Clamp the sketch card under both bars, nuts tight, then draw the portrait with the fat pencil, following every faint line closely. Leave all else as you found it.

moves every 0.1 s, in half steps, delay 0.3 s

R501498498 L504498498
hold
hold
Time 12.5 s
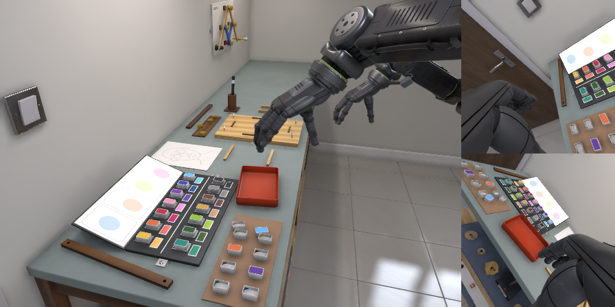C528 R591593473500600500400500493080t513490603i518589604m503590605r489590602l476588586e682580480 L527565378500600500600500507081t513510603i518411604m503410605r489410602l476412586e584507313

R504498498
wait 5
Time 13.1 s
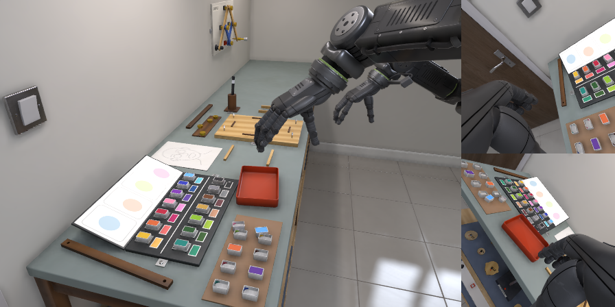C528 R591593473500600500400500493080t513490603i518589604m503590605r489590602l476588586e682580480 L527565378500600500600500507081t513510603i518411604m503410605r489410602l476412586e584507313

hold
hold
hold
hold
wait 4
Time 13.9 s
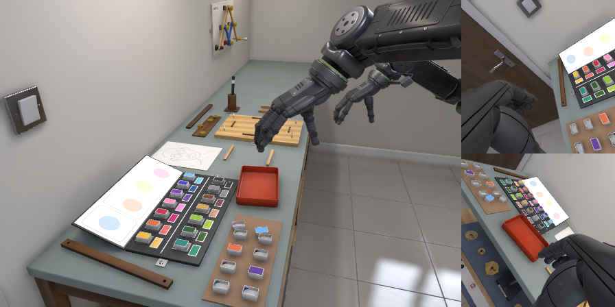C528 R592593473500600500400500493080t513490603i518589604m503590605r489590602l476588586e682580480 L527565378500600500600500507081t513510603i518411604m503410605r489410602l476412586e584507313

hold
hold
hold
hold
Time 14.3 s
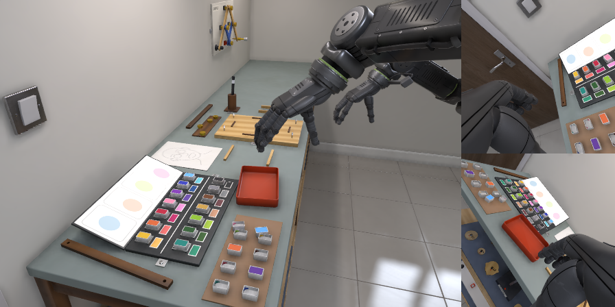C528 R592593473500600500400500493080t513490603i518589604m503590605r489590602l476588586e682580480 L527565378500600500600500507081t513510603i518411604m503410605r489410602l476412586e584507313

hold
hold
hold
hold
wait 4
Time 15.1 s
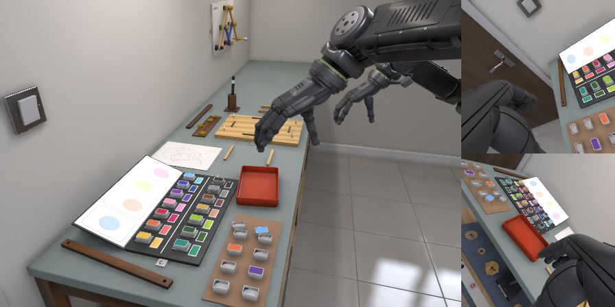C528 R592593473500600500400500493080t513490603i518589604m503590605r489590602l476588586e682580480 L527565378500600500600500507081t513510603i518411604m503410605r489410602l476412586e584507313

hold
hold
hold
hold
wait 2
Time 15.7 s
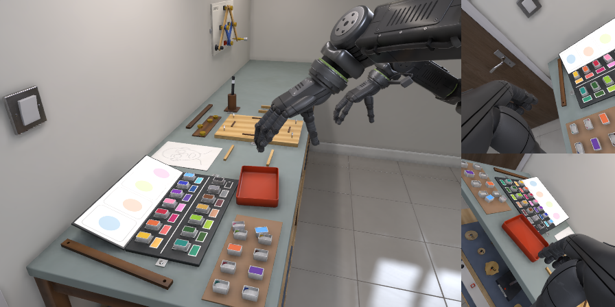C528 R592593473500600500400500493080t513490603i518589604m503590605r489590602l476588586e682580480 L527565378500600500600500507081t513510603i518411604m503410605r489410602l476412586e584507313

hold
hold
hold
hold
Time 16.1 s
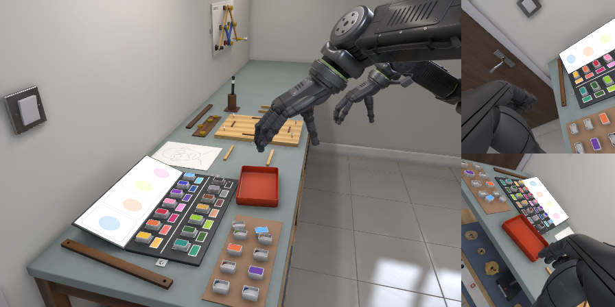C528 R592593473500600500400500493080t513490603i518589604m503590605r489590602l476588586e682580480 L527565378500600500600500507081t513510603i518411604m503410605r489410602l476412586e584507313

hold
hold
hold
hold
hold
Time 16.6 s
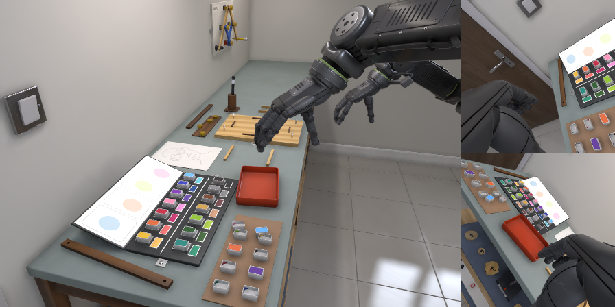C528 R592593473500600500400500493080t513490603i518589604m503590605r489590602l476588586e682580480 L527565378500600500600500507081t513510603i518411604m503410605r489410602l476412586e584507313

hold
hold
hold
hold
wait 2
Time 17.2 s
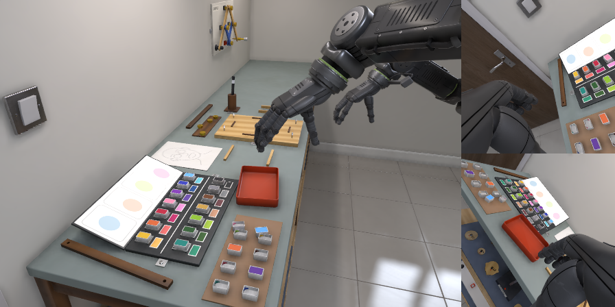C528 R592593473500600500400500493080t513490603i518589604m503590605r489590602l476588586e682580480 L527565378500600500600500507081t513510603i518411604m503410605r489410602l476412586e584507313

hold
hold
hold
B501498498
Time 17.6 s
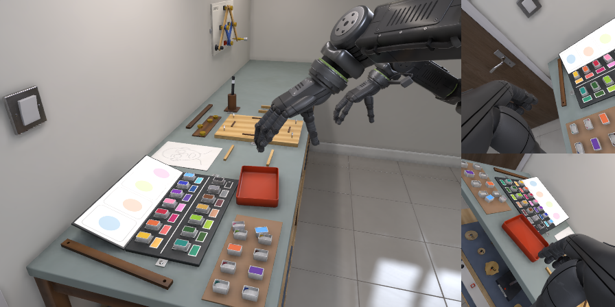C528 R592593473500600500400500493080t513490603i518589604m503590605r489590602l476588586e682580480 L527565378500600500600500507081t513510603i518411604m503410605r489410602l476412586e584507313

B505489491
L500500500 B510477481
B515465472
B519456465
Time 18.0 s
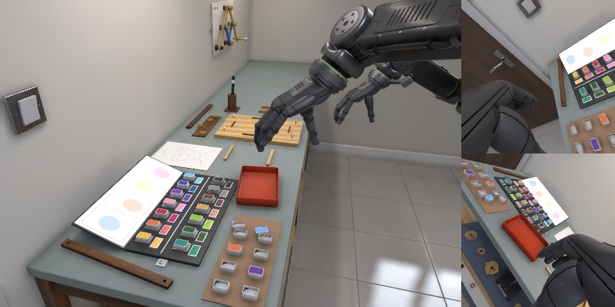C528 R592593474500600500400500494080t513490603i518589604m503590605r489590602l476588586e682580480 L527565379500600500600500507081t513510603i518411604m503410605r489410602l476412586e584507313

B522449459
B523446456
B523447457
B521451460
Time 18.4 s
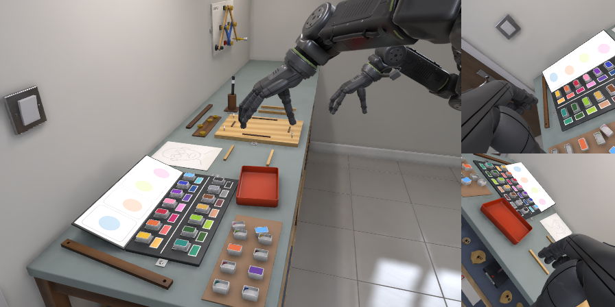C528 R593593497500600500400500503080t513490603i518589604m503590605r489590602l476588586e683580493 L519565409500600500600500497081t513510603i518411604m503410605r489410602l476412586e572507334

B518458465
B514467472
R503496492 B510478482
B505490492
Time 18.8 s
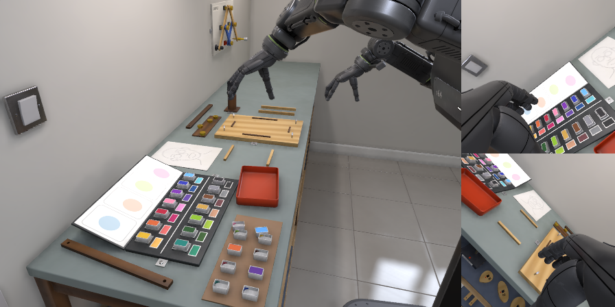C528 R598593529500600499401500516080t513490603i518589604m503590605r489590602l476588586e688580512 L513565451500600499599500485081t513510603i518411604m503410605r489410602l476412586e556507369

B505494494
B511487486
B521476476
B529466467
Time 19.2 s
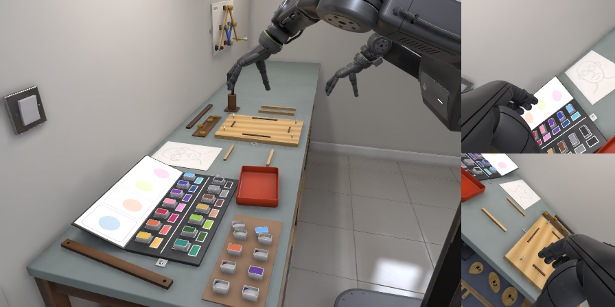C528 R601593540500600500402500520080t513490603i518589604m503590605r489590602l476588586e690580521 L513565466500600499598500480081t513510603i518411604m503410605r489410602l476412586e551507386

B535459460
B537454456
B537454455
B536456457
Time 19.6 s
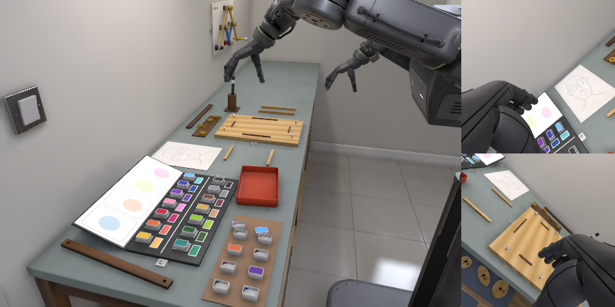C528 R604593555500600500404500528080t513490603i518589604m503590605r489590602l476588586e691580529 L510565489500600500596500472081t513510603i518411604m503410605r489410602l476412586e542507404

B532461461
B526469469
B518479478
B509489489
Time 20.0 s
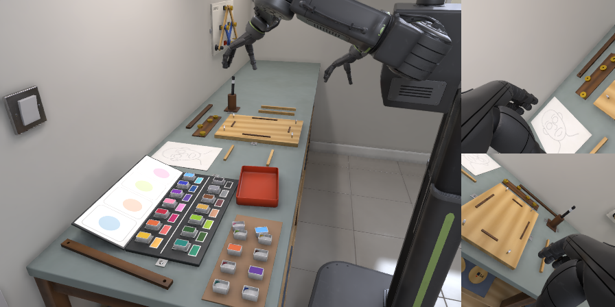C528 R610593585500600500409500541080t513490603i518589604m503590605r489590602l476588586e693580546 L508565532500600500591500459081t513510603i518411604m503410605r489410602l476412586e529507442

hold
hold
hold
hold
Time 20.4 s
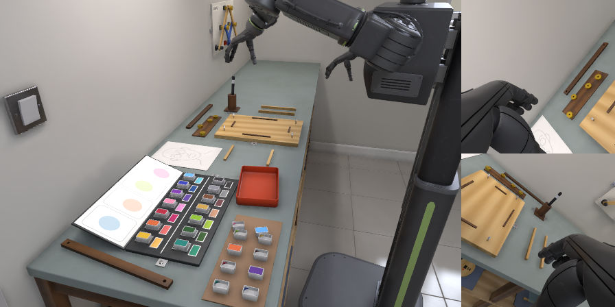C528 R614593596500600499411500546080t513490603i518589604m503590605r489590602l476588586e695580554 L509565549500600499589500454081t513510603i518411604m503410605r489410602l476412586e524507462

hold
hold
hold
hold
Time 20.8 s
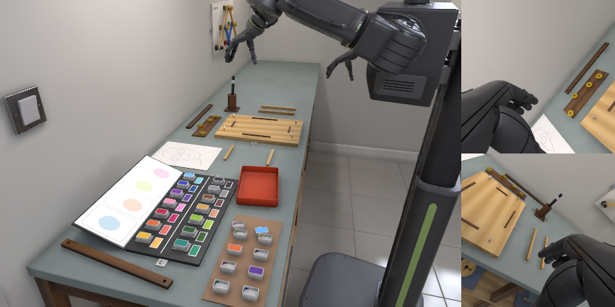C528 R614593595500600500411500546080t513490603i518589604m503590605r489590602l476588586e695580554 L509565548500600500589500454081t513510603i518411604m503410605r489410602l476412586e524507462

L501498494
hold
R500502500 L500504500
R500510500e499512502 L501510498e501512503
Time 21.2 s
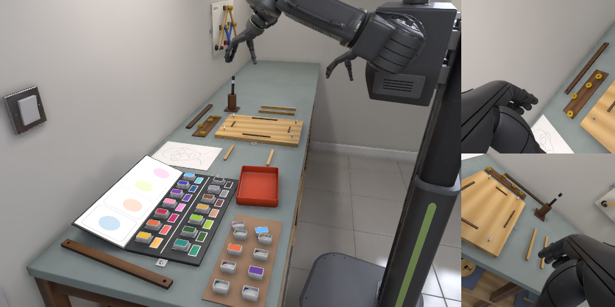C528 R614593595500600500411500546080t513490603i518589604m503590605r489590602l476588586e695580554 L509565548500600500589500454081t513510603i518411604m503410605r489410602l476412586e524507462

R501522498e499526502 L502522497e502526501
R502538497e499540502 L502536497e502540501
R500550496e500550500 L500550496e501552503
R499562497e500556496 L499562497e499560502
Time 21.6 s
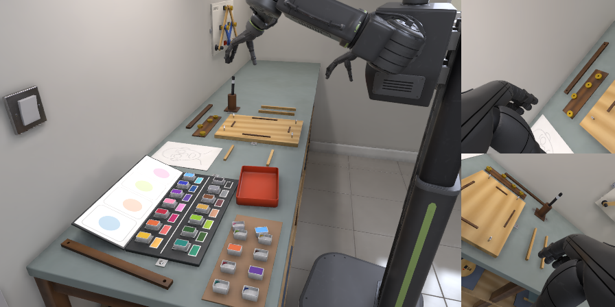C528 R614594596500600500411500546080t513490603i518589604m503590605r489590602l476588586e695581554 L509566548500600500589500454081t513510603i518411604m503410605r489410602l476412586e524507462

R501562498e500556496 L501564498e498560503
R501558498e499554497 L502560497e499558502
R502552497e500552500 L502552497e501554503
R502550497e499552502 L500550496e500552500
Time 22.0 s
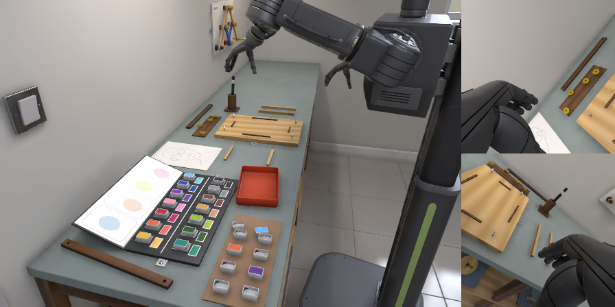C528 R614603595500600500411500546080t513490603i518589604m503590605r489590602l476588586e695588554 L509575548500600500589500454081t513510603i518411604m503410605r489410602l476412586e524515462

R502550497e499552502 L500550496e502554501
R501552498e499554502 L499552497e501554503
R499550497e499554502 L501550498e501554503
R499550497e499552502 L501550498e501554503
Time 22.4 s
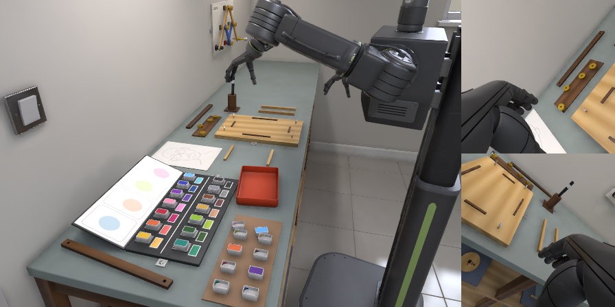C528 R614612595500600500411500546080t513490603i518589604m503590605r489590602l476588586e695597553 L509585548500600500589500454081t513510603i518411604m503410605r489410602l476412586e524524463

R499550497e499552502 L502552497e499554502
R501548498e501550503 L502548497e500552500
R501550498e501552503 L500550496e500552500
R502550497e501552503 L499550497e502552501
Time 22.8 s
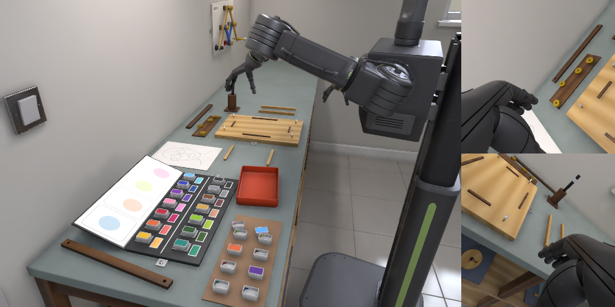C528 R614621595500600500411500546080t513490603i518589604m503590605r489590602l476588586e695606553 L509593548500600500589500454081t513510603i518411604m503410605r489410602l476412586e524533463

R502554497e500554500 L499554497e501556503
R501552498e499554502 L501552498e501556503
R501548498e498554503 L502548497e500554500
R499540497e499550509 L502540497e503548499
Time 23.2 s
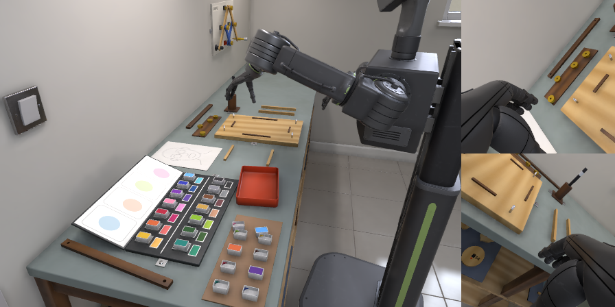C528 R614630595500600500411500546080t513490603i518589604m503590605r489590602l476588586e695615553 L509602548500600500589500454081t513510603i518411604m503410605r489410602l476412586e524542462

R499528497e499538509 L502528497e503536499
hold
hold
R502500497
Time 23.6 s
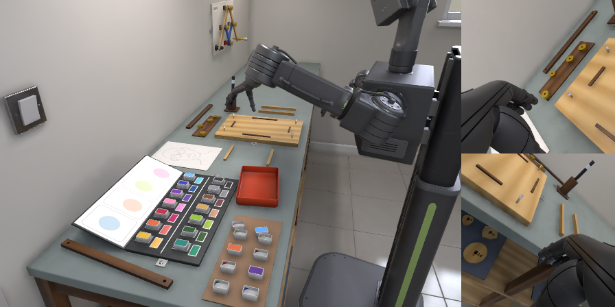C528 R614638595500600500411500546080t513490603i518589604m503590605r489590602l476588586e695624554 L509610548500600500589500454081t513510603i518411604m503410605r489410602l476412586e524551462

hold
hold
hold
hold
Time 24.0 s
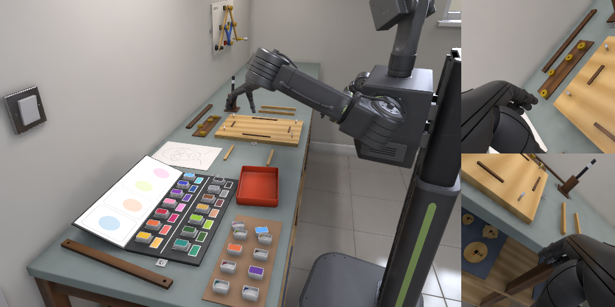C528 R614639595500600500411500546080t513490603i518589604m503590605r489590602l476588586e695626555 L509611548500600500589500454081t513510603i518411604m503410605r489410602l476412586e524553462

hold
hold
hold
hold
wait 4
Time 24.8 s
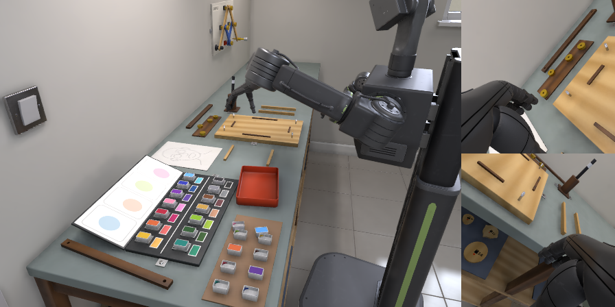C528 R614639595500600500411500546080t513490603i518589604m503590605r489590602l476588586e695626554 L509611548500600500589500454081t513510603i518411604m503410605r489410602l476412586e524553462

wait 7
L503500499501500498500
L509502501504498490500
L522508507511494479500e497506498
L536510511519490462500e493510493
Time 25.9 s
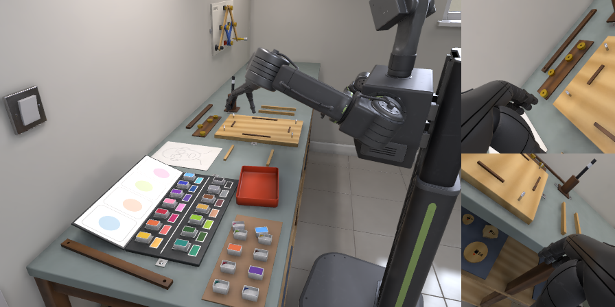C528 R614639595500600500411500546080t513490603i518589604m503590605r489590602l476588586e695626554 L509611548500600500589500454081t513510603i518411604m503410605r489410602l476412586e524553462

L550510518527484446500e490514489
L564504526533476429500e487520487
L575492535540468414500e485524483
L578472545545460398500e484526480
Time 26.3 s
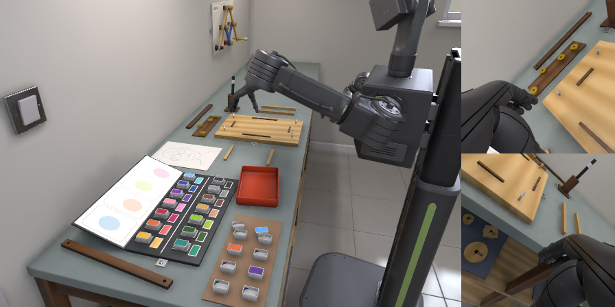C528 R614639595500600500411500546080t513490603i518589604m503590605r489590602l476588586e695626554 L514613550514599507590490457081t513510603i518411604m503410605r489410602l476412586e524554462

L572446550550450383500e480536476
L555416556554440369500e479538473
L528390558556430358500e478542467
L486368553555420345500e479544466
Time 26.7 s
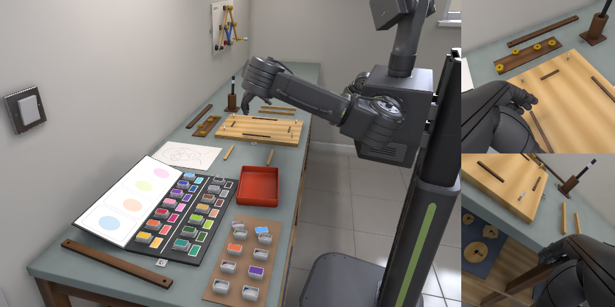C528 R614639595500600500411500546080t513490603i518589604m503590605r489590602l476588586e695626554 L527611558555576535583455468081t513510603i518411604m503410605r489410602l476412586e522557459

L437358541551414336500e480546461
L384362524549408328500e481550459
L335382500545402320500e483548456
L293420472541400315500e485550453
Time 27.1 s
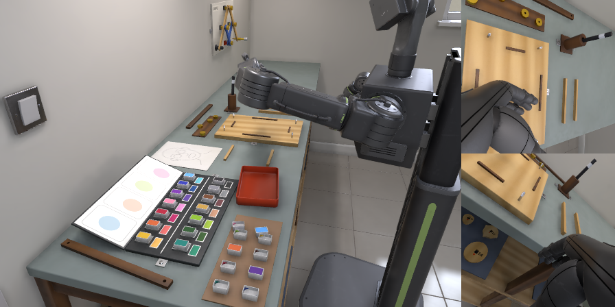C528 R614639595500600500411500546080t513490603i518589604m503590605r489590602l476588586e695626554 L532590569566504575538412471081t513510603i518411604m503410605r489410602l476412586e518563454

L272468442535400312500
L269520416531402312500
L289566396528406312500e491548459
L325598388526412320500e494546461
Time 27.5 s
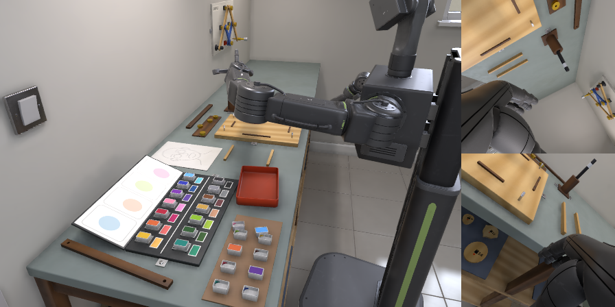C528 R614639595500600500411500546080t513490603i518589604m503590605r489590602l476588586e695626554 L502570569487449585467421448081t513510603i518411604m503410605r489410602l476412586e516570448

L371616386523420328500e495540464
L416620393517428338500e498530466
L458618401515438349500e499526468
L495608414510446360500e499520476
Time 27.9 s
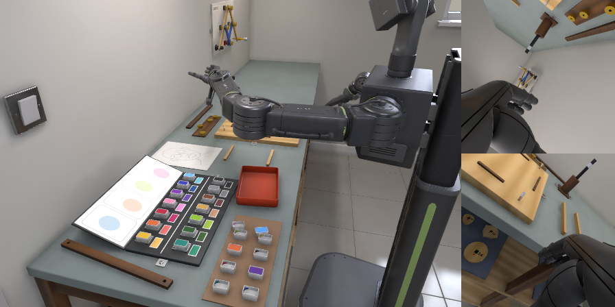C528 R614639595500600500411500546080t513490603i518589604m503590605r489590602l476588586e695627554 L466581552414496550451484414081t513510603i518411604m503410605r489410602l476412586e514578440

L518594426508454375500
L533576436504462389500
L532562435500468403500
L521548428494472423500
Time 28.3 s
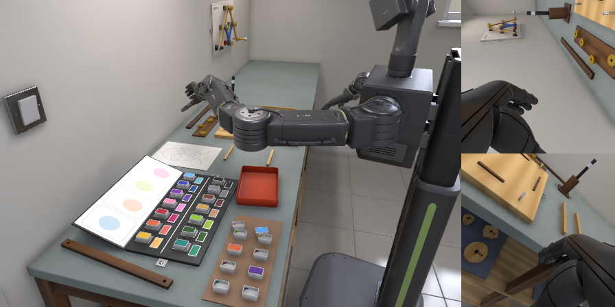C528 R614639595500600500411500546080t513490603i518589604m503590605r489590602l476588586e695626554 L459603535429566523489521403081t513510603i518411604m503410605r489410602l476412586e514583434

L505534428489478446500
L497524437488486466500
L494514456491492480500e502510489
hold
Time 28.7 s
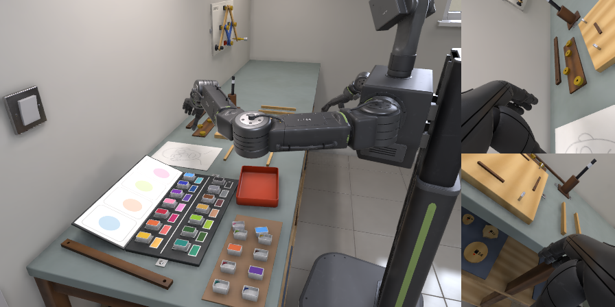C528 R614639595500600500411500546080t513490603i518589604m503590605r489590602l476588586e695627554 L465615524469594512519519404081t513510603i518411604m503410605r489410602l476412586e514585430

hold
hold
hold
hold
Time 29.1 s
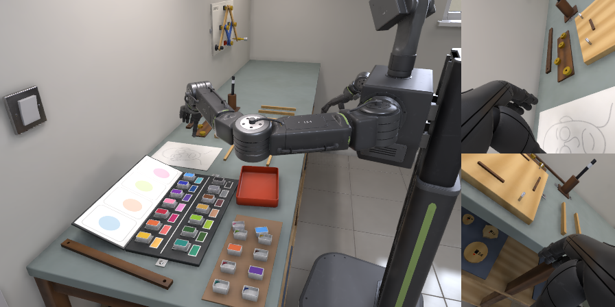C528 R614639595500600500411500546080t513490603i518589604m503590605r489590602l476588586e695626554 L464618517480598507526512404081t513510603i518411604m503410605r489410602l476412586e514586427

hold
L502498497
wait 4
Li499500500m500508500r500503501
Li497500500m500529494r500520500l501510505
Li496500500m501546476r501549484l504536503
Li496500500m502541464r502550462l506553484
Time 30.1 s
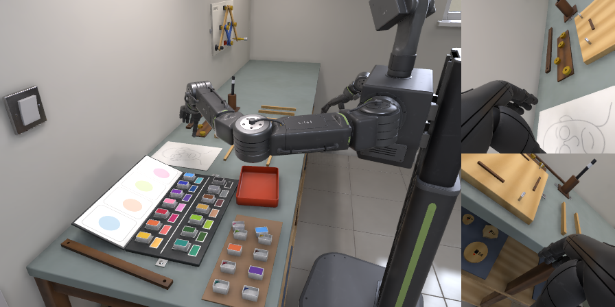C528 R614639595500600500411500546080t513490603i518589604m503590605r489590602l476588586e695626554 L464617517480598507526512404081t513510603i518411604m503410605r489410602l476412586e514586427

Lm502522468r501531456l504541461
Lm501507483r501509471
Lm500502494
Lm500500495r501500496l501500496
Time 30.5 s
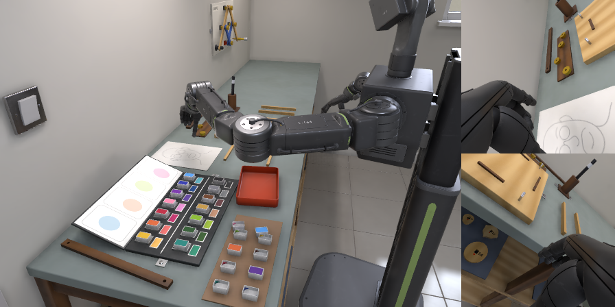C528 R614639595500600500411500546080t513490603i518589604m503590605r489590602l476588586e695626554 L464617517480598507526512404064t513510603i514411604m504457583r490458586l480450588e514586427

Ll501500498
Rr500497501
Ri501500500m501500500r500480500l501490505 Ll500500498
Ri502500500r501451484l504464503
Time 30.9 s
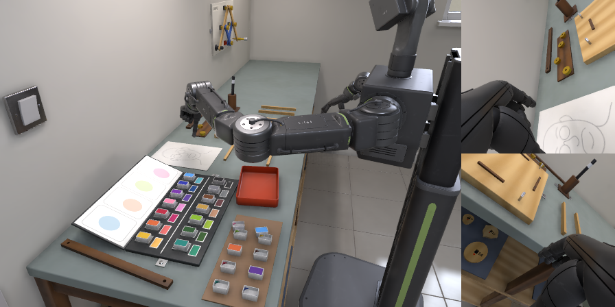C528 R614639595500600500411500546080t513490603i518589604m503590605r489590602l476588586e695626554 L464617517480598507526512404060t513510603i513412604m505464565r491467557l482468553e514586427

Rm502500500r502450462l506447484 Ll500500499
Rr502469457l505459461
Rr501491473l502483463
Rl501498482
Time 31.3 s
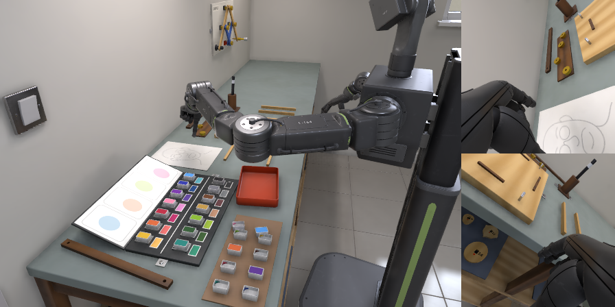C528 R614639595500600500411500546080t513490603i519589604m504590605r490564601l478573592e695626554 L464617517480598507526512404061t513511603i513412604m505463562r492467556l482468551e514586427

Rl500501494
R498494503501500503500t500501500i500497501r500501496 L498500496t500496501i500503501
R490482512503498507500t500512503i500492502m500494501r500501496l500500497e504484519 L487506487t500493502i500508502l500500499
R475466525506496513500t500503501i500495501m500497500l500500499e508466536 L468516475t500497501i500501500
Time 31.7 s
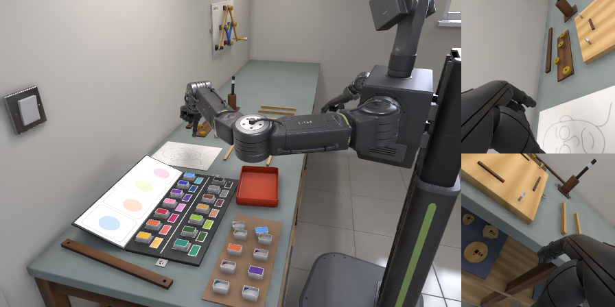C528 R614639595500600500411500546080t513489603i520589604m505590605r491533559l482532553e695626554 L464617517480598507526512404061t513511603i513412604m505463562r492467556l482468551e514586427

R451450537509492522500t500505501i500496500m500496500e504452557 L447532460t500495499i500503499
R428442540512490529500t500503499i500497499m500494499e489464566 L432546450t500492495i500505491
R405448530514488537500t500508500i500497500m500489500e473486561 L425558446t500489489i500508490
R389458515517488541500i500493500m500488500e460506553 L430568449t500490487i500508487
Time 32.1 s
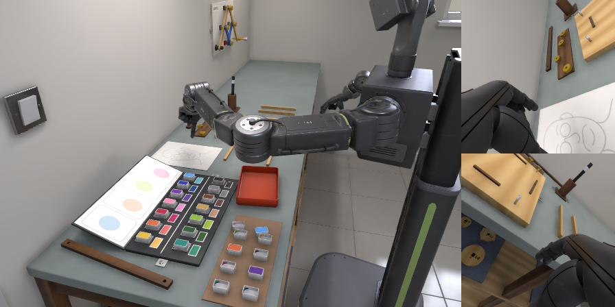C528 R612637597497600501411496545076t513496605i520583606m505586606r491534556l482533550e696624557 L462618515480598507526512404052t513506605i513420606m505463562r492467556l482468550e514587427

R377468503517488541500t500509500i500490500m500490500 L451572462t500489498i500508500m500500499r500500499l500499499
R370474492517488541500t500506500i500489500 L473570476t500501499i500499499m500501500l500499500
R368478481516488538500t500509500i500496500m500495500 L490562489t500499498i500500498r499500500l500500501
R368482466514490535500t500503500i500495500m500495500 L498550496t500490497i501512495m500500499r500500499l501500500
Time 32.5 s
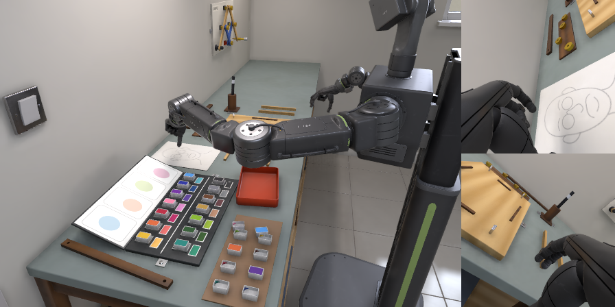C528 R597629603478597507411477538062t513502605i520578606m505576605r491534555l482533550e692620567 L451628507481598507525512404036t513494595i513428596m505463562r492467556l482468550e515591428

R369488449511492528500t500503500 Lt501476495i503524492m500500497r500500498l501500498
R374494433508492521500t500500499i500499500m500499500e397544537 L501512498t500503499i500497498m500500501r500500501l501500500
R378496423505494518500t501515498i500493499m500493498r500500499l500500499e383558521 Lt500510498i499488500m500500502l500500501
R380496420505494515500t500502500i500499500m500499500r501500500l501500500e372568505 L502500497t499514499
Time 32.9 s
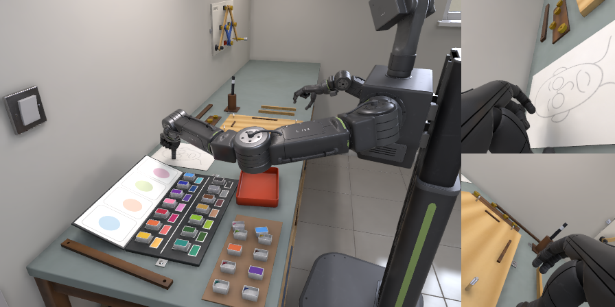C528 R575625601458590513416456530045t513510605i520569605m505568605r491534555l482533550e682623576 L447639504481598507525512404028t513489593i513433593m505464562r492467555l482467550e515596430

R380496417505496515500r500500501e364570488
R379496414505494515500l500500501e360568471
R377496413507494516500e361562458
R380498413506494513500
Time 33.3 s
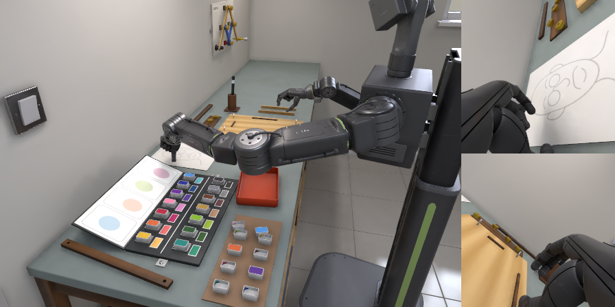C528 R554624590448584515420446526032t513518604i520563605m505563604r492534555l482533550e664631581 L447640504480598507526512404029t513489591i513432592m505464562r492467556l482467550e516597430

R384502406506496513500r500500499
R390506400
R397512393503498507500
R403516387
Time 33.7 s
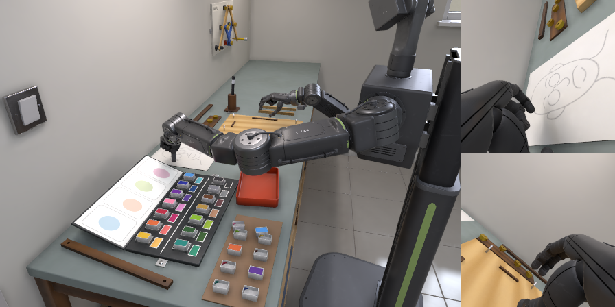C528 R534624577442580516423439522039t513513605i520565605m505565605r492534556l482533550e641642575 L447640504480598507526512404032t513491591i513431592m505463563r492467556l482467550e516597430

R408520383501498503500e408514421
R413522384e414498446
R416522386e418482472
R424520396e421470490
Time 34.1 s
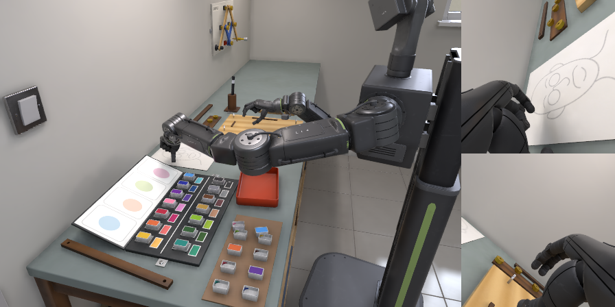C528 R516627560439577517426436520039t513513605i520565605m505565605r492534555l482533550e623648562 L447640504480598507526512404032t513491591i513431592m505463563r492467556l482467550e516597430

R438514414e433468498
R457510437e448472500
R476504463e468482501
hold
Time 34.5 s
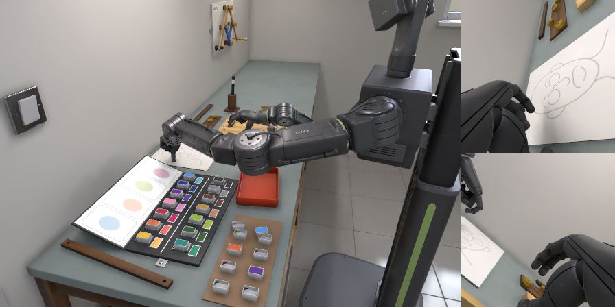C528 R502631542438577517426436520039t513513605i520565605m505565605r492534555l482533550e609647555 L447640504480598507526512404032t513491591i513431592m505463563r492467556l482467550e516597430

hold
hold
hold
hold
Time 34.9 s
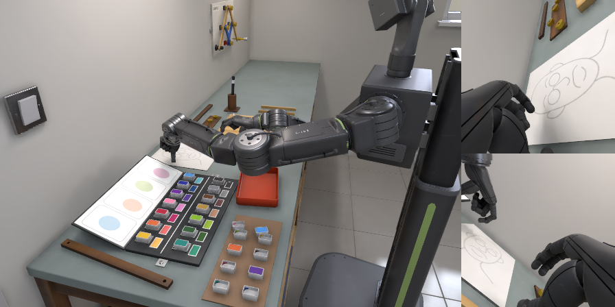C528 R496632534438577517426436520039t513513605i520565605m505565605r492534555l482533550e603643555 L447640504480598507526512404032t513491591i513431592m505463563r492467556l482467550e516597430

hold
L503498502
R504498500 L505498503
hold
R503498502
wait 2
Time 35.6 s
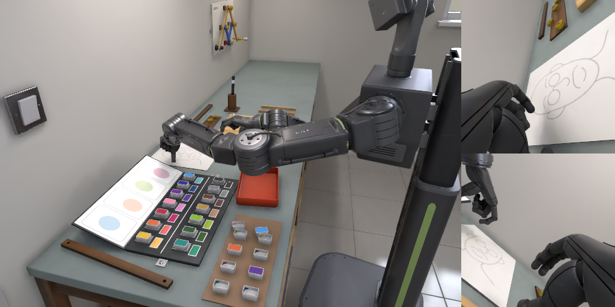C528 R496632534438577516426436520039t513513605i520565605m505565605r492534555l482533550e603643555 L447640504480598507526512404032t513491591i513431592m505463563r492467556l482467550e516597430

hold
R503498499e495494511
Re487472544
Re479446574
Re471424591
Re468412589
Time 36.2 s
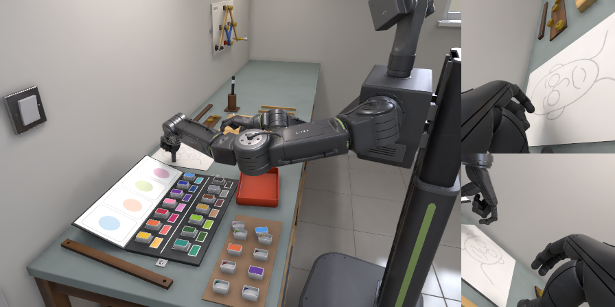C528 R496632534438577516426436520039t513513605i520565605m505565605r492534555l482533550e603643555 L447641504480598507526512404032t513491591i513431592m505463563r492467556l482467550e516597430

Re466404580
Re464396569 L503496499
Re464396558
Re474422538
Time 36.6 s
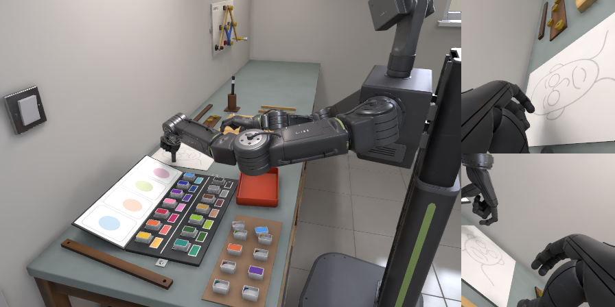C528 R496632533438576517426435520039t513513605i520565605m505565605r492534555l482533550e598633568 L447641504480598507526512404032t513491591i513431592m505463563r492467556l482467550e516597430

R502498504
hold
hold
hold
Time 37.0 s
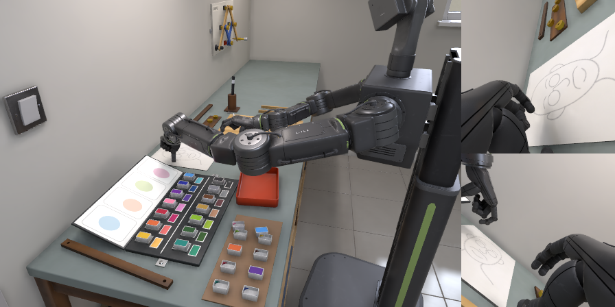C528 R496632534438576517426435520039t513513605i520565605m505565605r492534555l482533550e593617578 L447640504480598507526512404032t513491591i513431592m505463563r492467556l482467550e516597430

L504516505
L506532509
L506540509
L507536507
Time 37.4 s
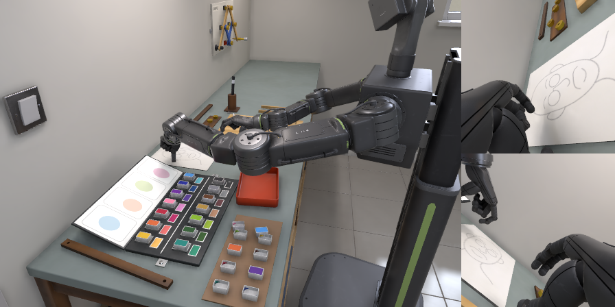C528 R496632534438577516426436520039t513513605i520565605m505565605r492534555l482533550e592615579 L447640504480598507526512404032t513491591i513431592m505463563r492467556l482467550e516597430

L506528506
L504518505
L504510505
L506504509
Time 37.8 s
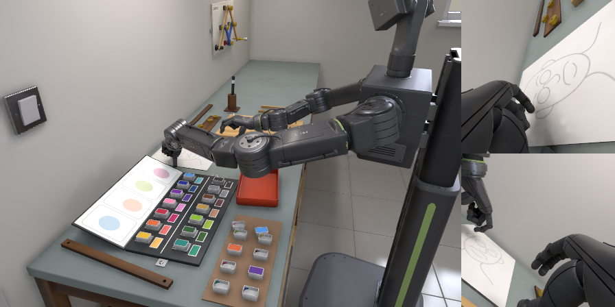C528 R496632534438577516426436520039t513513605i520565605m505565605r492534555l482533550e592615579 L448647505481598507526512404032t513491591i513431592m505463563r492467556l482467550e516600432

L511502521
L514500535500498500500t501500500
L517500551
L522500563
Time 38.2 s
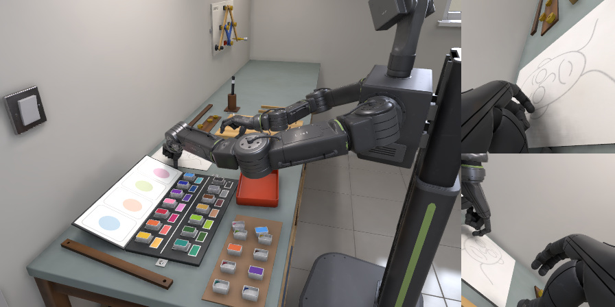C528 R496632534438577516426436520039t513513605i520565605m505565605r492534555l482533550e592615579 L448649506480598507526512404032t512491591i513431592m505463563r492467556l482467550e516601433

L524500572e504494554
L524500572501498503500t502500500e504494554
L522500563e504494550
L519500549502498501500
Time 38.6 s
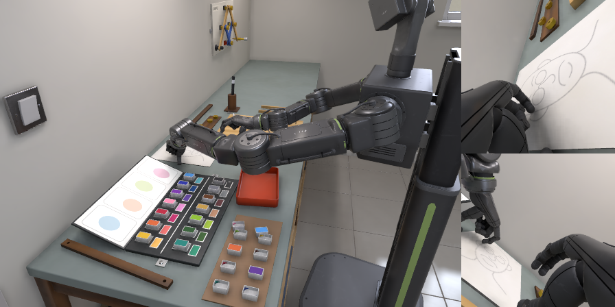C528 R496632534438577516426436520039t513513605i520565605m505565605r492534555l482533550e592615579 L450649515481598506526512404032t512491591i513431592m505463563r492467556l482467550e516601438

L515500533506500501500
L509498520514502504500
L509494513520504506500
L508492510526504507500
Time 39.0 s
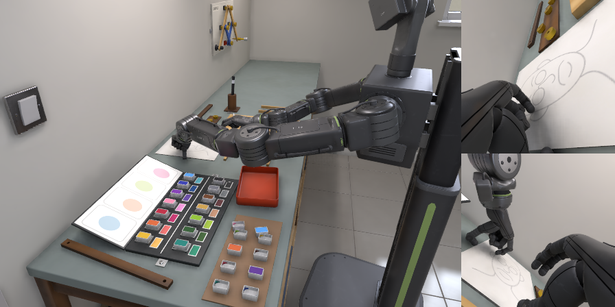C528 R496632534438577516426436520039t513513605i520565605m505565605r492534555l482533550e592614579 L453648525480598507527512405032t513491591i513431592m505463563r492467556l482467550e517599445

L508490510528504508500
L509488508530504509500
L510488506528504508500
L507488504524504508500
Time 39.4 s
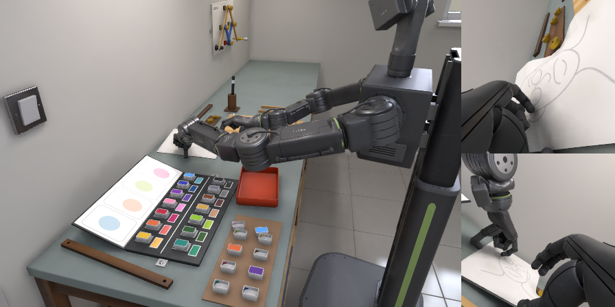C528 R496632534438577516426436520039t513513605i520565605m505565605r492534555l482533550e592614579 L454648527477596518525523406032t513491591i513431592m505463563r492467556l482467550e517602443

L505490503
Lt500500501
hold
Lt499500500
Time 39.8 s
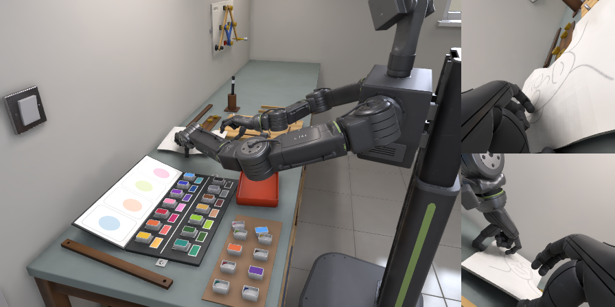C528 R496632534438577516426436520039t513513605i520565605m505565605r492534555l482533550e592614579 L454646529473591532521538410032t514491591i513431592m505463563r492467556l482467550e518606439

hold
hold
R500504504
R495512508
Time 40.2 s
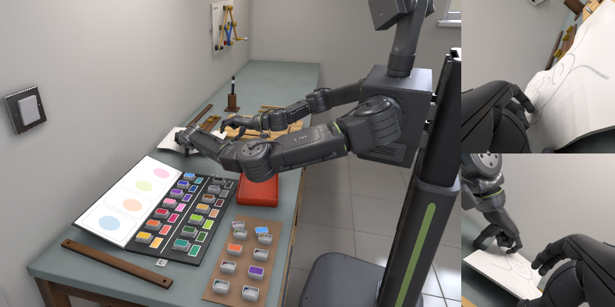C528 R496632534438577516426436520039t513513605i520565605m505565605r492534555l482533550e592614579 L454645529473590534520540411032t513491592i513431592m505463563r492467556l482467550e519607438

R493516512 Lt500499500
R491518511
R486522510
R480526509
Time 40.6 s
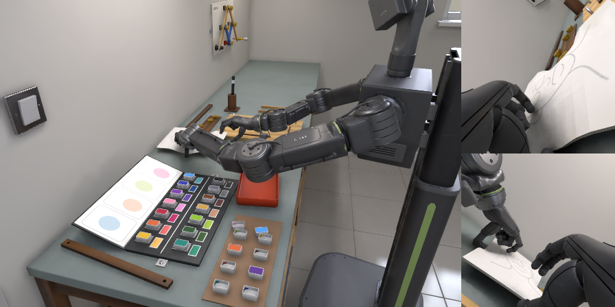C528 R495633535438577516426436520039t513513605i520565605m505565605r492534555l482533550e592615579 L454645529473590534521540411032t512491591i513431592m505463563r492467556l482467550e519607438

R474524507
R469518509t500503500i500497500m500497500 Lt501500499
R466508509t500504500i500498500m500498500l500500499e480492487
R466502509t500509498i500496499m500496499r500500498l501500498
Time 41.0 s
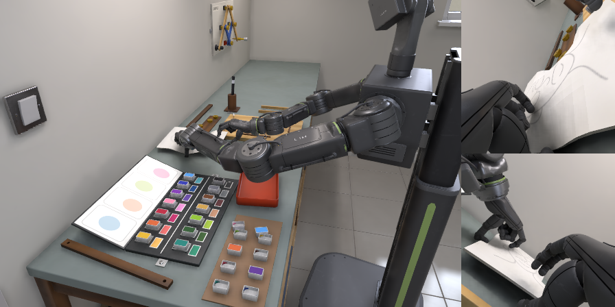C528 R492637536438577516426436520039t513513605i520565605m505565605r492534555l482533550e592616578 L454645529473590534521540411031t512491591i513431592m505463563r492467556l482467550e519607438

R470498510t500504500i500496500m500496500r500500501l501500500
R477500507t500504500i500495500m500495500r500500501
R485498505t500502501m500496501l500500501
R491498504t500503500i500495500m500495500 Lt500501500
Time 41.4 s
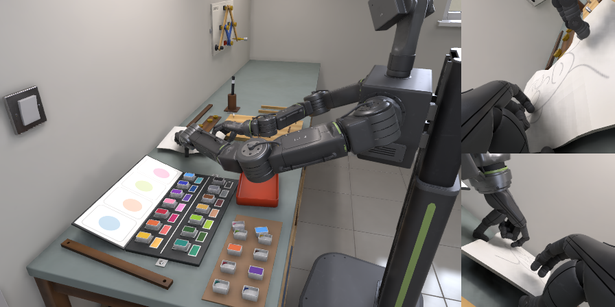C528 R486639538438577516426436520030t513519604i519562605m505562605r492534554l482533549e590616576 L454646529473590534521540411031t513491591i513431592m505463563r492467556l482467550e519607438

R496498502501500503500t500504500i500495500m500495500
R500496500t499500500i500495500m500499500
R502496501502500504500t500499500i500495500
R502496501502500504500t500499500i500495500
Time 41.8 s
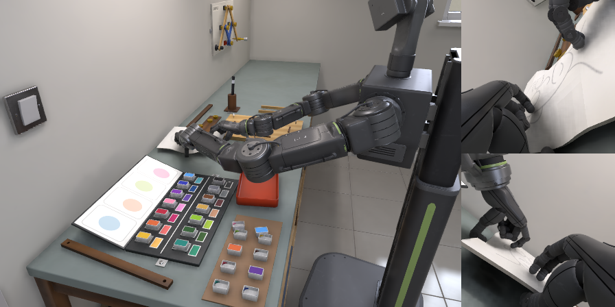C528 R483639539438577516426436520022t513521605i520556605m505556605r492534556l482533550e588615574 L454645529473590534520540411032t513491591i513431592m505463563r492467556l482467550e519608438

R503496499501500506500t500501500i500498500m500499500
R503494499t500507499i500498499m500496499r500500499l500500499
Rt501513497i499496498m500494498r500500497l500500498
R504494500501500503500t501515495i499494497m500493497l501500498
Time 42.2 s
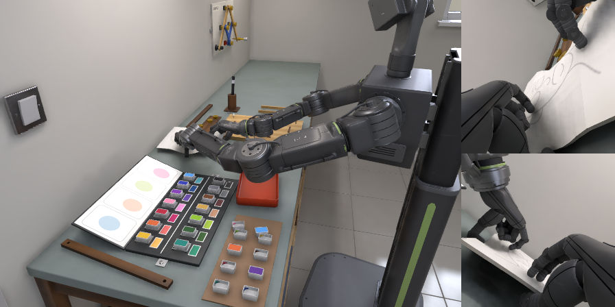C528 R483639539436575517427434519020t513521605i520551606m505556606r492534556l482533550e588615574 L454646529473590534521540411032t513492591i513431592m505463563r492467556l482467550e519608438

Rt501510497i499494498l501500498
Ri499493498m499492497r500500498l501500498 Lt500499500
R502500501r500500498
Rt500504499i499494498r500500498l500500498 Lt500499500
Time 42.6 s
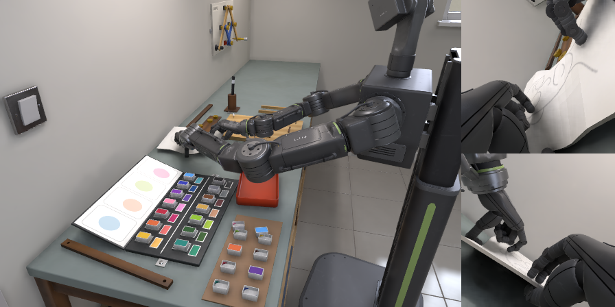C528 R483638539435574517429433519006t514532602i519549604m506552604r492534553l482533548e588616574 L454645529473590534520540411032t513492591i513431592m505463563r492467556l482467550e519608438

Rm500493497r500500498l500500498
Rt500505499i499494498r500500498
Rm500493497r500500498l500501498 Lt500498499
Rr500501498
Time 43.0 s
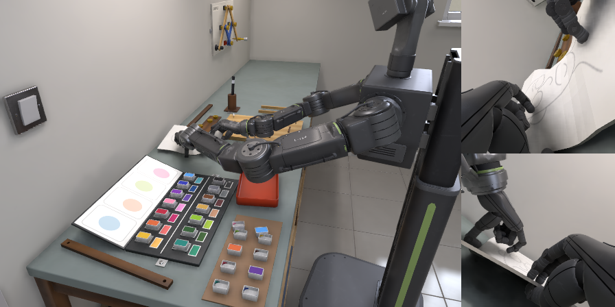C528 R483638538434573517429432518004t513532602i519547604m505551604r492533551l482533546e588616574 L454645529473590534520540411032t512492591i513431592m505463563r492467556l482467550e519608438

Rt499502500i500497500m499496499 L503496499
Rt499500500i500498500l500501499 L502496497
Rt499499500i500499499m499497499r500501499 L500494486t501499499
Rt499499500 L494490468
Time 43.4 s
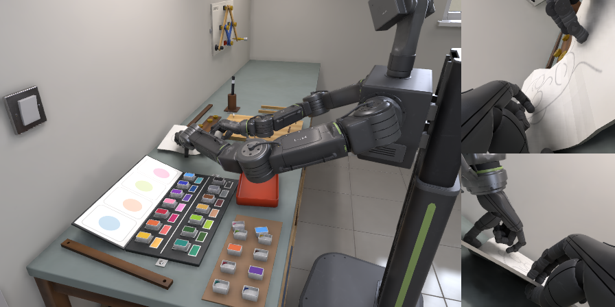C528 R483638538434573518429432518004t513532602i519547604m506551604r492534548l482534544e588616574 L454646529473590534520540411032t512491591i513431592m505463563r492467556l482467550e519608438

L491480461
Ri500499500m500500501r499501501l500500501 L494470465
R503488499501500503500t501501500i500500501 L494454465t500501500
R503472499501500506500r500500502 L493438458
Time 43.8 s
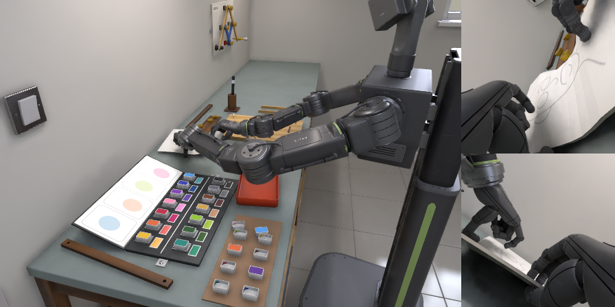C528 R483638539435574517429432519005t512529603i519547604m505549603r492535547l482535543e588616574 L454645526473590534521540411031t513490591i513431592m505463563r492467556l482467550e519607436

R500456500503500511500l501500501 L488432443e493468455
R499444502503500511500m500499500 L484432428e495466447
R493432503i500499500 L481440417
R488418504501500503500r500500501l500499501e480454509 L479442416
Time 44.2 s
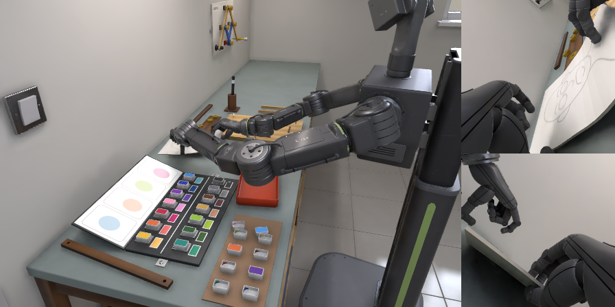C528 R483636539433572518430431518005t513530603i519547605m505549605r492535549l482535544e588616574 L452637520473590534521540411031t513490591i513431592m505463563r492467556l482467550e518605430

R477406507499500494500 L481452424
R469398509497500489500 L486462439
R464396513496500483500t500501502i501497501m500496501r500499505l500499505 L492474460
R462396512496500483500 L497484479
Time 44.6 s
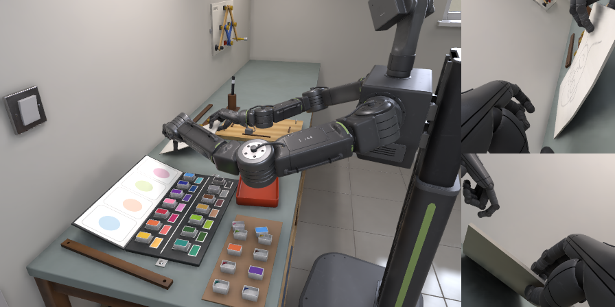C528 R481624539431570518433428518004t513530603i519546605m505548605r492535550l482534545e587612576 L448627506473590534521540411031t513491591i513431592m505463563r492467556l482467550e518600421

R462394512495500485500t500502501i500496500m500495500e463420484
R462394512496500488500t500506500m500496500e467418481
R462394512496500491500t500505499i499496499m500498499
R465396511496500491500t501506497m500498498r500500498l501500498
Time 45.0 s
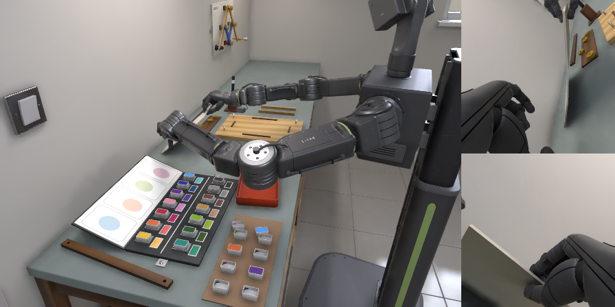C528 R475608541437576517426435519002t513530605i520544606m505545606r492534555l482533550e581600575 L447623499473590534521540411031t513491591i513431592m505463563r492467556l482467550e518598416

R469406509498500492500t501505498
R474422507497500493500r500500497
R484446507l500500498
R492468505
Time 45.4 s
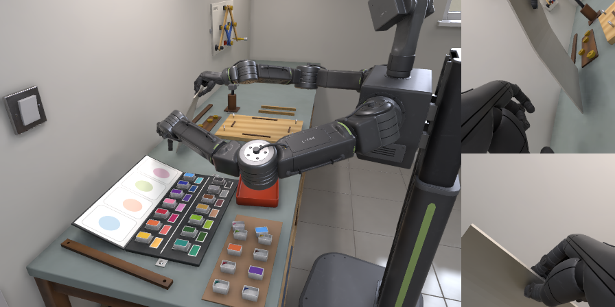C528 R468591543443580515422441521000t512531605i520543606m505545606r492534554l482533549e576587571 L447623499473590534521540411031t513491591i513431592m505463563r492467556l482467550e518598416

hold
hold
hold
hold
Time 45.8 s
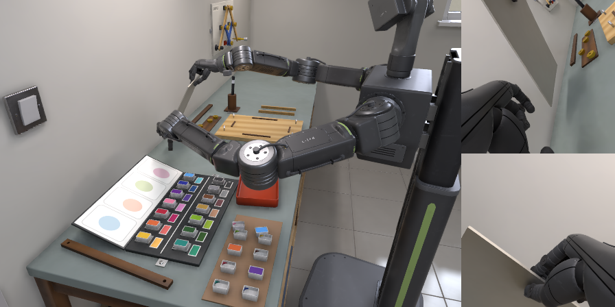C528 R465582543445582515421443521000t512531605i520543606m505544605r492534552l482533547e573580567 L447623499473590534521540411031t513491591i513431592m505463563r492467556l482467550e518598416

R504496500 L504494500
R504484500e500482500 L504482500e500484504
R504466500e500464500 L504466500e500468504
R504448500e499448497 L503448499e499452506
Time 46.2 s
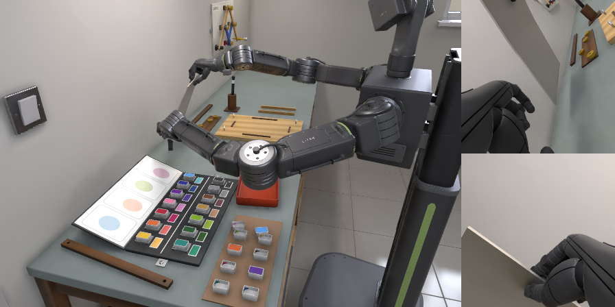C528 R465582543444582515421443521000t512531605i520543606m505544605r492534552l482533547e573579567 L447623499473590534521540411031t513491591i513431592m505463563r492467556l482467550e518598416

R504436500e498442496 L504436500e499444506
R503432502e498438496 L502430501e499440506
R503438502e498442496 L502436501e499442506
R503442502e498446496 L502442501e499446506
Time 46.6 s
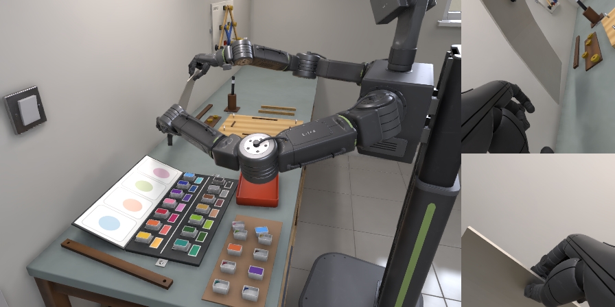C528 R465576543444582515421443521000t512531605i520543606m505544605r492534552l482533547e573575567 L447617499473590534521540411031t513491591i513431592m505463563r492467556l482467550e518594416

R503448502e498452496 L504448500e499452506
R504448500e498452496 L504448500e500452504
R504450500e498452496 L504450500e500452504
R504456500e499454497 L504456500e499454506
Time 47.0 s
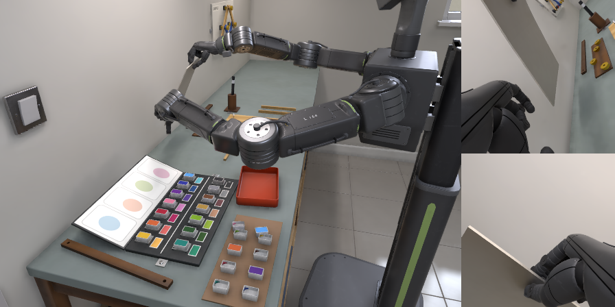C528 R465566543444582515421443521000t512531605i520543606m505544605r492534552l482533547e573565567 L446607499473590534521540411031t513491591i513431592m505463563r492467556l482467550e518584416

R503470502e498464499 L504468500e500462507
hold
R503494499
hold
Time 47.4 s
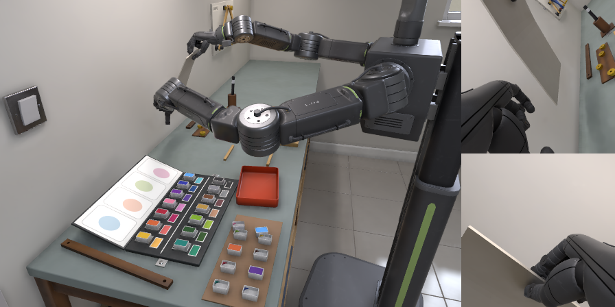C528 R465558543444582515421443521000t512531605i520543606m505544605r492534552l482533547e573556567 L447599499473590534521540411031t513491591i513431592m505463563r492467556l482467550e518575416

R503496499
hold
hold
R521500511
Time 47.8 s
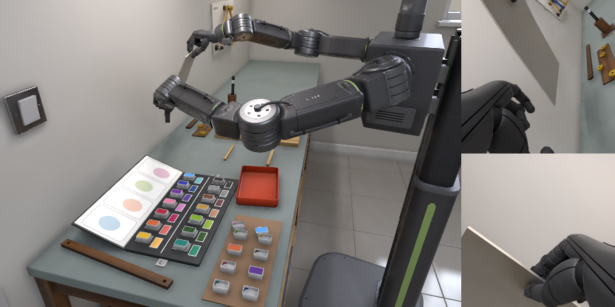C528 R465557543444582515421443521000t512531605i520543606m505544605r492534552l482533547e573554567 L447598499473590534521540411031t513491591i513431592m505463563r492467556l482467550e518573416

R539506520
R563512535500502500500
R580518546
R591522550498504499500
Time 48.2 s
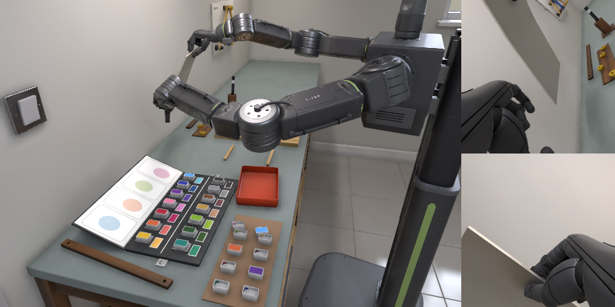C528 R466557544444582515421442521000t512531605i520543606m505544605r492534552l482533547e573554568 L447598499473590534521540411031t513491591i513431592m505463563r492467556l482467550e518573416

R595526552498504499500e569526571
R597528552498504499500e573524567
R596532553498504499500t501506498m500499500r500501499l500501499e580524564
R596534553e583524559
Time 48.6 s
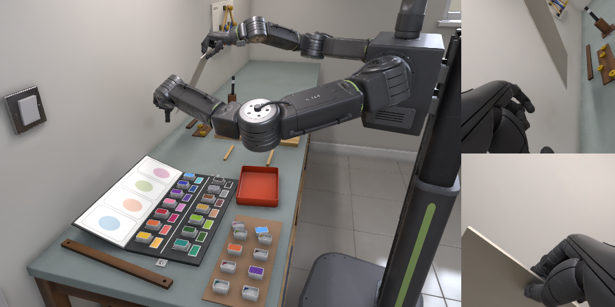C528 R479560551444582515421442522000t512531605i520543606m505544605r492534552l482533547e581558579 L447598499473590534521540411031t513491591i513431592m505463563r492467556l482467550e518573416

R595536552498504499500e587520557
R595538552
R593540551498504499500
R593540551498504499500
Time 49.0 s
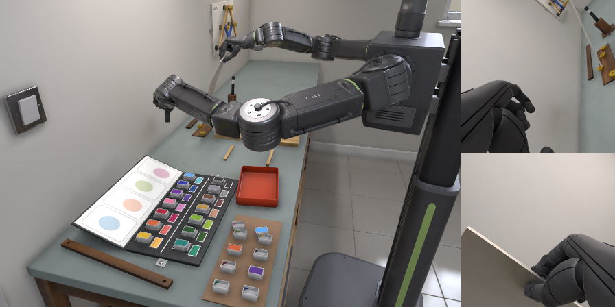C528 R494566560445582516422442524000t512531605i520543606m505545606r492535551l482534546e594562590 L447598499473590534521540411031t513491591i513431592m505463563r492467556l482467550e518572416

R592542549
R592544549498504499500
R590548549
R588548548498504499500e609504519
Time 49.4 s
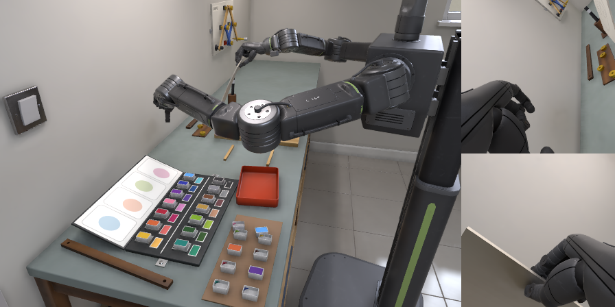C528 R509572569445582516423442526000t512531605i520543606m505545606r492535551l482534546e610566599 L447598499473590534521540411031t513491591i513431592m505463563r492467556l482467550e518573416

R584548546e606498512
R571544537e587498505
R552538526500502500500i500498499m500497498e563498502
R531524515
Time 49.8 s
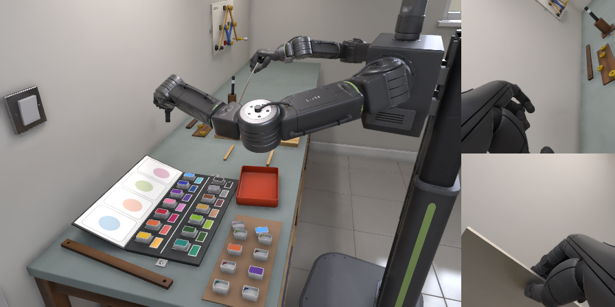C528 R524580577445582517423443529000t512531605i520543606m505545606r492535551l482534546e628568603 L447598500473590534521540411031t513491591i513431592m505463563r492467556l482467550e518573416

hold
hold
Ri500501500m500498499
hold
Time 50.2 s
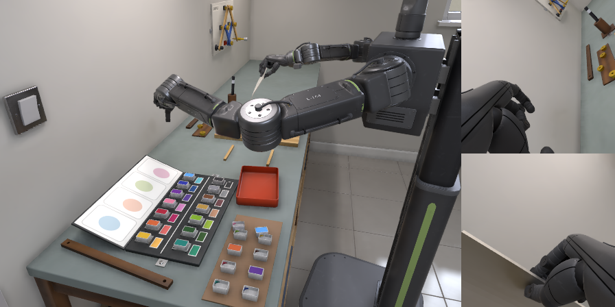C528 R532586582445582517424443529000t512531605i520541605m505545605r492535551l482534546e640568604 L447598500473590534521540411031t513491591i513431592m505463563r492467556l482467550e518573416

hold
hold
hold
R501500498
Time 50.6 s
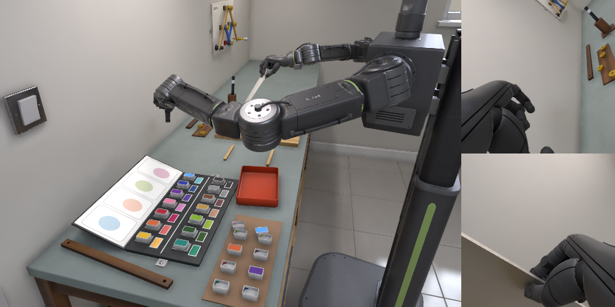C528 R532586582445582517423443529000t512531605i520541605m506545605r492535551l482534546e641568604 L447598500473590534521540411031t513491591i513431592m505463563r492467556l482467550e518573416

hold
hold
R501498498
hold
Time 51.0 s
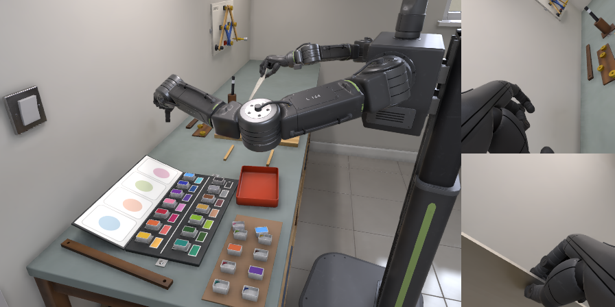C528 R532586582445582517423443529000t512531605i520541605m506545605r492535551l482534546e641568604 L447598500473590534521540411031t513491591i513431592m505463563r492467556l482467550e518573416

hold
R486510500494512501500
R472520504489522503500
R472530504
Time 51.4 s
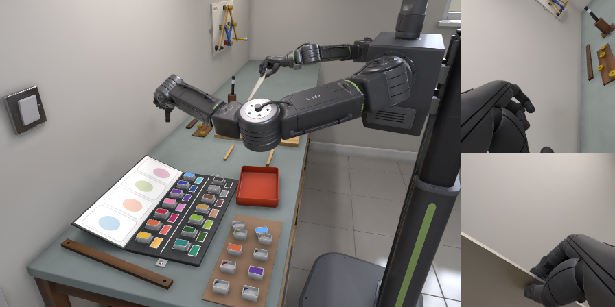C528 R532587582445582517423443529000t512531605i520541605m506545605r492535551l482534546e641568604 L447598500473590534521540411031t513491591i513431592m505463563r492467556l482467550e518573416

R486534500494512501500
R508536495
R526534493501502503500
R542538489
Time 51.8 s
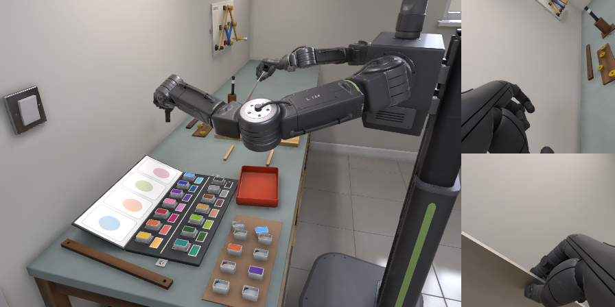C528 R528590583446582518427444539000t512531605i520541605m506545605r492535551l482534546e635571603 L447598500473590534521540411031t513491591i513431592m505463563r492467556l482467550e518573416

R555544485501500503500
R560554483502500504500
R564564481501500506500
R566572482501500506500
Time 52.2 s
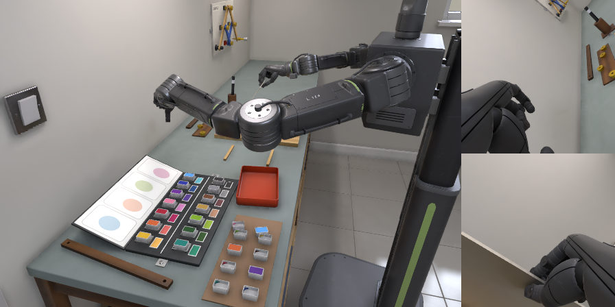C528 R532596581446582519428443540000t512531605i520541605m506545605r492535551l482534546e637573603 L447598499473590534521540411031t513491591i513431592m505463563r492467556l482467550e518573416

R564580481501500506500
R557582484e531514491
R550584484501498506500
R542582486
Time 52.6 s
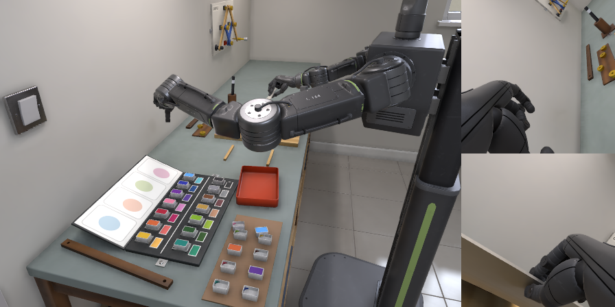C528 R542607579443580520430440539000t512531605i520541605m506545605r492535551l482534546e646576602 L447598500473590534521540411031t513491591i513431592m505463563r492467556l482467550e518573416

R535580489501500503500
R530576490501500503500
R526570493501500503500
R520562494501500503500
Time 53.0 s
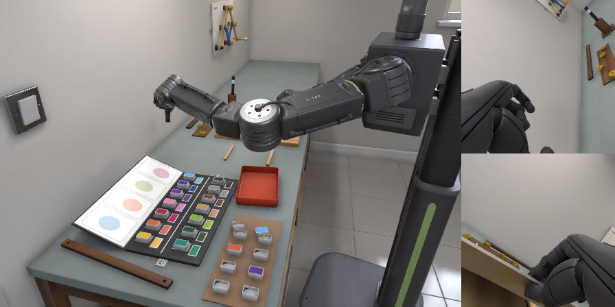C528 R550621577441578520432438539000t512531605i520542605m506545605r492535551l482534546e652579600 L447598500473590534521540411031t513491591i513431592m505463563r492467556l482467550e518573416

R514552497501500503500
R509540496
R507530497
R506520499
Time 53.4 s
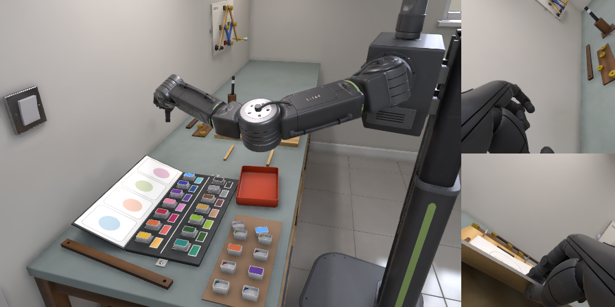C528 R554633576439577520433437539000t512531605i520542605m506545605r492535551l482534546e653584599 L447598500473590534521540411031t513491591i513431592m505463563r492467556l482467550e518573416

R503512499500500500500 L500500500
hold
hold
hold
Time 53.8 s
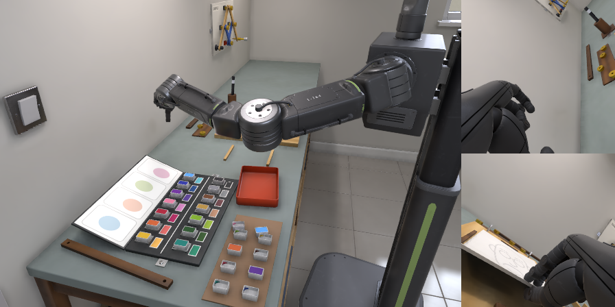C528 R555637575438576521434436538004t512528605i520543606m506547605r492535551l482534546e653586597 L447598499473590534520540411031t513491591i513431592m505463563r492467556l482467550e518573416

R496500500t502507499m499497499
R491496499t501502500i500499500m500499500
R491494499t500500499i500501500m500501500
R498492499t500501499i500501500m500501500
R518490495t501501499i500501500m500502500
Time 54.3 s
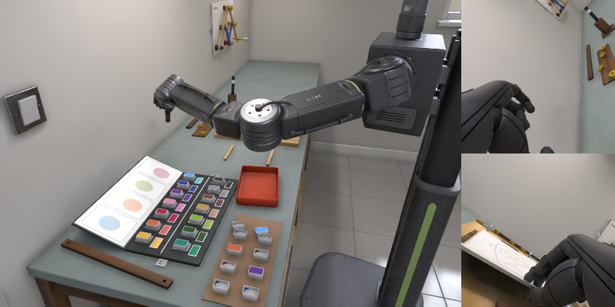C528 R555637575438576521434435538005t512527605i520543606m505547605r492535551l482534546e653587597 L447598500473590534520540411031t513491591i513431592m505463563r492467556l482467550e518573416

R539490491t501500500i500502501m500502500
R554492489t501496500i500505500m500505500
R557494491t501490500i498515499m500510500r500500502l500500501
R553496502t501487499i499519499m500514500r500499503
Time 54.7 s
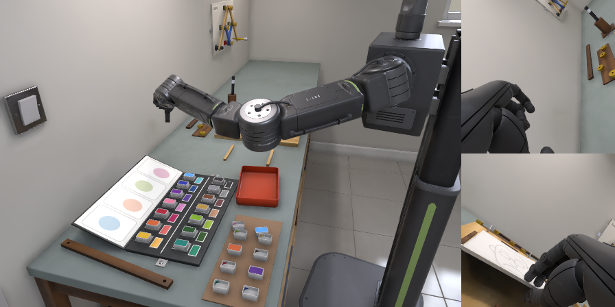C528 R556636575438576520433436538007t512526605i521545606m506548605r492535551l482534546e653586597 L446598500473590534521540411031t513491591i513431592m505463563r492467556l482467550e518573416

R544496516m500511500l500500501
R533492530t500497500i500507500r500499502l500500501
R522486540r500500502l500500501
R514482542l500499503
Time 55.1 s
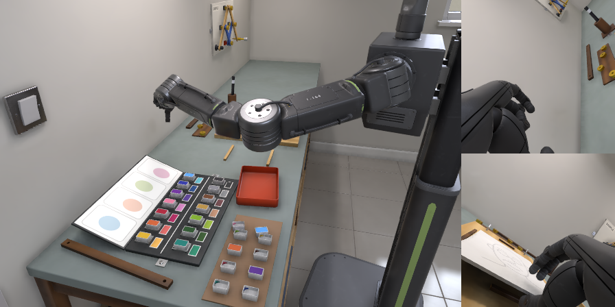C528 R565636574438576521433436538032t513516604i519560606m506560605r492534553l482534547e659582598 L447598499473590534521540411031t513491591i513431592m505463563r492467556l482467550e518573416

R505482536
R501486524
hold
Ri500499500
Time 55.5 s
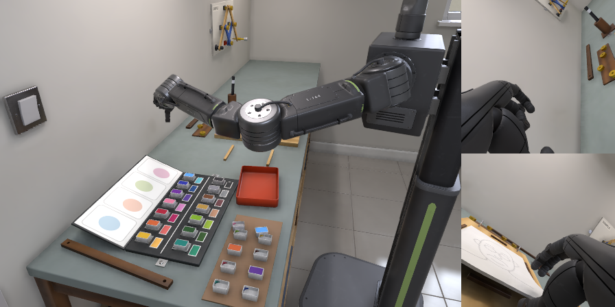C528 R568634581439576520433436538037t513514605i520564606m506564605r492534555l482533549e663576598 L447598500473590534521540411031t513491591i513431592m505463563r492467556l482467550e518573416

R502498501
hold
hold
R509512494510510495500
R514524490518518490500
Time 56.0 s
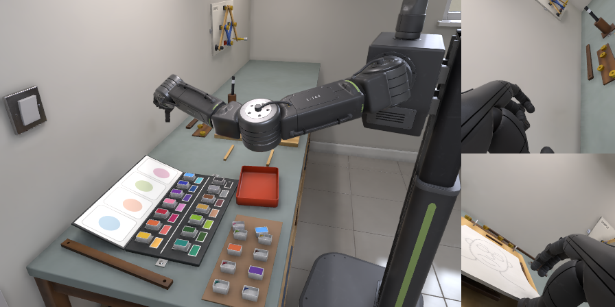C528 R568632583439576520433436538036t513515605i520564606m506564605r492534555l482533550e664573599 L447598500473590534521540411031t513491591i513431592m505463563r492467556l482467550e518573416

R510528492516516489500
R497522498e477526500
R476514504
R460506511
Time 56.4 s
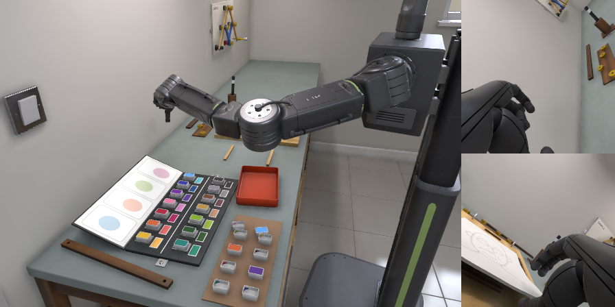C528 R569635582442577528434436538036t513515605i520563606m506564605r492534555l482533550e663576598 L447598500473590534521540411031t513491591i513431592m505463563r492467556l482467550e518573416

R450502511
R452500512
R470496507
R492490502
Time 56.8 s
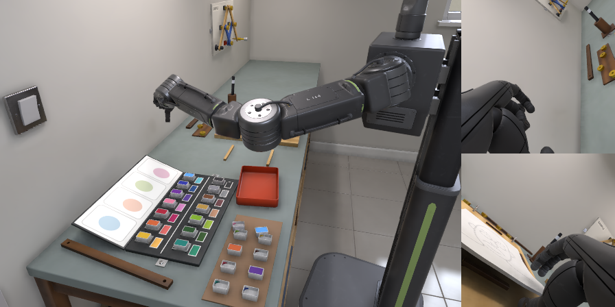C528 R565637584445577532433436538036t513515605i520563606m506564605r492534555l482533550e659580598 L447598500473590534521540411031t513491591i513431592m505463563r492467556l482467550e518573416

R506474499
R509460496
R507450497
R504450498
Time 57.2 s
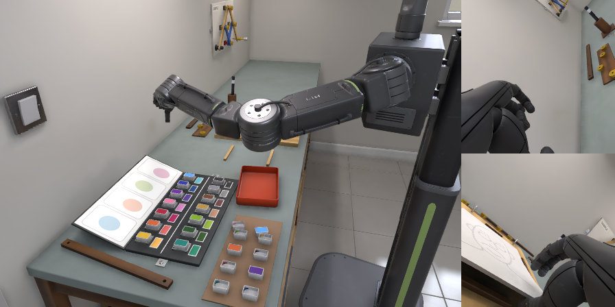C528 R560637585445577532433436538036t513515605i520563606m506564605r492534555l482533550e656582598 L447598500473590534521540411031t513491591i513431592m505463563r492467556l482467550e518573416

R503464499
hold
hold
hold
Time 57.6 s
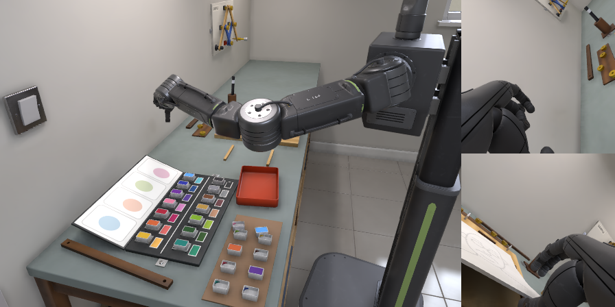C528 R561629585445577532433436538036t513515605i520563606m506564605r492534555l482533550e658578599 L447598500473590534521540411031t513491591i513431592m505463563r492467556l482467550e518573416

R501498498
hold
hold
R501496484
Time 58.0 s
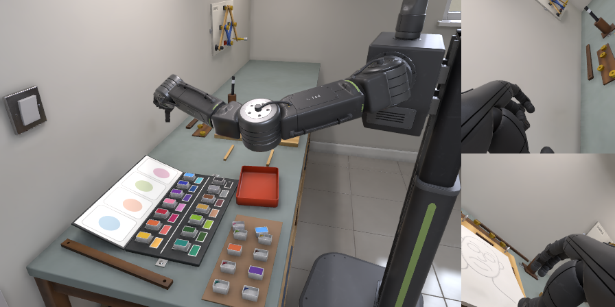C528 R561628585445577532433436538036t513515605i520563606m506564605r492534555l482533550e659577599 L447598500473590534521540411031t513491591i513431592m505463563r492467556l482467550e518573416

R498494466
R496494439
R494496419
R493502406
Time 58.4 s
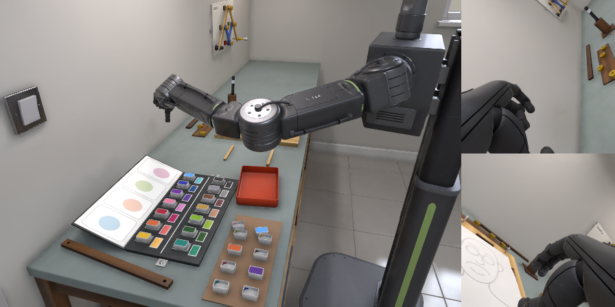C528 R561627583445577532433436538036t513515605i520563606m506564605r492534555l482533550e659577599 L447598500473590534521540411031t513491591i513431592m505463563r492467556l482467550e518573416

R493510406e464584470
R495518426e480580464
R498526451e494566465
R502538475e507548469
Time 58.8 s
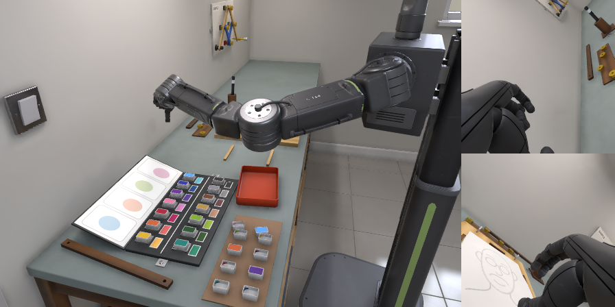C528 R560627570445577532433436538036t513515605i520563606m506564605r492534555l482533550e654584598 L447598500473590534521540411031t513491591i513431592m505463563r492467556l482467550e518573416

R502546489e513538472
R499542497e510530476
R492530502e504524482
R483516504e498520485
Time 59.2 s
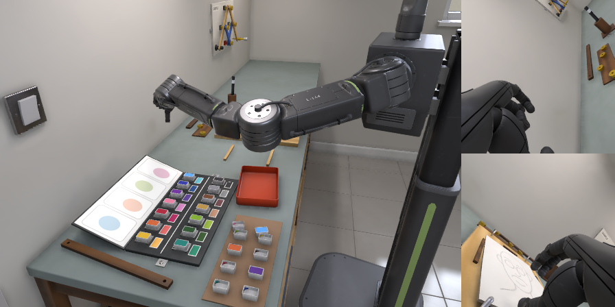C528 R560632562445577532433436538036t513515605i520563606m506564605r492534555l482533550e652596592 L447598499473590534521540411031t513491591i513431592m505463563r492467556l482467550e518573416

R478508505e494518487
R475502506e491518487
R477500507e492516490 L503498499
R488496504
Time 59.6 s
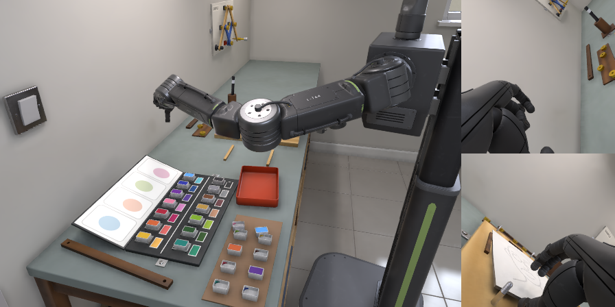C528 R558637563445577532433436538036t513515605i520563606m506564605r492534555l482533550e654601589 L447598500473590534521540411031t513491591i513431592m505463563r492467556l482467550e518573416

R502490501
R507476500
R508460498e511494502
R508450498e511496497
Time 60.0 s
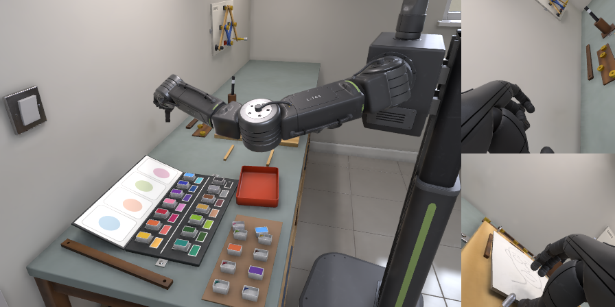C528 R554637563445577532433437538037t512513605i520563606m506564605r492534555l482533550e653603587 L447598499473590534521540411031t513491591i513431592m505463563r492467556l482467550e518573416

R507450497e513502494
R504466498
hold
hold
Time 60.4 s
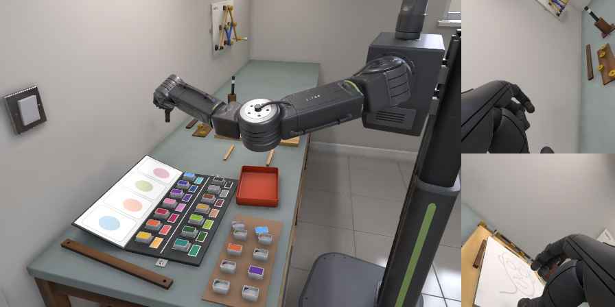C528 R555631563445577532433437538036t513514605i520563606m506564605r492534555l482533550e654602588 L447598500473590534521540411031t513491591i513431592m505463563r492467556l482467550e518573416

R502496501
hold
R503498499
R501496510
R499494528
R497490557
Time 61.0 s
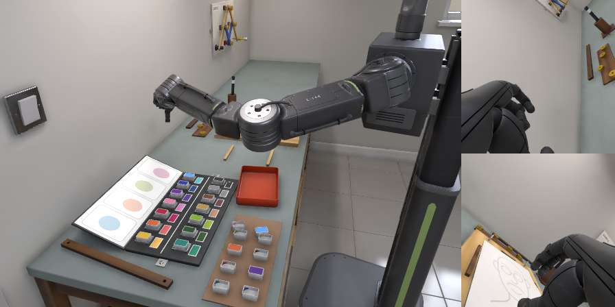C528 R556628563445577532433436538036t513514605i520563606m506564605r492534555l482533550e656602587 L447598500473590534521540411031t513491591i513431592m505463563r492467556l482467550e518573416

R497488588
R495490613
R495494629
R495502632
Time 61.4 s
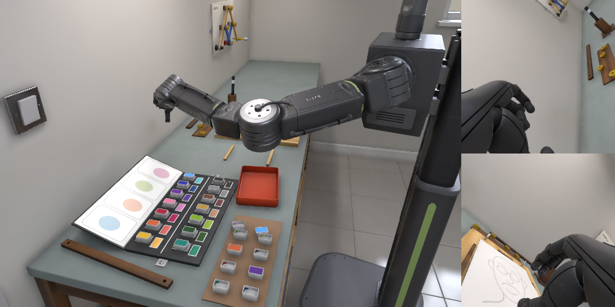C528 R555627567445577532433436538036t513514605i520563606m506564605r492534555l482533550e657599589 L447598499473590534521540411031t513491591i513431592m505463563r492467556l482467550e518573416

R495510629
R496518611
R498524582
R500534549e496504500
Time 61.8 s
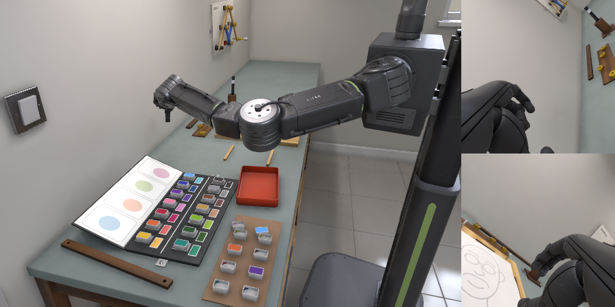C528 R554626587445577531433436538036t513514605i520563606m506564605r492534555l482533550e661587595 L447598500473590534521540411031t513491591i513431592m505463563r492467556l482467550e518573416

R502542523
R501544506
R500536493
R498522485
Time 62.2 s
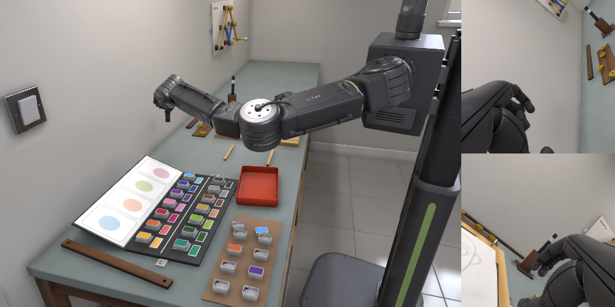C528 R553630603445577531433436538036t513514605i520563606m506564605r492534555l482533550e662584596 L447598500473590534521540411031t513491591i513431592m505463563r492467556l482467550e518573416

R496510481
R495504478
R495500478
R498498485
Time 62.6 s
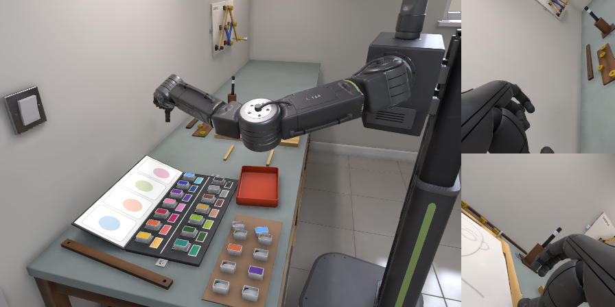C528 R552637603445577532433436538036t513514605i520563606m506564605r492534555l482533550e660588595 L447598500473590534521540411031t513491591i513431592m505463563r492467556l482467550e518573416

R500494496
R504482505
R505466508
R504454505
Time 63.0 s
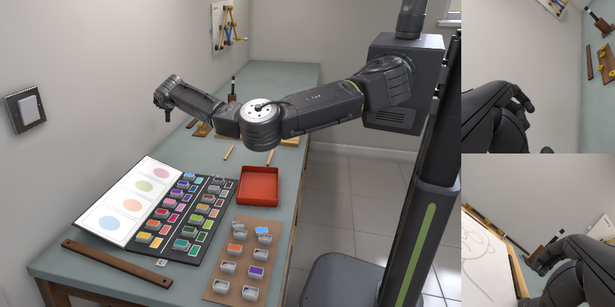C528 R551637600445577532433436538036t513515605i520563606m506564605r492534555l482533550e660590594 L447598500473590534521540411031t513491591i513431592m505463563r492467556l482467550e518573416

R502448504
R502458501
R503474499
hold
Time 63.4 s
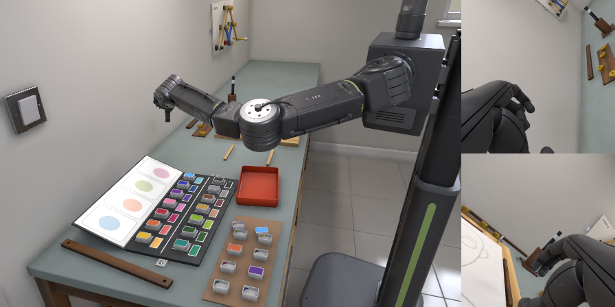C528 R552633601445577532433436538036t512515605i520563606m506564605r492534555l482533550e661587595 L447598500473590534521540411031t513491591i513431592m505463563r492467556l482467550e518573416

hold
hold
hold
R501498498 B500501503
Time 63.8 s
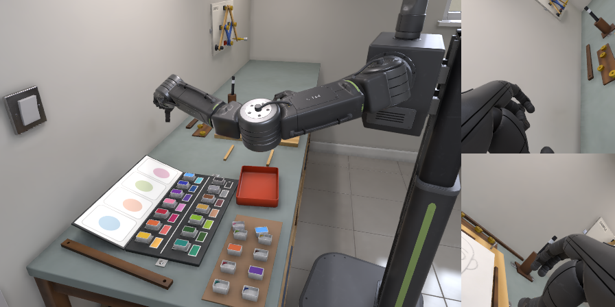C528 R552628601445577532433436538036t512515605i520563606m506564605r492534555l482533550e661583596 L447598500473590534521540411031t513491591i513431592m505463563r492467556l482467550e518573416

B500504512
B500509525
B500513538
B500517549
B500520558
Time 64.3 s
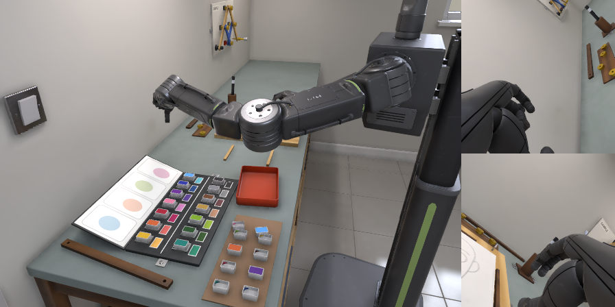C528 R550628600444577531433436537036t512515605i520563606m506564605r492534555l482533550e659583596 L446598497472590533522539411031t513491591i513431592m505463563r492467556l482467550e519573414

B500522566
B499524571
B499525574
B499525574
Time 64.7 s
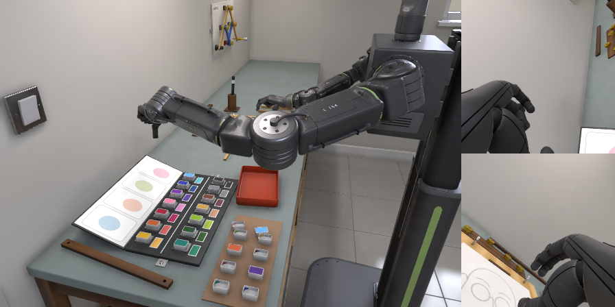C528 R529628580440577522428436527036t512515605i520563606m506564605r492534555l482533550e638583593 L441598463468590529534540415031t513491591i513431592m505463563r492467556l482467550e525573392

B500524571
R502498501 B500523566
B500521560
B500517551
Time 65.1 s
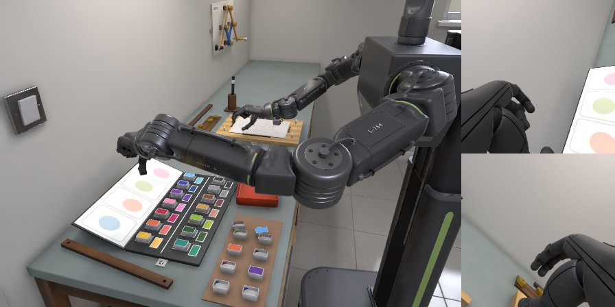C528 R504627545437577509424436510036t512515605i520563606m506564605r492534555l482533550e607583581 L444598411462590521553540425031t513491591i513431592m505463563r492467556l482467550e542573361

B500513540
B500509528
B500505515
B500502507
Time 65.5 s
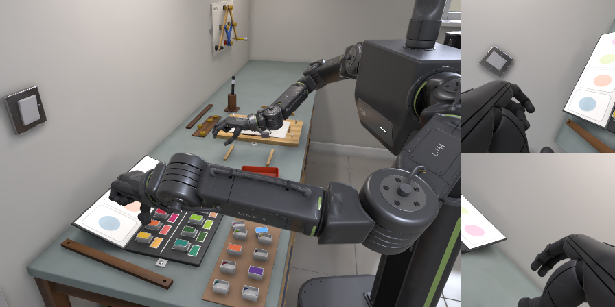C528 R489627511436577497423436496036t513515605i520563606m506564605r492534555l482533550e584583567 L455598369459590514566540436031t513491591i513431592m505463563r492467556l482467550e560573338

B502503511
B505507524
B508511538
B510514549
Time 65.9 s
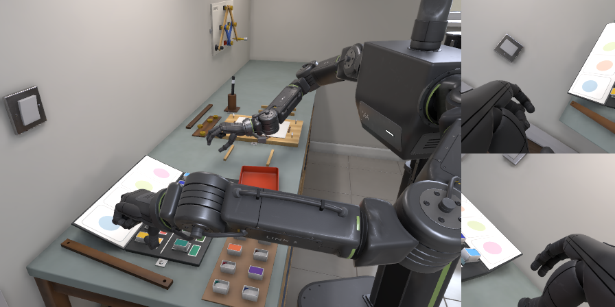C528 R486627501437577493423436492036t513515605i520563606m506564605r492534555l482533550e577583562 L460598357458590512569540440031t513491591i513431592m505463563r492467556l482467550e567573332

B512516558
B513518566
B514520571
B514521574
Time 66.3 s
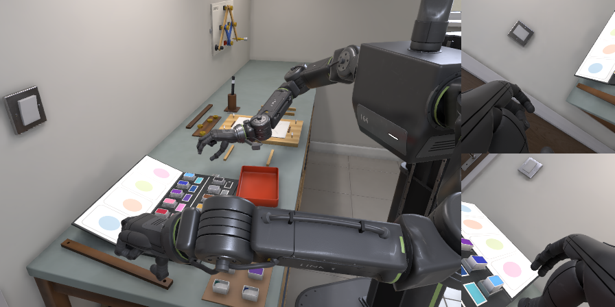C528 R478628481438577486425436484036t513515605i520563606m506564605r492534555l482533550e562584551 L468598336457590507575539447031t513491591i513431592m505463563r492467556l482467550e577573322

B514521574
B514520572
B513519567
B512517561
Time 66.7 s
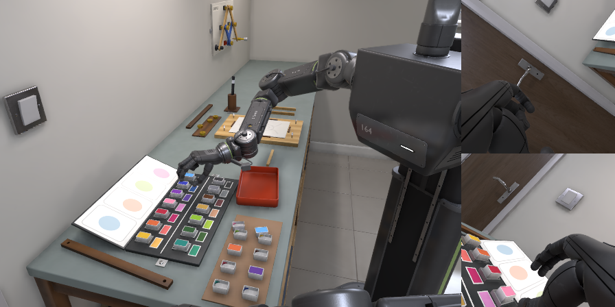C528 R469628440442577473430436468036t513515605i520563606m506564605r492534555l482533550e537583526 L490598295457590497585539465031t513491591i513431592m505463563r492467556l482467550e600573304

B510514552
B508511541
B506508529
B503504516
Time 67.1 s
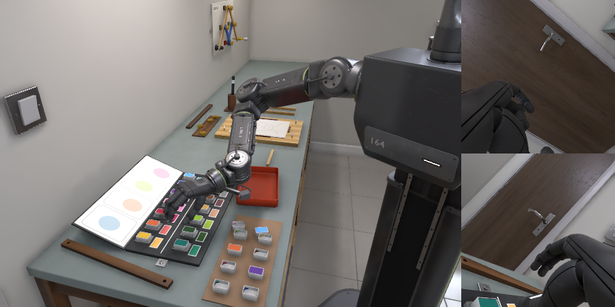C528 R469627398449577462438436454036t513515605i520563606m506564605r492534555l482533550e517583497 L520598261458590489590540483031t513491591i513431592m505463563r492467556l482467550e625573293

hold
hold
hold
hold
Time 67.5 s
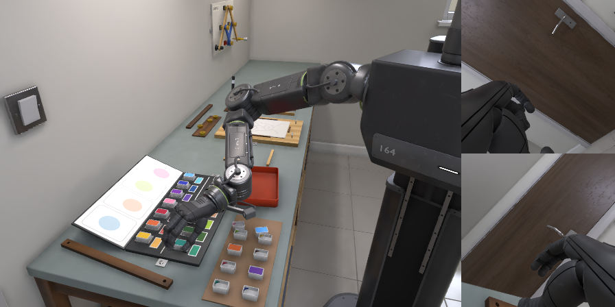C528 R472627379453577458443436448036t513515605i520563606m506564605r492534555l482533550e511583482 L536598248459590485591540492031t513491591i513431592m505463563r492467556l482467550e638573290

hold
hold
hold
hold
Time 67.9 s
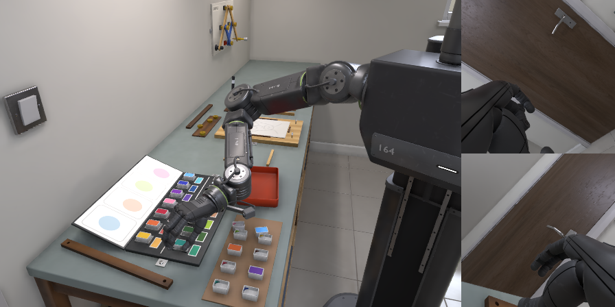C528 R472627380453577457443436448036t513515605i520563606m506564605r492534555l482533550e511583482 L536598249460590485591540491031t513491591i513431592m505463563r492467556l482467550e637573290

R491498504504496498500
R479496503509494494500i500501500m500501500
R461494506516488489500
R448494508522484483500t500499500
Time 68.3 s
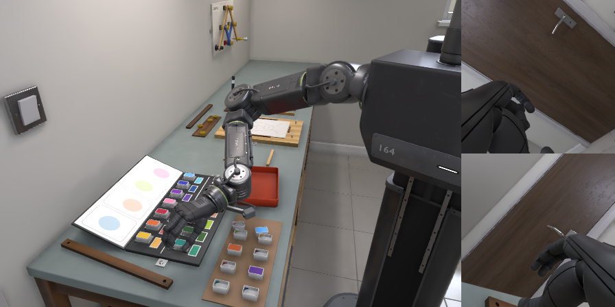C528 R472627380453577457443436448036t513515605i520563606m506564605r492534555l482533550e511583482 L536598248460590485591540492031t513491591i513431592m505463563r492467556l482467550e637573290

R436494512527482479500
R431494511528480478500
R427496511528478478500
R427498511528478478500t500499500i500501500m500501500
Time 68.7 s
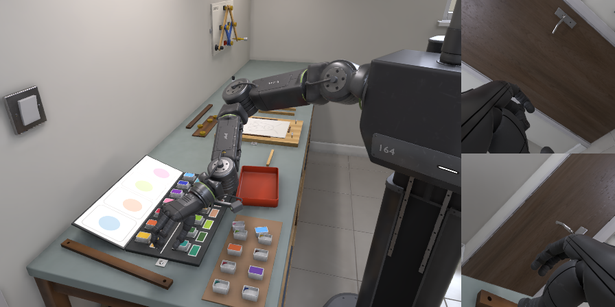C528 R466627381461584463443446438037t512515605i520564606m506564605r492534555l482533550e509579482 L536598248460590485591540492031t513491591i513431592m505463563r492467556l482467550e637573290

R425500510528478478500
R425502510530478479500
R426504508530478479500
R427508506530476479500
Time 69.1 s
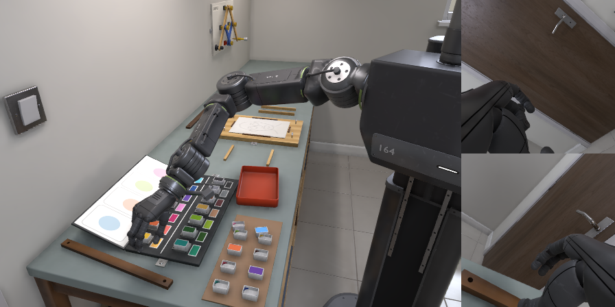C528 R453628383477594475445466424038t512514605i520565606m506565605r492534555l482533550e504572479 L536598248460590485591540492031t513491591i513431592m505463563r492467556l482467550e637573290

R436512505528476478500
R444516503524478480500
R461522502517484485500
R477526502510490492500
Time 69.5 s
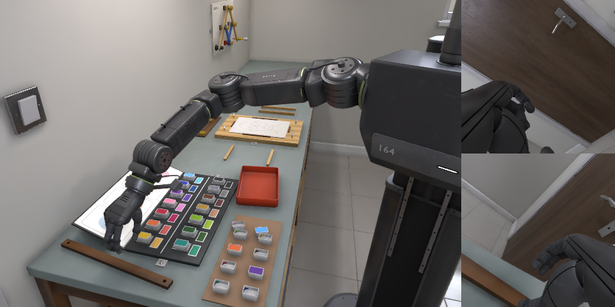C528 R441630385491599490452487413039t512513605i520565606m506565605r492534555l482533550e499570469 L536598248460590485591540492031t513491591i513431592m505463563r492467556l482467550e637573290

R491520504
hold
hold
hold
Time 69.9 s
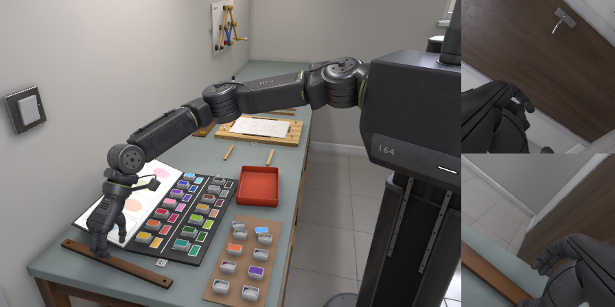C528 R434634385500600499460499408039t512513605i520565606m506565605r492534555l482533550e496573457 L536598248460590485591540492031t513491591i513431592m505463563r492467556l482467550e637573290

hold
R503518499
R503538499
R502546501
R502544501t500503500i500497500m500497500
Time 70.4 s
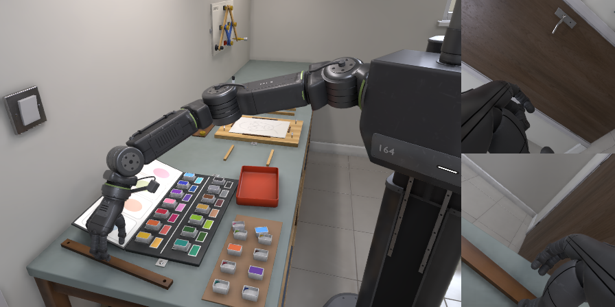C528 R434635386500600500460500408039t512513605i520565606m506565605r492534555l482533550e496574456 L536598248460590485591540492031t513491591i513431592m505463563r492467556l482467550e637573290

R502532501t500506500i500494500m500495500
R502524501m500495500
R502514501t500505500i500494500m500495500
R503508499t500505500i500494500m500495500
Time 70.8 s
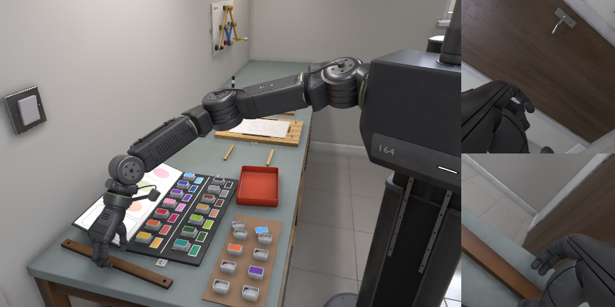C528 R434642385500600500460500408038t512514605i520565606m506565605r492534555l482533550e496577453 L536598248460590485591540492031t513491591i513431592m505463563r492467556l482467550e637573290

R503504499t500505500i500494500m500495500
Rt500505500i500493500m500494500
Rt500505500i500493500m500494500
Rt500502499i500497499m500499499
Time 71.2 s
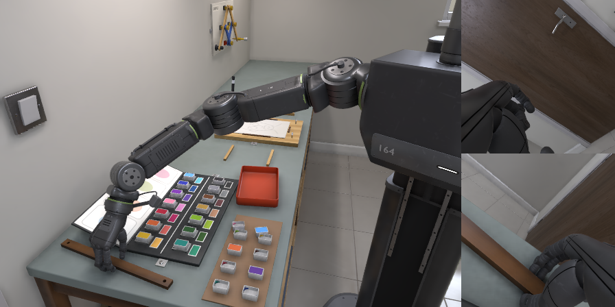C528 R434645385500600500460500408025t512520605i520557606m506558605r492534555l482533550e496579452 L536598248460590485591540492031t513491591i513431592m505463563r492467556l482467550e637573290

Rt501509497i500495498m499497498r500500499l501500499
Rt502516495i499492497m499495497r500500497l501500498
Rt502520494i498489497m499492497
Ri498489496l501500498
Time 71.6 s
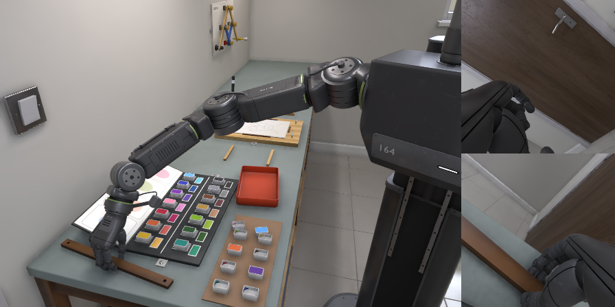C528 R434645385500600499460499408019t512522605i520554606m506554605r492534555l482533550e496579452 L536598248459590485591540492031t513491591i513431592m505463563r492467556l482467550e637573290

R502492504r500500498l500500498
R502478504r500500498
R502458501t502518494m500492497r499500498l500500498
R504440500
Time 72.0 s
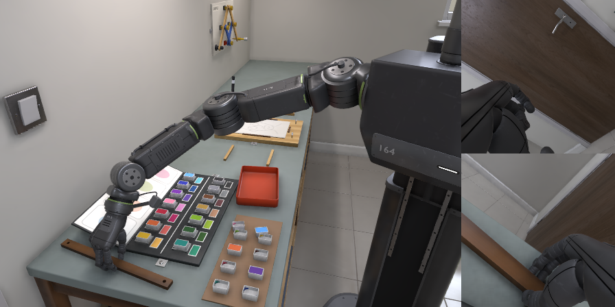C528 R434645385500600499460499408017t512524604i520554606m505554605r492534553l483533548e496579452 L536598248459590485591540492031t513491591i513431592m505463563r492467556l482467550e637573290

R503434502r500500498l500501498e495466516
R502438501
R502454501
Rr500501498l500501498
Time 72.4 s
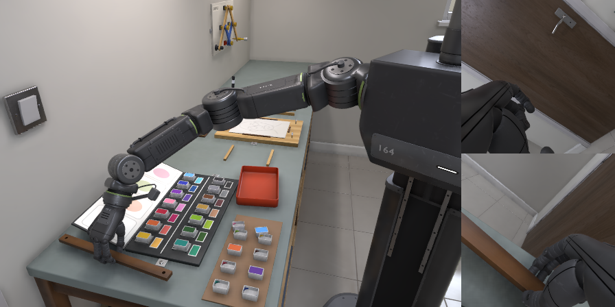C528 R434639385500600500460500408017t512524604i520553605m505554605r491534550l482533546e496576454 L536598248460590485591540492031t513491591i513431592m505463563r492467556l482467550e637573290

R502488501
hold
hold
Rr499501499l500501500
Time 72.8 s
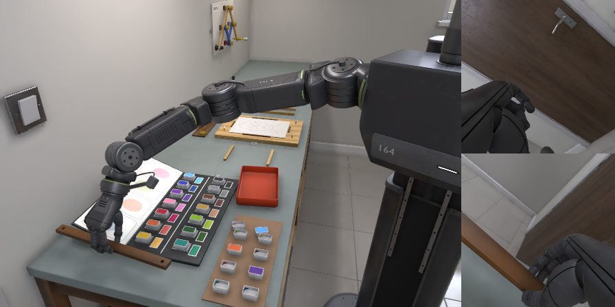C528 R434632385500600500460500408017t512524604i520553605m505554605r492534548l482534544e495572456 L536598248460590485591540492031t513491591i513431592m505463563r492467556l482467550e637573290

R503494502
R508484510
R513466520
R523444538
R533426554
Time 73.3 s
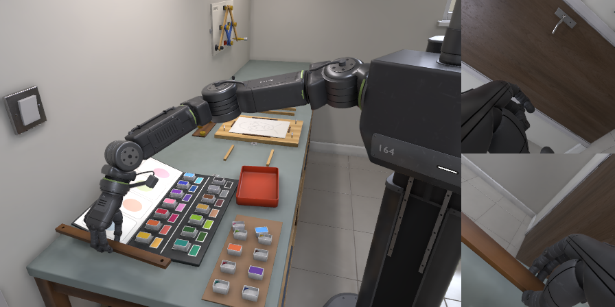C528 R434631385500600500460500408017t512524604i520553605m505554605r491536547l482535543e495572456 L536598248460590485591540492031t513491591i513431592m505463563r492467556l482467550e637573290

R542420569500498500500
R548422582
R555438593
R558462603501496498500
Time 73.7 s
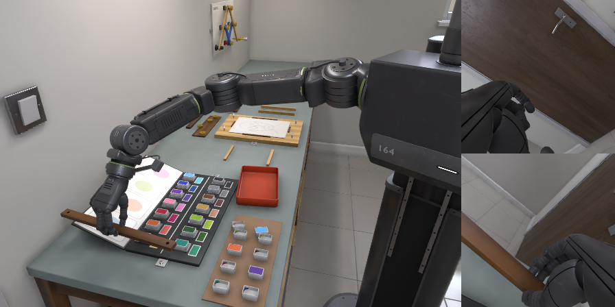C528 R437623392499600500460500408017t512524604i520553605m505554605r491536547l481535543e497568464 L536598248460590485591540492031t513491591i513431592m505463563r492467556l482467550e637573290

R558494603
R555520593
R543530574
R533532554
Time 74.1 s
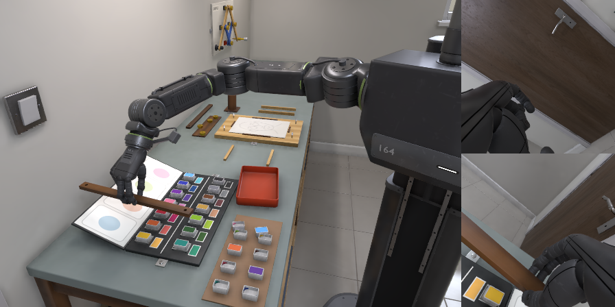C528 R445614407499600500461500408017t512524604i520553605m505554605r491536547l481535543e504561481 L536598248460590485591540492031t513491591i513431592m505463563r492467556l482467550e637573290

R520520532
hold
hold
hold
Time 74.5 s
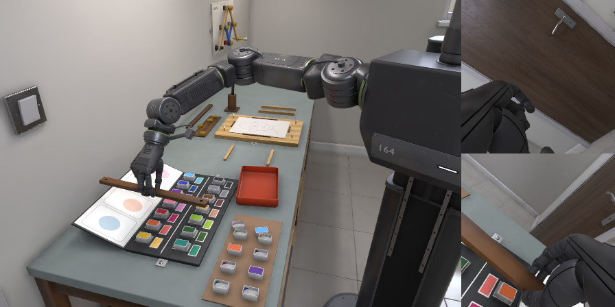C528 R452618419500600500462500407017t512524604i520553605m505554605r491536547l481535543e511557491 L536598248460590485591540492031t513491591i513431592m505463563r492467556l482467550e637573290

hold
B499499500
B495496499
B488492498
B482488497
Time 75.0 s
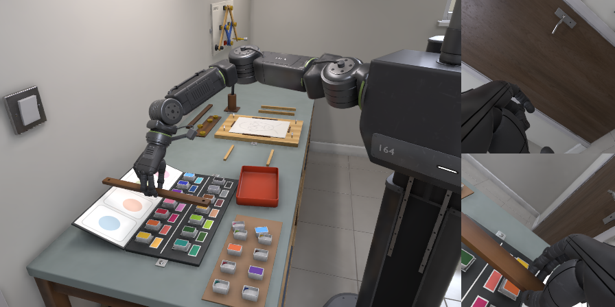C528 R453619421500600500462500407017t512524604i520553605m505554605r491536547l481535543e512556492 L536598248460590485591540492031t513491591i513431592m505463563r492467556l482467550e637573290

B476484496
B471481494
R501500503 B466477494
B461474493
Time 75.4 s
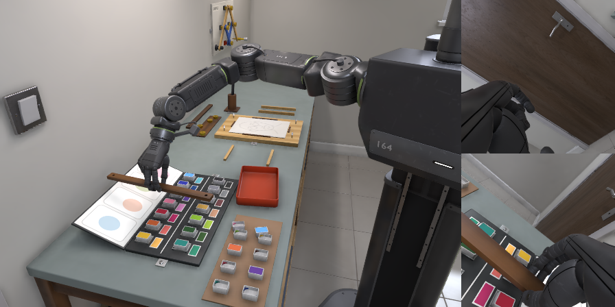C528 R454619428500600501462500408017t512524604i520553605m505554605r491536547l481535543e514556498 L536598256459590485591540491031t513491591i513431592m505463563r492467556l482467550e638573295

B457471492
B453469491
B449466491
B446464490
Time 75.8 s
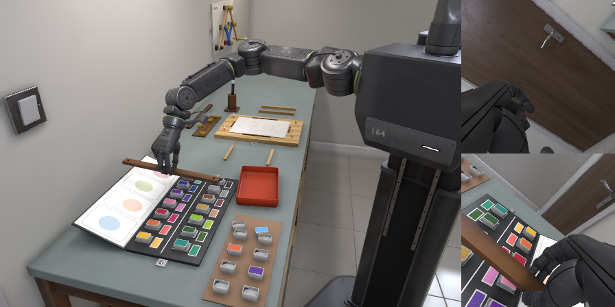C528 R458619450500600501460500409017t512524604i520553605m505554605r491536547l481535543e519556517 L537598276459590486591540489031t513491591i513431592m505463563r492467556l482467550e639573312

B444463490
B443462490
B442461490
B441460489
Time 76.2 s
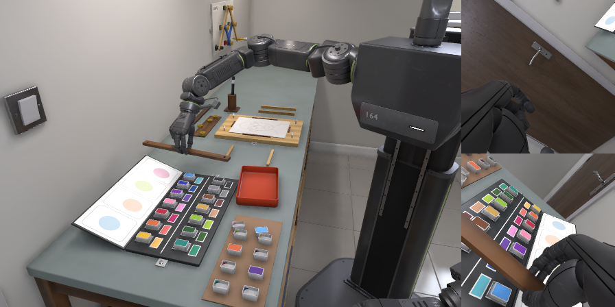C528 R465619482500600500457500410017t512524604i520553605m505554605r491536547l481535543e527556546 L538598306459590487591540486031t513491591i513431592m505463563r492467556l482467550e642573338

B441461489
B442462489
B443462490
B445463490
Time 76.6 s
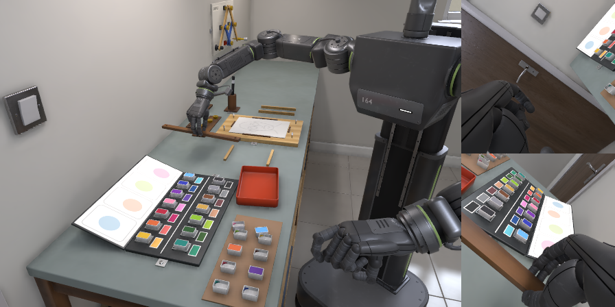C528 R474619518500600500454500411017t512524604i520553605m505554605r491536547l481535543e538556579 L541598339458590488590540483031t513491591i513431592m505463563r492467556l482467550e646573367

B448466491
Rt501518494i499490497r500501500 B452468491
B456470492
B460473493
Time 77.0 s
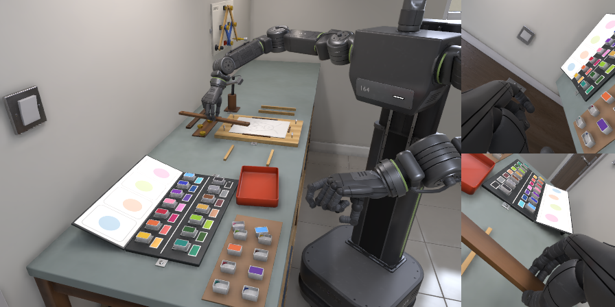C528 R484619552500600500451500413017t512524604i520553605m505554605r491536547l481535543e550556611 L546598371458590490590540481031t513491591i513431592m505463563r492467556l482467550e651573396

B464476494
B469479494
B475483495
B480487496
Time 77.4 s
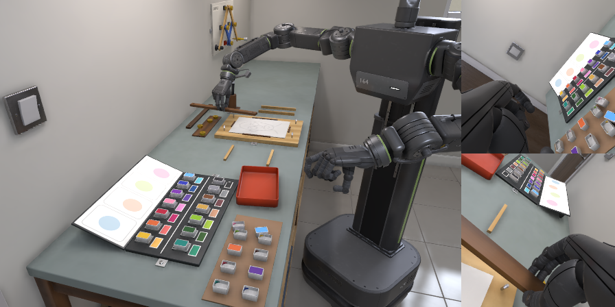C528 R492619577500600500449500414017t512524604i520553605m505554605r491536547l481535543e560556636 L549598395458590491589540478031t513491591i513431592m505463563r492467556l482467550e655573419

B486491498
B492495499
hold
hold
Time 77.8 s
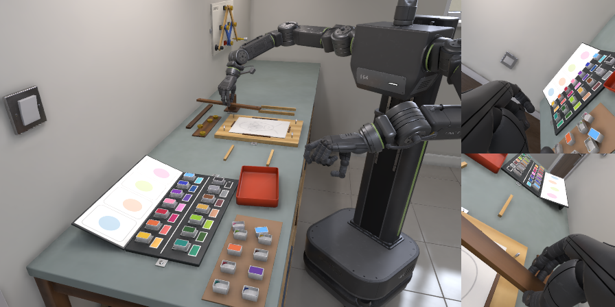C528 R497619591500600500448500415017t512524604i520553605m505554605r491536547l481535543e566556651 L552598408458590491589540477031t513491591i513431592m505463563r492467556l482467550e658573432

hold
hold
hold
hold
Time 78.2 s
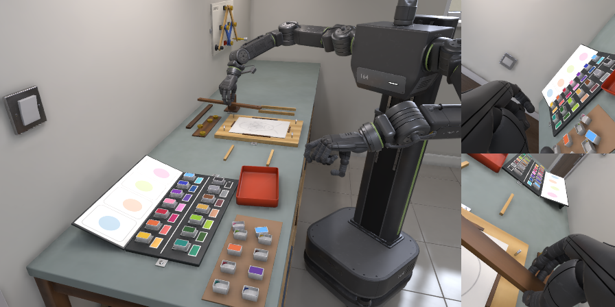C528 R497619592500600500448500415017t512524604i520553605m505554605r491536547l481535543e567556653 L552598409458590491589540477031t513491591i513431592m505463563r492467556l482467550e659573434

hold
hold
R513498487500496500500t503518494m500491496
R528500475500494500500
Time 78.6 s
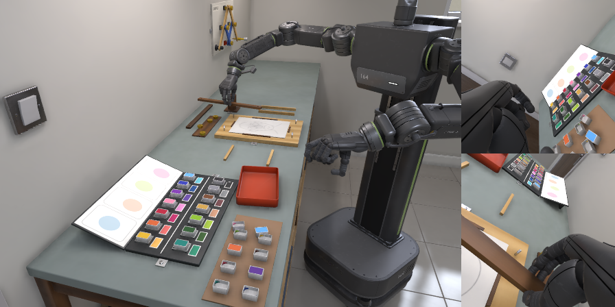C528 R497619593500600500448500415017t512524604i520553605m505554605r491536547l481535543e567556654 L552598409458590491589540477031t513491591i513431592m505463563r492467556l482467550e659573434

R548504454500488500500
R563508438500484500500
R574514424500480500500
R580520418500478500500
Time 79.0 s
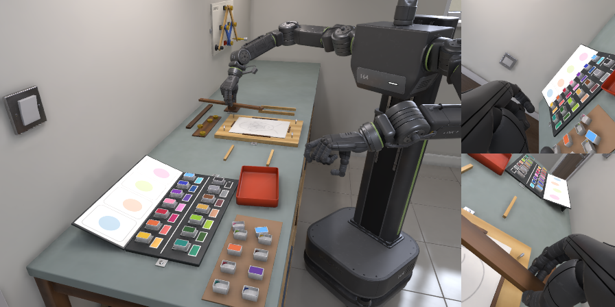C528 R500619590500600500450500413017t512524604i520553605m506554605r491536547l481535543e567556654 L552598409458590491589540477031t513491591i513431592m505463563r492467556l482467550e659573434

R584528416498478499500
R584534416498478499500
R581540421498480499500
R574540428498482499500
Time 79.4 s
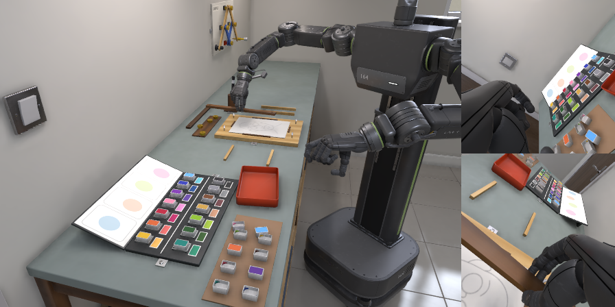C528 R512622578500600501460501408017t512524604i520553605m506554605r491536547l481535543e567556653 L552598409458590491589540477031t513491591i513431592m505463563r492467556l482467550e659573434

R557534444500486500500
R543526458500488500500
R525514475
R514506490
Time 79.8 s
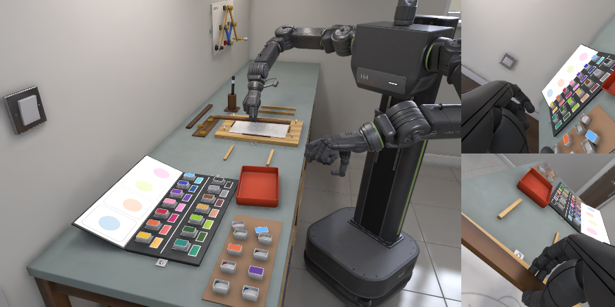C528 R524629565500600500470500404017t512524604i520553605m506554605r491536547l481535543e563560650 L552598409458590491589540477031t513491591i513431592m505463563r492467556l482467550e659573434

hold
hold
hold
R503506499500504504500
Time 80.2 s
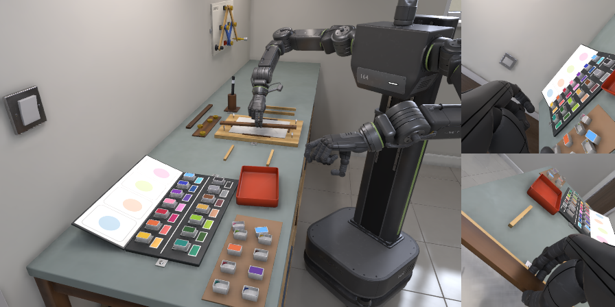C528 R528632561500600501474501403017t512524604i520553605m506554605r491536547l481535543e561563648 L552598409458590491589540477031t513491591i513431592m505463563r492467556l482467550e659573434

R502512497499506506500
R504514498
R503512499501502503500t504518494i498489497
R502508501
R500506500
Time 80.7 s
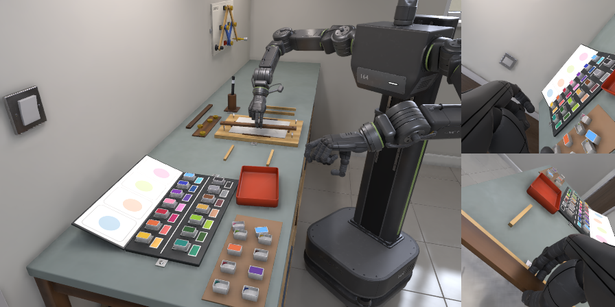C528 R528633561499600500473500404017t512524604i520553605m506554605r491536547l481535543e561563648 L552598409458590491589540477031t513491591i513431592m505463563r492467556l482467550e659573434

R501504498
R503504499
R504504500
R505506503
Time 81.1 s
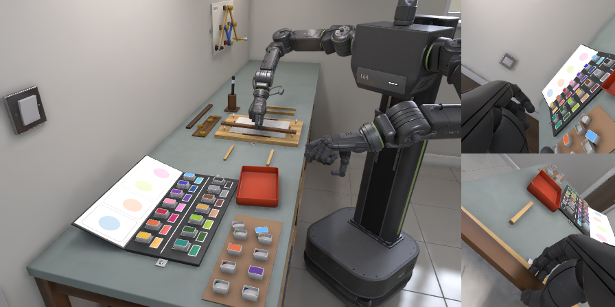C528 R528635560498600500472500404017t514524604i520553606m506553605r491536547l481535543e561564647 L552598409458590491589540477031t513491591i513431592m505463563r492467556l482467550e659573434

R502506504
R501508503t501518494m499493497
hold
R502510501
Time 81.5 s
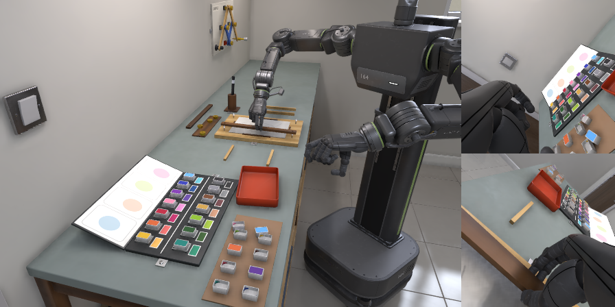C528 R528635560497600500472500404017t514524604i520553606m506553605r491536547l481535543e561564647 L552598409458590491589540477031t513491591i513431592m505463563r492467556l482467550e659573434

hold
hold
hold
R501506503500498500500
R501506503500496500500
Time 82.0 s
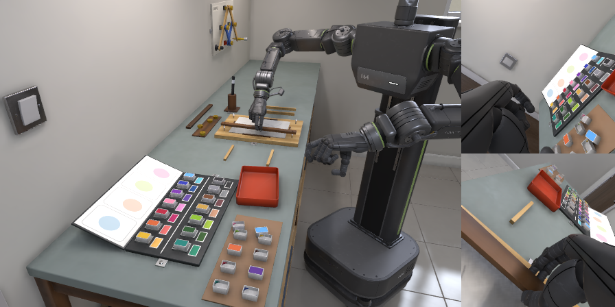C528 R528635560497600500472499404017t513524604i520553606m505553604r491536547l481535543e561564647 L552598409458590491589540477031t513491591i513431592m505463563r492467556l482467550e659573434

R501506503500494500500
R501506503500494500500
R501508506
hold
R500508504
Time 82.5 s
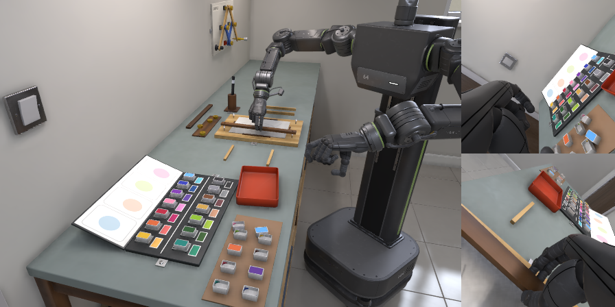C528 R528635560497600500474499404017t513524604i520553606m505553604r491536547l481535543e561564647 L552598409458590491589540477031t513491591i513431592m505463563r492467556l482467550e659573434

hold
R499508502
R502508501t499518494m500494498
R503510502
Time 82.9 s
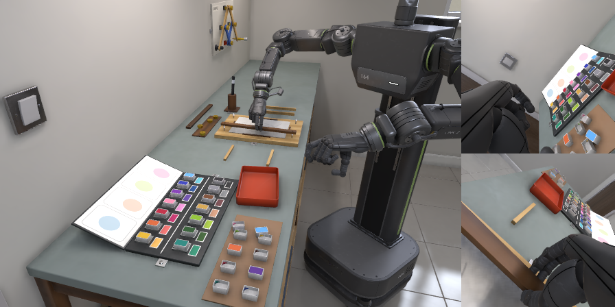C528 R528635560497600500475499403016t514524604i520553606m505553604r491536547l481535543e561564647 L552598409458590491589540477031t513491591i513431592m505463563r492467556l482467550e659573434

hold
R501510506
hold
R500510504
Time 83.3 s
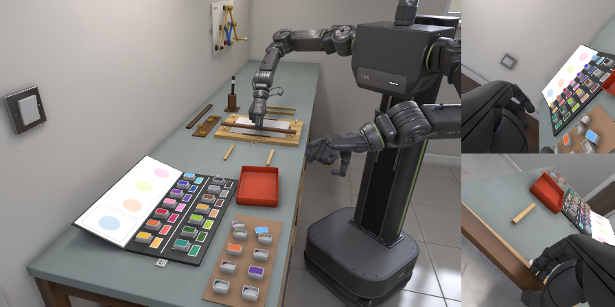C528 R528635560497600500475499403017t513524604i520553606m506553604r491536547l481535543e561564647 L552598409458590491589540477031t513491591i513431592m505463563r492467556l482467550e659573434

R501510503
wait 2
R501508503501496498500
R501506503501494498500
R500508504501492498500
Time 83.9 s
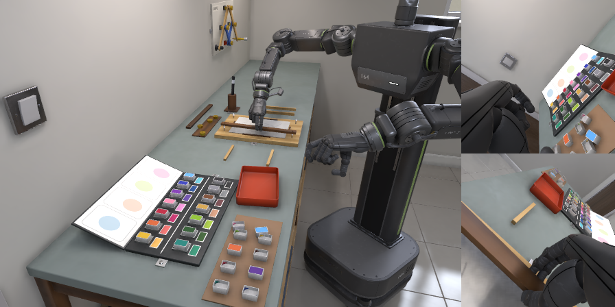C528 R528636560497600500475499403017t513524604i520553606m506553604r491536547l481535543e561564647 L552598409458590491589540477031t513491591i513431592m505463563r492467556l482467550e659573434

Rt499518494i498489496m499495499
R501508506500494500500
hold
R498510503
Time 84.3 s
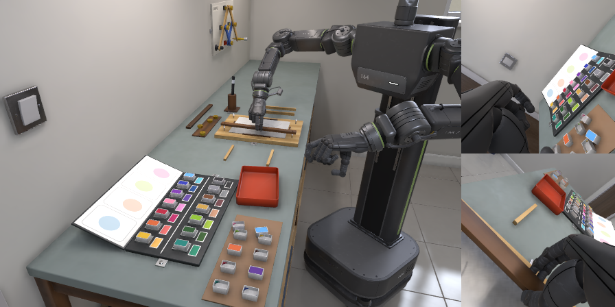C528 R528636560497600500478499402017t514524604i520553606m506553604r491536547l481535543e560564647 L552598409458590491589540477031t513491591i513431592m505463563r492467556l482467550e659573434

hold
R499510502
R500510500t497517494i499488496m500494498
R503510502
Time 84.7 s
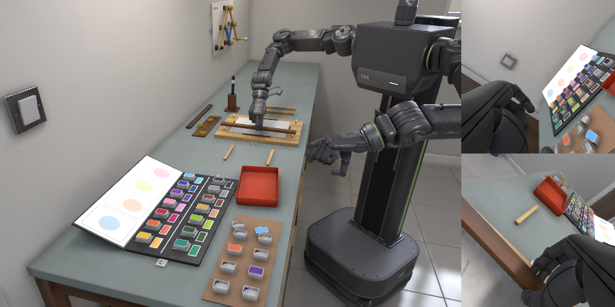C528 R528636560497600499480499402017t514524604i519554606m505553605r491536547l481535543e560564647 L552598409458590491589540477031t513491591i513431592m505463563r492467556l482467550e659573434

R504510505
R500510507
R497510508
R497510505
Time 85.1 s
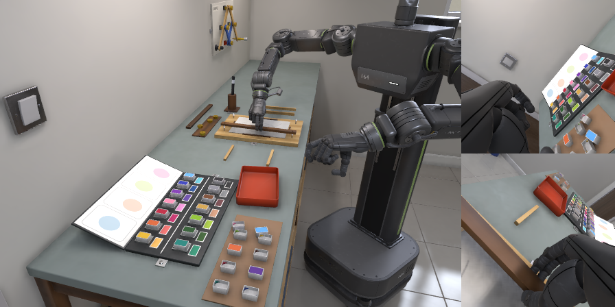C528 R528636560497600499480499402017t513524604i519553605m505553605r491536547l481535543e560565647 L552598409458590491589540477031t513491591i513431592m505463563r492467556l482467550e659573434

R499510502
hold
hold
hold
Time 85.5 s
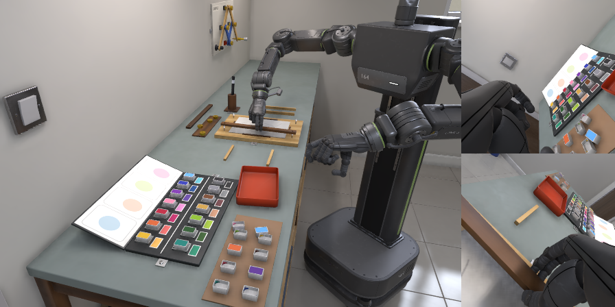C528 R528636560497600499480499402017t513524604i519554605m505553605r491536547l481535543e560564647 L553598409457590491589540477031t513491591i513431592m505463563r492467556l482467550e659573434

hold
R500508504502498501500
R500506504502496501500
R497506505500494500500
R497506505501492498500t497518494
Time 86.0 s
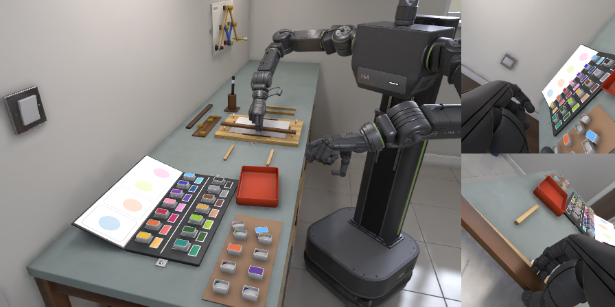C528 R528636560497600500480499402017t513524604i519554605m505553605r491536547l481535543e560565647 L552598409458590491589540477031t513491591i513431592m505463563r492467556l482467550e659573434

R497506508
hold
R497506505
R496506502t496517495
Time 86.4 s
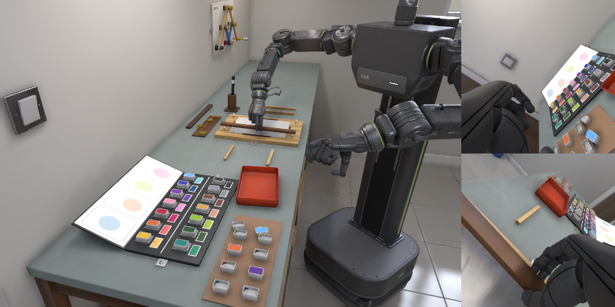C528 R528636561497600500483499401017t513524604i519554605m505553605r491536547l481535543e560565647 L552598409458590491589540477031t513491591i513431592m505463563r492467556l482467550e659573434

R498508499
R501508498
R504508500
R506508506
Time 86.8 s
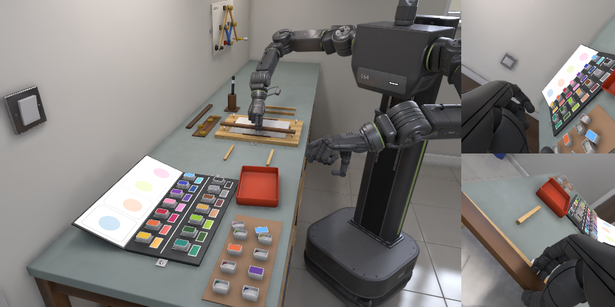C528 R528636561498600500484500401017t513524604i519554605m505553605r491536547l481535543e560565646 L552598409458590491589540477031t513491591i513431592m505463563r492467556l482467550e659573434

R502508508
R497508508
R498508503
R499510502
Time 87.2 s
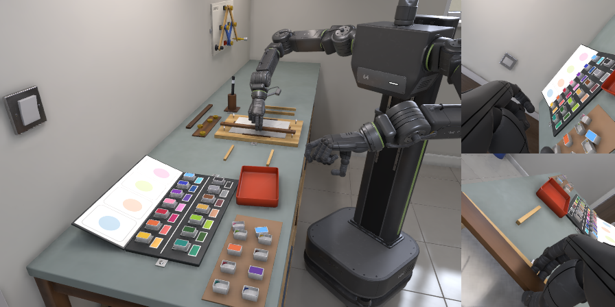C528 R528636561497600500483499401017t512524604i519554605m505553605r491536547l481535543e560565646 L552598409458590491589540477031t513491591i513431592m505463563r492467556l482467550e659573434

R500510500
hold
hold
R499508502
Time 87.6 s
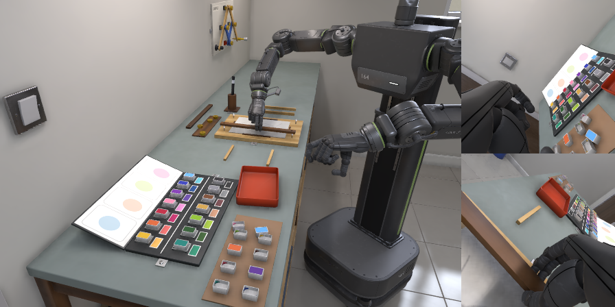C528 R528636561497600500484500401017t512524604i519554605m505553605r491536547l481535543e560565646 L552598409457590491589540477031t513491591i513431592m505463563r492467556l482467550e659573434

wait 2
R501506503500498500500
R502506504500496500500
R502504504500494500500
R502504504500492500500
R503504507t496518494m500496499
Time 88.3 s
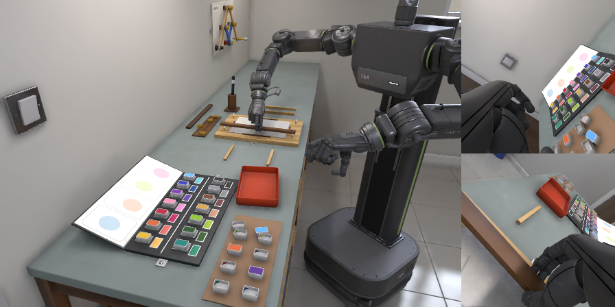C528 R528636561497600500484500401017t512524604i519554605m505553605r491536547l481535543e560565646 L552598409458590491589540477031t513491591i513431592m505463563r492467556l482467550e659573434

hold
R500506504
R496506502
R499506497
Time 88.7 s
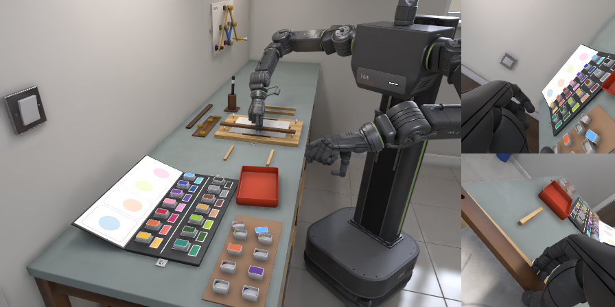C528 R528636561497600500487499401017t512524604i519554606m505553605r491536547l481535543e560565646 L552598409458590491589540477031t513491591i513431592m505463563r492467556l482467550e659573434

R503506495
R507506500
R508506505
R503508507
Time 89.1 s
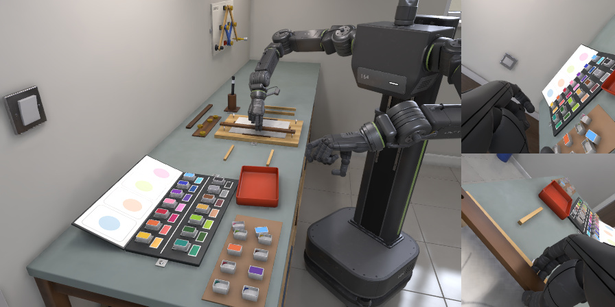C528 R528636561497600500487499401017t512524604i519554605m505553605r491536547l481535543e560565646 L552598409458590491589540477031t513491591i513431592m505463563r492467556l482467550e659573434

R499508506
R498508503
R500508500
R501508498
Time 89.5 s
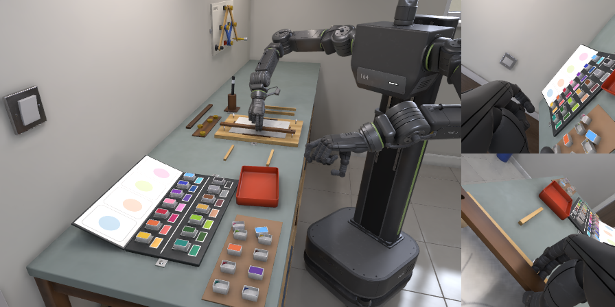C528 R528636561497600500487499401017t511524604i519554605m505553605r491536547l481535543e560565647 L552598409458590491589540477031t513491591i513431592m505463563r492467556l482467550e659573434

hold
hold
hold
R500504500500502500500
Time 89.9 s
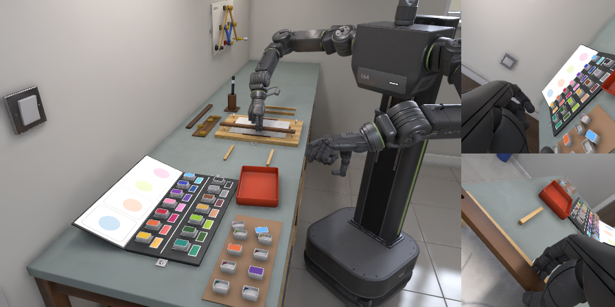C528 R528636561497600500487499401017t511524604i519554605m505553605r491536547l481535543e560565646 L552598409458590491589540477031t513491591i513431592m505463563r492467556l482467550e659573434

R501500498500506500500
R503496499500512500500
R506492499500514500500
R506488499500516500500
R507484497500514500500t500517495m500493497
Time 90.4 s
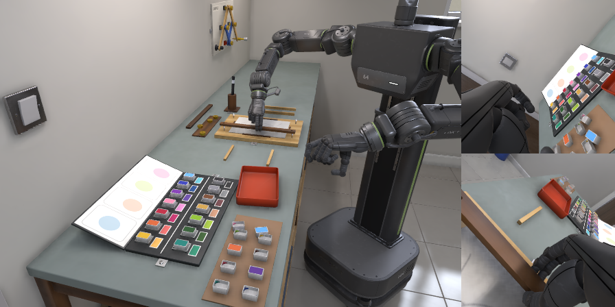C528 R528636561497600500485499401017t511524604i519554605m505553605r491536547l481535543e560565646 L552598409458590491589540477031t513491591i513431592m505463563r492467556l482467550e659573434

Rt506516496i499491497m499490496
Rt508516496
Rt509517495
R502498501
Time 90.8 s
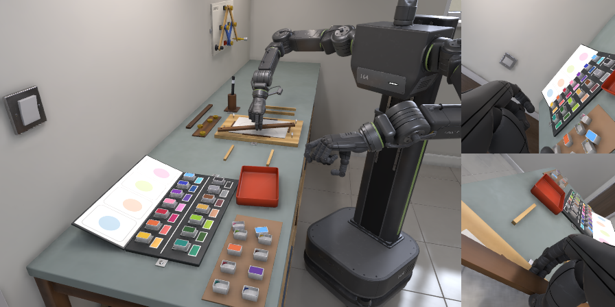C528 R528635560497600500476500403016t504525603i519551605m506555606r491536547l481535543e561564647 L552598409458590491589540477031t513491591i513431592m505463563r492467556l482467550e659573434

hold
hold
hold
Rt506518495m500492497
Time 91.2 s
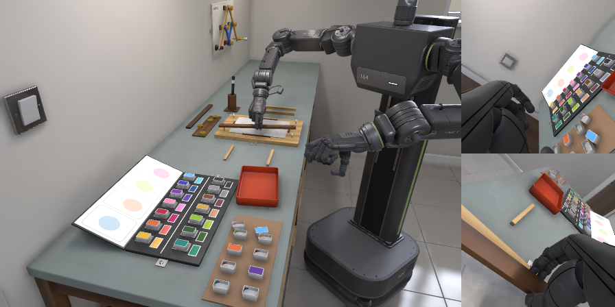C528 R528634560498600500475500403016t508524604i519552605m506554605r491536547l481535543e561564647 L552598409458590491589540477031t513491591i513431592m505463563r492467556l482467550e659573434

hold
hold
hold
hold
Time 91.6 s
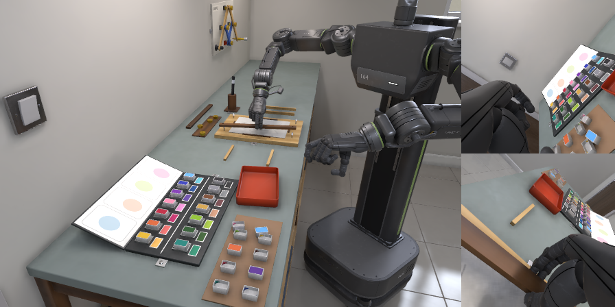C528 R528634560498600500475500403017t509524604i519553605m506554605r491536547l481535543e561564647 L552598409458590491589540477031t513491591i513431592m505463563r492467556l482467550e659573434

hold
Rt505519494
hold
hold
hold
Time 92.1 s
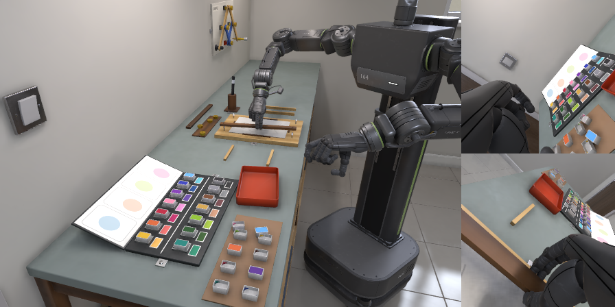C528 R528634560498600500475500403017t511523604i519553605m506553605r491536547l481535543e561564647 L552598409458590491589540477031t513491591i513431592m505463563r492467556l482467550e659573434

hold
hold
hold
hold
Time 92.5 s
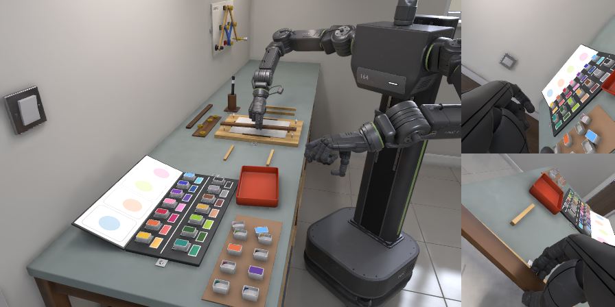C528 R528634560498600500475500403017t512523605i519553605m506553605r491536547l481535543e561564647 L552598409458590491589540477031t513491591i513431592m505463563r492467556l482467550e659573434

hold
R502500501501500503500
R503502499
R503504499501498503500
R503504499501498503500
Rt505519494m499493497
hold
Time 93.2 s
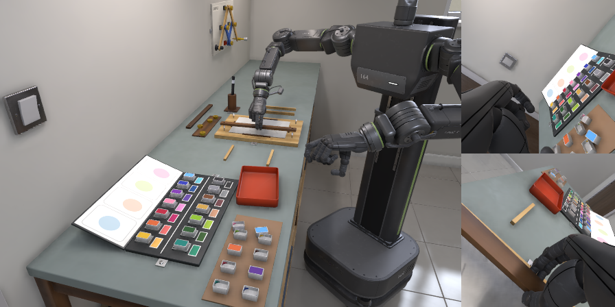C528 R528634560497600501475500403017t512523605i519553605m506553605r491536547l481535543e561564647 L552598409458590491589540477031t513491591i513431592m505463563r492467556l482467550e659573434

hold
R503500499
hold
R504500498
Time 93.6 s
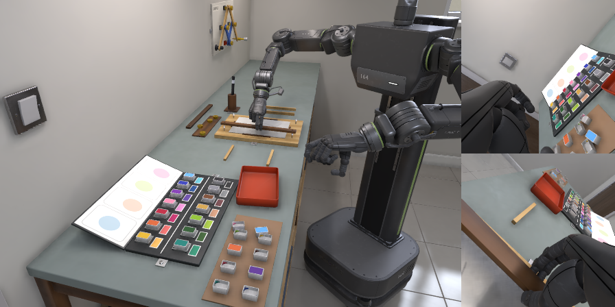C528 R528635560496600501476500403017t513523605i519553605m506553605r491536547l481535543e561564647 L552598409458590491589540477031t513491591i513431592m505463563r492467556l482467550e659573434

R504500498
R503502499
hold
R502502501
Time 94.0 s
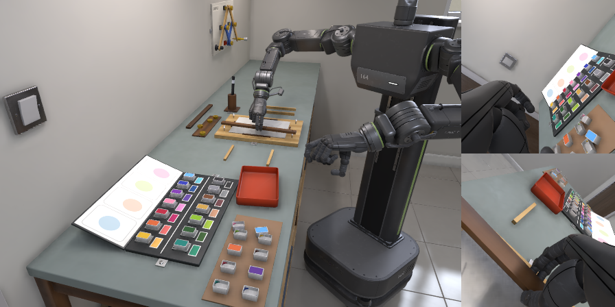C528 R528635560496600501476500403017t513523605i519553605m506553605r491536547l481535543e561564647 L552598409458590491589540477031t513491591i513431592m505463563r492467556l482467550e659573434

R503502502
R502504504
R502504504
R503506502
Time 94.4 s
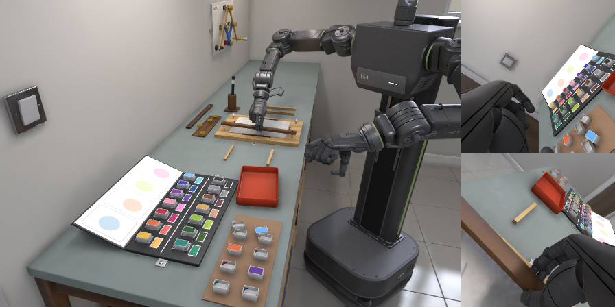C528 R528636560496600501476500403017t513523605i519553605m506553605r491536547l481535543e561564647 L552598409458590491589540477031t513491591i513431592m505463563r492467556l482467550e659573434

R502508501502500501500t502519494
R502510501
hold
R501510503
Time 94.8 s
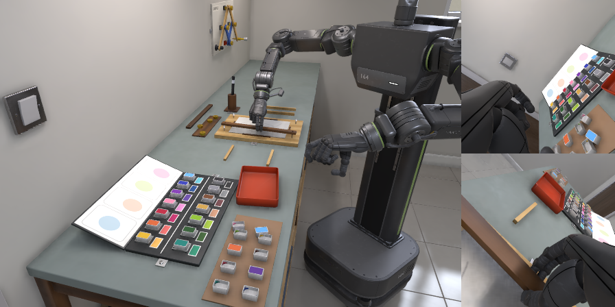C528 R529636560495600501476499403017t513523605i519553605m506553605r491536547l481535543e561564647 L552598409458590491589540477031t513491591i513431592m505463563r492467556l482467550e659573434

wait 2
R502506504
R502502504
R501502506
R502502508
R503502511
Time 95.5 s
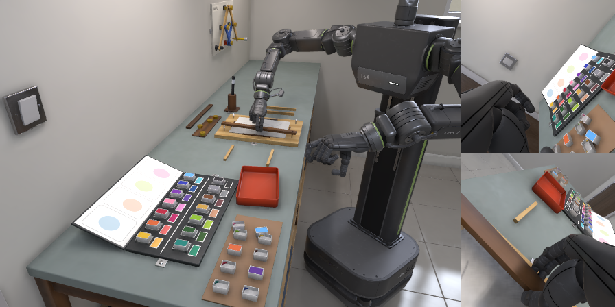C528 R529636560495600501476500403017t513524604i519553605m506553605r491536547l481535543e560565647 L552598409458590491589540477031t513491591i513431592m505463563r492467556l482467550e659573434

R501502513499500497500
R501504510
R500504507498500496500
R501502503498500496500
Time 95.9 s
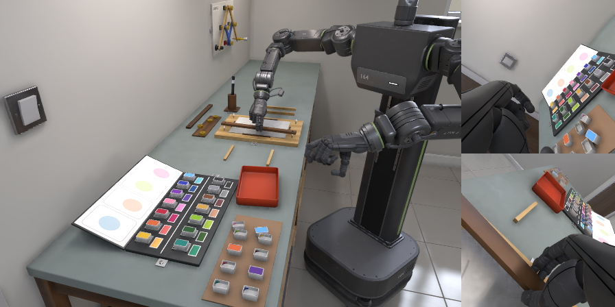C528 R529636561495600501476500403017t513524604i519554605m506553605r491536547l481535543e561564647 L552598409458590491589540477031t513491591i513431592m505463563r492467556l482467550e659573434

hold
hold
hold
hold
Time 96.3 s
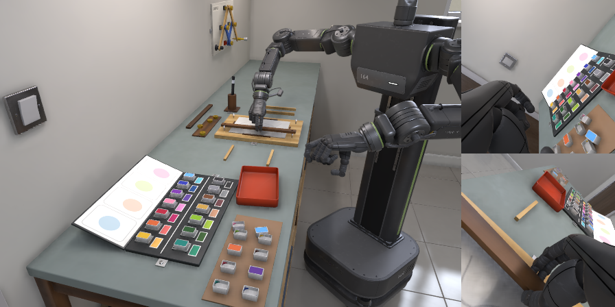C528 R528637562497600500476499403017t513524604i519554605m506553605r491536547l481535543e561564648 L552598409458590491589540477031t513491591i513431592m505463563r492467556l482467550e659573434

hold
R503500502t501519494m499493497
hold
R503500502502500501500
R504500500
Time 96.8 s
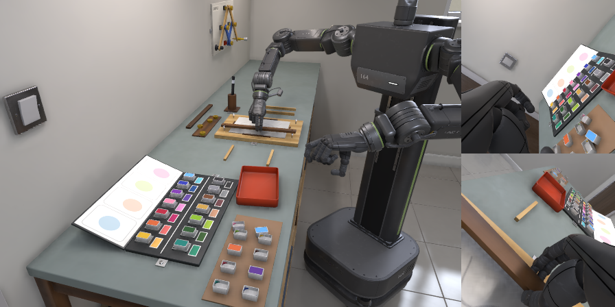C528 R528637562498600500476499403017t513524604i519554605m506553605r491536547l481535543e561564648 L552598409458590491589540477031t513491591i513431592m505463563r492467556l482467550e659573434

R503502499501500503500
R503504499501500503500
R503504499501500506500
hold
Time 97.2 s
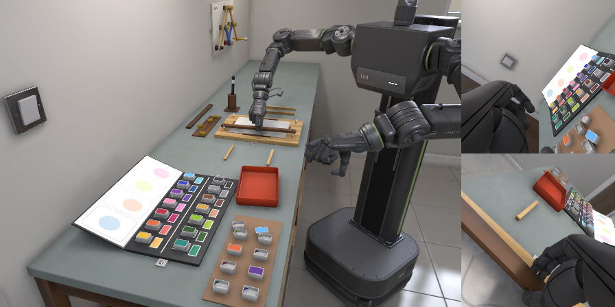C528 R529637562497600500476500403017t512524604i519554605m505553605r491536547l481535543e561564648 L552598409458590491589540477031t513491591i513431592m505463563r492467556l482467550e659573434

R503502499
R502500501
hold
hold
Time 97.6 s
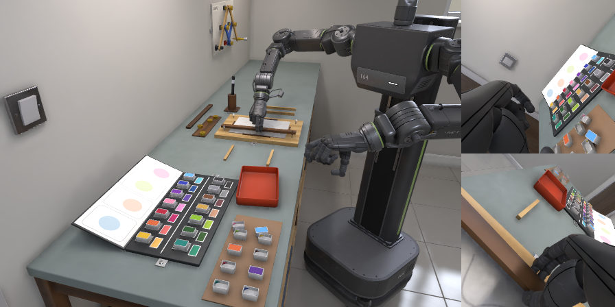C528 R529638562495600501476500403017t512524604i519554605m505553605r491536547l481535543e561564648 L552598409458590491589540477031t513491591i513431592m505463563r492467556l482467550e659573434

R503498499501500503500
R503498499503500507500
R504498500504500509500
R504496500503498511500
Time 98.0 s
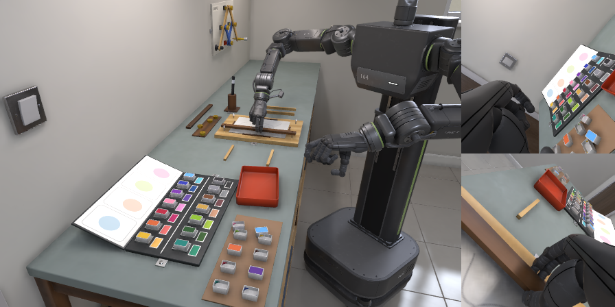C528 R529638562495600501476500403017t512524604i519554605m505553605r491536547l481535543e561564648 L552598409458590491589540477031t513491591i513431592m505463563r492467556l482467550e659573434

R504494500503498511500
R504494500501500510500
R503496499502500508500
R503496499
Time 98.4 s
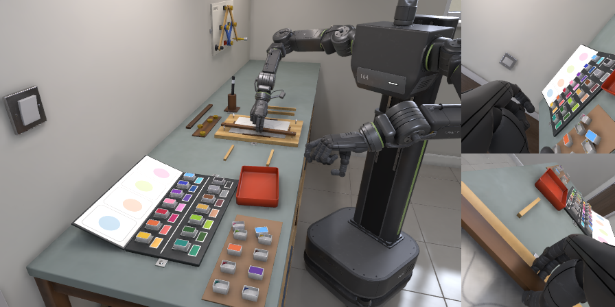C528 R529638562490599503476500403017t512524604i519554605m505553605r491536547l481535543e561564648 L552598409458590491589540477031t513491591i513431592m505463563r492467556l482467550e659573434

hold
hold
hold
hold
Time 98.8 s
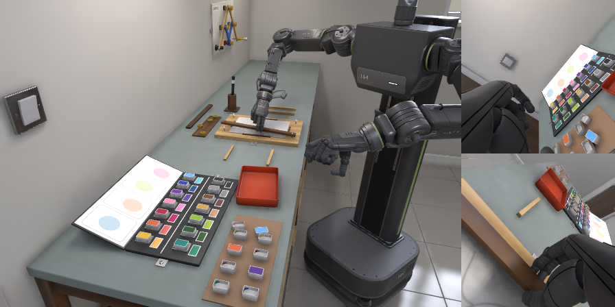C528 R529637562486599503477500403017t512524604i519554605m505553605r491536547l481535543e562564648 L552598409458590491589540477031t513491591i513431592m505463563r492467556l482467550e659573434

R501500498
R500500496
R500500493
R500500493
R500500496498500499500
hold
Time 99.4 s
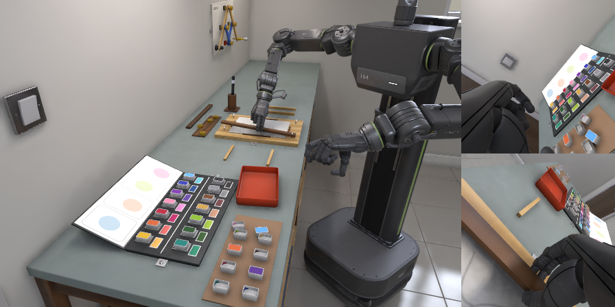C528 R529637562486599504477500403017t512524604i519554605m505553605r491536547l481535543e561564648 L552598409458590491589540477031t513491591i513431592m505463563r492467556l482467550e659573434

hold
hold
R503500499501500498500
hold
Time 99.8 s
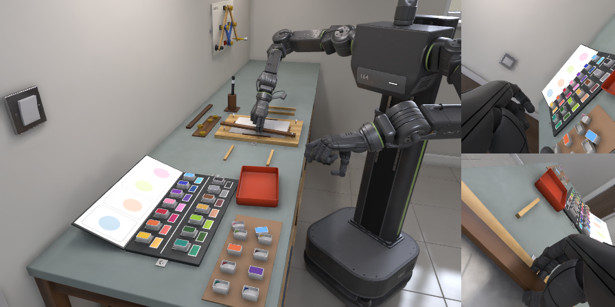C528 R528638561486599503477500403017t511524604i519554605m505553605r491536547l481535543e561565647 L552598409458590491589540477031t513491591i513431592m505463563r492467556l482467550e659573434

R501502498
R500502500499500497500
R502502501t504518494i499490497
R502502501499500497500
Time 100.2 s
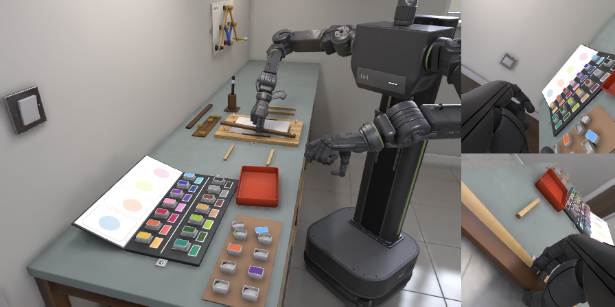C528 R529638561487599503477500403017t511524604i519554605m505553605r491536547l481535543e561565647 L552598409458590491589540477031t513491591i513431592m505463563r492467556l482467550e659573434

R502502501498500496500
R502504501498500496500
hold
R503502499499500497500
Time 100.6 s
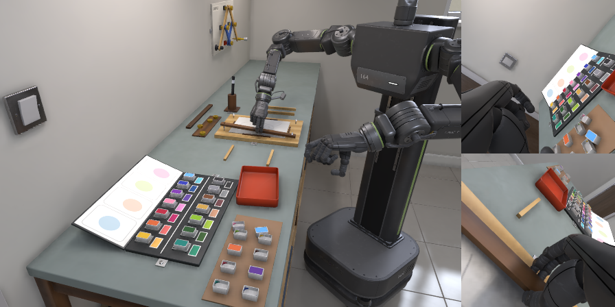C528 R528639561489599503477500403017t512524604i520554605m505553605r491536547l481535543e561565647 L552598409458590491589540477031t513491591i513431592m505463563r492467556l482467550e659573434

hold
hold
hold
hold
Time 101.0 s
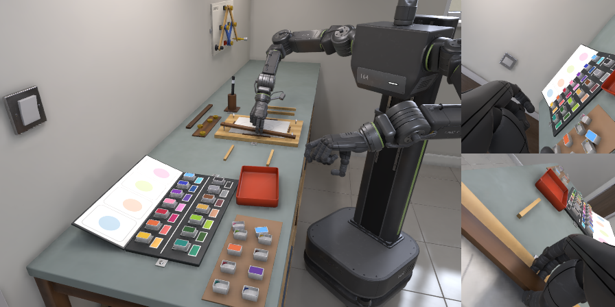C528 R528639561490600502477500403017t512524604i520554605m505553605r491536547l481535543e561565647 L552598409458590491589540477031t513491591i513431592m505463563r492467556l482467550e659573434

hold
R500498500
R501498498
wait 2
R501498498
R500500500
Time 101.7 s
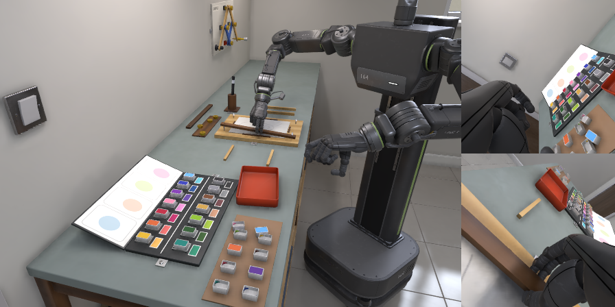C528 R528639560491600502477500403017t512524604i520554605m505553605r491536547l481535543e560566646 L552598409458590491589540477031t513491591i513431592m505463563r492467556l482467550e659573434

R502500501
hold
R503502502
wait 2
R502502501499502497500
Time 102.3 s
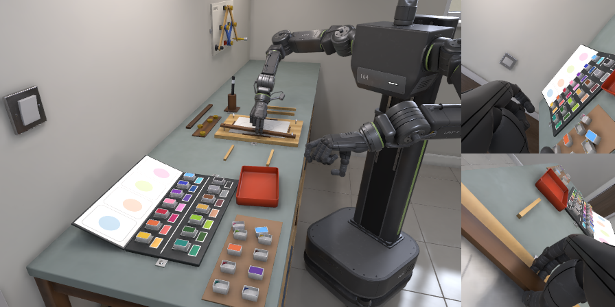C528 R528639560491600502477500403017t512524604i520553605m505553605r491536547l481535543e560566646 L552598409458590491589540477031t513491591i513431592m505463563r492467556l482467550e659573434

R502506501499502494500
R500508500498500492500
R501510503
R501512503499500494500
R501512503500500496500
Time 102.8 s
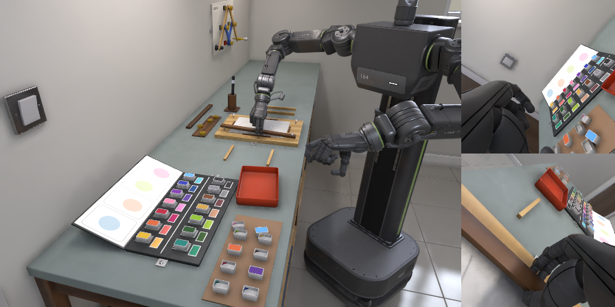C528 R528640560492600502476500403017t512524604i520553605m505553605r491536547l481535543e560566646 L552598409458590491589540477031t513491591i513431592m505463563r492467556l482467550e659573434

hold
hold
hold
hold
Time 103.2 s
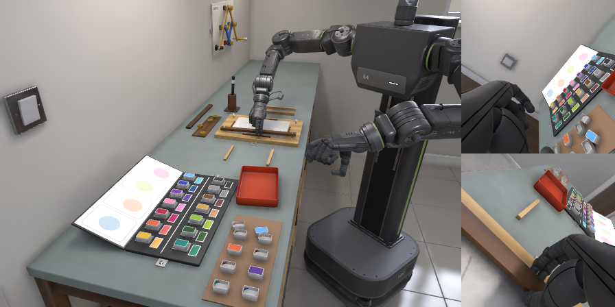C528 R528640560495600500476499403017t512523604i519553605m505553605r491536547l481535543e560566646 L552598409458590491589540477031t513491591i513431592m505463563r492467556l482467550e659573434

R502506504503500502500
R502502504504500505500t503515496i499494499m499495498
Rt501505499i500498499m500498499
R503500502502500504500t500499500i500501500m500501500
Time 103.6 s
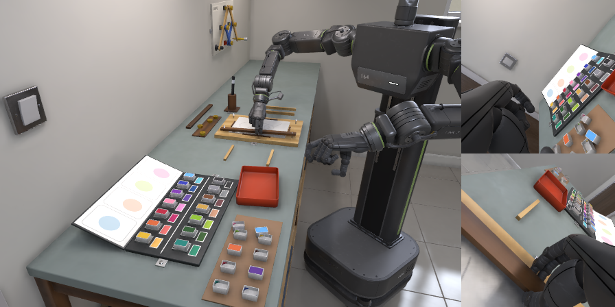C528 R528640560496600500476499403017t512523604i520552605m505553605r491536547l481535543e560566646 L552598409458590491589540477031t513491591i513431592m505463563r492467556l482467550e659573434

Rt500499500m500501500
R502496501
R502488501i500501500m500501500
R502480501t500497500i500504500m500504500
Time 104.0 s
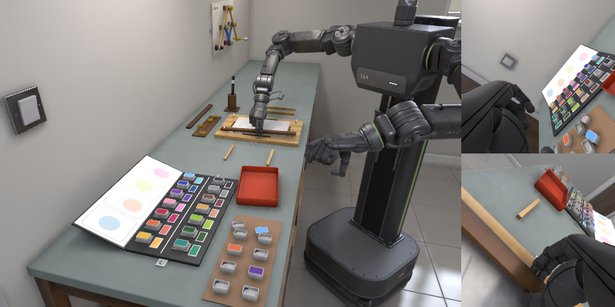C528 R528640560494600501476499403020t512521605i520553605m505554605r491536547l481535543e560566646 L552598409458590491589540477031t513491591i513431592m505463563r492467556l482467550e659573434

Rt501491499i500512500m500510500r500500502l500500502
Ri500511500m500510500r500498505l501498504
Rt501495500i500507500r500499503l501497504
Rr500499505l501498504
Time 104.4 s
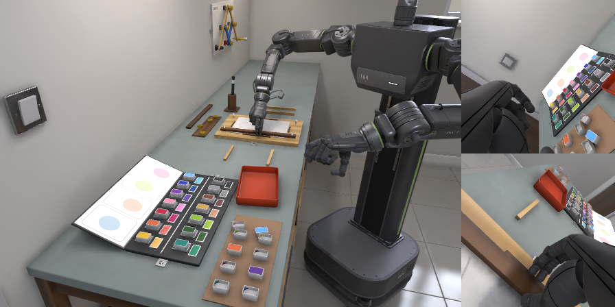C528 R528638560494600501476500403024t512519605i520556605m505557605r491536547l481535543e560565647 L552598409458590491589540477031t513491591i513431592m505463563r492467556l482467550e659573434

R502498501r500499504l500500502
Rl500500502
R501488503
R497472505r500500501l500500501
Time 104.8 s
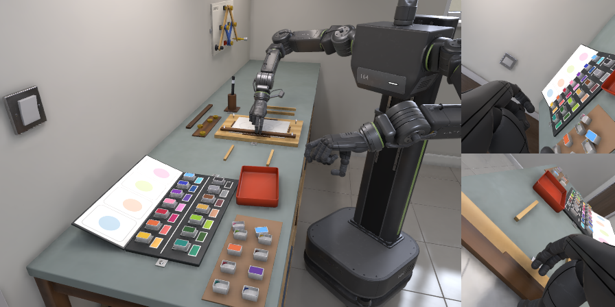C528 R528637560493600501476500403040t513513604i520565605m505565605r491535553l482533548e561565647 L552598409458590491589540477031t513491591i513431592m505463563r492467556l482467550e659573434

R487464513500506500500
R475466525500518500500
R462476538498530499500
R448482550498538499500
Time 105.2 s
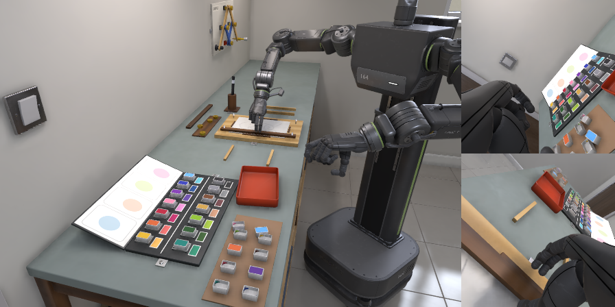C528 R528635561493600501476500403040t513513605i520565605m505565605r491534555l482533549e561564647 L552598409458590491589540477031t513491591i513431592m505463563r492467556l482467550e659573434

R437486559498544499500
R433488564498546499500
R432488566498546499500
R432490566499548502500
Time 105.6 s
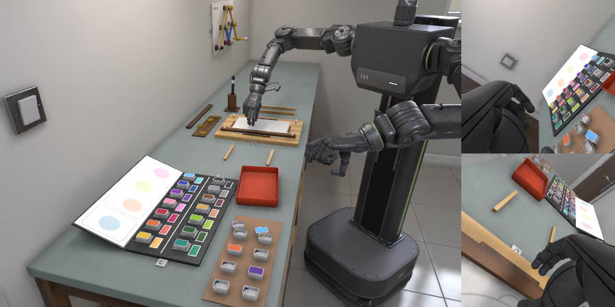C528 R521631567494600502460499408040t513513605i520565605m505565605r491534555l482533550e563561650 L552598409458590491589540477031t513491591i513431592m505463563r492467556l482467550e659573434

R431492565499548502500
R432492563500548500500
R432494563498546499500
R433494564498546499500
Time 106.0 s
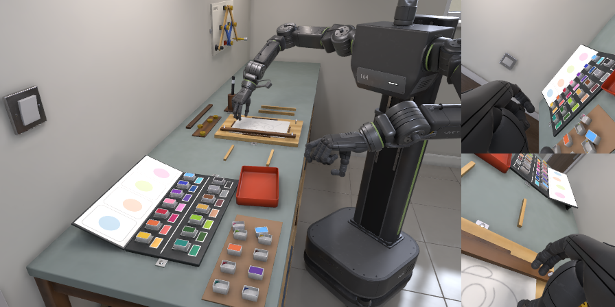C528 R509629578496600502437499422040t513513605i520565605m505565605r491534555l482533550e565558652 L552598409458590491589540477031t513491591i513431592m505463563r492467556l482467550e659573434

R432496566499546502500
R432498566499548502500
R431500565499548502500
R432500563500548500500
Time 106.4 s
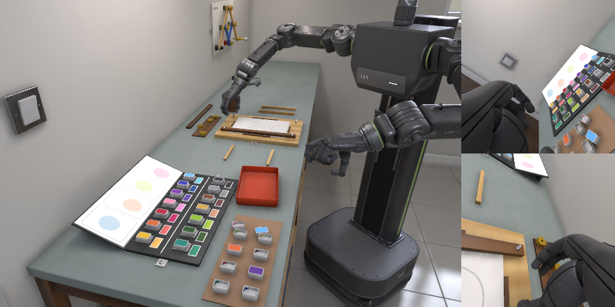C528 R497628589498600502418499442040t513513605i520565605m505565605r491534555l482533550e566558652 L552598409458590491589540477031t513491591i513431592m505463563r492467556l482467550e659573434

R432502563500546500500
R432502563500546500500
R432504563500546500500e473514476
R433506564500548500500e468514468
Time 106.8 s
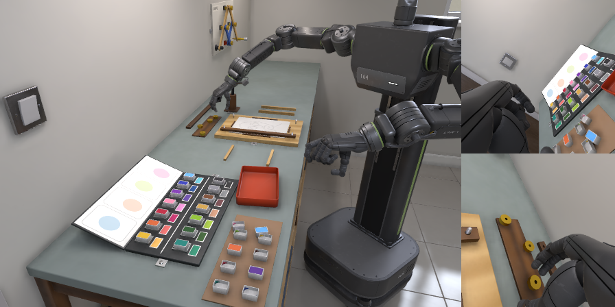C528 R485629599498600502406499467040t513513605i520565605m505565605r491534555l482533550e564559651 L552598409458590491589540477031t513491591i513431592m505463563r492467556l482467550e659573434

R432506563499548502500e470522465
R432506563499546502500e466526460
R436510561500546500500
R442512555500544500500
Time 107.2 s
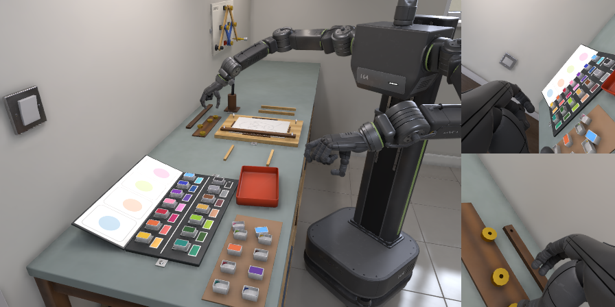C528 R473630610500600501400500493040t513513605i520565605m505565605r491534555l482533550e561562647 L552598409458590491589540477031t513491591i513431592m505463563r492467556l482467550e659573434

R453516544500536500500
R470524529
R485526516
hold
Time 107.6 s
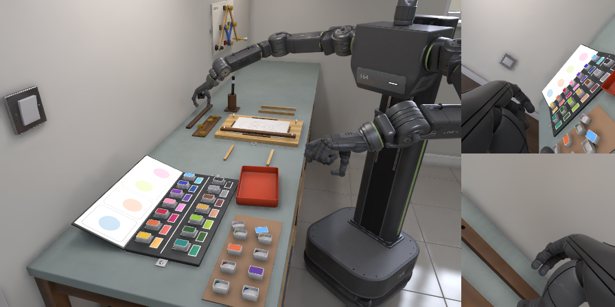C528 R462632620500600500402500519040t513513605i520565605m505565605r491534555l482533550e555566640 L552598409458590491589540477031t513491591i513431592m505463563r492467556l482467550e659573434

hold
hold
hold
hold
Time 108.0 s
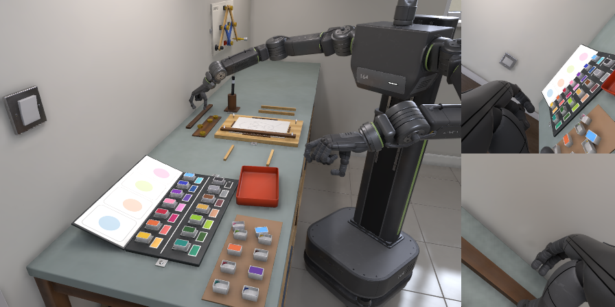C528 R459636623500600500403500526040t513513605i520565605m505565605r491534555l482533550e552569636 L552598409458590491589540477031t513491591i513431592m505463563r492467556l482467550e659573434

hold
hold
R502498497
hold
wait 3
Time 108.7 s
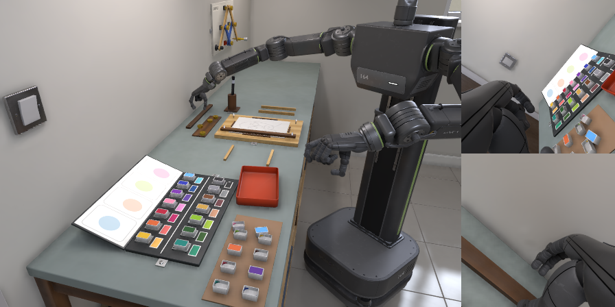C528 R459636623500600500403500526040t513513605i520565605m505565605r491534555l482533550e552570635 L552598409458590491589540477031t513491591i513431592m505463563r492467556l482467550e659573434

R506516499500502500500
R507532497
R505542496
R503540499t500503500i500498500m500498500
R503532499t500505500i500495500m500495500
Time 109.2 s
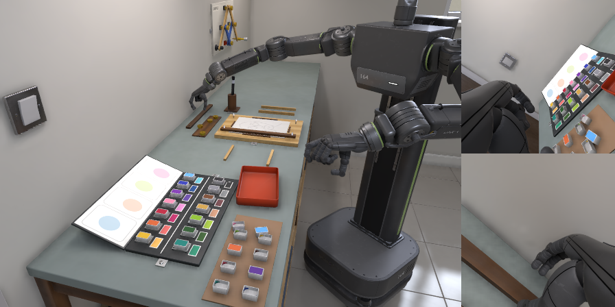C528 R459637623500600500403500526040t513513605i520565605m505565605r491534555l482533550e552570635 L552598409458590491589540477031t513491591i513431592m505463563r492467556l482467550e659573434

R503522499t500505500
R503514499t500505500i500496500m500495500
R503508499t500504500i500496500m500495500
Rt500504500i500496500m500495500
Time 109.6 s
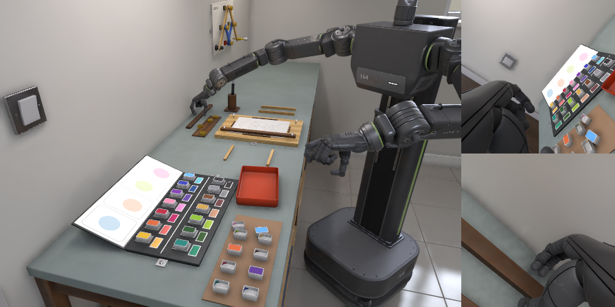C528 R459644622500600500404500526034t513516605i520562605m505562605r491534555l482533550e551573633 L552598409458590491589540477031t513491591i513431592m505463563r492467556l482467550e659573434

Rt500504500i500496500m500495500
Rt500505500i500496500m500495500
Rt500506500i500496500m500495500
Rt500506500i500496500m500499500
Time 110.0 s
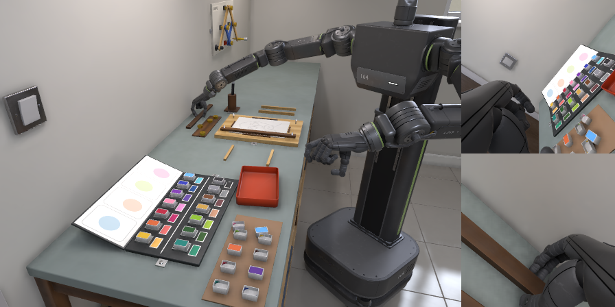C528 R459645622500600500404500526024t513520605i520557605m505556605r491534555l482533550e551574632 L552598409458590491589540477031t513491591i513431592m505463563r492467556l482467550e659573434

Rt500501499i500496500
Rt500505499i500499500m500498499
Rt501512497i500497499m500494498r500500499
R502490501t501519495i499494498m500492497r500500497l501500498
R502472501t502522493i499492497m499491496
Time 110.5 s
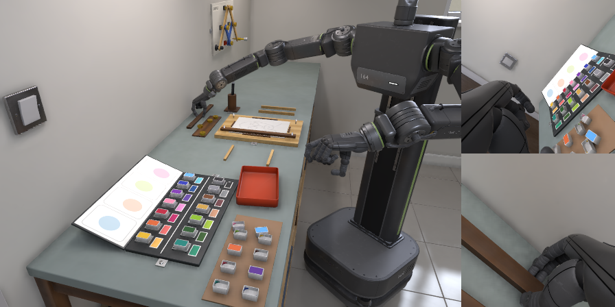C528 R459645622500600500404500526020t513521605i520553606m505554606r491534555l482533550e551574632 L552598409458590491589540477031t513491591i513431592m505463563r492467556l482467550e659573434

R504448500m499490496
R508430498t502520494i499491497r500500498l501500498
R519428496499494502500r500500498
R532440490500482500500r500500498l500500498
R550458484500470500500
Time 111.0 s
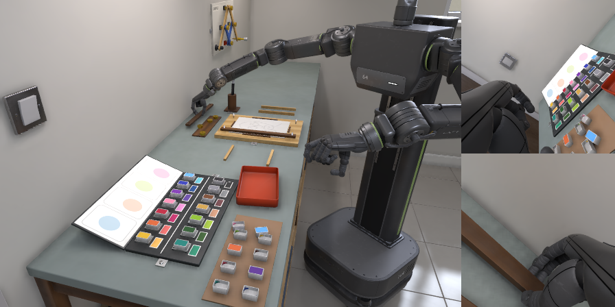C528 R459642622500600500404500526017t513524605i520553605m505553605r492534553l482533548e551573633 L552598409458590491589540477031t513491591i513431592m505463563r492467556l482467550e659573434

R568472479500460500500i498491497r500500498l500500498
R581480476498454499500
R588484473498452499500
R591488472498450499500r500501498l500501499
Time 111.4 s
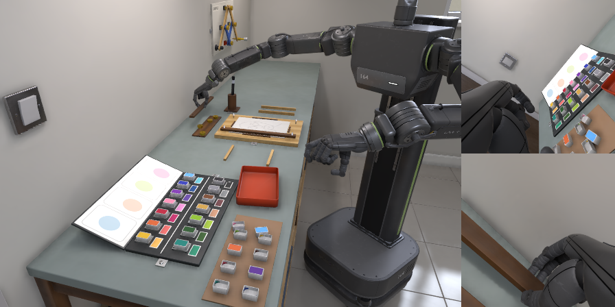C528 R463632621500600500402500519017t513524605i520553605m505553605r492534551l482533546e555567641 L552598409458590491589540477031t513491591i513431592m505463563r492467556l482467550e659573434

R589490471498450499500
R589492471498450499500
R589494471499450497500
R591496472499450497500
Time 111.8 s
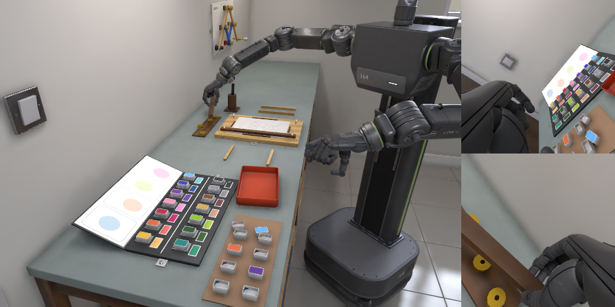C528 R477629617499600500400499492017t513524605i520553605m505553605r492534549l482533544e564560651 L552598409458590491589540477031t513491591i513431592m505463563r492467556l482467550e659573434

R588496473498450499500
R588496473498452499500e537478523
R588498473500452500500e537482521
R589500471500450500500e533480516
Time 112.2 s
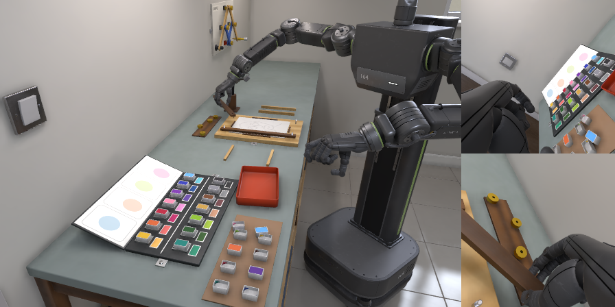C528 R491629612500600500407500464017t513524605i520553605m505553605r492535548l482534543e571553656 L552598409458590491589540477031t513491591i513431592m505463563r492467556l482467550e659573434

R589502471498450499500e528482513
R589504471498450499500
R587504470498450499500
R588506473498450499500t501519494r500501499l500501499
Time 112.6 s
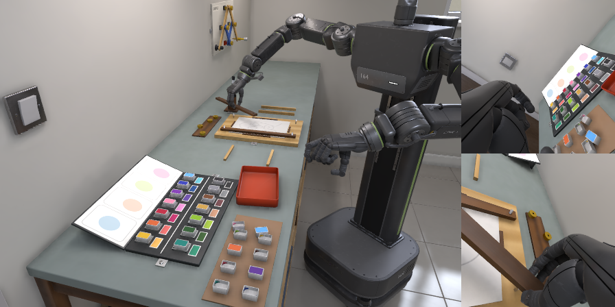C528 R505628608499600500420500440017t513524605i520553605m505553605r492535548l482534543e577549660 L552598409458590491589540477031t513491591i513431592m505463563r492467556l482467550e659573434

R588508473498450499500
R585510473500452500500
R584510472500452500500
R574510476501458498500
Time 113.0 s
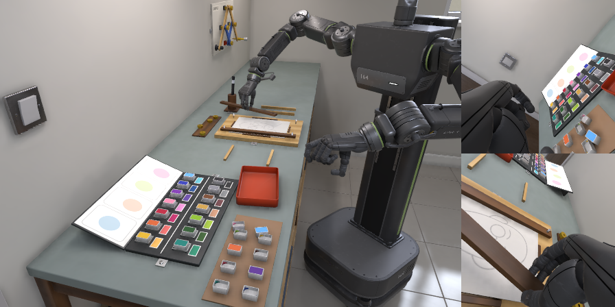C528 R520629603499600500441500420017t513524605i520553605m505553605r492535547l482534543e582546662 L552598409458590491589540477031t513491591i513431592m505463563r492467556l482467550e659573434

R559506481499466497500
R541504488498478499500
R523502493498488499500
hold
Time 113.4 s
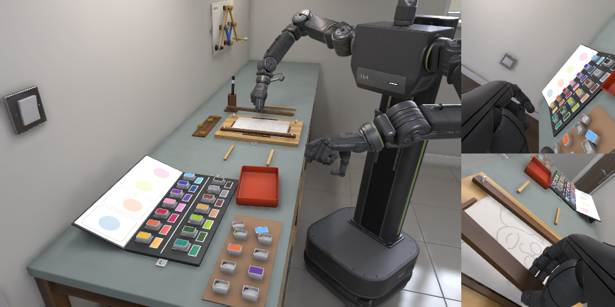C528 R533631599499600500464500407017t513524605i520553605m505553605r492535547l482535543e585546664 L552598409458590491589540477031t513491591i513431592m505463563r492467556l482467550e659573434

hold
hold
hold
hold
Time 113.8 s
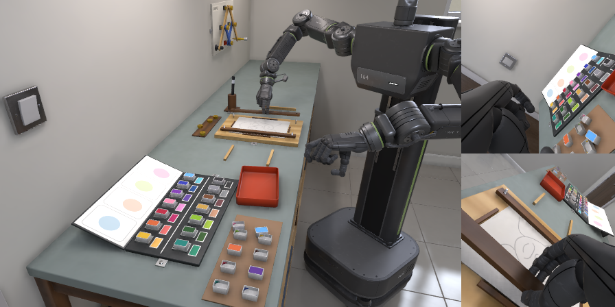C528 R538632598500600500473500404017t513524605i520553605m505553605r492535547l482535543e586546664 L552598409458590491589540477031t513491591i513431592m505463563r492467556l482467550e659573434

hold
R501500503
hold
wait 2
R503498499502500501500
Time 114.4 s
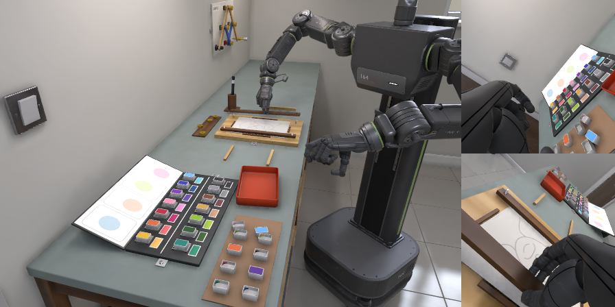C528 R538632598500600500474500404017t513524605i520553605m505553605r492535547l482535543e586546664 L552598409458590491589540477031t513491591i513431592m505463563r492467556l482467550e659573434

R501500498501498503500
R501502498501498506500
R501504498501498506500
R503504499501498506500
R503504499501496506500
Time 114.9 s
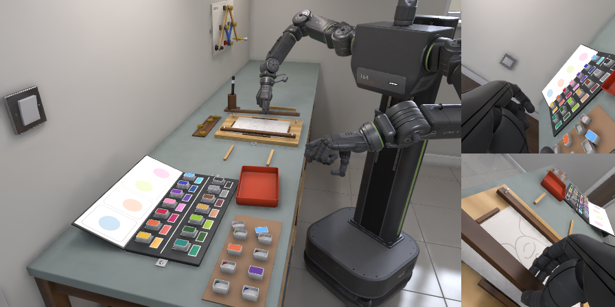C528 R538632598500600500474500403017t513524605i520553605m505553605r492535547l482535543e586546664 L552598409458590491589540477031t513491591i513431592m505463563r492467556l482467550e659573434

R503504499t500519494r499501500
hold
R503502499501500503500
hold
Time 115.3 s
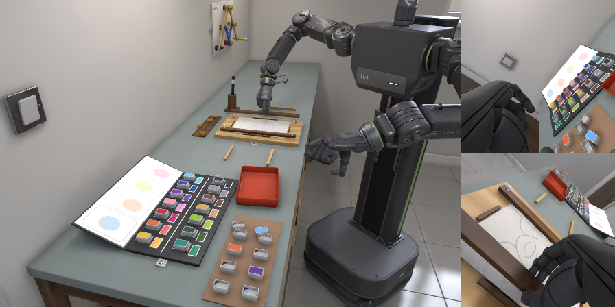C528 R538633598497600501475500403017t513524605i520553605m505553605r492535547l482535543e585546664 L552598409458590491589540477031t513491591i513431592m505463563r492467556l482467550e659573434

hold
hold
hold
hold
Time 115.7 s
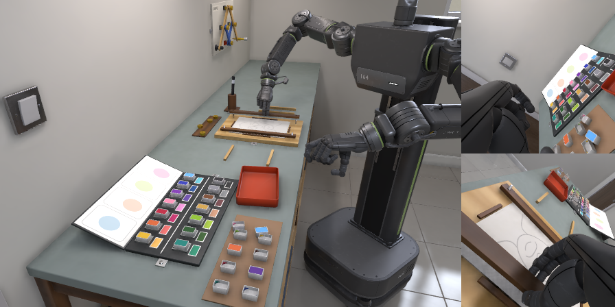C528 R538634597495600501476500403017t512524605i520553605m505553606r491536547l482535543e585546664 L552598409458590491589540477031t513491591i513431592m505463563r492467556l482467550e659573434

hold
R503500502500502500500
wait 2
R502500501497502501500
hold
R502500501500502500500
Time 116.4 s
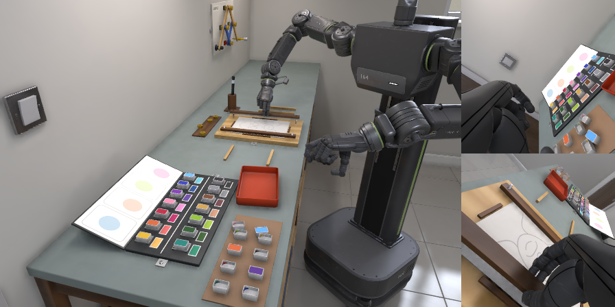C528 R538634598495600501475500403017t512524605i520553605m505553606r491536547l482535543e585546664 L552598409458590491589540477031t513491591i513431592m505463563r492467556l482467550e659573434

hold
hold
R503498499
hold
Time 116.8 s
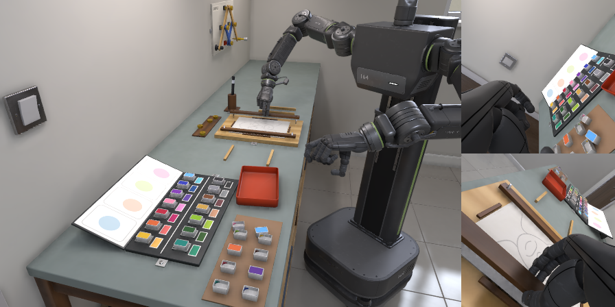C528 R538634598495600500474499403017t512524605i520553605m505553606r491536547l482535543e585546664 L552598409458590491589540477031t513491591i513431592m505463563r492467556l482467550e659573434

hold
hold
hold
R503500499499502502500
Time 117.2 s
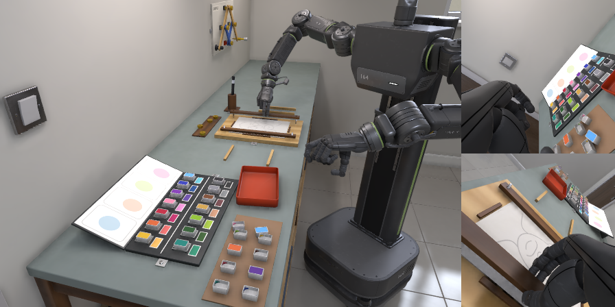C528 R538634598495600501474500403017t512524605i520553605m505553606r491536547l482535543e585546664 L552598409458590491589540477031t513491591i513431592m505463563r492467556l482467550e659573434

hold
R503502499t502519494
R503502499
R503504499
R502504501
hold
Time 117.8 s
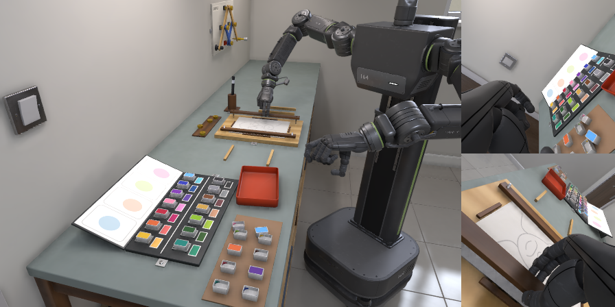C528 R538635597495600500473499404017t512524605i520553605m505553606r491536547l482535543e585546664 L552598409458590491589540477031t513491591i513431592m505463563r492467556l482467550e659573434

R502504501
hold
R502502501
hold
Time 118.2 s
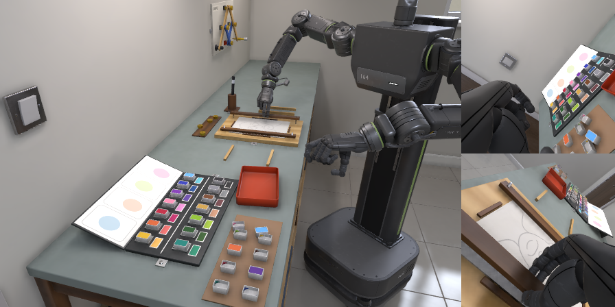C528 R538635597495600500473499404017t512524605i520553605m505553606r491536547l482535543e585546663 L552598409458590491589540477031t513491591i513431592m505463563r492467556l482467550e659573434

hold
hold
R503504499
R503512499
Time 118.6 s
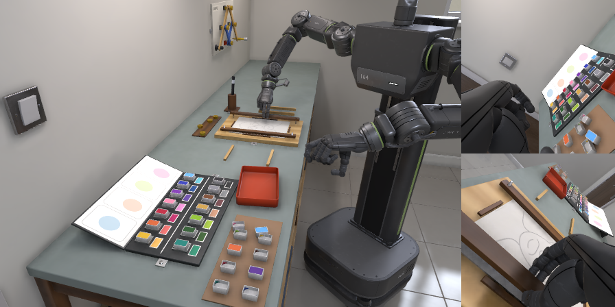C528 R538636598495600500473499404017t512524605i520553605m505553606r491536547l482535543e584547663 L552598409458590491589540477031t513491591i513431592m505463563r492467556l482467550e659573434

R503516499
R502516501
R502514501
R502512501
hold
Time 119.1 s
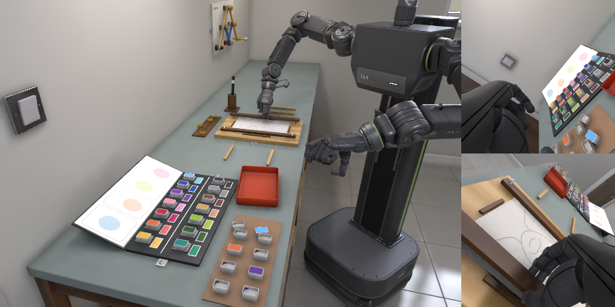C528 R538638597495600500473499404017t512524605i520553605m505553606r491536547l482535543e583547663 L552598409458590491589540477031t513491591i513431592m505463563r492467556l482467550e659573434

hold
hold
R502502501
hold
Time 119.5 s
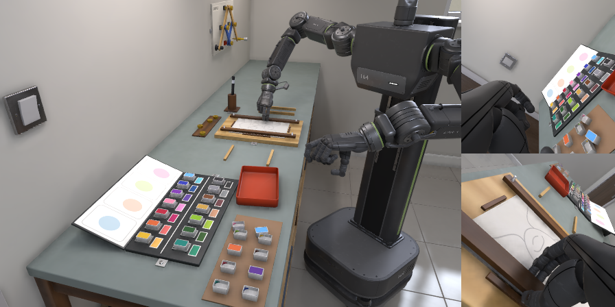C528 R538640597495600500473499404017t512524605i520553605m505553606r491536547l482535543e582548663 L552598409458590491589540477031t513491591i513431592m505463563r492467556l482467550e659573434

hold
Rt501509498i499495499m500494498
Rt500499500i500499500m500499500
Ri500501500m500501500
Rt500498500i500501500m500501500
Rt500498500i500502500m500502500
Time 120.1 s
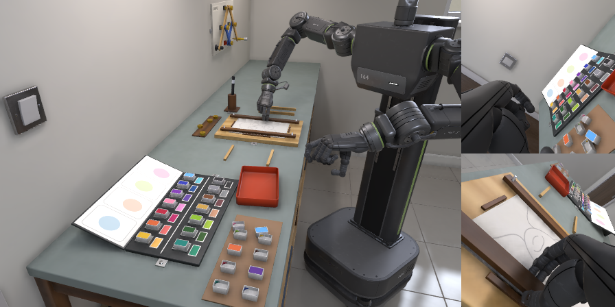C528 R538640597495600501473499404017t512524605i519554605m505554606r491536547l482535543e582548662 L552598409458590491589540477031t513491591i513431592m505463563r492467556l482467550e659573434

Rt500497500i500503500m500503500
Rt500494500i500505500m500505499r500499503l500499503
Ri500503500m500503499
Rr500498506l501498505
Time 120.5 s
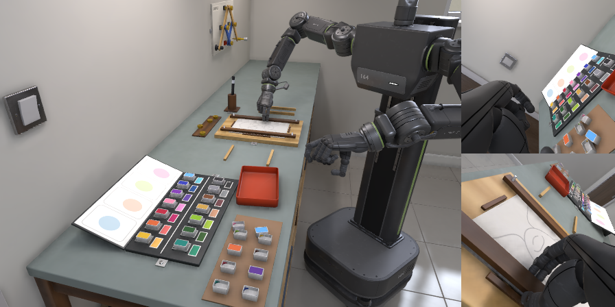C528 R538640597495600501473499404021t512523604i520556606m505556606r491536547l482535543e582548662 L552598409458590491589540477031t513491591i513431592m505463563r492467556l482467550e659573434

Rr500500503l500500503
R503496502t501490500i500505500m500505500r500500503l500500502
R503488502t501488500i500506500m500506500l500500501
R500474500t501492500r500500502l501500501
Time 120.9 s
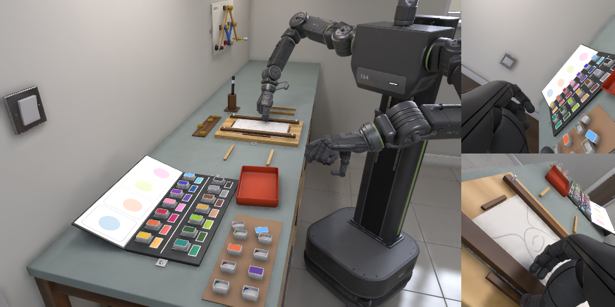C528 R538640597495600501473499404027t512520604i520559606m505559605r491534552l482533547e582548662 L552598409458590491589540477031t513491591i513431592m505463563r492467556l482467550e659573434

R495460497t500499500l501500501
R484456492500506500500t500503500
R467460484498518499500r500499501l500500501
R447468476498530499500i500501500m500501500
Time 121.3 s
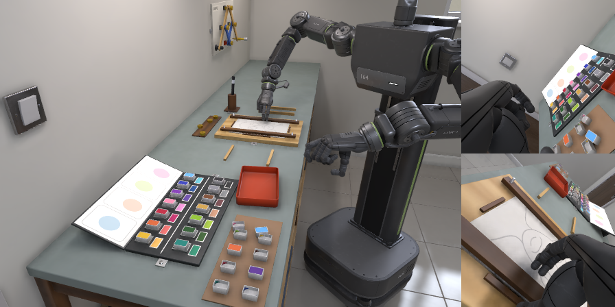C528 R538637598495600501473499404042t513510604i520565606m505565605r491535554l482533548e583547663 L552598409458590491589540477031t513491591i513431592m505463563r492467556l482467550e659573434

R426476468498540499500
R411482461498544499500
R405486459498548499500
R403488458498548499500t500499500
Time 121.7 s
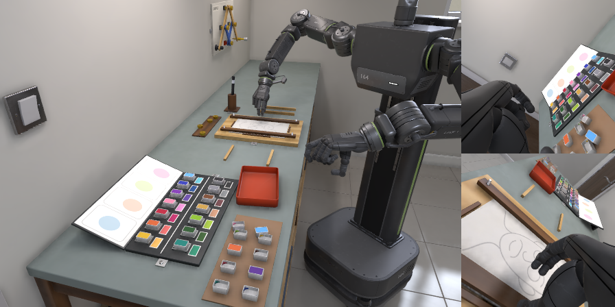C528 R532631595496600501463499407040t513513604i520566606m505566605r491534555l482533549e583546662 L552598409458590491589540477031t513491591i513431592m505463563r492467556l482467550e659573434

R403490458499548502500
R402492457499550502500i500501500m500501500
R402494457499550502500
R402496457499550502500
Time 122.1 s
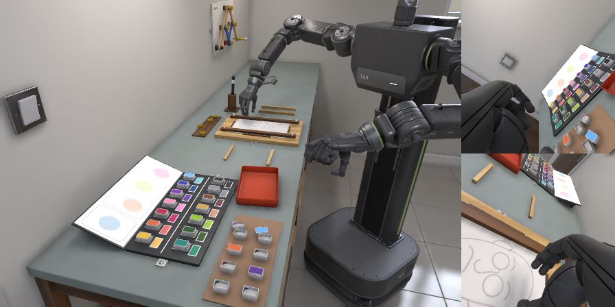C528 R517629588498600501440499420041t513512604i520566606m505566605r491534555l482533550e574551658 L552598409458590491589540477031t513491591i513431592m505463563r492467556l482467550e659573434

R402498457499548502500
R403502458500548500500e437544432
R403506458500548500500
R403508458500550500500
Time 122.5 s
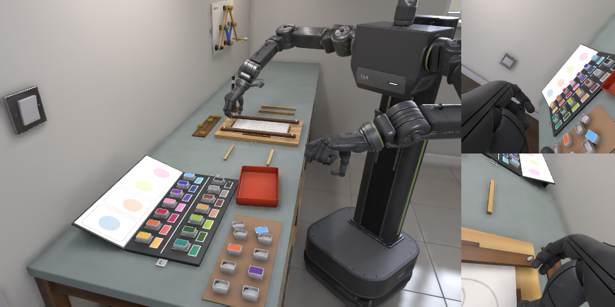C528 R500629580499600501420499440042t513512604i520567606m505567605r491534555l482533550e565559651 L552598409458590491589540477031t513491591i513431592m505463563r492467556l482467550e659573434

R403510458500550500500
R410512460500548500500
R419514463499544502500
R435520471501536503500
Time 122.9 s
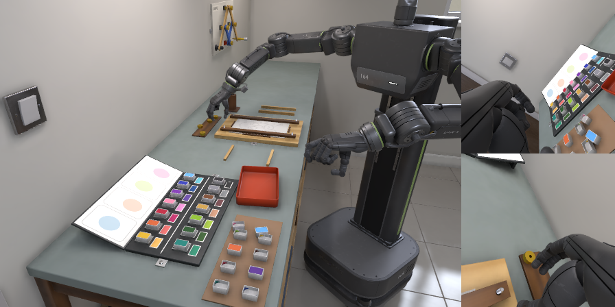C528 R483630573500600500406500465042t513512604i520567606m505567605r491534555l482533550e554566639 L552598409458590491589540477031t513491591i513431592m505463563r492467556l482467550e659573434

R456530480501522503500
R476530490
R492522495
R498510499
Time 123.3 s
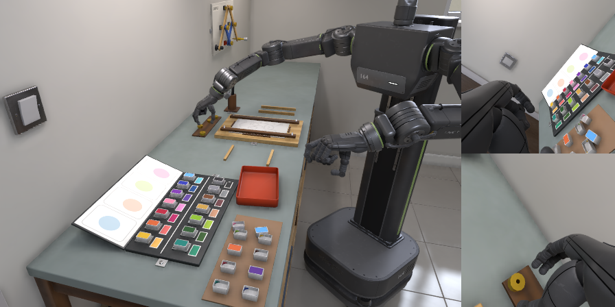C528 R470633567500600500401500488042t513512604i520567606m505567605r491534555l482533550e547573625 L552598409458590491589540477031t513491591i513431592m505463563r492467556l482467550e659573434

hold
R502498501500500500500
R502498501
hold
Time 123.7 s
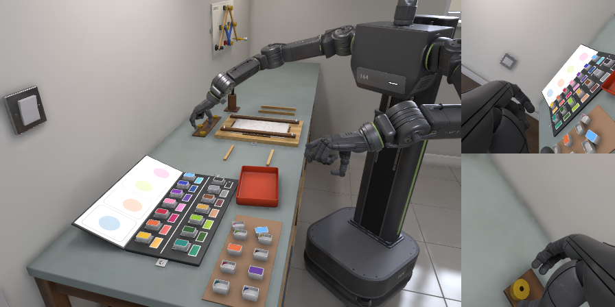C528 R468636566500600500400500491042t513512604i520567606m505567605r491534555l482533550e546575620 L552598409458590491589540477031t513491591i513431592m505463563r492467556l482467550e659573434

R502500501
R502510501
R502522501t500503500i500497500m500497500l501499501
R503530499i500499500m500499500
R503532499t500507499i500496499m500497499r500500499l501500499
R503526499t500504500i500495500m500496500r501500500l500500499
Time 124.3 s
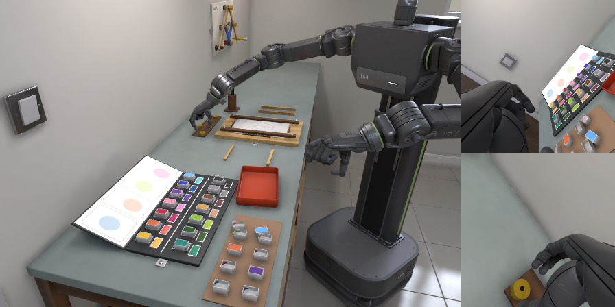C528 R468637566500600500400500491042t513512604i520567606m505567605r491534555l482533550e546575619 L552598409458590491589540477031t513491591i513431592m505463563r492467556l482467550e659573434

R502518501t499503500i500495500m500495500l500501500
R503510502t499503500i500496500m500496500r500500501l500500501
R503506502t500503500i500495500m500495500
Ri500495500m500495500
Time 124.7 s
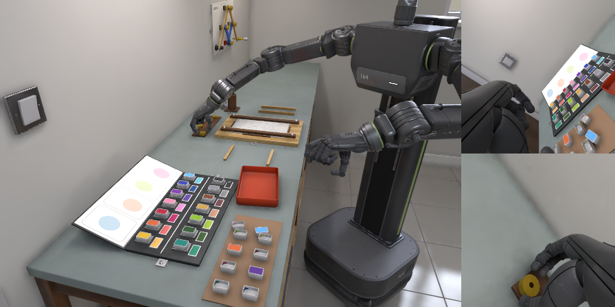C528 R468643566500600500400500491032t513518604i520562605m505563605r492534555l482533549e546578618 L552598409458590491589540477031t513491591i513431592m505463563r492467556l482467550e659573434

Rt500502500i500495500m500496500
Rt500503500i500495500m500495500
Ri500494500m500495500
Rt500498500i500500499m500495500
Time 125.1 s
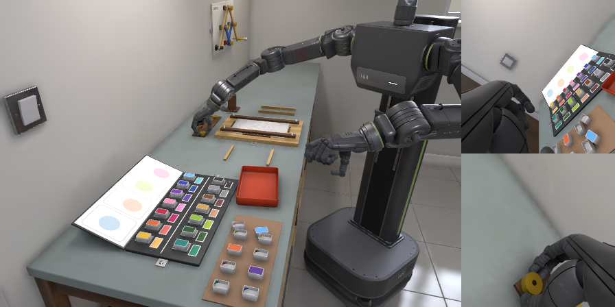C528 R468644566500600500400500491024t513520604i520556605m505557605r492534556l482533550e546578618 L552598409458590491589540477031t513491591i513431592m505463563r492467556l482467550e659573434

Rt500503499i500498499m500500499
Rt501509499i499497499m500499499r500500498l500500498
Rt501512498i499495499m500498499
R502490501i499494499m500496499r500500497l501500498
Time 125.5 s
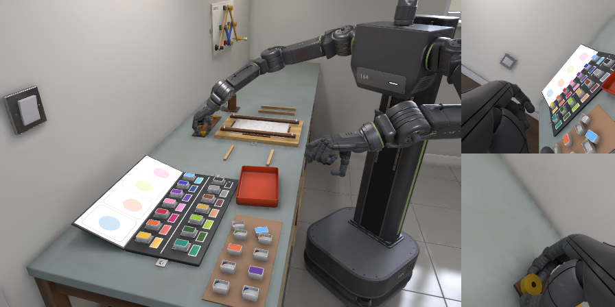C528 R468644566500600500400500491022t512519604i520554605m505553605r492534556l482533550e546578618 L552598409458590491589540477031t513491591i513431592m505463563r492467556l482467550e659573434

R502472501t501510497i499493498m500495498l501500498e494484501
R502452501t501510498r500500498
R504434500r500500498l500500498
R522434502r500500498l500500498
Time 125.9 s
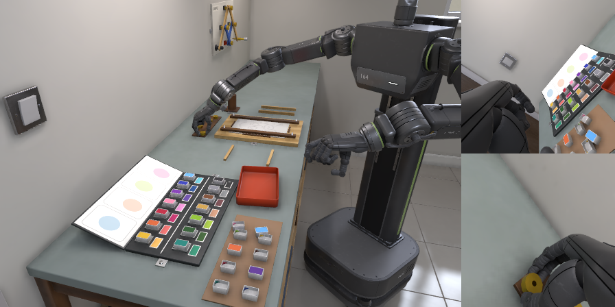C528 R468643566500600500400500491019t513522604i520554606m505554605r492534553l482533548e546578618 L552598409458590491589540477031t513491591i513431592m505463563r492467556l482467550e659573434

R554442508
R585460515t501512497r500500498l500501498
R608476520i499493498m499495498r500500498
R606488519l500501498
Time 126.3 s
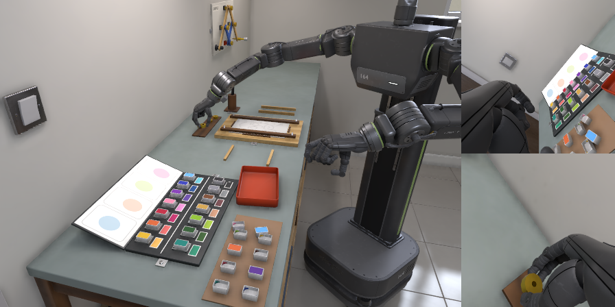C528 R469634567500600500400500491019t513521604i520553605m506553605r492533551l482533546e546574621 L552598409458590491589540477031t513491591i513431592m505463563r492467556l482467550e659573434

R588496515r500501498
R560502509l500501499
R533502507
hold
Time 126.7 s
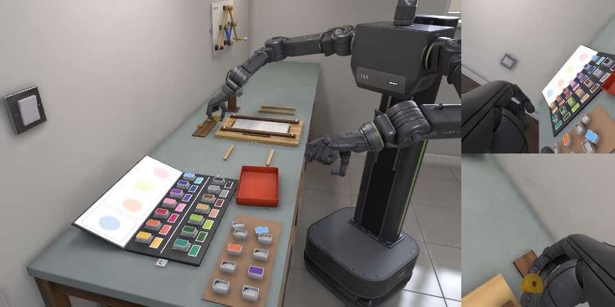C528 R485630570499600500400499491019t513522604i520553605m505553605r492533549l482534544e551570633 L552598409458590491589540477031t513491591i513431592m505463563r492467556l482467550e659573434

Rt500512497r500501500
hold
hold
R503510499
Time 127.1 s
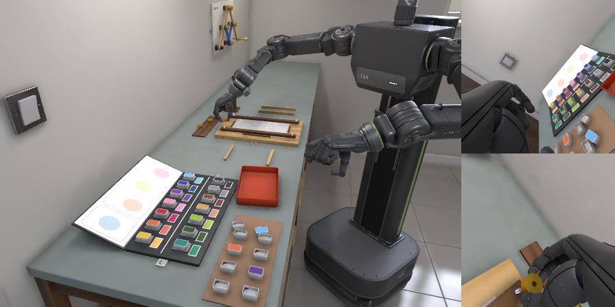C528 R491630571500600500400500491019t513522604i520553605m505553605r492534548l482535543e553569637 L552598409458590491589540477031t513491591i513431592m505463563r492467556l482467550e659573434

R500520500500502500500m501495499r499501499
R500524500
R502522501
R502516501
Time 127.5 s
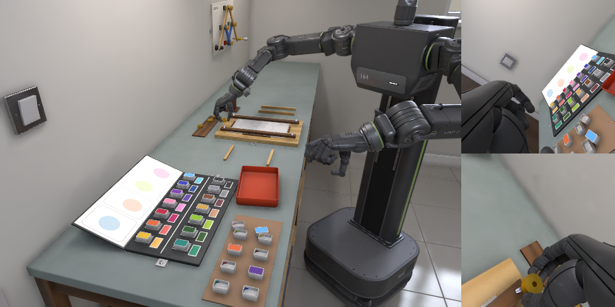C528 R491631571500600500400500491019t512522604i520553605m505553605r492535548l482535543e553569637 L552598409458590491589540477031t513491591i513431592m505463563r492467556l482467550e659573434

R502510501
R501504498
R504502498
R503502499
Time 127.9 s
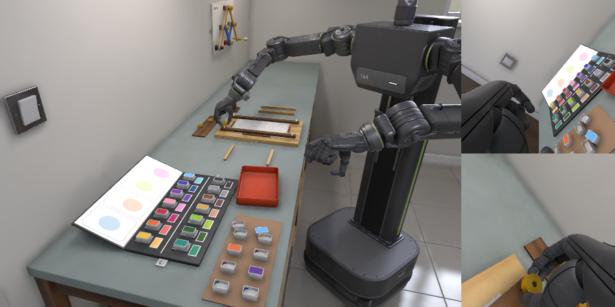C528 R491635571500600500400500492019t512522604i520553605m506554606r491536547l482535543e553570636 L552598409458590491589540477031t513491591i513431592m505463563r492467556l482467550e659573434

R503502502t502512497
R503502502
R502502501
hold
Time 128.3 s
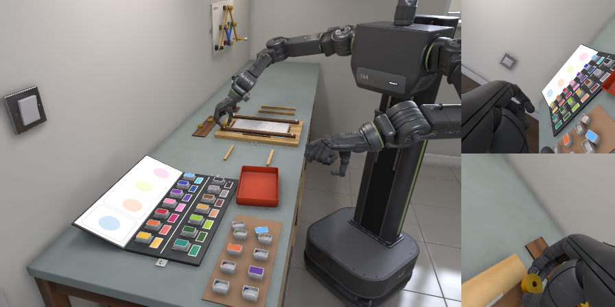C528 R491636571500600500400500492019t512522604i520553605m506554606r491536547l482535543e553571636 L552598409458590491589540477031t513491591i513431592m505463563r492467556l482467550e659573434

hold
hold
R502502501
R502504501
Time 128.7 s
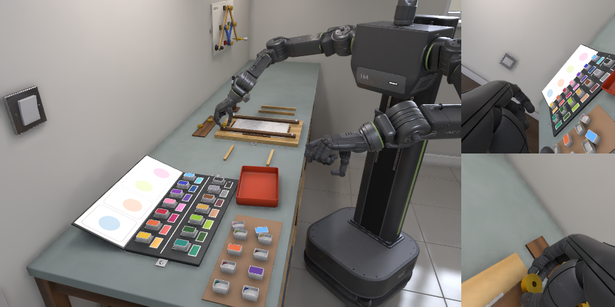C528 R491636571500600500400500492019t512522604i520553605m506553605r491536547l482535543e553571636 L552598409458590491589540477031t513491591i513431592m505463563r492467556l482467550e659573434

R503506499
R503506499t502509498i499495499m499496499
Rt500503500i500498500m500499500
R502504501t500499500i500501500m500501500
Rt500499500i500501500
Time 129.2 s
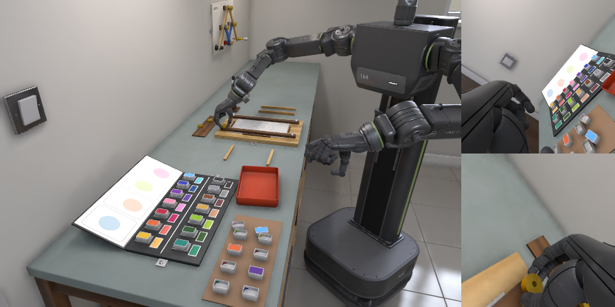C528 R491637571500600500400500492019t512522604i520553605m506553605r491536547l482535543e553571635 L552598409458590491589540477031t513491591i513431592m505463563r492467556l482467550e659573434

Rt500498500i500502500m500502500
Rt500498500i500503500m500503500
Rt500497500i500503500m500503500
Rt500496500
hold
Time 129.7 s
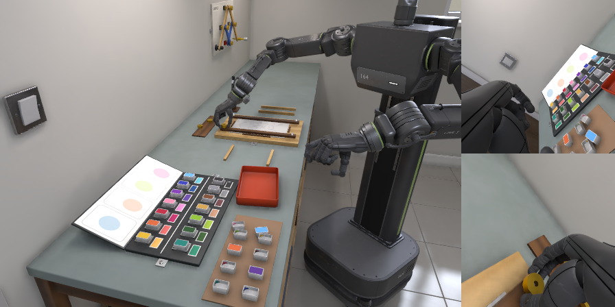C528 R491638571500600500400500492022t512520605i520555606m506555606r491536547l482535543e553572635 L552598409458590491589540477031t513491591i513431592m505463563r492467556l482467550e659573434

hold
Rt500497500i500503500m500503500r500500501l500500501
R498498499t501491500i500509500m500509500r500500503l500498502
R492496497t501486499i500512500m500512500r500499503l500499502
R479496484t501490500r500498505l501499505
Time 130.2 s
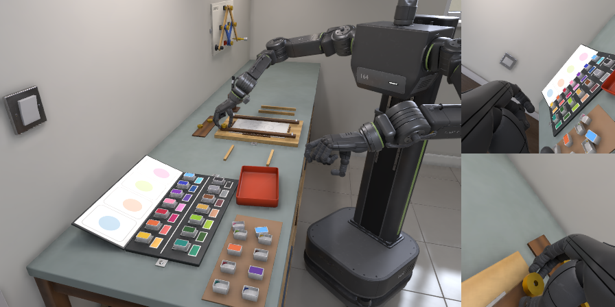C528 R491638571500600500400500492029t512516604i520558606m506558606r491536547l482535543e553572635 L552598409458590491589540477031t513491591i513431592m505463563r492467556l482467550e659573434

R467496474t500498500r500499503l501499504e478508463
R458498473t500503500r500500503l500500503
R455498486r500500502
R461498506t499504500l500500501
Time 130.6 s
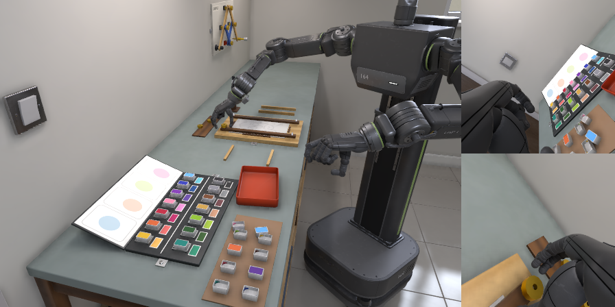C528 R489637570500600500400500492051t513505604i520569606m506569606r491535551l482534546e552572634 L552598409458590491589540477031t513491591i513431592m505463563r492467556l482467550e659573434

R471498524t498506500r500500502
R487498539t496507500
R505498545t492506500r500500501l501500501
R523500538t489503500
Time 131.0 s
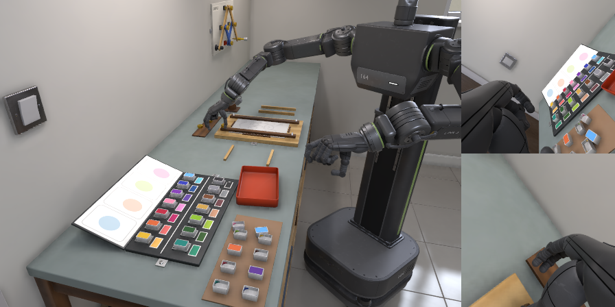C528 R482637567501600500400501492054t516503604i520570606m506571606r491534554l481533549e549573628 L552598409458590491589540477031t513491591i513431592m505463563r492467556l482467550e659573434

R539500524t487496500
R552500500t491491500
R552500481t496488501
R525498464t500490500
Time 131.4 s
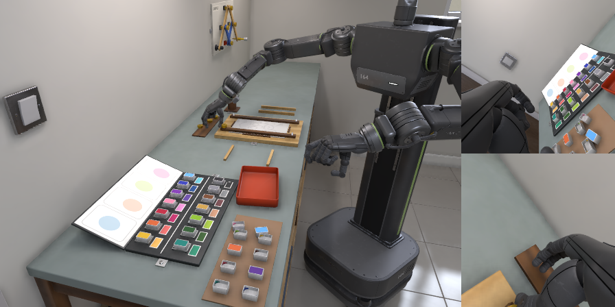C528 R481637572500600500400500492039t516518604i520570606m506571606r491534555l482533550e550572632 L552598409458590491589540477031t513491591i513431592m505463563r492467556l482467550e659573434

R491500461t503494500
R467498470t505499500
R459500486t505502501
R461498506t505507501
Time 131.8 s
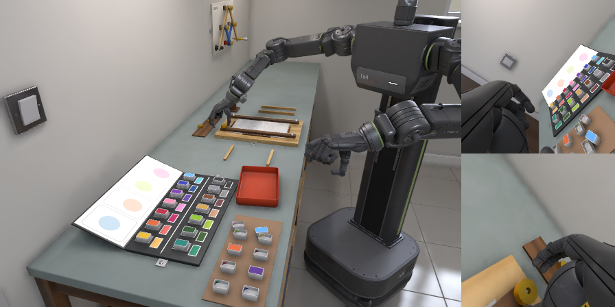C528 R488637571500600500400500492050t507508604i520570606m506571606r491534555l482533550e552572634 L552598409458590491589540477031t513491591i513431592m505463563r492467556l482467550e659573434

R468498525t502510501
R485498538t498511500
R503498544t493510500
R523500538t491505500
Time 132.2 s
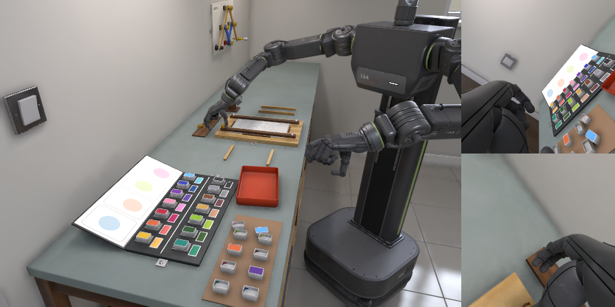C528 R482637567501600500400501492057t516500604i520570606m506571606r491534555l482533550e549574629 L552598409458590491589540477031t513491591i513431592m505463563r492467556l482467550e659573434

R539500524t489498500
R551502501t491492500
R552502481t494487500
R527500465t499486500e491502485
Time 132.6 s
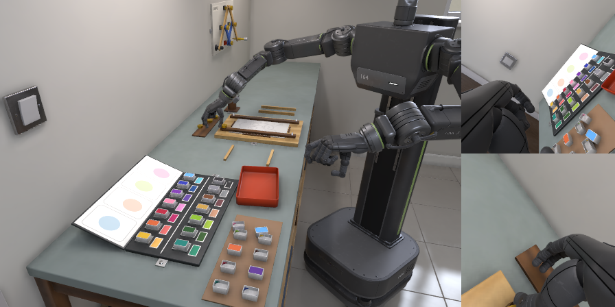C528 R481637572500600500400500492039t518519604i520570606m506571606r491534555l482533550e551572632 L552598409458590491589540477031t513491591i513431592m505463563r492467556l482467550e659573434

R495498459t503489500
R468498468t504494500
R457498485t505500501
R461498506t504504501
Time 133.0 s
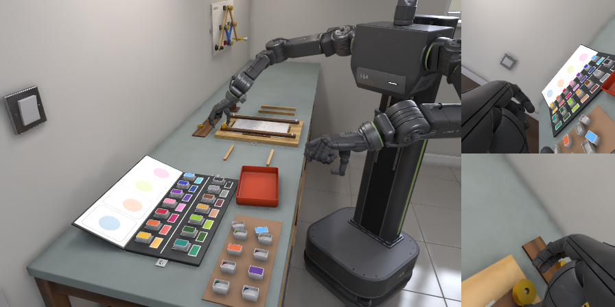C528 R488637571500600500400500492048t506510604i520570606m506571606r491534555l482533550e552572634 L552598410458590491589540477031t513491591i513431592m505463563r492467556l482467550e659573434

R467498526t501507501
R480498547t498509500
R492500558t494509500
R500500552t491506500
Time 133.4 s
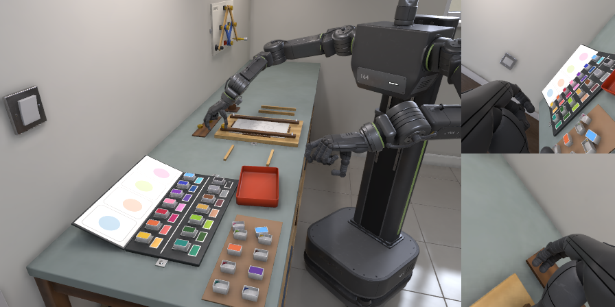C528 R482637566500600500400500492057t515500604i520570606m506571606r491534555l482533550e549573628 L552598409458590491589540477031t513491591i513431592m505463563r492467556l482467550e659573434

Rt489499500
Rt494497500
R502498504t498497500
Rt501497500
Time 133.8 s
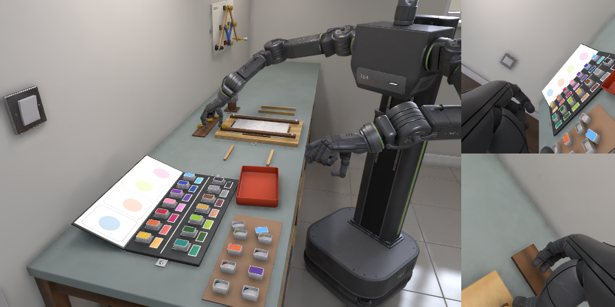C528 R479637573500600500400500492045t516513605i520570606m506571606r491534555l482533550e550572632 L552598409458590491589540477031t513491591i513431592m505463563r492467556l482467550e659573434

hold
R502492501
R502480501
R499470502
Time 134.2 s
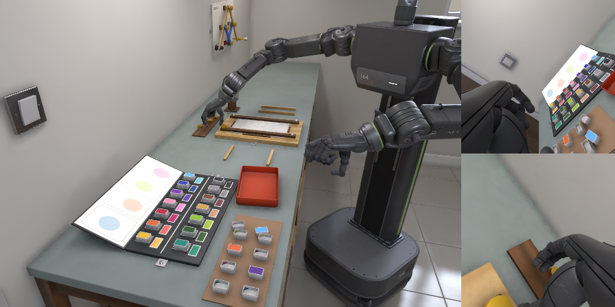C528 R480637575500600500400500492048t512509605i520570606m506571606r491534555l482533550e551572633 L552598409458590491589540477031t513491591i513431592m505463563r492467556l482467550e659573434

R495466504500504500500
R485472512500512500500t500503500i500499500m500498500
R469478523500522500500t500508500i500497500m500496499r500500499l500500499
R453486534500532500500t500501500i500500499m500499500r500499500l500499500
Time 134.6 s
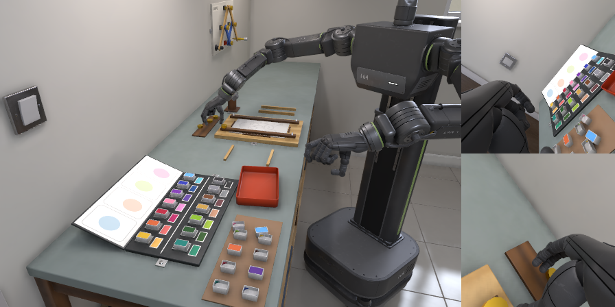C528 R479635575500600500400500492049t513508604i520570606m506571606r491534555l482533550e551571633 L552598409458590491589540477031t513491591i513431592m505463563r492467556l482467550e659573434

R442492539500538500500t500505499i500497499m500497499l500500499
R441502541500538500500t500498500i500499500m499500500l500500501
R445510539502536501500
R458520530502528501500m500501500r500501500
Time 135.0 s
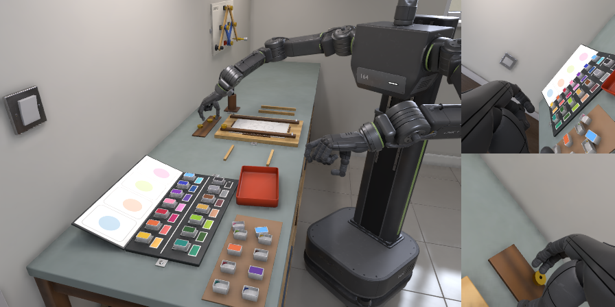C528 R475631578500600500400500502042t513513605i520568605m506568605r491534555l482533550e550570632 L552598409458590491589540477031t513491591i513431592m505463563r492467556l482467550e659573434

R477528518
R490528508501508503500
hold
R502508501
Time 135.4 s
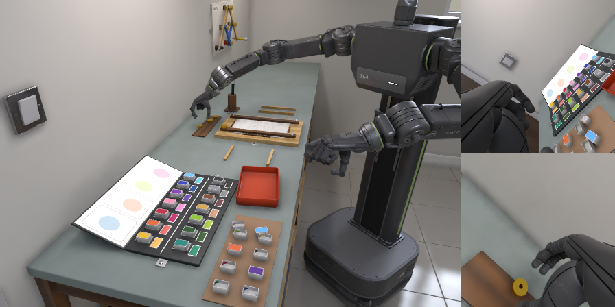C528 R465633584501600500403501522043t513511605i520567605m505568605r491533555l482533550e547573625 L552598409458590491589540477031t513491591i513431592m505463563r492467556l482467550e659573434

hold
R503500499500500500500
hold
R503500499
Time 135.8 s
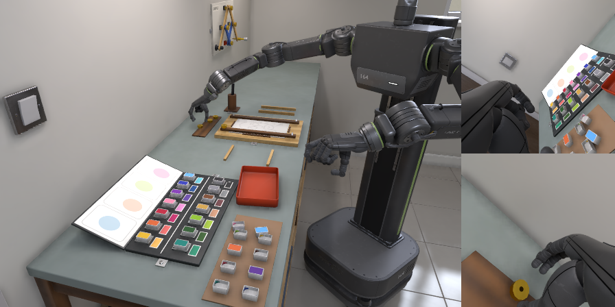C528 R463636585500600500403500526044t513511605i520567605m505568605r491534555l482533551e547574623 L552598409458590491589540477031t513491591i513431592m505463563r492467556l482467550e659573434

R503510499
R504522500t500503500i500497500m500498500
R504530500t500505500i500495500m500495500e496506488
R503530499t500505500i500495500
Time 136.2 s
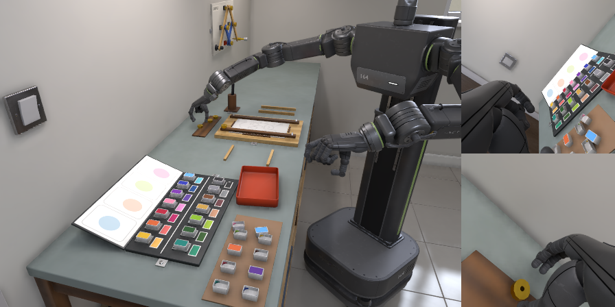C528 R463637585500600500403500526044t513511605i520567605m505568605r491534555l482533551e547575623 L552598409458590491589540477031t513491591i513431592m505463563r492467556l482467550e659573434

R502524501t500505500i500495500m500495500
R502518501t500504500i500495500m500495500
R502510501t500504500i500495500
R502506501t500504500i500494500m500495500
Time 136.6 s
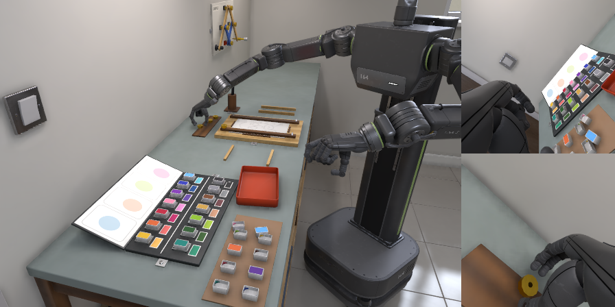C528 R464642585500600500403500526035t513516605i520562605m505563605r491534555l482533551e546576622 L552598409458590491589540477031t513491591i513431592m505463563r492467556l482467550e659573434

Rt500504500i500494500m500496500
Rt500505500i500494500m500495500
Rt500505500i500494500m500495500
Rt500501499i500499499m500495500
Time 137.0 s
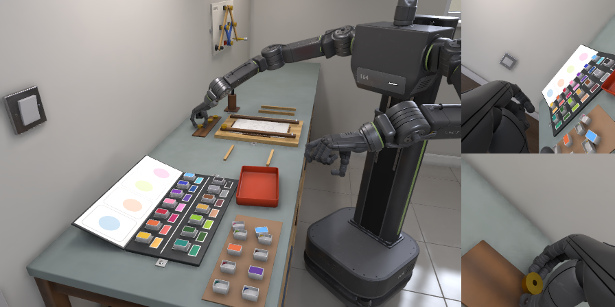C528 R463644585500600500403500526024t513520605i520556606m505558605r491534555l482533551e546577621 L552598409458590491589540477031t513491591i513431592m505463563r492467556l482467550e659573434

Rt500503499i499497499m500499500
Rt500508498i499495499m500499499r500500499l500500499
Rt501513497i499493498m500497498r500500497l501500498
Rt501516496i499493498m500495498
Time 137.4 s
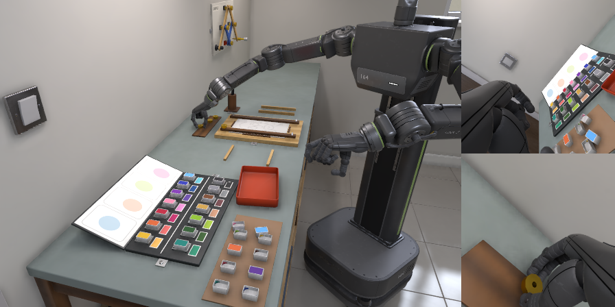C528 R463644585500600500403500526020t513520605i520553606m505553606r491534555l482533551e546577621 L552598409458590491589540477031t513491591i513431592m505463563r492467556l482467550e659573434

R502490501l501500498
R502472501t502514497r500500498l501500498
R504452500i499493498r500500498
R508436498r500500498l500500498
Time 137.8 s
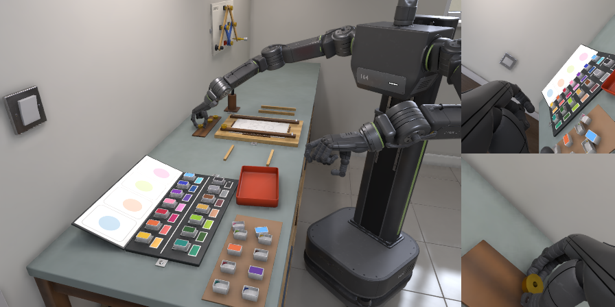C528 R464644585500600500403500526018t512522604i520552606m506554605r492534553l482533549e546577621 L552598409458590491589540477031t513491591i513431592m505463563r492467556l482467550e659573434

R524432492500494500500
R548436483500480500500r500500498l500500498
R574446476500468500500
R596454468500460500500
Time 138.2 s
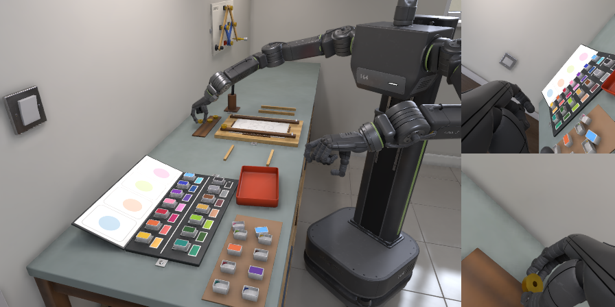C528 R464636585500600500403500526018t513522605i521552606m506554605r492534551l482533546e547574623 L552598409458590491589540477031t513491591i513431592m505463563r492467556l482467550e659573434

R609462462498456499500r500501498l500501498
R615466459499454497500
R618470459499452497500
R620474460499452497500
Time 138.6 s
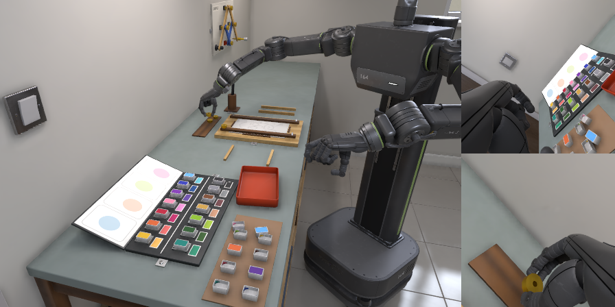C528 R476628581499600500400499509018t513522605i521552606m506554605r492534549l482533545e550569633 L552598409458590491589540477031t513491591i513431592m505463563r492467556l482467550e659573434

R619478461499452497500
R619480461499452497500r500501499l500501500
R618484459499450497500
R618488459499452497500
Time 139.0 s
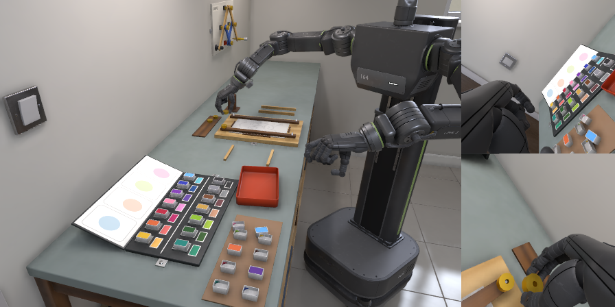C528 R495623574499600500402500482018t513522605i521552606m506554605r492535548l482534543e556565642 L552598409458590491589540477031t513491591i513431592m505463563r492467556l482467550e659573434

R615492459498452499500
R612496461498454499500
R598498467499460497500
R580500475499468497500
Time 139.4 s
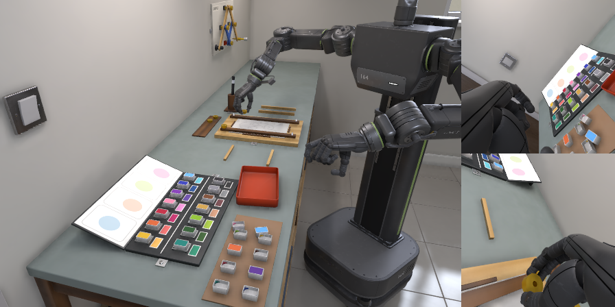C528 R514620568500600500410500456018t513522605i521552606m506554605r492535547l482535543e561561648 L552598409458590491589540477031t513491591i513431592m505463563r492467556l482467550e659573434

R554500482499478497500
R530500490
hold
R506500499500498500500
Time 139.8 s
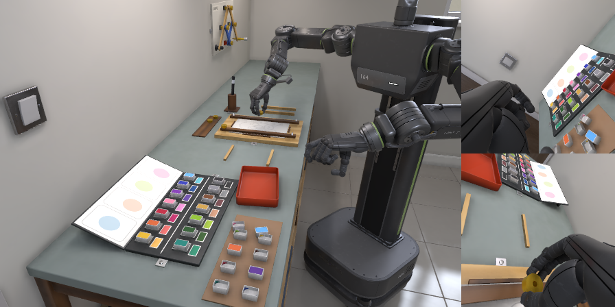C528 R529620563500600500422500437018t513522605i521552606m506554605r492535547l482535543e563560650 L552598409458590491589540477031t513491591i513431592m505463563r492467556l482467550e659573434

hold
hold
R502498501
B501501494
B504503482
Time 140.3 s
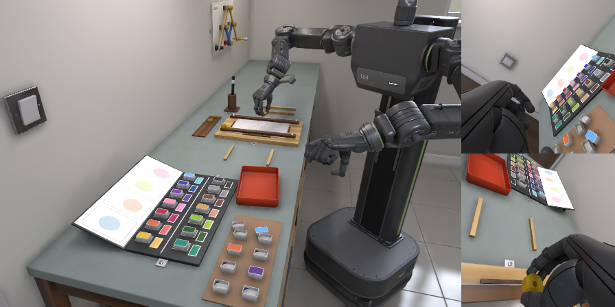C528 R532620562500600500424500435018t513522605i521552606m506554605r492535547l482535543e563560650 L552598409458590491589540477031t513491591i513431592m505463563r492467556l482467550e659573434

B506506470
B508508459
B510510449
B513511440
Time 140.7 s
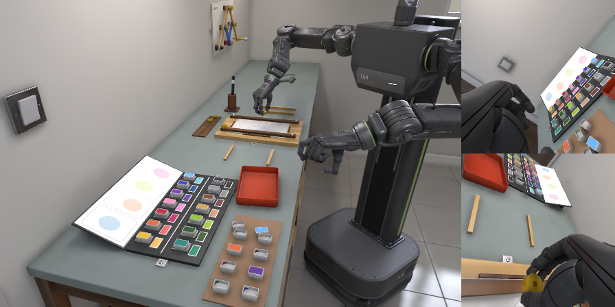C528 R532620565500600500422500437018t513522605i521552606m506554605r492535547l482535543e565560652 L547597412457590493588540474031t513491591i513431592m505463563r492467556l482467550e656573434

B514512433
Rt502513497m499494498r499501500 B515513428
B515514425
B516513424
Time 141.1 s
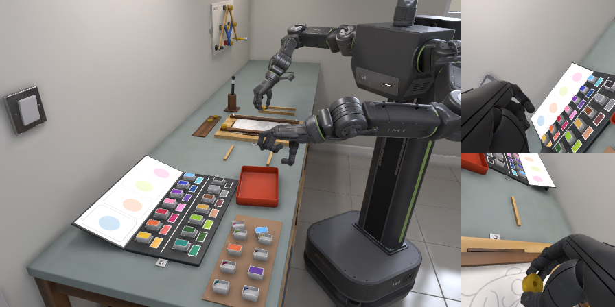C528 R533620580500600500413500451018t513522605i521552606m506554605r492535547l482535543e579560659 L522598426457590500583540460031t513491591i513431592m505463563r492467556l482467550e635573430

B515513425
B514513429
B513512435
B512510442
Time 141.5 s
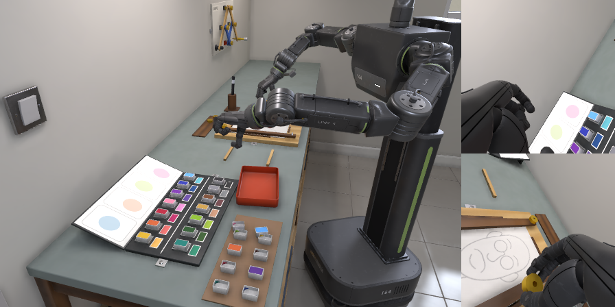C528 R538620600500600500404500472018t513522605i521552606m505553605r491536547l482535543e601560666 L492598453458590510571540442031t513491591i513431592m505463563r492467556l482467550e604573430

B510509451
B508507461
B506505473
B503503485
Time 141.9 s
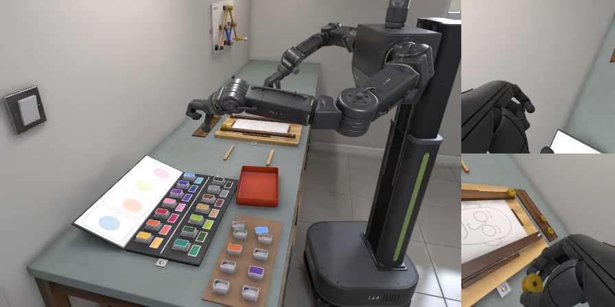C528 R546620615500600500400500491018t513522605i521552606m505553605r491536547l482535543e621560668 L473598480461590518559540429031t513491591i513431592m505463563r492467556l482467550e576573437

hold
hold
hold
hold
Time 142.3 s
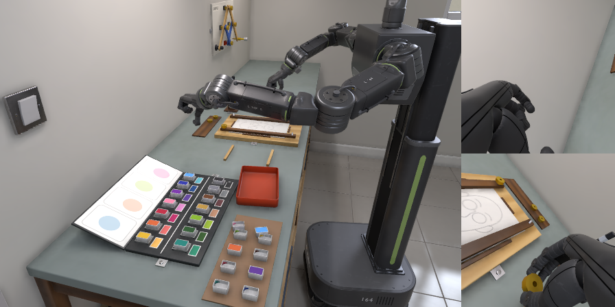C528 R549620621500600500400500498018t513522605i521552606m505553605r491536547l482535543e630560668 L467598491462590521553539425031t513491591i513431592m505463563r492467556l482467550e565573441

hold
R490498482500492500500
R480496461500484500500
R464496433500472500500
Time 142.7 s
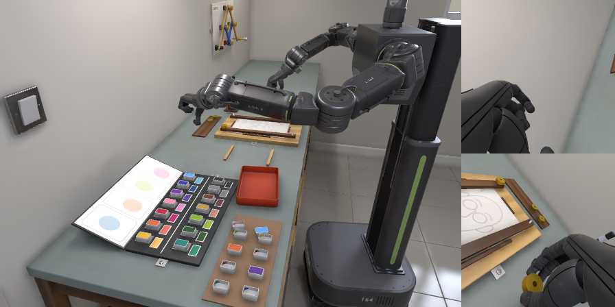C528 R549620621500600500400500498018t513522605i521552606m505553605r491536547l482535543e630560668 L467598491462590521553540425031t513491591i513431592m505463563r492467556l482467550e565573441

R453498409500464500500
R451500394499456502500
R458500386499452502500
R473502386499450502500
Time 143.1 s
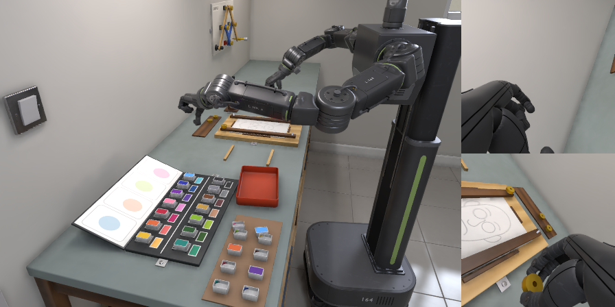C528 R545620613501600500401501488018t513522605i521552606m505553605r491536547l482535543e625563667 L467598491462590521554540425031t513491591i513431592m505463563r492467556l482467550e565573441

R485506389499450502500
R498510390499450502500t500513496i498492497m500494497e427526466
R512512391500450500500e432526465
R527514394500450500500e440524464
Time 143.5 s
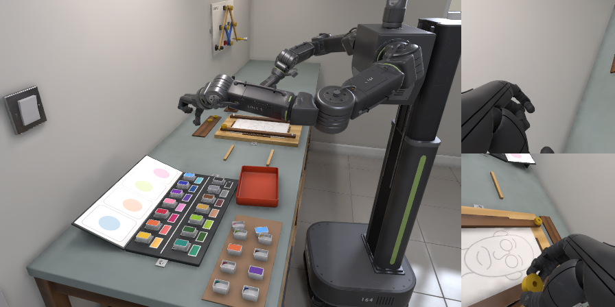C528 R539620595500600500408500461018t513522605i521552606m505553605r491536547l482535543e610571663 L467598491462590521554540425031t513491591i513431592m505463563r492467556l482467550e565573441

R539518397500450500500
R553522401499450502500
R566524402499450502500
R577526407498452499500
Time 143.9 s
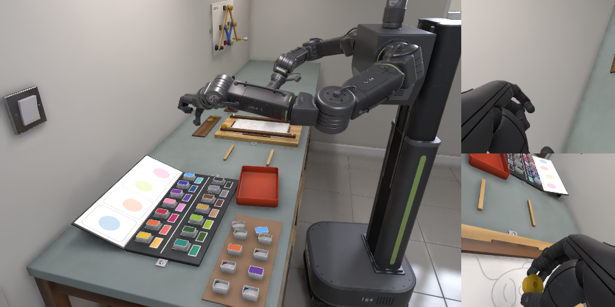C528 R541623577500600500423501437018t512522604i520551605m505553604r491536547l482535543e598576657 L467598490462590521554540425031t513491591i513431592m505463563r492467556l482467550e565573441

R583528413498454499500
R575524429498462499500
R561518448500472500500
R540510471500484500500
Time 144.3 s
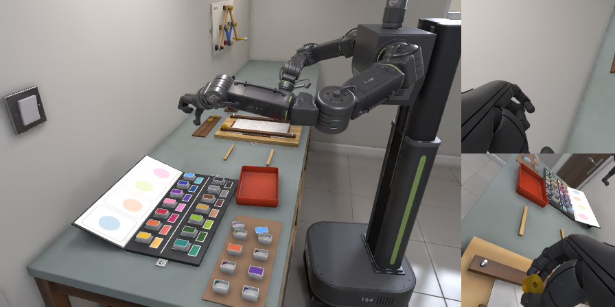C528 R551627561500600500444500417018t512522604i520551605m505553604r491536547l482535543e592581651 L467598490462590521554540425031t513491591i513431592m505463563r492467556l482467550e565573441

hold
hold
hold
hold
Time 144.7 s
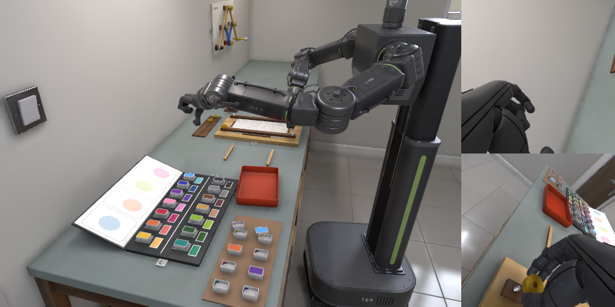C528 R561630552500600500457500410018t512522604i520551605m505553604r491536547l482535543e588585646 L467598490462590521553540425031t513491591i513431592m505463563r492467556l482467550e565573441

R501508498
R502518497
R502522497
R501520498
R500516500
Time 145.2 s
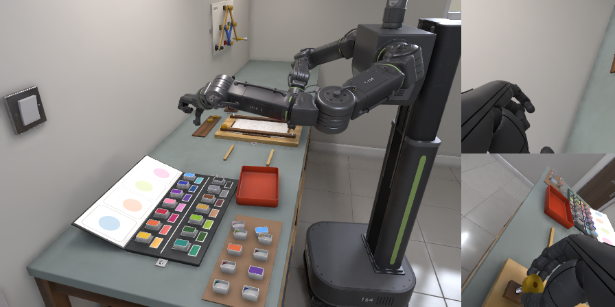C528 R561631552500600500458500409018t512522604i520551605m505553604r491536547l482535543e588586646 L467598490462590521553540425031t513491591i513431592m505463563r492467556l482467550e565573441

R502510501
R503506499
R503504499
R504504500
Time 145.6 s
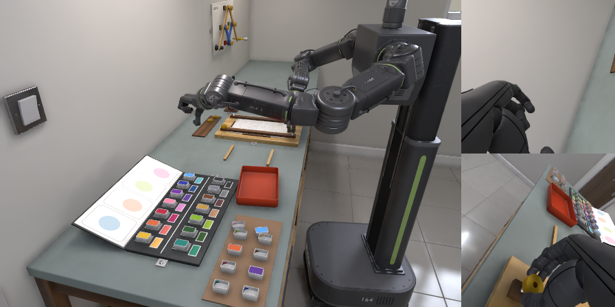C528 R561634552500600500458500409018t512522604i520551605m505553604r491536547l482535543e589588645 L467598490462590521553540425031t513491591i513431592m505463563r492467556l482467550e565573441

R503504502
hold
R501502503
hold
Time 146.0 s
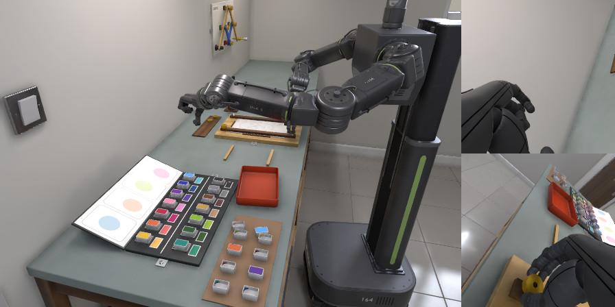C528 R561635551500600500458500409018t512522604i520551605m505553604r491536547l482535543e589588645 L467598490462590521553540425031t513491591i513431592m505463563r492467556l482467550e565573441

Rt502514497m500495498
hold
hold
R503502499
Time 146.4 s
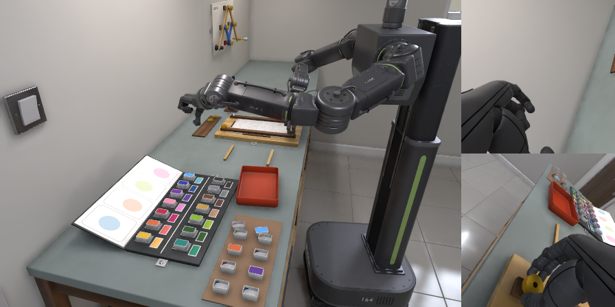C528 R561636552500600500458500409018t512522604i520551605m505553604r491536547l482535543e589588645 L467598490462590521553540425031t513491591i513431592m505463563r492467556l482467550e565573441

R503506499
R503508499
R501508498t501510498i499495499m500496499
Rt500503500i500498500m500499500
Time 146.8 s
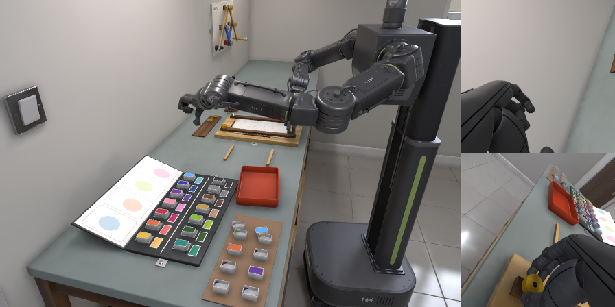C528 R561636552500600500458500409018t513522605i520551605m505553604r491536547l482535543e589588645 L467598490462590521553540425031t513491591i513431592m505463563r492467556l482467550e565573441

R502502501t500499500i500501500m500501500
Rt500499500
R502502501t500499500i500502500m500502500
Rt500498500i500503500m500503500
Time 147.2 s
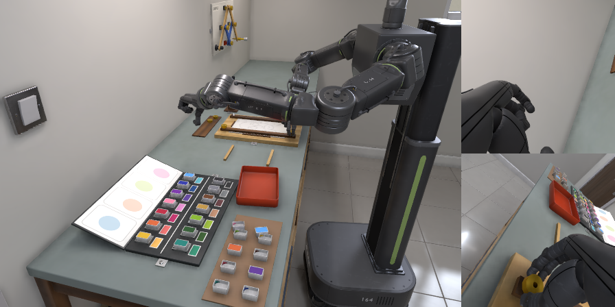C528 R561637552500600500458500409019t512520605i520552606m505553605r491536547l482535543e589589645 L467598490462590521553540425031t513491591i513431592m505463563r492467556l482467550e565573441

Rt500496500i500504500m500504500
Rm500502500
Rt500500499i500504499m500502500r500498502l501498502
Rt500502500i500503500r500499502l500499502
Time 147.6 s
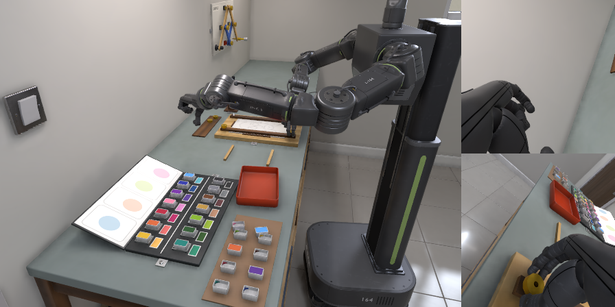C528 R561638552500600500458500409024t512519605i520554606m505556605r491536547l482535543e589589645 L467598490462590521553540425031t513491591i513431592m505463563r492467556l482467550e565573441

Rt500501500i500504500m500503501r500499505l500499505
R499498497t500495500i500508500m500508500l500499504
R498496492t500490500i499511500m500511500l500500503
R503496473m500509500r500500502
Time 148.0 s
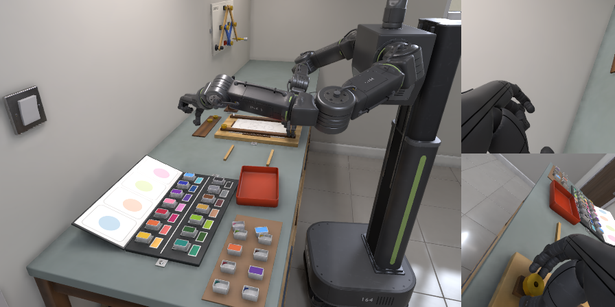C528 R561638552500600500458500409028t512518605i520559605m505559605r491535549l482534545e589589645 L467598490462590521553540425031t513491591i513431592m505463563r492467556l482467550e565573441

R506496457l501500501
R501498449i500502500r500500502
R492498452e468510461
R476500466t501504500l500500501e471500470
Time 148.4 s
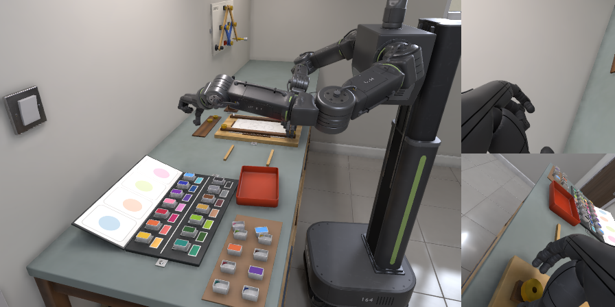C528 R561637549500600500458500409048t512509605i520570605m505570605r491535553l481533549e588590644 L467598490462590521554540425031t513491591i513431592m505463563r492467556l482467550e565573441

R466500483t498507500r500499501
R462500504t495508500
R466500524499498502500t491507499
R483500539t489502499
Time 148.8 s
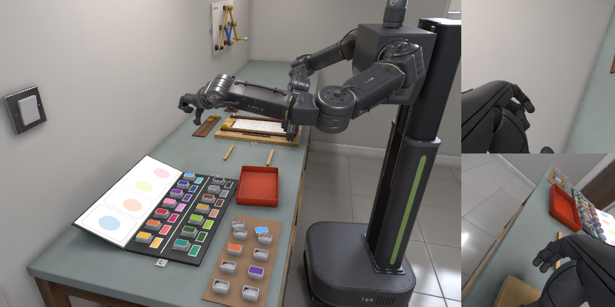C528 R559637542501600500458500409054t518504605i520571605m505570605r491535555l482533550e583592637 L467598490462590521553540425031t513491591i513431592m505463563r492467556l482467550e565573441

R505500545t491497499
R529500544t494493500
R545500533t498491500
R543500503t502491501
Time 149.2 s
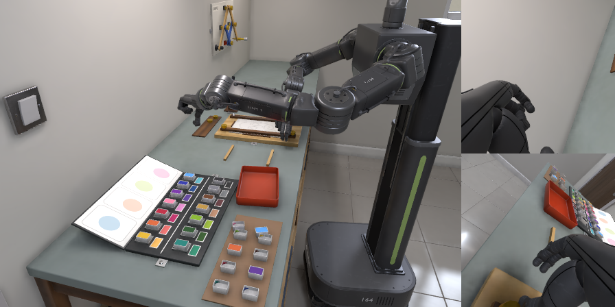C528 R554637545500600500458500409041t512517603i520571605m505570605r491534555l482533550e583590638 L467598490462590521554540425031t513491591i513431592m505463563r492467556l482467550e565573441

R530500471t504493501
R509500456t504498501
R493498455t504502501
R476498466t504506500
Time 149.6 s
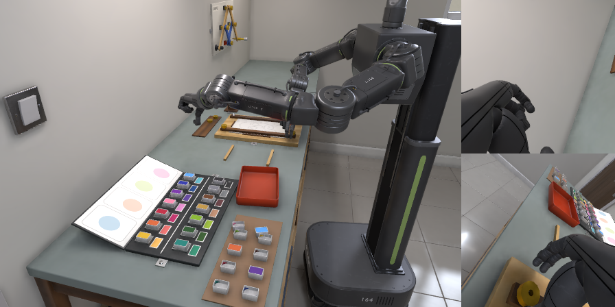C528 R560637549500600500458500409050t508507604i520571605m505570605r491534555l482533550e587589643 L467598491462590521553540425031t513491591i513431592m505463563r492467556l482467550e565573441

R466498483t501510500
R462498504t497512500
R466498524t492510500
R481500538t491505500
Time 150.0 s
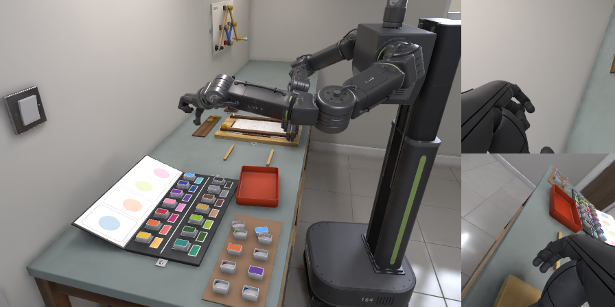C528 R559637542500600500458500409056t518501604i520571605m505570605r491534555l482533550e584592637 L467598490462590521553540425031t513491591i513431592m505463563r492467556l482467550e565573441

R503500544t489498500
R527502543t492494500
R545500538t495489501
R539500524t499488501
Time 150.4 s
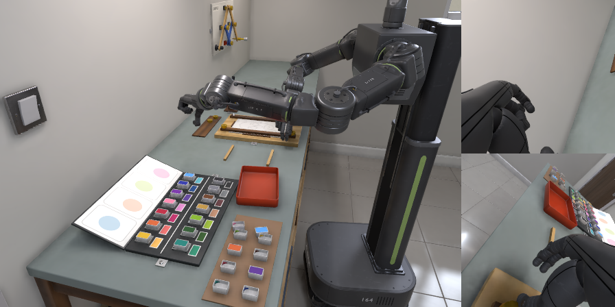C528 R554637545500600500458500409039t515519603i520571605m505570605r491534555l482533550e583590638 L467598490462590521554540425031t513491591i513431592m505463563r492467556l482467550e565573441

Rt503491501
R510500504t505496500
Rt505500500
hold
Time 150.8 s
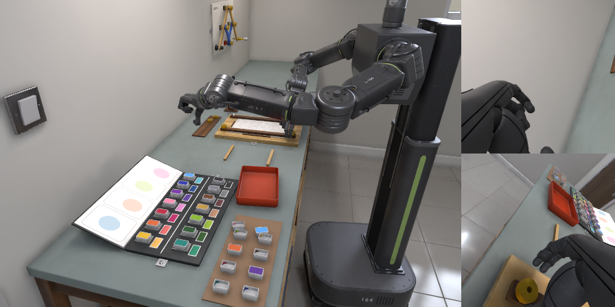C528 R560637550500600500458500409049t507508604i520571605m505570605r491534555l482533550e588589643 L467598491462590521553540425031t513491591i513431592m505463563r492467556l482467550e565573441

Rt502502500
hold
hold
R503500502
hold
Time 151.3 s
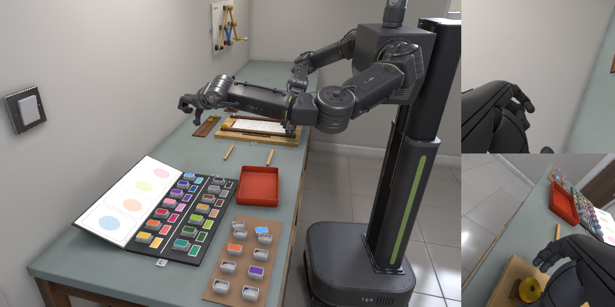C528 R560637550500600500458500409050t513508604i520571605m505570605r491534555l482533550e589589644 L467598490462590521553540425031t513491591i513431592m505463563r492467556l482467550e565573441

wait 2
R507498481
R508498460
R503498450e466516460
R493498455
R477498469
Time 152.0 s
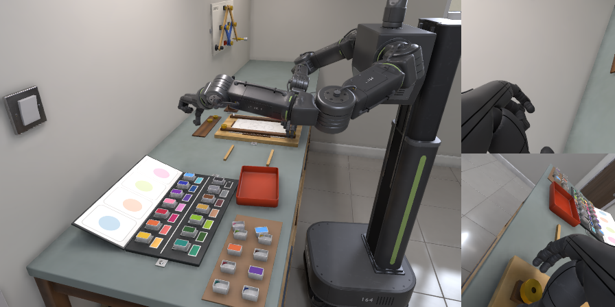C528 R561637549500600500458500409050t513508604i520571605m505570605r491534555l482533550e589590644 L467598490462590521553540425031t513491591i513431592m505463563r492467556l482467550e565573441

R466498483t498505500
R462498504t495506500
R465500523t491506500
R480500539
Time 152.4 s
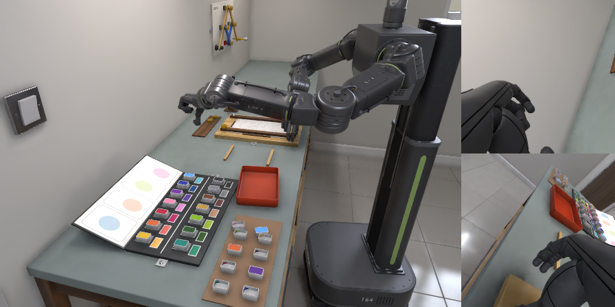C528 R560637542500600500458500409054t518504604i520571605m505570605r491534555l482533550e584592638 L467598490462590521553540425031t513491591i513431592m505463563r492467556l482467550e565573441

R502500546t488496500
R528500546t491492500
R545500533t496489500
R543500503t500491500
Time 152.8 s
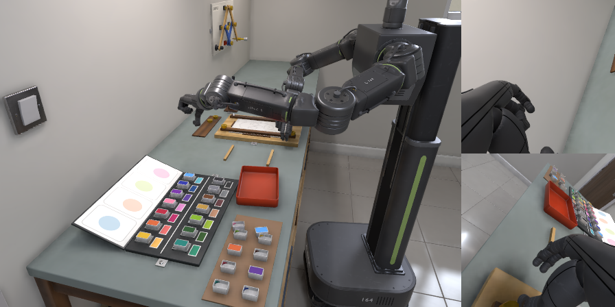C528 R554637545500600500458500409040t513518604i520571605m505570605r491534555l482533550e583590638 L467598490462590521554540425031t513491591i513431592m505463563r492467556l482467550e565573441

R530500471t504495501
R509500456t505499501
R493498455t505501500
R478498467t505506500
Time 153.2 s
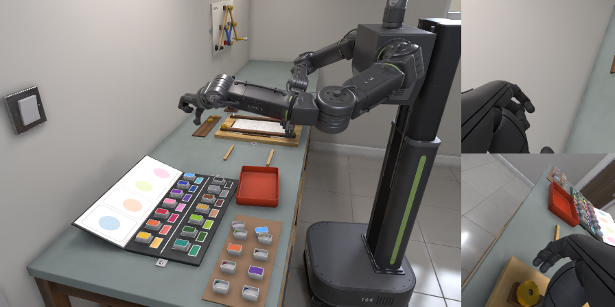C528 R560637549500600500458500409051t507507604i520571605m505570605r491534555l482533550e588590643 L467598491462590521553540425031t513491591i513431592m505463563r492467556l482467550e565573441

R466498483t502510500
R462498504t497511500
R465498523t492510500
R479500537t488507500
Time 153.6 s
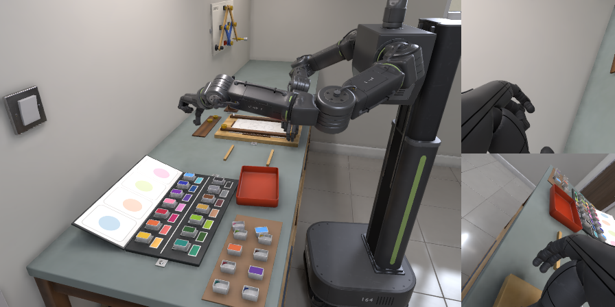C528 R560637542500600500458500409056t518502604i520571605m505570605r491534555l482533550e584592637 L467598491462590521553540425031t513491591i513431592m505463563r492467556l482467550e565573441

R500500545t486500501
R523500545t486493501
R539502543t484485501e530486538
R534504533t482475502
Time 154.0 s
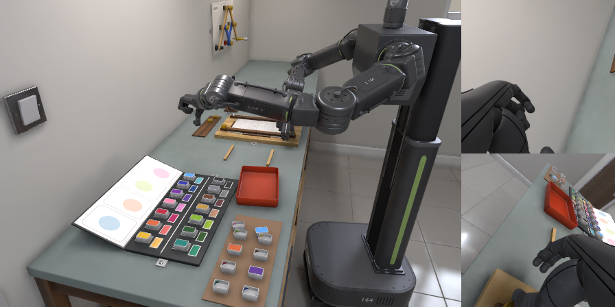C528 R555637544500600500458500409037t523521603i520571605m505570605r491534555l482533550e583591638 L467598490462590521554540426031t513491591i513431592m505463563r492467556l482467550e565573441

R522504525t484465503
Rt487457503
Rt489451502
Rt494454498
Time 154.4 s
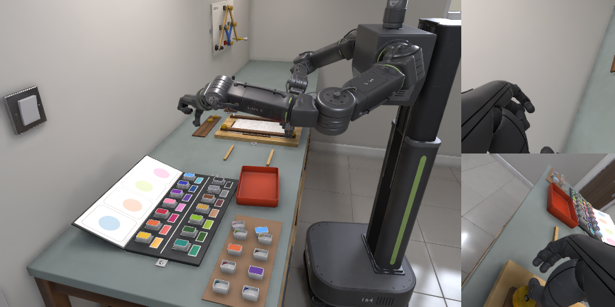C528 R559636548499600499458499409021t513537598i520571605m505570605r491534555l482533550e587589643 L467598490462590521554540426031t513491591i513431592m505463563r492467556l482467550e565573441

Rt496453496
R500510514t498454495
R503498518t500457495
R496488521501502498500t500459496
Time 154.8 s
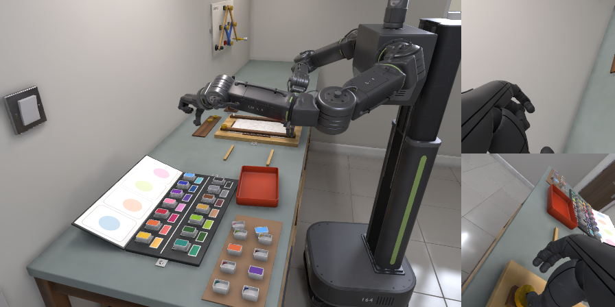C528 R560635549499600499459499409033t507524603i520571605m505570605r491534555l482533550e588588644 L467598490462590521553540425031t513491591i513431592m505463563r492467556l482467550e565573441

R483480523501504498500t500462496
R454472516500508500500t504507501
R422474519500512500500t504519504
R393478527500516500500t504520503
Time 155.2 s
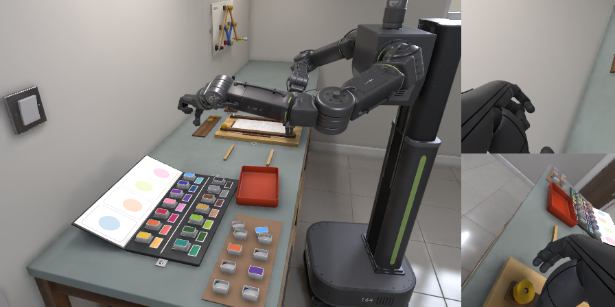C528 R560634551500600500458500409070t508488601i520571605m505570605r491534555l482533550e588588645 L467598491462590521553540425031t513491591i513431592m505463563r492467556l482467550e565573441

R376482536499518502500
R368484540499520502500
R367490542499520502500t500502500
R367494542499520502500e466486472
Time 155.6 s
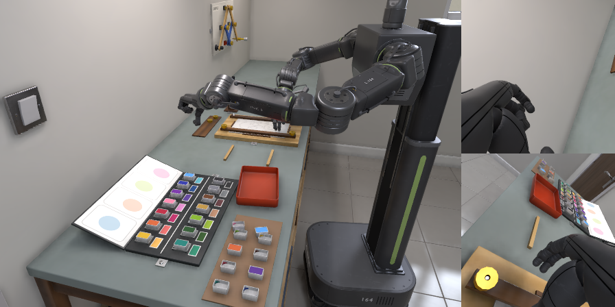C528 R546630555501600500452501412053t512504604i520571605m505570605r491534555l482533550e586584645 L467598490462590521554540425031t513491591i513431592m505463563r492467556l482467550e565573441

R367500539501520503500e461486464
R367504539501520503500
R367510539502520501500
R371514540502520501500
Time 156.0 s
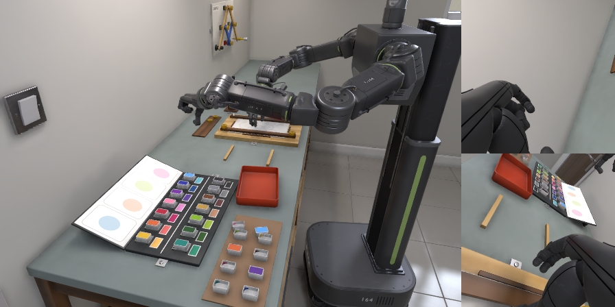C528 R523629561501600499442500418050t512507604i520571605m505570605r491534555l482533550e581581641 L467598490462590521554540425031t513491591i513431592m505463563r492467556l482467550e565573441

R381520536501518503500
R406530529501516503500
R441538519
R470536510
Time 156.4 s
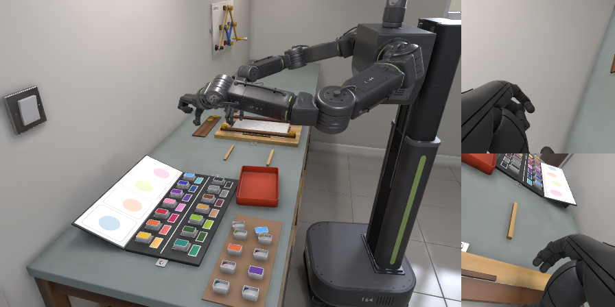C528 R501631567501600500434501425050t512508604i520571605m505570605r491534555l482533550e574580633 L467598490462590521554540425031t513491591i513431592m505463563r492467556l482467550e565573441

R490526505
hold
hold
hold
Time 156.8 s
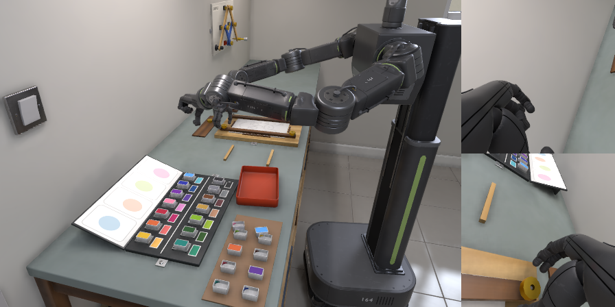C528 R491636570501600500430500429050t512508604i520571605m505570605r491534555l482533550e570582625 L467598490462590521554540425031t513491591i513431592m505463563r492467556l482467550e565573441

hold
R498498477
R493496455
R484496447
R476498456
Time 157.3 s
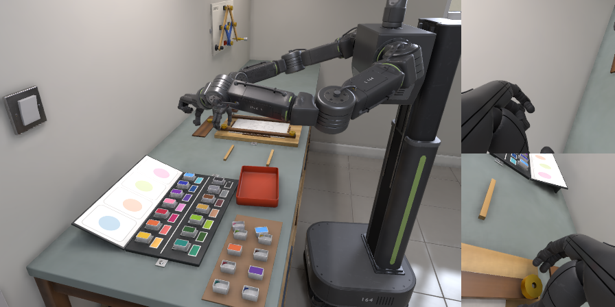C528 R490637570500600500429500429050t512508604i520571605m505570605r491534555l482533550e570583624 L467598490462590521553540425031t513491591i513431592m505463563r492467556l482467550e565573441

R467498477t500504500
R463498495t498507500
R468498518t495509500
R478498536t491509500
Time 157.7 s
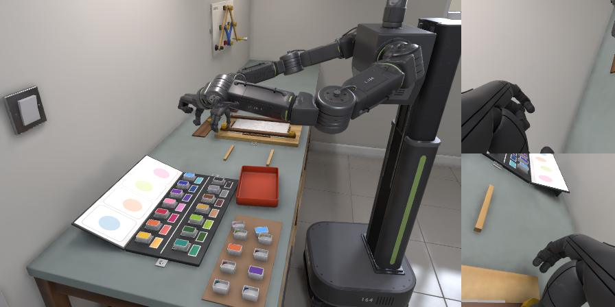C528 R488637563501600500429500429056t514502604i520571605m505570605r491534555l482533550e567583618 L467598490462590521553540425031t513491591i513431592m505463563r492467556l482467550e565573441

R498500544t489504500
R519500545t489499500
R541500536t492494500e523504557
R554500520t496489501e524500560
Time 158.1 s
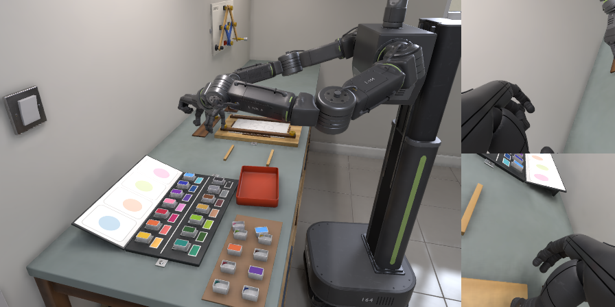C528 R482637563501600500429500429045t519513604i520571605m505570605r491534555l482533550e564582612 L467598490462590521554540426031t513491591i513431592m505463563r492467556l482467550e565573441

R546500491t501487501
R524500466t505488501
R497498456t506493500
R481500459t506497500
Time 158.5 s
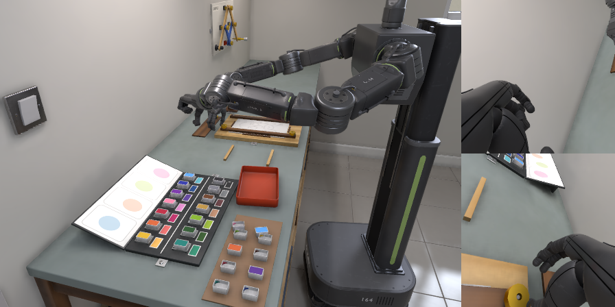C528 R486637569500600500429500429041t504516603i520571605m505570605r491534555l482533550e567583620 L467598491462590521553540425031t513491591i513431592m505463563r492467556l482467550e565573441

R468498475t506503500
R461498494t504508501
R456498517t499512500
R465498537499498502500t493507501i500497500m500497500
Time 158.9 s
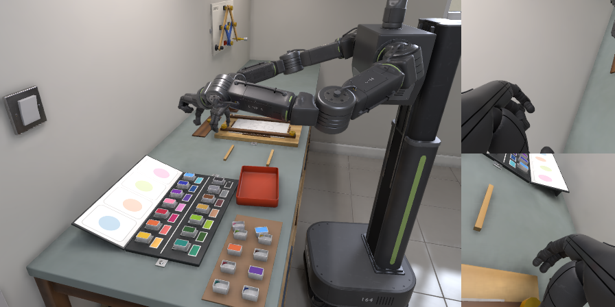C528 R488637564500600500429500429060t510497604i520571605m505570605r491534555l482533550e567583618 L467598491462590521553540425031t513491591i513431592m505463563r492467556l482467550e565573441

R512492548501484503500t487504501i500495500m500495500
R560486554501470503500i500495500m500495500
R566482549501458503500t479503502i500499500m500499500
R547486534500452500500t482505501i500497499m500497499r500500499l501500499
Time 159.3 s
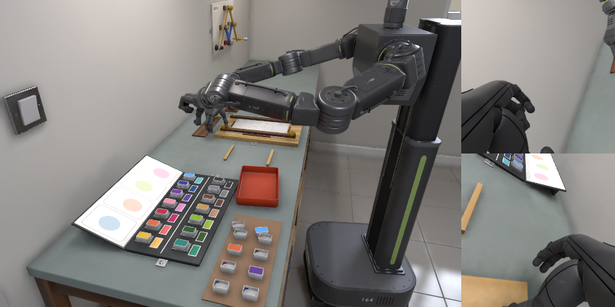C528 R482637563501600500429500429061t531496603i520570605m505570605r491534555l482533550e564582611 L467598490462590521553540425031t513491591i513431592m505463563r492467556l482467550e565573441

R523496512498450499500t495515500i500494500m500494499r500500498l501500498
R510506499499454497500t499515500i500493500m500493499r500500497
R506512499500468500500t499500500i500497501m500497501r500500501l500500501
R504512500t499500500i500496500m500497501
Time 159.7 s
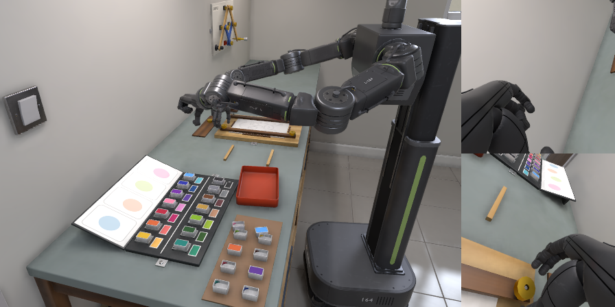C528 R490635571499600500444500417050t514503605i520566605m505566605r491534555l482533550e568583622 L467598491462590521553539425031t513491591i513431592m505463563r492467556l482467550e565573441

R503508502500494500500t499505500i500495500m500496501
Rt500505500i500494500m500495500
Rt500506500i500495500m500494500
Rt500507500i500494500m500494500
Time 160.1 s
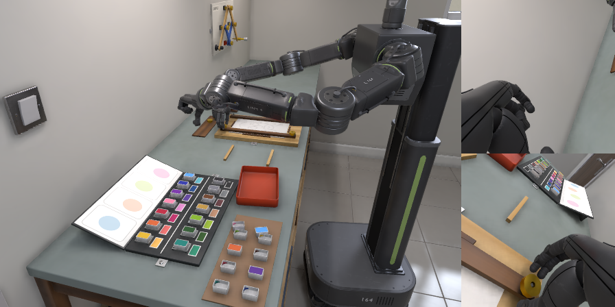C528 R491637571500600500462500408035t513512605i520560606m505560605r491534555l482533550e567584618 L467598490462590521554540425031t513491591i513431592m505463563r492467556l482467550e565573441

R503498502500506500500i500500499m500500499
R503498502500516500500t500507499m500501499
R504498505500540500500t500507498i499495499m500495498e513496532
R503498502500564500500t501514496i499489498m499489497r500500498l500500498
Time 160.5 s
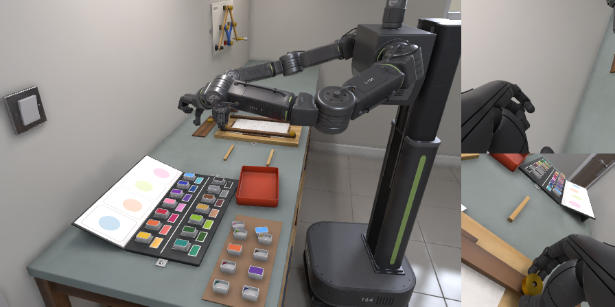C528 R491637570500600500463500407022t513519605i520554606m505554606r491534555l482533550e567584617 L467598490462590521554540425031t513491591i513431592m505463563r492467556l482467550e565573441

R503498502500580500500t503521493i498485496m499485495l501500498
R503498502499588502500t504521493m499485494r500500497
R503498502499590502500m500487494l501500498
R503498502499590502500t508521493i497487495r500500498
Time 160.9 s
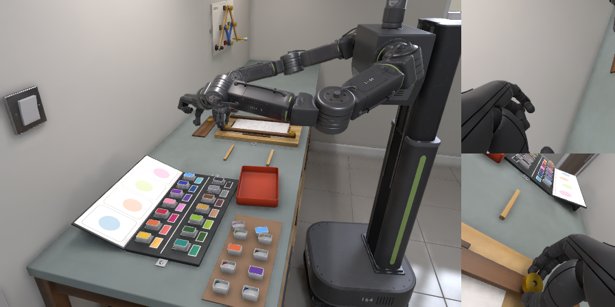C528 R491637571501600501446501416019t511523604i520554606m505555606r491534555l482533550e568583622 L467598490462590521553540425031t513491591i513431592m505463563r492467556l482467550e565573441

R503498502499590502500r500500498l500500498
R503498502501586503500t510521493r500500498l500500498
R503498502501564503500
Rt512521492r500500498l500501498
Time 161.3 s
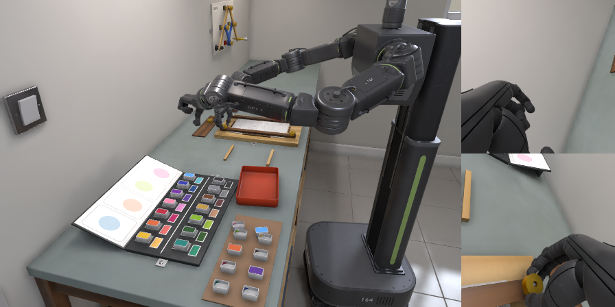C528 R491637571501600500412501452016t508524604i521552606m506553606r492534552l482533547e571583627 L467598490462590521554540425031t513491591i513431592m505463563r492467556l482467550e565573441

hold
hold
Rt513521492i497487495r500501499l500501499
hold
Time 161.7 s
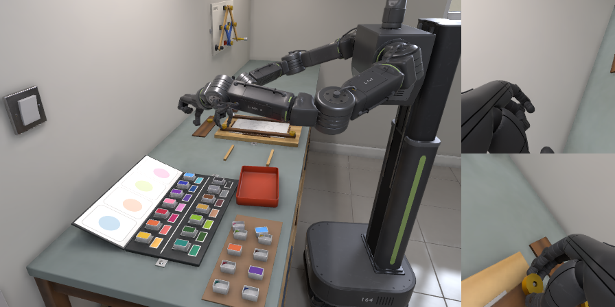C528 R491637571500600500401500489016t508524604i521552605m507553606r492533550l482533545e570585625 L467598490462590521553540425031t513491591i513431592m505463563r492467556l482467550e565573441

R504496500500510500500
R504498500500526500500
R504498500500540500500t512522492m498487494r500501499l500500499
R504498500500548500500e487504468
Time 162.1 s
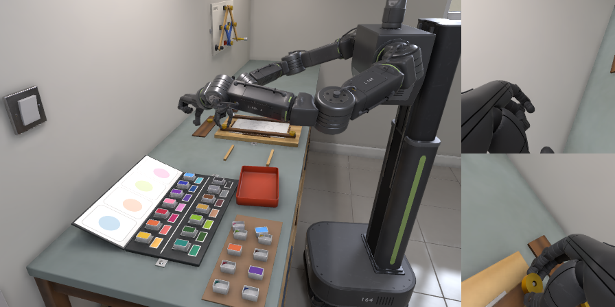C528 R491638571500600500400500491016t510523604i521552605m507553605r492534548l482535544e570585625 L467598490462590521553540425031t513491591i513431592m505463563r492467556l482467550e565573441

R504496500500544500500
Rt513522492i497486495r500501499
hold
hold
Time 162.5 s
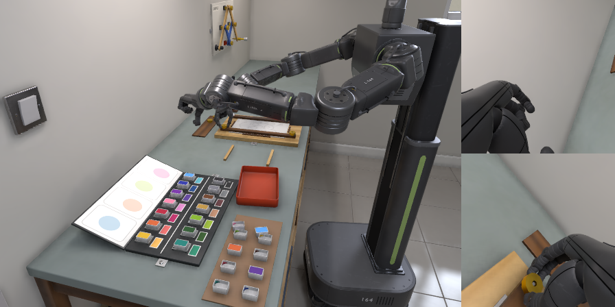C528 R491638571500600500400500509016t510523604i521552605m506553605r492535548l481535543e570586622 L467598490462590521553540425031t513491591i513431592m505463563r492467556l482467550e565573441

hold
hold
Rt508511498i498493498m499493498
Rt500501500i500499500m500499500
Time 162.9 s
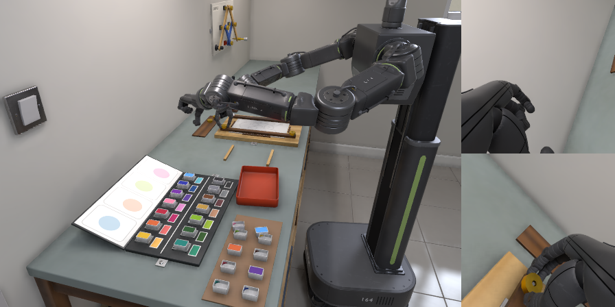C528 R491638571499600500402499520016t510523604i521552606m506553605r492536547l481535543e569586620 L467598490462590521553540425031t513491591i513431592m505463563r492467556l482467550e565573441

Rt500499500i500501500m500501500
Rt501499500i500501500m500501500
Rt501498499i500502499m500501499
Rt501497499i500502499m500502499
Rt502496500i499506499m500505499r500499503l500499503
Rt502498501i499505500
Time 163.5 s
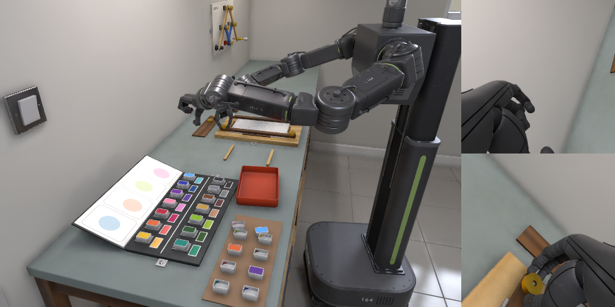C528 R491637571500600500402500520021t509522604i521555606m506555606r492536547l481535543e569586620 L467598490462590521553540425031t513491591i513431592m505463563r492467556l482467550e565573441

R502500501500486500500t502496501i499507500m500506500r500497504l501499505
R502500501500460500500r500499505l501500503
R502500501500430500500t501497500l500500502
R503498502500404500500l500500501
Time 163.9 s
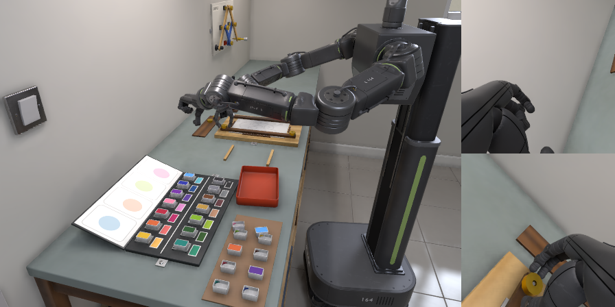C528 R491637571500600500402500520029t511518604i520560605m506560605r492535549l481534545e569586620 L467598490462590521553540425031t513491591i513431592m505463563r492467556l482467550e565573441

R503498502498388499500r500500502l500500501
R502498504498382499500l500500501
R500496504497382501500l500500501
R498494503496384502500l501499502
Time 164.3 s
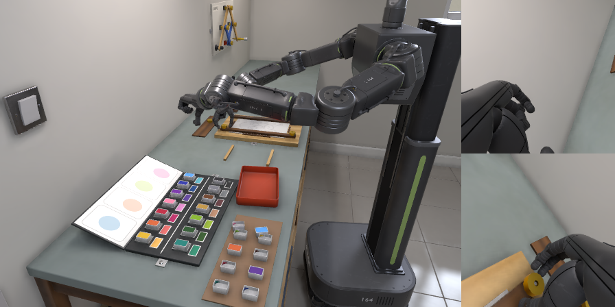C528 R491638571501600501402501479036t512515604i520564605m506563605r492534554l482534548e570584624 L467598490462590521553540425031t513491591i513431592m505463563r492467556l482467550e565573441

R500494500495398504500t500505500i500496500m499495500
R502496497495418504500
R504496498496446502500i500496500m500495500
Rt500504500i500496500m500495500
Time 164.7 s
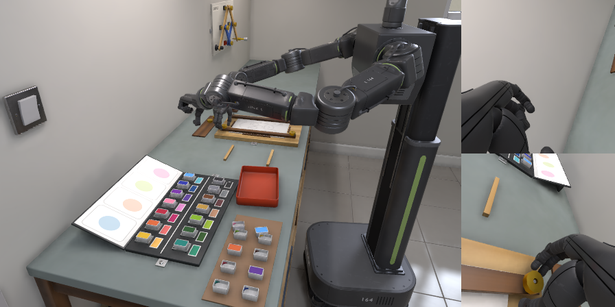C528 R491638571502600501436502423036t512515604i520564605m506563605r492534555l482533550e569582625 L467598490462590521554540425031t513491591i513431592m505463563r492467556l482467550e565573441

Ri500496500m500495500
R503498499t500503500i500496500m500495500
R503498499500502500500t500504500i500496500m500499500
R503498499500508500500t500499500i500496500
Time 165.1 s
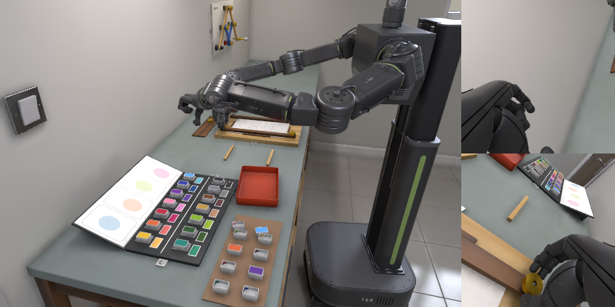C528 R491637571500600500462500408024t512520604i520558605m505556605r492534555l483533550e567583618 L467598490462590521553540425031t513491591i513431592m505463563r492467556l482467550e565573441

R503500502502528501500i500496500
R503500502502552501500t500504499i500499500m500497499e513490539
R503500502502574501500t501514497i499496499m500493498r500500499l500500498
R503498502499584502500t502521494i498492497m500489496r500500497
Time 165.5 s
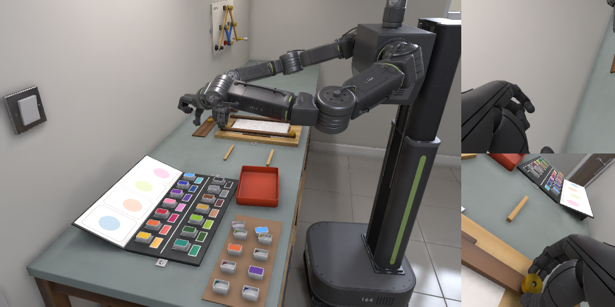C528 R491637571500600500460500408021t512521605i520554605m505555606r492534555l483533550e567583618 L467598490462590521553540425031t513491591i513431592m505463563r492467556l482467550e565573441

R503498502499588502500t503522493i498489496m499488495
R502498501497590501500t505518494i498489496m499490495l501500498
R502498501497590501500t506513496i499492497m499492496r500500498
R502496501499590502500t509514496m500491496r500500498l501500498
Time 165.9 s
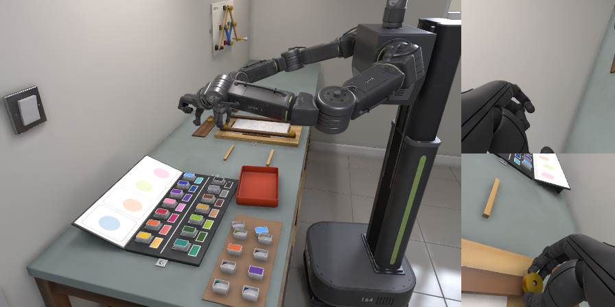C528 R491637571500600501427501432017t510524604i520554605m506554605r492534553l482533549e569581625 L467598490462590521553540425031t513491591i513431592m505463563r492467556l482467550e565573441

R502496501499576502500t511516495i498492497m500490496r500500498l500500498
R502496501501550503500t513518494i497491497m499488495r500500498l500500498
Rt514520494m499487495r500500498l500500498
Rt515520494i497490497r500501498
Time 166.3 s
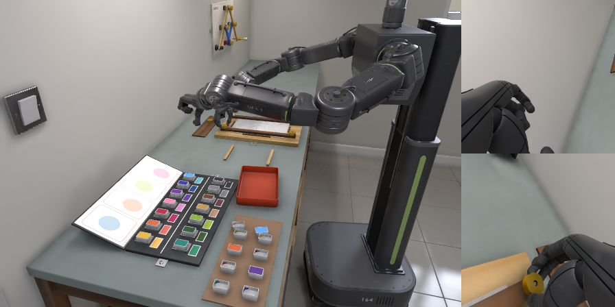C528 R491638571501600500403501476016t506525603i521553605m506555605r492533551l483533547e570581627 L467598490462590521554540425031t513491591i513431592m505463563r492467556l482467550e565573441

Rt516520493m500489495l500501499
hold
Rt513515496i498491497m499492497
Rt504505499i499497499m500497499
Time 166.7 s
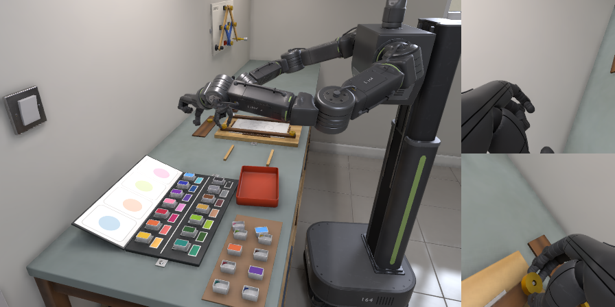C528 R491638571500600500400500491015t506525603i521553605m506553605r492534548l482533544e569582625 L467598490462590521553540425031t513491591i513431592m505463563r492467556l482467550e565573441

Rt500499500i500501500m500501500l500499500
Rt500499500
Rt501498500i500502500m500501500
Rt501498500i500502500m500502500
Rt501496500i500504500m500504500
Rt501496500
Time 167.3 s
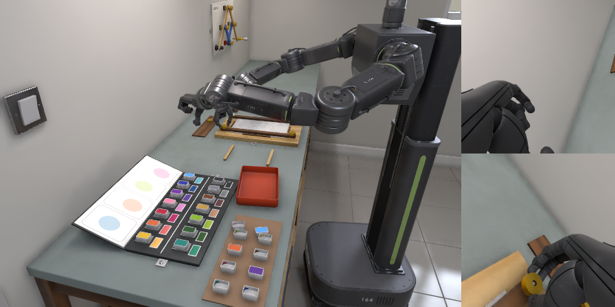C528 R491637571500600500400500491018t504524603i521555605m505555605r492534548l482533544e569582625 L467598490462590521553540425031t513491591i513431592m505463563r492467556l482467550e565573441

Rt502497500i500502500r500500501l500500501
Rt504499501i499500500r500499503l501499502
R502496501t505497501i499503500m500503500l500500503
R502486501t505492501i499508500m500508500l500500503
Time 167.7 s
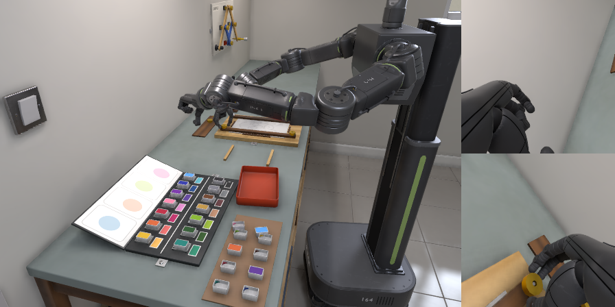C528 R491637571500600500400500491026t505520603i521559605m505559605r492534548l482533544e569582625 L467598490462590521553540425031t513491591i513431592m505463563r492467556l482467550e565573441

R501474503r499501504
R497468512500504500500t502495500
R490468527500508500500i500502500l500500501
R472472556498518499500r500500502l500500501
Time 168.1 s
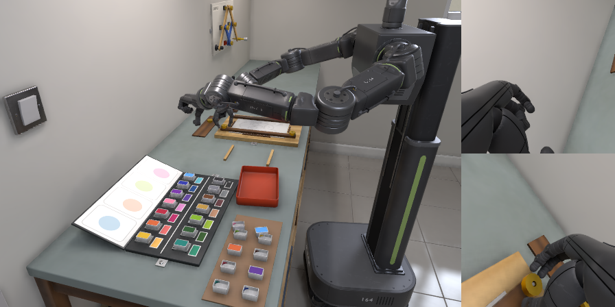C528 R491637571500600500400500491034t510516604i520562605m505563605r492533551l482532547e569582625 L467598490462590521553540425031t513491591i513431592m505463563r492467556l482467550e565573441

R457478584500526500500t501500500l500500501
R444486604500532500500l501500501
R441496612500536500500
R441506612499536502500
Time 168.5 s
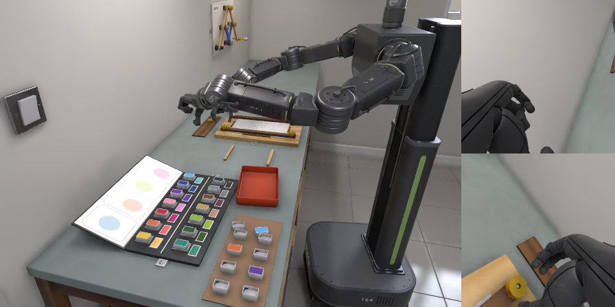C528 R489632575500600500400500496043t512511604i520567605m505567605r491534555l482532549e569580626 L467598490462590521553540425031t513491591i513431592m505463563r492467556l482467550e565573441

R447516604501534503500
R463528574502524501500
R481536542502514501500
R493530519
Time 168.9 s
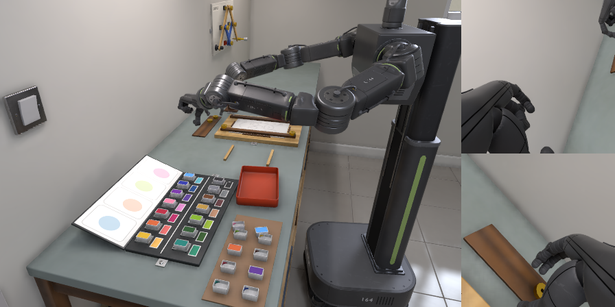C528 R479631592501600499401501515043t513511604i520567605m505567605r492534556l482532549e568578625 L467598490462590521553540425031t513491591i513431592m505463563r492467556l482467550e565573441

hold
hold
hold
hold
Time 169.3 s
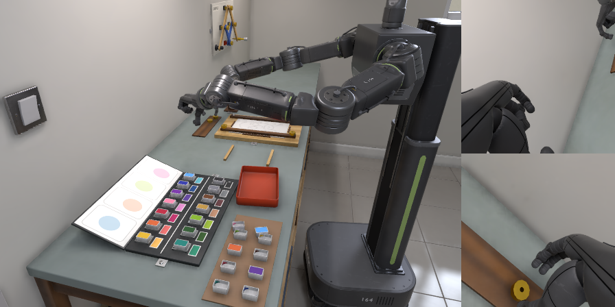C528 R473636601501600500403501525043t513511604i520567605m505568605r492534556l482532549e567580622 L467598490462590521554540425031t513491591i513431592m505463563r492467556l482467550e565573441

R504510500
R504522500t500503500i500497500m500497500
R504532500t500505500i500495500m500495500e498510485
R504532500t500505500i500495500m500495500e496508483
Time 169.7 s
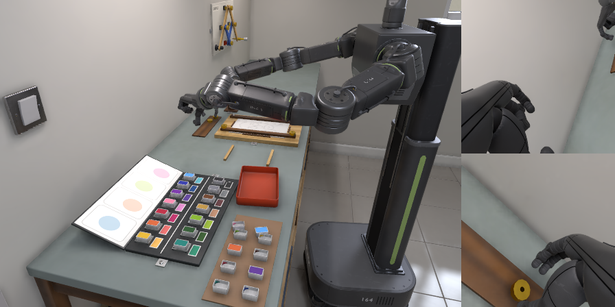C528 R473637602500600500403500526043t513511604i520567605m505568605r492534556l482532549e567580621 L467598490462590521553540425031t513491591i513431592m505463563r492467556l482467550e565573441

R504526500t500504500i500495500m500495500
R504518500t500504500i500495500m500495500
Rt500504500i500495500m500495500
R503506502t500504500i500495500m500494500
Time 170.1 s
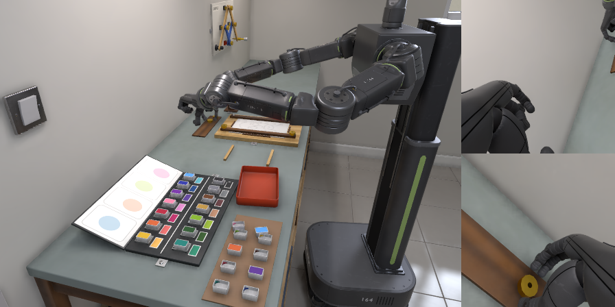C528 R473642602500600500403500526034t513516604i520562605m505563605r492534556l482532549e567581620 L467598490462590521553540425031t513491591i513431592m505463563r492467556l482467550e565573441

Rt500504500i500495500m500494500
Rt500504500i500495500m500495500
Rt500504500i500495500m500494500
Rt500503499i500499499m500498499
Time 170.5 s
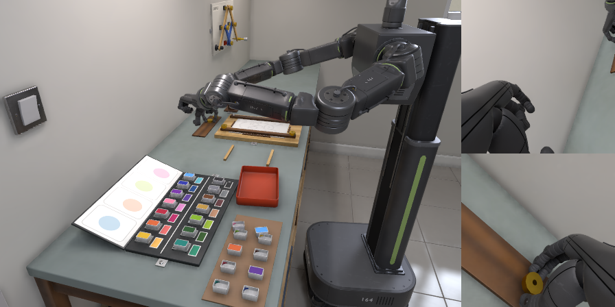C528 R473644602500600500403500526023t513520604i520556605m505556605r492534556l482532549e567582619 L467598490462590521553540425031t513491591i513431592m505463563r492467556l482467550e565573441

Rt500508498i499497499m500497498r500500498l500501499
Rt501513496i499496498m500496497l500500498
Ri499495499r500500497
Rt501512497i499494498m500494498l501500498
R503492499r500500498l501500498
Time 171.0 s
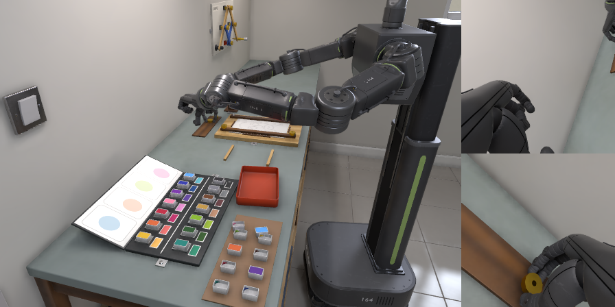C528 R473644602500600500403500526020t513521605i520554605m505553605r492534555l482533549e567582619 L467598490462590521553540425031t513491591i513431592m505463563r492467556l482467550e565573441

R503476499r500500498
R503456499t500509498m499495499r500500498l500500498
R503440502t500508499i499495499m499496499r500500498
R517438503500496500500r500500498
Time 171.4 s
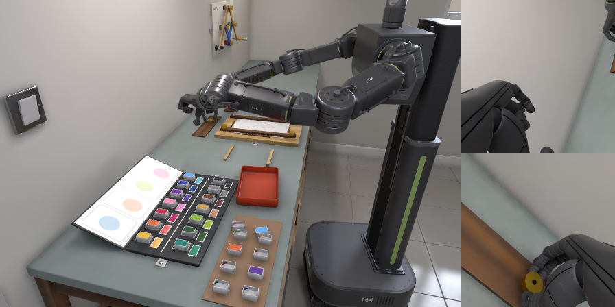C528 R473644602500600500403500526018t513522604i520554605m506553605r492534552l483533547e567582619 L467598490462590521553540425031t513491591i513431592m505463563r492467556l482467550e565573441

R538444507500488500500i499496499r500500498l500501499
R567456514500476500500t501509498r500501498
R592468520500468500500t501511497i499495499l500501499e564486601
R606480524498462499500t501512497i500494499m500495498
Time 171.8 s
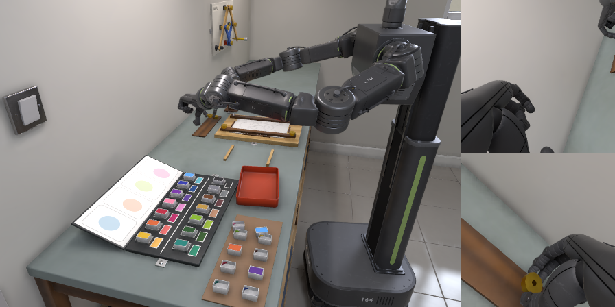C528 R474636602500600500403500525019t513522605i520554605m505553605r492534550l482533545e567579623 L467598490462590521553540425031t513491591i513431592m505463563r492467556l482467550e565573441

R608492523498462499500r500501499l500501499
R598500521499466497500i499493498
R578504516499472497500
R553504510499482497500r499501499
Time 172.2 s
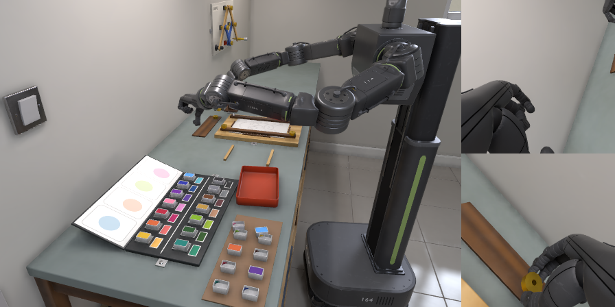C528 R486630605499600501400499510018t513523604i520554606m505553605r492535548l482534544e577577639 L467598490462590521553540425031t513491591i513431592m505463563r492467556l482467550e565573441

R528502504498490499500
Rt500510497i499495498m500496498
Rt500508498m500497499
hold
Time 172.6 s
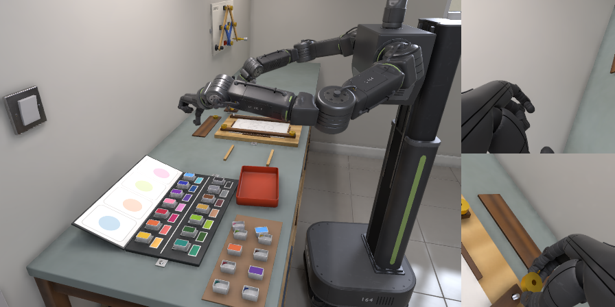C528 R500630608500600500400500493018t513522605i520554606m505553605r492536547l482535543e587576649 L467598490462590521553540425031t513491591i513431592m505463563r492467556l482467550e565573441

hold
R502510501
R501518503
R501522503
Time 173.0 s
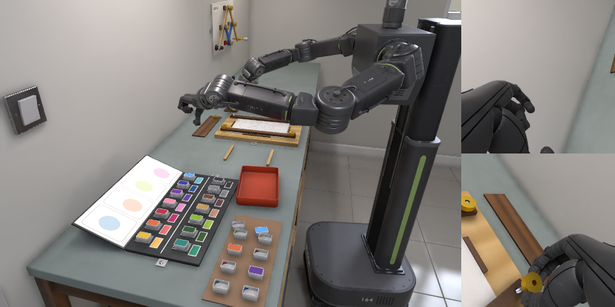C528 R501630608500600500400500491019t513522604i520554605m505553605r491536547l482535543e588576650 L467598490462590521553540425031t513491591i513431592m505463563r492467556l482467550e565573441

R502520501
R502516501
R501510498
R501506498
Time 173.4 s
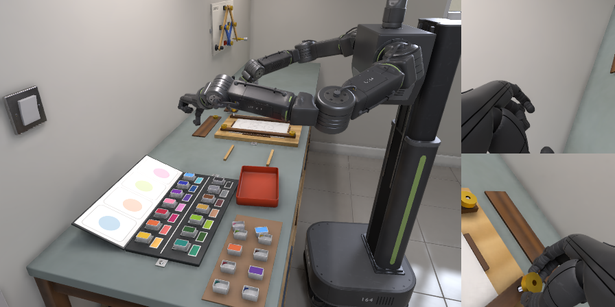C528 R501633608500600500400500491019t513522604i520554605m505553605r491536547l482535543e588577650 L467598490462590521553540425031t513491591i513431592m505463563r492467556l482467550e565573441

R504504498
hold
R504502500
R502502501
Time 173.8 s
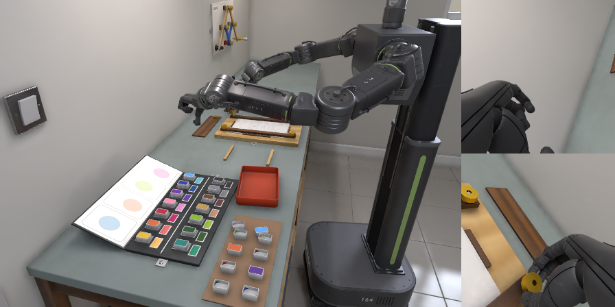C528 R501635608500600500400500491019t513522604i520554605m505553605r491536547l482535543e588578649 L467598490462590521553540425031t513491591i513431592m505463563r492467556l482467550e565573441

hold
hold
hold
R501502498
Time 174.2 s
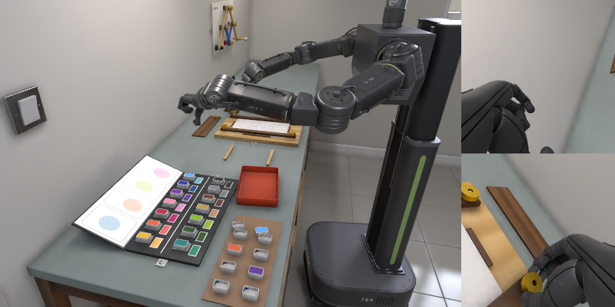C528 R501636608500600500400500491019t513522604i520554605m505553605r491536547l482535543e588578649 L467598490462590521553540425031t513491591i513431592m505463563r492467556l482467550e565573441

R501506498
R503508499
R502506501t500506499i500497500m500497499
R502504501t500502500i500499500m500499500
Rt500499500i500501500m500501500
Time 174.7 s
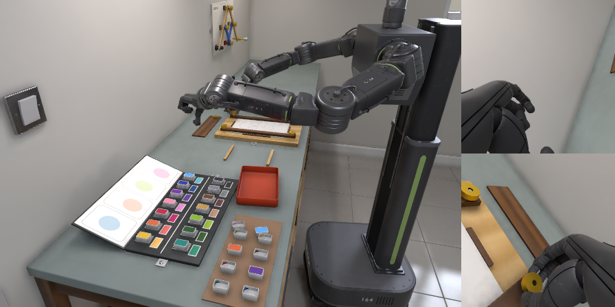C528 R501636608500600500400500491019t513522604i520554605m505553605r491536547l482535543e588579649 L467598490462590521553540425031t513491591i513431592m505463563r492467556l482467550e565573441

Rt500499500m500502500
Rt500498500i500502500m500502500
Rt500498500i500503500m500503500
R503500499t500497500i500503500m500503500
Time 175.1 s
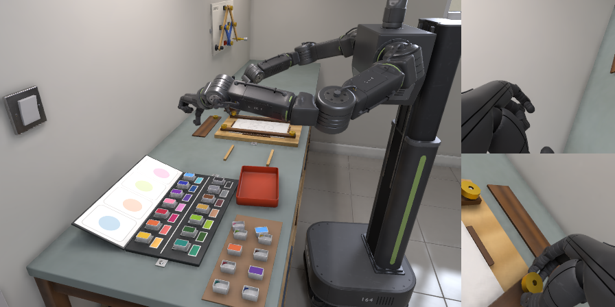C528 R501637608500600500400500491020t512521605i520555605m505553606r491536547l482535543e588579649 L467598490462590521553540425031t513491591i513431592m505463563r492467556l482467550e565573441

Rt501497500
Rt501497500
Rt501497500
Rt501496500i500502500m500503500r500500501l500500501
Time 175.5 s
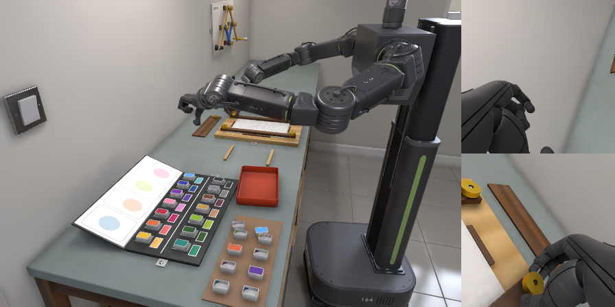C528 R501638608500600500400500491026t512519605i520558605m505557605r491536547l482535543e588579649 L467598490462590521553540425031t513491591i513431592m505463563r492467556l482467550e565573441

R498498499t500490500i500508500m500510500r500498503l500500502
R492498495t500485499i500512500m500513500r500498505l500499502
R477496483t500486499r500500504l501498504
R463496472t500496500i500505500m500504500r500500502l500499503
R456498472t500503501r500500502l500500503
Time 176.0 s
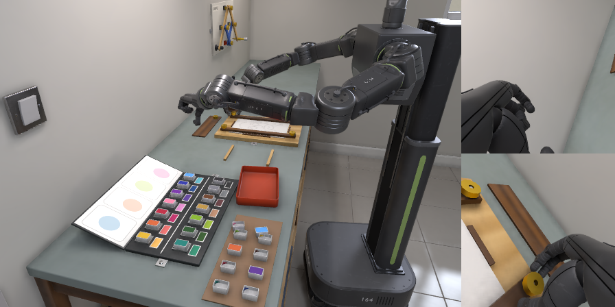C528 R500638608500600500400500491039t513512604i520563605m505564606r491535549l482535544e588579649 L467598490462590521553540425031t513491591i513431592m505463563r492467556l482467550e565573441

R456498484l500500502e460498463
R462498504t500505500r500500502
R471498524t498507500r500500502
R487498536t495508500l501500501
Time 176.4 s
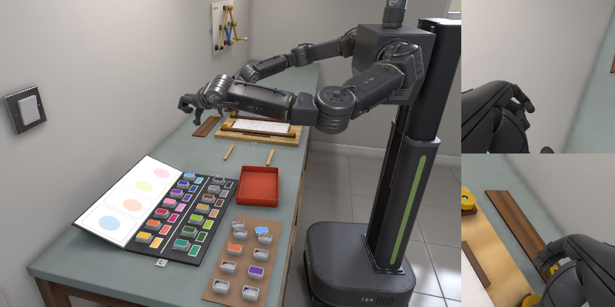C528 R494638604500600500400500491056t514502604i520571605m505570606r491534553l481533548e583580644 L467598490462590521554540425031t513491591i513431592m505463563r492467556l482467550e565573441

R506500544t491507500
R526500538t489503500
R542500524t490497500
R554500501t493492500
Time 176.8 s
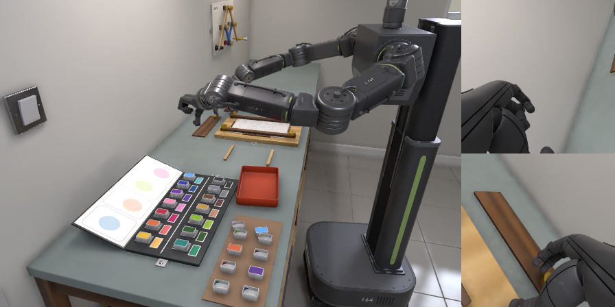C528 R489637606500600500400500492046t520512605i520571605m505570606r491534555l482533549e580579641 L467598490462590521554540426031t513491591i513431592m505463563r492467556l482467550e565573441

R552500481t498489500
R524500466t501490500
R492500460t503494500
R467500470t505499500
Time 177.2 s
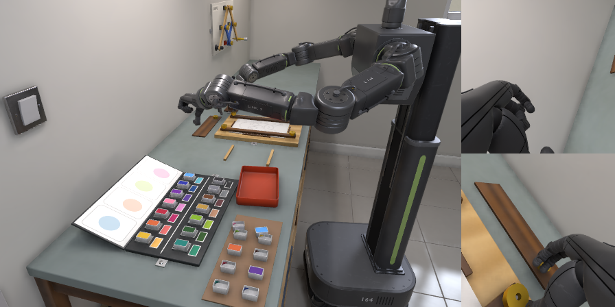C528 R496637610500600500400500492044t506513604i520571605m505570606r491534555l482533550e584579646 L467598491462590521553540425031t513491591i513431592m505463563r492467556l482467550e565573441

R458498483
R462498504t505506501
R469498523t500508501
R485498538t497509501
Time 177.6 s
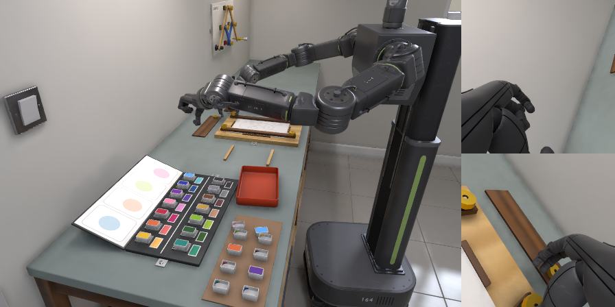C528 R495638604500600500400500491056t511501604i520571605m505570606r491534555l482533550e583580644 L467598490462590521553540425031t513491591i513431592m505463563r492467556l482467550e565573441

R503498544t493508500
R523500538e520490524
R541500526t489498499
R553500502t491492500
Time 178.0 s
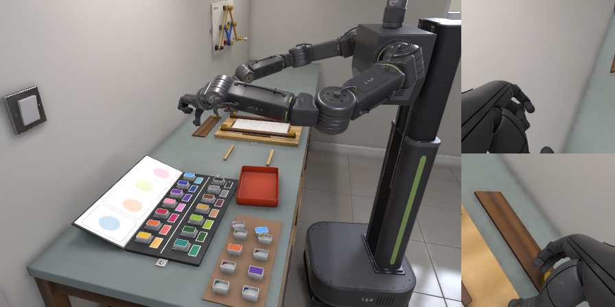C528 R490637606500600500400500492047t522511605i520571605m505570606r491534555l482533550e580580641 L467598490462590521554540426031t513491591i513431592m505463563r492467556l482467550e565573441

R554500482t495487500
R527500465t500487501
R492498460t503490500
R466500467t504497501
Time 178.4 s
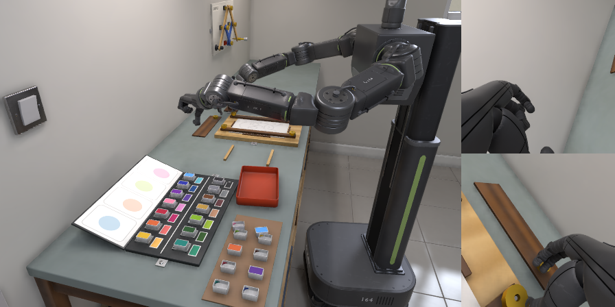C528 R495637610500600500400500492042t507516604i520571605m505570606r491534555l482533550e584578646 L467598491462590521553540425031t513491591i513431592m505463563r492467556l482467550e565573441

R458500483t505501500
R461498506t505506501
R468498525t502510501
R481498545t497511500
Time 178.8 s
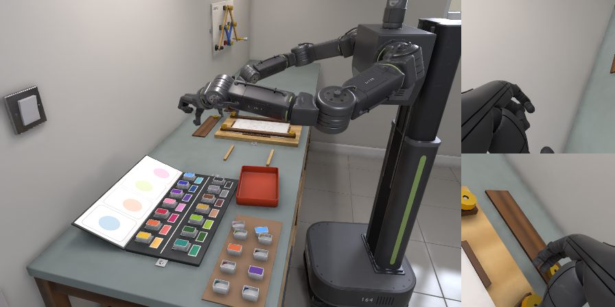C528 R495638604500600500400500491057t510500604i520571605m505570606r491534555l482533550e583579644 L467598490462590521553540425031t513491591i513431592m505463563r492467556l482467550e565573441

R493500557t493509500
R501500550
Rt491499500
R504498512t496497500
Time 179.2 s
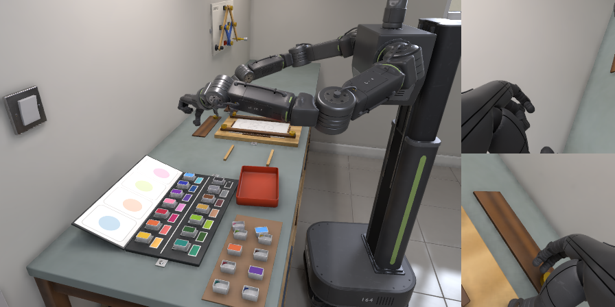C528 R489637607500600500400500492046t521511605i520571605m505570606r491534555l482533550e580579641 L467598490462590521554540426031t513491591i513431592m505463563r492467556l482467550e565573441

Rt500496500
Rt502496500
hold
hold
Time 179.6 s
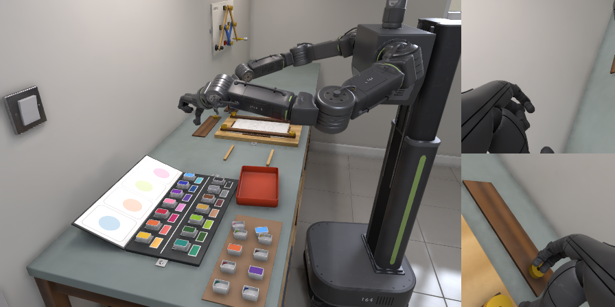C528 R489637613500600500400500491046t511511605i520571605m505570606r491534555l482533550e581579643 L467598491462590521553540425031t513491591i513431592m505463563r492467556l482467550e565573441

R502486501
R502474501
R500468500500502500500
R494470501500508500500t500501500
R485478502500518500500t500505500i500498500m500497499
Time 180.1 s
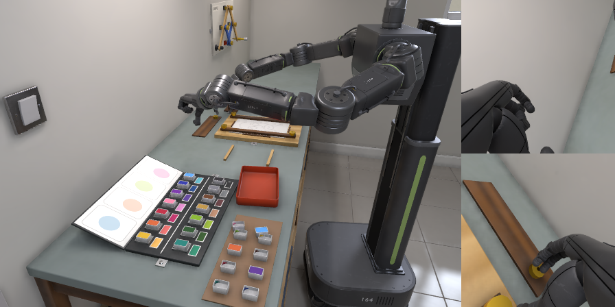C528 R489637612500600500400500491049t513508605i520571605m505570606r491534555l482533550e581579643 L467598491462590521553540425031t513491591i513431592m505463563r492467556l482467550e565573441

R475484503500528500500t500502500m500497500
R466492505500534500500t500503500m500498500e466496464
R464498505500538500500t500507500i500496500m500496500r500500499l500500499e464498459
R464504505502538501500t500500499i500499500m500499500r500499500l500500501e460498454
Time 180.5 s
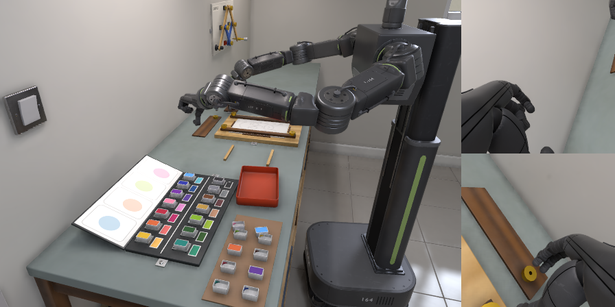C528 R488633613500600500400500495048t513510605i520570605m505570605r491534555l482533550e581577643 L467598490462590521553540425031t513491591i513431592m505463563r492467556l482467550e565573441

R469508504502534501500t500498500m500501500l500500501
R482520503502522501500m500502500r500500501
R492528502
R499524502
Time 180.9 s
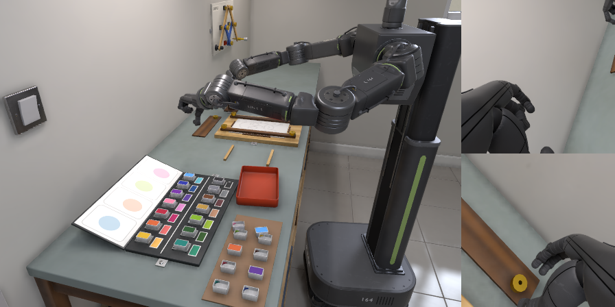C528 R482632613501600499401501516039t513515604i520567605m505566605r491534555l482533549e575577637 L467598490462590521553540425031t513491591i513431592m505463563r492467556l482467550e565573441

hold
R503504499
hold
hold
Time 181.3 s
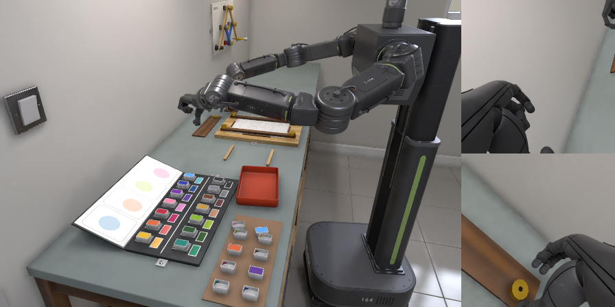C528 R479636614500600500403500525044t513511605i520568605m505568605r491534556l482533550e573578633 L467598490462590521553540425031t513491591i513431592m505463563r492467556l482467550e565573441

hold
R502510501
R502522501t500503500i500497500m500497500
R502530501t500506500i500495500m500495500
R503532499i500495500m500495500
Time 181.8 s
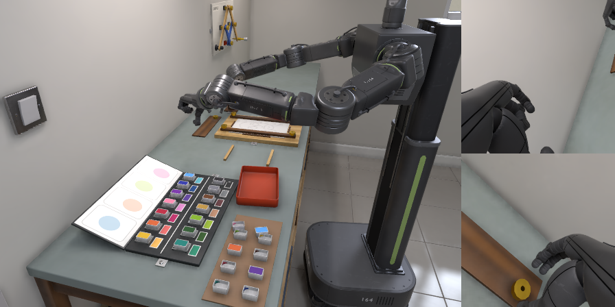C528 R479637614500600500403500525044t513511605i520568605m505568605r491534556l482533550e573579633 L467598490462590521553540425031t513491591i513431592m505463563r492467556l482467550e565573441

R504526500t500505500i500495500m500495500
R503518499t500504500i500495500m500495500
R503510499t500504500i500495500m500495500
R503506499t500504500i500495500m500495500
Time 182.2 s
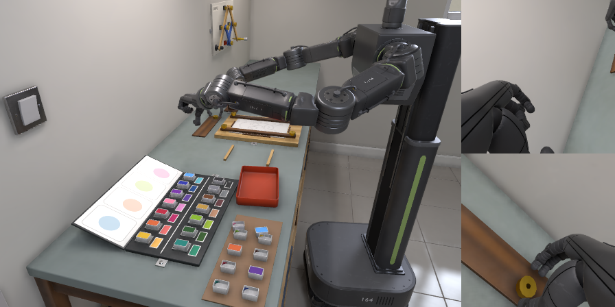C528 R479641614500600500403500526035t513515605i520563605m505563605r491534556l482533550e573581631 L467598490462590521554540425031t513491591i513431592m505463563r492467556l482467550e565573441

Rt500505500i500494500m500495500
Rt500505500i500494500m500495500
Rt500505500i500494500m500495500
Rt500503499i500498499m500499499
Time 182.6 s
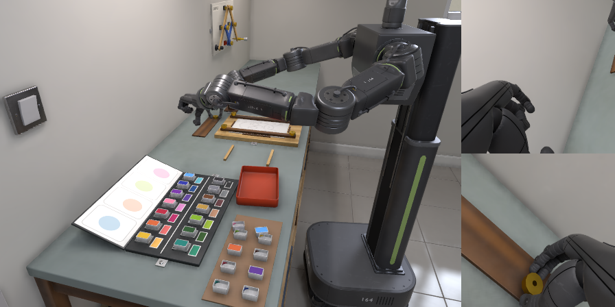C528 R479644614500600500403500525025t513520605i520557605m505557605r491534556l482533550e572582630 L467598490462590521553540425031t513491591i513431592m505463563r492467556l482467550e565573441

Rt501508497i499496498m500498498r500500498l500500498
Rt501513496i499494498m500496498
Rm500495498r500500497l501500498
Ri499493498l501500498
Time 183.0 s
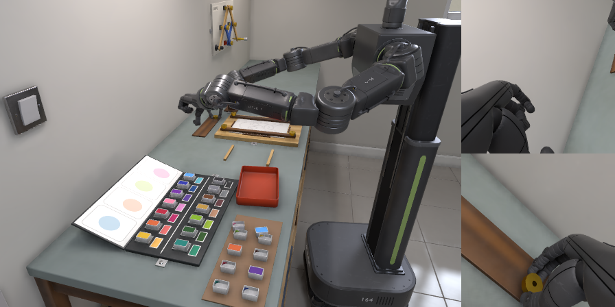C528 R479644614500600500403500525020t513521605i520554606m505554606r491534556l482533550e572582630 L467598490462590521553540425031t513491591i513431592m505463563r492467556l482467550e565573441

R503492502m500495498r500500498
R503474502r500500498l500500498
R504452500
R506434499r500500498l500500498
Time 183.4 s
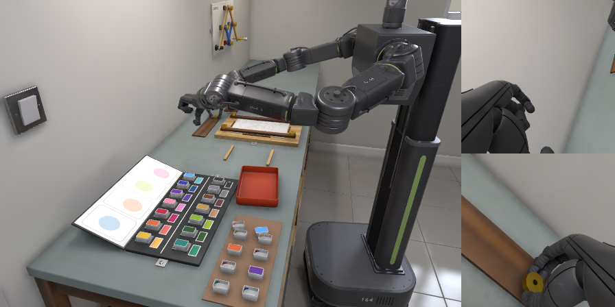C528 R479644614500600500403500525018t513523604i520555606m505554605r491534553l482533548e572582630 L467598490462590521553540425031t513491591i513431592m505463563r492467556l482467550e565573441

R520426494500496500500
R548428488500486500500r500500498l500501498
R578434478500474500500e546468569
R602438472498466499500
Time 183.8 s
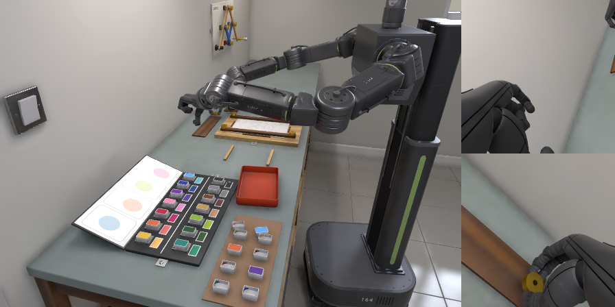C528 R479638614500600500403500525018t512523604i520554605m505554605r492534551l482533546e573580633 L467598490462590521553540425031t513491591i513431592m505463563r492467556l482467550e565573441

R616448469498462499500t502512497r500501499l500501499
R622460468498462499500
R608470471499466497500
R588480477499472497500
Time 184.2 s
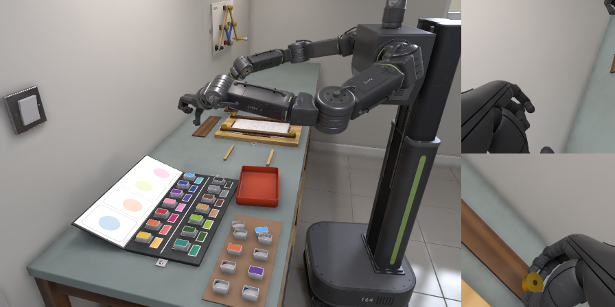C528 R489627611499600500401499514018t512523604i520554605m505554605r492534549l482534544e580575643 L467598490462590521553540425031t513491591i513431592m505463563r492467556l482467550e565573441

R560488483499480497500r500501499l500500499
hold
R515498495
hold
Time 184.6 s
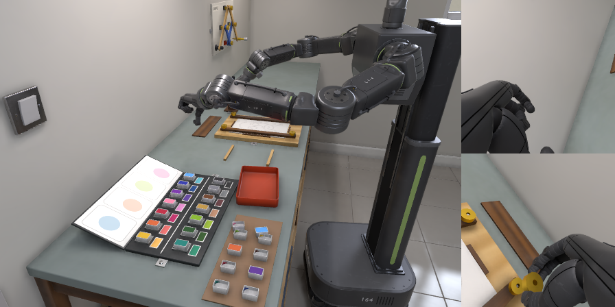C528 R507621606500600500400500495018t513523604i520554605m505554605r492535548l482535543e591572654 L467598490462590521553540425031t513491591i513431592m505463563r492467556l482467550e565573441

hold
hold
R503494499 L503494499
R503484499e498482499 L503482499e498486503
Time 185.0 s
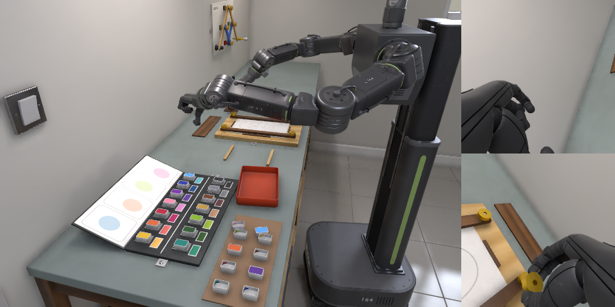C528 R511620605500600500401500490018t513523604i520554605m505554605r492535547l481535543e594571655 L467598490462590521553540425031t513491591i513431592m505463563r492467556l482467550e565573441

R503466499e498464499 L503466499e498468503
R502448501e498450499 L503448499e498452503
R503434499e498444499 L504434500e495444504
R503434499e498442499 L504434500e495442504
R503438499e497442498 L503436499e497442505
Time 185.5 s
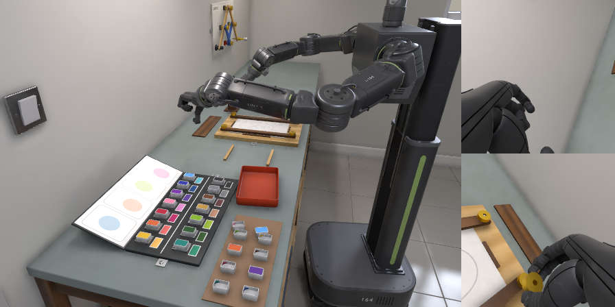C528 R511618605500600500401500490018t513523604i520554605m505554605r492535547l481535543e594569655 L467595490462590521554540425031t513491591i513431592m505463563r492467556l482467550e565571441

R503442499e497444498 L503442499e497444505
R502444501e497444498 L503444499e497444505
R503442499e497444498 L503444499e497444505
R503448499e497446498 L503448499e497446505
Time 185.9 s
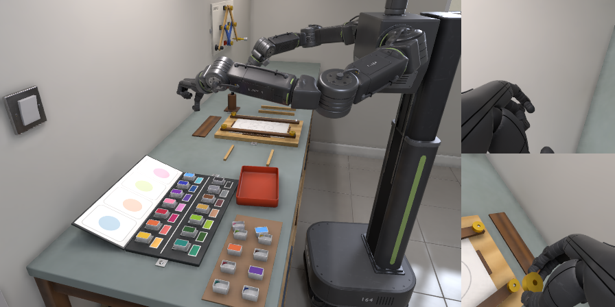C528 R511608605500600500401500490018t513523604i520554605m505554605r492535547l481535543e594559655 L467585490462590521553540425031t513491591i513431592m505463563r492467556l482467550e565561441

R503460499e497454498 L503460499e497456505
hold
hold
hold
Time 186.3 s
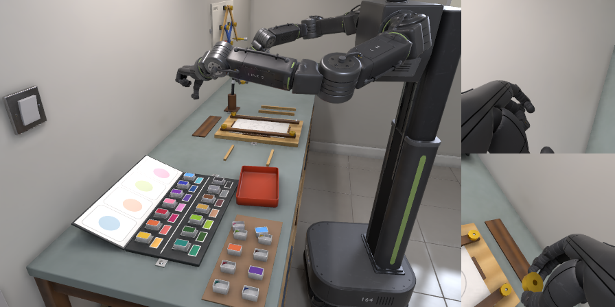C528 R511598605500600500401500490018t513523604i520554605m505554605r492535547l481535543e594549655 L467576490462590521553540425031t513491591i513431592m505463563r492467556l482467550e565552441

hold
hold
R518502495500494500500 L504496500
R537510490500488500500
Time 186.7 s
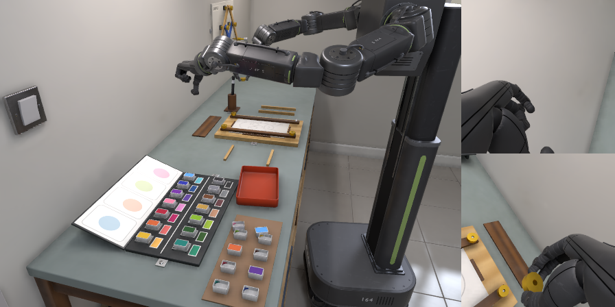C528 R511596605500600500401500490018t513523604i520554605m505554605r492535547l481535543e594546655 L467573490462590521553540425031t513491591i513431592m505463563r492467556l482467550e565549441

R564522484500480500500
R585530478499472502500
R602540472499466502500
R611546470500464500500
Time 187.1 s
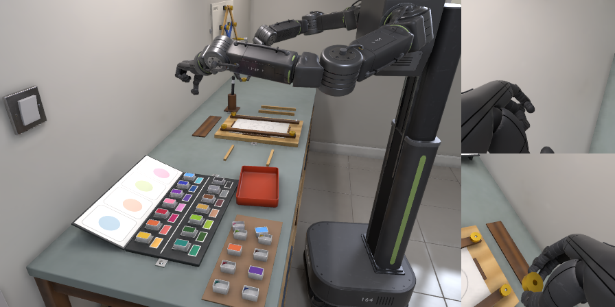C528 R513597605500600500401501487018t513523604i520554605m505554605r492535547l481535543e595546656 L467573490462590521553540425031t513491591i513431592m505463563r492467556l482467550e565548441

R615554468498464499500
R615558468498464499500
R612562469498464499500
R611564470500464500500
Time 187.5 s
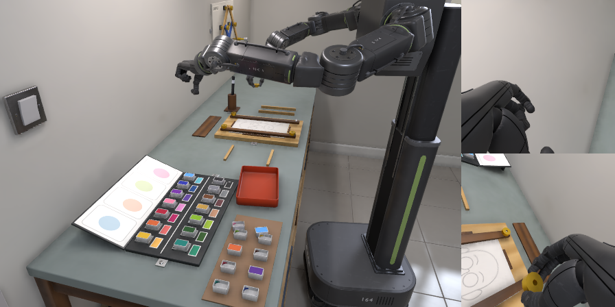C528 R529603601499600500405499470018t513523604i520554605m505554605r492535547l481535543e604547661 L467573490462590521553540425031t513491591i513431592m505463563r492467556l482467550e565548441

R608566471500464500500
R606568470498464499500
R601568471498466499500e522508502
R594566474499470497500
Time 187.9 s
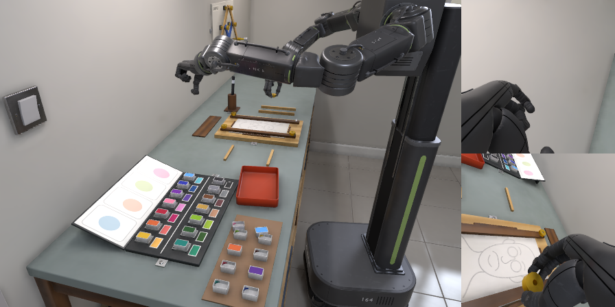C528 R547613596499600500413499451018t513523604i520554605m505554605r492535547l481535543e613548664 L467573490462590521553540425031t513491591i513431592m505463563r492467556l482467550e565548441

R577554480501476498500
R557540484500482500500
R534522491
hold
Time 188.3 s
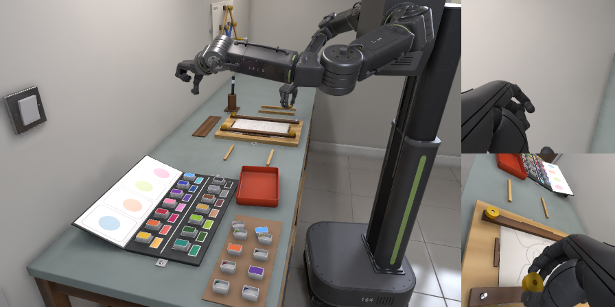C528 R564625591499600500424499435018t513523604i520554605m505554605r492535547l481535543e618550664 L467573490462590521553540425031t513491591i513431592m505463563r492467556l482467550e565548441

hold
hold
hold
R501510498
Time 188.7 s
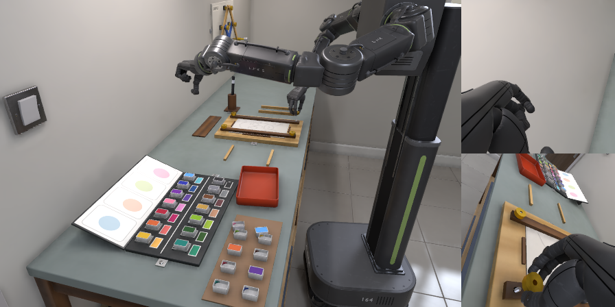C528 R571630590499600500429499429018t513523604i520554605m505554605r492535547l481535543e620551664 L467573490462590521553540425031t513491591i513431592m505463563r492467556l482467550e565548441

R501518498501500498500
R501524498
R501520498
R501516498
R501510498
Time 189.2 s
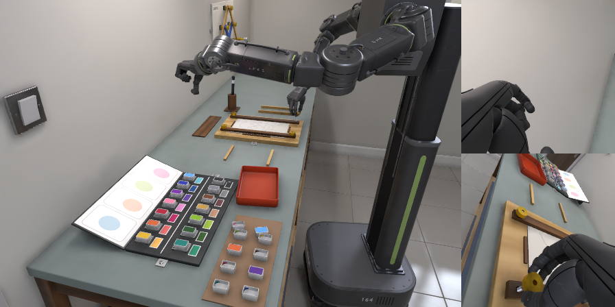C528 R571632590500600500429500429018t513523604i520554605m505554605r492535547l481535543e620552664 L467573490462590521553540425031t513491591i513431592m505463563r492467556l482467550e565548441

R501506498
R503504499
hold
R504502500
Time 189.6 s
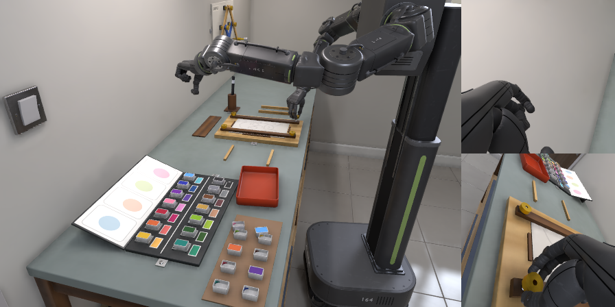C528 R571635589500600500429500429018t513523604i520554605m505554605r492535547l481535543e619554663 L467573490462590521553540425031t513491591i513431592m505463563r492467556l482467550e565548441

R502502501
hold
R500502500
hold
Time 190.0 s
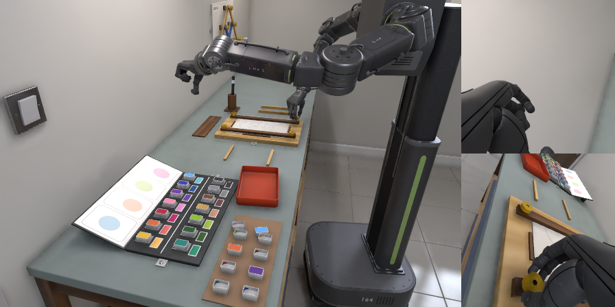C528 R571636589500600500429500429018t513523604i520554605m505554605r492535547l481535543e619554663 L467573490462590521553540425031t513491591i513431592m505463563r492467556l482467550e565548441

hold
hold
R503502499
R503506499
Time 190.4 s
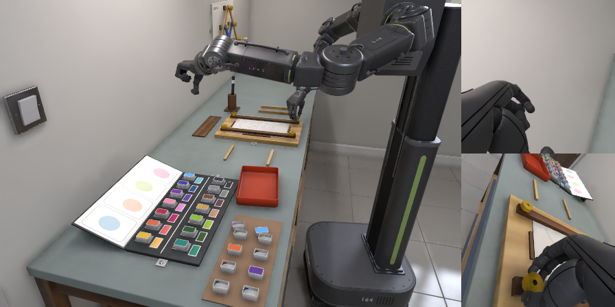C528 R571636589500600500429500429018t513523604i520554605m505554605r492535547l481535543e618555663 L467573490462590521553540425031t513491591i513431592m505463563r492467556l482467550e565548441

R503508499
R503508499t502509498i499494498m500497499r500501500
Rt501503500i500498500m500499500r500501500
Rt500499500i500501500m500501500r500499500
R503502499t500499500i500502500m500502500r500499500
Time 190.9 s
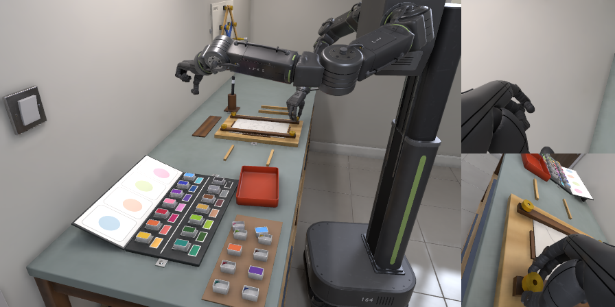C528 R571637589500600500429500429018t513523604i520554605m505554605r492535547l481535543e618555663 L467573490462590521553540425031t513491591i513431592m505463563r492467556l482467550e565548441

Rt500498500i500502500m500502500
Rt500498500i500503500m500503500
hold
Ri500502500m500502500r500500502l500500501
Rt500498500i500502500m500502500r500499505l501498504
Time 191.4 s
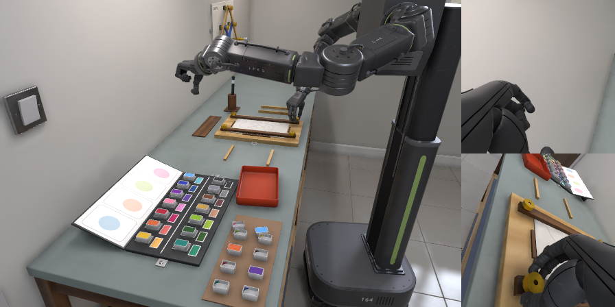C528 R571638589500600500429500429022t513521605i520556605m505556605r492535547l481535543e618556662 L467573490462590521553540425031t513491591i513431592m505463563r492467556l482467550e565548441

R498498496t500493500i500507500m500508500l500499503
R495496490t500489500i500511500m500512500l501499505
R492496471r500500502
R489498453t500494500l501499503
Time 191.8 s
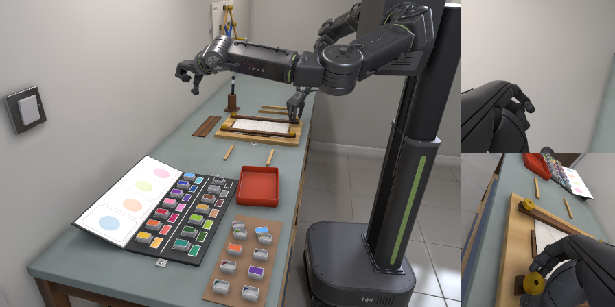C528 R571638589500600500429500429028t513519605i520560605m505559605r492534550l482534545e618556662 L467573490462590521553540425031t513491591i513431592m505463563r492467556l482467550e565548441

R484498450r500500502
R476498459l500500501
R467498477r500500502
R460498496t498506500
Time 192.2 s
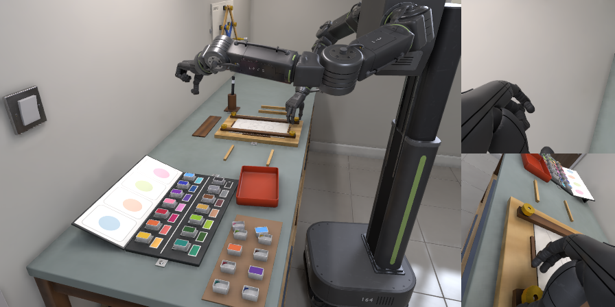C528 R569637584500600500429500429051t513507605i520570605m505570605r492534553l482533549e616558661 L467573490462590521554540425031t513491591i513431592m505463563r492467556l482467550e565548441

R463500517t495507500
R474500533t491506500
R497500543t489502500
R518500542t490497499
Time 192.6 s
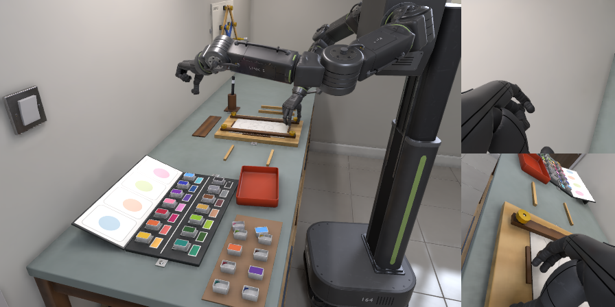C528 R564637580501600500429500429051t521506605i520570605m505571605r492534555l482533550e611561658 L467573490462590521553540425031t513491591i513431592m505463563r492467556l482467550e565548441

R543500534t493493499
R555500518t498491500
R542500489t501491500
R519500462t504494501
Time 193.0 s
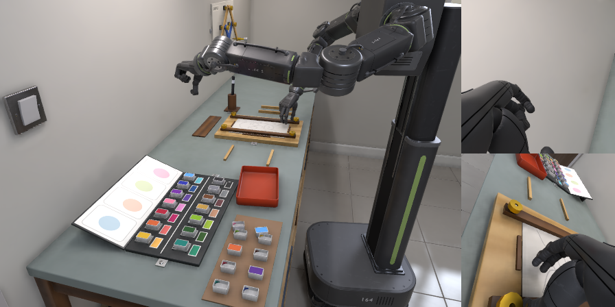C528 R563637586500600500429500429042t509516604i520570605m505571605r492534555l482533550e612558660 L467573490462590521554540425031t513491591i513431592m505463563r492467556l482467550e565548441

R494500454t504499501
R478500460t504501501
R467498477t504506500
R461498494t501509500
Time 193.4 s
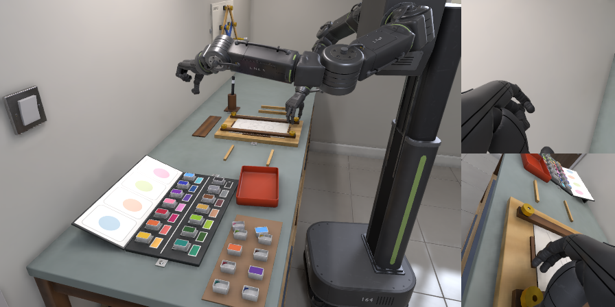C528 R569637584500600500429500429053t509505604i520570605m505571605r492534555l482533550e616559661 L467573490462590521553540425031t513491591i513431592m505463563r492467556l482467550e565548441

R464498515t497511500
R474500533t492509500e493476507
R494500543t490505500
R518500542t489499500
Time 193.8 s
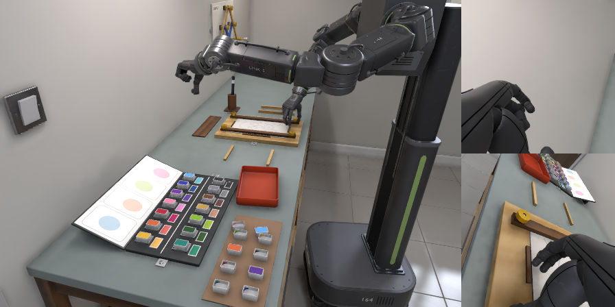C528 R565637580501600500429500429053t521505604i520570605m505571605r492534555l482533550e611562658 L467573490462590521553540425031t513491591i513431592m505463563r492467556l482467550e565548441

R541500533t492494500
R555500521t496490501
R546500510t501489501
Rt504491500
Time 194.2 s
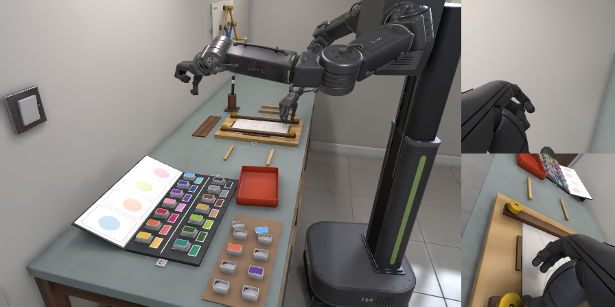C528 R563637586500600500429500429039t509519604i520570605m505571605r492534555l482533550e612558660 L466573490462590521554540425031t513491591i513431592m505463563r492467556l482467550e565548441

Rt505497500
Rt504500500
R502500501
hold
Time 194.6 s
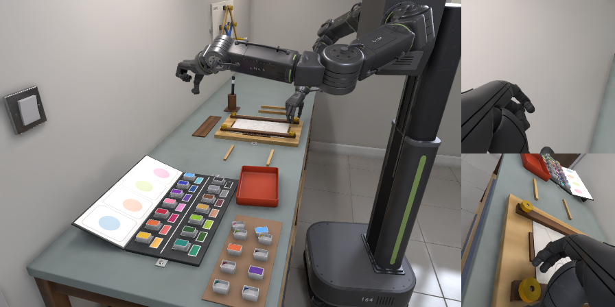C528 R570637588500600500429500429051t509507604i520570605m505571605r492534555l482533550e617556662 L467573490462590521553540425031t513491591i513431592m505463563r492467556l482467550e565548441

R502500489
R499500468
R491500454
R482498453
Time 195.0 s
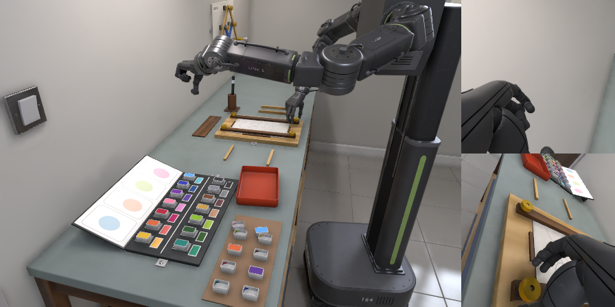C528 R569637588500600500429500429050t512507604i520570605m505571605r492534555l482533550e617556662 L467573490462590521553540425031t513491591i513431592m505463563r492467556l482467550e565548441

R471498467
R462498485t499506500
R462498507t497507500
R470498529t493507500
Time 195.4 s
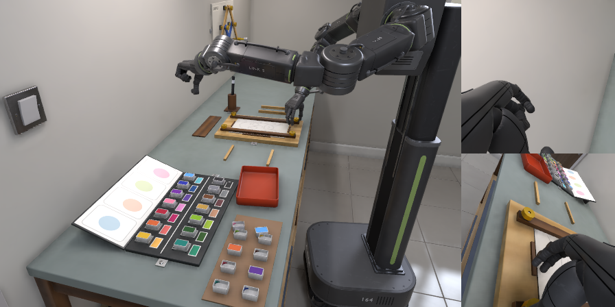C528 R568637582500600500429500429055t514503604i520570605m505571605r492534555l482533550e614560659 L467573490462590521553540425031t513491591i513431592m505463563r492467556l482467550e565548441

R484500540t490505500
R508500543t489499500
R531500536t492495500
R551500525t496492500
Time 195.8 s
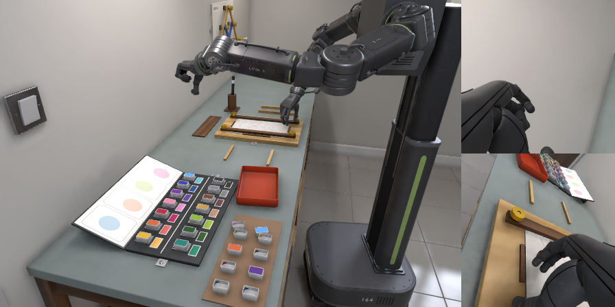C528 R562637582500600500429500429043t517514604i520570605m505571605r492534555l482533550e610561658 L467573490462590521554540425031t513491591i513431592m505463563r492467556l482467550e565548441

R550500503t500491500
R530500474t503492500
R505500458t504496500
R485500455t505499501
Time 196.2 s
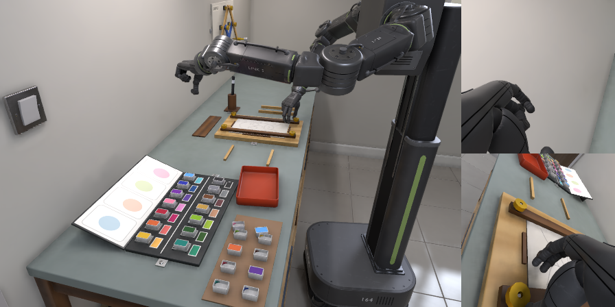C528 R567637588500600500429500429046t506512604i520570605m505571605r492534555l482533550e615557661 L467573491462590521553540425031t513491591i513431592m505463563r492467556l482467550e565548441

R473498469t505503501
R462498485t503507501e465506488
R462498504t499510500e472492496
R468500525t495510500
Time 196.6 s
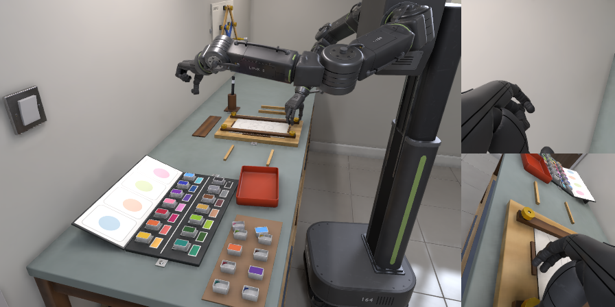C528 R568637582500600500429500429057t513500604i520570605m505571605r492534555l482533550e614560660 L467573491462590521553540425031t513491591i513431592m505463563r492467556l482467550e565548441

R485500538t492508500
R505500545t487503500
R528502541t487497500
R546502531t485490500
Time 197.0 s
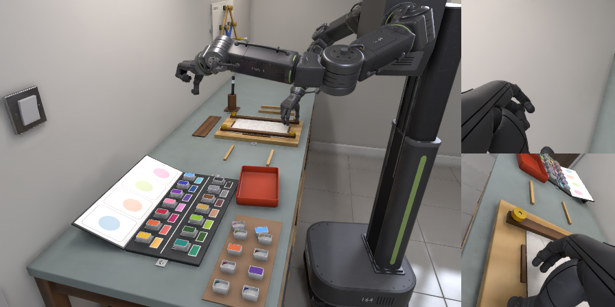C528 R563637582500600500429500429045t523513604i520570605m505571605r492534555l482533550e610561658 L467573490462590521554540425031t513491591i513431592m505463563r492467556l482467550e565548441

R549504524t485482501
R539504517t487472502
Rt490462504
Rt493453503
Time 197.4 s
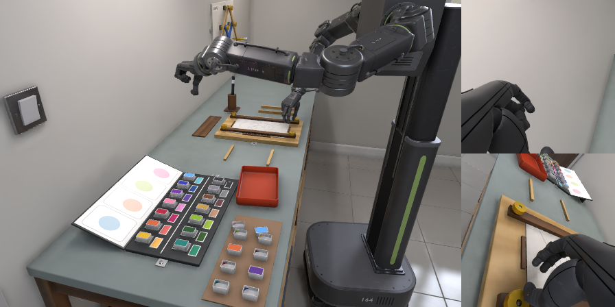C528 R566637586500600500429500429024t514534600i520570605m505571605r492534555l482533550e614557661 L467573490462590521554540426031t513491591i513431592m505463563r492467556l482467550e565548441

Rt495447502
Rt497441499
Rt499440498
Rt502440497
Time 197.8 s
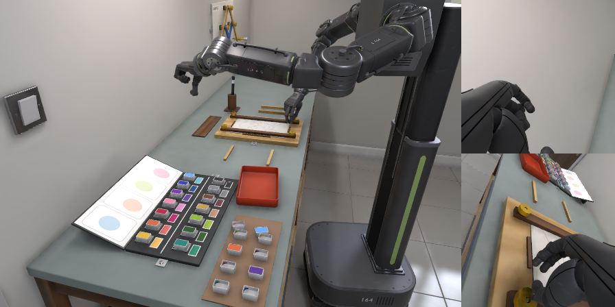C528 R568637586500600499430499429020t509538599i520570605m505571605r492534555l482533550e616557661 L466574489462590521554540426031t513491591i513431592m505463563r492467556l482467550e565548440

Rt504442497
Rt506443497
Rt507443497
Rt509444497
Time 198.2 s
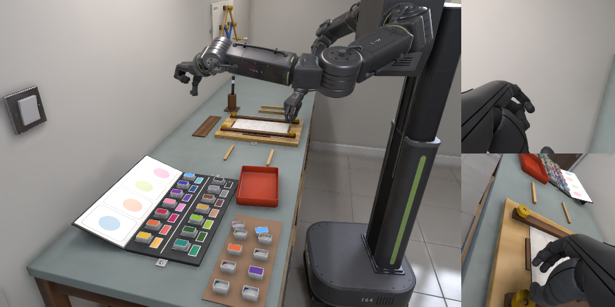C528 R567636585499600499430499429021t509536602i520570605m505571605r492534555l482533550e616557662 L466574489462590521554540426031t513491591i513431592m505463563r492467556l482467550e565548440

Rt510445498
Rt511446498
Rt512447498
Rt513448498
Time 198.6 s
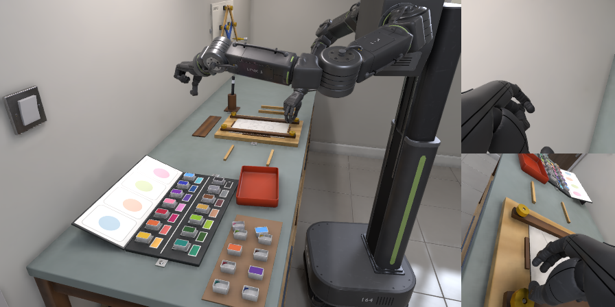C528 R567636586499600499430499429021t512537601i520570605m505571605r492534555l482533550e616557662 L466574490462590521554540425031t513491591i513431592m505463563r492467556l482467550e565548440

Rt513449499
Rt509450499
Rt508451500
Rt507452500
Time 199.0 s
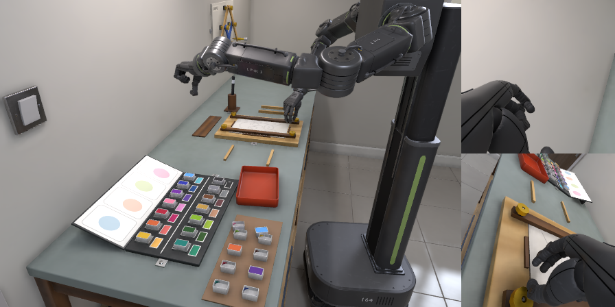C528 R567636586499600500430499429020t515537601i520570605m505571605r492534555l482533550e616557662 L466574490462590521554540425031t513491591i513431592m505463563r492467556l482467550e565548440

Rt503456500
Rt500466498
R485518490t499470498
R455516462t499472498
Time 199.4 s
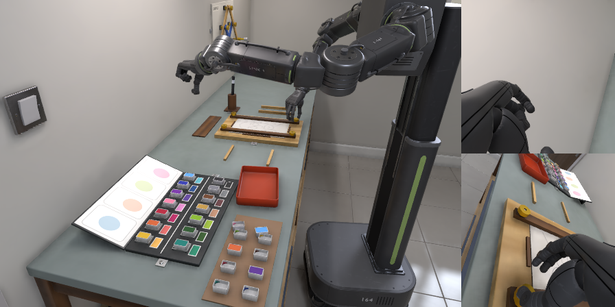C528 R569635587499600500430499429036t520521603i520570605m505571605r492534555l482533550e617556662 L468573490462590521553540425031t513491591i513431592m505463563r492467556l482467550e565548440

R448508455t495478499
R460496470499500502500t496489499
R470482491t495502500
R473472505498502503500t497507501
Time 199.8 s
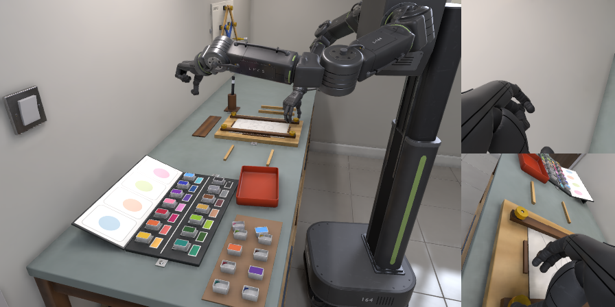C528 R565635583501600501430501429058t520500602i520570605m505571605r492534555l482533550e614558661 L467573490462590521553540425031t513491591i513431592m505463563r492467556l482467550e565548441

R456470517499508502500t498511503
R431474530499512502500t499511503
R407478543499516502500
R391482550500518500500t499504501
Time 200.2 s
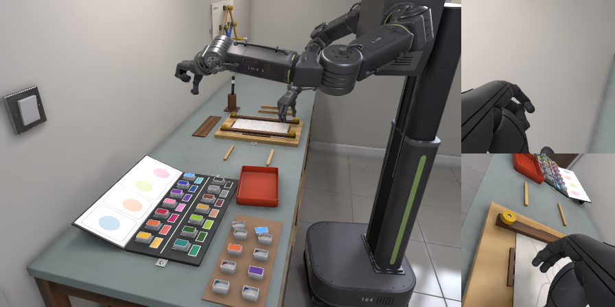C528 R559633581500600500429500430060t515498602i520570605m505571605r492534555l482533550e609559658 L467573491462590521553540425031t513491591i513431592m505463563r492467556l482467550e565548441

R383486554500520500500e455484486
R381490555502520501500t499501500e448484481
R381494555501520503500
R382498556501520503500
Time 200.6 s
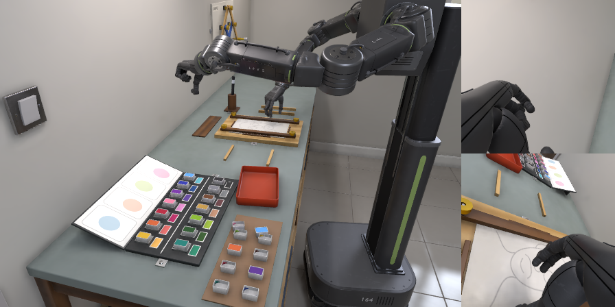C528 R543630588501600500423500436051t514507605i520570605m505571605r492534555l482533550e605557658 L467573490462590521554540425031t513491591i513431592m505463563r492467556l482467550e565548441

R382504556501520503500
R382510556502520501500
R387516552502520501500
R397522547502520501500
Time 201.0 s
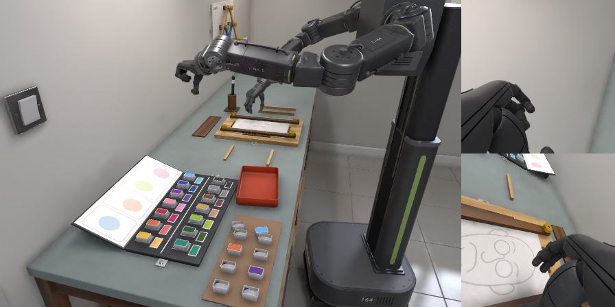C528 R523629597500600500416500445050t513508605i520570605m505571605r492534555l482533550e596554654 L467573490462590521554540425031t513491591i513431592m505463563r492467556l482467550e565548441

R424530535
R453536522501508503500
R479534511
hold
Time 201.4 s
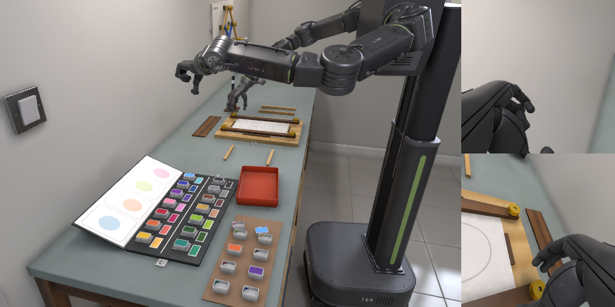C528 R504632605501600500411501455050t513508605i520570605m505571605r492534555l482533550e587556647 L467573490462590521554540425031t513491591i513431592m505463563r492467556l482467550e565548441

R502510501
hold
hold
hold
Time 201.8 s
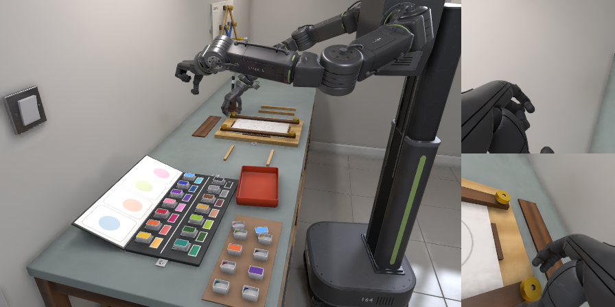C528 R500637607500600500410500457050t513508605i520570605m505571605r492534555l482533550e583560642 L467573490462590521553540425031t513491591i513431592m505463563r492467556l482467550e565548441

R491498480
R480498461e469500466
R467498458
R464498468
R461498487500502500500
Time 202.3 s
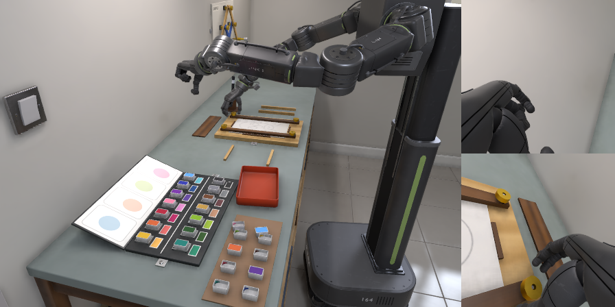C528 R499637607500600500410500457050t513508605i520570605m505571605r492534555l482533550e583560641 L467573490462590521553540425031t513491591i513431592m505463563r492467556l482467550e565548441

R464498508t498507500
R475498529t495508500
R491498541t491507500
R514500542t489503500
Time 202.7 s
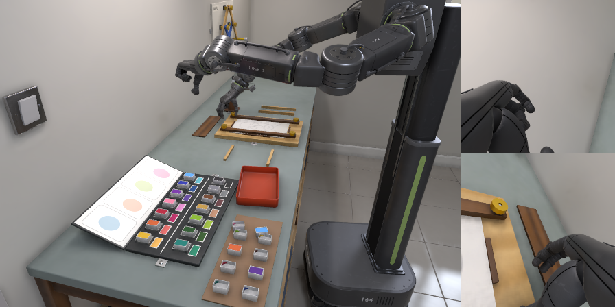C528 R494637601500600500410500457055t517502604i520570605m505571605r492534555l482533550e577561635 L467573490462590521553540425031t513491591i513431592m505463563r492467556l482467550e565548441

R533500535t490498499
R552500519t492493500
R558500501t495488500
R542502479t500484501
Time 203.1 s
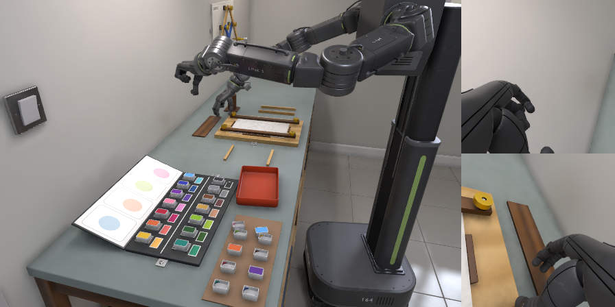C528 R490637605500600500409500458041t515516604i520570605m505571605r492534555l482533550e576561633 L467573490462590521554540425031t513491591i513431592m505463563r492467556l482467550e565548441

R513500461t505484501
R484498457t507491500
R469498466t507496500
R463498488t506501500
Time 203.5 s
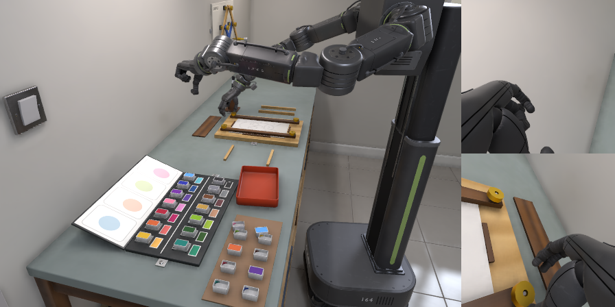C528 R497637607500600500409500458047t504510604i520570605m505571605r492534555l482533550e581560640 L467573491462590521553540425031t513491591i513431592m505463563r492467556l482467550e565548441

R461498506t506507501
R466498531t500510501
R478496546499496502500t493504501i500497500m500497500
R527490540501484503500i500495500m500495500e523492535
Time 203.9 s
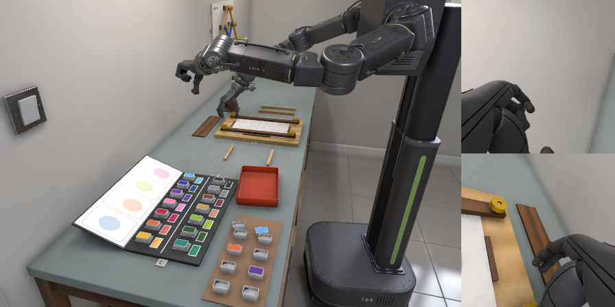C528 R494637602500600500409500458061t515496604i520570605m505571605r492534555l482533550e578561635 L467573491462590521553540425031t513491591i513431592m505463563r492467556l482467550e565548441

R571484530502470501500t482505502e550480571
R576482522502458501500i500499500m500498500e548484566
R554484512498452499500t488508501i499497500m500498500r500500499e527498531
R527494503498452499500t498515501i499494499m500495499r500500498l500500498
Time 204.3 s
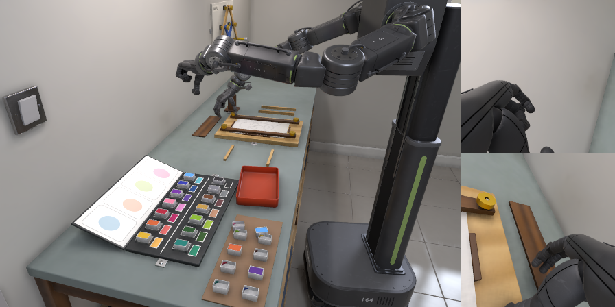C528 R491637605500600499410500456061t532494602i520567605m505568605r492534555l482533550e577562633 L467573489462590521554540426031t513491591i513431592m505463563r492467556l482467550e565548441

R511506497498454499500t499502500i500498500m500498500r499500500l500500501
R505512496500468500500t499502499i500495500m500496500r500500501l500500501
R502512497t499501499m500496501
Ri500495500
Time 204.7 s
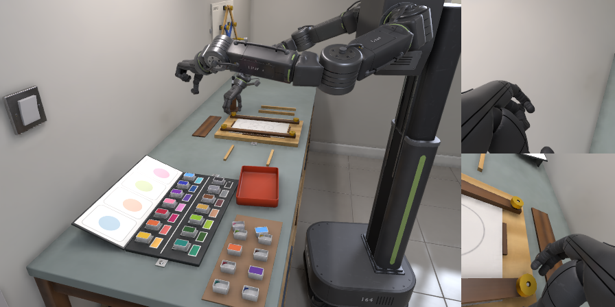C528 R500635609500600500423500436047t513504605i520563605m505564605r492534555l482533549e583561641 L467573491462590521553540425031t513491591i513431592m505463563r492467556l482467550e565548441

Rt500506500i500495500m500495500
Rt500506500i500495500m500495500
Rt500506500i500495500m500495500
R503500499500506500500t500506500i500500499m500495500
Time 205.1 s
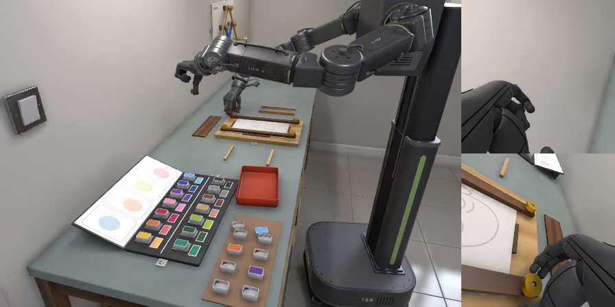C528 R501637608500600500433500426039t512507604i520558605m505560605r492534555l482533550e582563638 L467573490462590521554540425031t513491591i513431592m505463563r492467556l482467550e565548441

R502500501500516500500t500506500i500501500m500500499
R503500502500540500500t500506500i500501500m500501500
R503498502502564501500t500505500
R506498499500578500500t500505500
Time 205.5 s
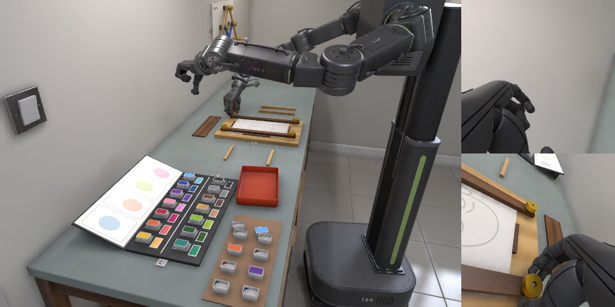C528 R501637608500600500432500426028t513514604i520555605m505555606r492534555l482533550e582563638 L467573490462590521554540425031t513491591i513431592m505463563r492467556l482467550e565548441

R505498496499584502500t500505500e509492513
R504498498497586501500t500505500
R501498498499588502500t500505500
R499498502501592503500t500502499i500498499m500497499
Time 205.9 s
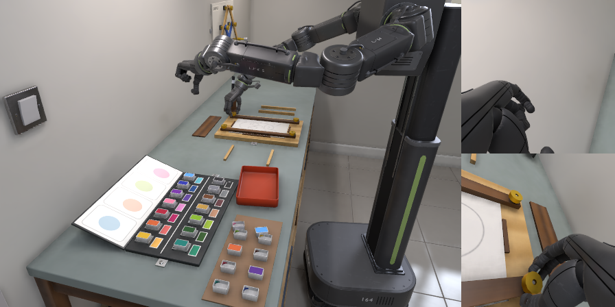C528 R501638608501600501414501450023t513521604i520556606m505556605r492534555l482533550e583560642 L467573490462590521553540425031t513491591i513431592m505463563r492467556l482467550e565548441

R501498503501590503500t501510497i499494498m499492497r500500499l500500499
R501498503500566504500t503518494i498490497m499488495r500500497l500500498
R501496503501538503500t504522492i498489497m499487495l501500498
Rt505519494m500491497l501500498
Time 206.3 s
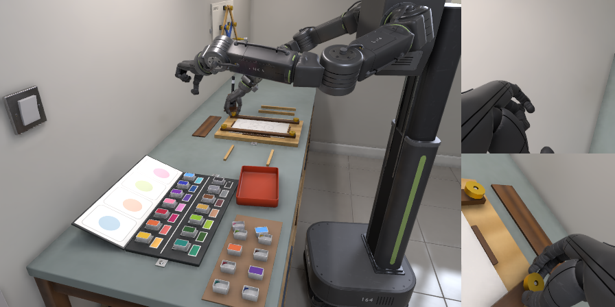C528 R501638608502600500400502496020t512524605i520556605m506558606r492534555l482533550e585563642 L467573490462590521553540425031t513491591i513431592m505463563r492467556l482467550e565548441

Rt506520493m500490496r500500498l501500498
R502498501t507522492r500500498l500500498
Rr500500498l500500498
R502498501500508500500t508522492i498490497r500500498l500500498
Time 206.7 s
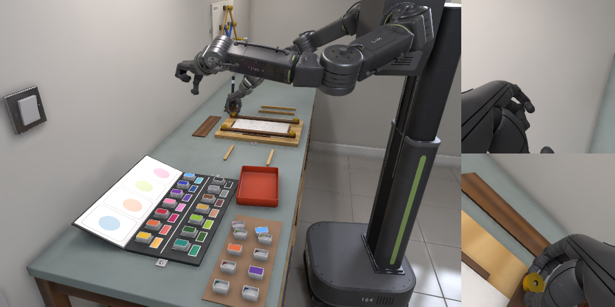C528 R501638608500600500403500525017t509524604i520554605m505555605r492534553l483533548e585567639 L467573490462590521553540425031t513491591i513431592m505463563r492467556l482467550e565548441

R502498501500524500500
R502498501500538500500r500500498l500500498
R502498501500548500500
R502498501502544501500
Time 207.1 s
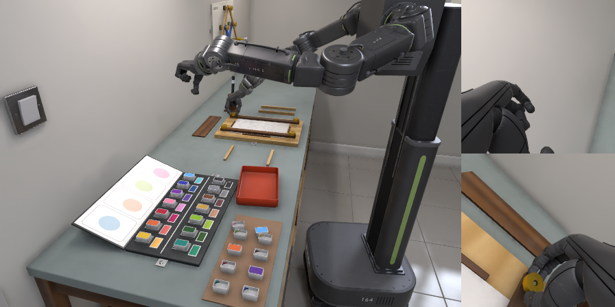C528 R501638608500600500404500528017t510525604i520554605m505555605r492534550l482533545e585567639 L467573490462590521553540425031t513491591i513431592m505463563r492467556l482467550e565548441

Rt509522492r499501499l500501499
hold
R502498501500506500500
hold
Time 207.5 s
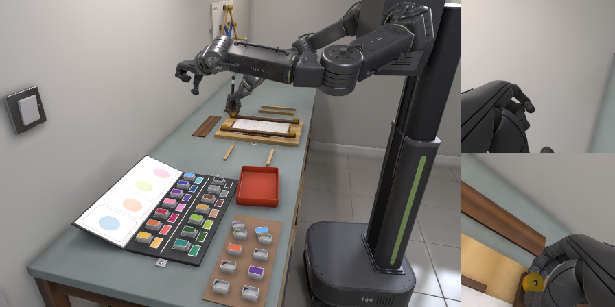C528 R501638608500600500413500550017t509525604i520554605m505555605r492534548l482533544e583569635 L467573490462590521554540425031t513491591i513431592m505463563r492467556l482467550e565548441

Rt510522492r500501499l500501500
Rt509518494i498492497m499492497
Rt503507498i499497499m500497499
Rt500499500i500501500m500501500r500499501l500499500
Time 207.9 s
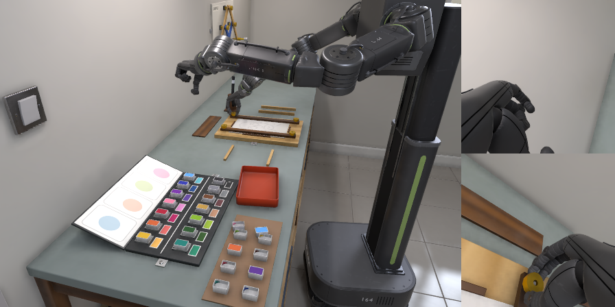C528 R501638608500600500415500553017t510525604i520554605m505555605r491535548l482534543e583570634 L467573490462590521553540425031t513491591i513431592m505463563r492467556l482467550e565548441

Rt500499500i500501500
Rt500499500i500502500m500502500
Rt501498500i500502500m500503500
Rt501497500i500504500m500503500
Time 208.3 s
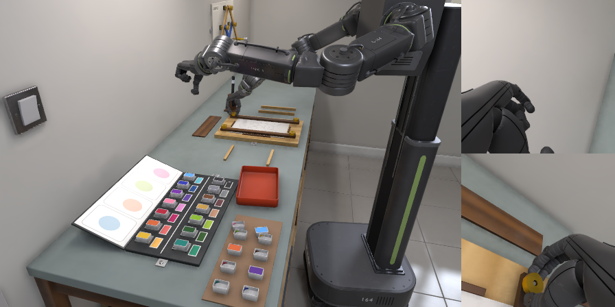C528 R501638608500600500415500553020t509523604i520555605m505556605r492535548l482534543e583570634 L467573490462590521553540425031t513491591i513431592m505463563r492467556l482467550e565548441

Ri500503500
Rr500500501l501500501
Rt502499500r500500503
R503498499500496500500t502498500i500502500m500502500l501499504e494492501
R503498499500474500500t502496500i500504500m500504500l500499503
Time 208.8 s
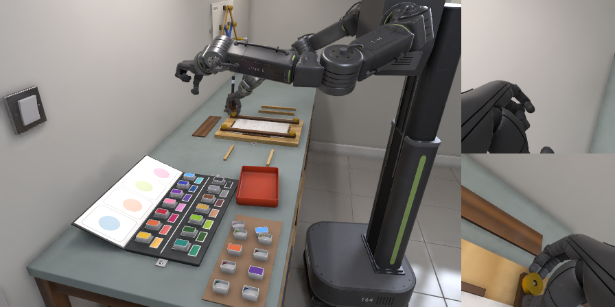C528 R501637608500600500416500553027t510519604i520559605m505559605r492534548l481534543e583570634 L467573490462590521553540425031t513491591i513431592m505463563r492467556l482467550e565548441

R502498501500446500500t501496500m500504500r500501503
R503500502500418500500r500500503l500500501
R503498502498398499500l500500501
R504498500498392499500r500500502l500500501e506456532
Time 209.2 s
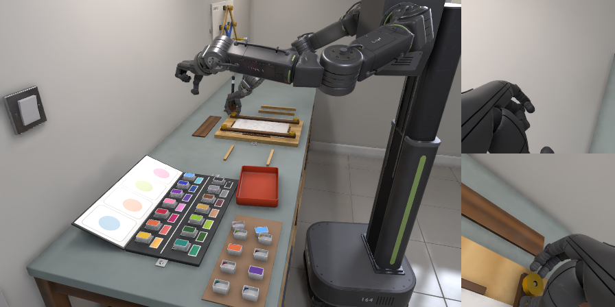C528 R501637608500600500412500547032t512517604i520562605m505562605r492534551l482533547e582569635 L467573490462590521553540425031t513491591i513431592m505463563r492467556l482467550e565548441

R503498502497392501500l500500501
R501496503496400502500r500500501l501500501
R499496506498406503500r500499501l501500501
R497496505498412503500t499502500i499498500m500498500l500500502
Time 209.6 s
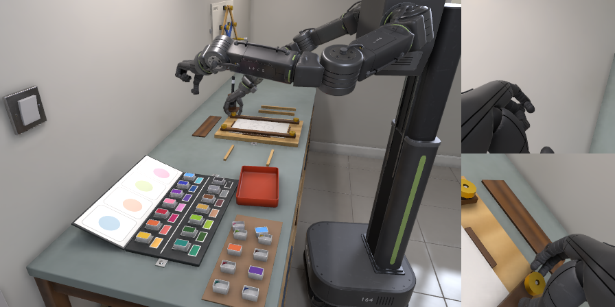C528 R501638607502600501400502492035t512515604i520563605m505564605r492534554l482533548e585564641 L467573490462590521553540425031t513491591i513431592m505463563r492467556l482467550e565548441

R497494501497424505500t500505500i500495500m500495500
R499494497495440504500m500495500l500500501
R503496495498462503500t500504500i500495500m500495500
Rt500503500i500495500m500495500
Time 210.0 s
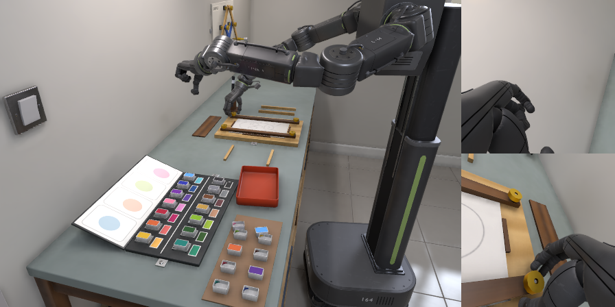C528 R501638608502600501418502442034t512516604i520562605m505563605r492534556l482533550e583560641 L467573490462590521554540425031t513491591i513431592m505463563r492467556l482467550e565548441

Rt500503500i500495500m500495500
R503498499500498500500t500504500i500495500m500495500
R502498501500506500500t500504500i500495500m500499500
R502498501500514500500t500503499i499498499m500498499
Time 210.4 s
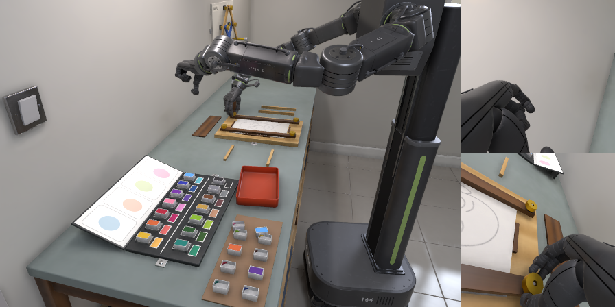C528 R501638608500600500433500426022t513521604i520556605m505556605r492534556l482533550e582563638 L467573490462590521553540425031t513491591i513431592m505463563r492467556l482467550e565548441

R503498502501538498500t501512497i499495498m500494497r500500498l500500498
R503500502501562498500t502519494i498491497m500490496l501500498
R504498500500578500500t502516495i499492497m499491496r500500497
R504498500499582502500t503517495i498492497m499490496l501500498
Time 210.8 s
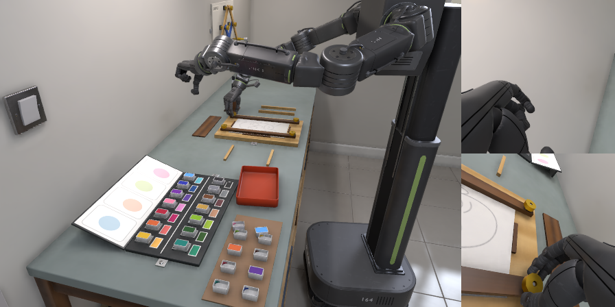C528 R501637608500600500429500429020t513522604i520553605m505555606r492534555l482533550e582563638 L467573490462590521553540425031t513491591i513431592m505463563r492467556l482467550e565548441

R503498499499586502500t505518494i498491497m499488495r500500498
R502498501501588503500t508519494i497491497r500500498l500500498
R501498503501592503500t510519494m500487495r500500498l500500498
R501496503502590504500t512519494i497491497r500500498
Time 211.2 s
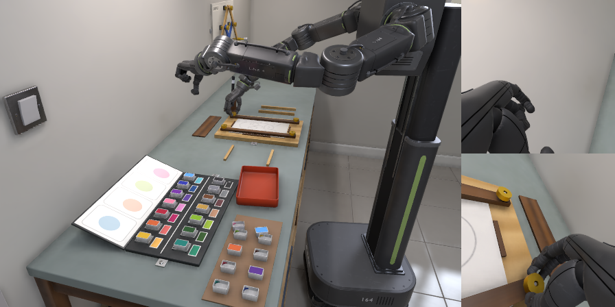C528 R501638608502600500406502465017t508524604i521552605m505555605r492534553l483533547e583559642 L467573490462590521554540425031t513491591i513431592m505463563r492467556l482467550e565548441

R501496503502570504500
Rt514519493r500500498l500501498
R504496500501518503500
Rt515520493r500501498
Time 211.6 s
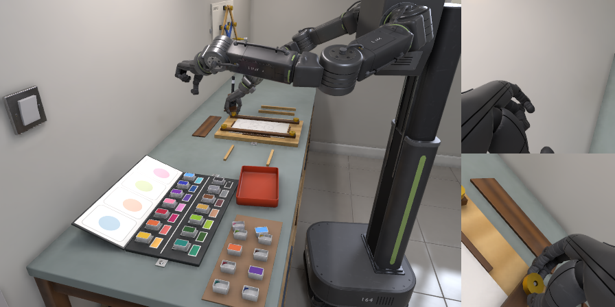C528 R501638608501600500401501514016t506525603i520553605m506554605r492533550l482533545e584563641 L467573490462590521553540425031t513491591i513431592m505463563r492467556l482467550e565548441

hold
Rt516519493i498489496m498488495l500501499
R503498499501508498500
R503498499501524498500t517520493r499501499
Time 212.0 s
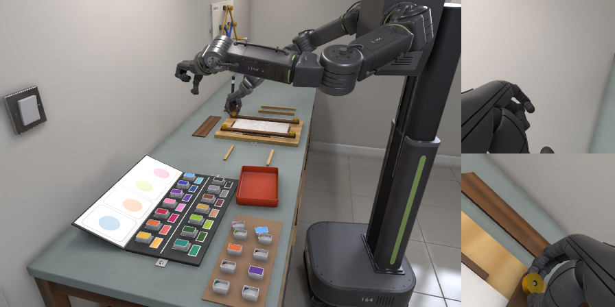C528 R501638608500600500403500525016t506525603i520553605m506554605r492534548l482534543e584565640 L467573490462590521553540425031t513491591i513431592m505463563r492467556l482467550e565548441

R503498499500538500500
R503498499500548500500
R502498497500546500500
R501498494500532500500i496487495m500492496r500501500
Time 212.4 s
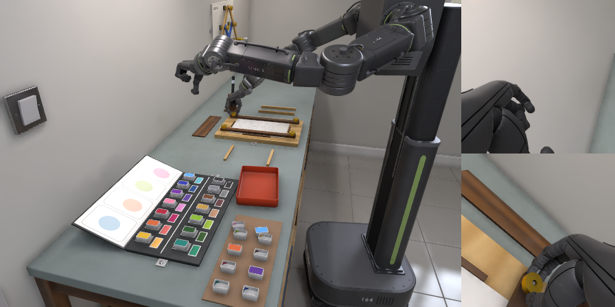C528 R501638608500600500405500532016t508525604i521553605m505554605r492535547l482535543e584565639 L467573490462590521553540425031t513491591i513431592m505463563r492467556l482467550e565548441

R501496494
hold
hold
Rm500494497
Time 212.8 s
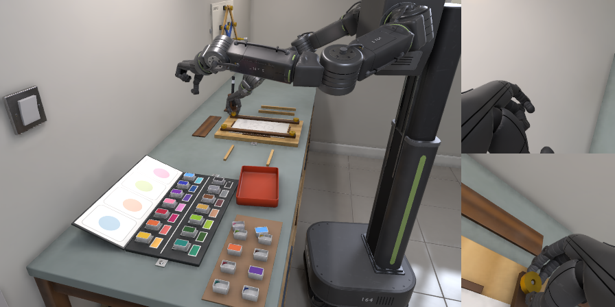C528 R501638609500600500414500551015t508525604i521554605m504551604r491535547l482535543e582568635 L467573491462590521553540425031t513491591i513431592m505463563r492467556l482467550e565548441

Rt513517494i497487496m500495498
Rt506507498i499494498m500498499
Rt500499500i501500500m500501500
Ri501501500m500502500
Rt501498500i500501500m500502500
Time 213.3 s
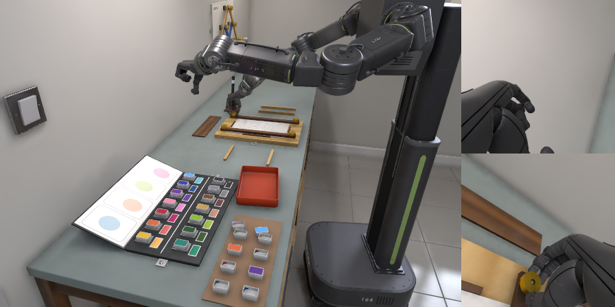C528 R501638609500600500415500553015t508525604i520555605m504550604r491536547l482535543e582568635 L467573491462590521553540425031t513491591i513431592m505463563r492467556l482467550e565548441

Rt501498500i500502500m500503500
Rt501496500i500503500m500504500
Rt501496500
Rt501498500i500501500m500502500
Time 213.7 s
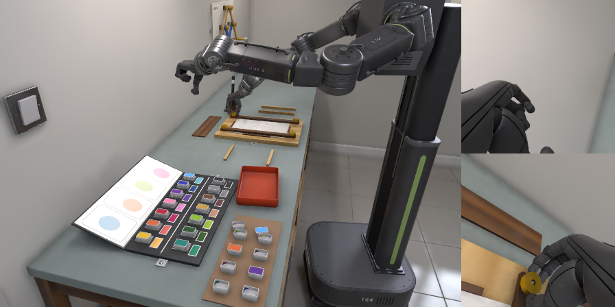C528 R501637608500600500415500553019t507523603i521557606m504553604r491536547l482535543e582568635 L467573490462590521554540425031t513491591i513431592m505463563r492467556l482467550e565548441

R503490499t502494501i500505500m501508501r500498502l500498502
R503476499t503492501i500508500m501512501r500498505l500498504
R504470500500496500500t503493501i499507500m501509501r500498505
R510470499500492500500t503500500i499500500m501500500r500500503
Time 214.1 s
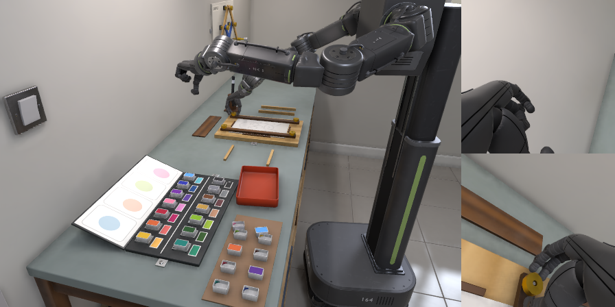C528 R501637608500600500415500553027t508519603i521559606m504557604r491536547l482535543e582568635 L467573490462590521554540425031t513491591i513431592m505463563r492467556l482467550e565548441

R521478497500480500500t502499500i500501500m501500500r500500502l501500501
R530484493500468500500i500501500m500501500r500500502l501500501
R539490491500460500500m500501500l501500501
R542492489500454500500r500500502l500500501e529478540
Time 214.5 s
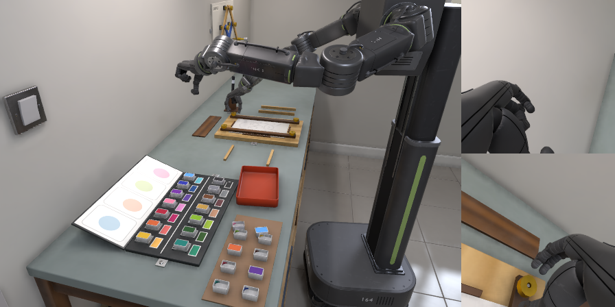C528 R501633608500600500414500551041t511512605i520566606m505567605r491533552l482533547e582566637 L467573490462590521553540425031t513491591i513431592m505463563r492467556l482467550e565548441

R545492488500452500500l500500501
R545490488498452499500l500500501
R545492488498452499500l500500501
R545492488498452499500t500501500i500499500l500500502
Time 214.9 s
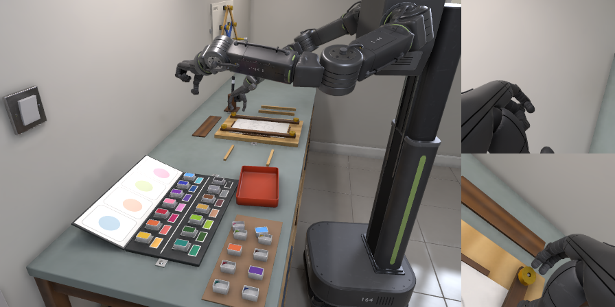C528 R507631606500600500406500533042t513512604i520567606m506567605r492533554l482533548e587564643 L467573490462590521553540425031t513491591i513431592m505463563r492467556l482467550e565548441

R545494488500452500500
R545494488498452499500
R545494488498452499500
R545494488498452499500m500499500
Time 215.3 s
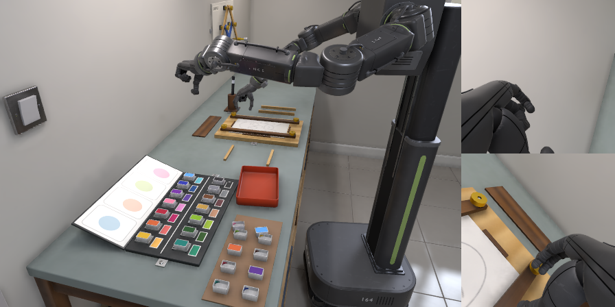C528 R514630604500600500400500505042t513512605i520567606m506567605r492533555l482533549e592560649 L467573490462590521553540425031t513491591i513431592m505463563r492467556l482467550e565548441

R545494488500450500500
R545496488500450500500
R544496490500452500500e507468516
R543496487498452499500t500501500i500499500m500499500
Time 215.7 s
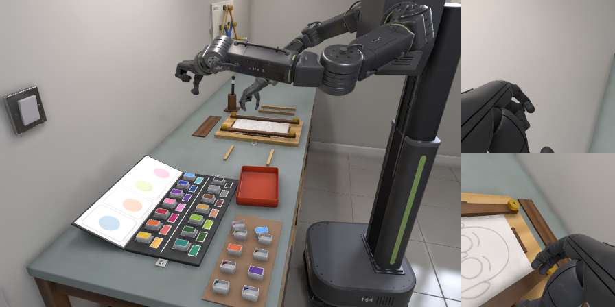C528 R521629603500600500403500477041t513512605i520566606m506567605r492533555l482533550e597557654 L467573490462590521553540425031t513491591i513431592m505463563r492467556l482467550e565548441

R543496487498452499500
R545496488498452499500
R545498488500452500500
R545498488500452500500t500501500i500499500
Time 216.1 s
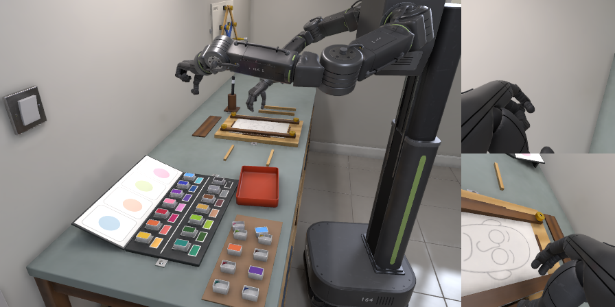C528 R528629601500600501413500451040t513513605i520566606m506566605r492533555l482533550e599552657 L467573490462590521553540425031t513491591i513431592m505463563r492467556l482467550e565548441

R545500488500452500500
R545498488498450499500m500499500
R546500487498450499500
R545500485498450499500
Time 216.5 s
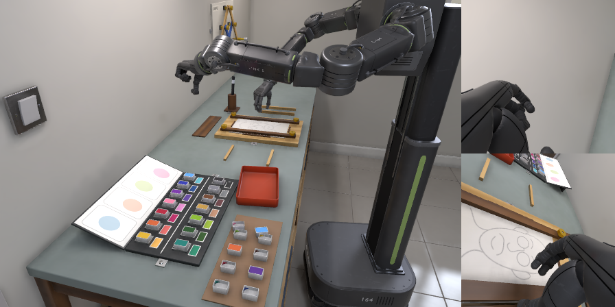C528 R536629599500600500430500429039t513513605i520565606m506565605r492533555l482533550e600548658 L467573490462590521553540425031t513491591i513431592m505463563r492467556l482467550e565548441

R545502485500450500500
R545500485500450500500t500501500i500499500
R545500485500450500500
R546502487498452499500
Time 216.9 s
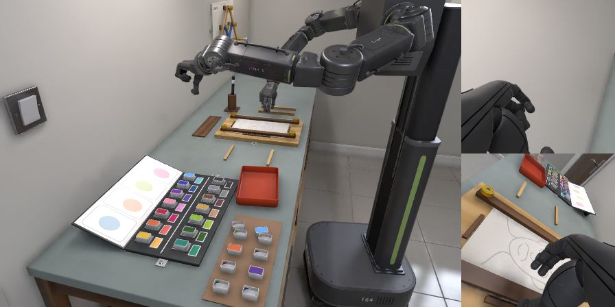C528 R543629597500600500453500412038t513514605i520565606m506564605r492533555l482533550e601546659 L467573490462590521553540425031t513491591i513431592m505463563r492467556l482467550e565548441

R545502488498452499500
R545504488500452500500
R545504488500450500500e488504493
R543504487500450500500e485500493
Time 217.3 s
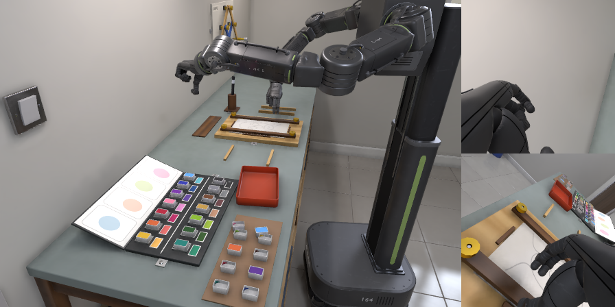C528 R550629595500600500480500402037t513515605i520564606m506564605r492533555l482533550e601548659 L467573490462590521553540425031t513491591i513431592m505463563r492467556l482467550e565548441

R543504487500452500500
R545506488500452500500
R545506488500452500500
R545506488500452500500
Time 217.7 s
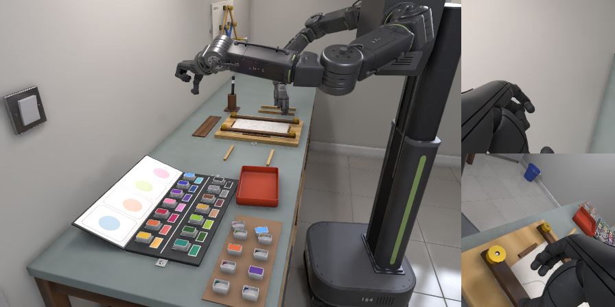C528 R557630593500600500508500400037t513515605i520564606m506564605r492533555l482533550e600549658 L467573490462590521553540425031t513491591i513431592m505463563r492467556l482467550e565548441

R542506489500452500500
R540506489500454500500
R532508490498464499500
R524512492499476497500
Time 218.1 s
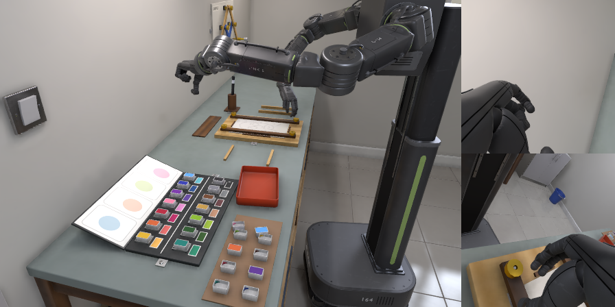C528 R565631591500600500535500406037t513515605i520564606m506564605r492533555l482533550e598550657 L467573490462590521553540425031t513491591i513431592m505463563r492467556l482467550e565548441

R517512496501486498500
hold
R504502500
hold
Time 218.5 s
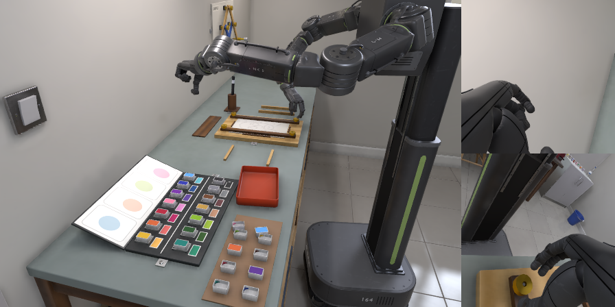C528 R570633589500600500555500417037t513515605i520564606m506564605r492533555l482533550e596551655 L467573490462590521553540425031t513491591i513431592m505463563r492467556l482467550e565548441

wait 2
R501508498t500501500i500499500m500498500
R502518501t500505499i500497499l501500499
R502520501t500502500i500497500l501500500
R502516501t500504500i500495500m500495500
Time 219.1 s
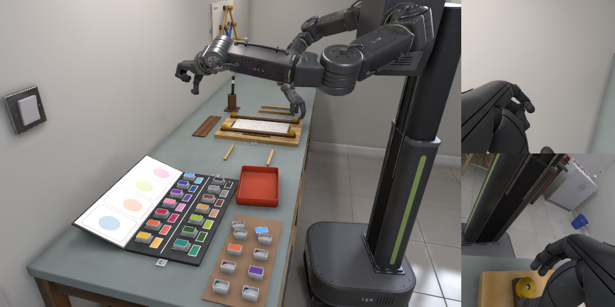C528 R571634589500600500558500418037t513515605i520564606m506564605r492533555l482533550e596552655 L467573490462590521553540425031t513491591i513431592m505463563r492467556l482467550e565548441

Rt500503500i500496500
R503504499t500504500i500495500m500495500
Rt500504500i500495500m500495500
R503500499499502502500i500495500m500495500
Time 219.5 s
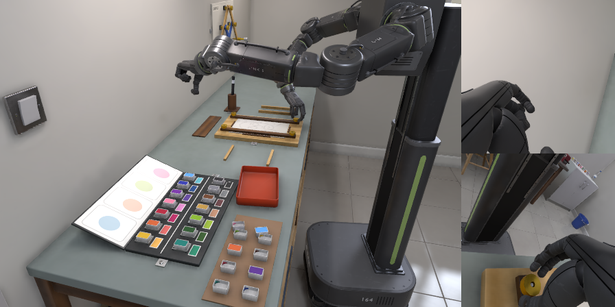C528 R571637589500600500558500418030t513518604i520560605m506561605r492533555l482533550e595553654 L467573490462590521553540425031t513491591i513431592m505463563r492467556l482467550e565548441

R501500498499508502500t500504500i500499500m500499500
R500500500500518500500t500505499i499497499m499497499
R502500501500540500500t501514496i499493498m499494497r500501498l500500498e519490514
R502500501500562500500t502521493i498489497m499490496r500500497
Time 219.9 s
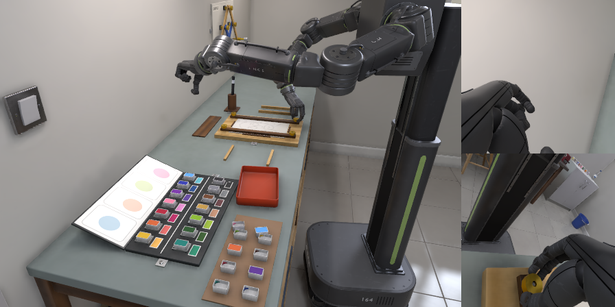C528 R571637589500600500558500418021t513522604i520555606m506556606r492533555l482533550e595554654 L467573490462590521553540425031t513491591i513431592m505463563r492467556l482467550e565548441

R502498501500580500500t502521493i498488496m500490496l501500498
R503498499500586500500t504521493i498487496m500490496r500500498l501500498
R502498501499590502500t506519494i498489497m500491497r500500498
R500498500499590502500t509521493i498489497m499489496r500500498l500500498
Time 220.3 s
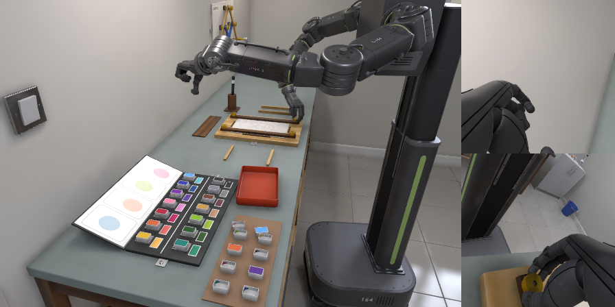C528 R571637589500600500541500409018t511524604i520554605m505554605r492534553l482533549e598553656 L467573490462590521553540425031t513491591i513431592m505463563r492467556l482467550e565548441

R500498500499590502500t511521493r500500498l500500498
R500498500499584502500t512521493i498489496m499488495r500500498
R500498500497562501500r500500498l500501498
Rt513521493r500501498
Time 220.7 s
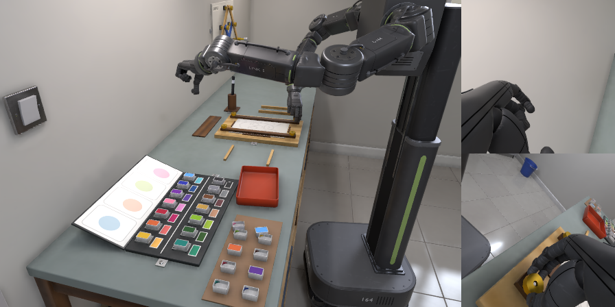C528 R571637589500600501491501400016t507525604i520553605m505555605r492533551l483533547e607551661 L467573490462590521553540425031t513491591i513431592m505463563r492467556l482467550e565548441

R500498500t515521492
hold
hold
Rt517522492i497489496r500501499l500501499
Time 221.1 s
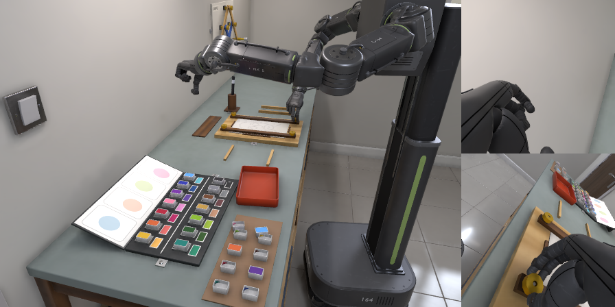C528 R571637589500600500455500410016t506525604i521552605m505555605r492534549l482534544e613552662 L467573490462590521553540425031t513491591i513431592m505463563r492467556l482467550e565548441

Rt509511498i498494499m500494498
Rt499500500i500499500m500500501r500499500l500500501
Rt499500500i500501500m500501500r500499501l500499501
Rt500499499i500502499m500502499
Rt501498499i500502499m500502499
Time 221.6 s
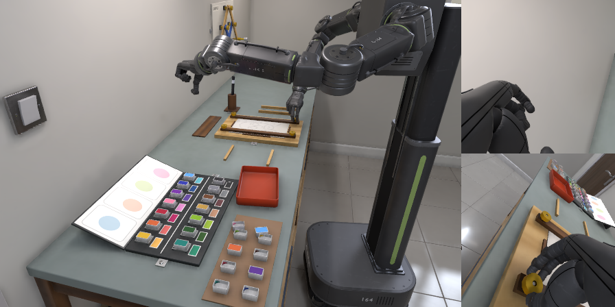C528 R571637589500600499454500411017t507524604i521553606m505555605r492535547l482535543e614552662 L467573490462590521553540425031t513491591i513431592m505463563r492467556l482467550e565548441

Rt501498500i500503500m500503500
Rt501496500i500504500
Rt500497500
R503492499t503494501i499507500m500504500r500500503l500500501
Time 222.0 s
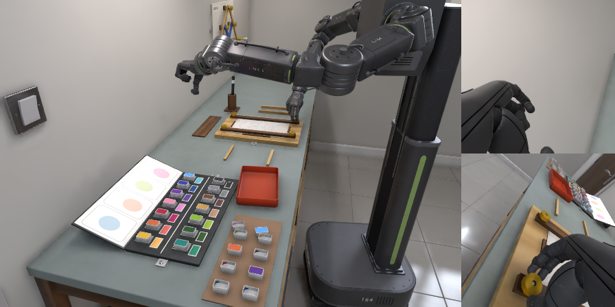C528 R571637589500600500453500411022t506522603i522555605m505558605r492534548l482534544e614552662 L467573490462590521554540425031t513491591i513431592m505463563r492467556l482467550e565548441

R503480499t505492501i499509500m500508500l500500503
R502472497502498501500t505493501i499508500r500499503
R500470493502494501500r500500504
R499474483500486500500t502499500i499501500m500501500l500500501
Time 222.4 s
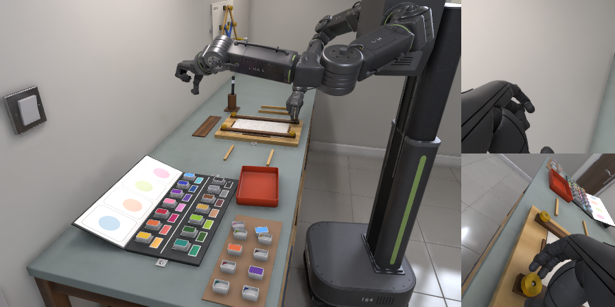C528 R571637589500600500453500412032t507517604i521561605m505561605r492534550l482534545e614552663 L467573490462590521553540425031t513491591i513431592m505463563r492467556l482467550e565548441

R495480471500476500500r500501503l501499503
R491486459500466500500t501501500i500499500m500499500
R486488451500460500500
R486490447500456500500t501503500i500499500m500498500e427502470
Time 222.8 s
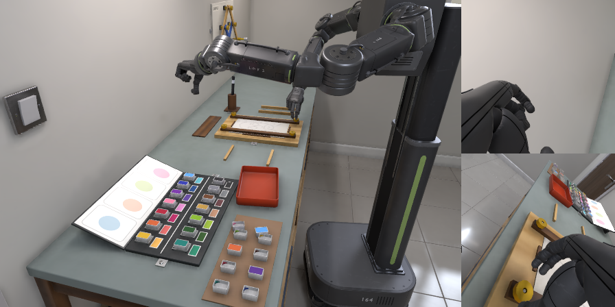C528 R571632588500600500458500409043t512512604i520567605m505567605r492534554l482533547e614550663 L467573490462590521553540425031t513491591i513431592m505463563r492467556l482467550e565548441

R486490447500454500500t500501500m500499500
R488494448500454500500t500503500i500498500m500498500
R487496445500454500500t500500501i500499500m500499500
R487496445500454500500t500502500i500499500m500499500
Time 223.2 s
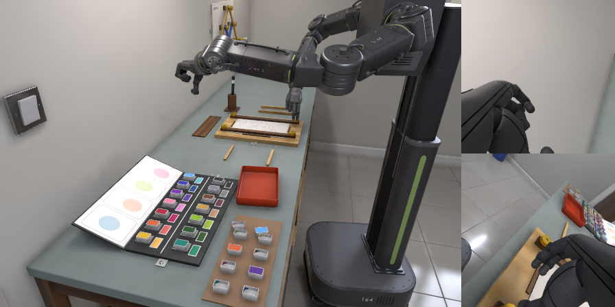C528 R568630580500600500480500402040t512513604i520566605m505566605r492534555l482533550e605551660 L467573490462590521554540425031t513491591i513431592m505463563r492467556l482467550e565548441

R486498447500454500500t500499500i500499500
R486500447498454499500t500501500
R488502448498456499500i500499500
R489504446500456500500
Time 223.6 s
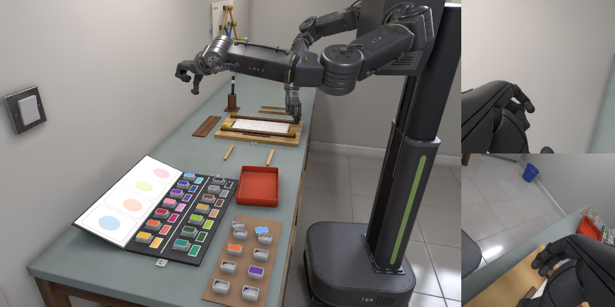C528 R566630571500600501506501400037t512515605i520565605m505564605r492534555l482533550e593552653 L467573490462590521554540425031t513491591i513431592m505463563r492467556l482467550e565548441

R489504446499456502500e442514438
R488506448499456502500
R489508450499458502500
R492510457500464500500
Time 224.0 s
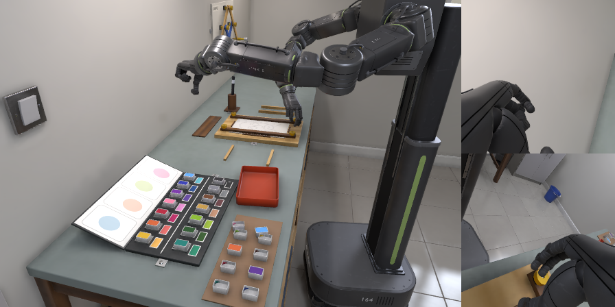C528 R563631562500600500532500405036t513515605i520564605m505564605r492534555l482533550e583555645 L467573490462590521554540425031t513491591i513431592m505463563r492467556l482467550e565548441

R494514468500474500500
R497514482500484500500
hold
hold
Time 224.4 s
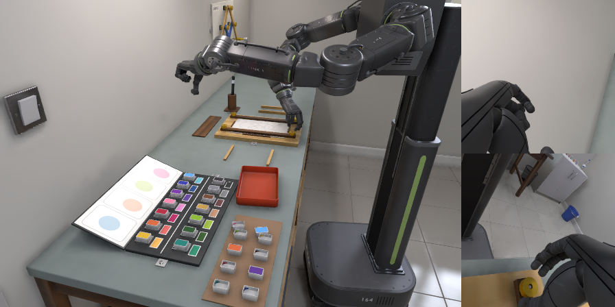C528 R561632554500600500553500415036t513515605i520564605m505564605r492534555l482533550e575557634 L467573490462590521554540425031t513491591i513431592m505463563r492467556l482467550e565548441

hold
hold
R502508501t500503499i500499500m500499499
R502518501t501509499i500496500m500496499r500500499l500500499
R502520501t500505500i500495500m500495500r499500500l500500501
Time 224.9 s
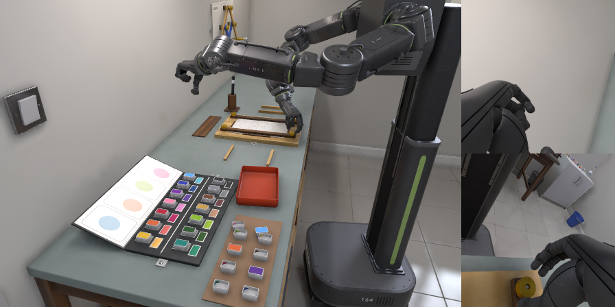C528 R561634552500600500557500418036t513515605i520564605m505564605r492534555l482533550e574559630 L467573490462590521553540425031t513491591i513431592m505463563r492467556l482467550e565548441

R502516501t500503500i500495500l500500501
R502510501t499503500i500495500m500496500
Ri500495500m500495500
Rt500503500i500495500
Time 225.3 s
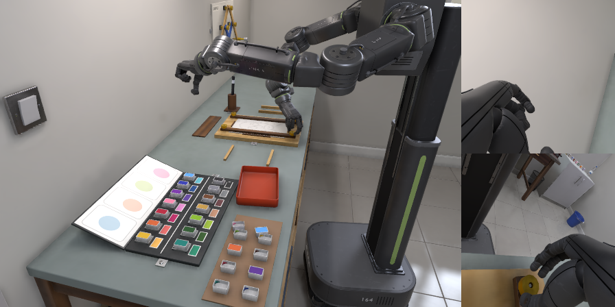C528 R561636552500600500557500418027t513521604i520561605m505561605r492534555l482533550e574561630 L467573490462590521554540425031t513491591i513431592m505463563r492467556l482467550e565548441

Rt500498500i500499500m500496500
R502498501500506500500t500503499i500498499m500499499l500500499
R502498501500516500500t501512497i499494498m500496498r500500498l500500498
R502500501500540500500t502517495i499492498m500494498l501500498e513492525
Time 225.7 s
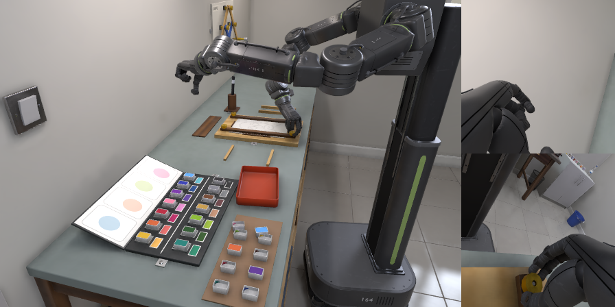C528 R561637552500600500557500418021t512522604i520556606m505556605r491534555l482533551e574561629 L467573490462590521553540425031t513491591i513431592m505463563r492467556l482467550e565548441

R503500502500564500500m500494498r500500498l501500498
R503500502499580502500r500500498l501500498
R503498502499586502500t504514496i498492498m500494498r500500498l501500498
R504498500500588500500t506516495i498491497m500492497r500500498l500500498
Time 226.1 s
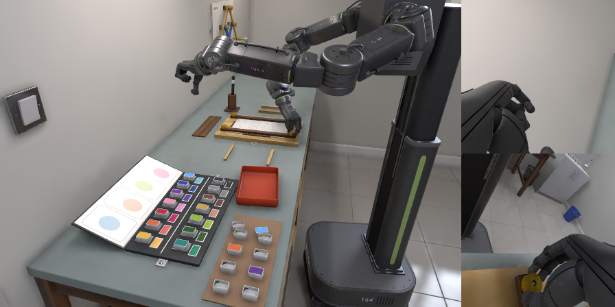C528 R561637552500600500550500413018t512524604i520555605m505554604r491534554l482533549e575561631 L467573490462590521554540425031t513491591i513431592m505463563r492467556l482467550e565548441

R504498498498590499500t509518495i498490497m499490496r500500498l500500498
R504498498497590501500t512520494m499488496r500500498l500500498
R500498500497586501500t514521493m499488495r500500498
R496498502499564502500i498494498r500501498l500501498
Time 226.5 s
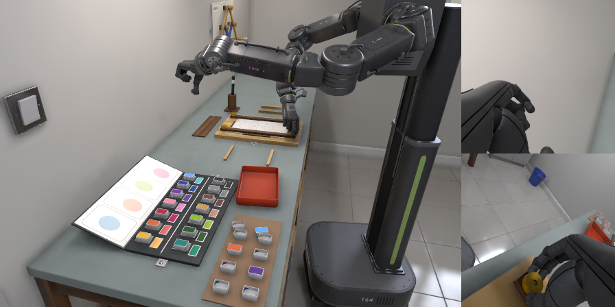C528 R561638552500600501505501400017t506525603i521554605m506556605r491534552l483533547e579560637 L467573490462590521553540425031t513491591i513431592m505463563r492467556l482467550e565548441

R496498502499538502500t512521492r500501498
hold
hold
R494498501t514521493m499486494r500501499l500501499
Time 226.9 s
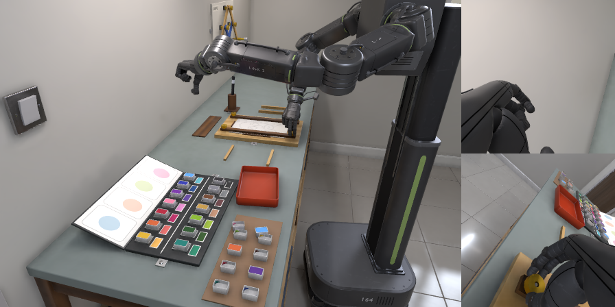C528 R562637552501600500460500408016t508525604i521551604m505556605r492534549l482533544e590570641 L467573490462590521553540425031t513491591i513431592m505463563r492467556l482467550e565548441

hold
R494498501502510501500t515521492i497493497
R494498501502526501500
R496498502499540502500
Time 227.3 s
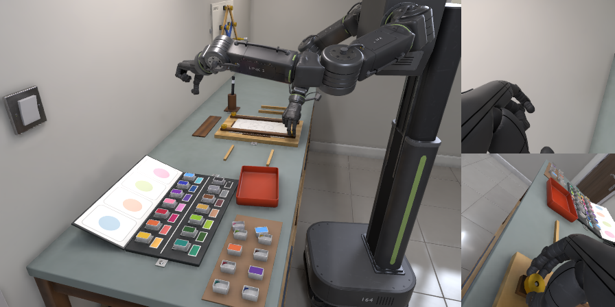C528 R562637552500600500454500411016t507525604i521551605m506556605r492535548l482534543e592571642 L467573490462590521553540425031t513491591i513431592m505463563r492467556l482467550e565548441

R496498502499550502500
R496498502499544502500
R494498501502530501500
Rt505519493i497493498m499484493r500501499
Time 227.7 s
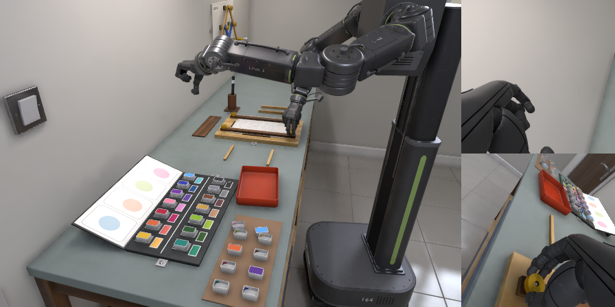C528 R562637552500600500442500419016t508525604i521551604m505556605r492535547l482535543e594574641 L467573490462590521553540425031t513491591i513431592m505463563r492467556l482467550e565548441

Rt492510497i498494498m499487495
Rt492505498m500489496
Rt492503500i499493498m500490497
R500500512502504501500t492503499m500490496
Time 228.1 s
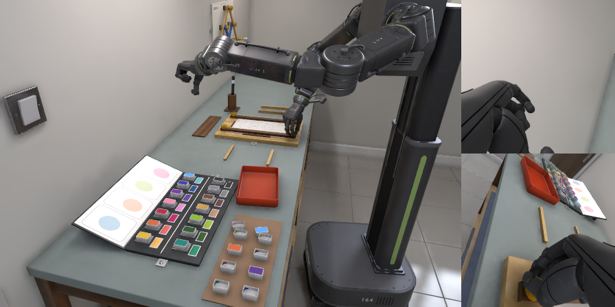C528 R561637551500600500430500429000t524541598i519548604m505553604r492536547l482535542e598579640 L467573489462590521554540426031t513491591i513431592m505463563r492467556l482467550e565548441

R500500512502516501500t492504499i499492497m499489495
R500500512500532500500i499491497m499488495
R500500512500544500500
R500502512502548501500
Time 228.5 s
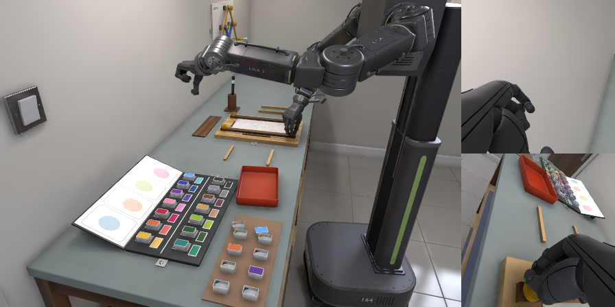C528 R561637551500600500428500430000t524543598i519548604m505552605r492536547l482535542e598579640 L467573490462590521554540426031t513491591i513431592m505463563r492467556l482467550e565548441

R499502513502536501500
R499502513
hold
hold
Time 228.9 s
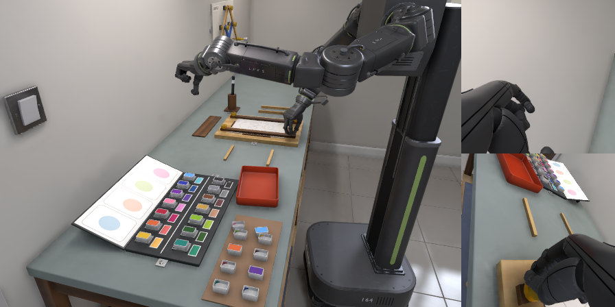C528 R561637550500600499414499448000t523542599i519547604m505553606r492536547l482535542e602584637 L467573490462590521554540425031t513491591i513431592m505463563r492467556l482467550e565548441

hold
Rt495504498i499494497
Rt494498501i499498499m500492496r500499501l500500501
Rt491486504i500507500m500500498r500498505l501499504
Rt490478505i501512501m500506499r500499505l501497505
Rt489475506i501512501m500506500r500499507l501499506
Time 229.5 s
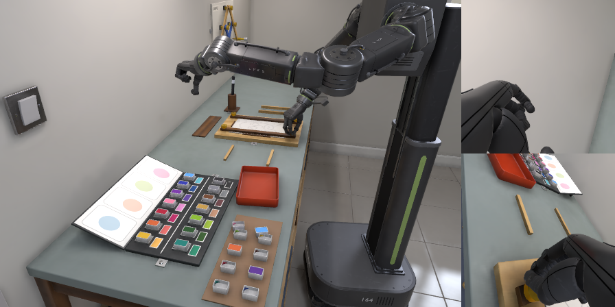C528 R561637550499600499412499453000t523542599i519546604m505553606r492536547l482535542e603586636 L467573490462590521553540425031t513491591i513431592m505463563r492467556l482467550e565548441

Rt488472506m500506500
Rt486472505i500503500m500502500r500499503
Rt484471504l500500501
Rt482470502i500501500m500501500
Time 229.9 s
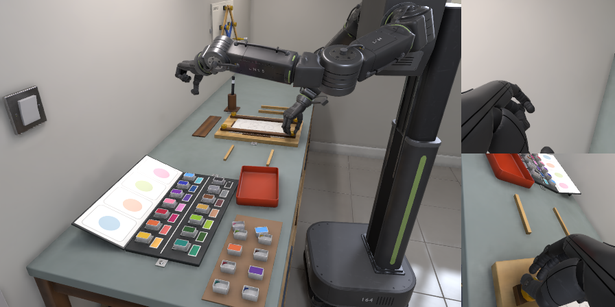C528 R561636551499600499411499454011t524535600i520558605m506559605r492534554l482533548e603586636 L467573490462590521553540425031t513491591i513431592m505463563r492467556l482467550e565548441

R503502502501492498500t489486499i500504500m500504500
R504494498501484498500t501503500
R502488497500456500500t505510500e469460523
R503484499500428500500
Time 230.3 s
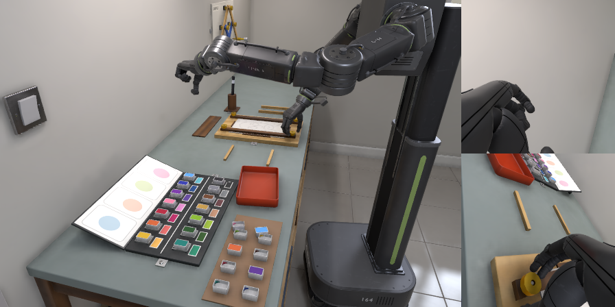C528 R561637553500600499411499454042t508505604i520560605m506560605r492534555l482533550e603586636 L467573491462590521553540425031t513491591i513431592m505463563r492467556l482467550e565548441

R503488502500402500500t503506500
R503492502500388500500
R501496503498382499500
R499496502498382499500
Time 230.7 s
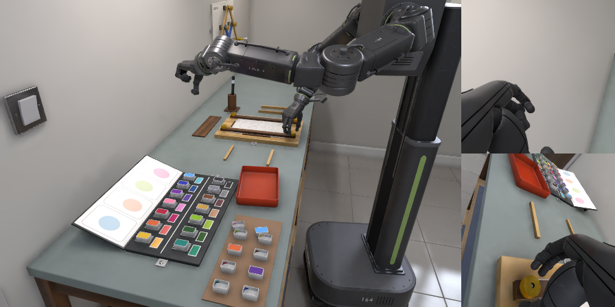C528 R561636552500600500428500431038t511513604i520564605m506564605r492534555l482533550e599581639 L467573490462590521553540425031t513491591i513431592m505463563r492467556l482467550e565548441

R495494504498392499500
R493494503497406501500t500501500i500498500m500499500
R494500501497428501500t501507499i500497500m500497499
R500504500496448500500t500501500i500499500m500498500
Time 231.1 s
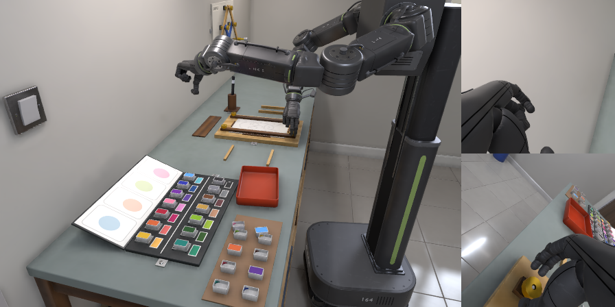C528 R562636552500600501487501401036t512515604i520564605m506564605r492534555l482533550e585565641 L467573490462590521554540425031t513491591i513431592m505463563r492467556l482467550e565548441

R503508499498470499500t500503500i500496500m500496500
R503510499t500503501m500496501
R503508499500494500500i500496500m500496500
Rt500504500i500496500m500495500
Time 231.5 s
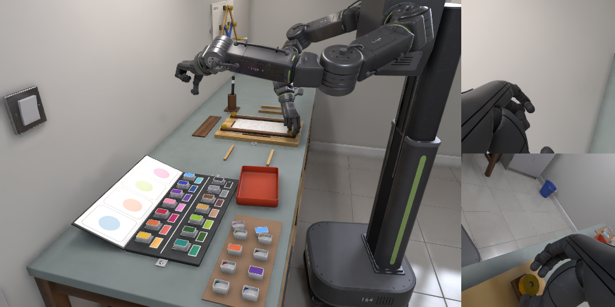C528 R561636552500600500527500404031t513518604i520562605m506562605r492534555l482533550e576558635 L467573490462590521553540425031t513491591i513431592m505463563r492467556l482467550e565548441

Rt499500500i500496500m500495500
Rt500499499i500496500m500495500
R502500501500506500500t500499500i500496500m500497500
R502498501500516500500i500496500m500501500
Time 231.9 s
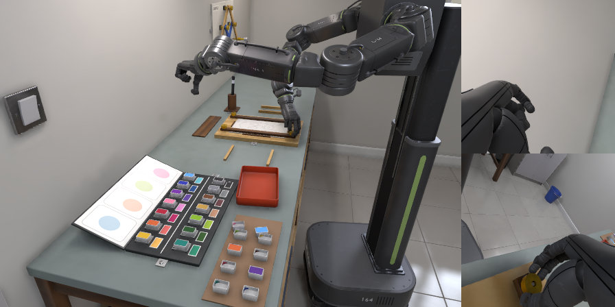C528 R561637552500600500531500405022t513521605i520557605m506556605r492534555l482533550e576559634 L467573490462590521553540425031t513491591i513431592m505463563r492467556l482467550e565548441

R502500504500530500500t501507499i499498500m500497499
R502500504500544500500t502517496i499494498m499492497r500500498l500500498
R502500501500554500500t502517495i498493497m499491496
R502498501500554500500t502518494i498491496m499489495r500500497l501500498
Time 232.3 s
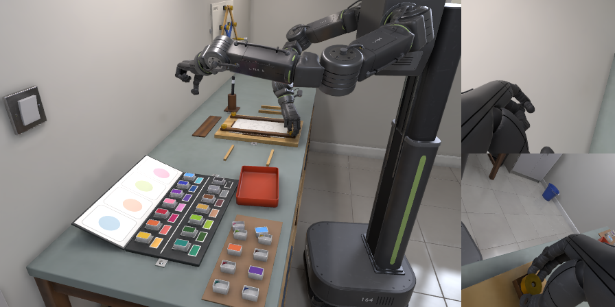C528 R561637552500600500526500403022t512520605i520554606m506555606r492534555l482533550e576559634 L467573490462590521553540425031t513491591i513431592m505463563r492467556l482467550e565548441

R502498501500540500500t503520493i498490496m500488494l501500498e515506514
R500498500t505522492i498489496m499486494r500500498
Rt507525491i498488496m499484493r500500498l500500498
Rt507526490r500500498l500500498
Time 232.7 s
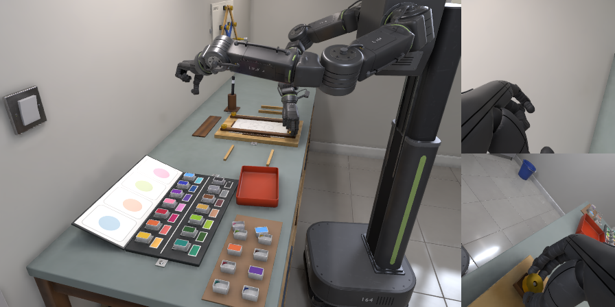C528 R561637552500600500498500400017t510524604i520553605m505555605r492533553l483533548e579559638 L467573490462590521553540425031t513491591i513431592m505463563r492467556l482467550e565548441

Rr500500498
Rt508526489r500500498l500500498
R499498502500518500500
R500498500500546500500
R499498502499558502500r500501499l500501499
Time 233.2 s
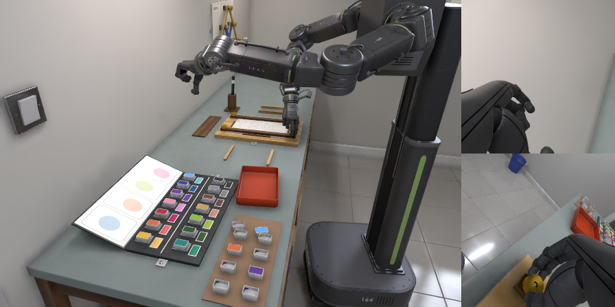C528 R561637552500600500492500400017t509524604i520552604m505554605r492533550l482533545e580559638 L467573490462590521553540425031t513491591i513431592m505463563r492467556l482467550e565548441

R496498502501544503500
R496498502t509526490m499483492
hold
Rt511526489i498491496m498482491r499501499l500501500
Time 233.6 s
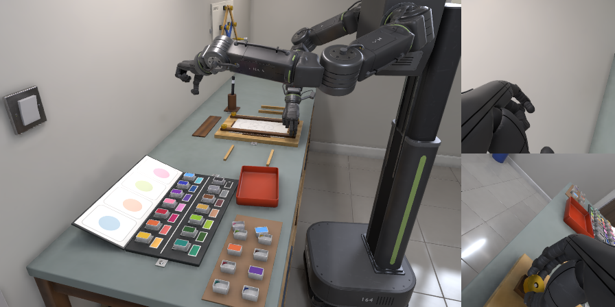C528 R562637552501600500474500403016t509524604i520551604m506555605r492533549l482533544e585564641 L467573490462590521553540425031t513491591i513431592m505463563r492467556l482467550e565548441

hold
R496498502500506500500t512526489
R498498503500528500500
R497498501500550500500
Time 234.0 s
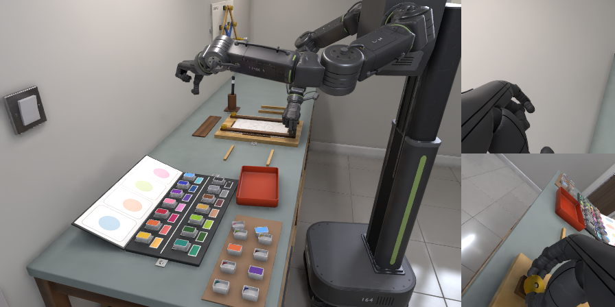C528 R562637552500600500465500406016t508524604i520550604m506555606r492534548l482534543e587567641 L467573490462590521553540425031t513491591i513431592m505463563r492467556l482467550e565548441

R496498502499548502500
hold
Rt514526489i497490496m501484492r500501499
hold
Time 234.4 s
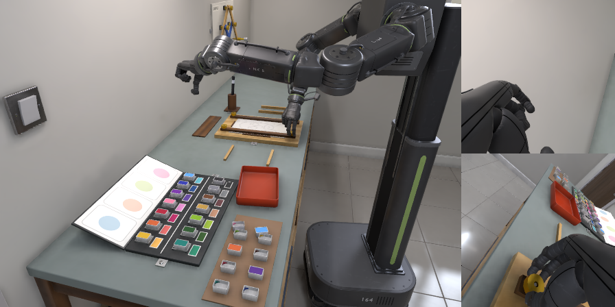C528 R562638552501600500455500411015t508525603i521551604m503554605r491535547l482535543e590570641 L467573490462590521553540425031t513491591i513431592m505463563r492467556l482467550e565548441

hold
Rt516526489i497488495
Ri497486495m500486494
Rt510520493i498489497m500490496
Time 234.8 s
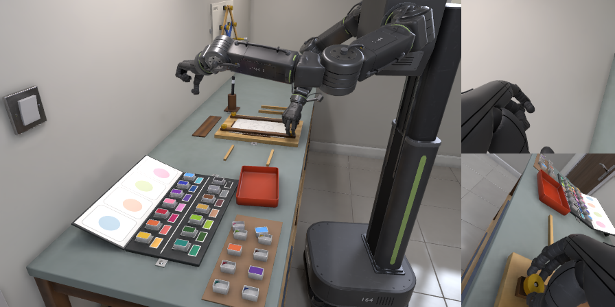C528 R561637552500600499444499417015t507525603i521552604m504554605r491536547l482535543e594574641 L467573490462590521553540425031t513491591i513431592m505463563r492467556l482467550e565548441

Rt503507498i499496499m500497499
Rt499500500i500500499m500501500
Rt500499500i500501500
Rt501498500i500502500m500501500
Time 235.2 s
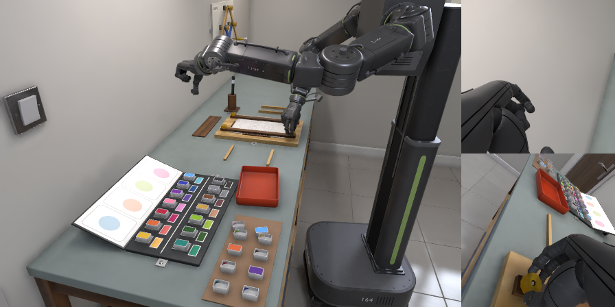C528 R561637552500600500444499417016t510524604i520553605m504552604r491536547l482535543e594574642 L467573490462590521554540425031t513491591i513431592m505463563r492467556l482467550e565548441

Rt501498500i500502500m500502500
Rt501497500i500503500m500503500
Rm500503499
R502496501t501497500i500503500m500503500r500499502l500499502
R503486499t502493500i499508500m500508500r500498505l500499503
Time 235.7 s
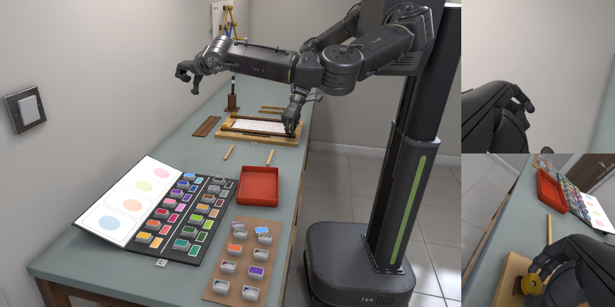C528 R561637552500600500443499418021t509521604i521556605m504555605r491536547l482535543e594574641 L467573490462590521553540425031t513491591i513431592m505463563r492467556l482467550e565548441

R502474501t502492501i499509501m501509501r500500504l500499502
R494468510t502494501m501508501r500500502l501498503
R482470522500502500500t501499500i500502500m501502500r500500502
R459474543t501500500m500501500l501499502
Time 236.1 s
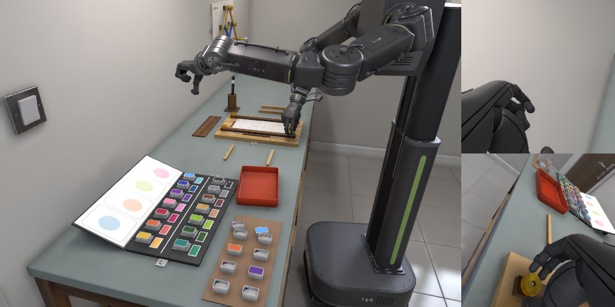C528 R561637552500600500443499418030t510517604i521560605m504560605r492535549l482534545e594574642 L467573490462590521553540425031t513491591i513431592m505463563r492467556l482467550e565548441

R437478562501504498500t501501500m500499500r500500502
R419482579500506500500r500500502l500500501
R410484587500506500500t500501500r500499503l500501502
R405486591500506500500i500499500r500500502l500500501
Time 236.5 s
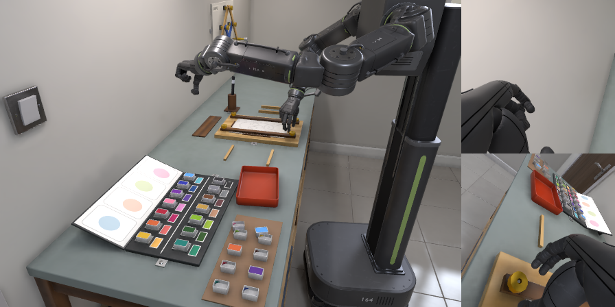C528 R558632555500600500443499418041t512512604i520566605m505566605r492534552l482532548e593570644 L467573490462590521553540425031t513491591i513431592m505463563r492467556l482467550e565548441

R405488591500506500500i500500501r500500501l500500501e484448514
R404492593500506500500t500507499i500497500m500497499e483454508
R405496594500508500500t500502500i500498500m500498500e480462502
R405500594501508503500t501508499i500495499m500496499r500500499
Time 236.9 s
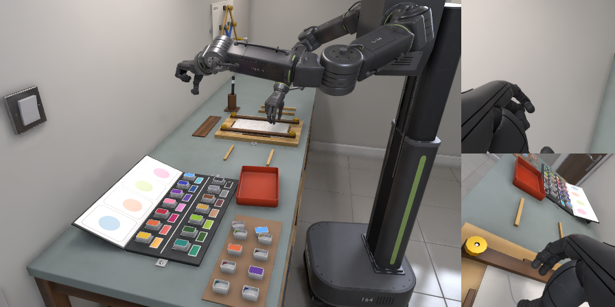C528 R543629569500600500440500420040t513513604i520566605m505566605r492534555l482533549e592561649 L467573490462590521553540425031t513491591i513431592m505463563r492467556l482467550e565548441

R405502591501508503500t500498501i500500499m500500501r500499500
R405506591i500501500r500500501
R406508590500506500500r500500501
R410512587500506500500t500498500m500501500
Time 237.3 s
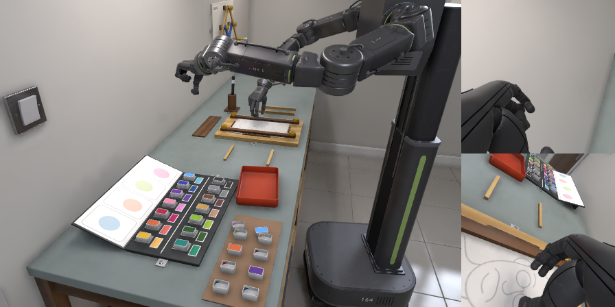C528 R527629584501600500437500422033t513517604i520563605m505563605r492534555l482532550e589554650 L467573490462590521554540425031t513491591i513431592m505463563r492467556l482467550e565548441

R418514578
R437518562501504503500
R459520543
R481516523502502501500
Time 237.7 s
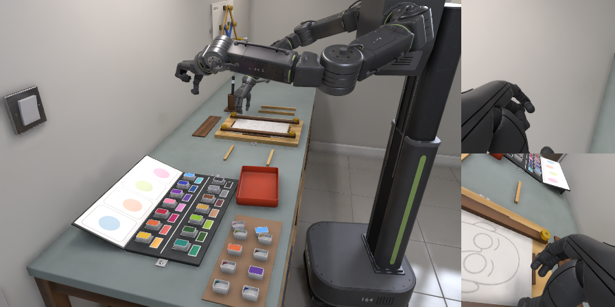C528 R510630599501600500435500424036t513515605i520564605m505564606r492534556l482532550e586556646 L467573490462590521554540425031t513491591i513431592m505463563r492467556l482467550e565548441

hold
hold
hold
hold
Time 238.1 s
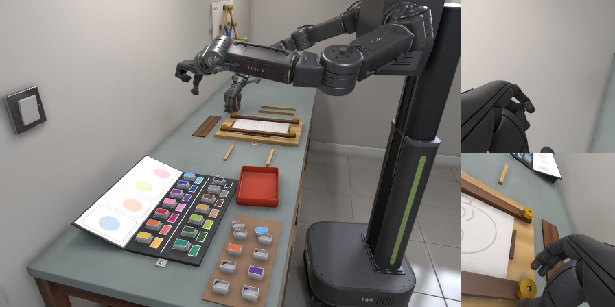C528 R501633608500600500433500425037t513514605i520564605m505564606r492534556l482532550e582560640 L467573490462590521554540425031t513491591i513431592m505463563r492467556l482467550e565548441

R504510498t500502500i500498500m500498500
R504518498t500507499i500497500m500497499r500500499
R504520498t500503500i500498500m500497500
R503516499t500505500i500495500m500495500
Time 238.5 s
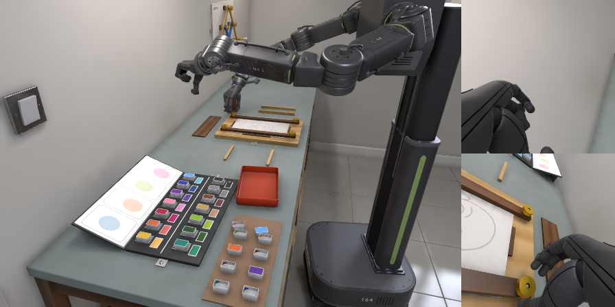C528 R501634608500600500433500426037t513514605i520564605m505564606r492534556l482532550e582560640 L467573490462590521553540425031t513491591i513431592m505463563r492467556l482467550e565548441

Rt500504500i500495500
Rt500504500i500495500m500495500
Rt500504500i500495500m500495500
R503498499500502500500t500502500i500495500m500495500
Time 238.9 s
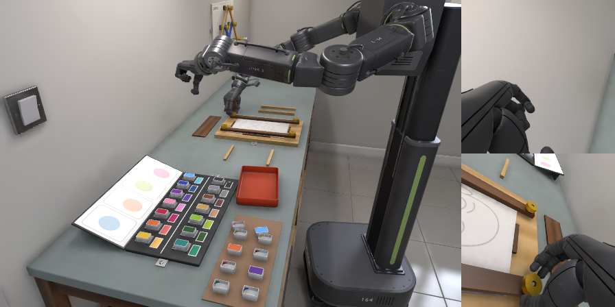C528 R501637608500600500433500426027t513520605i520560605m505559605r492534555l482532550e581562639 L467573490462590521553540425031t513491591i513431592m505463563r492467556l482467550e565548441

R503498499500508500500t500501500i500499500m500499500
R503500499500516500500t501512496i499495498m500495497r500500499l500501499
R503500499500530500500t502523491i498490496m500490495r500500498l501500498
R502498501500544500500t504529488i498486495m499487494r500500497l501500498e502474515
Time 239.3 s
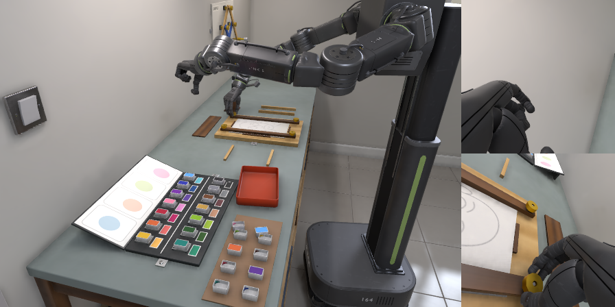C528 R501637608500600500433500426021t513522605i520555606m505555606r492534555l482532550e581563638 L467573490462590521553540425031t513491591i513431592m505463563r492467556l482467550e565548441

R502496501500552500500l501500498
R503496499499554502500m499487495r500500498l501500498
R501496498499540502500r500500498l500500498
Rt508527489r500500498l500500498
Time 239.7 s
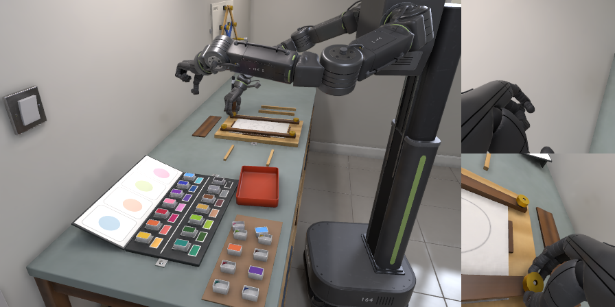C528 R501638608501600500420501440017t511525604i520554605m505554605r492534553l483533548e582561640 L467573490462590521553540425031t513491591i513431592m505463563r492467556l482467550e565548441

hold
Rt512527488m500487494r500500498l500501498
hold
hold
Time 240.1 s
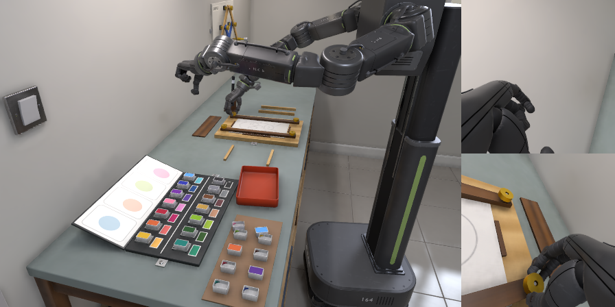C528 R501638608500600500410500457016t507525604i521552605m504554605r492533550l482533545e581556642 L467573490462590521553540425031t513491591i513431592m505463563r492467556l482467550e565548441

R503498499501526498500t513527489r500501499l500501499e503506499
R503498499501552498500
R502498501500556500500
R502496501499540502500t515527488i497488495m500485493r500501499l500501499
hold
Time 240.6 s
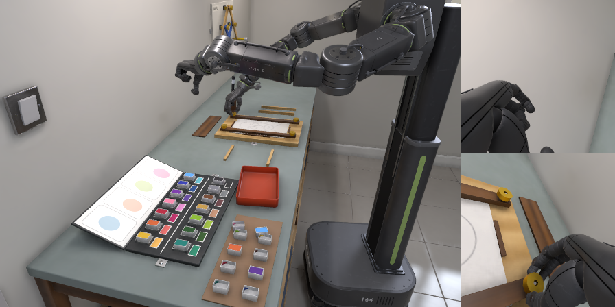C528 R501638608500600500408500460016t508525603i521553605m505554605r492534549l482534544e582556642 L467573490462590521553540425031t513491591i513431592m505463563r492467556l482467550e565548441

R500498504
hold
Rt507527488i497490496r499501499
Rt505519493i498493498m498488496
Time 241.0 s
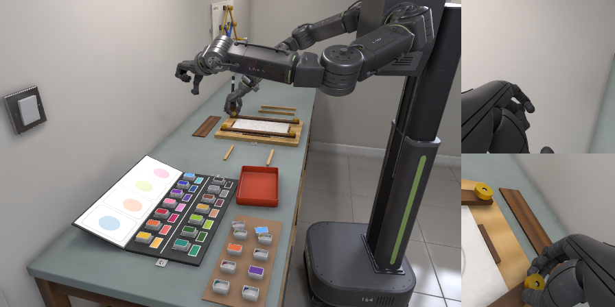C528 R501638607500600500402500483015t514525604i521551604m506556605r492535547l482535543e583558643 L467573490462590521554540425031t513491591i513431592m505463563r492467556l482467550e565548441

Rt502506499i499498500m499496499r500500501
Rt500499500i500501500m500501500r501499501
Rt501499500
Rt501499499i500502499m501502499
Rt501499500i500502500m501502500
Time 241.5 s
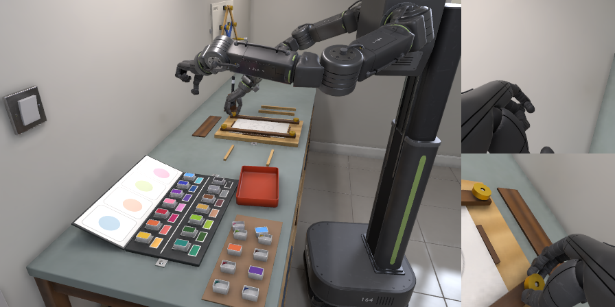C528 R501637607500600500401500484017t513524604i521552605m506556606r492535547l482535542e583558643 L467573490462590521553540425031t513491591i513431592m505463563r492467556l482467550e565548441

Rt500498500i500503500m500503500
Rt500497500m500501500
R503496499t500496500i500504500m500502500r500500501l500499501
R503484499t499491500i500510500m499507500r499500503l501498502
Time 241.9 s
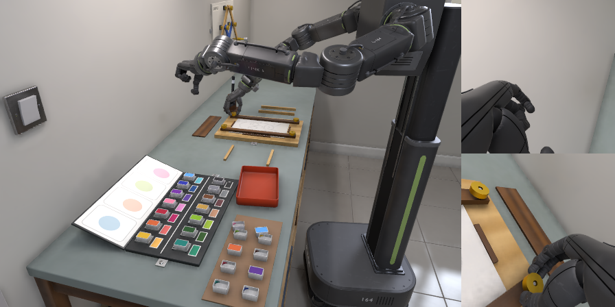C528 R501638608500600500401500484023t514521604i521556605m507559605r492535548l482535542e583558643 L467573490462590521553540425031t513491591i513431592m505463563r492467556l482467550e565548441

R503474499i499509501m499508500r499499503l500499503
R503470499i499507501r499499505l500499503
R503474499l500499505
R503484499r500500504
Rr500500502
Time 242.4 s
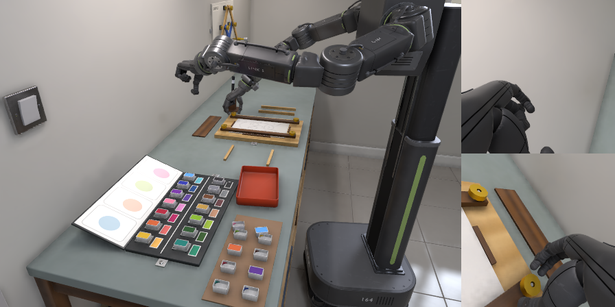C528 R501636608500600500401500484038t513514604i521564605m506565605r492534550l482534544e583558643 L467573490462590521553540425031t513491591i513431592m505463563r492467556l482467550e565548441

hold
Rr500500501l500500501
hold
hold
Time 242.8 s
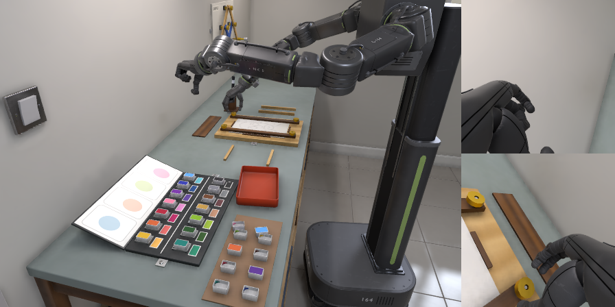C528 R501633608500600500401500484043t513512604i520567606m506568605r491534555l482533549e584556644 L467573490462590521553540425031t513491591i513431592m505463563r492467556l482467550e565548441

Rt505502501i500505500m500501500
Rt526515499i501516498m500510501r500498505l501500501
Rt542534488i502538488m499529501r499508529l499501516
Rt539551473i502543480m498546492r495544544l492523535
Rt514557463i501534479m498544484r494582524l485559528
Rt491546467r495578496l486564507
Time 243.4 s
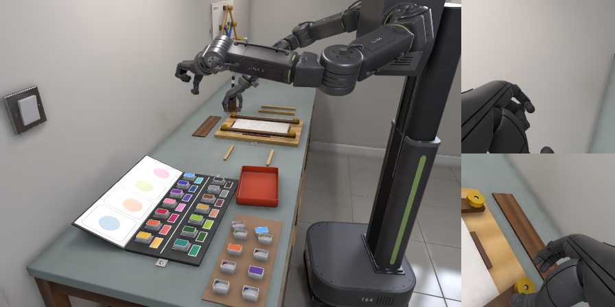C528 R501633608500600500401500484045t530519605i521578605m506574606r491532559l482532551e584556644 L467573490462590521553540425031t513491591i513431592m505463563r492467556l482467550e565548441

Rt488524483m499513488r499539487l489543489
Rt496507493i500499501r500511491
Rt498501501i499484510m500494504r500498501l498505495
Rt501498502i498464512m500471512r501483508l501495503
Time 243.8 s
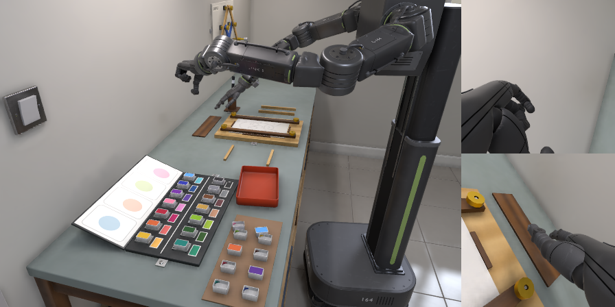C528 R501633608500600500401500484027t554581565i522619583m504623592r485613590l468591582e584556644 L467573490462590521553540425031t513491591i513431592m505463563r492467556l482467550e565548441

Rt502497503i498456503m501454508r503463508l505477508
Rt502497502i498466495m501457498r503460501l507464504
Rt502497502m500475493r502471494l506469498
Rt502498501
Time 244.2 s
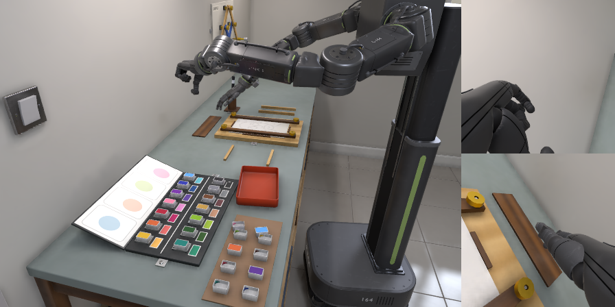C528 R501633608500600500401500484002t551584565i521592595m504606600r486604594l466595578e584556644 L467573490462590521553540425031t513491591i513431592m505463563r492467556l482467550e565548441

Rt501499501i500499499m500497498r500494496
Rl501497497
R508496503498502503500
R515492510491506506500
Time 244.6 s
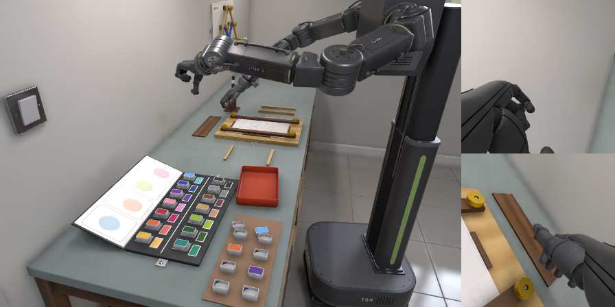C528 R501633608500600500401500484000t554580567i519567588m504572594r489568590l473560579e584556644 L467573490462590521553540425031t513491591i513431592m505463563r492467556l482467550e565548441

R527486517484510511500
R538478526475514513500
R546474531469516516500
R549472535465520518500
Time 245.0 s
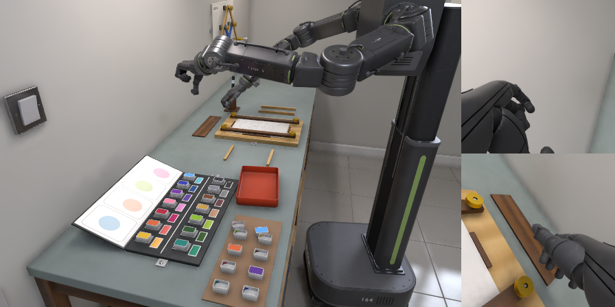C528 R502632609498600497401498486000t554580567i519567588m504571593r489566589l474558576e585556646 L467573490462590521553540425031t513491591i513431592m505463563r492467556l482467550e565548441

R548472537463520522500
R547474539463520522500
R542474538463520522500
R538476538461520520500
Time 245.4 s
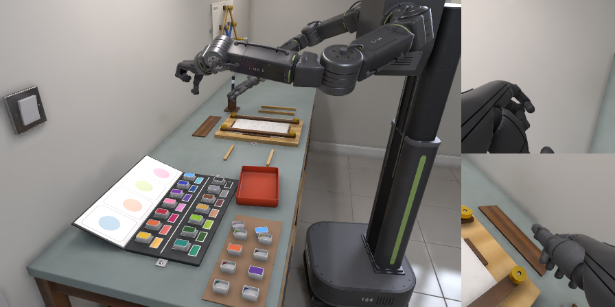C528 R508628613488597480401487497000t554580567i519567588m504571593r489566589l474557576e596557653 L467573490462590521553540425031t513491591i513431592m505463563r492467556l482467550e565548441

R533476537461520520500
R529478540461522520500
R525480539463522522500
R522480540463522522500
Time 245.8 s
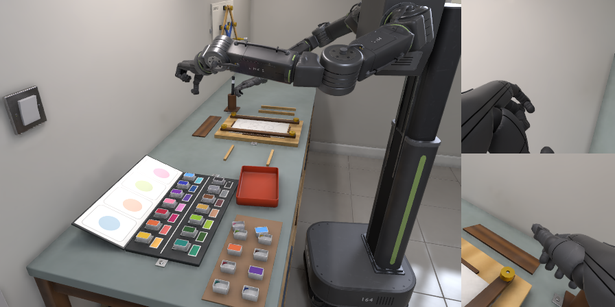C528 R514623619473589462404476513000t554580567i519567588m504571593r489566589l474557576e610559659 L467573490462590521553540425031t513491591i513431592m505463563r492467556l482467550e565548441

R519482541463522522500
R516484543461522520500
R511486542461522520500
R506486544463522522500
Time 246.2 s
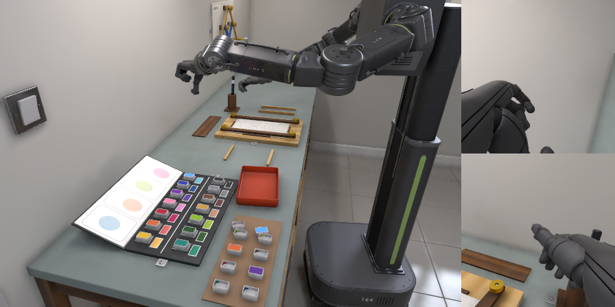C528 R517619625458575448409470530000t554580567i519567588m504571593r489566589l474557576e622565659 L467573490462590521553540425031t513491591i513431592m505463563r492467556l482467550e565548441

R502488542463522522500
R498488541463522522500
R493488541463522522500
R491488541463522522500
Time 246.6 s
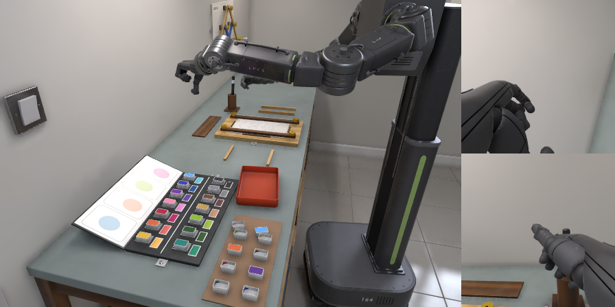C528 R518616632444557440418469547000t554580567i519567588m504571593r489566589l474557576e631574655 L467573490462590521553540425031t513491591i513431592m505463563r492467556l482467550e565548441

R486490541463522522500
R483492539463522522500
R477492540463522522500
R473492540461522520500
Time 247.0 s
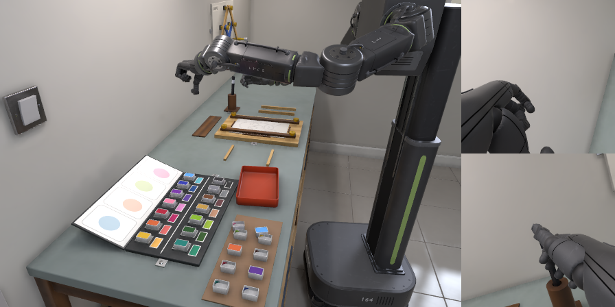C528 R516613639431536437428472563000t554580567i519567588m504571593r489566589l474557576e634582649 L467573490462590521553540425031t513491591i513431592m505463563r492467556l482467550e565548441

R469492537463522522500
R468492536464522520500
R471494531470518517500
R475496525475514513500
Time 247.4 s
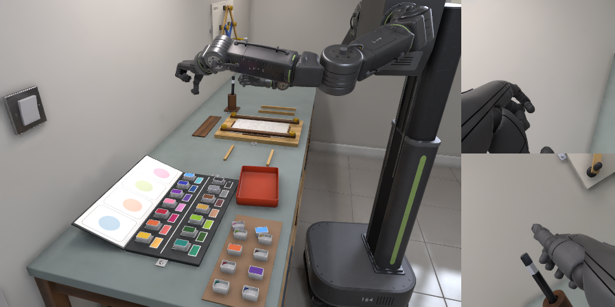C528 R512611646420513441439479577000t554580567i519567588m504571593r489566589l474557576e631588643 L467573490462590521553540425031t513491591i513431592m505463563r492467556l482467550e565548441

R485496516485510509500
hold
hold
hold
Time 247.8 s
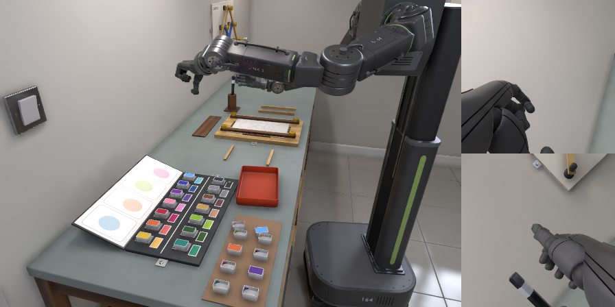C528 R506610651415496448449488585000t554580567i519567588m504571593r489566589l474557576e624592637 L467573490462590521554540425031t513491591i513431592m505463563r492467556l482467550e565548441

R499498497 Lt500499500
R492496486 Lt500495500i500505500
R484494473
R472494466 Lt501495500i500505500
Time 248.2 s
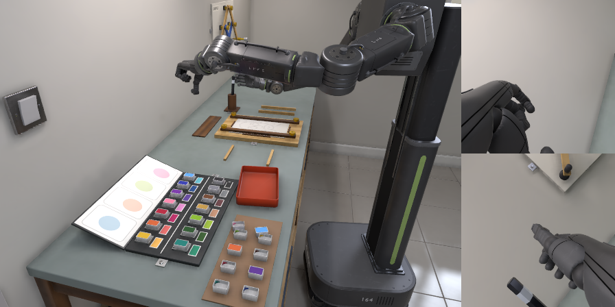C528 R506610652414493450451489586000t554580567i519567588m504571593r489566589l474557576e622593636 L467573490462590521553540425031t513491591i513431592m505463563r492467556l482467550e565548441

R461494461 Lt501496500i501505500
R455494460 Li501505500
R456496461 Li501505500
R461496464 Lt500499500i500505500
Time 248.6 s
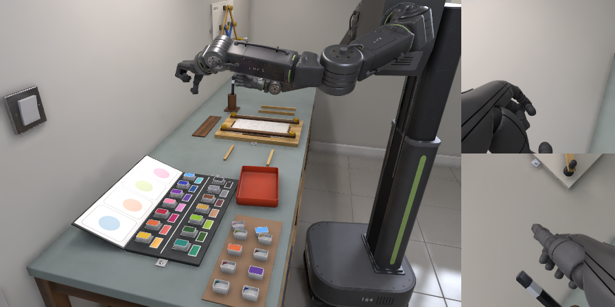C528 R502609648414493450451489586000t554580567i519567588m504571593r489566589l474557576e621594634 L467573490462590521554540425023t513485591i513436592m505463563r492467556l482467550e565548441

R470496469 Lt500498500i500505500
R477496476 Lt501496500i501505500
R485496483 Lt501496500i501505500
R492498490 Lt501496500i501505500
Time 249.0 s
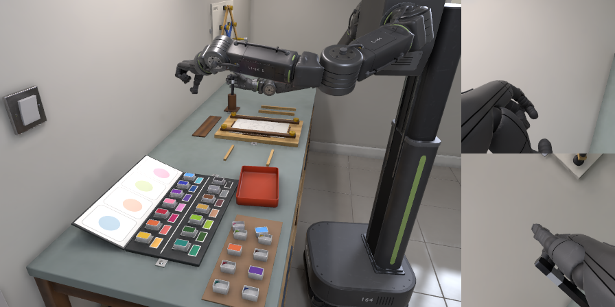C528 R495609642414493450451489586000t554580567i519567588m504571593r489566589l474557576e614595629 L467573490462590521554540425017t514483591i514442592m505463563r492467556l482467550e565548441

Lt500496500i500505500
Li500505500
Ri500493497m500493497r500493497l500495497 Lt500496500i500505500
Ri500489494m500488494r501488494l501491494 Lt500496500i501506500
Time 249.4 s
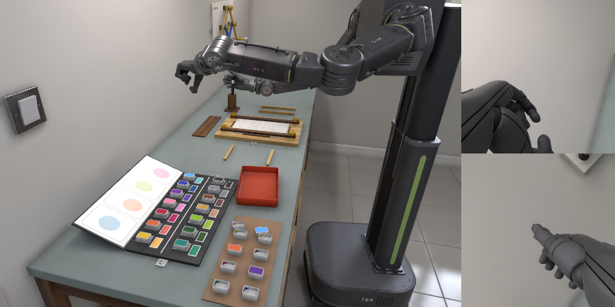C528 R492609639414493450451489586000t554580567i519567588m504571593r489566589l474557576e611596627 L467573490462590521553540425010t515478591i515448592m505463563r492467556l482467550e565548441

Ri500490494m500488493r501489493l501491494 Lt500496499i501506499
Ri500491493m500490492r501490492l501492494 Lt500497499
Ri500492492m500491491r500492492l501494493 Lt500496499
Ri499493492m500492491r500493491l500495493 Lt500496500
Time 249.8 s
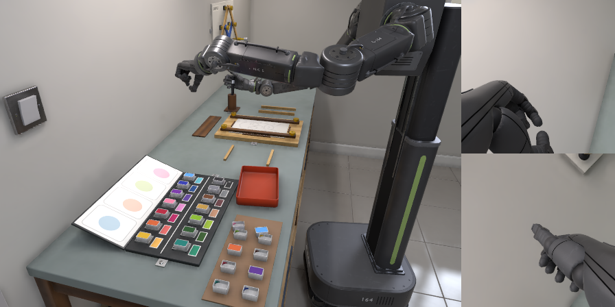C528 R492609639414493450451489586000t554580567i519559584m504562589r490557584l474551572e611596627 L467573490462590521553540425002t515473591i516454592m505464562r492467556l482467550e565548441

Ri499494492m500493491r500494491l500496492 Lt500496500
Ri500495491m500494491r500495491l500497492 Lt500496500
Ri501495491m500494490r500495491l500500501 Lt500496500
Ri500495491m500494490r500495490 Lt500496500
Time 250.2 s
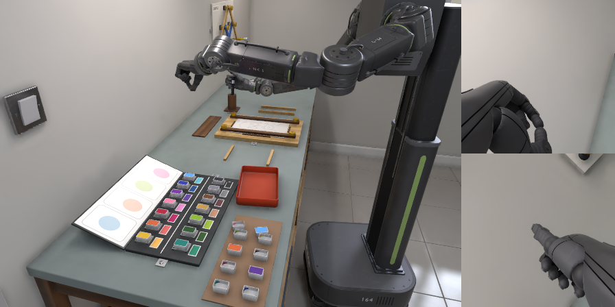C528 R492609639414493450451489586000t554580567i519549574m504550578r490547573l475543563e611596627 L467573490462590521553540425000t514469590i516457591m505464562r492467556l482467550e565548441

Ri500495491m500495490r500495490 Lt500498499i500503499m500500499r500499499l500500499
Ri499500500m500501500r500501500l500500499 Li501504498m500500497r500500498l500500498
Rt499501499i500500499m500500499r500500499l500499499 Lt501498498i501504498r500500497
Ri500500499m500500499r500500499l500499499 Lm500500497l500500498
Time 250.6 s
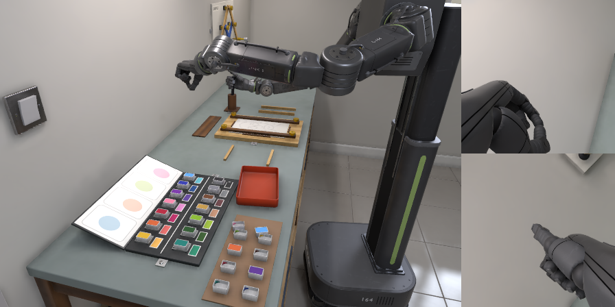C528 R492609639414493450451489586000t554580567i519543562m504543565r490540561l475542563e611596627 L467573490462590521553540425000t514466591i516456592m505464562r492467556l482467550e565548441

Rt498501499i501500499m500500498r500500499l500499499 Lm500500498r500500498
Rt497501500i500500499m500500499r500500499 Lm500500498r500499498l500499498
Rt497501500i500500498m500500498r500500499
Rt496502499
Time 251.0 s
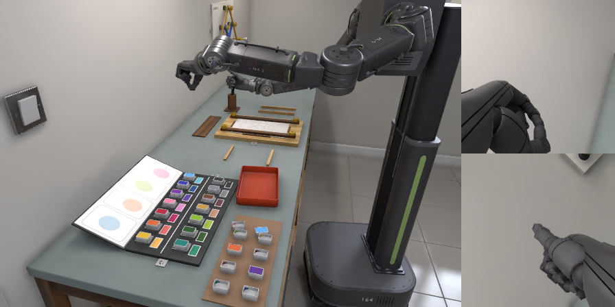C528 R492609639414493450451489586000t553581567i519542560m504542562r490540558l475541562e611596627 L467573490462590521553540425000t515467590i517458592m505463559r492466553l482467548e565548441

Rr500500498l500500499 Lt500498499i500502499
Rt496501499m500500499r500500499
Ri500500499m500500498r500500499l500499499
Ri500500498r500500499l500499499
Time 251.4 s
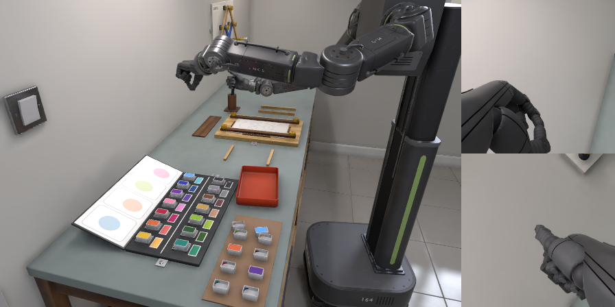C528 R492609639414493450451489586000t549583566i519542558m504542561r490540557l475541561e611596627 L467573490462590521553540425000t515467590i517458592m505463558r492466551l482466546e565548441

R500498500 L505500503
R487492501500500507500i500500498m500500497r500500498l500499499 L517504511500496496500
R473484505503500514500i500500497r500500498 L531510522500492488500
R473476505503500514500m500500497r500500498l500499499 L551520539502486478500t500499499
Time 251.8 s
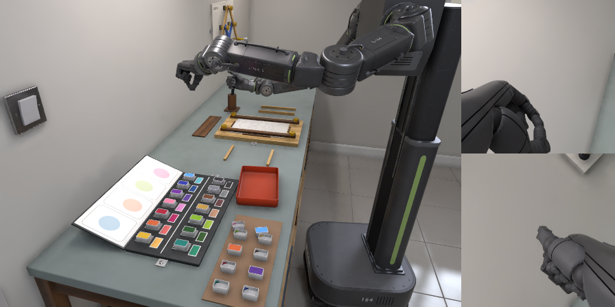C528 R492609639414493450451489586000t546583565i519541557m504542559r490539556l475540560e611596627 L467573490462590521553540425000t514467590i516458592m505463557r492466551l482466546e565548441

R479472503i500500497m500500497r500500498 L570528554503482469500
R489468503t499501500i500500498m500500498l500500498 L583536567505480463500
R493466503m500501498l500500498 L593540570506478461500
R494466501i500500498m500501498r500500498 L595546574504476460500
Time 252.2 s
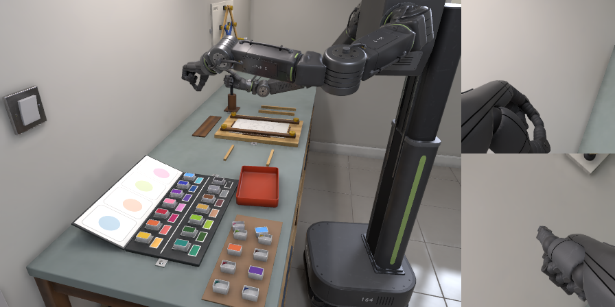C528 R488606639414489450451485586000t546583565i519541555m504541556r490539554l475539559e606594626 L472576495468593519560535429000t514467590i516458592m505463557r492466551l482466546e566548439

R494468501i500500497m500501497r500500497l500500498 L594550573505474458500
R496470500t501500500m500501497 L594552573505474458500
R498472499t503499501i500501497m500501497r500501497 L594554573505474458500t501498499
R500472500t505498501m500501497r500501497l500500498 L596558572505476458500
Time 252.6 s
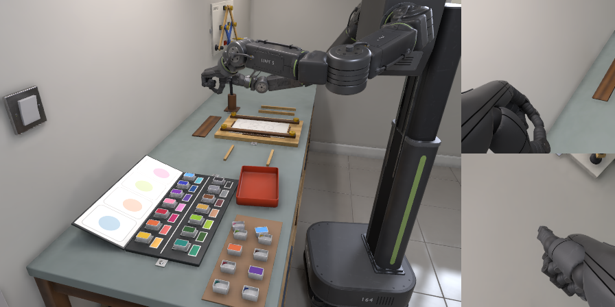C528 R487601640414489450452485586000t546584565i519541554m504540554r490538552l475539557e605593627 L488583507487597519575522438000t514467590i516458592m505463557r492466551l482466546e568547436

R500474500t506497501i500501497m500501497 L594560573505476458500e486520526
R501470498t505498501m500501497r499501497 L595562571505476458500e485526531
R501466498m500501497l500500498 L595564571505476458500
R504456498i500501497m500501497r500501497 L595566571504476460500
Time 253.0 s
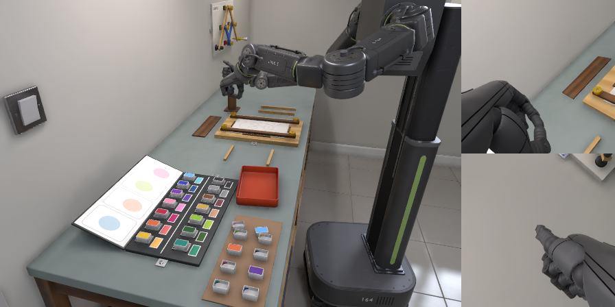C528 R486597640414489450452485586000t550582566i519540552m504539552r490537550l475539554e606593627 L504592519507597521587504451000t515467590i516458592m505463557r492466551l482466546e567550438

R506446499m500501497r500501497 L593568570504476460500
R508440498m500501497l500500499 L590568568503476462500
R510442495i500501498r500501498 L584566562503478464500
R505460484498496496500i500501499m500501499r500501499 L570556551503482469500
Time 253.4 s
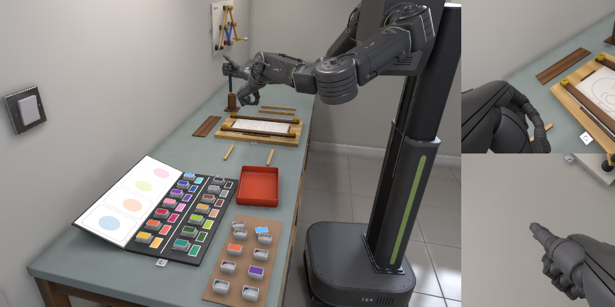C528 R486591640414489450451485586000t557579567i519540551m504538550r490536548l475539552e607593628 L520603532526593526592484463000t515467590i516458592m505463557r492466551l482466546e565555443

R499482468494490491500m500501499l500500499 L552542537502488478500
R491500447489484484500 L532524520501492487500
R486510428484480476500i501501498m500501497r500501497l500500499
R484518412482476472500r500501498 L506502501
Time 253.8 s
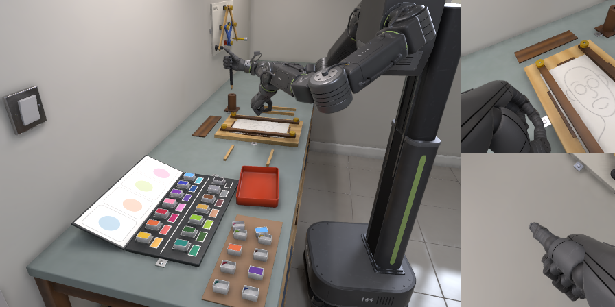C528 R487583639415489449450486586000t557579567i519540551m504537549r490535548l475539552e609594629 L533614542541585532591466474000t515467590i516458592m505463557r492466551l482466546e565563450

R482524404481472469500i500501499m500501499r500501500e480478521
R481528403480470468500m500501499r499501499e474470526
R481532403480470468500e466462528
R481536403479472466500r500501499e458458526
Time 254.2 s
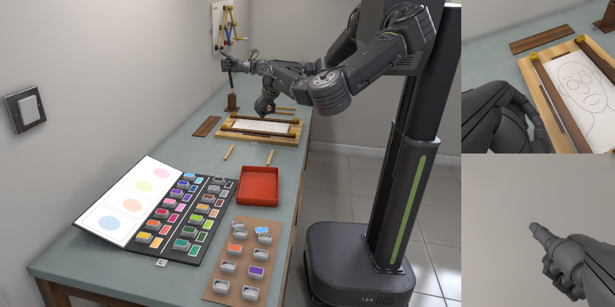C528 R484585627420495440440501580000t557579567i520539551m504537548r490535547l475539551e608593630 L536616544543584533590463476000t515467590i516458592m505463557r492466551l482466546e565566452

R481540403479472466500i500501497m500502497r500501497l500500499e450454523
R479544402481472467500
R481546403481470467500m500502497
R481548406481470467500i500501497m500502497r500501497l500500499
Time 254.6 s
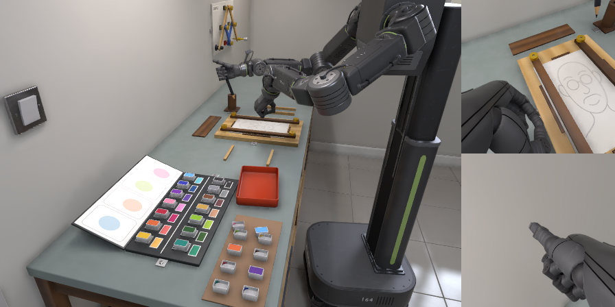C528 R481591610431501428429522567000t557579567i519540551m504537548r490535547l475539551e603588633 L536616544543584533590463476000t515467590i516458592m505463557r492466551l482466546e565566453

R482550413482474468500e422430500
R482552427485478472500r500501497e434462473
R484550436487480473500l500500499
R491548450488484481500i500501497r500501497
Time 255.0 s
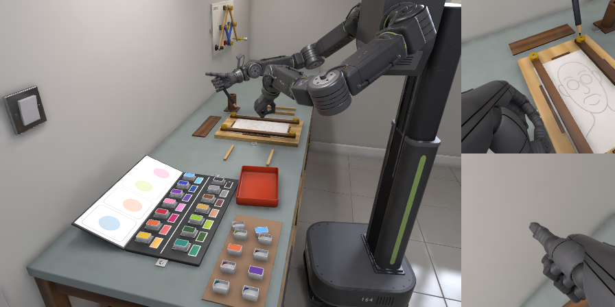C528 R478599592445503416425543551000t557579567i519539550m505536546r490534544l475539550e593579635 L536616544543584533590463476000t515467590i516458592m505463557r492466551l482466546e565566453

R496546465
R500536481l500500499
Ri500501498m500501499
Rr499501498
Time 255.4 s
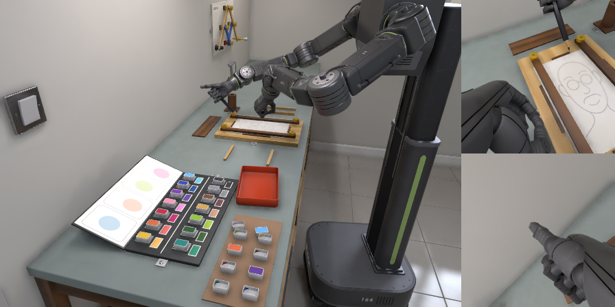C528 R475608582455503411428557539000t557579567i519539549m505536545r490533542l475538550e584576629 L536616544543584533590463476000t515467590i516458592m505463557r492466551l482466546e565566453

hold
hold
Rr500501498
hold
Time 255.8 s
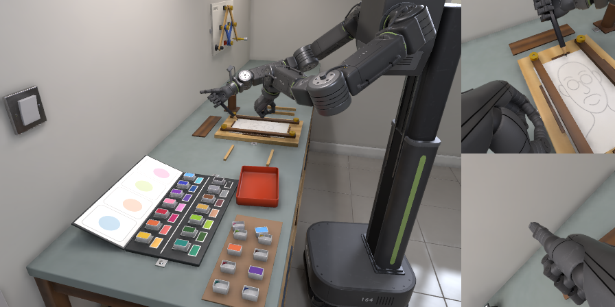C528 R475612581456503410428558538000t558579567i519539549m505536545r490533541l476538550e584579625 L536616544543584533590463476000t515467590i516458592m505463557r492466551l482466546e565566453

hold
R504496498r500501498 L502500497
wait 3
R522498495
R540500492
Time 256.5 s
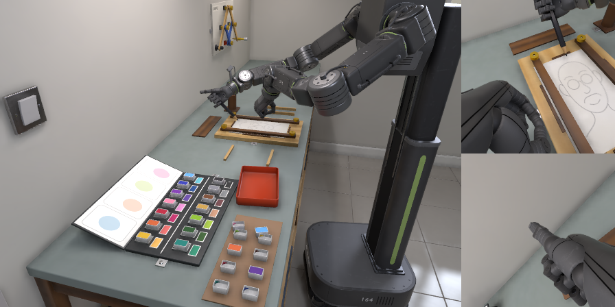C528 R475612581455503411428558538000t558579567i519539549m505536545r490533539l476538550e584579625 L536616544543584533590463476000t515467590i516458592m505463557r492466551l482466546e565566452

R568498493
R591496494e554488572
R612494495i500501499m500501500r500501502e584514562
R622494494r500501501e607542544
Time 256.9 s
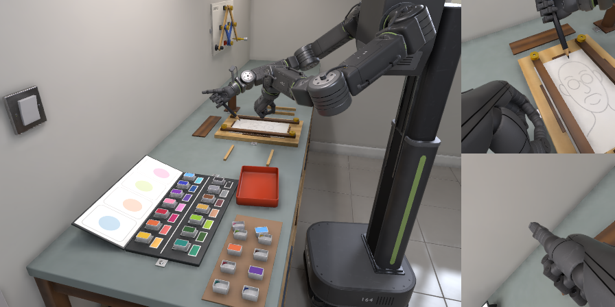C528 R479612580455503411428558538000t558579567i519539549m505536545r490533539l476538550e585579627 L535616544544584533590463476000t515467590i516458592m505463557r492466551l482466546e565566452

R625492496m500501499 Lt500497499
R624494498
R620496497i500501497m500503498r500502498l500500498
R613500498
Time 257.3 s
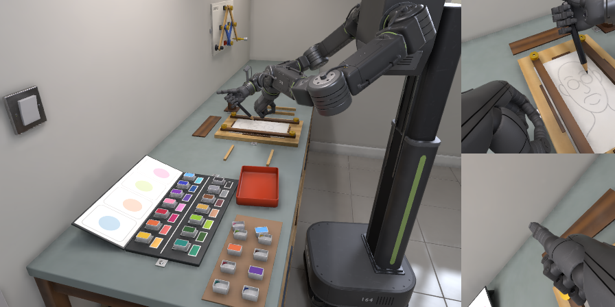C528 R496612580455503411428558538000t558579567i519539549m505536546r490533541l476538550e598581638 L536616544544584533590463476000t515467590i516458592m505463557r492466551l482466546e565566452

R598502498
R583504500 Lt501498499
R555502499
hold
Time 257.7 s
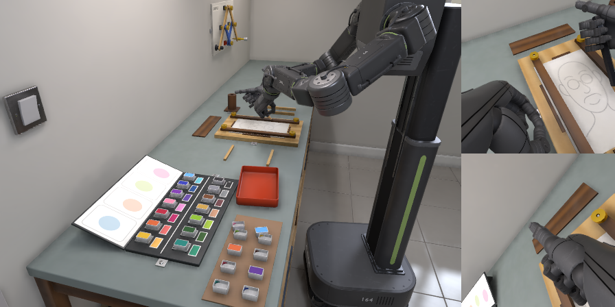C528 R515612580455503411428558538000t558579567i519539549m505536545r490533539l476538549e617587641 L536616544544584533590463476000t514467590i516458592m505463557r492466551l482466546e565566452

Lt500498499
Rm500502499l500500499
hold
hold
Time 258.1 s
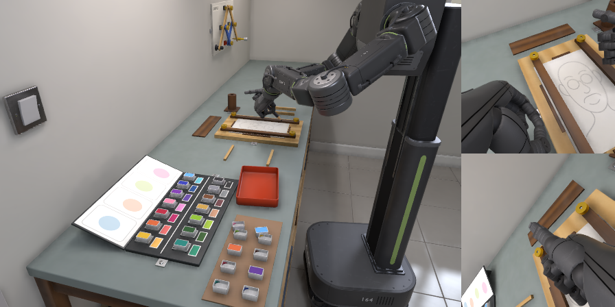C528 R524612580455503411428558538000t558579567i519539549m505536545r490533539l476538549e627588642 L536616544543584533590463476000t515467590i516458592m505463557r492466551l482466546e565566452

L503498499
hold
R503500499
Li500501499
Lt500499499
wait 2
R502508504
R501516510
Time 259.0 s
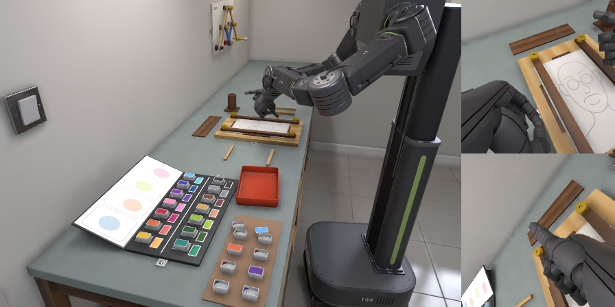C528 R524613580456503410428558538000t558579567i519539549m505536545r490533539l476537549e627588643 L536616544543584533590463476000t514467590i516458591m505463557r492466551l482466546e565566452

R498522511
R495520504 Lt501498499
R490514494
R488506485 Li501502499
R485502479i500501499m499501500r500501502
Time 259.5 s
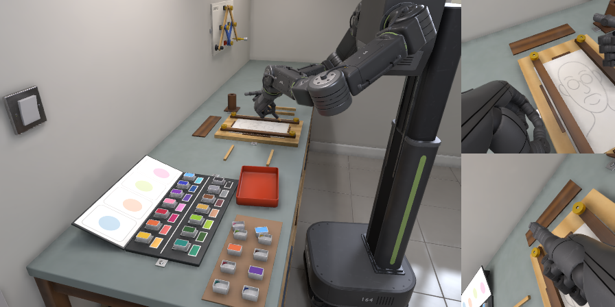C528 R524615581456503410428558538000t558579567i519539549m505536545r490533539l476537549e627587643 L536616544543584533590463476000t514467590i516458591m505463557r492466551l482466546e565566452

R483500475
R480500471m500502499r499501501
R477500469
R478498472i500501497m500503499r499502498l500500498
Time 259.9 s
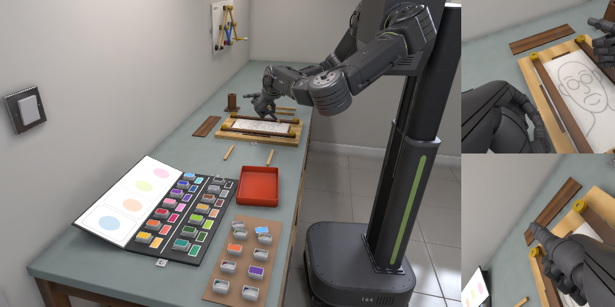C528 R522617580456504410428558538000t557579567i519539549m505536545r490533539l476537549e625589642 L536616544543584533590463476000t515467590i517458591m505463557r492466551l482466546e565566452

R478498479
R481500486
R481500493
R481498500
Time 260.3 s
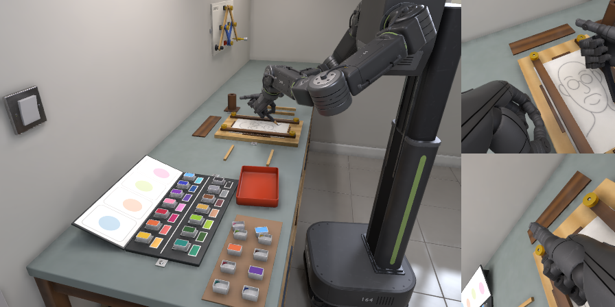C528 R518617575456504410428558538000t557579567i519539549m505536545r490532540l476537549e621592637 L536616544543584533590463476000t515467590i517458591m505463557r492466551l482466546e565566452

R481498504
R482498505
R487500506
R492500505
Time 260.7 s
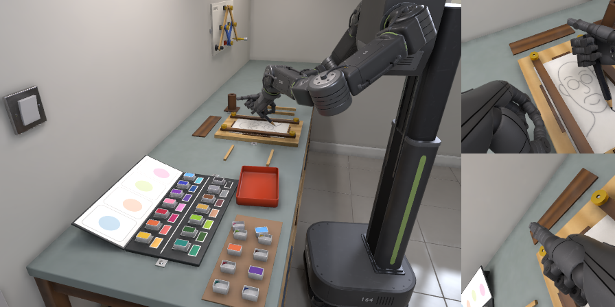C528 R515617573456504410428559538000t557579567i519539549m505536545r490532539l476537548e618592635 L536616544543584533590463476000t515467590i517458591m505463557r492466551l482466546e565566452

R496498502
R503490502
R504484500 Lt500497499i499503498
R492486497
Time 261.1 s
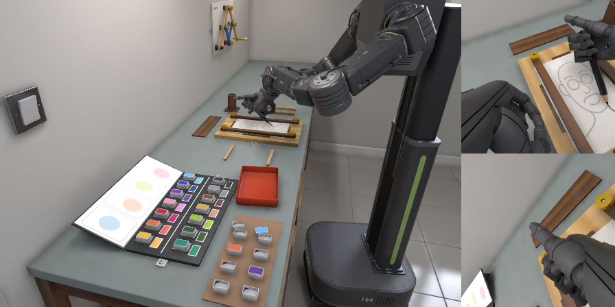C528 R512617574455504411428559538000t557579567i519539549m505536545r490532539l476537548e616591636 L536616544543584533590463476000t515467590i517458591m505463557r492466551l482466546e565566452

R476490492m500502499 Lt500498499i500502499
R476494492
hold
R497498498
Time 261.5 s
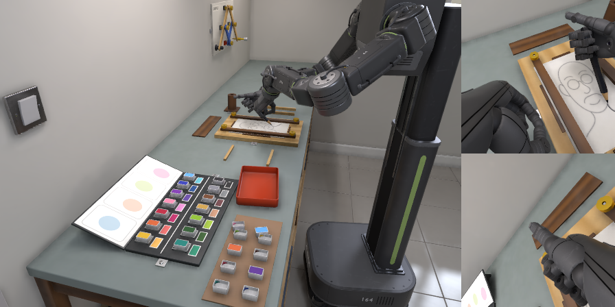C528 R511615575455503411428558538000t557579567i519539549m505536545r489533539l476537548e616591636 L536616544543584533590463476000t514467590i516458591m505464557r492466551l482466546e565566452

hold
hold
R498508499
R493516496
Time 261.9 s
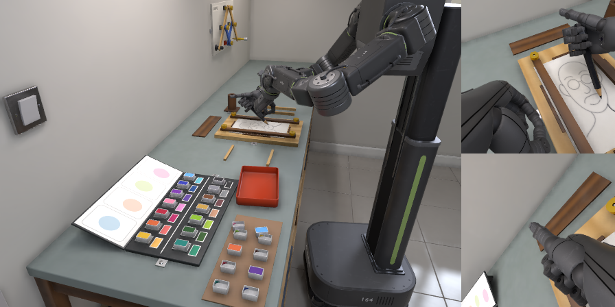C528 R508615574456503410428558538000t557579567i519539549m505536545r489533539l476537548e613591635 L535616544543584533590463476000t514467590i516458591m505464557r492466551l482466546e565566452

R497514486
R502506478e494508487
R505504473i500501499m500501500r500501502l500500499e497512482
R503502473e498514477
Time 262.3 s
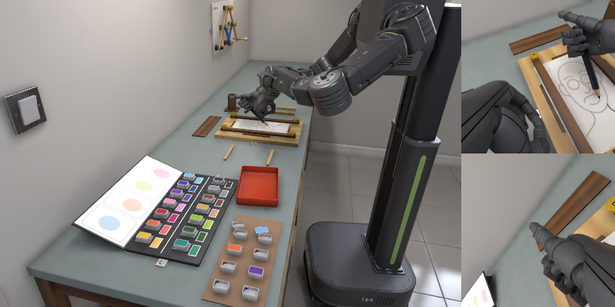C528 R507616573456503410428558538000t557579567i519539549m505536545r489533539l476537548e612591635 L536616544543584533590463476000t514467590i516458591m505464557r492466551l482466546e565566452

R497502475r500502501
R492500476r500501500
R488500481i500501497m500503499r500503498l500501498
R488498485
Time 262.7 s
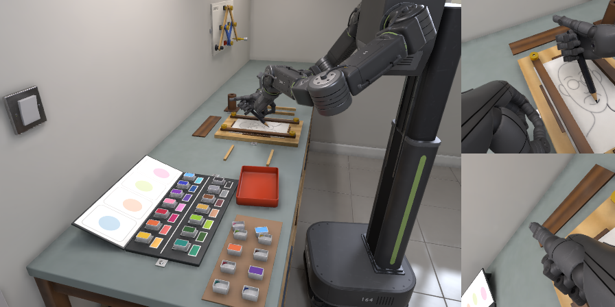C528 R508617570456504410428558538000t557579567i519539549m505535545r490532540l476536548e611592632 L536616544543584533590463476000t514467590i516458591m505464557r492466551l482466546e565566452

R492498490 Li501501499
hold
R503492502
R507484504
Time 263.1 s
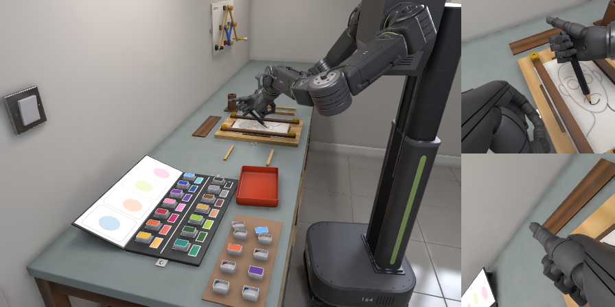C528 R506617567456504410428559538000t557579567i519539549m505536545r490533539l476536548e610594629 L536616544543584533590463476000t514467590i516458591m505464557r492466551l482466546e565566452

R501484498 Li500502499
R492490490
R490496489m499502499r500501500l500500499
hold
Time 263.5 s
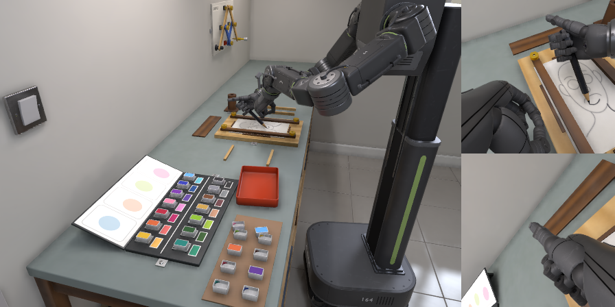C528 R506616567456504410428558538000t557579567i519538549m505536545r490533539l476536548e610594629 L536616544544584533590463476000t514467590i517458591m505464557r492466551l482466546e565566452

hold
hold
hold
hold
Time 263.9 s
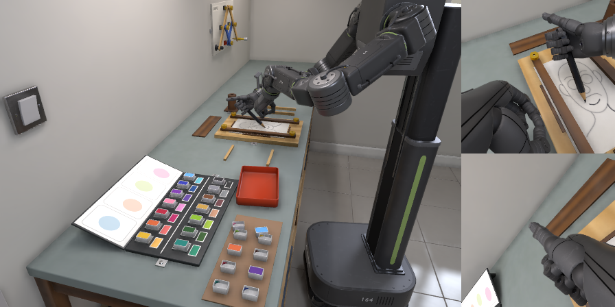C528 R504615566456503410428558538000t557579567i519538549m504536545r490533539l476536548e609594628 L536616544543584533590463476000t514467590i517458591m505464557r492466551l482466546e565566452

R499506497
R494514499
R491514504
R488508511
R491502518i500501499m500501500r500501502l499500500
R493500522r500501501
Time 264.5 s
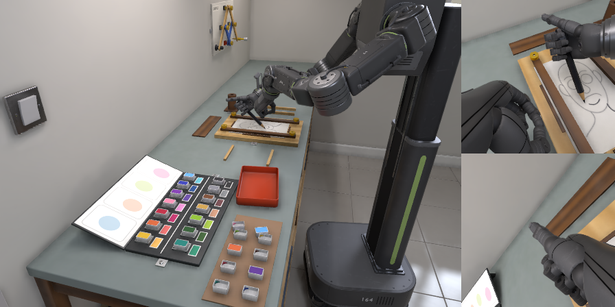C528 R504616565456503410428558538000t557579567i519538549m504536545r490533539l476536548e608594627 L536616544543584533590463476000t514467590i517458591m505464557r492466551l482466546e565566452

R498500522l500500499
R504500524l500500499
R509500527t497501500i500501497m500503499r499503498l500501497
R513498532
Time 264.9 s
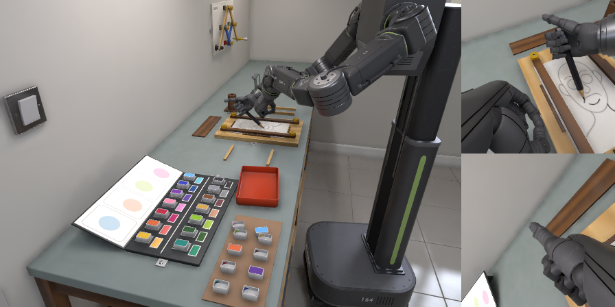C528 R502617568455503411428559538000t557579567i519539549m504535545r490532540l475536549e606592629 L536616544543584533590463476000t514467590i517458591m505464557r492466551l482466546e565566452

R513498532
R513498527
R516500520
R519500512
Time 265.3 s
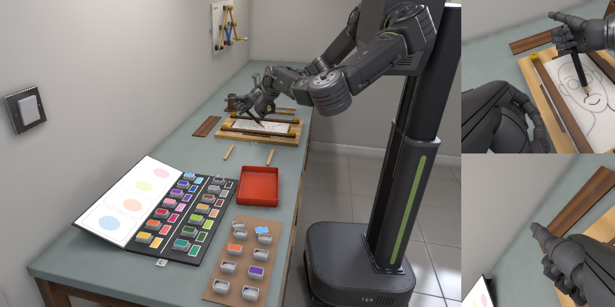C528 R502617572455503411429559538000t556580567i519538548m505535545r490532539l476536548e606590632 L536616544543584533590463476000t514467590i517458591m505464557r492466551l482466546e565566452

R520500506
R521500501
R517500499
R510498499
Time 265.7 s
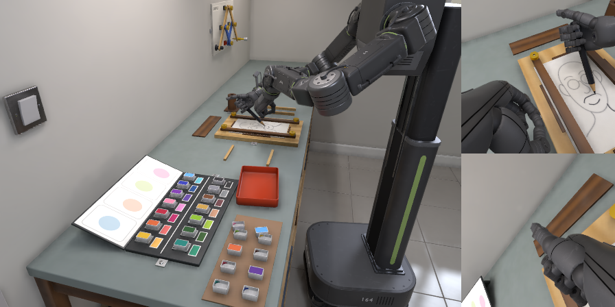C528 R504617576455503411429559538000t555580567i519538548m505535544r490532539l476536548e608588636 L536616544543584533590463476000t514467590i517458591m505464557r492466551l482466546e565566452

R508492498
R503486502
R485486524
R465490544
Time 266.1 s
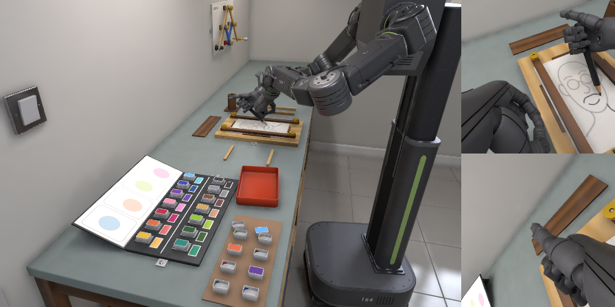C528 R506617576455504411429559538000t555579567i519538548m505535544r490532539l476536548e610589637 L536616544543584533590463476000t514467590i517458591m505464557r492466551l482466546e565566452

R465494544
R478496531
hold
hold
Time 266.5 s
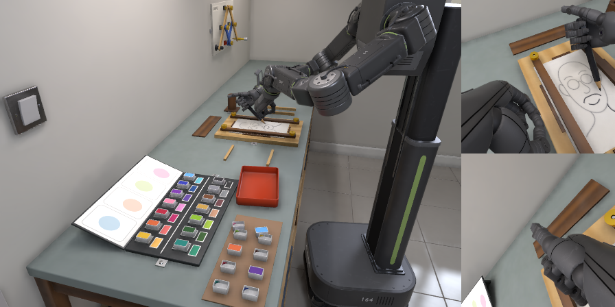C528 R504616579456503410428558538000t556579567i519538548m505535544r489533539l476536547e608585639 L536616544543584533590463476000t514467590i517458591m505464557r492466551l482466546e565566452

hold
hold
hold
R503498499
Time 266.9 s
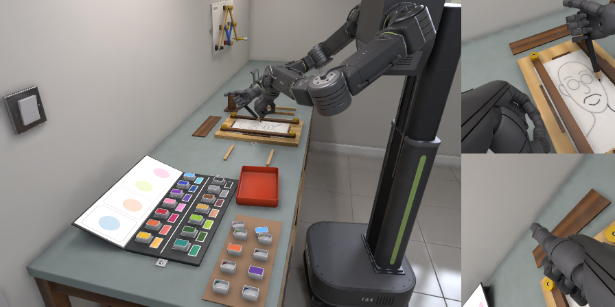C528 R501615583456503410428558538000t556579567i519538548m505535544r489533539l476536547e604580642 L536616544543584533590463476000t514467590i517458591m505464557r492466551l482466546e565566452

hold
R503504499
R498510499
R497510505
R496506514
R494502520
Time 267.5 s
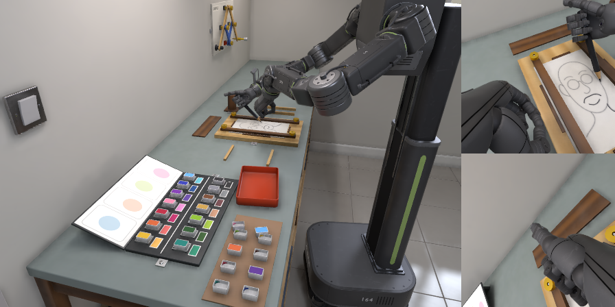C528 R501616583456503410428558538000t556579567i519538548m505535544r489533539l476536547e604580642 L536616544543584533590463476000t514467590i517458591m505464557r492466551l482466546e565566452

R491500522
R486500519
R482498514
R479498508
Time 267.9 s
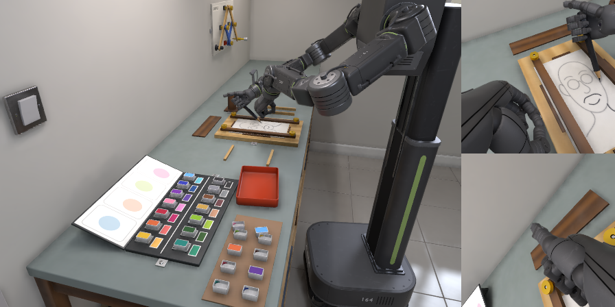C528 R500617585455503411428559538000t555579567i519538548m505535544r490532539l476536548e600576644 L536616544543584533590463476000t514467590i517458591m505464557r492466551l482466546e565566452

R476498504
R478498498
R480498494
R484498492
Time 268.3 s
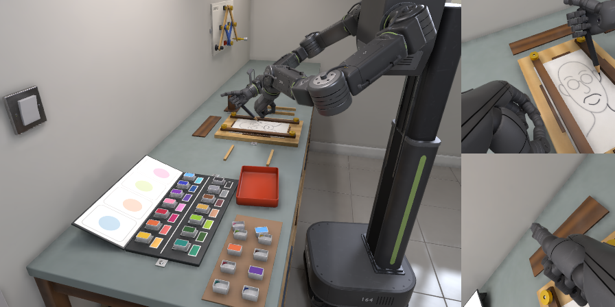C528 R497617588455503411429559538000t555579567i519538548m505535544r490532539l476536548e593568645 L536616544543584533590463476000t514467590i517458591m505464557r492466551l482466546e565566452

R489498488
R495498485
R501498487
R506498487
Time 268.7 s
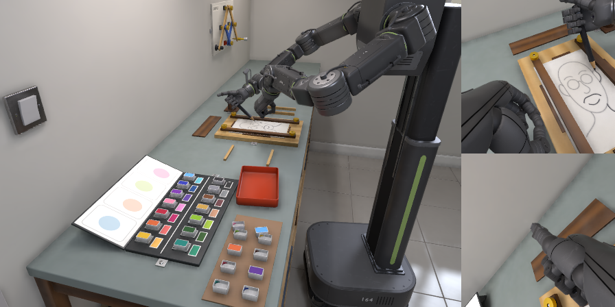C528 R493617588455504411429559538000t555579567i519538548m505535544r490532539l476536547e588564644 L536616544543584533590463476000t514467590i517458591m505464557r492466551l482466546e565566452

R512500489 Lt501497500i500503499
R516500489
R521500489 Lt501498499i500502499
R528500489
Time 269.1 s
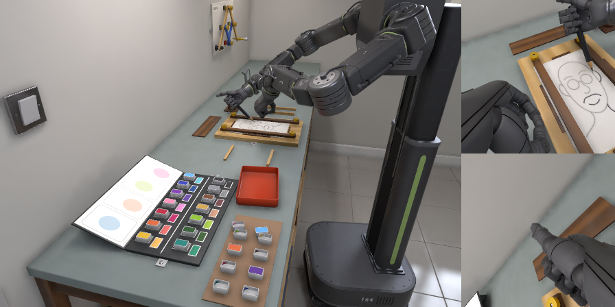C528 R492617586456504410428559538000t555579567i519538548m505535544r490532539l476536547e588566643 L536616544543584533590463476000t514467590i517458591m505464557r492466551l482466546e565566452

R534500491
R539500491 Lt500498499
R540498489
R536498487
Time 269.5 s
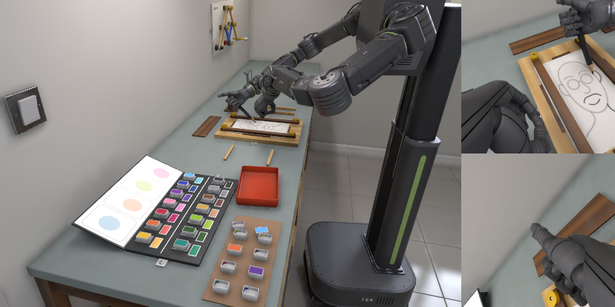C528 R495617584456504410428558538000t555579567i519538548m505535544r490533539l476536547e592570643 L536616544543584533590463476000t515467590i517458591m505464557r492466551l482466546e565566452

R531500489
hold
R512500496
hold
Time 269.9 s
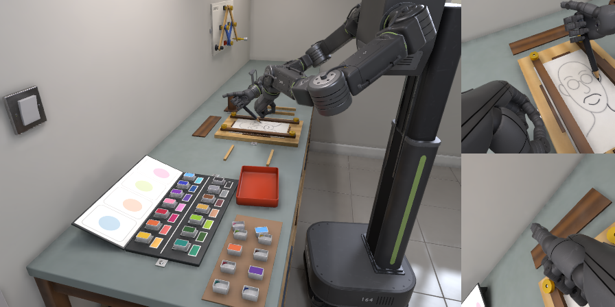C528 R500617583456504410428559538000t555579567i519538548m505535544r490533539l476536547e602580642 L536616544543584533590463476000t514467590i517458591m505464557r492466551l482466546e565566452

Li500501499
R504498498 Lt500499499
hold
hold
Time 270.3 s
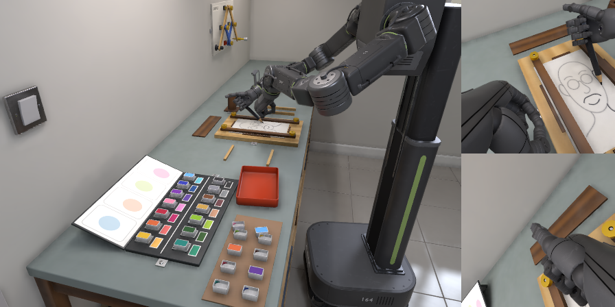C528 R502617582456504410429559538000t555579567i519538548m505535544r490532539l476536547e605582641 L536616544543584533590463476000t514467590i516458591m505464557r492466551l482466546e565566452

R516498489
R530500483
R538500477
R540500473
R538500470 Li500502499
R532500468 Lt500498499
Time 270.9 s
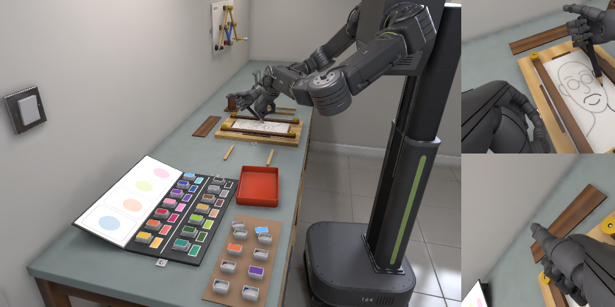C528 R504617581456504410428559538000t555579567i519538548m505535544r490533539l476536547e607584640 L536616544544584533590463476000t514467590i516458591m505464557r492466551l482466546e565566452

R525500471 Lt501498499
R520500472
R515500472
R512500470
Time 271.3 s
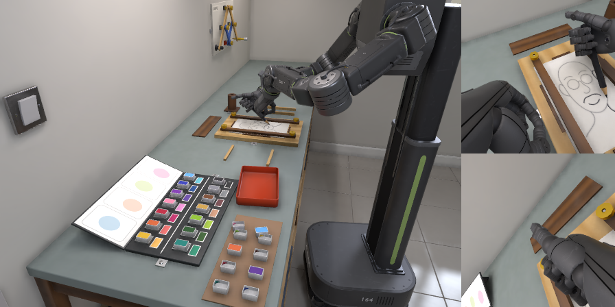C528 R510617577456504410428558538000t556579567i519538548m505535544r490533539l476536547e614590637 L536616544543584533590463476000t514467590i516458591m505464557r492466551l482466546e565566452

R507500469
R503500469
R498498470
R494498472
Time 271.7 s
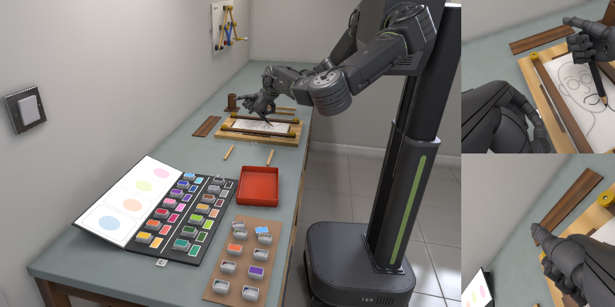C528 R512617572456504410428558538000t556579567i519538548m505535544r490533539l476536547e617593633 L536616544543584533590463476000t515467590i516458591m505464557r492466551l482466546e565566452

R487498475
R483498478
R483500482
R487500487
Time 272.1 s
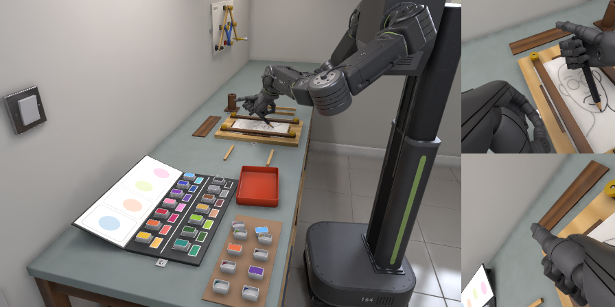C528 R512617567456504410428558538000t555579567i519538548m505535544r490533539l476536547e616596629 L536616544543584533590463476000t515467590i516458591m505464557r492466551l482466546e565566452

hold
R498498496
R504492500
R509484501
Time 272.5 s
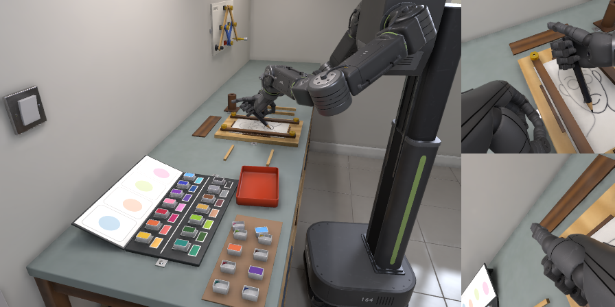C528 R509617564456504410428558538000t555579567i519538548m505535544r490533539l476536547e614597626 L536616544543584533590463476000t515467590i516458591m505464557r492466551l482466546e565566452

R521480482
R530482460
R537492441
R538500436
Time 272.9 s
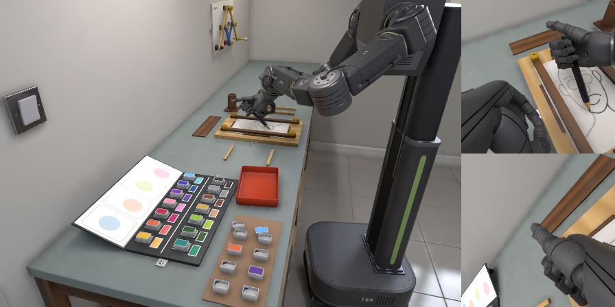C528 R509616564456504410428558538000t556579567i519538548m505535544r489533539l476536547e614597625 L536616544543584533590463476000t515467590i516458591m505464557r492466551l482466546e565566452

R528504452
hold
R505500492
hold
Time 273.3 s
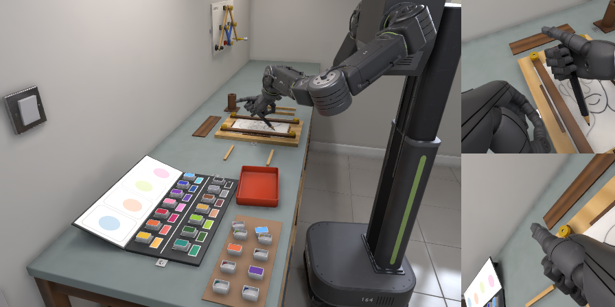C528 R515615556456503410428558538000t556579567i519538548m505535544r489533539l476536547e619602619 L536616544543584533590463476000t515467590i516458591m505464557r492466551l482466546e565566452

Lt500497500i500503499
hold
R500502500 Lt500498499i500502499
R498510499
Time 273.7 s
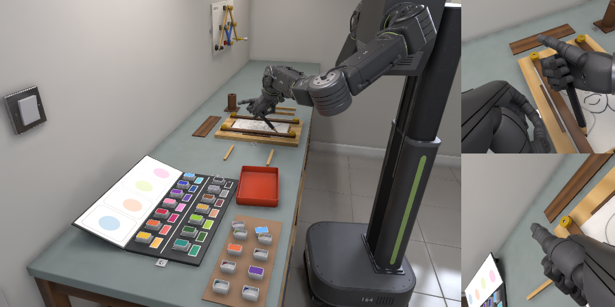C528 R516615553455503411428558538000t556579567i519538548m505535544r489533539l476536547e621603616 L536616544543584533590463476000t515467590i516458591m505464557r492466551l482466546e565566452

R495514504
R495510511
R496504521
R497502527
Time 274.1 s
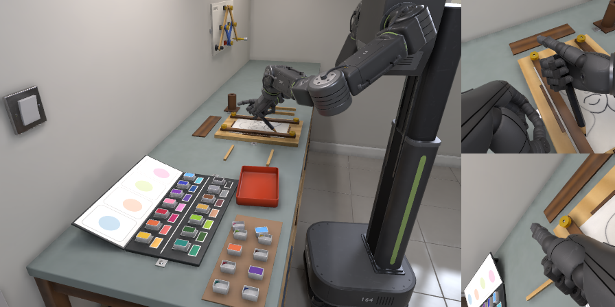C528 R516616553456503410428558538000t556579567i519538548m505535544r489533539l476536547e621603616 L536616544543584533590463476000t514467590i516458591m505464557r492466551l482466546e565566452

R499500532
R498500537
R495500537
R493500533
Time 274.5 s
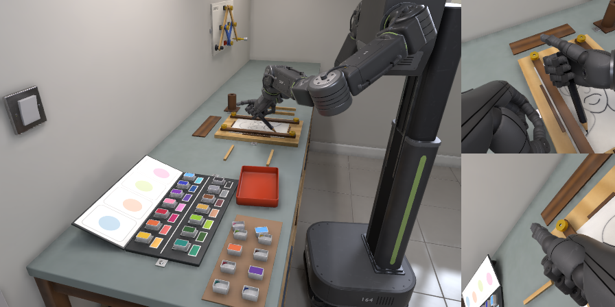C528 R515617556455503411428559538000t556579567i519538548m505535544r489533539l476536548e620602618 L536616544543584534590463476000t514467590i516458591m505464557r492466551l482466546e565566452

R490500527e483482532
R490500520
R487500513 Li501502499
R483498508
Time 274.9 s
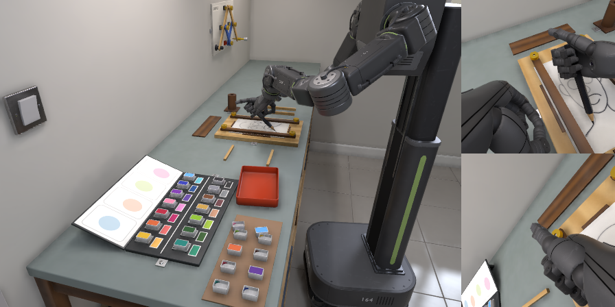C528 R514617562455503411429559538000t556579567i519538548m505535544r489533539l476536548e619600622 L536616544543584533590463476000t514467590i516458591m505464557r492466551l482466546e565566452

R482498505
R483500504
R487500501
R492500497
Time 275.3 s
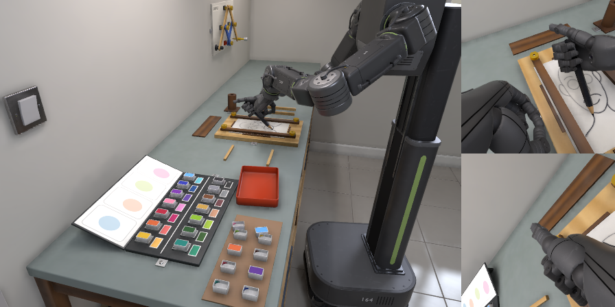C528 R511617564455504411429559538000t556579567i519538548m505535544r489533539l476536547e616598625 L536616544543584533590463476000t514467590i517458591m505464557r492466551l482466546e565566452

R494498494
R494498491
R488498490
R480500490
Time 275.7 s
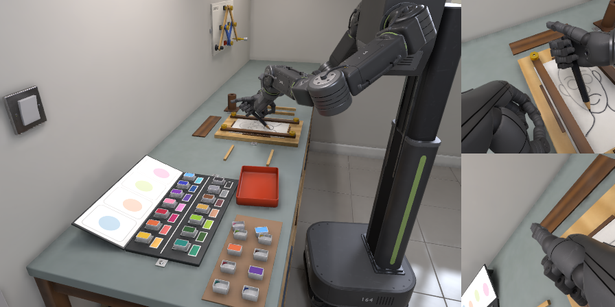C528 R509617564455504411429559538000t556579567i519538548m505535544r489533539l476536547e614597626 L536616544543584533590463476000t514467590i517458591m505464557r492466551l482466546e565566452

R473500490
R465500492
R460498496
R456498498
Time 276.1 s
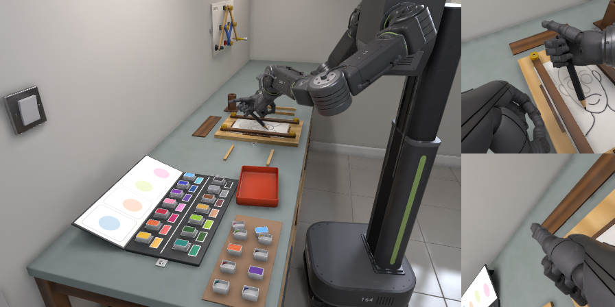C528 R506617563456504410428559538000t556579567i519538548m505535544r489533539l476536547e611597624 L536616544543584533590463476000t514467590i517458591m505464557r492466551l482466546e565566452

R458498502
R462498504
R472500504
hold
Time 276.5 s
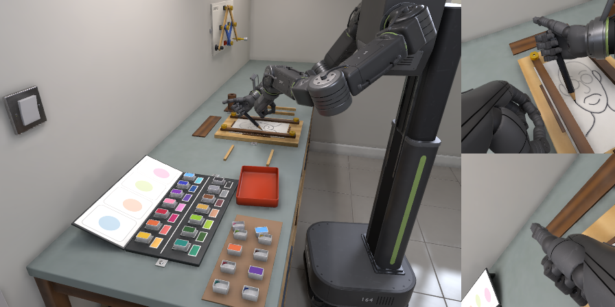C528 R499617562456504410428559538000t556579567i519538548m505535544r489533539l476536547e605595623 L536616544543584533590463476000t514467590i517458591m505464557r492466551l482466546e565566452

R494500501
R500498500
hold
hold
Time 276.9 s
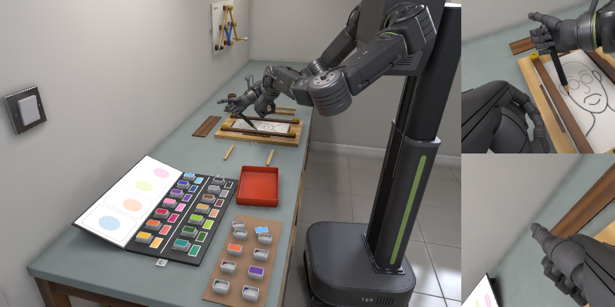C528 R494617563456504411429559538000t556579567i519538548m505535544r489533539l476536547e600593622 L536616544543584533590463476000t514467590i517458591m505464557r492466551l482466546e565566452

R489498503
R475500506
R469500509
R469500509
R474498507e465472506
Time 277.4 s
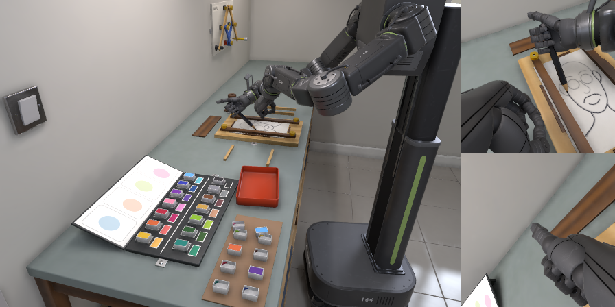C528 R493617563455504411429559538000t556579567i519538548m505535544r489533539l476536547e599593622 L536616544543584533590463476000t514467590i517458591m505464557r492466551l482466546e565566452

R480498502
R486498496
R489498491
R494498487
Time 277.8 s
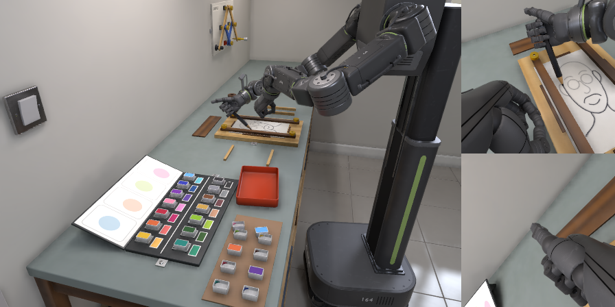C528 R488617564455504411429559538000t556579567i519538548m505535544r489533539l476536547e593589622 L536616544543584533590463476000t514467590i517458591m505464557r492466551l482466546e565566452

R498498485
R504498486
R510498488
R517498487
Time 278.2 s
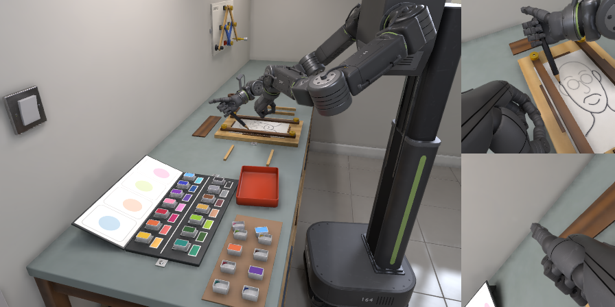C528 R486617563456504410429559538000t556579567i519538548m505535544r489533539l476536547e590587622 L536616544543584533590463476000t514467590i517458591m505464557r492466551l482466546e565566452

R522498488
R526500488
R528498489
R531500496
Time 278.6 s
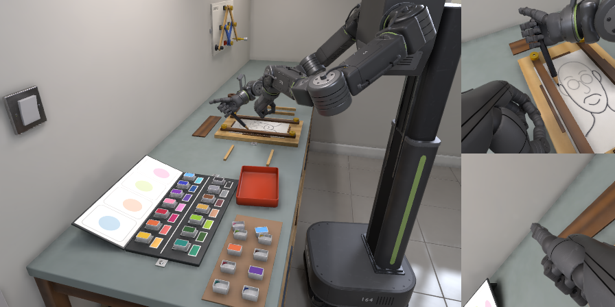C528 R487617562456504410428558538000t556579567i519538548m505535544r489533539l476536547e591588621 L536616544543584533590463476000t514467590i517458591m505464557r492466551l482466546e565566452

R529500502
R531500507
R529500511
R523500512
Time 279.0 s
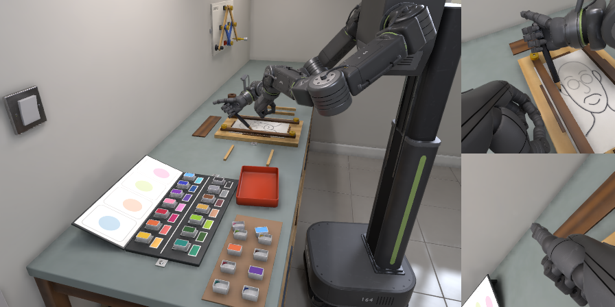C528 R491617561456504410428558538000t556579567i519538548m505535544r489533539l476536547e595592620 L536616544543584533590463476000t514467590i517458591m505464557r492466551l482466546e565566452

R518500513
hold
R507498504
R507492500
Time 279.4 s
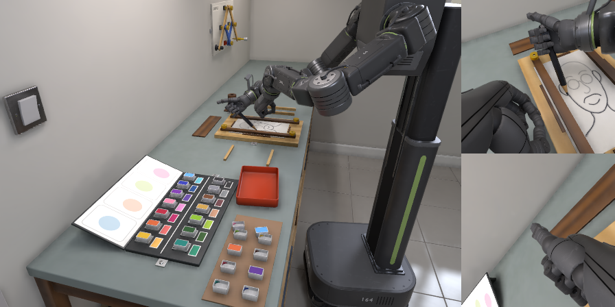C528 R495617562456504411428558538000t556579567i519538548m505535544r489533539l476536547e599593622 L536616544543584533590463476000t514467590i517458591m505464557r492466551l482466546e565566452

R511486505
R524486529
R534490552
R530494550i500502499
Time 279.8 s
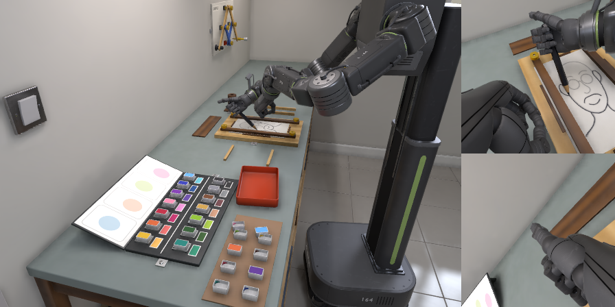C528 R495616563455504411428558538000t556579567i519538548m505535544r489533539l476536547e600593623 L536616544544584533590463476000t514467590i517458591m505464557r492466551l482466546e565566452

hold
hold
hold
hold
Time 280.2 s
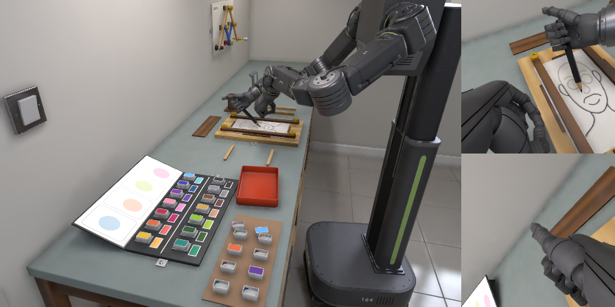C528 R500615570455503411428558538000t556579567i519538548m505535544r489533539l476536547e605592629 L536616544543584533590463476000t514467590i517458591m505464557r492466551l482466546e565566452

R503498499
R502502501
R497510501
R501514503
R508510505
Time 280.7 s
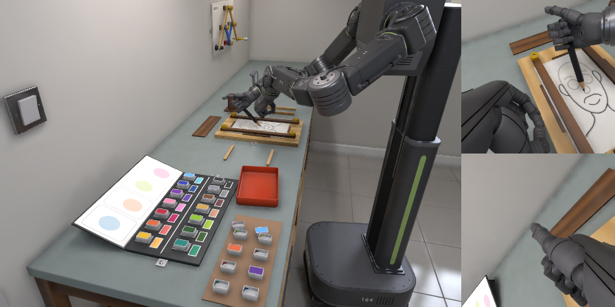C528 R500615571455503411428558538000t556579567i519538548m505535544r489533539l476536547e605591630 L536616544544584533590463476000t514467590i517458591m505464557r492466551l482466546e565566452

R514506511
R515504514
R508502517
R503500518
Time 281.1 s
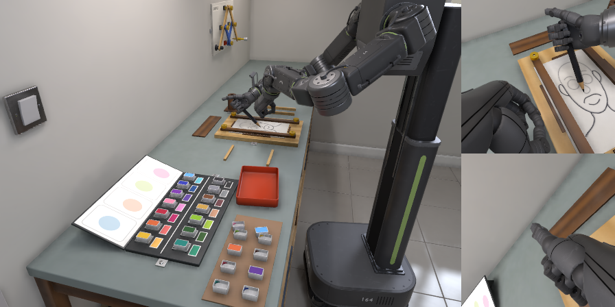C528 R499616571456503410428558538000t556579567i519538548m505535544r489533539l476536547e605591630 L536616544543584533590463476000t514467590i517458591m505464557r492466551l482466546e565566452

R497500517
R494500513
R490500508
R489500503
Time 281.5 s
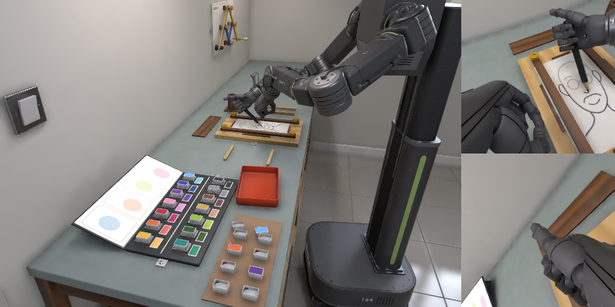C528 R501617574455504411429559538000t556579567i519538548m505535544r489533539l476536548e606590632 L536616544543584533590463476000t514467590i517458591m505464557r492466551l482466546e565566452

R485498498e475484503
R483498494
R478498493
R475500494
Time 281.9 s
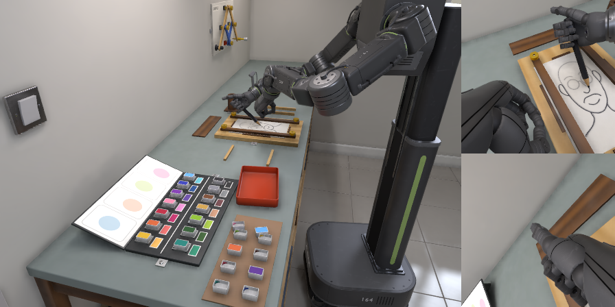C528 R499617576455503411429559538000t556579567i519538548m505535544r489533539l476536548e604588634 L536616544543584533590463476000t514467590i517458591m505464557r492466551l482466546e565566452

R476500497
R481498500
R484498499
R489498495
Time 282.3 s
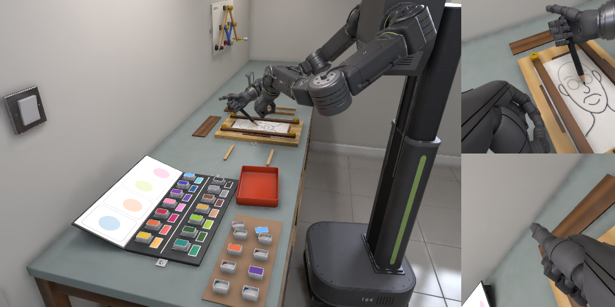C528 R495617575456504410429559538000t556579567i519538548m505535544r489533539l476536547e599586633 L536616544543584533590463476000t514467590i517458591m505464557r492466551l482466546e565566452

R495498490
R501498487
R507498485
R512498489
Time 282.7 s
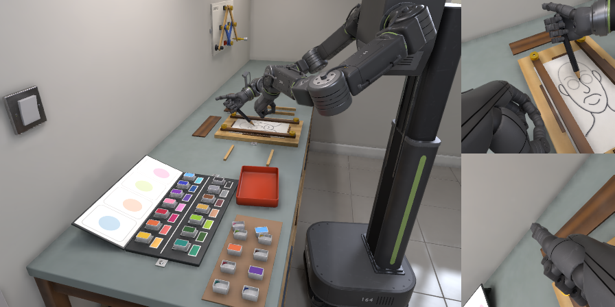C528 R492617575456504410429559538000t556579567i519538548m505535544r489533539l476536547e595583633 L536616544543584533590463476000t514467590i517458591m505464557r492466551l482466546e565566452

R516500489
R519500488
R520500484
R514500481
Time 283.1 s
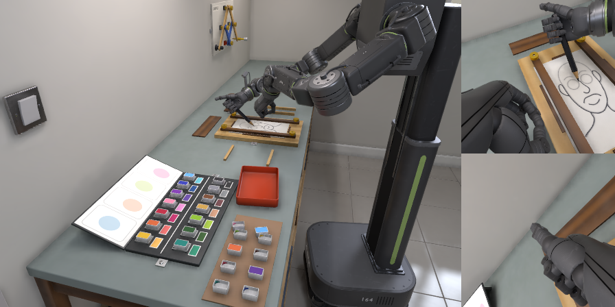C528 R492617573456504410428558538000t556579567i519538548m505535544r489533539l476536547e596585632 L536616544543584533590463476000t514467590i517458591m505464557r492466551l482466546e565566452

R512500481
hold
R504500493
hold
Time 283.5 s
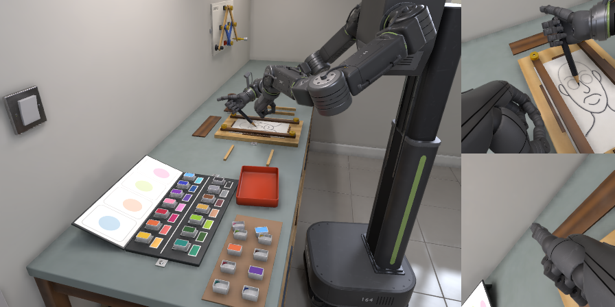C528 R494617571456504410428559538000t556579567i519538548m505535544r489533539l476536547e599588630 L536616544543584533590463476000t514467590i517458591m505464557r492466551l482466546e565566452

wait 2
R504500490
R501500484
R498500480
R494500480
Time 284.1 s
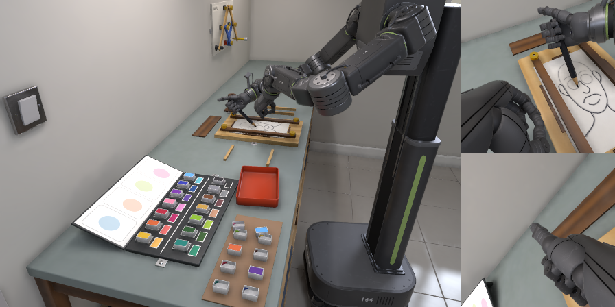C528 R495617570456504410428558538000t556579567i519538548m505535544r489533539l476536547e599589629 L536616544543584533590463476000t514467590i517458591m505464557r492466551l482466546e565566452

R489500484
R486500489
R484498492
R482498498
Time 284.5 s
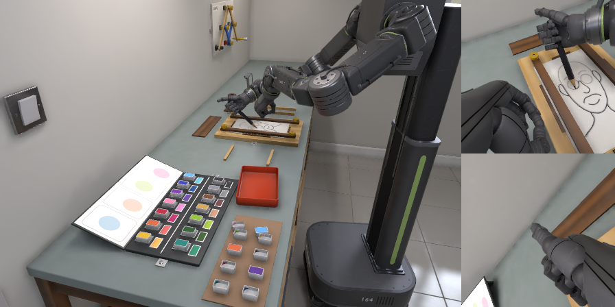C528 R494617568456504410428558538000t556579567i519538548m505535544r489533539l476536547e598590627 L536616544543584533590463476000t514467590i517458591m505464557r492466551l482466546e565566452

R482498503
R483500508
R488500511
R489500517
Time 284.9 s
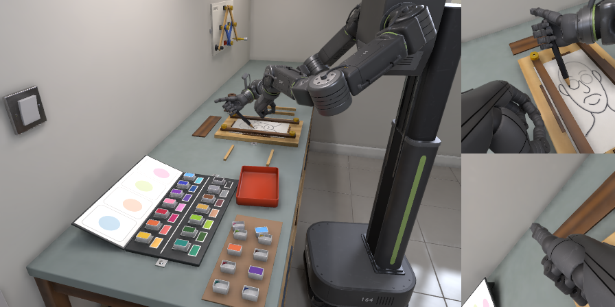C528 R491617566456504410428559538000t556579567i519538548m505535544r489533539l476536547e596589625 L536616544543584533590463476000t514467590i517458591m505464557r492466551l482466546e565566452

R494498517
R498498522
R503498521
R508498521
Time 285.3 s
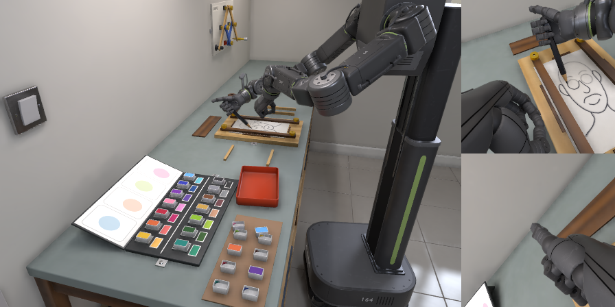C528 R488617568455504411429559538000t556579567i519538548m505535544r489533539l476536547e593586626 L536616544543584533590463476000t514467590i517458591m505464557r492466551l482466546e565566452

R513498517
R518498513
R522498509
R525498506
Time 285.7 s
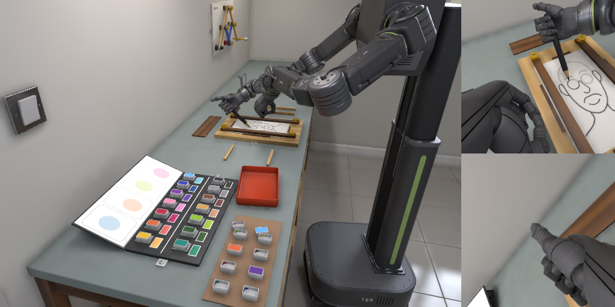C528 R487617572455503411429559538000t556579567i519539548m505535544r489533539l476535548e591584628 L536616544543584534590463476000t514467590i517458591m505464557r492466551l482466546e565566452

R527498503
R524498499
R518498497
R512498496
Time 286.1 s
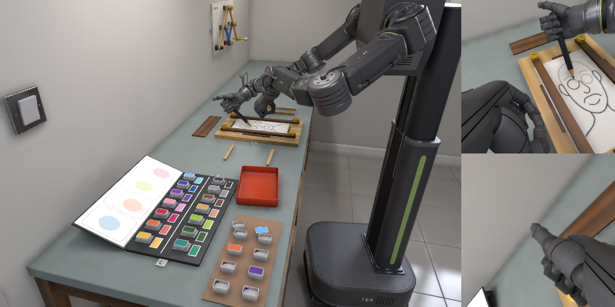C528 R489617574455504411429559538000t556579567i519539548m505535544r489533539l476535548e593584631 L536616544543584533590463476000t514467590i517458591m505464557r492466551l482466546e565566452

R509490496
R507484497
R489486498e482486503
R472490499
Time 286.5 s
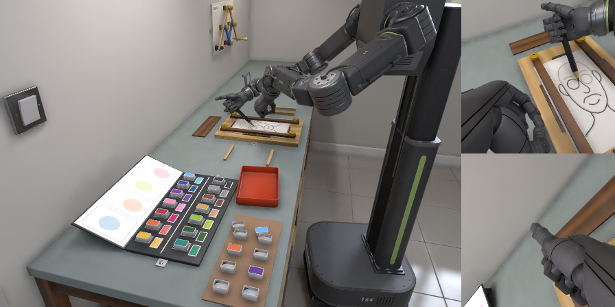C528 R492617574455504411429559538000t556579567i519539548m505535544r489533539l476536548e596585632 L536616544543584533590463476000t514467590i517458591m505464557r492466551l482466546e565566452

R472494499
R484496499
hold
hold
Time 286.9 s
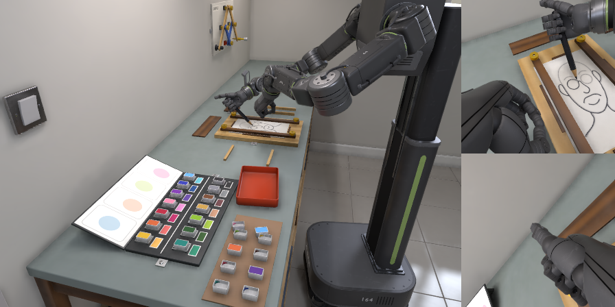C528 R490615574456503410428558538000t556579567i519538548m505536544r489533539l476536547e594583632 L536616544543584533590463476000t514467590i517458591m505464557r492466551l482466546e565566452

hold
hold
hold
R499506497
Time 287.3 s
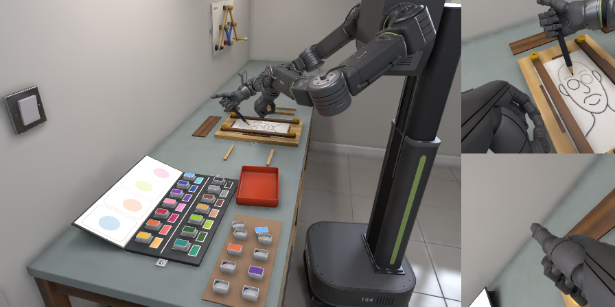C528 R488615574456503410428558538000t556579567i519538548m505536544r489533539l476536547e592582632 L536616544543584533590463476000t514467590i517458591m505464557r492466551l482466546e565566452

R496512495
R489510491
R486506484
R487502480
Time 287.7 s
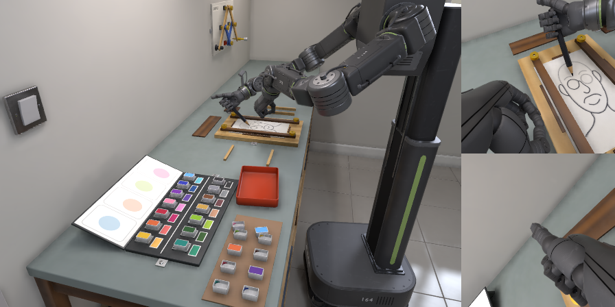C528 R488616574456503410428558538000t556579567i519538548m505536544r489533539l476536547e591581632 L536616544543584533590463476000t514467590i517458591m505464557r492466551l482466546e565566452

R492500476
R497498475
R502498475
R504498474
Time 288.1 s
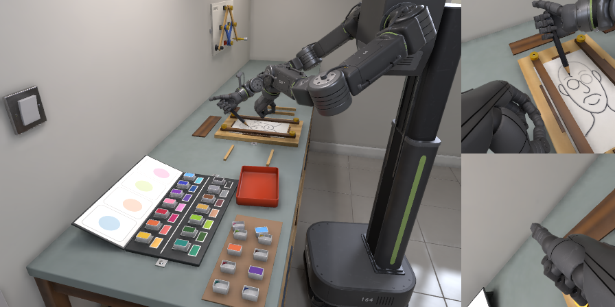C528 R485617572456504410428559538000t556579567i519539548m505536544r489533539l476536547e588580630 L536616544543584533590463476000t514467590i517458591m505464557r492466551l482466546e565566452

R507498478
hold
hold
R508492498
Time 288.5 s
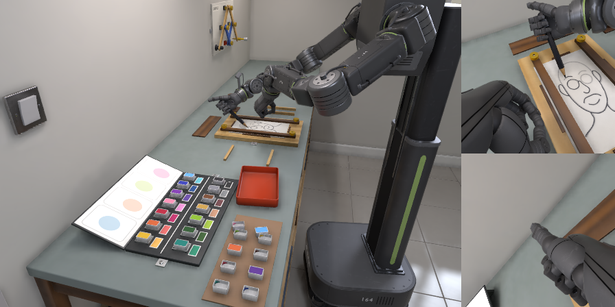C528 R485617569456504410428559538000t556579567i519539548m505536544r489533539l476536547e588582627 L536616544543584533590463476000t514467590i517458591m505464557r492466551l482466546e565566452

R512486500
R517486492
R520490479
R516492479
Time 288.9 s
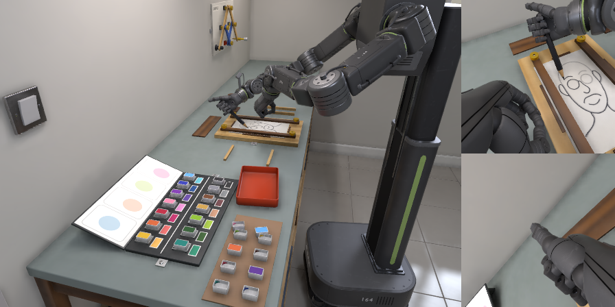C528 R485616568456504410428558538000t556579567i519538548m505536544r489533539l476536547e589584626 L536616544543584533590463476000t514467590i517458591m505464557r492466551l482466546e565566452

hold
hold
R504498498
hold
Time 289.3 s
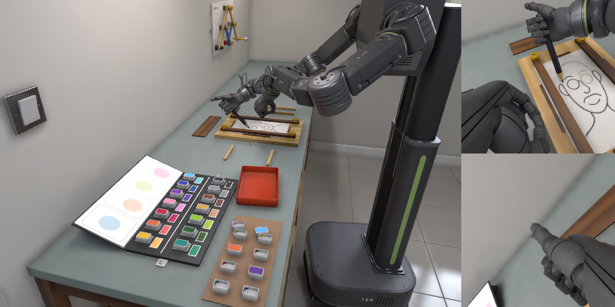C528 R488615565456503410428558538000t556579567i519538548m505536544r489533539l476536547e592587624 L536616544543584533590463476000t514467590i517458591m505464557r492466551l482466546e565566452

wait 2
R499506497
R495514497
R488512500
R485506502
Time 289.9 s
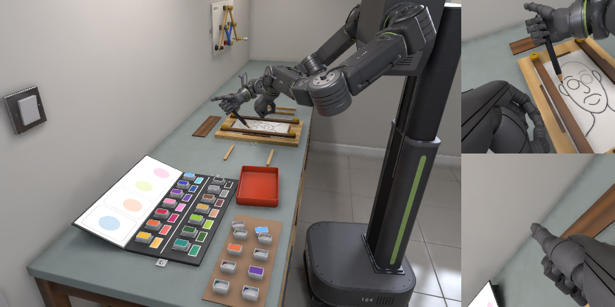C528 R488615565456503410428558538000t556579567i519538548m505536544r489533539l476536547e593588624 L536616544543584533590463476000t514467590i517458591m505464557r492466551l482466546e565566452

R480502506
R476500508
R472498515
R470498521
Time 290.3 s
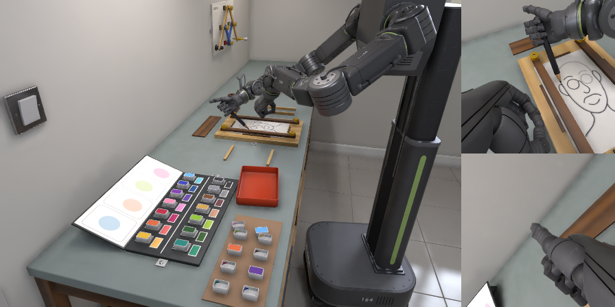C528 R486617565456503410428559538000t556579567i519539548m505536544r489533539l476536547e590586623 L536616544543584533590463476000t514467590i517458591m505464557r492466551l482466546e565566452

R471498527
R476496527
R483496527l500501498
R487496528
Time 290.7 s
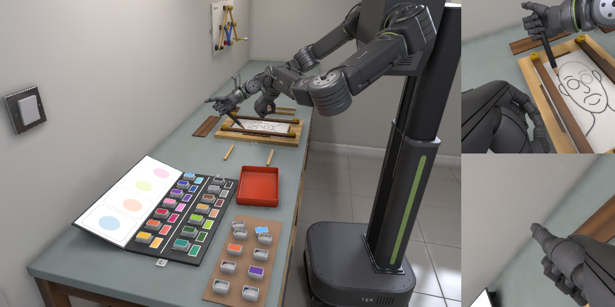C528 R480617568455504411429559538000t556579567i519539548m505536544r489533539l476536547e584581624 L536616544543584533590463476000t514467590i517458591m505464557r492466551l482466546e565566452

R494496529
R497496531
R503498533
R506498532
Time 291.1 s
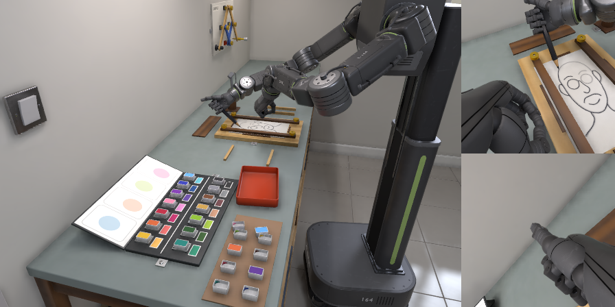C528 R476617573455504411429559538000t556579567i519539548m505536544r489533539l476535547e583581621 L536616544543584533590463476000t514467590i517458591m505464557r492466551l482466546e565566452

R510498532
R515498533
R519498533
R523498531
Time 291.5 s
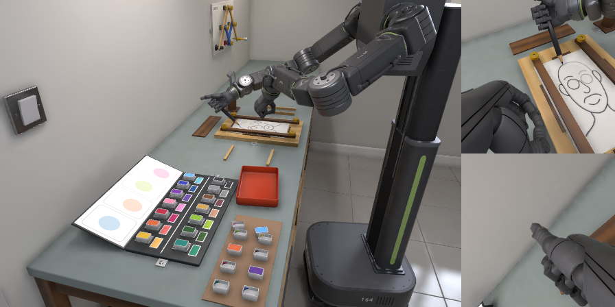C528 R475617578455503411429559538000t556579567i519539548m505536544r489533539l476535548e583582621 L536616544543584534590463476000t514467590i517458591m505464557r492466551l482466546e565566452

R526498526
R528498523
R530498519
R534498517
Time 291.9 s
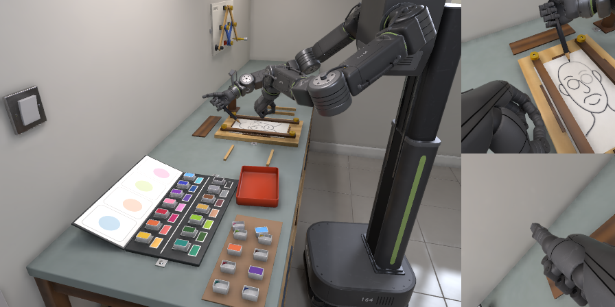C528 R477617583455503411429559538000t556579567i519539548m505536544r489533539l476535548e586582623 L536616544543584534590463476000t514467590i517458591m505464557r492466551l482466546e565566452

R537498512e529500530
R542498508
R545500500
R547500497
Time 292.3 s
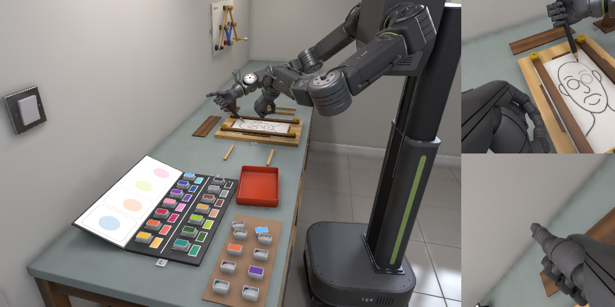C528 R482617587455504411429559538000t556579567i519539548m505536544r489533539l476535547e589583628 L536616544543584533590463476000t514467590i517458591m505464557r492466551l482466546e565566452

R543498492
R540498489
R532498490
R527498491
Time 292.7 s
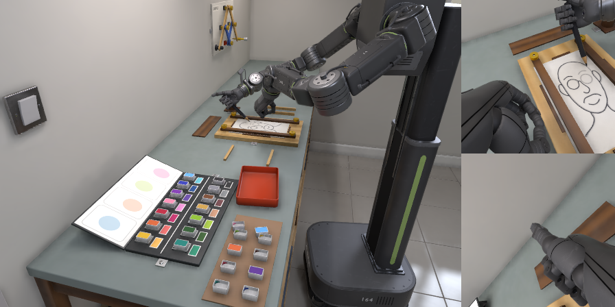C528 R488617588455504411429559539000t556579567i519539548m505536544r489533539l476535547e594581634 L536616544543584533590463476000t514467590i517458591m505464557r492466551l482466546e565566452

R519496493
hold
R510488495
R507482493
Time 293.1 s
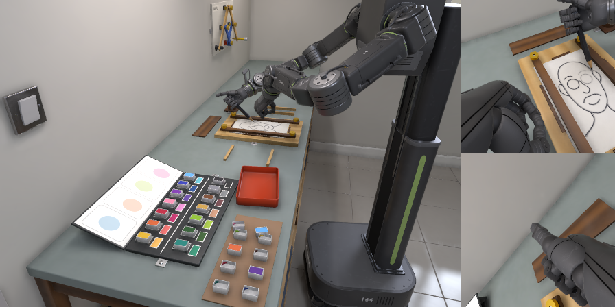C528 R492617587455504411429559538000t556579567i519539548m505536544r490533539l476535547e597579639 L536616544543584533590463476000t514467590i517458591m505464557r492466551l482466546e565566452

R495482485
R482486479
R483492482
hold
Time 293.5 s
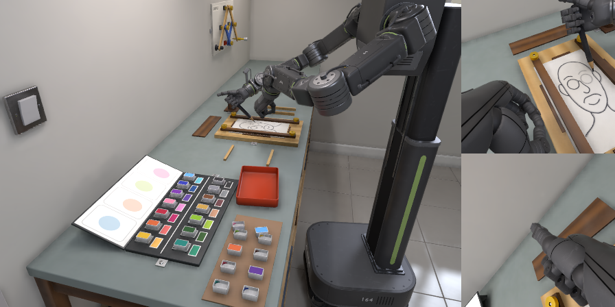C528 R493616587455504411428558538000t556579567i519538548m505536544r489533539l476536547e597578640 L536616544543584533590463476000t514467590i517458591m505464557r492466551l482466546e565566452

hold
hold
R501496498
hold
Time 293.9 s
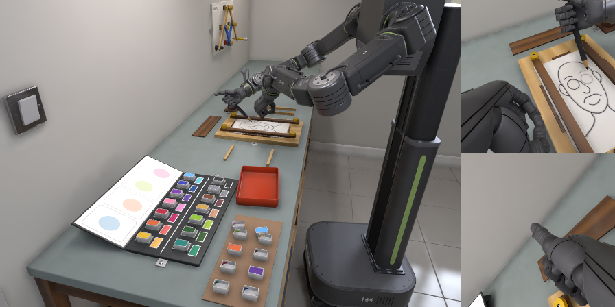C528 R490615584456503410428558538000t556579567i519538548m505536544r489533539l476536547e595578638 L535616544543584533590463476000t514467590i517458591m505464557r492466551l482466546e565566452

R499502497
R497510498
R493514493
R490510486
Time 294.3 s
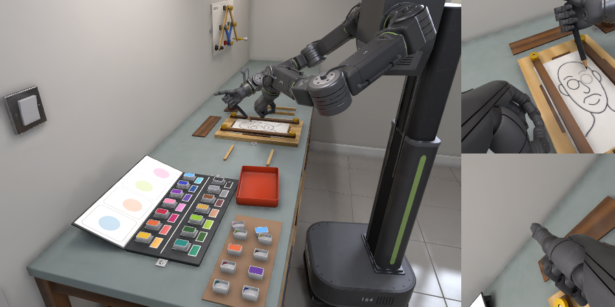C528 R490615584456503410428558538000t556579567i519538548m505536544r489533539l476536547e595578638 L536616544543584533590463476000t514467590i517458591m505464557r492466551l482466546e565566452

R489506479
R490502475
R494500472
R500498474
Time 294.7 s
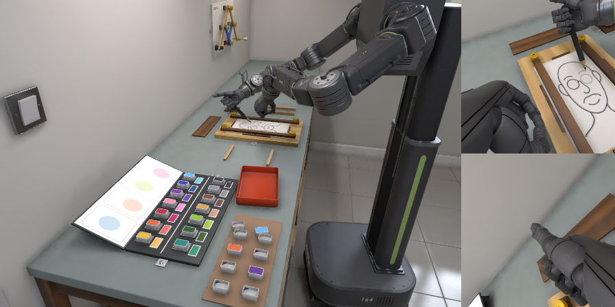C528 R489617583456504410428558538000t556579567i519539548m505536544r489533539l476535547e594580635 L536616544543584533590463476000t514467590i517458591m505464557r492466551l482466546e565566452

R506496475
R509496478
R510496480
hold
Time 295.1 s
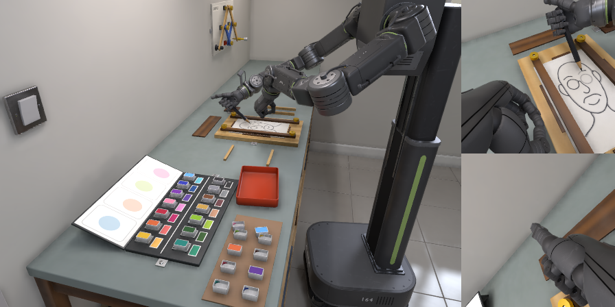C528 R487618580456505410429559538000t555579567i519539548m505536544r490533539l476535547e591579634 L536616544543584533590463476000t514467590i517458591m505464557r492466551l482466546e565566452

R509492489
R512486496e508502505
R517482496e515506510
R526486493e524514508
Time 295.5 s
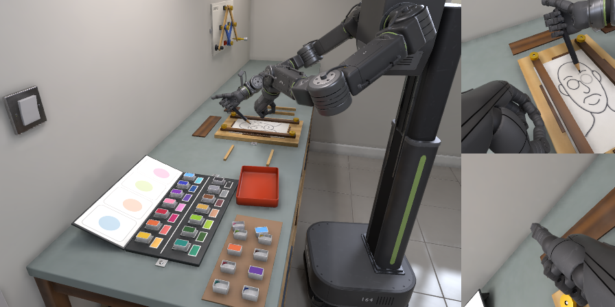C528 R488617578456505410428559538000t555579567i519539548m505536544r490533539l476535547e590578634 L536616544543584533590463476000t514467590i517458591m505464557r492466551l482466546e565566452

R525490494
hold
hold
R505498496
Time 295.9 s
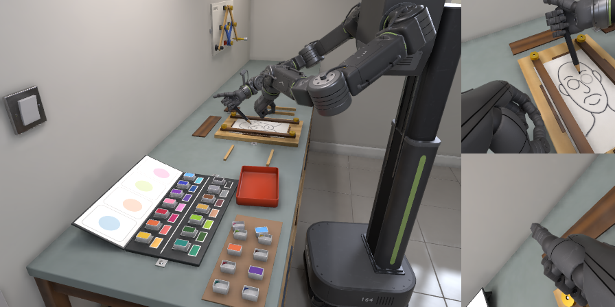C528 R490616578456504410428558538000t555579567i519538548m505536544r489533539l476536547e592578636 L536616544544584533590463476000t514467590i517458591m505464557r492466551l482466546e565566452

hold
hold
R500504496
R497512493
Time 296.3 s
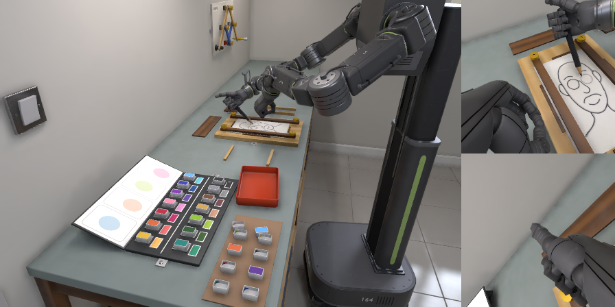C528 R491615578456503410428558538000t555579567i519538548m505536544r489533539l476536547e594580636 L536616544543584533590463476000t514467590i517458591m505464557r492466551l482466546e565566452

R503512488
R511506486
R522504488
R527502495
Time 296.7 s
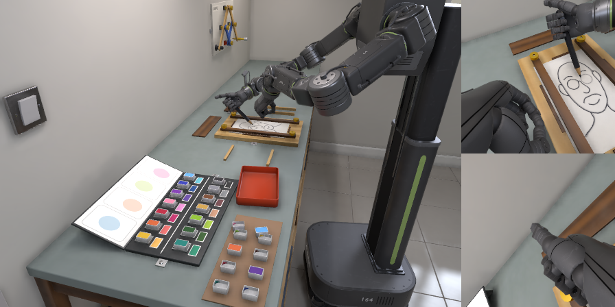C528 R491617577456503410428558538000t555579567i519538548m505536544r489533539l476536547e593579636 L536616544543584533590463476000t514467590i517458591m505464557r492466551l482466546e565566452

R527502503
R525500509
R523500512
R519500514
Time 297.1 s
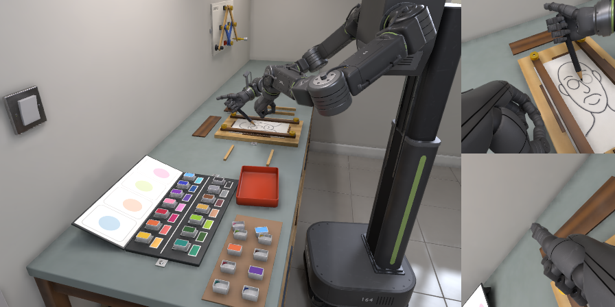C528 R494617576456504410428559538000t555579567i519539548m505536544r489533539l476535547e596583634 L536616544543584533590463476000t514467590i517458591m505464557r492466551l482466546e565566452

R515500517
R510500518
R506500520
R502500520
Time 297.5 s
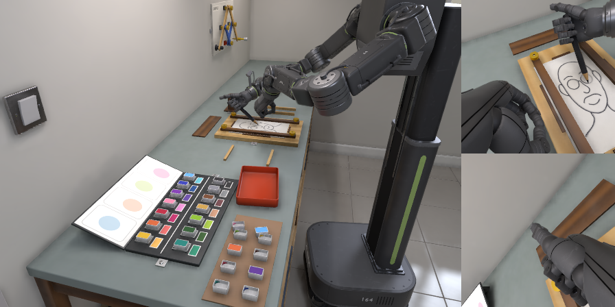C528 R496617578456504411429559538000t555579567i519539548m505536544r489533539l476535547e599583636 L536616544543584533590463476000t514467590i517458591m505464557r492466551l482466546e565566452

R497500517
R491500514
R486498510
R484498507
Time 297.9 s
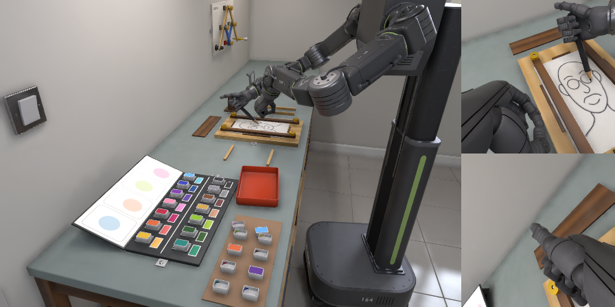C528 R497617581455503411429559538000t555579567i519539548m505536544r489533539l476535547e599581639 L536616544543584533590463476000t514467590i517458591m505464557r492466551l482466546e565566452

R482498503
R483498497
R485496490
R486498484
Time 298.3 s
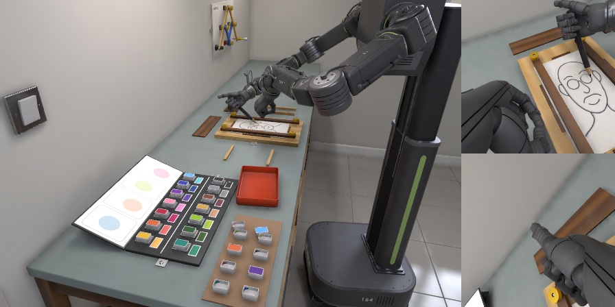C528 R494618583455503411429559538000t555579567i519539548m505536544r490533539l476535547e593574641 L536616544543584533590463476000t514467590i517458591m505464557r492466551l482466546e565566452

R488498481
R492498479
R497498475
R502498475
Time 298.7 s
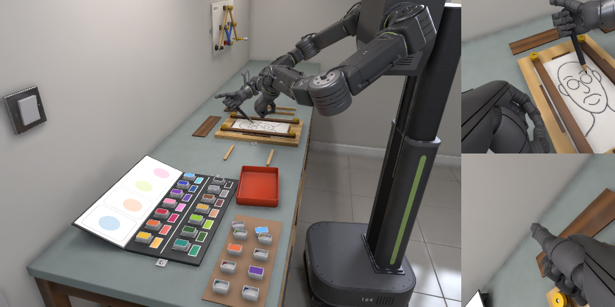C528 R491617582456504411429559538000t555579567i519539548m505536544r490533539l476535547e588570640 L536616544543584533590463476000t514467590i517458591m505464557r492466551l482466546e565566452

R508498476
R512500481
hold
R508500495
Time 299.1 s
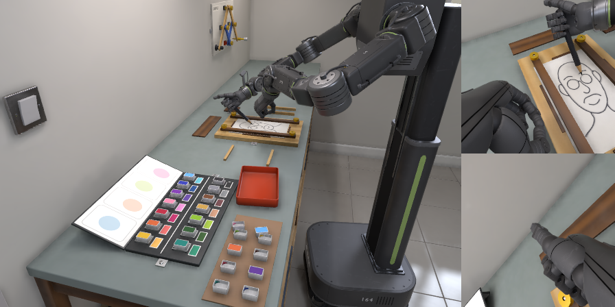C528 R490617578456504410428559538000t555579567i519539548m505536544r489533539l476535547e589573637 L536616544543584533590463476000t514467590i517458591m505464557r492466551l482466546e565566452

R509492501
R507486504
R489482510e491492499
R463484517e472488485
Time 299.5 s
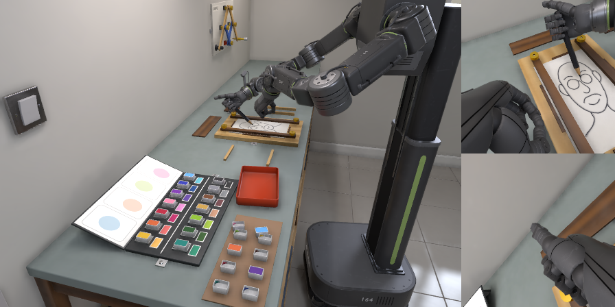C528 R491617577456504410428558538000t555579567i519539548m505536544r489533539l476535547e592578635 L536616544543584533590463476000t514467590i517458591m505464557r492466551l482466546e565566452

R437486522
R423490525
R424498523
R435506521
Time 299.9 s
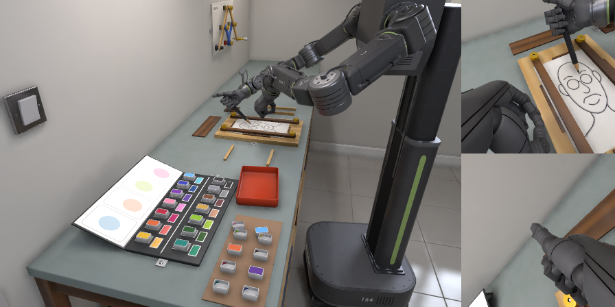C528 R487615579456504410428558538000t555579567i519538548m505536544r489533539l476536547e591578635 L536616544543584533590463476000t514467590i517458591m505464557r492466551l482466546e565566452

R459508512
R481504504
hold
hold
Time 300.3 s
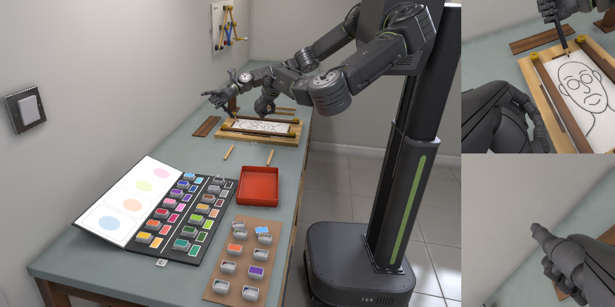C528 R475615583456503410428558538000t555579567i519538548m505536544r489533539l476536547e584581624 L535616544543584533590463476000t514467590i517458591m505464557r492466551l482466546e565566452

hold
hold
R535492508
R568490516
R595494522
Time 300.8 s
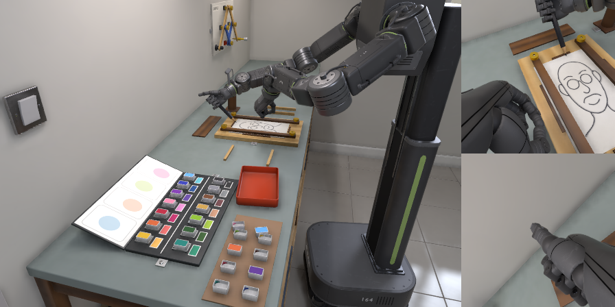C528 R473615583456503410428558538000t555579567i519538548m505536544r489533539l476536547e582581620 L536616544543584533590463476000t514467590i517458591m505464557r492466551l482466546e565566452

R599500520
R574502511
R541502502
R515498498
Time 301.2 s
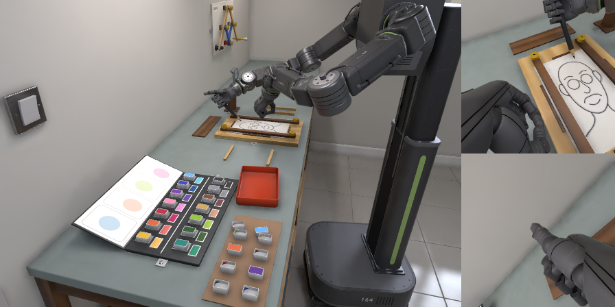C528 R481615586455503411428558539000t555579567i519538548m505536544r489533539l476536547e589581629 L535616544544584534590463476000t514467590i517458591m505464557r492466551l482466546e565566452

R507498497
hold
hold
R499504497
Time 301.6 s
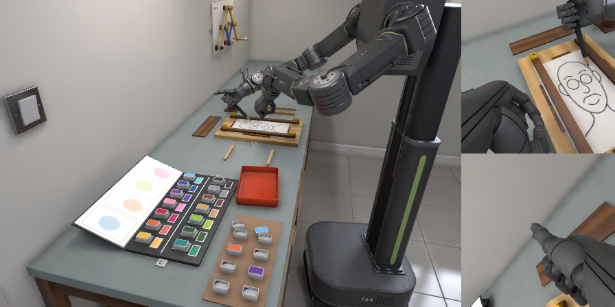C528 R490615587455503411428558538000t555579567i519538548m505536544r489533539l476536547e596581637 L536616544543584533590463476000t514467590i517458591m505464557r492466551l482466546e565566452

R498512496
R506512494
R518508495
R525504494
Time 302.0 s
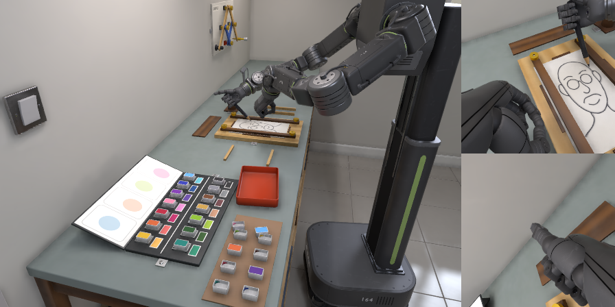C528 R490616587456503410428558538000t555579567i519538548m505536544r489533539l476536547e596581636 L536616544543584533590463476000t514467590i517458591m505464557r492466551l482466546e565566452

R525500494
R518500495
R513498494
R509492496 Lt501497499
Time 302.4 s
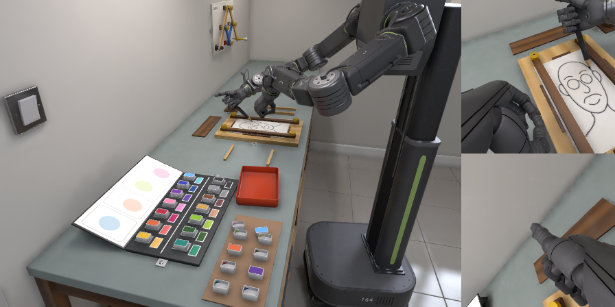C528 R491617587456504410428559538000t555579567i519539548m505536544r489533539l476535547e597581636 L536616544543584533590463476000t514467590i517458591m505464557r492466551l482466546e565566452

R507482493
R490482470e473484497 Lt501498499
R473486450e456490477
R472492451
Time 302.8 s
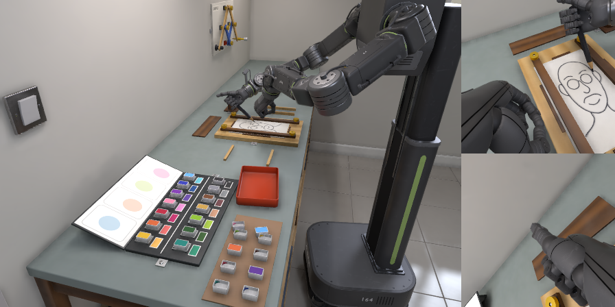C528 R493617587456504410429559538000t556579567i519539548m505536544r489533539l476535547e597580638 L536616544543584533590463476000t514467590i517458591m505464557r492466551l482466546e565566452

hold
hold
hold
hold
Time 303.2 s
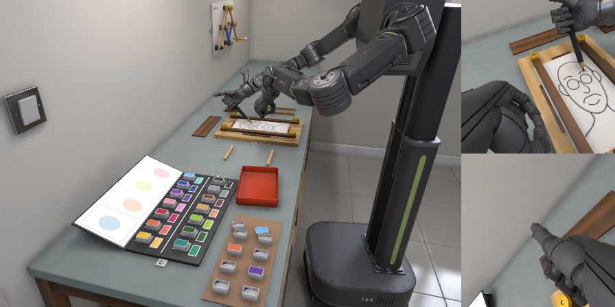C528 R489615581456503410428558538000t556579567i519538548m505536544r489533539l476536547e593578637 L536616544543584533590463476000t515467590i517458591m505464557r492466551l482466546e565566452

hold
R500506496
R497512493
R500512488e492506486
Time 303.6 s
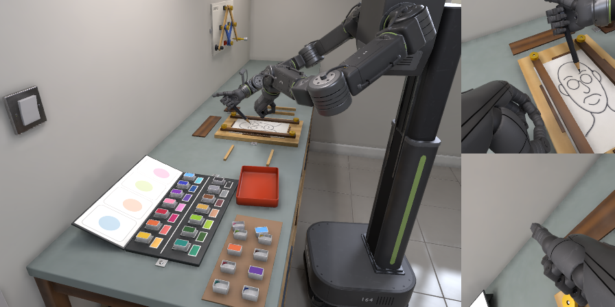C528 R489615580456503410428558538000t556579567i519538548m505536544r489533539l476536547e592578636 L536616544543584533590463476000t515467590i517458591m505464557r492466551l482466546e565566452

R504506486e490496494
Re492494497
hold
R509492496 Lt500499499
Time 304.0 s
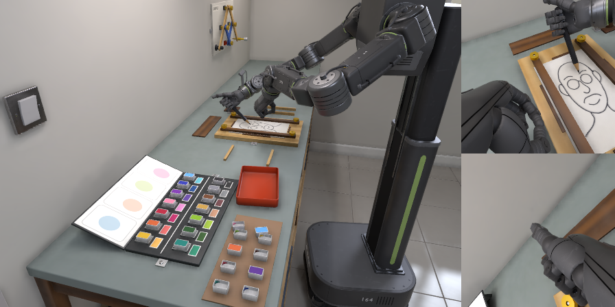C528 R488617579456503410428558538000t556579567i519539548m505536544r489533539l476535547e591579634 L536616544543584533590463476000t515467590i517458591m505464557r492466551l482466546e565566452

R506484501
R483480508e497508489
R457480516e485520464
R432486521e468526435 Li500501499
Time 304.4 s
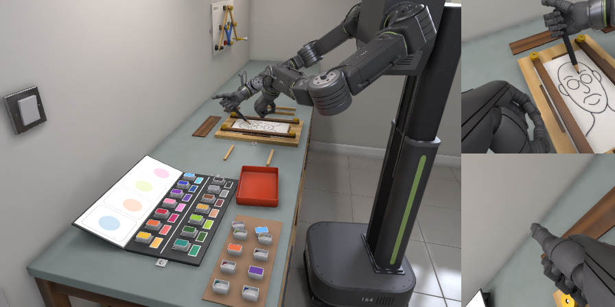C528 R488617578456504410428559538000t555579567i519539548m505536544r489533539l476535547e590577635 L536616544543584533590463476000t515467590i517458591m505464557r492466551l482466546e565566452

R419496527
R433504520
R463506510
R486502503
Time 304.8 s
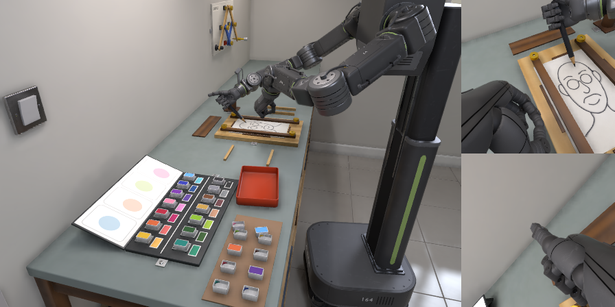C528 R482614581456504410428558538000t556579567i519538548m505536544r489533539l476536547e588579631 L536616544543584533590463476000t514467590i517458591m505464557r492466551l482466546e565566452

hold
Li500502499
Lt501498500
R501494498
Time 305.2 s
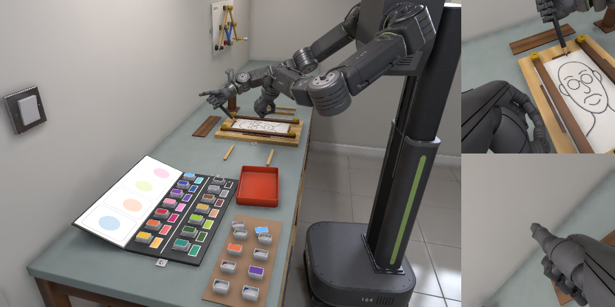C528 R473615583456503410428558537000t556579567i519538548m505536544r489533539l476536547e583581621 L535616544544584533590463476000t514467590i517458591m505464557r492466551l482466546e565566452

R503478499
R504460505502502501500 Lt500498499
R508446517506504506500
R513440532507510511500
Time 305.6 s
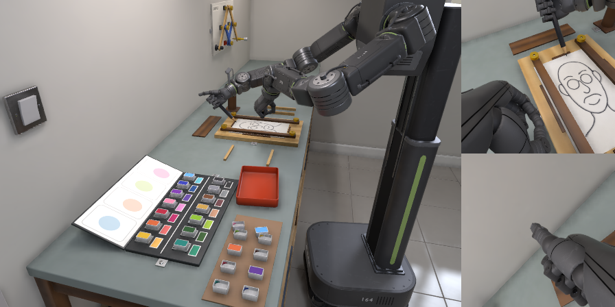C528 R473615583456503410428558538000t556579567i519538548m505536544r489533539l476536547e582581620 L536616544543584533590463476000t515467590i517458591m505464557r492466551l482466546e565566452

R518442547510514518500
R523446557512518522500e531472564
R526446564515518526500e548506544
R529444570517522530500e564542519
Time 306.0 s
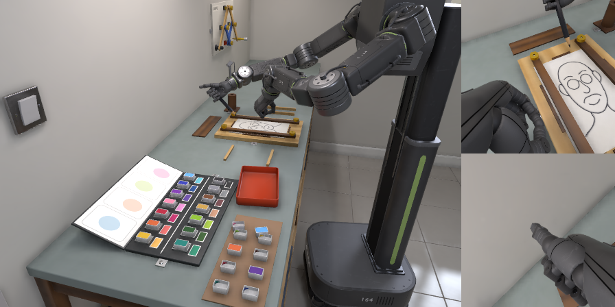C528 R474607587452504412427554542000t556579567i519538548m505536544r489533539l476536547e584577628 L536616544544584533590463476000t514467590i517458591m505464557r492466551l482466546e565566452

R533446580519524533500e572564498
R532446588521528534500e570564487
R531452593521530534500e562556480
R531456593521530534500e553550476
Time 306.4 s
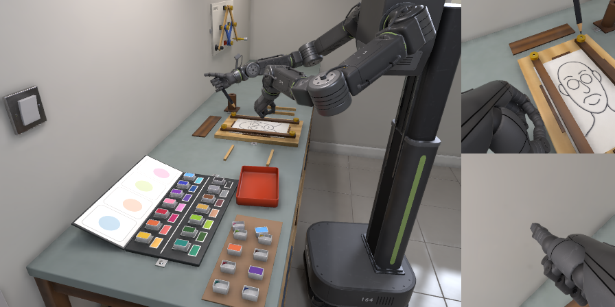C528 R477598598442504419426539555000t556579567i519538548m505536544r489533539l476536547e591577636 L536616544544584533590463476000t514467590i517458591m505464557r492466551l482466546e565566452

R531462593521530534500
R531466593521530534500
R530470592519530533500
R530472592518530535500
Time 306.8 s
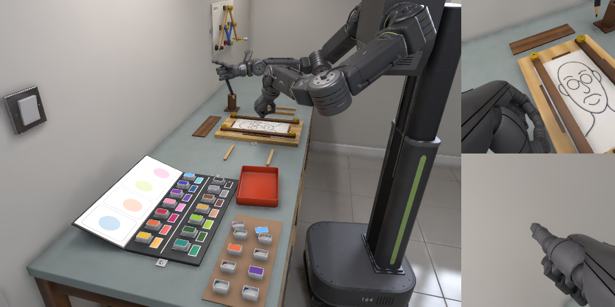C528 R481590614429500429430517570000t556579567i519538548m505536544r489533539l476536547e602586634 L536616544543584533590463476000t514467590i517458591m505464557r492466551l482466546e565566452

R528478584518528532500
R524484572517524530500 Li500501499
R518498554512520522500
R513510536508512514500
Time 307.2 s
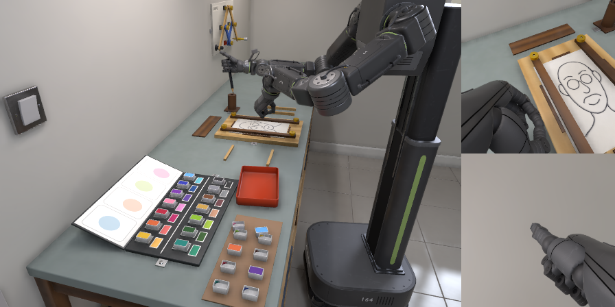C528 R485584629420493441441495581000t556579567i519538548m505536544r489533539l476536547e608592631 L536616544543584533590463476000t514467590i517458591m505464557r492466551l482466546e565566452

R509516520
R506510509502504504500
R503504502 Li500502499
hold
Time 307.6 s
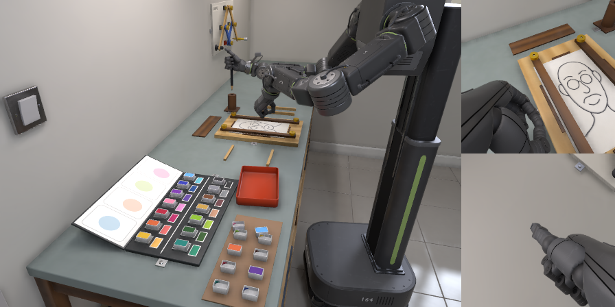C528 R488584639415486449451483585000t556579567i519538548m505536544r489533539l476536547e609594629 L536616544543584533590463476000t514467590i516457591m505464557r492466551l482466546e565566452

hold
hold
hold
R503508499
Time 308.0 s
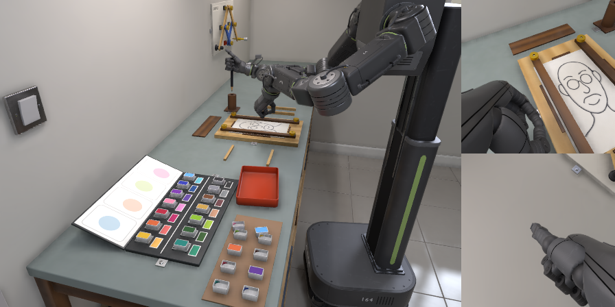C528 R488585640415486450452482586000t556579567i519538548m505536544r489533539l476536547e609594628 L536616544543584533590463476000t514467590i516457591m505464557r492466551l482466546e565566452

R504520498498498499500
R502532497
R502536497
R501534498
R501530498
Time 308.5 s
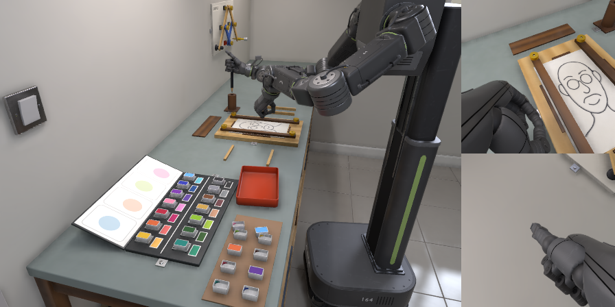C528 R488587640415486449452483586000t556579567i519538548m505536544r489533539l476536547e609594628 L536616544543584533590463476000t514467590i516457591m505464557r492466551l482466546e565566452

R502522497
R505516496501500498500
R507512497
R506510501
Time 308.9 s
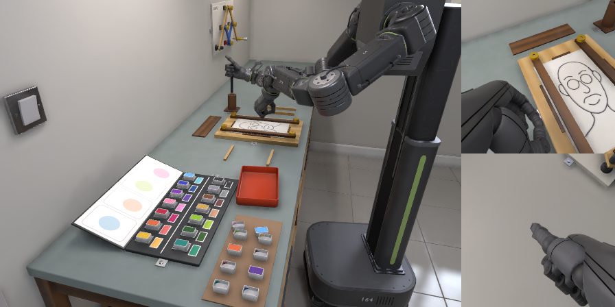C528 R488593639415486449451483586000t556579567i519538548m505536544r489533539l476536547e608594628 L536616544543584533590463476000t514467590i516457591m505464557r492466551l482466546e565566452

R502510504
R498512503
R497522498
R500530493
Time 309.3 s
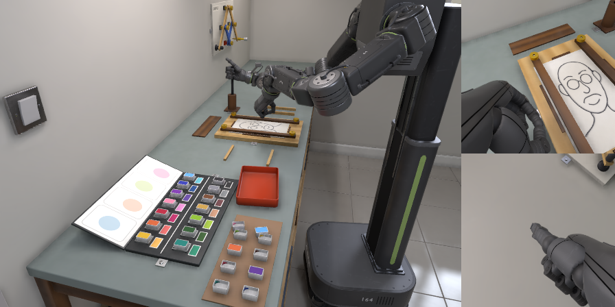C528 R488596639415486449451483586000t556579567i519538548m505536544r489533539l476536547e608594628 L536616544543584533590463476000t514467590i516457591m505464557r492466551l482466546e565566452

R503538495
R505540496
R506536499
R503530499
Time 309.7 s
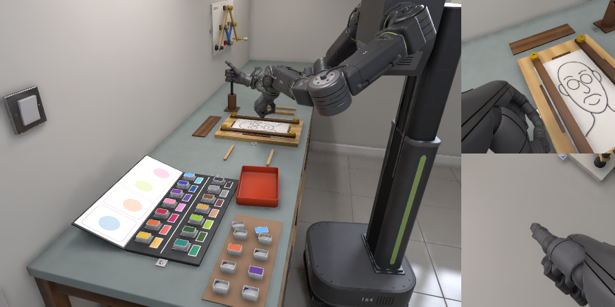C528 R488600639415486449451483586000t556579567i519538548m505536544r489533539l476536547e607594627 L536616544543584533590463476000t514467590i516457591m505464557r492466551l482466546e565566452

R503520499
R501512498
hold
R503502499
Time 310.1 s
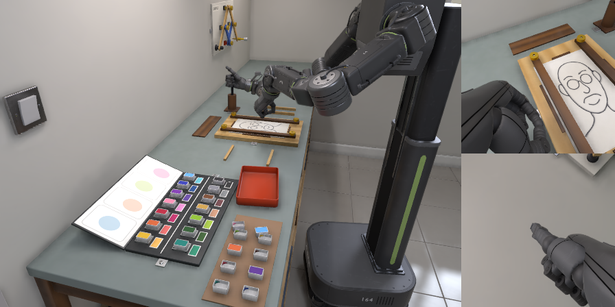C528 R488606639415486449451483586000t556579567i519538548m505536544r489533539l476536547e605593626 L536616544543584533590463476000t514467590i516457591m505464557r492466551l482466546e565566452

hold
hold
hold
Ri500500501m500500501r500500502l500500501 Lt501501503i500499503
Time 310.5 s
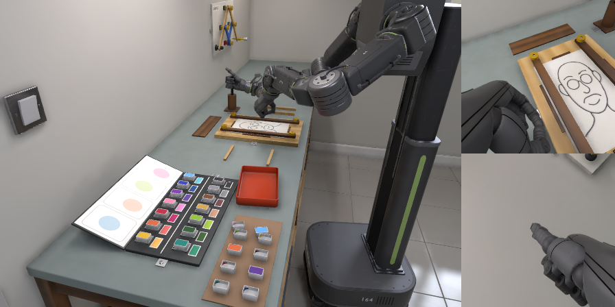C528 R488607639415486449451483586000t556579567i519538548m505536544r489533539l476536547e604593626 L536616544543584533590463476000t514467590i516457591m505464557r492466551l482466546e565566452

Ri499501517m500500519r501499519l500503513 Lt500516513i497483513m500500502r500500502l501501502
Ri500517535m500515540r501511539l499514525 Lt499535515i496461514m500501503r500501503l501501503
Ri500529535m499532544r499533544l498519524 Lt500540508i498458506m500501503l500501503
Ri501528522r499534530 Lt499528500m500500503r500500502
Rr499520510l499509505 Lt499513497l500500501
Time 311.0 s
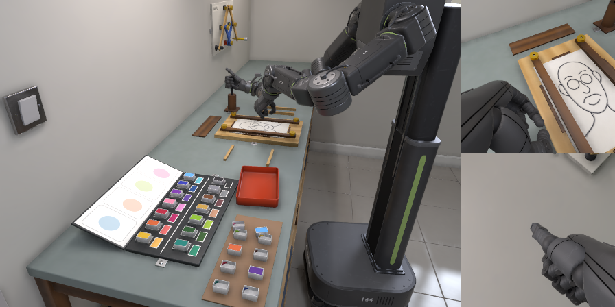C528 R488608639415487449451483586000t555580567i518537558m505533555r490530550l476536555e604593626 L536616544543584533590463476008t515475599i514447601m505464558r492466552l482467547e565566452

Ri500506501m500511503r499509503l499506502 Lr500500501
Ri500502500
hold
Rr500501500
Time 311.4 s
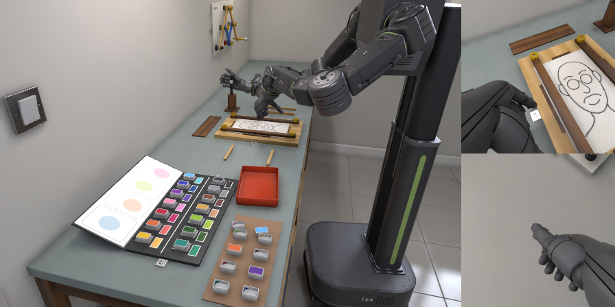C528 R488608639415487449451483586000t555580567i519566588m504565592r489562587l474554575e604593626 L536616544543584533590463476058t513510603i513415605m505464562r492466555l482467549e565566452

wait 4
R507498500
R517500506
R531502515
R543504525
R555506532
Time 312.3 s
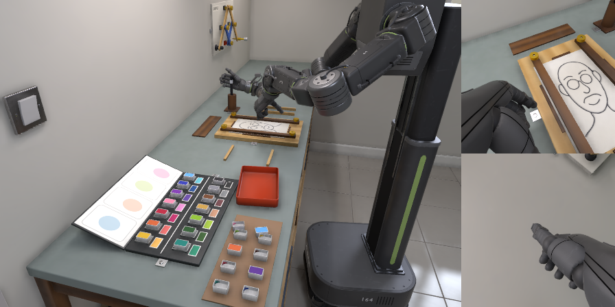C528 R488608639415487449451483586000t555580567i519567588m504570594r489566589l473558576e604593626 L536616544543584533590463476059t513510603i513414605m505464562r492466555l482467550e565566452

R564506540
R572508543
R577508546
R577508543
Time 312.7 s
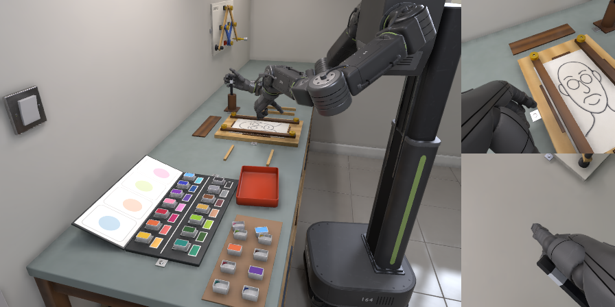C528 R494608643415487449451483586000t555580567i519567588m504570594r489566589l473558576e609594629 L536616544543584533590463476059t513510603i513414605m505464562r492466555l482467550e565566452

R572508540
R561508534
R546506524
R531504515
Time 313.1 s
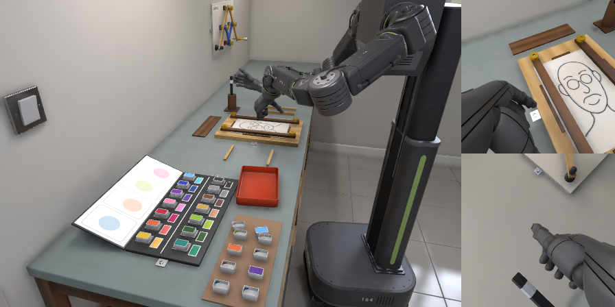C528 R506610651415487449451483586000t555580567i519567588m504570594r489566589l473558576e620594634 L536616544543584533590463476059t513510603i513414605m505464562r492466555l482467550e565566452

hold
hold
hold
hold
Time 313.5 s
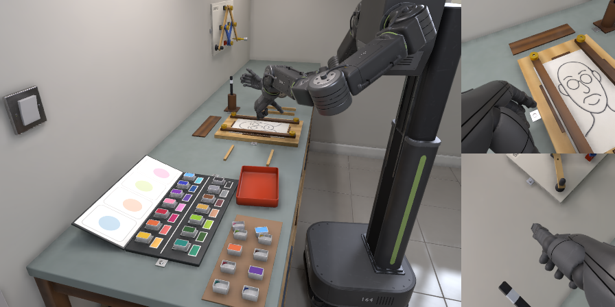C528 R515612656415487449451483586000t555580567i519567588m504570594r489566589l473558576e626592637 L536616544543584533590463476059t513510603i513414605m505464562r492466555l482467550e565566452

hold
hold
hold
hold
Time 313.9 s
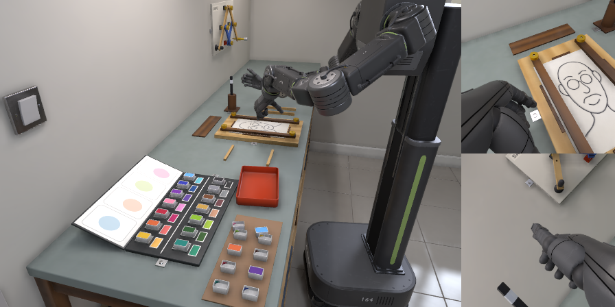C528 R515612657415487449451483586000t555580567i519567588m504570594r489566589l473558576e627592637 L536616544543584533590463476059t513510603i513414605m505464562r492466555l482467550e565566452

hold
hold
hold
hold
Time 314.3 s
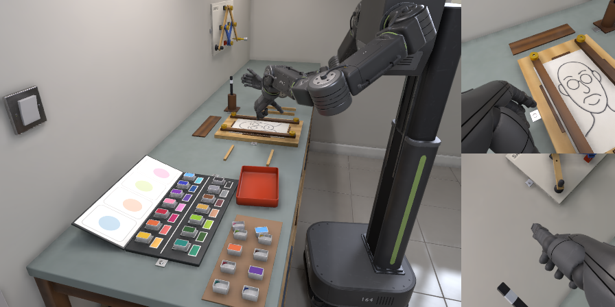C528 R515612657415487449451483586000t555580567i519567588m504570594r489566589l473558576e627592637 L536616544543584533590463476060t513510603i513413605m505464562r492466555l482467550e565566452

hold
hold
hold
hold
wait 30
done
